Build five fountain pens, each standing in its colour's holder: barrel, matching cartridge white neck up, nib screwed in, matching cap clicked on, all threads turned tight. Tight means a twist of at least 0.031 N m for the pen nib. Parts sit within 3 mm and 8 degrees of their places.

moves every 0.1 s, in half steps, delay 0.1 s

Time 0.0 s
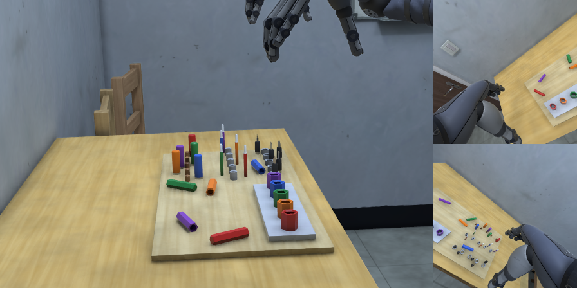C515 R529528621500600500400500493096t515488623i521606624m504606625r487607622l472604602e594523678 L530528488500600500600500507096t515512623i521394624m504394625r487393622l472396602e603524441

hold
B503500506
B511500520
R497500497 B521501539
L495504494 B529501554
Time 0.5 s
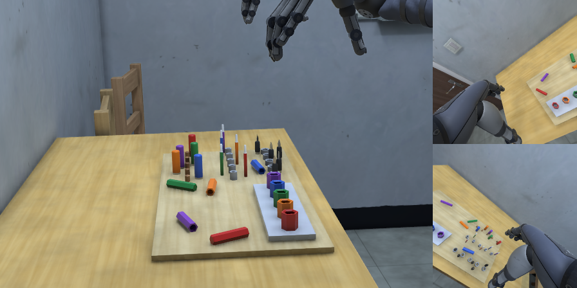C515 R525528616500600500401500489096t515488623i521606624m504606625r487607622l472604602e590523676 L531528483500600500599500511096t515512623i521394624m504394625r487393622l472396602e604524440

R492504491 L495506491 B533502560
B532502559
R503498500 B528501552
B520501536
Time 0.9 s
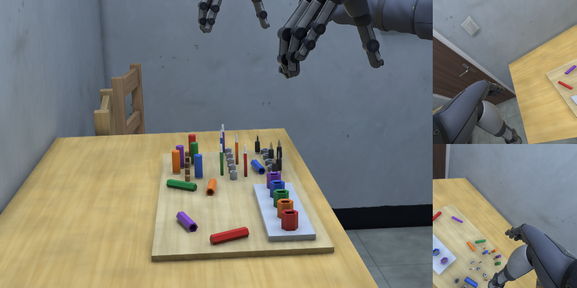C515 R504528587501600500404501472096t515488623i521606624m504606625r487607622l472604602e558523658 L533529457500600500596500528096t515512623i521394624m504394625r487393622l472396602e613524428

B510500518
R504498507
L502496506
hold
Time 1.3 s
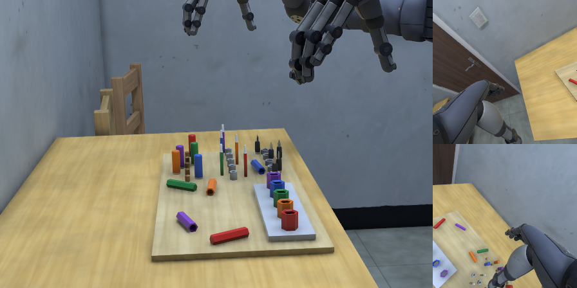C515 R499528579500600500405500468096t515488623i521606624m504606625r487607622l472604602e547523650 L534529450500600500595500532096t515512623i521394624m504394625r487393622l472396602e617524424

hold
hold
hold
hold
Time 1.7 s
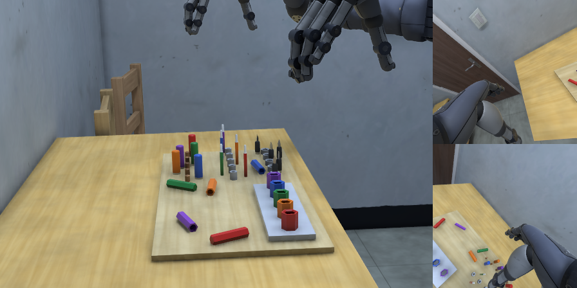C515 R499528579500600500405500468096t515488623i521606624m504606625r487607622l472604602e547523651 L534529450500600500595500532096t515512623i521394624m504394625r487393622l472396602e616524424

hold
R500502497
R504506489496498498500
R508510479489496494500
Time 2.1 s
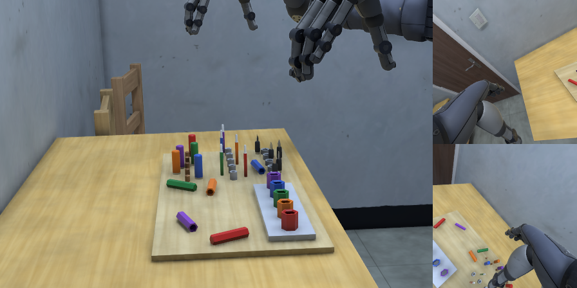C515 R499528579500600500405500468096t515488623i521606624m504606625r487607622l472604602e547523650 L534528451500600500595500532096t515512623i521394624m504394625r487393622l472396602e616524424

R514514467484492490500
R520520453480490486500
R528524441473490481500e497516497
R539526432466488474500e499516498
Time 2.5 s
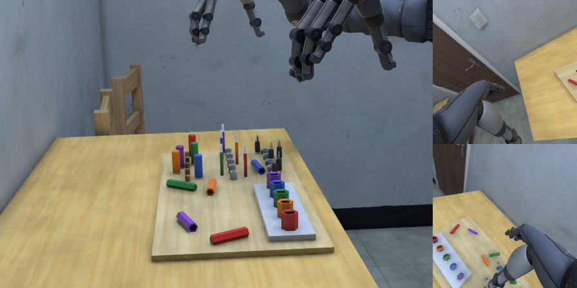C515 R503532570509599487408503462096t515488623i521606624m504606625r487607622l472604602e546526650 L534528451500600500595500532096t515512623i521394624m504394625r487393622l472396602e616524424

R548522424460488469500e497524497
R556518419454490463500e499532498
R565508416449492454500e498536494
R571498417445492447500e500542497
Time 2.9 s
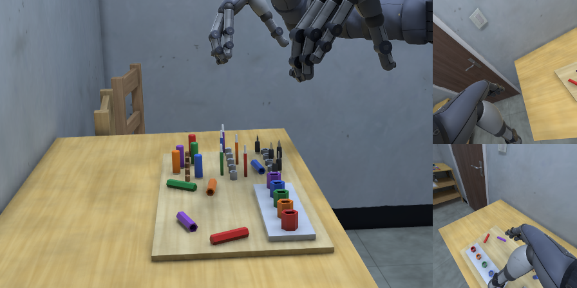C515 R515536553534586461413512452096t515488623i521606624m504606625r487607622l472604602e546530649 L534528451500600500595500532096t515512623i521394624m504394625r487393622l472396602e616524424

R571484420442496437500e502540499
R567468428441500427500e503546497
R556454440440504417500e506552498
R539444453440508407500e509552498
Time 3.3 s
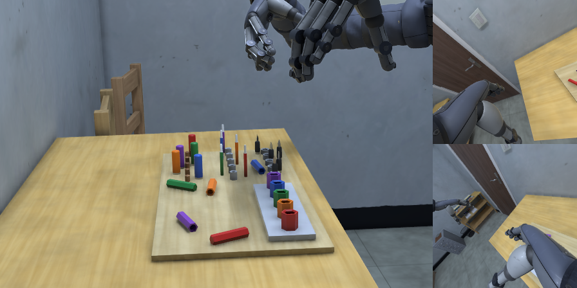C515 R532527534568529432427532440096t515488623i521606624m504606625r487607622l472604602e546542648 L534528451500600500595500532096t515512623i521394624m504394625r487393622l472396602e616523424

R514440467442512397500e513554502
R486440481445514389500e514554501
R456452496450518382500e518558500
R429476509453520376500e523558502
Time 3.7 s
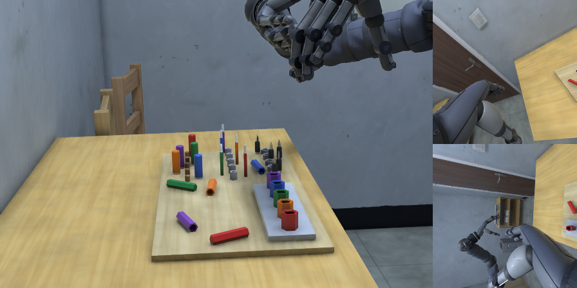C515 R531514529557458429451552430096t515488623i521606624m504606625r487607622l472604602e548550648 L534528451500600500595500532096t515512623i521394624m504394625r487393622l472396602e616524424

R405506519456522371500e525558502
R388538521459522365500e523556496
R386562515464520364500
R390578498466518367500
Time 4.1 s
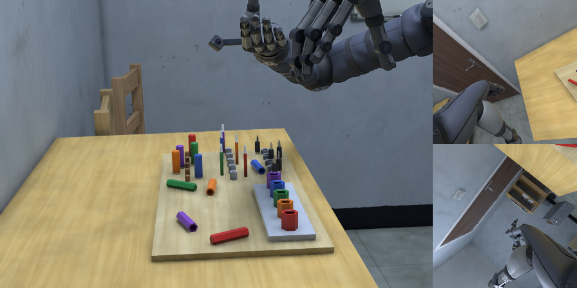C515 R507515533481418447493555417096t515488623i521606624m504606625r487607622l472604602e553562648 L534528451500600500595500532096t515512623i521394624m504394625r487393622l472396602e616523424

R404578472469514373500
R428570438471510379500e467518420
R457560405478504387500e456504398
R491556383486498393500e452488388
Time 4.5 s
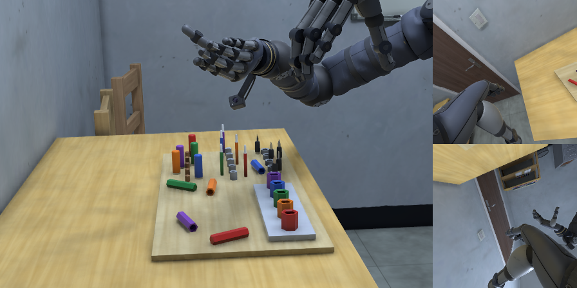C515 R485534523412467467527522406096t515488623i521606624m504606625r487607622l472604602e548569631 L534528451500600500595500532096t515512623i521394624m504394625r487393622l472396602e616523424

R527552376495492398500e457476387
R558550381504490404500e463466391
R576548396513490412500
R577548424521492423500
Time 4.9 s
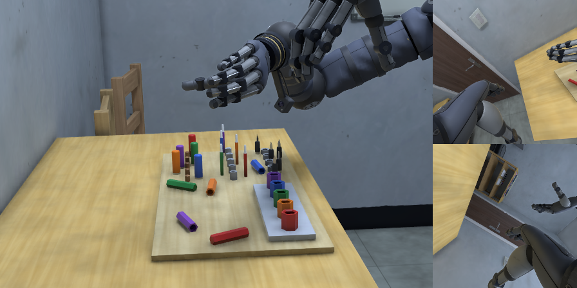C515 R493547501410525463538500407096t515488623i521606624m504606625r487607622l472604602e541565614 L534528451500600500595500532096t515512623i521394624m504394625r487393622l472396602e616524424

R561548460525494438500
R536550495527494449500
R513546524524494458500e496490490
R497540540521494466500e500500503
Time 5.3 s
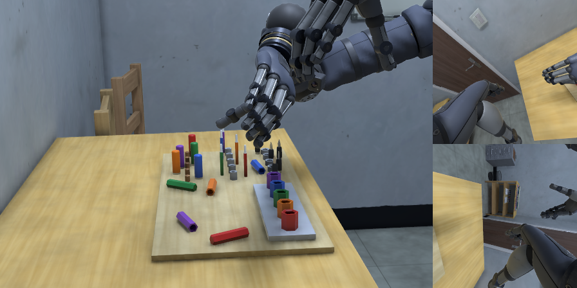C515 R505559494432566469542500409096t515488623i521606624m504606625r487607622l472604602e538558601 L534529450500600500595500532096t515512623i521394624m504394625r487393622l472396602e616523424

R490536546517494471500e501504510
R487530546513494475500
R489526542511494479500
R489520539508494485500
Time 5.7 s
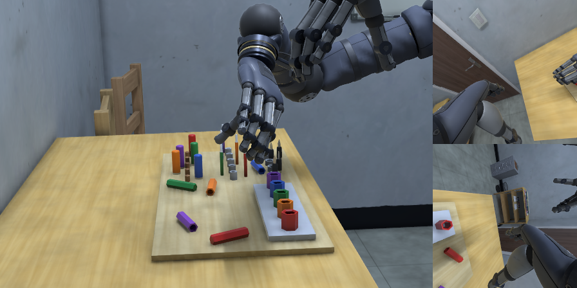C515 R503568505450583475546501411096t515488623i521606624m504606625r487607622l472604602e538559604 L534529451500600500595500532096t515512623i521394624m504394625r487393622l472396602e616524424

R492514531505496488500
R494508521502498490500
R496504511
hold
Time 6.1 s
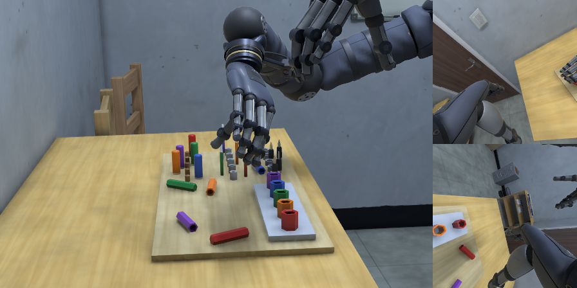C515 R502570510456587476548500413096t515488623i521606624m504606625r487607622l472604602e538559606 L534528451500600500595500532096t515512623i521394624m504394625r487393622l472396602e616524424

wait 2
Rm500499500
Ri498500500m500485500r500492501l500499501
Ri496500500m500453485r500462496l502480507
Ri495500500m501445465r502437471l505448499
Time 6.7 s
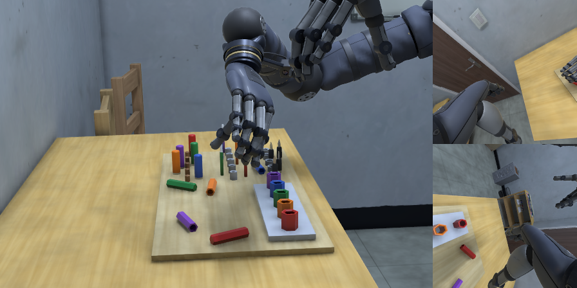C515 R502570510456587476548500412093t515488623i519606624m504587624r487594623l472600605e538559606 L534528451500600500595500532096t515512623i521394624m504394625r487393622l472396602e616524424

Rm502457453r502446450l507437471
Ri498500500m502481464r502472451l505457452
Rr501495472l502486460
Rm501499494l500500484
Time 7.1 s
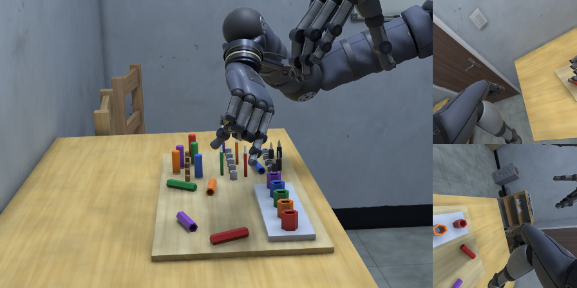C515 R502570510456587476548500412071t515488623i516604624m506544578r489540572l479537570e538559606 L534528451500600500595500532096t515512623i521394624m504394625r487393622l472396602e616524424

Rm500500498r500501497l501500498
R501502502t500508501i500492501r500500498l501500497
R501504502t500512501i500489501
R500508500t500512501i500488501
R500510500t500511498i499487492
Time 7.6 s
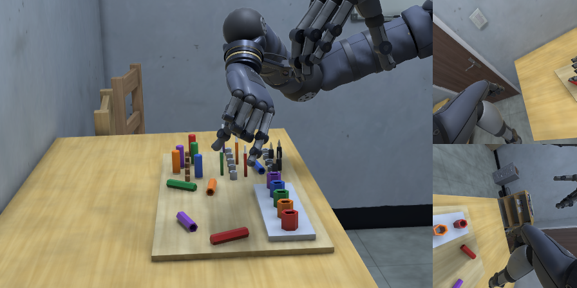C515 R502571510456587476548500412061t515495624i516598625m506544575r490540566l479538560e538559607 L534528451500600500595500532096t515512623i521394624m504394625r487393622l472396602e616524424

R500514500t500511491i500486486
R500520500t501513483i501488483
R498526501t500510485i501490489
R500528503500498500500t500511490i501490496
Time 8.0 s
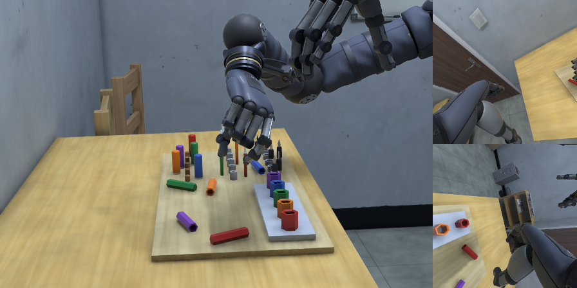C515 R502574510456587476548500412033t517513613i516579610m506544575r490540566l479539560e539561607 L534528451500600500595500532096t515512623i521394624m504394625r487393622l472396602e616524424

R500530500t500507498i499500500
R500536500t501507498i501495498m500500498r500500499l500501499
R500540500t501502499i501497499m500500499r500500501l500501500
R501540502t501502499i501495500m500500501r500500501
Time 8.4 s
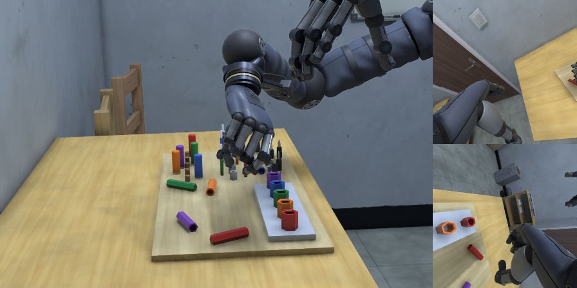C515 R502581510457587475549500413021t517522607i517572607m506544574r490540565l479539559e541565608 L534528451500600500595500532096t515512623i521394624m504394625r487393622l472396602e616524424

R501540502t500501500i500498501m500500501l500500501
R500538500t500503500
R500538500t500508498i501492497m500500498r500500498l500500499
R500534500t500501500i499500500m501500500r500500499l501500500
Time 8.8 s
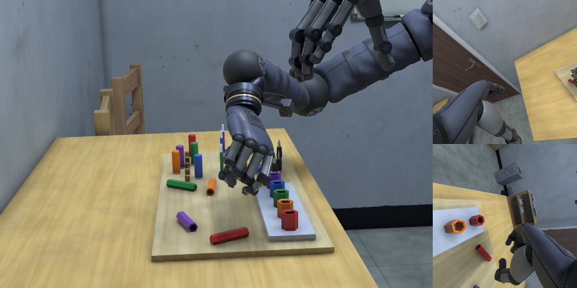C515 R502589510457587475549500413018t517524606i517569608m506544574r490540566l479539560e542568609 L534528451500600500595500532096t515512623i521394624m504394625r487393622l472396602e616524424

R498532501i500501500m500500501
R500528500m500500501r500500501
R501524502
R500522500
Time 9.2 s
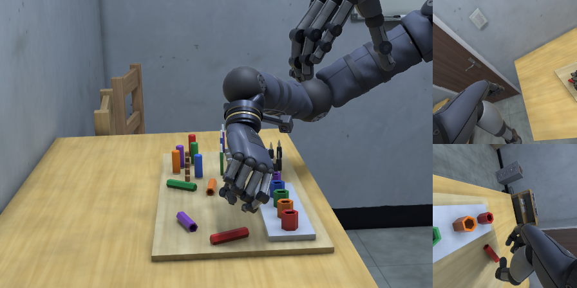C515 R502596510456587475549500413016t517525606i517568607m506543574r490540566l479539560e544571609 L534528451500600500595500532096t515512623i521394624m504394625r487393622l472396602e616524424

R500520500
R500516500
R500514500
R500510500
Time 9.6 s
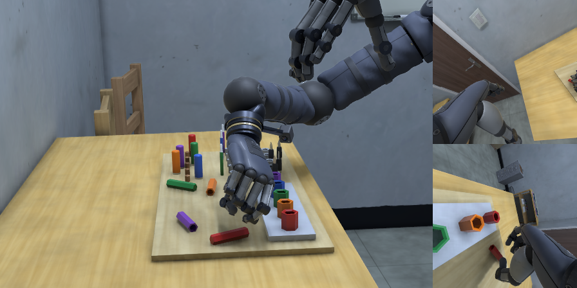C515 R502600510456587475549500413016t517525606i517569607m506543574r490540566l479539560e545573609 L534528451500600500595500532096t515512623i521394624m504394625r487393622l472396602e616524424

R501508502
R501506502
R500504500
hold
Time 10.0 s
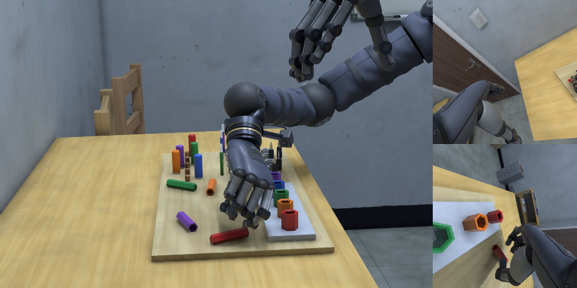C515 R502602510457587475549500413016t517525606i517569607m506543574r490540566l479539560e546574609 L534528451500600500595500532096t515512623i521394624m504394625r487393622l472396602e616524424

hold
hold
R500506500
R500514500
R503522500
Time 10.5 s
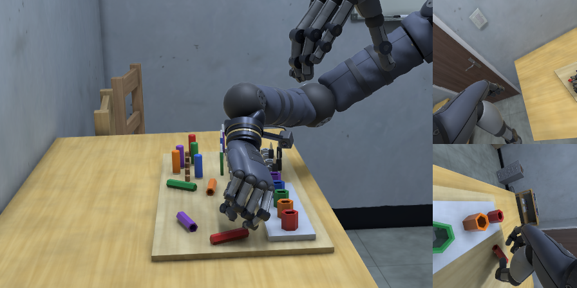C515 R502603510457587475549500413016t517525606i517569607m506543574r490540566l479539560e546574609 L534528451500600500595500532096t515512623i521394624m504394625r487393622l472396602e616524424

R502524499500502500500
R500522500
R500514500t500504500i500496501
Rt500505500
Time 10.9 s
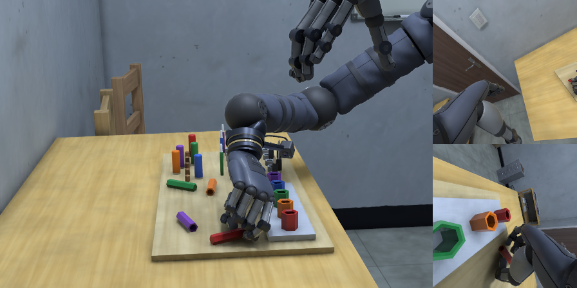C515 R502608510456587476548500412016t517525606i517569607m506543574r490540566l479539560e547576609 L534528451500600500595500532096t515512623i521394624m504394625r487393622l472396602e616524424

R501502502t501505500i501495500
Ri501495500
Ri501495500
Rt500501500i500495500
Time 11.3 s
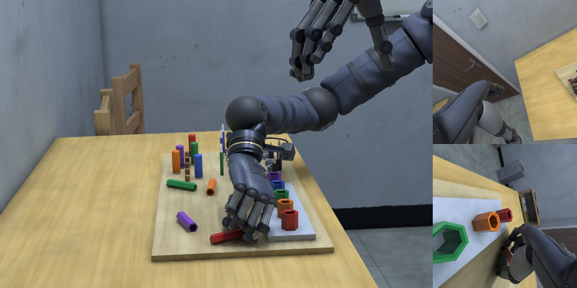C515 R502608510456587475548500412009t517530606i518564608m506543574r490540566l479539560e547576609 L534528451500600500595500532096t515512623i521394624m504394625r487393622l472396602e616524424

Rt500502500i500495500
Ri499500500
Rt500503498i500497498m500500499r500500499l500500499
Rt501507496i501493496m500500497r500500497l500500497
R498502501t501509495i502490495
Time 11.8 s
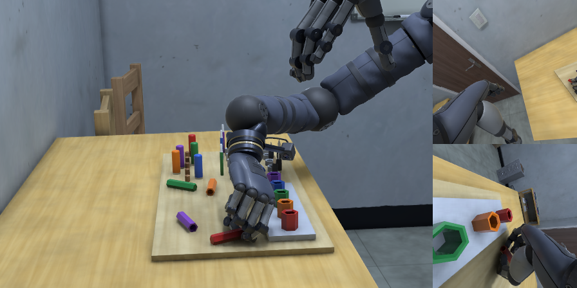C515 R502608510456587476548500412005t517532606i518561607m506543574r490540566l479539559e547576609 L534528451500600500595500532096t515512623i521394624m504394625r487393622l472396602e616524424

R498496501m500500497r500500497
R500488500t501509497i502490496m500500497r500500497l501500498
R502474499502500499500t501506498i501493498m500500497l501501498
R503462500503502495500t500503499i500496499m500500497r500500497l501501498
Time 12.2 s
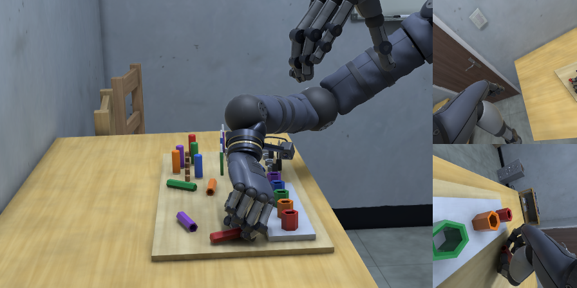C515 R502607510456587476548500412003t518533605i519559607m506543570r490540562l479539557e547576609 L534529451500600500595500532096t515512623i521394624m504394625r487393622l472396602e616524424

R507450499507508486500m500500497r500500497l500500498
R511440498511512477500m500500497l500500498
R519442497518520463500m500500497r500501497l500500498
R523452499522526452500
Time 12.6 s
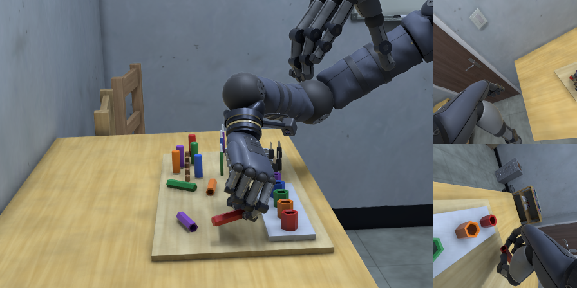C515 R504597510464592482544500410003t518533606i518559607m506544566r490540559l479540554e544570606 L534528451500600500595500532096t515512623i521394624m504394625r487393622l472396602e616524424

R524464497522528443500m500501498l500501498
R526472499518528439500
R525478502515528439500m500501498r500501499
R524480503513530438500
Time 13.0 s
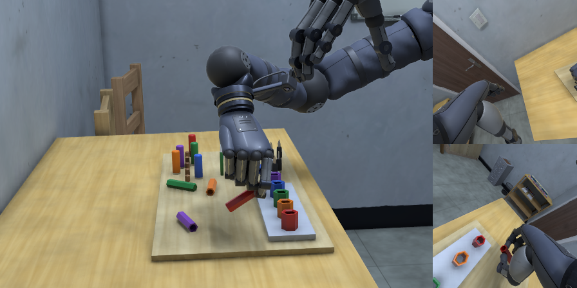C515 R511589511507600501523500403004t518533606i518559607m506544564r490541557l478541551e540562595 L534529451500600500595500532096t515512623i521394624m504394625r487393622l472396602e616524424

R524480503510530438500
R525482505505528439500i501495498r499502499l500501500
R527486506503528439500
R525486507498528440500
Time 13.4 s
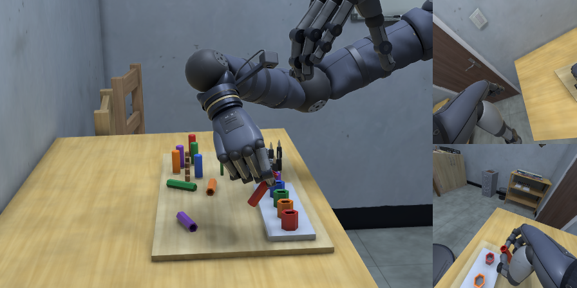C515 R517585511545589502504500400004t518533606i518559607m506545562r490542556l478541551e541562593 L534528451500600500595500532096t515512623i521394624m504394625r487393622l472396602e616524424

R522490507496524447500e511530519
R519492507496520456500
R517496504495516464500
R513500502495514473500
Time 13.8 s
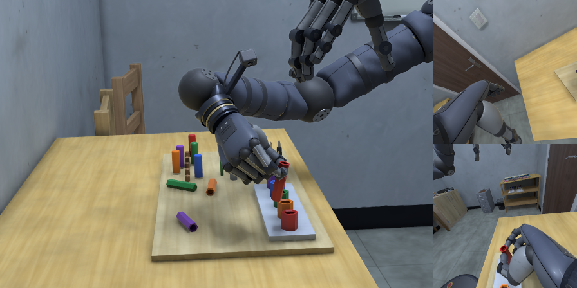C515 R523582512575565490486500401004t518533606i518559607m506545562r490543556l478542551e543569596 L534529451500600500595500532096t515512623i521394624m504394625r487393622l472396602e616524424

R510504502497510481500
R507506502498504489500
R503504500499502496500
hold
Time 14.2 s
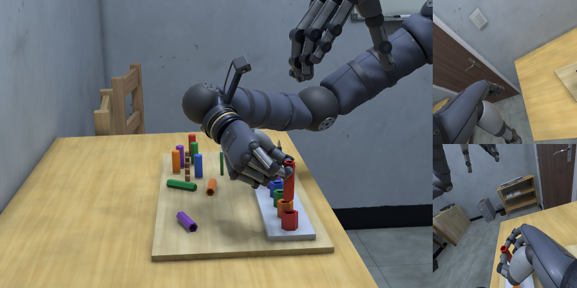C515 R526582512583552482479500402004t518533606i518559607m506545562r490543556l478542551e546574598 L534528451500600500595500532096t515512623i521394624m504394625r487393622l472396602e616524424

R500500500
hold
R500502500
R500514500499498498500
R500526500497498497500
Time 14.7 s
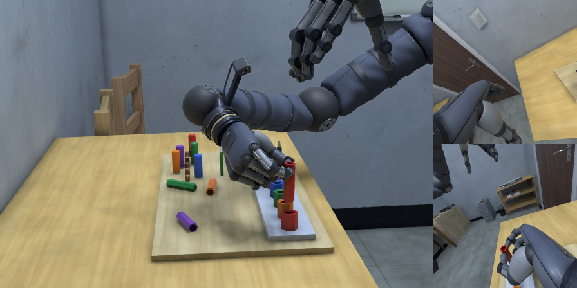C515 R526583512583552482479500402004t518533606i518559607m506545562r490543556l478542551e546574598 L534528451500600500595500532096t515512623i521394624m504394625r487393622l472396602e616524424

R500524500
R500514500
R500512500498500501500
R500514500
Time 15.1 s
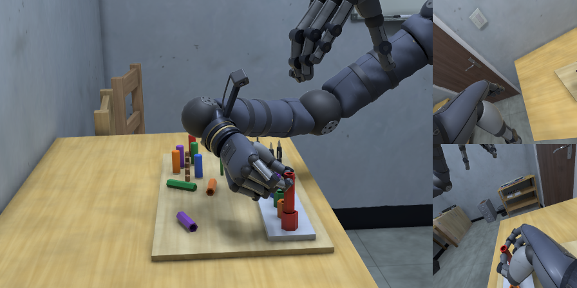C515 R526587512584551482479499402004t518533606i518559607m506545562r490543556l478542551e547575597 L534528451500600500595500532096t515512623i521394624m504394625r487393622l472396602e616524424

R500512500
R500508500
hold
hold
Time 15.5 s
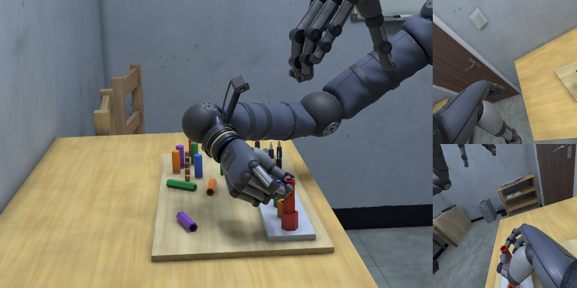C515 R526589512584551481479499402004t518533606i518559607m506545562r490543556l478542551e547576597 L534529451500600500595500532096t515512623i521394624m504394625r487393622l472396602e616524424

hold
R500504500
R500510500
R500516500
R501520502
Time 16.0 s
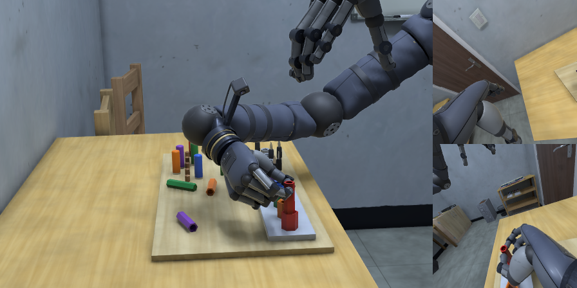C515 R526591512584551481479499402004t518533606i518559607m506545562r490543556l478542551e548576597 L534528451500600500595500532096t515512623i521394624m504394625r487393622l472396602e616524424

R501518502
R500514500
hold
hold
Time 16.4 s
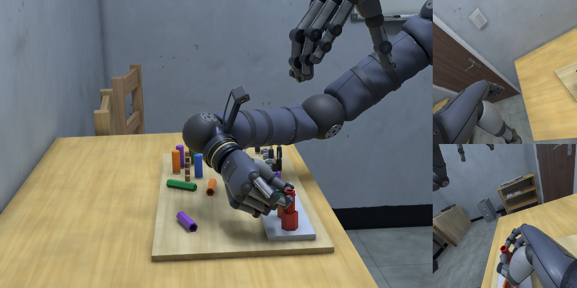C515 R526594512584551481479499402004t518533606i518559607m506545562r490543556l478542551e548577596 L534528451500600500595500532096t515512623i521394624m504394625r487393622l472396602e616524424

Rt499504498
Rt499503498
Rt499502499i500496499
Rt500501500i500499500
Rt500499500i500501500
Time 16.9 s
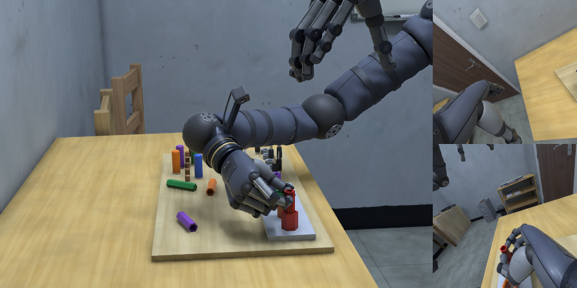C515 R526593512584551481479499402004t518533607i518559608m506545562r490543556l478542551e548577596 L534528451500600500595500532096t515512623i521394624m504394625r487393622l472396602e616524424

Rt500498500i500502500
Rt500496500i500503499
Rt500495500i500504500
Rt499494501i499507500m500499505r500498504l501498503
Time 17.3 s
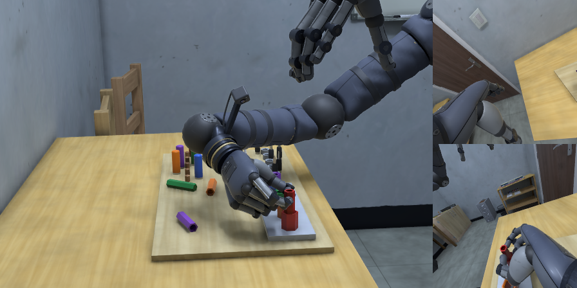C515 R526594512584551481479499402010t518529607i518563607m506545562r490543556l478542551e548577596 L534529451500600500595500532096t515512623i521394624m504394625r487393622l472396602e616524424

Rt499497499m500499506r500499504l500499503
Rt499499500m500501507r500498507l501498505
Rm500500506l500499502
Rm500500505r500500504l500500502
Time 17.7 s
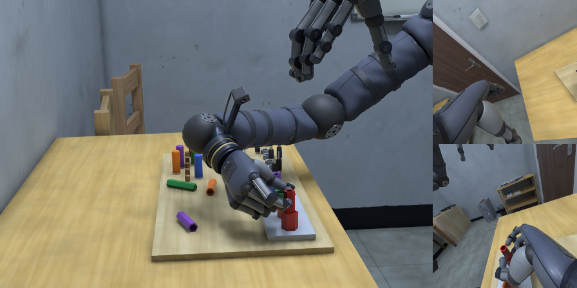C515 R526594512584551481479499402016t517526607i517568608m506544569r490541561l478540555e548577596 L534528451500600500595500532096t515512623i521394624m504394625r487393622l472396602e616524424

Rm500499504r500500502l500500502
R500496500t500499500i500501500r500500502
R500490500
R501482502r500500502l501500501
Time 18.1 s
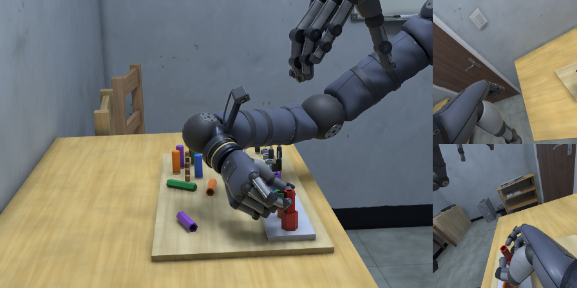C515 R526593512584551481479499402016t517525607i517569608m506543574r490541565l478540558e548577597 L534528451500600500595500532096t515512623i521394624m504394625r487393622l472396602e616524424

R500466506500504503500l501500501
R493456514502508509500
R482462534508522525500l500499501
R471478555514538538500
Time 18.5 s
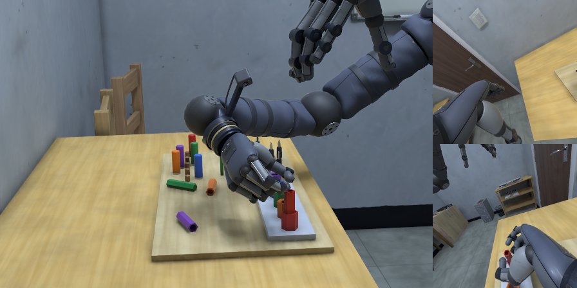C515 R524586515577559477472499404017t517525607i517569608m506543574r490541566l479539559e547577604 L534529450500600500595500532096t515512623i521394624m504394625r487393622l472396602e616524424

R469496567518546545500
R469508567521546545500
R469512565527546543500
R469514562530546540500
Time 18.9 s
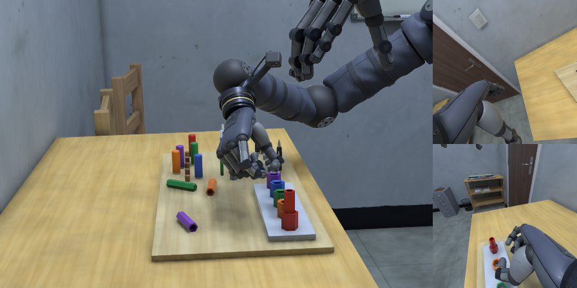C515 R516587529544584468441500419017t517525607i517569608m506543574r490541566l478539559e550576626 L534528451500600500595500532096t515512623i521394624m504394625r487393622l472396602e616524424

R468518560536546538500
R468518560539546535500
R464518559540546531500
R464520559543546528500
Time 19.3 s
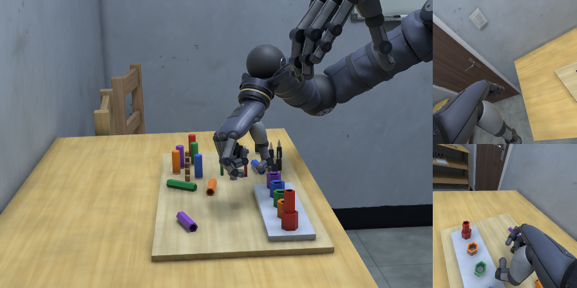C515 R509591541515597480420500440017t517525607i517569608m506543574r490541566l478539559e551573634 L534528451500600500595500532096t515512623i521394624m504394625r487393622l472396602e616524424

R462520557546546526500
R461518556548546522500
R460520554549546516500
R463522551547544512500
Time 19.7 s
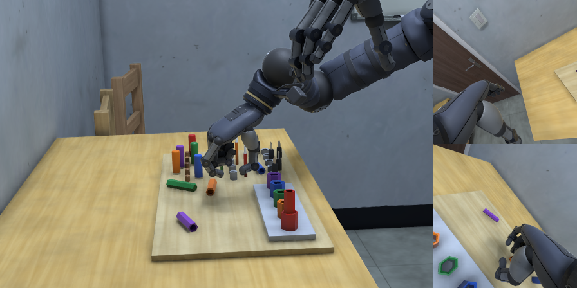C515 R500595554496599512405500470017t517525607i517569608m506543574r490541566l478539559e549571631 L534528451500600500595500532096t515512623i521394624m504394625r487393622l472396602e616524424

R466520546543540507500
R469520540540534503500
R475518532533526501500
R481516524524520500500e489488472
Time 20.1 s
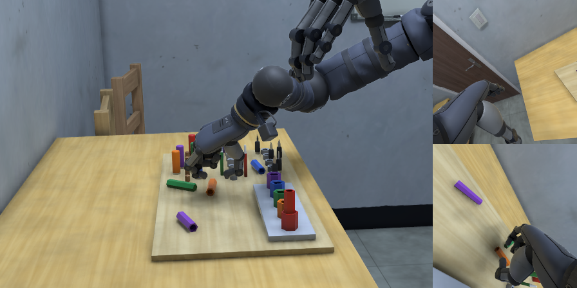C515 R492600566500590543400500499017t517525607i517569608m506543574r490541566l478539559e544568620 L534528451500600500595500532096t515512623i521394624m504394625r487393622l472396602e616524424

R489514515516514500500
R495512510508508501500
R498508504
hold
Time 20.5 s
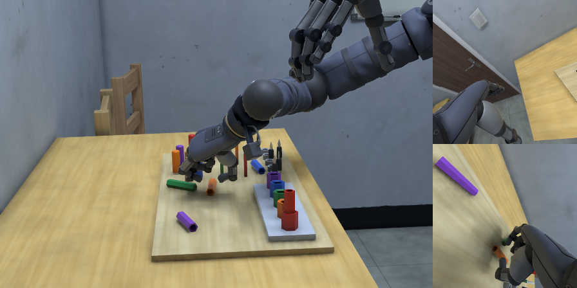C515 R491602568503587550400500506017t517525607i517569608m506543574r490541566l478539559e543567618 L534529451500600500595500532096t515512623i521394624m504394625r487393622l472396602e616524424

hold
hold
R500506500
R500514500502500499500
R500522500
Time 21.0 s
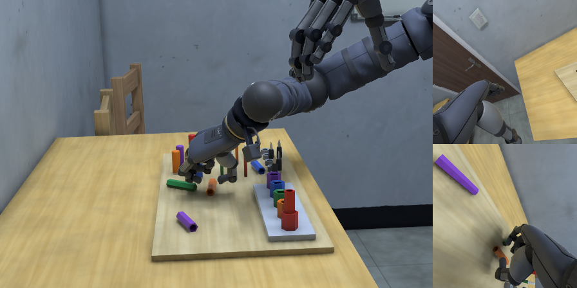C515 R491603568503586550400500506017t517525607i517569608m506543574r490541566l478539559e543568618 L534528451500600500595500532096t515512623i521394624m504394625r487393622l472396602e616524424

R500526500
R501522502
R500514500t500504500i500496500
R500506500t500505500i500495500
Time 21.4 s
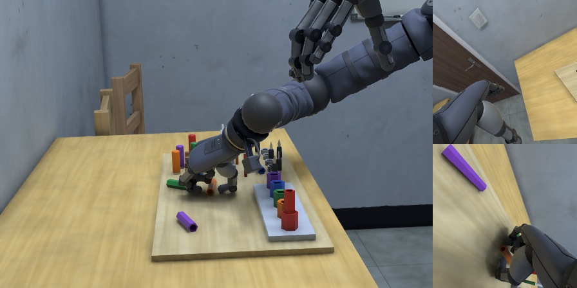C515 R491607568503586550400500506017t517525607i517569608m506543574r490541566l478539559e544569617 L534528451500600500595500532096t515512623i521394624m504394625r487393622l472396602e616524424

hold
Ri501495500
Ri501495500
Rt501502499
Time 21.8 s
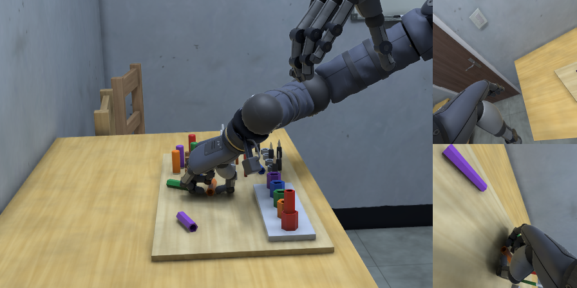C515 R491608568503586550400500506008t517530607i518563607m506543574r490541566l478539559e544570617 L534528451500600500595500532096t515512623i521394624m504394625r487393622l472396602e616524424

Rt500503500i500495501
Rt500503500
Rt500500499i500499499
Rt501505497i501495497m500500498r500500497l501501498
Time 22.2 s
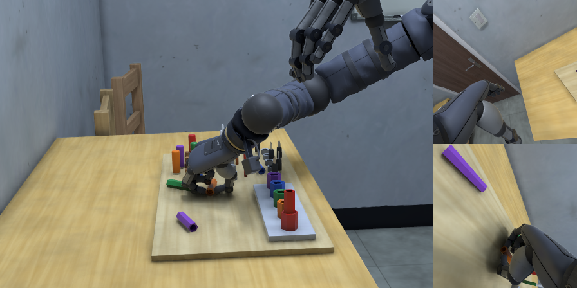C515 R490608568503586550400500506006t517531607i518560608m506543574r490541566l478539559e544570617 L534528451500600500595500532096t515512623i521394624m504394625r487393622l472396602e616524424

Rt501509495i502492495m500500497
Rt501508496m500500497r500500497l501501497
Rt501508496m500500497r500500497
R500496500i501492496m500500497r500500497l500500498
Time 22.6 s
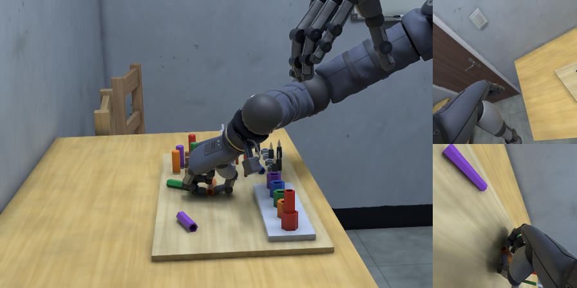C515 R491608568503586550400500506003t518533605i519559606m507544571r490541563l479540556e544570617 L534528451500600500595500532096t515512623i521394624m504394625r487393622l472396602e616524424

R500490500t500504498i500495498m500500497r500500497l500500498
R502478499497498500500t500502499i500496499m500500497r500500497l500500498
R506470495493494501500t499500499i500498499m500500497l500501498
R515464487482486500500m500500497r500501497l500501498
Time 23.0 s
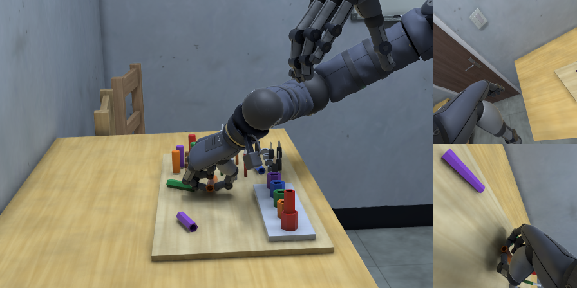C515 R491605568503587549400500505003t518533606i518560607m507544567r490540560l479540554e544569618 L534529451500600500595500532096t515512623i521394624m504394625r487393622l472396602e616524424

R523464477473476500500m500500497l500501498
R530464471465468496500t500504499i501495499r500501498l500501498
R535468467458462494500
R536468463454458490500i501494499m500501499r500501498e521500561
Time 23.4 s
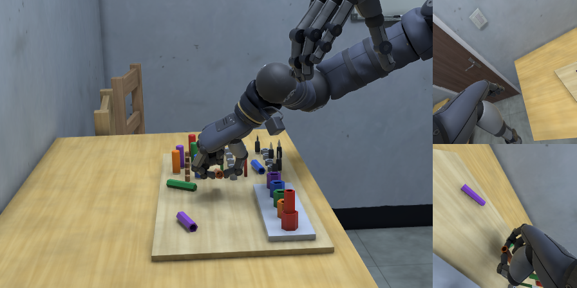C515 R497597561496597525402500482004t518533606i518559607m507544564r490541557l478542551e547569628 L534528451500600500595500532096t515512623i521394624m504394625r487393622l472396602e616524424

R538470461454456487500t500506497i501494497e522498558
R535472461454456481500t500507497i501493497r500501499
R534474460456456477500t501508496i502492496
R534474460456456474500t501509495i502491495
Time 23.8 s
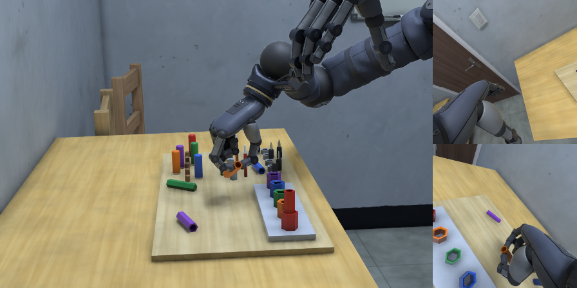C515 R504592553503600497411501455004t518533606i518559607m507545563r490542556l478542551e550569637 L534528451500600500595500532096t515512623i521394624m504394625r487393622l472396602e616524424

R533474458459458472500t501510495i502490495
R530474458462458469500
R528474457464456465500
R530476455467456462500
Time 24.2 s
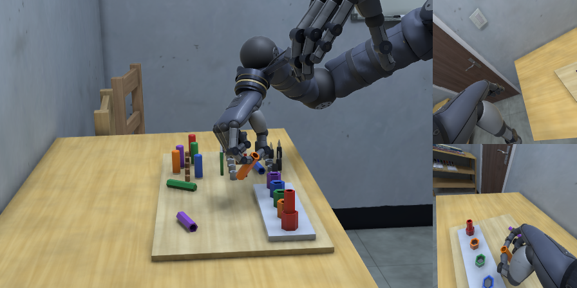C515 R513585542532590472433501426003t518533606i520559608m507545563r490542556l478542551e552571637 L534528451500600500595500532096t515512623i521394624m504394625r487393622l472396602e616524424

R531476454470458463500t500508496i500492495
R530478455474460461500t500504498i499495497m500501499r499501499
R528480457479460460500t500503498i499496498
R524484460482464465500
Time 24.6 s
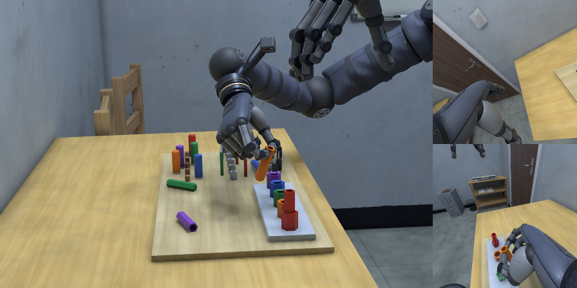C515 R520580532564571471458501409004t518533606i518559607m507545562r490543556l478542551e548573624 L534528451500600500595500532096t515512623i521394624m504394625r487393622l472396602e616523424

R521488466488470471500i501495498
R517494474492478475500
R516496478496482480500
R509502486497488487500
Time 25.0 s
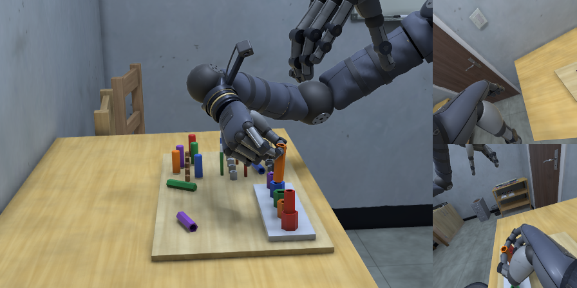C515 R524578527580556478474500403004t518533606i518559608m507546562r489543555l478542551e546573614 L534529451500600500595500532096t515512623i521394624m504394625r487393622l472396602e616523424

R506504492499494493500
R503504497500498497500
hold
hold
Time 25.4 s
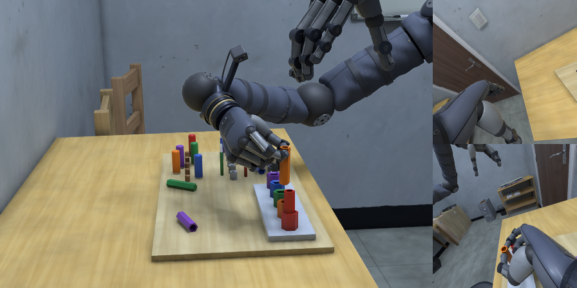C515 R525578525583552482478500402004t518533606i518559608m507546562r489543555l478542551e546573610 L534528451500600500595500532096t515512623i521394624m504394625r487393622l472396602e616524424

R500512500497500500500
R500524500496498498500
R500532500496498498500
R500530500496498498500
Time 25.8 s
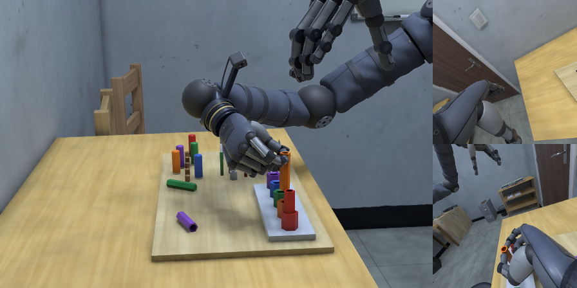C515 R525582525584551481479498402004t518533606i518559608m507546562r489543555l478542551e547575609 L534528451500600500595500532096t515512623i521394624m504394625r487393622l472396602e616524424

R500522500
R500514500
R500512500
R500514500
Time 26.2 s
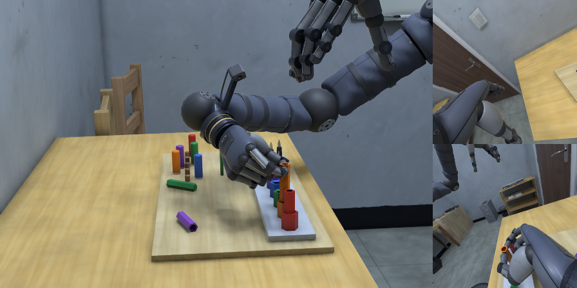C515 R525586525584550481480497402004t518533606i518559608m507546562r489543555l478542551e548577608 L534528451500600500595500532096t515512623i521394624m504394625r487393622l472396602e616524424

R500512500
R501508502
hold
hold
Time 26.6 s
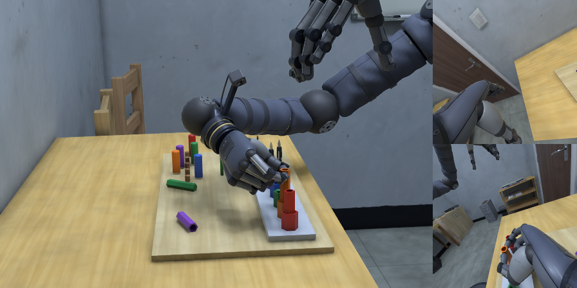C515 R525588525584551481480497402004t518533606i518559608m507546562r489543555l478542551e548577608 L534528451500600500595500532096t515512623i521394624m504394625r487393622l472396602e616524424

R500500500
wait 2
R500504500
R500510500
R500516500
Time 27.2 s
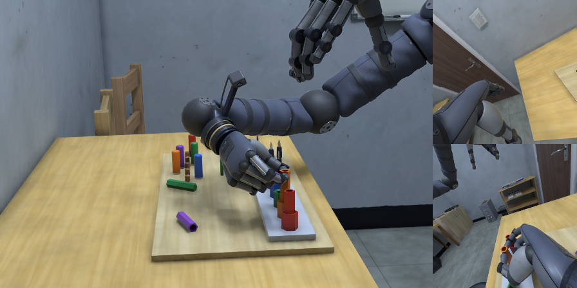C515 R525589525584551481480497402004t518533606i518559608m507546562r489543555l478542551e548577608 L534528451500600500595500532096t515512623i521394624m504394625r487393622l472396602e616524424

R500520500
R500518500
R500512500
hold
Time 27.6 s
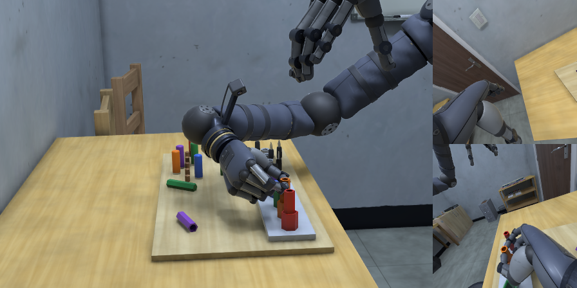C515 R525593525584551481480497402004t518533606i518559608m507546562r489543555l478542551e549578608 L534528451500600500595500532096t515512623i521394624m504394625r487393622l472396602e616524424

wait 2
Rt500501500i501497499
Rt501500500i500499500
Rt500499500i500501500
Rt500497501i500503500
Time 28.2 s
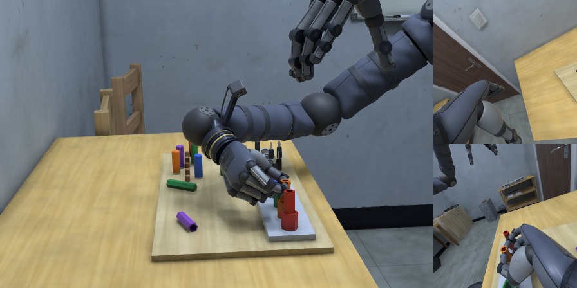C515 R525593525584551481480497402005t518532607i519559608m507546562r489543555l478542551e549578608 L534528451500600500595500532096t515512623i521394624m504394625r487393622l472396602e616524424

Rt499496500i499504500
Rt499493500i499507499m500499503r500499502l500499501
Rt499495500i499506500m500498507r500498506l500500503
Rt500498499m500498507r500499504l500499504
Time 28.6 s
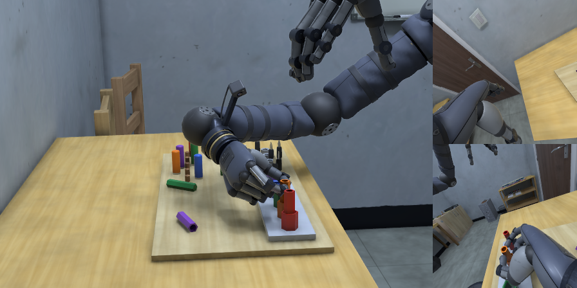C515 R525593525584551481480497402012t518528607i518564608m507545563r490543556l478542551e549578608 L534528451500600500595500532096t515512623i521394624m504394625r487393622l472396602e616524424

Rm500499507r501497504l501497504
Rm500500505r500499505l501498505
Rm500500504r500499505
hold
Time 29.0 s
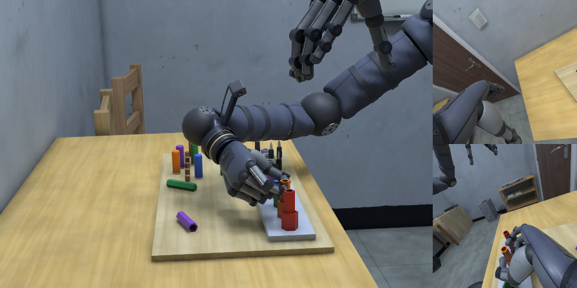C515 R525593525584551481480497402015t518526606i517568608m507543572r490540562l478539556e549578608 L534528451500600500595500532096t515512623i521394624m504394625r487393622l472396602e616524424

R500496500r500500502l501500502
R500488500
R500476500
R501462502
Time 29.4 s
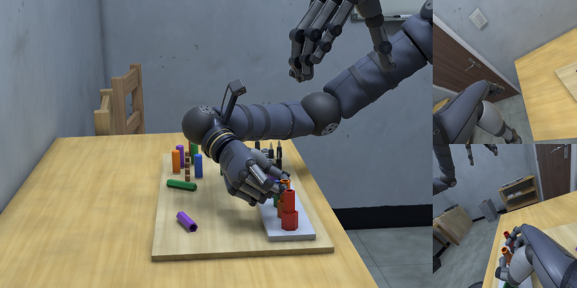C515 R525592525584551481480497402015t518526606i517568608m507543574r490540566l479539560e549578608 L534528451500600500595500532096t515512623i521394624m504394625r487393622l472396602e616524424

R501456502m500500501
R500464500
R502478499
R500490500
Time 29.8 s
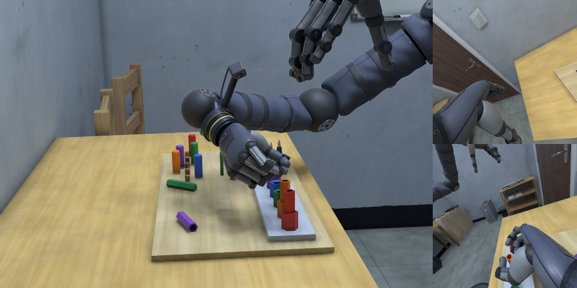C515 R525584525584551481480497402015t518526606i517568608m507543574r490540566l479539560e547576608 L534528451500600500595500532096t515512623i521394624m504394625r487393622l472396602e616524424

hold
R500500500
hold
Rt500499501i500501502
Rt500494509i498509510
Rt500481517i497522517
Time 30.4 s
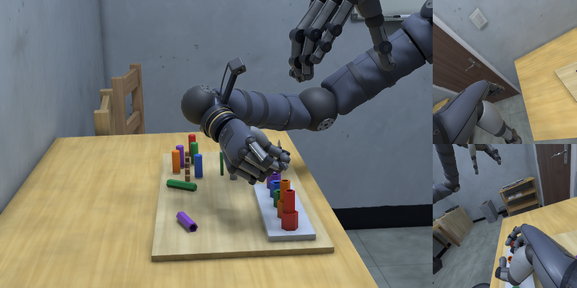C515 R525583525584551481480497402015t518525607i517569609m507543575r490540566l479539560e547576608 L534528451500600500595500532096t515512623i521394624m504394625r487393622l472396602e616524424

Rt500470516i498530513
Rt498469508i500524506
Rt499480501i501514500
Rt498491499i501507499
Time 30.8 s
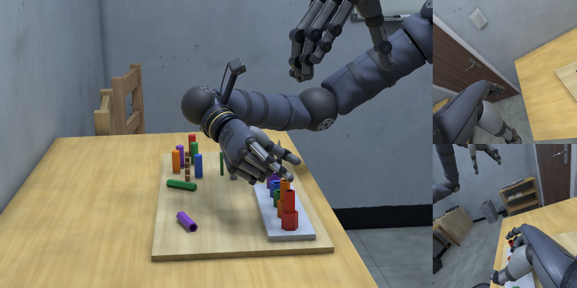C515 R525583525584551481480497402059t517497625i515599625m507543575r490540566l479539560e547576608 L534528451500600500595500532096t515512623i521394624m504394625r487393622l472396602e616524424

hold
Rt499499499
Rt499499500
R497500503t499512501i499492501
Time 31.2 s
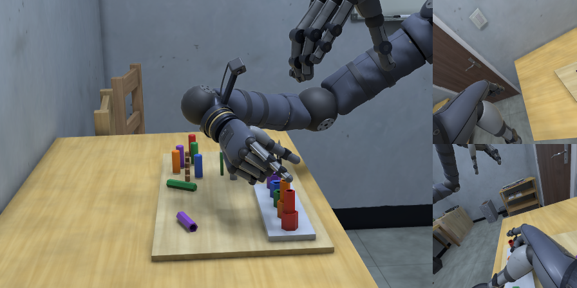C515 R525583525584551481480497402071t515489623i515606624m507543575r490540566l479539560e547576608 L534528451500600500595500532096t515512623i521394624m504394625r487393622l472396602e616524424

R492500509500500503500t500517502i500484502
R485498516502502506500i500484501
R476498527502506509500t500512500i500487500
R465500536502508511500t500511500i500488500
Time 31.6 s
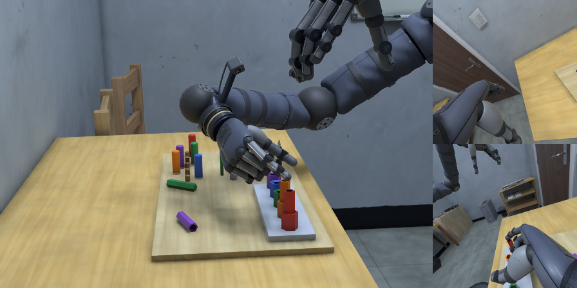C515 R524583527583552481479497402049t515503625i515591625m507543575r490540566l479539560e547575609 L534529451500600500595500532096t515512623i521394624m504394625r487393622l472396602e616524424

R457500545505510514500t500511499i500487500
R450500552506510516500t500511500i500488500
R445500559507512517500t500510500i500489500e490476538
R442500561506512519500t500509500i500495500e490472540
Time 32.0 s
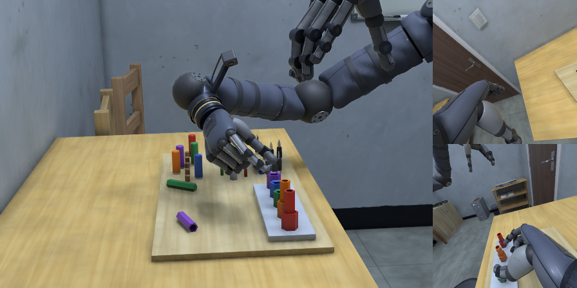C515 R513583537575562477472498404027t515517624i515575625m507543575r490540566l479539560e545571617 L534528451500600500595500532096t515512623i521394624m504394625r487393622l472396602e616524424

R441500563507512520500t500502500i500496500
R439500564509512519500t500503500
R439500564509512519500t500503499i500495499m500500499l500500499
R441500563509512519500t500502500i500499500m499500500l500500499
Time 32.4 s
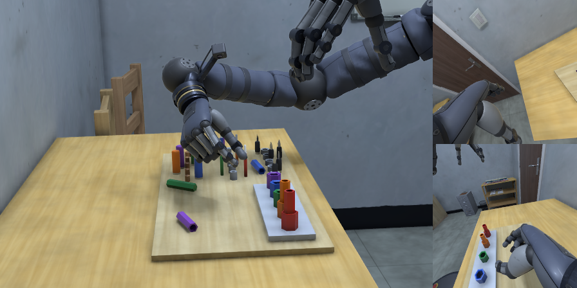C515 R501584549565572475465499406019t515522625i515570625m507543575r490540566l479539560e544567623 L534528451500600500595500532096t515512623i521394624m504394625r487393622l472396602e616524424

R439500561509514519500t500506499i500494499m500500499r500500499
R439500561509514519500t500499500i500501500m500501500r500501500l500500501
R441502563511512519500t500499500r500500501l500500501
R444506560511512519500m500500501r500500501
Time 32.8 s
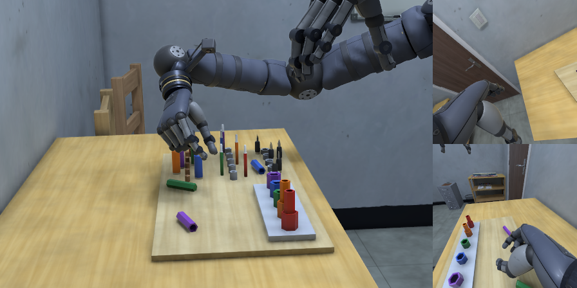C515 R486584564550583474455499411014t515526624i515567625m506544574r490540566l479539559e542560628 L534528451500600500595500532096t515512623i521394624m504394625r487393622l472396602e616524424

R445512556510512518500
R453520546509510513500
R465528536506508510500
R477534523504504507500
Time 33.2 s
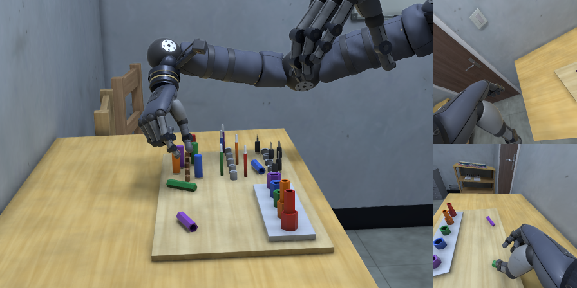C515 R476587574539589476449500414016t515525624i515569625m506543575r490540566l478539560e542558629 L534528451500600500595500532096t515512623i521394624m504394625r487393622l472396602e616524424

R489538512503502503500
R495534504
R500528500501500502500
R500522500
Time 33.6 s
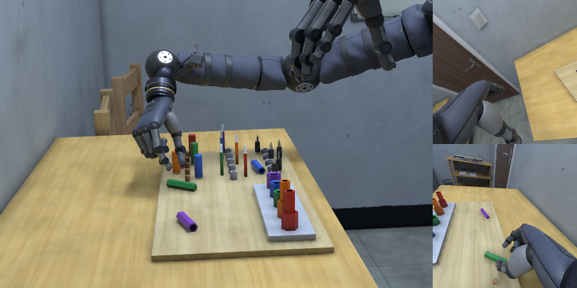C515 R473595578536590477447500415016t515525624i515569625m506543575r490540566l478539560e542559628 L534528451500600500595500532096t515512623i521394624m504394625r487393622l472396602e616524424

R502516499
R500508500
R500502500
hold
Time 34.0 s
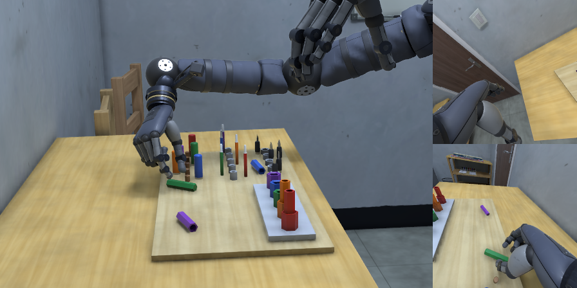C515 R473598578536591478447500415016t515525624i515569625m506543575r490540566l478539560e542560628 L534528451500600500595500532096t515512623i521394624m504394625r487393622l472396602e616524424

hold
R500506500
R501514502500502500500
R501522502
R501526502
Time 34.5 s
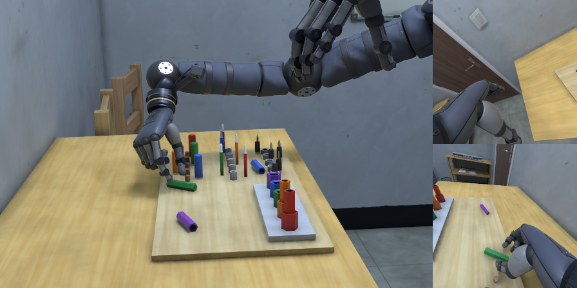C515 R473601578535591477446500416016t515525624i515569625m506543575r490540566l478539560e543561628 L534528451500600500595500532096t515512623i521394624m504394625r487393622l472396602e616524424

R502522499
R500514500t500504500i500498500
R500506500t500505500i500497500
hold
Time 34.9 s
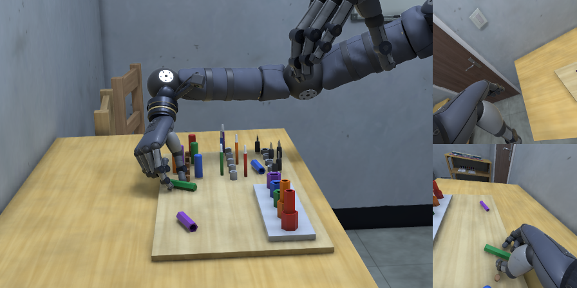C515 R473604578536591477446500416014t515526624i516568625m506543575r490540566l478539560e543562627 L534528451500600500595500532096t515512623i521394624m504394625r487393622l472396602e616524424

Rt500504500i500497500
Rt500504500i500497500
Ri500497500
Rt500504500i500497500
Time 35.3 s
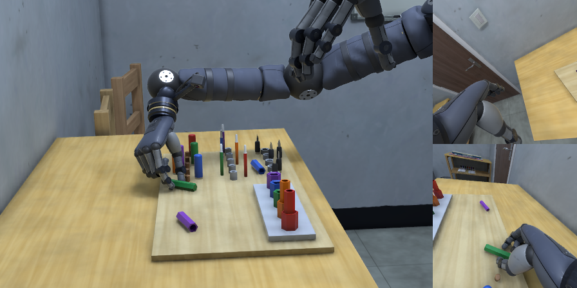C515 R473604578536591477446500416008t516531624i516564625m506543575r490540566l478539560e543562627 L534528451500600500595500532096t515512623i521394624m504394625r487393622l472396602e616524424

Rt499504500i500497500
Rt499504500i500497500
Rt499501500i499500500
Rt500508498i501493498m500500498r500500498l501500499
Rt501515495i502486495m500500497r500500497l501500497
R500500500t501519493i503481493m500500497
R500496500m500500497r500500497l501500497
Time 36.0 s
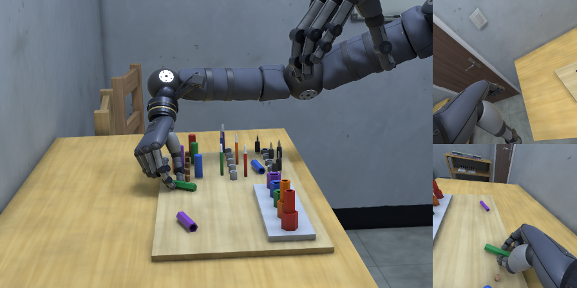C515 R473604578536591477446500416003t516534624i516561625m507543573r490540565l479539559e543562627 L534528451500600500595500532096t515512623i521394624m504394625r487393622l472396602e616524424

R500490500t500513495i502487496m500500497r500500497l501500497
R504482499501498502500t500506498i501496499m500500497
R509472495504496505500t500502500i500499500m500500497r500501498l500501498
R519460486508488515500t500500501e507494529
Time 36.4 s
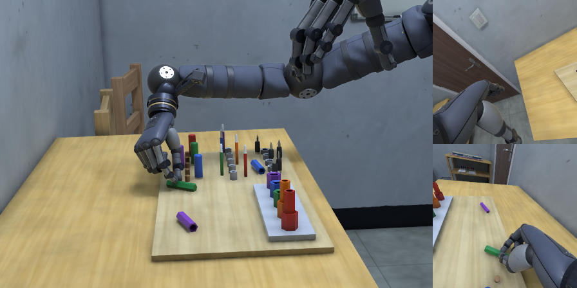C515 R473601577535591478447500415000t516542622i517554623m507544569r490540561l479539555e543562628 L534528451500600500595500532096t515512623i521394624m504394625r487393622l472396602e616524424

R533450474513480524500t500502500i500499500m500500499l500501500
R549454462516472534500t499499502i499501502m499500507r500500506l500499505
R561466454518466542500t499500502
R568476454517462549500i500499501
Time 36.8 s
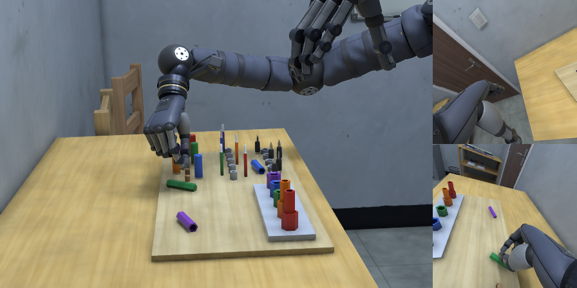C515 R479592573522597490458500409000t516541623i516555624m507543569r490541562l479540555e545561635 L534528451500600500595500532096t515512623i521394624m504394625r487393622l472396602e616524424

R562482459513466545500t500503500i501496500
R537492476505480524500i501495500
Rt500503499
Rt501511496i502490496m501500498r500500498l500501499
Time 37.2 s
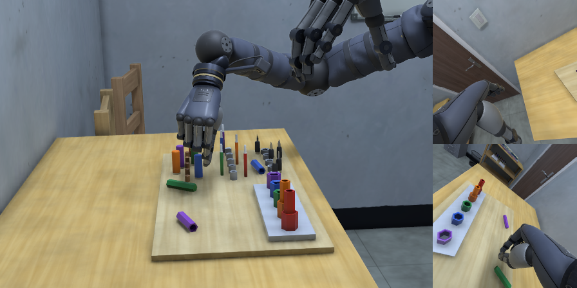C515 R490589565493600502480500402000t515541625i517554626m506544575r490541566l479539559e549563641 L534528451500600500595500532096t515512623i521394624m504394625r487393622l472396602e616524424

R498502501500500500500t501515495i502487494m501500497l500500498
R495502504500502497500t501507497i501494496l500500499
R491504508499506493500t500492500i499507500m500500501r499500500
R478506514495514486500t500482500i498515500r500500501l500500502
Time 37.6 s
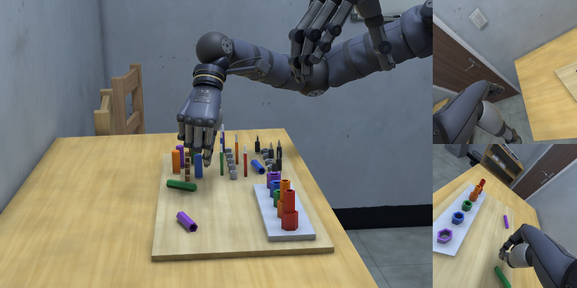C515 R489589566494600501479500402000t515543624i517553625m507544572r490540564l479539558e549563641 L534528451500600500595500532096t515512623i521394624m504394625r487393622l472396602e616524424

R464512523494520478500t500482501i498515501r500500502
R454518532492526473500t500487500
R449520536489528470500t500495500
R451520535488528471500i500502500
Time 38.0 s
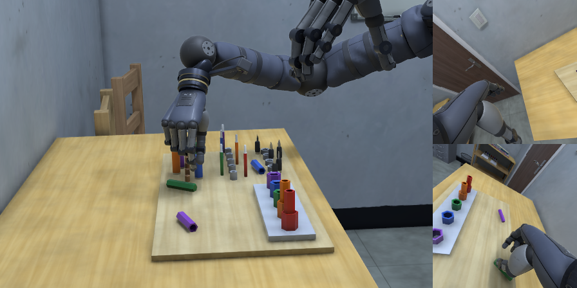C515 R482593571512599496464500407016t515525624i515568626m506544574r490540566l478539560e547562637 L534528451500600500595500532096t515512623i521394624m504394625r487393622l472396602e616524424

R458520531487524476500
R469518525489520481500
R476516518492516485500
R485514510496508493500
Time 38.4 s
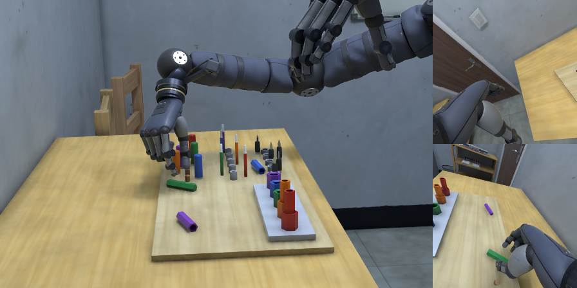C515 R474596577527595484449500414017t515524624i515570626m506544574r490540566l478539560e544562632 L534528451500600500595500532096t515512623i521394624m504394625r487393622l472396602e616524424

R491510505497504497500
hold
hold
hold
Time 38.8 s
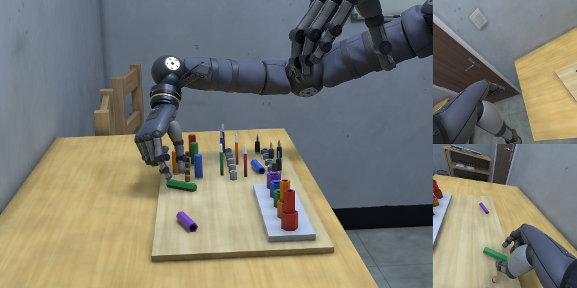C515 R473598578529594481446500416017t515524624i515570626m506544574r490540566l478539560e544562631 L534529451500600500595500532096t515512623i521394624m504394625r487393622l472396602e616524424

R501504502
R502510499
R502516499
R502522499
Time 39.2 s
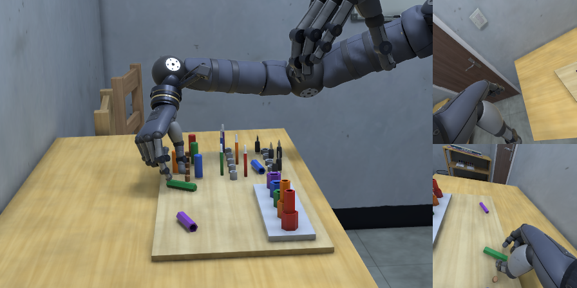C515 R473599577529594481446500416017t515524624i515570626m506544574r490540566l478539560e544562631 L534528451500600500595500532096t515512623i521394624m504394625r487393622l472396602e616524424

R502522499
R500520500
R500514500501502502500
R500508500t500504500i500495500
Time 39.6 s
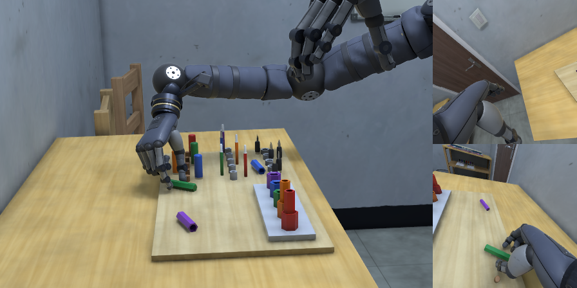C515 R473604577529594481446500416017t515524624i515570626m506544574r490540566l478539560e545564631 L534528451500600500595500532096t515512623i521394624m504394625r487393622l472396602e616524424

Rt500505500
Rt500505500i500494500
Rt500506500i500494500
Ri501494500
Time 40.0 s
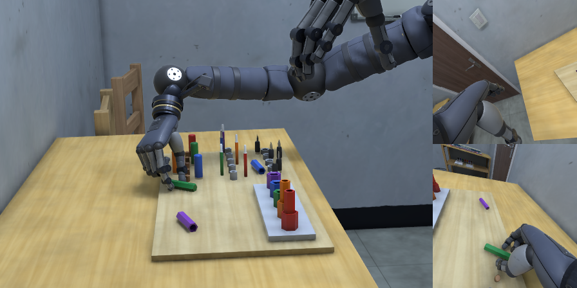C515 R473604577528594482445500416012t515526625i515564626m506544574r490540566l478539560e545564631 L534528451500600500595500532096t515512623i521394624m504394625r487393622l472396602e616524424

Rt500506500i501493500
Rt500507500i501493500
Rt499507499
Rt500509497i501492497r500500499l501500499
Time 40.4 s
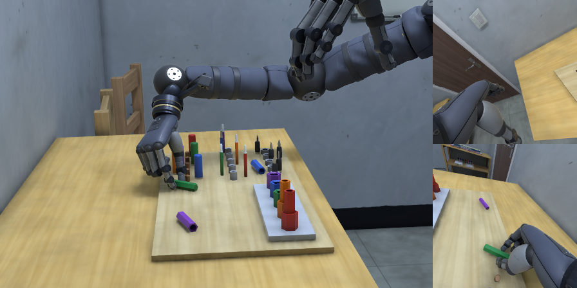C515 R473604577528594482445500416007t516529625i516559626m506544574r490540566l478539560e545564631 L534528451500600500595500532096t515512623i521394624m504394625r487393622l472396602e616524424

Rt500516494i502485493m500500497r500500497l501500497
Rt501522492i503479490
R500500500i503481491m500500497r500500497l501500497
R502492499t501519494i501484493m500500497r500500497l501500497
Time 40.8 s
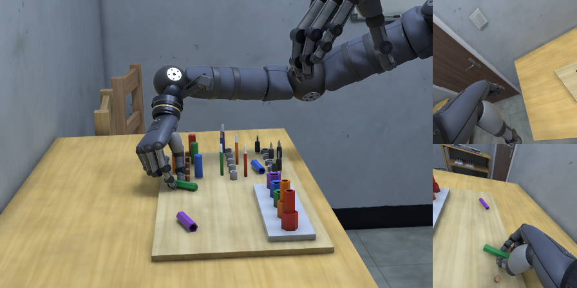C515 R473604577528594482445500416004t516531624i518556625m506544572r490540564l479539557e545564631 L534528451500600500595500532096t515512623i521394624m504394625r487393622l472396602e616524424

R504480499501498502500t503512497i498490496m500500497r500500497
R509472495504494505500t503505499i501497500m500500497r500500497l500501498
R521460484509488513500t500501500i500499500r500501499
R533450474513480524500t500502500i500498500l500501500
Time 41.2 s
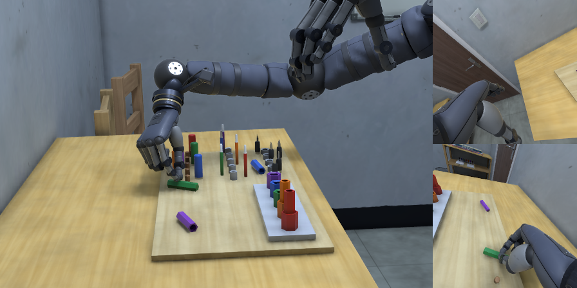C515 R474600577527595483447500415000t516539623i517550623m507544568r490540561l479539554e545563632 L534528451500600500595500532096t515512623i521394624m504394625r487393622l472396602e616524424

R549456465516472534500t499499502i499502502m500500507r500500506l500499506
R562464456518466542500t500501501i500501502
R570474452517462549500t500502501i500499501e521502540
R570480452514460552500t500505500l500500501
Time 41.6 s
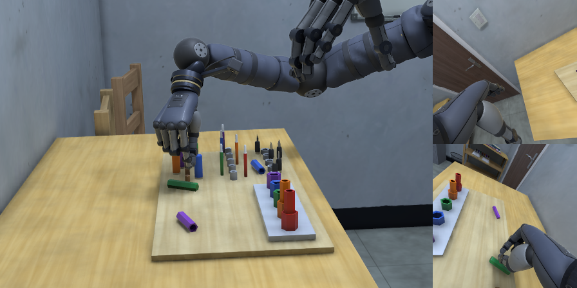C515 R484590569501600500467500406000t515538624i517553626m507544574r490540565l479539559e549563641 L534528451500600500595500532096t515512623i521394624m504394625r487393622l472396602e616523424

R550488467508472536500
R522496486502488514500t500506498i501493498m500500499
Rt500507498i501492498m500500497r500500497l501500497
Rt500505498i501494498
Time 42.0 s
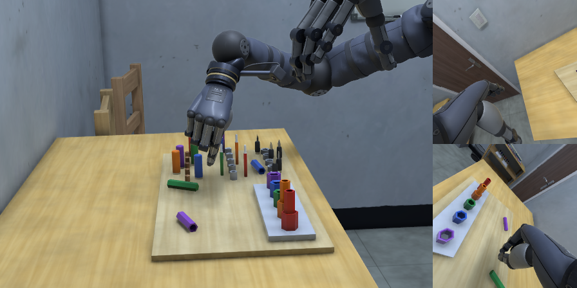C515 R492588563479598503483500401000t515540625i517551626m507544574r490540566l479539560e551564644 L534528451500600500595500532096t515512623i521394624m504394625r487393622l472396602e616523424

Rm500500497
Rt500504499i500499500m500500498r499501498l500501499
Rt500503499m500500499r499500500l500501500
Rt500504499m500500501r500500501l500500501
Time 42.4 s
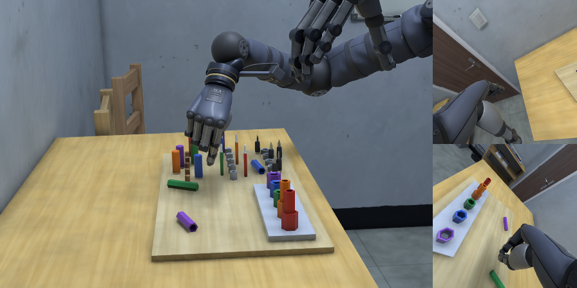C515 R491589563480598503483499401000t515539625i517550625m507544570r490541563l479539557e551564644 L534528451500600500595500532096t515512623i521394624m504394625r487393622l472396602e616523424

Rt501506498i501496499r500500501l500500501
Rm499500500r500500499l500500499
Rt500501500i500504501m500500499l500500499
Rt499485502i498518503m500499500r500500499
Rt499466502i498539502m500500502r500500502l500500501
Rt501460501i499550498m500500503l500500502
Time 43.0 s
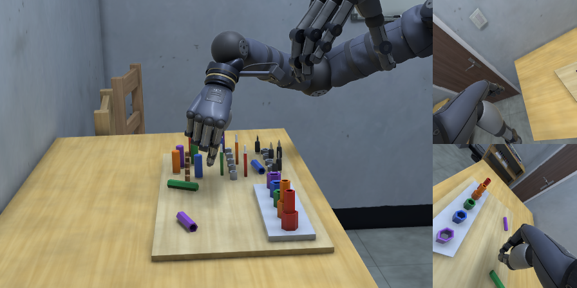C515 R491589563480598503483499401000t515537625i517554626m506544571r490540562l479539556e551564644 L534528451500600500595500532096t515512623i521394624m504394625r487393622l472396602e616523424

Rt501461496i500537496m500500503
Rr500500502l500500502
Ri500509497
Ri500505499l501500501
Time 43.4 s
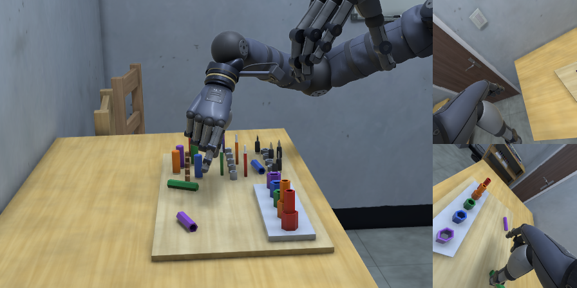C515 R491589563480598503483499401065t515492624i516601625m506543574r490540565l478539558e551564644 L534528451500600500595500532096t515512623i521394624m504394625r487393622l472396602e616523424

hold
hold
hold
R497500503500502500500t500513502i500489502
R494498505500504497500t500517500
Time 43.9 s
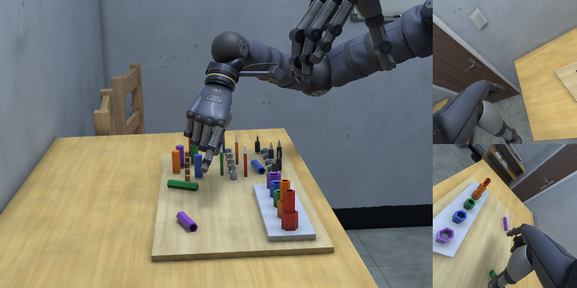C515 R491589563480598503483499401072t515488623i516606624m506543574r490540566l479539559e551564644 L534528451500600500595500532096t515512623i521394624m504394625r487393622l472396602e616523424

R491496508499506496500t500517497i499486500
R491496508499506496500t500512490i500489492
R486496512499510496500t501512484i500489488
R480494517498514491500t501510487i501489484
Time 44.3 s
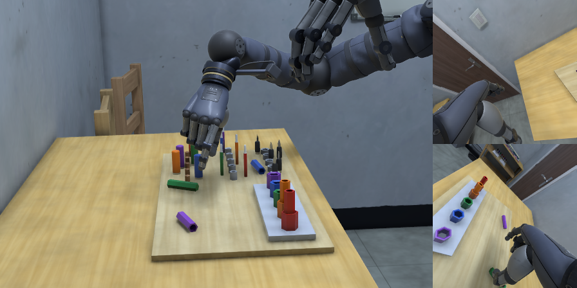C515 R490588565482598503480499402044t515507620i515589624m506543574r490540566l479539559e551563644 L534528451500600500595500532096t515512623i521394624m504394625r487393622l472396602e616523424

R476494521496516490500t501512491i501490489
R475494520498516489500t501510497i501490494
R475500520499516490500t500501499i500499498
R476506521498516491500t500503499i501496498m500500498r500500499l500500499
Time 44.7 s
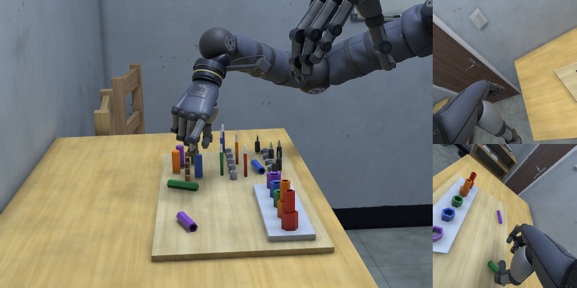C515 R485587569491600503468500405021t517522607i516573608m506543574r490540566l479539559e549562643 L534528451500600500595500532096t515512623i521394624m504394625r487393622l472396602e616523424

R474514522496516490500t500501500i501496500m500501500r500499500l500499500
R474518522496516490500t500502500r500500501
R479520518496514493500t500502500i500497501m500500501r500500501l500500501
R486522512498510494500t500503499i500497499r500500499l500501500
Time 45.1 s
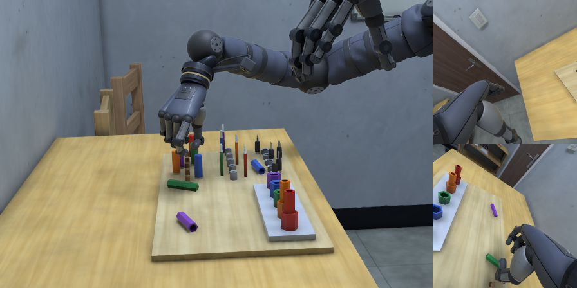C515 R480589573497600501458500409019t517523606i517570607m506544574r490540566l479539559e549562642 L534528451500600500595500532096t515512623i521394624m504394625r487393622l472396602e616523424

R494524505t500501500i499500500r500500499
R498526501t500501499i500497499m500500499
R500526500t500499501i500501501m500500501r500500501
R500526500m500500501
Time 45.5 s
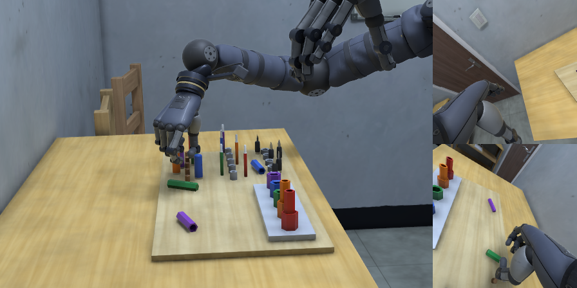C515 R478595575500600500454500411015t517525606i517568607m506544574r490540565l478540559e550564642 L534528451500600500595500532096t515512623i521394624m504394625r487393622l472396602e616523424

R500522500
R500518500
R500516500m500500499
R501514502l500499500
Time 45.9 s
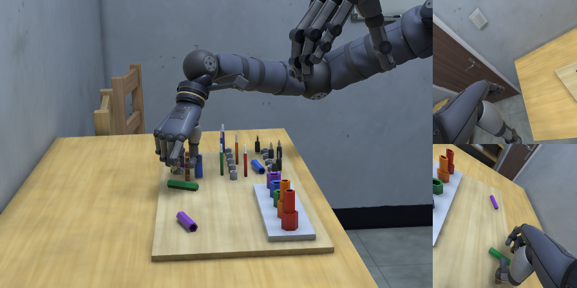C515 R478600575500600500454500411016t517525607i517569608m506544575r490540566l479540559e551566641 L534528451500600500595500532096t515512623i521394624m504394625r487393622l472396602e616523424

R501510502
R498506501
R500504500
R500504500
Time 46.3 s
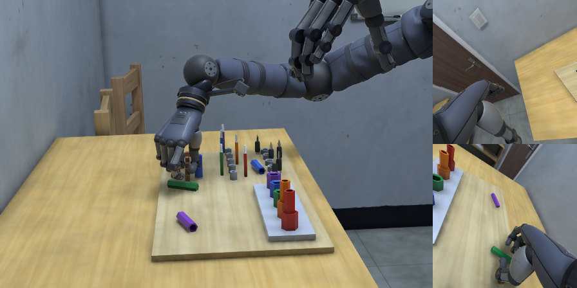C515 R478602575500600500454500411017t517525607i517569608m506544574r490540566l478539559e551566641 L534528451500600500595500532096t515512623i521394624m504394625r487393622l472396602e616523424

hold
hold
hold
R502506499500502500500
R502514499
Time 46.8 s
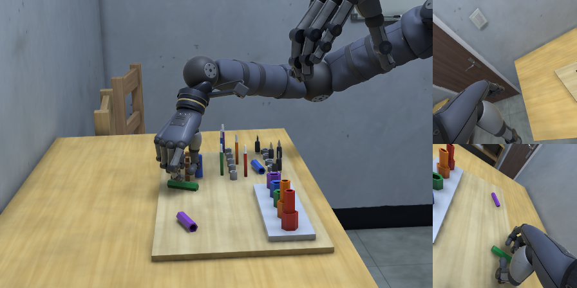C515 R478602575500600500454500411017t517525607i517569608m506544574r490540566l478539559e551567641 L534528451500600500595500532096t515512623i521394624m504394625r487393622l472396602e616523424

R500524500
R500528500
R500524500
R500514500
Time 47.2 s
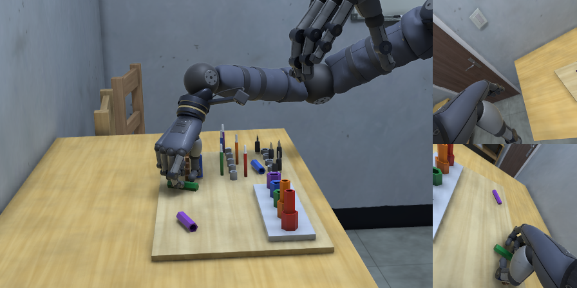C515 R478607575500600501453500412017t517525607i517569608m506544574r490540566l478539559e552568641 L534528451500600500595500532096t515512623i521394624m504394625r487393622l472396602e616523424

R500506500
hold
Rt501505500i500496500
Ri501495500
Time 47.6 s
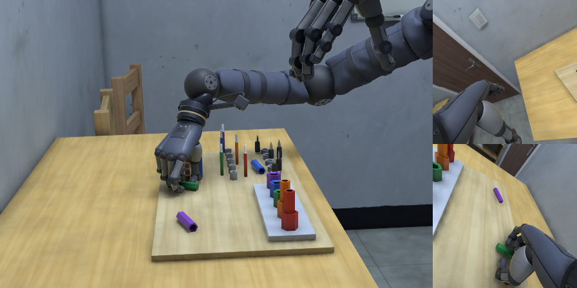C515 R478609575500600500453500412016t517525607i517569608m506544574r490540566l478539559e552569641 L534528451500600500595500532096t515512623i521394624m504394625r487393622l472396602e616523424

hold
Rt500502499i500495500
Ri500495500
Rt500502499i500495500
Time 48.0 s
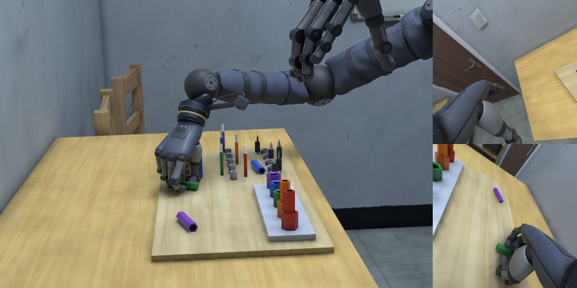C515 R478609575500600500453500412008t517530607i518563608m506543574r490540566l478539559e552569641 L534528451500600500595500532096t515512623i521394624m504394625r487393622l472396602e616523424

Rt500503500i500495500
Rt500501500i500499500
Rt501504498i501495497m500500498r500501498l501501499
Rt501508496i502492495m500500497r500500497l501501497
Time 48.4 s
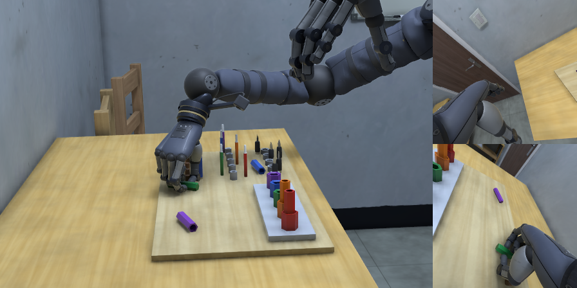C515 R478609575500600500453500412006t517530607i518560608m506543574r490540566l478539559e552569641 L534528451500600500595500532096t515512623i521394624m504394625r487393622l472396602e616523424

Rt501510495i502491494m500500497
R500494500t501510495i502491496m500500497r500500497l501500497
R502488499498502501500t501510496i501491497m500500497r500500497
R507482496498506501500m500500497r500500497l500500498
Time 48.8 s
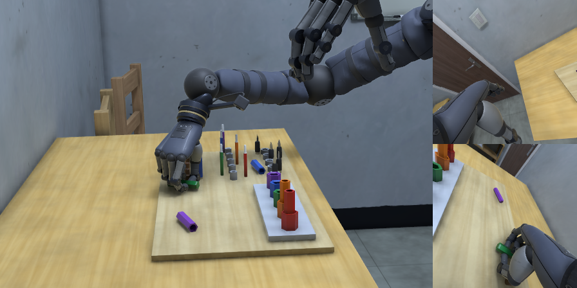C515 R478608575500600500453500412003t518533605i519558606m506543570r490540563l479540556e552569641 L534529451500600500595500532096t515512623i521394624m504394625r487393622l472396602e616523424

R513478491500510500500m500500497r500500497l500500498
R528478481500522500500m500500497r500500497l500500498
R543484470500532500500
R549496465500536500500m500500497r500501497l500501498
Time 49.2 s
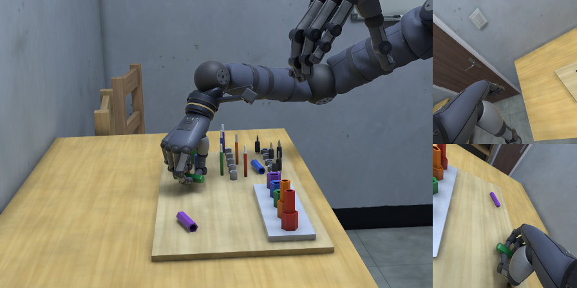C515 R484604571500600500440500420003t518533606i518558607m506544566r491540559l479540553e555569644 L534529451500600500595500532096t515512623i521394624m504394625r487393622l472396602e616523424

R546506468499534498500
R533516477499524498500
R518522487500514500500m500501499r499501499l500501499
R508518493
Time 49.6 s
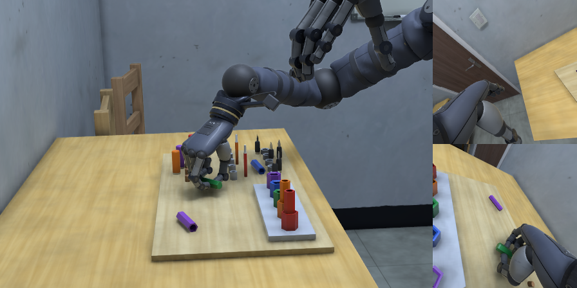C515 R491606566500600500427500432003t518533606i518558607m506544564r491541557l479541552e557572645 L534528451500600500595500532096t515512623i521394624m504394625r487393622l472396602e616523424

R503514497
Rr500502499
hold
hold
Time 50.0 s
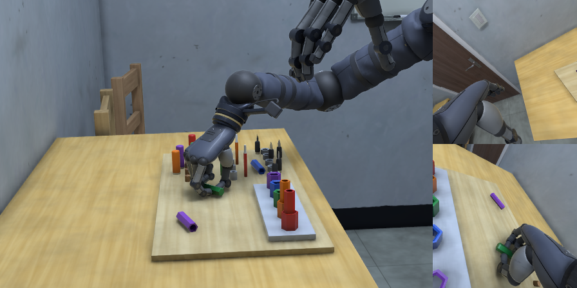C515 R491608566500600500426500433003t518533606i518558607m506544563r490543556l478541551e558573645 L534528451500600500595500532096t515512623i521394624m504394625r487393622l472396602e616523424

Rt500505497i501495498r499500500
Rt499500500i500499500r500499500
Rt500498500i500501500
Rt500497500i500502500
Rt501496501i500503499
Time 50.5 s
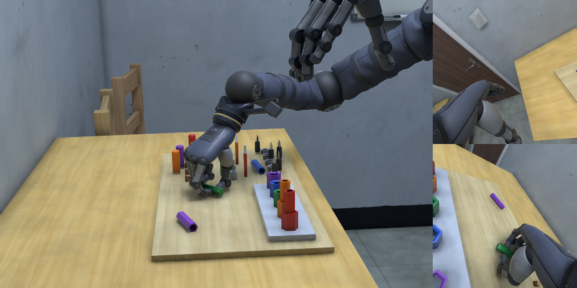C515 R491608566500600500426500433006t518531607i518560608m506544563r490542556l478541551e558573644 L534528451500600500595500532096t515512623i521394624m504394625r487393622l472396602e616523424

Rt500493500i499509500m500499503r500499502l500499501
Rm500500506r500498506l501497503
Rt499497499m500499507r500500505l501498505
Rm500500506r500499503l500499503
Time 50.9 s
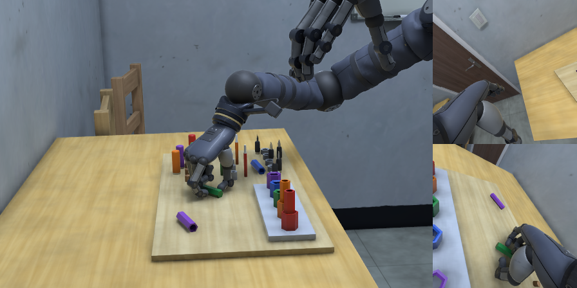C515 R491608566500600500426500433016t518525607i517568608m506544567r490540560l479539553e558573644 L534528451500600500595500532096t515512623i521394624m504394625r487393622l472396602e616523424

Rm500500505r500500502l500500502
Rm500500504r500500502l501499502
Rr500500502l501500502
R500498500r500500502
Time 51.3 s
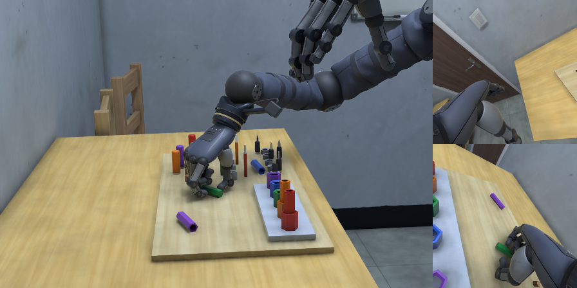C515 R491608566500600500426500433016t517525606i517569608m506543574r490541563l479538557e558573644 L534528451500600500595500532096t515512623i521394624m504394625r487393622l472396602e616523424

Rr500500502l500500502
R500494500r500500502
R500490500r500500502
R500480503497500497500l500501501
R497468505492500491500
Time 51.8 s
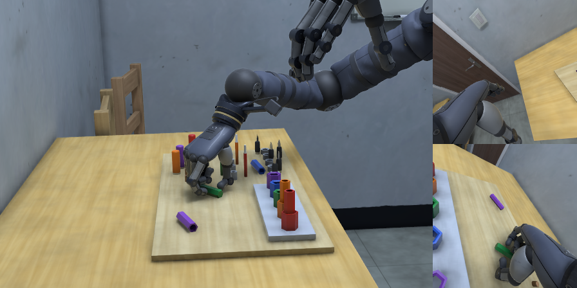C515 R491607566500600500426500433016t517525606i517569608m506543574r490540565l479538559e557573644 L534528451500600500595500532096t515512623i521394624m504394625r487393622l472396602e616523424

R491468511481500482500
R485480519471500473500
R480492523465500469500
R480498520465502469500
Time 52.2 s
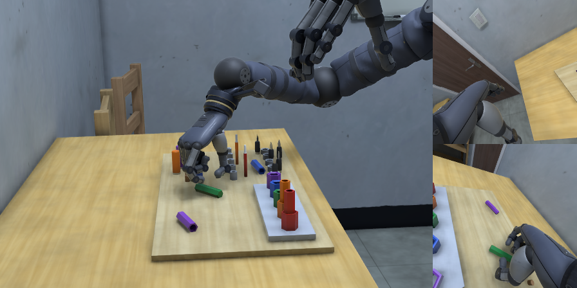C515 R490601567512598487426500432016t517525606i517569608m506543574r490540566l479539559e557571645 L534528451500600500595500532096t515512623i521394624m504394625r487393622l472396602e616523424

R485502516472500474500
R489506512479500479500
R494508508484500485500
R497510505491500492500
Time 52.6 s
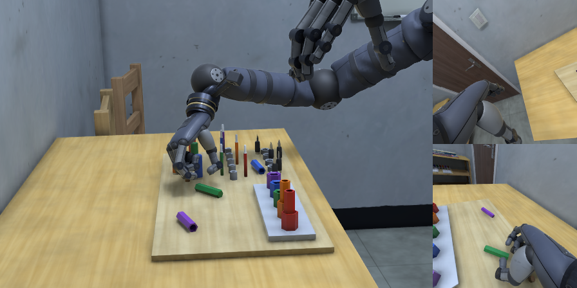C515 R487601570530590467426500433016t517525606i517569608m506543574r490540566l479539559e556572644 L534528451500600500595500532096t515512623i521394624m504394625r487393622l472396602e616523424

R497506503495500497500
R500504500499500498500
hold
hold
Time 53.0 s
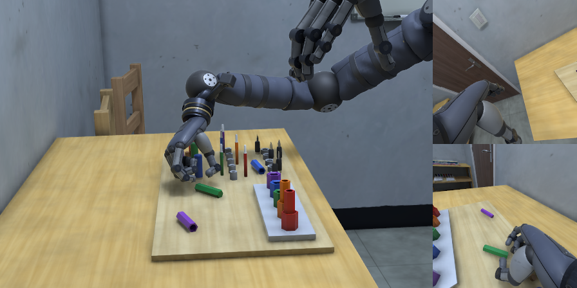C515 R487602571534586463426500433016t517525606i517569608m506543574r490540566l479539559e556573643 L534528451500600500595500532096t515512623i521394624m504394625r487393622l472396602e616523424

hold
R497506500
R496514498500498500500
R497522497
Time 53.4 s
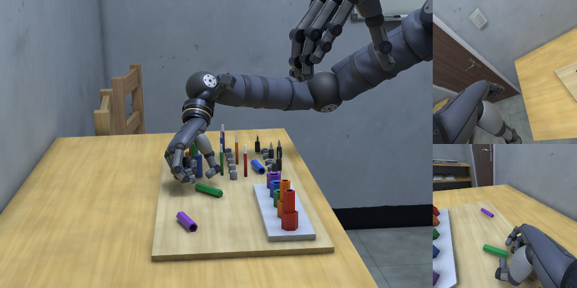C515 R487603571534587463426500433016t517525606i517569608m506543574r490540566l479539559e556573643 L534528451500600500595500532096t515512623i521394624m504394625r487393622l472396602e616523424

R497526497500498500500
R499522498
R500514500t500504500i500496500
Rt500505500i500495500
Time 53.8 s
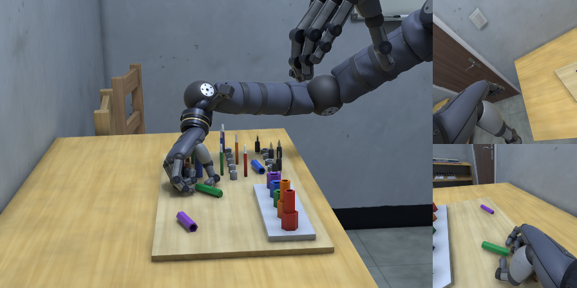C515 R486608570534586463427500432015t517525606i517568608m506543574r490540566l479539559e556575641 L534528451500600500595500532096t515512623i521394624m504394625r487393622l472396602e616523424

hold
Rt500503500i501495500
Ri501495500
Rt500502500i501495500
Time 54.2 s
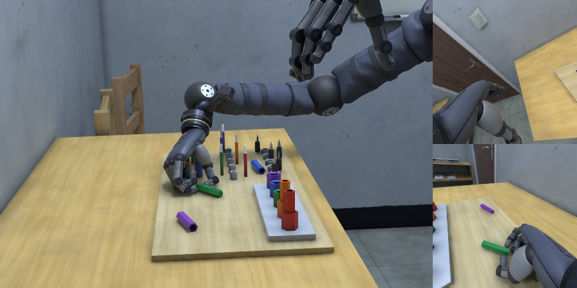C515 R486608570534586463427500432008t518530606i518562608m506543574r490540566l479539559e557575641 L534528451500600500595500532096t515512623i521394624m504394625r487393622l472396602e616523424

Rt500503500i501495500
Rt500500499i500498499
Rt500504498i500495497m500500498r500500498l500500498
Rt500508496i501492495m500500497r500500497
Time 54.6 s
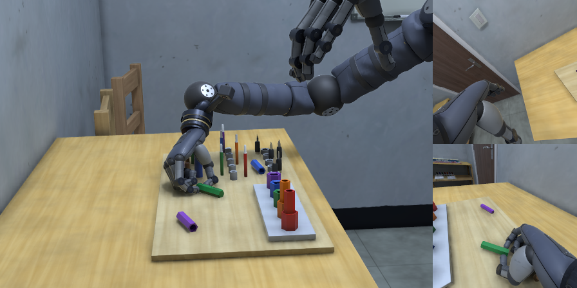C515 R486608570534587463427500432006t518530606i518559608m506543574r490541566l479539559e557575641 L534528451500600500595500532096t515512623i521394624m504394625r487393622l472396602e616523424

Rt500505498i501496498m500500497l501500497
R500496500i501496499m500500497r500500497
R502488499m500500497r500500497l501501498
R502476499501500502500m500500497l501501498e496486511
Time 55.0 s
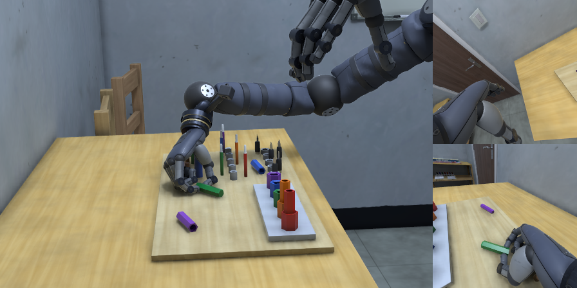C515 R486608570534586463427500432003t518533606i519559607m507544570r490540562l479540556e556575641 L534528451500600500595500532096t515512623i521394624m504394625r487393622l472396602e616523424

R503466497504502505500i500495498m500500497r500500497l500500498
R510454494509506508500m500500497l500500498
R521446487515512511500
R533442477526520520500t500503498m500500497r500501497l500501498
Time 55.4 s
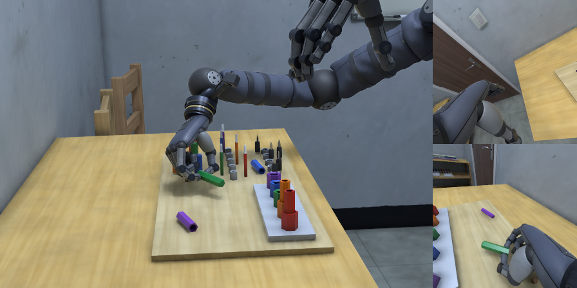C515 R488600569530590467425500434003t518533606i518559608m507544566r490540559l479540554e556572644 L534528451500600500595500532096t515512623i521394624m504394625r487393622l472396602e616523424

R545446466537528527500t500505497i501493497
R549456459543532528500m500501498l500501498
R551466458546534529500t501507496i502491496m500501498r499501499
R550472457549534526500t501508496l500501499
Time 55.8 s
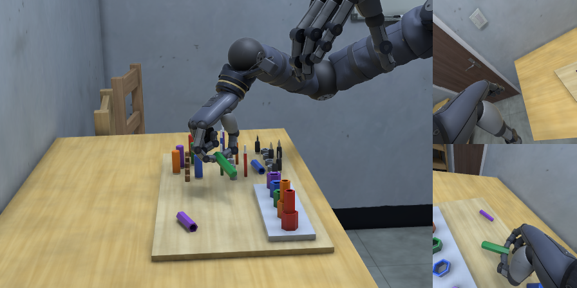C515 R497590562504600493412501453003t518533606i518559607m507544563r490541557l479541551e553567644 L534528451500600500595500532096t515512623i521394624m504394625r487393622l472396602e616523424

R548474455552536523500t501509495i502490495m500501499r499501499
R547476454554536519500r500501499
R547476454553532515500e445462373
R538482461545526509500e441404408
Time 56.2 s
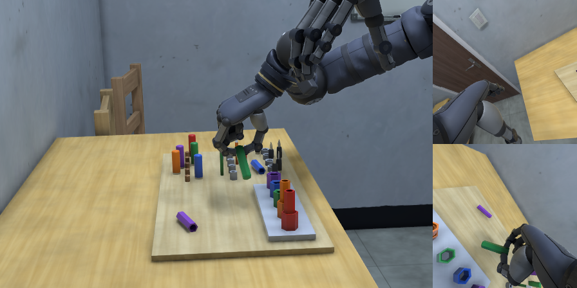C515 R506585555493596526403500474004t518533606i519558607m507545562r490542556l478542551e545565628 L534528451500600500595500532096t515512623i521394624m504394625r487393622l472396602e616523424

R526486475532520504500e446360438
R518490487525516502500e462360448
R518492487524516500500e480384441
R521492482527518500500e493390419 Le504494499
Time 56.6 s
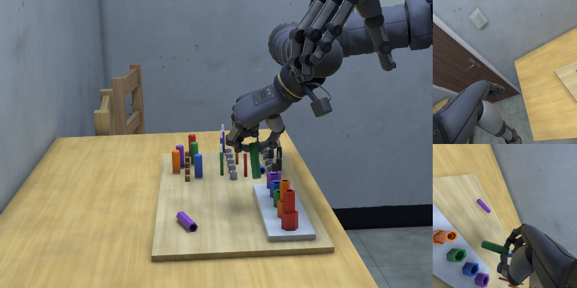C515 R511582551494587549401500488004t518533606i519558607m507545562r490543556l478542551e534541612 L534529451500600500595500532096t515512623i521394624m504394625r487393622l472396602e616524424

R530488471538522501500e508376381
R535486467545528500500e530382352 Le494506502
R532482467544528499500e545408357
R529490475537524497500e549446380
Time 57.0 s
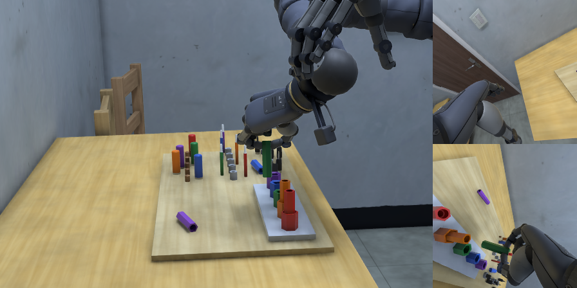C515 R518578545506567574400500509004t518533606i519558607m507545562r490543556l478542551e538513581 L534529450500600500595500532096t515512623i521394624m504394625r487393622l472396602e616524424

R523494480529518496500t501508496i502492496r500501500e546470404
R517500486520514496500t501506496i501493497e537486430
R511504491513508497500t500503498i500496499e524496455
R506504495509504498500e513502475
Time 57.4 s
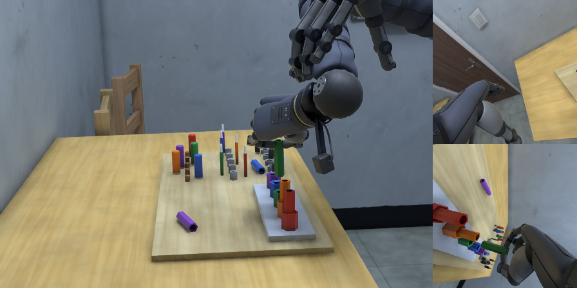C515 R522577542516554583402500519004t518533606i519558608m507545562r490543556l478542551e546509566 L534528451500600500595500532096t515512623i521394624m504394625r487393622l472396602e616524424

Ri500496498
hold
hold
hold
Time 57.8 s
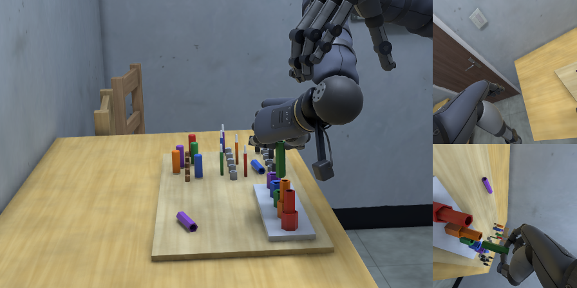C515 R523577542517552584402500520004t518533606i518559608m507545562r490543556l478542551e547509564 L534529451500600500595500532096t515512623i521394624m504394625r487393622l472396602e616524424

R500510500500502500500
R501522502498506501500
R501528502498506501500
R500524500498506501500
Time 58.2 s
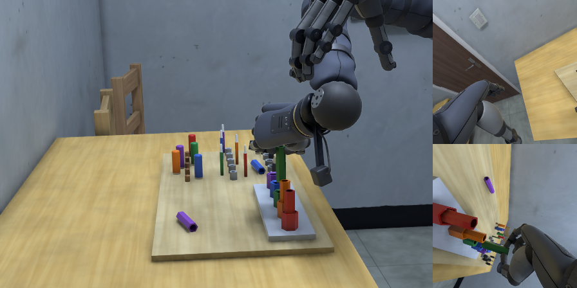C515 R523581542519553583403500523004t518533606i518559608m507545562r490543556l478542551e546512564 L534529451500600500595500532096t515512623i521394624m504394625r487393622l472396602e616524424

R500518500
R500512500
R500512500
R500514500
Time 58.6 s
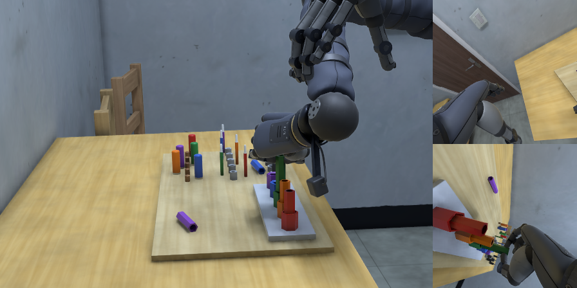C515 R523584542521553582403499525004t518533606i518559608m507545562r490543556l478542551e546514563 L534528451500600500595500532096t515512623i521394624m504394625r487393622l472396602e616524424

R500512500
R500508500
hold
hold
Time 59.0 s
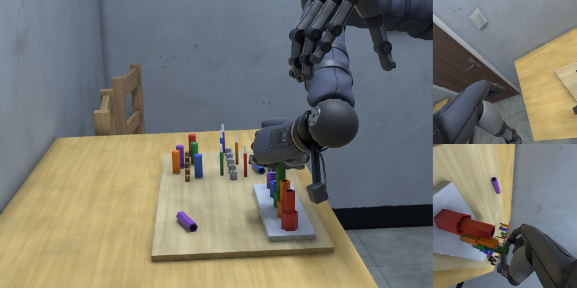C515 R523586542521553582403499525004t518533606i518559608m507545562r490543556l478542551e546516563 L534529451500600500595500532096t515512623i521394624m504394625r487393622l472396602e616524424

hold
R501504502
R501510502
R500518500e495520504
R500520500
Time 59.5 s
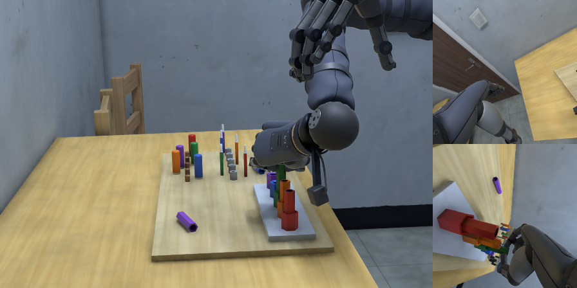C515 R523588542520553582403499524004t518533606i518559608m507545562r490543556l478542551e546517563 L534528451500600500595500532096t515512623i521394624m504394625r487393622l472396602e616524424

R500518500
R500512500
hold
hold
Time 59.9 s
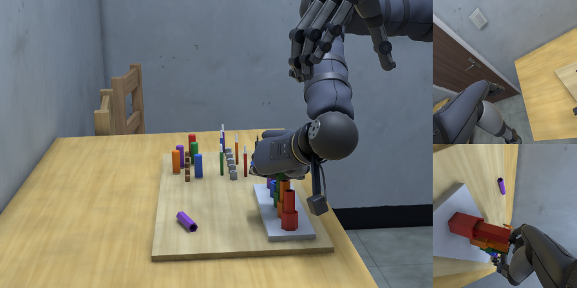C515 R523591542521553582403499525004t518533606i518559608m507545562r490543556l478542551e545521563 L534528451500600500595500532096t515512623i521394624m504394625r487393622l472396602e616524424

hold
Rt500501499i500497499
Rt499500500i500499500
Rt500498500i500501500
Rt500497500i500503500
Rt501496501i500504500
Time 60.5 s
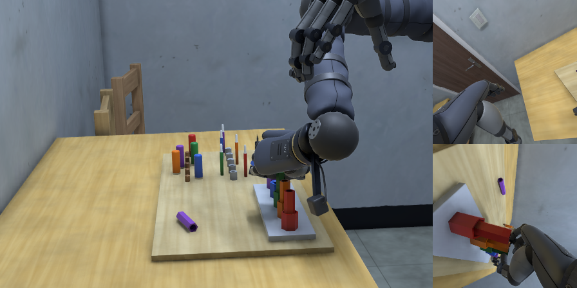C515 R523591542520553582403499525006t518532607i518560608m507545562r490543556l478542551e545521563 L534528451500600500595500532096t515512623i521394624m504394625r487393622l472396602e616524424

Rt500493499i499508499m500499503r500499502l500499501
Rt499496500m500499506r500500504l500500503
Rt499498499r500499505l500499503
Ri500501500m500500506r500499503l501498506
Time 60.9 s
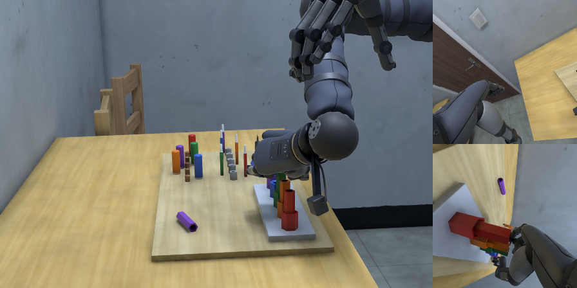C515 R523591542521553582403499525015t518526606i517567607m507544565r490543558l478541552e545521563 L534528451500600500595500532096t515512623i521394624m504394625r487393622l472396602e616524424

Rm500500506r500497504
Rm500499505r500498504l500500503
Rl500500502
R500496500t500505500i500495500r500500503l500500502
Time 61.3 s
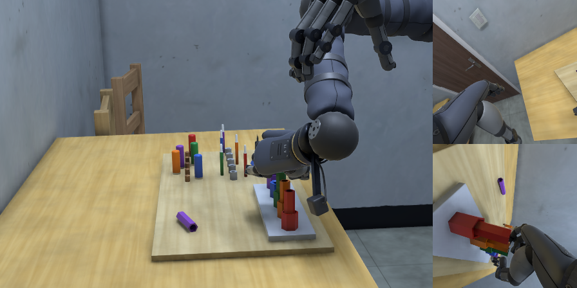C515 R523591542521553582403499525015t517526606i517568607m507544573r490540563l479539558e545521563 L534528451500600500595500532096t515512623i521394624m504394625r487393622l472396602e616524424

R500488500m500500501
R498474504497500500500t500502500i499500500
R496458511496498501500t500502499i500498499m500500499r500500499l501500499
R486454533486494505500t501500500i500499500m499500500r499500500l501500500
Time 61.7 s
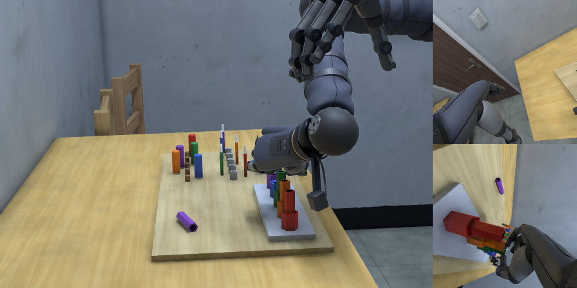C515 R523587542520554582403500524010t517530606i517565608m507543574r490540566l478539560e545516565 L534529450500600500595500532096t515512623i521394624m504394625r487393622l472396602e616524424

R470464566468488509500t500500499i500497499
R457480594455484513500t500504498i501493498m500500498r500501498l500500498
R453494607450482512500t500501500i500499500m500501500r501500500l500499500
R454502609447482512500t501505499i501496499m500501499r500500498l500500499e486478696
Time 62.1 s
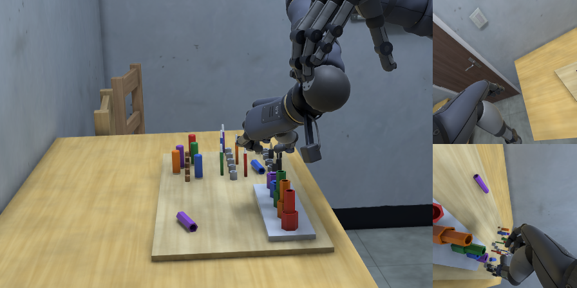C515 R515582556508573567401497515005t517532605i518561606m506543573r490540565l479540558e538504594 L534529450500600500595500532096t515512623i521394624m504394625r487393622l472396602e616524424

R455506606448482511500t500498502i499503502m500500502r500500502l500500501
R455508606448480508500l500500501
R456510605450482507500
R460512597453484507500t500499500i500501500
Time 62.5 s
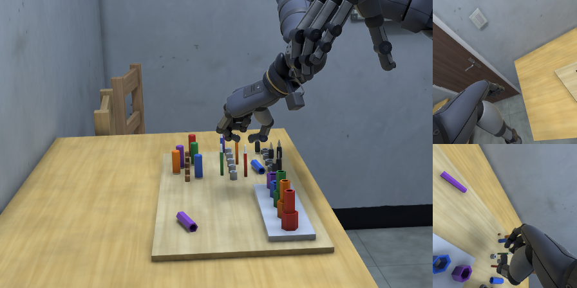C515 R505584577495593535400494503007t518531606i518563608m506543574r490540566l478539559e544506638 L534529450500600500595500532096t515512623i521394624m504394625r487393622l472396602e616524424

R465510584459486504500e581568660
R471512570467488502500e579574627
R475512556474490501500e567556585
R482510540481494503500e548534551
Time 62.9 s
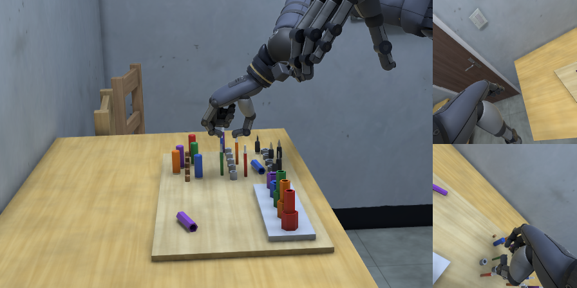C515 R498587593490599507401491495007t518531606i518563608m506543574r490540566l478539560e559519665 L534528451500600500595500532096t515512623i521394624m504394625r487393622l472396602e616524424

R489508523489496502500
R494508511
hold
hold
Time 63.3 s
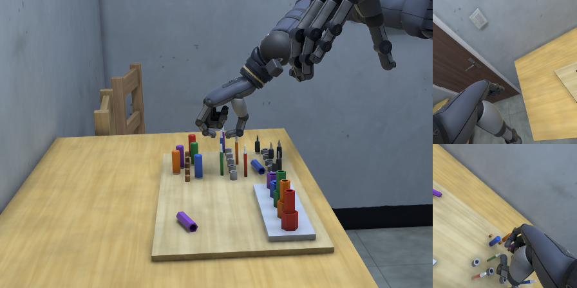C515 R496588597489599500401489493007t518531606i518563608m506543574r490540566l478539560e563522668 L534528451500600500595500532096t515512623i521394624m504394625r487393622l472396602e616524424

hold
R502506499
R502514499
R500522500499500498500
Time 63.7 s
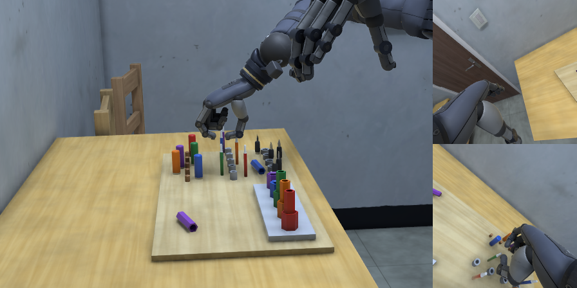C515 R496590597489599500401489493007t518531606i518563608m506543574r490540566l478539560e563522668 L534528451500600500595500532096t515512623i521394624m504394625r487393622l472396602e616524424

R500526500
R500522500
R500514500
hold
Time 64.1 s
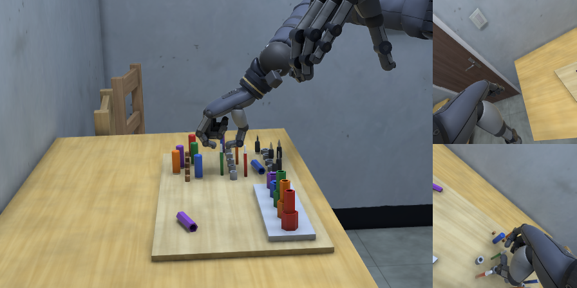C515 R496594597490599499401490493007t518531606i518563608m506543574r490540566l478539560e562523667 L534528451500600500595500532096t515512623i521394624m504394625r487393622l472396602e616524424

hold
Rt500504500i500496500
Rt500505500i501495500
Ri501495500
Ri501495500
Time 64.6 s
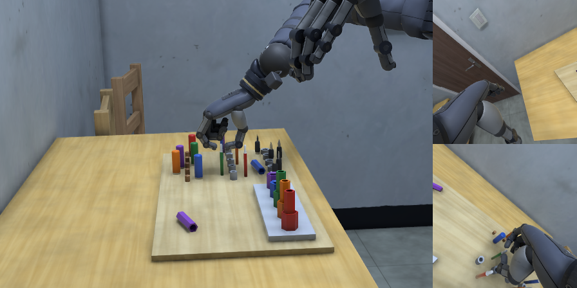C515 R496594597490599499401490493003t518534606i518560608m506543574r490540566l478539560e562523667 L534528451500600500595500532096t515512623i521394624m504394625r487393622l472396602e616524424

Ri500495500
Rt500501500i500495500
Rt500502500i500495500
Rt500503500
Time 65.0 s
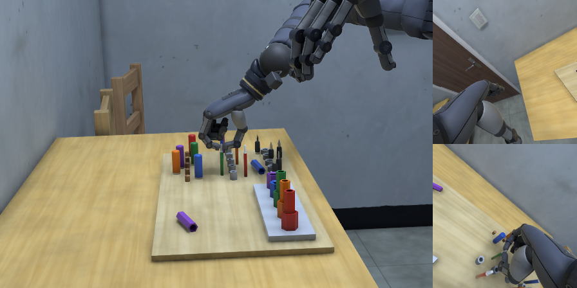C515 R496594597490599499401490493000t518536606i519555608m506543574r490540566l478539560e562523667 L534528451500600500595500532096t515512623i521394624m504394625r487393622l472396602e616524424

Rt500500499i500499499r500500499
Ri500499498m500500498r500500498l500500498
Rm500500497r500500497
R500496500t500502499i500497499l501501498
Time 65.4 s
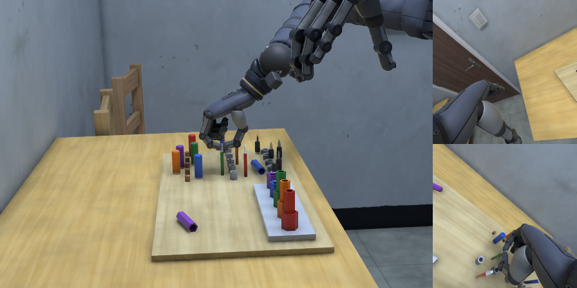C515 R496594597490599499401490493000t517536606i519553607m506543573r490540565l478539558e562523667 L534528451500600500595500532096t515512623i521394624m504394625r487393622l472396602e616524424

R502488499m500500498r500500498l501501498
R503476495
R506466489
R510458475m500500499
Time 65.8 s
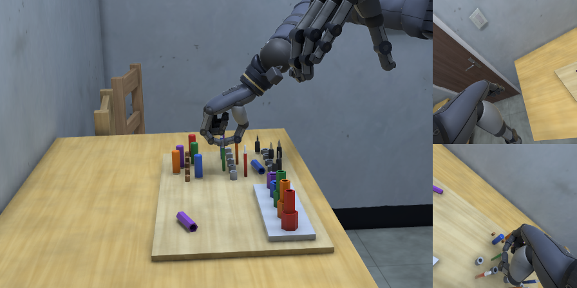C515 R496590596490599499401490493000t517536606i519552608m506543571r490540563l479540556e562522668 L534528451500600500595500532096t515512623i521394624m504394625r487393622l472396602e616524424

R520454459
R527454437
R536460420
R542466408
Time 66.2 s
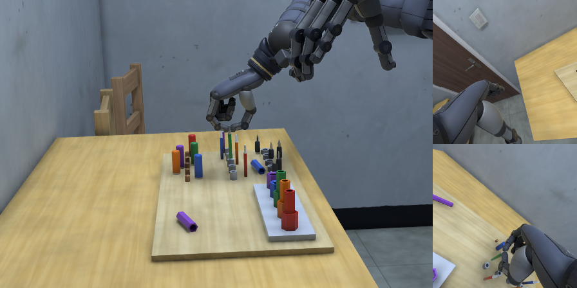C515 R501582586490599499401490493000t517536606i519552608m506543570r490540563l479540556e559520664 L534528451500600500595500532096t515512623i521394624m504394625r487393622l472396602e616524424

R543472404e447466427
R545476402e447464416
R543476404e452466412
R543478406e458470409
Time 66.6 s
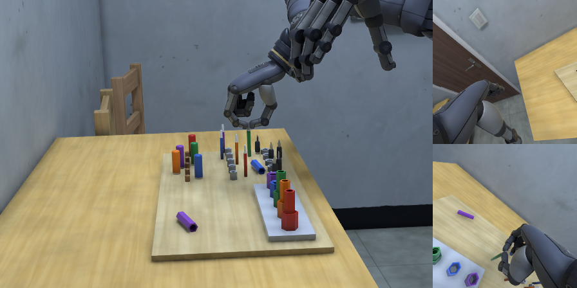C515 R510576566490599499401490493000t517536606i519552608m506543570r490540563l479540556e548513649 L534529451500600500595500532096t515512623i521394624m504394625r487393622l472396602e616524424

R541480411
R536484420
R532490430
R526498445
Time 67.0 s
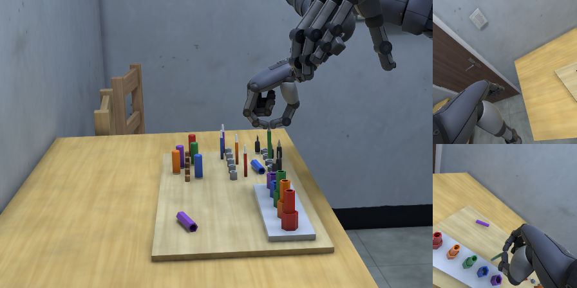C515 R519572546490599499401490493000t517536606i519552608m506543570r490540563l479540556e539507626 L534529451500600500595500532096t515512623i521394624m504394625r487393622l472396602e616524424

R520506459e491494450
R511510477
R504510489
hold
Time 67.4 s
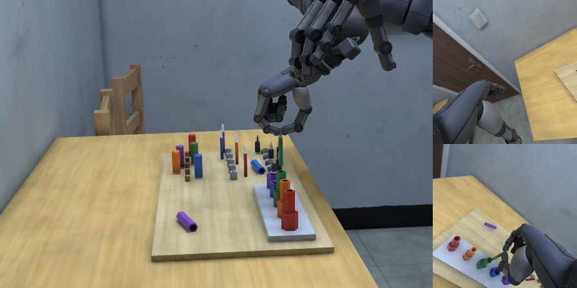C515 R522573540490599499401490493000t517536606i519552608m506543570r490540563l479540556e538507619 L534529450500600500595500532096t515512623i521394624m504394625r487393622l472396602e616524424

hold
hold
hold
R502502499500500503500
R502506499
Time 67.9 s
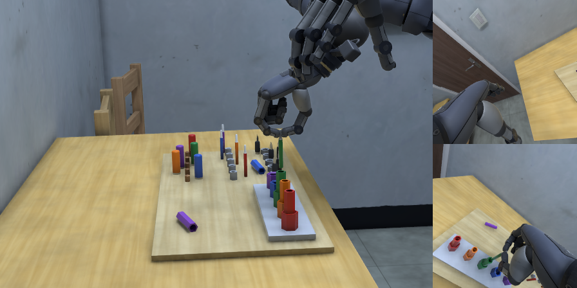C515 R522574540490599499401490493000t517536606i519552608m506543570r490540563l479540556e537507619 L534528451500600500595500532096t515512623i521394624m504394625r487393622l472396602e616524424

R500514500500500503500
R500520500500500503500
R500530500
R500536500
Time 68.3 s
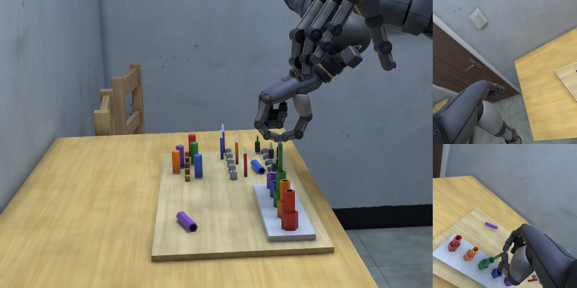C515 R522577539488599499401488493000t517536606i519552608m506543570r490540563l479540556e537510618 L534528451500600500595500532096t515512623i521394624m504394625r487393622l472396602e616524424

R500540500
R500540500
R500534500e496512490
R501528502e498508491
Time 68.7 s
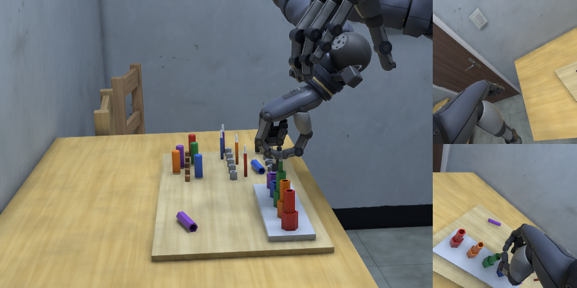C515 R522584539488599499401488493000t517536606i519552608m506543570r490540563l479540556e535514617 L534528451500600500595500532096t515512623i521394624m504394625r487393622l472396602e616524424

R500518500e497512497
R500512500e499510496
hold
hold
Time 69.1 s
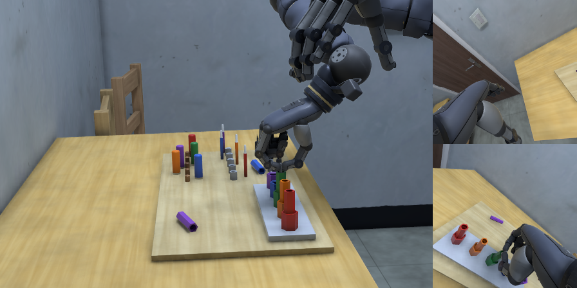C515 R521589539488599499401488493000t517536606i519552608m506543570r490540563l479540556e535516615 L534529451500600500595500532096t515512623i521394624m504394625r487393622l472396602e616524424

hold
R501500502
Rt501502500i500499499
Rt500501500i500499500
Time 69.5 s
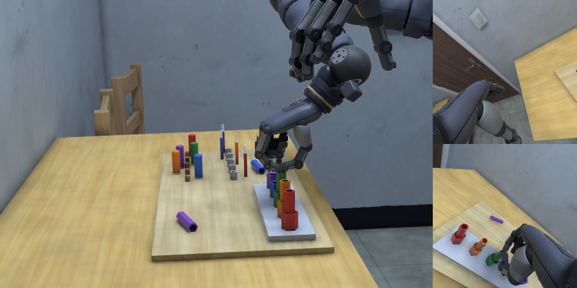C515 R522589539488599499401488493000t517536606i519552608m506543570r490540563l479540556e535516615 L534528451500600500595500532096t515512623i521394624m504394625r487393622l472396602e616524424

Rt500499500i500501500
Rt500497500i500502500
Rt500496501i500504500
Rt500495501i499505500
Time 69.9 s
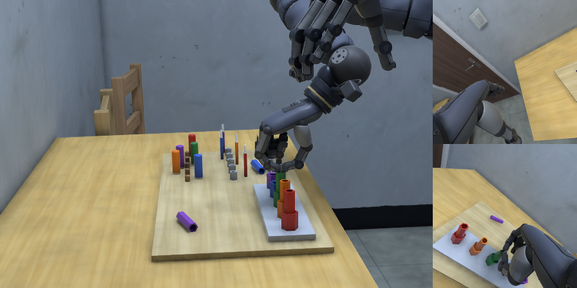C515 R522589539488599499401488493000t517534606i519554608m506543570r490540563l479540556e535516616 L534528451500600500595500532096t515512623i521394624m504394625r487393622l472396602e616524424

Rt500496500i499509500m500500502r500500502l500500501
Rt500499499l500500502
Rm500500502r500500502
Rm500500502r500500502
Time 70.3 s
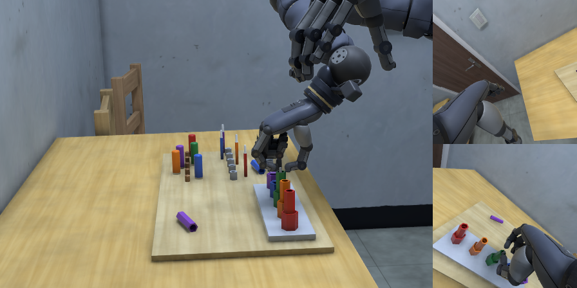C515 R522589540488599499401488493007t517530606i518562608m506543571r490540564l479540557e535516616 L534528451500600500595500532096t515512623i521394624m504394625r487393622l472396602e616524424

Rm500500502l500499501
hold
R500498500
R500492500l500500501
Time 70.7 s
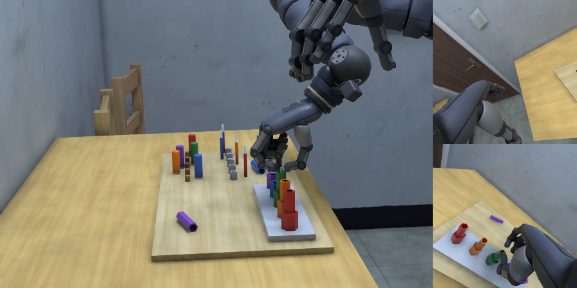C515 R522589540488599499401488493007t517531606i518563608m506543574r490540566l479539559e535516616 L534528451500600500595500532096t515512623i521394624m504394625r487393622l472396602e616524424

R501484502
R498476513
R494474529
R485480556
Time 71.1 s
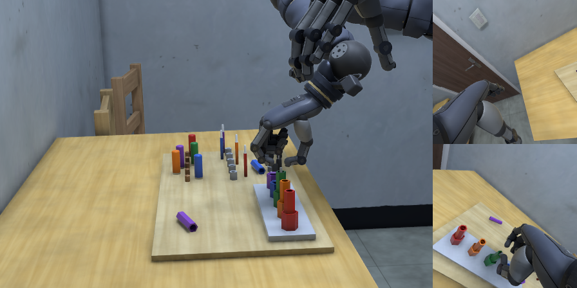C515 R521586540488599499401488493007t517531606i518563608m506543574r490540566l478539560e536514617 L534529450500600500595500532096t515512623i521394624m504394625r487393622l472396602e616524424

R480490581e524494588
R475500596e533500601
R475504599e541506608
R475506599500500497500e550514605
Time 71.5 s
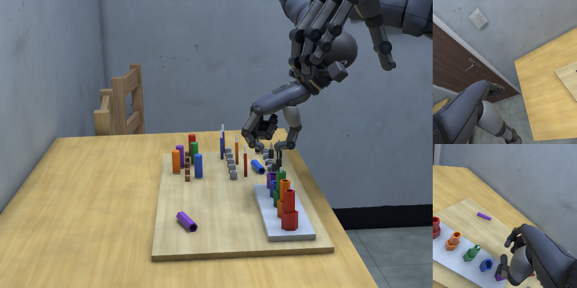C515 R518584556488599499401487493007t517531606i518563608m506543574r490540566l478539560e540513634 L534528451500600500595500532096t515512623i521394624m504394625r487393622l472396602e616524424

R477506598e557518602
R477508592e559522592
R477508586e560524581
R481510575e555520566
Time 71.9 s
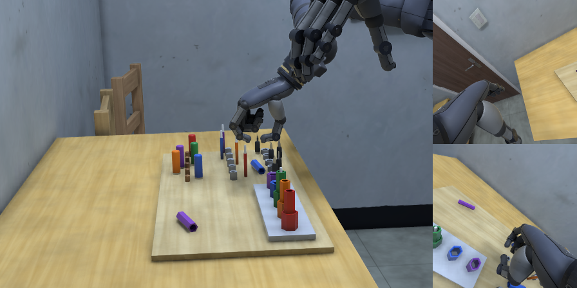C515 R512585578489599499401489493007t517531606i518563608m506543574r490540566l478539560e555518660 L534528451500600500595500532096t515512623i521394624m504394625r487393622l472396602e616524424

R484508564
R487508549
R490508538
R494510524502500499500
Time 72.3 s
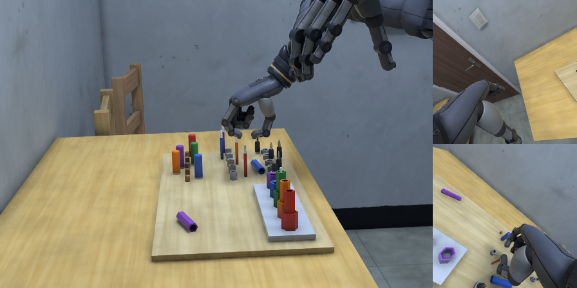C515 R509587590489599499401489493007t517531606i518563608m506543574r490540566l478539560e563521668 L534528451500600500595500532096t515512623i521394624m504394625r487393622l472396602e616524424

R496508514e511518512
Re504514505
hold
hold
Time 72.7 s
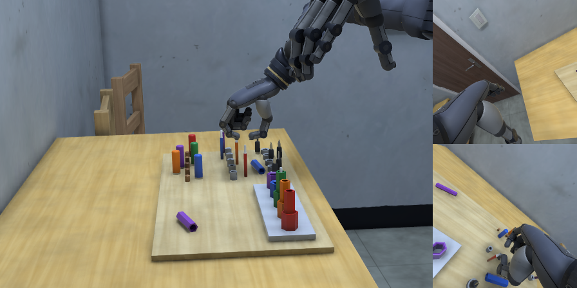C515 R508589594490599499401490493007t517531606i518563608m506543574r490540566l478539560e565524670 L534528451500600500595500532096t515512623i521394624m504394625r487393622l472396602e616524424

R500500500
hold
R500506500
R502514499
R502522499
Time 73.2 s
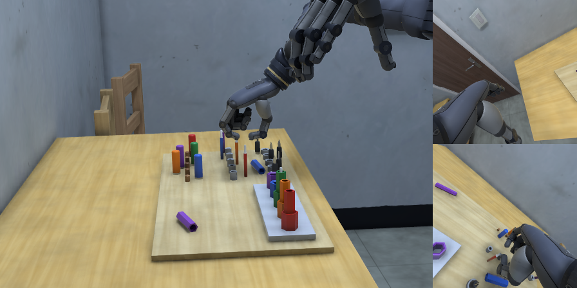C515 R508589594489599499401489493007t517531606i518563608m506543574r490540566l478539560e565524670 L534528451500600500595500532096t515512623i521394624m504394625r487393622l472396602e616524424

R500526500
R500522500
R500514500
hold
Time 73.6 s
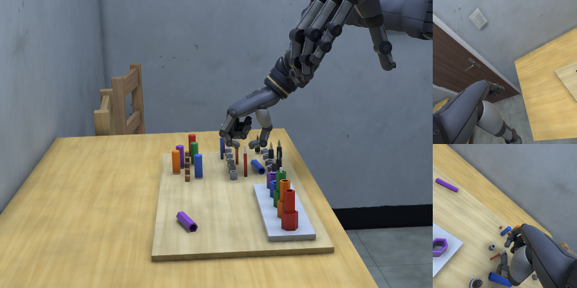C515 R508594594489599500401489493007t517531606i518563608m506543574r490540566l478539560e564525669 L534528451500600500595500532096t515512623i521394624m504394625r487393622l472396602e616524424

hold
R502500499t500504501i500495500
hold
Rt500504500i500494499
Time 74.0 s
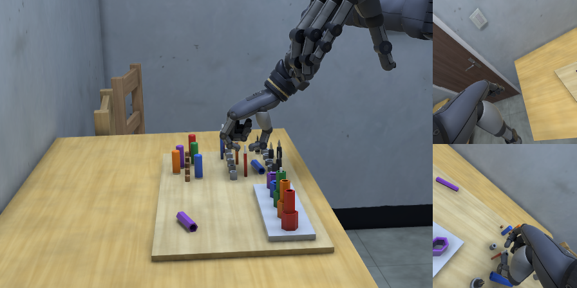C515 R508595593489599499401489493004t517533606i518561608m506543574r490540566l478539560e564525669 L534528451500600500595500532096t515512623i521394624m504394625r487393622l472396602e616524424

Ri501494500
Ri501495500
Rt500501500i501495500
Rt500502500i500496499
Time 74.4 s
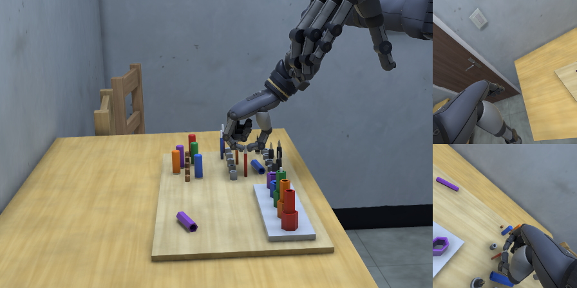C515 R508595593489599499401489493000t517536606i519555608m506543574r490540566l478539560e564525669 L534528451500600500595500532096t515512623i521394624m504394625r487393622l472396602e616524424

Rt500503500
Rt500500499r500500499l501500499
Ri500499499m500500498r500500498l501500498
Rr500500497
R500494500t501502499i501497499m500500497l500500498
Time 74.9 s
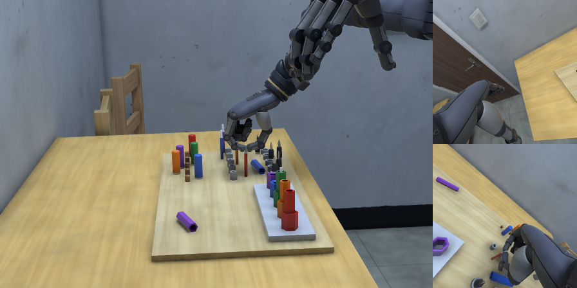C515 R508595593489599499401489493000t517536606i519553608m507543573r490540565l479539558e564525669 L534528451500600500595500532096t515512623i521394624m504394625r487393622l472396602e616524424

R500488500i500498499r500501498
R500478497l500501499
R502468493
R504458480t500502500
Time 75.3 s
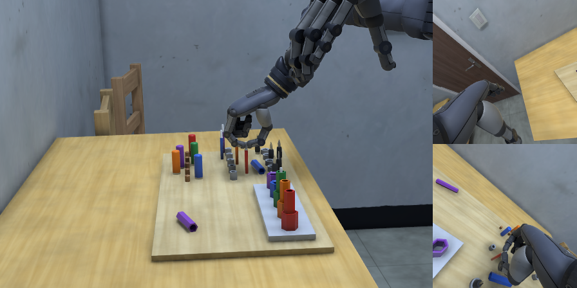C515 R508592593489599499401489493000t518536606i519552608m507543570r490541563l479539557e564525669 L534528451500600500595500532096t515512623i521394624m504394625r487393622l472396602e616524424

R507452465e479472479
R511452443
R515456423
R519468406
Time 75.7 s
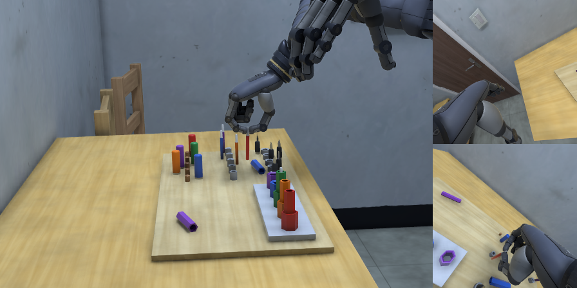C515 R509583586489599499401489493000t517536606i519552608m507543570r490541562l479540557e560520665 L534528451500600500595500532096t515512623i521394624m504394625r487393622l472396602e616524424

R520478398e434466412
R518484396e437470398
R518484396e446472396
R521484397499500498500e456474395
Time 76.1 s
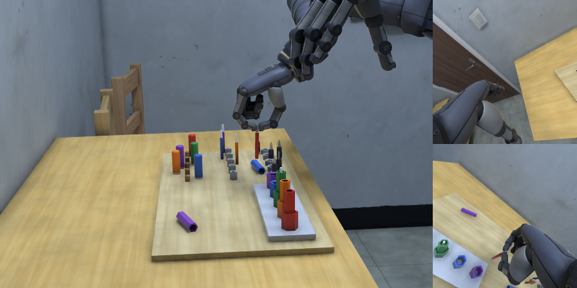C515 R514577563489599500401489493000t517536606i519552608m507543570r490541562l479540557e543512641 L534529451500600500595500532096t515512623i521394624m504394625r487393622l472396602e616524424

R521484397
R521484397
R520484398
R519486401e487488394
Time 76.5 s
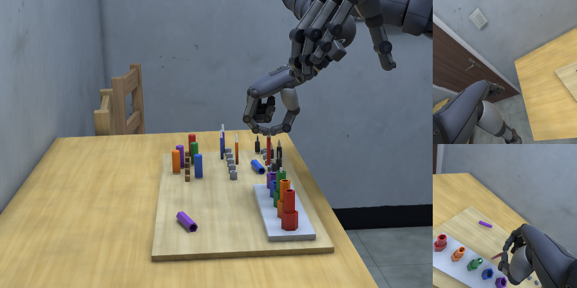C515 R518574543490599499401490493000t517536606i519552608m507543570r490541562l479540557e538509624 L534528451500600500595500532096t515512623i521394624m504394625r487393622l472396602e616524424

R518488405e495488400
R514492416e500494412
R513498430
R511502445498500501500
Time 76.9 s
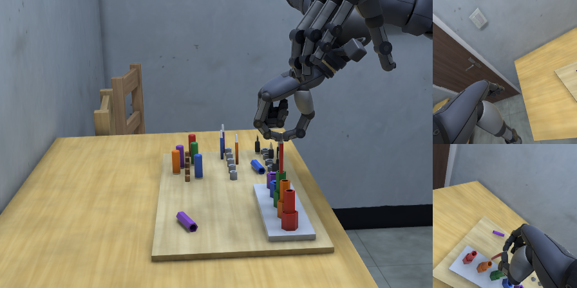C515 R522571521490599499401490493000t517536606i519552608m507543570r490541562l479540557e536508599 L534529450500600500595500532096t515512623i521394624m504394625r487393622l472396602e616524424

R508508461
R504512478
R502510490
R500506497
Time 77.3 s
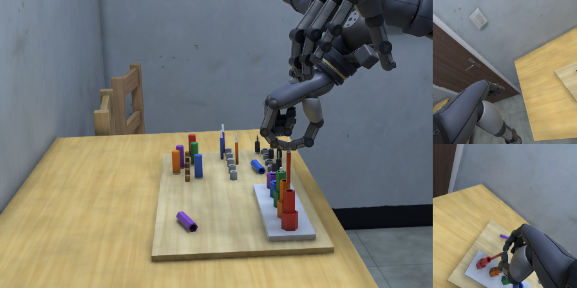C515 R523573514490599499401490493000t517536606i519552608m507543570r490541562l479540557e537509593 L534528451500600500595500532096t515512623i521394624m504394625r487393622l472396602e616524424

hold
hold
hold
R498502501500500497500
R498506501502500496500
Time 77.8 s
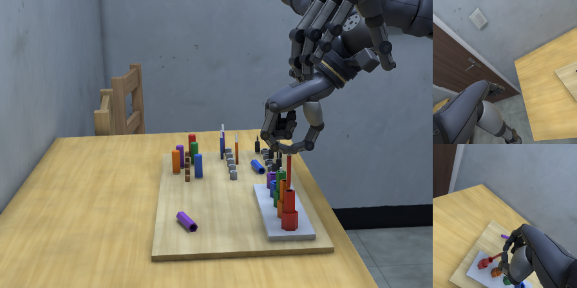C515 R523574513489599499401489493000t517536606i519552608m507543570r490541562l479540557e536510593 L534528451500600500595500532096t515512623i521394624m504394625r487393622l472396602e616524424

R500512500
R502520499500500497500
R500530500
R498536501e497514497
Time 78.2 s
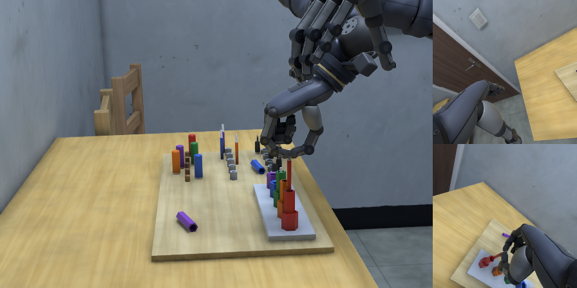C515 R523577513492600499401492493000t517536606i519552608m507543570r490541562l479540557e536512593 L534528451500600500595500532096t515512623i521394624m504394625r487393622l472396602e616524424

R500538500
R502538499
R502534499
R500528500
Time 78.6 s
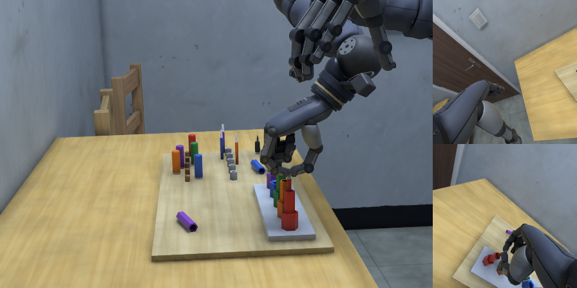C515 R523585513492600499401492493000t517536606i519552608m507543570r490541562l479540557e535516591 L534528451500600500595500532096t515512623i521394624m504394625r487393622l472396602e616524424

R498520501
R501512502
hold
R500502500
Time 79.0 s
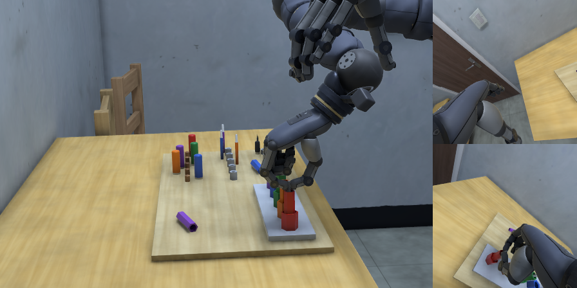C515 R523589513492600499401492493000t517536606i519552608m507543570r490541562l479540557e535518591 L534528451500600500595500532096t515512623i521394624m504394625r487393622l472396602e616524424

hold
R500500500
Ri500499500
Rt500501500
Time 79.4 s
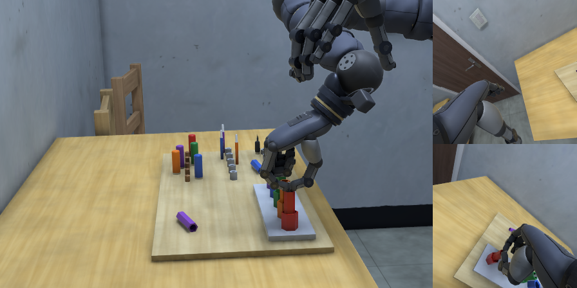C515 R523589513492600499401492493000t517536606i519552608m507543570r490541562l479540557e535518591 L534528451500600500595500532096t515512623i521394624m504394625r487393622l472396602e616524424

Rt500499500i500501500
Rt500498500i500502500
Rt500496500i500504500
Rt500495500i499505499
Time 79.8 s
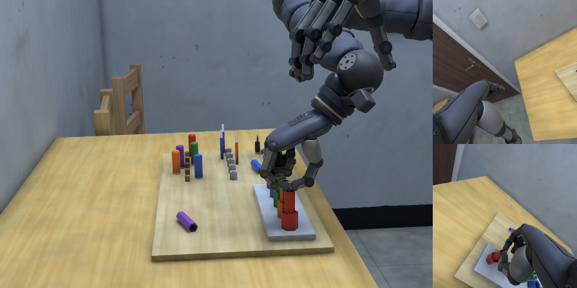C515 R523589513492600499401492493000t517535606i519554608m507543570r490541562l479540557e535518591 L534528451500600500595500532096t515512623i521394624m504394625r487393622l472396602e616524424

Rt500495501i499508500m500500502r500500502l500500501
Rt500498500i499507500l500500502
Rm500500502l500499502
Rm500500502r500500502
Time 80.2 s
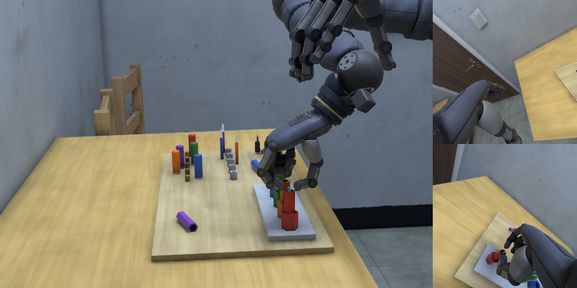C515 R523589513492600499401492493007t517530607i518562608m507543572r490541564l479540558e535518591 L534528451500600500595500532096t515512623i521394624m504394625r487393622l472396602e616524424

hold
Rr500499501l500500501
R500498500
R500492500
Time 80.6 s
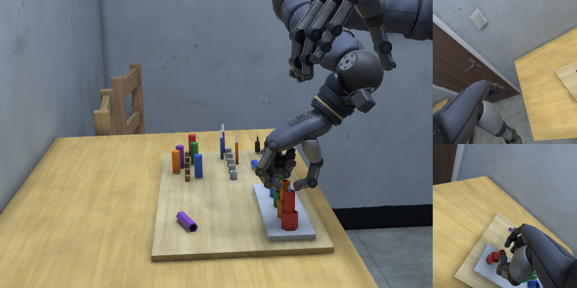C515 R523589513492600499401492493008t517531606i518563608m507543574r490541566l479539559e535518591 L534528451500600500595500532096t515512623i521394624m504394625r487393622l472396602e616524424

R500486500
R501476502
R501466502e504476502
R500466500
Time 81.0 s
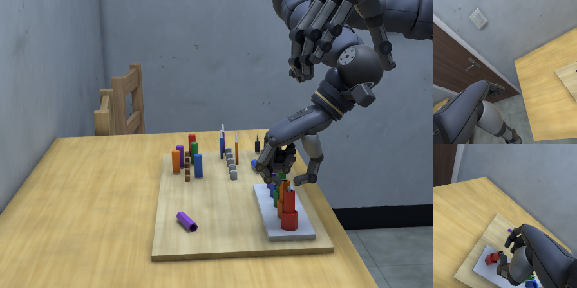C515 R523586513492600499401492493008t517531606i518563608m507543574r490540566l478539560e535517591 L534529451500600500595500532096t515512623i521394624m504394625r487393622l472396602e616524424

R500476500
R500488500
hold
hold
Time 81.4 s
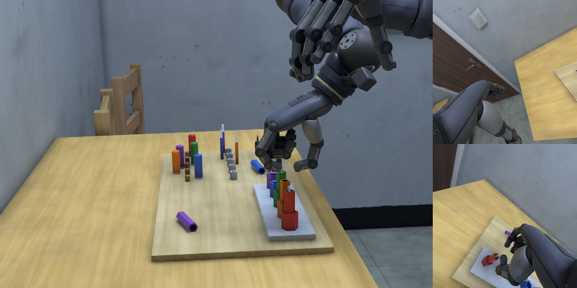C515 R523581513492600499401492493008t517531606i518563608m507543574r490540566l478539560e536513592 L534528451500600500595500532096t515512623i521394624m504394625r487393622l472396602e616524424

hold
Rt500499501i499501502
Rt501493509i498509511
Rt501478517i497525517
Rt499465516i498534513
Rt499469509i500528505
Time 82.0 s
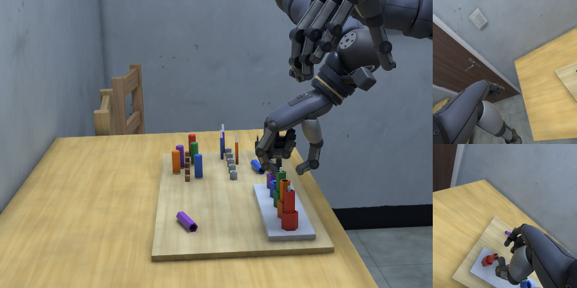C515 R523581513492600499401492493021t518523616i515574620m507543574r490540566l478539560e536513592 L534528451500600500595500532096t515512623i521394624m504394625r487393622l472396602e616524424

Rt498479500i501517499
Rt498490497i501507498
Rt498495498i500503499
hold
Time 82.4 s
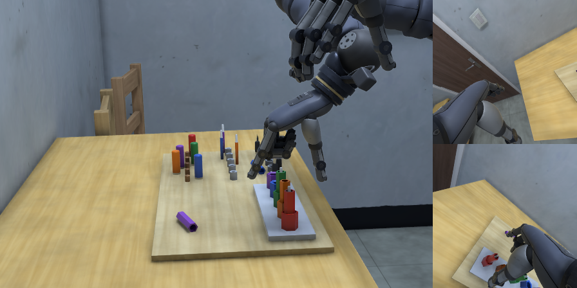C515 R523581513492600499401492493068t516490623i515603625m507543574r490540566l478539560e536513592 L534528451500600500595500532096t515512623i521394624m504394625r487393622l472396602e616524424

hold
hold
R499496508500496500500t500510501i500496501
R497492521500490500500t500511502i500488502
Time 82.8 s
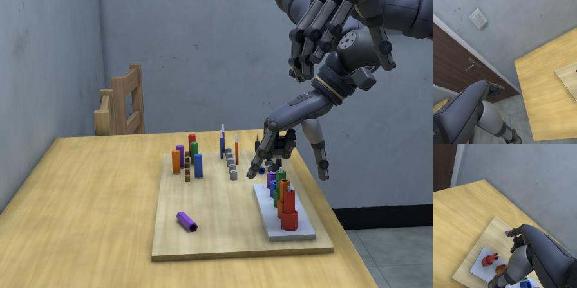C515 R523581513492600499401492493071t515488623i515605624m507543574r490540566l478539560e536513592 L534528451500600500595500532096t515512623i521394624m504394625r487393622l472396602e616524424

R494496542499478498500t500510501i500491501
R493502565497466497500t500506500i500494500
R491508587496454495500t500502500i500501500e503504643
R489512603495446494500t500505501i500497501m500500499r500500499l501500499e520506666
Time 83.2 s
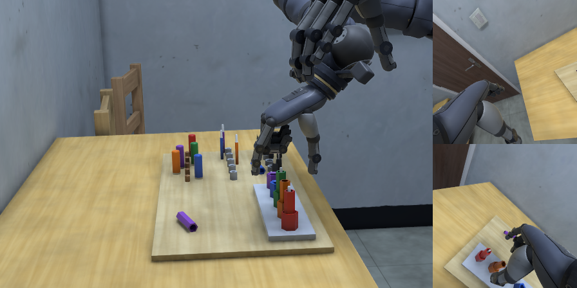C515 R522581521493600498403493478054t515500624i515595625m507543574r490540566l478539560e535513605 L534529450500600500595500532096t515512623i521394624m504394625r487393622l472396602e616524424

R490516610495442494500t500501500i500498500m500501501r500500501l501500500e538516671
R490518610495440494500e556520664
R492518603498444494500t500498500e563514639
R491514593498448494500e562500605
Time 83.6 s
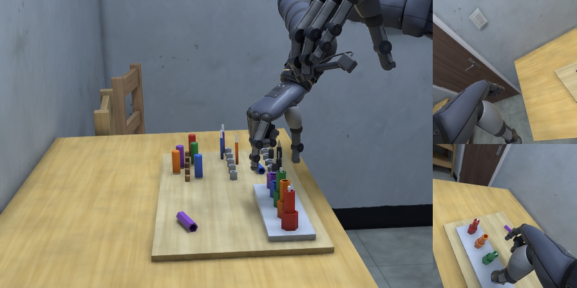C515 R520584546501600492423496437051t515502624i515592626m507544574r491540566l479539559e546516647 L534529451500600500595500532096t515512623i521394624m504394625r487393622l472396602e616524424

R490512583498452494500e556496579
R489512576499458496500
R492512573500460497500
R492514576500456497500e539548551
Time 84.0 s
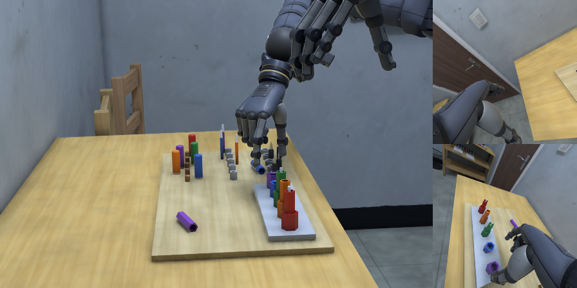C515 R519587562506600492444497417053t515501625i515593625m507544575r491540566l479539560e554516659 L534528451500600500595500532096t515512623i521394624m504394625r487393622l472396602e616524424

R492514582500452494500e535560543
R491516587502450493500
R490516591500448494500
R491516593500446494500
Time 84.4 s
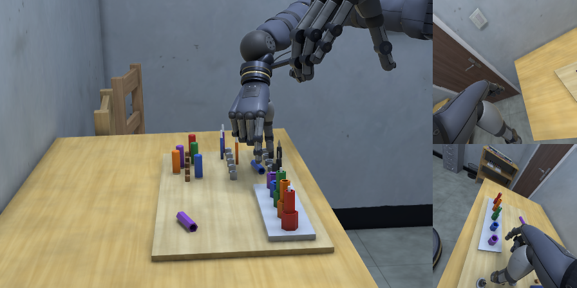C515 R517590582512599496478499402053t515501625i515593625m507544575r491540566l479539560e563527668 L534528451500600500595500532096t515512623i521394624m504394625r487393622l472396602e616524424

R493518586500448494500
R492520573502456496500
R495524555503466497500
R496524538503476497500
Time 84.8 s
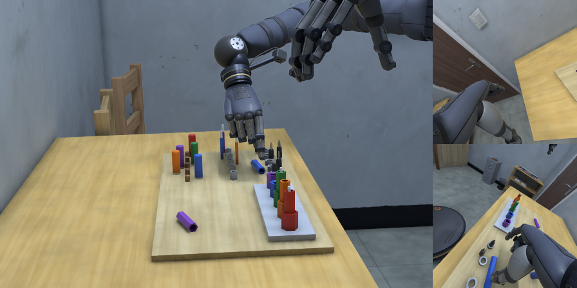C515 R516594598516599500509499400053t515501625i515593625m507544575r491540566l479539560e563529668 L534528451500600500595500532096t515512623i521394624m504394625r487393622l472396602e616524424

R497518521503486500500
R501514510503494500500
hold
R500502500
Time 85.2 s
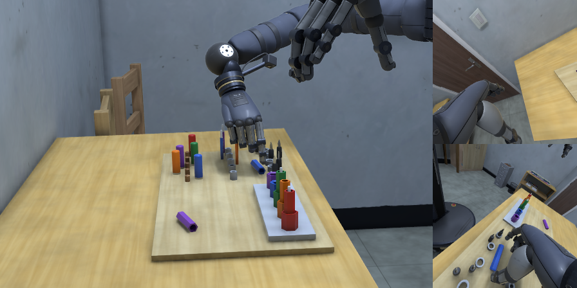C515 R515598603517599503521500402053t515501625i515593625m507544575r491540566l479539560e561530667 L534528451500600500595500532096t515512623i521394624m504394625r487393622l472396602e616524424

hold
hold
R500506500
R500514500
R502522499
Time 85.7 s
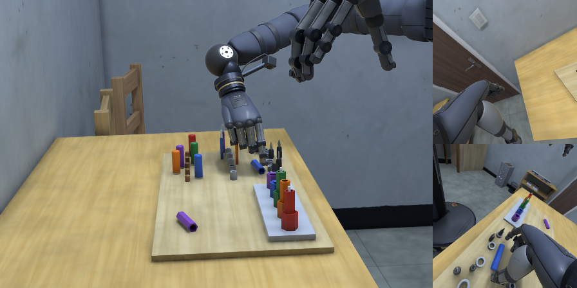C515 R515598604517598504521500402053t515501625i515593625m507544575r491540566l479539560e561531667 L534528451500600500595500532096t515512623i521394624m504394625r487393622l472396602e616524424

R502526499e493500495
R500522500
R500512500t500503500i500496500
Rt500504500i500495500
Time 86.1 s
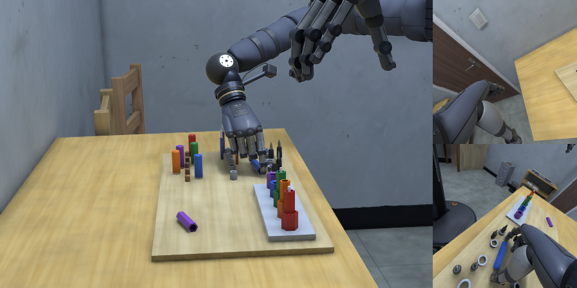C515 R515603603517598504521500402053t515501625i515593625m507544575r491540566l479539560e560531666 L534529451500600500595500532096t515512623i521394624m504394625r487393622l472396602e616524424

R500502500i500495500
Rt500504500i500495500
R500500500t500504500i500495500
Ri500495500
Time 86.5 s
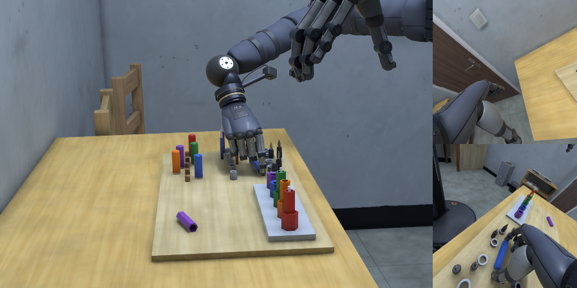C515 R515604603517598504521500402046t515504625i515586625m507544575r491540566l479539560e560531666 L534528451500600500595500532096t515512623i521394624m504394625r487393622l472396602e616524424

Rt500504500i500495500
Rt500504500i500495500
Rt500499500i500495500
Rt500506500i500494500m500499499r500500499
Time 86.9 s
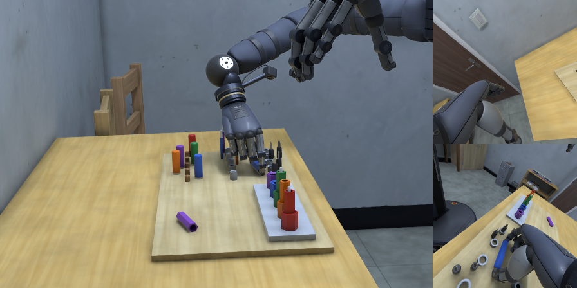C515 R515604603517598504521500402041t515507625i515582625m507544575r491540566l479539560e560531666 L534528451500600500595500532096t515512623i521394624m504394625r487393622l472396602e616524424

Rt500514500i501486499m500500497r500500497l500500497
Rt501522498i502481497
Rm500500497r500500497
R500496500t501523498i501480497m500500497r500500497l500500498
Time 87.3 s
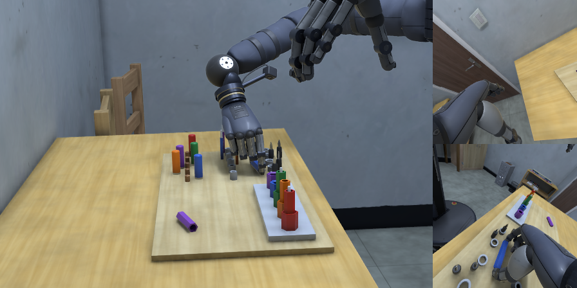C515 R515604603517598504521500402039t515508625i516579625m507544572r491540564l479539557e560531666 L534528451500600500595500532096t515512623i521394624m504394625r487393622l472396602e616524424

R499490498500502500500i501481497m500500497l501500498
R496482493500508500500m500500497r499500497l501501498
R495480486500518500500m500500497r499500497l500501498
R490484474500530500500
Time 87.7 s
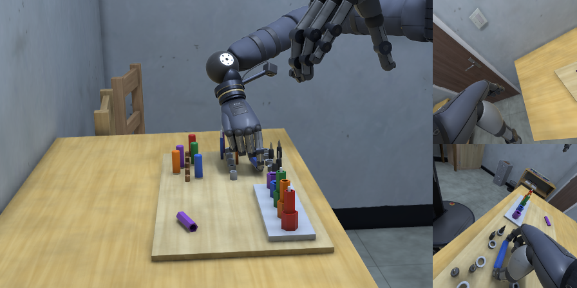C515 R515601602517598503514500401038t515508625i515579625m507544568r490540560l479540554e561531667 L534528451500600500595500532096t515512623i521394624m504394625r487393622l472396602e616524424

R487488464498540501500m500500497r500501497l500500498
R483490456498550501500
R481492451500558500500t502522497m500500497l500501498
R479496446500564500500e500486500 Le500502500
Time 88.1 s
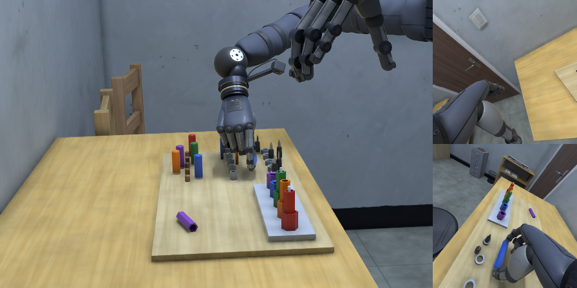C515 R511599594517599498485500401038t515508625i515579625m507544565r490541558l479540552e562530668 L534528451500600500595500532096t515512623i521394624m504394625r487393622l472396602e616524424

R480496443500566500500m500501498r500501499
R481494448500562500500
R483496451500558500500
R485496452498554501500t501522498r499501499
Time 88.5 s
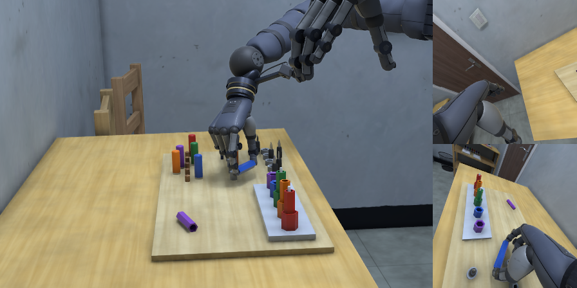C515 R507598583515599491443501418039t515508624i515579625m507545563r490541557l478541551e561527667 L534528451500600500595500532096t515512623i521394624m504394625r487393622l472396602e616524424

R485496452498554501500
R482496452500554500500e473510476
R481496451500560500500e466524464
R478496448500566500500
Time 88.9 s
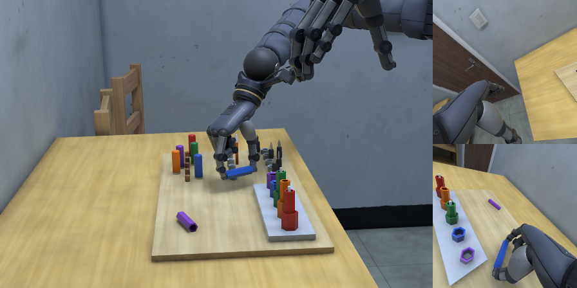C515 R503598571509599486413501451039t515508624i515579625m507545563r490542556l478541551e554527660 L534528451500600500595500532096t515512623i521394624m504394625r487393622l472396602e616524424

R477494440498568501500
R477494440498566501500
R480498443498564501500
R482504449500560500500e454506410
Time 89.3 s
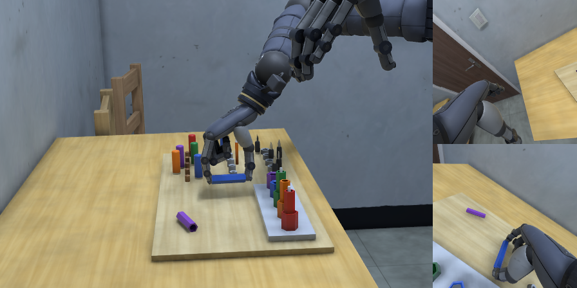C515 R498597560502598483400500491039t515508624i515579625m507545563r489542556l478541551e546529649 L534528451500600500595500532096t515512623i521394624m504394625r487393622l472396602e616524424

R486514457500552500500e462508414
R487518464501542502500
R492526475500528500500
R495526486500516500500
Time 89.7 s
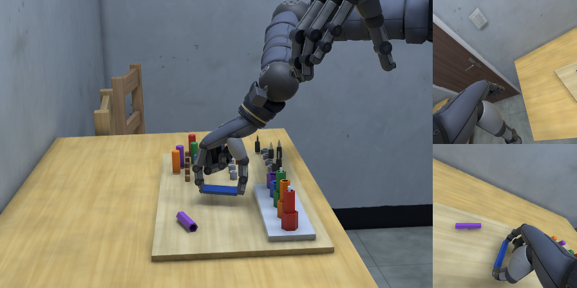C515 R495600551495598483403500526039t515508624i515579625m507545563r489542556l478541551e537531632 L534529450500600500595500532096t515512623i521394624m504394625r487393622l472396602e616524424

R498522494500508500500
R499514498
R500506500
hold
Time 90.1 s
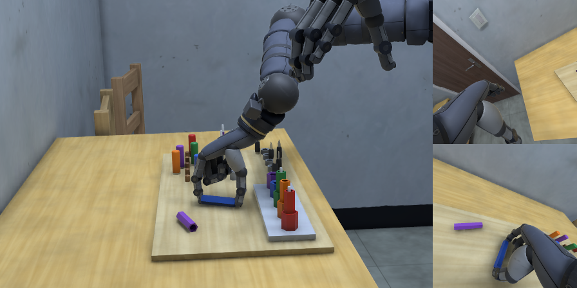C515 R495604550495598483405500531039t515508624i515579625m507545563r489542556l478541551e536534627 L534528451500600500595500532096t515512623i521394624m504394625r487393622l472396602e616524424

hold
Rt501521498r500501500
Rt500510499i501491499
Rt500499500i500501500r500499500
Rt500498500i500502500r500499500
Rt500498500i500503500
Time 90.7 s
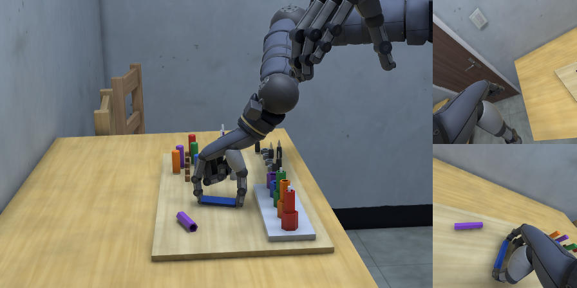C515 R495604550495598483405500531042t515506624i515581625m507545563r490542556l478541551e536534627 L534528451500600500595500532096t515512623i521394624m504394625r487393622l472396602e616524424

Rt500497500i500503500
Rt500493500i500511500m500499503r500499502l500499501
Rt500494500m500499506r500499504l501497503
Rt500498500m500500507l501498505
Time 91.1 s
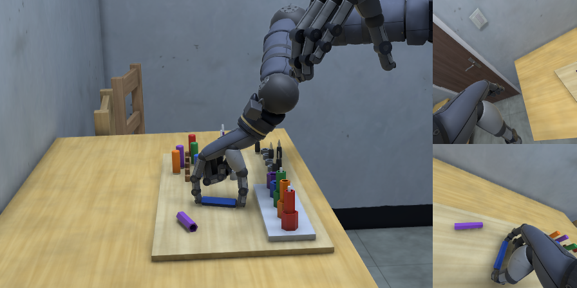C515 R495604550495598483405500531050t515501624i515588625m507544564r490541557l478541552e536534627 L534528451500600500595500532096t515512623i521394624m504394625r487393622l472396602e616524424

Rm500500506r500500506l500500504
Rm500500505l500500503
Rm500499504r500500504
Rl501500502
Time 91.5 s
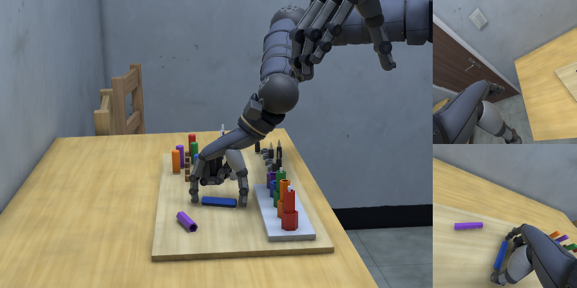C515 R495604550495598483405500531052t515501624i515593625m507544572r490541563l478539557e536534627 L534528451500600500595500532096t515512623i521394624m504394625r487393622l472396602e616524424

Rr500500502
R500498500l501500502
R500496500
R500490500
R501482502
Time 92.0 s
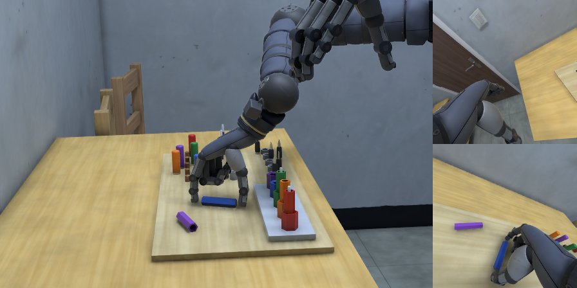C515 R495603550495598483405500531052t515501624i515593625m507543574r490540566l479539559e536534627 L534528451500600500595500532096t515512623i521394624m504394625r487393622l472396602e616524424

R500472500
R500470500
R500476500
R500486500
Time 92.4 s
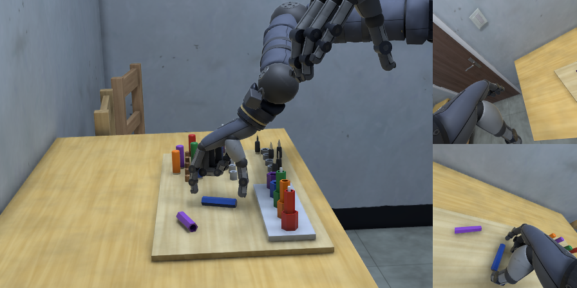C515 R495598550495598483405500531052t515501624i515593625m507543574r490541566l479539559e536532628 L534528451500600500595500532096t515512623i521394624m504394625r487393622l472396602e616524424

R500492500e499488498
hold
hold
hold
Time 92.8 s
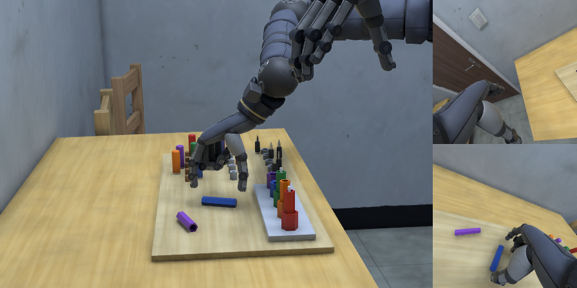C515 R495596550495598483405500531052t515501624i515593625m507543574r490541566l479539559e536530628 L534529451500600500595500532096t515512623i521394624m504394625r487393622l472396602e616524424

Ri500501500
Rt500497500i500504500
Rt500492500i500509500
Rt500489499i500511499
Rt500490498i500508498
Rt500494499
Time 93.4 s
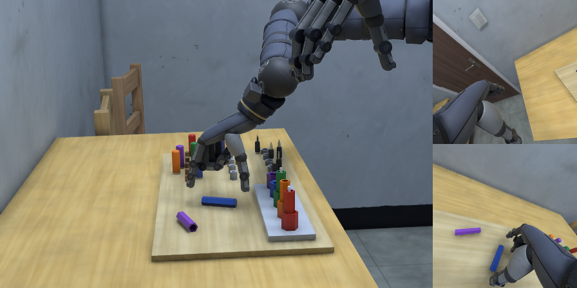C515 R495597550495598483405500531064t515493624i515602625m507543574r490541566l479539559e536530628 L534528451500600500595500532096t515512623i521394624m504394625r487393622l472396602e616524424

hold
hold
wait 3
R499498498503498500500t500509502i500490502
R498496494504496499500t500516501i500482498
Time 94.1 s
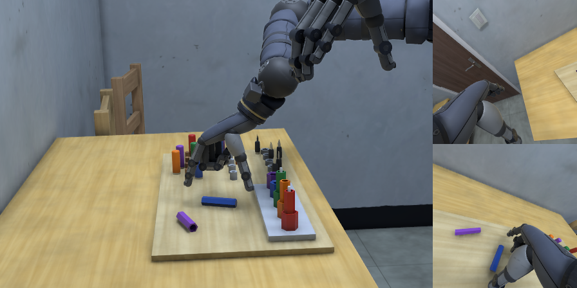C515 R495597550495599484405500531072t515488623i515605623m507543574r490541566l479539559e536530628 L534528451500600500595500532096t515512623i521394624m504394625r487393622l472396602e616524424

R496496493504496499500t500516499i500483496
R495496491506494498500t500511495i500486488
R492496485511490498500t500510489i501488485
R490498479514486498500t501511484i502489488
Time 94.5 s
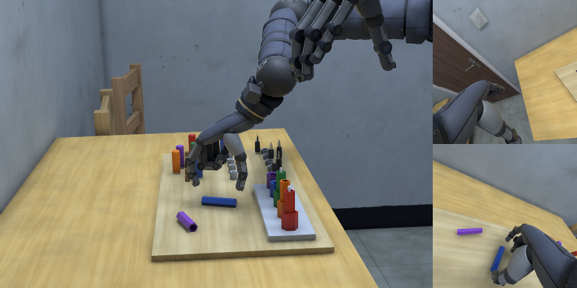C515 R494596549496599487404500528044t515505623i515585619m507543574r490541566l479539559e536529626 L534528451500600500595500532096t515512623i521394624m504394625r487393622l472396602e616524424

R489500475516482497500t501510487i502490494
R488502474519480497500t501512492i501493499
R486502469521478497500t501510497
R485504465523476499500t500502499i500497499
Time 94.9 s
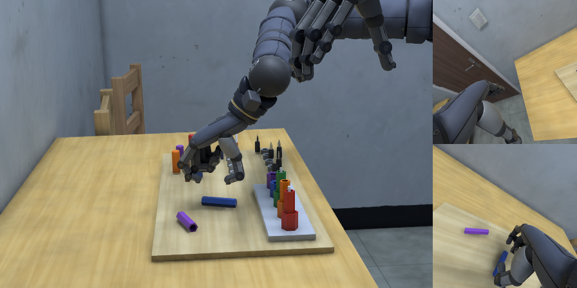C515 R491596544500600501401500513022t516520607i517571608m507543574r490541566l479539559e534528616 L534528451500600500595500532096t515512623i521394624m504394625r487393622l472396602e616524424

R484506464524476500500t500499500i500499500
R484506464524476500500t500500501
R485506465525474502500t500502500
R485506465524474503500i500498499
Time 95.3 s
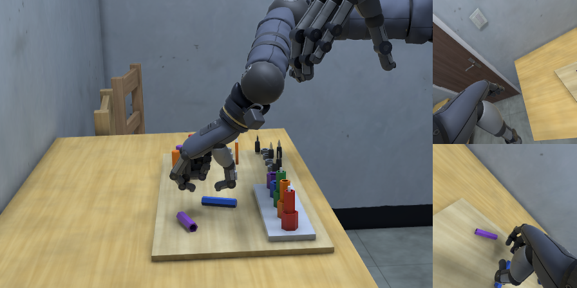C515 R488597538499599516400500498020t516522607i517569608m507543574r490541566l479539559e533528607 L534528451500600500595500532096t515512623i521394624m504394625r487393622l472396602e616524424

R488508468521476503500t500506498i501494498m500500498r500500498l500500498e502496445
R489508470521480503500t501501500i500501500m500500501r500499500l500500501
R489506472520482504500i500502501l500500501
R492508475517482504500r500500501l500500501
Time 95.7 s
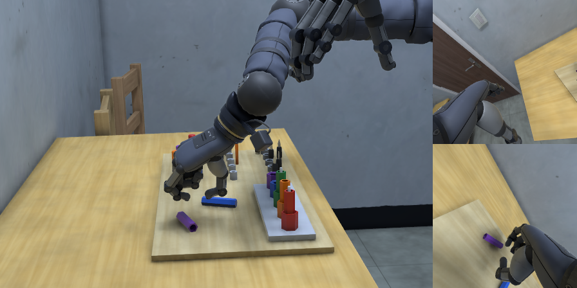C515 R485599530493594534402500479014t517526606i517567607m507543573r490540565l479539559e534527593 L534528451500600500595500532096t515512623i521394624m504394625r487393622l472396602e616524424

R493508480512484505500
R493506483512486505500
R494506484512488505500
R495506486510490505500
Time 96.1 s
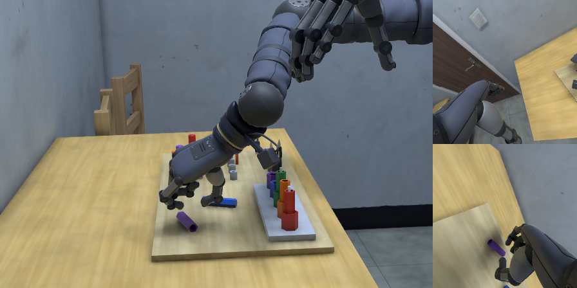C515 R483600527486589543405500468016t517525607i517569608m507543575r490540566l478539560e535529587 L534528451500600500595500532096t515512623i521394624m504394625r487393622l472396602e616524424

R496508490505492503500
R498508494504494502500
R499506496503496500500
R499504496503498500500
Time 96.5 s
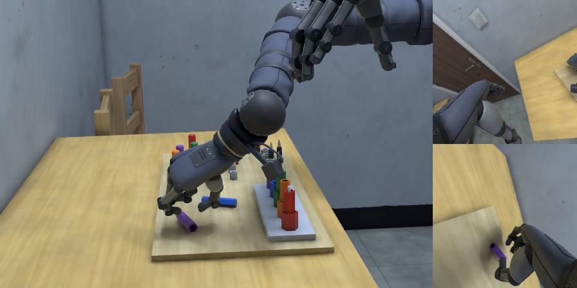C515 R482601525482587545407500463016t517525607i517569608m507543575r490540566l478539560e536530585 L534529451500600500595500532096t515512623i521394624m504394625r487393622l472396602e616524424

R500502497501498502500
hold
hold
hold
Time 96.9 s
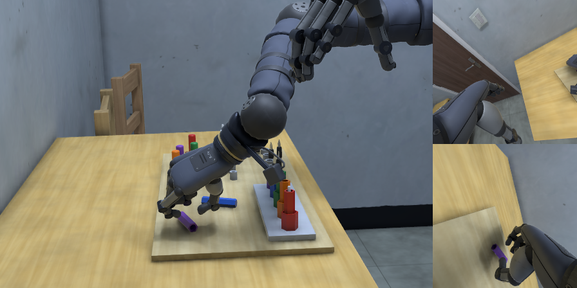C515 R482602524481586546408500462016t517524607i517569608m507543575r490540566l478539560e536530584 L534528451500600500595500532096t515512623i521394624m504394625r487393622l472396602e616524424

R500506500
R500514500
R500522500
R500526500
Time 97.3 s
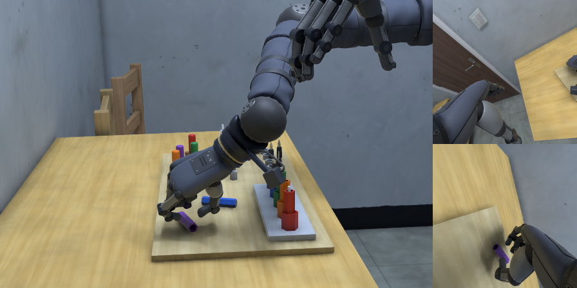C515 R482604524481587546408500462016t517524607i517569608m507543575r490540566l478539560e536532583 L534528451500600500595500532096t515512623i521394624m504394625r487393622l472396602e616524424

R500522500
R500514500t500504500i500496500
R500506500t500505500i500495500
Ri500495500
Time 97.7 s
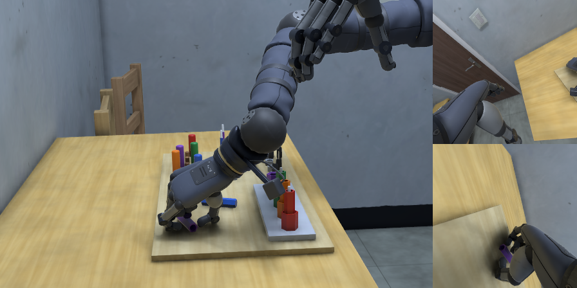C515 R482608524481587546408500462014t517526607i517567608m507543575r490540566l478539560e536534583 L534528451500600500595500532096t515512623i521394624m504394625r487393622l472396602e616524424

Rt500503500i501495500
Ri501495500
Rt500502500i501495500
Rt500502500i500495500
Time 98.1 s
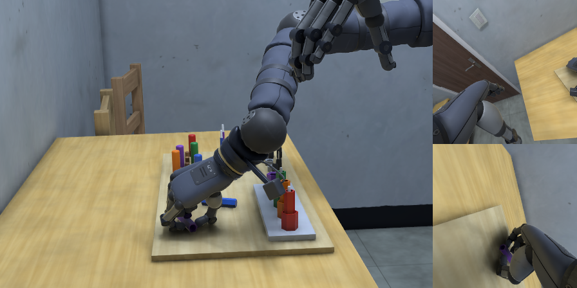C515 R482608524481587546408500462007t517530607i518561608m507543575r490540566l478539560e536534583 L534528451500600500595500532096t515512623i521394624m504394625r487393622l472396602e616524424

Rt500500499i500499499
Rt501504498i501496498m500500498r500500498l500500498
Rt501509496i501492496m500500497r500500497l501500497
Rt501507497i501494497m500500497
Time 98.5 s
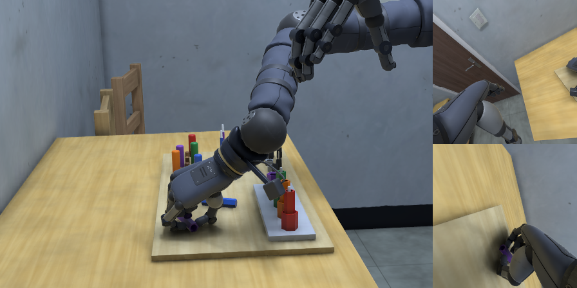C515 R482608524481587546408500462005t517531606i518560607m507543574r490540565l478539559e536534583 L534528451500600500595500532096t515512623i521394624m504394625r487393622l472396602e616524424

R501496502t501506497i501494497m500500497r500500497l501501497
R501490502t500502499i500497499m500500497r500500497
R501478504496500498500m500500497l501500498e495478507
R504468507493500498500m500500497r500500497l500500498e493472519
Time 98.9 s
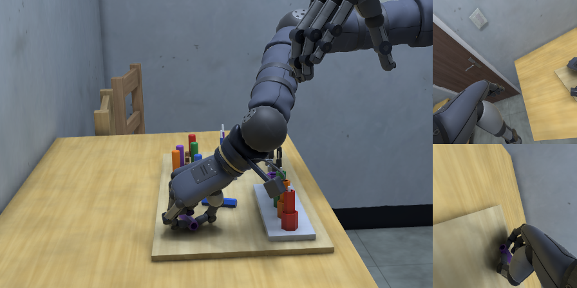C515 R482607524481587546408500462004t518532606i518559607m507543570r490540561l479540555e536533583 L534529451500600500595500532096t515512623i521394624m504394625r487393622l472396602e616524424

R513456515486502493500m500500497l500500498
R522452526477502489500m500500497r500501497l500500498
R531450542463502485500i501496498m500500497l500501498
R543454555450504480500t500503498i501495498m500500497r500501498
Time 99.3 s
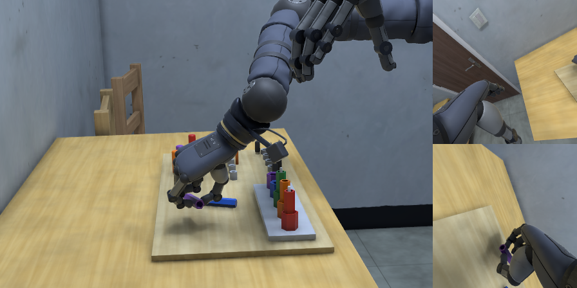C515 R486598527486593534407500462004t518532606i518560607m507543566r490540558l479540553e534527593 L534529450500600500595500532096t515512623i521394624m504394625r487393622l472396602e616524424

R551462564443504478500t500504497i501494497m500501498r500501499e508490658
R554470565441504475500t500505497i501493497l500501499
R557476565438504475500t500506496i502492496m500501499r499501499
R555478566438504475500t500507496m500501499r499501499
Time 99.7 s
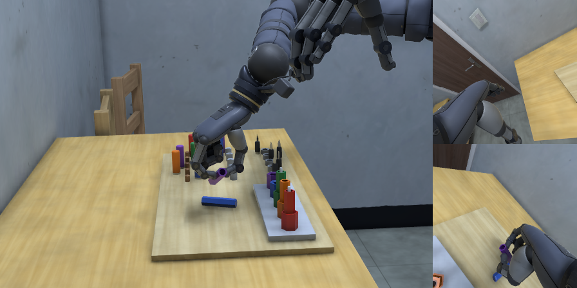C515 R499590540504599488406500465004t518533606i518559607m507544563r490542557l478541551e538527633 L534528451500600500595500532096t515512623i521394624m504394625r487393622l472396602e616524424

R555480566439504476500
R555480566439504476500t500509496i501489495r500501499
R555482563441504478500
R551486559445502479500e586510595
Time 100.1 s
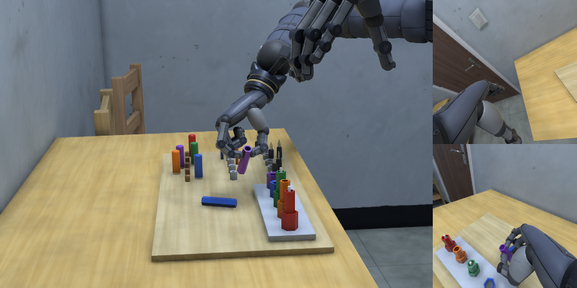C515 R511585552518583447405500468004t518533606i518559607m507545563r490542556l478542551e555533660 L534528451500600500595500532096t515512623i521394624m504394625r487393622l472396602e616524424

R545490548450502483500
R537492542458502486500
R532498533467502489500t500508496i502491496r500501500
R524500524474502491500t499505498i501494498
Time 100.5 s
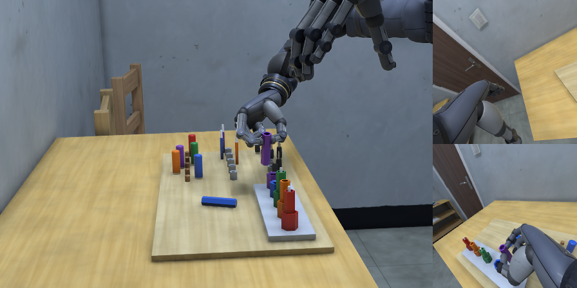C515 R519582561524560424405500470004t518533606i518559607m507545563r490543556l478542551e569534673 L534528451500600500595500532096t515512623i521394624m504394625r487393622l472396602e616524424

R516504515483500493500t499503498i501495498
R508506509490500495500
hold
Rt500504498
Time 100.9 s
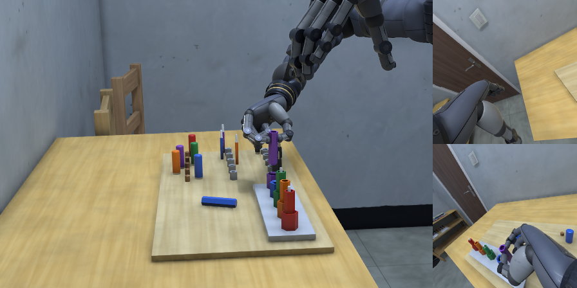C515 R522583563526552419405501470004t517533607i518559608m507545563r490543556l478542551e572535675 L534528451500600500595500532096t515512623i521394624m504394625r487393622l472396602e616524424

hold
hold
R500512500495502497500
R500524500490502495500
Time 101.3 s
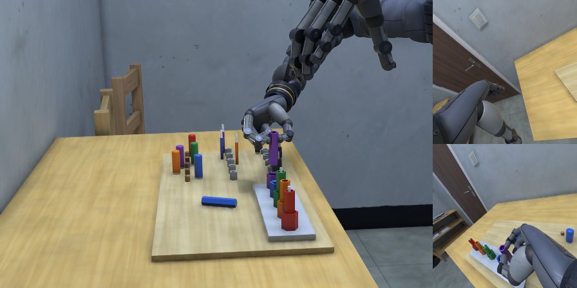C515 R522583563526552419405501470004t517533607i518559608m507545563r490543556l478542551e572535675 L534528451500600500595500532096t515512623i521394624m504394625r487393622l472396602e616524424

R500524500492502497500
R498516501
R500512500
R501514502
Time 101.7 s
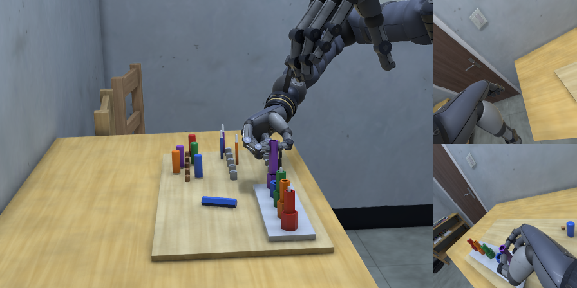C515 R521587563526548416404501471004t517533607i518559608m507545563r490543556l478542551e572540675 L534528451500600500595500532096t515512623i521394624m504394625r487393622l472396602e616524424

R500512500
R500508500
R500504500
hold
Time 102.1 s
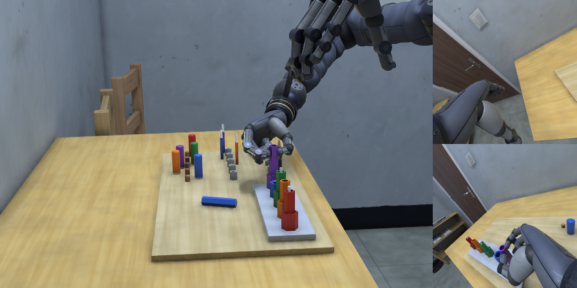C515 R522589563526547416404502471004t517533607i518559608m507545563r490543556l478542551e572541674 L534528451500600500595500532096t515512623i521394624m504394625r487393622l472396602e616524424

hold
R500504500
R500510500
R500516500
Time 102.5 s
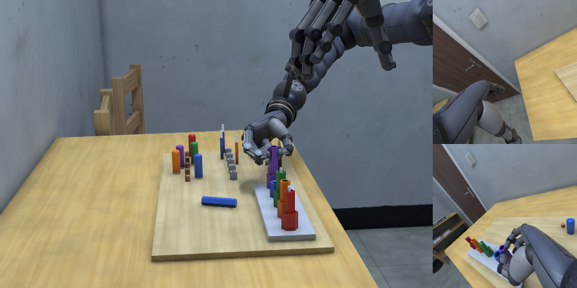C515 R522590563526548416404501471004t517533607i518559608m507545563r490543556l478542551e572542674 L534528451500600500595500532096t515512623i521394624m504394625r487393622l472396602e616524424

R500520500
R500518500
R500512500
R500506500
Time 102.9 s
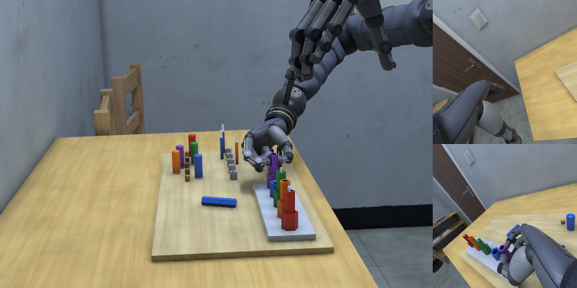C515 R522594563526548416404501471004t517533607i518559608m507545563r490543556l478542551e573545674 L534528451500600500595500532096t515512623i521394624m504394625r487393622l472396602e616524424

hold
hold
Rt500503498i500496498
Rt500501499i500498499
Rt500499500i500501500
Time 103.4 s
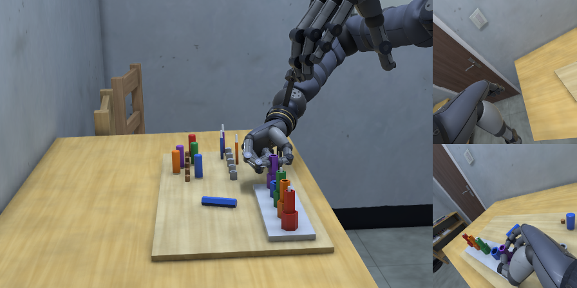C515 R522594563526548416404501471004t517533607i518559608m507545563r490543556l478542551e573545674 L534528451500600500595500532096t515512623i521394624m504394625r487393622l472396602e616524424

Rt500498500i500502500
Rt500496500i500503500
Rt500495500i500504500
Rt499494500i499507500m500499505r500498503l500498504
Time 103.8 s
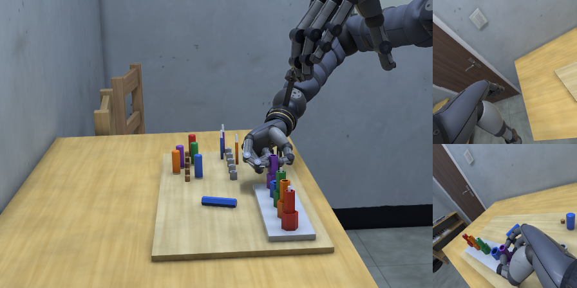C515 R522594563526548416404501471008t518530607i518561608m507545563r490543556l478542551e573545674 L534528451500600500595500532096t515512623i521394624m504394625r487393622l472396602e616524424

Rt499497500m500499506r500499503l500499503
Rm500500506r500498506l501498506
Rm499500506r500499503
Rm499500505r500500502l500500503
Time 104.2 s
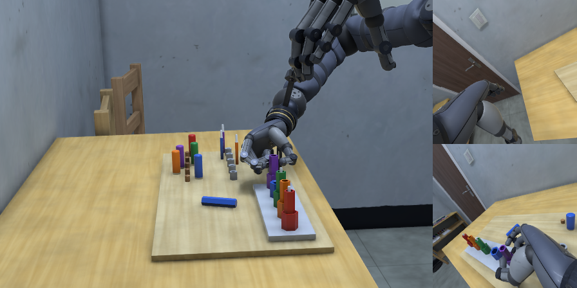C515 R522594563526548416404501471016t517525607i517568608m507544568r490542559l478540555e573545674 L534528451500600500595500532096t515512623i521394624m504394625r487393622l472396602e616524424

Rm500499504r500500502l500500502
R500498500t500499500i500501500
R500492500m500500501r500500502
R501484502m500500501r500500502l501500501
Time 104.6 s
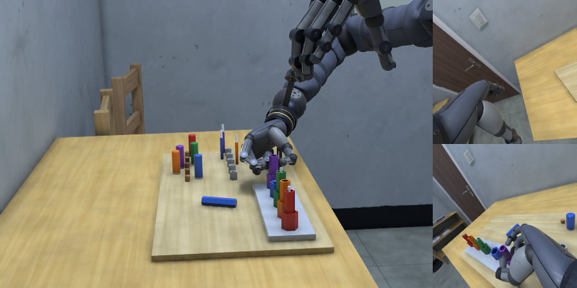C515 R522594563526547416404501471016t517525607i517569608m506543574r490541563l478539558e573545674 L534528451500600500595500532096t515512623i521394624m504394625r487393622l472396602e616524424

R500470500r500500502
R496460498503496500500e493468501
R477462489510480505500r500499501e473480484
R453474480519462510500r500499501e450502464
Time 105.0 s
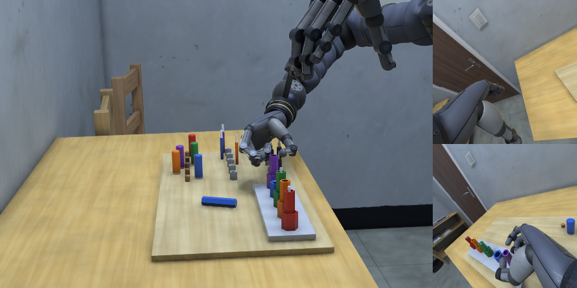C515 R521588563527548416404501470017t517525607i517569608m506543574r490541565l479539559e572541674 L534528451500600500595500532096t515512623i521394624m504394625r487393622l472396602e616524424

R438496472525450513500e429516443
R432516471526446514500e420526424
R434528470524446519500e418526410
R440534470523446523500
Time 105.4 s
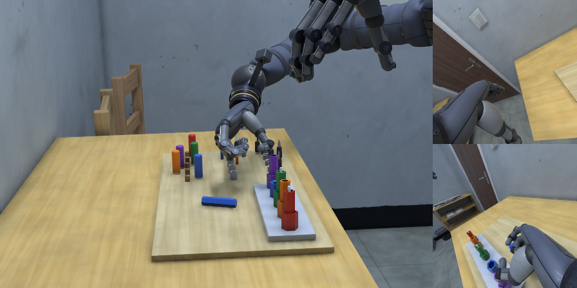C515 R508588558548565441422501437017t517524607i517569608m506543574r490540566l479539559e554545658 L534528451500600500595500532096t515512623i521394624m504394625r487393622l472396602e616524424

R442536473521448524500
R445534474517452522500
R453532477513458521500
R460526482509464519500
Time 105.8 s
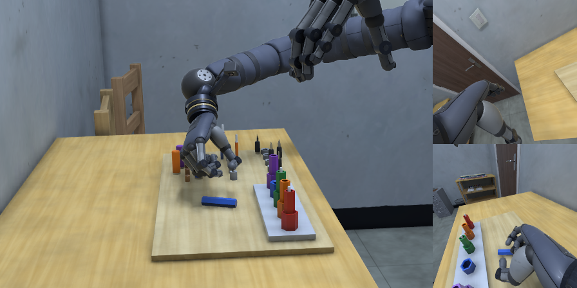C515 R498595554553578467447501415017t517524607i517569608m506543574r490540566l479539559e544548641 L534528451500600500595500532096t515512623i521394624m504394625r487393622l472396602e616524424

R468522488506472516500
R476522491506480513500
R485518495504488510500
R492512497501494504500
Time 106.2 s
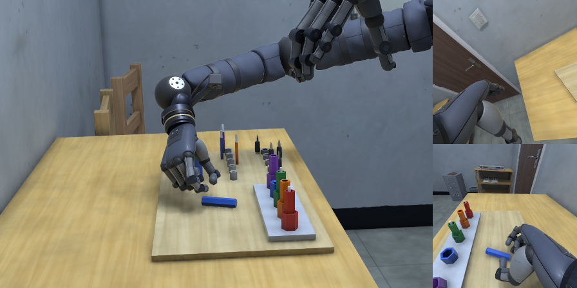C515 R491601551549586484468500405017t517524607i517569608m506543574r490540566l479539559e538549624 L534528451500600500595500532096t515512623i521394624m504394625r487393622l472396602e616524424

hold
hold
hold
R501506502
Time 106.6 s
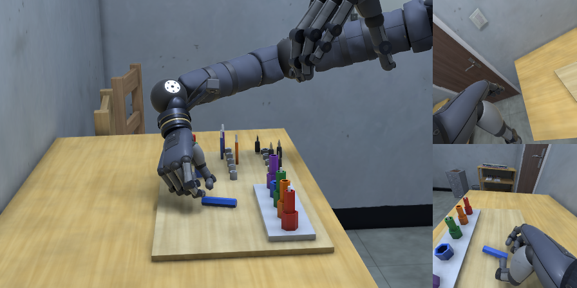C515 R490602551548586485469500405017t517524607i517569608m506543574r490540566l479539559e538550623 L534528451500600500595500532096t515512623i521394624m504394625r487393622l472396602e616524424

R501514502
R500524503
R500528500
R500522500
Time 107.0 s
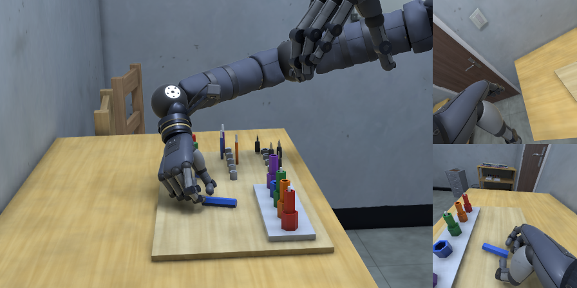C515 R490607551548586485469500405017t517524607i517569608m506543574r490540566l479539559e538552622 L534528451500600500595500532096t515512623i521394624m504394625r487393622l472396602e616524424

R500512500t501505500i501495500
R500506500501502502500
Ri500495500
Ri500495500
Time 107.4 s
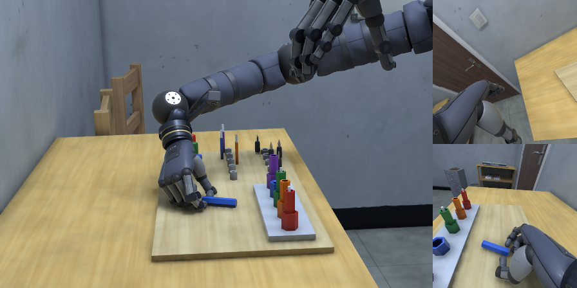C515 R490608551547587485469500405010t518528607i518565608m506543574r490540566l479539559e538553622 L534528451500600500595500532096t515512623i521394624m504394625r487393622l472396602e616524424

Ri500495500
Rt500502500i501495500
Rt500503500i501495500
Rt499502500i500499500
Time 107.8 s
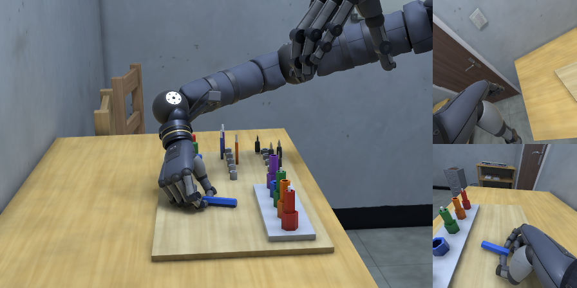C515 R490608551547587485469500405007t518530607i518560608m506543574r490540566l479539559e538553622 L534528451500600500595500532096t515512623i521394624m504394625r487393622l472396602e616524424

Rt499503498i500496498m500500499r500500499
Rt500507496i501493495m500500497r500500497l500500498
Rt501510495i502490494
R501496502t501507497i502492496m500500497r500500497l501500497
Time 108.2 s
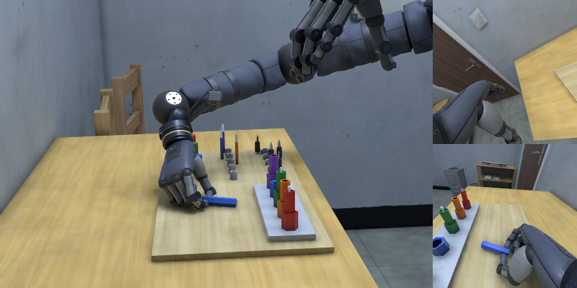C515 R490609551547587485469500405004t518532606i518558607m506543572r490540564l479539558e538553622 L534528451500600500595500532096t515512623i521394624m504394625r487393622l472396602e616524424

R501488502t500505498i501495499m500500497r500500497
R503474500500496503500t500504499i500496500m500500497r500500497l501501498e497480508
R506464498502490509500i500496499m500500497r500500497l500500498
R514462495503478519500m500500497r500500497l500500498
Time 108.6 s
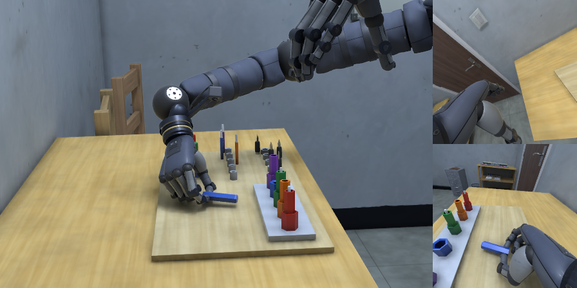C515 R490605551546587486470500404003t518533607i518559608m506544569r490540561l479540555e538551623 L534528451500600500595500532096t515512623i521394624m504394625r487393622l472396602e616524424

R526464496505468527500m500500497l500500498
R533466495506460537500m500500497r500501498l500501498
R536466495503454543500
R539468495499450544500m500501498r499501498l500501498
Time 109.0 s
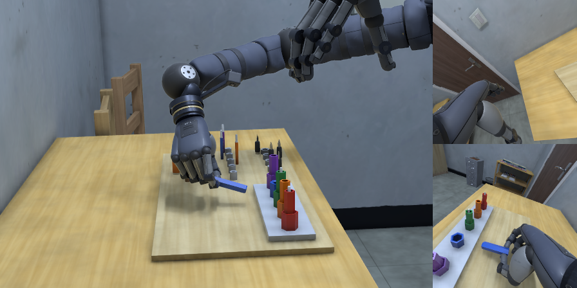C515 R495598551527596499495500400003t518532607i518558608m507544565r491540558l479540553e538545628 L534529451500600500595500532096t515512623i521394624m504394625r487393622l472396602e616524424

R540470497494450545500e509478537
R541472498491450545500
R541472501486450544500t501504497i501495497m500501499r500502499l500501499
R538472501482450543500i501495498
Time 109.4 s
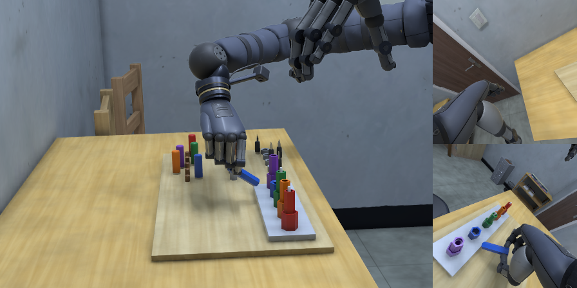C515 R502592550494600498532500405004t518533607i518558608m507545564r490541556l478541551e540541635 L534529451500600500595500532096t515512623i521394624m504394625r487393622l472396602e616524424

R537474502479450540500
R537474502475450538500t500505497i501494497
R537476505472450535500t500504498i501494497
R535476507468448533500i501493497
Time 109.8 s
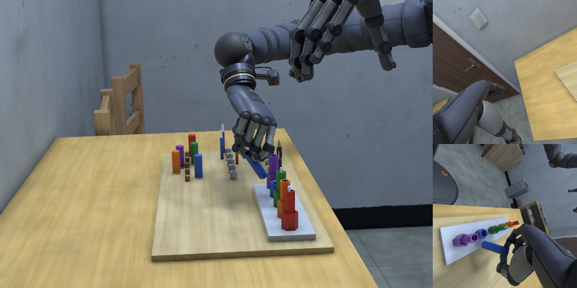C515 R510585550468590471567500426004t519533606i518558608m506545563r490543556l478542551e546543647 L534529451500600500595500532096t515512623i521394624m504394625r487393622l472396602e616524424

R532476506465448530500t500506497i502492497e526514536
R531478505463450524500t500507496i502491496
R527480503463454522500t500508495i502491495
R524484503465458518500t500509495i501490494
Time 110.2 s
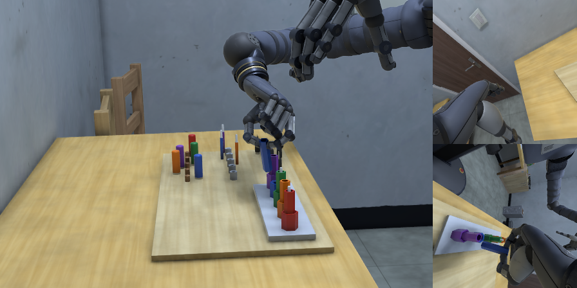C515 R517580549468571438589500455004t519533606i519558608m506545563r490543556l478542551e551547653 L534528451500600500595500532096t515512623i521394624m504394625r487393622l472396602e616524424

R518488503469464514500
R515492502475470508500t500508496i501491496
R513496499480476504500t500504497i501495497
R507502499487484503500t500503498i501496498
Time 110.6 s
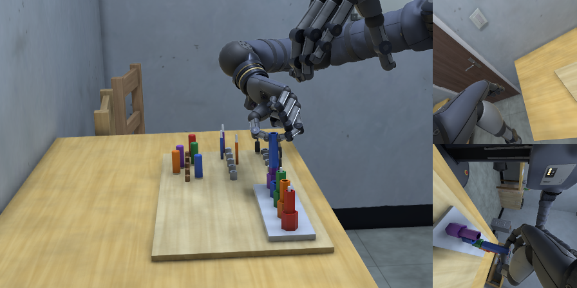C515 R520577549479557421597500474004t518533607i518558608m506545563r490543556l478542551e553551654 L534528451500600500595500532096t515512623i521394624m504394625r487393622l472396602e616524424

R504504499491492502500
R503504500496496501500i501495498
hold
hold
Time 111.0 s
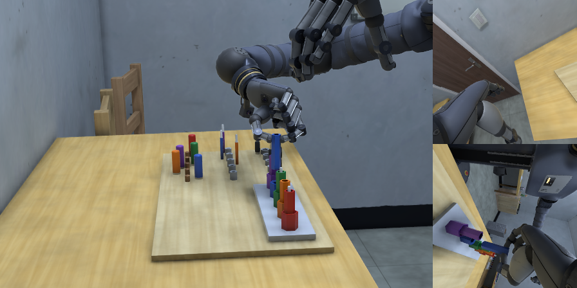C515 R521578549483552416598500480004t518533606i518559608m506545563r490543556l478542551e553553653 L534528451500600500595500532096t515512623i521394624m504394625r487393622l472396602e616524424

hold
R500510500504504499500
R501520502506510498500
R501524502505512496500e506496510
R501524502505510496500
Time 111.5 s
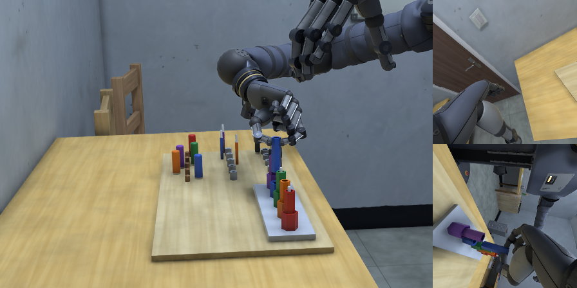C515 R521580549480554418597500477004t518533606i518559608m506545563r490543556l478542551e553554654 L534529451500600500595500532096t515512623i521394624m504394625r487393622l472396602e616524424

R500518500503506497500
R500514500502504499500
R500514500
R501514502
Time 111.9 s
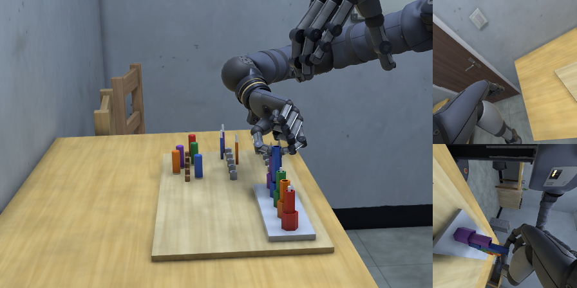C515 R521584549477556420596498472004t518533606i518559608m506545563r490543556l478542551e554553655 L534528451500600500595500532096t515512623i521394624m504394625r487393622l472396602e616524424

R500512500
R500508500
hold
hold
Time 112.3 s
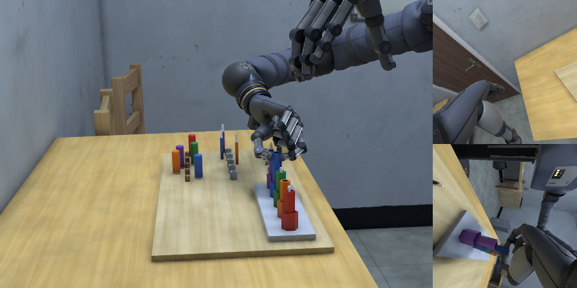C515 R521587549477556420596498471004t518533606i518559608m506545563r490543556l478542551e555555655 L534528451500600500595500532096t515512623i521394624m504394625r487393622l472396602e616524424

hold
R500504500
R500510500
R500516500
R500520500
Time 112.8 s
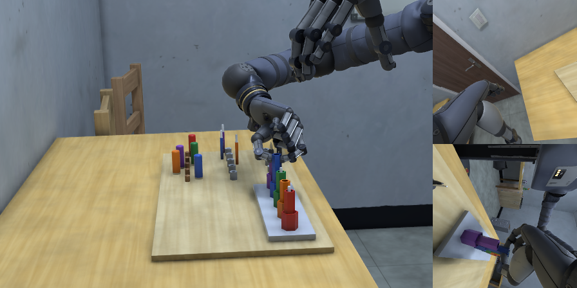C515 R521588549477556420596498471004t518533606i518559608m506545563r490543556l478542551e555555655 L534528451500600500595500532096t515512623i521394624m504394625r487393622l472396602e616524424

R500518500
R500512500
R500506500
hold
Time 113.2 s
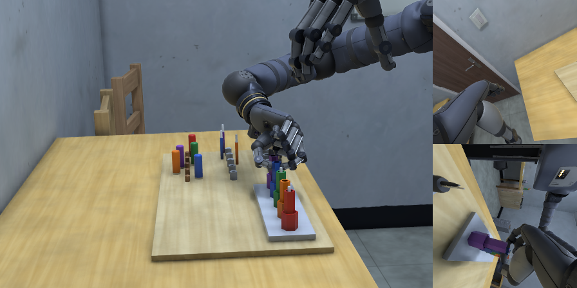C515 R521591549477556420596498471004t518533606i518559608m506545563r490543556l478542551e555556654 L534528451500600500595500532096t515512623i521394624m504394625r487393622l472396602e616524424

hold
hold
Rt500501499i500497499
Rt501500500i500499500
Rt500498500i500501500
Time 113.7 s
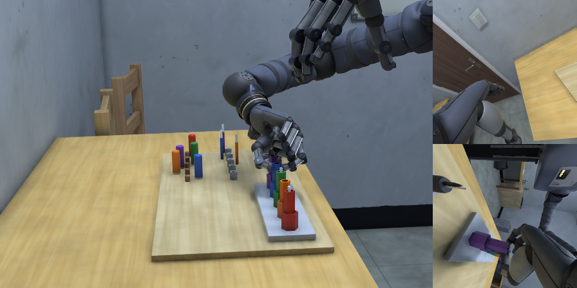C515 R521591549477556420596498471004t518533606i518559608m506545563r490543556l478542551e555557654 L534528451500600500595500532096t515512623i521394624m504394625r487393622l472396602e616524424

Rt500497500i500503500
Rt500496501i500504499
Rt499493500i499508500m500499503r500499502l500499501
Rt499496500i499507500m500499506r500497503l501497503
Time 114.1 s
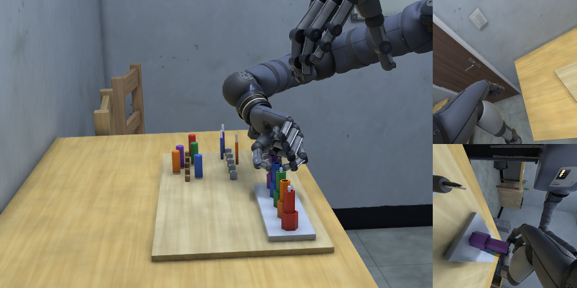C515 R521591549477556420596498471010t519529607i518563608m506545563r490543556l478542551e555557654 L534528451500600500595500532096t515512623i521394624m504394625r487393622l472396602e616524424

Rt499498499i499504500r500498506l500499504
Rm500500506r500499504l500499503
Rm500500505r500500503l501500506
Rm500499505r500500502
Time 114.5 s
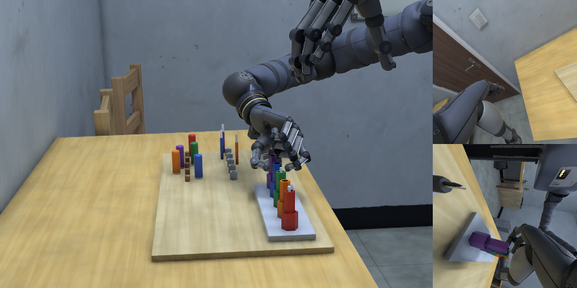C515 R521591549477556420596498471015t518526606i517568608m507544570r490540561l478540555e555557654 L534528451500600500595500532096t515512623i521394624m504394625r487393622l472396602e616524424

R500498500r500500502
R500494500t499502500i500499500r500500504l500500502
R500488500t500504499i501496499m500500499r500500502l500499500
R500480506503500500500t500503500i500496500m500501500r500500502l500499500
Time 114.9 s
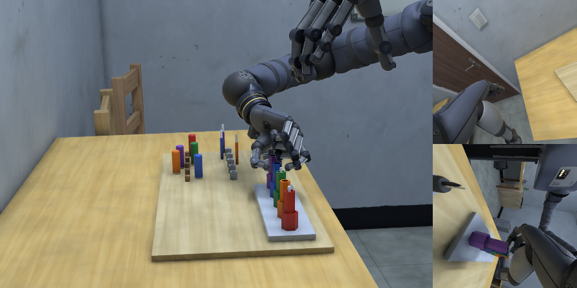C515 R521591549477556420596498471014t517526606i517568608m506543574r490540564l479539559e555556654 L534528451500600500595500532096t515512623i521394624m504394625r487393622l472396602e616524424

R498470513506500498500t500502499i500497499
R491468535513502494500t501506498i501495498m500500498r500501498l500501498
R483478563526502490500t500500501i500499500m500500501r500500501l500501500e499460517
R476490585535504485500t500502500i500496499m500500499r500500499l500500499e499456517
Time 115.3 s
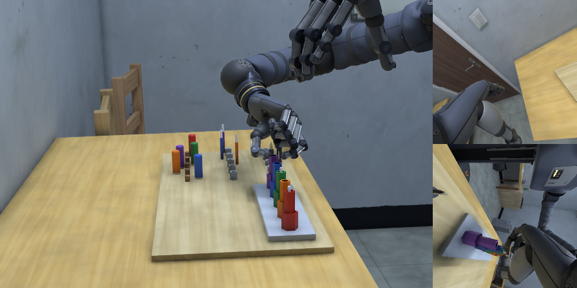C515 R520585555478562425595498470006t518532605i518562606m507544573r490541565l479539558e555551657 L534529451500600500595500532096t515512623i521394624m504394625r487393622l472396602e616524424

R472496596538504483500t500499501i500501501m500500502r500500502l500500501
R474498597540504481500i500501501
R472500596542504482500
R472502596542506482500
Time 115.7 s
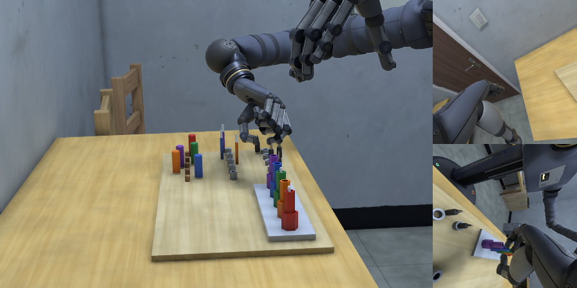C515 R515585573484580442594495467006t518531606i518562607m507544574r490540566l478539559e555546659 L534528451500600500595500532096t515512623i521394624m504394625r487393622l472396602e616524424

R471502594540506481500
R473502593538504480500e487480488
R473502587537504481500e483480483
R476502579534504484500
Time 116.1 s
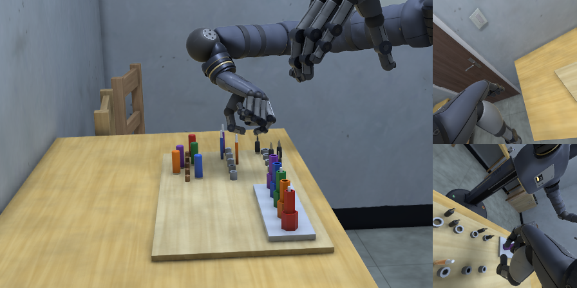C515 R510586594495595468592492462007t518531606i518563608m507544575r490540566l478539559e553542657 L534528451500600500595500532096t515512623i521394624m504394625r487393622l472396602e616524424

R480506568529502485500
R482508556525502486500
R486508544519502489500
R489508530513500494500
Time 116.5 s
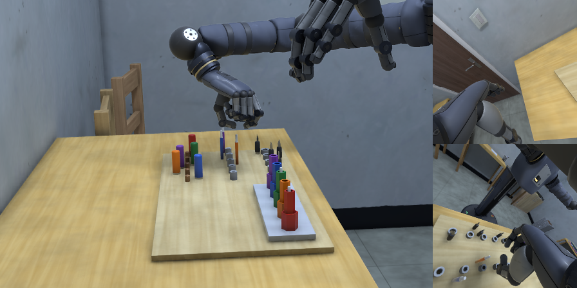C515 R506587610506599489590490458007t518531606i518563608m507544575r490540566l478539559e550540653 L534528451500600500595500532096t515512623i521394624m504394625r487393622l472396602e616524424

R496508517509500498500
R499506508
R500502503502500499500
hold
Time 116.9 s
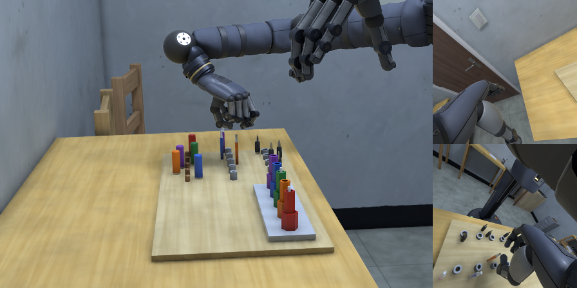C515 R505588615509599495589490456007t518531606i518563608m507544575r490540566l478539559e548540652 L534528451500600500595500532096t515512623i521394624m504394625r487393622l472396602e616524424

hold
hold
R500506500
R500514500
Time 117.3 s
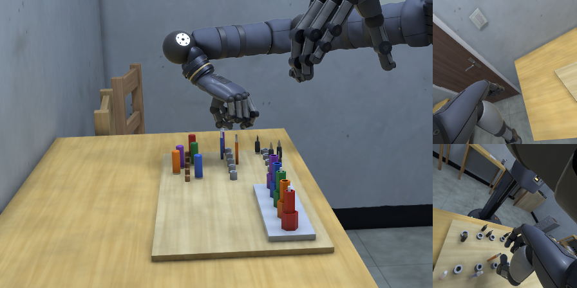C515 R505588615510599496589489457007t518531606i518563608m507544575r490540566l478539559e548540651 L534528451500600500595500532096t515512623i521394624m504394625r487393622l472396602e616524424

R500524500
R499528498
R500522500
R500512500
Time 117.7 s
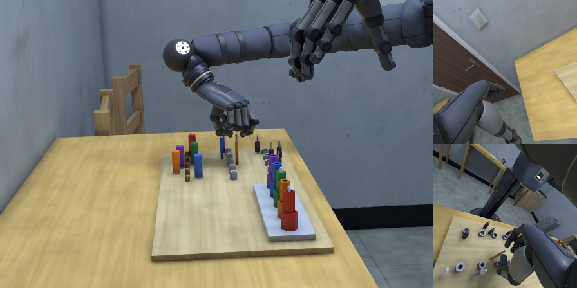C515 R505594615510599495590489457007t518531606i518563608m507544575r490540566l478539559e548542651 L534528451500600500595500532096t515512623i521394624m504394625r487393622l472396602e616524424

hold
R500502500
Rt500504500i500496500
Rt500505500i501495500
Ri501495500
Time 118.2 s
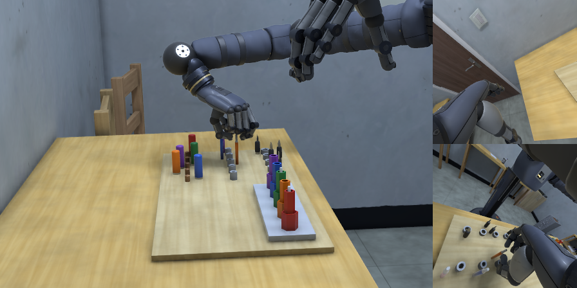C515 R504595615510599496589489457005t518533606i518561608m507544575r490540566l478539559e548543651 L534528451500600500595500532096t515512623i521394624m504394625r487393622l472396602e616524424

Ri501495500
Ri500495500
Rt500501500i500495500
Rt500502500i500495499
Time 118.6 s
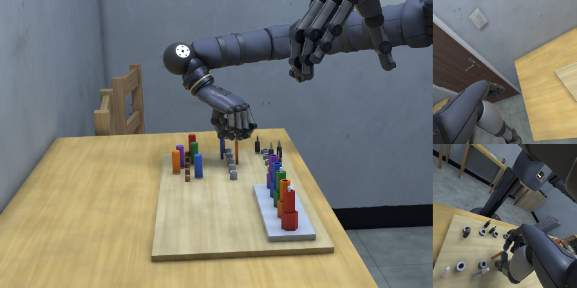C515 R504595615510599496589489457000t518536606i519555608m507544575r490540566l478539559e548543651 L534528451500600500595500532096t515512623i521394624m504394625r487393622l472396602e616524424

Rt500500501i500499499
Rt500500499i500499499m500500499r500500499
Rm500500497r500500497l501500498
Rt500502498i500497499
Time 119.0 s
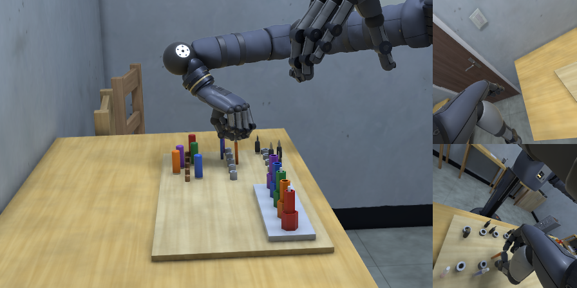C515 R504595615510599496589489457000t518536606i519554608m507544574r490541566l478539559e548543651 L534528451500600500595500532096t515512623i521394624m504394625r487393622l472396602e616524424

R502494499t500502499m500500497r500500497
R502488499i500498500l500500499
R500478497
R502468493l500500499
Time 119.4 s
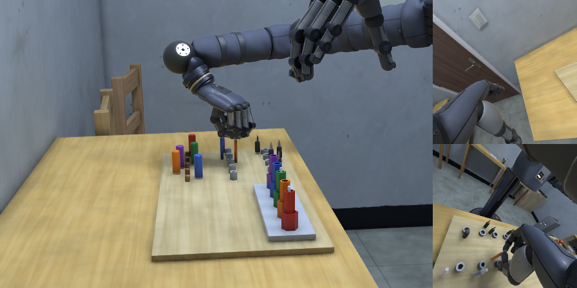C515 R505593615510599496589489457000t517536606i519553608m507544571r490540563l479539557e548542651 L534528451500600500595500532096t515512623i521394624m504394625r487393622l472396602e616524424

R504458480m500500499e498480501
R508452467
R514454443
R517458422500500500500
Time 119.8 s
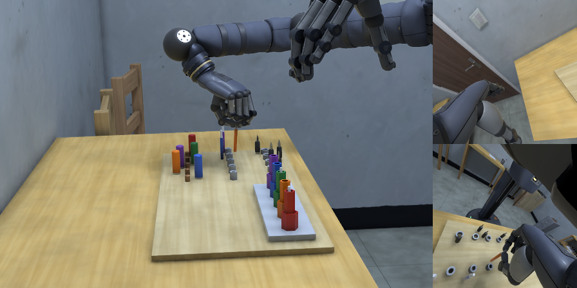C515 R506584610509599496589490457000t517536606i519553608m507544570r490540562l479539556e547538650 L534528451500600500595500532096t515512623i521394624m504394625r487393622l472396602e616524424

R520468408
R522478401e479494467
R522486398
R521486397
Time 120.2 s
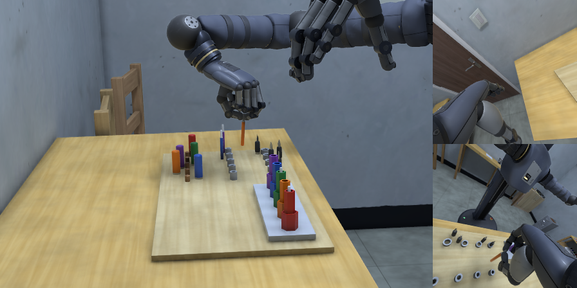C515 R509578593509599496590490457000t517536606i519553608m507544570r490540562l479539556e544538646 L534529451500600500595500532096t515512623i521394624m504394625r487393622l472396602e616524424

R523486395
R524486397
R522486398e478496442
R522486398e479494436
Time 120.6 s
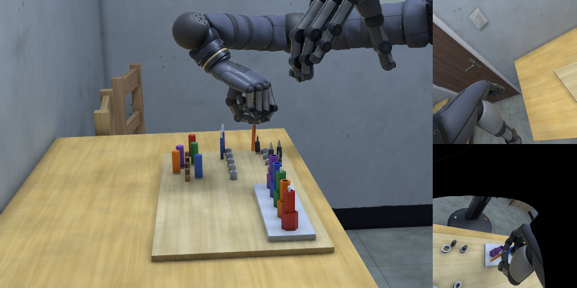C515 R515575568509599496589490457000t517536606i519553608m507544570r490540562l479539556e538538632 L534528451500600500595500532096t515512623i521394624m504394625r487393622l472396602e616524424

R522486398e480496432
R522488398e482494428
R522488401e488492431
R520490408e489496427
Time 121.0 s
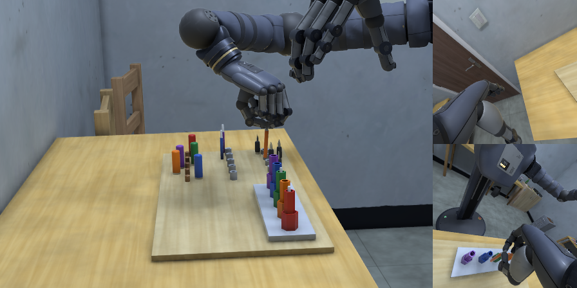C515 R519572546510599496590490457000t517536606i519553608m507544570r490540562l479539556e534536616 L534529451500600500595500532096t515512623i521394624m504394625r487393622l472396602e616524424

R518494418e496496437
R515498429
R512504447
R508510461
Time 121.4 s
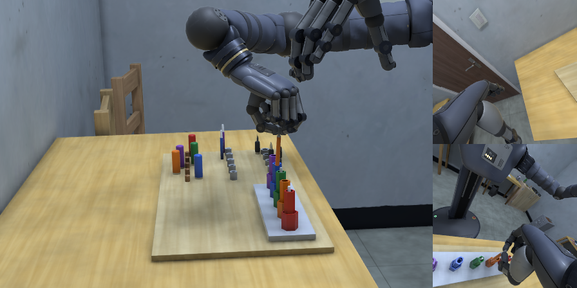C515 R522571531509599496589490457000t517536606i519553608m507544570r490540562l479539556e533536606 L534528451500600500595500532096t515512623i521394624m504394625r487393622l472396602e616524424

R504512478
R502510490
R502506499
hold
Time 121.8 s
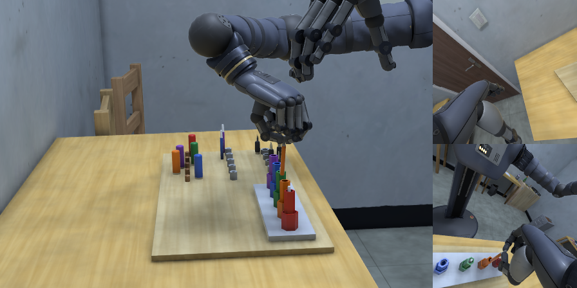C515 R524574525509599496589490456000t517536606i519553608m507544570r490540562l479539556e534537601 L534529451500600500595500532096t515512623i521394624m504394625r487393622l472396602e616524424

hold
hold
R500500500500500497500
R500502500500500494500
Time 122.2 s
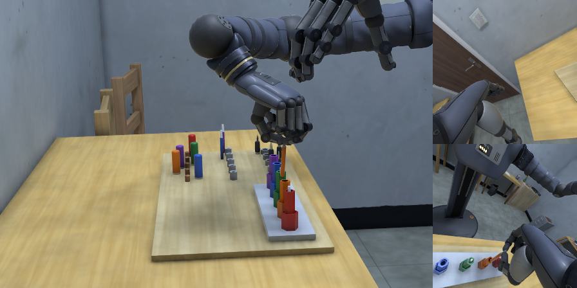C515 R524574525510599496589489456000t517536606i519553608m507544570r490540562l479539556e534537601 L534528451500600500595500532096t515512623i521394624m504394625r487393622l472396602e616524424

R500508500501500492500
R500514500499500490500
R500526500
R500536500
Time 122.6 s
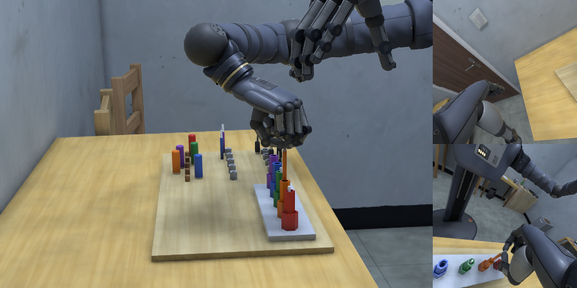C515 R524577525516599495589484457000t517536606i519553608m507544570r490540562l479539556e534540600 L534529451500600500595500532096t515512623i521394624m504394625r487393622l472396602e616524424

R500544500
R500544500
R500538500e502512499
R500532500e500508497
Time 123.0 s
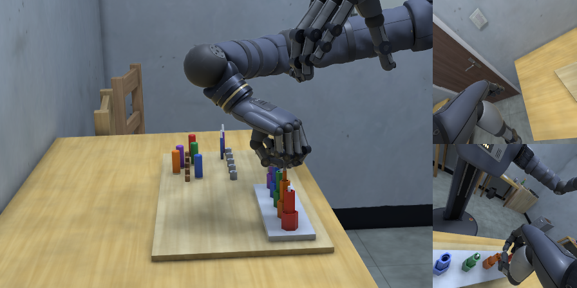C515 R524585525516599496589484457000t517536606i519553608m507544570r490540562l479539556e534544599 L534528451500600500595500532096t515512623i521394624m504394625r487393622l472396602e616524424

R500520500
R500512500
R500504500500500500500
hold
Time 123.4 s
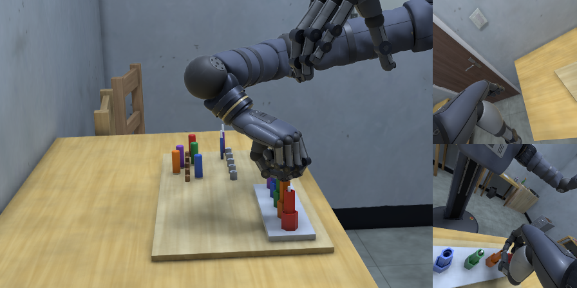C515 R524589525516599496589484456000t517536606i519553608m507544570r490540562l479539556e535545599 L534529451500600500595500532096t515512623i521394624m504394625r487393622l472396602e616524424

hold
Rt500501500i500499499
hold
Rt500499500i500501500
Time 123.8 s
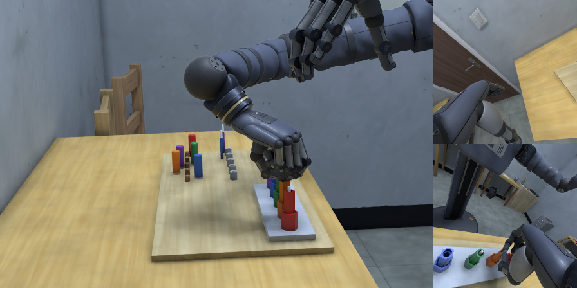C515 R524589525516599496589484457000t517536606i519553608m507544570r490540562l479539556e535545599 L534528451500600500595500532096t515512623i521394624m504394625r487393622l472396602e616524424

Rt500498500i500502500
Rt500496501i499504500
Rt500495500i499505500
Rt500495501i499509500m500500502r500500502l500500502
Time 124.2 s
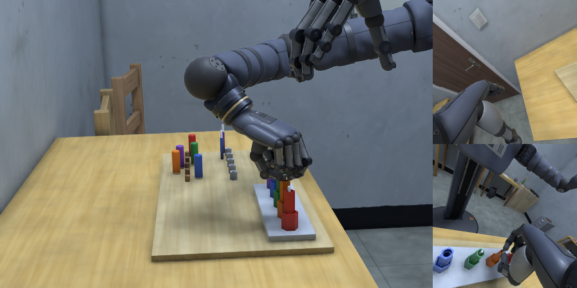C515 R524589525516599496589484457003t517532607i518557608m507544570r490540562l479539556e535545599 L534528451500600500595500532096t515512623i521394624m504394625r487393622l472396602e616524424

Rt500498500
Rm500499503
Ri500501500m499500503r500500502l500500502
hold
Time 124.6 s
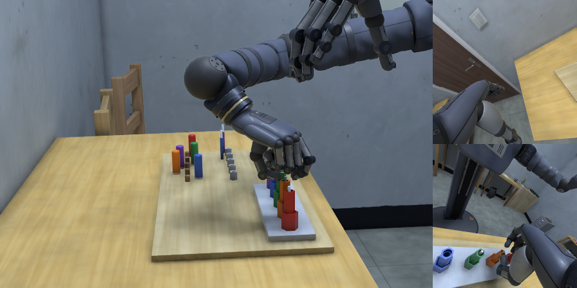C515 R524589525516599496589484457008t517530607i518563608m507543572r490540564l479539558e535545599 L534528451500600500595500532096t515512623i521394624m504394625r487393622l472396602e616524424

hold
R500498500
R500492500
R500484503
R498476515500502500500
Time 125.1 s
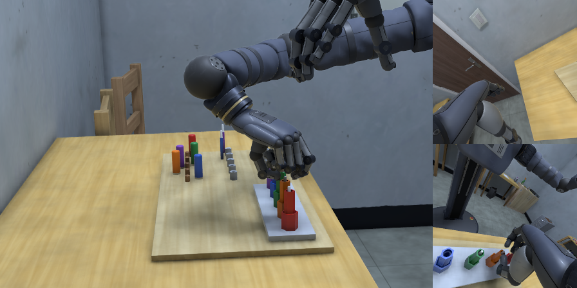C515 R524588525516599496589484457008t517530607i518563608m506544574r490540566l479539559e535545599 L534529451500600500595500532096t515512623i521394624m504394625r487393622l472396602e616524424

R492472533500504500500
R483478563500508500500
R474488586500510503500e500494579
R471498600500510503500e507494590
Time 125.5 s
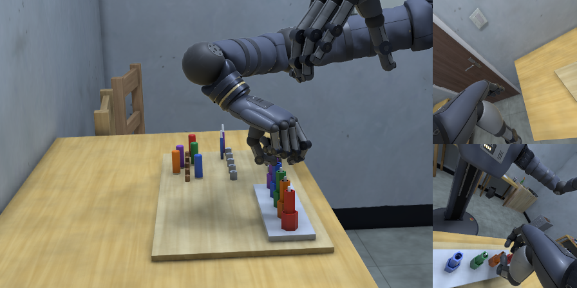C515 R522583531515599495587484454008t517530607i518563608m506544574r490540566l479539560e534543606 L534529450500600500595500532096t515512623i521394624m504394625r487393622l472396602e616524424

R473502603501510502500e513498587
R473504603500512500500e516496585
R472504602500512500500
R472504602501512502500
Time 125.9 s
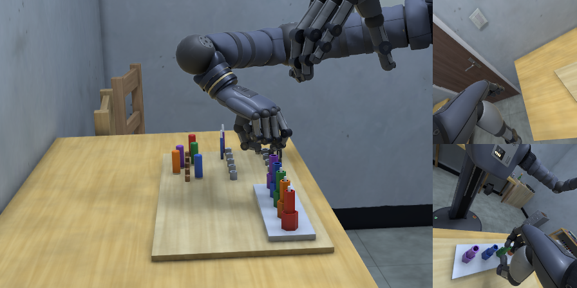C515 R515584556513599493583485446008t517530607i518563608m506544574r490540566l479539560e538542630 L534529451500600500595500532096t515512623i521394624m504394625r487393622l472396602e616524424

R473504603501510502500
R473504603501510502500
R472504602501510502500e523488554
R472504602501512502500
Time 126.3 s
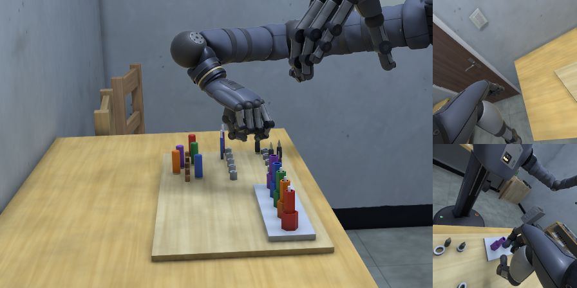C515 R510584575512599493579486440008t517530607i518563608m506544574r490540566l479539560e542542640 L534528451500600500595500532096t515512623i521394624m504394625r487393622l472396602e616524424

R470504603501512502500
R472506602501512502500
R472504602501510502500
R474504597500510503500
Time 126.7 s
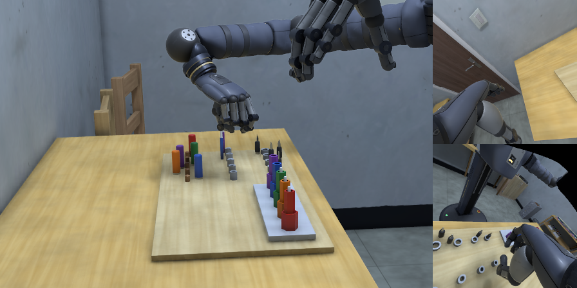C515 R504585597510599492574487433008t517530607i518563608m506544574r490540566l479539560e547541650 L534528451500600500595500532096t515512623i521394624m504394625r487393622l472396602e616524424

R476506591503510503500e511490519
R478506581503510503500e506488513
R480506568501508502500
R486506554501506502500
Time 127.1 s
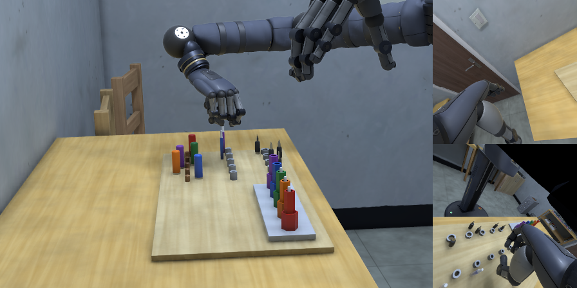C515 R499586616508599492568489428008t517530607i518563608m506544574r490540566l479539560e550539654 L534528451500600500595500532096t515512623i521394624m504394625r487393622l472396602e616524424

R490508540501504502500
R494508527
R496506514
hold
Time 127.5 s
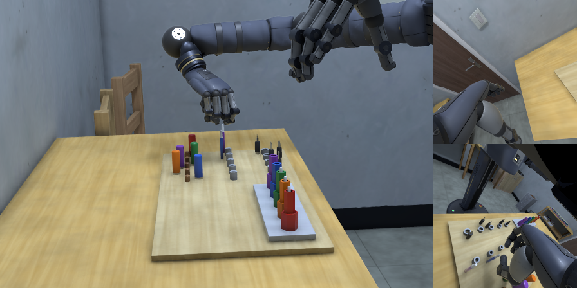C515 R496588626507599492566490426008t517530607i518563608m506544574r490540566l479539560e550539654 L534528451500600500595500532096t515512623i521394624m504394625r487393622l472396602e616524424

R498502501
hold
hold
R500506500
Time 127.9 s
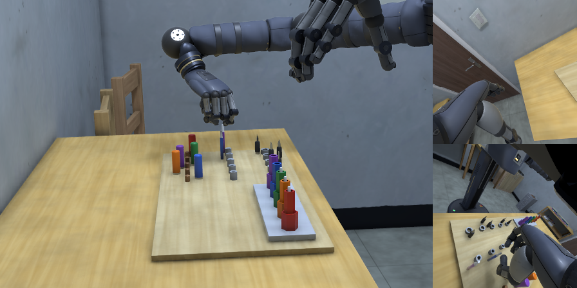C515 R496589626507599492566490426008t517530607i518563608m506544574r490540566l479539560e550539654 L534528451500600500595500532096t515512623i521394624m504394625r487393622l472396602e616524424

R500512500
R500522500500502500500
R502526499
R502522499
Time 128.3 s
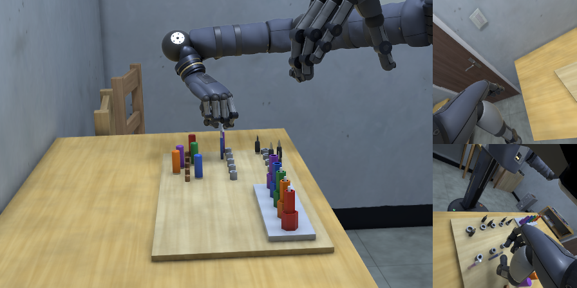C515 R496592626507599492566490425008t517530607i518563608m506544574r490540566l479539560e550541654 L534528451500600500595500532096t515512623i521394624m504394625r487393622l472396602e616524424

R500512500
R500506500
hold
hold
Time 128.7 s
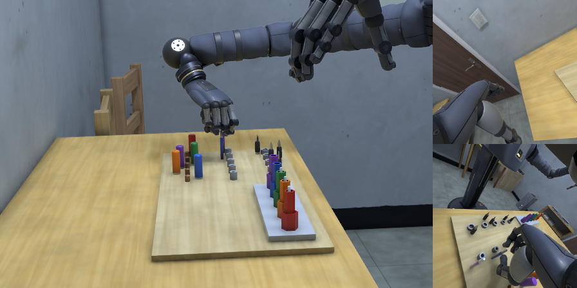C515 R496595626507599492566490425008t517530607i518563608m506544574r490540566l479539560e550542654 L534528451500600500595500532096t515512623i521394624m504394625r487393622l472396602e616524424

Rt500504500i500495500
Rt500505500
Ri500494500
Ri501494500
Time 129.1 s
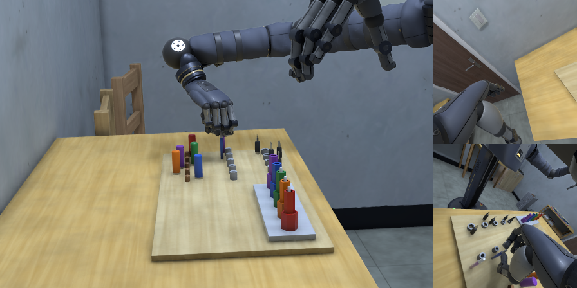C515 R496595626507599492566490425002t517535607i518559609m506544574r490540566l479539560e550542654 L534528451500600500595500532096t515512623i521394624m504394625r487393622l472396602e616524424

Rt500501500i501494500
Rt500501500i501494499
Rt500502500i500495499
Rt500501500i500499499
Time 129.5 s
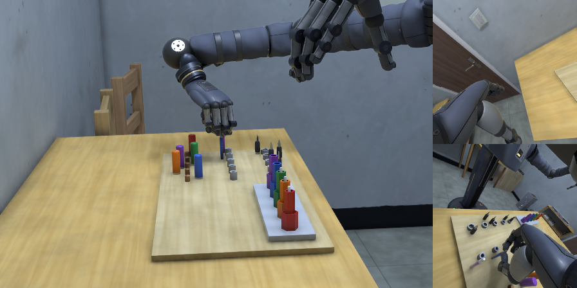C515 R496595626507599492566490425000t517536607i519553609m506544574r490540566l479539560e550542654 L534528451500600500595500532096t515512623i521394624m504394625r487393622l472396602e616524424

Rt500500499i500498499m500500499r500500499l500500499
Rm500500498r500500498l500500498
R500498500t501501499i501497499m500500497r500500497
R500494500t501502499l501500498
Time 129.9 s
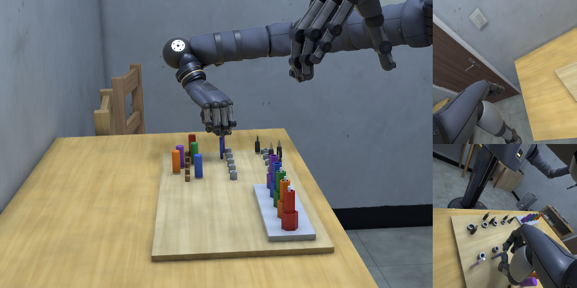C515 R496595626507599492566490425000t517535606i519552608m506544572r490540564l478539558e550542654 L534528451500600500595500532096t515512623i521394624m504394625r487393622l472396602e616524424

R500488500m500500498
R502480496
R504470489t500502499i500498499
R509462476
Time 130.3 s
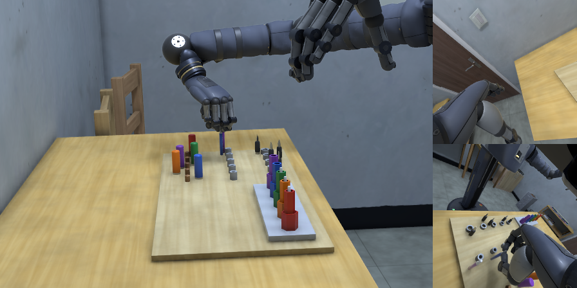C515 R496591626507599492566490425000t518536606i520552608m506544570r490540563l479539557e550541654 L534528451500600500595500532096t515512623i521394624m504394625r487393622l472396602e616524424

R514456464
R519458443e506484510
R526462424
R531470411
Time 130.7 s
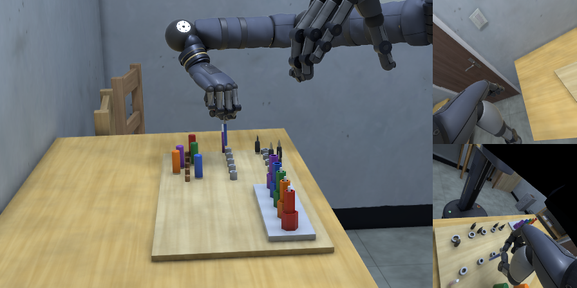C515 R499583616506600493566490425000t518536606i519552608m506543570r490540563l479539557e551538656 L534528451500600500595500532096t515512623i521394624m504394625r487393622l472396602e616524424

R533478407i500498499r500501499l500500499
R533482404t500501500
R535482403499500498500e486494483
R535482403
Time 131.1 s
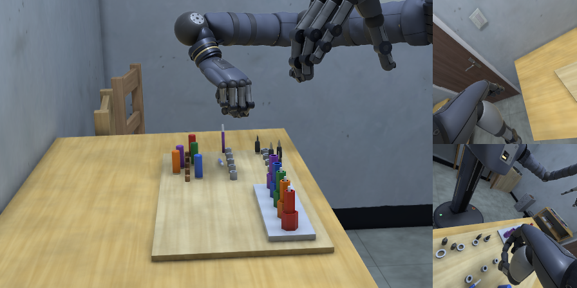C515 R506578596507600493566490425000t518537606i519550607m506543570r491541562l479539556e551538655 L534529451500600500595500532096t515512623i521394624m504394625r487393622l472396602e616524424

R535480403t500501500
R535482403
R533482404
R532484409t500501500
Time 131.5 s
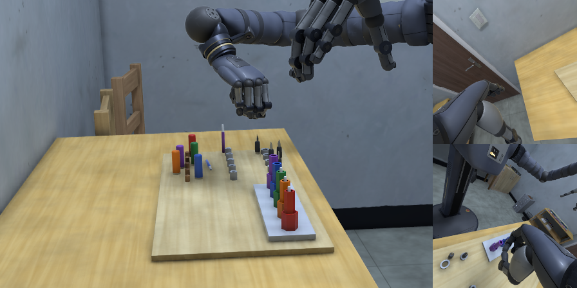C515 R513574575507599493566490425000t518537606i519550607m506543570r491541562l479539556e547538650 L534528451500600500595500532096t515512623i521394624m504394625r487393622l472396602e616524424

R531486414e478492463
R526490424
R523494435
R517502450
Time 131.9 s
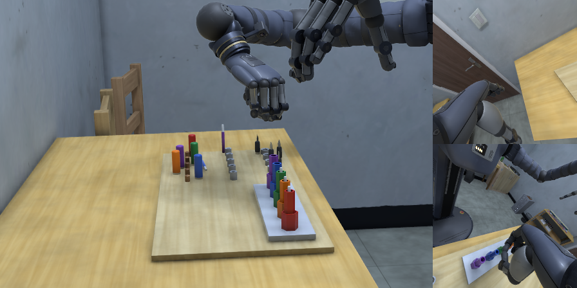C515 R520571556507599493566490425000t518538606i519550607m506543570r491541562l479539556e541537640 L534528451500600500595500532096t515512623i521394624m504394625r487393622l472396602e616524424

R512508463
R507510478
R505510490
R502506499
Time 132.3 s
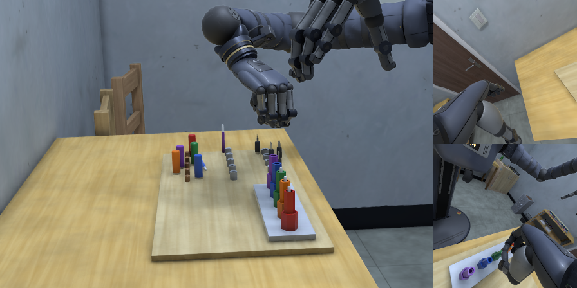C515 R522573551507599493566490425000t518538606i519550607m506543570r491541562l479539556e540538637 L534528451500600500595500532096t515512623i521394624m504394625r487393622l472396602e616524424

hold
hold
R495498507502496499500
R490498516503490497500t500499500i500502500m500500501r499500501l500500501
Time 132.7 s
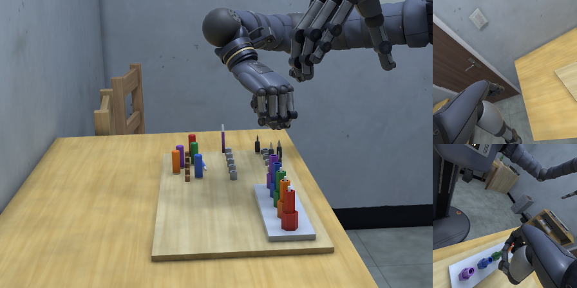C515 R522574551507599492566490425000t518538606i519550607m506543570r491541562l479539556e540539637 L534528451500600500595500532096t515512623i521394624m504394625r487393622l472396602e616524424

R479506531506480498500t500497500i499507500m500500502r499500502l500500502
R471516546509472495500t500495500i499510500l500500503
R461526561513462494500i499509501m500500502r500500502l500500502
R454534572516454494500m500500502r500500502l500500502e486496457
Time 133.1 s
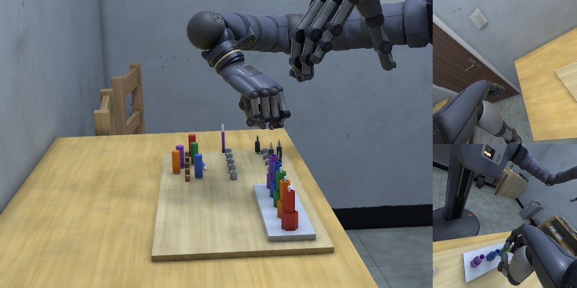C515 R516577561511599501579491440003t518534606i518559608m506543572r490541564l478539558e538539632 L534528451500600500595500532096t515512623i521394624m504394625r487393622l472396602e616524424

R451538578519450494500m500500502e486492451
R452540579519450497500r500499501e485480452
R454540575520452498500r500499501e485462452
R457536572518454500500e488446452 Le498500501
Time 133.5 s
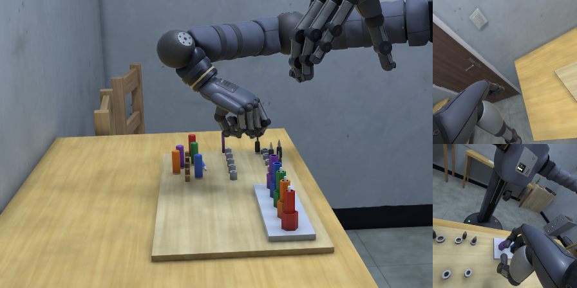C515 R507584576512598515594493466005t518533606i518561608m506543574r490540566l478539560e536537625 L534529451500600500595500532096t515512623i521394624m504394625r487393622l472396602e616524424

R455536574518454503500e490450453 Le500496500
R454536578518452505500e494468457 Le502494499
R454540581518452505500e496492469
R457540578518454505500e497508484
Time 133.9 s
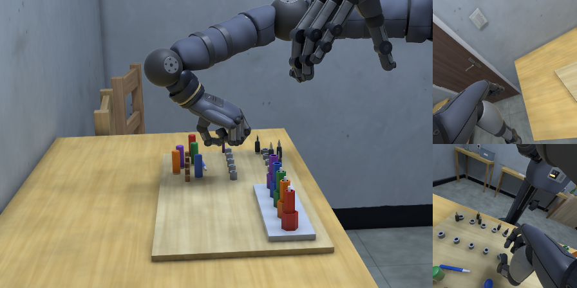C515 R498592592503595530600497499005t518533606i518562608m506543574r490540566l478539560e534528615 L534529451500600500595500532096t515512623i521394624m504394625r487393622l472396602e616524424

R460536570517458507500e500508497
R466534559514462507500e500508503
R474530546511470506500e498504504
R481526536507478505500e500504506
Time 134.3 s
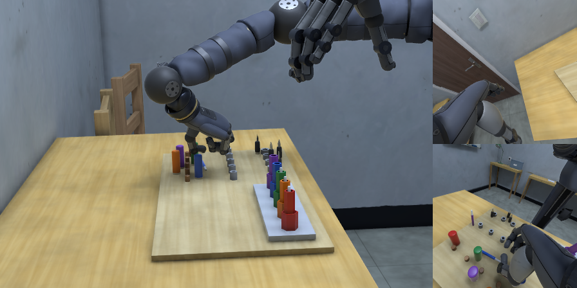C515 R489599607490591539596499528005t518533606i518562608m506543574r490540566l478539560e533530613 L534529451500600500595500532096t515512623i521394624m504394625r487393622l472396602e616523424

R487518525505486503500e501506504
R493514514503492503500
R497508505501496502500
hold
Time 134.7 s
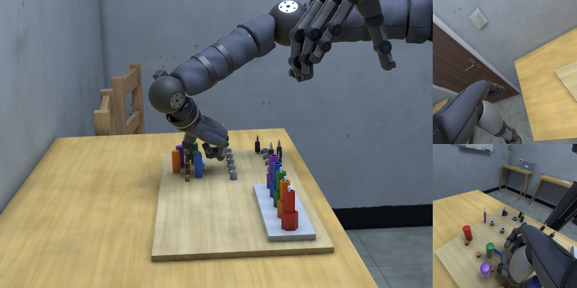C515 R486603611484590541593500536005t518533606i518562608m506543574r490540566l478539560e534531614 L534528451500600500595500532096t515512623i521394624m504394625r487393622l472396602e616523424

hold
R502506499
R502514499
R500522500
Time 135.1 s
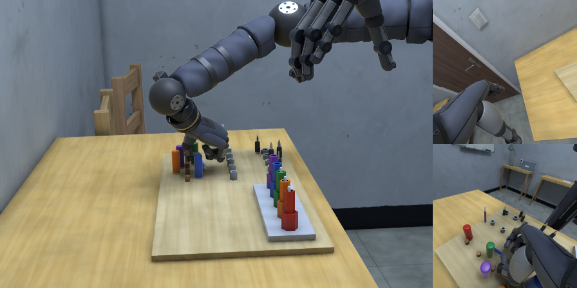C515 R486604611484590541593500537005t518533606i518562608m506543574r490540566l478539560e534532614 L534528451500600500595500532096t515512623i521394624m504394625r487393622l472396602e616523424

R500526500
R501522502
R500514500t500504501i500495500
hold
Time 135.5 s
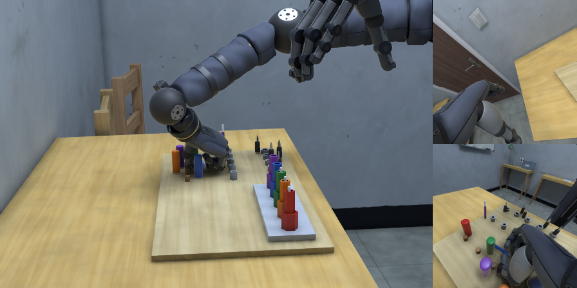C515 R486608611484590541593500536004t518533606i518561608m506543574r490540566l478539560e534535613 L534529451500600500595500532096t515512623i521394624m504394625r487393622l472396602e616523424

Ri500495500
R500504500t500502500i501495500
Ri501495500
Rt500502500i501495500
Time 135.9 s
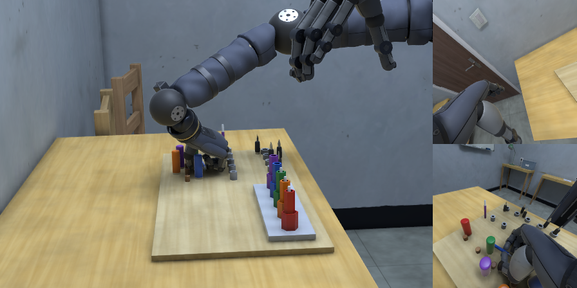C515 R486608611484590541593500537000t518537607i519555608m506543574r490540566l478539560e534535612 L534528451500600500595500532096t515512623i521394624m504394625r487393622l472396602e616523424

Rt500499499i500499499
Rt500502498i500498498m500500498r500500498l501500498
R500502500i500498497m500500497r500500497
R502496499t500504498i501496498m500500497l501500497
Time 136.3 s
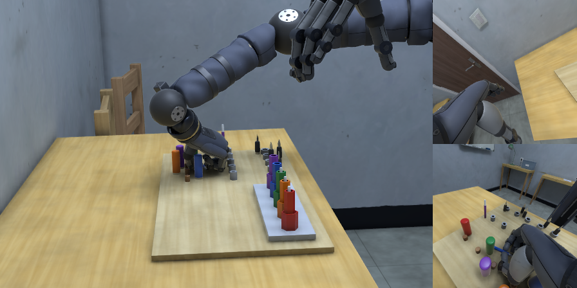C515 R486609611484590541593500537000t518536606i519554607m506543572r490540565l479539558e534535613 L534529451500600500595500532096t515512623i521394624m504394625r487393622l472396602e616523424

R503490500m500500497r500500497
R504476502t500502499i500497499m500500497r500500497l500500498
R507464502i500498499m500500497l500500498
R506450500r500501498l500501498
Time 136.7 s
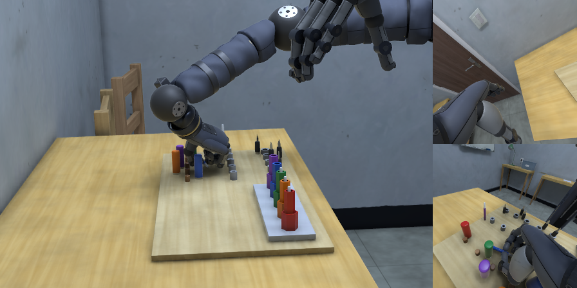C515 R487605611484590541593500537000t518536606i519554608m506543569r490540562l479539556e534533614 L534529451500600500595500532096t515512623i521394624m504394625r487393622l472396602e616523424

R506440498497500500500
R509432486489508496500e503456516
R515430471478518493500
R522442452462528490500
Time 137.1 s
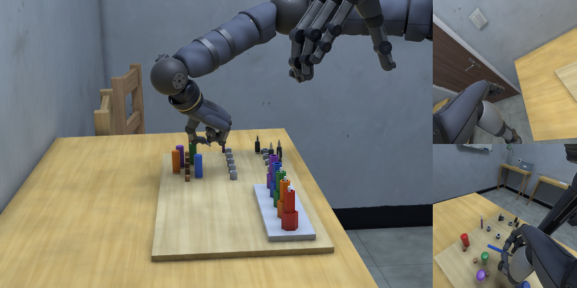C515 R489593609487592536594501533000t518536606i519554608m506543568r490541560l479540554e534525619 L534529451500600500595500532096t515512623i521394624m504394625r487393622l472396602e616524424

R530460440450534491500
R536474434445538495500
R540478433442540498500r500501500e521496572
R543480433442540503500t500503499i500497499
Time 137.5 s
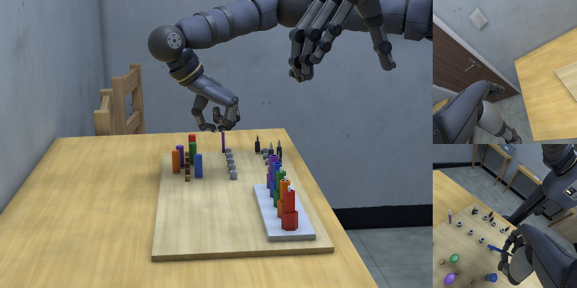C515 R496585595496600504600504508000t518536606i519554608m506543568r490541560l479540554e536522626 L534528451500600500595500532096t515512623i521394624m504394625r487393622l472396602e616524424

R544480432441538506500m500501499r500501499l500500499
R547484432443538510500t500504499i500496498m500501498r500501498
R549484431444540515500i501496498l500500498e552520596
R550484430445540519500m500500498r500501498e558520590
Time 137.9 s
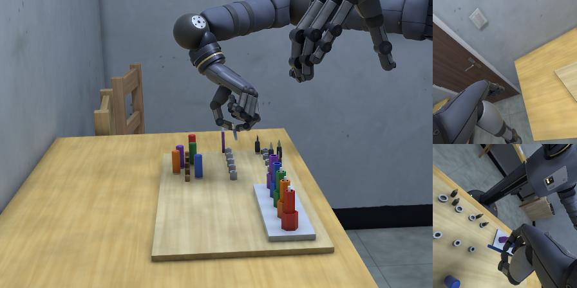C515 R505580579485593466597507478000t518536606i519554608m506544566r490542559l478541554e544524645 L534529451500600500595500532096t515512623i521394624m504394625r487393622l472396602e616523424

R552484428446540523500t501504498l500501499e562520584
R550488430450538528500e562524574
R547490432454536530500e553522557
R541494438460532527500e540518540
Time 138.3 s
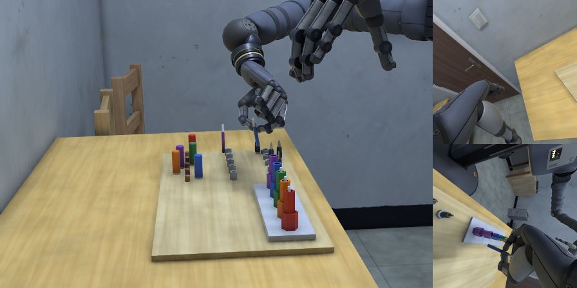C515 R515576561454567442583511446000t518536606i519553608m506544565r490543558l478541552e558529665 L534528451500600500595500532096t515512623i521394624m504394625r487393622l472396602e616523424

R538500446467528526500e525512523
R530506455474522522500
R524510466480516520500
R516512478486510512500
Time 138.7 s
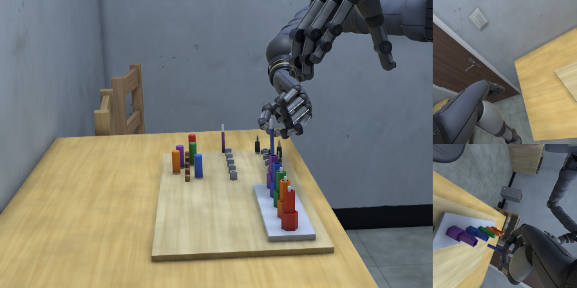C515 R520575553436549441572511431000t518536606i519553608m506544565r490543558l478541552e562530667 L534528451500600500595500532096t515512623i521394624m504394625r487393622l472396602e616524424

R509512489494504505500t500503498i500497498
Rt500502499m500500502r500499501l501499501
Rr500499502l501499502
Rm500500502
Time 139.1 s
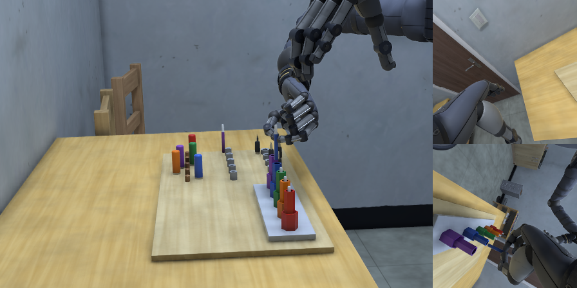C515 R521577551432544441569512429000t518536606i519553608m506544565r490542558l478541553e561531667 L534528451500600500595500532096t515512623i521394624m504394625r487393622l472396602e616524424

Rm500500502
R500500500497500500500
R502502499491500502500
R502502499486500502500
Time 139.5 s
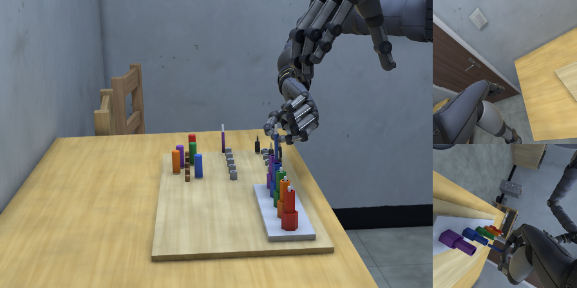C515 R521577550432542440569510428000t518536606i519553608m506544568r490542560l479540554e562532668 L534528451500600500595500532096t515512623i521394624m504394625r487393622l472396602e616524424

R500502500481500503500
R498502501481500503500
R500502500489500502500
R500500500
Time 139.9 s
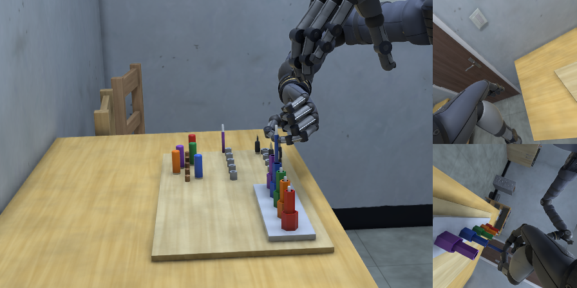C515 R521577550431534436569503428000t518536606i519553608m506544568r490542560l479540554e565539669 L534528451500600500595500532096t515512623i521394624m504394625r487393622l472396602e616524424

hold
hold
R500502500
R500506500
R502512499
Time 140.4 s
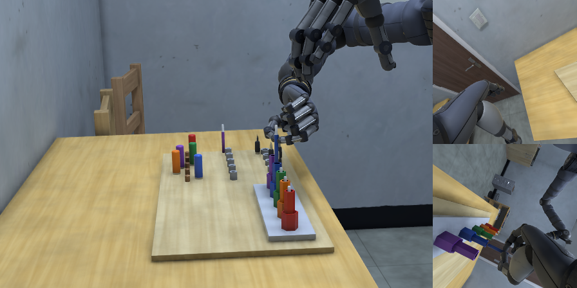C515 R521577550431534436569503428000t518536606i519553608m506544568r490542560l479540554e565541669 L534528451500600500595500532096t515512623i521394624m504394625r487393622l472396602e616524424

R502518499501500502500
R500524500e504522499
R500526500e507530499
R501526502
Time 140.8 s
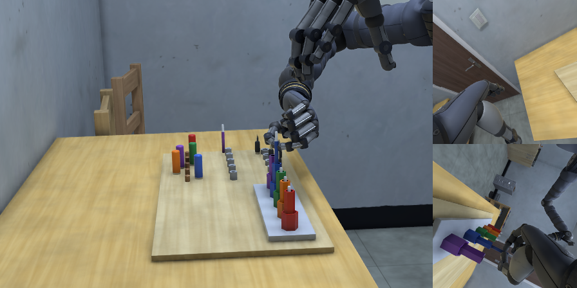C515 R521582550431533436569504428000t518536606i519553608m506544568r490542560l479540554e566545669 L534528451500600500595500532096t515512623i521394624m504394625r487393622l472396602e616523424

R500522500
R500516500
R500508500
R500504500
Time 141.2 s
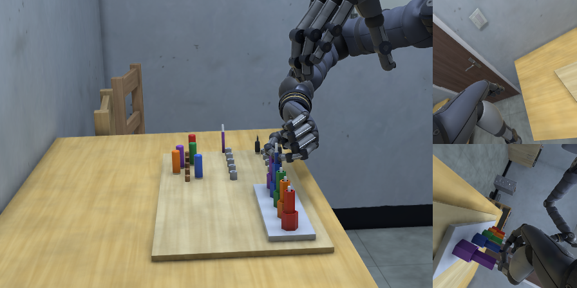C515 R521586550431533436569504428000t518536606i519553608m506544568r490542560l479540554e566548669 L534529451500600500595500532096t515512623i521394624m504394625r487393622l472396602e616523424

hold
hold
hold
Ri500498499r500500501l500500501
Rt500501499i500499499
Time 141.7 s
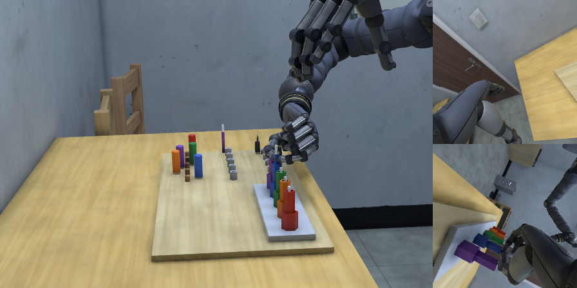C515 R521586550431533436569504428000t518536606i519553608m506544568r490542560l479540554e566548669 L534528451500600500595500532096t515512623i521394624m504394625r487393622l472396602e616523424

Rt500499500i500501500r500500499l500500499
Rt500498500i500502500r500500499l500500499
Rt500497500i500503500
Rt500495501i499507500m500500502r500500502l500500502
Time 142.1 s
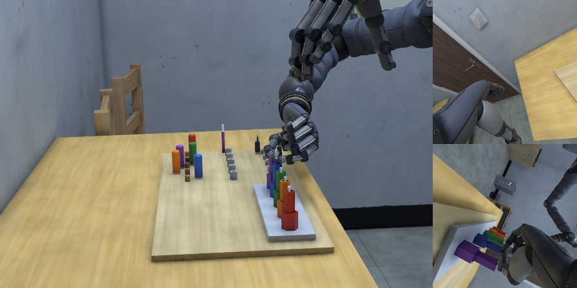C515 R521586550431533436569504428000t518535606i519555608m506544568r490542559l478540554e566548669 L534528451500600500595500532096t515512623i521394624m504394625r487393622l472396602e616523424

Rt500498500r500500503l501499503
Rm500500502r499501503l501498503
Rm500500502r500500502l501499503
Rm500500502r500500502l500500502
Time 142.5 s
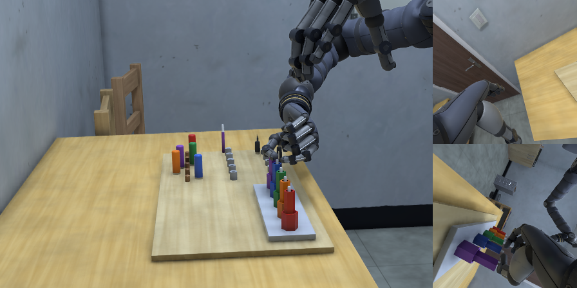C515 R521586550431533436569504428005t518533606i518561608m506544570r490542563l479539557e566548669 L534528451500600500595500532096t515512623i521394624m504394625r487393622l472396602e616523424

R500498500t500499500i500501500m500500502l500500502
R500494500t500498500i500502500m500500502r500500502
R501488502m500500502r500499501
R498484513502502496500m500500502r500499501
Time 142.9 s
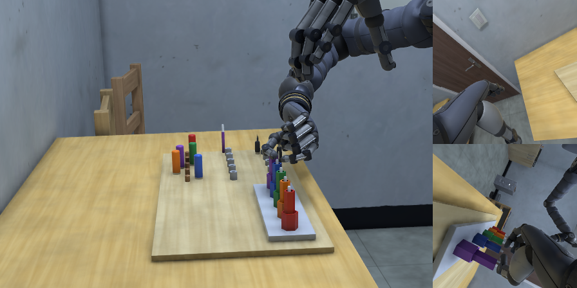C515 R521585550431533436569504428007t518531606i518563608m507544573r490542565l479539559e566547669 L534528451500600500595500532096t515512623i521394624m504394625r487393622l472396602e616523424

R492480533508502491500r500499501
R482482558514502482500
R476490579520504474500
R473496590522504470500
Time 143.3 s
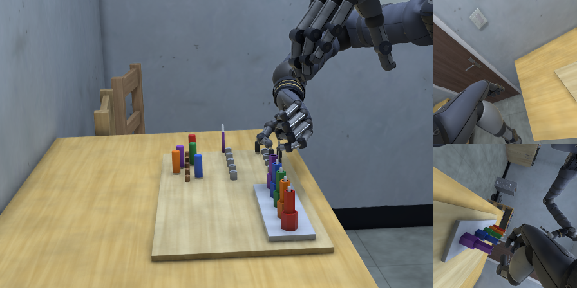C515 R518582561435547441568502427008t518531606i518563608m507544574r490541566l479539559e570540673 L534528451500600500595500532096t515512623i521394624m504394625r487393622l472396602e616523424

R471500597523504469500
R469500599524504466500
R469500599524504466500
R468502597524504466500
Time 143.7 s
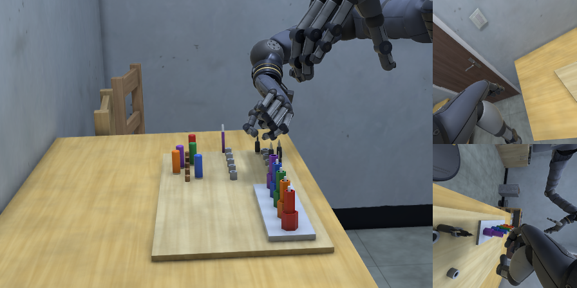C515 R513583583447570452566498425008t518531606i518563608m507544574r490541566l479539559e575535677 L534528451500600500595500532096t515512623i521394624m504394625r487393622l472396602e616523424

R468502597524504466500
R468502597522504467500
R468504597522504467500
R467504596524504466500
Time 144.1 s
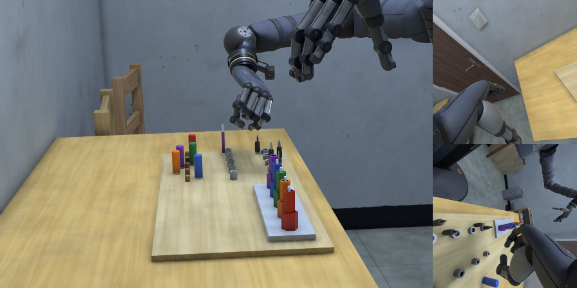C515 R507584604466588466563495422008t518531606i518563608m507544574r490541566l479539559e573535675 L534528451500600500595500532096t515512623i521394624m504394625r487393622l472396602e616523424

R467504596524504466500
R467506593522504467500e458504470
R469506589521504469500e454498466
R472506578517504471500
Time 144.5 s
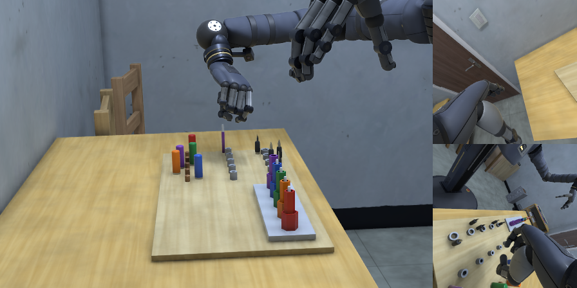C515 R502585623485597479559492420008t518531606i518563608m507544574r490541566l479539559e567536672 L534528451500600500595500532096t515512623i521394624m504394625r487393622l472396602e616523424

R476508566516502476500
R481510554514500480500
R484510543511500485500
R488510529508502491500
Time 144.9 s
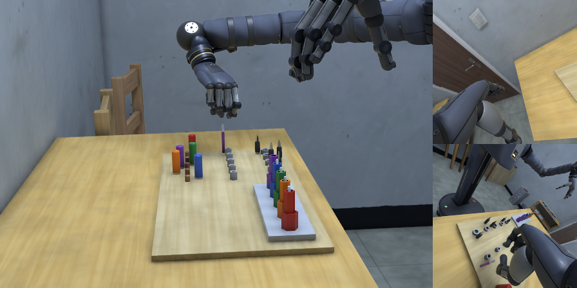C515 R498587638503599489556489418008t518531606i518563608m507544574r490541566l479539559e556537662 L534528451500600500595500532096t515512623i521394624m504394625r487393622l472396602e616524424

R493510517505500493500
R497508505
R498504501
hold
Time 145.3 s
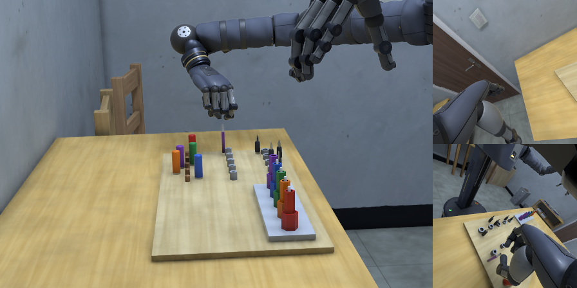C515 R497589640506599491556489418008t518531606i518563608m507544574r490541566l479539559e554537659 L534528451500600500595500532096t515512623i521394624m504394625r487393622l472396602e616524424

hold
R500506500
R500514500
R499522498
R499526498
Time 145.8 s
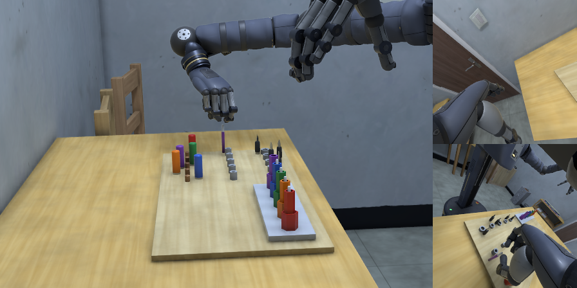C515 R497591640506599491556489418008t518531606i518563608m507544574r490541566l479539559e553539659 L534528451500600500595500532096t515512623i521394624m504394625r487393622l472396602e616524424

R500522500
R500514500
hold
hold
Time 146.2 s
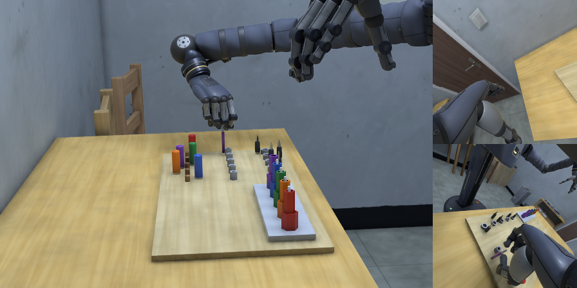C515 R497595640506599491556489418008t518531606i518563608m507544574r490541566l479539559e553540658 L534528451500600500595500532096t515512623i521394624m504394625r487393622l472396602e616524424

Rt499504500i500495500
Rt499505500
Rt500504500i501495500
Rt500502500i501494500
Ri501494500
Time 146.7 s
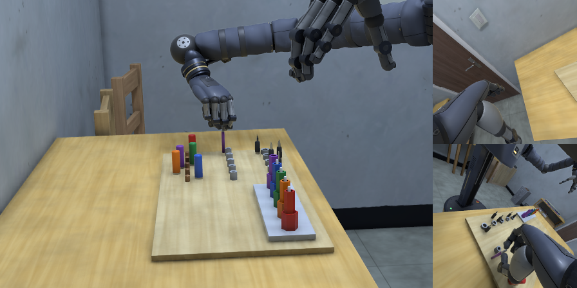C515 R497595640506599491556490418001t517535606i518558608m507544574r490541566l479539559e553540658 L534528451500600500595500532096t515512623i521394624m504394625r487393622l472396602e616524424

Rt500501500i500495499
Rt500502500i500496499
Rt500499500i500499500
Rt500500499i500498499m500500499r500500499
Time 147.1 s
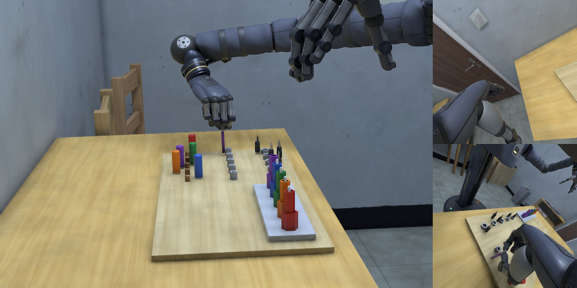C515 R497594640506599491556490418000t517536607i519553608m507544574r490541566l479539559e553540658 L534528451500600500595500532096t515512623i521394624m504394625r487393622l472396602e616524424

Rm500500498r500500498l500501498
Rt501502499i501497499m500500497r500500497
R500496500
R502488499m500500498l500500499
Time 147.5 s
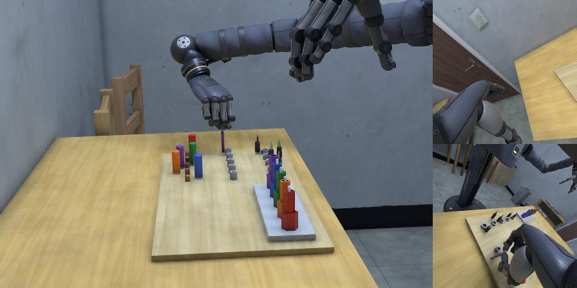C515 R497594640506599491556490418000t517535606i519552608m507544572r490541564l478539558e553540658 L534528451500600500595500532096t515512623i521394624m504394625r487393622l472396602e616524424

R502478496
R505470490
R509462476l501500499
R512456463
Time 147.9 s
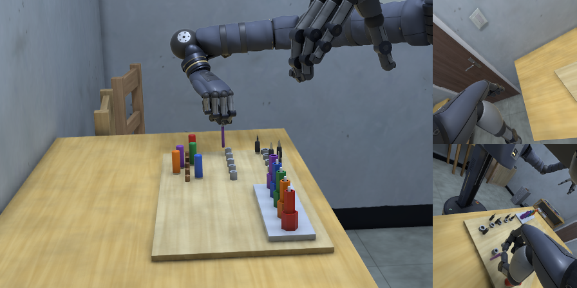C515 R497590639506599491556490418000t518535606i520552608m507544570r490540563l478539557e554538659 L534528451500600500595500532096t515512623i521394624m504394625r487393622l472396602e616524424

R518458442
R525462425e516482518
R530470413e512484514
R532476406500502500500e507494508
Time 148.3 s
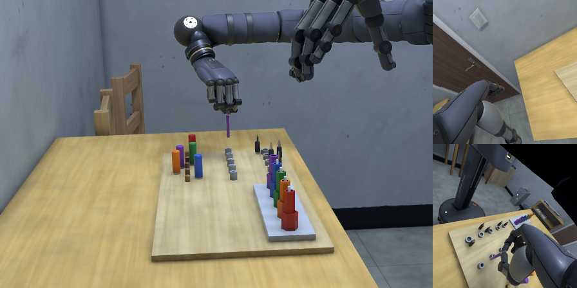C515 R501582628506599492556490418000t518535606i520552608m507544570r490540563l479539556e557536663 L534528451500600500595500532096t515512623i521394624m504394625r487393622l472396602e616524424

R533482402
R532482403
R532482403
R531482401
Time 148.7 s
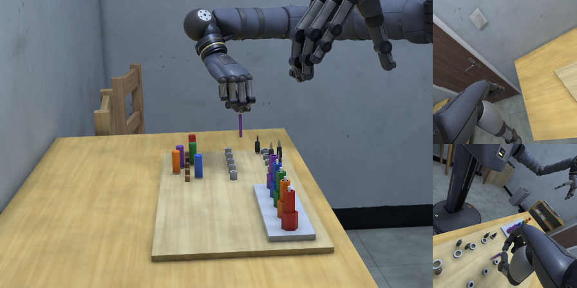C515 R508577605505600492555491417000t518535606i520552608m507544570r490540563l479539556e557535663 L534528451500600500595500532096t515512623i521394624m504394625r487393622l472396602e616523424

R533482402e479494479
R532482403
R530482407
R528486414
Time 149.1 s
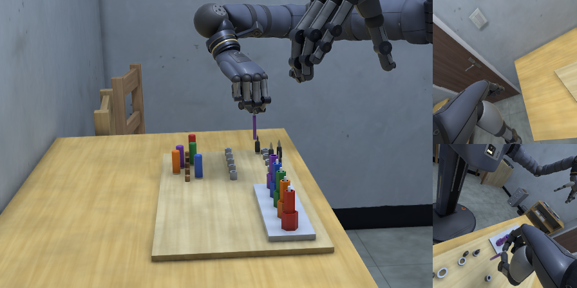C515 R514574586505600492555490417000t518535606i520552608m507544570r490540563l479539556e553534659 L534529451500600500595500532096t515512623i521394624m504394625r487393622l472396602e616524424

R525490422
R521496433
R516502449
R512508463e490496485
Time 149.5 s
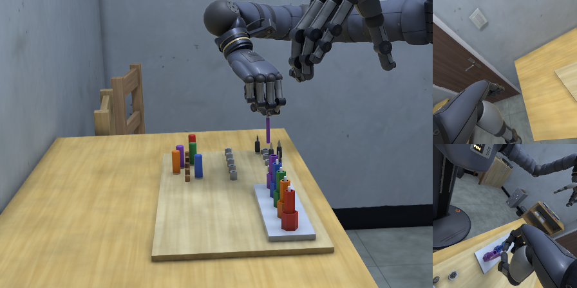C515 R519571569505600492555490417000t518535606i520552608m507544570r490540563l479539556e548535652 L534528451500600500595500532096t515512623i521394624m504394625r487393622l472396602e616523424

R507510478e492500488
R505510490e499500498
Re500502500
hold
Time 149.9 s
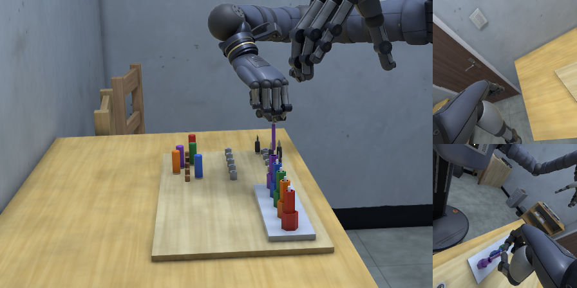C515 R521574564505600492555490417000t518535606i520552608m507544570r490540563l479539556e547535650 L534529451500600500595500532096t515512623i521394624m504394625r487393622l472396602e616524424

hold
hold
R500502500498500501500
R499506498
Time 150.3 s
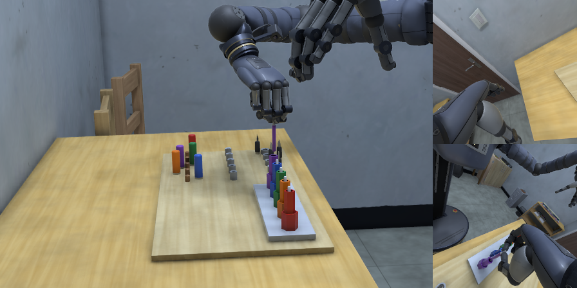C515 R521574564505599491555490417000t518535606i520552608m507544570r490540563l479539556e547535650 L534528451500600500595500532096t515512623i521394624m504394625r487393622l472396602e616524424

R500514500498500501500
R500520500498500501500
R498528501498500501500
R500536500
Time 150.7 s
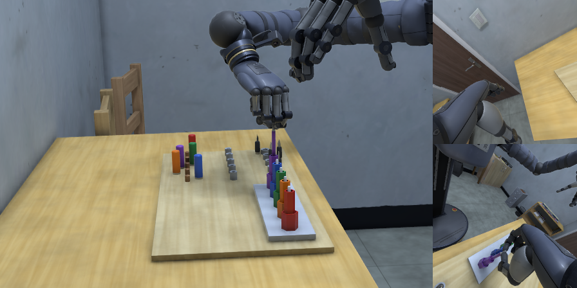C515 R521577564504599490555489417000t518535606i520552608m507544570r490540563l479539556e547536650 L534528451500600500595500532096t515512623i521394624m504394625r487393622l472396602e616524424

R500540500
R500540500
R500536500
R500528500
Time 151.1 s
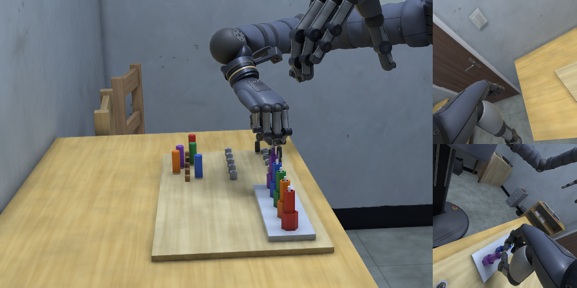C515 R521585564504599490556489418000t518535606i520552608m507544570r490540563l479539556e547540651 L534528451500600500595500532096t515512623i521394624m504394625r487393622l472396602e616524424

R500518500
R500512500
hold
hold
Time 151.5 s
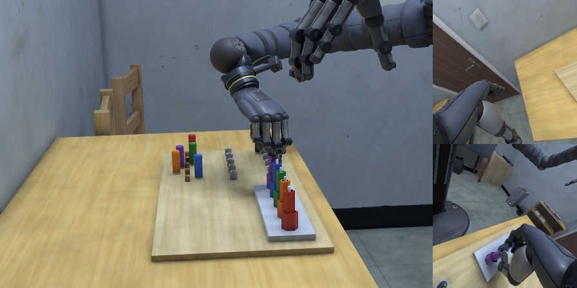C515 R521589564504599490556489417000t518535606i520552608m507544570r490540563l479539556e548542650 L534528451500600500595500532096t515512623i521394624m504394625r487393622l472396602e616524424

hold
Rt500501500i500499500
Rt501500500i500499500
Rt500498500i500502500
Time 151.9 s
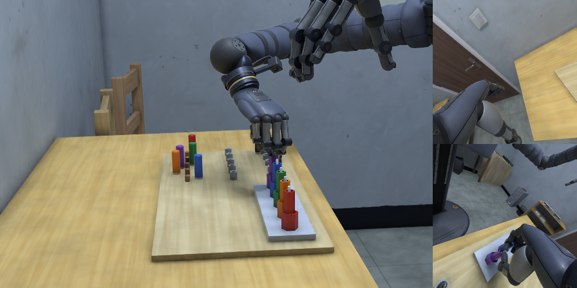C515 R521589564504599490556489418000t518535606i520552609m507544570r490540563l479539556e548542650 L534528451500600500595500532096t515512623i521394624m504394625r487393622l472396602e616524424

Rt500497500i500503500
Rt500496500i500504499
Rt500494500i499510499m500500501r500500501l500500501
Rt500497500m500500503r500500502l500500502
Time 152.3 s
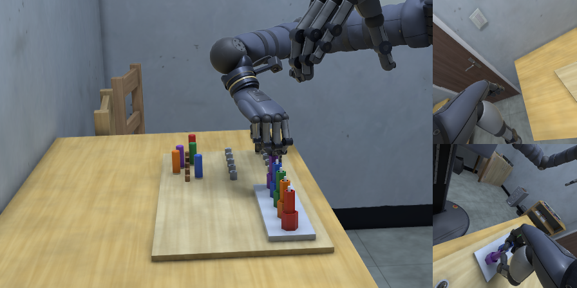C515 R521589564504599490556489418003t518532606i520555608m507544570r490540563l479539556e548542650 L534528451500600500595500532096t515512623i521394624m504394625r487393622l472396602e616524424

Rt499500500i499506500
Rt500502500i499502500m500500503r500500502l500500502
hold
Rr500500501
Rl500500501
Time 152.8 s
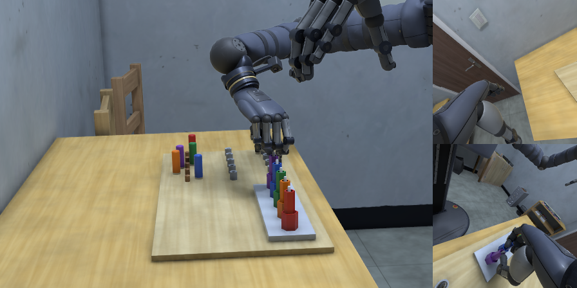C515 R521589564504599490556489418007t518531606i518563608m507544574r490540565l479539559e548542650 L534528451500600500595500532096t515512623i521394624m504394625r487393622l472396602e616524424

R500496500
R500490500
R500480500r500500501
R502470499
R502466499e498482501
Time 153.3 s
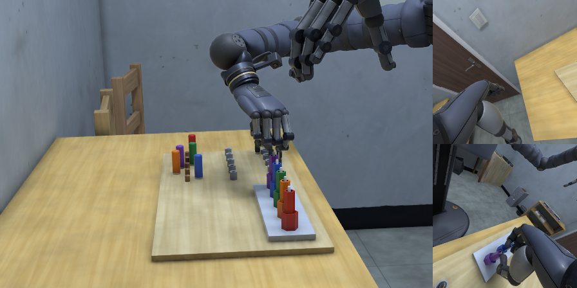C515 R521586564504599490556489418007t518531606i518563608m507544574r490540566l479539560e548541650 L534528451500600500595500532096t515512623i521394624m504394625r487393622l472396602e616524424

R500470500
R500482503
R500492500
R500498500
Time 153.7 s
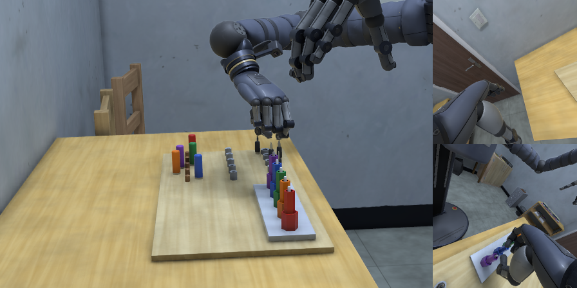C515 R521581564504599490556490417007t518531606i518563608m507544574r490540566l479539560e547538651 L534528451500600500595500532096t515512623i521394624m504394625r487393622l472396602e616523424

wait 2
Rt500499501i500501502m499500501
Rt500493509i499510511m499501512
Rt501480517i501525518m498514535
Rt499466516i504536514m498537547
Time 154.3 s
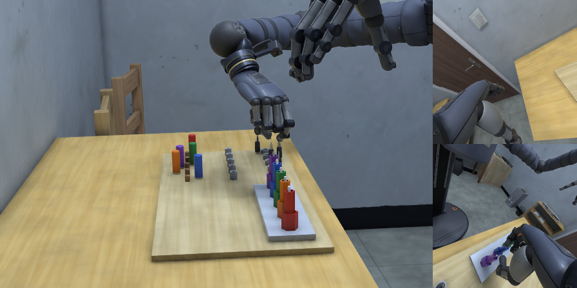C515 R521581564504599490556489418021t518523615i517575620m506544588r490540566l479539560e547538651 L534528451500600500595500532096t515512623i521394624m504394625r487393622l472396602e616523424

Rt499467508i504529505m501557537
Rt498477501i505514499m502545517
Rt498489498i503506498m502528502
Rt498495499m501512499
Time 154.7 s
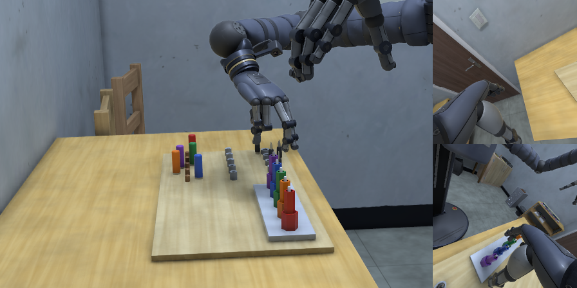C515 R521581564504599490556489418094t517491624i522603625m506598626r490540566l479539560e547538651 L534528451500600500595500532096t515512623i521394624m504394625r487393622l472396602e616523424

hold
Rm500503500
hold
Rt500502500i500497501m500498500
R501498502500498500500t500510501i500485501m500489500
R501496504500494500500t500513501i500484501m500487500
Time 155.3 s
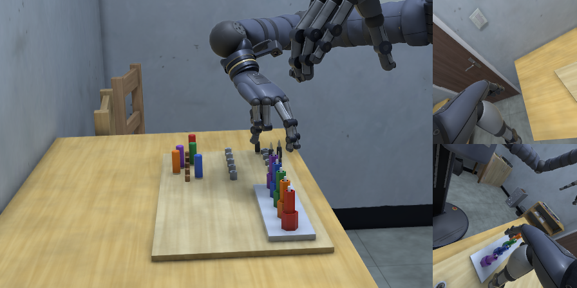C515 R521581564504599490556489418096t515488623i523605624m506606625r490540566l479539560e547538651 L534528451500600500595500532096t515512623i521394624m504394625r487393622l472396602e616523424

R501494507500490500500t500515501i500487500m500487500
R501496510500486500500t500513500i500488500m500488500
R502498514501482502500t500513500i500487500m500488500
R504500520501478502500t500514500i500487500m500488500
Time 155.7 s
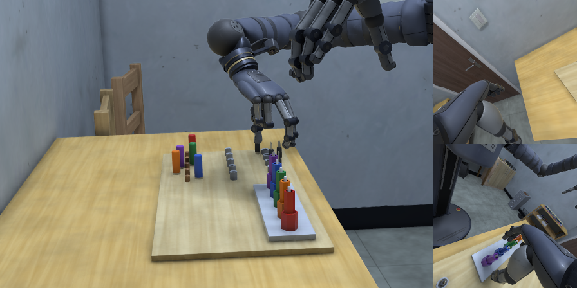C515 R521580566505599491562489423065t515507624i523584625m506588625r490540566l479539560e547538650 L534528451500600500595500532096t515512623i521394624m504394625r487393622l472396602e616523424

R504502526503470500500t500512500i500488500m500488500
R505506530504464502500t500510500i500488500m500488500
R504508531503460503500t500509500i500496500m500488500
R505508533503458503500t500508500i500495500m500495500e492494488
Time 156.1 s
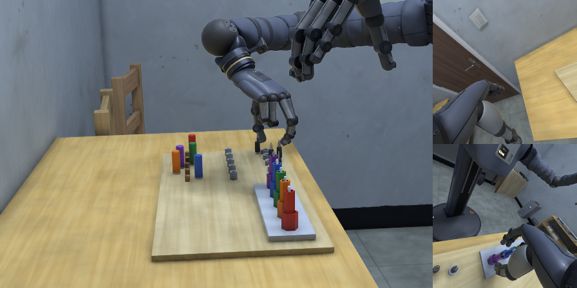C515 R522581571505600493578492439035t515521624i523569625m506573625r490540566l479539560e545539648 L534528451500600500595500532096t515512623i521394624m504394625r487393622l472396602e616523424

R506508534504458502500t500503500m500495500
R506508534503458503500t500503500
R506510534503456503500r500500499l500500499
R505510536503456503500t500501500r499500500l501500500
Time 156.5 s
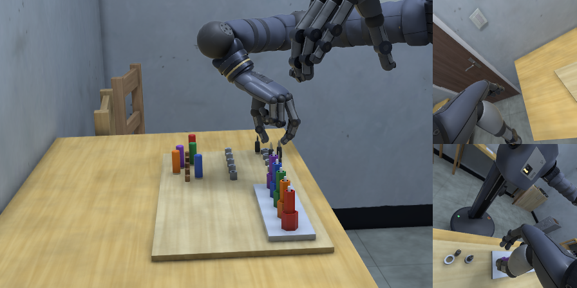C515 R523583579505600496594494466025t515526624i523566625m506567625r490540566l479539560e544538646 L534528451500600500595500532096t515512623i521394624m504394625r487393622l472396602e616523424

R505510536503458503500t500501500
R506510534501458502500e499492498
R506510534501458502500e497476500
R505508533501460504500e500464506
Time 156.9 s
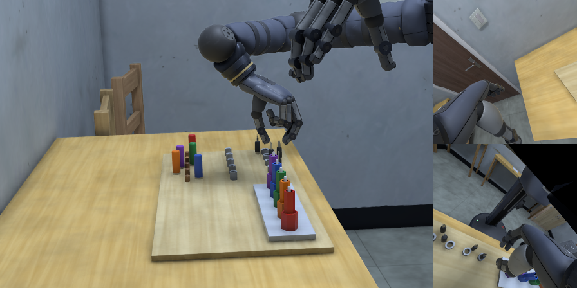C515 R524585586504600499600496497024t515527624i523566625m506566625r490540566l479539560e544536646 L534528451500600500595500532096t515512623i521394624m504394625r487393622l472396602e616523424

R505508530501464504500e502466509
R505506527500466503500e502474506
R504508526501470502500e501478504
R504508523501472502500e503476503 Le502500499
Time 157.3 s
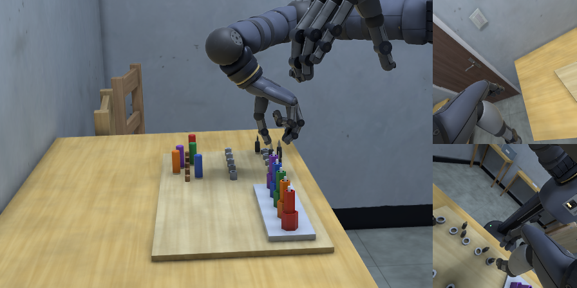C515 R525586592502600499598499521024t515527624i523566625m506566625r490540566l479539560e544531647 L534528451500600500595500532096t515512623i521394624m504394625r487393622l472396602e616524424

R504508520501476502500e501480502
R503508516500480503500e503484503
R502508514498486501500e501488502
R502506511500488500500e501490502
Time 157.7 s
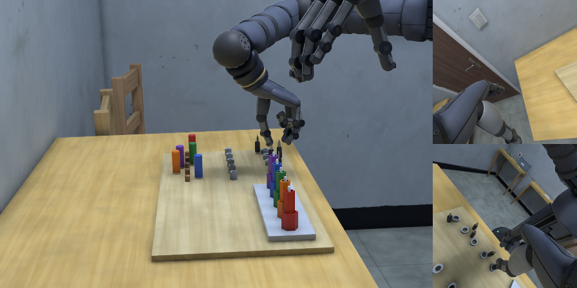C515 R526589597500600500592500539024t515527624i523566625m506566625r490540566l479539560e545527648 L534529451500600500595500532096t515512623i521394624m504394625r487393622l472396602e616524424

R501506507500492500500
R501508504500494500500
hold
hold
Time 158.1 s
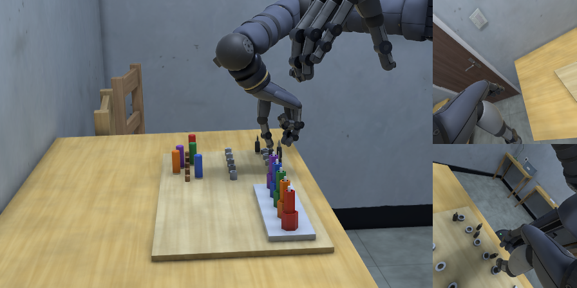C515 R526590598500600500590500544024t515527624i523566625m506566625r490540566l479539560e545526648 L534528451500600500595500532096t515512623i521394624m504394625r487393622l472396602e616524424

hold
R500506500
R500516500
R500528500
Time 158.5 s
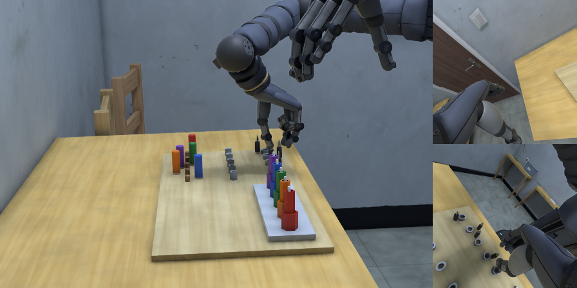C515 R526592598500600500590500544024t515527624i523566625m506566625r490540566l479539560e545527648 L534528451500600500595500532096t515512623i521394624m504394625r487393622l472396602e616524424

R500536500
R500538500
R500532500
R500522500
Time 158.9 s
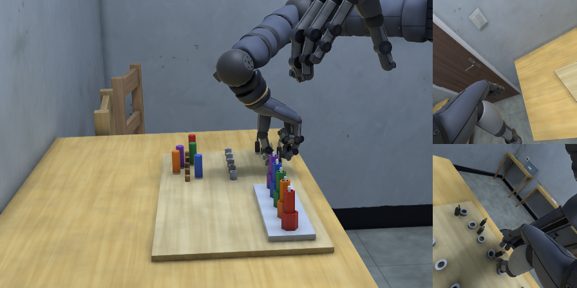C515 R526598598500600500590500544024t515527624i523566625m506566625r490540566l479539560e545529647 L534528451500600500595500532096t515512623i521394624m504394625r487393622l472396602e616524424

R500512500
R500506500
hold
hold
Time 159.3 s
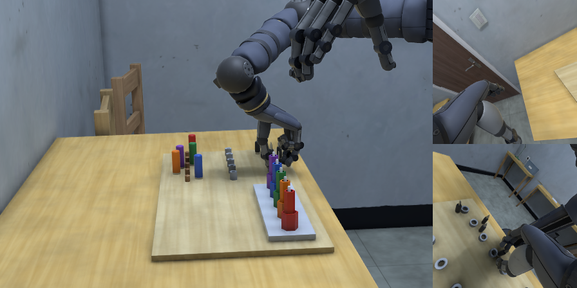C515 R526601598500600500590500544024t515527624i523566625m506566625r490540566l479539560e544531647 L534528451500600500595500532096t515512623i521394624m504394625r487393622l472396602e616524424

Rt500504500i500496500m500496500
Rt500505500i500495500m500495500
Rt500505500m500495500
Rt500505500i500495500m500495500
Rt500505500i500495500m500495500
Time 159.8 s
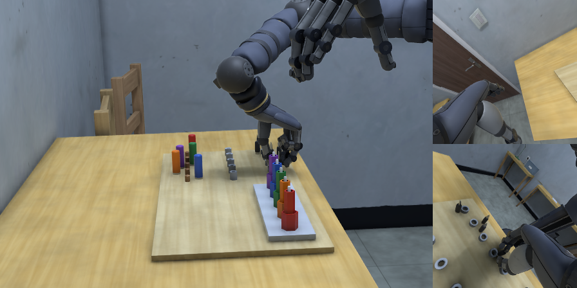C515 R526601598500600500590500544015t515532625i523561625m506562625r490540566l479539560e544531647 L534528451500600500595500532096t515512623i521394624m504394625r487393622l472396602e616524424

Rt500505500i500495500m500495500
Rt500505500i500495500m500495500
Rt500500499i500495500m500497500
Rt500504499i500498499m500498499
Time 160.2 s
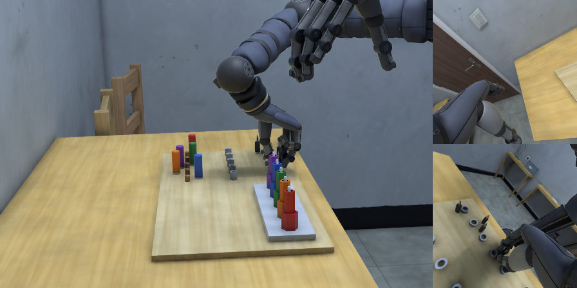C515 R526601598500600500590500544005t515536625i524556626m506556626r490540566l479539560e544531647 L534528451500600500595500532096t515512623i521394624m504394625r487393622l472396602e616524424

Rt501511496i499496498m500496497r500500498l500500498
Rt502518494i499495497m499494496r500500497
Rt502519493i498493497m499492496l501500497
Rt501517494r500500497
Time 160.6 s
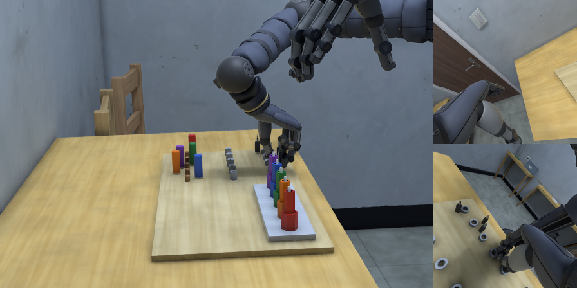C515 R526601598500600500590500544002t515538624i524555625m506556625r490540564l479539558e544531647 L534528451500600500595500532096t515512623i521394624m504394625r487393622l472396602e616524424

R501494502t501515495i498491497r500500497l501500498
R500486500l500500498
R500474500r500500497l500500498
R502464499
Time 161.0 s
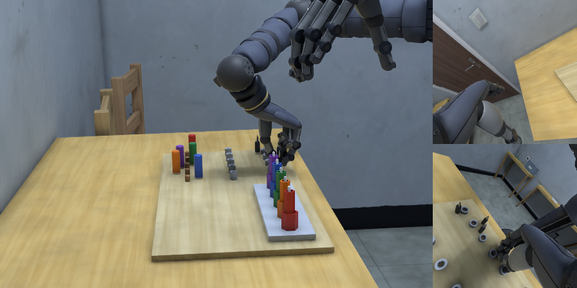C515 R526599598500600500590500544002t515539624i524555625m506555625r490540561l479540555e545530647 L534528451500600500595500532096t515512623i521394624m504394625r487393622l472396602e616524424

R499452490501498502500t501515494r500501497l500501498e499476496 Le502500499
R499444477501496502500e492474485
R495442451500494500500e480462459
R494446426500490500500r500501498l500501498e473456439
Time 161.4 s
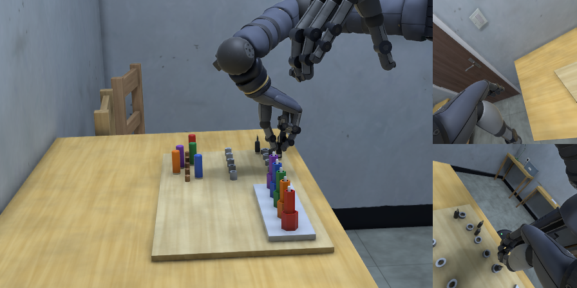C515 R526589595499600500589501546001t515539624i524555625m506556625r490541558l478541553e543524644 L534529451500600500595500532096t515512623i521394624m504394625r487393622l472396602e616524424

R492456406500488500500e467452414
R491466399502486499500e470458402
R491472399500486500500r500501499e474474400
R492476400500486500500e482486407
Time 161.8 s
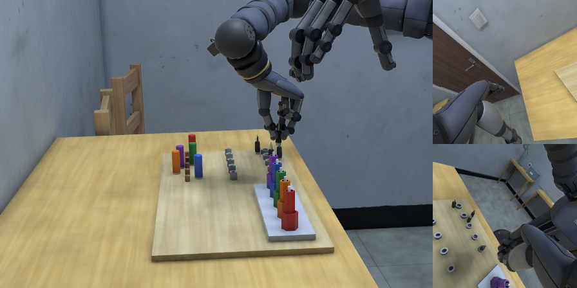C515 R524580575500600501584500554001t515539624i524555625m506556625r490541557l478541551e537516624 L534529451500600500595500532096t515512623i521394624m504394625r487393622l472396602e616524424

R493482410499488498500e486496411
R492488422500490500500e492498422
R494498439498492501500e496500437
R497504454498494501500
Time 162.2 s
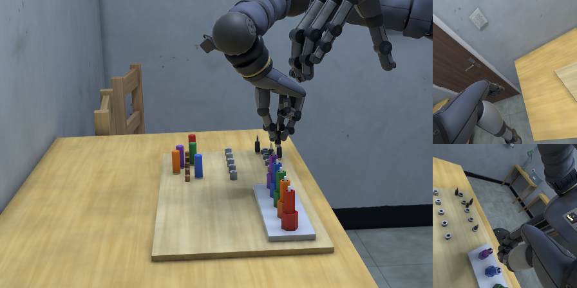C515 R522576559500600501580499560001t515539624i524555625m506556625r490542556l478541551e535515610 L534528451500600500595500532096t515512623i521394624m504394625r487393622l472396602e616524424

R498508473498496501500
R498510489
hold
hold
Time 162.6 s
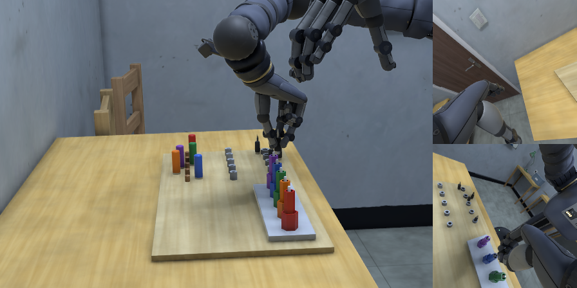C515 R522578552500600500578500563001t515539624i524555625m506556625r490542556l478541551e534516603 L534529451500600500595500532096t515512623i521394624m504394625r487393622l472396602e616524424

Rt501514495i497491496r500501499
hold
R500500500
R500506500
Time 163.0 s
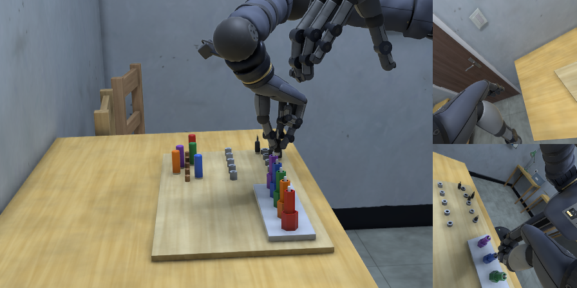C515 R522578552500600500578500563001t515539624i523555625m506555625r490543556l478541551e534516603 L534528451500600500595500532096t515512623i521394624m504394625r487393622l472396602e616524424

R500512500
R500516500
R500518500
R502516499
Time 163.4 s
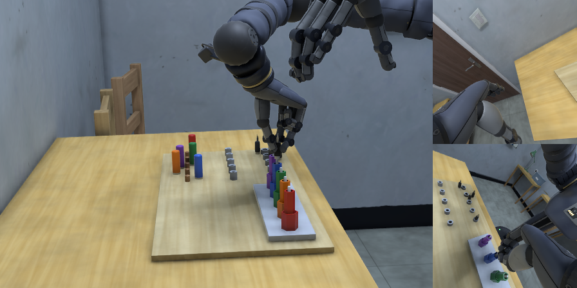C515 R522580552500600500578500563002t515539624i523555625m506555625r490543556l478541551e534518603 L534528451500600500595500532096t515512623i521394624m504394625r487393622l472396602e616524424

R500512500
R500506500
hold
hold
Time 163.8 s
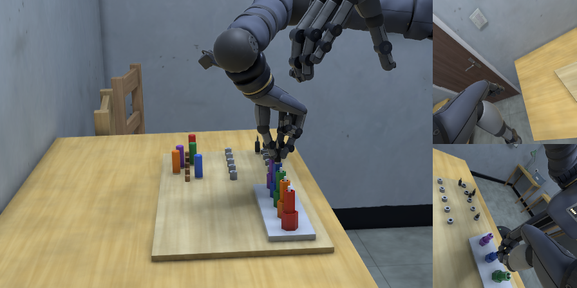C515 R522583552500600500578500563002t515538624i523555625m506555625r490543556l478541551e534519603 L534528451500600500595500532096t515512623i521394624m504394625r487393622l472396602e616524424

hold
R500502500500524500500
R500502500500554500500e498506523
R500502503500582500500
R500502503500598500500e503504564
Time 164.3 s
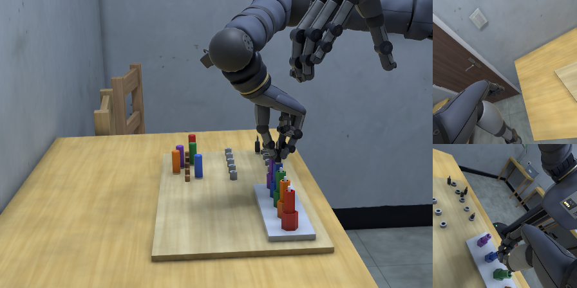C515 R522583552500600500588500548002t515538624i523555625m506555625r490543556l478541551e534520605 L534529450500600500595500532096t515512623i521394624m504394625r487393622l472396602e616524424

R500502503499608498500
R500502503499610498500e514498592
R500502503499610498500
R498502501500610500500e529488600
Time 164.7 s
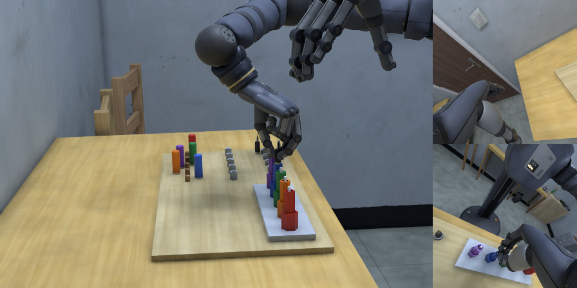C515 R522583552500600500597500475002t515538624i523555625m506555625r490543556l478541551e535520620 L534529451500600500595500532096t515512623i521394624m504394625r487393622l472396602e616524424

R500502503500610500500
R501502502498610501500e538474586
R501502502497606500500
R501502502497598500500e537456555
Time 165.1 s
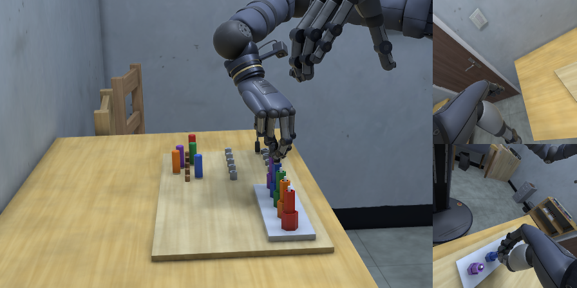C515 R522583552499600501550501414002t515538624i523555625m506555625r490543556l478541551e541517639 L534528451500600500595500532096t515512623i521394624m504394625r487393622l472396602e616524424

R501502502499582498500t500515494m500493497
R502502499500566500500
R502502499500554500500
R502502499500550500500
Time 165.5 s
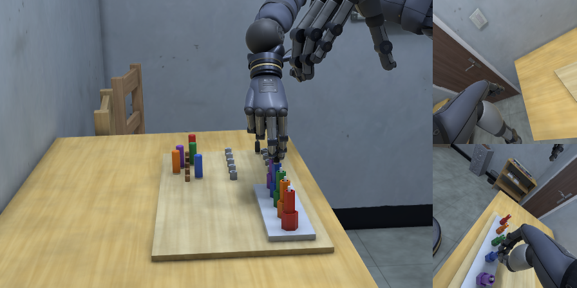C515 R522583552500600500492500400002t515538624i523555625m506555625r490543556l478541551e548507646 L534528451500600500595500532096t515512623i521394624m504394625r487393622l472396602e616524424

R501502502500550500500e511442477
R501502502502550499500e505468485
R503502500502550499500e497506500
R500502500500550500500e491532511
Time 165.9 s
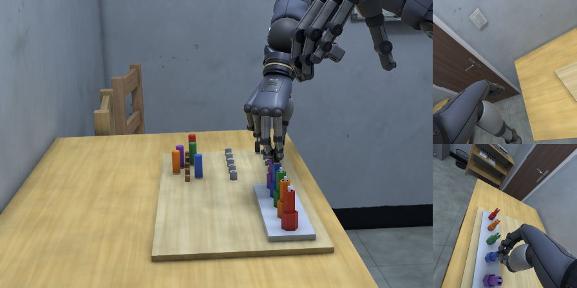C515 R522583552500600500453501412002t514538624i523555625m506555625r490543556l478541551e550498643 L534528450500600500595500532096t515512623i521394624m504394625r487393622l472396602e616524424

R498502501500554500500e485550510
R498502501500576500500e475558493
R500502500500598500500
R500502497500608500500
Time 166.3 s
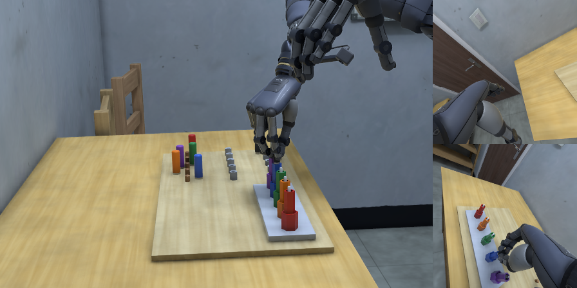C515 R522583552500600500417500444002t514538624i523555625m506556625r490543556l478541551e545507641 L534528451500600500595500532096t515512623i521394624m504394625r487393622l472396602e616524424

R500502497500610500500
R499502498502610499500e466494391
R500502500502610499500
R500502500502610499500e483492393
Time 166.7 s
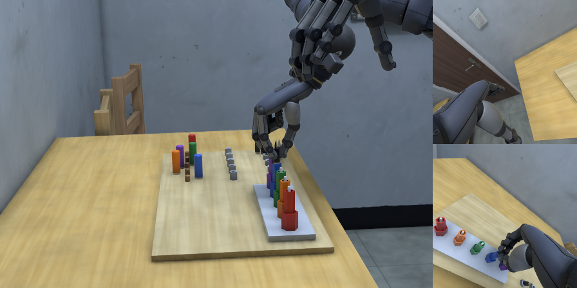C515 R522583552500600499402500519002t514538624i523555625m506556625r490543556l478541551e538507621 L534528451500600500595500532096t515512623i521394624m504394625r487393622l472396602e616524424

R502500499502610499500
R502500499503610497500e493508416
R502502499503608497500t502515495e501496425
R502502499502592499500e508478440
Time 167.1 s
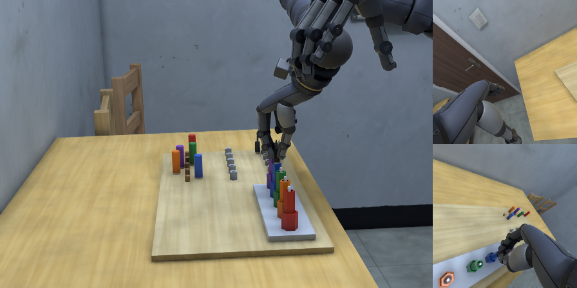C515 R522583552500600500445500583002t514538624i523555625m506556625r490543556l478541551e537506603 L534529451500600500595500532096t515512623i521394624m504394625r487393622l472396602e616524424

R502500499500570500500t502511496i499493497m500494497e507484459
R501500502499542498500t501504499i500498499m500498499
Rt500499500i500501500m500501500
R500500500502478499500t500498500i500503500m500502500
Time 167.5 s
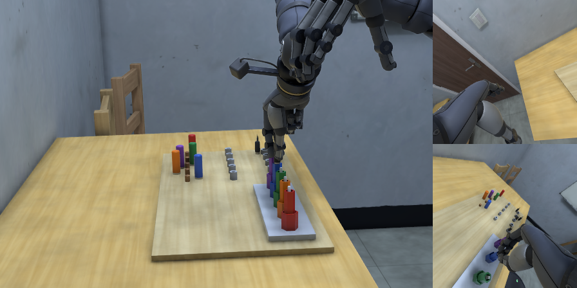C515 R522583552499600500485500599003t514537624i524555625m506556625r490543556l478541551e537504598 L534529450500600500595500532096t515512623i521394624m504394625r487393622l472396602e616524424

R502500499502444499500t500497500i500503500m500504500
R501500502500416500500t500496500i500504500m500505500e506478532
R501500502498400501500t500495500i500506500m500506500r500498504l500499501
R501500502500394500500r500499503l501498505e508476564
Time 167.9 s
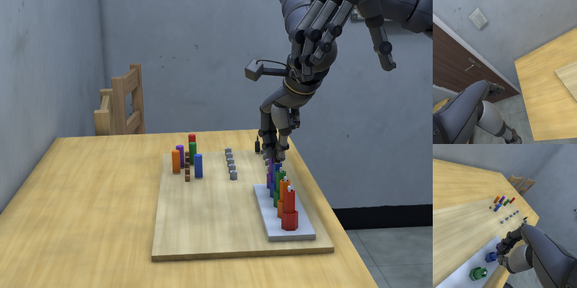C515 R522583552500600500452500588009t514534624i524558625m506560625r490543556l478541551e538502601 L534529450500600500595500532096t515512623i521394624m504394625r487393622l472396602e616524424

R501500502500392500500t501498500m501502500r500498507l500499504
R501498502500392500500t501499500r500499504e514488589
R501500502500392500500l500500502
R500500500500392500500r500500502
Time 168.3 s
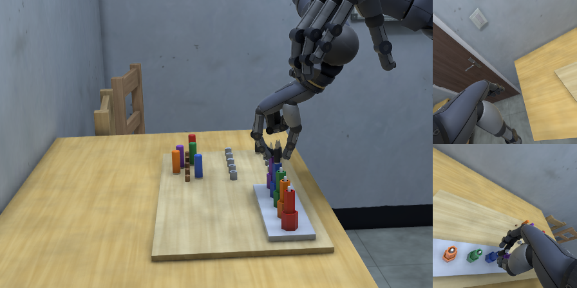C515 R522583552500600500402500518017t515531624i524563625m506563625r490540562l478540555e541498622 L534528451500600500595500532096t515512623i521394624m504394625r487393622l472396602e616524424

R500500503500392500500e525536616
R498498501499398498500r500500502l501500502
R497500503499406498500r500500502
R498500501497418500500r500500502e525500550
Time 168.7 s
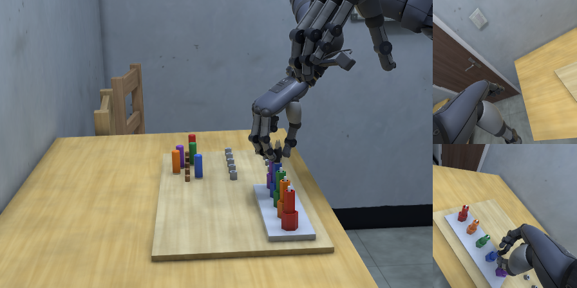C515 R523583552501600501412501452018t515531624i524563625m507563625r490540564l478540557e545503639 L534529451500600500595500532096t515512623i521394624m504394625r487393622l472396602e616524424

R497500500497432500500l500500501
R497498500500442500500
R497498500500444500500l500499501e502510509
R497500500500442500500e496542520
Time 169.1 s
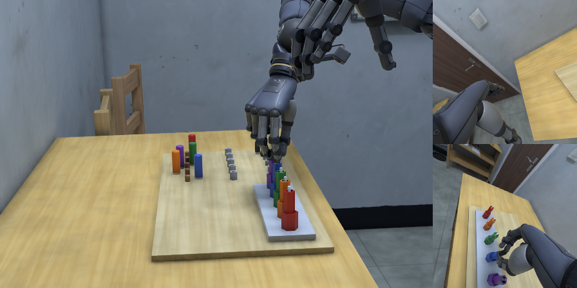C515 R522583552500600501453501412018t515531624i524563625m507563625r490540566l479540559e549503646 L534528451500600500595500532096t515512623i521394624m504394625r487393622l472396602e616524424

R497500500500440500500e490570522
R498500501500440500500e488576513
R498500501498434501500e484578500
R500500500500420500500e478580484
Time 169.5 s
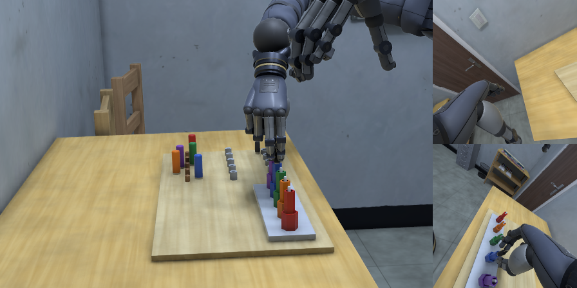C515 R522583552500600501489501401018t515531624i524563625m507563625r490540566l479539559e547514649 L534528451500600500595500532096t515512623i521394624m504394625r487393622l472396602e616524424

R500502500500406500500
R500502500500396500500
R499498498498392501500e463518421
R500498497500392500500
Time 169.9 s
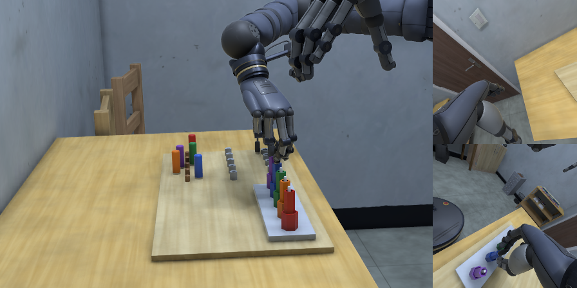C515 R522583552500600500560500420018t515531624i524563625m507563625r490540566l479539559e539528637 L534528451500600500595500532096t515512623i521394624m504394625r487393622l472396602e616524424

R502500499500390500500e468500400 Le500498500
R502502499501390502500e474486398
R499500498501390502500
R499498498503390503500e489490411
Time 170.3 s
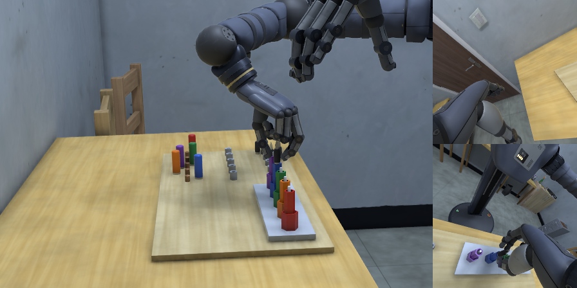C515 R522583552500600499599499486018t515531624i524563625m507563625r490540566l479539559e534528617 L534529451500600500595500532096t515512623i521394624m504394625r487393622l472396602e616524424

R500500500503394503500t500504500i500498500m500496500e497464423
R500500500503406503500i500497500e501448435
R498498501501426502500t500504500m500496500e504456456
R498498501501460502500t500504500i500497500m500495500
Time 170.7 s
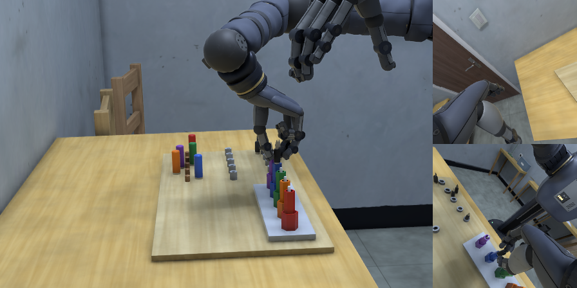C515 R522583552500600500583500555012t515534624i524561625m507560625r490540566l479539559e534520603 L534529451500600500595500532096t515512623i521394624m504394625r487393622l472396602e616524424

R498500501501490502500t500504500i500497500
Rt500504500i500497500m500495500
R500500500t500499500i500496500m500498500
Rt500501500i500501500m500499500
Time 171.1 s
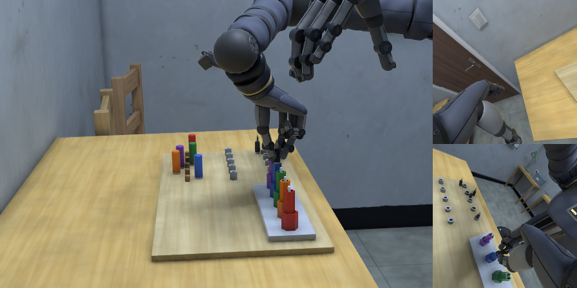C515 R522583552500600500577500563006t515536625i524559625m507556625r490540566l479539559e534519603 L534528451500600500595500532096t515512623i521394624m504394625r487393622l472396602e616524424

Rt501508497i499498499m499497498r500500499
Rt501515495i499496498m499495497r500500497l501500498
Rt502518493i499493497m499493496
R500500500500508500500t501512496i499494498m500495498r500500497l501501497
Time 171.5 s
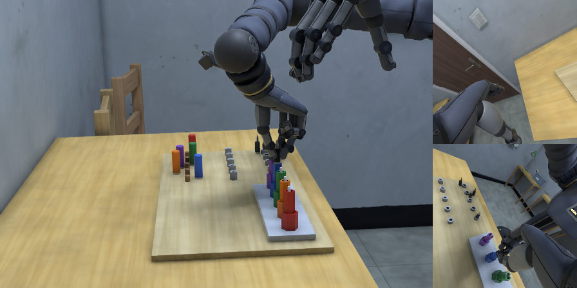C515 R522583552500600500578500563002t515539624i524559625m506554624r490540564l479539558e534519603 L534529451500600500595500532096t515512623i521394624m504394625r487393622l472396602e616524424

R500500500500530500500t501509497m500498499r500500497
R500500503500558500500i498493498l501500497
R500500503499584498500r500500497l500500498e501506550
R500500503499600498500m500499500l500500498
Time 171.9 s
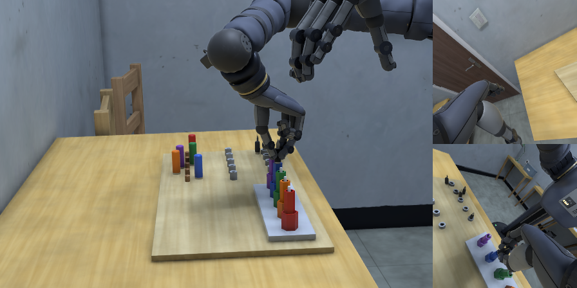C515 R522583552499600500589500545001t515540623i524559625m506553624r491540561l479539556e534521606 L534529450500600500595500532096t515512623i521394624m504394625r487393622l472396602e616524424

R501500502500608500500t501510497r499500497l500500498e507504581
R501500502500608500500t501512496i498491497m500498499l500501498
R501500502498608501500t501514495i498490497m500497499r500501498l500501498e522492598
R501500502498610501500
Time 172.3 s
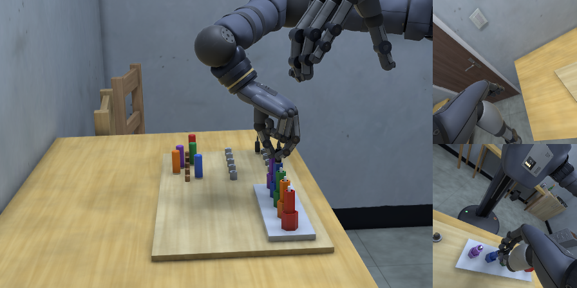C515 R522583552500600501592500462001t515540624i524559625m506552624r490540558l479540553e536521626 L534528451500600500595500532096t515512623i521394624m504394625r487393622l472396602e616524424

R501500502498610501500i498489496l500501499e535482594
R501500502497608500500m500497499r499501499
R501500502497602500500e538466568
R503500500498594501500
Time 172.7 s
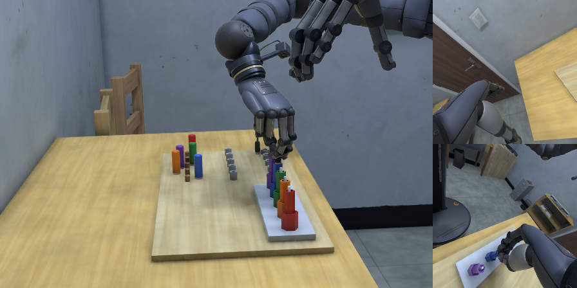C515 R522583552500600501546501411000t515540624i524558625m506552624r490541557l478541552e542518640 L534528451500600500595500532096t515512623i521394624m504394625r487393622l472396602e616523424

R503500500500578500500t502514495r500502499l500501499
R502500499500564500500e519448507
R502500499500556500500
R503500500500554500500t501513495m500498499
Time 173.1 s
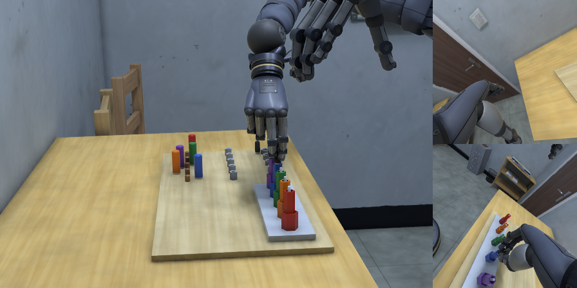C515 R522583552500600500489500401000t515540624i524558625m506552624r490543556l478542551e548508647 L534528451500600500595500532096t515512623i521394624m504394625r487393622l472396602e616524424

R503502500500552500500t501509497i499492497m501500500e506470492
R503502500500554500500e498506501
R500502500500556500500t501511497i498491497e492532509
R499502498500556500500t501512496m500498500e486544505
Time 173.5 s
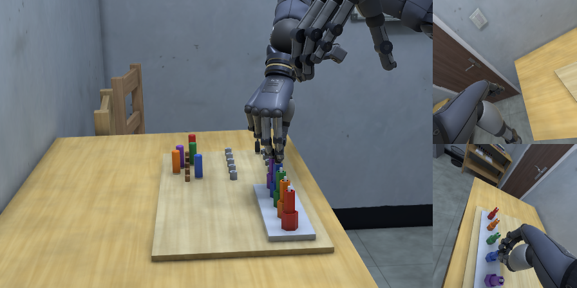C515 R522583552500600500448500415001t515539624i524558625m506553624r490543556l478542551e549504646 L534528451500600500595500532096t515512623i521394624m504394625r487393622l472396602e616524424

R499502498500572500500t501514495i497490496m500498499e476558491
R499502498500594500500t502515494i498489496m499497499
R499502498500608500500t502516494i498488496
R499500498500612500500m500497499
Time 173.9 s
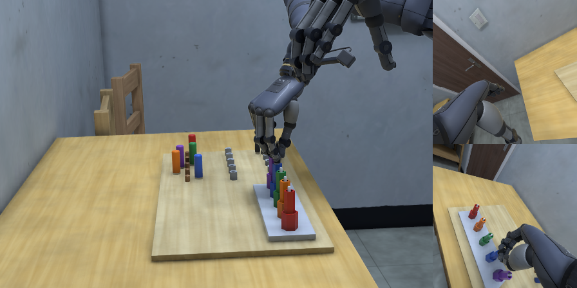C515 R522583552500600500415500448000t515540624i524558625m506552624r490543556l478542551e545511643 L534528451500600500595500532096t515512623i521394624m504394625r487393622l472396602e616524424

R500500500502612499500
R500502500502610499500e472488389
R499502498503610500500
R499502498503610500500e485502401
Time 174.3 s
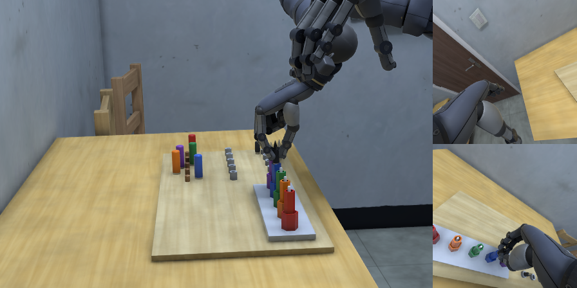C515 R522583552500600499403501525000t515540624i525558625m506552624r490543556l478542551e537510623 L534528451500600500595500532096t515512623i521394624m504394625r487393622l472396602e616524424

R502502499503610497500e498482409
R500502500500610497500e508462416
R500502500502596499500e510468433
R500502500502576499500t502513495i497490496m500499500e507484454
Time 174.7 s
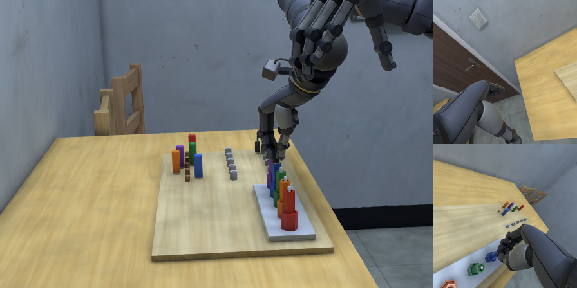C515 R522583552499600499450500586000t515540624i525557625m506551624r490543556l478542551e537506604 L534529451500600500595500532096t515512623i521394624m504394625r487393622l472396602e616524424

R498502501500550497500t501506498i499496498
Rt500499500i500501500m500501500e502498490
R501502502499486498500t500498500i500502500m500503500
R503502500500452500500t500497500i500503500m500504500
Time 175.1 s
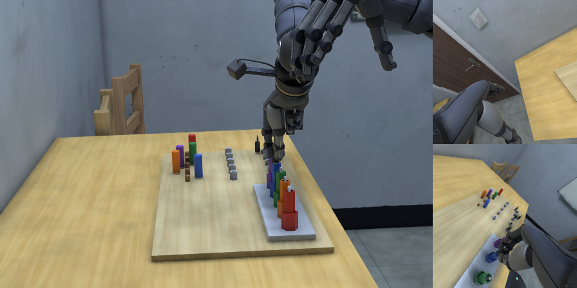C515 R522583552499600500486500599001t515538624i525558625m506551624r490543556l478542551e538504598 L534529451500600500595500532096t515512623i521394624m504394625r487393622l472396602e616524424

R500500500502422499500t500497500i500504500m500506501
R501500502502402499500t500494500i500506500m500511502r500498504l501498503e507474544
R501500502500392500500i499503500m500511502r500499503l500499503
R501498502500392500500i499500500m500507501r500498507l501498506e511480573
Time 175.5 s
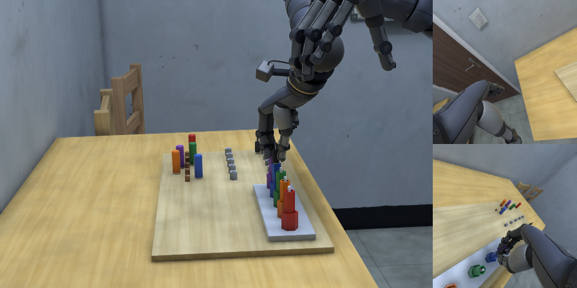C515 R522583552500600500439500579011t514534624i525563625m506557624r490543556l478542551e539500603 L534529451500600500595500532096t515512623i521394624m504394625r487393622l472396602e616524424

R501498502500392500500m500502500r500500504l500499503
R501500502500392500500r500500504e516494597
R501500502499392498500m500499500r500500502l500500502e517520613
R498498501500392500500r500500502
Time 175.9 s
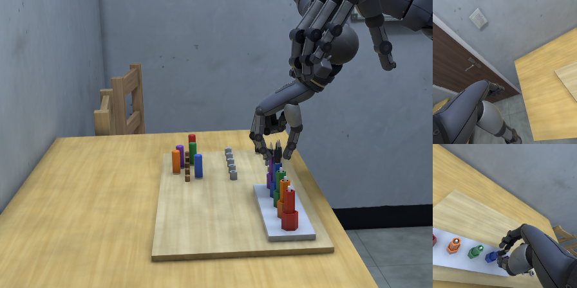C515 R522583552500600500401500511017t514531624i524563625m506564625r490542562l478540556e541498621 L534528451500600500595500532096t515512623i521394624m504394625r487393622l472396602e616524424

R497500503498398501500
R497500503498406501500r500500502l501500502
R498500501499416498500r500499501
R497500500499428498500r500499501
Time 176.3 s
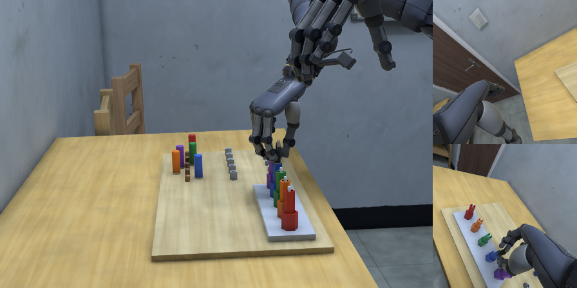C515 R522583552500600501420500441017t514531624i524563625m506563625r490542565l478540558e546503641 L534528451500600500595500532096t515512623i521394624m504394625r487393622l472396602e616524424

R497498500500440500500r500499501l500499501
R497498500500444500500e505508512
R497500500500442500500e497538518
R497500500500440500500e490566519
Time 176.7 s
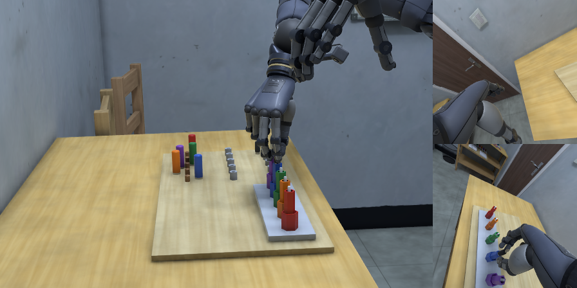C515 R522583552500600501456501410017t515531624i524563625m506563625r490540566l479539560e549503646 L534529451500600500595500532096t515512623i521394624m504394625r487393622l472396602e616524424

R498500501500440500500e489576518
R501500502498436501500e487578506
R500500500500422500500e480572486
R500500500500408500500
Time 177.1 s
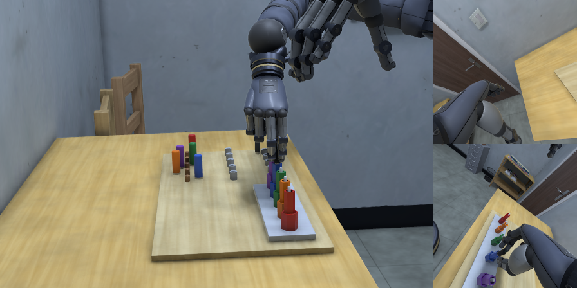C515 R522583552500600500505500400017t515531624i524563625m506563625r490540566l478539560e545522648 L534528451500600500595500532096t515512623i521394624m504394625r487393622l472396602e616524424

R499500498500398500500
R499500498500394500500
R502500499500392500500e462510408
R502500499500390500500
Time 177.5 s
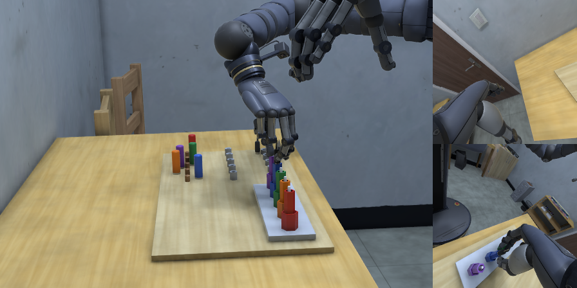C515 R522583552500600500571500430017t515531624i524563625m506563625r490540566l478539560e538528633 L534528451500600500595500532096t515512623i521394624m504394625r487393622l472396602e616524424

R500500497500390500500e475492402
R500502500501390502500
R500500500503390503500e488488410
R500500500503392503500t500502500i500498500m500498500e494470417
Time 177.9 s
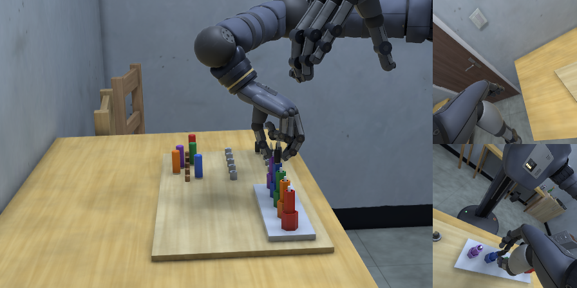C515 R522583552501600499600499492017t515531624i524563625m506563625r490540566l478539560e534527618 L534529451500600500595500532096t515512623i521394624m504394625r487393622l472396602e616524424

R499498498503404503500t500504500i500495500m500495500e500454431
R498498501501420502500i500495500e503456449
R498500501501452502500t500504500i500495500m500495500
R500500503501484502500t500504500i500495500m500495500
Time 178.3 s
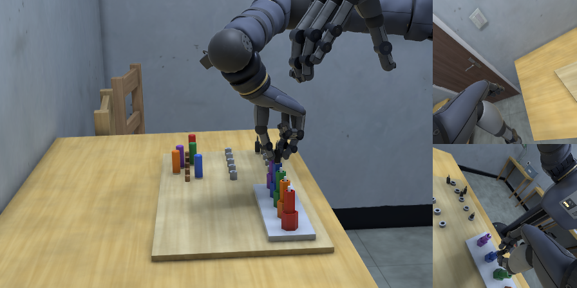C515 R522583552500600500581500558010t515534624i524559625m506559625r490540566l478539560e534520604 L534529450500600500595500532096t515512623i521394624m504394625r487393622l472396602e616524424

R498500501500502500500t500504500i500495500m500495500
Rt500499500i500499500m500495500
Rt501505499i499497499m500498499
Rt502512496i498495498m500496497r500500497l501501498
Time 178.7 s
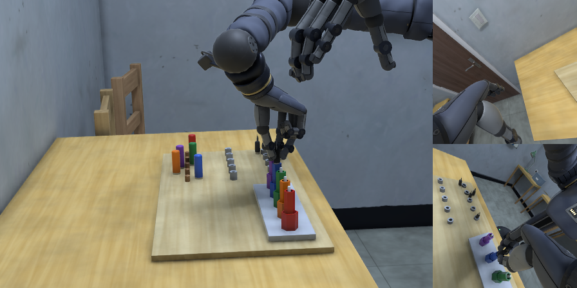C515 R522583552500600500578500563005t514534625i524555626m506554626r490540566l478539560e534519603 L534528451500600500595500532096t515512623i521394624m504394625r487393622l472396602e616524424

Rt502515495i499494498
Rt501513496r500500497l501500497
R501500502500506500500i499492497m500495498r500500497l501500497
R501500502500528500500t501512496i498492497r500500497
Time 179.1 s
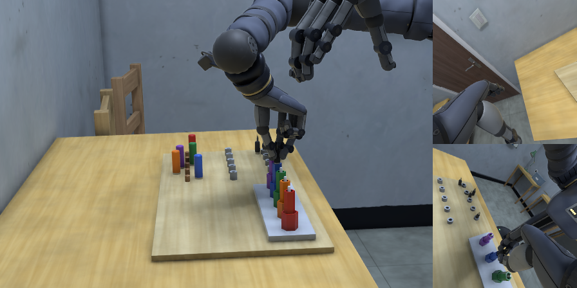C515 R522583552500600500578500563003t515537624i524556626m506555625r490540563l479539558e534519603 L534528451500600500595500532096t515512623i521394624m504394625r487393622l472396602e616524424

R500500500500554500500m500494498r500500497l500500498e500500524
R498500501500580500500t502513496r500500497l500500498
R498500501500598500500m499494497l500500498e503504564
R500500503500608500500t502514495i498492497r500501497l500501498
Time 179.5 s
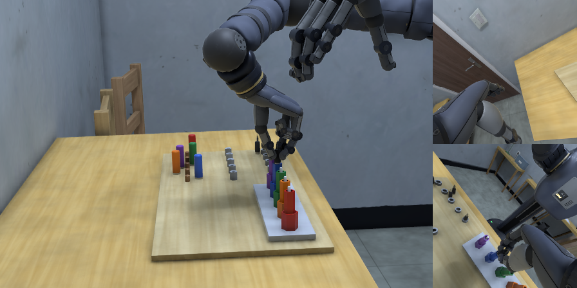C515 R522583552500600500597500522002t514537624i524555626m507554625r490540560l479539554e534520611 L534529450500600500595500532096t515512623i521394624m504394625r487393622l472396602e616524424

R500500503500610500500t502516494i497491496m499493496l500501498e514498592
R501500502498610501500t503517494
R501500502498608501500t503516494i497490496r499501499l500501499e529488600
R501500502497608500500l500501499
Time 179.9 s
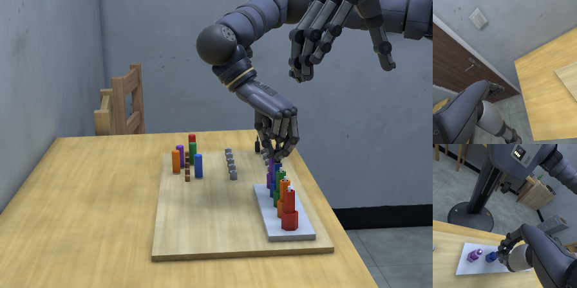C515 R522583552500600501589501454002t514538624i524555625m506554625r490541557l479540552e536520626 L534529451500600500595500532096t515512623i521394624m504394625r487393622l472396602e616524424

R501500502497608500500e537474582
R501500502500604500500r500501499l500501499
R503500500500596500500
R503500500498580501500e528450526
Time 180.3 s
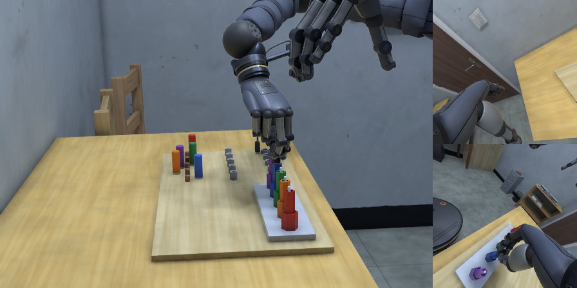C515 R522583552500600501523501403002t514538624i524556626m506554625r490542556l478542551e545513645 L534528451500600500595500532096t515512623i521394624m504394625r487393622l472396602e616524424

R502500499498562501500
R502500499500554500500
R500500500500552500500
R501500502500550500500e511448479
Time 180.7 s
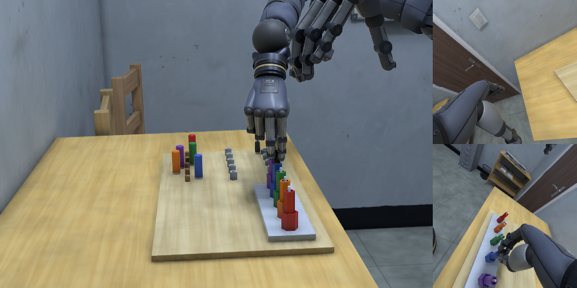C515 R522583552500600500482500402001t514538624i524555626m506554625r490542556l478542551e548504645 L534528451500600500595500532096t515512623i521394624m504394625r487393622l472396602e616524424

R503500500500550500500e503480492
R502502499500550500500e495514504
R500502500499550498500e491536511
R498500501500556500500e484550509
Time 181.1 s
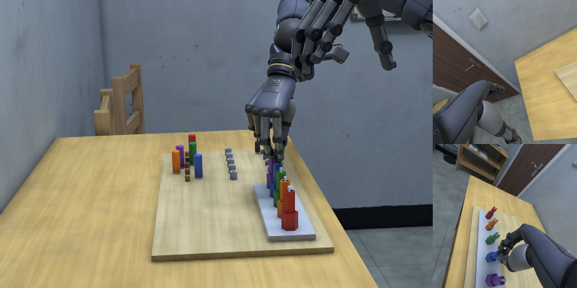C515 R522583552500600500448500415001t515538624i524556626m506554624r490542556l478542551e549499643 L534528451500600500595500532096t515512623i521394624m504394625r487393622l472396602e616524424

R497502500500576500500e472558490
R499502498500598500500
R500500497500608500500
R500500497500610500500e463492400
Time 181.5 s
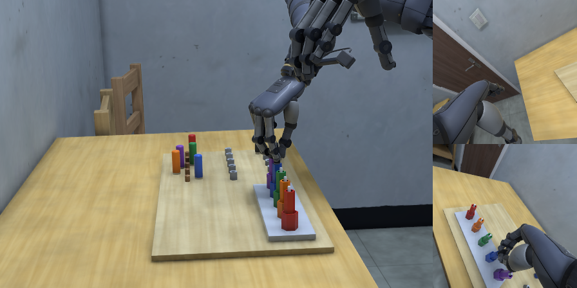C515 R522583552500600500407500462001t515538624i524556626m506554624r490542556l478542551e542508636 L534528451500600500595500532096t515512623i521394624m504394625r487393622l472396602e616523424

R499500498500610500500
R500500500502610499500t502516494m500495498r500501500e478488389
R500502500502610499500
R502500499502610499500e489502406
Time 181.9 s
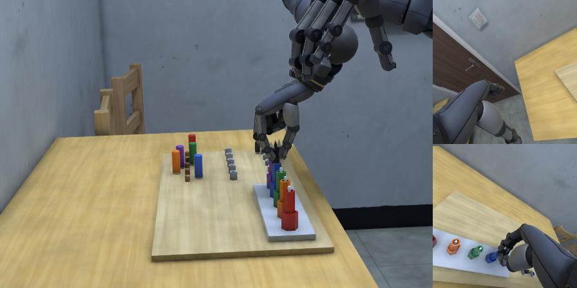C515 R522583552500600499405500531001t515538624i524556626m506554624r490542556l478542551e538507620 L534529451500600500595500532096t515512623i521394624m504394625r487393622l472396602e616524424

R502502499503610497500e496496416
R500502500503606497500e505480424
R500500500502588499500e508480442
R500500500500566500500t502511496i499492497m500496498e507486462
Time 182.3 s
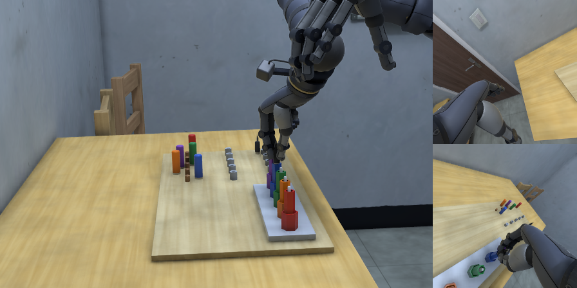C515 R522583552500600500462500593002t514538624i524556626m506554625r490543556l478542551e537504600 L534528451500600500595500532096t515512623i521394624m504394625r487393622l472396602e616524424

R500500500500540500500t500503499i500498499m500499499
R500500500500512500500t500499500i500501500m500501500
R500502500500474500500t500498500i500503500m500502500
R500500500500440500500t500497500i500504500m500503500e506480519
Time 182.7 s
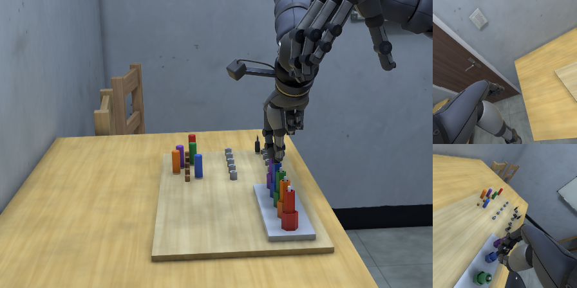C515 R522583552500600500485500599003t514537624i524556626m506555625r490543556l478542551e538504597 L534528451500600500595500532096t515512623i521394624m504394625r487393622l472396602e616524424

R501500502500414500500t500496500i500505500m500506500
R501500502500400500500t501494500i499506500m500508500r500500503l500499501
R501500502499392498500t501496500i499504500m500505500r500499504l501498505e508476564
R500498503500392500500r500498507l500498504
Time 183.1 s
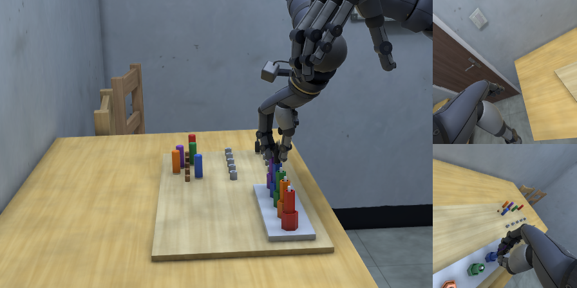C515 R522583552500600500434500575013t514533624i524562626m506561625r490543557l478542551e539500604 L534529450500600500595500532096t515512623i521394624m504394625r487393622l472396602e616524424

R501498502500392500500l501498506
R501500502500392500500r500500503
R500500500500392500500i500499500r500500502l501500504e518528617
R498498501497394500500r500500502l500500502
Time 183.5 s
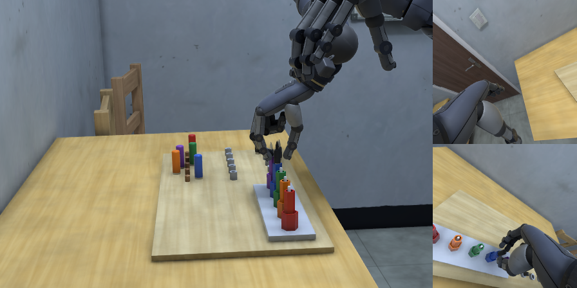C515 R522583552500600501400500496018t515530624i523564626m506563625r490541563l479539558e542500628 L534529451500600500595500532096t515512623i521394624m504394625r487393622l472396602e616524424

R497498503497400500500e530522596
R500500503500406500500r500499501
R500500500500420500500r500499501
R497500500499434498500e517492522
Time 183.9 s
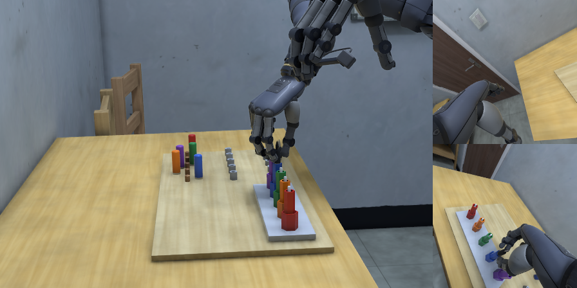C515 R523583552500600501428501431017t515530624i523563626m506563625r490541565l478539559e548503644 L534528451500600500595500532096t515512623i521394624m504394625r487393622l472396602e616523424

R496498501499442498500
R496498501498442501500e503518516
R497500500498442501500e494554524
R498502501500442500500e489572521
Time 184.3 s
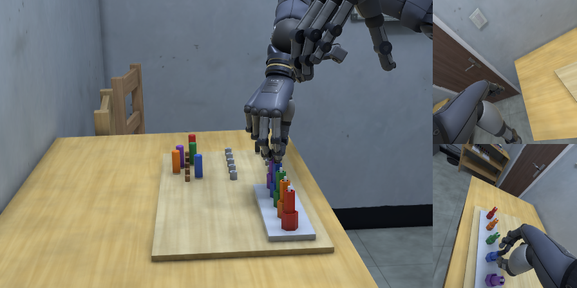C515 R522583552500600500459500409017t515530624i523563626m506563625r490540566l478539559e549503646 L534528451500600500595500532096t515512623i521394624m504394625r487393622l472396602e616524424

R498500501500440500500e486578512
R500500500500434500500e483578499
R500500500500420500500e477570480
R500500500500408500500
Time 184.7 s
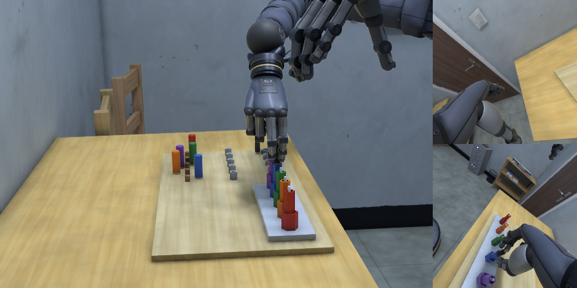C515 R522583552500600501502501400017t515530624i523563626m506563625r490540566l478539559e546519648 L534528451500600500595500532096t515512623i521394624m504394625r487393622l472396602e616524424

R500500500500398500500
R500500497498392501500
R500500497500390500500e464510407
R502500499500390500500
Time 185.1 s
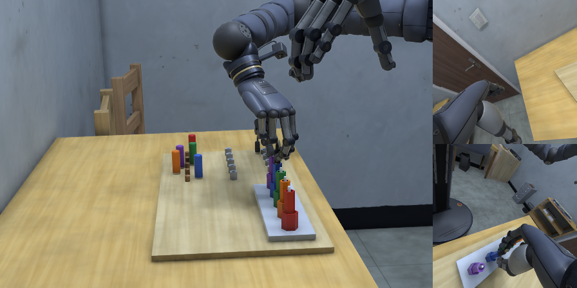C515 R522583552500600500567500426017t515530624i523563626m506563625r490540566l478539559e539527637 L534528451500600500595500532096t515512623i521394624m504394625r487393622l472396602e616524424

R500500500501390502500e474490398
R500500500501390502500e482484404
R499498498501392502500
R499500498503394503500t500503501i500495500m500497501e497472423
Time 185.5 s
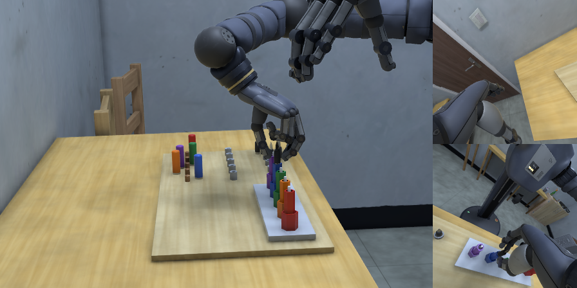C515 R522583552501600499600499506017t515530624i523563626m506563625r490540566l478539559e533526612 L534528451500600500595500532096t515512623i521394624m504394625r487393622l472396602e616523424

R500502500503406503500t500504501m500496501e503450436
R498498501503424503500t500505500i500494500m500495500e505454454
R498498501501460502500t500507500i500494500m500494500
Rt500506500i500494500m500494500
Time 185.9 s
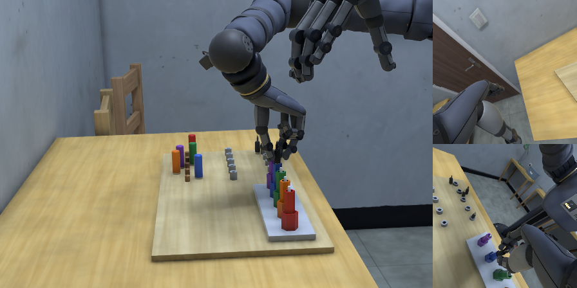C515 R522583552500600500580500560010t515534625i523558626m506559626r490540566l478539559e534520603 L534529450500600500595500532096t515512623i521394624m504394625r487393622l472396602e616524424

R498500501500502500500t500501500i500496500m500495500
Rt500505498i499496499m500498499
Rt501513495i499494497m500496497r500500498l501500499
Rt502520493i498492496m500494496r500500497l501500497
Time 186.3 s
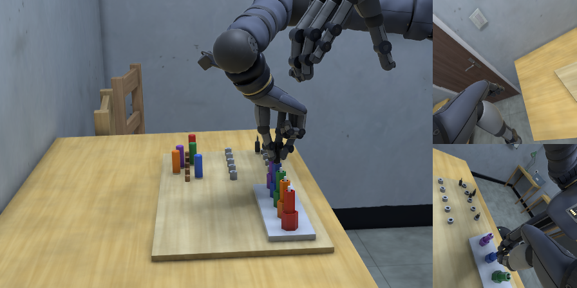C515 R522583552500600500577500563005t515535625i524555626m506555626r490540566l478539559e534519603 L534528451500600500595500532096t515512623i521394624m504394625r487393622l472396602e616524424

Rt503520493i498491496m500492496
Rr500500497l501500497
R500500500500508500500t502517494r500500497l501500497
R500500500500530500500t501512496i498493498m499494497e501498513
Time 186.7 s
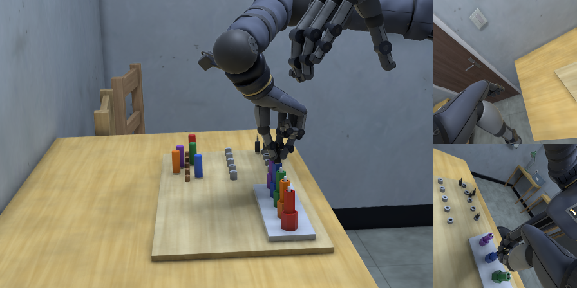C515 R522583552500600500578500563002t515538624i524554626m506555625r490540562l479539556e534519603 L534528451500600500595500532096t515512623i521394624m504394625r487393622l472396602e616524424

R500500503500554500500r500500497l500500498
R500500503500580500500l500500498
R500502503500598500500i498493497r500501497e502506562
R498500501498604501500t502514495i498492497l500501498
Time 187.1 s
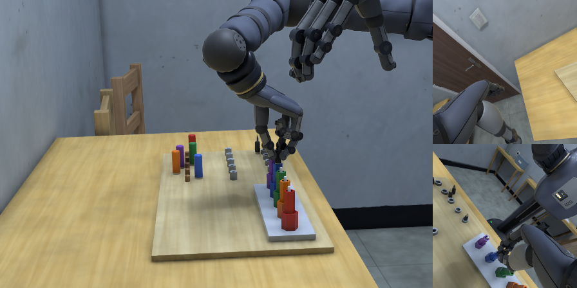C515 R522583552500600500598500522002t515538624i524554626m506555625r491540559l479539553e534520611 L534529451500600500595500532096t515512623i521394624m504394625r487393622l472396602e616524424

R501500502498604501500t502516494m500493496e513496587
R501500502500606500500t503517493i497491496m500492496r499501499
R501500502499606498500t502518493l500501499e526490594
R501500502497606500500r499501499
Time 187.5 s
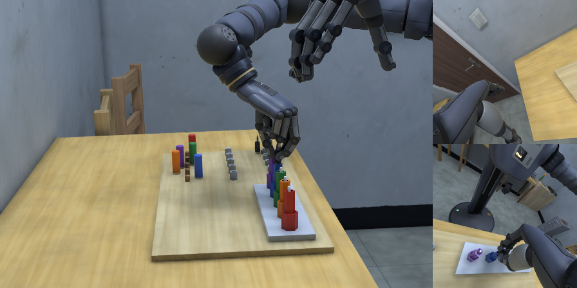C515 R522583552500600501585501448001t515538624i524555626m506555625r490541557l479540552e538519630 L534529451500600500595500532096t515512623i521394624m504394625r487393622l472396602e616524424

R501500502498604501500i498490496r500501499e537476585
R501500502500602500500
R501500502500598500500e536456553
R503500500498582501500
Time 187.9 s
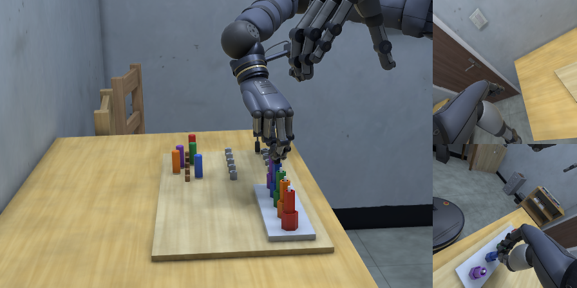C515 R522583552500600501526501403001t515539624i524555626m506555625r490542556l478541551e545513645 L534528451500600500595500532096t515512623i521394624m504394625r487393622l472396602e616524424

R503500500498568501500
R502500499500562500500e518428487
R502500499500558500500
R502500499500552500500e512434468
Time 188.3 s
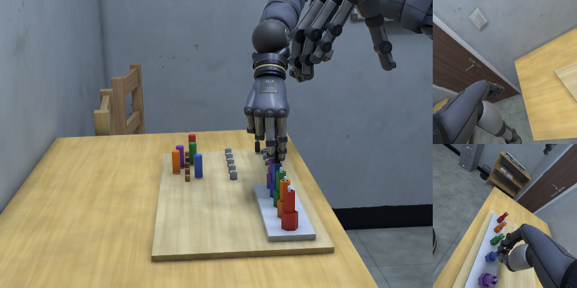C515 R522583552500600500476500403001t515539624i524555626m506555625r490542556l478541551e549499643 L534528451500600500595500532096t515512623i521394624m504394625r487393622l472396602e616524424

R503500500502548499500t502515495i498492497m500494497r500501499l500501500e505474488
R501500502502546499500t501512496i498493498m500495498e497512505
R498500501500548500500e489540515
R497500500498554501500e483556514
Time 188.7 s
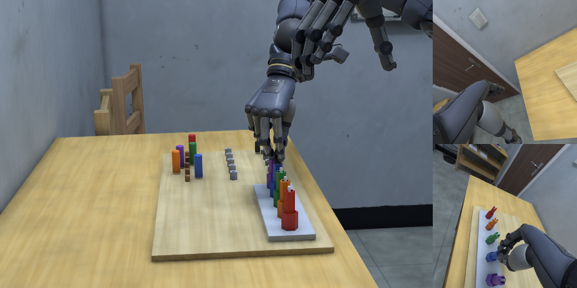C515 R522583552500600501448501415001t515539624i525555626m506555625r490543556l478542551e550496642 L534529450500600500595500532096t515512623i521394624m504394625r487393622l472396602e616524424

R499500498498554501500t502514495i497492497m500494497e481556506
R499500498500534500500t502516494i497491496m500493496
R500500500500512500500t502517494i497490496m500492496
R500500500t502512496i498492497m500494497
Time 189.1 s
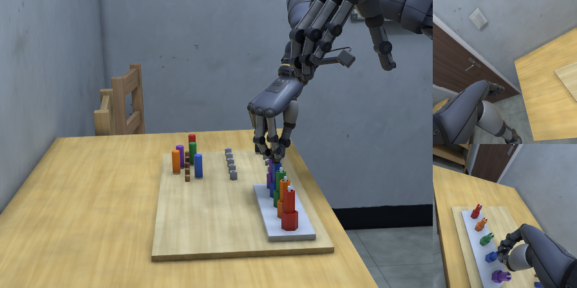C515 R522583552500600500423500436001t515539624i524555626m506555625r490543556l478542551e547506644 L534529451500600500595500532096t515512623i521394624m504394625r487393622l472396602e616524424

hold
R500500500500504500500
R500500500500520500500
R502500499500540500500
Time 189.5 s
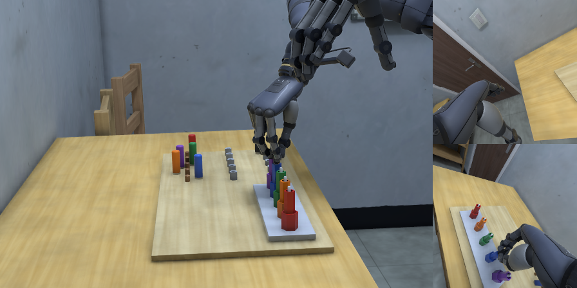C515 R522583552500600500421500439002t515538624i524555626m506555625r490543556l478542551e546506643 L534528451500600500595500532096t515512623i521394624m504394625r487393622l472396602e616524424

R502500499500566500500
R502500499500584500500e471490427
R500502497500590500500t501513495
R499500498502588499500t501515495i498491497m499493497e476490412
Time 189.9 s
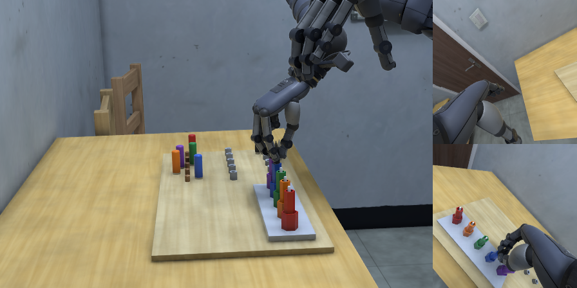C515 R522583552500600499401500485002t515538624i524555626m506555625r490543556l478542551e541505629 L534528451500600500595500532096t515512623i521394624m504394625r487393622l472396602e616524424

R500500500502572499500t502517494
R500500500500552500500i497490496m500492496
R501500502500528500500t502514495i497492497m500493497
Rt501512496i497493497m500495498
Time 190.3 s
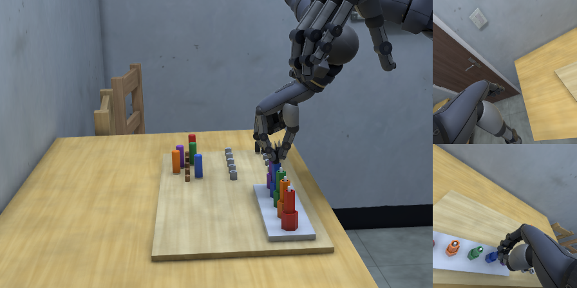C515 R522583552500600500404500529001t515539624i525555626m506555625r490543556l478542551e538505620 L534529450500600500595500532096t515512623i521394624m504394625r487393622l472396602e616524424

hold
Ri498492497
R500502500500504500500
R500502500500520500500
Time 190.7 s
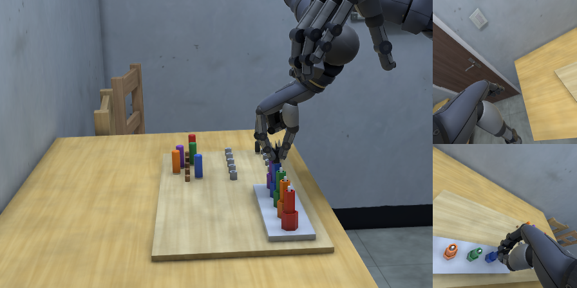C515 R522583552500600500406500533001t515539624i524555626m506555625r490543556l478542551e538505618 L534528451500600500595500532096t515512623i521394624m504394625r487393622l472396602e616524424

R500500500500540500500e495498464
R499502498500564500500m500494497
R499502498500582500500
R502502499502590499500e495508440
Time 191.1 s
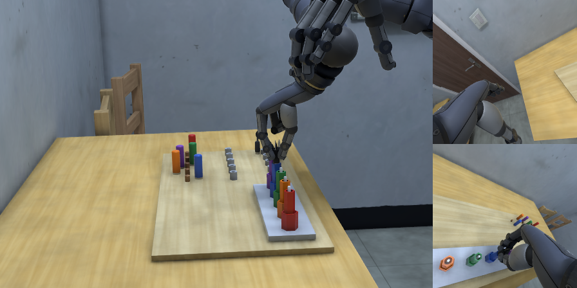C515 R522583552500600500418500558001t515539624i525555626m506555625r490543556l478542551e537505612 L534528451500600500595500532096t515512623i521394624m504394625r487393622l472396602e616524424

R500502500502588499500t502515495i497491497e502492442
R500502500500572500500t502516494m500493497e509478452
R500500500500552500500t502517493i497490496e508482469
R500500500499526498500
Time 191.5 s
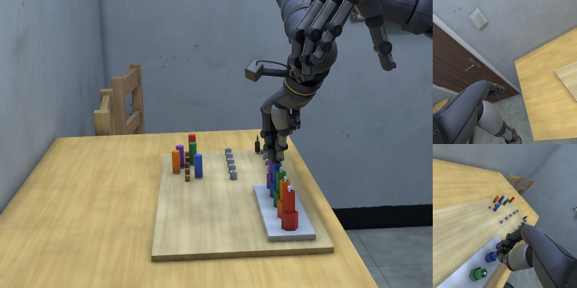C515 R522583552500600500466500594001t515539624i524555626m506555625r490543556l478542551e537505600 L534529451500600500595500532096t515512623i521394624m504394625r487393622l472396602e616524424

R498502501499508498500t502514495i498491497
Rt501511496i498492497m500494497
Rt501512496
R500502500500500500500t501509497i498494498m500496498
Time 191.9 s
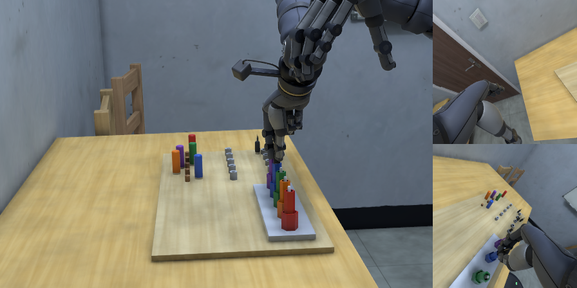C515 R522583552500600500478500597001t515539624i524555626m506555625r490543556l478542551e537504599 L534528451500600500595500532096t515512623i521394624m504394625r487393622l472396602e616524424

R500500500500502500500t500503499i500498499m500499499
R500500500500498500500t500499500i500501500m500501500
R500502500500472500500t500498500i500503500m500502500
R500500500500440500500t500497500i500504500m500504500
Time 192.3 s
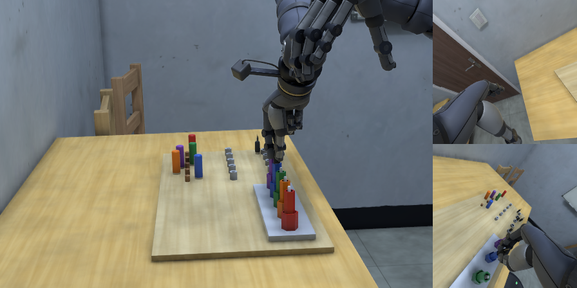C515 R522583552500600500476500597004t515537624i525556626m506556625r490543556l478542551e538504599 L534529451500600500595500532096t515512623i521394624m504394625r487393622l472396602e616524424

R501500502500414500500t500496500i500505500m500505501r500500501e506478534
R500498503500398500500t500493500i500508499m500508500r500499502l500499501
R501498502500392500500t500495500i499505499m500504500r500498506l501498505e510476569
R501500502500392500500i499502500r500499504l500498504
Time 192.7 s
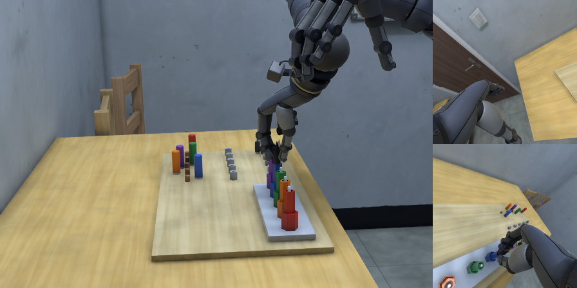C515 R522583552500600500422500562016t515532624i525563625m506563625r490542557l478541551e539499610 L534528450500600500595500532096t515512623i521394624m504394625r487393622l472396602e616524424

R501500502498390501500r500499503l501499506e516492595
R501500502500390500500r500498504
R501498502500390500500l501500504e522536622
R498498501499394498500l500500502
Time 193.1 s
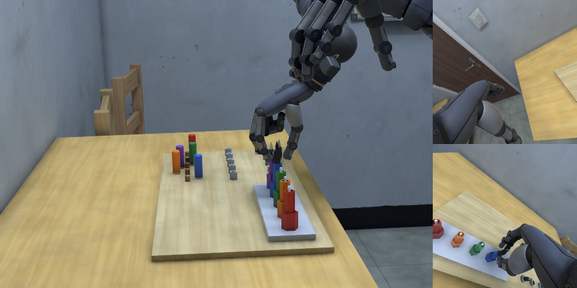C515 R522583552500600501400500497018t515530624i524564626m506563625r490540562l479539557e542498625 L534529451500600500595500532096t515512623i521394624m504394625r487393622l472396602e616524424

R495500504497402500500r500500502e531522587
R497498503498410501500r500501501
R498498501500422500500t500505500i500493500m500495500r500501502
R497500500499434498500
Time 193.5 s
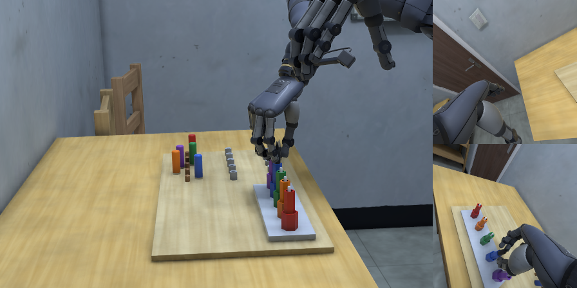C515 R523583552500600501428501431018t515530624i524563626m506563625r490539565l478539559e547503643 L534528451500600500595500532096t515512623i521394624m504394625r487393622l472396602e616523424

R496500498499444498500t500505500i500493499m500495500
R497498500498468501500t500504500i500493499m500495500e501514510
R497498500498492501500t500504500i500494500m500495500
R501500502500504500500t501500500m500495500
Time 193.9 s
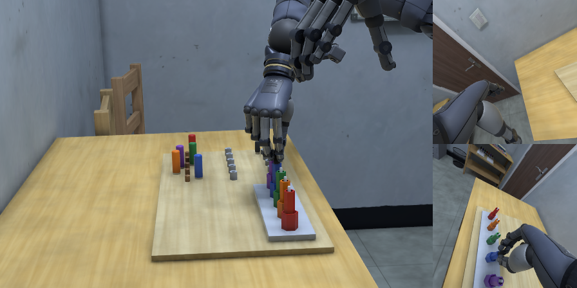C515 R522583552500600500459500409006t515535624i524555625m506558625r490540566l478539559e549504646 L534529451500600500595500532096t515512623i521394624m504394625r487393622l472396602e616524424

Rt501505498i499499499m500498499r500500499
R500500500t501512496i498497498m500496497r500500497l500500498
Rt502519493i498495497m500494496
Ri498493497r500500497l501500497
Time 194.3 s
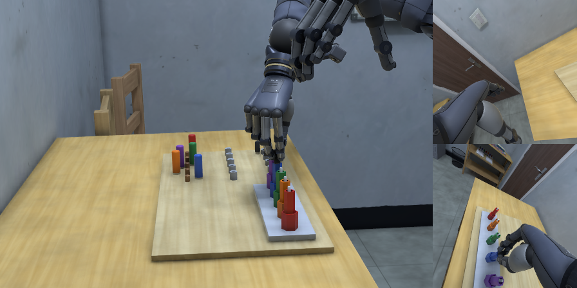C515 R522583552500600500458500409003t515537624i524554626m506556625r490540565l478540558e549504647 L534529451500600500595500532096t515512623i521394624m504394625r487393622l472396602e616524424

R500500500500504500500t501516494i498492496m499492496r500500497e498510501
R503500500500522500500m499491496r500500497l501501498e498522507
R503502500502544499500i498492497r500500497l501501498e492536507
R501502502500566500500r500500497l500500498e485548495
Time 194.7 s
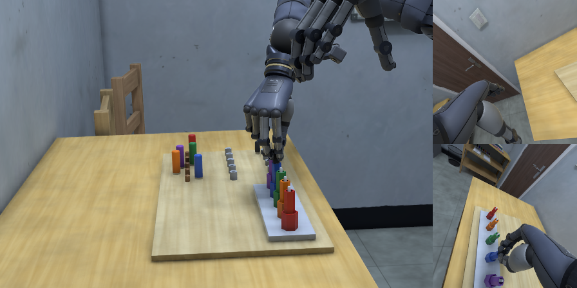C515 R522583552500600500448500414002t515538624i524553625m506556625r490540561l479540556e548509648 L534529451500600500595500532096t515512623i521394624m504394625r487393622l472396602e616524424

R500500500500582500500l500500498
R500498500498590501500r500501497l500500498
R500498497500590500500
R500500497500576500500l500501498
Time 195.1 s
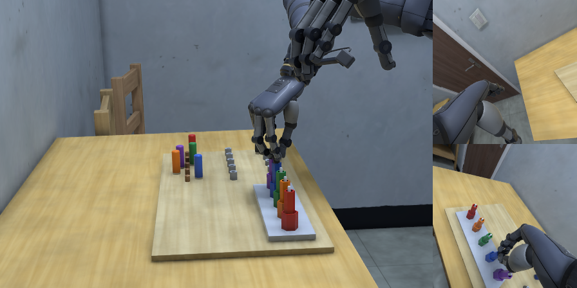C515 R522583552500600499409500458002t515538624i524553625m506556625r491540558l479540553e543513640 L534528451500600500595500532096t515512623i521394624m504394625r487393622l472396602e616524424

R502500499501556502500
R501502502501530502500r499501499
R501500502502512499500
hold
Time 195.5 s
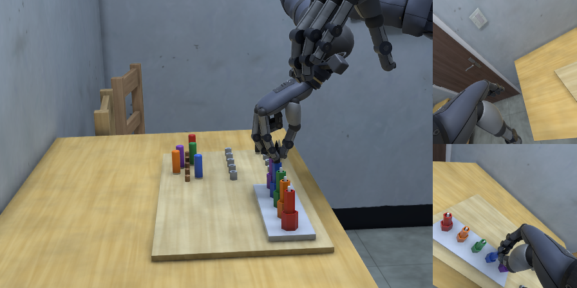C515 R522583552499600500401499490002t514538624i524553625m506556625r490541557l478541551e540512633 L534529450500600500595500532096t515512623i521394624m504394625r487393622l472396602e616524424

Rr500502499l500501499
hold
hold
R500500500500514500500
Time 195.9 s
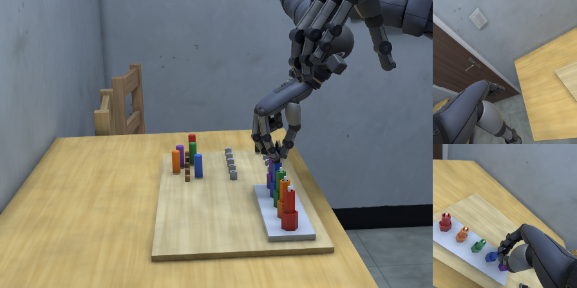C515 R522583552500600500400500491002t514538624i524553625m506556625r490543556l478542551e540512632 L534529451500600500595500532096t515512623i521394624m504394625r487393622l472396602e616524424

R500500500500532500500
R500500500500554500500e487492445
R500500500500568500500
R500500500500562500500
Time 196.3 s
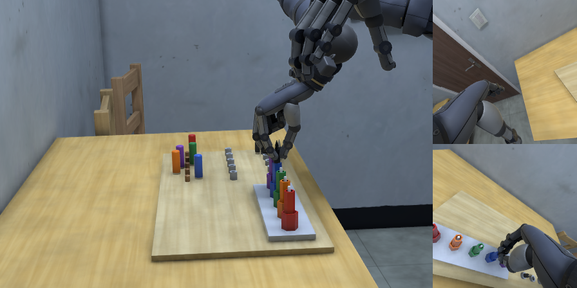C515 R522583552500600500402500520001t514538624i523552625m506556625r490543556l478542550e538512626 L534529451500600500595500532096t515512623i521394624m504394625r487393622l472396602e616524424

R500500500500544500500
R501500502500524500500t504515495i499495498m500490495
hold
hold
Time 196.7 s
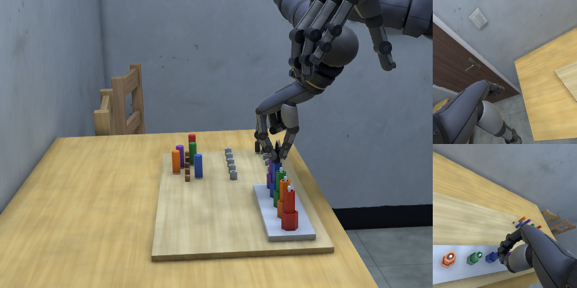C515 R522583552500600500411500546001t512538624i524551625m507557626r490543556l478542550e536513617 L534529451500600500595500532096t515512623i521394624m504394625r487393622l472396602e616524424

hold
Rt503508498i499498499m499494497
Rt499500500i499500500m499500500
Rt500499500i500502500m500501500
Rt500497500i500503500m500502500
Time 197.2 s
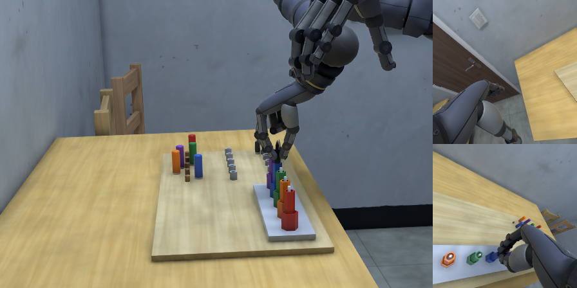C515 R522583552500600500411500546002t512537624i524551625m507558626r490543556l478542550e536513617 L534529451500600500595500532096t515512623i521394624m504394625r487393622l472396602e616524424

Rt501497500i501504500m501503500
Rt502492500i501512501m500507500r500499502l500499501
Rt502493500i501514500m500508499r500496504l501497503
Rt502495500i500510500m499505499r500499505l500498504
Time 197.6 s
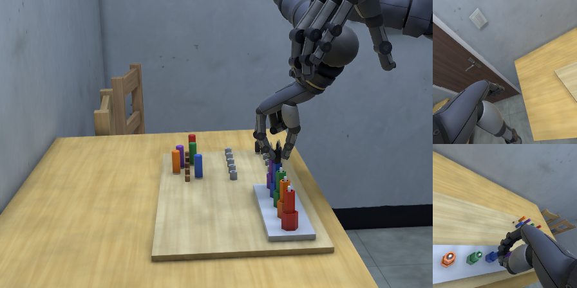C515 R522583552500600500411500546015t513531624i524560625m507563626r490543557l478542551e536513617 L534528451500600500595500532096t515512623i521394624m504394625r487393622l472396602e616524424

Ri499504500m499501500r500499503l501498506
Rt501499500r500501505
Ri499499500l501500504
Ri500499500l500500502
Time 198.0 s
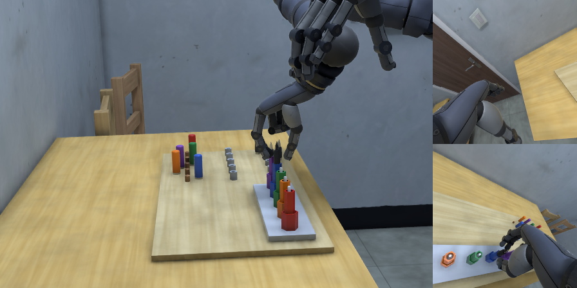C515 R522583552500600500411500546023t514528624i524567625m506566625r490541561l479539557e536513617 L534528451500600500595500532096t515512623i521394624m504394625r487393622l472396602e616524424

R500496500r500500502l500500502
R500488500
R500476500r500499501
R500462500r500499501
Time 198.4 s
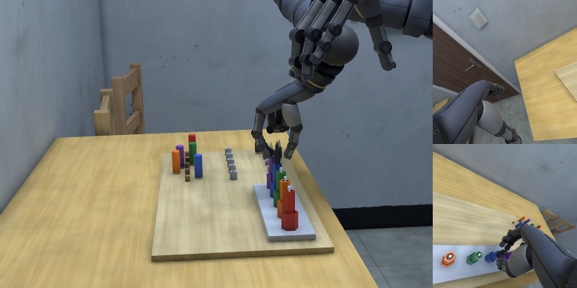C515 R522582552500600500411500546023t514528624i524566625m506566626r490541565l479539559e536512617 L534528451500600500595500532096t515512623i521394624m504394625r487393622l472396602e616524424

R499458517500490500500
R497468551500474500500e523480578
R493484580500458500500e537494622
R493502599500448500500e555514648
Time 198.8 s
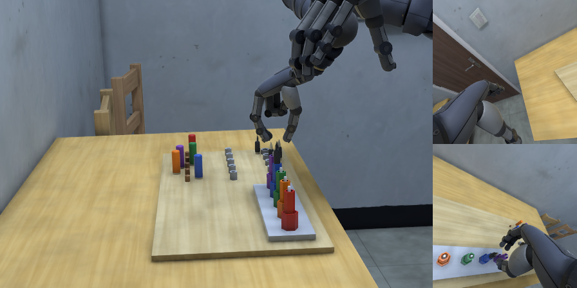C515 R522575556500600500408500538023t515528624i524566625m506566626r490540566l479539560e539508625 L534529450500600500595500532096t515512623i521394624m504394625r487393622l472396602e616524424

R495514603500444500500
R495518603500444500500
R496520602500444500500
R495518603500444500500
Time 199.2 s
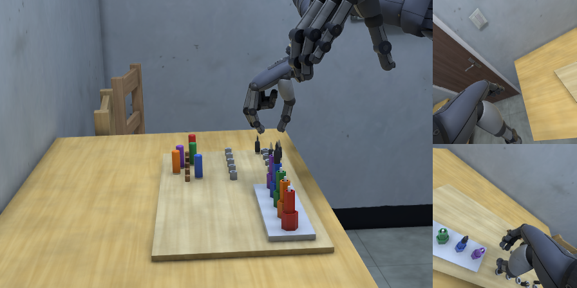C515 R521577577500600500400500500023t515528624i524566625m506566626r490540566l479539560e554515657 L534528451500600500595500532096t515512623i521394624m504394625r487393622l472396602e616524424

R493518604500444500500
R493520604500444500500
R493520602501444502500
R492518600501446502500
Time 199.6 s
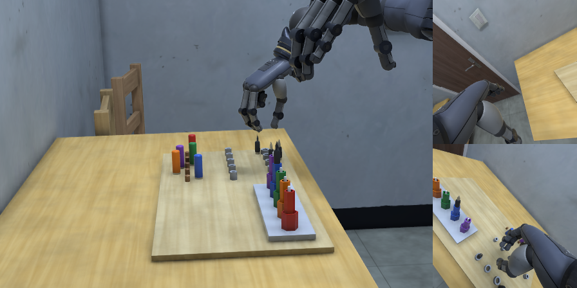C515 R519581602501600499411501455023t514528624i524566625m506566626r490540566l479539560e587531682 L534528451500600500595500532096t515512623i521394624m504394625r487393622l472396602e616524424

R492518597501446502500
R492518594500448500500e554528514
R494518587500452500500e531526505
R496516575501456502500e515512502
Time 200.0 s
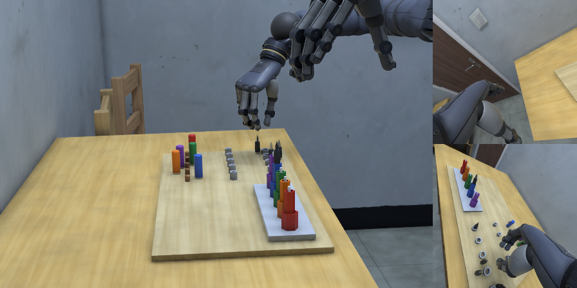C515 R518585622500600499433500426023t514528624i524566625m506566626r490540566l479539560e599537686 L534528451500600500595500532096t515512623i521394624m504394625r487393622l472396602e616524424

R497516561501464502500e503500500
R498514547500472500500e500500500
R496512532500480500500e493502498
R499512520503488500500
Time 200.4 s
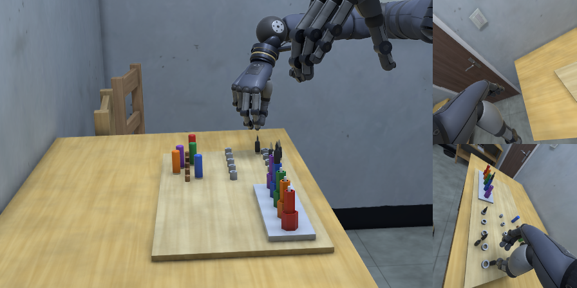C515 R517588633500600499451499413023t514528624i524566625m506566626r490540566l479539560e600538686 L534528451500600500595500532096t515512623i521394624m504394625r487393622l472396602e616524424

R499508508
hold
R500500500500500500500
hold
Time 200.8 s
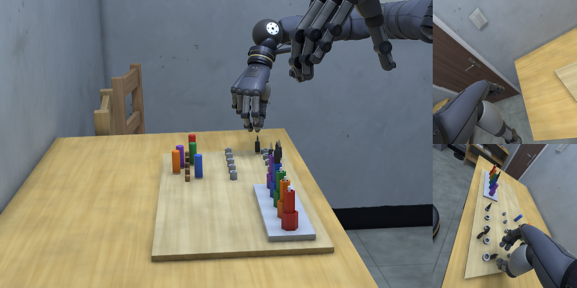C515 R517590636500600500456500410023t514528624i524566625m506566626r490540566l479539560e599538686 L534528451500600500595500532096t515512623i521394624m504394625r487393622l472396602e616524424

hold
R500506500
R500514500
R501528502
R501538502
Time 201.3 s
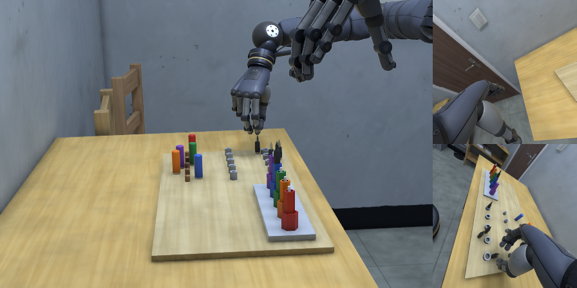C515 R517592636500600500456500410023t514528624i524566625m506566626r490540566l479539560e599538686 L534528451500600500595500532096t515512623i521394624m504394625r487393622l472396602e616524424

R500538500
R500532500
R500522500
R500512500t501503500i500497500m500495499
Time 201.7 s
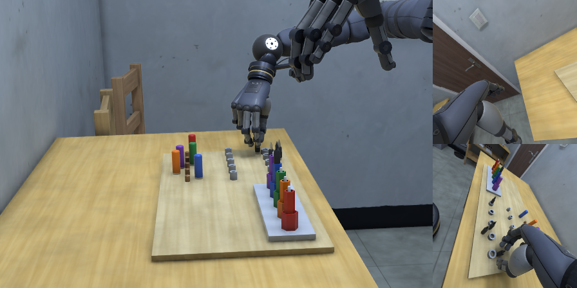C515 R517599636500600500456500410023t514528624i524566625m506566626r490540566l479539560e598537685 L534528451500600500595500532096t515512623i521394624m504394625r487393622l472396602e616524424

R502506499t501504500i500496500
Ri500496500m500495500
Rt500503500i500496500m500496500
Rt500503500i500496500m500496500
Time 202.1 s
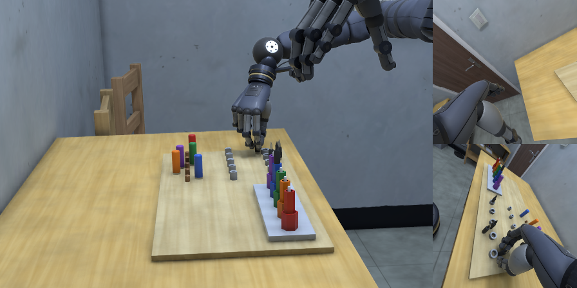C515 R517601636500600500456500410014t515532624i524561625m506560625r490540566l479539560e598537685 L534528451500600500595500532096t515512623i521394624m504394625r487393622l472396602e616524424

Ri500496500m500495500
Rt500503500i500495500m500496500
Rt500503500i500495500m500496500
Rt500503500i500495500m500495500
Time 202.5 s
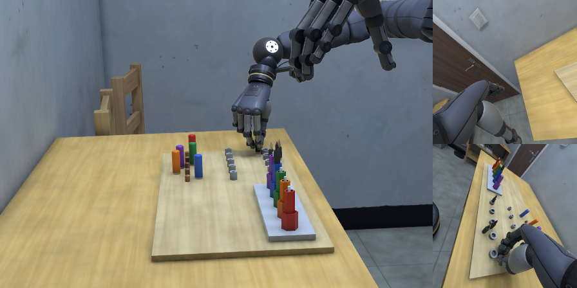C515 R517600636500600500456500410006t515534624i524556625m506556625r490540566l479539560e598537685 L534528451500600500595500532096t515512623i521394624m504394625r487393622l472396602e616524424

Rt500499500i500495500m501500500
Rt500504499i499498499m500499499
Rt501511496i498497498m500496497r500500498l500500498
Rt501516495i498496498m499493497r500500497l501500497
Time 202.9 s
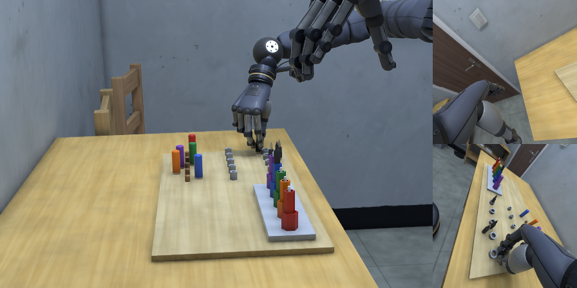C515 R517600636500600500456500410004t515535624i524554625m506554625r490540565l479539559e598537685 L534528451500600500595500532096t515512623i521394624m504394625r487393622l472396602e616524424

Rt501512496m499495497
Ri499494498r500500497l501501497
R500494500i499493497m500494497r500500497
R500488500l500500498
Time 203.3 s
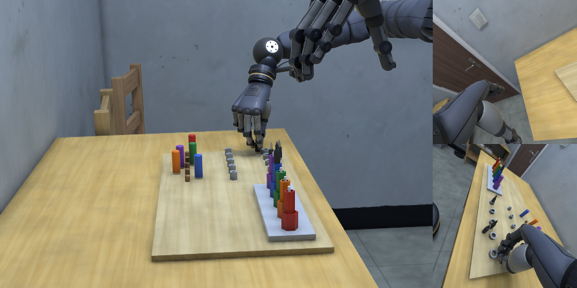C515 R517600636500600500456500410002t516537623i524555626m505554624r490540562l479540556e598537685 L534528451500600500595500532096t515512623i521394624m504394625r487393622l472396602e616524424

R500476500t501511497r500500497l500500498
R500466497500498500500l500500498
R501458480500488500500t501512496r500501497l500501498
R503456460500478500500l500501498
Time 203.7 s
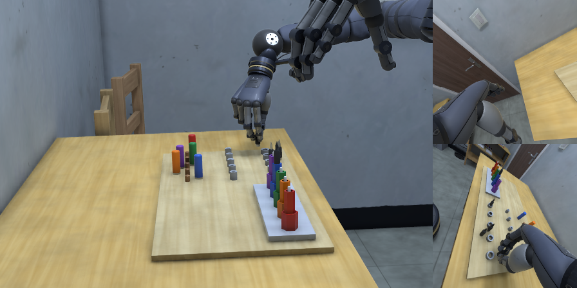C515 R517594635500600500459500409002t516537624i524554625m506554625r491540558l479540553e598537685 L534528451500600500595500532096t515512623i521394624m504394625r487393622l472396602e616524424

R503456434500464500500i498493497
R504462414500454500500t501512496r499501499l500501499
R507468401500446500500m499493497r499501499l500501499
R508474397500444500500t501513495
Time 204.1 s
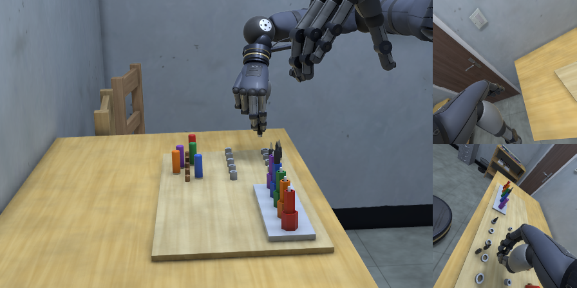C515 R518585618500600500490500401002t516537624i524554625m506554625r490542557l478541552e585531682 L534528451500600500595500532096t515512623i521394624m504394625r487393622l472396602e616524424

R507476396500442500500i498492497r500501499
R507476396499442498500t501514495m500494497r500502499e407450443
R506476394499442498500i497489496e404454430
R504476395500444500500e410458422
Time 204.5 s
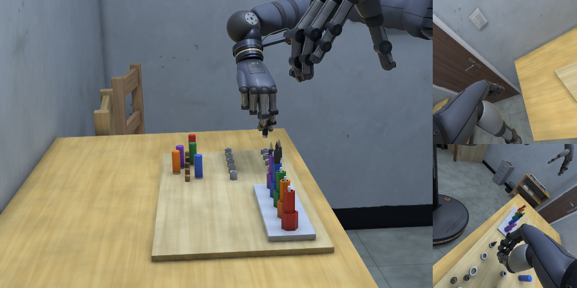C515 R519581599500600500527500404000t516539623i524555625m505551624r490543556l478542551e570523674 L534528451500600500595500532096t515512623i521394624m504394625r487393622l472396602e616524424

R507480398500444500500
R506480404500448500500
R507484414500454500500
R505490427498460501500
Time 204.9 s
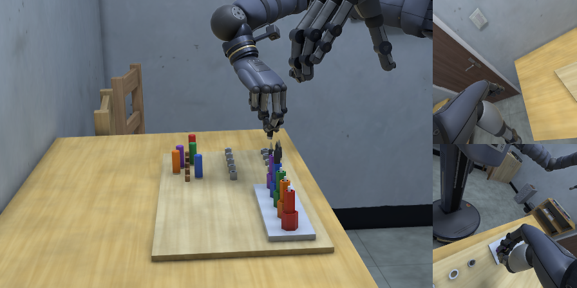C515 R521577577500600501562500422000t516539623i524555626m505551624r490543556l478542551e552516656 L534529451500600500595500532096t515512623i521394624m504394625r487393622l472396602e616524424

R504498444497468500500t500513496m500497499e462490435
R503506458499476498500
R502508475500486500500
R501510489500494500500
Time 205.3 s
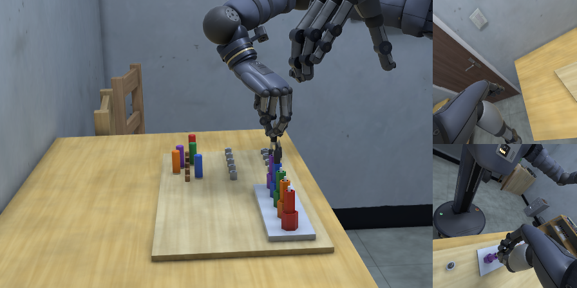C515 R521577566500600500578500437000t516539624i524555626m505551624r490543556l478542551e544514642 L534529451500600500595500532096t515512623i521394624m504394625r487393622l472396602e616524424

hold
R500502500
hold
Ri497487495
R500502500
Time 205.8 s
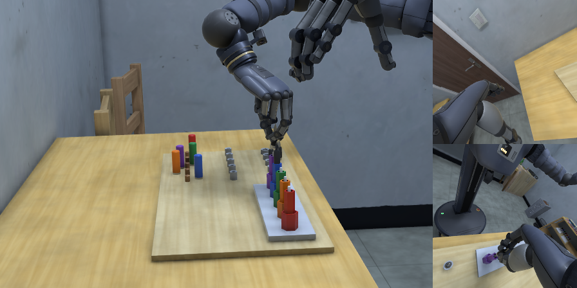C515 R521578565500600500579500438000t516539624i524556626m505551624r490543556l478542551e543515640 L534528451500600500595500532096t515512623i521394624m504394625r487393622l472396602e616524424

R501506502
R498512501501500502500
R498516501
R500520500
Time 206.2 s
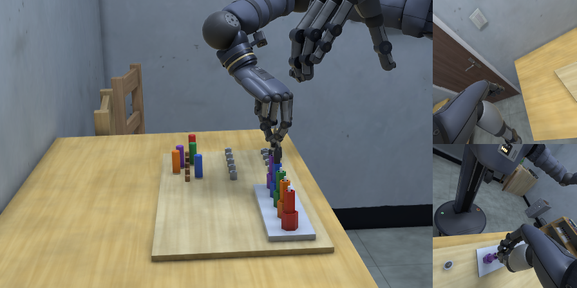C515 R521579565500600500579500438000t515539624i525554626m505551624r490543556l478542551e542516640 L534528451500600500595500532096t515512623i521394624m504394625r487393622l472396602e616524424

R502516499
R500512500
hold
hold
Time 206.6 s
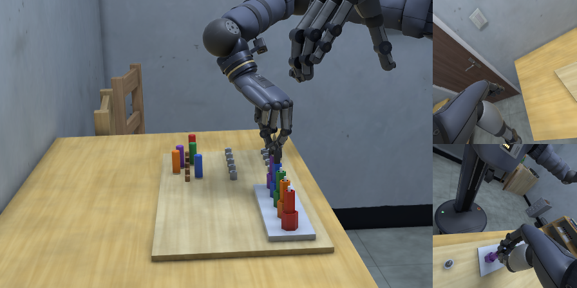C515 R521582565500600500579500438000t515538624i525554625m505551624r490543556l478542551e542517640 L534528451500600500595500532096t515512623i521394624m504394625r487393622l472396602e616524424

hold
R500504500500522500500
R501504502500550500500e521494540
R501504504500578500500t502514495i497492497m500495497
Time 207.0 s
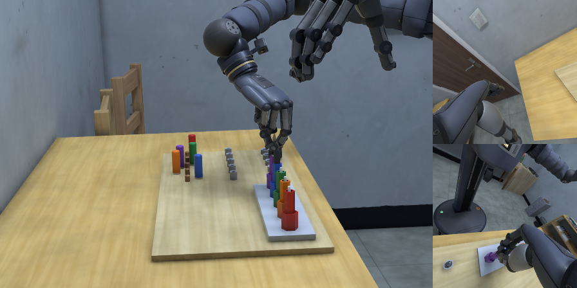C515 R521582565500600500572500430000t515538624i525554625m505551624r490543556l478542551e544516644 L534529450500600500595500532096t515512623i521394624m504394625r487393622l472396602e616524424

R500504503500594500500e543484564
R500504503500596500500
R501504502498592501500
R500504500498582501500e532466528
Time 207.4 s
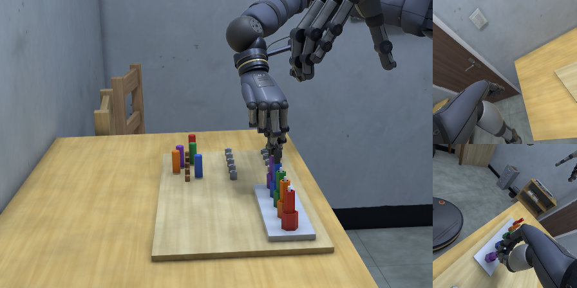C515 R521582565500600501523501403000t515539624i524555626m505551624r490543556l478542551e551514653 L534528451500600500595500532096t515512623i521394624m504394625r487393622l472396602e616524424

R502504499497568500500e522450507
R500504500500558500500
R501504502502556499500e511458491
R501504502502556499500e506486498
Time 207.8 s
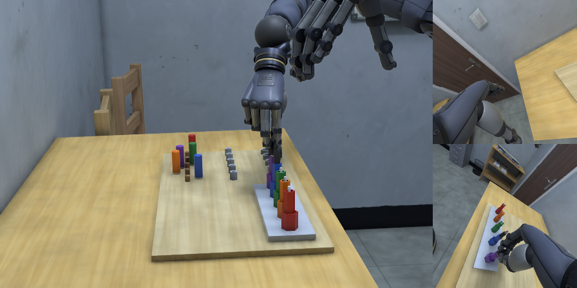C515 R521582565500600500467500405000t515539624i524555626m505551624r490543556l478542551e556503656 L534528451500600500595500532096t515512623i521394624m504394625r487393622l472396602e616524424

R501504502500556500500e500514506
R501504502500558500500e492534509
R500504500500562500500e484546503
R498504501501580502500e473546487
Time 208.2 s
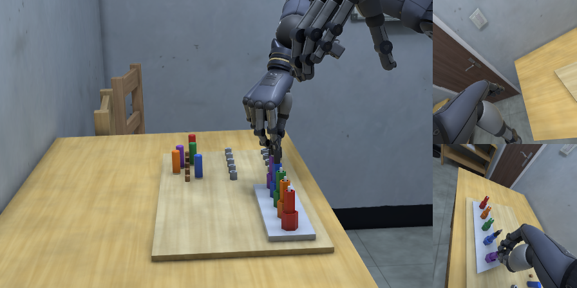C515 R522582565501600500437501423000t515539624i524555626m505551624r490543556l478542551e556506657 L534528451500600500595500532096t515512623i521394624m504394625r487393622l472396602e616524424

R498504501501598502500
R499504498500606500500
R500504497500606500500
R500504500501606502500e449486396
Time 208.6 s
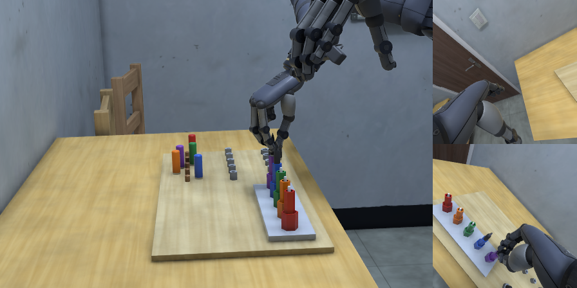C515 R522582565501600500403501477000t515539624i524555626m505551624r490543556l478542551e549511649 L534528451500600500595500532096t515512623i521394624m504394625r487393622l472396602e616524424

R500504500503606500500
R500504500502606499500e466486397
R500504500502602499500
R500504500503586500500e482504434
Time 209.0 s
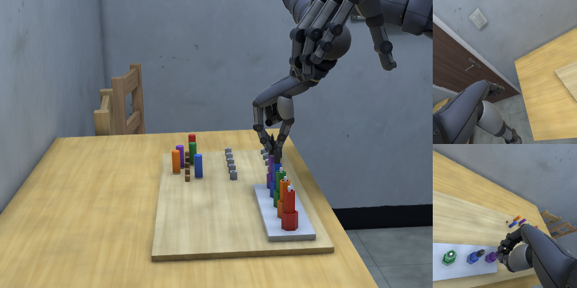C515 R521582565500600499414501550000t515539624i524555626m505551624r490543556l478542551e540508629 L534528451500600500595500532096t515512623i521394624m504394625r487393622l472396602e616524424

R501504502502564499500t500510497i498493498m500497499
R501502502500538500500t500503499i500498499m500499499e496498471
R501504502500512500500t500499500i500501500m500501500e502482485
R501504502502476499500t500498500i500502500m500502500e508474503
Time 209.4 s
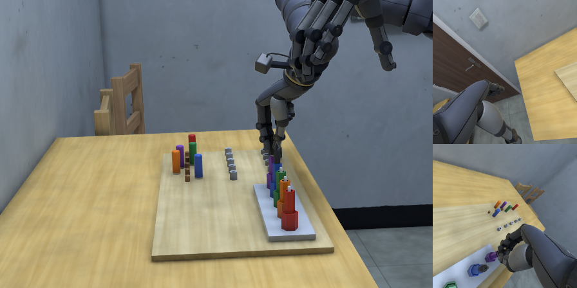C515 R521582565500600500447500585001t515538624i525555626m505552624r490543556l478542551e537507618 L534528451500600500595500532096t515512623i521394624m504394625r487393622l472396602e616524424

R501502502502442499500t500497500i500503500m500504500
R500502503500414500500t500496500i500505500m500506501
R500500503499398498500t500494500i500507499m500511501r500499502l500499501
R500500503500392500500i499505499m501509501r500498506l501498505
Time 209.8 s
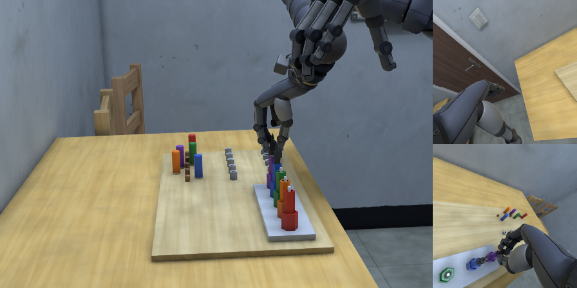C515 R522583565500600500420500560007t515535624i525559626m505555624r490543556l478542551e539505624 L534529450500600500595500532096t515512623i521394624m504394625r487393622l472396602e616524424

R501498502498392501500m501505501r500498504l500498504e541510608
R501498502498392501500t500499500i499500500r500498506l501498504
R500498500500392500500r500499505l501498503
R498500501500402500500r500499505l501499503e547520578
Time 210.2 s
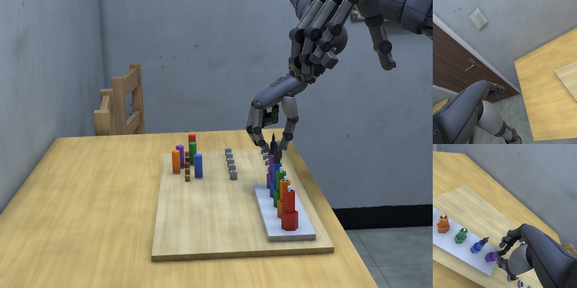C515 R522583565501600500401501485018t515530624i524564625m506563625r490541561l478539555e547507646 L534528451500600500595500532096t515512623i521394624m504394625r487393622l472396602e616524424

R498500501499412498500r500500502
R500500500499420498500r500500501
R497498500498428501500l500501501
R496498501498434501500
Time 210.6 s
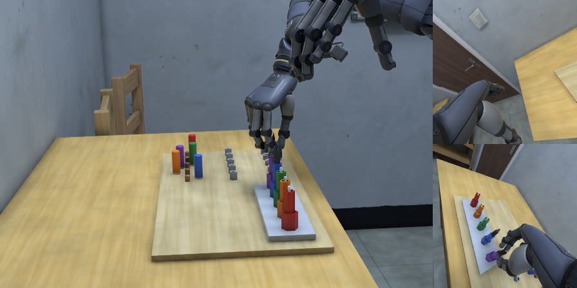C515 R522583565501600501437501423018t515530624i524563625m506563625r490540565l479538558e556511659 L534528451500600500595500532096t515512623i521394624m504394625r487393622l472396602e616524424

R498500501500434500500e499530508
R498500501500432500500l500500501e492552507
R498500501500430500500e487560501
R499500498498426501500e478556484
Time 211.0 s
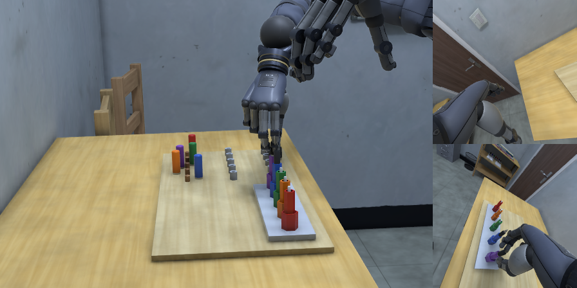C515 R521583565500600501480501402018t515530624i524563625m506563625r490540566l479539559e555519660 L534528451500600500595500532096t515512623i521394624m504394625r487393622l472396602e616524424

R502502499500412500500e468554470
R500500500500398500500
R499500498499392498500
R500500497500390500500
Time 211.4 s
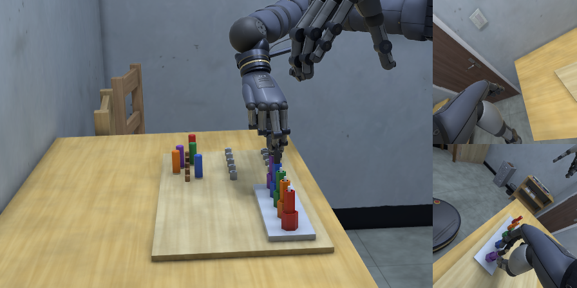C515 R521583566500600500544501410018t515530624i524563625m506563625r490540566l479539560e547528650 L534528451500600500595500532096t515512623i521394624m504394625r487393622l472396602e616524424

R500500497500390500500e452502412 Le500502500
R500500500500390500500e458492409
R500498500501390502500e464482407
R500500500503390503500
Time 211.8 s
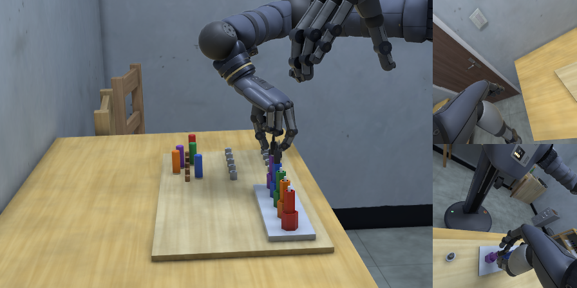C515 R521583565500600499592499460018t515530624i524563625m506563625r490540566l479539560e539528637 L534529451500600500595500532096t515512623i521394624m504394625r487393622l472396602e616524424

R499500498503390503500e479482418
R499500498501392502500t500503500i500496500m500496500e488456428
R500498500501406502500t500504500m500495500e495436440
R500498503501424502500i500495500m500495500
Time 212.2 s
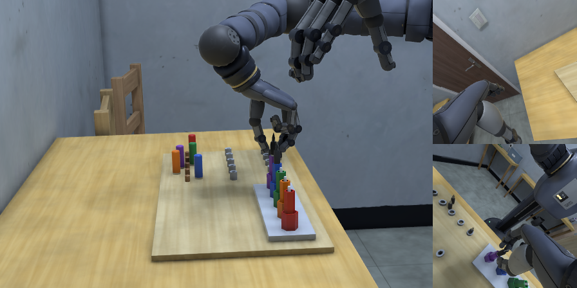C515 R521583565501600499589500546015t515531624i524562625m506561625r490540566l479539560e535520617 L534528451500600500595500532096t515512623i521394624m504394625r487393622l472396602e616524424

R498498501501458502500t500503500i500495500m500495500
R498500501501490502500t500503500i500495500m500495500
Rt500503500i500495500m500495500
Rt500499500i500498500
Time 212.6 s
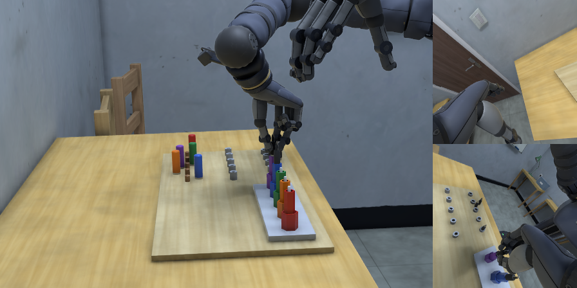C515 R521583565500600500575500567007t515534624i524557626m506556626r490540566l479539560e534518615 L534528451500600500595500532096t515512623i521394624m504394625r487393622l472396602e616524424

Rt501506498i499497498m500498498l500500499
Rt501513496i499495498m500496497r500500497l501500497
Rt502518494i498493497m499494496
Rr500500497l501501497
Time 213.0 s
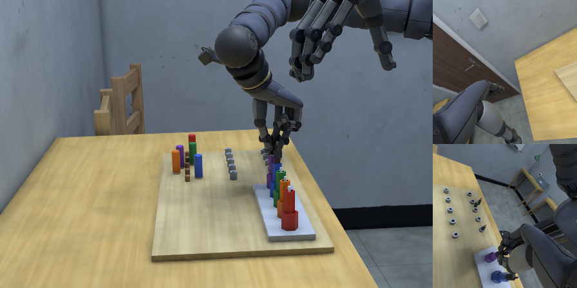C515 R521583565500600500575500566004t515535624i524555625m506554625r490540565l479539559e534518615 L534528451500600500595500532096t515512623i521394624m504394625r487393622l472396602e616524424

R500500500500510500500i498490497m499493497r500500497l501501497
R500500500500534500500i498490496e502498511
R500500500500562500500i498489496m500495498r500500497l500500498
R500500503500586500500m500497499r500500497l500500498
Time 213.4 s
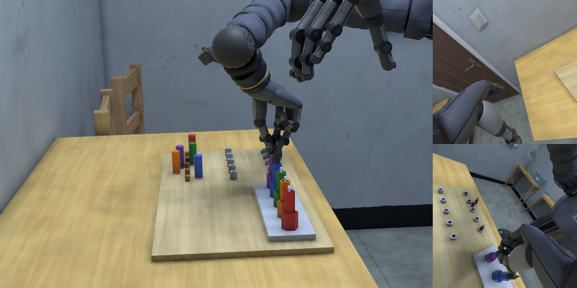C515 R521583565500600500585500553001t515538623i524556626m505551624r490540561l479540555e535519617 L534529451500600500595500532096t515512623i521394624m504394625r487393622l472396602e616524424

R500500503497602500500e510504560
R500500503497608500500r500501498l500501498
R500500503500610500500
R501500502500610500500e531498587
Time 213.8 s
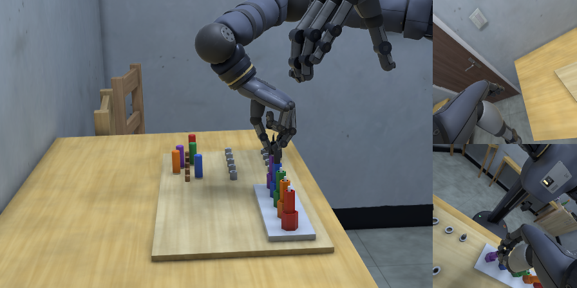C515 R521583565500600500598500481001t515538623i524555626m505551624r490541558l479540552e538520632 L534528451500600500595500532096t515512623i521394624m504394625r487393622l472396602e616524424

R501500502498608501500r499501499l500501499
R501500502498608501500
R501500502498608501500e551490586
R501500502498604501500i497489496r500501499
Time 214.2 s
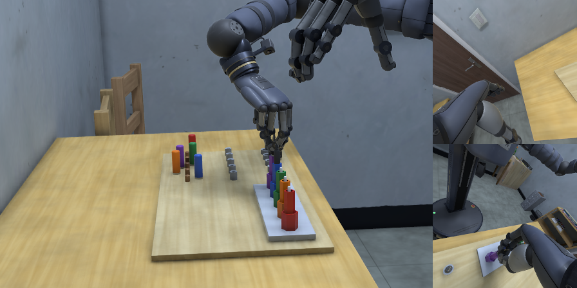C515 R521583565500600501563501423001t515538623i524555626m505551624r490541557l478541551e545519646 L534528451500600500595500532096t515512623i521394624m504394625r487393622l472396602e616524424

R501500502498598501500e545476554
R503500500498584501500
R503500500500572500500
R502502499500568500500
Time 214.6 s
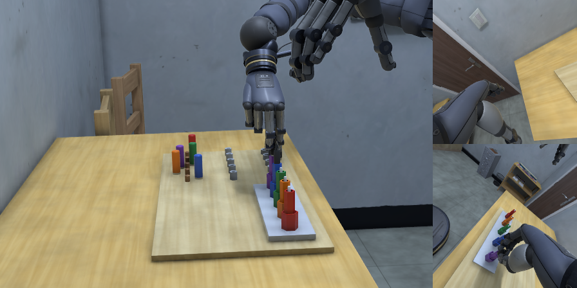C515 R521583565500600501498501400001t515538623i524555626m505551624r490542556l478542551e554515658 L534529451500600500595500532096t515512623i521394624m504394625r487393622l472396602e616524424

R502502499500566500500
R503500500500562500500e505500506
R503502500500562500500e498528507
R500502500500568500500t502515495i497488495m500498499r500501499e489540499
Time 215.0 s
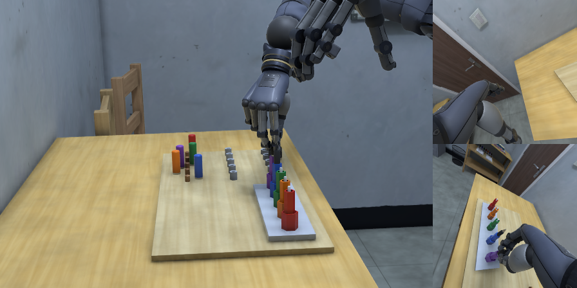C515 R522583565500600501448501415001t515538623i524555626m505551624r490542556l478542551e556513660 L534528450500600500595500532096t515512623i521394624m504394625r487393622l472396602e616524424

R497502500500582500500e476544484
R497502500500594500500
R499500498500602500500
R499500498500608500500
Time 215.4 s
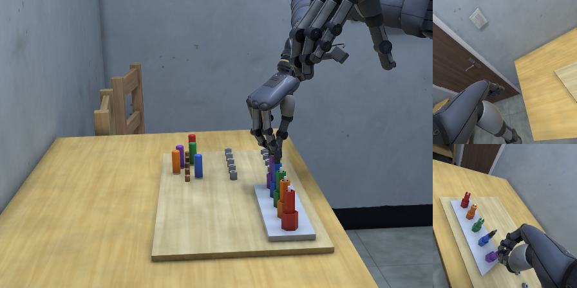C515 R522583565501600500408501460001t514538624i524555626m505551624r490543556l478542551e549518653 L534528451500600500595500532096t515512623i521394624m504394625r487393622l472396602e616524424

R499502498500610500500e443486398
R500502500503610500500e448484389
R500500500503610500500e458490391
R502502499502608499500e470480399
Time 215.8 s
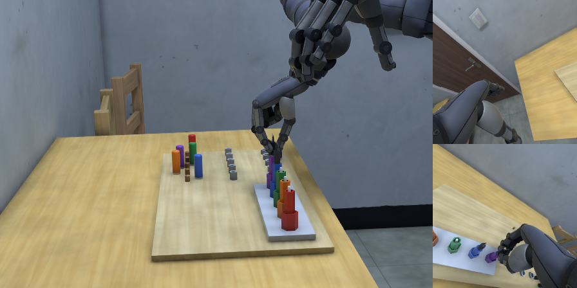C515 R521583565500600499404500528000t514538624i524555626m505551624r490543556l478542551e541516637 L534529451500600500595500532096t515512623i521394624m504394625r487393622l472396602e616524424

R502502499503592497500e485456413
R502500499503572497500t502511496i498491496m500498499e496446429
R500500500502544499500t501504499i499497499m500499500
R500500500500516500500t500499500i500501500m500501500
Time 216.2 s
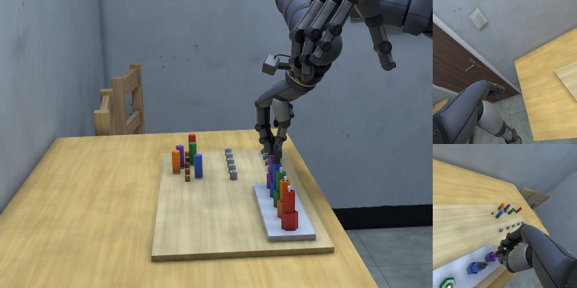C515 R522583565500600500445500584001t514538624i524555625m505552624r490543556l478542551e537508618 L534529450500600500595500532096t515512623i521394624m504394625r487393622l472396602e616524424

R500502503500478500500t500498500i500502500m500502500e505490512
R500502503500442500500t500497500i500503500m500504500
R501500502500416500500t500496500i500504500m500505501
R501500502500400500500t500494500i500507500m500511501r500498504l500500503e523492578
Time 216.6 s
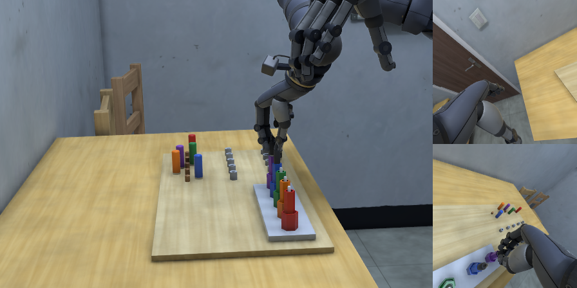C515 R522583565500600500427500568007t514535624i524558626m505554624r490543556l478542551e539506624 L534529451500600500595500532096t515512623i521394624m504394625r487393622l472396602e616524424

R501498502500392500500t500496501i499505500m501508501r500499504l500499503
R501498502500390500500t501498500r500498507l501497504
R500498500500390500500l501498505e548516607
R498500501500392500500i500499500r500500504l500500503
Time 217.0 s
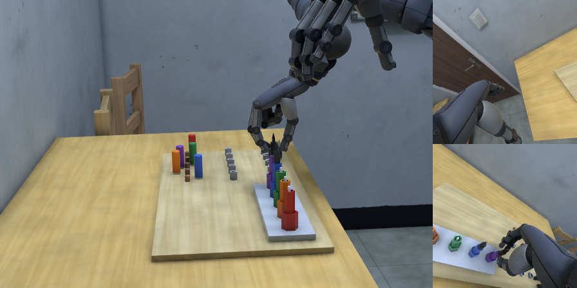C515 R522583565501600500400501507018t514530624i524564626m506563625r490541560l478540554e544507640 L534528451500600500595500532096t515512623i521394624m504394625r487393622l472396602e616524424

R498498501500402500500r500500502l500500503e550516584
R498498501497412500500r500500502e542502557
R500500500499418498500
R498500501499428498500r500500502l500500501
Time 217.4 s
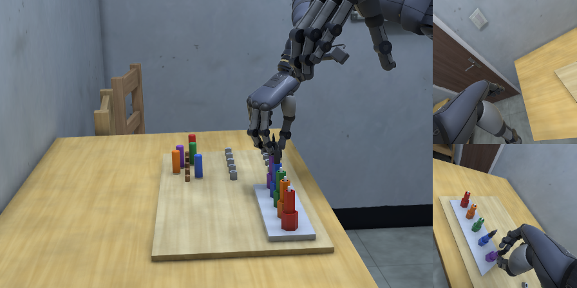C515 R522583565500600501426501433017t515531624i524563626m506563625r490541565l478539559e555509657 L534528451500600500595500532096t515512623i521394624m504394625r487393622l472396602e616524424

R497500500498436501500
R496498501498438501500e502530511
R498500501500434500500e494546508
R500500503500430500500
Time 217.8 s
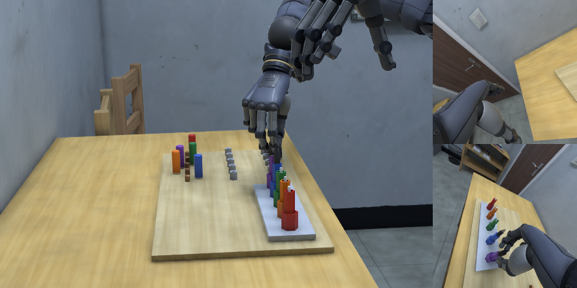C515 R521583565500600501465501406017t515531624i524563626m506563625r490541566l478539559e556514660 L534529451500600500595500532096t515512623i521394624m504394625r487393622l472396602e616524424

R500500500500428500500
R500500497500420500500
R500500497500408500500
R500500500500398500500e454514439
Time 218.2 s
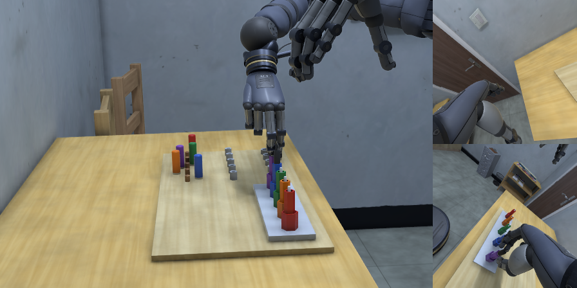C515 R521583565500600501512501401017t515530624i524563626m506563625r490541566l478539559e552518657 L534528451500600500595500532096t515512623i521394624m504394625r487393622l472396602e616524424

R500500500499392498500
R500498497500390500500e452506415
R500500497500390500500
R499500498500390500500e465498411
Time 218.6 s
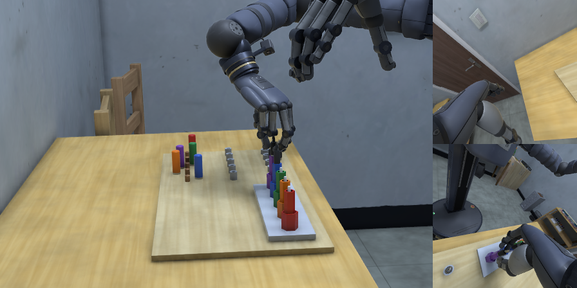C515 R521583565500600500583500445017t515530624i524563626m506563625r490541566l478539559e540522637 L534529451500600500595500532096t515512623i521394624m504394625r487393622l472396602e616524424

R500502500501390502500
R500498500501390502500e477492416
R500500500501390502500i500498500m500499500
R500500500501400502500t500504501i500494500m500495500e491490444
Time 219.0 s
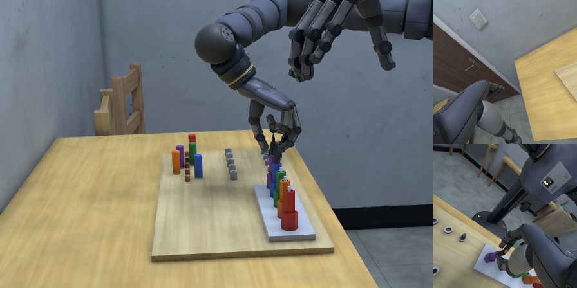C515 R521583565501600499598499521017t515530624i524563626m506563625r490541566l478539559e535521621 L534529451500600500595500532096t515512623i521394624m504394625r487393622l472396602e616524424

R500500500503416503500e497474457
R498500501503446503500t500504500i500494499m500495500e501468470
Rt500506500i500494500m500495500
R500500500500498500500t500506500i500494500m500495500
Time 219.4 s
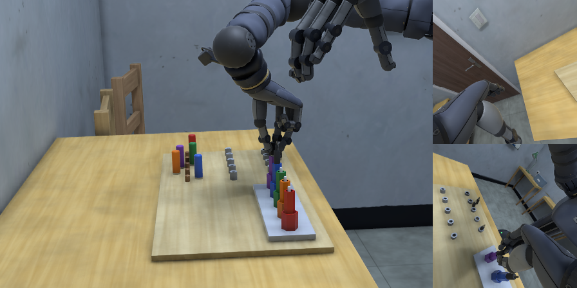C515 R521583565500600500575500567008t515534625i524556625m506557625r490541566l478539559e535517614 L534529451500600500595500532096t515512623i521394624m504394625r487393622l472396602e616524424

Rt500501500i500500499m500495500
Rt500505498i499497498m500498498
R500500500500502500500t501512495i498494497m499496497r500500497l501500498
Rt502517494i498492498m499495497
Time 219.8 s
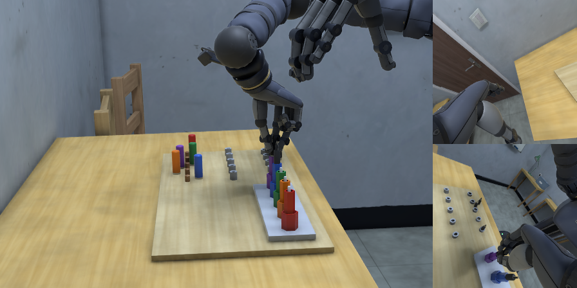C515 R521583565500600500575500566005t515534625i524555625m506555626r490541566l478539559e535517614 L534528451500600500595500532096t515512623i521394624m504394625r487393622l472396602e616524424

Rt501513495i499493498r500500497l501501497
R500500503t501512496r500500497
R501500502500514500500m500494497r500500497l501500498
R500500500500538500500r500500497l500500498
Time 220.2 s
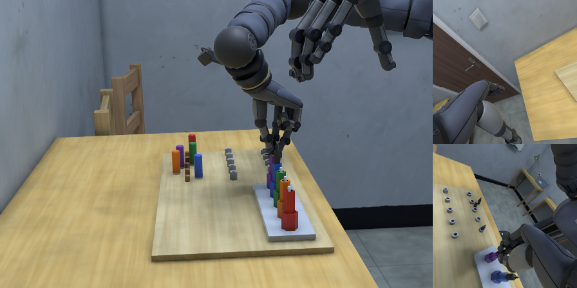C515 R521583565500600500576500565002t515537624i525553625m506555625r490541562l479540556e535517615 L534528451500600500595500532096t515512623i521394624m504394625r487393622l472396602e616524424

R500500500500566500500t502513496r500500497l500500498e504504529
R498500501498590501500l500500498
R498500501498604501500t502514495i497493497m500494497r500501497l500501498e511502562
R500500503500608500500t502515494i497492497m500493496l500501498
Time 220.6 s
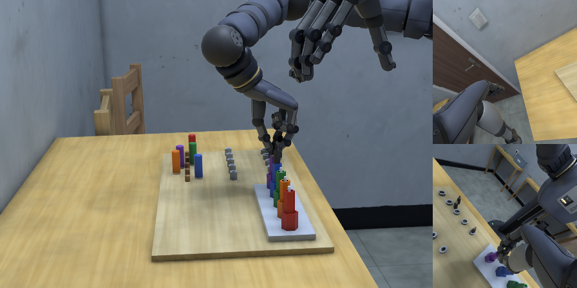C515 R521583565499600500598501517002t515538624i525553625m506555625r490541559l479540554e536518624 L534529450500600500595500532096t515512623i521394624m504394625r487393622l472396602e616524424

R501500502500610500500t502516494m500492496l500501498e526498584
R501500502498610501500r499501498
R500500503498610501500l500501499e541494592
R501500502497610500500
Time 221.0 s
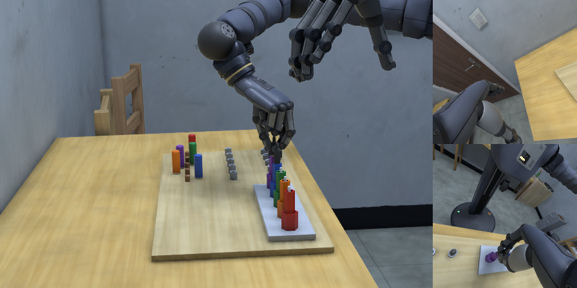C515 R521583565499600501586501450002t515538624i524554626m506555625r490542557l478541552e540518637 L534528451500600500595500532096t515512623i521394624m504394625r487393622l472396602e616524424

R501500502498606501500e551488583
R501500502500602500500
R503500500500594500500e542470548
R503500500498580501500
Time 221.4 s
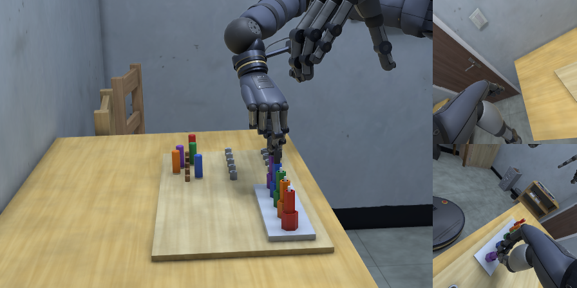C515 R521583565501600501517501401002t515538624i524554626m506555625r490542556l478542551e552514656 L534528451500600500595500532096t515512623i521394624m504394625r487393622l472396602e616524424

R503500500498566501500
R503500500500560500500
R503500500502560499500e510482505
R503500500502560499500e505506509
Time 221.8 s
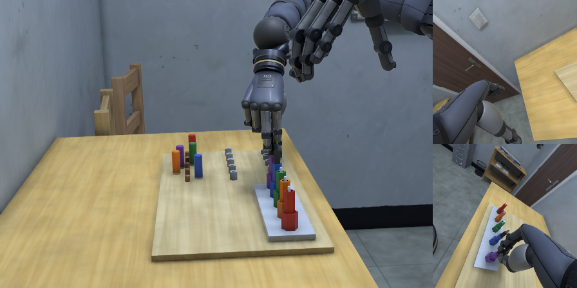C515 R521583565500600500474500403002t515538624i524554626m506555625r490542556l478542551e556509658 L534528451500600500595500532096t515512623i521394624m504394625r487393622l472396602e616524424

R502500499500562500500e498524507
R500500500500564500500e493532504
R500500500500576500500e481544490
R500500500500586500500e469544474
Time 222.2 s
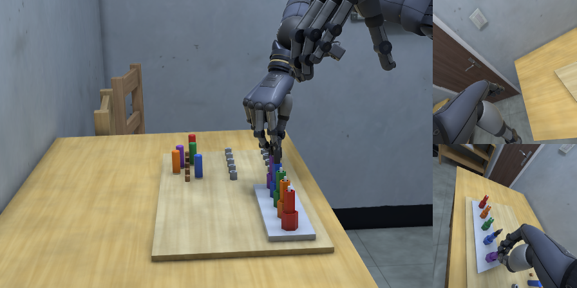C515 R522583565501600500430501429002t515538624i524554626m506555625r490542556l478542551e555515659 L534528451500600500595500532096t515512623i521394624m504394625r487393622l472396602e616524424

R499500498500596500500
R500500497500606500500
R500500497502610499500
R500500497502610499500e446478390
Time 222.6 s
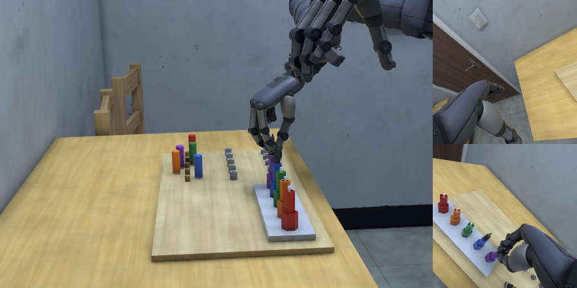C515 R522583565500600499400500492002t515538624i524554626m506555625r490542556l478542551e544518645 L534528451500600500595500532096t515512623i521394624m504394625r487393622l472396602e616524424

R502502499502610499500
R502500499503610500500e466480394
R502502499503598497500e481464408
R502500499503578497500t501514495i498493497m499493497r500501500e492458427
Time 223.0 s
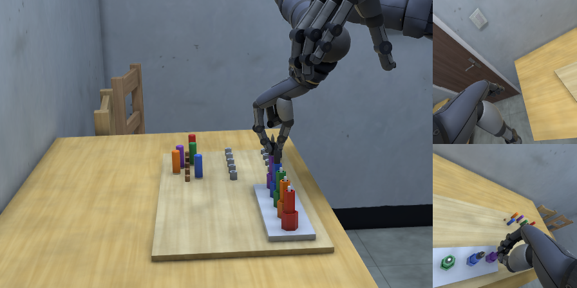C515 R522583565500600499419501558002t515538624i524554626m506555625r490542556l478542551e538515628 L534528451500600500595500532096t515512623i521394624m504394625r487393622l472396602e616524424

R502500499502552499500t500506498i499497499m500497499e497472454
R500500500500526500500t500499500i500501500m500501500r500499500
R500500503500488500500t500498500i500502500m501502500r500499500
R501500502502452499500t501497500i500503500m500503500
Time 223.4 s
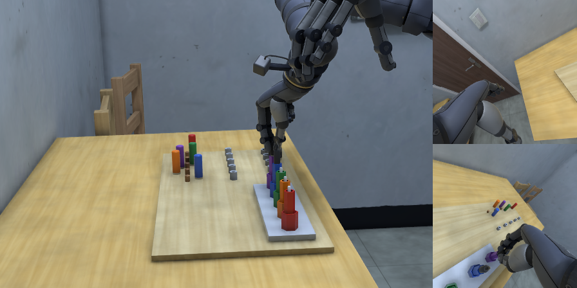C515 R521583565500600500448500585004t515536624i524555626m506556625r490542556l478542551e537509619 L534529450500600500595500532096t515512623i521394624m504394625r487393622l472396602e616524424

R501500502500424500500t500497500i500504500m500504500
R501500502500404500500t500494500i500509500m500506500r500499502l500499501e522486574
R501500502500394500500t500496500i500507500r500499506l501498505
R501498502500390500500l500499504
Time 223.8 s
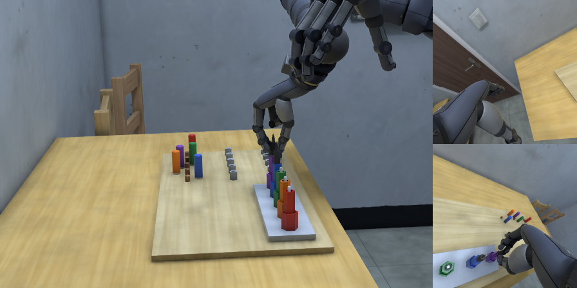C515 R522583565500600500409500541015t515532624i524561626m506562625r490541557l478541552e541507632 L534529451500600500595500532096t515512623i521394624m504394625r487393622l472396602e616524424

R500498503500390500500i500501500l501498504e548514609
R500498503500392500500r500500502l501498503
R500500500499398498500r500500502l501499503e551516586
R500500500497408500500r500500502e544506562
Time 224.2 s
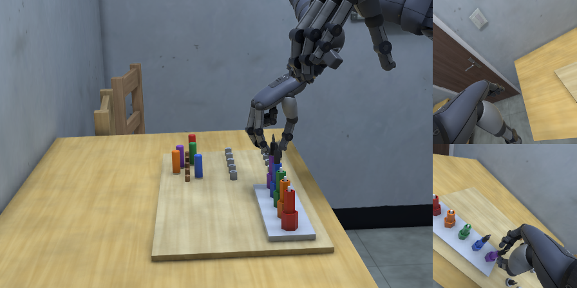C515 R522583565500600501404501473018t515530624i524564626m506564625r490541562l479539556e549509649 L534528451500600500595500532096t515512623i521394624m504394625r487393622l472396602e616524424

R498498501497416500500r500500502
R498498501499424498500r500500502l500500501
R497500500500432500500l500500501
R497500500498436501500l500500501e504522510
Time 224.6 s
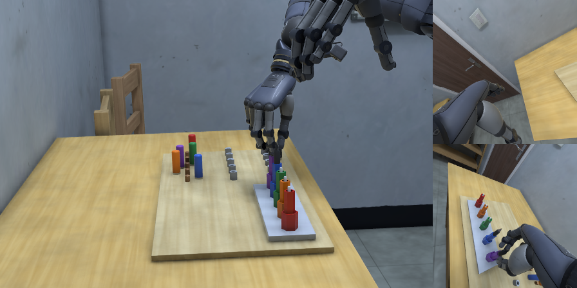C515 R522583565501600501438501422018t515530624i524564626m506564625r490540565l479539558e556510659 L534528451500600500595500532096t515512623i521394624m504394625r487393622l472396602e616524424

R497500500500434500500e496546511
R498500501500432500500e489558502
R498500501498428501500e483556493
R500500500500418500500e474558480
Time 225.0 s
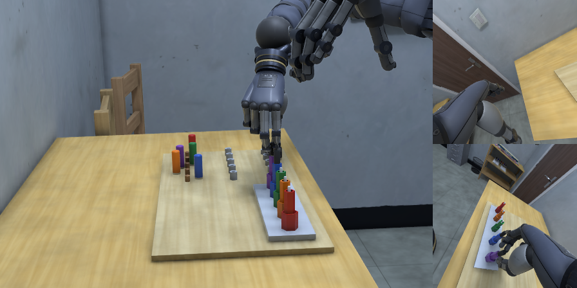C515 R521583565500600501481501402018t515530624i524564626m506564625r490541566l479539559e555518660 L534528451500600500595500532096t515512623i521394624m504394625r487393622l472396602e616524424

R500500500500404500500
R500500497500394500500
R500498497500390500500
R500498497500388500500e449506412
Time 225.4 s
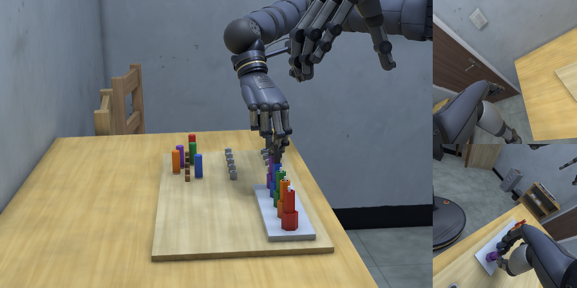C515 R521583566500600501546501411018t515530624i524564626m506564625r490541566l479539559e548527652 L534528451500600500595500532096t515512623i521394624m504394625r487393622l472396602e616524424

R499500498500390500500
R499500498500390500500e462488408
R500500500501390502500
R500498500503390503500e477486419
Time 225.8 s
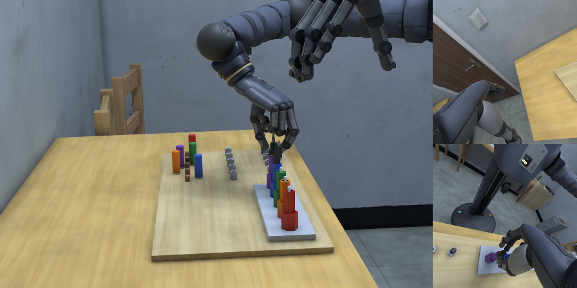C515 R521583565501600499598499481018t515530624i524564626m506564625r490541566l479539559e537527629 L534528451500600500595500532096t515512623i521394624m504394625r487393622l472396602e616524424

R500500500503390503500i500498500m500499500e484466424
R500500500503400503500t500504500i500494500m500495500e492448436
R500498500501416502500e498444449
R498498501501446502500i499494500m500495500
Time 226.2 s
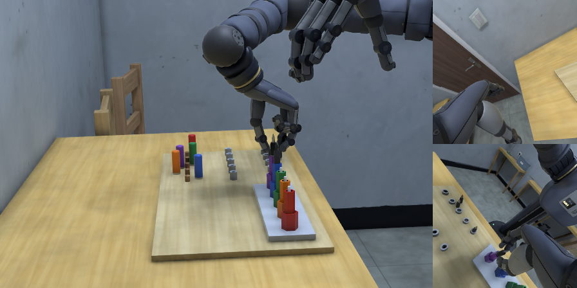C515 R521583565500600499588500547016t515531624i524562626m506562625r490541566l479539559e535522618 L534529451500600500595500532096t515512623i521394624m504394625r487393622l472396602e616524424

R498498501t500504501i499494500m500495500
R498502501500498500500i500494500m500495500
Rt500502500m500495500
Rt500502499i500497499m500499500
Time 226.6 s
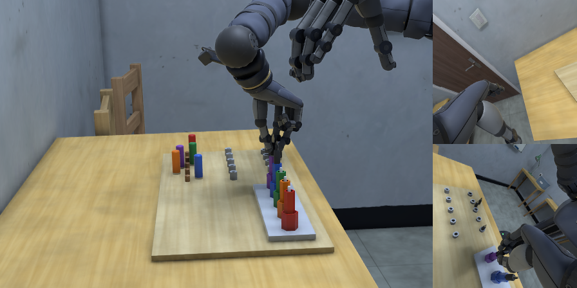C515 R521583565500600500575500566006t515535625i524555626m506556626r490541566l479539559e535518615 L534528451500600500595500532096t515512623i521394624m504394625r487393622l472396602e616524424

Rt501510497i499495498m500497498l500500499
Rt502517495i498493497m499495497r500500497l501500498
Rt502521493i497491496m499492496l501500497
Rt502519493r500500497
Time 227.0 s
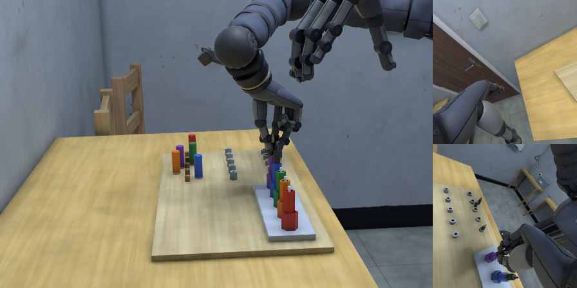C515 R521583565500600500575500566002t515537625i524553626m506555625r490541564l479539558e535518615 L534528451500600500595500532096t515512623i521394624m504394625r487393622l472396602e616524424

R501500502500516500500i497490496r500500497l501501497
R501500502500542500500
R500500500500570500500m500491496r500500497l500500498e504504529
R498500501500592500500t502517494r500500497l500500498
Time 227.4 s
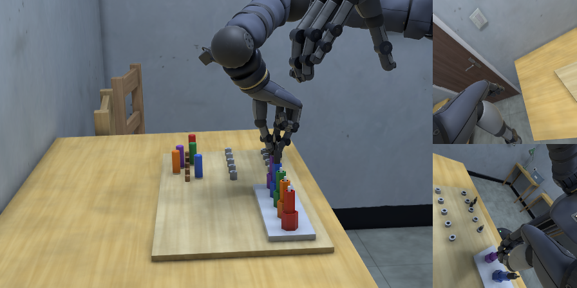C515 R521583565500600500584500555001t515538624i524554626m506555625r490541561l479540555e535519616 L534529450500600500595500532096t515512623i521394624m504394625r487393622l472396602e616524424

R498500501500606500500e514506568
R500500503500610500500m499491495r500501497l500501498
R500500503498610501500e526496584
R501500502498608501500
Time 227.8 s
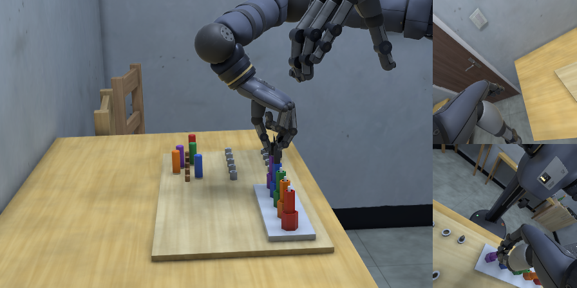C515 R521583565500600501597500475002t515537624i524554626m506555625r490541558l479540552e539519633 L534528451500600500595500532096t515512623i521394624m504394625r487393622l472396602e616524424

R501500502498608501500r500501499l500501499
R501500502498610501500e547492587
R501500502497608500500
R501500502498602501500r499501499l500501499
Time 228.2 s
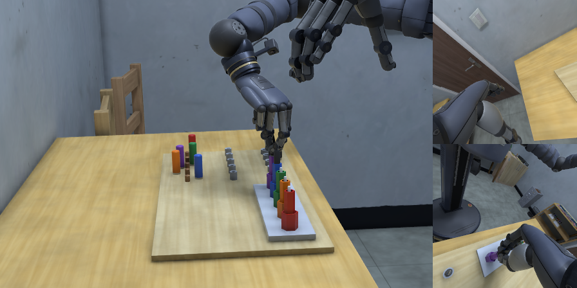C515 R521583565500600501558501419001t515537624i524554626m506554625r490542557l478541551e545518647 L534529451500600500595500532096t515512623i521394624m504394625r487393622l472396602e616524424

R501500502498592501500e542474548
R503500500498578501500
R502500499500568500500
R502500499500564500500
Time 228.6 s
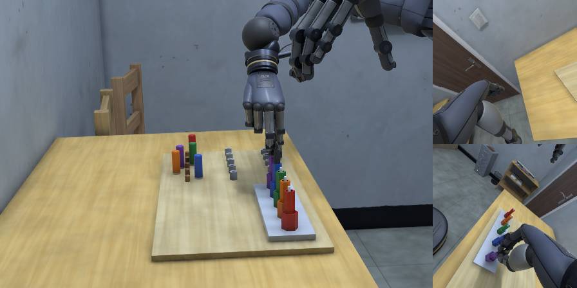C515 R521583565500600501489500401001t515537624i524554626m506554625r490543556l478542551e555512658 L534528451500600500595500532096t515512623i521394624m504394625r487393622l472396602e616524424

R503500500499562498500e511494509
R503500500499562498500e504518510
R500502500500564500500e497532508
R498502501502570499500e487540498
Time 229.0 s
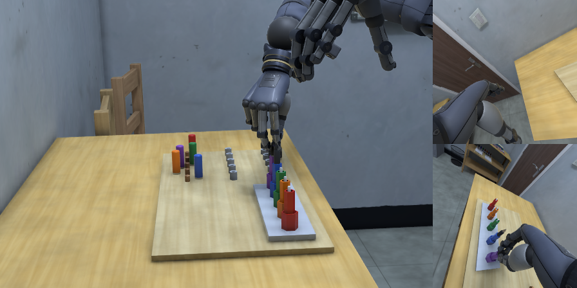C515 R522583565500600500452500413001t515537624i524554626m506554625r490543556l478542551e556512660 L534528451500600500595500532096t515512623i521394624m504394625r487393622l472396602e616524424

R498500501500582500500
R500500500500594500500
R500500497500602500500
R500500497502608499500
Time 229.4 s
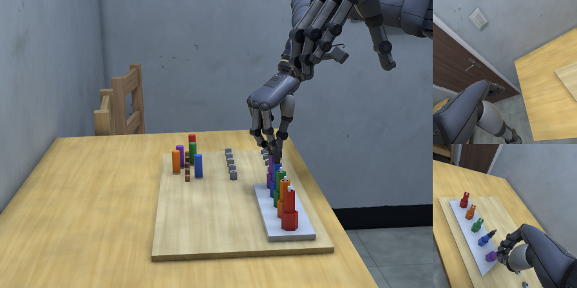C515 R522583565501600499408500462001t515537624i524554626m506554625r490543556l478542551e549517652 L534528451500600500595500532096t515512623i521394624m504394625r487393622l472396602e616524424

R499502498503610500500e441488393
R499502498503610500500
R502500499502610499500e460494397
R502502499502606499500e473478402
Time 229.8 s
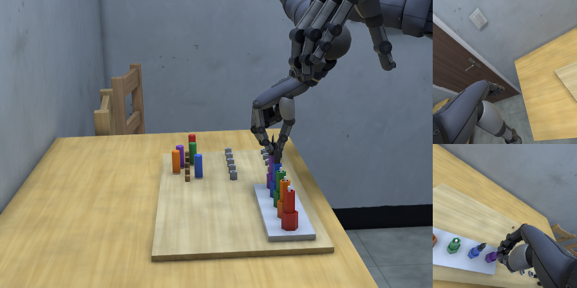C515 R522583565500600499408501539001t515537624i524554626m506554625r490543556l478542551e539515631 L534528451500600500595500532096t515512623i521394624m504394625r487393622l472396602e616524424

R500500500502590499500e487458416
R500500500502568499500t501512496i498492497m500494497e496460437
R500500500502542499500t500504499i500498499m500498499
R501500502502512499500t500499500i500501500m500501500
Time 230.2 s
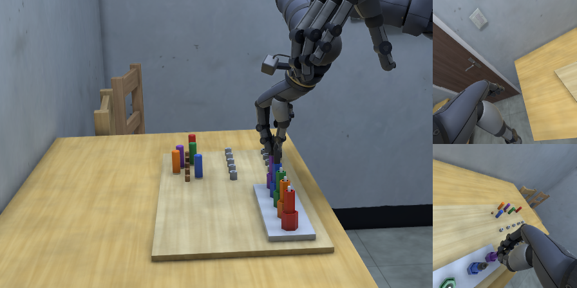C515 R522583565500600499445500584002t515537624i524554626m506554625r490543556l478542550e537509618 L534528450500600500595500532096t515512623i521394624m504394625r487393622l472396602e616524424

R501500502502474499500t500498500i500503500m500502500
R501500502500440500500t500497500i500503500m500503500e511486533
R501500502500414500500t500496500i500505500m500505500
R501500502500398500500t500494500i500509500m500508500r500497503l500499501
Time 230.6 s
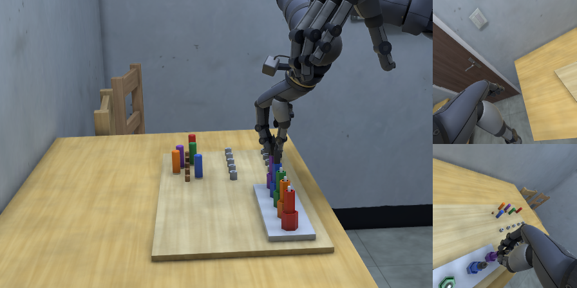C515 R522583565500600500431500573007t515535625i524556626m506556625r490543556l478542550e538508622 L534529451500600500595500532096t515512623i521394624m504394625r487393622l472396602e616524424

R501500502500392500500t500497500i499506500m500505500r500498506l501498505e533498599
R500498503498390501500r500499505l501497505
R500498500500390500500r500500503l501498506
R500500500500394500500r500500502e552522598
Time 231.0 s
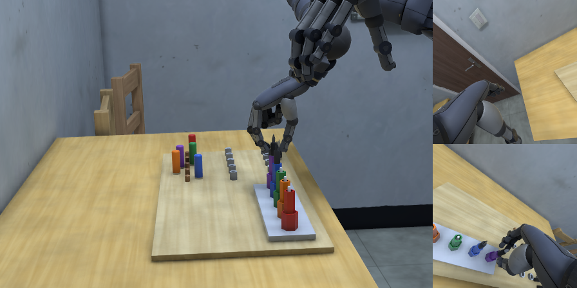C515 R522583565500600500400500505018t514530625i523564626m506563625r490540561l478540554e544508640 L534529451500600500595500532096t515512623i521394624m504394625r487393622l472396602e616524424

R498500501497402500500r500500502l500500503e551510580
R498498501497410500500r500500502
R498498501499420498500r500500502l500500502e529496533
R498498501500430500500r500500502
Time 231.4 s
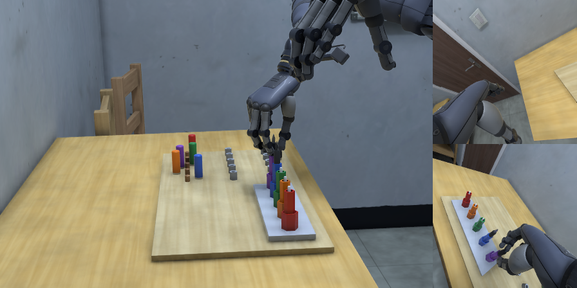C515 R522583565500600501427501431018t515530625i523564626m506563625r490540563l478539559e555510658 L534528451500600500595500532096t515512623i521394624m504394625r487393622l472396602e616524424

R497498500498434501500r500500502e508512512
R497500500498434501500e499536511
R497500503500432500500e492552507
R498500501500430500500e487558501
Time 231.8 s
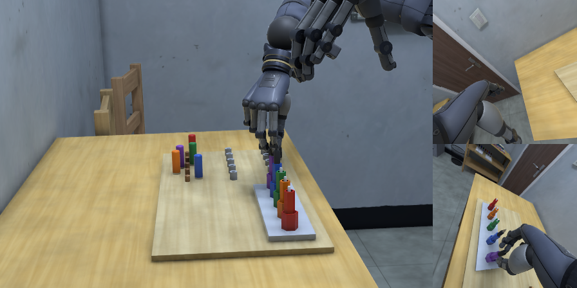C515 R522583565500600501468501405018t515530625i523564626m506563625r490540566l478539560e556516660 L534528451500600500595500532096t515512623i521394624m504394625r487393622l472396602e616524424

R500500500500426500500e479560489
R500500500500414500500e469552471
R500500500500398500500
R500500497500390500500
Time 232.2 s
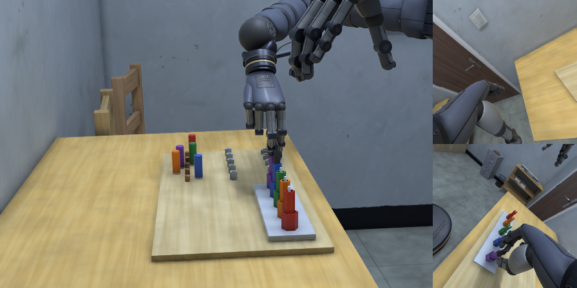C515 R521583566500600501526501403018t515530625i523564626m506563625r490540566l478539560e549526654 L534529451500600500595500532096t515512623i521394624m504394625r487393622l472396602e616524424

R499498496500390500500
R500500497500390500500e452504412
R500500500500390500500e458494409
R500500500501390502500e464482407
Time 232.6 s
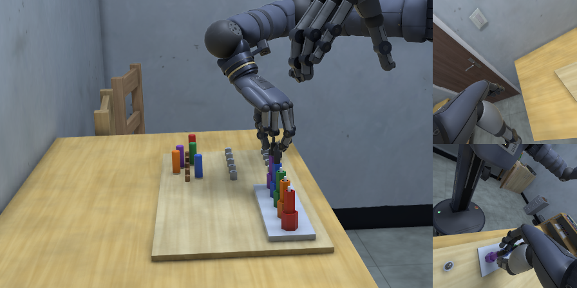C515 R521583565500600500582500443018t515530625i523564626m506563625r490540566l478539560e541528641 L534528451500600500595500532096t515512623i521394624m504394625r487393622l472396602e616524424

R499500498501390502500
R499498498503390503500e477486416
R500498500503392503500t500506500i500495500m501497501e486460427
R500498500503406503500i500494500m501496501e494446441
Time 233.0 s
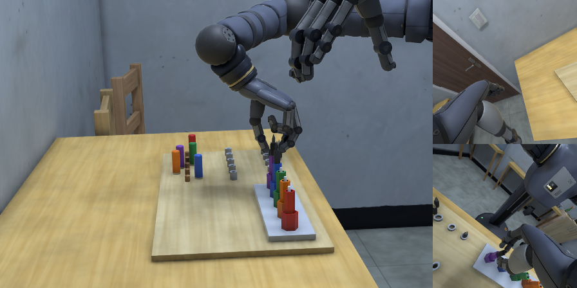C515 R522583565501600499598500519018t515530625i523564626m506563625r490540566l478539560e535526624 L534529451500600500595500532096t515512623i521394624m504394625r487393622l472396602e616524424

R500498500501426502500t500506500i500494500m500495500e499452456
R498500501501460502500t500506499i500493499m500494499
Ri500493499m500494499
R498500501500502500500t500501500i500499500m500495500
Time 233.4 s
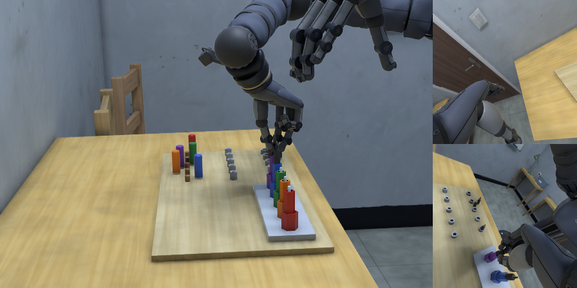C515 R522583565500600500575500566006t515536625i524558626m506558625r490540566l478539560e535517615 L534529450500600500595500532096t515512623i521394624m504394625r487393622l472396602e616524424

Rt501504499i500497499m500499500
Rt502512496i499495498m500497498r500500499l501501498
Rt502516495i499493497m500496497r500500497
Rt502514495l501501497
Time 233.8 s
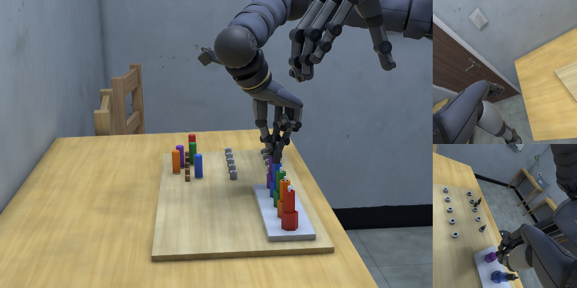C515 R521583565500600500575500566003t515537625i524556626m506555625r490540565l479539559e535518615 L534528451500600500595500532096t515512623i521394624m504394625r487393622l472396602e616524424

Ri498492497m499495497r500500497
R501500502500508500500r500500497l501500498
R501500502500532500500m499494497l500500498
R500500500500558500500m500495498r500500497l500500498e503506524
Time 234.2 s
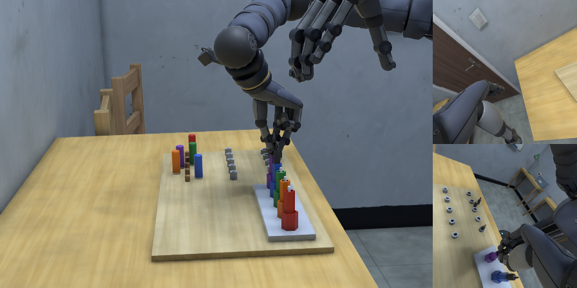C515 R521583565500600500579500562002t515539624i525556626m506555624r490540561l479540556e535518616 L534528451500600500595500532096t515512623i521394624m504394625r487393622l472396602e616524424

R500500500500584500500
R500500503500600500500t502513496r500501497l500501498e510504557
R500500503500606500500i497491497l500501498
R500500503500606500500t502515495i497490497m500494498r500501498l500501498e524500582
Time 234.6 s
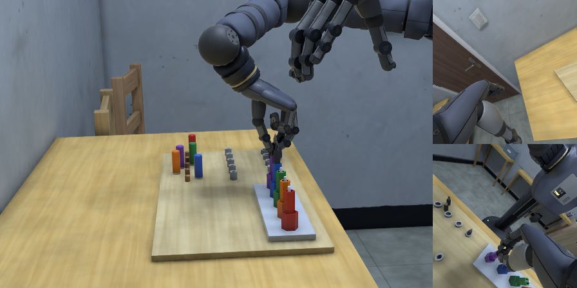C515 R521583565500600500599500513001t514539624i525556626m506554624r490541559l479540554e536519623 L534529451500600500595500532096t515512623i521394624m504394625r487393622l472396602e616524424

R501500502498606501500t502517494i497489496m500494497r500501498l500501498
R501500502498606501500e539496593
R501500502497606500500r500501499
R501500502498606501500r500501499e548488583
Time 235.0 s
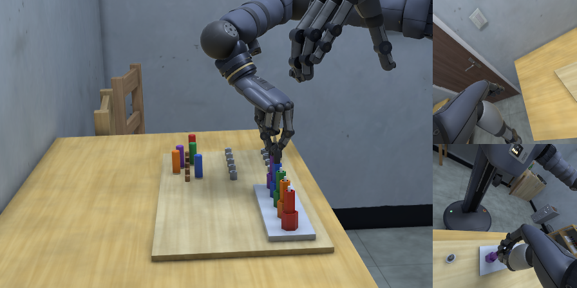C515 R521583565500600501580501440001t514539624i524556626m506554625r490542557l478542551e542519640 L534528451500600500595500532096t515512623i521394624m504394625r487393622l472396602e616524424

R501500502500606500500
R501500502498602501500e548478561
R503500500498588501500
R503500500498574501500e528466523
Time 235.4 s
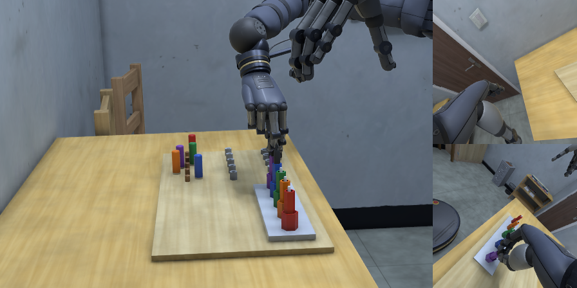C515 R521583565500600501515501401001t514539624i524556626m506554625r490543556l478542551e552516655 L534529451500600500595500532096t515512623i521394624m504394625r487393622l472396602e616524424

R503500500500568500500e519474513
R503500500500564500500e513496512
R502502499500564500500e505518512
R502502499500564500500e498528507
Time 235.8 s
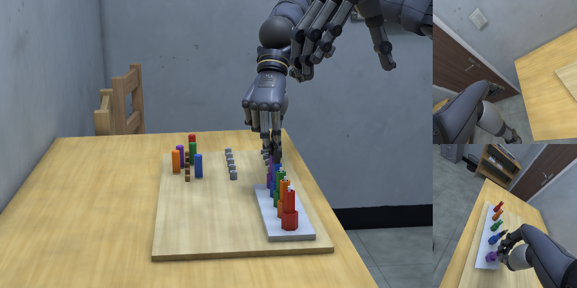C515 R522583565500600501460500408001t514539624i524556626m506554625r490543556l478542551e556513660 L534529451500600500595500532096t515512623i521394624m504394625r487393622l472396602e616524424

R500500500500570500500
R500500500500576500500
R499500498500582500500
R499500498500592500500
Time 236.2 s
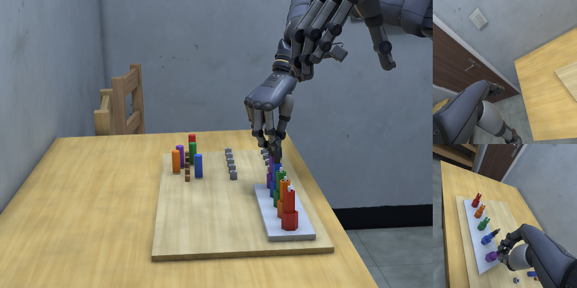C515 R522583565500600500424500435001t514539624i524556626m506555625r490543556l478542551e555515659 L534528451500600500595500532096t515512623i521394624m504394625r487393622l472396602e616524424

R500502500500602500500e447484421
R500500497500606500500
R500500497502604499500t505517494i497489496e449484396
R499500498502588499500
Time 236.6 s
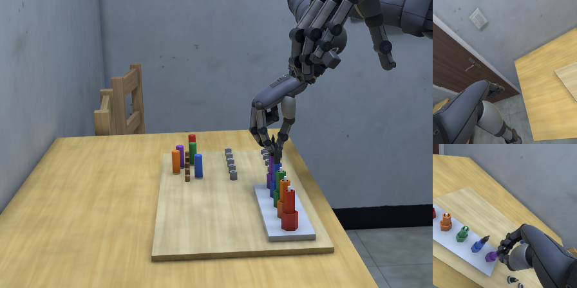C515 R522583565500600499400500509001t512539624i524555626m506555625r490543556l478542551e542513639 L534528451500600500595500532096t515512623i521394624m504394625r487393622l472396602e616524424

R500500500502566499500
R501500502502536499500
Rt508515495i498493497
R501500502502502499500t509515495
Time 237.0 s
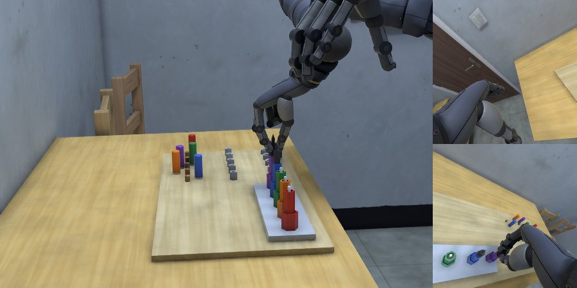C515 R522583565500600499412500547001t511539624i524553625m507556625r490543556l478542551e539513631 L534529450500600500595500532096t515512623i521394624m504394625r487393622l472396602e616524424

Rt510517494i498492496m499491496
Rt507512496i498494497m499493497
Rt502504499i499498499m500498499
Rt500499500i500501500m500501500
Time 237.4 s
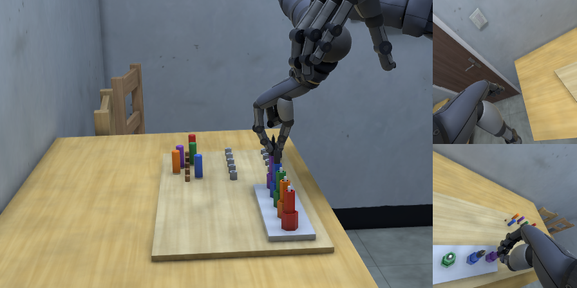C515 R522583565500600500412500547001t511539624i524553625m506556625r490543556l478542551e539513630 L534529451500600500595500532096t515512623i521394624m504394625r487393622l472396602e616524424

Rt500497500i500502500m501503500
Rt501496500i500504500m500504500
Rt501495500i500505500m500505500r500500501
Rt503491500i500512500m500510500r500497503l500500503
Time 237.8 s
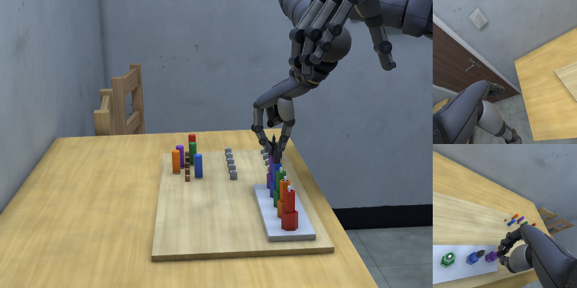C515 R522583565500600500412500547008t510535624i524557625m507560625r490543556l478542551e539513630 L534528451500600500595500532096t515512623i521394624m504394625r487393622l472396602e616524424

Rt503493500i500509500m500506500r500498506l501498505
Rt503495500m500503500r500499504l500499503
Rr500500503l501498504
Rr500500502l501499504
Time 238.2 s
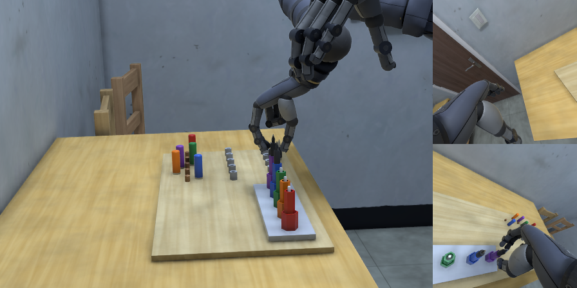C515 R522583565500600500412500547024t514528624i524566625m507567625r490540561l478540555e539513631 L534528451500600500595500532096t515512623i521394624m504394625r487393622l472396602e616524424

Rt501500500i500499500l501499503
R500498500r500500502l500500502
R500492500r500500502
R500482500r500500502l500500501
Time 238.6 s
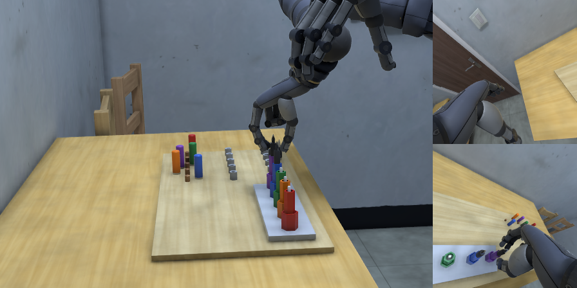C515 R522583565500600500412500547023t515528624i524566625m507566625r490540563l479539559e539513631 L534528451500600500595500532096t515512623i521394624m504394625r487393622l472396602e616524424

R500466500r500500502
R501456504500494500500
R502468520500474500500e522482547
R503488537500454500500
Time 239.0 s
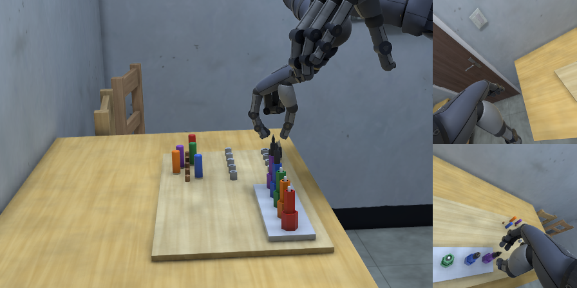C515 R522576566500600500410500543023t515528624i524566625m507566625r490540565l479539559e540510632 L534529450500600500595500532096t515512623i521394624m504394625r487393622l472396602e616524424

R504508547500440500500
R504522550500434500500
R505530549500432500500
R505530549500434500500
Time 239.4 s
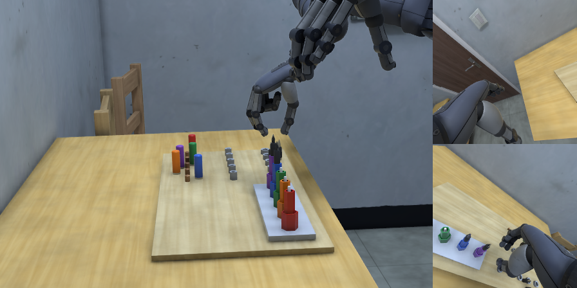C515 R523578575501600500400501501023t515528624i524566625m507566625r490540566l479539559e550513652 L534528451500600500595500532096t515512623i521394624m504394625r487393622l472396602e616524424

R505528546500436500500
R504526544498438501500
R503526540498446501500
R502524533500454500500
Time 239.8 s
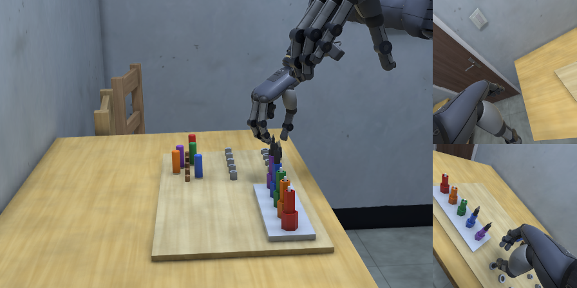C515 R524584585500600500410500456023t515528624i524566625m507566625r490540566l479539559e567523671 L534528451500600500595500532096t515512623i521394624m504394625r487393622l472396602e616524424

R501520526500464500500
R502518520500472500500
R501514513500482500500
R501510507500490500500
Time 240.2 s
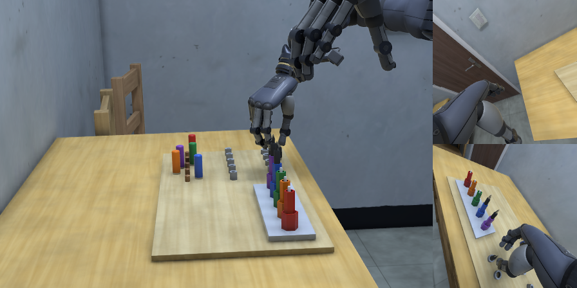C515 R524588590500600500423500436023t515528624i524566625m507566625r490540566l479539559e576527678 L534528451500600500595500532096t515512623i521394624m504394625r487393622l472396602e616524424

R501506502
hold
R500500500
hold
R500502500
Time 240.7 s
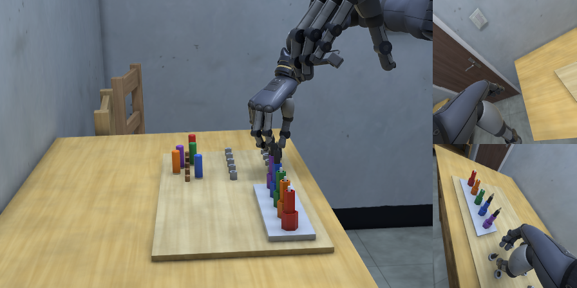C515 R524589590500600500425500434023t515528624i524566625m507566625r490540566l479539559e577528678 L534528451500600500595500532096t515512623i521394624m504394625r487393622l472396602e616524424

R500508500
R500516500
R500528500
R500536500
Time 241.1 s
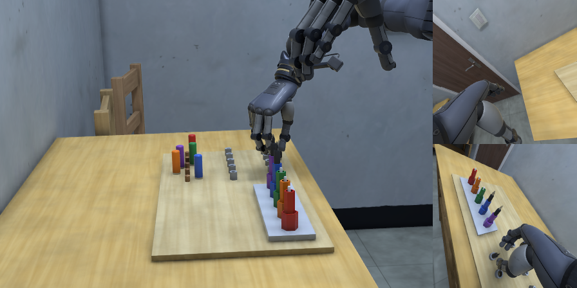C515 R524593590500600500425500434023t515528624i524566625m507566625r490540566l479539559e577528678 L534528451500600500595500532096t515512623i521394624m504394625r487393622l472396602e616524424

R503538500
R502532499
R500522500
R500512500t500504500i500496500m500495500
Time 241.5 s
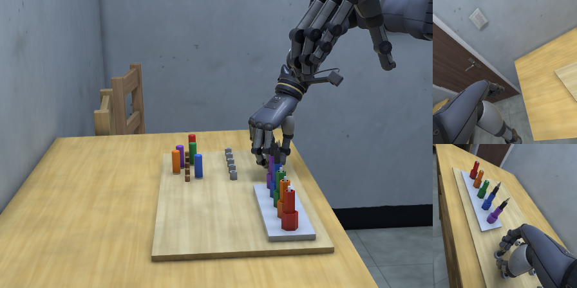C515 R524599590500600500425500434023t515528624i524566625m507566625r490540566l479539559e575529677 L534528451500600500595500532096t515512623i521394624m504394625r487393622l472396602e616524424

R500506500
R500502500t500504500i500496500m500495500
Rt500504500i500496500m500495500
Ri500496500m500495500
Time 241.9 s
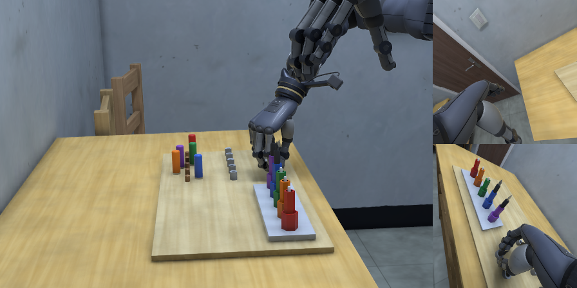C515 R524600590500600500425500434014t515532624i524561625m507561625r490540566l479539559e575529677 L534528451500600500595500532096t515512623i521394624m504394625r487393622l472396602e616524424

Rt500503500i499496500m500495500
Rt500504500i499495500m500495500
Ri500496500m500495500
Rt500499500i500495500m499500500
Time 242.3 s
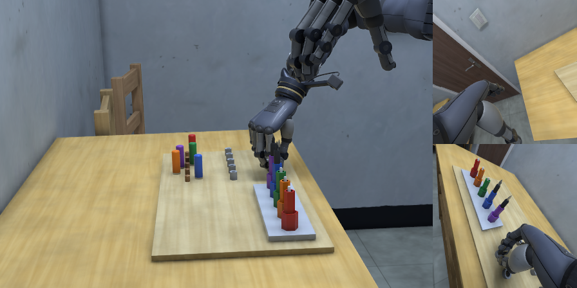C515 R524600590500600500425500434006t515535625i524556626m507555626r490540566l479539559e575529677 L534528451500600500595500532096t515512623i521394624m504394625r487393622l472396602e616524424

Rt500504499i500499500m499498499
Rt501511496i499497498m499495497r500500498l500500498
Rt502516494i498495497m500492496r500500497l501500497
R500498500t501511496m500494497
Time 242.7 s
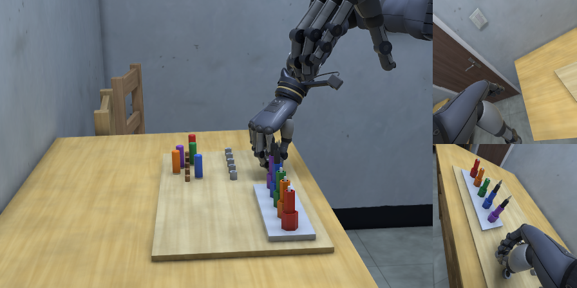C515 R524600590500600500425500434003t515537624i524555625m506555625r490540565l479539559e575529677 L534528451500600500595500532096t515512623i521394624m504394625r487393622l472396602e616524424

R500494500t501509497m500494497r500500497l501501497
R500486500r500500497
R502474499l500500498
R502462499t500509497r500500497l500500498
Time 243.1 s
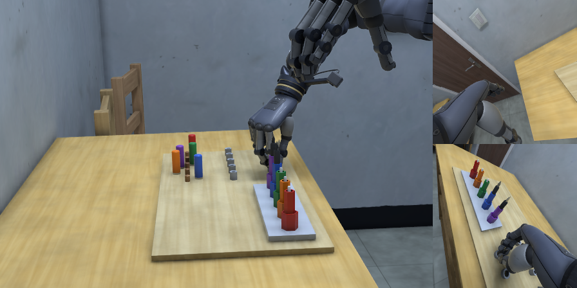C515 R524599590500600500425500434003t516537623i523556625m506554625r490540561l479540555e575529677 L534528451500600500595500532096t515512623i521394624m504394625r487393622l472396602e616524424

R500448494501496502500
R501436492500494500500r500501497l500501498
R500426484500490500500
R499420474500486500500
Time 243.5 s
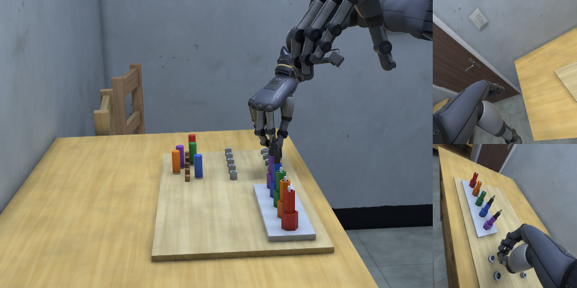C515 R524587589500600500427500432002t516537623i523556625m506554625r491541558l479540553e577528678 L534528451500600500595500532096t515512623i521394624m504394625r487393622l472396602e616524424

R499420456500476500500m500495498r499501499l500501498
R498430438502466499500e451460468
R500450418502454499500e434452449
R499468402500446500500r500501499e424454431
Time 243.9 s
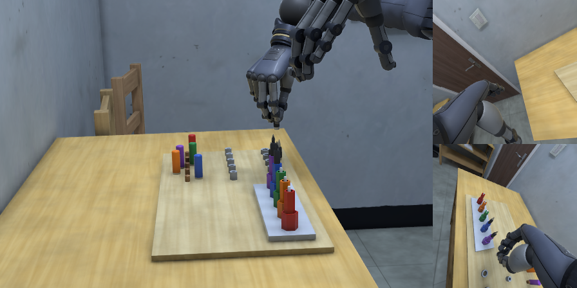C515 R524571579500600501442500418002t516537623i523556625m506554625r490542557l478542551e570523674 L534528451500600500595500532096t515512623i521394624m504394625r487393622l472396602e616524424

R500482391500440500500t499510497i499493498
R500492388500438500500t499512496i499492497m499494497r500501499
R498496388497438500500t500514496m499493497
R499498389497438500500t501514495i498492497m500492496
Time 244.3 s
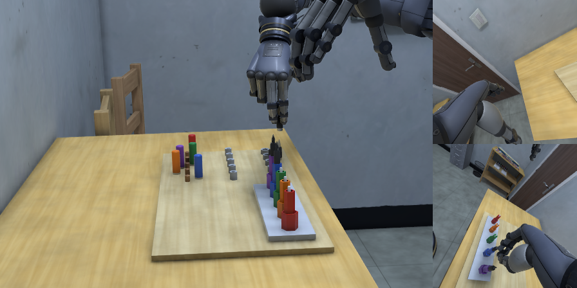C515 R524568553500600501489501401002t515538624i524555625m506554625r490542556l478542551e549514652 L534528451500600500595500532096t515512623i521394624m504394625r487393622l472396602e616524424

R499504392498440501500t501514495m500492496e437506388
R500512399498444501500e447512387
R500522418498454501500
R501532441500464500500
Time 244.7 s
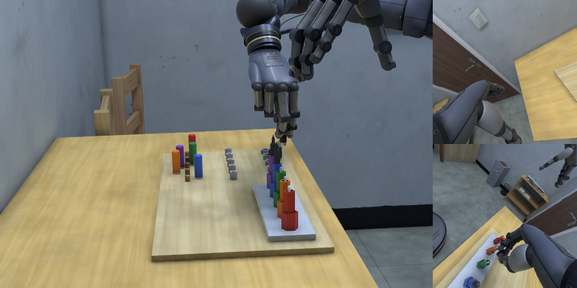C515 R523570531500600501529501404001t515538624i524555625m506554625r490543556l478542551e538517629 L534529450500600500595500532096t515512623i521394624m504394625r487393622l472396602e616524424

R501536465500478500500
R500534482498490501500
R499524493498496501500
R500514500t500509497i498494497m500495497r500501500
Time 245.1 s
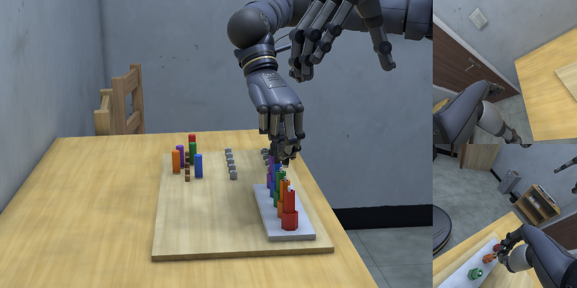C515 R523576526500600500539500408001t515538624i524555625m506554625r490543556l478542551e535522622 L534529451500600500595500532096t515512623i521394624m504394625r487393622l472396602e616524424

R500506500
Ri498494498
hold
hold
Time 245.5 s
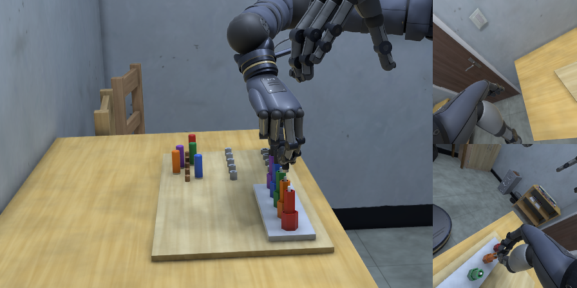C515 R523578526500600500539500408002t515537624i523555625m506554625r490543556l478542551e535523622 L534528451500600500595500532096t515512623i521394624m504394625r487393622l472396602e616524424

R501506502
R498512501
R498518501
R500520500
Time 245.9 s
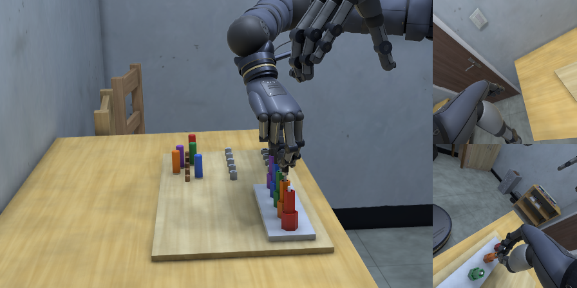C515 R523579526500600500539500408002t515537624i523555625m506554625r490543556l478542551e535523622 L534528451500600500595500532096t515512623i521394624m504394625r487393622l472396602e616524424

R502516499
R500510500
R500506500e501494502
Rt500511497m500494498
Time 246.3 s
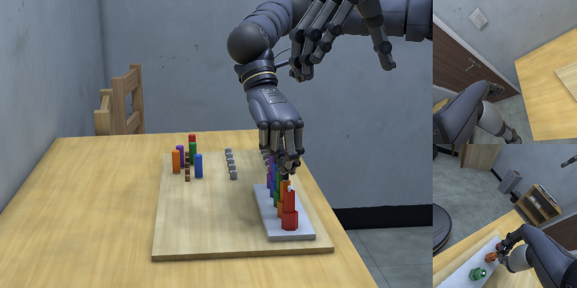C515 R523582526500600500539500408003t515537624i523555625m506554625r490543556l478542551e535525622 L534528451500600500595500532096t515512623i521394624m504394625r487393622l472396602e616524424

Rt501512496i499492497
Rt501514495m499493497
R500504503502504499500t501515494i498491496
R501504502502524499500
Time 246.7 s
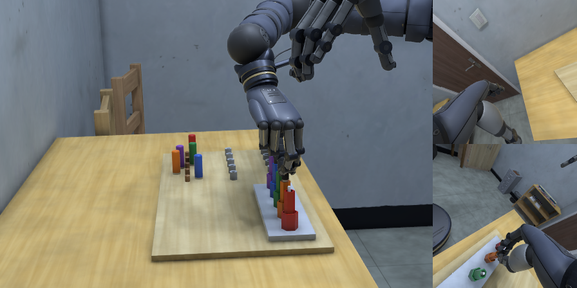C515 R523582526500600500538500408001t515538624i524554625m506554625r490543556l478542551e535524622 L534528451500600500595500532096t515512623i521394624m504394625r487393622l472396602e616524424

R501502502500546500500m500493497
R501502502500558500500e511448522
R500502503500564500500
R501502502500566500500
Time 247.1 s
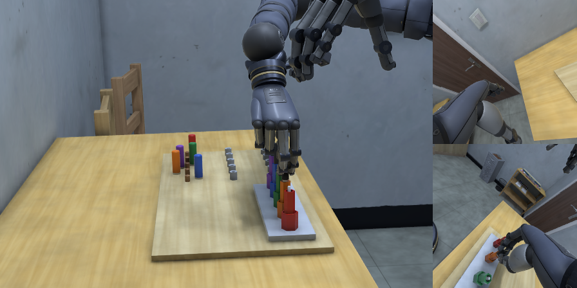C515 R523582526500600500506500400001t515537624i524554625m506554625r490543556l478542551e536519625 L534528451500600500595500532096t515512623i521394624m504394625r487393622l472396602e616524424

R503502500500564500500
R503504500500560500500e506466492
R501504502502560499500e496510495
R500504500502568499500e487544498
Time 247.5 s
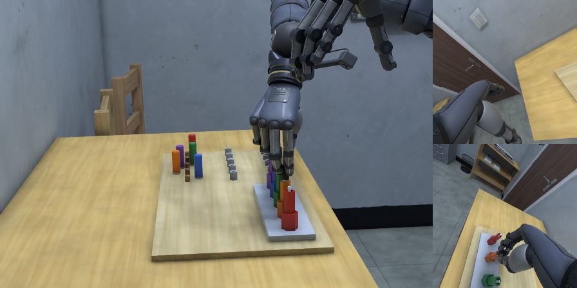C515 R524582526500600500457500410001t515537624i524554625m506554625r490543556l478542551e538508624 L534528450500600500595500532096t515512623i521394624m504394625r487393622l472396602e616524424

R500504500500586500500e483548478
R500504500500600500500
R502502499500606500500e487504424
R500502497500606500500
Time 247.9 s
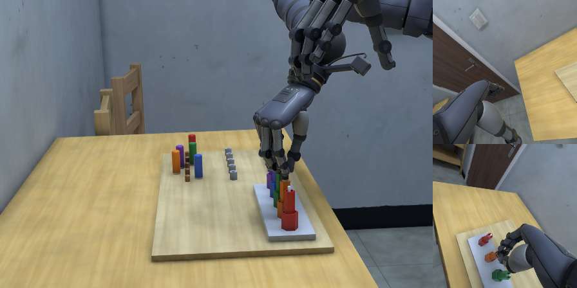C515 R524582526500600500410500456001t515537624i524554625m506554625r490543556l478542551e535514615 L534528451500600500595500532096t515512623i521394624m504394625r487393622l472396602e616524424

R499502498502606499500e495500400
R500502500502606499500e504488395
R503502500502606499500
R503502500502606499500e509516410
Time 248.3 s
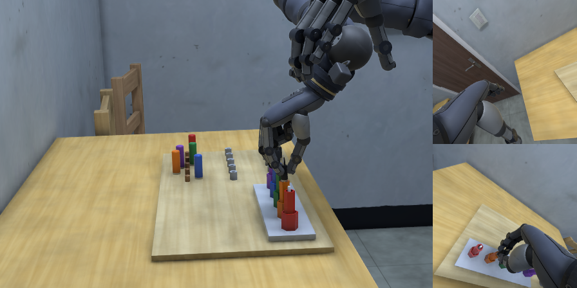C515 R523582526499600499405500531001t515537624i524554625m506553625r490543556l478542551e535513595 L534528451500600500595500532096t515512623i521394624m504394625r487393622l472396602e616524424

R502504499502606499500e514510416
R503504500502606499500e522488419
R503502500500606497500e526478427
R502502499500600497500e525482438
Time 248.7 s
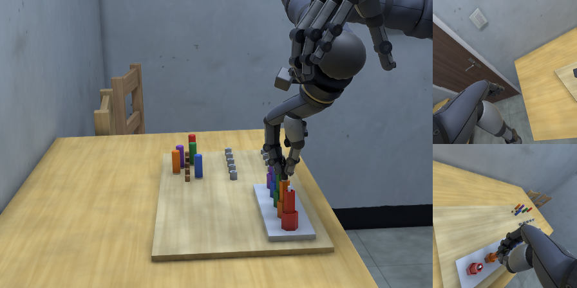C515 R523582526499600500444500583001t515537624i524554625m506553625r490543556l478542551e538513583 L534528451500600500595500532096t515512623i521394624m504394625r487393622l472396602e616524424

R502502499500582497500e520490453
R502502499500558497500t501509497i499495498m500496498
R500502500499532498500t500502500i500499500m500499500
R500502500499504498500t500499500i500501500m500501500
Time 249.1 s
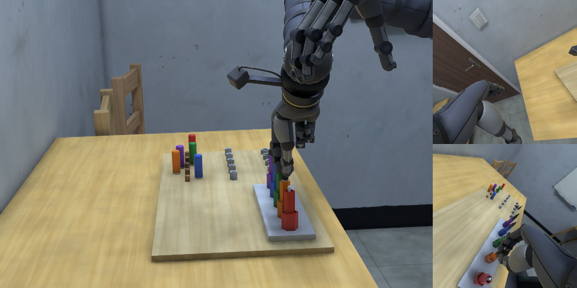C515 R523582526499600500494500600002t515537624i524555625m506553625r490543556l478542551e542510573 L534529450500600500595500532096t515512623i521394624m504394625r487393622l472396602e616524424

R503502500499466498500t500498500i500503500m500503500
R503502500500434497500t500497500i500504500m500504500e500472518
R501502502502408499500t500495500i500506500m500508500r500499501l500499501
R501500502500394500500t500495500i500506500m500508500r500500503
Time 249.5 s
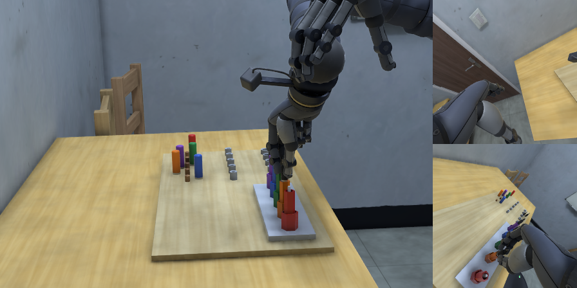C515 R523583526500600500464500593008t515534624i524558625m506557625r490543556l478542551e542508575 L534529451500600500595500532096t515512623i521394624m504394625r487393622l472396602e616524424

R503498500500390500500t500498500m500505500r500499505l500499504e493464559
R501498502500390500500t500499500r500497505l500499504
R501500502500392500500r500498506l501499506e481496588
R501500502499392498500r500500503
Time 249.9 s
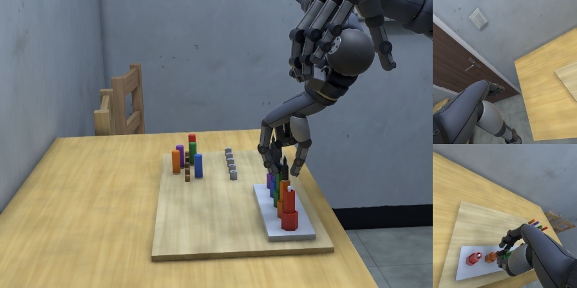C515 R523583526500600500408500539018t515531624i524563625m506563625r490541561l478540555e540501587 L534528451500600500595500532096t515512623i521394624m504394625r487393622l472396602e616524424

R500500503500390500500r500501503l500500503
R498498501500390500500r500500502l500500502e496502602
R500500500500390500500
R498500501499396498500e506508585
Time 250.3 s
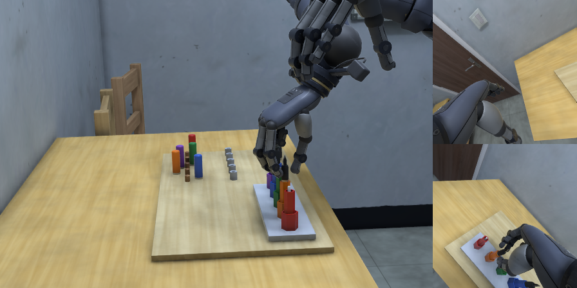C515 R524583526500600501408501460018t515530624i524563625m506563625r490541565l478540559e538502608 L534528451500600500595500532096t515512623i521394624m504394625r487393622l472396602e616524424

R498500501499412498500
R496498501499426498500
R497500500500432500500e505500524
R497500500498436501500
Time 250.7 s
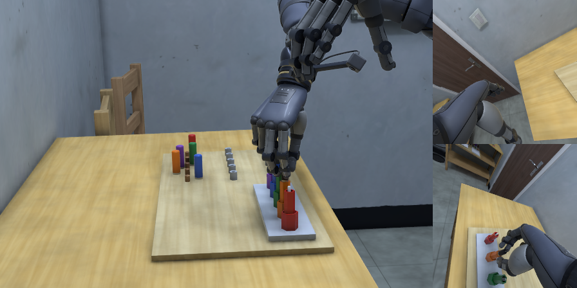C515 R524583526500600501455501411018t515530624i524563625m506563625r490541566l478539559e539504622 L534528451500600500595500532096t515512623i521394624m504394625r487393622l472396602e616524424

R497500500498440501500e492544521
R497500500500442500500e484576522
R497502503500436500500
R500500503500428500500
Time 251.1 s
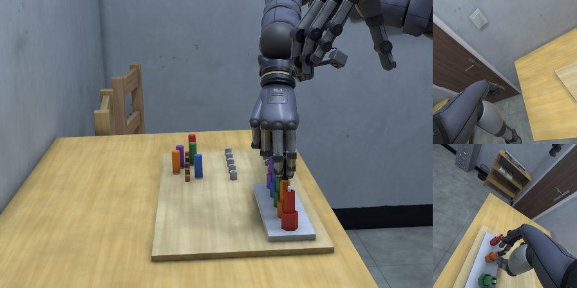C515 R523583526500600501491501400018t515530624i524563625m506563625r490541566l478539559e538512625 L534528451500600500595500532096t515512623i521394624m504394625r487393622l472396602e616524424

R500500500500422500500
R502500499500412500500
R499500498500400500500e486542432
R499500498500392500500
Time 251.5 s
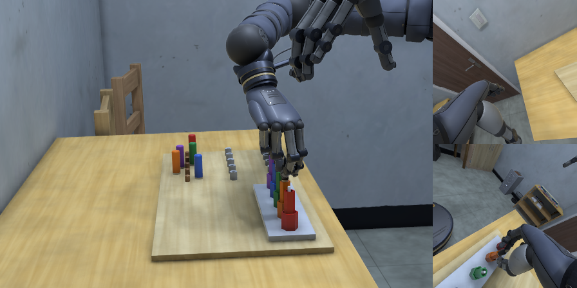C515 R523583526500600501557501418018t515530624i524563625m506563625r490541566l478539559e534527617 L534528451500600500595500532096t515512623i521394624m504394625r487393622l472396602e616524424

R500500497500388500500e493516395
R502502499500388500500
R502500499501388502500e508498387
R500500500501398502500t500504500i500496500m500496500
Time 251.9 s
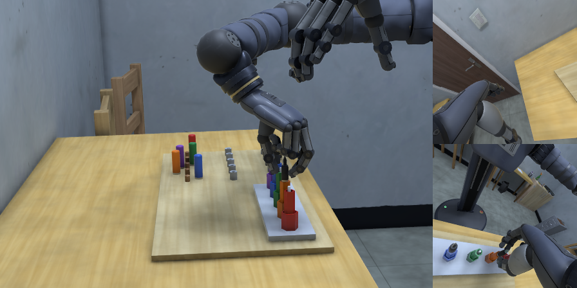C515 R523583526501600499597499475018t515530624i524563625m506563625r490541566l478539559e533530601 L534529451500600500595500532096t515512623i521394624m504394625r487393622l472396602e616523424

R499498498501414502500
R498500501501444502500m500496500e512490450 Le500502500
R498500501503478503500t500503500i499496500m500495500
R498500501503498503500t500503500
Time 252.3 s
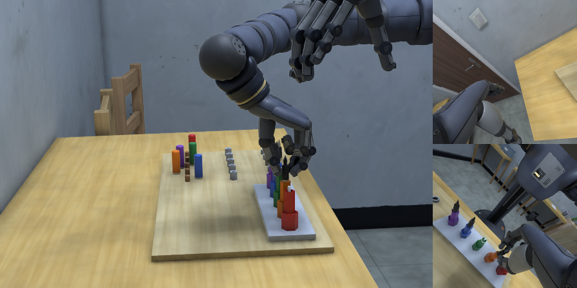C515 R523583526501600499596500527009t515534624i524559625m506558625r490541566l478539559e536529584 L534529450500600500595500532096t515512623i521394624m504394625r487393622l472396602e616524424

Rt500503500i500496500m500495500
R500500500500502500500t500499500i500496500m500495500
Rt501500500i500499500m501500500
Rt501507498i499499499m500498498
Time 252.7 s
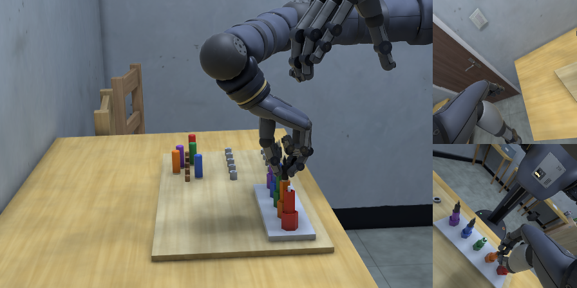C515 R523583526500600500597500526006t515534624i524556625m506554626r490541566l478539559e536529583 L534528451500600500595500532096t515512623i521394624m504394625r487393622l472396602e616524424

Rt501515495i499497498m500496497r500500497l501500498
R500500503500520500500t501518493i499494497m499493496
R500500503500546500500t501516494i499493497l501500497
R500500503500574500500t501514495i498492497r500500497
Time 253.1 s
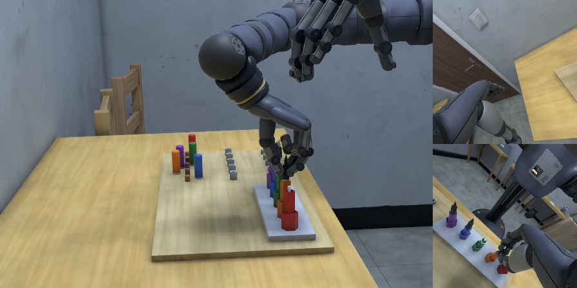C515 R523583526500600500599500511001t515539623i524557625m506553624r490541563l479539557e535529587 L534529450500600500595500532096t515512623i521394624m504394625r487393622l472396602e616524424

R500500503500594500500l500500498e485500593
R500500503500606500500i498491497m500496498r500500497l500500498
R501498502498610501500r500500497l500500498e498490613
R501500502498612501500
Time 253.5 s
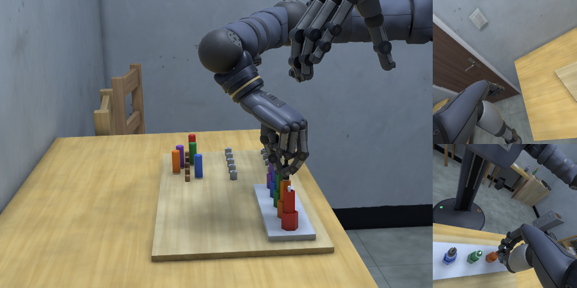C515 R523583526500600501581501441001t515539623i524557625m506553624r490540560l479540554e533529608 L534528451500600500595500532096t515512623i521394624m504394625r487393622l472396602e616523424

R501500502498612501500r500501497l500501498e512468599
R502498499497602500500
R502498499497590500500e515440548
R500500500498580501500m500496499r499501499l500501498
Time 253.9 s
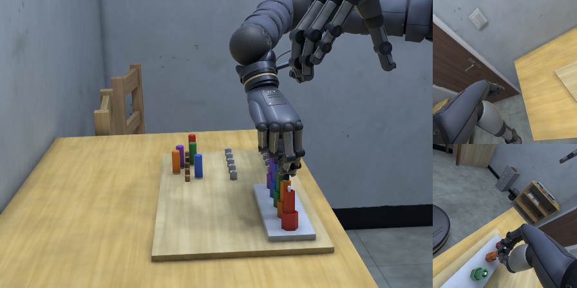C515 R523583526500600501520501402001t515539623i524557625m506553624r490541557l479541552e536520624 L534528451500600500595500532096t515512623i521394624m504394625r487393622l472396602e616524424

R501500502500572500500e515422505
R503500500499566498500
R503500500500562500500i497490496m500496498r500501499e508462491
R503500500500564500500e499502498
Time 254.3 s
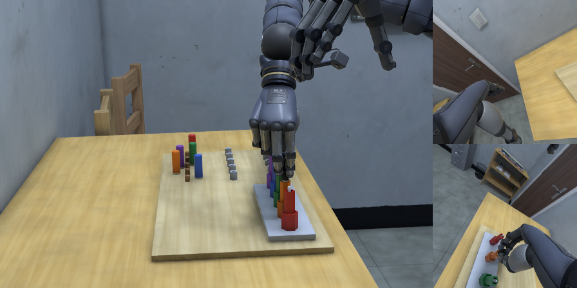C515 R523583526500600500476500403001t515539623i524557625m506553624r490542556l478541551e538508624 L534528451500600500595500532096t515512623i521394624m504394625r487393622l472396602e616524424

R500500500500572500500
R497500500500578500500
R499500498500586500500
R500500497500600500500
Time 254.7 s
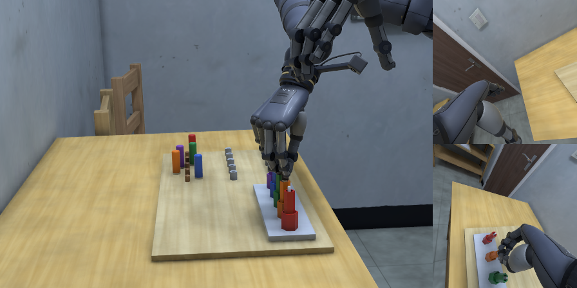C515 R523583526500600500425501434001t515539623i524557625m506552624r490543556l478541551e537508619 L534528451500600500595500532096t515512623i521394624m504394625r487393622l472396602e616524424

R500500497500608500500e492496412
R502500499500612500500
R502500499500612500500e503498394
R502500499503612500500
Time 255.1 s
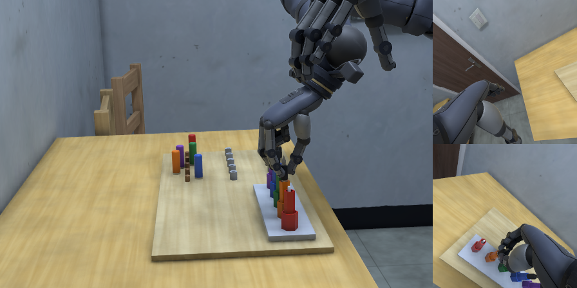C515 R524583526500600499400500507001t515539623i524557625m506552624r490543556l478541551e536508600 L534529451500600500595500532096t515512623i521394624m504394625r487393622l472396602e616524424

R500500500503612500500
R502500499502612499500e510526417
R500502500500612497500e513520427
R500502500502610499500e522498431
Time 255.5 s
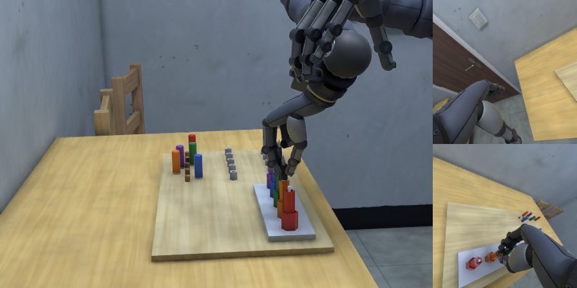C515 R523583526500600500430500571001t515539623i524557625m506552624r490543556l478541551e537512586 L534528451500600500595500532096t515512623i521394624m504394625r487393622l472396602e616524424

R500500500500600500500e525482438
R502500499500582500500e521486455
R500500500500556500500t501507498i499495498m500499499
R498500501500530500500t500499500i500499500m500499500
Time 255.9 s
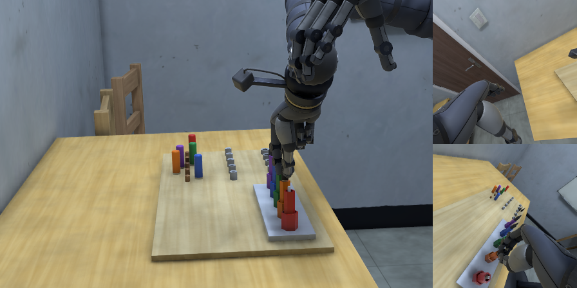C515 R524583526500600500489500599001t515539623i524557625m506552624r490543556l478541551e542510574 L534529450500600500595500532096t515512623i521394624m504394625r487393622l472396602e616524424

R498500501500496500500t500499500i500501500m500501500
R501500502500458500500t500497500i500503500m500503500
R503500500500426500500t500497500i500504500m500505500e500466524
R500500500500404500500t500496500i500504500
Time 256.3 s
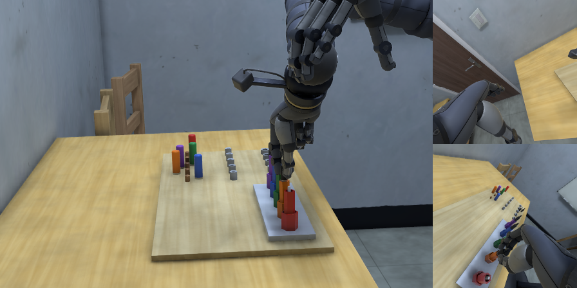C515 R523583526500600500469500595007t515535624i524560625m506555624r490543556l478541551e542508575 L534528451500600500595500532096t515512623i521394624m504394625r487393622l472396602e616524424

R500498500500394500500m500505500r500500501l500500501
R500498503500390500500m500505501r500500503l500499503e493462562
R501498502499390498500t500498501m500505501r500499503l501497504e485482580
R501500502500390500500r500498507l501498505
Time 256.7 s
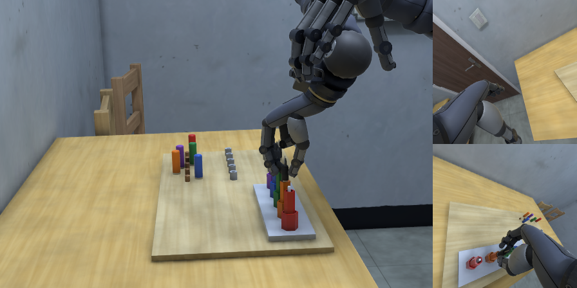C515 R523583526500600500410500544015t515532624i524563625m506561625r490542558l478540553e540501588 L534529451500600500595500532096t515512623i521394624m504394625r487393622l472396602e616524424

R500500503500392500500r500499504l500499503
R500500503500392500500m501501500r500500504l500500502
R500500503500390500500r500500502l500500502e496508602
R498500501500390500500r500500502
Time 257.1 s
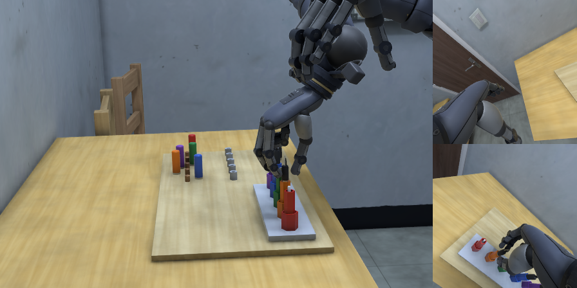C515 R524583526500600501403500476017t515531625i524563625m506563625r490541563l478539557e538502603 L534528451500600500595500532096t515512623i521394624m504394625r487393622l472396602e616524424

R498498501499400498500r500500502l501500502e506506580
R498500501499416498500r500500502l501500502
R497498500499426498500r500499501
R497500500499432498500r500499501
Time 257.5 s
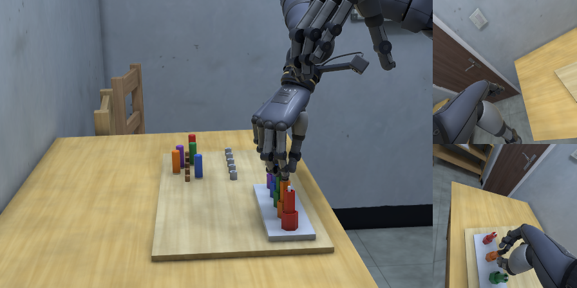C515 R524583526500600501446501416017t515531625i524563625m507563625r490541566l479539559e539503621 L534528451500600500595500532096t515512623i521394624m504394625r487393622l472396602e616524424

R494498500498438501500
R497500500498440501500e492546521
R497500500500440500500e486576523
R498502501500434500500
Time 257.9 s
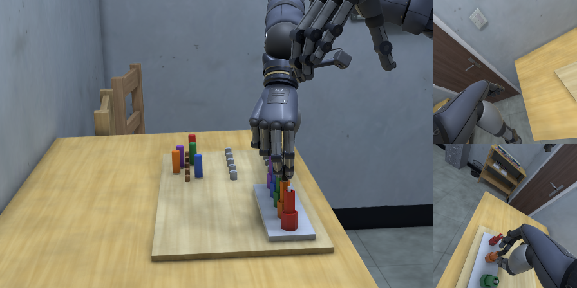C515 R523583526500600500483500402017t515531625i524563625m507563625r490540566l479539560e538507624 L534529451500600500595500532096t515512623i521394624m504394625r487393622l472396602e616524424

R498500501500426500500
R500500500500422500500
R502500499500410500500e486546451
R500500500500398500500
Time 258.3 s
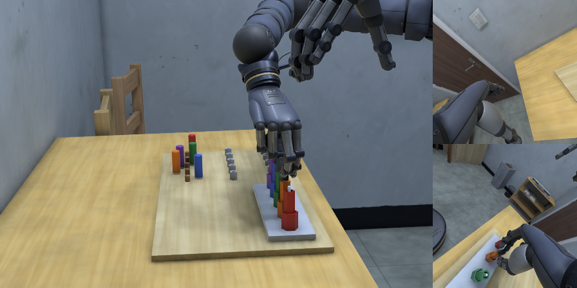C515 R523583526500600501535501406017t515531625i524563625m507563625r490540566l479539560e535523623 L534528451500600500595500532096t515512623i521394624m504394625r487393622l472396602e616524424

R499500498500390500500
R500500497500388500500e496514392
R502500499500388500500
R500500500501390502500t500503500i500498500m500498500
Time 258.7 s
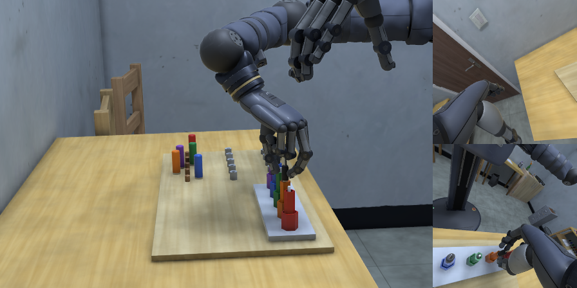C515 R523583526501600499595499469017t515531625i524563625m507563625r490540566l479539560e533530599 L534528451500600500595500532096t515512623i521394624m504394625r487393622l472396602e616524424

R500500500501402502500t500506500i500496500m500496500e515494402
R500500500501418502500i500495500m500496500
R500500500503450503500t500505500i500495500m500495500
R500500500501484502500t500505500i500495500m500495500
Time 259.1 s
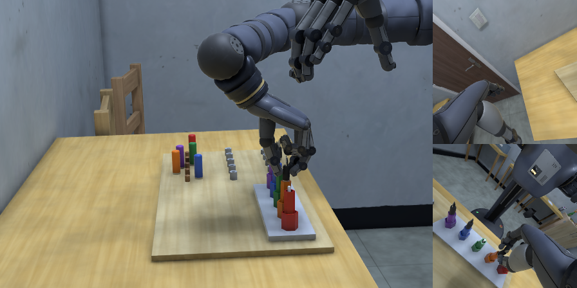C515 R523583526501600499597499524008t515536625i524559625m507559625r490540566l479539560e535529586 L534529450500600500595500532096t515512623i521394624m504394625r487393622l472396602e616524424

Rt500500499i500495500m500495500
Rt500500499i500495500m500501500
R500500500501502502500t501508498i499498499m499498499
R500500500t501516495i498497498m499496497r500500497l500501498
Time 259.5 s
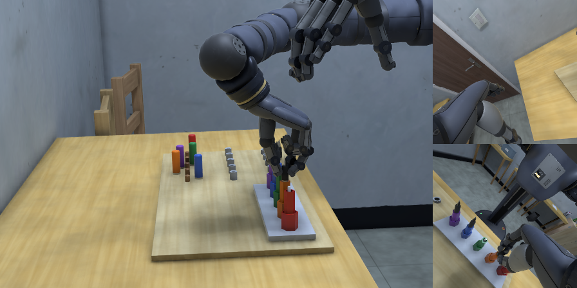C515 R523583526501600500597499526005t515536625i524554626m507557625r490540566l479539560e536529584 L534528451500600500595500532096t515512623i521394624m504394625r487393622l472396602e616524424

Rt502517495i498497498m499493497l501500497
Rt501513496i499495498r500500497
Ri499494498r500500497l501500497
R500500500498520501500r500500497
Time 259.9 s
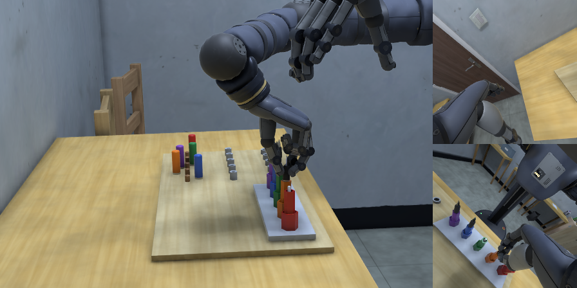C515 R523583526500600500597500526002t515539624i524555625m506557625r490540563l479539557e536529584 L534528451500600500595500532096t515512623i521394624m504394625r487393622l472396602e616524424

R500500500498548501500r500500497l500500498e490500540
R500500503500576500500r500500497l500500498
R500500503500598500500e485502595
R500500503499608498500t501513495i498494497m500492496r500501497l500501498
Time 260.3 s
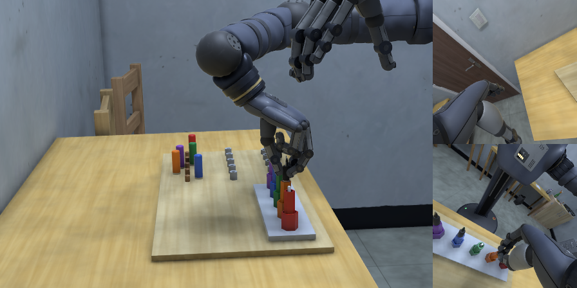C515 R523583526499600501599501485002t515539624i524555625m506557625r491540560l479539554e534529592 L534529451500600500595500532096t515512623i521394624m504394625r487393622l472396602e616524424

R501500502499610498500t501515494i498493497m500491496l500501498e498490613 Le498500501
R501500502498612501500t501517494
R501500502498612501500r499501499l500501499e513466600
R501500502497600500500
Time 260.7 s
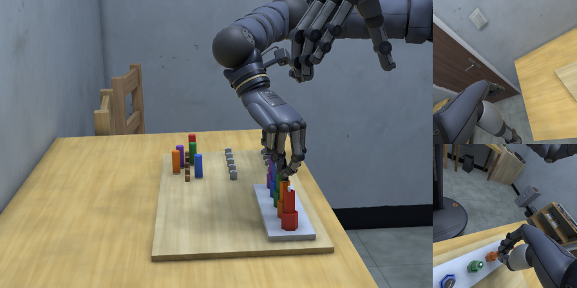C515 R523583526499600501558501418002t515539624i523555625m506557625r491541557l479540552e534527614 L534529451500600500595500532096t515512623i521394624m504394625r487393622l472396602e616524424

R503500500497588500500r499501499l500501499e517438549
R502500499500580500500
R500500500500572500500
R503500500499566498500m500490495r500502499
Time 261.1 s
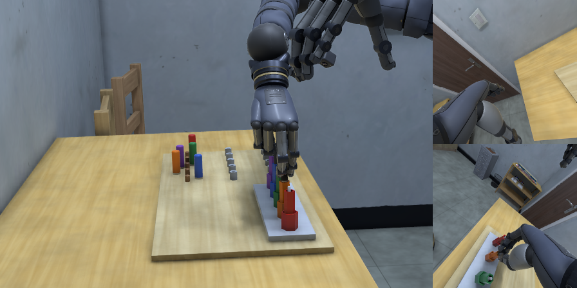C515 R523583526500600501498501400002t515539624i523555625m506557625r490542556l478541551e537515625 L534528451500600500595500532096t515512623i521394624m504394625r487393622l472396602e616524424

R503500500499562498500e509458492
R501502502502564499500e499496493
R500500500500572500500
R499500498500578500500
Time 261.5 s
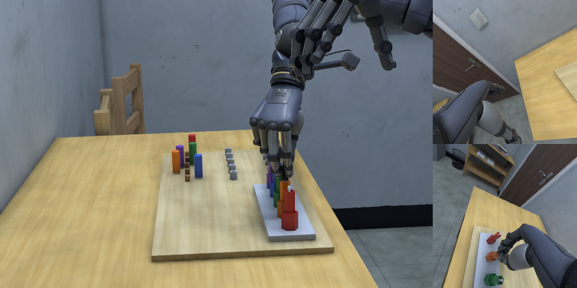C515 R524583526500600501453501412002t515539624i524555625m507558625r490543556l478541551e538507624 L534528451500600500595500532096t515512623i521394624m504394625r487393622l472396602e616524424

R500500497500588500500
R500500497500602500500
R500500497500610500500e492496409
R499500498500612500500
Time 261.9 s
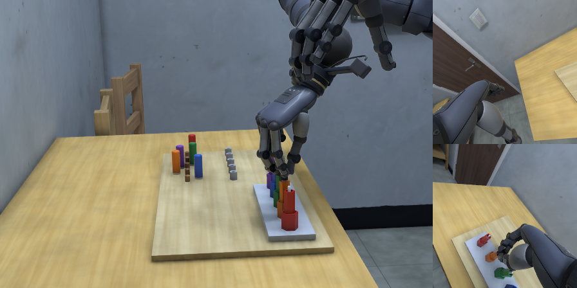C515 R524583526500600500408500460002t515539624i524555625m507558625r490543556l478541551e537508615 L534528451500600500595500532096t515512623i521394624m504394625r487393622l472396602e616524424

R500500500501612502500e503500394
R502500499503612500500
R500500500502612499500e509518407
R500502500500612497500
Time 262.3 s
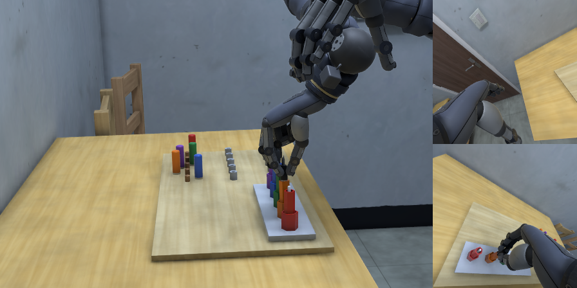C515 R523583526500600500408500539002t515539624i524555625m507558625r490543556l478541551e537508594 L534528451500600500595500532096t515512623i521394624m504394625r487393622l472396602e616524424

R500502500502612499500e513524427
R501502502502610499500e520504432
R501500502502598499500e524486442
R500500500500580500500t500515494e517494459
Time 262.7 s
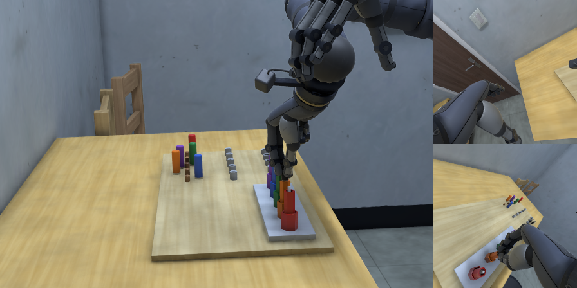C515 R523583526500600500472500596002t515539624i524555625m507557625r490543556l478541551e541511576 L534529450500600500595500532096t515512623i521394624m504394625r487393622l472396602e616524424

R500500500500554500500t500507498i499497499m499495498
R500500500500528500500t500499500i500501500m500500499
R500500500500492500500t500498500i500502500m500502500
R501500502500454500500t500497500i500503500m501503500
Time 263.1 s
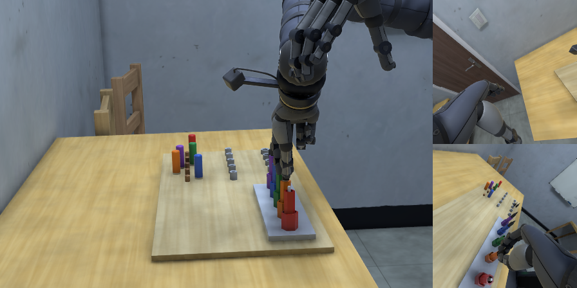C515 R523583526500600500497500600004t515538625i524555625m506558625r490543556l478541551e542512573 L534529451500600500595500532096t515512623i521394624m504394625r487393622l472396602e616524424

R501500502498424501500t500497500i500504500m500504500e498466525
R501500502500404500500t500493500i500507500m500506500r500498502l500499501
R501498502500392500500i500505500m500504500r500499504l500499503
R498498501500390500500t500496499m500501500r500498507l501498506e493462562
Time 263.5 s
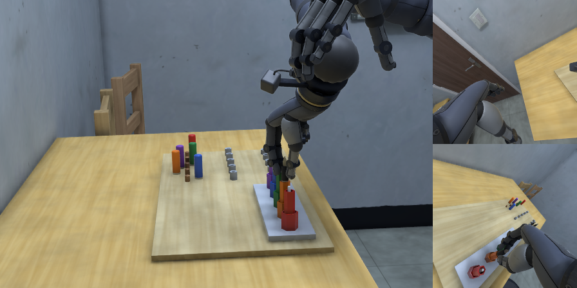C515 R524583526500600500442500581015t515532625i524561625m507564625r490542557l478541551e541507578 L534528451500600500595500532096t515512623i521394624m504394625r487393622l472396602e616523424

R500500503500390500500l500500504
R501500502500390500500r500500504l500500502e483498592
R501500502499390498500r500500502l500500502
R498500501499390498500r500500502
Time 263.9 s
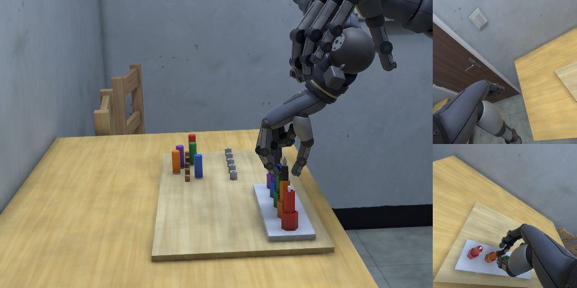C515 R524583526500600500401500513018t515530624i524563625m507563625r490541563l478540556e539502593 L534529450500600500595500532096t515512623i521394624m504394625r487393622l472396602e616524424

R498498501500390500500r500500502e498506600
R501498502500392500500r500500502l501500502
R498498501498402501500r500499501e508504578
R498500501499418498500r500499501
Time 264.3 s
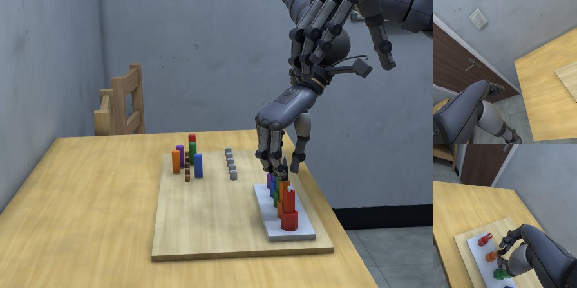C515 R524583526500600501427500432018t515530624i524563625m507563625r490541566l479540559e538504618 L534528451500600500595500532096t515512623i521394624m504394625r487393622l472396602e616524424

R496500501499428498500l500499501
R497500500499432498500
R497500500500438500500
R497500500500440500500e490550519
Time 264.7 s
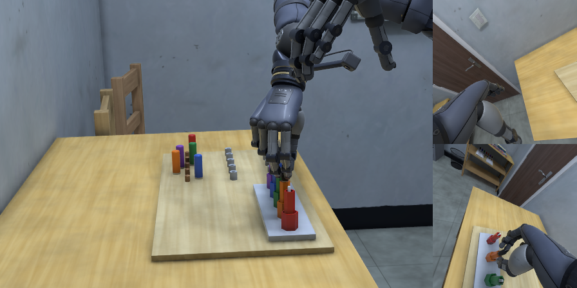C515 R524583526500600501468501405018t515530624i524563625m507563625r490540566l478539560e539505623 L534528451500600500595500532096t515512623i521394624m504394625r487393622l472396602e616524424

R497500500498440501500e486576520
R497502503500434500500
R498500501500426500500
R502500499500420500500
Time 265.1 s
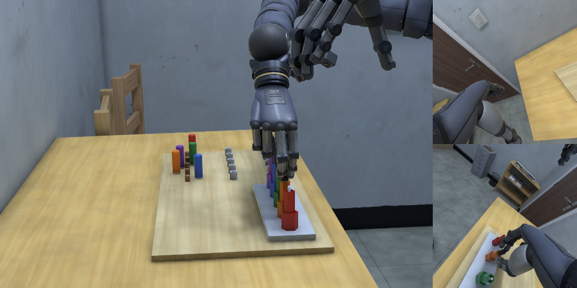C515 R523583526500600501515501401018t515530624i524563625m507563625r490540566l478539560e536520625 L534528451500600500595500532096t515512623i521394624m504394625r487393622l472396602e616524424

R502500499500408500500
R500500500500396500500e487534424
R499500498498390501500
R500500497498388501500
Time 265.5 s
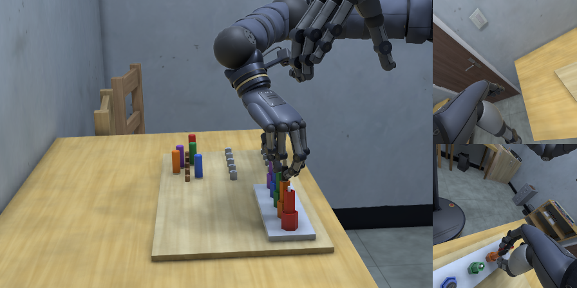C515 R523583526500600500577500436018t515530624i524563625m507563625r490540566l478539560e533529611 L534529451500600500595500532096t515512623i521394624m504394625r487393622l472396602e616524424

R502500499500388500500e502506387
R500500500501390502500t500502500i500498500m500497500
R500498500503404503500t500503500i500496500m500495500
R500500500503422503500e515492426
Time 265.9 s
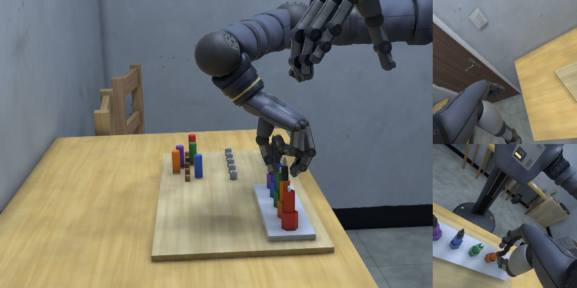C515 R523583526501600499600499507015t515531624i524561625m507561625r490540566l478539560e535530589 L534529450500600500595500532096t515512623i521394624m504394625r487393622l472396602e616524424

R498500501503454503500t500503500i500496500m500495500
R498500501501486502500i500496500m500495500
Rt500503500i500496500m500495500
Rt500503501i500496500m500495500
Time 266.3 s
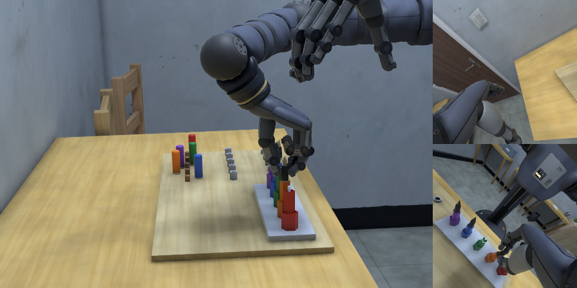C515 R523583526500600499596500526007t515534624i524556625m507556625r490540566l478539560e536529584 L534528451500600500595500532096t515512623i521394624m504394625r487393622l472396602e616524424

Rt500498500i500496500m500500499
Rt500498500i500495500m500501499
Rt501506499i499499500m499497499
Rt501514496i499498498m499493498r500500498l501501498
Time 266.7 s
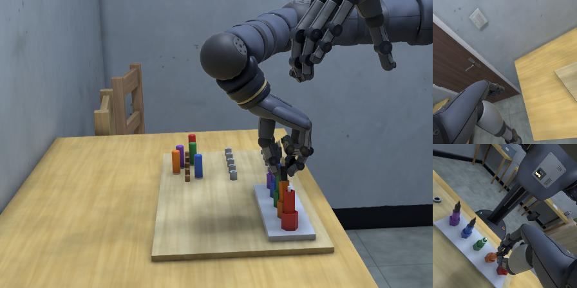C515 R523583526500600500597500526007t515532624i524553626m507555625r490540566l478539560e536529584 L534528451500600500595500532096t515512623i521394624m504394625r487393622l472396602e616524424

R500500500500506500500t501515496i498496498m499492498r500500497
R500500500500530500500t501512496i499494497l501501497
R500500500500556500500i498493497m500493497r500500497l501500497e488502550
R500500503500584500500r500500497
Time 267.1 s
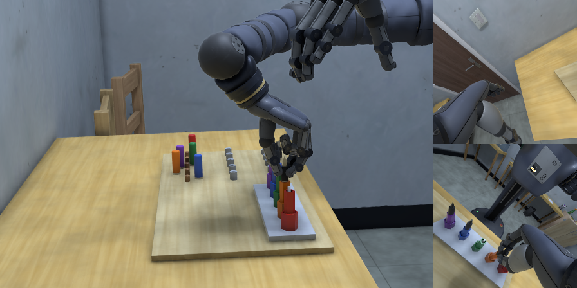C515 R523583526500600500599500512003t515536624i524554625m506553626r490540563l479540557e535530586 L534529450500600500595500532096t515512623i521394624m504394625r487393622l472396602e616524424

R500500503500602500500t500513496m500492496r500500497l500500498e486500603
R500500503500610500500t500515495i499492497r500500497l500500498
R500500503500610500500t500517494m499491495l500500498e501488611
R500500503499612498500r500501497l500501498
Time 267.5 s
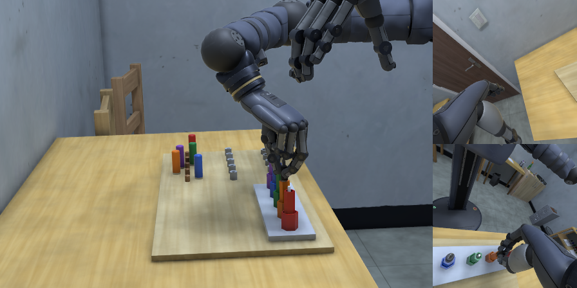C515 R523583526499600501582501443003t515535624i524553625m507553625r490540560l479540554e533530605 L534529451500600500595500532096t515512623i521394624m504394625r487393622l472396602e616524424

R500500503497610500500l500501498e512464590
R501500502498598501500l500501498
R501500502498586501500e516432539
R503500500500576500500m499490495r500501499l500501499
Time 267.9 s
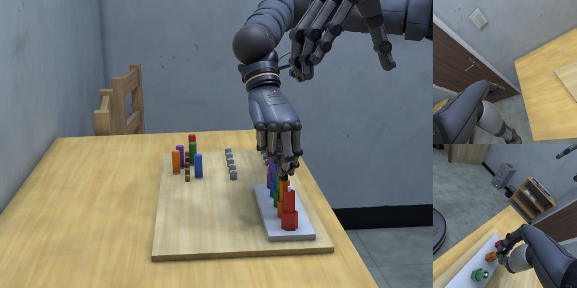C515 R523583526500600501521501402002t515536624i524553625m506553625r490541557l478541552e535523623 L534528451500600500595500532096t515512623i521394624m504394625r487393622l472396602e616524424

R501500502500570500500
R503500500500564500500
R503500500500562500500i498494498r499501499e505474493
R501500502500566500500e497508497
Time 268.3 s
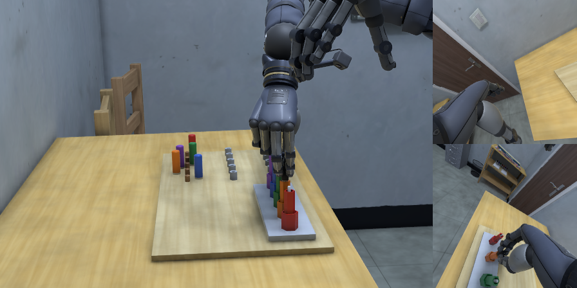C515 R524583526500600501467501406002t515536624i524553625m506553625r490542557l478542551e538507624 L534528451500600500595500532096t515512623i521394624m504394625r487393622l472396602e616524424

R500502500500574500500
R500500500500580500500
R502500499500592500500
R500500497500604500500e490496421
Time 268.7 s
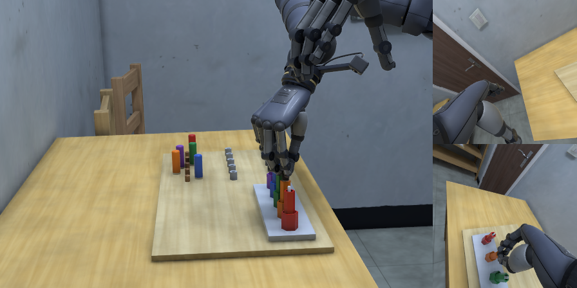C515 R524583526500600500420500440002t515536624i524553625m506553625r490542556l478542551e537509618 L534528451500600500595500532096t515512623i521394624m504394625r487393622l472396602e616524424

R500500497500610500500
R500500500500612500500e498496395
R502502499502612499500
R502500499502612499500
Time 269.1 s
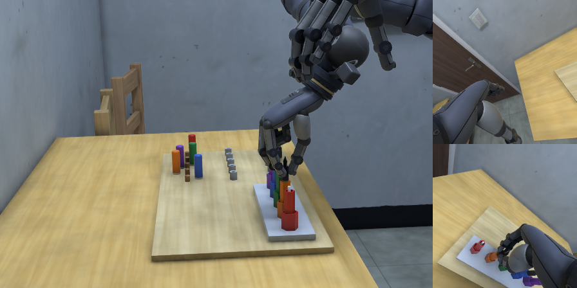C515 R523583526500600499401500515002t515536624i524553625m506553625r490542556l478542551e536509598 L534528451500600500595500532096t515512623i521394624m504394625r487393622l472396602e616524424

R502500499502612499500t501515495i498493497m499489494r500501500e509522410
R502502499502612499500
R503502500502612499500e519506425
R501502502502608499500e524488431
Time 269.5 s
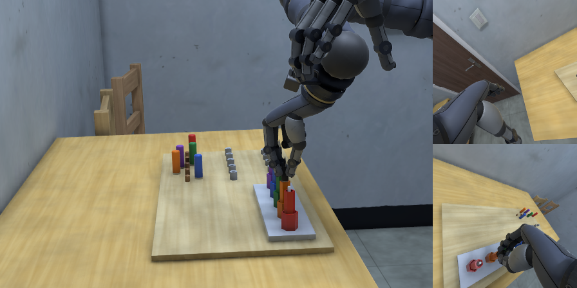C515 R523583526500600499435500576000t515537624i524553625m505551624r490543556l478542551e537513585 L534529451500600500595500532096t515512623i521394624m504394625r487393622l472396602e616523424

R500500500502594499500t500515495m501493496e524486445
R500500500500574500500t500512496i498494498m500494497e517494461
R500500500500546500500t500505499i499498499m500498499
Rt499499500i499500500m499500500
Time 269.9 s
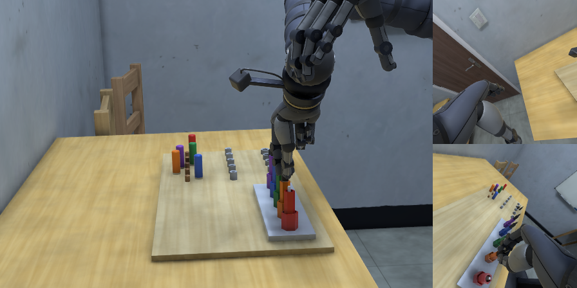C515 R523583526500600500493500600001t515537624i524554625m505551624r490543556l478542551e542511573 L534529450500600500595500532096t515512623i521394624m504394625r487393622l472396602e616524424

R500500500499480498500t500498500i500502500m500502500
R500500500500444500500t500497500i500503500m500503500
R501500502500416500500t500496500i500504500m500505500
R501500502500400500500t500495500i500507500m500511501r500498504l500500502e497458540
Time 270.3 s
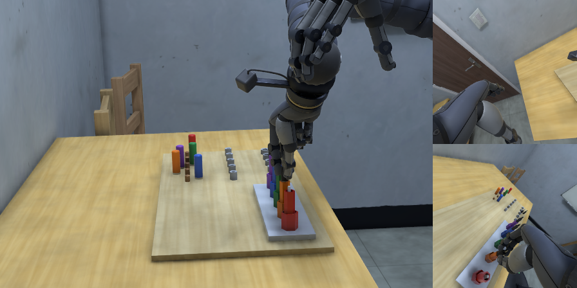C515 R523583526500600500471500596006t515534624i524557625m505553624r490543556l478542551e542510574 L534528451500600500595500532096t515512623i521394624m504394625r487393622l472396602e616524424

R501498502500392500500m501509501r500499504l500499503
R501498502500390500500t500499500i500504500r500497505l501497504
R501500502500390500500r500499506l501498505e480494587
R498500501500390500500l500500503
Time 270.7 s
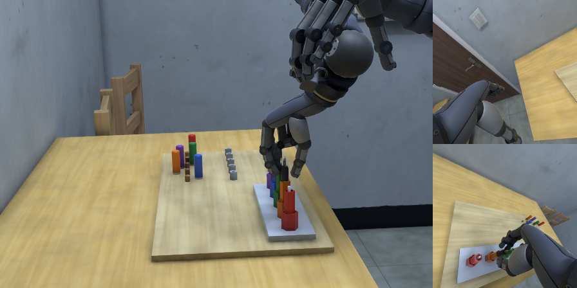C515 R524583526500600500411500546018t515530624i524563625m506563625r490540561l478540555e540502585 L534528451500600500595500532096t515512623i521394624m504394625r487393622l472396602e616524424

R498500501500390500500l500500503
R500498503499390498500r500500502e496498602
R501498502499390498500
R500498503498392501500l501500501e505508594
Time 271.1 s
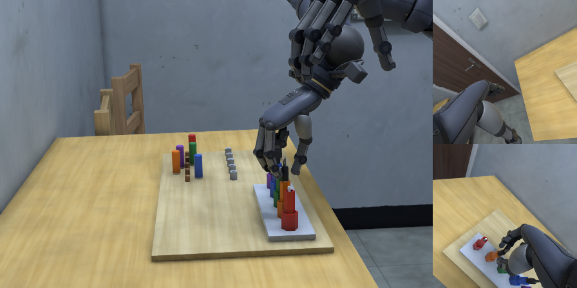C515 R524583526501600501405501468018t515530624i524563625m506563625r490540566l478539558e538502605 L534529451500600500595500532096t515512623i521394624m504394625r487393622l472396602e616524424

R497500503498406501500
R496500501499422498500
R497500500499430498500e505498527
R497500500500434500500
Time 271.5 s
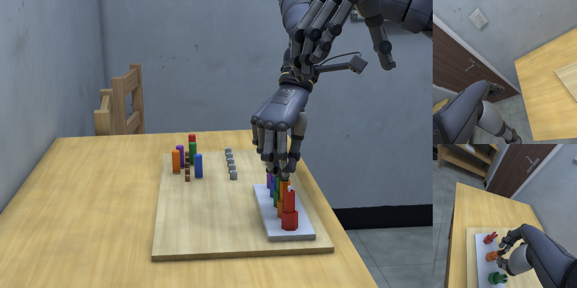C515 R524583526500600501451501413018t515530624i524563625m506563625r490540566l479539559e539503622 L534528451500600500595500532096t515512623i521394624m504394625r487393622l472396602e616524424

R497498500500438500500e495530518
R497500500500440500500e487568525
R498500501500440500500
R498500501500432500500
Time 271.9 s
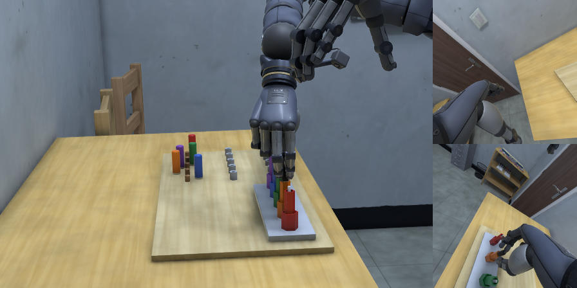C515 R523583526500600501487501401018t515530624i524563625m506563625r490540566l479539559e538510625 L534529451500600500595500532096t515512623i521394624m504394625r487393622l472396602e616524424

R500500500500424500500
R502500499499416498500
R500500500500404500500
R499500498498394501500e487532418
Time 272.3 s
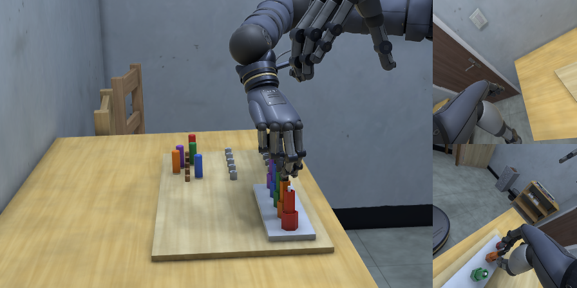C515 R523583526500600501551501414018t515530624i524563625m506563625r490540566l479539559e534526619 L534528451500600500595500532096t515512623i521394624m504394625r487393622l472396602e616524424

R500500497500390500500
R500500497500388500500
R502502499501388502500e505504384
R500500500501394502500t500505500i500495500m500495500
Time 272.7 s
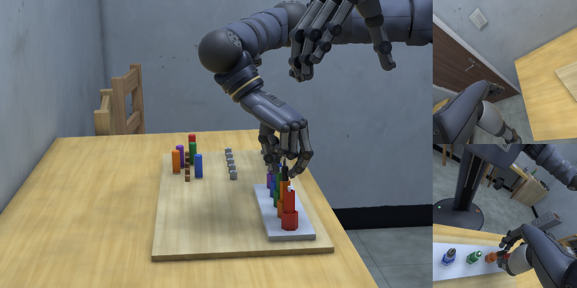C515 R523583526501600499597499477018t515530624i524563625m506563625r490540566l479539559e533530597 L534528451500600500595500532096t515512623i521394624m504394625r487393622l472396602e616524424

R500498500501408502500
R500500500501430502500t500505500i500494500m500495500e515492439
R498502501503464503500t500504500i500494500m500495500
R498500501503492503500t500504500i500494500m500495500
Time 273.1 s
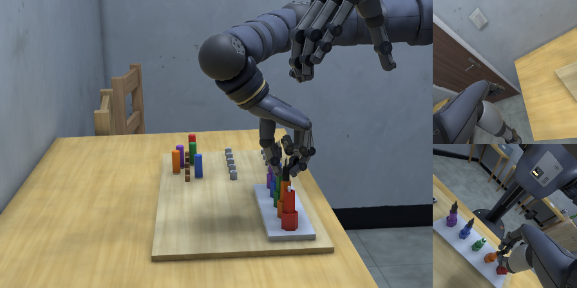C515 R523583526501600499596499527007t515535624i524557626m506557625r490540566l479539559e536529584 L534529450500600500595500532096t515512623i521394624m504394625r487393622l472396602e616524424

Rt500499500i499494500m500495500
R498500501t501505499i499497499m500498499
Rt501512495i498496497m500497497r500500498l500500498
Rt502520493i498494497m500495496r500500497
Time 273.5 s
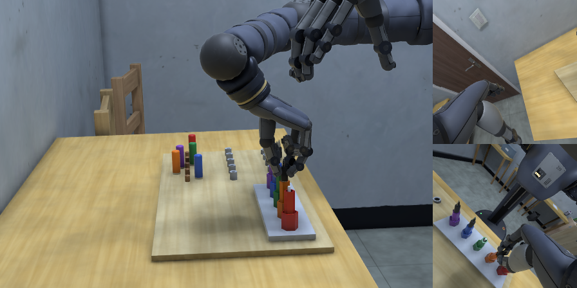C515 R523583526500600500597500526004t515535625i524554626m506554626r490540566l479539559e536529583 L534528451500600500595500532096t515512623i521394624m504394625r487393622l472396602e616524424

Ri498493496m500494496l501500497
Rt502516494i498491496m499492496r500500497
R500500500500512500500r500500497l501501498
R500500500500536500500i498491497l500500498
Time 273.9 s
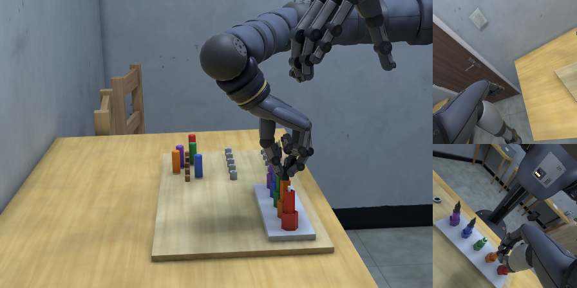C515 R523583526500600500597500525002t515538624i524555625m506555625r490540563l479539556e536529583 L534528451500600500595500532096t515512623i521394624m504394625r487393622l472396602e616524424

R500500503500562500500r500500497l500500498
R500500503498586501500e484502588
R500500503498602501500r500501497l500501498
R500498503499608498500e494492612 Le500502500
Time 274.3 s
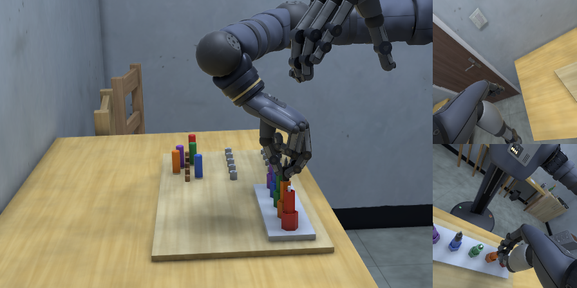C515 R523583526499600501597501476001t515538624i524555626m505554624r490540560l479540554e534530594 L534528451500600500595500532096t515512623i521394624m504394625r487393622l472396602e616524424

R501500502499610498500
R501500502498610501500r500501498l500501498e508478600
R501498502498604501500
R501498502497594500500e516448563
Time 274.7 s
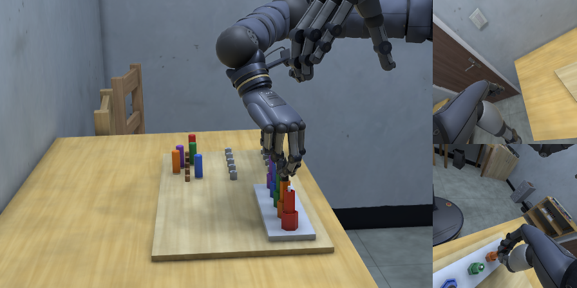C515 R523583526500600501543501410001t515538624i524555626m505554624r490541557l478541551e535525620 L534528451500600500595500532096t515512623i521394624m504394625r487393622l472396602e616524424

R502498499497584500500r499501499e516428536
R502500499498574501500
R503500500500566500500
R503500500499560498500
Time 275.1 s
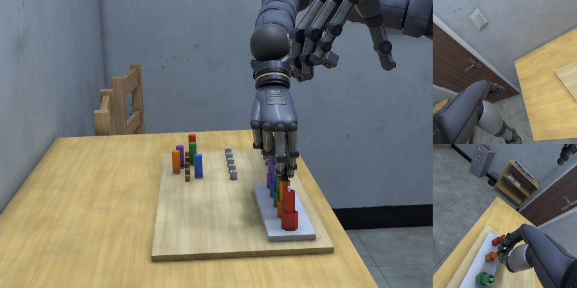C515 R523583526499600500494500400001t515538624i524555626m505554624r490542556l478541551e537514625 L534528451500600500595500532096t515512623i521394624m504394625r487393622l472396602e616524424

R501500502500560500500e508464491
R500500500502562499500
R499500498500564500500
R499500498500568500500
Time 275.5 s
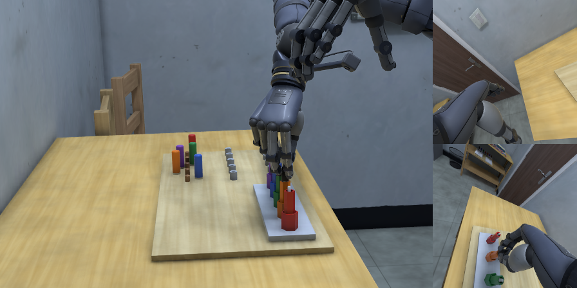C515 R523583526500600501452501412001t515539624i524555626m505554624r490542556l478541551e539506623 L534528451500600500595500532096t515512623i521394624m504394625r487393622l472396602e616524424

R500498500500580500500
R502500499500596500500e492494433
R500500497500606500500
R500500497500610500500e498494401
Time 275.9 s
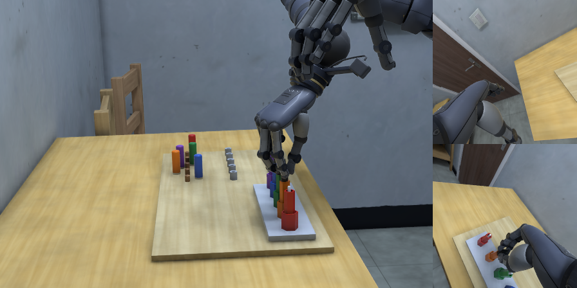C515 R524583526501600500406500466001t515538624i524555626m505554624r490542556l478541551e537505610 L534528451500600500595500532096t515512623i521394624m504394625r487393622l472396602e616524424

R500500500500610500500
R500500500501608502500e507506401
R500500500502608499500
R500500500502608499500e510522417
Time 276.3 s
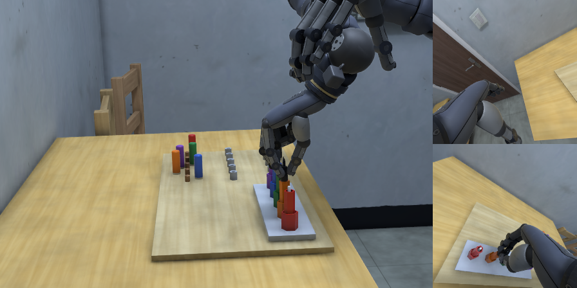C515 R524583526500600499406500533000t512539623i524553625m505555625r490542556l478541551e537505595 L534528451500600500595500532096t515512623i521394624m504394625r487393622l472396602e616524424

R498500501502594499500
R501500502500574500500
R501500502500544500500t509514495i499496498m500490495r500501500
hold
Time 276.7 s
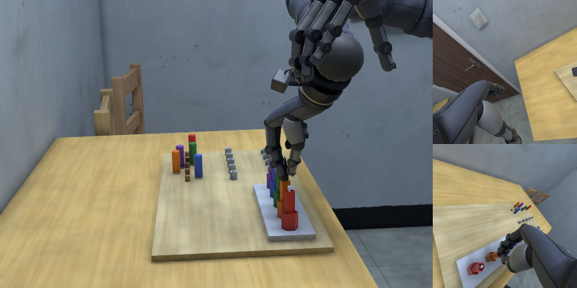C515 R523583525500600500443500582000t509540623i523550624m505556625r490542556l478541551e539510581 L534529450500600500595500532096t515512623i521394624m504394625r487393622l472396602e616524424

hold
R500500503500500500500t509512496i499498499m500491496
Rt504505499i499499500m500496499
R500498503t500499500i500501500m500501500
Rt500498500i500502500m500502500
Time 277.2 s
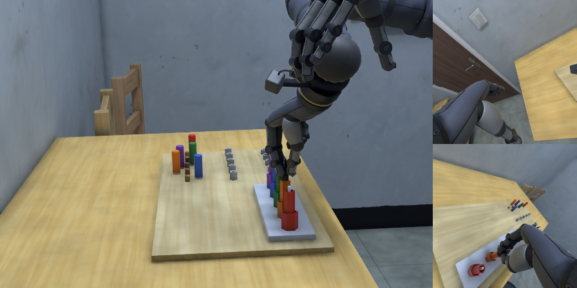C515 R523583526500600500446500584000t509540622i524550624m505556625r490543556l478541551e539511580 L534529450500600500595500532096t515512623i521394624m504394625r487393622l472396602e616524424

Rt500497500i500504500m500502499
Rt500496500i500505500m500503499
Rt503491501i502513501m500508500r500498503l500500502
Rt505491501i501515501m501508500r500497504l500499503
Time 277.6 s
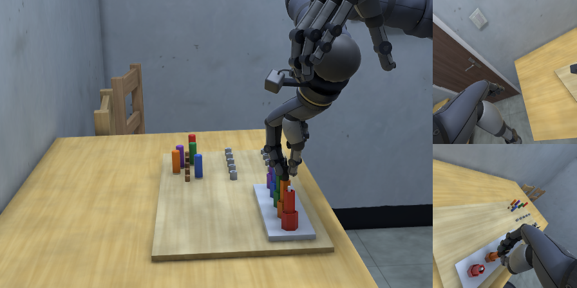C515 R523583526500600500446500584007t508536623i524554624m505560625r490543556l478541551e539511580 L534529451500600500595500532096t515512623i521394624m504394625r487393622l472396602e616524424

Rt505494501i500511501m501505500r500498506l501498506
Rt504497501i499504501m501501500r500500504l500499504
Rr500500503
Rr500500502l500500502
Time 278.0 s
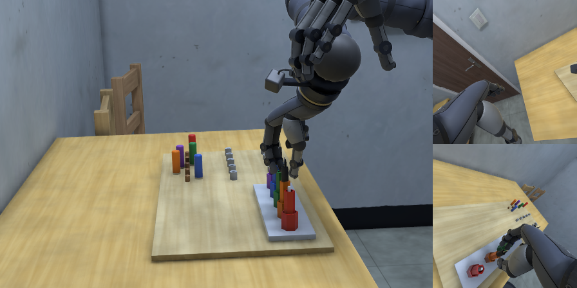C515 R523583526500600500446500584024t514528624i524567625m506566625r490541563l478540556e539511580 L534529451500600500595500532096t515512623i521394624m504394625r487393622l472396602e616524424

Rr500500502
R500494500r500500502
R500484500r500500502l501500502
R500468500
R501452502
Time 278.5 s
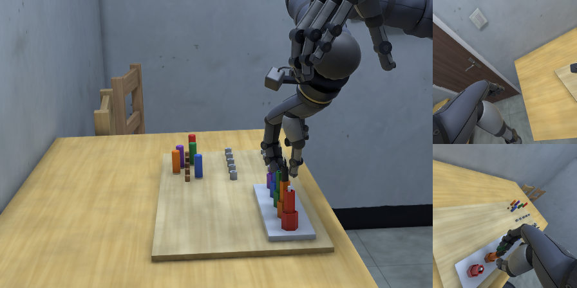C515 R523581526500600500446500584024t515528624i524566625m506566625r490540565l478540558e539510580 L534529451500600500595500532096t515512623i521394624m504394625r487393622l472396602e616524424

R502440517500486500500e505456527
R501434534500468500500
R502450554500450500500l500499500e502444584
R504476568500438500500e506444601
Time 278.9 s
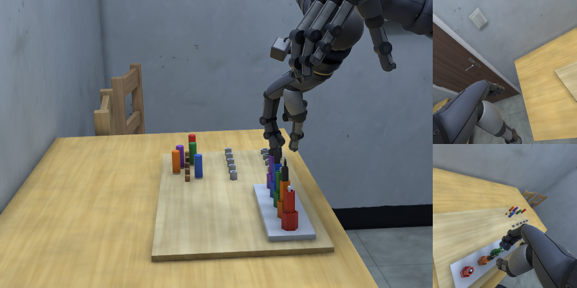C515 R524568530500600500433500575024t515528624i524566625m506566625r490540566l479540559e540499592 L534529450500600500595500532096t515512623i521394624m504394625r487393622l472396602e616524424

R503498577500432500500e506462617
R503506577500430500500
R504510574502430499500e505518636
R504510574502430499500e516528643
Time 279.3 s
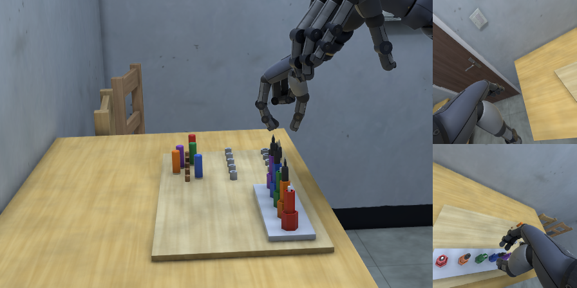C515 R524568546500600500406500533024t515528624i524566625m506566625r490540566l479539559e542496618 L534529451500600500595500532096t515512623i521394624m504394625r487393622l472396602e616524424

R505512575500430500500e530534647
R505510575500430500500e545542652
R505510575500430500500e562550647
R503510577500430500500e578558641
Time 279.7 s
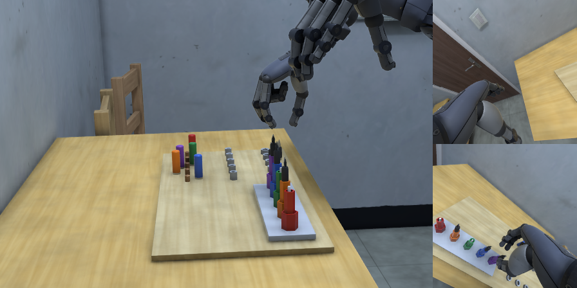C515 R525570562500600500402500482024t515528624i524566625m506566625r490540566l479539559e551504649 L534528451500600500595500532096t515512623i521394624m504394625r487393622l472396602e616524424

R504510574500432500500
R504510574500432500500
R502510572500434500500
R502508570500436500500
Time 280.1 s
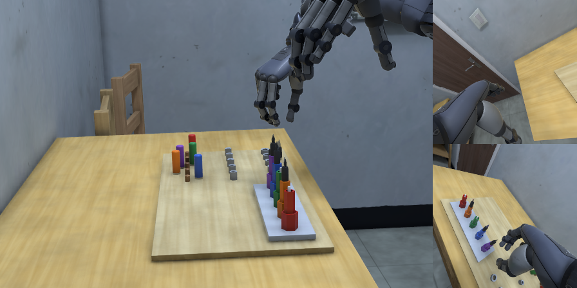C515 R526572576500600500419500442024t515528624i524566625m506566625r490540566l479539559e565515668 L534528451500600500595500532096t515512623i521394624m504394625r487393622l472396602e616524424

R501510568501436502500
R501510568501434502500
R502510570502432499500
R504510571500430500500
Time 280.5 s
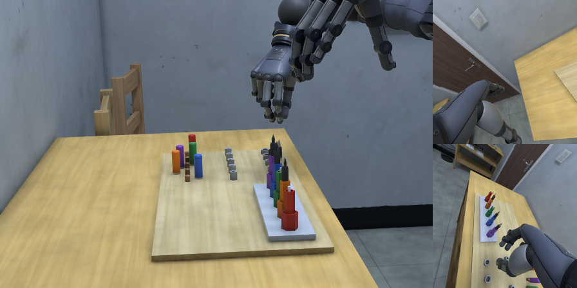C515 R527574590500600500453500412024t515528624i524566625m506566625r490540566l479539559e579526679 L534528451500600500595500532096t515512623i521394624m504394625r487393622l472396602e616524424

R505510573500430500500
R504510574500428500500
R502512572501428502500
R504518571501430502500
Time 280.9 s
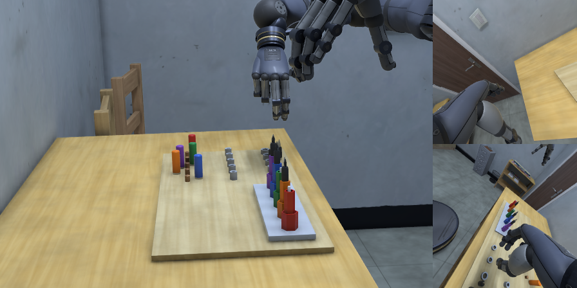C515 R528576606500600500502500400024t515528624i524566625m506566625r490540566l479539559e583529681 L534528451500600500595500532096t515512623i521394624m504394625r487393622l472396602e616524424

R504526565502436499500
R502536554502446499500
R502542538503460500500
R501542523503476500500
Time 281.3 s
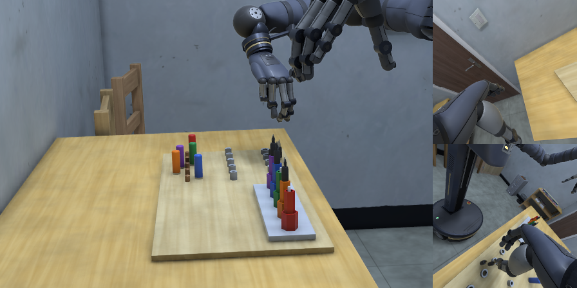C515 R528581619500600499546499411024t515528624i524566625m506566625r490540566l479539559e580528680 L534528451500600500595500532096t515512623i521394624m504394625r487393622l472396602e616524424

R501534513503488500500
R501524504
R500514500
hold
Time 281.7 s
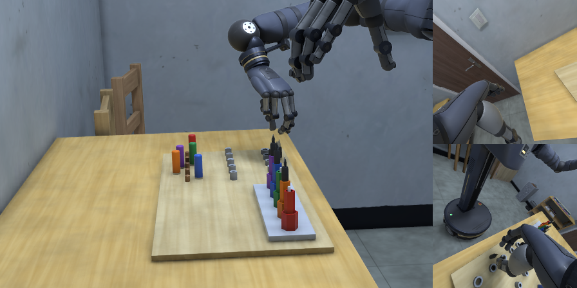C515 R528589623500600500556500417024t515528624i524566625m506566625r490540566l479539559e578528679 L534528451500600500595500532096t515512623i521394624m504394625r487393622l472396602e616524424

hold
hold
R500506500
R500516500
R500528500
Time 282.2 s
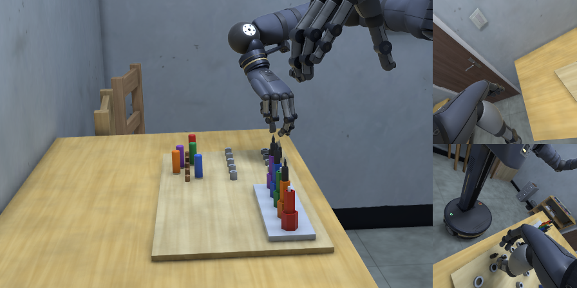C515 R528590623500600500556500417024t515528624i524566625m506566625r490540566l479539559e578528678 L534528451500600500595500532096t515512623i521394624m504394625r487393622l472396602e616524424

R500536500
R501538502
R500532500
R500522500
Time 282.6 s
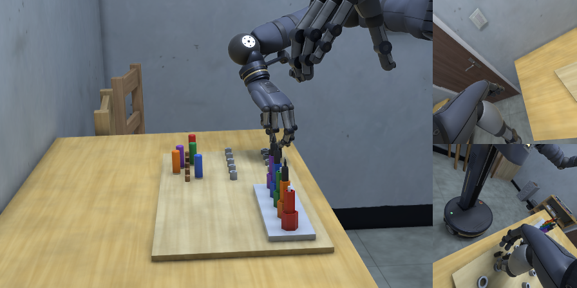C515 R528598623500600500556500417024t515528624i524566625m506566625r490540566l479539559e576528678 L534528451500600500595500532096t515512623i521394624m504394625r487393622l472396602e616524424

R500514500
hold
hold
hold
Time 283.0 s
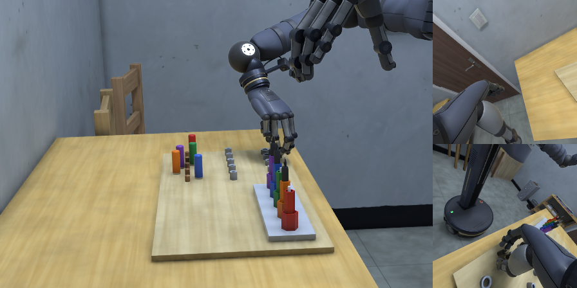C515 R528600623500600500556500417024t515528624i524566625m506566625r490540566l479539559e576529677 L534528451500600500595500532096t515512623i521394624m504394625r487393622l472396602e616524424

Rt500505500i499495500m500496500
hold
Rt500505500i500495500m500496500
Rt500505500i500495500m500496500
Rt500504500i500495500m500496500
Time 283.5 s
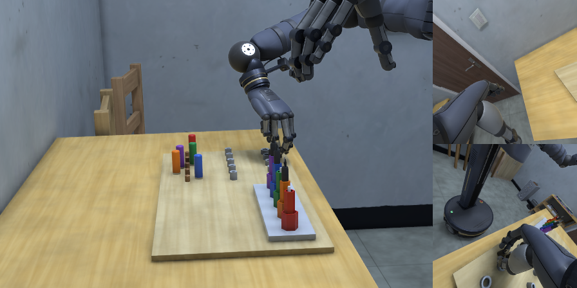C515 R528600623500600500556500417014t515533624i524561626m506562625r490540566l479539559e576529678 L534528451500600500595500532096t515512623i521394624m504394625r487393622l472396602e616524424

Rt500504500i500494500m500496500
Rt500505500i500494500m500495500
Rt500505500i500494500m500495500
Rt500502499i500498499m500499500
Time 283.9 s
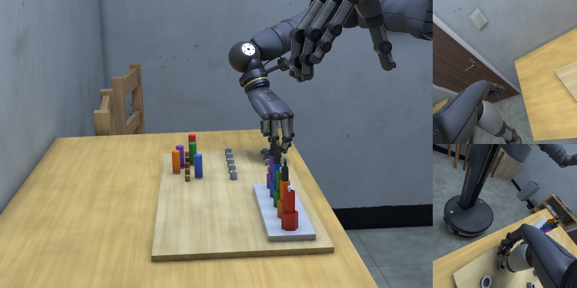C515 R528600623500600500556500417006t515536625i524556626m506558625r490540566l479539559e576529678 L534528451500600500595500532096t515512623i521394624m504394625r487393622l472396602e616524424

Rt501508497i499496498m500498498r500500499
Rt502515494i498494497m499495497r500500497l501501498
Rt502518493i498492497m499492496
R502498499r500500497l501501497
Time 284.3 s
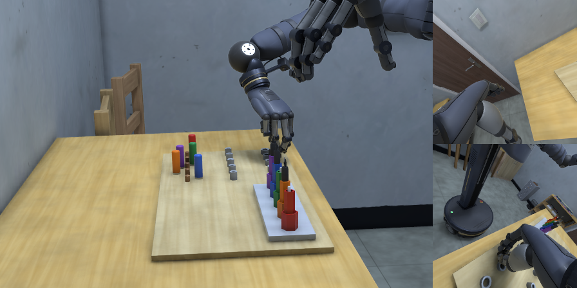C515 R528600623500600500556500417002t515538624i524554625m506557625r490540564l479539558e576529678 L534528451500600500595500532096t515512623i521394624m504394625r487393622l472396602e616524424

R502492499i498491497r500500497
R500484500t502515495m500491496l500500498
R500474500i498492497r500500497l500500498
R502462496
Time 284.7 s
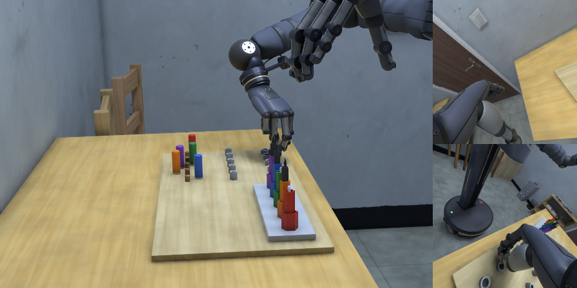C515 R528598623500600500556500417000t515539624i524552625m506557625r490540561l479540555e577529678 L534528451500600500595500532096t515512623i521394624m504394625r487393622l472396602e616524424

R499452487i498494497r500501497l500501498
R498448467
R495448443r500501498l500501498
R495452425e463478476
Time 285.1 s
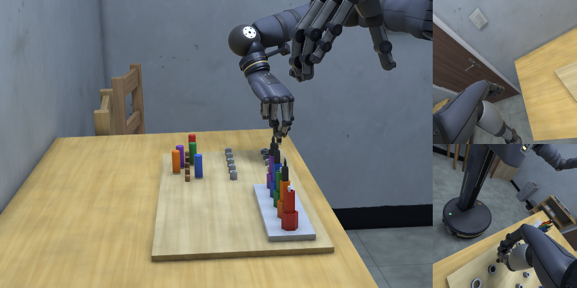C515 R528589620500600500556500417000t515540624i524553625m506558625r490541558l478541553e577528678 L534528451500600500595500532096t515512623i521394624m504394625r487393622l472396602e616524424

R493458413r500501498l500501498e455470470
R493464407500502500500e454468466
R495468403
R495468403497502500500r499501499
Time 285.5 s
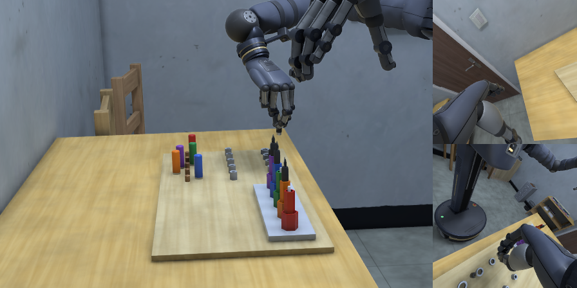C515 R527580602500600501555501417001t515540624i524553625m506558625r490542556l478542551e568522672 L534528451500600500595500532096t515512623i521394624m504394625r487393622l472396602e616524424

R495468403
R495468403
R494468405500502500500e451468441
R492468403e452464433
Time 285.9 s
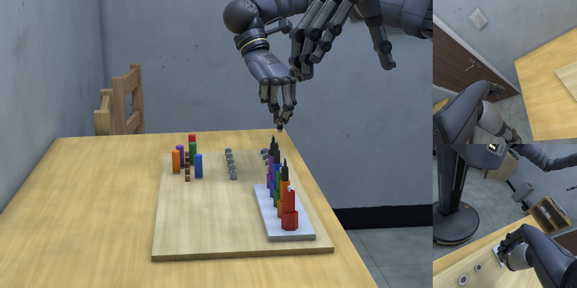C515 R525573579500600500554500416001t515540624i524553625m506558625r489542556l478542551e554515658 L534528451500600500595500532096t515512623i521394624m504394625r487393622l472396602e616524424

R492468403e456468432
R494472402e459478429
R494474402498502501500e464476425
R495488406t501514495m499490495r500501500e467484426
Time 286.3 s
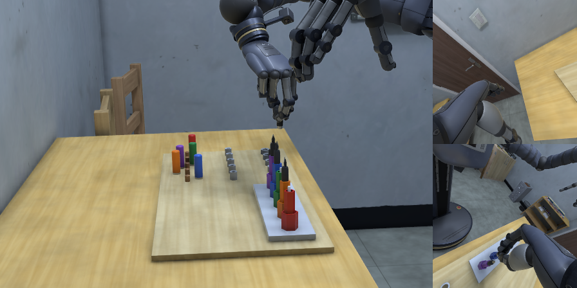C515 R524567561500600500554500416000t515540624i524553625m506558625r489542556l478542551e547510646 L534529451500600500595500532096t515512623i521394624m504394625r487393622l472396602e616524424

R495508412e471494430
R496530432
R497544457
R497544479
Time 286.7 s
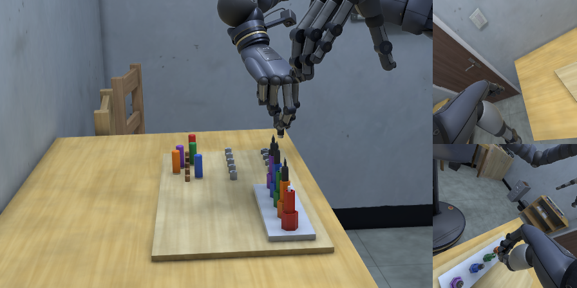C515 R523568542500600500553500415000t515540624i524553625m505557625r490543556l478542551e540508631 L534529450500600500595500532096t515512623i521394624m504394625r487393622l472396602e616524424

R499538493
R500528497500502500500
R502518499
R500510500
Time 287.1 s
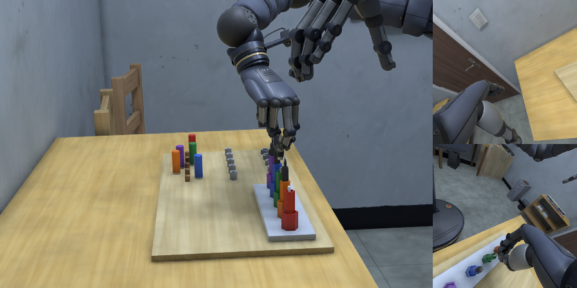C515 R522576539500600500553500415000t515540624i524553625m505557625r490543556l478542551e538512628 L534528451500600500595500532096t515512623i521394624m504394625r487393622l472396602e616524424

R501504502
Rt500513495
hold
hold
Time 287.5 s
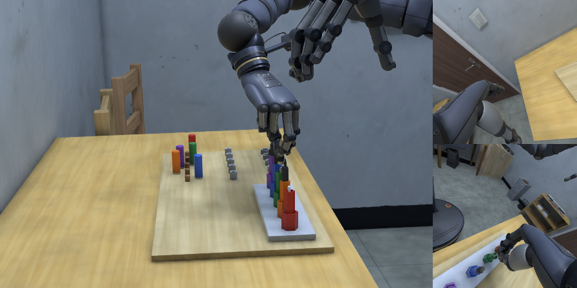C515 R523578539500600500552500415000t515540624i524553625m505557625r490543556l478542551e538513628 L534528451500600500595500532096t515512623i521394624m504394625r487393622l472396602e616524424

R500506500e500496497
R500512500
R500518500
R500520500
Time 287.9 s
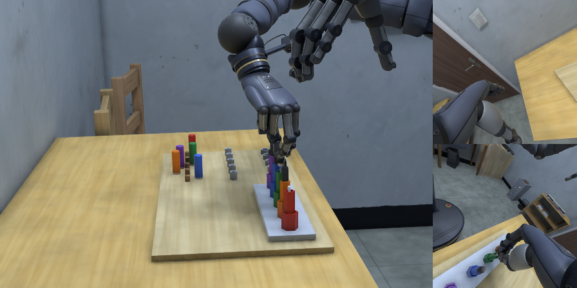C515 R523579539500600500552500415000t515540624i524553625m505557625r490543556l478542551e538513628 L534529451500600500595500532096t515512623i521394624m504394625r487393622l472396602e616524424

R500516500
R500512500
Rt500513495m501489495
hold
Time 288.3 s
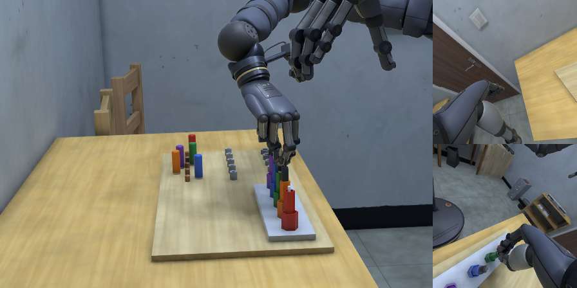C515 R522582539500600500552500415000t515540624i524552625m505557625r490543556l478542551e538515628 L534528451500600500595500532096t515512623i521394624m504394625r487393622l472396602e616524424

hold
Rm499491495
R501504502500502500500
R501504502500522500500
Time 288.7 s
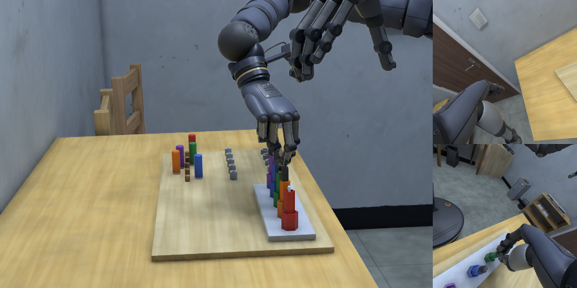C515 R522582539500600500552500415000t515539624i524552625m506557625r490543556l478542551e538515628 L534528451500600500595500532096t515512623i521394624m504394625r487393622l472396602e616524424

R500504500500548500500m500490495e514472525
R500504500500570500500
R501504502500584500500e527422513
R501504502500572500500
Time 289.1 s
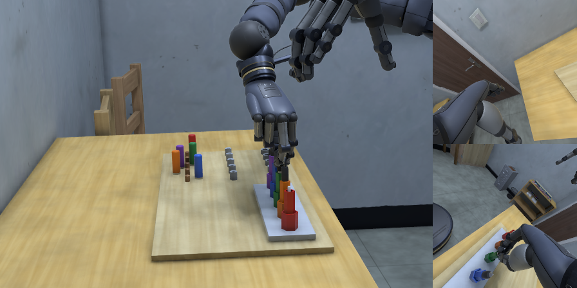C515 R522582539500600500524500403000t514539624i524552624m506557624r490543556l478542551e540509632 L534528451500600500595500532096t515512623i521394624m504394625r487393622l472396602e616524424

R501504502500550500500
R500504500500536500500
R500504500500532500500
R501504502502530499500e521440455
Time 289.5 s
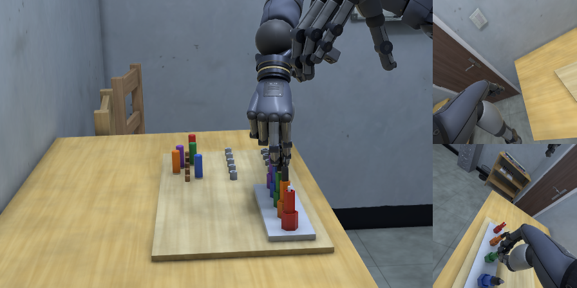C515 R523582539499600500484500401000t514539624i524552624m506557624r490543556l478542551e545494629 L534528451500600500595500532096t515512623i521394624m504394625r487393622l472396602e616524424

R501504502502530499500e516462470
R501504502502532499500e508482485
R500504503502534499500e502496496
R501504502500538500500i498496499e491516511
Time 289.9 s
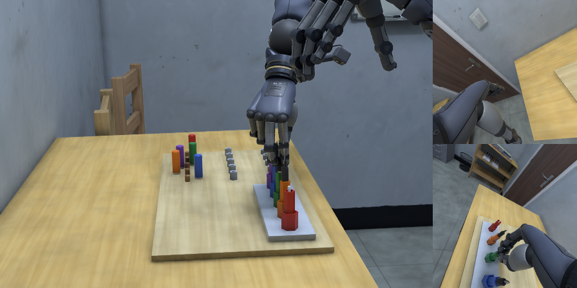C515 R523582539500600500462500407000t514539624i524552624m506557624r490543556l478542551e548485622 L534528450500600500595500532096t515512623i521394624m504394625r487393622l472396602e616524424

R500504500500540500500e481538524
R500504500500542500500e478550527
R498504501500542500500e479550518
R500504500500558500500e474554504
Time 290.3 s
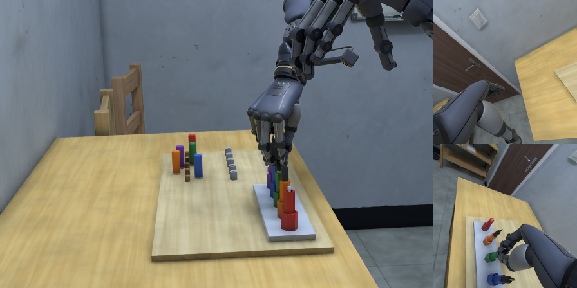C515 R523582539500600500435500424000t514539624i523552625m506557625r490543556l478542551e545493627 L534529451500600500595500532096t515512623i521394624m504394625r487393622l472396602e616524424

R500504500500582500500
R500504500500600500500
R499504498500606500500e483498408
R499504498500606500500
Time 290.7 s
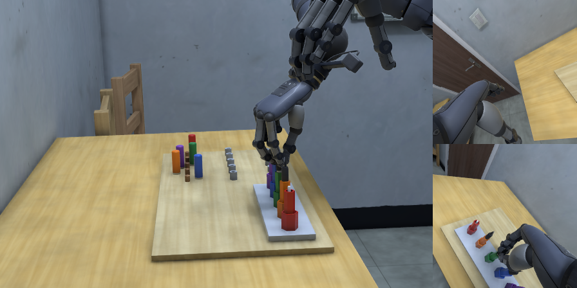C515 R523582539500600500403500474000t514539624i523552625m506557625r490543556l478542551e540498616 L534528451500600500595500532096t515512623i521394624m504394625r487393622l472396602e616524424

R500504500502606499500e494502399
R501504502502606499500
R500504500502606499500
R500504500502606499500e499524426
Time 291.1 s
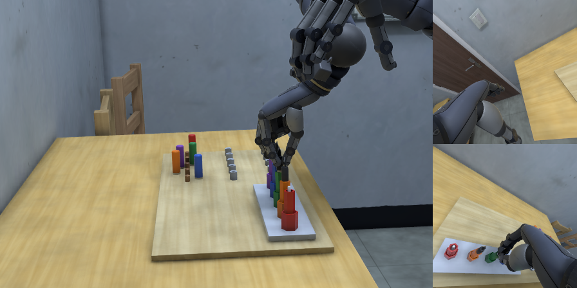C515 R523582539500600499408500540000t514539624i523552625m506557625r490543556l478542551e539498601 L534528451500600500595500532096t515512623i521394624m504394625r487393622l472396602e616524424

R500504500502606499500
R501504502501594502500e505516448
R501502502500576500500t500513495
R500502500500552500500t500506498i500498499m500495498
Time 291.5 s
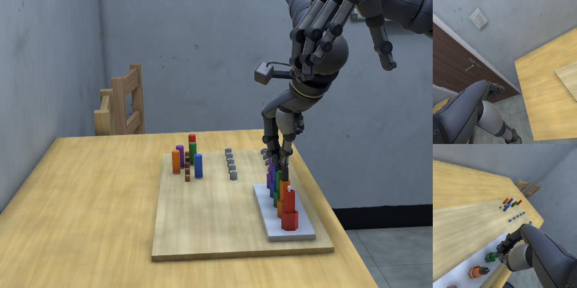C515 R523582539500600500459500591000t514539624i523552625m506557625r490543556l478542551e539503588 L534529451500600500595500532096t515512623i521394624m504394625r487393622l472396602e616524424

R500504500502528499500t500499500i500501500m500501500
R501502502502492499500t500498500i500502500m500502500
R501502502500456500500t500497500i500503500m500503500
R501502502499426498500t500497500i500505500m500504500e502474527
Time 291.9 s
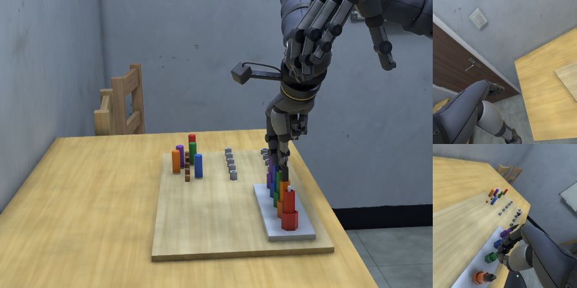C515 R523582539500600500473500596004t514537624i523553625m505560625r490543556l478542551e539504587 L534529451500600500595500532096t515512623i521394624m504394625r487393622l472396602e616524424

R501502502500404500500t501494500i501510500m500506500r500498502l500499502
R501498502500394500500i500509500m500504500r500497504l501498503
R501498502500392500500m501500500r500498507l501498506e501472571
R500500503500392500500i500502500l501499503
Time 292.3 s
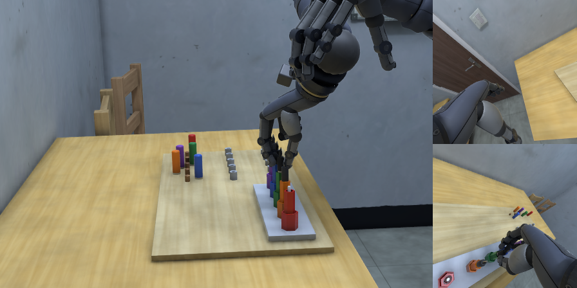C515 R523583539500600501423500564016t515532624i524562625m505565625r490541558l478541553e540499594 L534528451500600500595500532096t515512623i521394624m504394625r487393622l472396602e616524424

R501500502500392500500r500499504e504488592
R501500502499390498500r500500502l500500502
R500498503499390498500i500499501r500500502e510504606
R498498501498396501500r500500502
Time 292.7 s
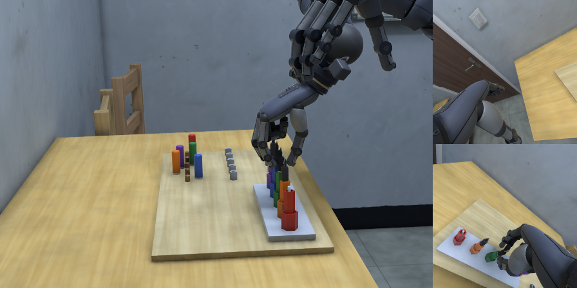C515 R523583539501600501401501489017t515531624i524564625m506563625r490540564l478540556e540497613 L534529451500600500595500532096t515512623i521394624m504394625r487393622l472396602e616524424

R498498501498404501500r500500502l500500502e516506576
R498502501499414498500e518494551
R497500500499430498500l501500501e517478522
R497498500500444500500
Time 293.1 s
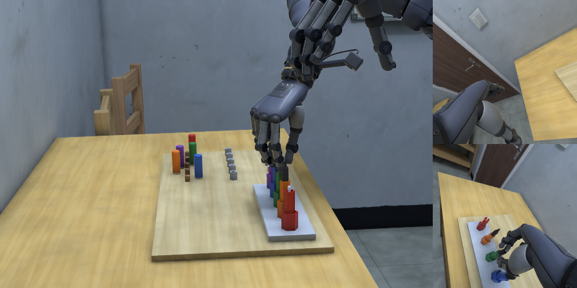C515 R523583539500600501437501423017t515531624i524563626m506563625r490540566l478539559e545495629 L534528451500600500595500532096t515512623i521394624m504394625r487393622l472396602e616524424

R497498500500452500500
R497500500498452501500e495526518
R497500500498450501500e485568540
R498502501500446500500e479596543
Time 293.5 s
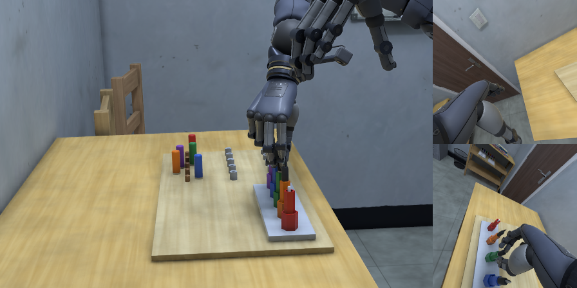C515 R523582539500600501464500407017t515531624i524563626m506563625r490540566l479540559e545496631 L534528450500600500595500532096t515512623i521394624m504394625r487393622l472396602e616524424

R497500503500442500500e481596530
R498500501500440500500
R500500500500428500500
R502500499500416500500
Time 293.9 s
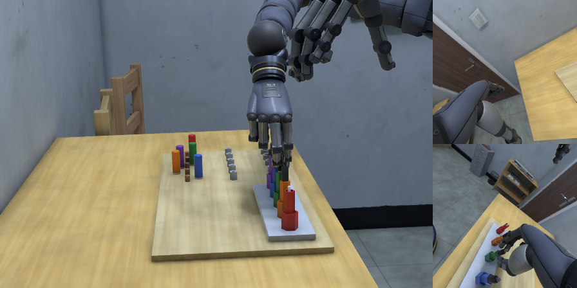C515 R522583539500600500510500401017t515531624i524563626m506563625r490540566l479540559e540517635 L534528451500600500595500532096t515512623i521394624m504394625r487393622l472396602e616524424

R500500500500406500500e475544445
R499500498500396500500
R500500497500390500500e476522406
R502502499500390500500
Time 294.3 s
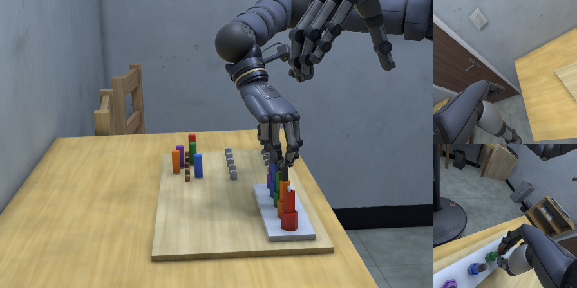C515 R522582539500600500565500424017t515531624i524563626m506563625r490540566l479540559e536524626 L534528451500600500595500532096t515512623i521394624m504394625r487393622l472396602e616524424

R502500499500390500500e490500397
R500502500501390502500
R499498498503398503500t500504501i500494500m500496501
R500500500503412503500e505494429
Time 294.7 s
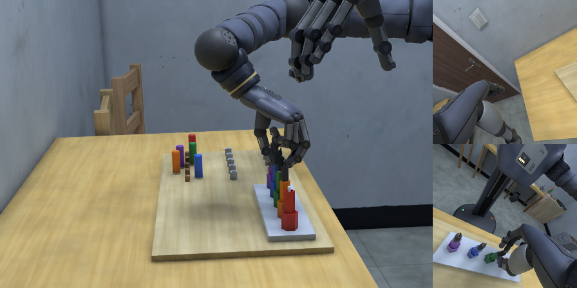C515 R523583539501600499600499504017t515531624i524563626m506563625r490540566l479540559e533526601 L534528451500600500595500532096t515512623i521394624m504394625r487393622l472396602e616524424

R498500501501440502500t500504500i500493499m500495500
R498500501501476502500t500506500i500493500m500494500
R498502501501498502500t500506500i500494500m500494500
Rt500501500i499500500m500495500
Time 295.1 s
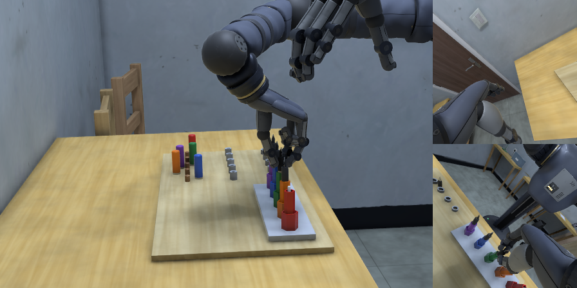C515 R523582539501600499593499537007t515535625i524556626m506557625r490540566l479540559e534525595 L534528450500600500595500532096t515512623i521394624m504394625r487393622l472396602e616524424

Rt501505498i499496498m500498498
Rt502513495i498493497m499496497r500500498l500500498
Rt502518493i498491496m499494496r500500497
Rt502516494i498491497l501500497
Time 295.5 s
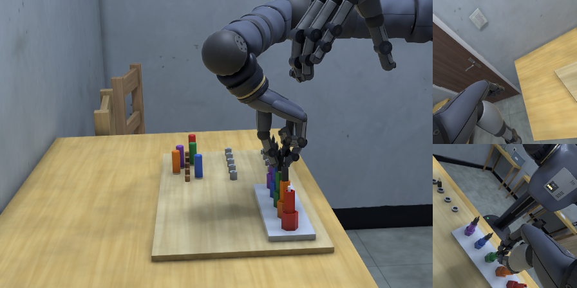C515 R522583539500600500593500536003t515537624i524554626m506555625r490540565l479540558e534525595 L534529451500600500595500532096t515512623i521394624m504394625r487393622l472396602e616524424

Rm500493497r500500497
R500498500500518500500r500500497l501501498
R500498500500542500500i497490496l500500498
R500500503500570500500r500500497l500500498e495500552
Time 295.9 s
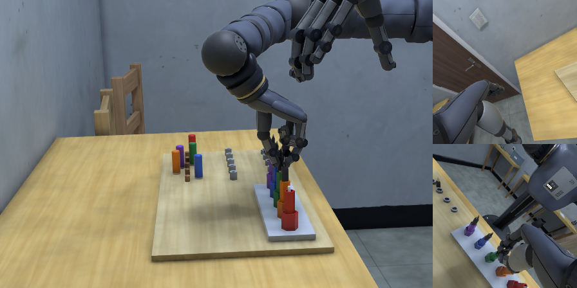C515 R522583539500600500595500532001t515538624i525554626m506555625r490540562l479540556e534526596 L534528451500600500595500532096t515512623i521394624m504394625r487393622l472396602e616524424

R500502503500592500500t502516494l500500498
R500500503498606501500t502517494m499493496r500501497l500501498e501494595
R501500502498610501500r500501497l500501498
R501500502500610500500l500501498
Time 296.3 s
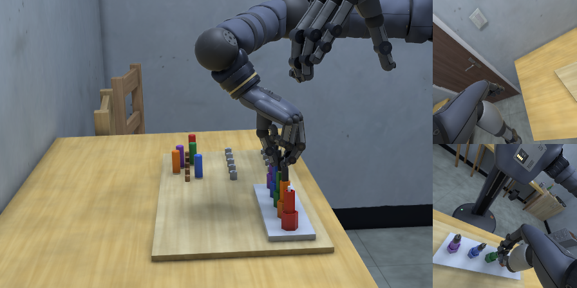C515 R522583539500600500596500471001t514537624i524553626m506555625r490540559l479540553e533526611 L534528451500600500595500532096t515512623i521394624m504394625r487393622l472396602e616524424

R500498500500610500500e522482598
R500500500497606500500r500501499l500501499
R501500502497602500500e528456571
R501500502498592501500
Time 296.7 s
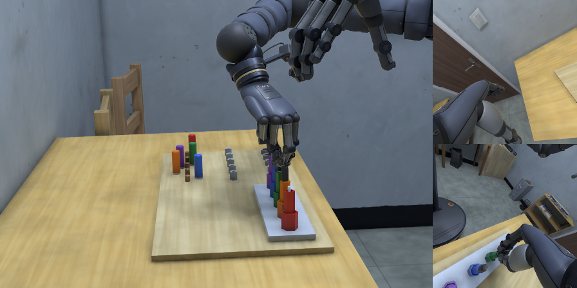C515 R522583539500600501547501412001t514538624i524553626m505554625r490541557l478541551e537522630 L534528451500600500595500532096t515512623i521394624m504394625r487393622l472396602e616524424

R503500500498576501500r500501499e521428518
R502500499500562500500
R500500500500558500500
R500500500500558500500e512444484
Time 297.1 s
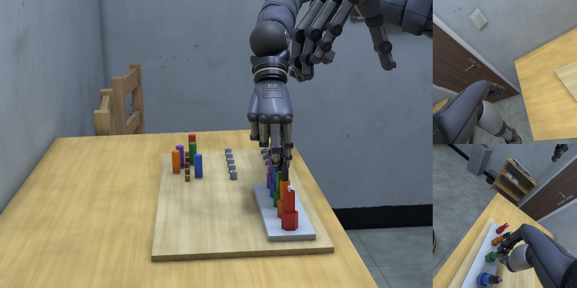C515 R522583539500600501486500401001t514538624i524553626m505554624r490542556l478542551e543505635 L534528451500600500595500532096t515512623i521394624m504394625r487393622l472396602e616524424

R503500500500556500500e505476490
R502500499500554500500e496512501
R500500500500556500500e488536505
R498500501500568500500e482552495
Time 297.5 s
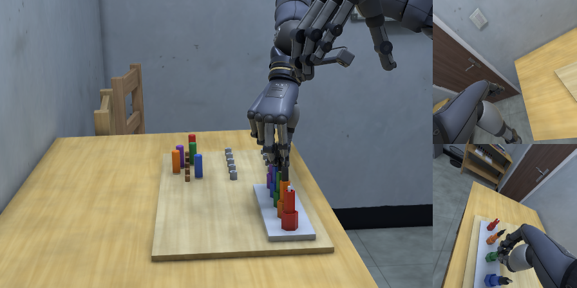C515 R523583539500600501453500412001t514538624i524553626m505554624r490542556l478542551e543503634 L534528451500600500595500532096t515512623i521394624m504394625r487393622l472396602e616524424

R499500498500590500500
R499500498500604500500
R500500497500610500500
R500500497500610500500
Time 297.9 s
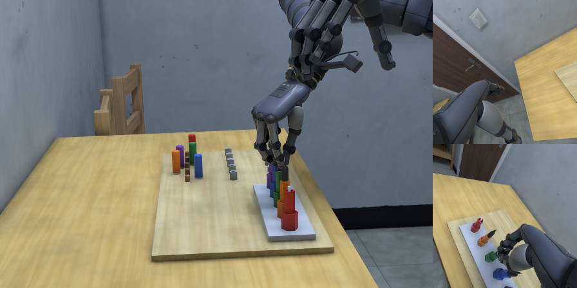C515 R523583539500600500407500464001t514538624i524553626m505554624r490542556l478542551e537510623 L534528451500600500595500532096t515512623i521394624m504394625r487393622l472396602e616524424

R502500499501610502500e484500394
R500500500503610500500
R502500499502612499500e496510405
R502502499502610499500e509482407
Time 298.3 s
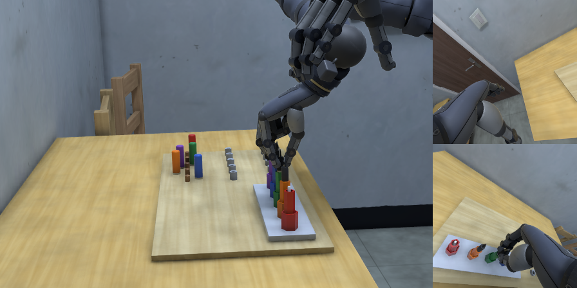C515 R523583539500600500406500533001t514538624i524553626m505554624r490542556l478542551e535511607 L534528451500600500595500532096t515512623i521394624m504394625r487393622l472396602e616524424

R500500500502610499500e516472415
R500500500500600500500
R500500500500582500500e508498458
R500500500500556500500t502509497i499495498m500496498e509490468
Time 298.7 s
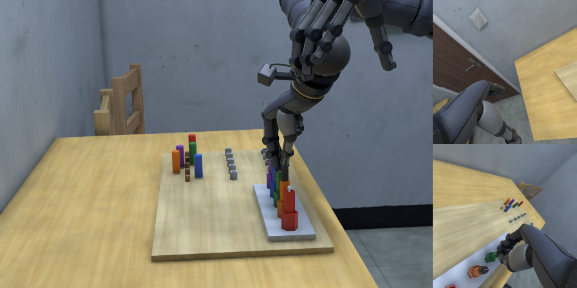C515 R523583539500600500463500593001t514538624i524553626m505554624r490542556l478542551e537509589 L534529450500600500595500532096t515512623i521394624m504394625r487393622l472396602e616524424

R500500500500530500500t500501500i500500501m500499500
R500500500500496500500t500498500i500501500m500502500
R500500500500458500500t500497500i500502500m500503500
R500500503500428500500t500496500i500504499m500504500e501476526
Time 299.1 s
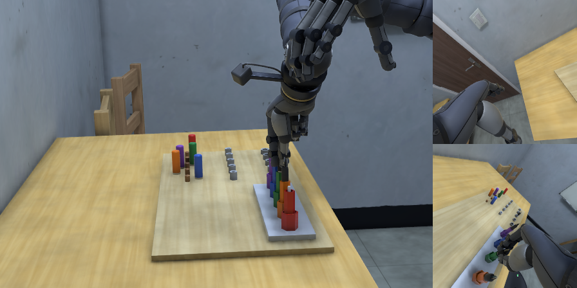C515 R523583539500600500479500598003t514537624i525555627m505555625r490542556l478542551e538508587 L534529450500600500595500532096t515512623i521394624m504394625r487393622l472396602e616524424

R501500502500406500500t501494500i500512499m500507500r500499502l500499501
R501500502500394500500i500513499r500497503l500500503e502468557
R501498502500390500500t501497500i499507499m501503500r500498506l500499504
R500498503500392500500t501500500i499501500m501501501l501498506
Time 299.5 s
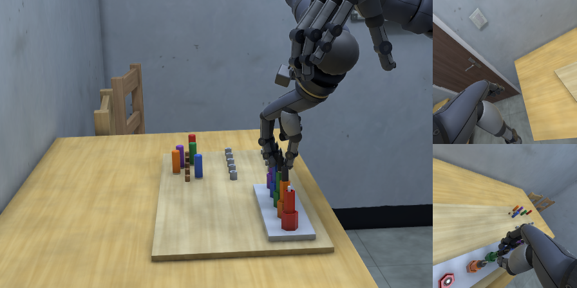C515 R523583539500600500418500558019t514530624i524565626m505563625r490540558l478541553e538501599 L534529451500600500595500532096t515512623i521394624m504394625r487393622l472396602e616524424

R500500500500392500500r500500503e502488594
R500500500500390500500r500500502l500499502
R501500502500390500500i500499500r500500502l500500502e513500603
R500500503499392498500r500500502
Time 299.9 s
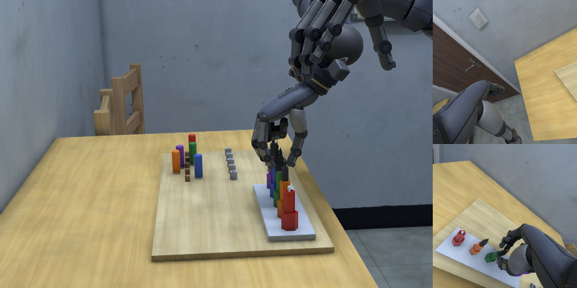C515 R523583539500600501400500491018t515530624i524564626m506563626r490540562l478539558e539500614 L534528451500600500595500532096t515512623i521394624m504394625r487393622l472396602e616524424

R498498501499396498500r500500502e520506586
R498498501499406498500r500500502e521490554
R497498500498424501500
R497498500498440501500
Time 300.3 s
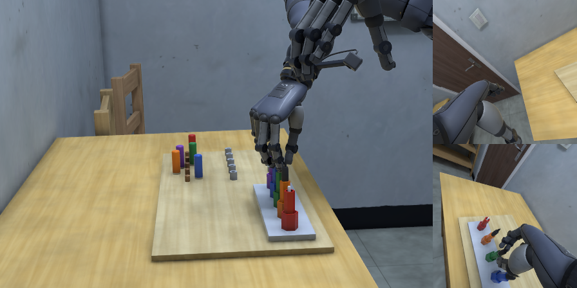C515 R523583539500600501434501425018t515530624i524563626m506563626r490540565l478540559e543500630 L534528451500600500595500532096t515512623i521394624m504394625r487393622l472396602e616524424

R497500500499446498500e502510514
R496500501500446500500e493544525
R496500501500442500500e486572526
R497500503500440500500
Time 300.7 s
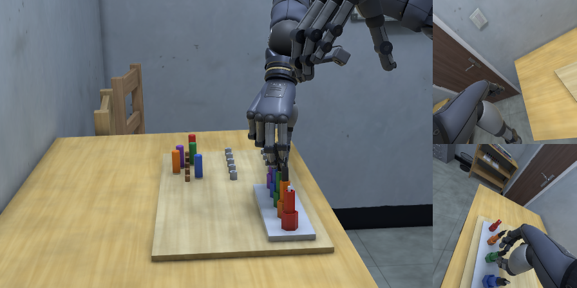C515 R523583539500600500470500405018t515530624i524563626m506563626r490540566l478540559e543503634 L534528450500600500595500532096t515512623i521394624m504394625r487393622l472396602e616524424

R500500500500440500500
R502500499500430500500
R500500500500418500500
R500500500500408500500e476542449
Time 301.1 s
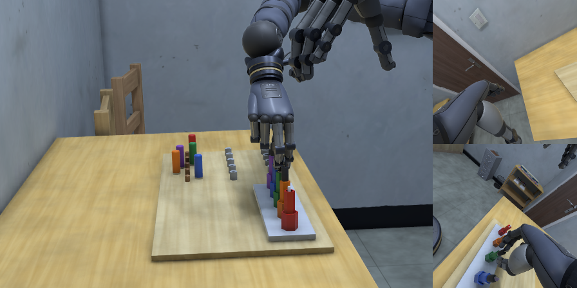C515 R522583539500600501523501403018t515530624i524563626m506563626r490540566l478540559e539520634 L534528451500600500595500532096t515512623i521394624m504394625r487393622l472396602e616524424

R500500500500398500500
R500500497500392500500e475524408
R500502497500390500500
R500500497500390500500e487504394
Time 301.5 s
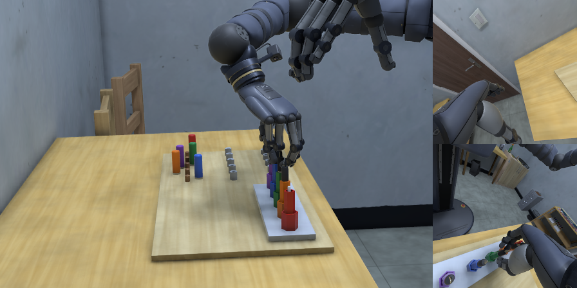C515 R522583539500600500583500444018t515530624i524563626m506563626r490540566l478540559e534526617 L534529451500600500595500532096t515512623i521394624m504394625r487393622l472396602e616524424

R500500500501390502500
R500500500501396502500t500505500i500494500m500494500
R500502500501410502500e504498425
R498500501501434502500t500505500i500494500m500494500
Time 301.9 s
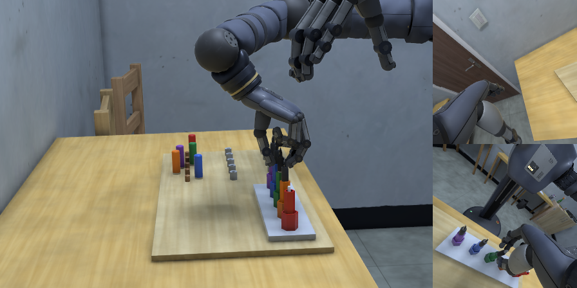C515 R523583539501600499600499509016t515531624i524562626m506562626r490540566l478540559e533526601 L534528451500600500595500532096t515512623i521394624m504394625r487393622l472396602e616524424

Rt500505500i500493500m500494500
Ri500493500m500494500
R498500501501502502500t500501499i500497499m500496499
Rt501507498i499496498m500497498
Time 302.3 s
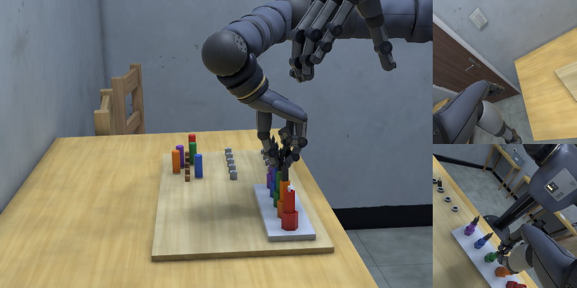C515 R523582539501600499593499537005t515535625i524555627m506555626r490540566l478540559e534526595 L534529451500600500595500532096t515512623i521394624m504394625r487393622l472396602e616524424

Rt502515495i498495497m499496497r500500498l501500498
Rt502520493i498492497m499494496r500500497
Rt502518493i498492496m499493496l501500497
Ri498490496m500492496r500500497
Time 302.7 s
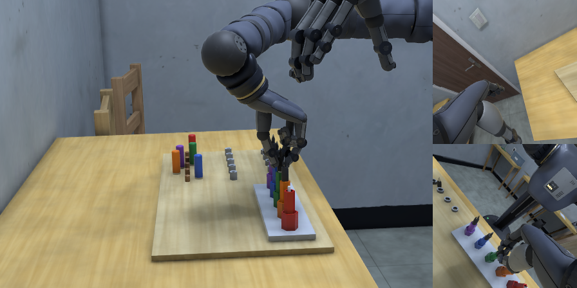C515 R522583539500600500593500536002t515537624i524555626m506554625r490540564l479540558e534526595 L534529451500600500595500532096t515512623i521394624m504394625r487393622l472396602e616524424

R500500500500512500500i497489496r500500497l500500498
R500500500500536500500t501515495r500500497l500500498
R500500503500564500500e497500551
R500500503500588500500r500500497l500501498
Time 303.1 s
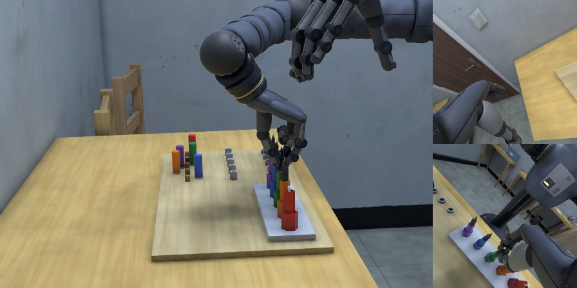C515 R522583539500600500598500519001t516538624i525555626m506553625r491540560l479540555e533526600 L534529450500600500595500532096t515512623i521394624m504394625r487393622l472396602e616524424

R500500503500604500500e502498597
R500500503500610500500
R500500503498610501500t501516494r499501499l500501498e515486609
R501500502498610501500
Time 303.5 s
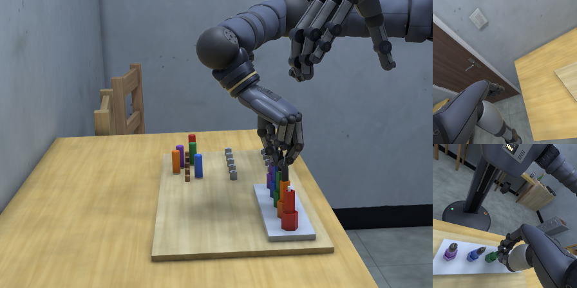C515 R522583539500600500590500456001t516538624i525555626m506553625r491540558l479541553e534526615 L534528451500600500595500532096t515512623i521394624m504394625r487393622l472396602e616524424

R501500502500608500500e525474590
R501500502499602498500i497488495m499494497r500501499
R503500500497594500500e526444551
R503500500498580501500
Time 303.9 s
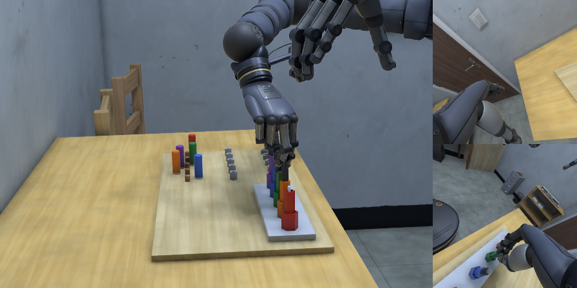C515 R522583539500600500525500403001t515538624i525555626m506553625r490541557l478541551e540517635 L534528451500600500595500532096t515512623i521394624m504394625r487393622l472396602e616524424

R503500500500566500500r500502499e518426503
R502500499500558500500i497491496m500493496
R500500500500556500500e514436482
R503500500500556500500e506470489
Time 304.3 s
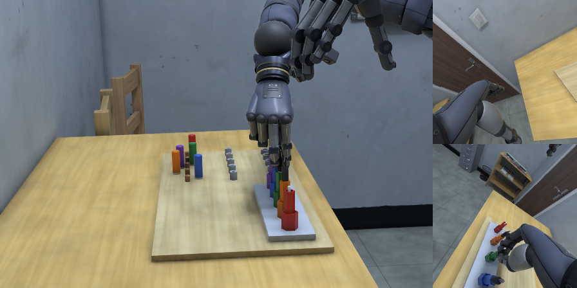C515 R523583539500600500483500402001t515538624i525554626m506553625r490542556l478542551e543506635 L534528451500600500595500532096t515512623i521394624m504394625r487393622l472396602e616524424

R503500500500556500500e497506500
R500500500500556500500e490532504
R497500500500562500500e486538496
R499500498500578500500
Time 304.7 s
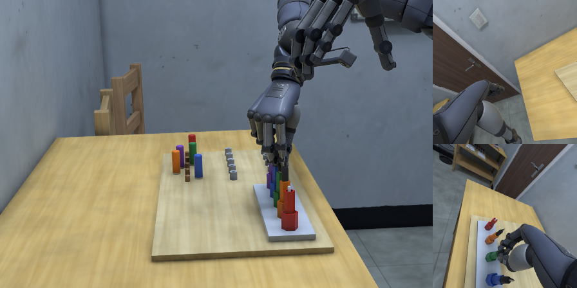C515 R523583539500600500445500416001t515538624i524555626m506553624r490543556l478542551e543505635 L534528451500600500595500532096t515512623i521394624m504394625r487393622l472396602e616524424

R500500497500592500500
R500500497500600500500e479492418
R500500497500606500500
R502500499500610500500e484494394
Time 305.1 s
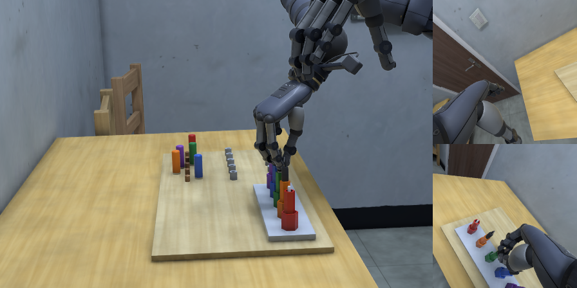C515 R523583539500600500404500474001t515538624i524555626m506553624r490543556l478542551e537507619 L534528451500600500595500532096t515512623i521394624m504394625r487393622l472396602e616524424

R500502500500612500500
R499500498502610499500e495508400
R502500499502610499500
R502500499502610499500e507500417
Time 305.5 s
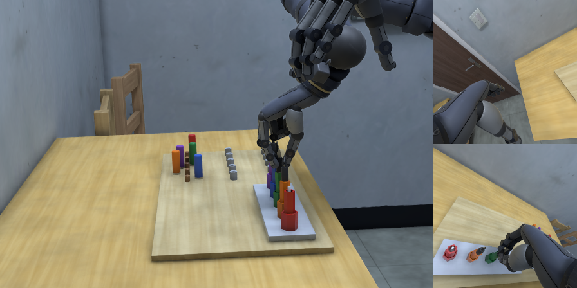C515 R523583539500600499409500542001t515538624i524555626m506553624r490543556l478542551e536508604 L534529451500600500595500532096t515512623i521394624m504394625r487393622l472396602e616524424

R500502500502608499500
R499500498502592499500e506508449
R500502500502570499500t501512496i498492498m500495498e508498461
R500500500500542500500t500504499i499497499m500498499
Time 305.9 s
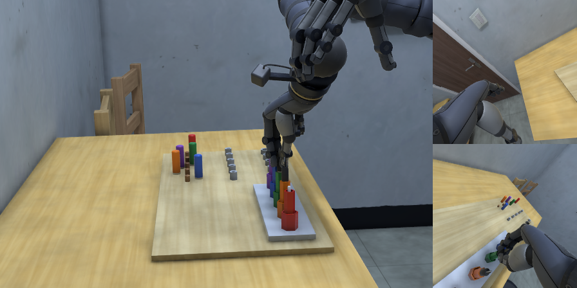C515 R523583539500600500469500595001t515538624i524555626m506553624r490543556l478542551e537509588 L534528450500600500595500532096t515512623i521394624m504394625r487393622l472396602e616524424

Rt500499500i500501500m500501500e505490493
R501500502499478498500t500498500i500502500m500502500
R500500500500442500500t500497500i500503500m500503500
R501500502500414500500t500496500i500504500m500504500
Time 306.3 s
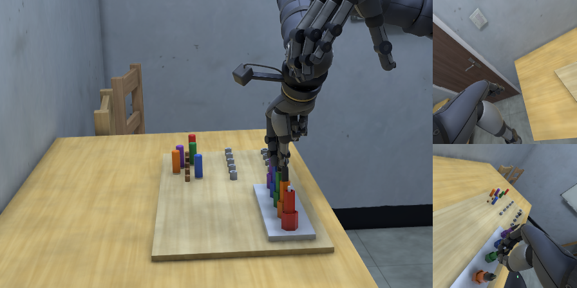C515 R523583539500600500475500597004t515536624i525557626m506554625r490543556l478542551e538508587 L534528451500600500595500532096t515512623i521394624m504394625r487393622l472396602e616524424

R501498502500400500500t500494500i500507499m500509500r500500503l500499501e501470550
R500500503500392500500t500496500i499505499r500499504l500498505
R500498503500390500500m500505501r500498507l500499504e502474575
R501500502500392500500i499500500r500499504l500499503
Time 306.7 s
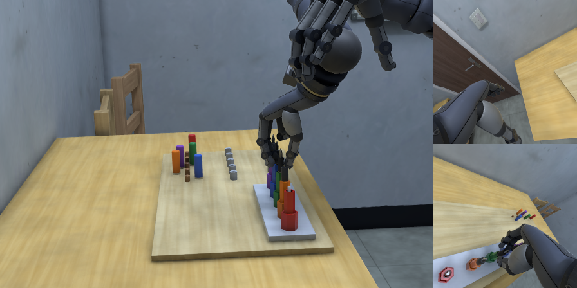C515 R523583539500600501413500549017t515531624i524563625m506563625r490542559l478540554e538501601 L534529451500600500595500532096t515512623i521394624m504394625r487393622l472396602e616524424

R501498502500392500500r500501503l500500502e505492597
R501500502500392500500r500500502
R498500501499392498500l501500502e514506604
R498500501499392498500r500500502
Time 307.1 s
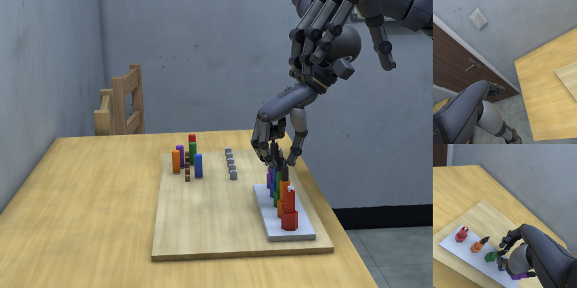C515 R523583539500600501402500482018t515530624i524563625m506564626r490542563l478540557e539501617 L534528451500600500595500532096t515512623i521394624m504394625r487393622l472396602e616524424

R498498501499396498500r500500502l500500502e522494571
R498500501497414500500r500499501l500500502e521482540
R497498500497434500500r500499501
R497498500500446500500
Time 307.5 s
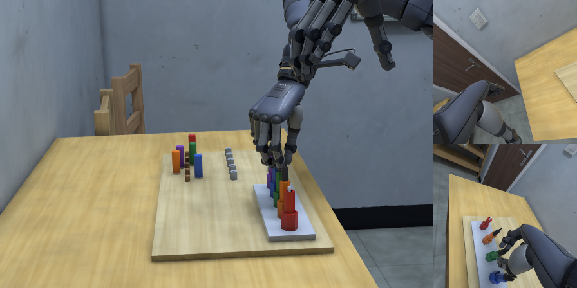C515 R523583539500600501444500417018t515530624i524563625m506564626r490541566l478540559e544499632 L534529451500600500595500532096t515512623i521394624m504394625r487393622l472396602e616524424

R496498498500448500500e494530521
R497500500500444500500e485572532
R497502503500442500500
R497500503500440500500
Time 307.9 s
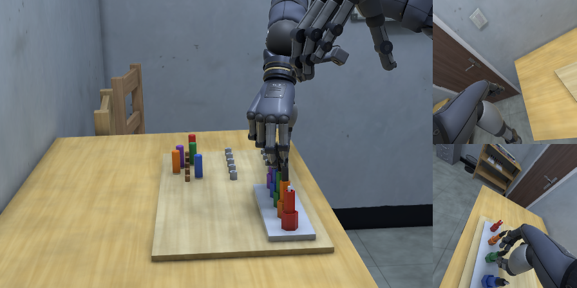C515 R523583539500600501475501403018t515530624i524563625m506564626r490540566l478540559e543505635 L534528450500600500595500532096t515512623i521394624m504394625r487393622l472396602e616524424

R500500500500436500500
R502500499500424500500
R500500500500412500500
R499500498499402498500e476538439
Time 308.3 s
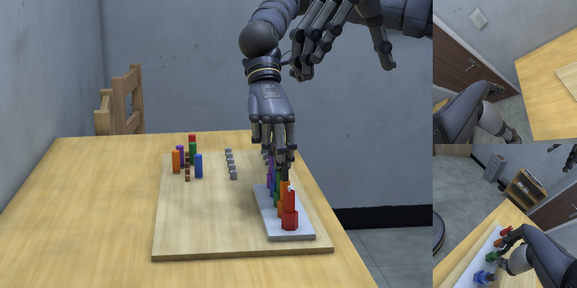C515 R522583539500600501522501402018t515530624i524563625m506564626r490540566l478540559e540518635 L534528451500600500595500532096t515512623i521394624m504394625r487393622l472396602e616524424

R499500498499394498500
R500500497498390501500e478518405
R502500499500390503500
R500500500501390502500e491500396
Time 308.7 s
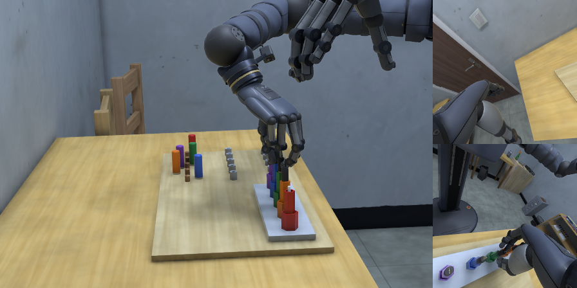C515 R522583539500600499583499444018t515530624i524563625m506564626r490540566l478540559e534525619 L534529451500600500595500532096t515512623i521394624m504394625r487393622l472396602e616524424

R500502500503390500500t500502500i500498500m500497500
R500500500501402502500t500505500i500495500m500495500
R500500500503420503500m501494500e504494435
R498498501503452503500t500505500i500495500m501494500
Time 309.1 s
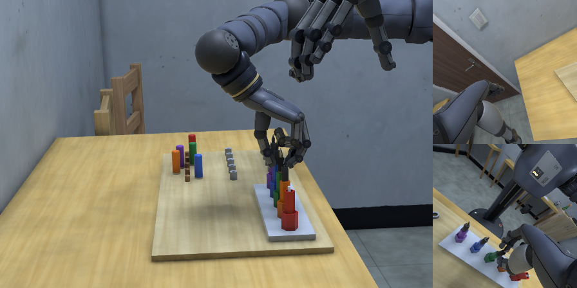C515 R523583539501600499599499517014t515532624i524561625m506561626r490540566l478540559e533526600 L534529450500600500595500532096t515512623i521394624m504394625r487393622l472396602e616524424

R498498501501484502500t500504500i500495500m500494500
Rt500504500i500495500m500494500
R498502501500504500500t500502499i500499499m500498499
R500502500t501509497i499497498m500497497r500500499l501500499
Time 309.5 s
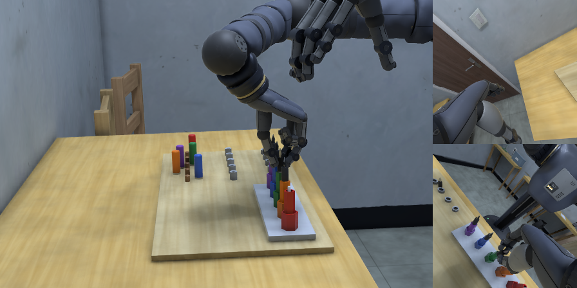C515 R522582539500600500593500537005t515535625i524556626m506555626r490540566l478540559e534525595 L534528451500600500595500532096t515512623i521394624m504394625r487393622l472396602e616524424

Rt501515494i498495497m499494496r500500497l501500497
Rt502518493i498492497m499492496
Rt502516494r500500497
R501500502500502500500r500500497l500500498
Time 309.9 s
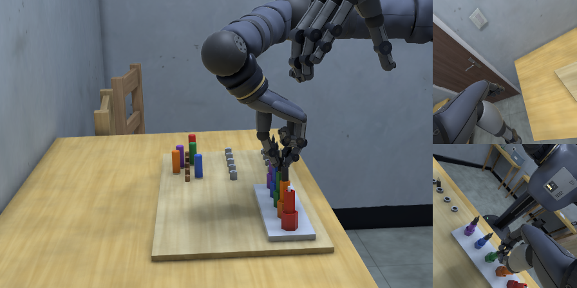C515 R522583539500600500593500536002t515538624i523557625m506555625r490540563l479540557e534526595 L534529451500600500595500532096t515512623i521394624m504394625r487393622l472396602e616524424

R500500500500522500500i498491497l500500498
R500500500500550500500t501515495r500500497l500500498e498498537
R500500503500578500500r500500497l500501498
R500500503500598500500
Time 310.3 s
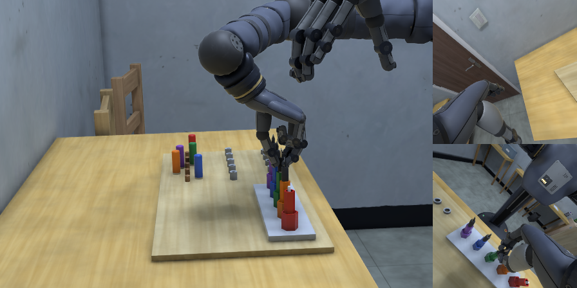C515 R522583539500600500599500512002t515538624i523556625m506554625r490540560l479540555e533526602 L534529450500600500595500532096t515512623i521394624m504394625r487393622l472396602e616524424

R500500503500608500500r500501497l500501498e503496598
R500500503500610500500
R501500502498610501500
R501500502498608501500r499501499l500501498e523480597
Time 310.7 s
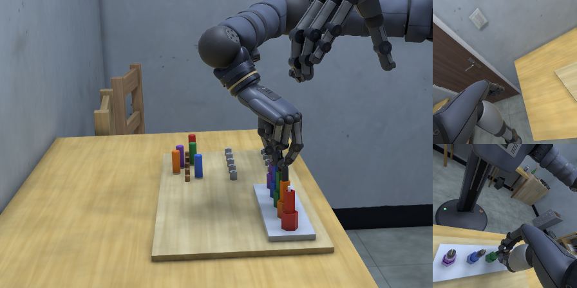C515 R522583539500600501579500439002t515538624i523556625m506554625r491541557l478541552e535525623 L534529451500600500595500532096t515512623i521394624m504394625r487393622l472396602e616524424

R501500502498604501500
R501500502498600501500e526454560
R502500499497586500500r500502499e523440536
R502500499497570500500
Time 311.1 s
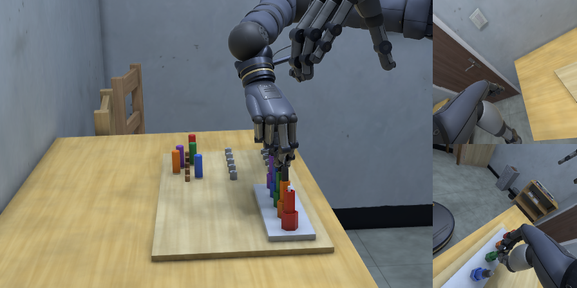C515 R522583539500600501525501403002t515538624i523556625m506554625r490542556l478542551e539519635 L534528451500600500595500532096t515512623i521394624m504394625r487393622l472396602e616524424

R502500499500562500500e516430497
R501500502500558500500
R503500500500556500500e511448482
R503502500500556500500e502488493
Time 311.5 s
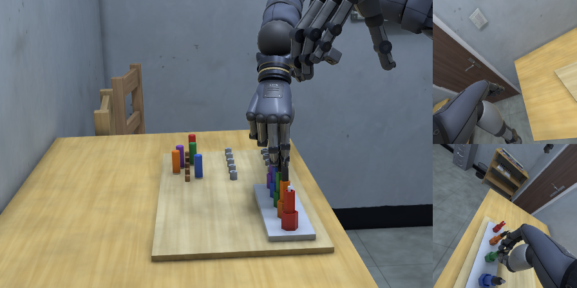C515 R522583539500600500477500403002t515538624i523556625m506554625r490543556l478542550e543504635 L534528451500600500595500532096t515512623i521394624m504394625r487393622l472396602e616524424

R502502499500556500500e493522501
R498502501500558500500e487542503
R498502501500574500500e479554489
R499500498500594500500
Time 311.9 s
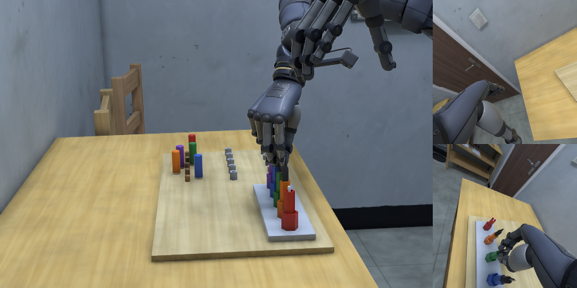C515 R523583539500600500436500423002t515538624i523556625m506554625r490543556l478542550e541509634 L534528451500600500595500532096t515512623i521394624m504394625r487393622l472396602e616524424

R500500497500608500500
R500500497500612500500e477494401
R499500498502612499500
R499500498502610499500
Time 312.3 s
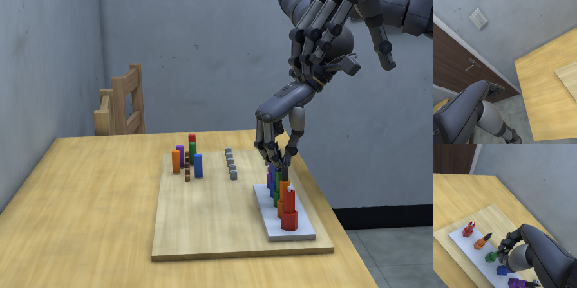C515 R523583539500600499402500480002t515538624i523556625m506554625r490543556l478542550e537510622 L534529451500600500595500532096t515512623i521394624m504394625r487393622l472396602e616524424

R500502500502610499500e491512399
R503502500503610500500t500515494m500494497e501496401
R503502500502612499500e514472403
R502500499502610499500
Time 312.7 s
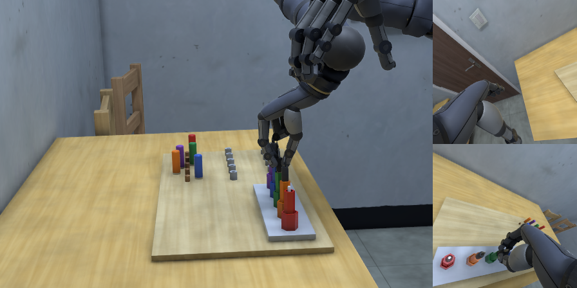C515 R523583539500600500423500564002t515538624i523556625m506554625r490543556l478542550e536509596 L534528451500600500595500532096t515512623i521394624m504394625r487393622l472396602e616524424

R499500498502596499500e510500441
R500502500500576497500t500513496i499492497m500495498e510494457
R500500500500548500500t500505498i499497499m500498499
R500500500500520500500t500499500i500501500m500501500
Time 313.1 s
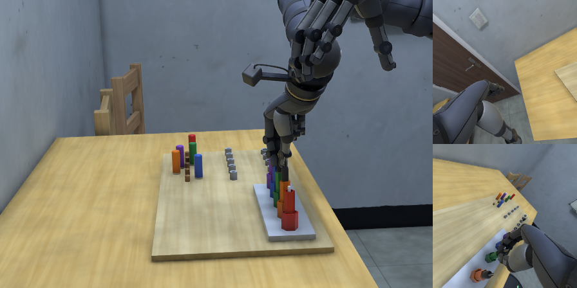C515 R523583539500600500472500596002t515538624i524556625m506554625r490543556l478542550e538508588 L534529451500600500595500532096t515512623i521394624m504394625r487393622l472396602e616524424

R500502500500484500500t500498500i499502500m500502500
R500502503500450500500t500498500i500504500m500503500
R501500502500420500500t500497500i500504500m500504500
R501498502500402500500t500495500i500505500m500508500r500498504l500499503e501468547
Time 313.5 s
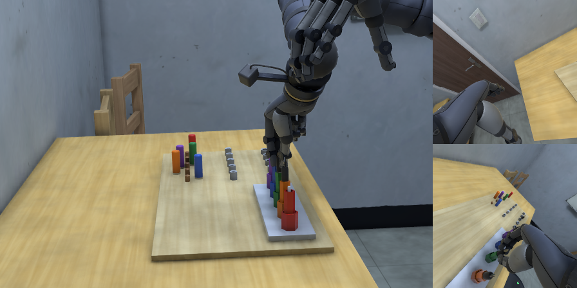C515 R523583539500600500458500591008t515535624i523559625m507557625r490543556l478542550e538506590 L534529451500600500595500532096t515512623i521394624m504394625r487393622l472396602e616524424

R501498502500392500500i500503500m500506500
R501498502500390500500r500498507l501498506e502472572
R501500502500392500500r500500504l500499503
R501500502500392500500r500500504e505490594
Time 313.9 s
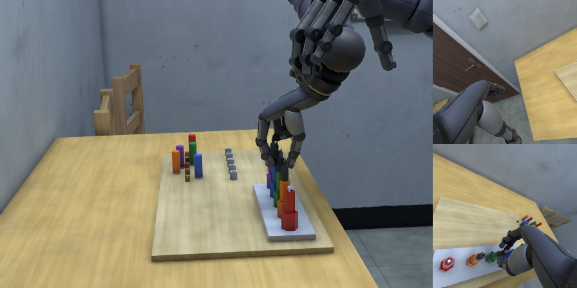C515 R523583539500600500410500544017t515531624i523563625m507563625r490541560l478540554e538502600 L534528451500600500595500532096t515512623i521394624m504394625r487393622l472396602e616524424

R500500503500392500500r500500502l500500502
R498498501500392500500r500500502e513506606
R498498501499392498500r500500502
R498500501499394498500l500500502e522498577
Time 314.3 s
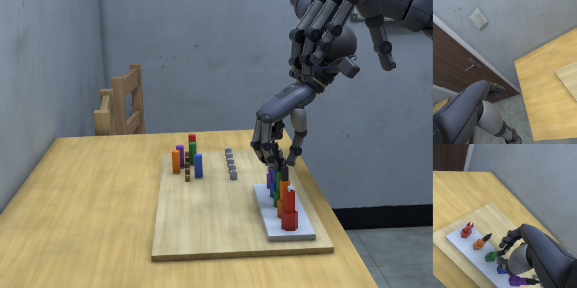C515 R523583539500600501410500457018t515530624i523563625m507563625r490541564l478540557e541502626 L534528451500600500595500532096t515512623i521394624m504394625r487393622l472396602e616524424

R498500501499410498500r500499501e520484544
R497498500497432500500r500499501l501500501
R497498500498444501500
R497500500500446500500l501499501e499520517
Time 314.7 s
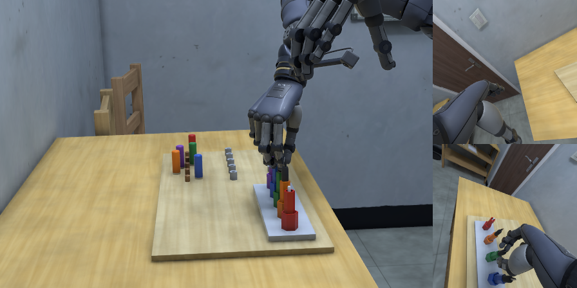C515 R523583539500600500446500416018t515530624i523563625m507563625r490540566l478540559e544499632 L534528451500600500595500532096t515512623i521394624m504394625r487393622l472396602e616524424

R497498500500444500500e491556529
R498500501500442500500
R497500503500440500500
R500500500500438500500
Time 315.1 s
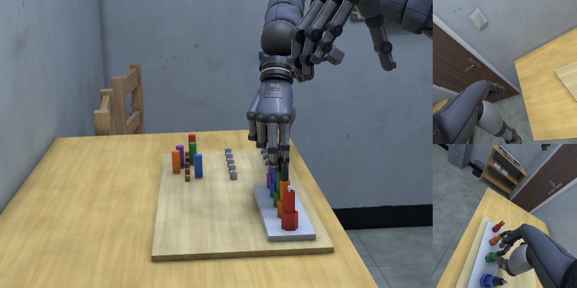C515 R523583539500600500489500401018t515530624i523563625m507563625r490540566l479539560e542511637 L534528451500600500595500532096t515512623i521394624m504394625r487393622l472396602e616524424

R502500499500426500500
R500500500500414500500
R499500498500404500500e476540442
R499500498500396500500
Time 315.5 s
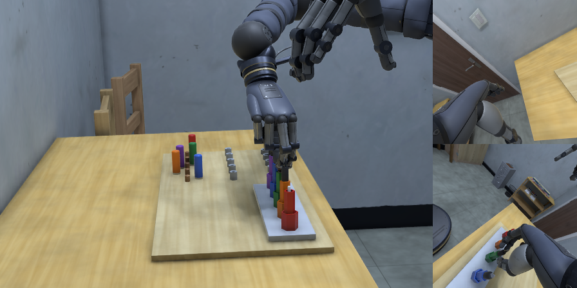C515 R522583539500600500543500410018t515530624i523563625m507563625r490540566l479539560e537522630 L534528451500600500595500532096t515512623i521394624m504394625r487393622l472396602e616524424

R500500497500392500500e476524406
R502500499500390500500e483510398
R500500500500390500500
R500500500501390502500m500499500
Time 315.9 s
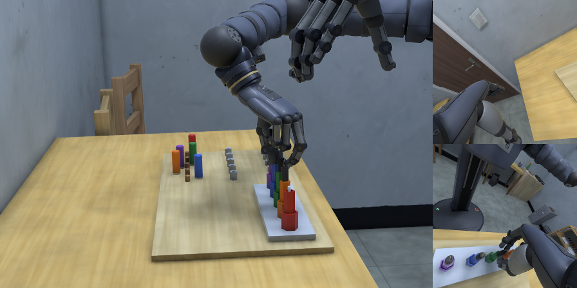C515 R522583539500600499591500458018t515530624i523563625m507563625r490540566l479539560e534526615 L534529451500600500595500532096t515512623i521394624m504394625r487393622l472396602e616524424

R500502500501400502500t500504500i500495500m500495500e500498409
R500500500501414502500
R498500501503444503500t500504500i500495500m500495500
R498500501503480503500t500504500i500495500m500495500
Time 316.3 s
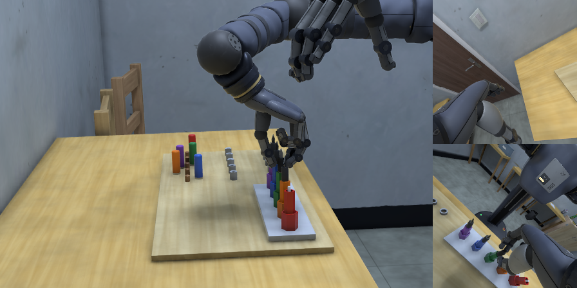C515 R523583539501600499594499533010t515534624i524559625m507559625r490540566l479539560e534526595 L534529450500600500595500532096t515512623i521394624m504394625r487393622l472396602e616524424

R498500501501500502500t500504500i500495500m500495500
Rt500504500i500494500m500495500
Rt500501499i500498499m500499499
Rt501508497i499497498m499497498r500500499l500500499
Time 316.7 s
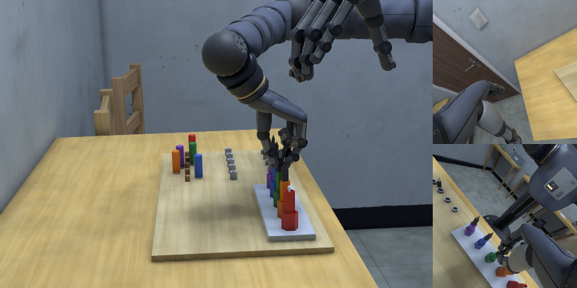C515 R522583539500600500593500536005t515535625i524555626m507555626r490540566l479539560e534526595 L534528451500600500595500532096t515512623i521394624m504394625r487393622l472396602e616524424

Rt502515495i498495497m499495497r500500497l500500497
R498500501500516500500t502518494i498492497m499493497l501500497
R498500501500540500500m500493497r500500497e498498528
R501500502498566501500t502515495i498490497r500500497l501501497
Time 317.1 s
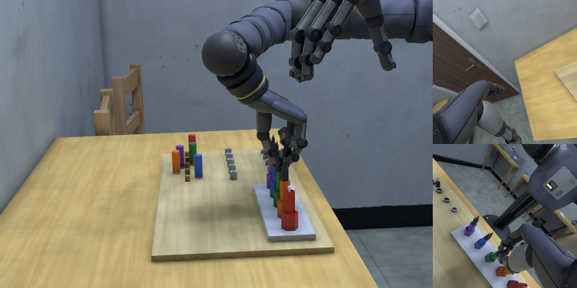C515 R522583539500600500595500532002t515538624i524556625m506554625r490540564l479539558e534526596 L534529450500600500595500532096t515512623i521394624m504394625r487393622l472396602e616524424

R501500502498590501500i498490496r500500497e498498579
R500500503500604500500r500500497
R500500503499606498500r500500497l500500498e508494600
R501500502499606498500
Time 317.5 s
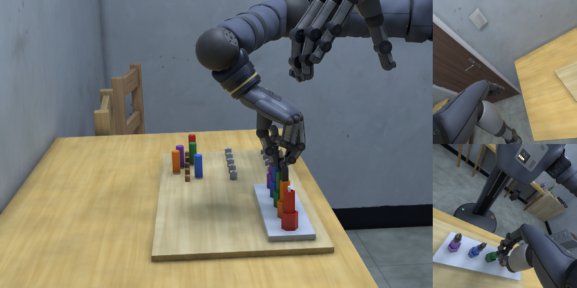C515 R522583539499600501596501473002t515538624i524555625m506554625r490540561l479540555e533526610 L534528451500600500595500532096t515512623i521394624m504394625r487393622l472396602e616524424

R501500502500608500500r500501497l500500498
R501500502498606501500e525476590
R501500502498602501500
R503500500497592500500r499501499l500501499e525448550
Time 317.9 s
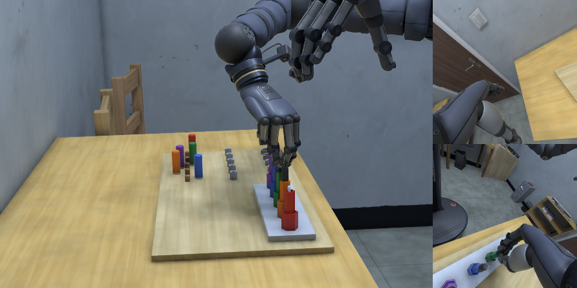C515 R522583539500600501550501413002t515538624i525555625m506554625r491541558l479540552e537523630 L534529451500600500595500532096t515512623i521394624m504394625r487393622l472396602e616524424

R502500499498576501500e521434524
R502500499500564500500
R502500499500562500500r500502499l500501499
R503500500500560500500
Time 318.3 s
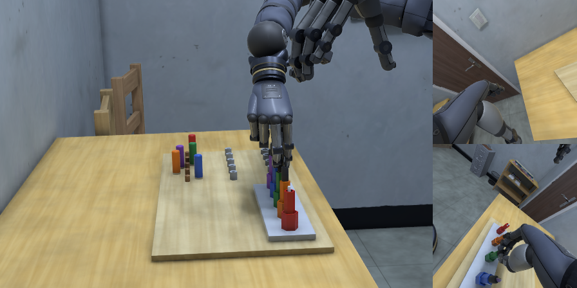C515 R522583539500600500494500400001t515538624i525555625m506554625r490541557l479541552e542510636 L534528451500600500595500532096t515512623i521394624m504394625r487393622l472396602e616524424

R503500500500556500500e508462488
R503500500500554500500e497506497
R500500500500558500500e490534506
R498500501500572500500e484538490
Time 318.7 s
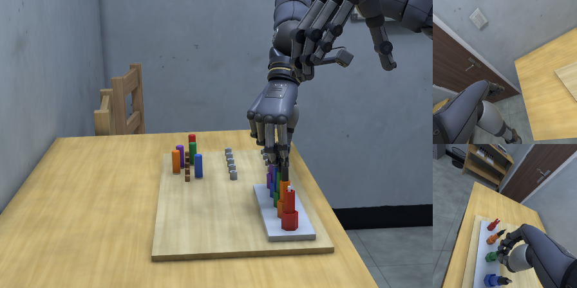C515 R523583539500600501454500411001t515538624i525555625m506554625r490543556l478542551e543503634 L534528450500600500595500532096t515512623i521394624m504394625r487393622l472396602e616524424

R499500498500586500500
R500500497500596500500
R500500497500602500500e479492415
R500500497500606500500
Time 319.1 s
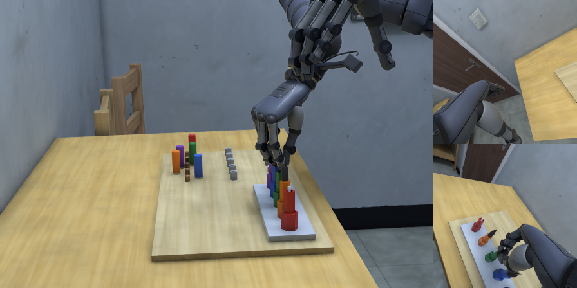C515 R523583539500600500408500460001t515538624i525555625m506554625r490543556l478542551e538508624 L534528451500600500595500532096t515512623i521394624m504394625r487393622l472396602e616524424

R499500498500608500500e487492391
R500500500500608500500
R502500499503608500500
R502500499502596499500e498516422
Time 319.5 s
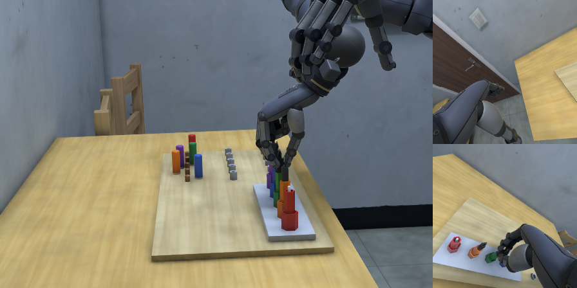C515 R523583539500600499407500536001t514538624i525554625m506554625r490543556l478542551e536509603 L534529451500600500595500532096t515512623i521394624m504394625r487393622l472396602e616524424

R502502499502576499500t505515494e507492435
R500500500502548499500
hold
Rt507515495i497492497m499491496
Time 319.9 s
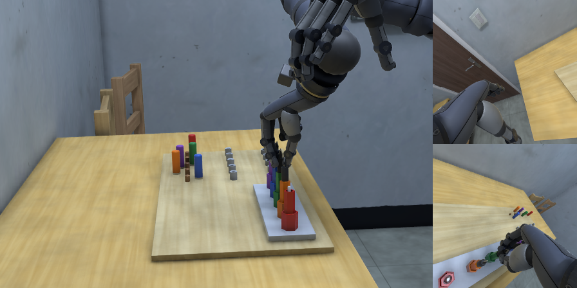C515 R523583539500600500432500573001t512538623i524553625m507555625r490543556l478542551e537508595 L534528451500600500595500532096t515512623i521394624m504394625r487393622l472396602e616524424

hold
hold
R500500500500518500500t509515495e502498490
R500500500500542500500
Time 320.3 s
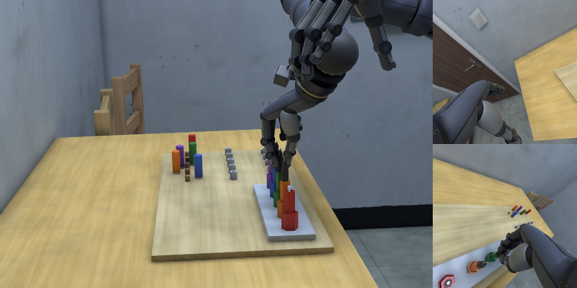C515 R523583539500600500434500575001t511538624i524553625m506555625r490543556l478542551e537508594 L534528451500600500595500532096t515512623i521394624m504394625r487393622l472396602e616524424

R500500500500554500500
R500500500500556500500e502510475
R501500502499542498500
Rt511516495i498494498m499490495e503494492
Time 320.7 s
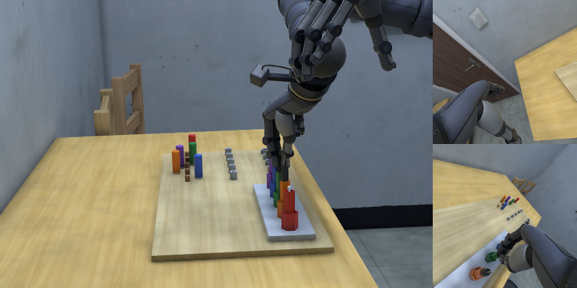C515 R522583539500600500466500594001t511538623i523552624m506556626r490543556l478542551e537510589 L534528451500600500595500532096t515512623i521394624m504394625r487393622l472396602e616524424

R501500502500504500500
hold
Rt510514495i499495498m500490495
Rt504506498i499498499m500495498
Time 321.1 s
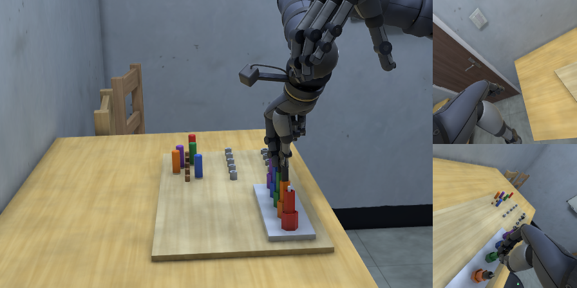C515 R523583538500600500470500595001t512538624i523552625m505556626r490543556l478542551e537509588 L534529450500600500595500532096t515512623i521394624m504394625r487393622l472396602e616524424

Rt499500500i500501500m500501500
Rt499498500i500502500m500502500
Rt500497500i500503500m500503500
Rt501496500i500504500m500504500
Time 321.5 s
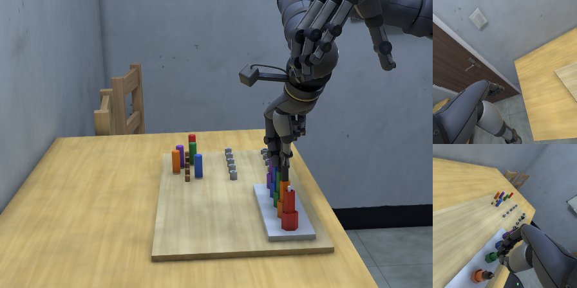C515 R523583539500600500470500595005t511535624i523553625m505558626r490543556l478542551e537509588 L534528451500600500595500532096t515512623i521394624m504394625r487393622l472396602e616524424

Rt502491500i501512500m500509499r500499502l500499501
Rt502493500i500513500r500498506l501498505
Rt502496500i500509500m501505499r500499505l500499504
Ri500503501m501501500r500499503l500499503
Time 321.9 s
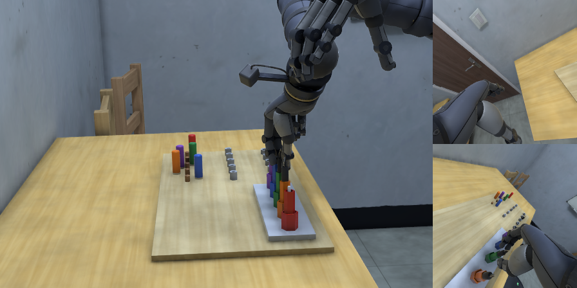C515 R523583539500600500470500595023t514528624i524566625m506567625r490541561l479540555e537509588 L534528451500600500595500532096t515512623i521394624m504394625r487393622l472396602e616524424

Rt501500500r500500502l500500502
Rr500500502
Rr500500502
R500494500r500500502l500500502
R500486500r500500502
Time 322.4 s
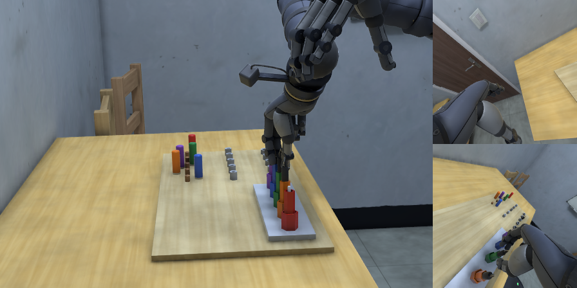C515 R523583539500600500470500595023t514528624i524566626m506566625r490541563l478540557e537509588 L534528451500600500595500532096t515512623i521394624m504394625r487393622l472396602e616524424

R500472500r500500502e505478503
R501460502l501500501e513458502
R502448514500496500500r500499501l501500501e514448517
R502440533500488500500r500499501e514444538
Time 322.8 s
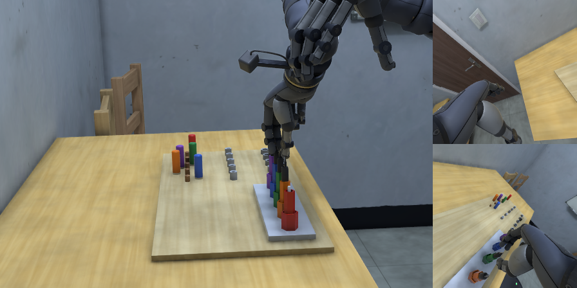C515 R523576539500600500470500595023t514528624i524566626m506566625r490541565l478540558e539504589 L534529451500600500595500532096t515512623i521394624m504394625r487393622l472396602e616524424

R502456562500476500500e515440566
R500484588500466500500l500499501e512454593
R499508602500460500500e508478610
R500522603500460500500e508496615
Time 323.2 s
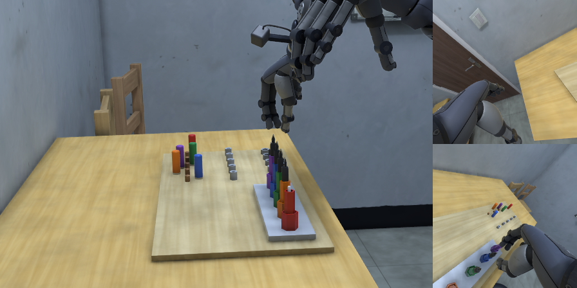C515 R523570553500600500452500588023t514528624i524566626m506566625r490540566l479539559e542493602 L534529451500600500595500532096t515512623i521394624m504394625r487393622l472396602e616524424

R502526602502462499500e508516621
R502528599502462499500
R500528601500462500500
R502528599500460500500
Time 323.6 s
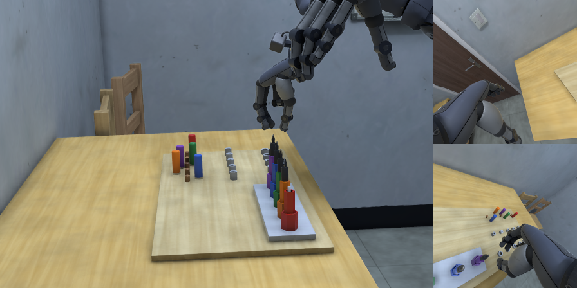C515 R523575575501600500429500570023t514528624i524566626m506566625r490540566l479539560e544495628 L534529451500600500595500532096t515512623i521394624m504394625r487393622l472396602e616524424

R502528599500460500500e554568644
R502528599500462500500e571598648
R502528597501464502500e590614642
R501526592501464502500e608602621
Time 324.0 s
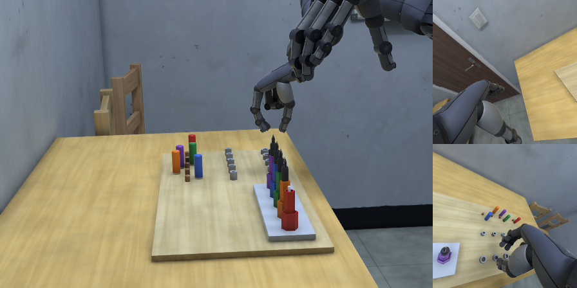C515 R524582598501600500410501544023t514528624i524566626m506566625r490540566l479539560e561515665 L534528451500600500595500532096t515512623i521394624m504394625r487393622l472396602e616524424

R502526584501468502500e614584597
R501522571500474500500
R502520557500480500500
R500518543500484500500
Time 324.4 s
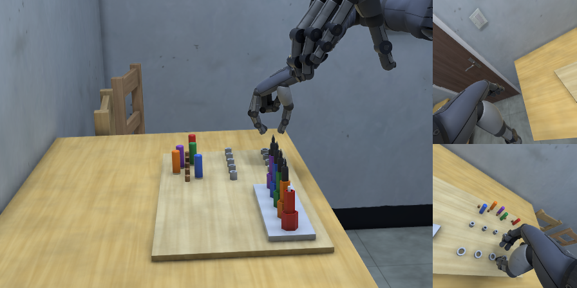C515 R524586613500600500404500527023t514528624i524566626m506566625r490540566l479539560e578527679 L534528451500600500595500532096t515512623i521394624m504394625r487393622l472396602e616524424

R501516528501488502500
R500510516
R500506506500498500500
hold
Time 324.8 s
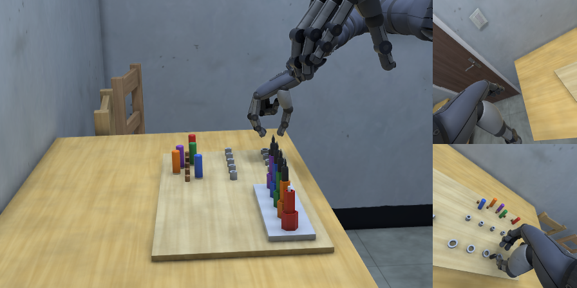C515 R524589618500600500402500519023t514528624i524566626m506566625r490540566l479539560e589532683 L534528451500600500595500532096t515512623i521394624m504394625r487393622l472396602e616524424

hold
hold
R500506500
R500514500
R500528500
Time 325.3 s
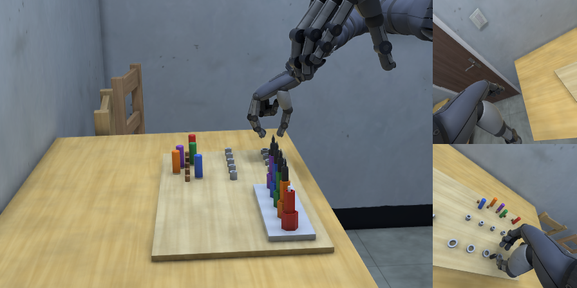C515 R524590618500600500402500519023t514528624i524566626m506566625r490540566l479539560e589532683 L534528451500600500595500532096t515512623i521394624m504394625r487393622l472396602e616524424

R502538499
R502538499
R500532500
R500524500
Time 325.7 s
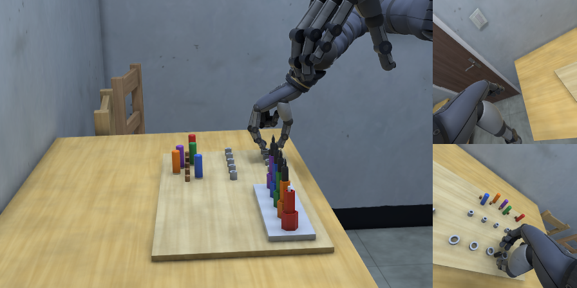C515 R524597618500600500402500519023t514528624i524566626m506566625r490540566l479539560e587532683 L534528451500600500595500532096t515512623i521394624m504394625r487393622l472396602e616524424

R500514500t501503500i500495500m500496500
Rt501504500i500494500m500495500
Ri500494499m500495500
R500500500t500503500i500494499m500495500
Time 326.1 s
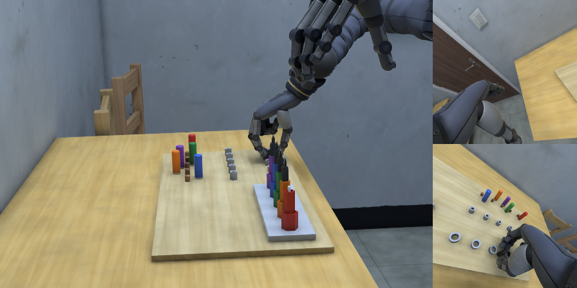C515 R524600618500600500402500519016t515531624i524561626m506563625r490540566l479539560e586532682 L534528451500600500595500532096t515512623i521394624m504394625r487393622l472396602e616524424

Rt500503500i500495500m500495500
Rt500503500m500495500
Rt500503500i500496500m500495500
Rt500503500i500495500m500495500
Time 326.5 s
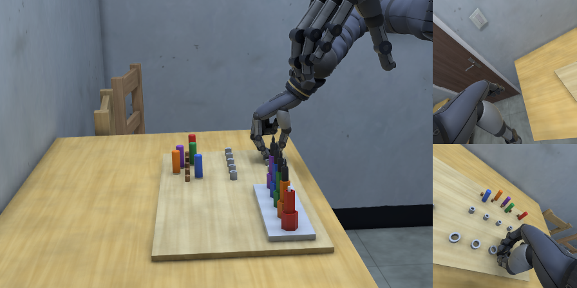C515 R524600618500600500402500519008t515534624i524556626m506557625r490540566l479539560e586532682 L534528451500600500595500532096t515512623i521394624m504394625r487393622l472396602e616524424

Rt500499500i500495500m500495500
Rt500503499i499499499m500498499
Rt501511497i498497498m499497497r500500498l500501498
Rt502519494i498496497m499495496r500500497l501500497
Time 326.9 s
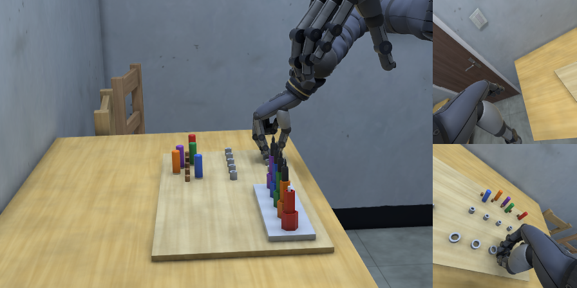C515 R524600618500600500402500519005t515533624i524552626m507553626r490540566l479539560e586532682 L534528451500600500595500532096t515512623i521394624m504394625r487393622l472396602e616524424

Ri498493497m499494496l501501497
R500494500i498491497m500492497r500500497l501501497
R500488500t501514495m500492496r500500497
R502478499l500500498
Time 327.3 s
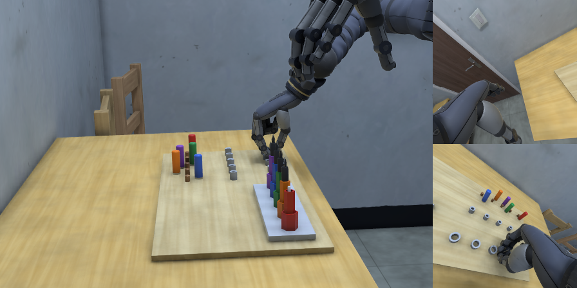C515 R524600618500600500402500519002t516537624i523554625m506555625r490540562l479540556e587532682 L534528451500600500595500532096t515512623i521394624m504394625r487393622l472396602e616524424

R502466499500498500500r500500497l500500498
R499452496
R501442492500496500500r500501497l500501498
R501432483500490500500
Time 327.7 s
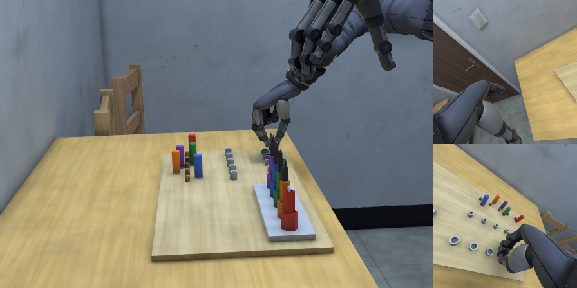C515 R524591617500600500402500518002t516537624i523553626m506554625r490540559l479540554e588532683 L534528451500600500595500532096t515512623i521394624m504394625r487393622l472396602e616524424

R500426476500484500500
R500426460500476500500r499501498l500501498
R500432442500468500500
R501448422500458500500
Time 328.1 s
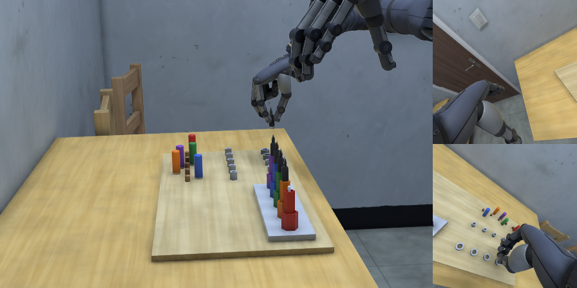C515 R524576611500600500400500504002t516537624i523553626m506554625r490541557l478541552e585529682 L534528451500600500595500532096t515512623i521394624m504394625r487393622l472396602e616524424

R501464406500448500500t500514494r500502499
R500480397500442500500
R500490394499440498500
R500494394499440498500e436462455
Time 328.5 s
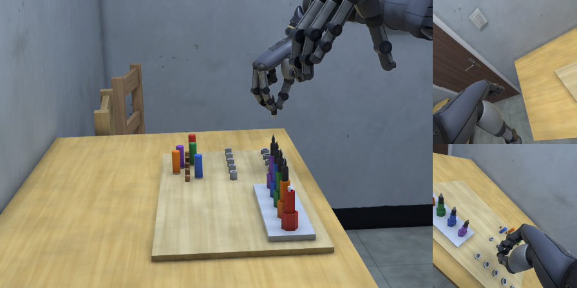C515 R524569590500600501406500466002t515537623i523553625m506554625r490543556l478542551e571523674 L534528451500600500595500532096t515512623i521394624m504394625r487393622l472396602e616524424

R500494394500440500500
R499492392498440501500
R500494391497440500500
R499494392497440500500
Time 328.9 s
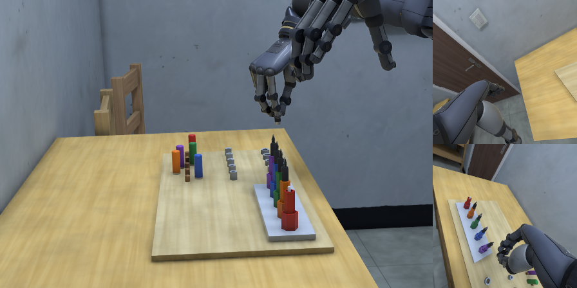C515 R524568571500600501426501433002t515537623i523553625m506554625r490543556l478542551e561517665 L534528451500600500595500532096t515512623i521394624m504394625r487393622l472396602e616524424

R500494394497440500500e440480419
R500494394500440500500e442482413
R499494392500438500500e444492406
R499494392497438500500e447506400
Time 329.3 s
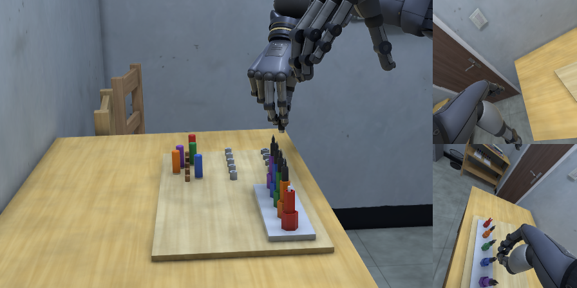C515 R524567548500600501461501408002t515537623i523553625m506554625r490543556l478542551e548512649 L534528451500600500595500532096t515512623i521394624m504394625r487393622l472396602e616524424

R500498394497440500500
R500508399498444501500
R500518409498448501500
R500530431498460501500
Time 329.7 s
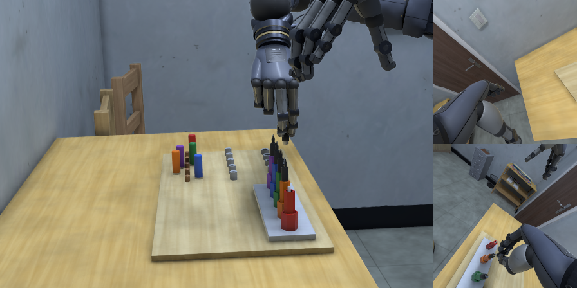C515 R524567523500600500509500400002t515537623i523553625m506554625r490543556l478542551e536518621 L534528451500600500595500532096t515512623i521394624m504394625r487393622l472396602e616524424

R500540452498472501500
R499540474500484500500e494524466
R499534490e498512486
R500524497498498501500t500514496
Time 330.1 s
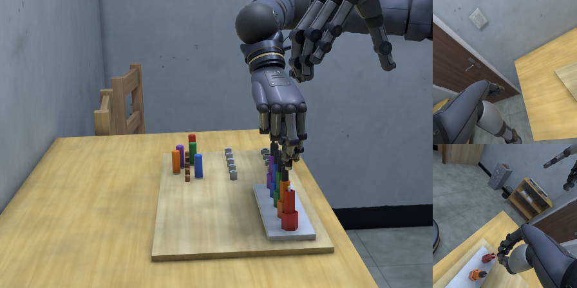C515 R524575513500600500527500404002t515537623i523553625m506554625r490543556l478542551e534523612 L534529451500600500595500532096t515512623i521394624m504394625r487393622l472396602e616524424

R502516499
hold
R500502500
hold
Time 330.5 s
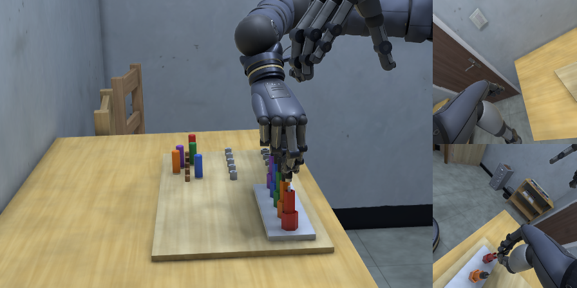C515 R524578513500600500528500404002t515536624i523553625m506554625r490543556l478542551e534524612 L534528451500600500595500532096t515512623i521394624m504394625r487393622l472396602e616524424

hold
R500506500
R500512500
R500518500
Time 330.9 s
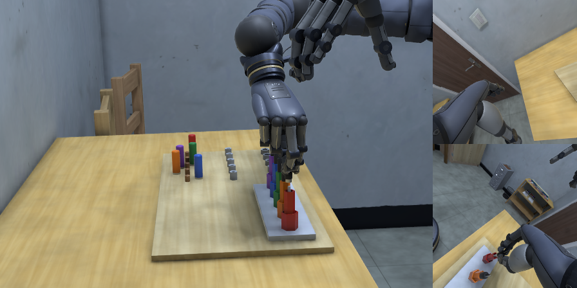C515 R524578513500600500528500404002t515536624i523553625m506554625r490543556l478542551e534524612 L534528451500600500595500532096t515512623i521394624m504394625r487393622l472396602e616524424

R500520500
R500518500
R500512500
hold
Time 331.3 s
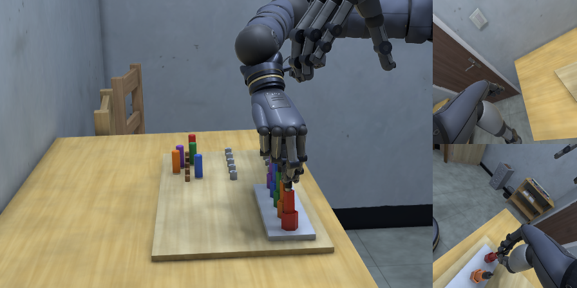C515 R524582513500600500528500404002t515536624i523553625m506554625r490543556l478542551e533527612 L534528451500600500595500532096t515512623i521394624m504394625r487393622l472396602e616524424

hold
hold
R500504503502524499500
R501504502502548499500e505458517
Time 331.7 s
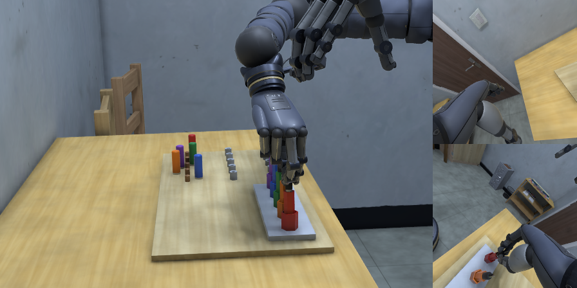C515 R524582513500600500522500402002t515536624i523552625m506554625r490543556l478542551e534526613 L534529451500600500595500532096t515512623i521394624m504394625r487393622l472396602e616524424

R501504502500560500500
R500504503500564500500t500516494i499494497m500493497e510428502
R500504503500566500500
R501504502502568499500e506464489
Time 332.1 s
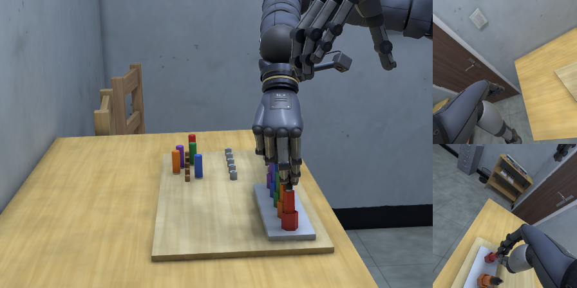C515 R524582513500600500477500403002t514536624i524552625m507555625r490543556l478542551e535512613 L534528451500600500595500532096t515512623i521394624m504394625r487393622l472396602e616524424

R501504502502570499500e496514493
R501504502500572500500e491538487
R501504502500582500500
R503504500502596499500
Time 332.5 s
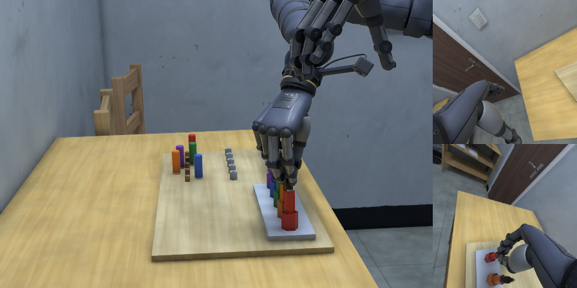C515 R524582513500600500431500428002t514536624i524552625m507555625r490543556l478542551e534516610 L534528451500600500595500532096t515512623i521394624m504394625r487393622l472396602e616524424

R502504499503604500500e501496416
R502504499501606502500t502515495m499491496
R500504500500608500500e512498402
R500504500500608500500
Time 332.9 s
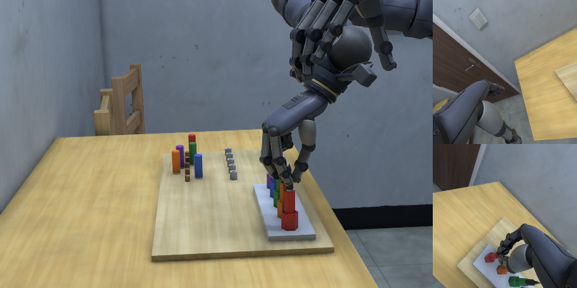C515 R524582513500600499401500485002t514536624i524552625m507555625r490543556l478542551e535515597 L534529450500600500595500532096t515512623i521394624m504394625r487393622l472396602e616524424

R500502500502606499500e522504406
R503502500502606499500
R502502499503606500500e525524419
R502502499502606499500t503516494i498495498
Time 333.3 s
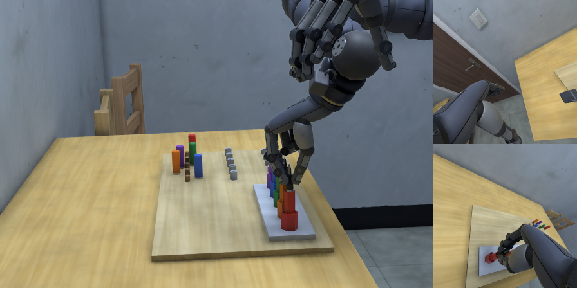C515 R524582513500600499419500559002t514536624i524552625m507555625r490543556l478542551e539517579 L534528451500600500595500532096t515512623i521394624m504394625r487393622l472396602e616524424

R500504500500606500500
R501504502500604500500e528512444
R500502500502590499500e532486451
R499502498500570500500t503513496i499495498m499493497e524488460
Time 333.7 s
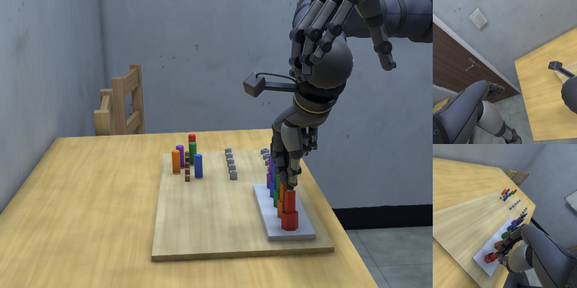C515 R524582513500600500481500598002t514537624i523553625m507555625r490543556l478542551e544522565 L534529451500600500595500532096t515512623i521394624m504394625r487393622l472396602e616524424

R499502498500546500500t501505498i500498499m499497498
R500502500500522500500t500499500i500501500m500501500
R501502502499484498500t499498500i500502500m501502500
R501502502499450498500t500497500i500503500m501503500e484500524
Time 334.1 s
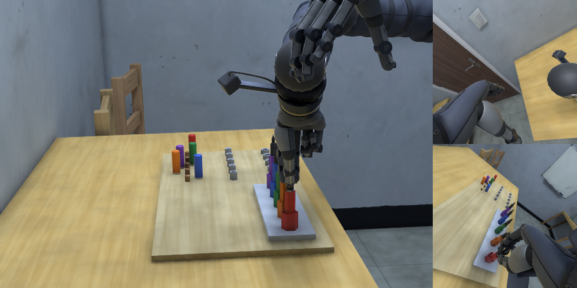C515 R524582513500600500508500600005t515535624i524554625m506556625r490543556l478542551e547521560 L534528451500600500595500532096t515512623i521394624m504394625r487393622l472396602e616524424

R501502502500420500500t500496500i500504500m500504500e475508541
R500500500500400500500t500495500i500508500m500507500r500498504l500499503e470510553
R498498501498392501500t500497500
R498498501498392501500t500499500m500503500r500498507l501498506e476462564
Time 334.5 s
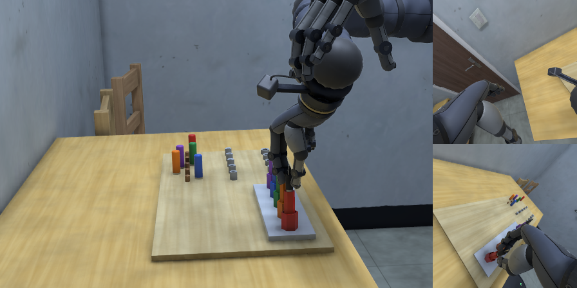C515 R524583513501600500448500586015t514530624i524560625m507561625r490542558l478541552e543522567 L534529450500600500595500532096t515512623i521394624m504394625r487393622l472396602e616524424

R501498502500392500500l500499504
R503500503502390499500l500500503
R501500502500390500500r500500502l500500502
R500500503500390500500r500500502
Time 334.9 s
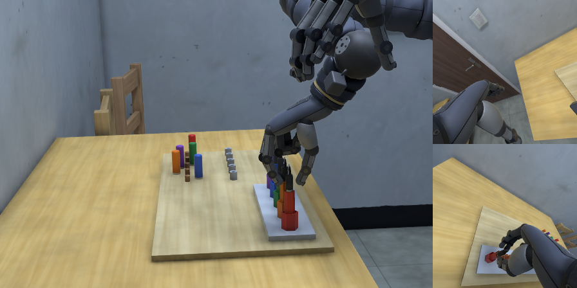C515 R524583513500600500402500522018t514530624i524563625m507563625r490541563l478540557e538515582 L534528450500600500595500532096t515512623i521394624m504394625r487393622l472396602e616524424

R500500503500392500500r500500502
R501500502500392500500r500500502l501500501e491504599
R500500500499396498500
R498500501499400498500e501504571
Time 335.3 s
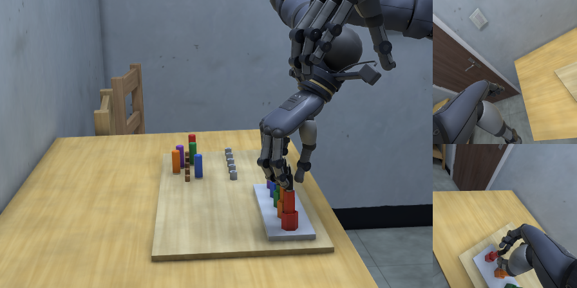C515 R524583513500600501416500445018t514530624i524563625m507563625r490541566l479540559e534515603 L534528451500600500595500532096t515512623i521394624m504394625r487393622l472396602e616524424

R498500501499410498500l500499501
R497500500499420498500
R497500500499428498500
R497500500500430500500
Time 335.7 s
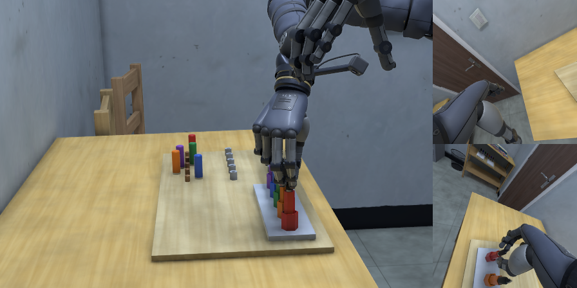C515 R524583513500600501465501406018t514530624i524563625m507563625r490541566l479539560e535517614 L534528451500600500595500532096t515512623i521394624m504394625r487393622l472396602e616524424

R497500500500428500500e496532498
R497500500500428500500
R500500500500424500500
R502502499500412500500
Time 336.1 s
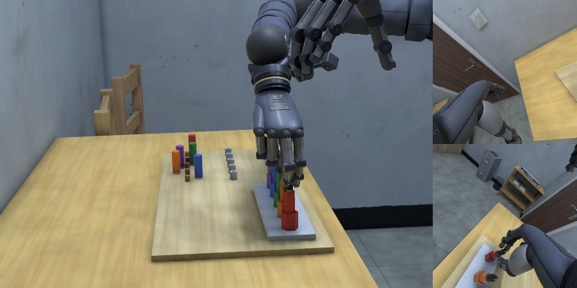C515 R524583513500600501516501401018t514530624i524563625m507563625r490541566l479539560e534523614 L534528451500600500595500532096t515512623i521394624m504394625r487393622l472396602e616524424

R500500500500402500500e498540430
R499500498500396500500
R500500497498392501500e509512391
R502502499500390500500
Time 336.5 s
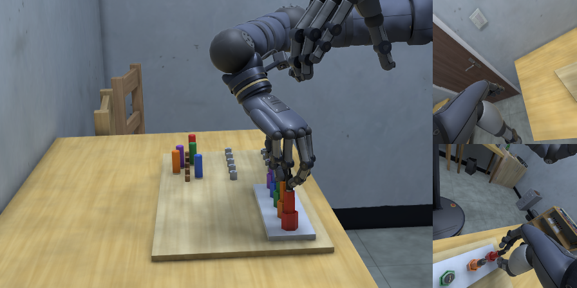C515 R524583513500600500583500444018t514530624i524563625m507563625r490541566l479539560e534533594 L534529451500600500595500532096t515512623i521394624m504394625r487393622l472396602e616524424

R500500500501392502500t501504500i500497500m499496500
R500498500501406502500
R500498500501426502500i500496500m500496500e531482417
Rt500503500i500496500m500496500
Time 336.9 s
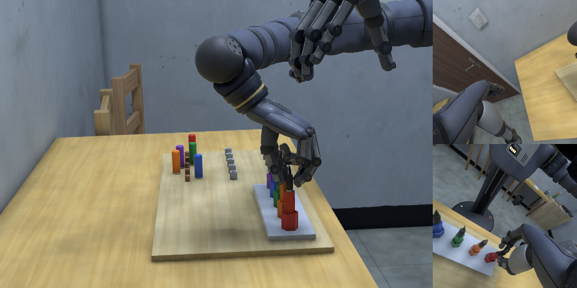C515 R524583513501600499600499508011t515534624i524560625m506559625r490541566l479539560e540532573 L534529450500600500595500532096t515512623i521394624m504394625r487393622l472396602e616524424

Rt500503500m500496500
R497500503501502502500i500496500m500496500
Rt500503500i500496500m500495500
Rt500499500i500496500m500501500
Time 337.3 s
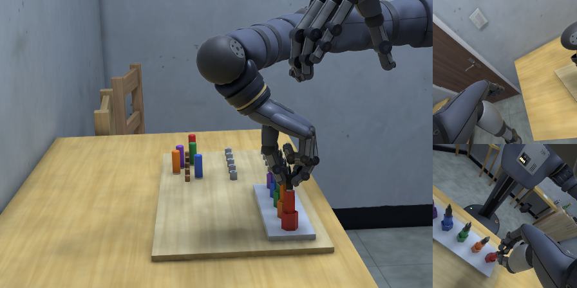C515 R524583513500600500599500512005t515535624i524556625m506555625r490541566l479539560e540531571 L534528451500600500595500532096t515512623i521394624m504394625r487393622l472396602e616524424

Rt500503499i499499499m500499499
R500500500500506500500t501510497i498497499m500497498r500500498l500501498
R500500500500528500500t502516495i498496498m500493497r500500497l501500497
R501500502500556500500t501511497m500495498l501501497
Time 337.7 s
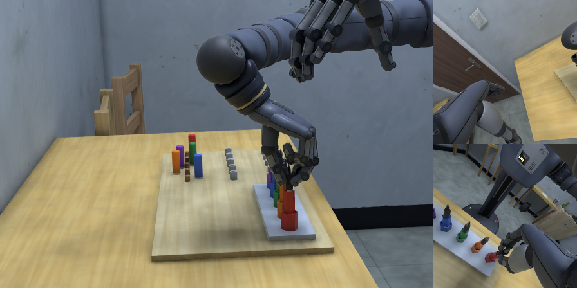C515 R524583513500600500600500508004t515536624i524556625m506555625r490541565l478539559e540531572 L534529451500600500595500532096t515512623i521394624m504394625r487393622l472396602e616524424

R500500503500582500500t501510497i499494498m499494498r500500497l501501497
R500500503498600501500t501511496r500500497e470506617
R500500503498610501500t501513495i499493497m499493497l500500498
R500500503499612498500t501515495i498493497r500500497l500500498e486486618
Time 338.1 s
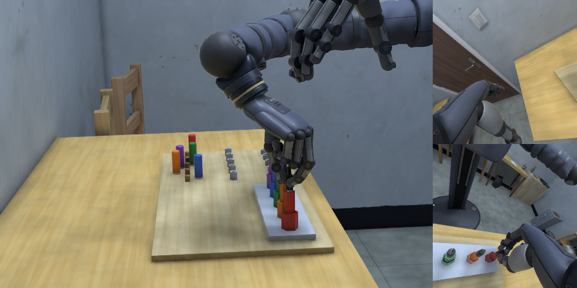C515 R524583513499600501580501440002t516537624i524556625m506554625r490541561l479540555e534533596 L534528451500600500595500532096t515512623i521394624m504394625r487393622l472396602e616524424

R501500502499610498500i498492497l500500498
R501500502497604500500t501515495m500493497r500501497l500501498e502450581
R501500502497590500500r500501497l500501498
R501500502498576501500
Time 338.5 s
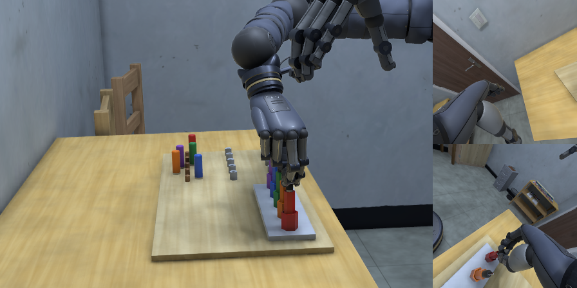C515 R524583513500600500525501403002t516538624i524556625m506554625r490541558l479541553e533527610 L534529451500600500595500532096t515512623i521394624m504394625r487393622l472396602e616524424

R502500499500570500500e509432511
R502500499499568498500m500493496r499501499l500501499
R503500500499566498500e508456491
R503502500502566499500t500513495e499500490
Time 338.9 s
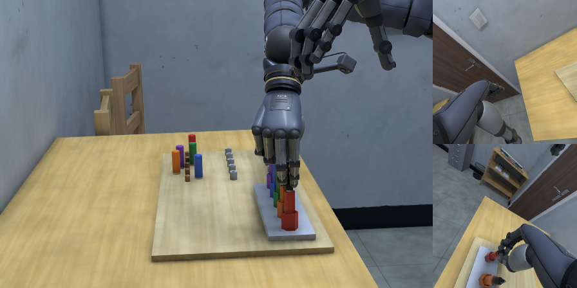C515 R524583513500600500470500405002t516538624i524556625m506554625r490542556l478542551e536511613 L534529451500600500595500532096t515512623i521394624m504394625r487393622l472396602e616524424

R500502500502570499500r500501499e495518486
R500500500500582500500t500514495
R500500500500592500500
R500500497500600500500
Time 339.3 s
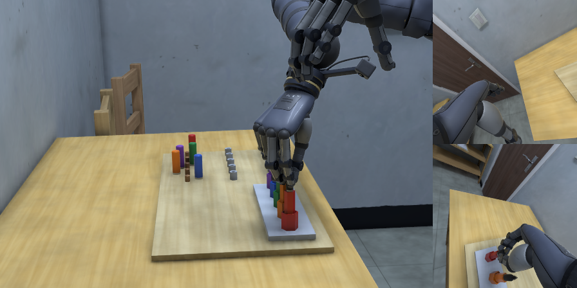C515 R524583513500600500428500430002t516538624i524556625m506554625r490543556l478542551e535513610 L534528451500600500595500532096t515512623i521394624m504394625r487393622l472396602e616524424

R500500497501606502500e505496408
R500500497501610502500
R500500500502612499500e515508396
R502502499502612499500
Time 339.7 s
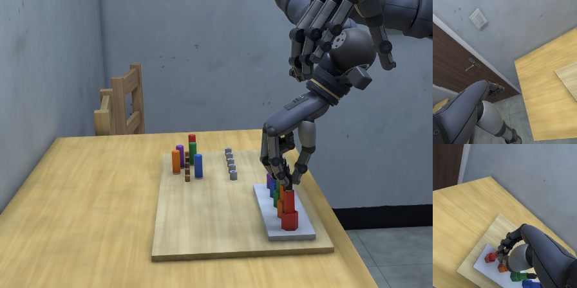C515 R524583513500600499400500499002t516538624i524556625m506554625r490543556l478542551e536513593 L534528451500600500595500532096t515512623i521394624m504394625r487393622l472396602e616524424

R502502499502612499500e523522408
R502500499502612499500
R503500500502612499500
R501502502502612499500
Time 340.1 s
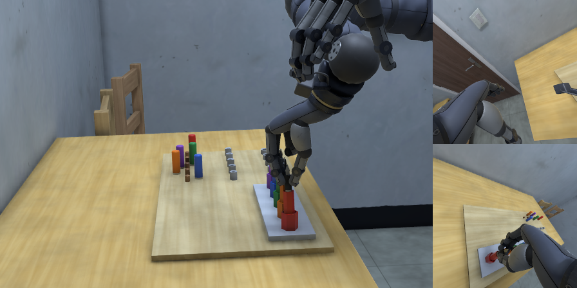C515 R524583513500600499438500579002t516538624i524556625m506554625r490543556l478542551e541520571 L534528451500600500595500532096t515512623i521394624m504394625r487393622l472396602e616524424

R501502502502608499500e530514440
R500502500502590499500e532486448
R500500497500570500500t499511496i499494498m499495498e525488462
R500500500497542500500t500504499i500498499m500498499
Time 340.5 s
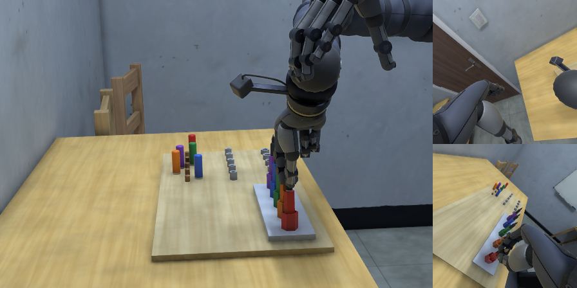C515 R524583513500600500501500600002t515538624i524556625m506554625r490543556l478542551e547521560 L534529451500600500595500532096t515512623i521394624m504394625r487393622l472396602e616524424

Rt500499500i500501500m500501500
R500502503500478500500t500498500i500502500m501502500
R501502502500442500500t500497500i500504500m500503500e484502524
R503500500500414500500t500496500i500504500m500505500e473510542
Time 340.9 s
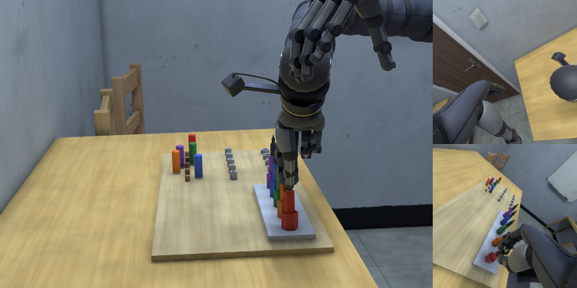C515 R524583513500600500496500600006t515535624i524558625m506556625r490543556l478542551e547520561 L534529451500600500595500532096t515512623i521394624m504394625r487393622l472396602e616524424

R500500500500398500500t500495500i499505500m500508500r500498504l500498504e468512555
R498498501500392500500m500506500r500499504l500499503e472484559
R500498500500392500500t500498500i500502500r500498507l501498506e477460565
R501498502500390500500l500500503
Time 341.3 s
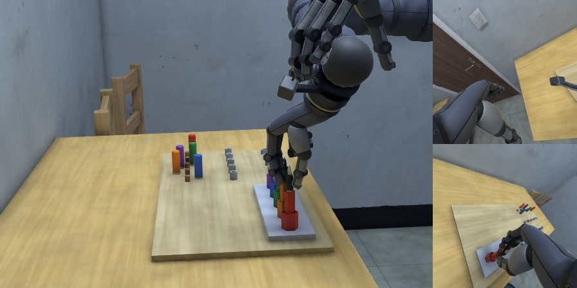C515 R524583513500600500423500564017t515531624i523563625m506563625r490541560l478540554e540518575 L534529451500600500595500532096t515512623i521394624m504394625r487393622l472396602e616524424

R501500502500390500500r500500504l500500503
R500500503500392500500r500500502l500500502
R500498503500392500500r500500502
R501500502500390500500r500500502
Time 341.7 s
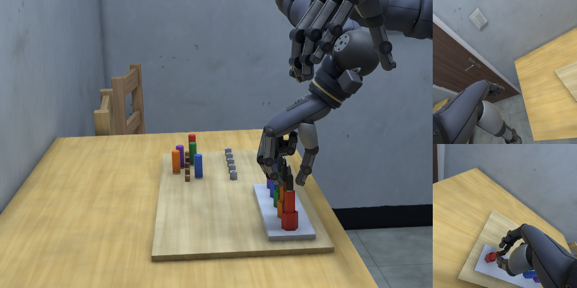C515 R524583513500600501401500488018t515530624i524563625m506564625r490540564l478540558e535515593 L534528451500600500595500532096t515512623i521394624m504394625r487393622l472396602e616524424

R501500502500390500500r500500502l501500501e492504597
R501500502499396498500
R498498501499402498500
R497500500499412498500l500499501e502504548
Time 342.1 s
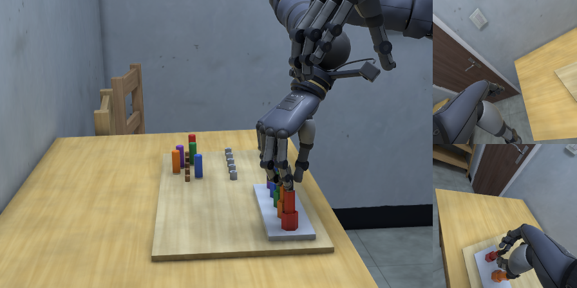C515 R524583513500600501430500428018t515530624i524563625m506564625r490540566l479540559e534516608 L534528451500600500595500532096t515512623i521394624m504394625r487393622l472396602e616524424

R497500500499422498500
R497500500499430498500
R497500500499430498500
R497500500500428500500e495538494
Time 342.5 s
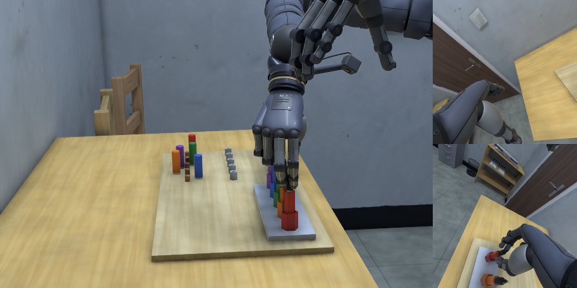C515 R524583513500600500480500402018t515530624i524563625m506564625r490540566l478539560e535518615 L534528451500600500595500532096t515512623i521394624m504394625r487393622l472396602e616524424

R497500500500428500500
R500500500500422500500
R502502499500412500500
R500500500500402500500e498536425
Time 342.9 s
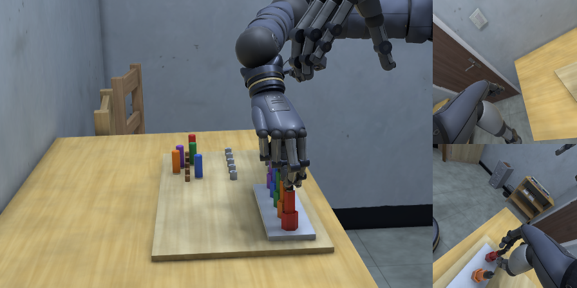C515 R524583513500600500542500409018t515530624i524563625m506564625r490540566l478539560e533530609 L534528451500600500595500532096t515512623i521394624m504394625r487393622l472396602e616524424

R500500500500394500500
R500500497498390501500e510508387
R500502497500388500500
R499498498501394502500t500504500i500495500m500496500
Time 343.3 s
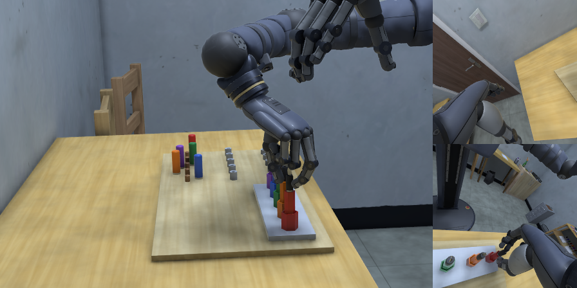C515 R524583513501600499594499466018t515530624i524563625m506564625r490540566l478539560e535533587 L534529451500600500595500532096t515512623i521394624m504394625r487393622l472396602e616524424

R500498500501410502500
R501498502501434502500t500504500i500495500m500496500e528484425
Rt500504500i500495500m500496500
R498500501501494504500t500504500i500495500m500496500
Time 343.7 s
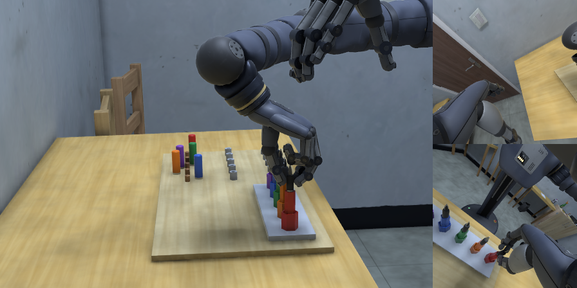C515 R524583513501600499599499512009t515534624i524558625m506559625r490540566l478539560e540532572 L534529450500600500595500532096t515512623i521394624m504394625r487393622l472396602e616524424

Rt500504500i500495500m500496500
R498500501501502502500t500499500i499498500m500495500
Rt500505498i499497499m500498499r500500499
Rt501512496i498495498m499496498r500500497l501500498
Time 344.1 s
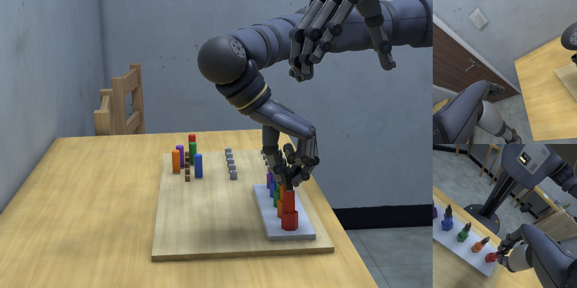C515 R524583513500600500599500512005t515535625i524554626m506555626r490540566l478539560e540531571 L534528451500600500595500532096t515512623i521394624m504394625r487393622l472396602e616524424

Rt501514496
Ri499495498m500496498r500500497l501501497
R500500500500514500500i499494497m500495497r500500497l501500497
R500500500500538500500t501512496i499493497r500500497
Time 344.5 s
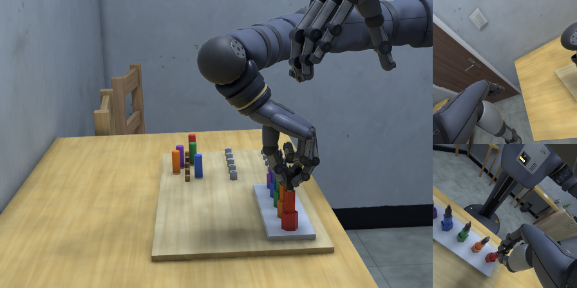C515 R524583513500600500599500511003t515538624i524554626m506556625r490540563l479539557e540531571 L534528451500600500595500532096t515512623i521394624m504394625r487393622l472396602e616524424

R498500501500568500500m500494497r500500497l500500498
R498500504498592501500r500500497l500500498
R500500503497606500500t502513495i498494498m500493497l500500498e471502621
R500500503499610498500t502515495i498493498m499492497r500501497l500501498
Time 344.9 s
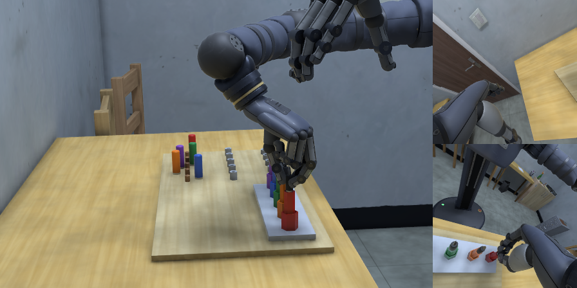C515 R523583513499600501591501459002t515538624i524553625m506556625r490540560l479539554e535533586 L534529451500600500595500532096t515512623i521394624m504394625r487393622l472396602e616524424

R501500502499610498500t502516494m499492496l500501498
R501500502498608501500i498492497e499466596 Le500498500
R501500502498598501500r499501499l500501499e504440571
R501500502497584500500l500501499
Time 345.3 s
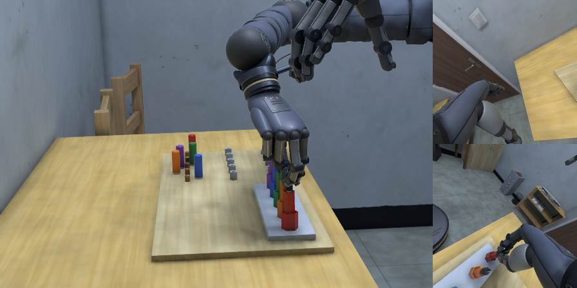C515 R524583513500600501527501404001t515538624i524553625m506556625r490541557l479541552e533526611 L534528451500600500595500532096t515512623i521394624m504394625r487393622l472396602e616524424

R503500500497574500500e508434522
R502500499499570498500r500501499l500501499
R500500500500566500500
R501500502502566499500e505472490
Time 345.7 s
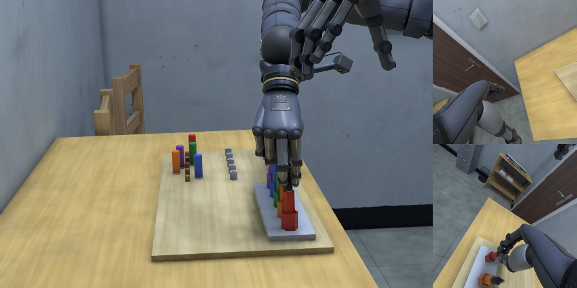C515 R524583513500600500482500402001t515538624i525552625m506556625r490542556l478542551e535515614 L534528451500600500595500532096t515512623i521394624m504394625r487393622l472396602e616523424

R503500500502566499500e496514490
R500500500500574500500
R499500498498586501500
R500500497500594500500
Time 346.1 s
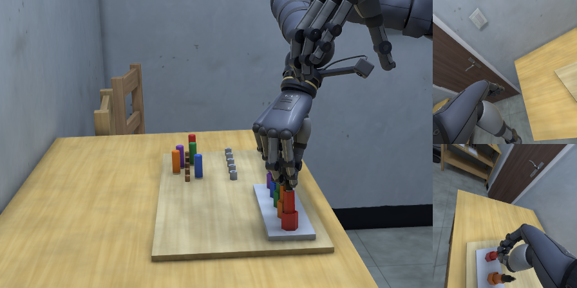C515 R524583513500600500429500429001t515539624i525553625m506556625r490542556l478542551e535513609 L534528451500600500595500532096t515512623i521394624m504394625r487393622l472396602e616523424

R500500497500602500500
R499500498500610500500e508494406
R502500499500612500500
R502500499502612499500
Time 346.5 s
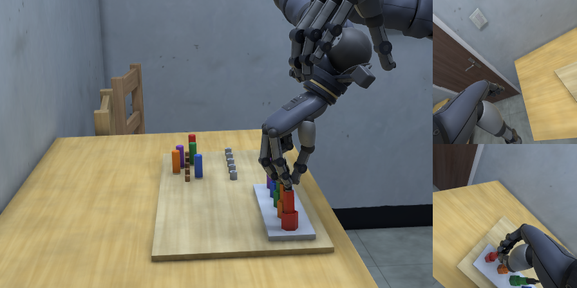C515 R524583513500600499400500498001t515539624i525553625m506556625r490542556l478542551e536513591 L534528451500600500595500532096t515512623i521394624m504394625r487393622l472396602e616523424

R500502500502610499500e520518405
R500502500502610499500
R502500499502612499500
R502500499502610499500
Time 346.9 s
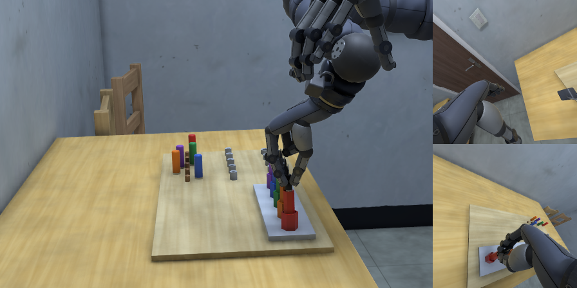C515 R524583513500600499423500564001t515539624i525553625m506556625r490542556l478542551e539517577 L534528451500600500595500532096t515512623i521394624m504394625r487393622l472396602e616523424

R500502500502610499500e528526435
R500502500500600500500e529502442
R500500500500582500500e527488458
R500500500500560500500t501508497i498496498m500495498e520490472
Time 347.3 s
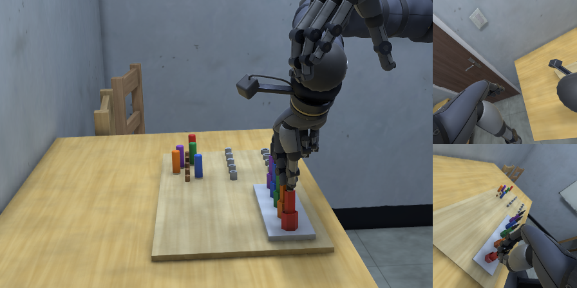C515 R524583513500600500494500600001t515539624i525553625m506556625r490542556l478542551e546521562 L534529450500600500595500532096t515512623i521394624m504394625r487393622l472396602e616524424

R498500501500532500500t500501500i500499500m500499500
R498500501500500500500t500499500i500501500m500501500
R500502503500462500500t500498500i500503500m500503500e487504519
R501502502500430500500t500497500i500504500m500504500e478508538
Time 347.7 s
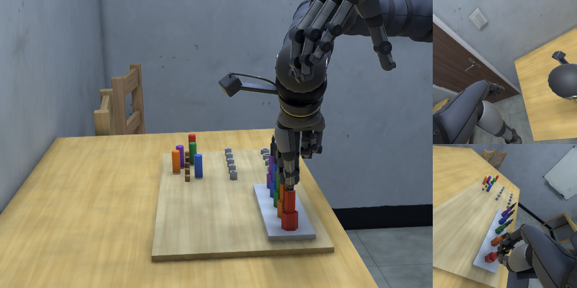C515 R524583513500600500503500600004t515537624i525554625m506557625r490542556l478542551e547520560 L534528451500600500595500532096t515512623i521394624m504394625r487393622l472396602e616523424

R501500502500406500500t500494500i500509500m500506500r500499502l500499501e470512550
R500498500498396501500t500494500i500509500r500499504l500498504
R500498500498392501500t500496500i499506500m500502500l501497504
R501498502500390500500t500499500i499502500r500499507l501499505e477460568
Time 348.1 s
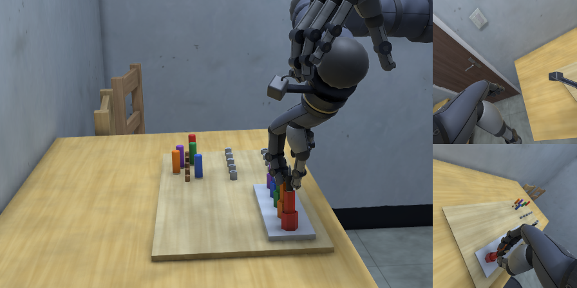C515 R524583513500600500431500572018t515530624i524564625m506563625r490541559l478540554e540520573 L534528451500600500595500532096t515512623i521394624m504394625r487393622l472396602e616523424

R501500502502390499500r500499505
R501498502500392500500r500499505l500500503
R501500502500392500500r500500502
R500500503500390500500r500500502l500500502
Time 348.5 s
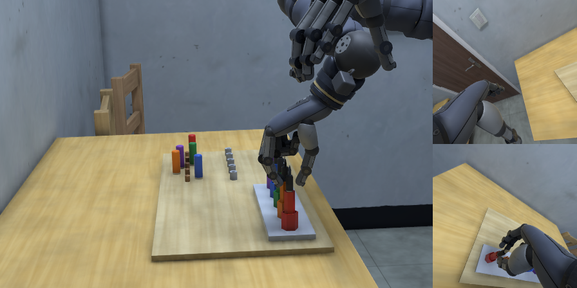C515 R524583513500600500400500500017t515531624i524564625m506563625r490540565l478539558e536515590 L534529451500600500595500532096t515512623i521394624m504394625r487393622l472396602e616523424

R500500503500390500500r500500501
R500500503499394498500l501500501e494508593
R500500500499400498500
R498500501499406498500
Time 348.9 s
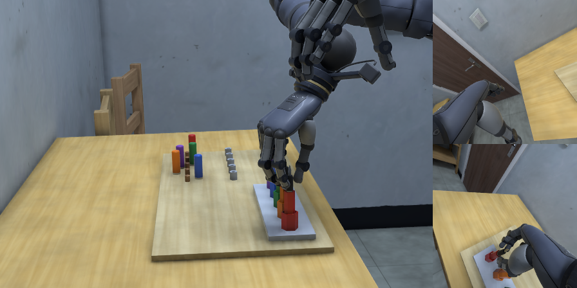C515 R524583513500600501429500430017t515531624i524564625m506563625r490540566l479539559e534516609 L534528451500600500595500532096t515512623i521394624m504394625r487393622l472396602e616523424

R498500501499416498500e503504540
R497500500499424498500
R496498498500428500500
R497498500500430500500
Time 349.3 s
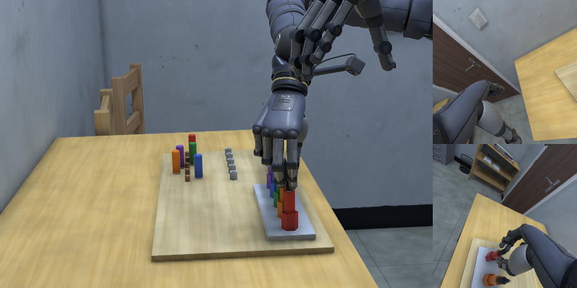C515 R524583513500600501479500402017t515531624i524564625m506563625r490540566l479539559e534518615 L534528451500600500595500532096t515512623i521394624m504394625r487393622l472396602e616524424

R497500500500430500500e495542494
R500502500500428500500
R502500499500416500500
R500500500500406500500e495542440
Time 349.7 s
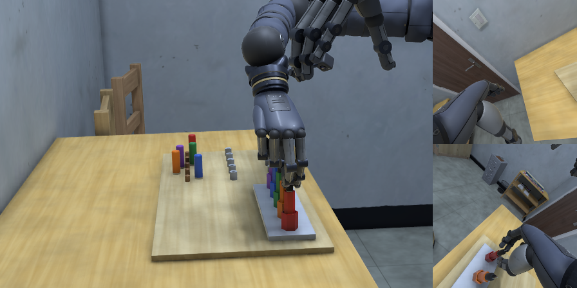C515 R524583513500600501524501403017t515531624i524564625m506563625r490540566l479539559e534525613 L534528451500600500595500532096t515512623i521394624m504394625r487393622l472396602e616523424

R499500498500398500500
R499500498500392500500
R500500497500390500500e515508381
R502500499500390500500t500501500i500499500m501499500
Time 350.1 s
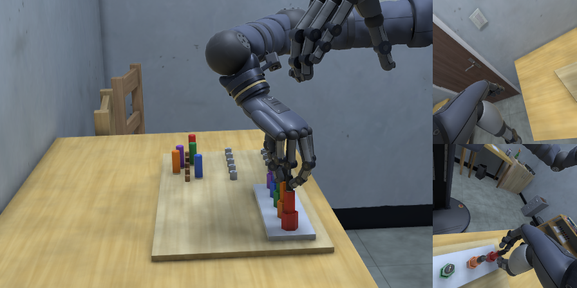C515 R523583513500600500589500454017t515531624i524563625m506563625r490540566l479539559e534533591 L534528451500600500595500532096t515512623i521394624m504394625r487393622l472396602e616523424

R502500499501400502500t500504500i500495500m501496500
R500500500501416502500m500496500
R498498501501448502500t500504500i500495500m500495500
R498500501t500504500i500495500m500495500
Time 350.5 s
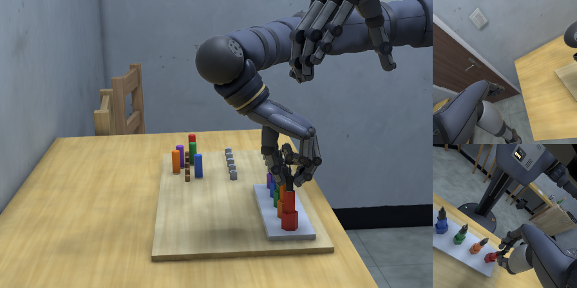C515 R524583513501600499599499512009t515534624i524559625m506559625r490540566l479539559e540533572 L534529450500600500595500532096t515512623i521394624m504394625r487393622l472396602e616523424

R497500503503500503500i500495500m500495500e500490494
R498500501t500499500i500495500m500495500
Rt501504499i499498499m500499499
Rt501511496i499496498m499497498r500500498l500500498
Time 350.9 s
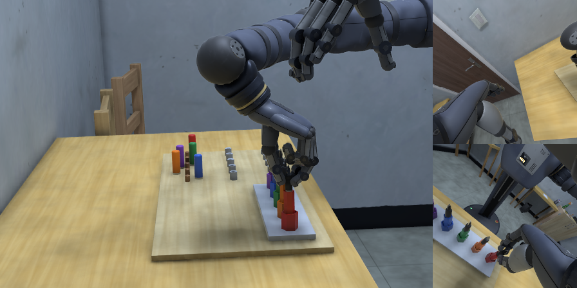C515 R524583513500600500599500512005t515534625i524554626m507554626r490540566l479539559e540531571 L534528451500600500595500532096t515512623i521394624m504394625r487393622l472396602e616524424

Rt502518493i498495497m499495496r500500497
R500500500500518500500t502516494i498493497l501500497
R500500500498544501500t501510497i499495498m500495498r500500497
R500500503498574501500i499494498r500500497l501501498
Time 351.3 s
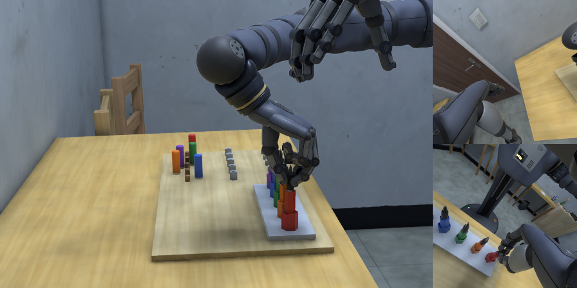C515 R524583513500600501600500503002t515538623i523556625m506555625r490540563l479539557e540532572 L534528450500600500595500532096t515512623i521394624m504394625r487393622l472396602e616524424

R500500503500596500500t501510497i499493498l500500498e470502614
R500500503499606498500t501513496i498493497m500494497r500500497l500500498
R500500503499610498500t501515495i498492497m500493497l500500498
R501500502498610501500r500501497l500501498e491482609
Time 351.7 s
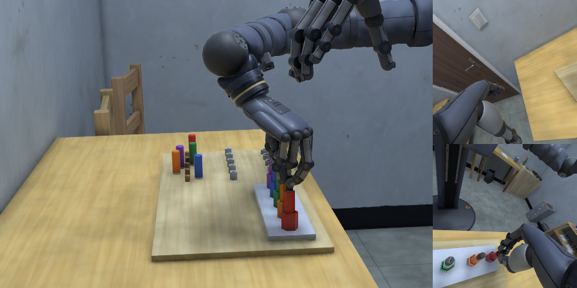C515 R524583513500600501572501431002t515538624i524555625m506555625r490540560l479540554e533532599 L534528451500600500595500532096t515512623i521394624m504394625r487393622l472396602e616524424

R501500502498608501500l500501498e498460589
R501500502497596500500r500501498l500501498e504442565
R501500502497582500500
R501500502500572500500m499492496r500501499l500501499
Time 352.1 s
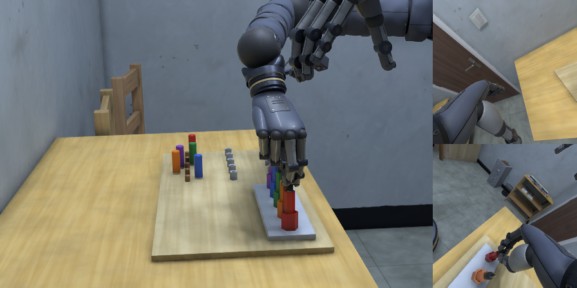C515 R524583513500600500510500401002t515538624i524555625m506555625r490541557l478541551e534522613 L534529451500600500595500532096t515512623i521394624m504394625r487393622l472396602e616524424

R500500500500568500500e511428501
R502500499500566500500e511438491
R503500500500566500500r499501499e503480492
R503502500500568500500e495522494
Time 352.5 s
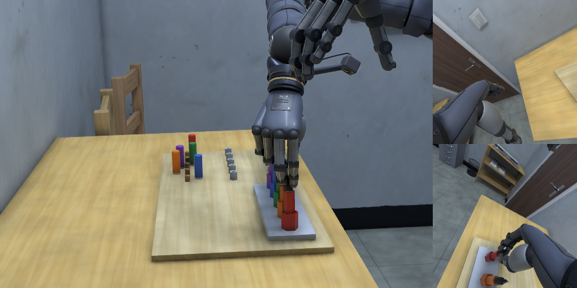C515 R524583513500600501469501405002t515538624i524555625m506555625r490542557l478542551e535512613 L534528451500600500595500532096t515512623i521394624m504394625r487393622l472396602e616524424

R500502500500582500500e489554481
R499500498500598500500
R499500498500608500500
R500500497500610500500
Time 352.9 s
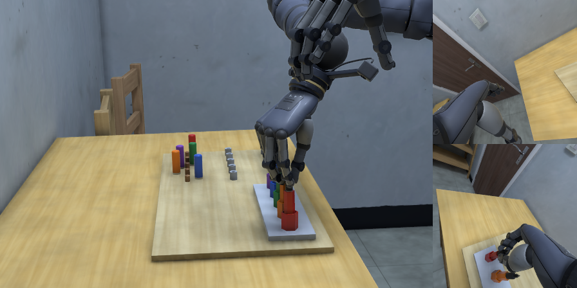C515 R524583513500600500419500442002t515538624i524555625m506555625r490542556l478542551e534518609 L534528451500600500595500532096t515512623i521394624m504394625r487393622l472396602e616523424

R502500499500610500500e508504403
R500502500502612499500e515498396
R500500500503612500500e521500399
R502500499503612500500e525508407
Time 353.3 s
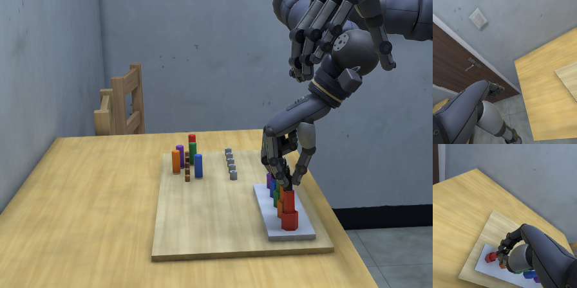C515 R524583513500600499402501518002t515538624i524555625m506555625r490542556l478542551e535519590 L534528451500600500595500532096t515512623i521394624m504394625r487393622l472396602e616523424

R502500499502610499500e527516413
R502500499502610499500
R500502500500610500500e529520430
R500502500500608500500e533496434
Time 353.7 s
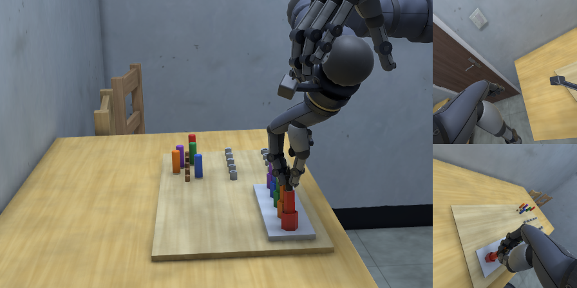C515 R524583513500600500454500589002t515538624i524555625m506555625r490542556l478542551e542523568 L534528451500600500595500532096t515512623i521394624m504394625r487393622l472396602e616523424

R500500500500592500500e530482447
R500500500500572500500t500511496i499494498m500495498r500501500e524488463
R498500501500546500500t500504499i499498499m500498499
Rt500499500i500501500m500501500r500499500
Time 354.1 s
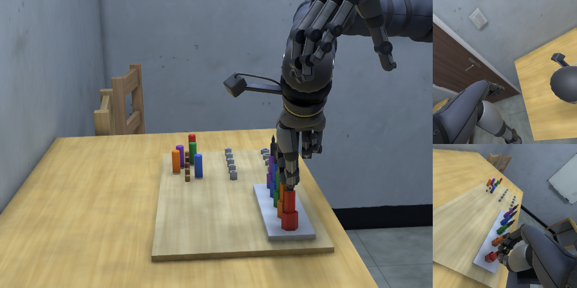C515 R524583513500600500504500600002t515538624i524555625m506555625r490543556l478542551e546521561 L534529450500600500595500532096t515512623i521394624m504394625r487393622l472396602e616523424

R501502502500480500500t500498500i500502500m500502500r500499500
R501502502500446500500t500497500i500503500m500503500e484502524
R500500500500416500500t500496500i500504500m500504500e473512542
R498500501500400500500t500495500i500506500m500507500r500499502l500499501e468512555
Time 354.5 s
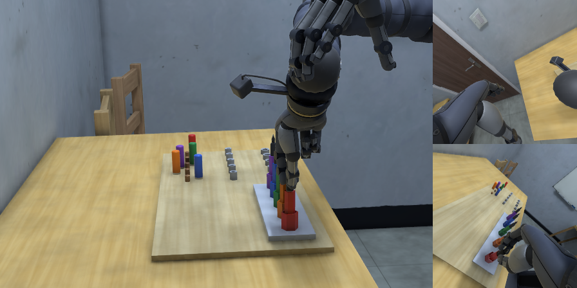C515 R524583513500600500474500596009t515534624i524559625m506558625r490542556l478542551e544522565 L534528450500600500595500532096t515512623i521394624m504394625r487393622l472396602e616523424

R500498500498392501500t500497500m500505500r500499506l501498505e472480562
R501498502500390500500l500498504
R501496502500390500500t500499500l501498504e477462574
R501500502500392500500r500500502l501498503
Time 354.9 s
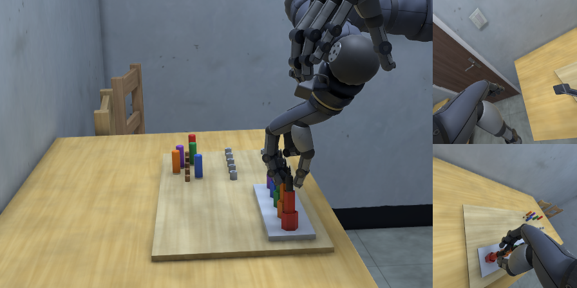C515 R524583513500600500418500557017t515531624i524563625m506563625r490541562l478540555e540519575 L534528451500600500595500532096t515512623i521394624m504394625r487393622l472396602e616524424

R500500503500392500500r500500502l501499503
R500500503502390499500r500500502
R501500502500390500500r500500502
R501500502499392498500r500500502l500501501e492504597
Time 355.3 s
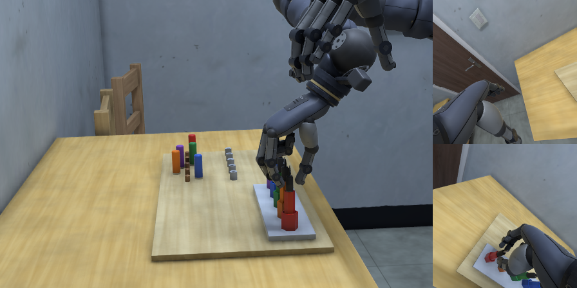C515 R524583513500600501402500480018t515530624i524563625m506563625r490541564l479538558e535515593 L534529451500600500595500532096t515512623i521394624m504394625r487393622l472396602e616523424

R500500503499396498500
R498498501500402500500
R498500501500410500500l500500501e501508547
R497500500499420498500
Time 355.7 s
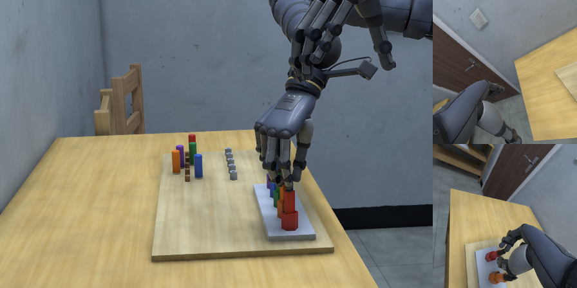C515 R524583513499600501442500419018t515530624i524563625m506563625r490541566l479539559e534516611 L534528451500600500595500532096t515512623i521394624m504394625r487393622l472396602e616524424

R496500498499428498500
R497500500499430498500
R497500500499430498500e496532495
R498502501500430500500
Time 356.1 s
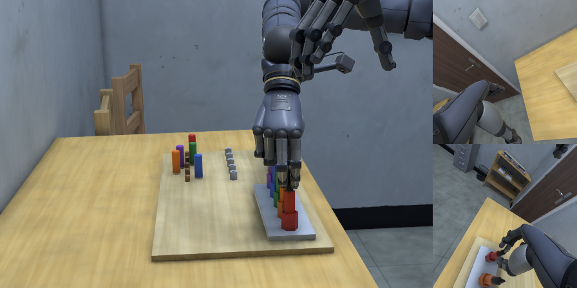C515 R524583513500600500498500400018t515530624i524563625m506563625r490541566l478539560e534522615 L534529451500600500595500532096t515512623i521394624m504394625r487393622l472396602e616523424

R499500498500424500500
R502500499500412500500
R500500500500400500500e498536428
R499500498500394500500
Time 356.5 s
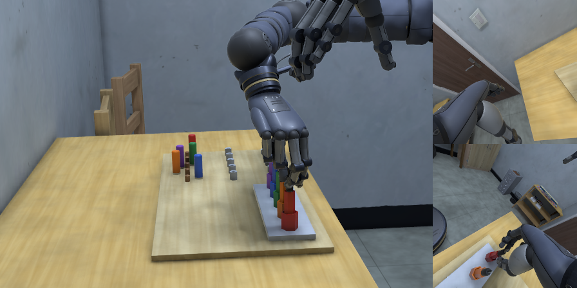C515 R524583513500600500557500418018t515530624i524563625m506563625r490541566l478539560e533531605 L534528451500600500595500532096t515512623i521394624m504394625r487393622l472396602e616523424

R500498497498390501500
R502502499501390502500e521502381
R500500500501394502500t500504500i500495500m501496500
R500498500501408502500
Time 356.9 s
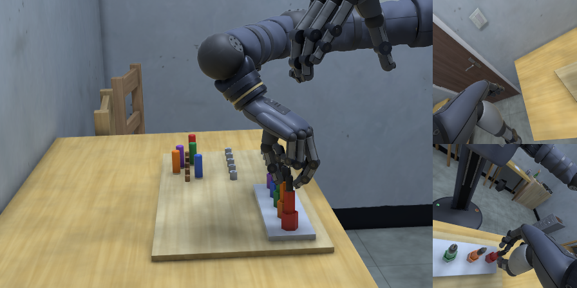C515 R524583513501600499598499482017t515531624i524563625m506562625r490541566l478539560e537533581 L534529451500600500595500532096t515512623i521394624m504394625r487393622l472396602e616524424

R500498500501430502500i500495500m500496500
Rt500503500i500495500m500495500
Rt500503500i500495500
R498500501t500503500i500495500m500495500
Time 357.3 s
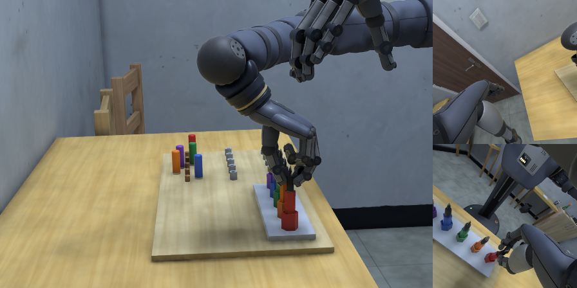C515 R524583513501600500599499513007t515535624i524557626m506557625r490541566l478539560e540532571 L534528450500600500595500532096t515512623i521394624m504394625r487393622l472396602e616524424

Rt500499500i500494500m499500500
Rt501505499i499498499m500498499l500500499
Rt501512496i498496497m500495497r500500497l501500497
Rt502513496i498496497m500494497
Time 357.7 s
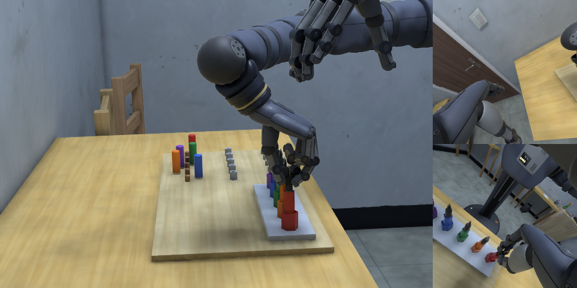C515 R524583513500600500599500512004t515535624i524553626m506556625r490541566l478539559e540532571 L534528451500600500595500532096t515512623i521394624m504394625r487393622l472396602e616524424

Rt501510497r500500497
R500500500500514500500t501510497i499493498r500500497l501501497
R500500500500536500500i499494498m499494498e485496540
R500500503500564500500r500500497
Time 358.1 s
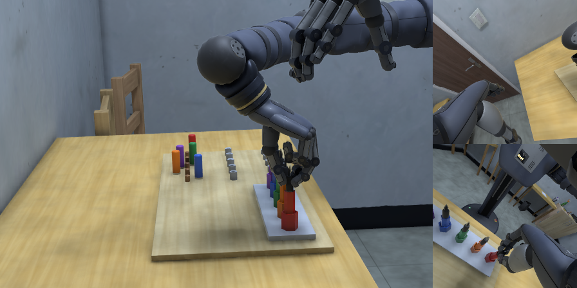C515 R524583513500600500600500505003t515537624i524553625m506556625r490540562l479539556e540532572 L534529450500600500595500532096t515512623i521394624m504394625r487393622l472396602e616524424

R498500504500588500500t501511496m500493497r500500497l500500498
R500500503500600500500t501513496i498494498l500500498e474506616
R500500503497604500500t501515495m500492496r500501497l500500498
R501500502497606500500m499491496l500501498e490486613 Le500498500
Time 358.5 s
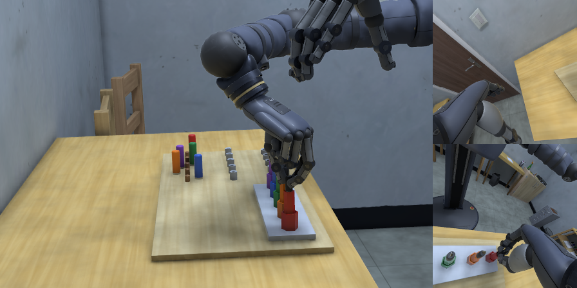C515 R524583513499600501578501437002t515537624i524553625m507555625r490541558l479540553e534533597 L534528451500600500595500532096t515512623i521394624m504394625r487393622l472396602e616523424

R501500502500608500500i498493497
R500500500500600500500r500501499e502456575
R500500500497588500500e506436553
R500500500498578501500r499501499l500501499
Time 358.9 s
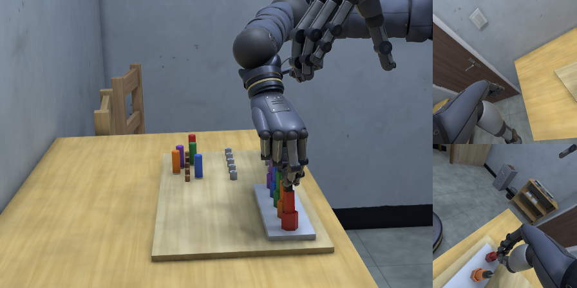C515 R524583513500600501517500401002t515537624i524553625m506555625r490542557l479541551e534523613 L534529451500600500595500532096t515512623i521394624m504394625r487393622l472396602e616524424

R501500502500572500500
R501500502499568498500
R501500502499566498500e505472496
R502502499500572500500e496516493
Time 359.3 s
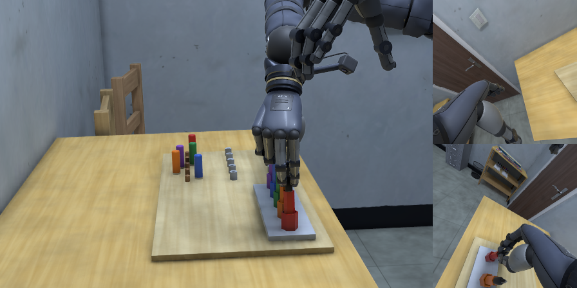C515 R524583513500600500468500405002t515537624i524553625m506555625r490542556l478542551e535512614 L534528451500600500595500532096t515512623i521394624m504394625r487393622l472396602e616524424

R502502499500584500500e490552485
R500500500500592500500
R499500498500600500500
R500502497500604500500
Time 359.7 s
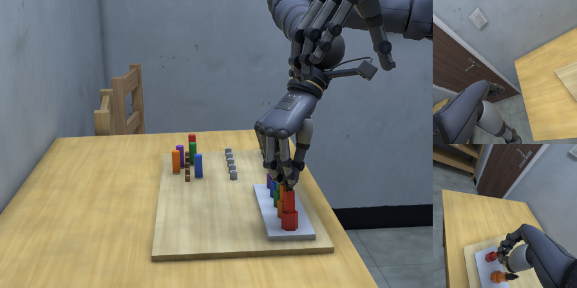C515 R524583513500600500417500444002t515537624i524553625m506555625r490542556l478542551e534519606 L534528451500600500595500532096t515512623i521394624m504394625r487393622l472396602e616524424

R500502497502606499500t500515494i499494498m500491495r500501500
R500500500502606499500e512498399
R500502500503608500500e520492398
R502500499503608500500
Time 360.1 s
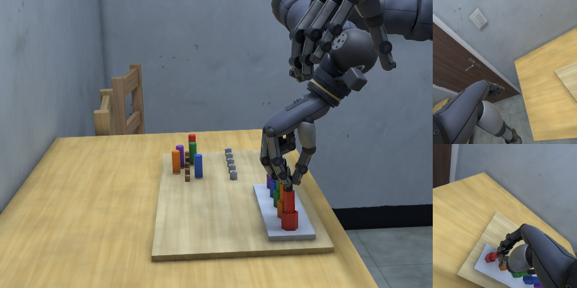C515 R524583513500600499400500508002t514537624i524552625m507556625r490543556l478542551e535519592 L534529451500600500595500532096t515512623i521394624m504394625r487393622l472396602e616524424

R503502500502606499500t502515495i498497499m499490495e527498413
R500502500500600500500
R500500500500582500500
R501500502500560500500t506515495m499488494
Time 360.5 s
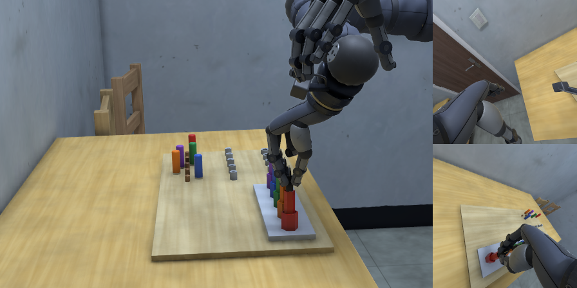C515 R524583512500600500437500578001t510538623i523550625m507557625r490543556l478542551e541521571 L534529450500600500595500532096t515512623i521394624m504394625r487393622l472396602e616524424

R501500502500532500500
Rt509515495i500499499
hold
Rt510515495m498486493
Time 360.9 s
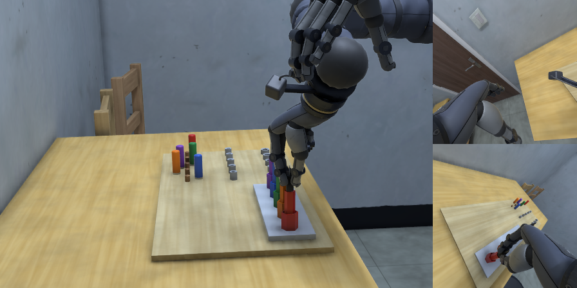C515 R524583513500600500449500586001t510538623i523550624m508557625r490543556l478542551e542523569 L534529451500600500595500532096t515512623i521394624m504394625r487393622l472396602e616524424

R501500502t506510497m498491496
Rt501502499i500499500m499498499
Rt499499500i500501500m500501500
Rt500498500i500502500m501503500
Rt501497500i500504500m501503500
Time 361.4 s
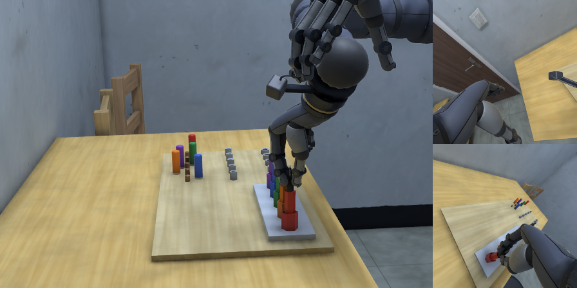C515 R524583513500600500448500586003t509536623i524551624m508558626r490543556l478542551e542523569 L534529451500600500595500532096t515512623i521394624m504394625r487393622l472396602e616524424

Rt501495500i500507500m500505499r500500501l500500501
Rt503491501i501515501m499508500r500498503l500498503
Rt504494501i500515501m499506500r500497504l501497504
Ri500508501m499503500r500498506l500499504
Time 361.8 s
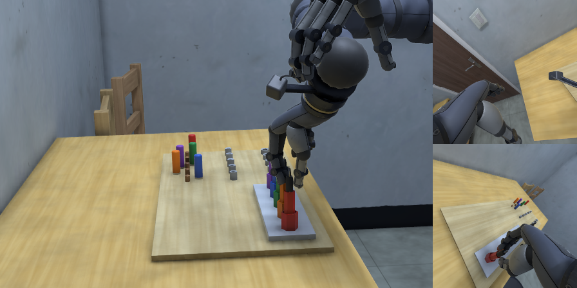C515 R524583513500600500448500586019t511530624i524562625m508565625r490542558l478541552e542523569 L534529451500600500595500532096t515512623i521394624m504394625r487393622l472396602e616524424

Rm499500500r500500504l501500503
Rt501500500r500500503l500500502
Rt501500500r500500502l500500502
R500496500t501497500i500502500m500502500r500500502l500500502
R500490500r500500502
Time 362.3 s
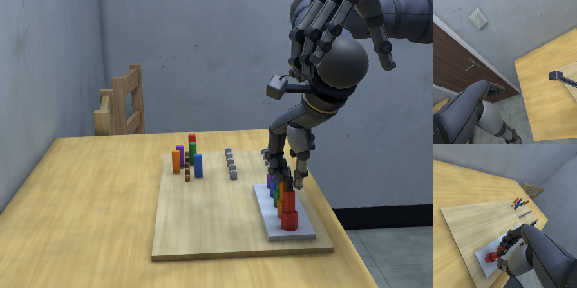C515 R524583513500600500448500586024t514528624i524566625m506566625r490540564l478540557e542523569 L534528451500600500595500532096t515512623i521394624m504394625r487393622l472396602e616524424

R500478500r500500502l501500502
R500462500
R497452508e501462510
R484456533e495446531
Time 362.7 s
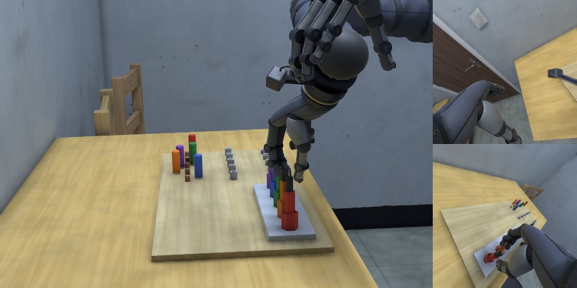C515 R524577513500600500448500586028t515525624i524568625m506568625r490540566l479540559e542518570 L534529451500600500595500532096t515512623i521394624m504394625r487393622l472396602e616524424

R469468562500498500500e489436557
R457490585e488436571
R453508595e486456581
R452518597e483482584
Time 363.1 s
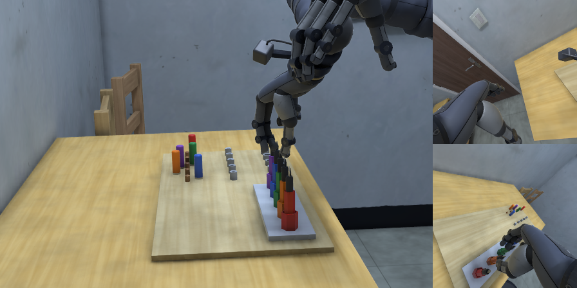C515 R517573527499600500448500585028t515525624i524568625m506568625r490540566l479540559e539506584 L534528451500600500595500532096t515512623i521394624m504394625r487393622l472396602e616524424

R451520596502498499500e484496588
R451520596e487504588
R452520597500498500500e491506587
R452520597e496508586
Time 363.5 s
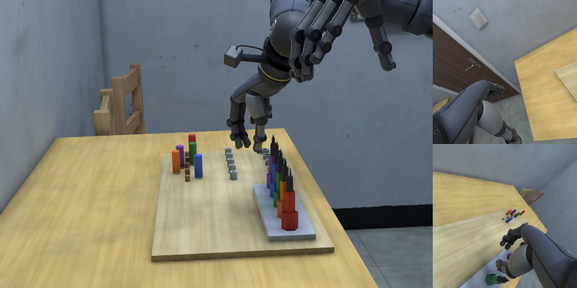C515 R508576545500600500447500585028t515525624i524568625m506568625r490540566l479540559e537506598 L534529451500600500595500532096t515512623i521394624m504394625r487393622l472396602e616524424

R451520596500498500500e502504581
R451520596
R453520595501498502500
R456520592
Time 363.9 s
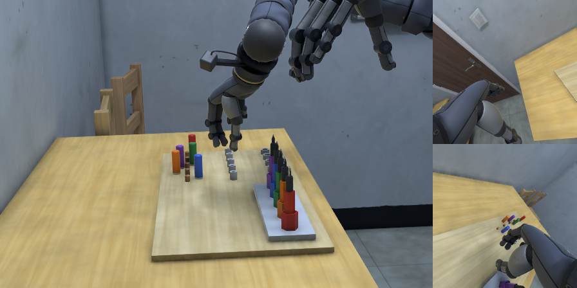C515 R498581565500600500446501584028t515525624i524568625m506568625r490540566l479540559e537507616 L534528451500600500595500532096t515512623i521394624m504394625r487393622l472396602e616524424

R457520588500498500500
R461518577
R467516563
R476516548
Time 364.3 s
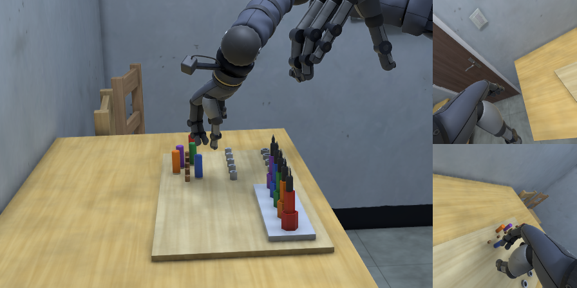C515 R489585584501600500445501583029t515525624i524568625m506568625r490540566l479540559e539511630 L534528451500600500595500532096t515512623i521394624m504394625r487393622l472396602e616524424

R482514537
R490512522
R495508510
R498504504
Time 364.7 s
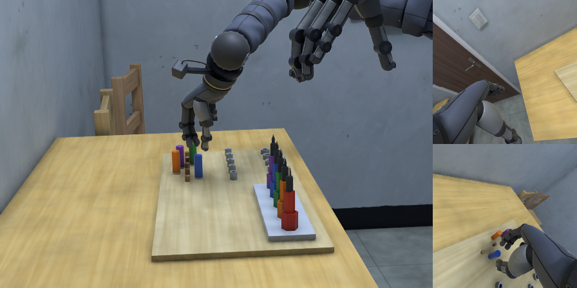C515 R485588592500600500445501583029t515525624i524568625m506568625r490540566l479540559e540513635 L534528451500600500595500532096t515512623i521394624m504394625r487393622l472396602e616524424

hold
hold
R500504500
R500508500
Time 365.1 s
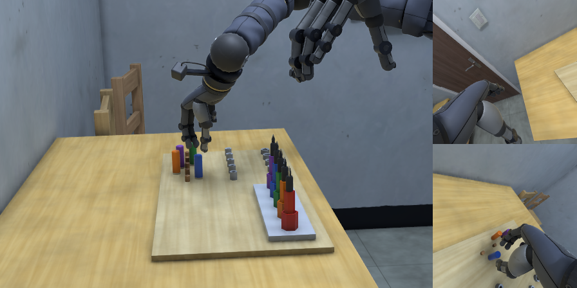C515 R484589593500600500445500583029t515525624i524568625m506568625r490540566l479540559e540514635 L534528451500600500595500532096t515512623i521394624m504394625r487393622l472396602e616524424

R500518500
R502524499500498500500
R502526499
R500520500
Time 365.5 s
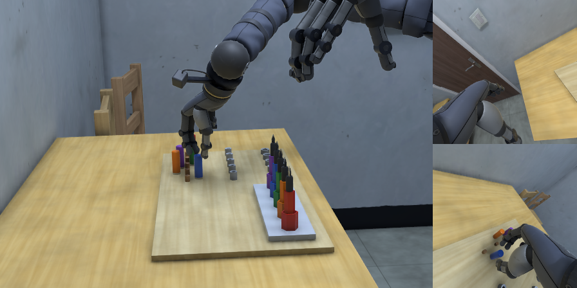C515 R485593592500600500444500583029t515525624i524568625m506568625r490540566l479540559e540516635 L534528451500600500595500532096t515512623i521394624m504394625r487393622l472396602e616524424

R498514501
R500510500
hold
hold
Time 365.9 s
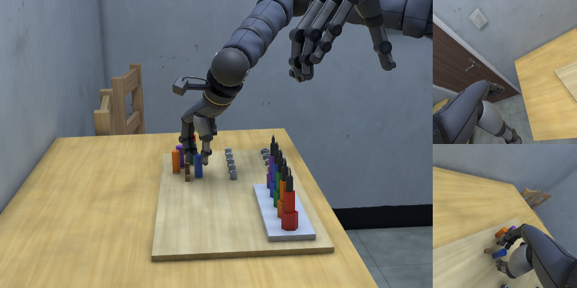C515 R484596592500600500444500583029t515525624i524568625m506568625r490540566l479540559e539517634 L534528451500600500595500532096t515512623i521394624m504394625r487393622l472396602e616524424

Rt500504500i500496500m500496500
Rt500505500i500495500m500495500
Rt500505500i500495500m500495500
Rt500504500i500495500m500495500
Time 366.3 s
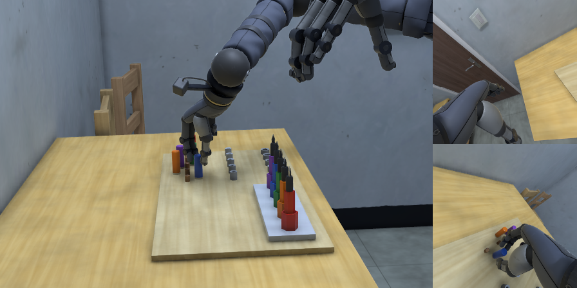C515 R484596592500600500444500583021t515528624i524565625m506565625r490540566l479540559e539517634 L534528451500600500595500532096t515512623i521394624m504394625r487393622l472396602e616524424

Rt500504500i500495500m500495500
Rt500504500i500495500m500495500
Rt500504500i500495500m500495500
Rt500499500i500494500m500494500
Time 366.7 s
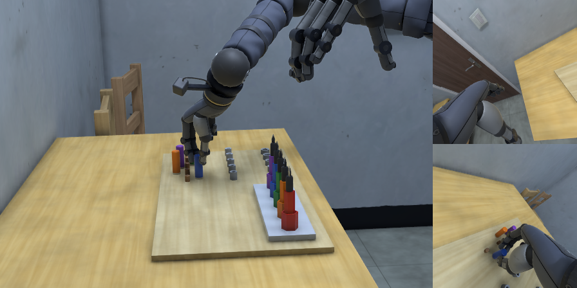C515 R484596592500600500444500583012t515532625i524559626m506559626r490540566l479540559e539517634 L534528451500600500595500532096t515512623i521394624m504394625r487393622l472396602e616524424

Rt500504499i499498499m500498499
Rt501511496i498497498m499497497r500500498l500500498
Rt502519494i498496498m499496497r500500497
Ri499494498m499494497l501500497
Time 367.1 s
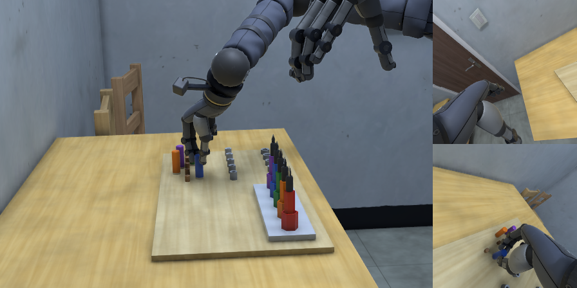C515 R484596592500600500444500583010t515533624i523558625m506558625r490540565l479540558e539517634 L534528451500600500595500532096t515512623i521394624m504394625r487393622l472396602e616524424

Rt502514495i499493497m500493497r500500497
R500494500t501513496i499491497m500492496r500500497l501501498
R500488500i498492497l500500498
R502476499r500500497l500500498
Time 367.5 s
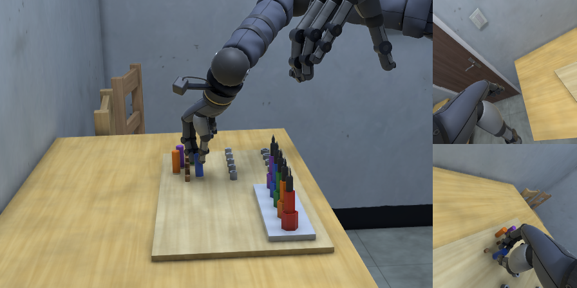C515 R484595592500600500444500583008t515535624i524558625m506558625r490540561l479540555e540517634 L534528451500600500595500532096t515512623i521394624m504394625r487393622l472396602e616524424

R505464496e504480502
R511452488m500493497r500501497l500501498e506472500
R518444479e506470498
R533438465e505468490
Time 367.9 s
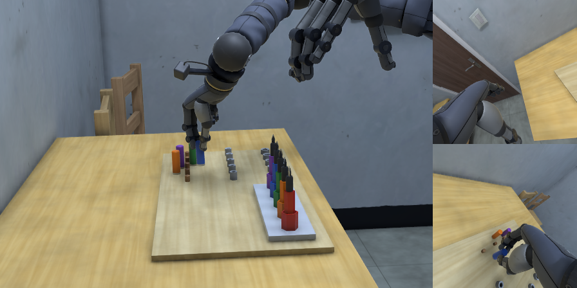C515 R486587591500600500444500583008t515534624i523558625m506558625r490541559l479540553e540513635 L534528451500600500595500532096t515512623i521394624m504394625r487393622l472396602e616524424

R546436452r500501498l500501498
R555444441
R562452435
R568460429t500514495r499501499
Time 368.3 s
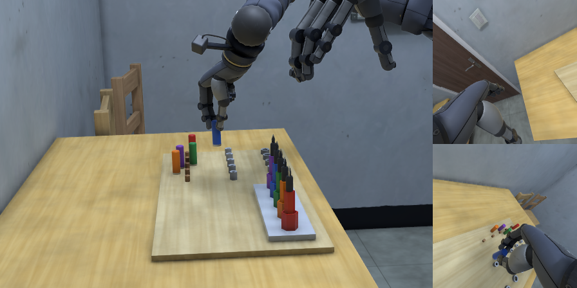C515 R496574580500600500444500583009t515534624i523558625m506558625r490542556l478542551e541507632 L534528451500600500595500532096t515512623i521394624m504394625r487393622l472396602e616524424

R569462427e495470449
R569466427e501456441
R566468429e507448432
R559474437e514446434
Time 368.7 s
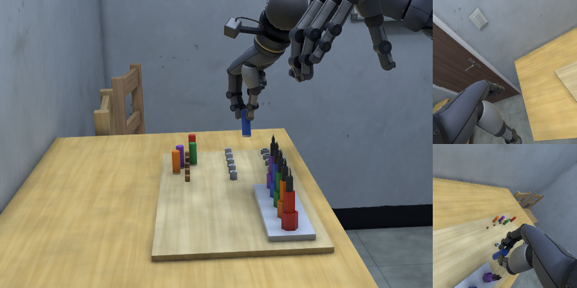C515 R510567565500600500444500583008t515534624i523558625m506558625r490542556l478542551e540500621 L534528451500600500595500532096t515512623i521394624m504394625r487393622l472396602e616524424

R549480447e514456443
R540490457
R532498467
R520506480
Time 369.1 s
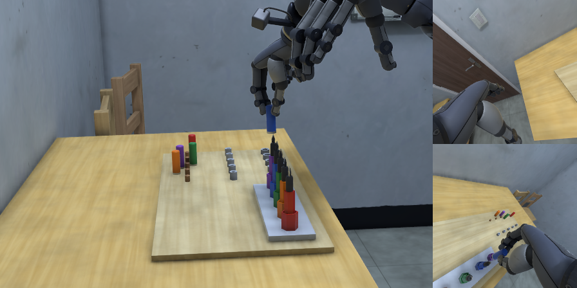C515 R520563554500600500444500583008t515534624i523558625m506558625r489542556l478542551e543491609 L534528451500600500595500532096t515512623i521394624m504394625r487393622l472396602e616524424

R509508492
R503506497
R500502500
hold
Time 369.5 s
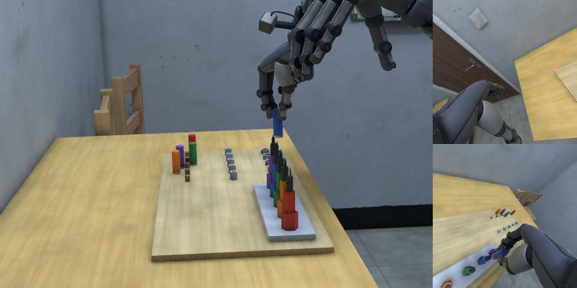C515 R522564552500600500444500583008t515534624i523558625m506558625r489542556l478542551e542492606 L534528451500600500595500532096t515512623i521394624m504394625r487393622l472396602e616524424

hold
R498504501
R496512501
R496522501
R498530501
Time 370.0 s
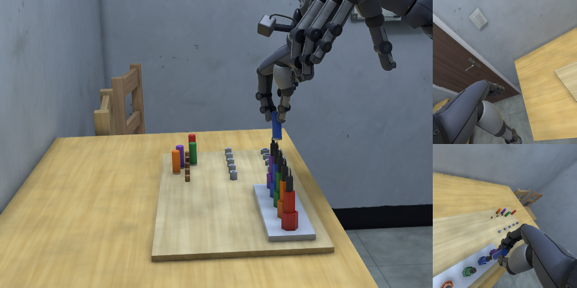C515 R522567552500600500444500583008t515534624i523558625m506558625r489542556l478542551e542493606 L534528451500600500595500532096t515512623i521394624m504394625r487393622l472396602e616524424

R500534500
R500534500
R501530502
R501526502
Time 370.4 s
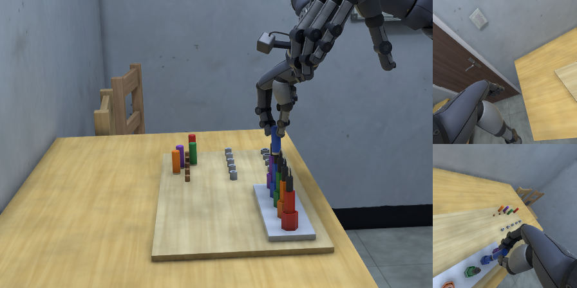C515 R522573552500600500444500583008t515534624i523558625m506558625r489542556l478542551e540496605 L534528451500600500595500532096t515512623i521394624m504394625r487393622l472396602e616524424

R500516500
R500510500
hold
hold
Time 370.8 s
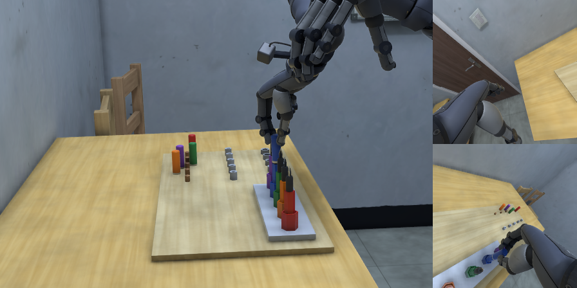C515 R522576552500600500444500583008t515534624i523558625m506558625r489542556l478542551e539498605 L534528451500600500595500532096t515512623i521394624m504394625r487393622l472396602e616524424

hold
R500500500t501513496i499494498r500501500
Rt500506498i500497499m500497499
Rt500499500i500501500m500501500r500499500
Rt500498500i500502500m500502500r500499500
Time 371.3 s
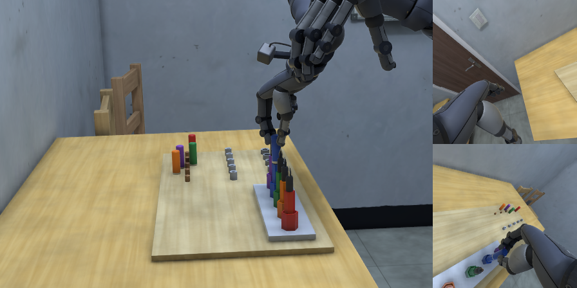C515 R522576552500600500444500583009t514534624i524558625m506558625r490543556l478542551e539498605 L534528451500600500595500532096t515512623i521394624m504394625r487393622l472396602e616524424

Rt500498500i499503500m500503500
Rt500497500i500504500m500504500
Rt500493500i500508500m500508500r500499502l500499502
Rt501494500r500499504l500499503
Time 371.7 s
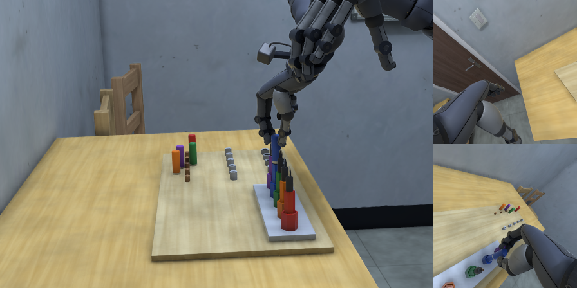C515 R522576552500600500444500583016t514531624i524562625m506562625r490542556l478542551e539498605 L534528451500600500595500532096t515512623i521394624m504394625r487393622l472396602e616524424

Rl501497504
Rr500499506l501499505
hold
R500494500r500500504l500500503
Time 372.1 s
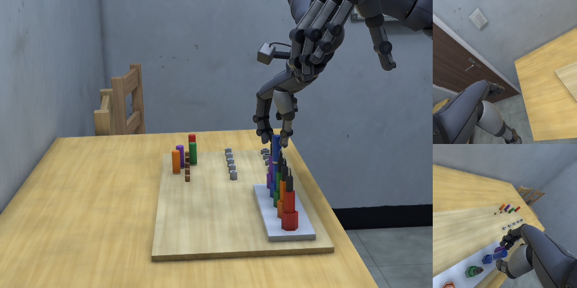C515 R522576552500600500444500583027t515526624i524568625m506568625r490540562l478539556e539498605 L534528451500600500595500532096t515512623i521394624m504394625r487393622l472396602e616524424

R500484500r500500502e506488498
R498474501r500500502l500500502e508482501
R498470504
R494474511l501500501
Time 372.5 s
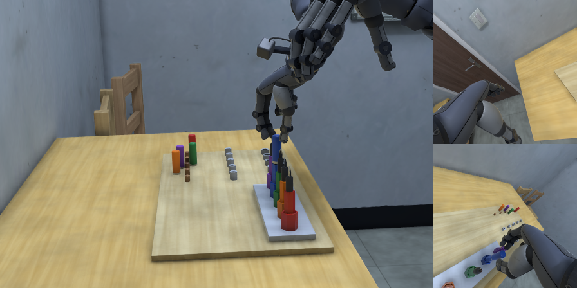C515 R521574552500600500444500583028t515525624i524568625m506568625r490540565l478539558e540496605 L534529451500600500595500532096t515512623i521394624m504394625r487393622l472396602e616524424

R490484519
R489496521
R490504516
R494510511
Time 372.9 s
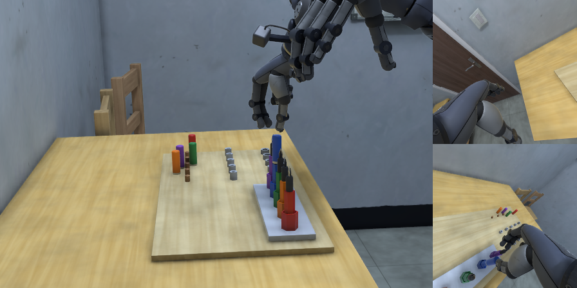C515 R520570555500600500444500583028t515525624i524568625m506568625r490540566l479539559e541495609 L534528451500600500595500532096t515512623i521394624m504394625r487393622l472396602e616524424

R497516505
R500518503
R501520504
R500524506t500499501
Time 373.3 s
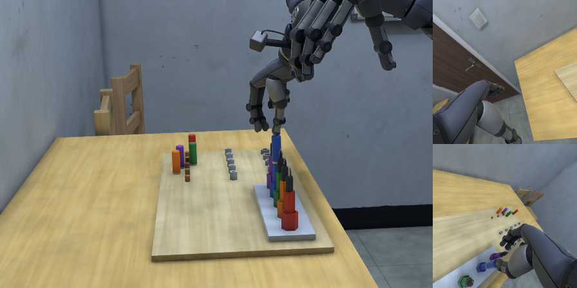C515 R519572557500600499444500583027t515526624i524568625m506568625r490540566l479539559e540496610 L534528451500600500595500532096t515512623i521394624m504394625r487393622l472396602e616524424

R500524506t499498501
R500524506t498497502
hold
R500516503t498496502
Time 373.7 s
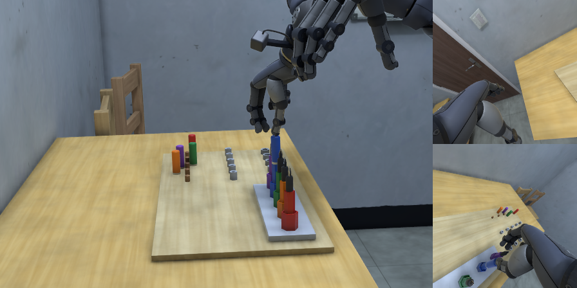C515 R519572557499600498444501583025t516528623i524568625m506568625r490540566l479539559e540496611 L535528451500600500595500532096t515512623i521394624m504394625r487393622l472396602e616524424

R502502499t497495502
R500492494
R503486492
R511486485
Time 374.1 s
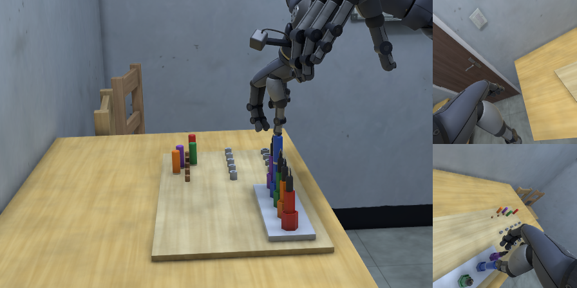C515 R519572557501600499444501583029t514523625i524568625m506568625r490540566l479539559e541496610 L534529451500600500595500532096t515512623i521394624m504394625r487393622l472396602e616524424

R519494476t501502499e503490470
R517512477
R509526486t501505499m500499500
R502530496t501507499i500496500m500495500
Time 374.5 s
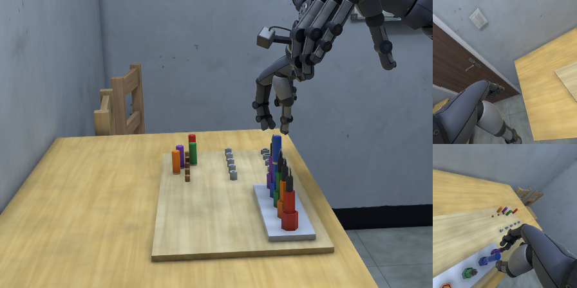C515 R522572552500600500444500583028t514525625i524568625m506568625r490540566l479539559e540496605 L534528451500600500595500532096t515512623i521394624m504394625r487393622l472396602e616524424

R500524500
R500514500t500505500i500495500m500495500
R502506499t500503500i500495500m500495500
Rt500503500i500495500m500495500
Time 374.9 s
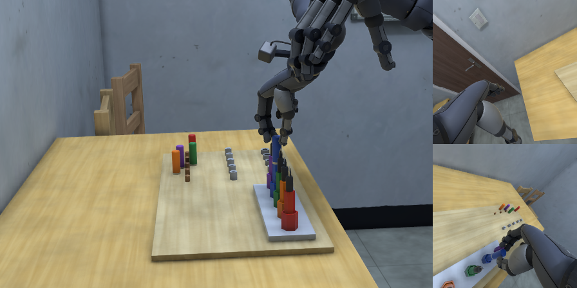C515 R522576552500600500444500583017t515531624i524563625m506563625r490540566l479539559e540497604 L534528451500600500595500532096t515512623i521394624m504394625r487393622l472396602e616524424

R500502500t500504500i500495500m500495500
Rt500504500i500495500m500495500
R500500503t500501500i500499500m500499500
R501496502t501507497i499497498m500497498r500500499l500500499
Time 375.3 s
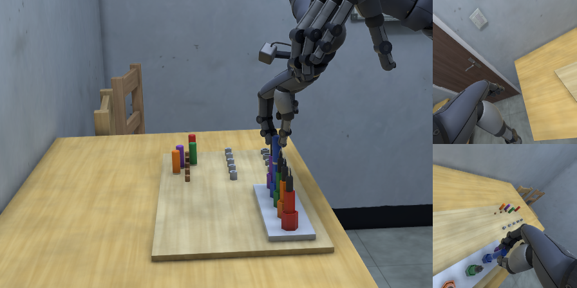C515 R522576552500600500444500583011t515533625i524559626m506558626r490540566l479539559e540497604 L534528451500600500595500532096t515512623i521394624m504394625r487393622l472396602e616524424

R500490500t501514495i499495498m500495497r500500497l500500497
R500486500t502516494i498493497m499493496
R500486500t501515495r500500497
R500490500r500500497l501501498
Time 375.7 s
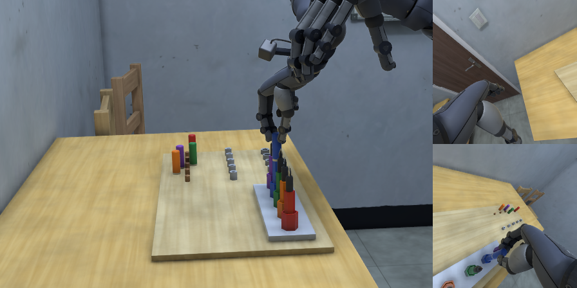C515 R522575552500600500444500583009t515534624i524559625m506558625r490540563l479539557e540497605 L534529451500600500595500532096t515512623i521394624m504394625r487393622l472396602e616524424

Ri499493498m500493497l501501498
Rr500500497l501501498
Rr500501497l500500498
hold
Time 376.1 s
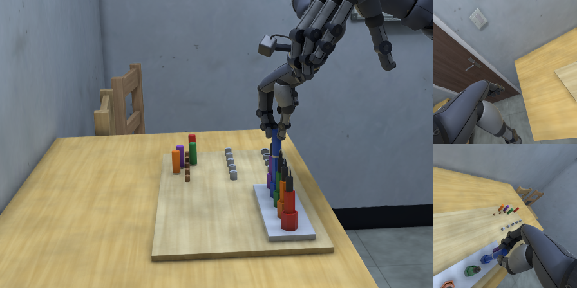C515 R522573552500600500444500583008t515535624i524558625m506558625r490540560l479540554e540496605 L534528451500600500595500532096t515512623i521394624m504394625r487393622l472396602e616524424

Rr500501497l500500498
R500506500
R500512500
R500516500r500501499l500501499
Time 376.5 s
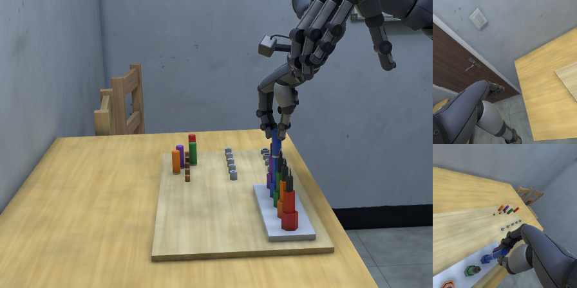C515 R522574552500600500444500583008t515535624i524558625m506558625r490541557l479540552e540496605 L534528451500600500595500532096t515512623i521394624m504394625r487393622l472396602e616524424

R500512500t500512496i499494498m500494498
R503508500t500505499i499498499m500498499
Rt500499500i500501500m500501500r500499500l500499501
R500500500t500498500i500502500m500502500
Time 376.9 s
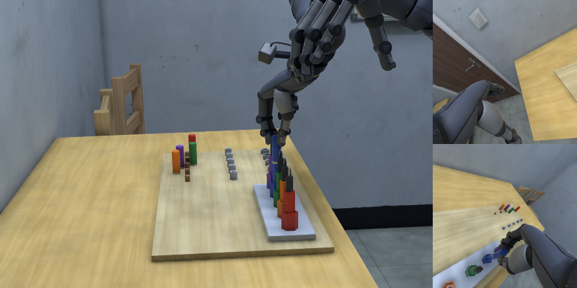C515 R522576552500600500444500583009t515534624i524558625m506558625r490542556l478541551e539498604 L534528451500600500595500532096t515512623i521394624m504394625r487393622l472396602e616524424

Rt500497500i500503500m500503500
Rt500496500i500504500m500504500
Rt500493500i500508500m500508500r500499502l501500502
Rt500495500r500501505l501500503
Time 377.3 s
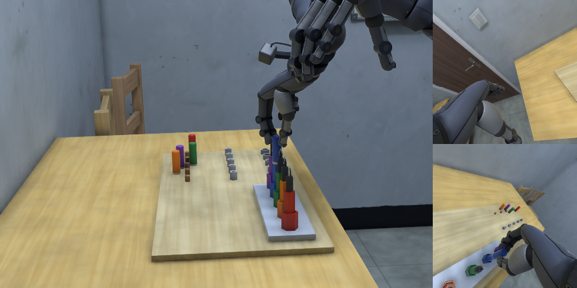C515 R522576552500600500444500583017t515530624i524563625m506562625r490541557l478540552e539498604 L534529451500600500595500532096t515512623i521394624m504394625r487393622l472396602e616524424

Rr500500505l500499503
Rt500499500r500500503l501498503
Rr500500502l501498503
Rr500500502
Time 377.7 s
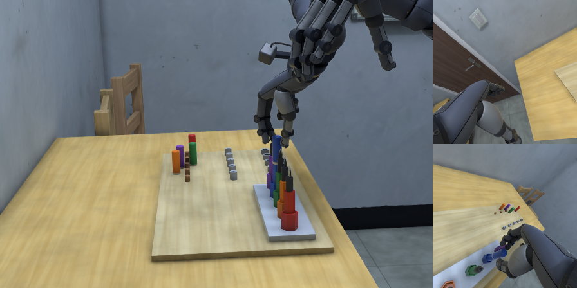C515 R522576552500600500444500583027t515526624i524568625m506568625r491540562l479538557e539498604 L534528451500600500595500532096t515512623i521394624m504394625r487393622l472396602e616524424

hold
R501494502r499500502l500501501
R501486502r499500502
R497470503l500501501
R494458508r500500502l500500501
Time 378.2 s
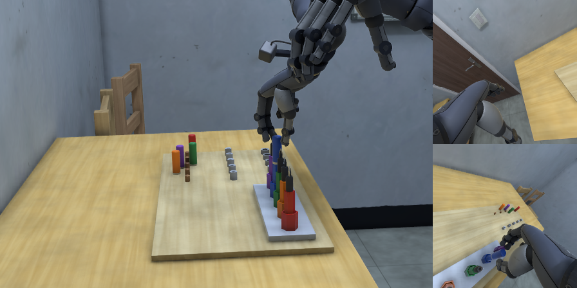C515 R522575552500600500444500583027t515526624i524568625m506568625r490540564l479539558e540497605 L534529451500600500595500532096t515512623i521394624m504394625r487393622l472396602e616524424

R474466531l500500501e509482535
R452486561e508492557
R438504578
R434518582
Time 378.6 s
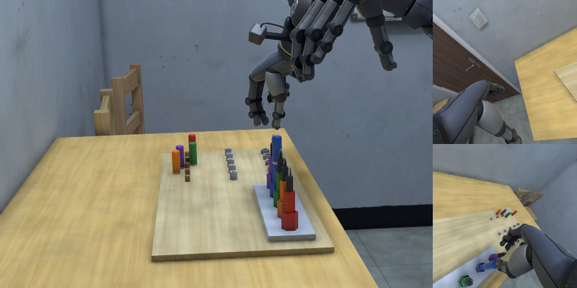C515 R517569558500600500444500583027t515526624i524568625m506568625r490540566l479539560e541494612 L534529450500600500595500532096t515512623i521394624m504394625r487393622l472396602e616524424

R435526581
R437528579e505520557
R437528579e507518550
R435528578e505530551
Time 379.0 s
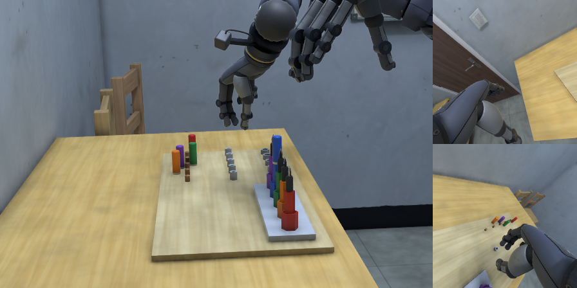C515 R501574578501600500444501583027t515526624i524568625m506568625r490540566l479539560e543499629 L534528451500600500595500532096t515512623i521394624m504394625r487393622l472396602e616524424

R437530579e503546556
R437528579
R438528575e504544541
R441526573e505542536
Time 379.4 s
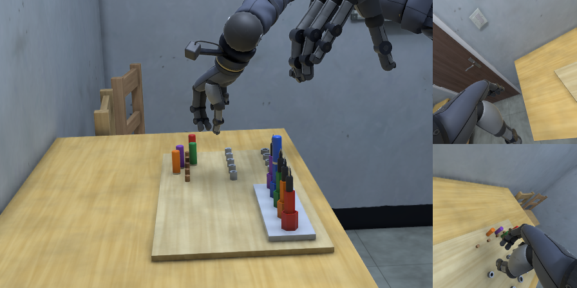C515 R489580593501600500444501583027t515526624i524568625m506568625r490540566l479539560e543506637 L534528451500600500595500532096t515512623i521394624m504394625r487393622l472396602e616524424

R448526565
R455522555
R466520543
R474516534
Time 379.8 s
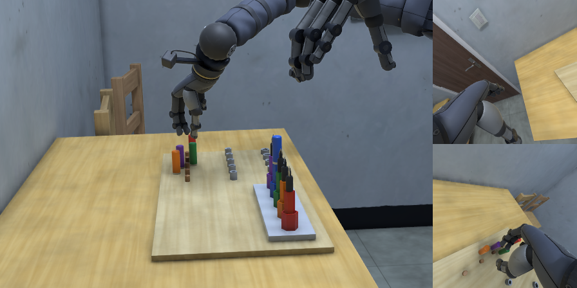C515 R478585607501600500444501583027t515526624i524569625m506568625r490540566l479539560e544513643 L534528451500600500595500532096t515512623i521394624m504394625r487393622l472396602e616524424

R483514520
R491510511
R497506503
hold
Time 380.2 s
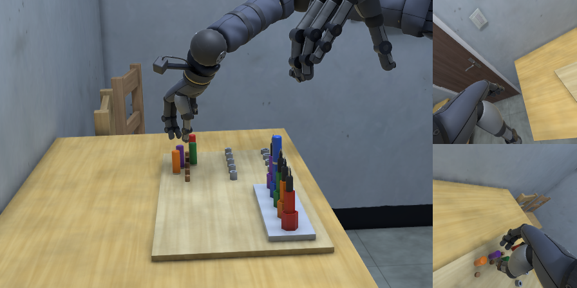C515 R474589612500600500444500583027t515526624i524569625m506568625r490540566l479539560e544516644 L534528451500600500595500532096t515512623i521394624m504394625r487393622l472396602e616524424

R500500500
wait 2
R501502502
R501508502
R500516500
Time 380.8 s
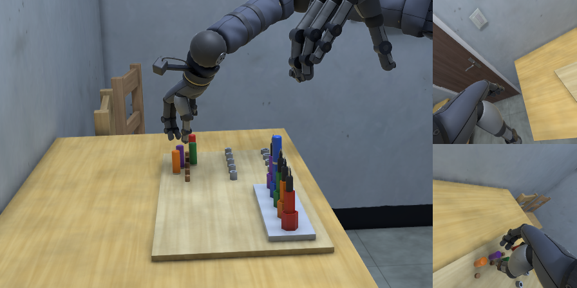C515 R474590612500600500444500583027t515526624i524569625m506568625r490540566l479539560e544516644 L534528451500600500595500532096t515512623i521394624m504394625r487393622l472396602e616524424

R500524500501502502500
R500526500
R500522500500500500500
R502516499
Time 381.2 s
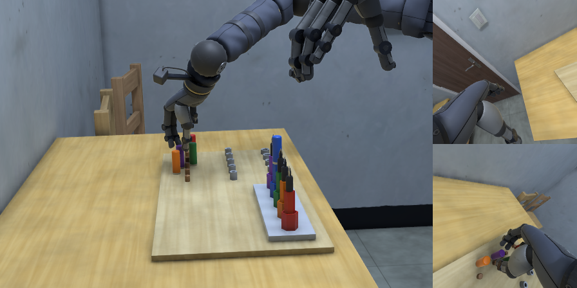C515 R474594612500600500444500583027t515526624i524569625m506568625r490540566l479539560e543518643 L534529451500600500595500532096t515512623i521394624m504394625r487393622l472396602e616524424

R502510499
hold
R500500500
Rt500501500i500498500m500498500
Rt500504500i500495500m500495500
hold
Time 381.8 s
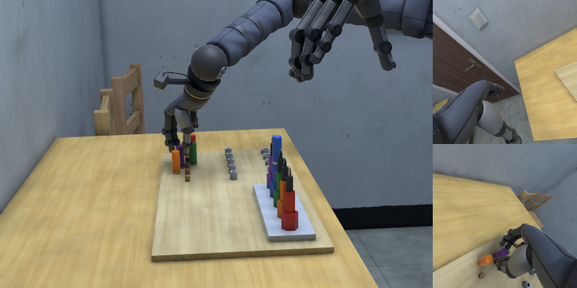C515 R474596612500600500444500583026t515526624i524568625m506567625r490540566l479539560e543519643 L534528451500600500595500532096t515512623i521394624m504394625r487393622l472396602e616524424

Rt500504500i500495500m500495500
Rt500503500i500495500m500495500
Rt500503500i500495500m500495500
Rt500503500i500495500m500495500
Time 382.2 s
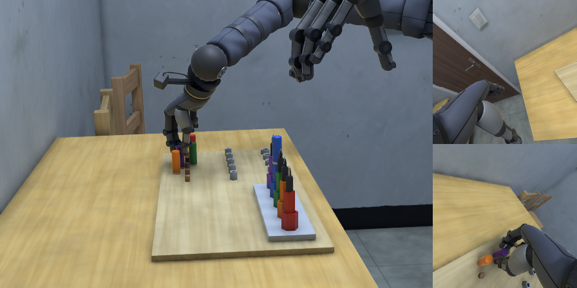C515 R474596612500600500444500583015t515531624i524561625m506561625r490540566l479539560e543519643 L534528451500600500595500532096t515512623i521394624m504394625r487393622l472396602e616524424

Rt500503500i500495500m500495500
Rt500499500i500495500m500495500
Rt500504499i499498499m500499499r500500499
Rt501511497i499497498m500497498r500500497l500501498
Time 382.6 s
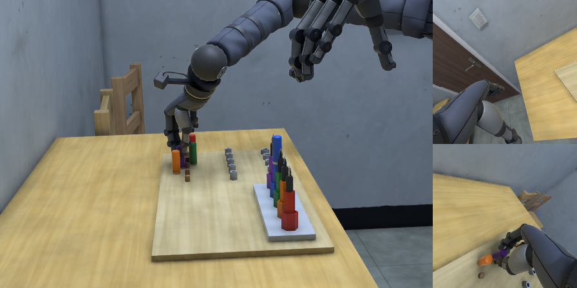C515 R474596612500600500444500583011t515530625i524557626m506556626r490540566l479539560e543519643 L534528451500600500595500532096t515512623i521394624m504394625r487393622l472396602e616524424

Rt502518495i498495498m500496497l501500497
Ri498494498m500494497r500500497l501501497
R500496500i498491497m500493496r500500497l501501497
R500490500i498490496r500500497
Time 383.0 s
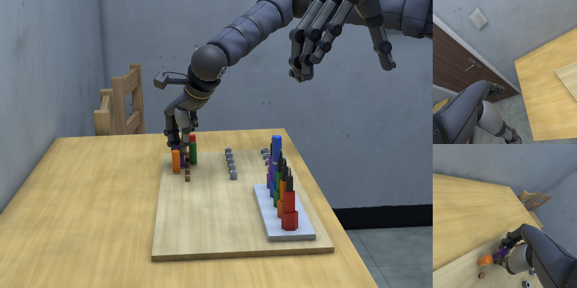C515 R474596612500600500444500583008t515534624i524559626m506557625r490540563l479539557e543519643 L534528451500600500595500532096t515512623i521394624m504394625r487393622l472396602e616524424

R500478500r500500497l500500498
R502468499t501514495m500493497r500500497l500500498
R511458491
R524452479i498491497r500501497l500501498
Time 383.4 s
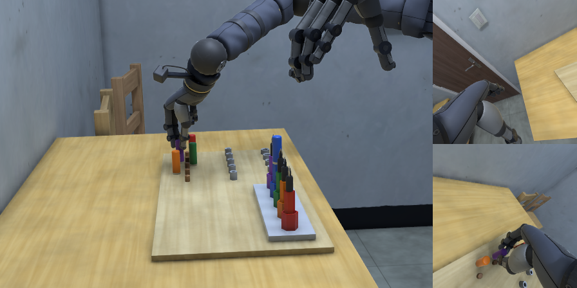C515 R474592612500600500444500583008t515534624i524558625m506556625r490540560l479540554e544517644 L534528451500600500595500532096t515512623i521394624m504394625r487393622l472396602e616524424

R539450463
R553452448
R562456438m499493497r500501499l500501499e501472489
R568460432e498470483
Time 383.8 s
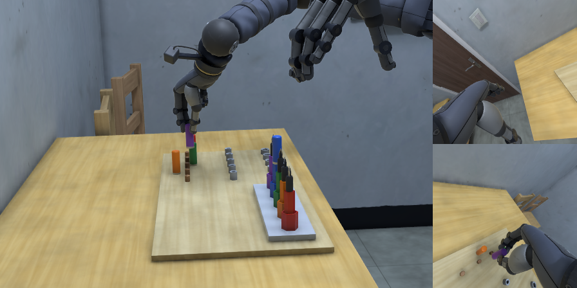C515 R481582605500600500444500583008t515534624i524558625m507556625r490541557l478541552e545513645 L534528451500600500595500532096t515512623i521394624m504394625r487393622l472396602e616524424

R570462431e495472476
R571464430r500501499l500500499e492474470
R570464431e492472464
R570464431
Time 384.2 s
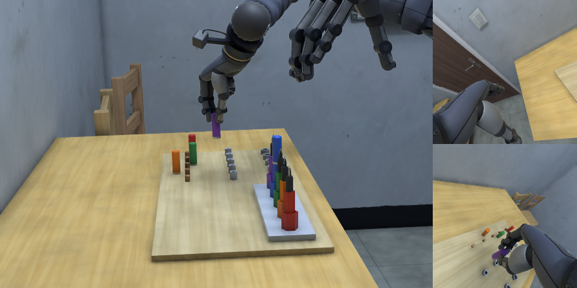C515 R496573590499600500444499583008t515534624i524558625m506556625r490542557l478542551e544507640 L534528451500600500595500532096t515512623i521394624m504394625r487393622l472396602e616524424

R568466432e493468456
R568468435e498454446
R561472442e502454448
R553480448e506454449
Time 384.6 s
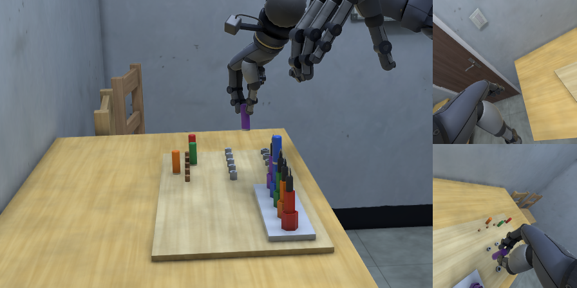C515 R512565574499600500444499583008t515534624i524558625m506556625r490543556l478542551e543497628 L534528451500600500595500532096t515512623i521394624m504394625r487393622l472396602e616524424

R543490457e504466456
R532498467e501480465
R521504479
R511508491
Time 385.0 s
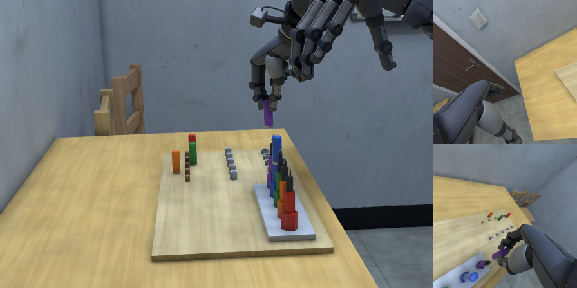C515 R521563566500600500444499583008t515534624i524558625m506556625r490543556l478542551e544492620 L534528451500600500595500532096t515512623i521394624m504394625r487393622l472396602e616524424

R503506497
hold
R500500500
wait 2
R498504501
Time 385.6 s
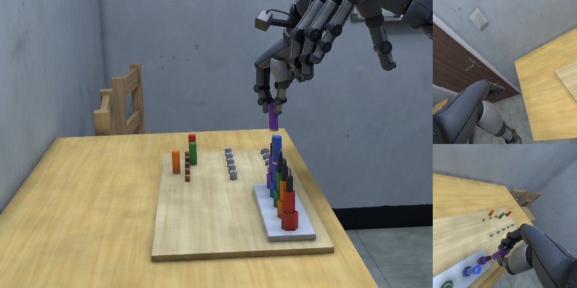C515 R521564565500600500444500583008t515534624i524558625m506556625r490543556l478542551e543493619 L534528451500600500595500532096t515512623i521394624m504394625r487393622l472396602e616524424

R498510504
R498520504
R498528501
R500534500
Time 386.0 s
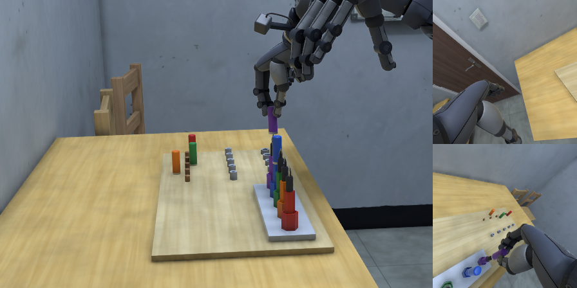C515 R521567565500600500444500583008t515534624i524558625m506556625r490543556l478542551e543494620 L534528451500600500595500532096t515512623i521394624m504394625r487393622l472396602e616524424

R500534500t500514495m500494497
R500530500
R501526502
R500518500
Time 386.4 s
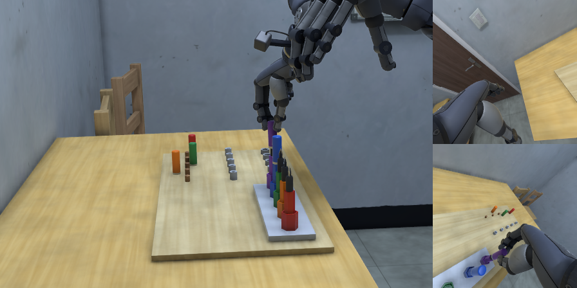C515 R521574565500600500444500583008t515534624i524558625m506556625r490543556l478542551e541498618 L534528451500600500595500532096t515512623i521394624m504394625r487393622l472396602e616524424

R500512500
R500506500
hold
hold
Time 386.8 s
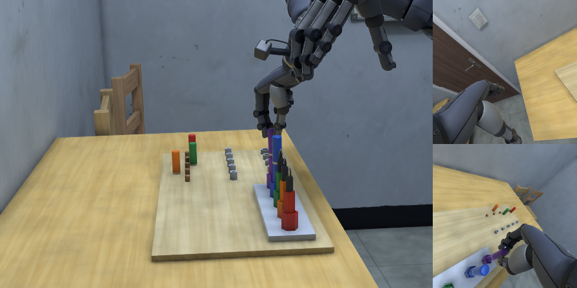C515 R521577565500600500444500583008t514534624i524558625m506556625r490543556l478542551e540499618 L534528451500600500595500532096t515512623i521394624m504394625r487393622l472396602e616524424

Rt501509497i499495498m500496498
Rt500501500i500499500m500499500
Rt500499500i500501500m500501500
Rt500498500i500503500m500503500
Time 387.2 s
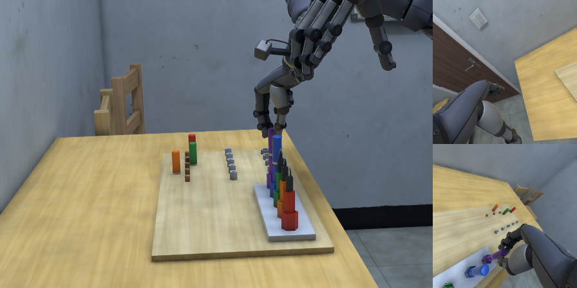C515 R521577565500600500444500583010t514533624i524558626m506557625r490543556l478542551e540499618 L534528451500600500595500532096t515512623i521394624m504394625r487393622l472396602e616524424

Rt500497500i500504500m500504500
Rt500494500i500508500m500509500r500499501l500499501
Rt500493500i500509500m500510500r500497503
Rt501496500i500506500m500507500r500498506l500499504
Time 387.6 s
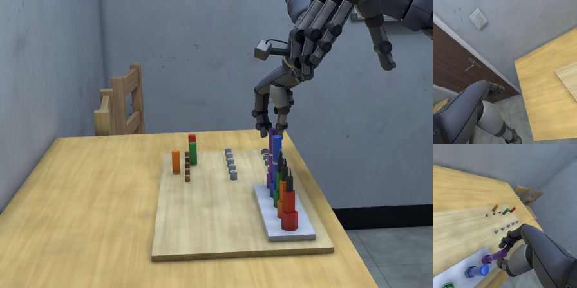C515 R521577565500600500444500583021t514528624i524564626m506564625r490542556l478541551e540499618 L534529451500600500595500532096t515512623i521394624m504394625r487393622l472396602e616524424

Rr500499504l501499503
Rr500500503l501499506
R500496500r500500502
R500488500l501499504
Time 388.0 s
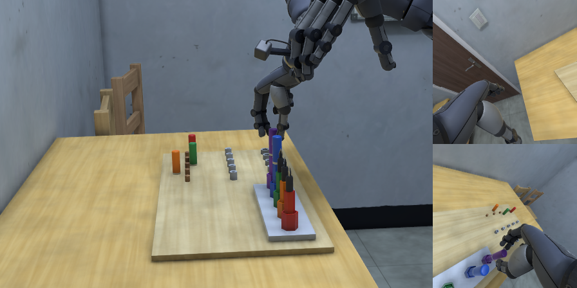C515 R521577565500600500444500583028t515525624i524568626m506568625r490540561l478540556e540499618 L534528451500600500595500532096t515512623i521394624m504394625r487393622l472396602e616524424

R500478500r500500502l500500502
R500470503r500500502
R495472510r500500502l500500501
R489482518r500500502
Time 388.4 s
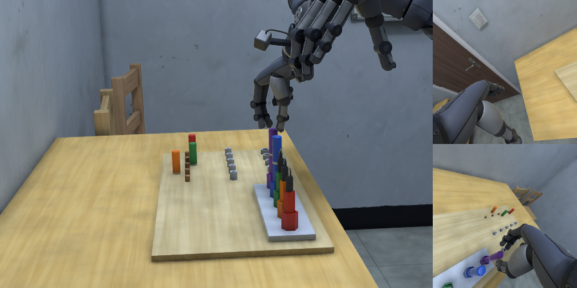C515 R521571566500600500444500583028t515525624i524568626m506568625r490540564l478539559e541497620 L534528451500600500595500532096t515512623i521394624m504394625r487393622l472396602e616524424

R487492519
R489502515
R494508511e502498506
R497514505
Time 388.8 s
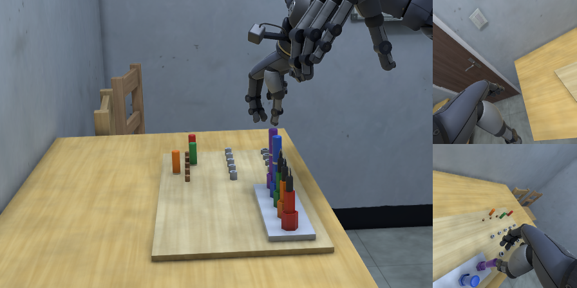C515 R518571569500600500444500583028t515525624i524568626m506568625r490540566l479539560e542497623 L534528451500600500595500532096t515512623i521394624m504394625r487393622l472396602e616524424

R498518504
R498520504
R500524506
R500526506
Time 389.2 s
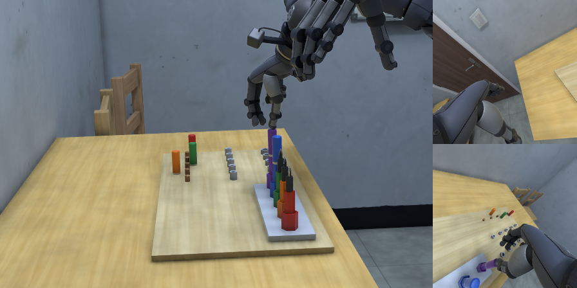C515 R518572570499600499444500583027t516527623i524568626m506568625r490540566l479539560e542497623 L535528451500600500595500532096t515512623i521394624m504394625r487393622l472396602e616524424

R500526506t499498501
Rt499497502
R498520504t498496502
R500506500t498495502
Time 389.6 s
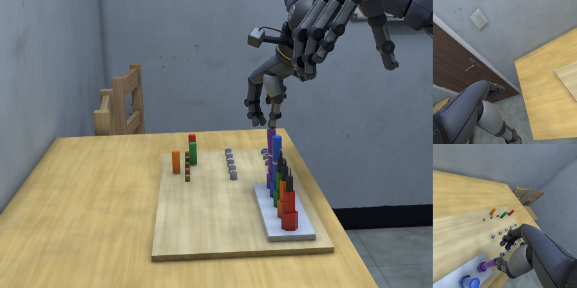C515 R518572570499600498444501583025t516528623i524568626m506568625r490540566l479539560e542498624 L535528450500600500595500532096t515512623i521394624m504394625r487393622l472396602e616524424

R502496496t498495502
R503488492
R508486488
R517492480t500501499
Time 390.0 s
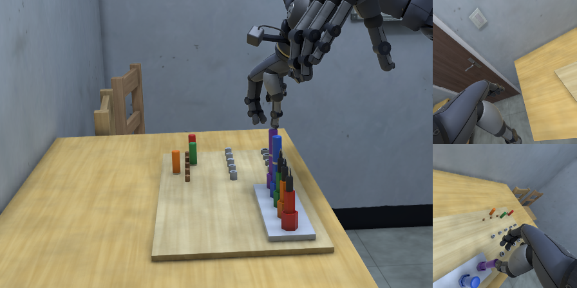C515 R519570569500600500444500583031t514523626i524568626m506568625r490540566l479539560e542496622 L534529451500600500595500532096t515512623i521394624m504394625r487393622l472396602e616524424

R517506477t501502499
R511522482t501502499
R503530492t501507500i500494500m500495500
R502526499t500506500
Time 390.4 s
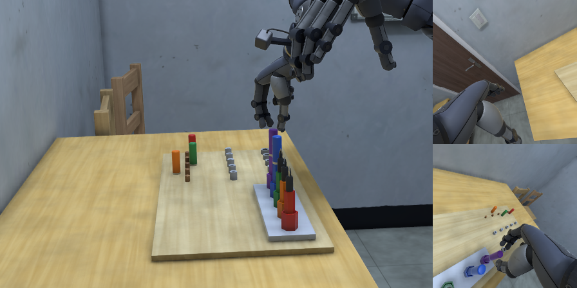C515 R521573565500600500444500583028t515525625i524568626m506568625r490540566l479539560e541497619 L534528451500600500595500532096t515512623i521394624m504394625r487393622l472396602e616524424

R501518502t500505500i500494500m500495500
Rt500505500i500494500m500495500
R500504500t500505500i500494500m500495500
Rt500505500i500494500m500495500
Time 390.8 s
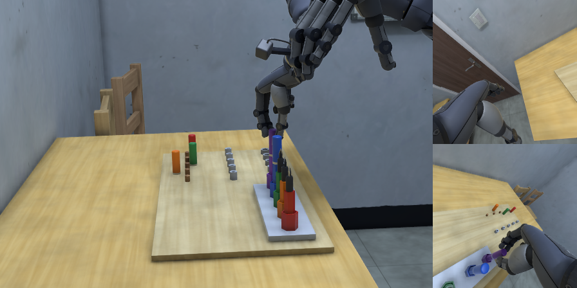C515 R521576565500600500444500583013t515532625i524560626m506561625r490540566l479539560e540499618 L534528451500600500595500532096t515512623i521394624m504394625r487393622l472396602e616524424

Rt500501500i500498500m500495500
Rt500504499i499497499m500499500
R500496500t501511497i499495498m500497498r500500499l500500499
R500492500t502517494i498493497m500495497r500500497l501500497e504488499
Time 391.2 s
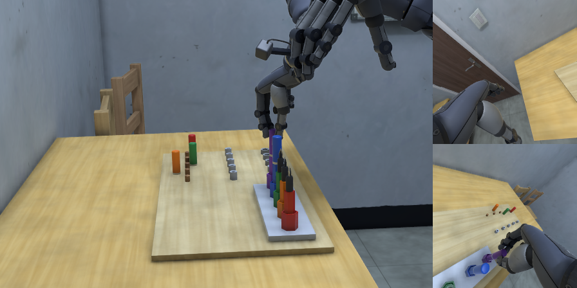C515 R521576565500600500444500583011t515532625i524558626m506559626r490540566l479539560e540499618 L534528451500600500595500532096t515512623i521394624m504394625r487393622l472396602e616524424

R500488500
R500486500i498491497m500493497r500500497
R500488500i498490497r500500497l501500497
R500494500t501514496
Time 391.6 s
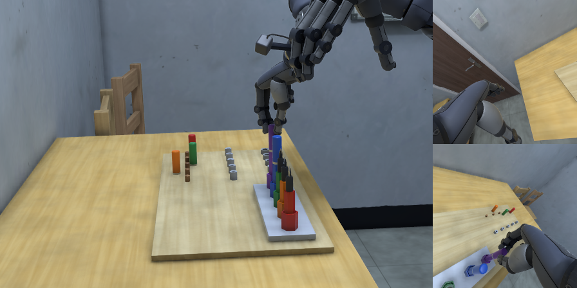C515 R521574565500600500444500583008t515535624i524558626m507558625r491540562l479539556e541497618 L534528451500600500595500532096t515512623i521394624m504394625r487393622l472396602e616524424

Rr500500497
Rr500500497l500500498
hold
R501502502
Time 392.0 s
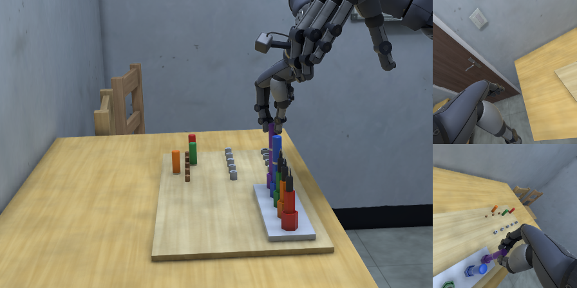C515 R521574565500600500444500583008t515534625i524558626m507558625r491540558l479539553e541497618 L534528451500600500595500532096t515512623i521394624m504394625r487393622l472396602e616524424

R501510502t502515495r499501498l500501499
R500514500
R500514500
R500510500t501509497i499495498m500496498
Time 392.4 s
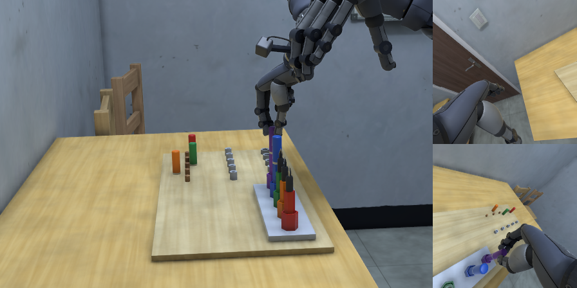C515 R521576565500600500444500583008t515534625i524558626m507558625r490541557l479540552e540498617 L534528451500600500595500532096t515512623i521394624m504394625r487393622l472396602e616524424

Rt500502500i500499500m500499500r500500501
Rt500499500i500501500m500501500
Rt500498500i500503500m500503500
Rt500497500i500504500m500504500
Rt500494500i500508500m500506500r500500501l500499501
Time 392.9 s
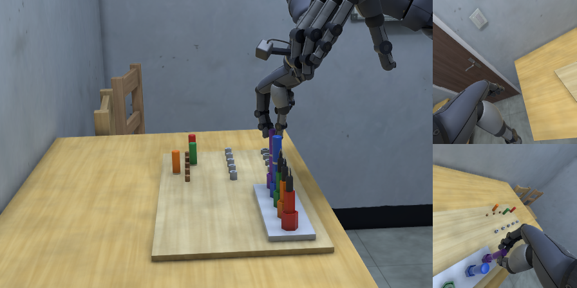C515 R521576565500600500444500583012t515532625i524559626m507560625r490540558l479540552e540498617 L534528451500600500595500532096t515512623i521394624m504394625r487393622l472396602e616524424

Rt500493500i500509500m500508500r500500502l500499504
Rm500506500r500501505l500499503
Ri500503499r500500504
Rl500500502
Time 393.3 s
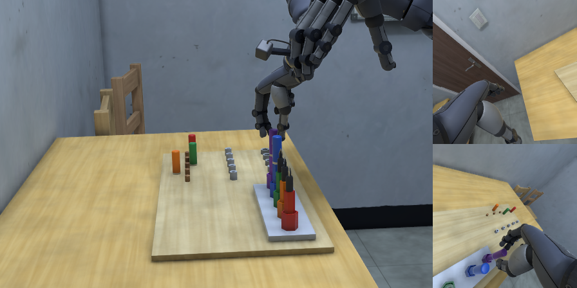C515 R521577565500600500444500583027t514526625i524568626m507568625r490540560l478539555e540498617 L534528451500600500595500532096t515512623i521394624m504394625r487393622l472396602e616524424

Rt501500500r500500502
Rr500500502
Rr500500502l501500502
Rr500500502
R500498500r500500502
R500490500l500500501
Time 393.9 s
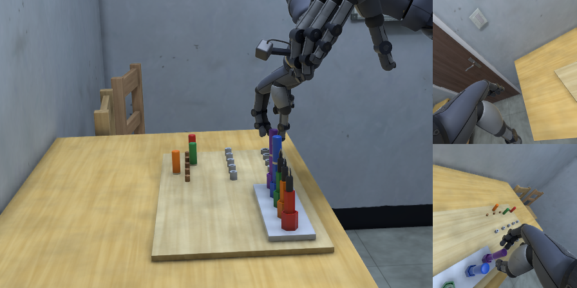C515 R521576565500600500444500583029t515525625i524569625m507569625r490540565l479539559e540498617 L534528451500600500595500532096t515512623i521394624m504394625r487393622l472396602e616524424

R498480501l500500501
R497466503
R484464512
R455476534
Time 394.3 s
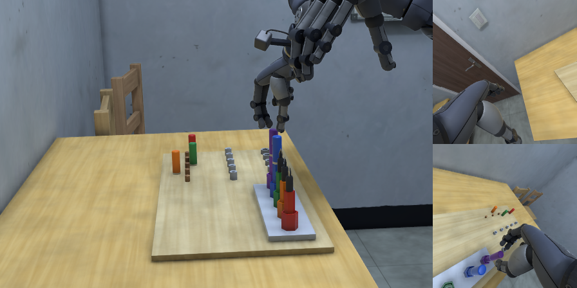C515 R521571565500600500444500583029t515525625i524569625m507569625r490540566l479539559e541497618 L534528451500600500595500532096t515512623i521394624m504394625r487393622l472396602e616524424

R433498551
R421518559e504516544
R421528559e503520537
R422532557e501526534
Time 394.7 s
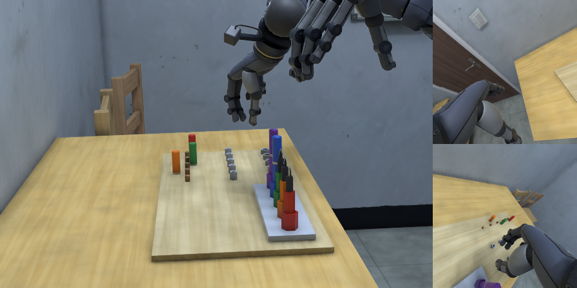C515 R507572576500600500444500583029t515525625i524569625m507569625r490540566l479539559e542498627 L534528451500600500595500532096t515512623i521394624m504394625r487393622l472396602e616524424

R422534557e498526525
R422534557
R425534557e495542525
R428532555e494546524
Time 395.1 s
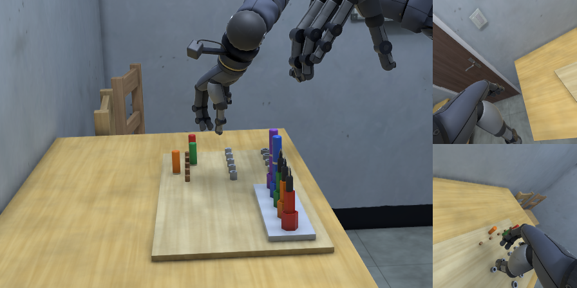C515 R488580589501600500444500583029t515525625i524569625m507569625r490540566l479539559e542506634 L534528451500600500595500532096t515512623i521394624m504394625r487393622l472396602e616524424

R434530549e495534512
R443526542
R454524532
R464522526
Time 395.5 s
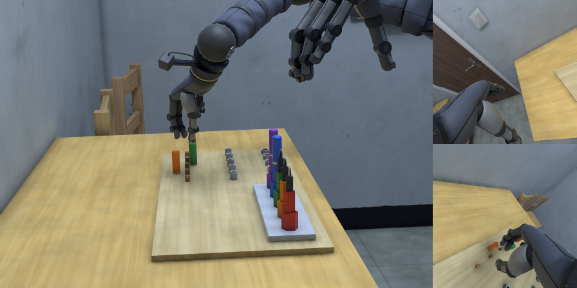C515 R476586599500600500444500583029t515525625i524569625m507569625r490540566l479539559e541512636 L534529451500600500595500532096t515512623i521394624m504394625r487393622l472396602e616524424

R476518518e496520501
R485514510e498524507
R492508507
hold
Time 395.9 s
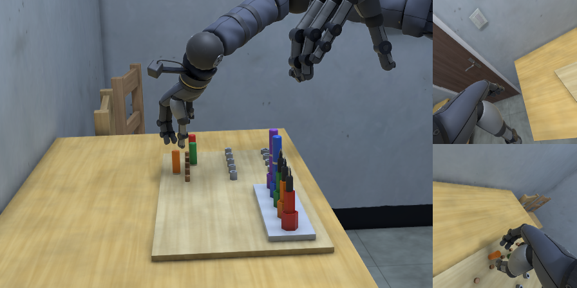C515 R472589602500600500444500583029t515525625i524569625m507569625r490540566l479539559e540516636 L534528451500600500595500532096t515512623i521394624m504394625r487393622l472396602e616524424

hold
R502504499
R502508499
R502518499
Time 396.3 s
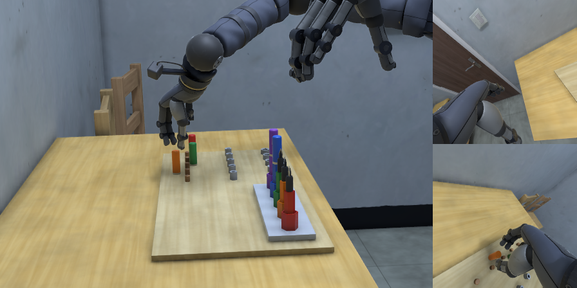C515 R472590602500600500444500583029t515525625i524569625m507569625r490540566l479539559e540516636 L534528451500600500595500532096t515512623i521394624m504394625r487393622l472396602e616524424

R500524500
R500524500
R500520500
R499514498
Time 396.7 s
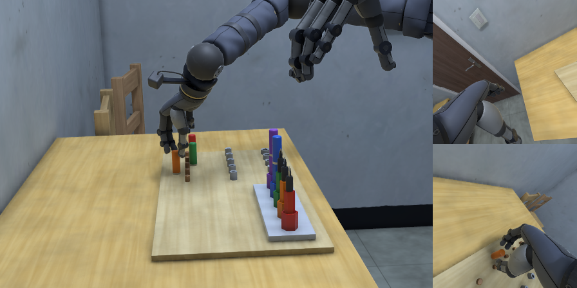C515 R472595602500600500444500583029t515525625i524569625m507569625r490540566l479539559e540519636 L534528451500600500595500532096t515512623i521394624m504394625r487393622l472396602e616524424

R499508498
R500504500
hold
Rt500506500i500497501m500496500
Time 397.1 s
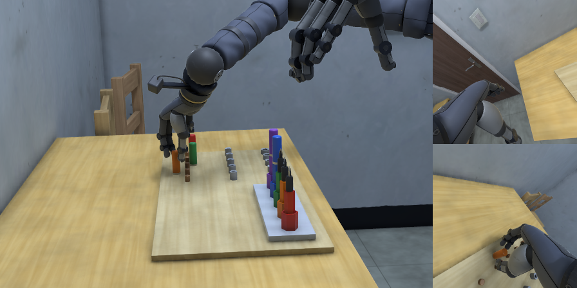C515 R472596602500600500444500583029t515525625i524569625m507569625r490540566l479539559e539520635 L534528451500600500595500532096t515512623i521394624m504394625r487393622l472396602e616524424

Ri500496501m500495500
Rt500506500i500495500m500495500
Rt500506500i499493500m500495500
Rt500505500i499493500m500495500
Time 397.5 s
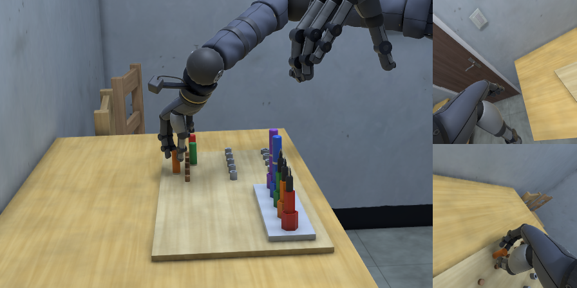C515 R472596602500600500444500583018t515531625i524564626m507564625r490540566l479539559e539520635 L534528451500600500595500532096t515512623i521394624m504394625r487393622l472396602e616524424

Rt500505500i500494500m500495500
Rt500501500i500495500
Rt500507497i500496498m499498498r500500499
Rt501514495i499495497m499496497r500500497l500500498
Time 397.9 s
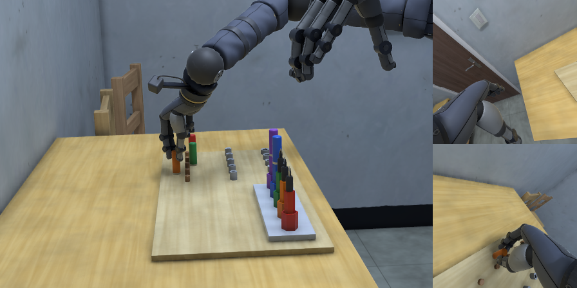C515 R472596602500600500444500583011t515533625i524558626m507560626r490540566l479539559e539520635 L534528451500600500595500532096t515512623i521394624m504394625r487393622l472396602e616524424

Rt502519493i498493497m499494497l501500497
Rt502514496i498494498m500494498r500500497
R502494499t501510497i499495498m500495498r500500497l501501497
R502488499t501509497i499494498r500500497
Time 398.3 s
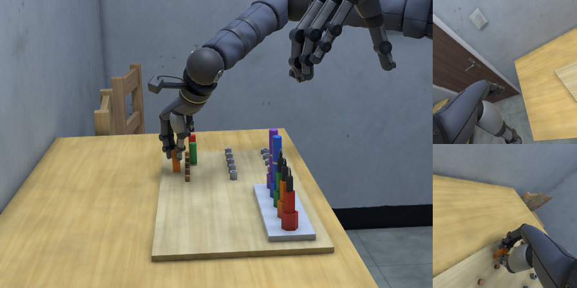C515 R472596602500600500444500583009t515536624i524559625m506561625r490540562l479539556e539520635 L534528451500600500595500532096t515512623i521394624m504394625r487393622l472396602e616524424

R503476497r500500497l500500498
R505466493r500500497l500500498
R510456484
R520450472r500501497l500501498
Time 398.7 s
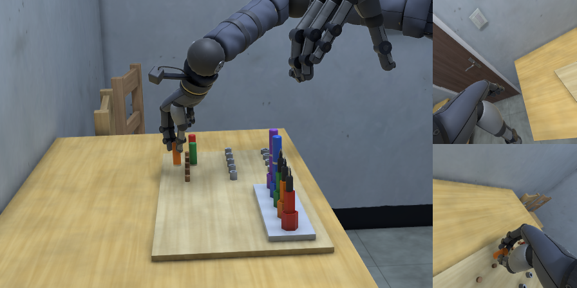C515 R473589600500600500444500583009t515536624i524559625m506560625r491540559l479540553e540517636 L534528451500600500595500532096t515512623i521394624m504394625r487393622l472396602e616524424

R533448453e501468486
R544450438e497468476
R552458425r499501499l500501499e495472467
R555466417t501511497m500494498e493478461
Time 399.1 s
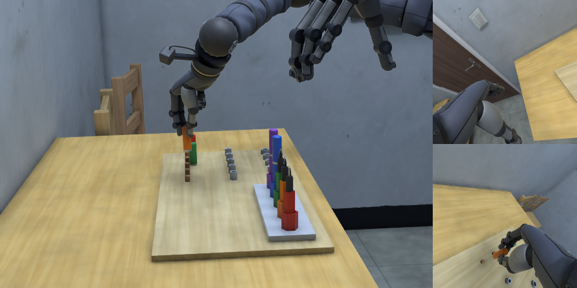C515 R480580590499600500444500583008t515536624i524558625m506560625r491541557l479540552e540512633 L534528451500600500595500532096t515512623i521394624m504394625r487393622l472396602e616524424

R557474416t501512496i499495498m500493497r499501499l500501499e490480453
R558474415t501513496m500492497r500501499e491482447
R558474415t501514495i499495498m500491496e492482443
R560474413
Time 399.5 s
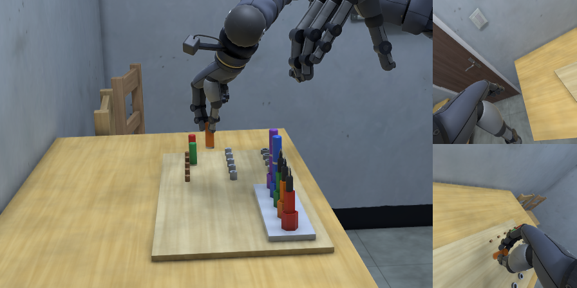C515 R492574572499600500444500583008t516536624i524557625m506561625r490542556l478542551e538508624 L534529451500600500595500532096t515512623i521394624m504394625r487393622l472396602e616524424

R560474413e496482435
R558476415t500514495r500501500e504466425
R558474415e511460421
R558474415e518456418
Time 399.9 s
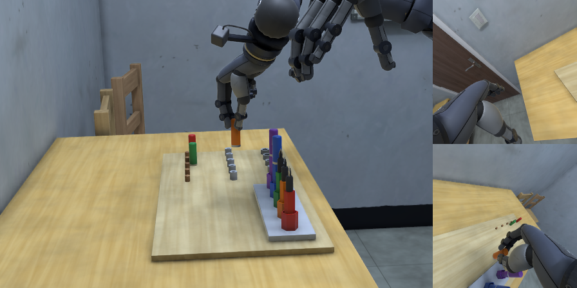C515 R506568551500600500444500583007t516537624i524557625m506561625r490543556l478542551e538500605 L534528451500600500595500532096t515512623i521394624m504394625r487393622l472396602e616524424

R557476416e520466419
R553478421e518480426
R549484431e514492437
R541490440
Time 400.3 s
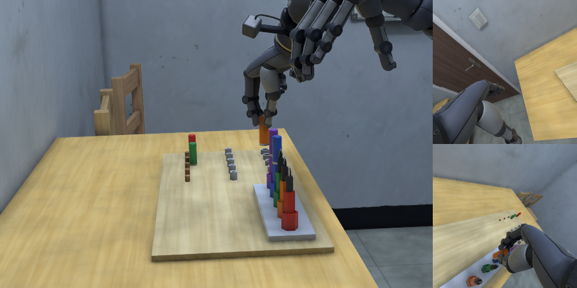C515 R517564536500600500444500583007t516537624i524557625m506561625r490543556l478542551e541496593 L534529451500600500595500532096t515512623i521394624m504394625r487393622l472396602e616524424

R533498453
R524504463
R514508480
R506510492
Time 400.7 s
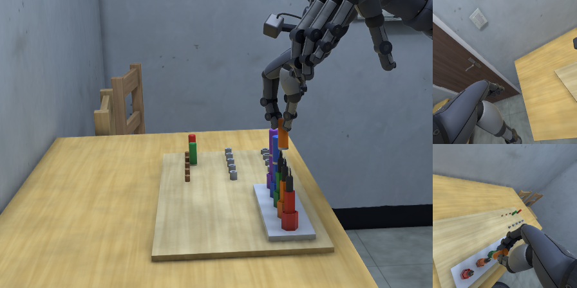C515 R523564526500600500444500583007t516537624i524557625m506561625r490543556l478542551e544496582 L534529450500600500595500532096t515512623i521394624m504394625r487393622l472396602e616524424

R502508499
hold
hold
hold
R499504498
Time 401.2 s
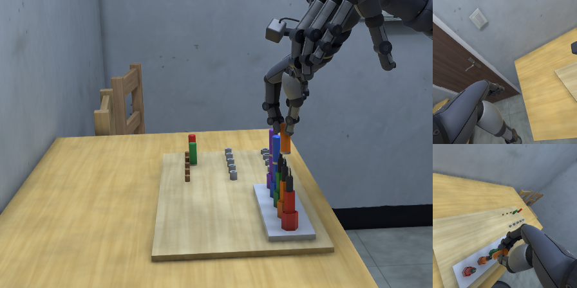C515 R523565526500600500444500583007t516537624i524557625m506561625r490543556l478542551e544497581 L534528451500600500595500532096t515512623i521394624m504394625r487393622l472396602e616524424

R499510498
R499520498
R500530500t499513495i499496499m500490495
R500536500
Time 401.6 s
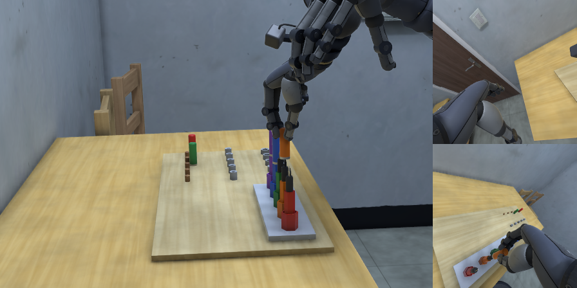C515 R523568525500600500444500583007t516537624i524557625m506561625r490543556l478542551e543498581 L534528451500600500595500532096t515512623i521394624m504394625r487393622l472396602e616524424

R500534500
R500530500
R501524502
R500516500
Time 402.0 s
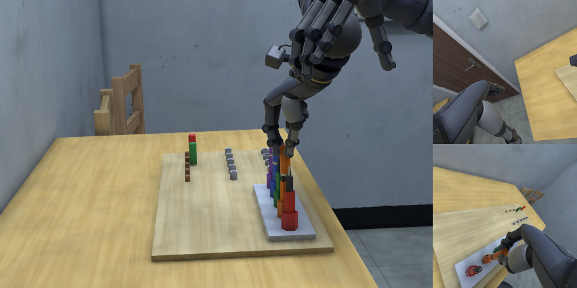C515 R523575525500600500444500583008t515536624i524557625m507561625r490543556l478542551e542502580 L534528451500600500595500532096t515512623i521394624m504394625r487393622l472396602e616524424

R500510500
hold
hold
hold
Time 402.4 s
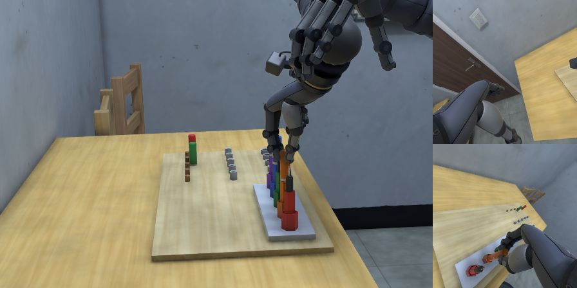C515 R523576525500600500444500583008t515536624i524557625m507561625r490543556l478542551e541504580 L534528451500600500595500532096t515512623i521394624m504394625r487393622l472396602e616524424

R498502501m499491496
Rt500506498i499498499m500496498e503494497
Rt500499500i500501500m501500500
Rt500498500i500502500m500502500
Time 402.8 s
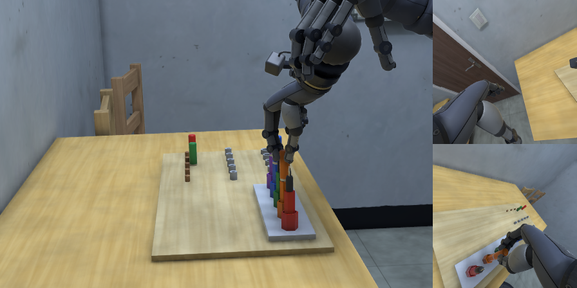C515 R523577525500600500444500583008t515535624i524557625m507561625r490543556l478542551e542503579 L534528451500600500595500532096t515512623i521394624m504394625r487393622l472396602e616524424

R500500500t500497500i500503500m500503500
Rt500497500i500504500m500504500
Rt500493500i500509500m500507500r500498502l500499502
Rt500493500m500505500r500497504l500499503
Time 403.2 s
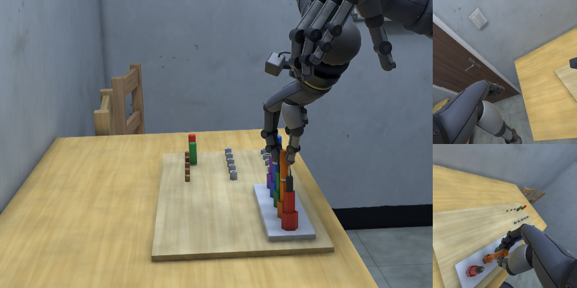C515 R523577525500600500444500583018t515531624i524562625m507566625r490543556l478541551e542503579 L534529451500600500595500532096t515512623i521394624m504394625r487393622l472396602e616524424

Rm499502500r500498507l501497504
Rl501499505
Rr500500503
R500494500r500500502l500500503
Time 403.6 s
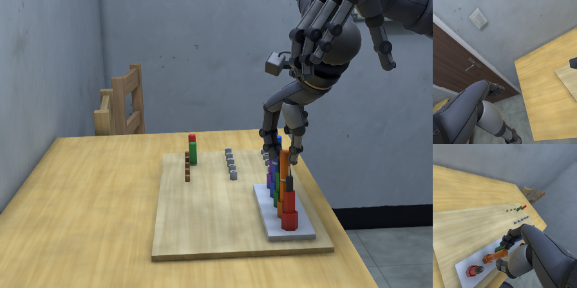C515 R523577525500600500444500583027t515526624i524568625m506568625r490541563l479539557e542503579 L534528451500600500595500532096t515512623i521394624m504394625r487393622l472396602e616524424

R501484502i500501501r500500502
R500474503l500500502
R498470504r500500502
R494474511
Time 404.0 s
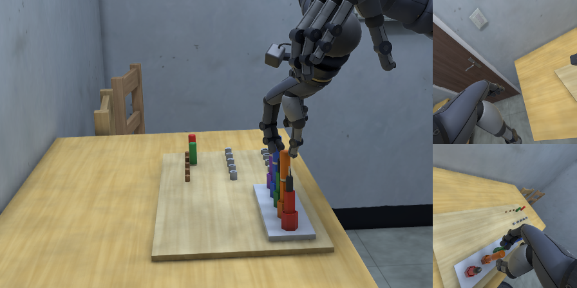C515 R523572526500600500444500583028t515526624i524569626m506568625r490541565l478539559e542500581 L534528451500600500595500532096t515512623i521394624m504394625r487393622l472396602e616524424

R489484521
R486496523
R489504518
R494510511
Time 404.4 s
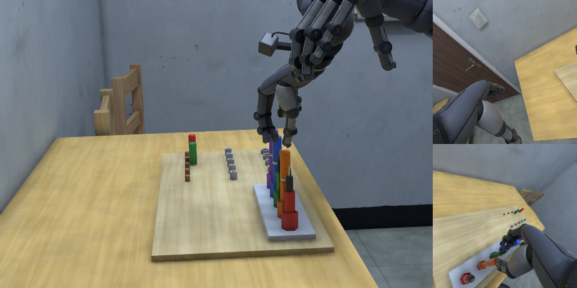C515 R520570530500600500444500583028t515526624i524569626m506568625r490540566l478539559e542499585 L534528451500600500595500532096t515512623i521394624m504394625r487393622l472396602e616524424

R498516507
R500518503
R500520503
R500524506t499499501
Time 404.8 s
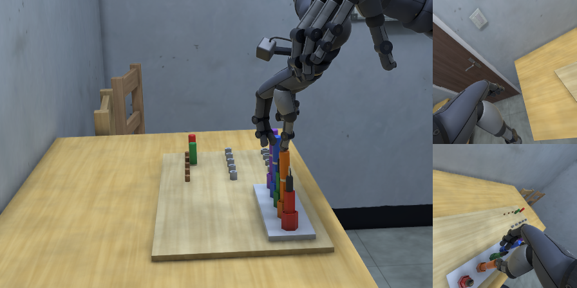C515 R520572531499600499444500583026t516527623i524569626m506568625r490540566l478539559e541501585 L535528451500600500595500532096t515512623i521394624m504394625r487393622l472396602e616524424

R500526506t499498501
Rt498496502
hold
R500516500t497495502
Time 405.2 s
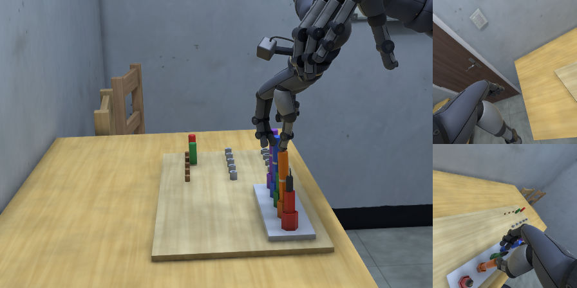C515 R520572531499600498444501583025t517528623i524569626m506568625r490540566l478539559e541501586 L535528451500600500595500532096t515512623i521394624m504394625r487393622l472396602e616524424

R500502497t497494502
R502492493t497494502
R505486490t498496501
R512488484t499499500e510488481
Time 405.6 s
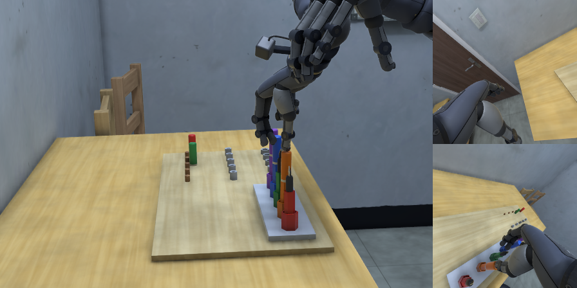C515 R520571530500600500444500583031t514522626i524569626m506568625r490540566l478539559e541500585 L534529451500600500595500532096t515512623i521394624m504394625r487393622l472396602e616524424

R517496477t501502499
R516510478t501503499
R509526486t501506499i500498500
R503530495t501507500i500494500m500496501
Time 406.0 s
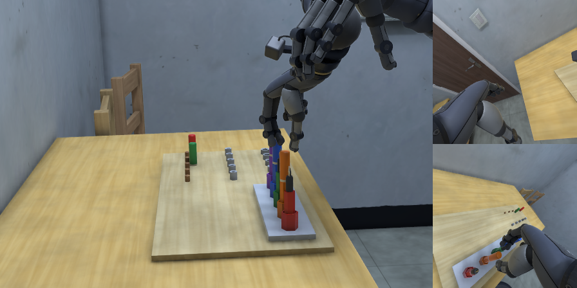C515 R523573526500600500444500583028t514525625i524568626m506568625r490540566l478539559e542501580 L534528450500600500595500532096t515512623i521394624m504394625r487393622l472396602e616524424

R502524499t501506500i500494500
R501514502t500505500i500494500m500495500
R501506502t500506500i500494500m500494500
R500502500i500494500m500494500
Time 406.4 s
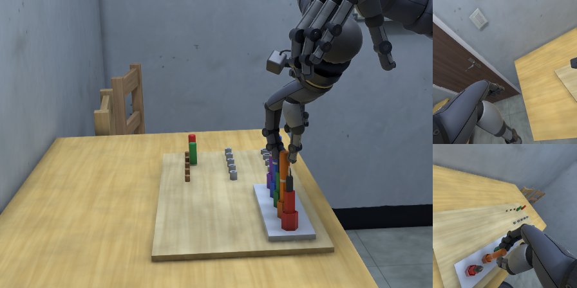C515 R524576526500600500444500583014t515532625i524561626m506562626r490540566l478539559e542503580 L534528451500600500595500532096t515512623i521394624m504394625r487393622l472396602e616524424

R500502500t500505500i500493500m500495500
Rt500501499i500499499m500494499
R500500500t501506498i499496498m500498499
R500496500t501513496i498494498m500496498r500500498l501500498
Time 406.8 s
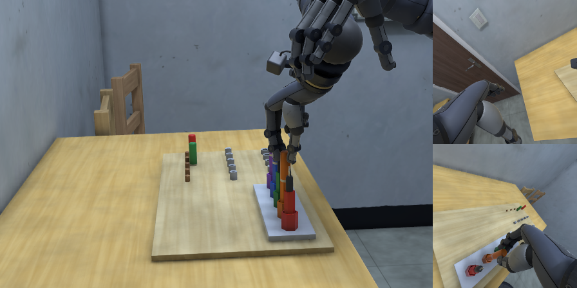C515 R524576526500600500444500583010t515532625i524558626m506558626r490540566l478539559e542503580 L534528451500600500595500532096t515512623i521394624m504394625r487393622l472396602e616524424

R500490500t502518494i498492497m500495497r500500497
R500486500t501514496i499493498l501500497
R500486500r500500497
R498490501r500500497l500500498
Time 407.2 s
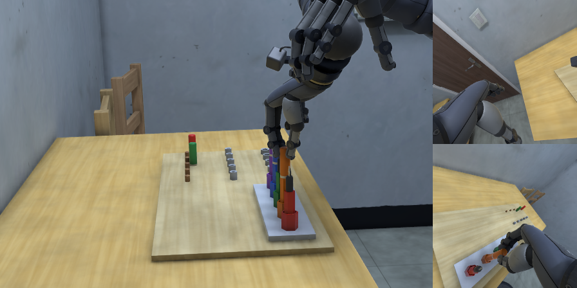C515 R523574526500600500444500583008t515535624i524558626m506559625r490540563l479539557e542502580 L534528451500600500595500532096t515512623i521394624m504394625r487393622l472396602e616524424

Rt501512496l500500498
Rr500500497l500500498
hold
Rr500501497l500501498
R503504500
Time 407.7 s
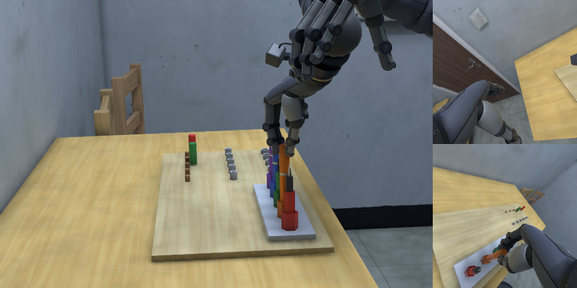C515 R523574526500600500444500583008t515535624i525558626m506559625r490540559l479540554e542501580 L534528451500600500595500532096t515512623i521394624m504394625r487393622l472396602e616524424

R503512500
R500516500r499501498l500501498
R500514500
R500508500t501506499i499497499m500497499r500500499l500500499
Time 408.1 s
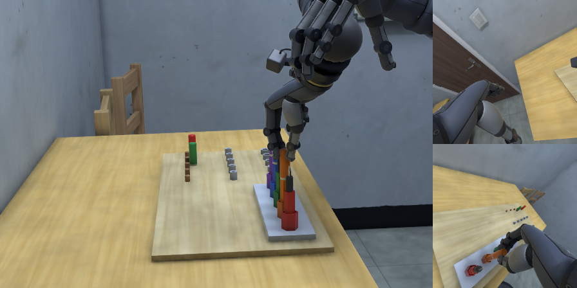C515 R523576526500600500444500583008t515535624i525558626m506559625r490542557l478541552e542503580 L534528451500600500595500532096t515512623i521394624m504394625r487393622l472396602e616524424

Rt500499500i500501500m500501500r501499501l500499501
Rt500498500i500502500m500502500
Rt500498500i500503500m500503500r500500501
Rt500497500i500504500m500504500
Rt500492500i500509500m500508500r500500502l501500502
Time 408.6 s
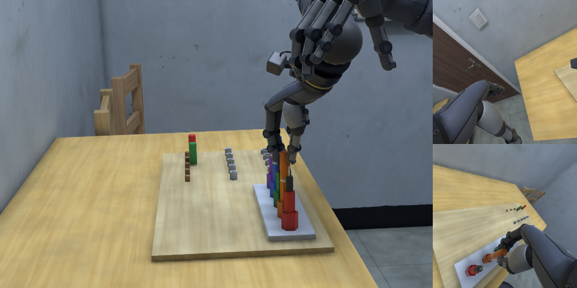C515 R523577526500600500444500583013t515532625i525560626m506561626r491541558l478540552e542503580 L534528451500600500595500532096t515512623i521394624m504394625r487393622l472396602e616524424

Rt500493500i499508500r500499504l500500502
Rl501499505
Rl500499504
Rr500500502l500499504
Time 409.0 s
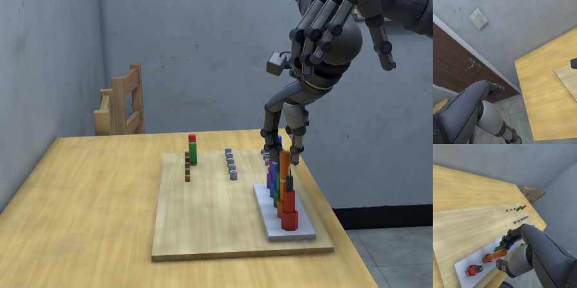C515 R523577526500600500444500583028t515525625i524569626m506568626r491540561l478540555e542503580 L534528451500600500595500532096t515512623i521394624m504394625r487393622l472396602e616524424

Ri500499500r500500502l500500502
hold
Rr499500502l501500501
hold
R500494500r500500502l500500501
R500486500
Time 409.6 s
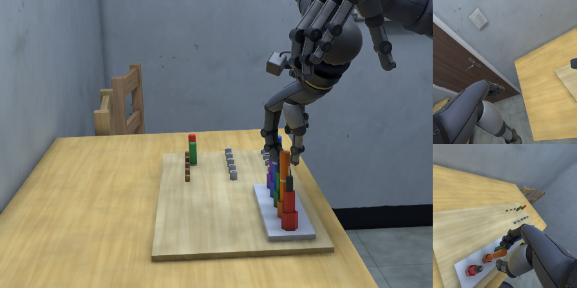C515 R523577526500600500444500583028t515525625i524568626m506569626r490540564l479539559e542503580 L534528451500600500595500532096t515512623i521394624m504394625r487393622l472396602e616524424

R498474504
R497462508
R487462530e502472533
R472474562e495474561
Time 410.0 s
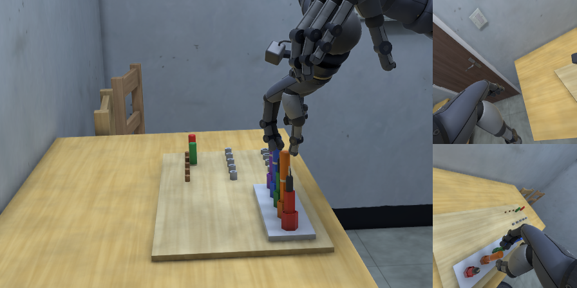C515 R523570527500600500444500583028t515525625i524568626m506569626r490540566l478539560e542499583 L534529451500600500595500532096t515512623i521394624m504394625r487393622l472396602e616524424

R459494587e487486583
R454510596e486498587
R454518596e489504587
R455522595e493508586
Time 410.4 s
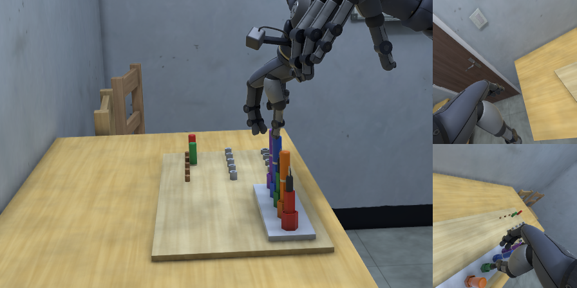C515 R515569542500600500444500583028t515525625i524568626m506569626r490540566l478539560e540497597 L534528451500600500595500532096t515512623i521394624m504394625r487393622l472396602e616524424

R457522594e497510582
R455522595e502510581
R455522595e506512580
R455522595e509514577
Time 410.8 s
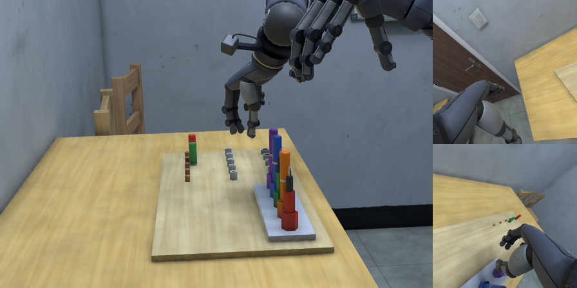C515 R506574562500600500444500583028t515525625i524568626m506569626r490540566l478539560e539499615 L534528451500600500595500532096t515512623i521394624m504394625r487393622l472396602e616524424

R455522595e512516575
R457522594e514516570
R457522594e515532575
R455522595e516540573
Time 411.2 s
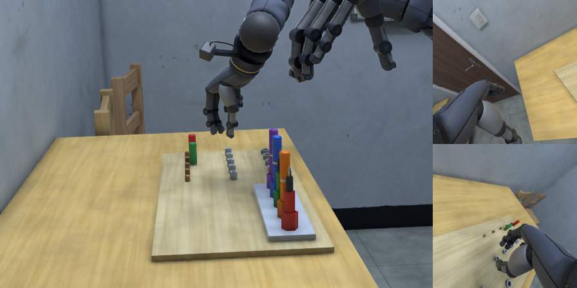C515 R497579583500600500444500583028t515525625i524568626m506569626r490540566l478539560e542503631 L534528451500600500595500532096t515512623i521394624m504394625r487393622l472396602e616524424

R457524594e518536564
R457520588e519540558
R462520578
R467518569
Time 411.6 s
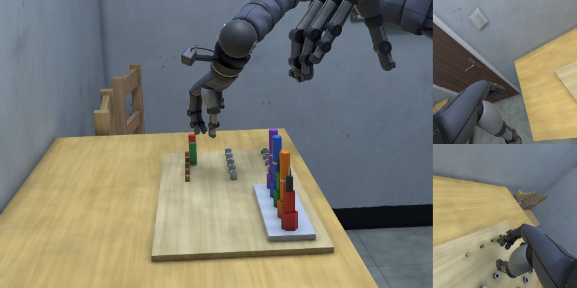C515 R487584602500600500444500583028t515525625i524568626m506569626r490540566l478539560e546511645 L534529451500600500595500532096t515512623i521394624m504394625r487393622l472396602e616524424

R474516555
R480516541
R488514529e506520516
R493510517e504518510
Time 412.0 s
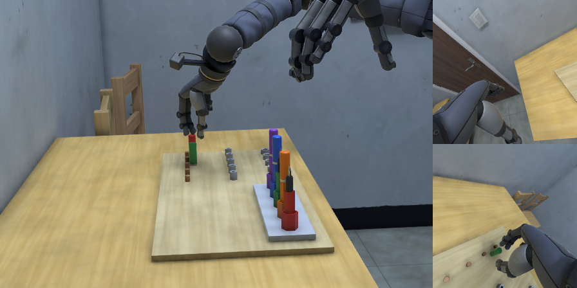C515 R482587615500600500444500583028t515525625i524568626m506569626r490540566l478539560e548515651 L534528451500600500595500532096t515512623i521394624m504394625r487393622l472396602e616524424

R497506508e502510506
Re500502500
hold
hold
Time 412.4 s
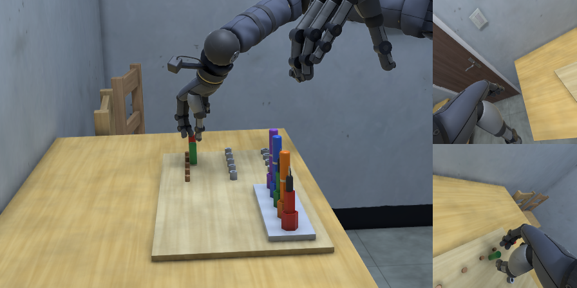C515 R481589617500600500444500583028t515525625i524568626m506569626r490540566l478539560e549518652 L534528451500600500595500532096t515512623i521394624m504394625r487393622l472396602e616524424

hold
hold
R500504500
R500510500
R500518500
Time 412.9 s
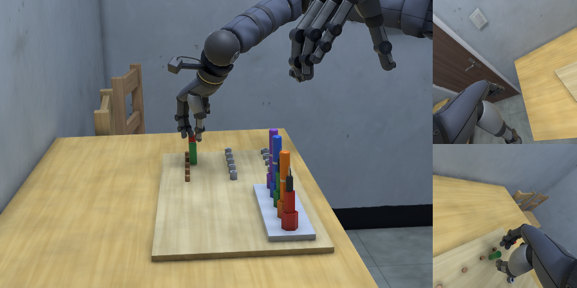C515 R481590617500600500444500583028t515525625i524568626m506569626r490540566l478539560e549518652 L534528451500600500595500532096t515512623i521394624m504394625r487393622l472396602e616524424

R500524500
R500524500
R502520499
R502514499
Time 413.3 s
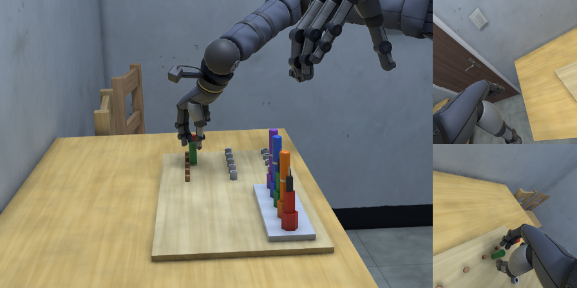C515 R481595617500600500444500583028t515525625i524568626m506569626r490540566l478539560e548520651 L534528451500600500595500532096t515512623i521394624m504394625r487393622l472396602e616524424

R500510500
hold
hold
Rt500505500i500494500m500495500
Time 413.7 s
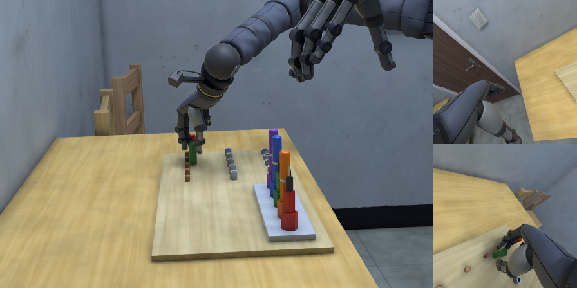C515 R481596617500600500444500583028t515525625i524568626m506569626r490540566l478539560e548520651 L534528451500600500595500532096t515512623i521394624m504394625r487393622l472396602e616524424

Rt500506500i500493500m500494500
Rt500506500i500493500
Rt500505500i500493500m500494500
Rt500505500i500493500m500494500
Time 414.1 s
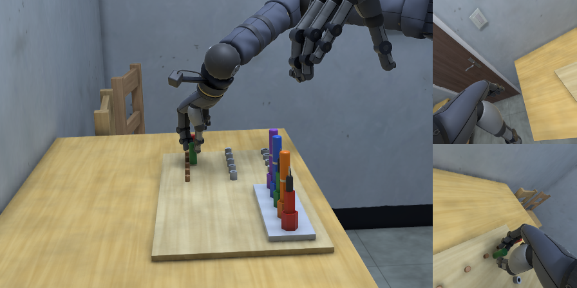C515 R481596617500600500444500583015t515531625i524560626m506562626r490540566l478539560e548520651 L534528451500600500595500532096t515512623i521394624m504394625r487393622l472396602e616524424

Rt500505500i500492500m500494500
Rt500502499i499496499m500499499
Rt501508497i499495498m500497498l500500499
Rt502515495i498494497m499495497r500500497l501500497
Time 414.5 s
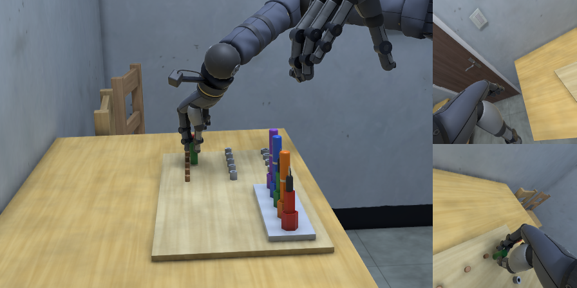C515 R481596617500600500444500583010t514532625i524556626m507559625r490540566l478539560e548520651 L534528451500600500595500532096t515512623i521394624m504394625r487393622l472396602e616524424

Rt503518494i498492497m499493497
Ri498492497m499492497
R500494500r500500497l501500497
R502488499t502515495i498491496
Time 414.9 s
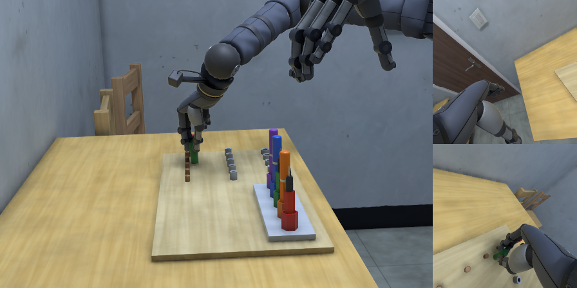C515 R481596617500600500444500583007t515535624i524556626m506559625r491540562l479539557e548520651 L534528451500600500595500532096t515512623i521394624m504394625r487393622l472396602e616524424

R503476497r500500497
R503466495r500500497l500500498
R507456486500498500500
R514448477
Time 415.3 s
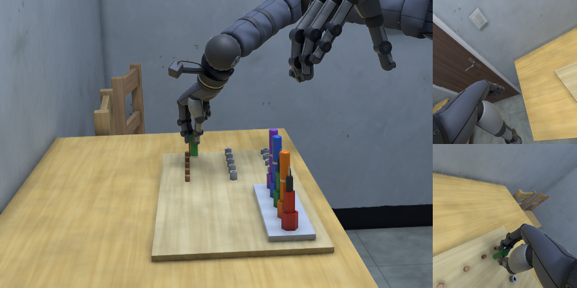C515 R481590616500600500444500583007t514534624i524555625m506559625r491540559l479539554e548519652 L534528451500600500595500532096t515512623i521394624m504394625r487393622l472396602e616524424

R523444459500498500500i498492497m500492496r499501498l500501498
R531444441500498500500e493470480
R540454425500496500500e486470469
R545464415500496500500e483474462
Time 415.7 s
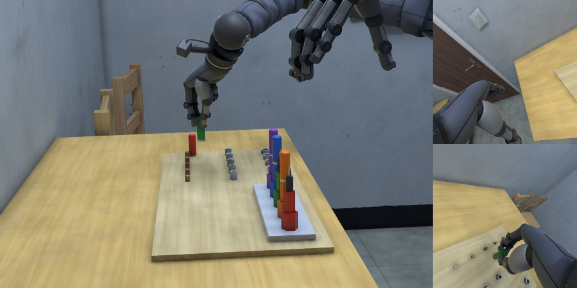C515 R488578604499600500442500582007t514534624i524555625m506558625r490540557l479540552e547513648 L534528451500600500595500532096t515512623i521394624m504394625r487393622l472396602e616524424

R550472411500496500500r500502499l500501499e480478456
R549476410500496497500e478480448
R550476408500496497500e477480440
R550476408500494500500e480480441
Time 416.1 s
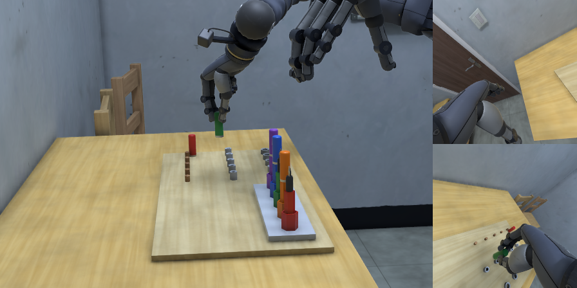C515 R497573587500600500440500580007t514534624i524555625m506558625r490542556l478541551e544509641 L534529451500600500595500532096t515512623i521394624m504394625r487393622l472396602e616524424

R550476408e482476434
R550478408499496498500e488462425
R550476408499496498500e494456420
R550476411500496500500e503450415
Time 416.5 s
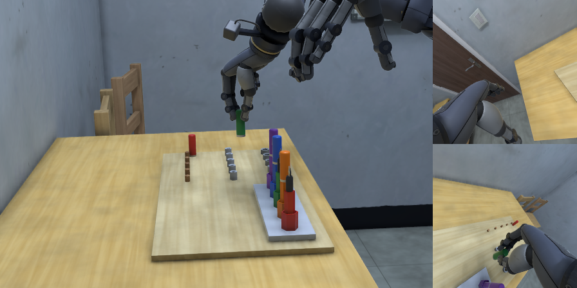C515 R507568568500600500437500578007t514534624i524555625m506558625r490542556l478541551e540503626 L534528451500600500595500532096t515512623i521394624m504394625r487393622l472396602e616524424

R548478413500496500500e504460417
R547480417499496498500e510462420
R539486426499496498500e515464426
R534490438500496500500e513476436
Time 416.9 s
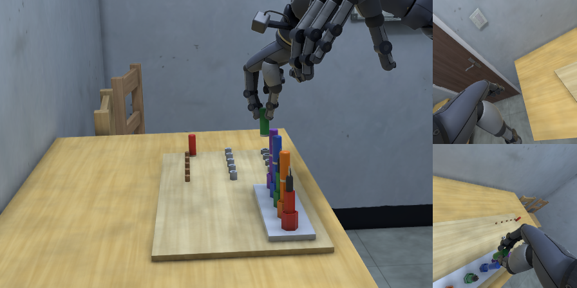C515 R517563549500600500435500576007t514534624i524555625m506558625r490542556l478541551e541494609 L534528451500600500595500532096t515512623i521394624m504394625r487393622l472396602e616524424

R527498449e505494451
R521506463499498498500e501502465
R513510478499498498500
R505510490
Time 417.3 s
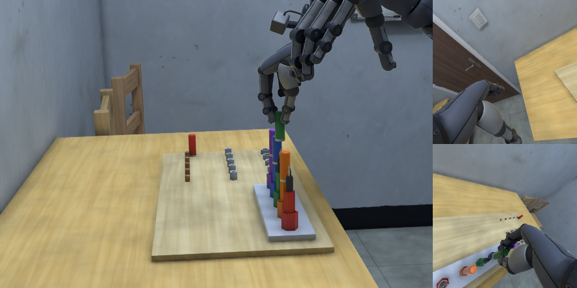C515 R522564539500600500434500575007t514534624i524555625m506558625r490542556l478541551e543492597 L534529451500600500595500532096t515512623i521394624m504394625r487393622l472396602e616524424

hold
hold
hold
R497506500
R496512501
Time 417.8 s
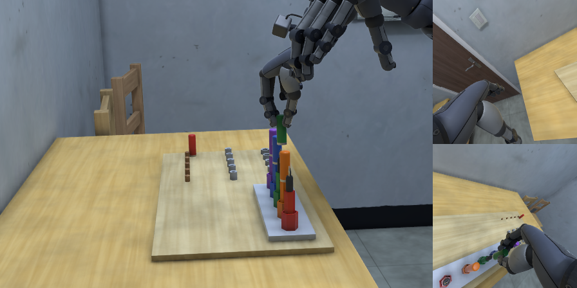C515 R523565539500600500434500575007t514534624i524555625m506558625r490542556l478541551e542492596 L534528451500600500595500532096t515512623i521394624m504394625r487393622l472396602e616524424

R497522500
R498528501
R500534500
R500536500
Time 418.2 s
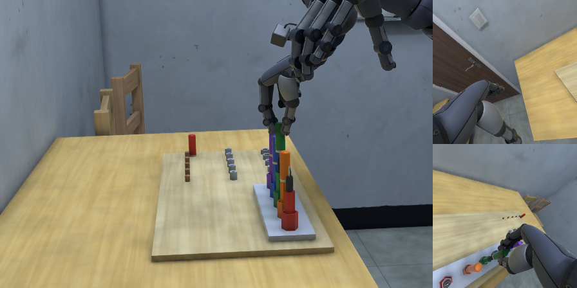C515 R522570539500600500434500575007t514534624i524555625m506558625r490542556l478541551e541496595 L534528451500600500595500532096t515512623i521394624m504394625r487393622l472396602e616524424

R500532500
R501524502
R500516500
R500510500
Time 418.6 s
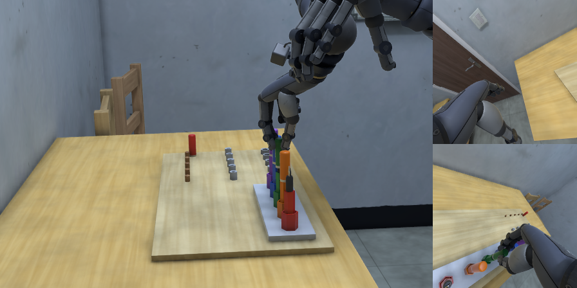C515 R522575539500600500434500575007t514534624i524555625m506558625r490542556l478541551e540498594 L534529451500600500595500532096t515512623i521394624m504394625r487393622l472396602e616524424

hold
hold
hold
Rt501508498i499496499m500496499
Rt499500500i500499500m500499500
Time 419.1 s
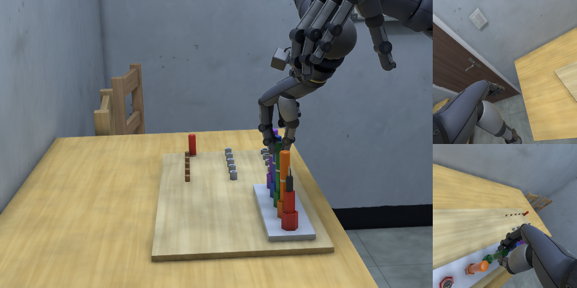C515 R522577539500600500434500575007t514534624i524555625m506558625r490542556l478541551e540499594 L534528451500600500595500532096t515512623i521394624m504394625r487393622l472396602e616524424

Rt500498500i500501500m500501500
Rt500498500i500503500m500503500
Rt501497500i500504500m500504500
Rt501493500i501512500m500508500r500499502l500499501
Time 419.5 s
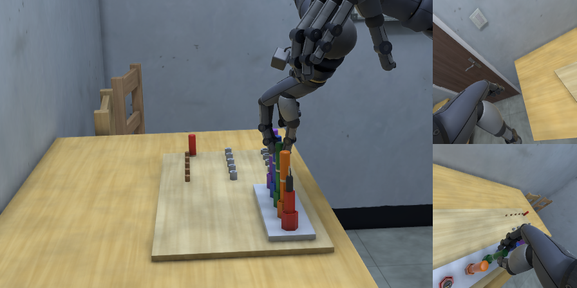C515 R522577539500600500434500575012t514532624i525557626m506560625r490542556l478541551e540499594 L534528451500600500595500532096t515512623i521394624m504394625r487393622l472396602e616524424

Ri499511500m500507500r500497503l501497503
Rt500496500i499508500r500499506l500498505
Rr500499504
Rr500500503l500500503
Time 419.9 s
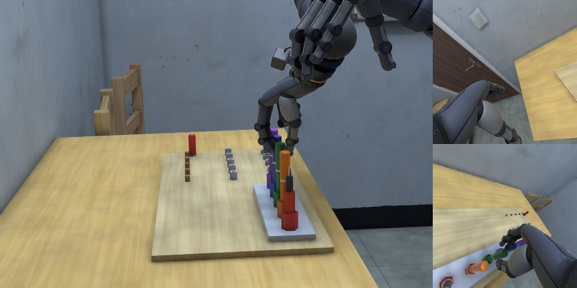C515 R522577539500600500434500575028t515525624i524569626m506568626r490540561l478539555e540499594 L534528451500600500595500532096t515512623i521394624m504394625r487393622l472396602e616524424

R500494500r500500502
R500484500r500500502l501500502
R500476500r500500502
R498470504r500500502l501500502
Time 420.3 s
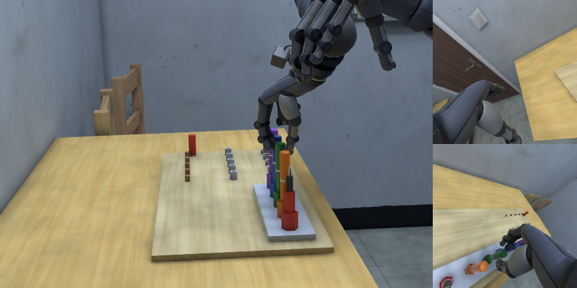C515 R522575539500600500434500575028t515525624i524569626m506568626r490540563l478539557e540498594 L534529451500600500595500532096t515512623i521394624m504394625r487393622l472396602e616524424

R494472511r500500502
R487482519
R486494520r500500501l500500501
R488504516e501496510
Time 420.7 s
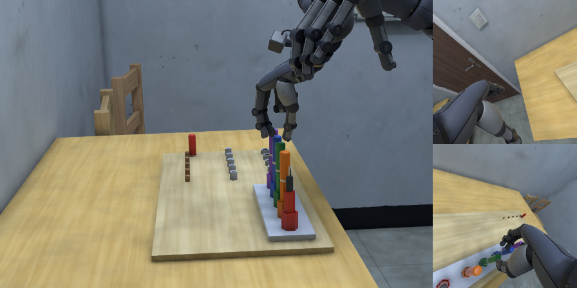C515 R521570541500600500434500575028t515525624i524569626m506568626r490540565l479539559e541496597 L534528451500600500595500532096t515512623i521394624m504394625r487393622l472396602e616524424

R492510509
R498514504
R500518503
R498520504
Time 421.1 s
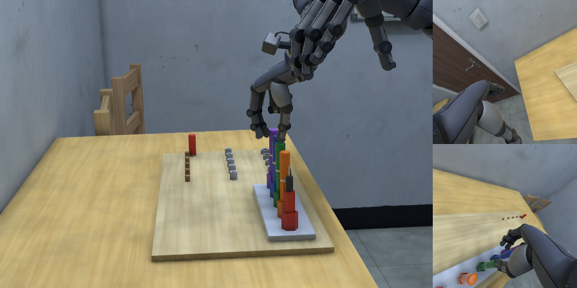C515 R519572543500600500434500575028t515525624i524569626m506568626r490540566l479539560e540496599 L534528451500600500595500532096t515512623i521394624m504394625r487393622l472396602e616524424

R500526506
R500528506
R498528504
Rt500498501
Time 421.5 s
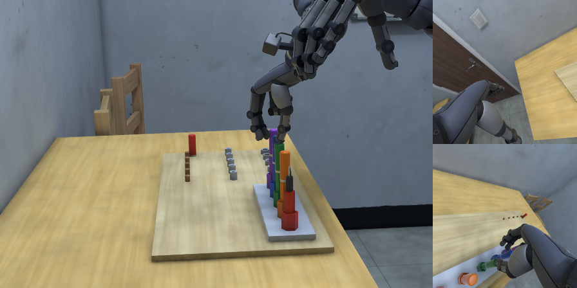C515 R519572543499600498434501575027t515527624i524569626m506568626r490540566l479539560e540497600 L535528451500600500595500532096t515512623i521394624m504394625r487393622l472396602e616524424

R500520503
R500504500
R502494496t499497501
R505488493
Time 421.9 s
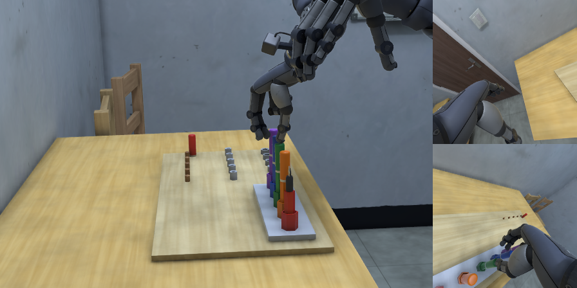C515 R519572543501600499434501575029t515525625i524569626m506568626r490540566l479539560e540496600 L534529451500600500595500532096t515512623i521394624m504394625r487393622l472396602e616524424

R512486487
R520494480t500501500
R518510479
R511526485
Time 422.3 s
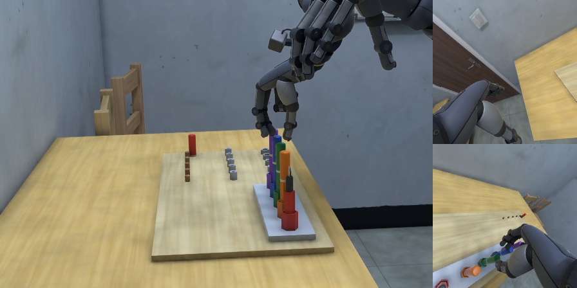C515 R522571540500600500434500575029t515525625i524569626m506568626r490540566l479539560e541496596 L534528451500600500595500532096t515512623i521394624m504394625r487393622l472396602e616524424

R505530493t500506500i500493500m501494500
R503524500t500506500
R501514502t500506500i500493500m500494500
Rt500505500i500493500m500494500
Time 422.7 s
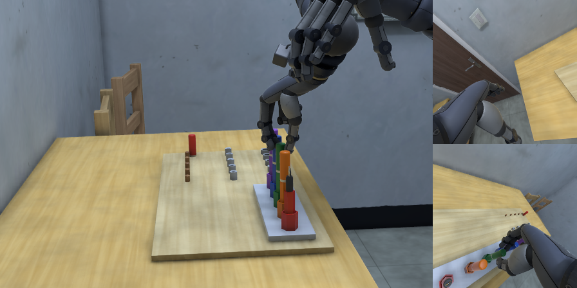C515 R523576539500600500434500575018t515530625i524563626m507563626r490540566l479539560e540498594 L534528451500600500595500532096t515512623i521394624m504394625r487393622l472396602e616524424

R500504500t500505500i500493500m500494500
Rt500505500i500493500m500494500e503494497
Rt500502499i500497499m500499499
R500500500t501509497i499495498m500497498r500500499l500500499
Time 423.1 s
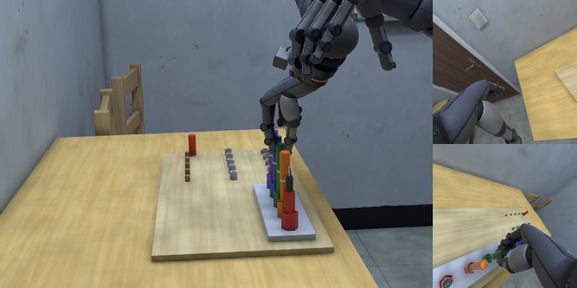C515 R523576539500600500434500575010t515532625i524557627m507558626r490540566l479539560e540498594 L534528451500600500595500532096t515512623i521394624m504394625r487393622l472396602e616524424

R500496500t501515495i498494497m499495497r500500497l500500498
R500490500t502518494i498492497m499493497l501500497
R500486500m499492497r500500497
R500486500i498492497m500491496r500500497l501501497
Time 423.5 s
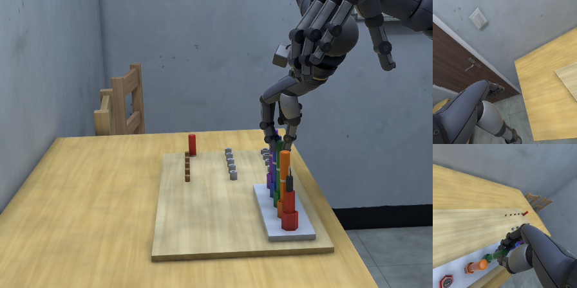C515 R523575539500600500434500575007t516535624i524555625m506559626r490540563l479539557e540498594 L534529451500600500595500532096t515512623i521394624m504394625r487393622l472396602e616524424

R500490500t500515495m500490495r500500497
Rt498509497i499497499m500491496r500500497l500500498
Ri500501501r500500497l500500498
Rt495503499i500501500m500493497l500500498
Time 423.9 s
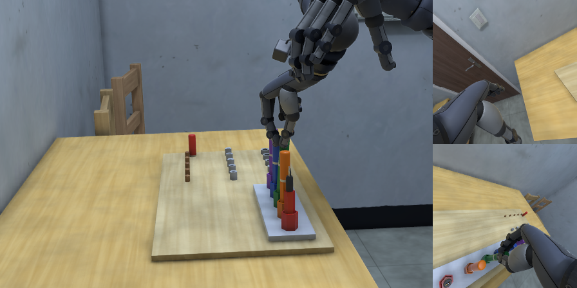C515 R523574539500600500434500575002t518538623i523551624m506559626r491540559l479539554e541497594 L534528451500600500595500532096t515512623i521394624m504394625r487393622l472396602e616524424

Rt497504499i500501500m500495498r500501498l500501498
R501504502
R501510502t498505498r499502499l500501499
R501516502l500501500
R500516500t498507498i500499500
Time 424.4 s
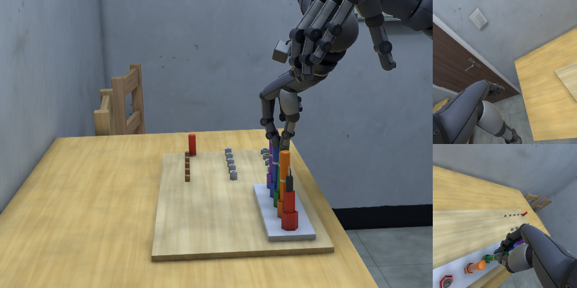C515 R523574539500600500434500575004t518537624i523552624m506559626r490541557l479540552e540497594 L534528451500600500595500532096t515512623i521394624m504394625r487393622l472396602e616524424

R501512502t499503499m500497499
Rt499500500i500500499m500499500r501499500l500499500
Rt499498500i500502500m500501500
Rt499497500i500504500m500503500
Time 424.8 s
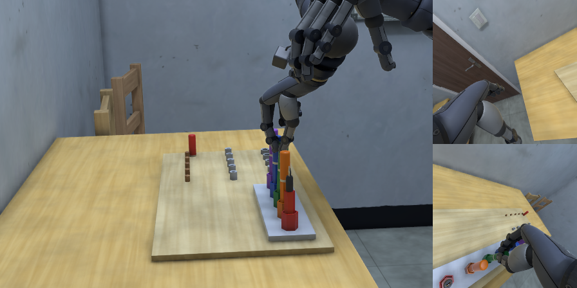C515 R523576539500600500434500575004t520537624i523551624m506560626r490542557l478541552e540498594 L534529451500600500595500532096t515512623i521394624m504394625r487393622l472396602e616524424

Rt499496500i500505500m500504499
Rt498491501i501512501m500507500r500500502l501500502
R500500500t496489500i501515501l500500503
Rt496492500i501513501m500504500r499500505l500499503
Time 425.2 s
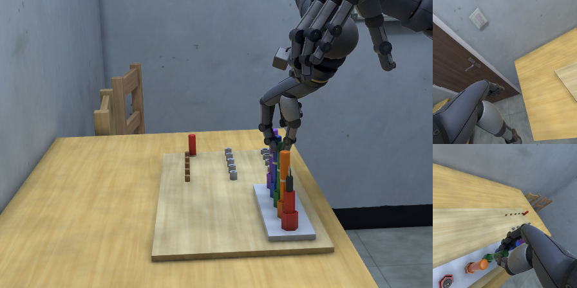C515 R523577539500600500434500575018t518530624i523561624m506566626r491541558l479540553e540498594 L534529451500600500595500532096t515512623i521394624m504394625r487393622l472396602e616524424

Rt498497500i500505500l500500502
Rl500500502
Ri500498501r500500502
Rr500500502l500500502
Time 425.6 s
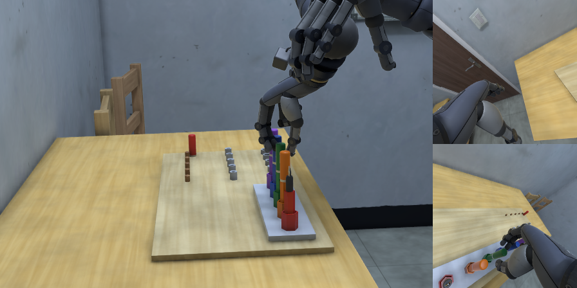C515 R523577539500600500434500575029t516525624i524569625m506568626r490541562l478540556e540498594 L534528451500600500595500532096t515512623i521394624m504394625r487393622l472396602e616524424

R500494500r500500502
R500488500r500500502l501500502
R498474504r500500502
R498460510t499500500
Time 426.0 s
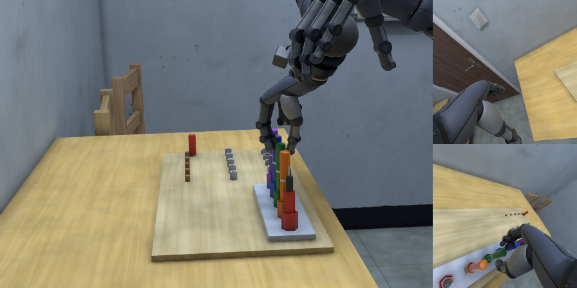C515 R523576539500600500434500575028t516525624i524568626m506568626r490541565l478540558e540498594 L534528451500600500595500532096t515512623i521394624m504394625r487393622l472396602e616524424

R486460533l500500501
R470476566e504482565
R460494591
R455510600
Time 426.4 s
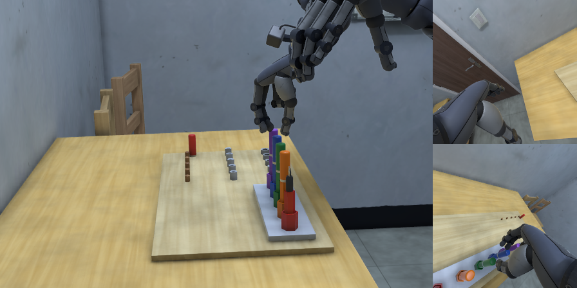C515 R520569546500600500434500575028t515525624i524568626m506568626r490541566l478540559e541494602 L534529450500600500595500532096t515512623i521394624m504394625r487393622l472396602e616524424

R455518600
R457522599e508514588
R455522598e513514582
R455522598e517518581
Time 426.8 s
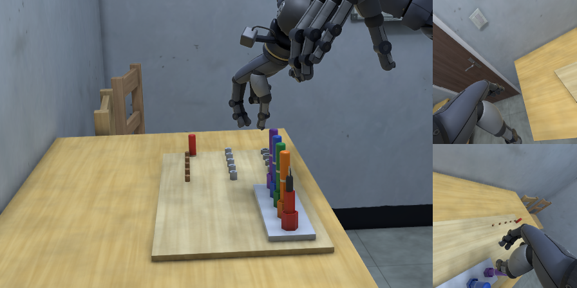C515 R509572570500600500434501575028t515525624i524568626m506568626r490541566l478540559e543497627 L534528451500600500595500532096t515512623i521394624m504394625r487393622l472396602e616524424

R457522599e519526582
R457522599e520542586
R457522599e521556585
R454522599e526556578
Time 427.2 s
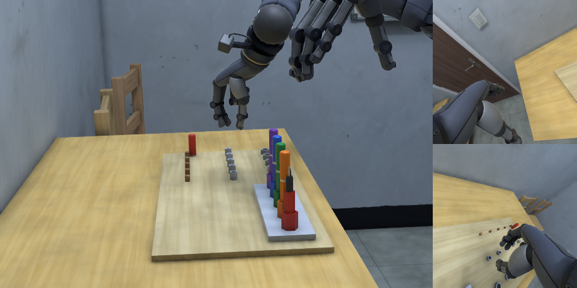C515 R501576588500600500434501575028t515525624i524568626m506568626r490541566l478540559e546502640 L534528451500600500595500532096t515512623i521394624m504394625r487393622l472396602e616524424

R454520599e531546569
R457522599e533544562
R457522596e532542555
R458520595e528528542
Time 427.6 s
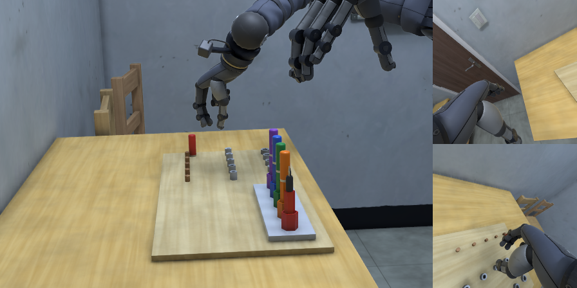C515 R490582612501600500434501575028t515525624i524568626m506568626r490541566l478540559e554515658 L534529451500600500595500532096t515512623i521394624m504394625r487393622l472396602e616524424

R462520587
R465518576
R472518562
R478516548
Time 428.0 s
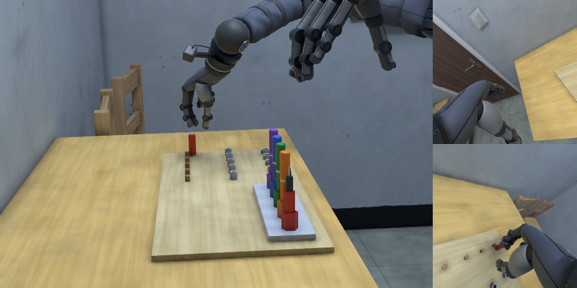C515 R483586628501600500434501575028t515525624i524568626m506568626r490541566l478540559e558518663 L534528451500600500595500532096t515512623i521394624m504394625r487393622l472396602e616524424

R485514532
R492510518
R497506508e504510505
Re504510505
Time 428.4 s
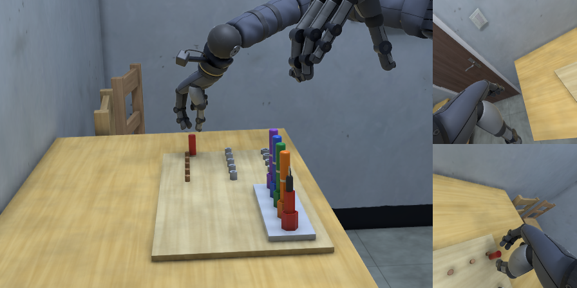C515 R479589636500600500434500575028t515525624i524568626m506568626r490541566l478540559e559521665 L534528451500600500595500532096t515512623i521394624m504394625r487393622l472396602e616524424

hold
R500500500
hold
hold
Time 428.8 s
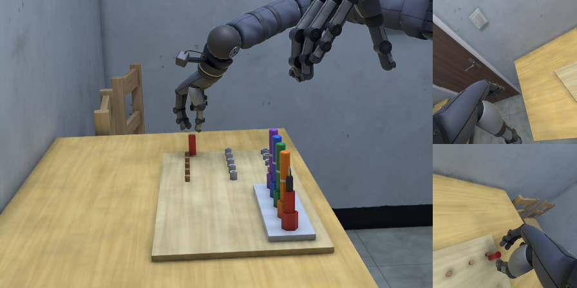C515 R479589636500600500434500575028t515525624i524568626m506568626r490541566l478540559e559522665 L534528451500600500595500532096t515512623i521394624m504394625r487393622l472396602e616524424

R502504499
R502510499
R502518499
R500524500
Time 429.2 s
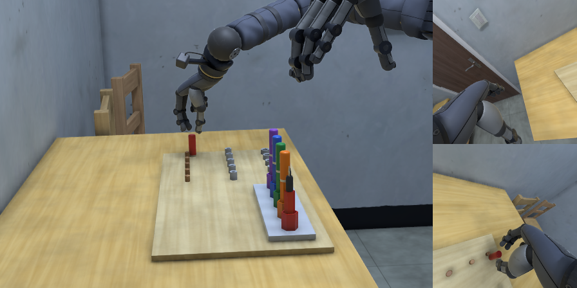C515 R479590636500600500434500575028t515525624i524568626m506568626r490541566l478540559e559522665 L534528451500600500595500532096t515512623i521394624m504394625r487393622l472396602e616524424

R500524500
R500520500
R500514500
R500508500
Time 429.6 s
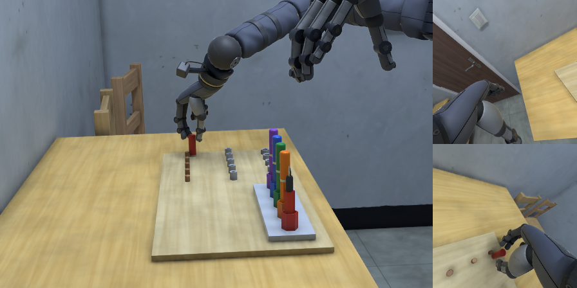C515 R479595636500600500434500575028t515525624i524568626m506568626r490541566l478540559e558523664 L534528451500600500595500532096t515512623i521394624m504394625r487393622l472396602e616524424

hold
hold
Rt500504500i500494500m500495500
Rt500505500i500493500
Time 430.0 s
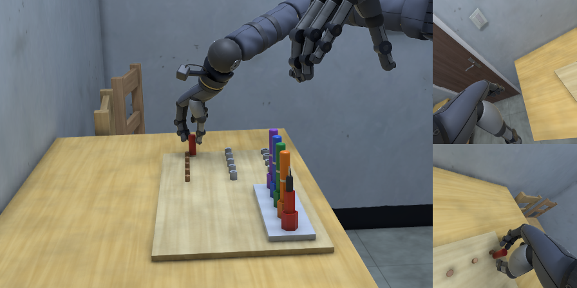C515 R479596636500600500434500575028t515525624i524568626m506568626r490541566l478540559e558524664 L534528451500600500595500532096t515512623i521394624m504394625r487393622l472396602e616524424

Ri500493499m500494499
Rt500504500i500493499m500494499
Rt500504500i500494500m500495500
Rt500504500m500496500
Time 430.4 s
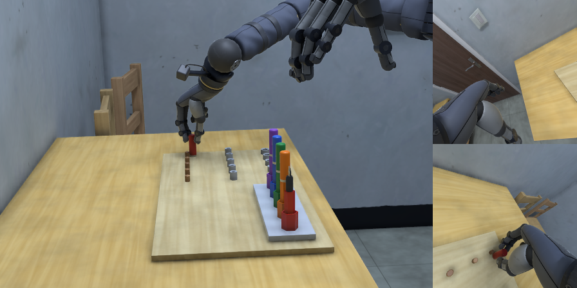C515 R479596636500600500434500575014t515530624i524559625m506561625r490541566l478540559e558524664 L534528451500600500595500532096t515512623i521394624m504394625r487393622l472396602e616524424

Rt500502500i500497500m500496500
Rt500499500i500500499m500495500
R500502500t501505499i499496499m500499500
Rt501512497i499494498m500497498r500500498l501500498
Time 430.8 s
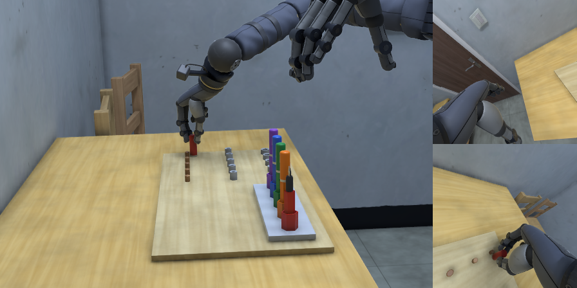C515 R479596636500600500434500575011t515530625i524556625m506557626r490541566l478540559e558524664 L534528451500600500595500532096t515512623i521394624m504394625r487393622l472396602e616524424

Rt501517495i498492498m499497497r500500497
Rt501515495m499495497l501500497
R500500500i498492497m499494497r500500497
R500494500t502513496i498491497r500500497l500500498
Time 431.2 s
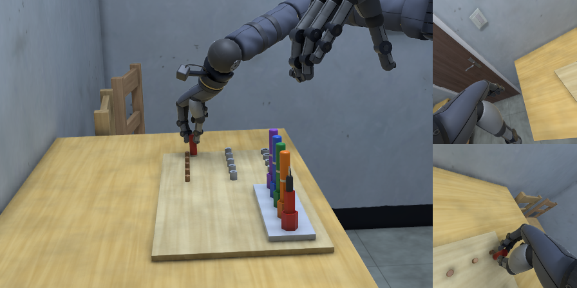C515 R479596636500600500434500575008t514533624i524556626m506558625r490540563l479540557e558524664 L534528451500600500595500532096t515512623i521394624m504394625r487393622l472396602e616524424

R500488500l500500498
R502476499r500500497l500500498
R503464495
R508456479t501510497i498493497m501495498r500501497l500501498
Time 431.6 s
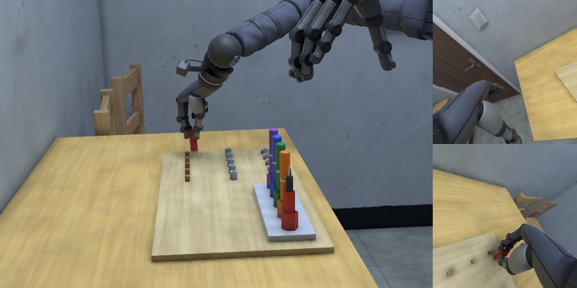C515 R480593635500600500434500575008t515533624i524555626m505558625r490540560l479540554e559523664 L534528451500600500595500532096t515512623i521394624m504394625r487393622l472396602e616524424

R514454458l500501498
R524458434m500495498r500501498l500501498e483478480
R531462414t501511497r500501498l500501498e478472472
R535470403
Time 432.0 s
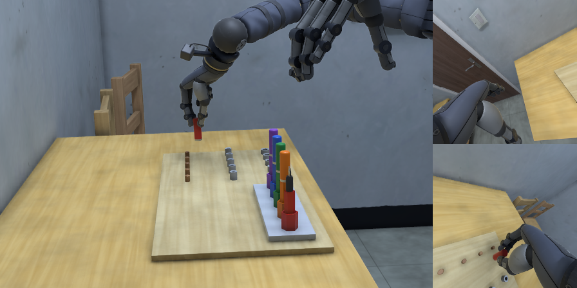C515 R483583625500600500434500575009t514533624i524555626m506558625r490541558l478541552e558520663 L534528451500600500595500532096t515512623i521394624m504394625r487393622l472396602e616524424

R538476400t501512497r499501499l500501499
R536476399t502514496i499492497m500494498r499501499
R536478399t501511497i499493498m500495499e461476441
R538478398m500495498e463474437
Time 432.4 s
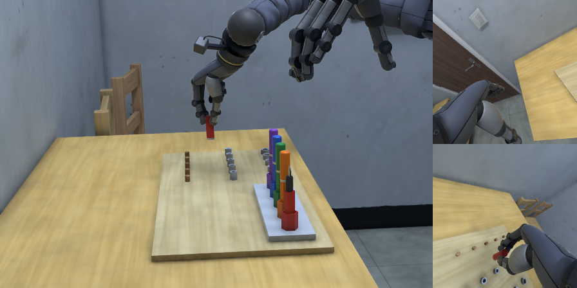C515 R492577601500600500434500575008t514533624i524555626m506558625r490542556l478542551e549514651 L534528451500600500595500532096t515512623i521394624m504394625r487393622l472396602e616524424

R538478398r500501500e463478431
R538478398e466482428
R536478399e470480423
R538480400e473482417
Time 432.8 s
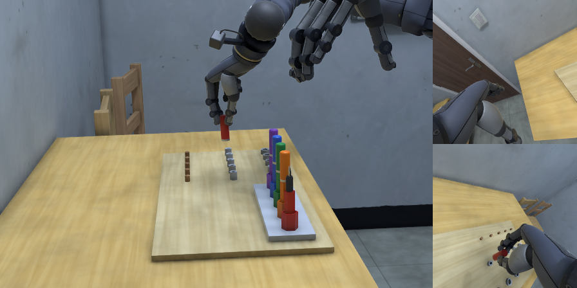C515 R500573579500600500434500575008t514533624i524555626m506558625r490543556l478542551e542510636 L534529451500600500595500532096t515512623i521394624m504394625r487393622l472396602e616524424

R536478399e479470409
R538478398e488458404
R538476398t501512497i498492497e500446399
R538476400m500494498e504458401
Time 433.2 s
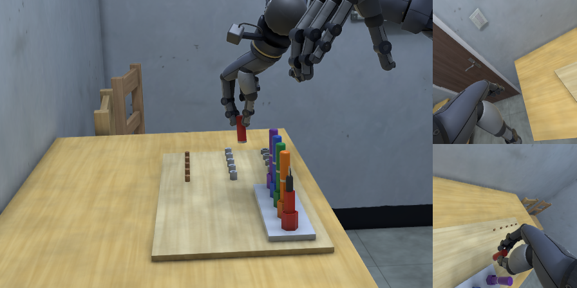C515 R507569560500600500434500575008t514533624i524555626m506558625r490543556l478542551e539504621 L534528451500600500595500532096t515512623i521394624m504394625r487393622l472396602e616524424

R538476400t502513496m500494497e501486406
R538478400t502515495i497491496m500493497e499504408
R536480399t502516495e506504407
R536480402e513500406
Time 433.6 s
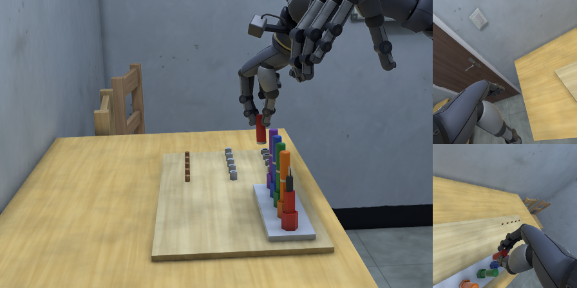C515 R516563536500600500434500575008t515533624i524555625m506557625r490543556l478542551e539500595 L534528451500600500595500532096t515512623i521394624m504394625r487393622l472396602e616524424

R536482405e519500409
R533488416e521502418
R526498429
R518510447
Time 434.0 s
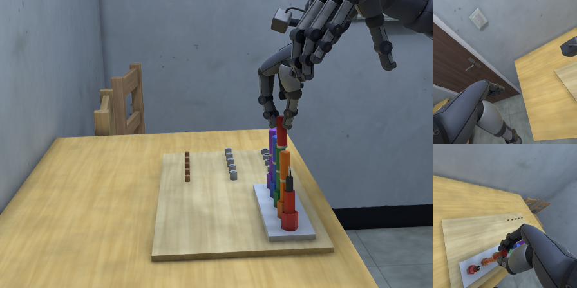C515 R522561520500600500434500575008t515533624i523555625m506557625r490543556l478542551e543500581 L534529450500600500595500532096t515512623i521394624m504394625r487393622l472396602e616524424

R514518464t501511497i499493498m500495498e505524463
R507518481e497528481
R502514493e493524495
Ri498493497
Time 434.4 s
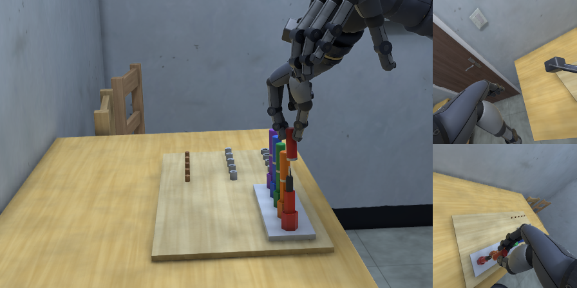C515 R524564513500600500434500575008t515533624i524555626m506558625r490543556l478542551e544504573 L534528451500600500595500532096t515512623i521394624m504394625r487393622l472396602e616524424

hold
hold
R497504503
R494510502
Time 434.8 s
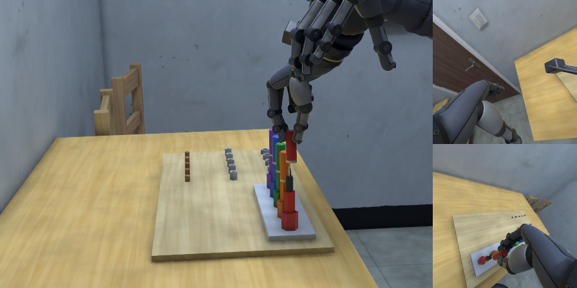C515 R524565513500600500434500575008t514533624i524555625m506557625r490543556l478542551e544506573 L534528451500600500595500532096t515512623i521394624m504394625r487393622l472396602e616524424

R494520502
R498528501
R501534502
R501536502
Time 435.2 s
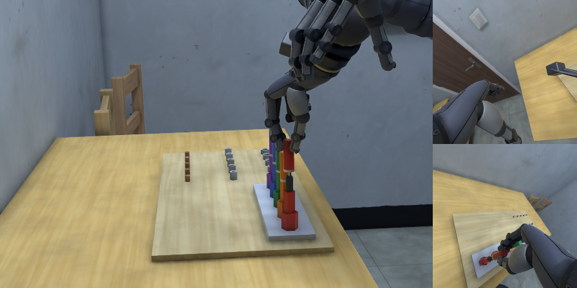C515 R523570513500600500434500575008t514533624i524555625m506557625r490543556l478542551e543509573 L534529451500600500595500532096t515512623i521394624m504394625r487393622l472396602e616524424

R500532500
R500526500
R500518500
R500510500
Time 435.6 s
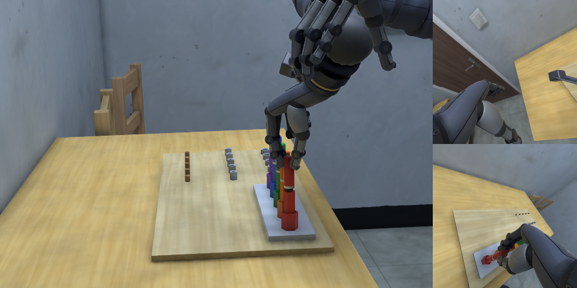C515 R523576513500600500434500575008t514533624i524555625m506557625r490543556l478542551e542512572 L534529451500600500595500532096t515512623i521394624m504394625r487393622l472396602e616524424

hold
hold
Rt501508497i499495498m500496498
Rt500503499i500498499m500499499
Rt500499500i500501500m500501500
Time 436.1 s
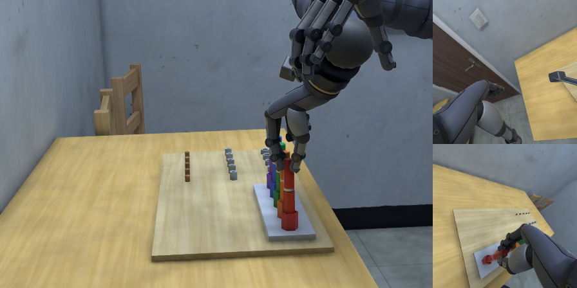C515 R523577513500600500434500575008t514533624i524555625m506557625r490543556l478542551e542512572 L534528451500600500595500532096t515512623i521394624m504394625r487393622l472396602e616524424

Rt500498500i500502500m500502500
Rt500497500i500503500m500504500
Rt500496500i500504500m500505500
Rt501492500i499512500m500509500r500498503l501498504
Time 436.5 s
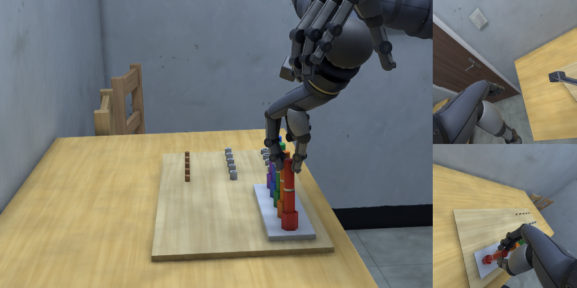C515 R523577513500600500434500575013t514530624i524557625m507560625r490543556l478542551e542512572 L534528451500600500595500532096t515512623i521394624m504394625r487393622l472396602e616524424

Rt501496500r500499503l500499503
Rr500498506l501498506
Rt500501500r500499504l500499503
R500498500l500500503
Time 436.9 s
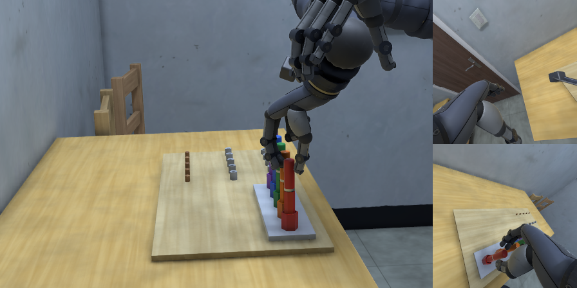C515 R523577513500600500434500575029t515525624i524568625m507568625r490541561l478540555e542512572 L534528451500600500595500532096t515512623i521394624m504394625r487393622l472396602e616524424

R500490500r500500502l500500502
R501480502r500500502
R498472504r500500502
R495470507r500500502l501500501e507468505
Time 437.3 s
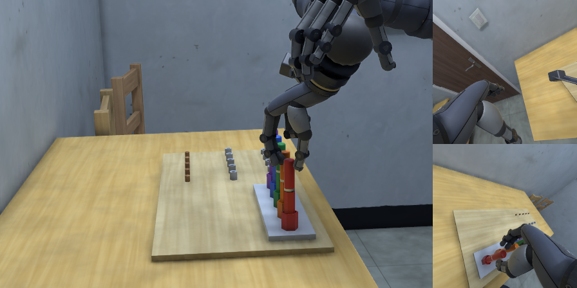C515 R523575513500600500434500575028t515525624i524568625m507569625r490541563l478540558e542512572 L534529451500600500595500532096t515512623i521394624m504394625r487393622l472396602e616524424

R489478512e507464508
R489488518e502474514
R489500518r500499501l500499501e498490513
R491506514
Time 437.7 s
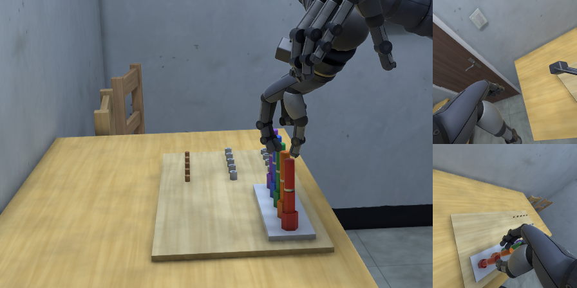C515 R521570516500600500434500575028t515525624i524569625m507569625r490541565l479540559e543505575 L534528451500600500595500532096t515512623i521394624m504394625r487393622l472396602e616524424

R495514507
R498518504
R500518503
R498524504
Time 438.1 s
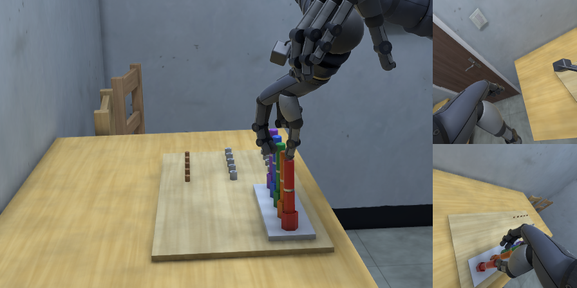C515 R520572517500600500434500575028t515526624i524569625m507569625r490540566l478539560e542506576 L534528451500600500595500532096t515512623i521394624m504394625r487393622l472396602e616524424

R497528505
R497528505
Rt499498501
R498524501
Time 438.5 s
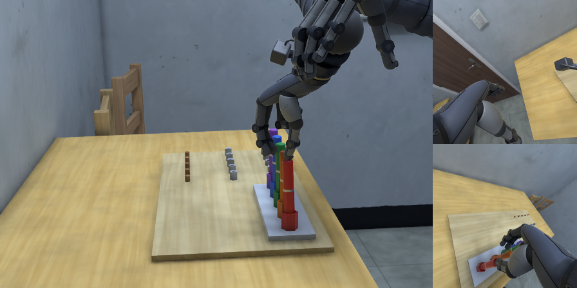C515 R520572518500600498434501575027t516527624i524569625m507569625r490540566l478539560e541507577 L535528451500600500595500532096t515512623i521394624m504394625r487393622l472396602e616524424

R500512497t499497501
R500500494t498497501
R503490492t498497501
R508486491
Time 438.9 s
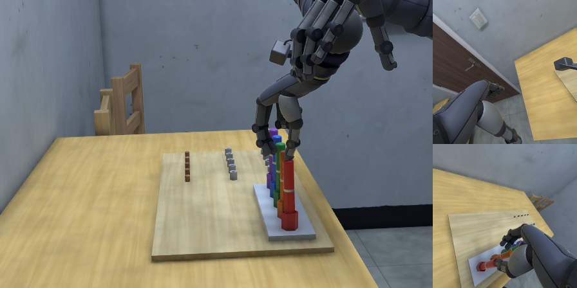C515 R520572517501600499434501575029t515525624i524569625m507569625r490540566l478539560e542506576 L534529451500600500595500532096t515512623i521394624m504394625r487393622l472396602e616524424

R515490484t501500500
R521502479501500502500t501501500
R517518483e498528483
R508528491t500506500i500496500m500496500e491544492
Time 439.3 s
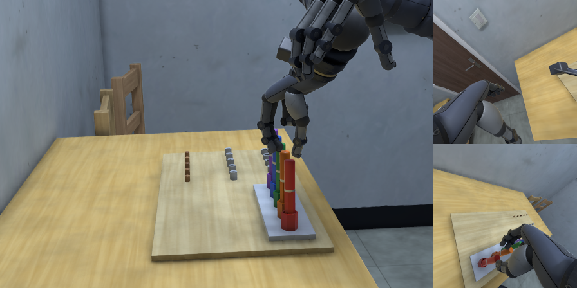C515 R523571514500600500434500575030t515524625i524569625m507569625r490540566l478539560e543506573 L534528451500600500595500532096t515512623i521394624m504394625r487393622l472396602e616524424

R502528499t500507500i500495500m500495500e492534497
R500520500i500495500m500495500e496520498
R500510500t500506500i500495500m500495500
R502506499t500505500i500495500m500495500
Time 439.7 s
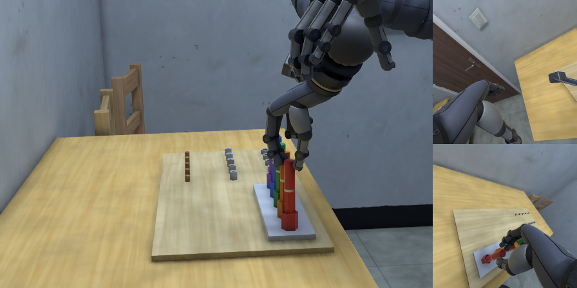C515 R524576513500600500434500575019t515530625i524564625m507564625r490540566l478539560e542513572 L534528451500600500595500532096t515512623i521394624m504394625r487393622l472396602e616524424

R500502500t500506500i500495500m500495500
Ri500494500m500495500
Rt500504498i500498499m500499499
R500498500t501511496i499496498m499497498r500501498l501501498
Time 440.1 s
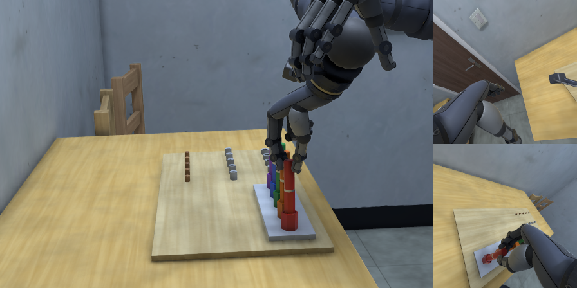C515 R524577513500600500434500575011t515533626i524559626m507559626r490540566l478539560e542514572 L534528451500600500595500532096t515512623i521394624m504394625r487393622l472396602e616524424

R500494500t502517494i499494497m499495497r500500497
R500488500t502517494i498493497m499493497l501501497
R501486502i498492497r500500497
R501488502m500493497r500500497l501500498
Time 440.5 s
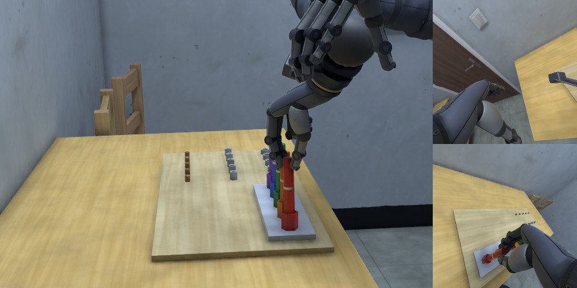C515 R524575513500600500434500575008t515536624i524560625m506559625r490540564l479540558e542513572 L534529451500600500595500532096t515512623i521394624m504394625r487393622l472396602e616524424

R500492500t502514495i499491497r500500497l500500498
Rr500500497l500500498
hold
Ri498491497r500501497l500501498
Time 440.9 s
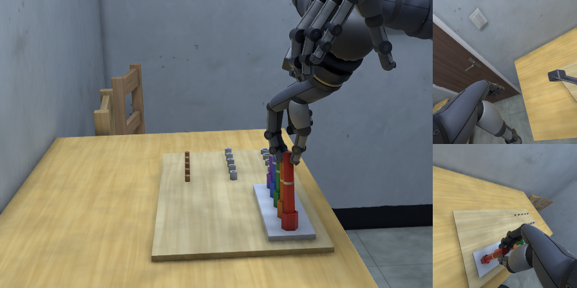C515 R524574513500600500434500575008t515537624i525560625m506559625r490540560l479540555e542512572 L534528451500600500595500532096t515512623i521394624m504394625r487393622l472396602e616524424

R501502502
R501508502
R500514500r500501498l500501498
R500514500
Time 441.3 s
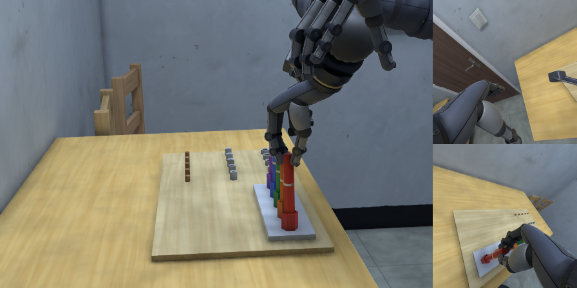C515 R524575513500600500434500575008t515536624i524560625m506559625r490541557l478541552e542513572 L534528451500600500595500532096t515512623i521394624m504394625r487393622l472396602e616524424

R500512500t501511497i498493498m500495498r500501499
Rt500504499i499498499m500498499r500500501l500500501
Rt500499500i500501500m500501500r500499501
Rt500498500i500502500m500502500
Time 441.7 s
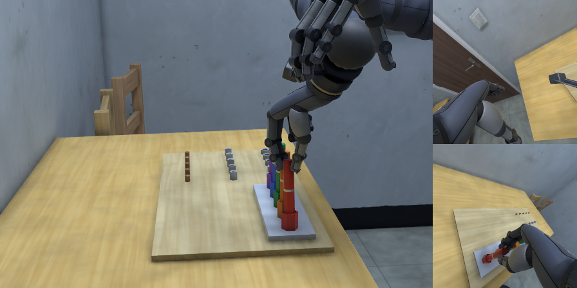C515 R524577513500600500434500575012t515534624i524561625m506560625r490541557l478541552e542514572 L534528451500600500595500532096t515512623i521394624m504394625r487393622l472396602e616524424

Rt500497500i500503500m500503500l500499501
Rt500496500i500504500m500504500
Rt500492500i500507500m500508500r500500503l501498503
Ri500505500m500506500r500499504
Rl501498503
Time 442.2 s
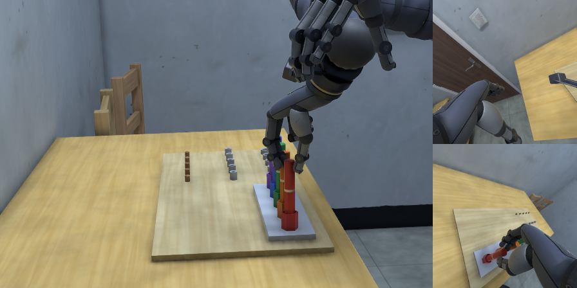C515 R524577513500600500434500575023t515529624i524567625m506566625r490540559l478540554e542514572 L534528451500600500595500532096t515512623i521394624m504394625r487393622l472396602e616524424

Rr499501504l501499503
Rr499501504l500500502
Rl500500502
R500498500r500500502
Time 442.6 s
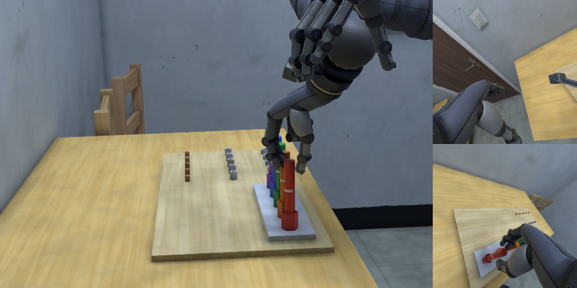C515 R524577513500600500434500575028t515526624i524568625m506568625r490541564l479539558e542514572 L534528451500600500595500532096t515512623i521394624m504394625r487393622l472396602e616524424

R500492500r500500502l500500502
R500484500
R501470502
R501456502
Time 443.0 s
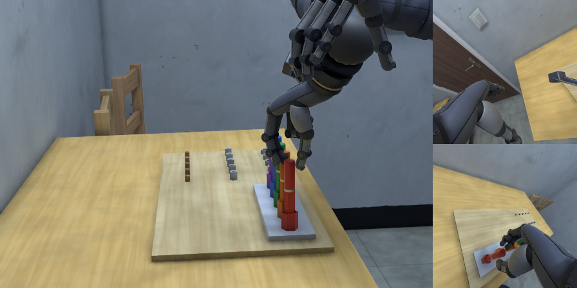C515 R524573513500600500434500575028t515526624i524568625m506568625r490541566l478539560e542512572 L534529451500600500595500532096t515512623i521394624m504394625r487393622l472396602e616524424

R500442500e510458502
R500434500e514450501
R500434500e514456501
R501444502
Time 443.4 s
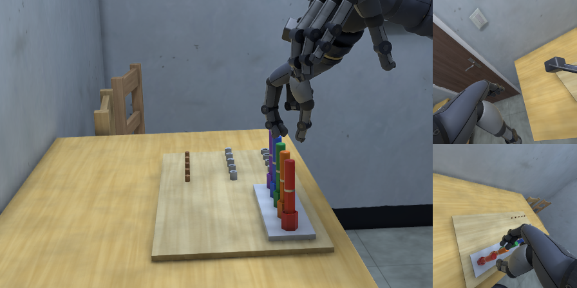C515 R524560513500600500434500575028t515526624i524568625m506568625r490541566l478539560e544504573 L534529451500600500595500532096t515512623i521394624m504394625r487393622l472396602e616524424

R500454500
R500466500
R500476500
R500486500
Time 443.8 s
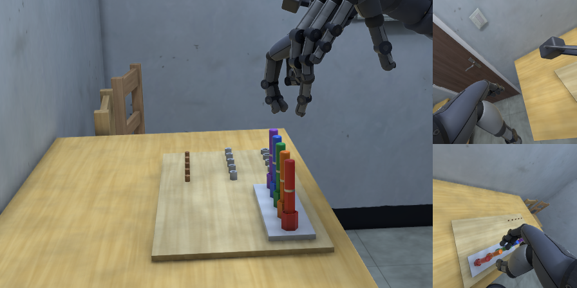C515 R524553513500600500434500575028t515526624i524568625m506568625r490541566l478539560e545500573 L534528451500600500595500532096t515512623i521394624m504394625r487393622l472396602e616524424

R500494500
hold
hold
hold
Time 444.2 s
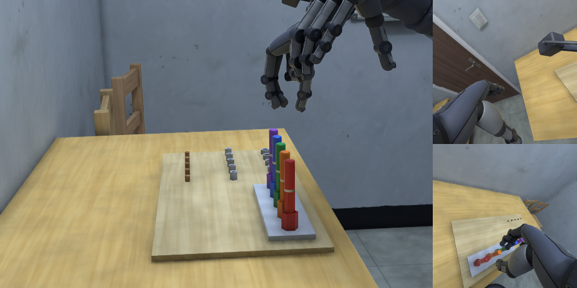C515 R524552513500600500434500575028t515526624i524568625m506568625r490541566l478539560e546500573 L534528451500600500595500532096t515512623i521394624m504394625r487393622l472396602e616524424

hold
hold
hold
hold
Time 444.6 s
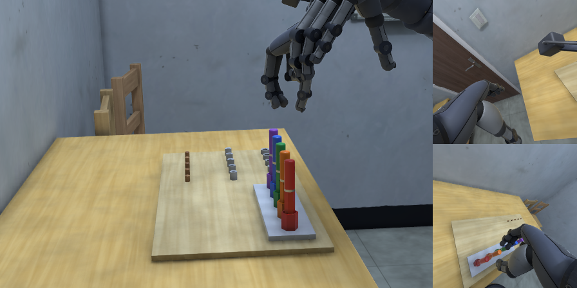C515 R524552513500600500434500575028t515526624i524568625m506568625r490541566l478539560e546500573 L534528451500600500595500532096t515512623i521394624m504394625r487393622l472396602e616524424

hold
hold
hold
hold
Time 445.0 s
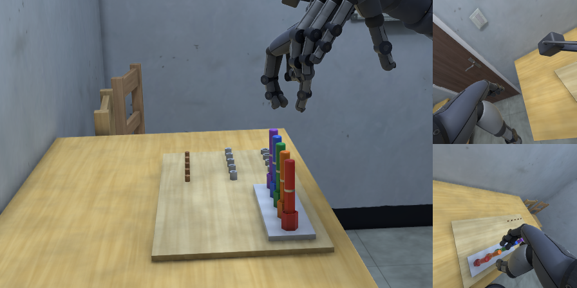C515 R524552513500600500434500575028t515526624i524568625m506568625r490541566l478539560e546500573 L534528451500600500595500532096t515512623i521394624m504394625r487393622l472396602e616524424

done
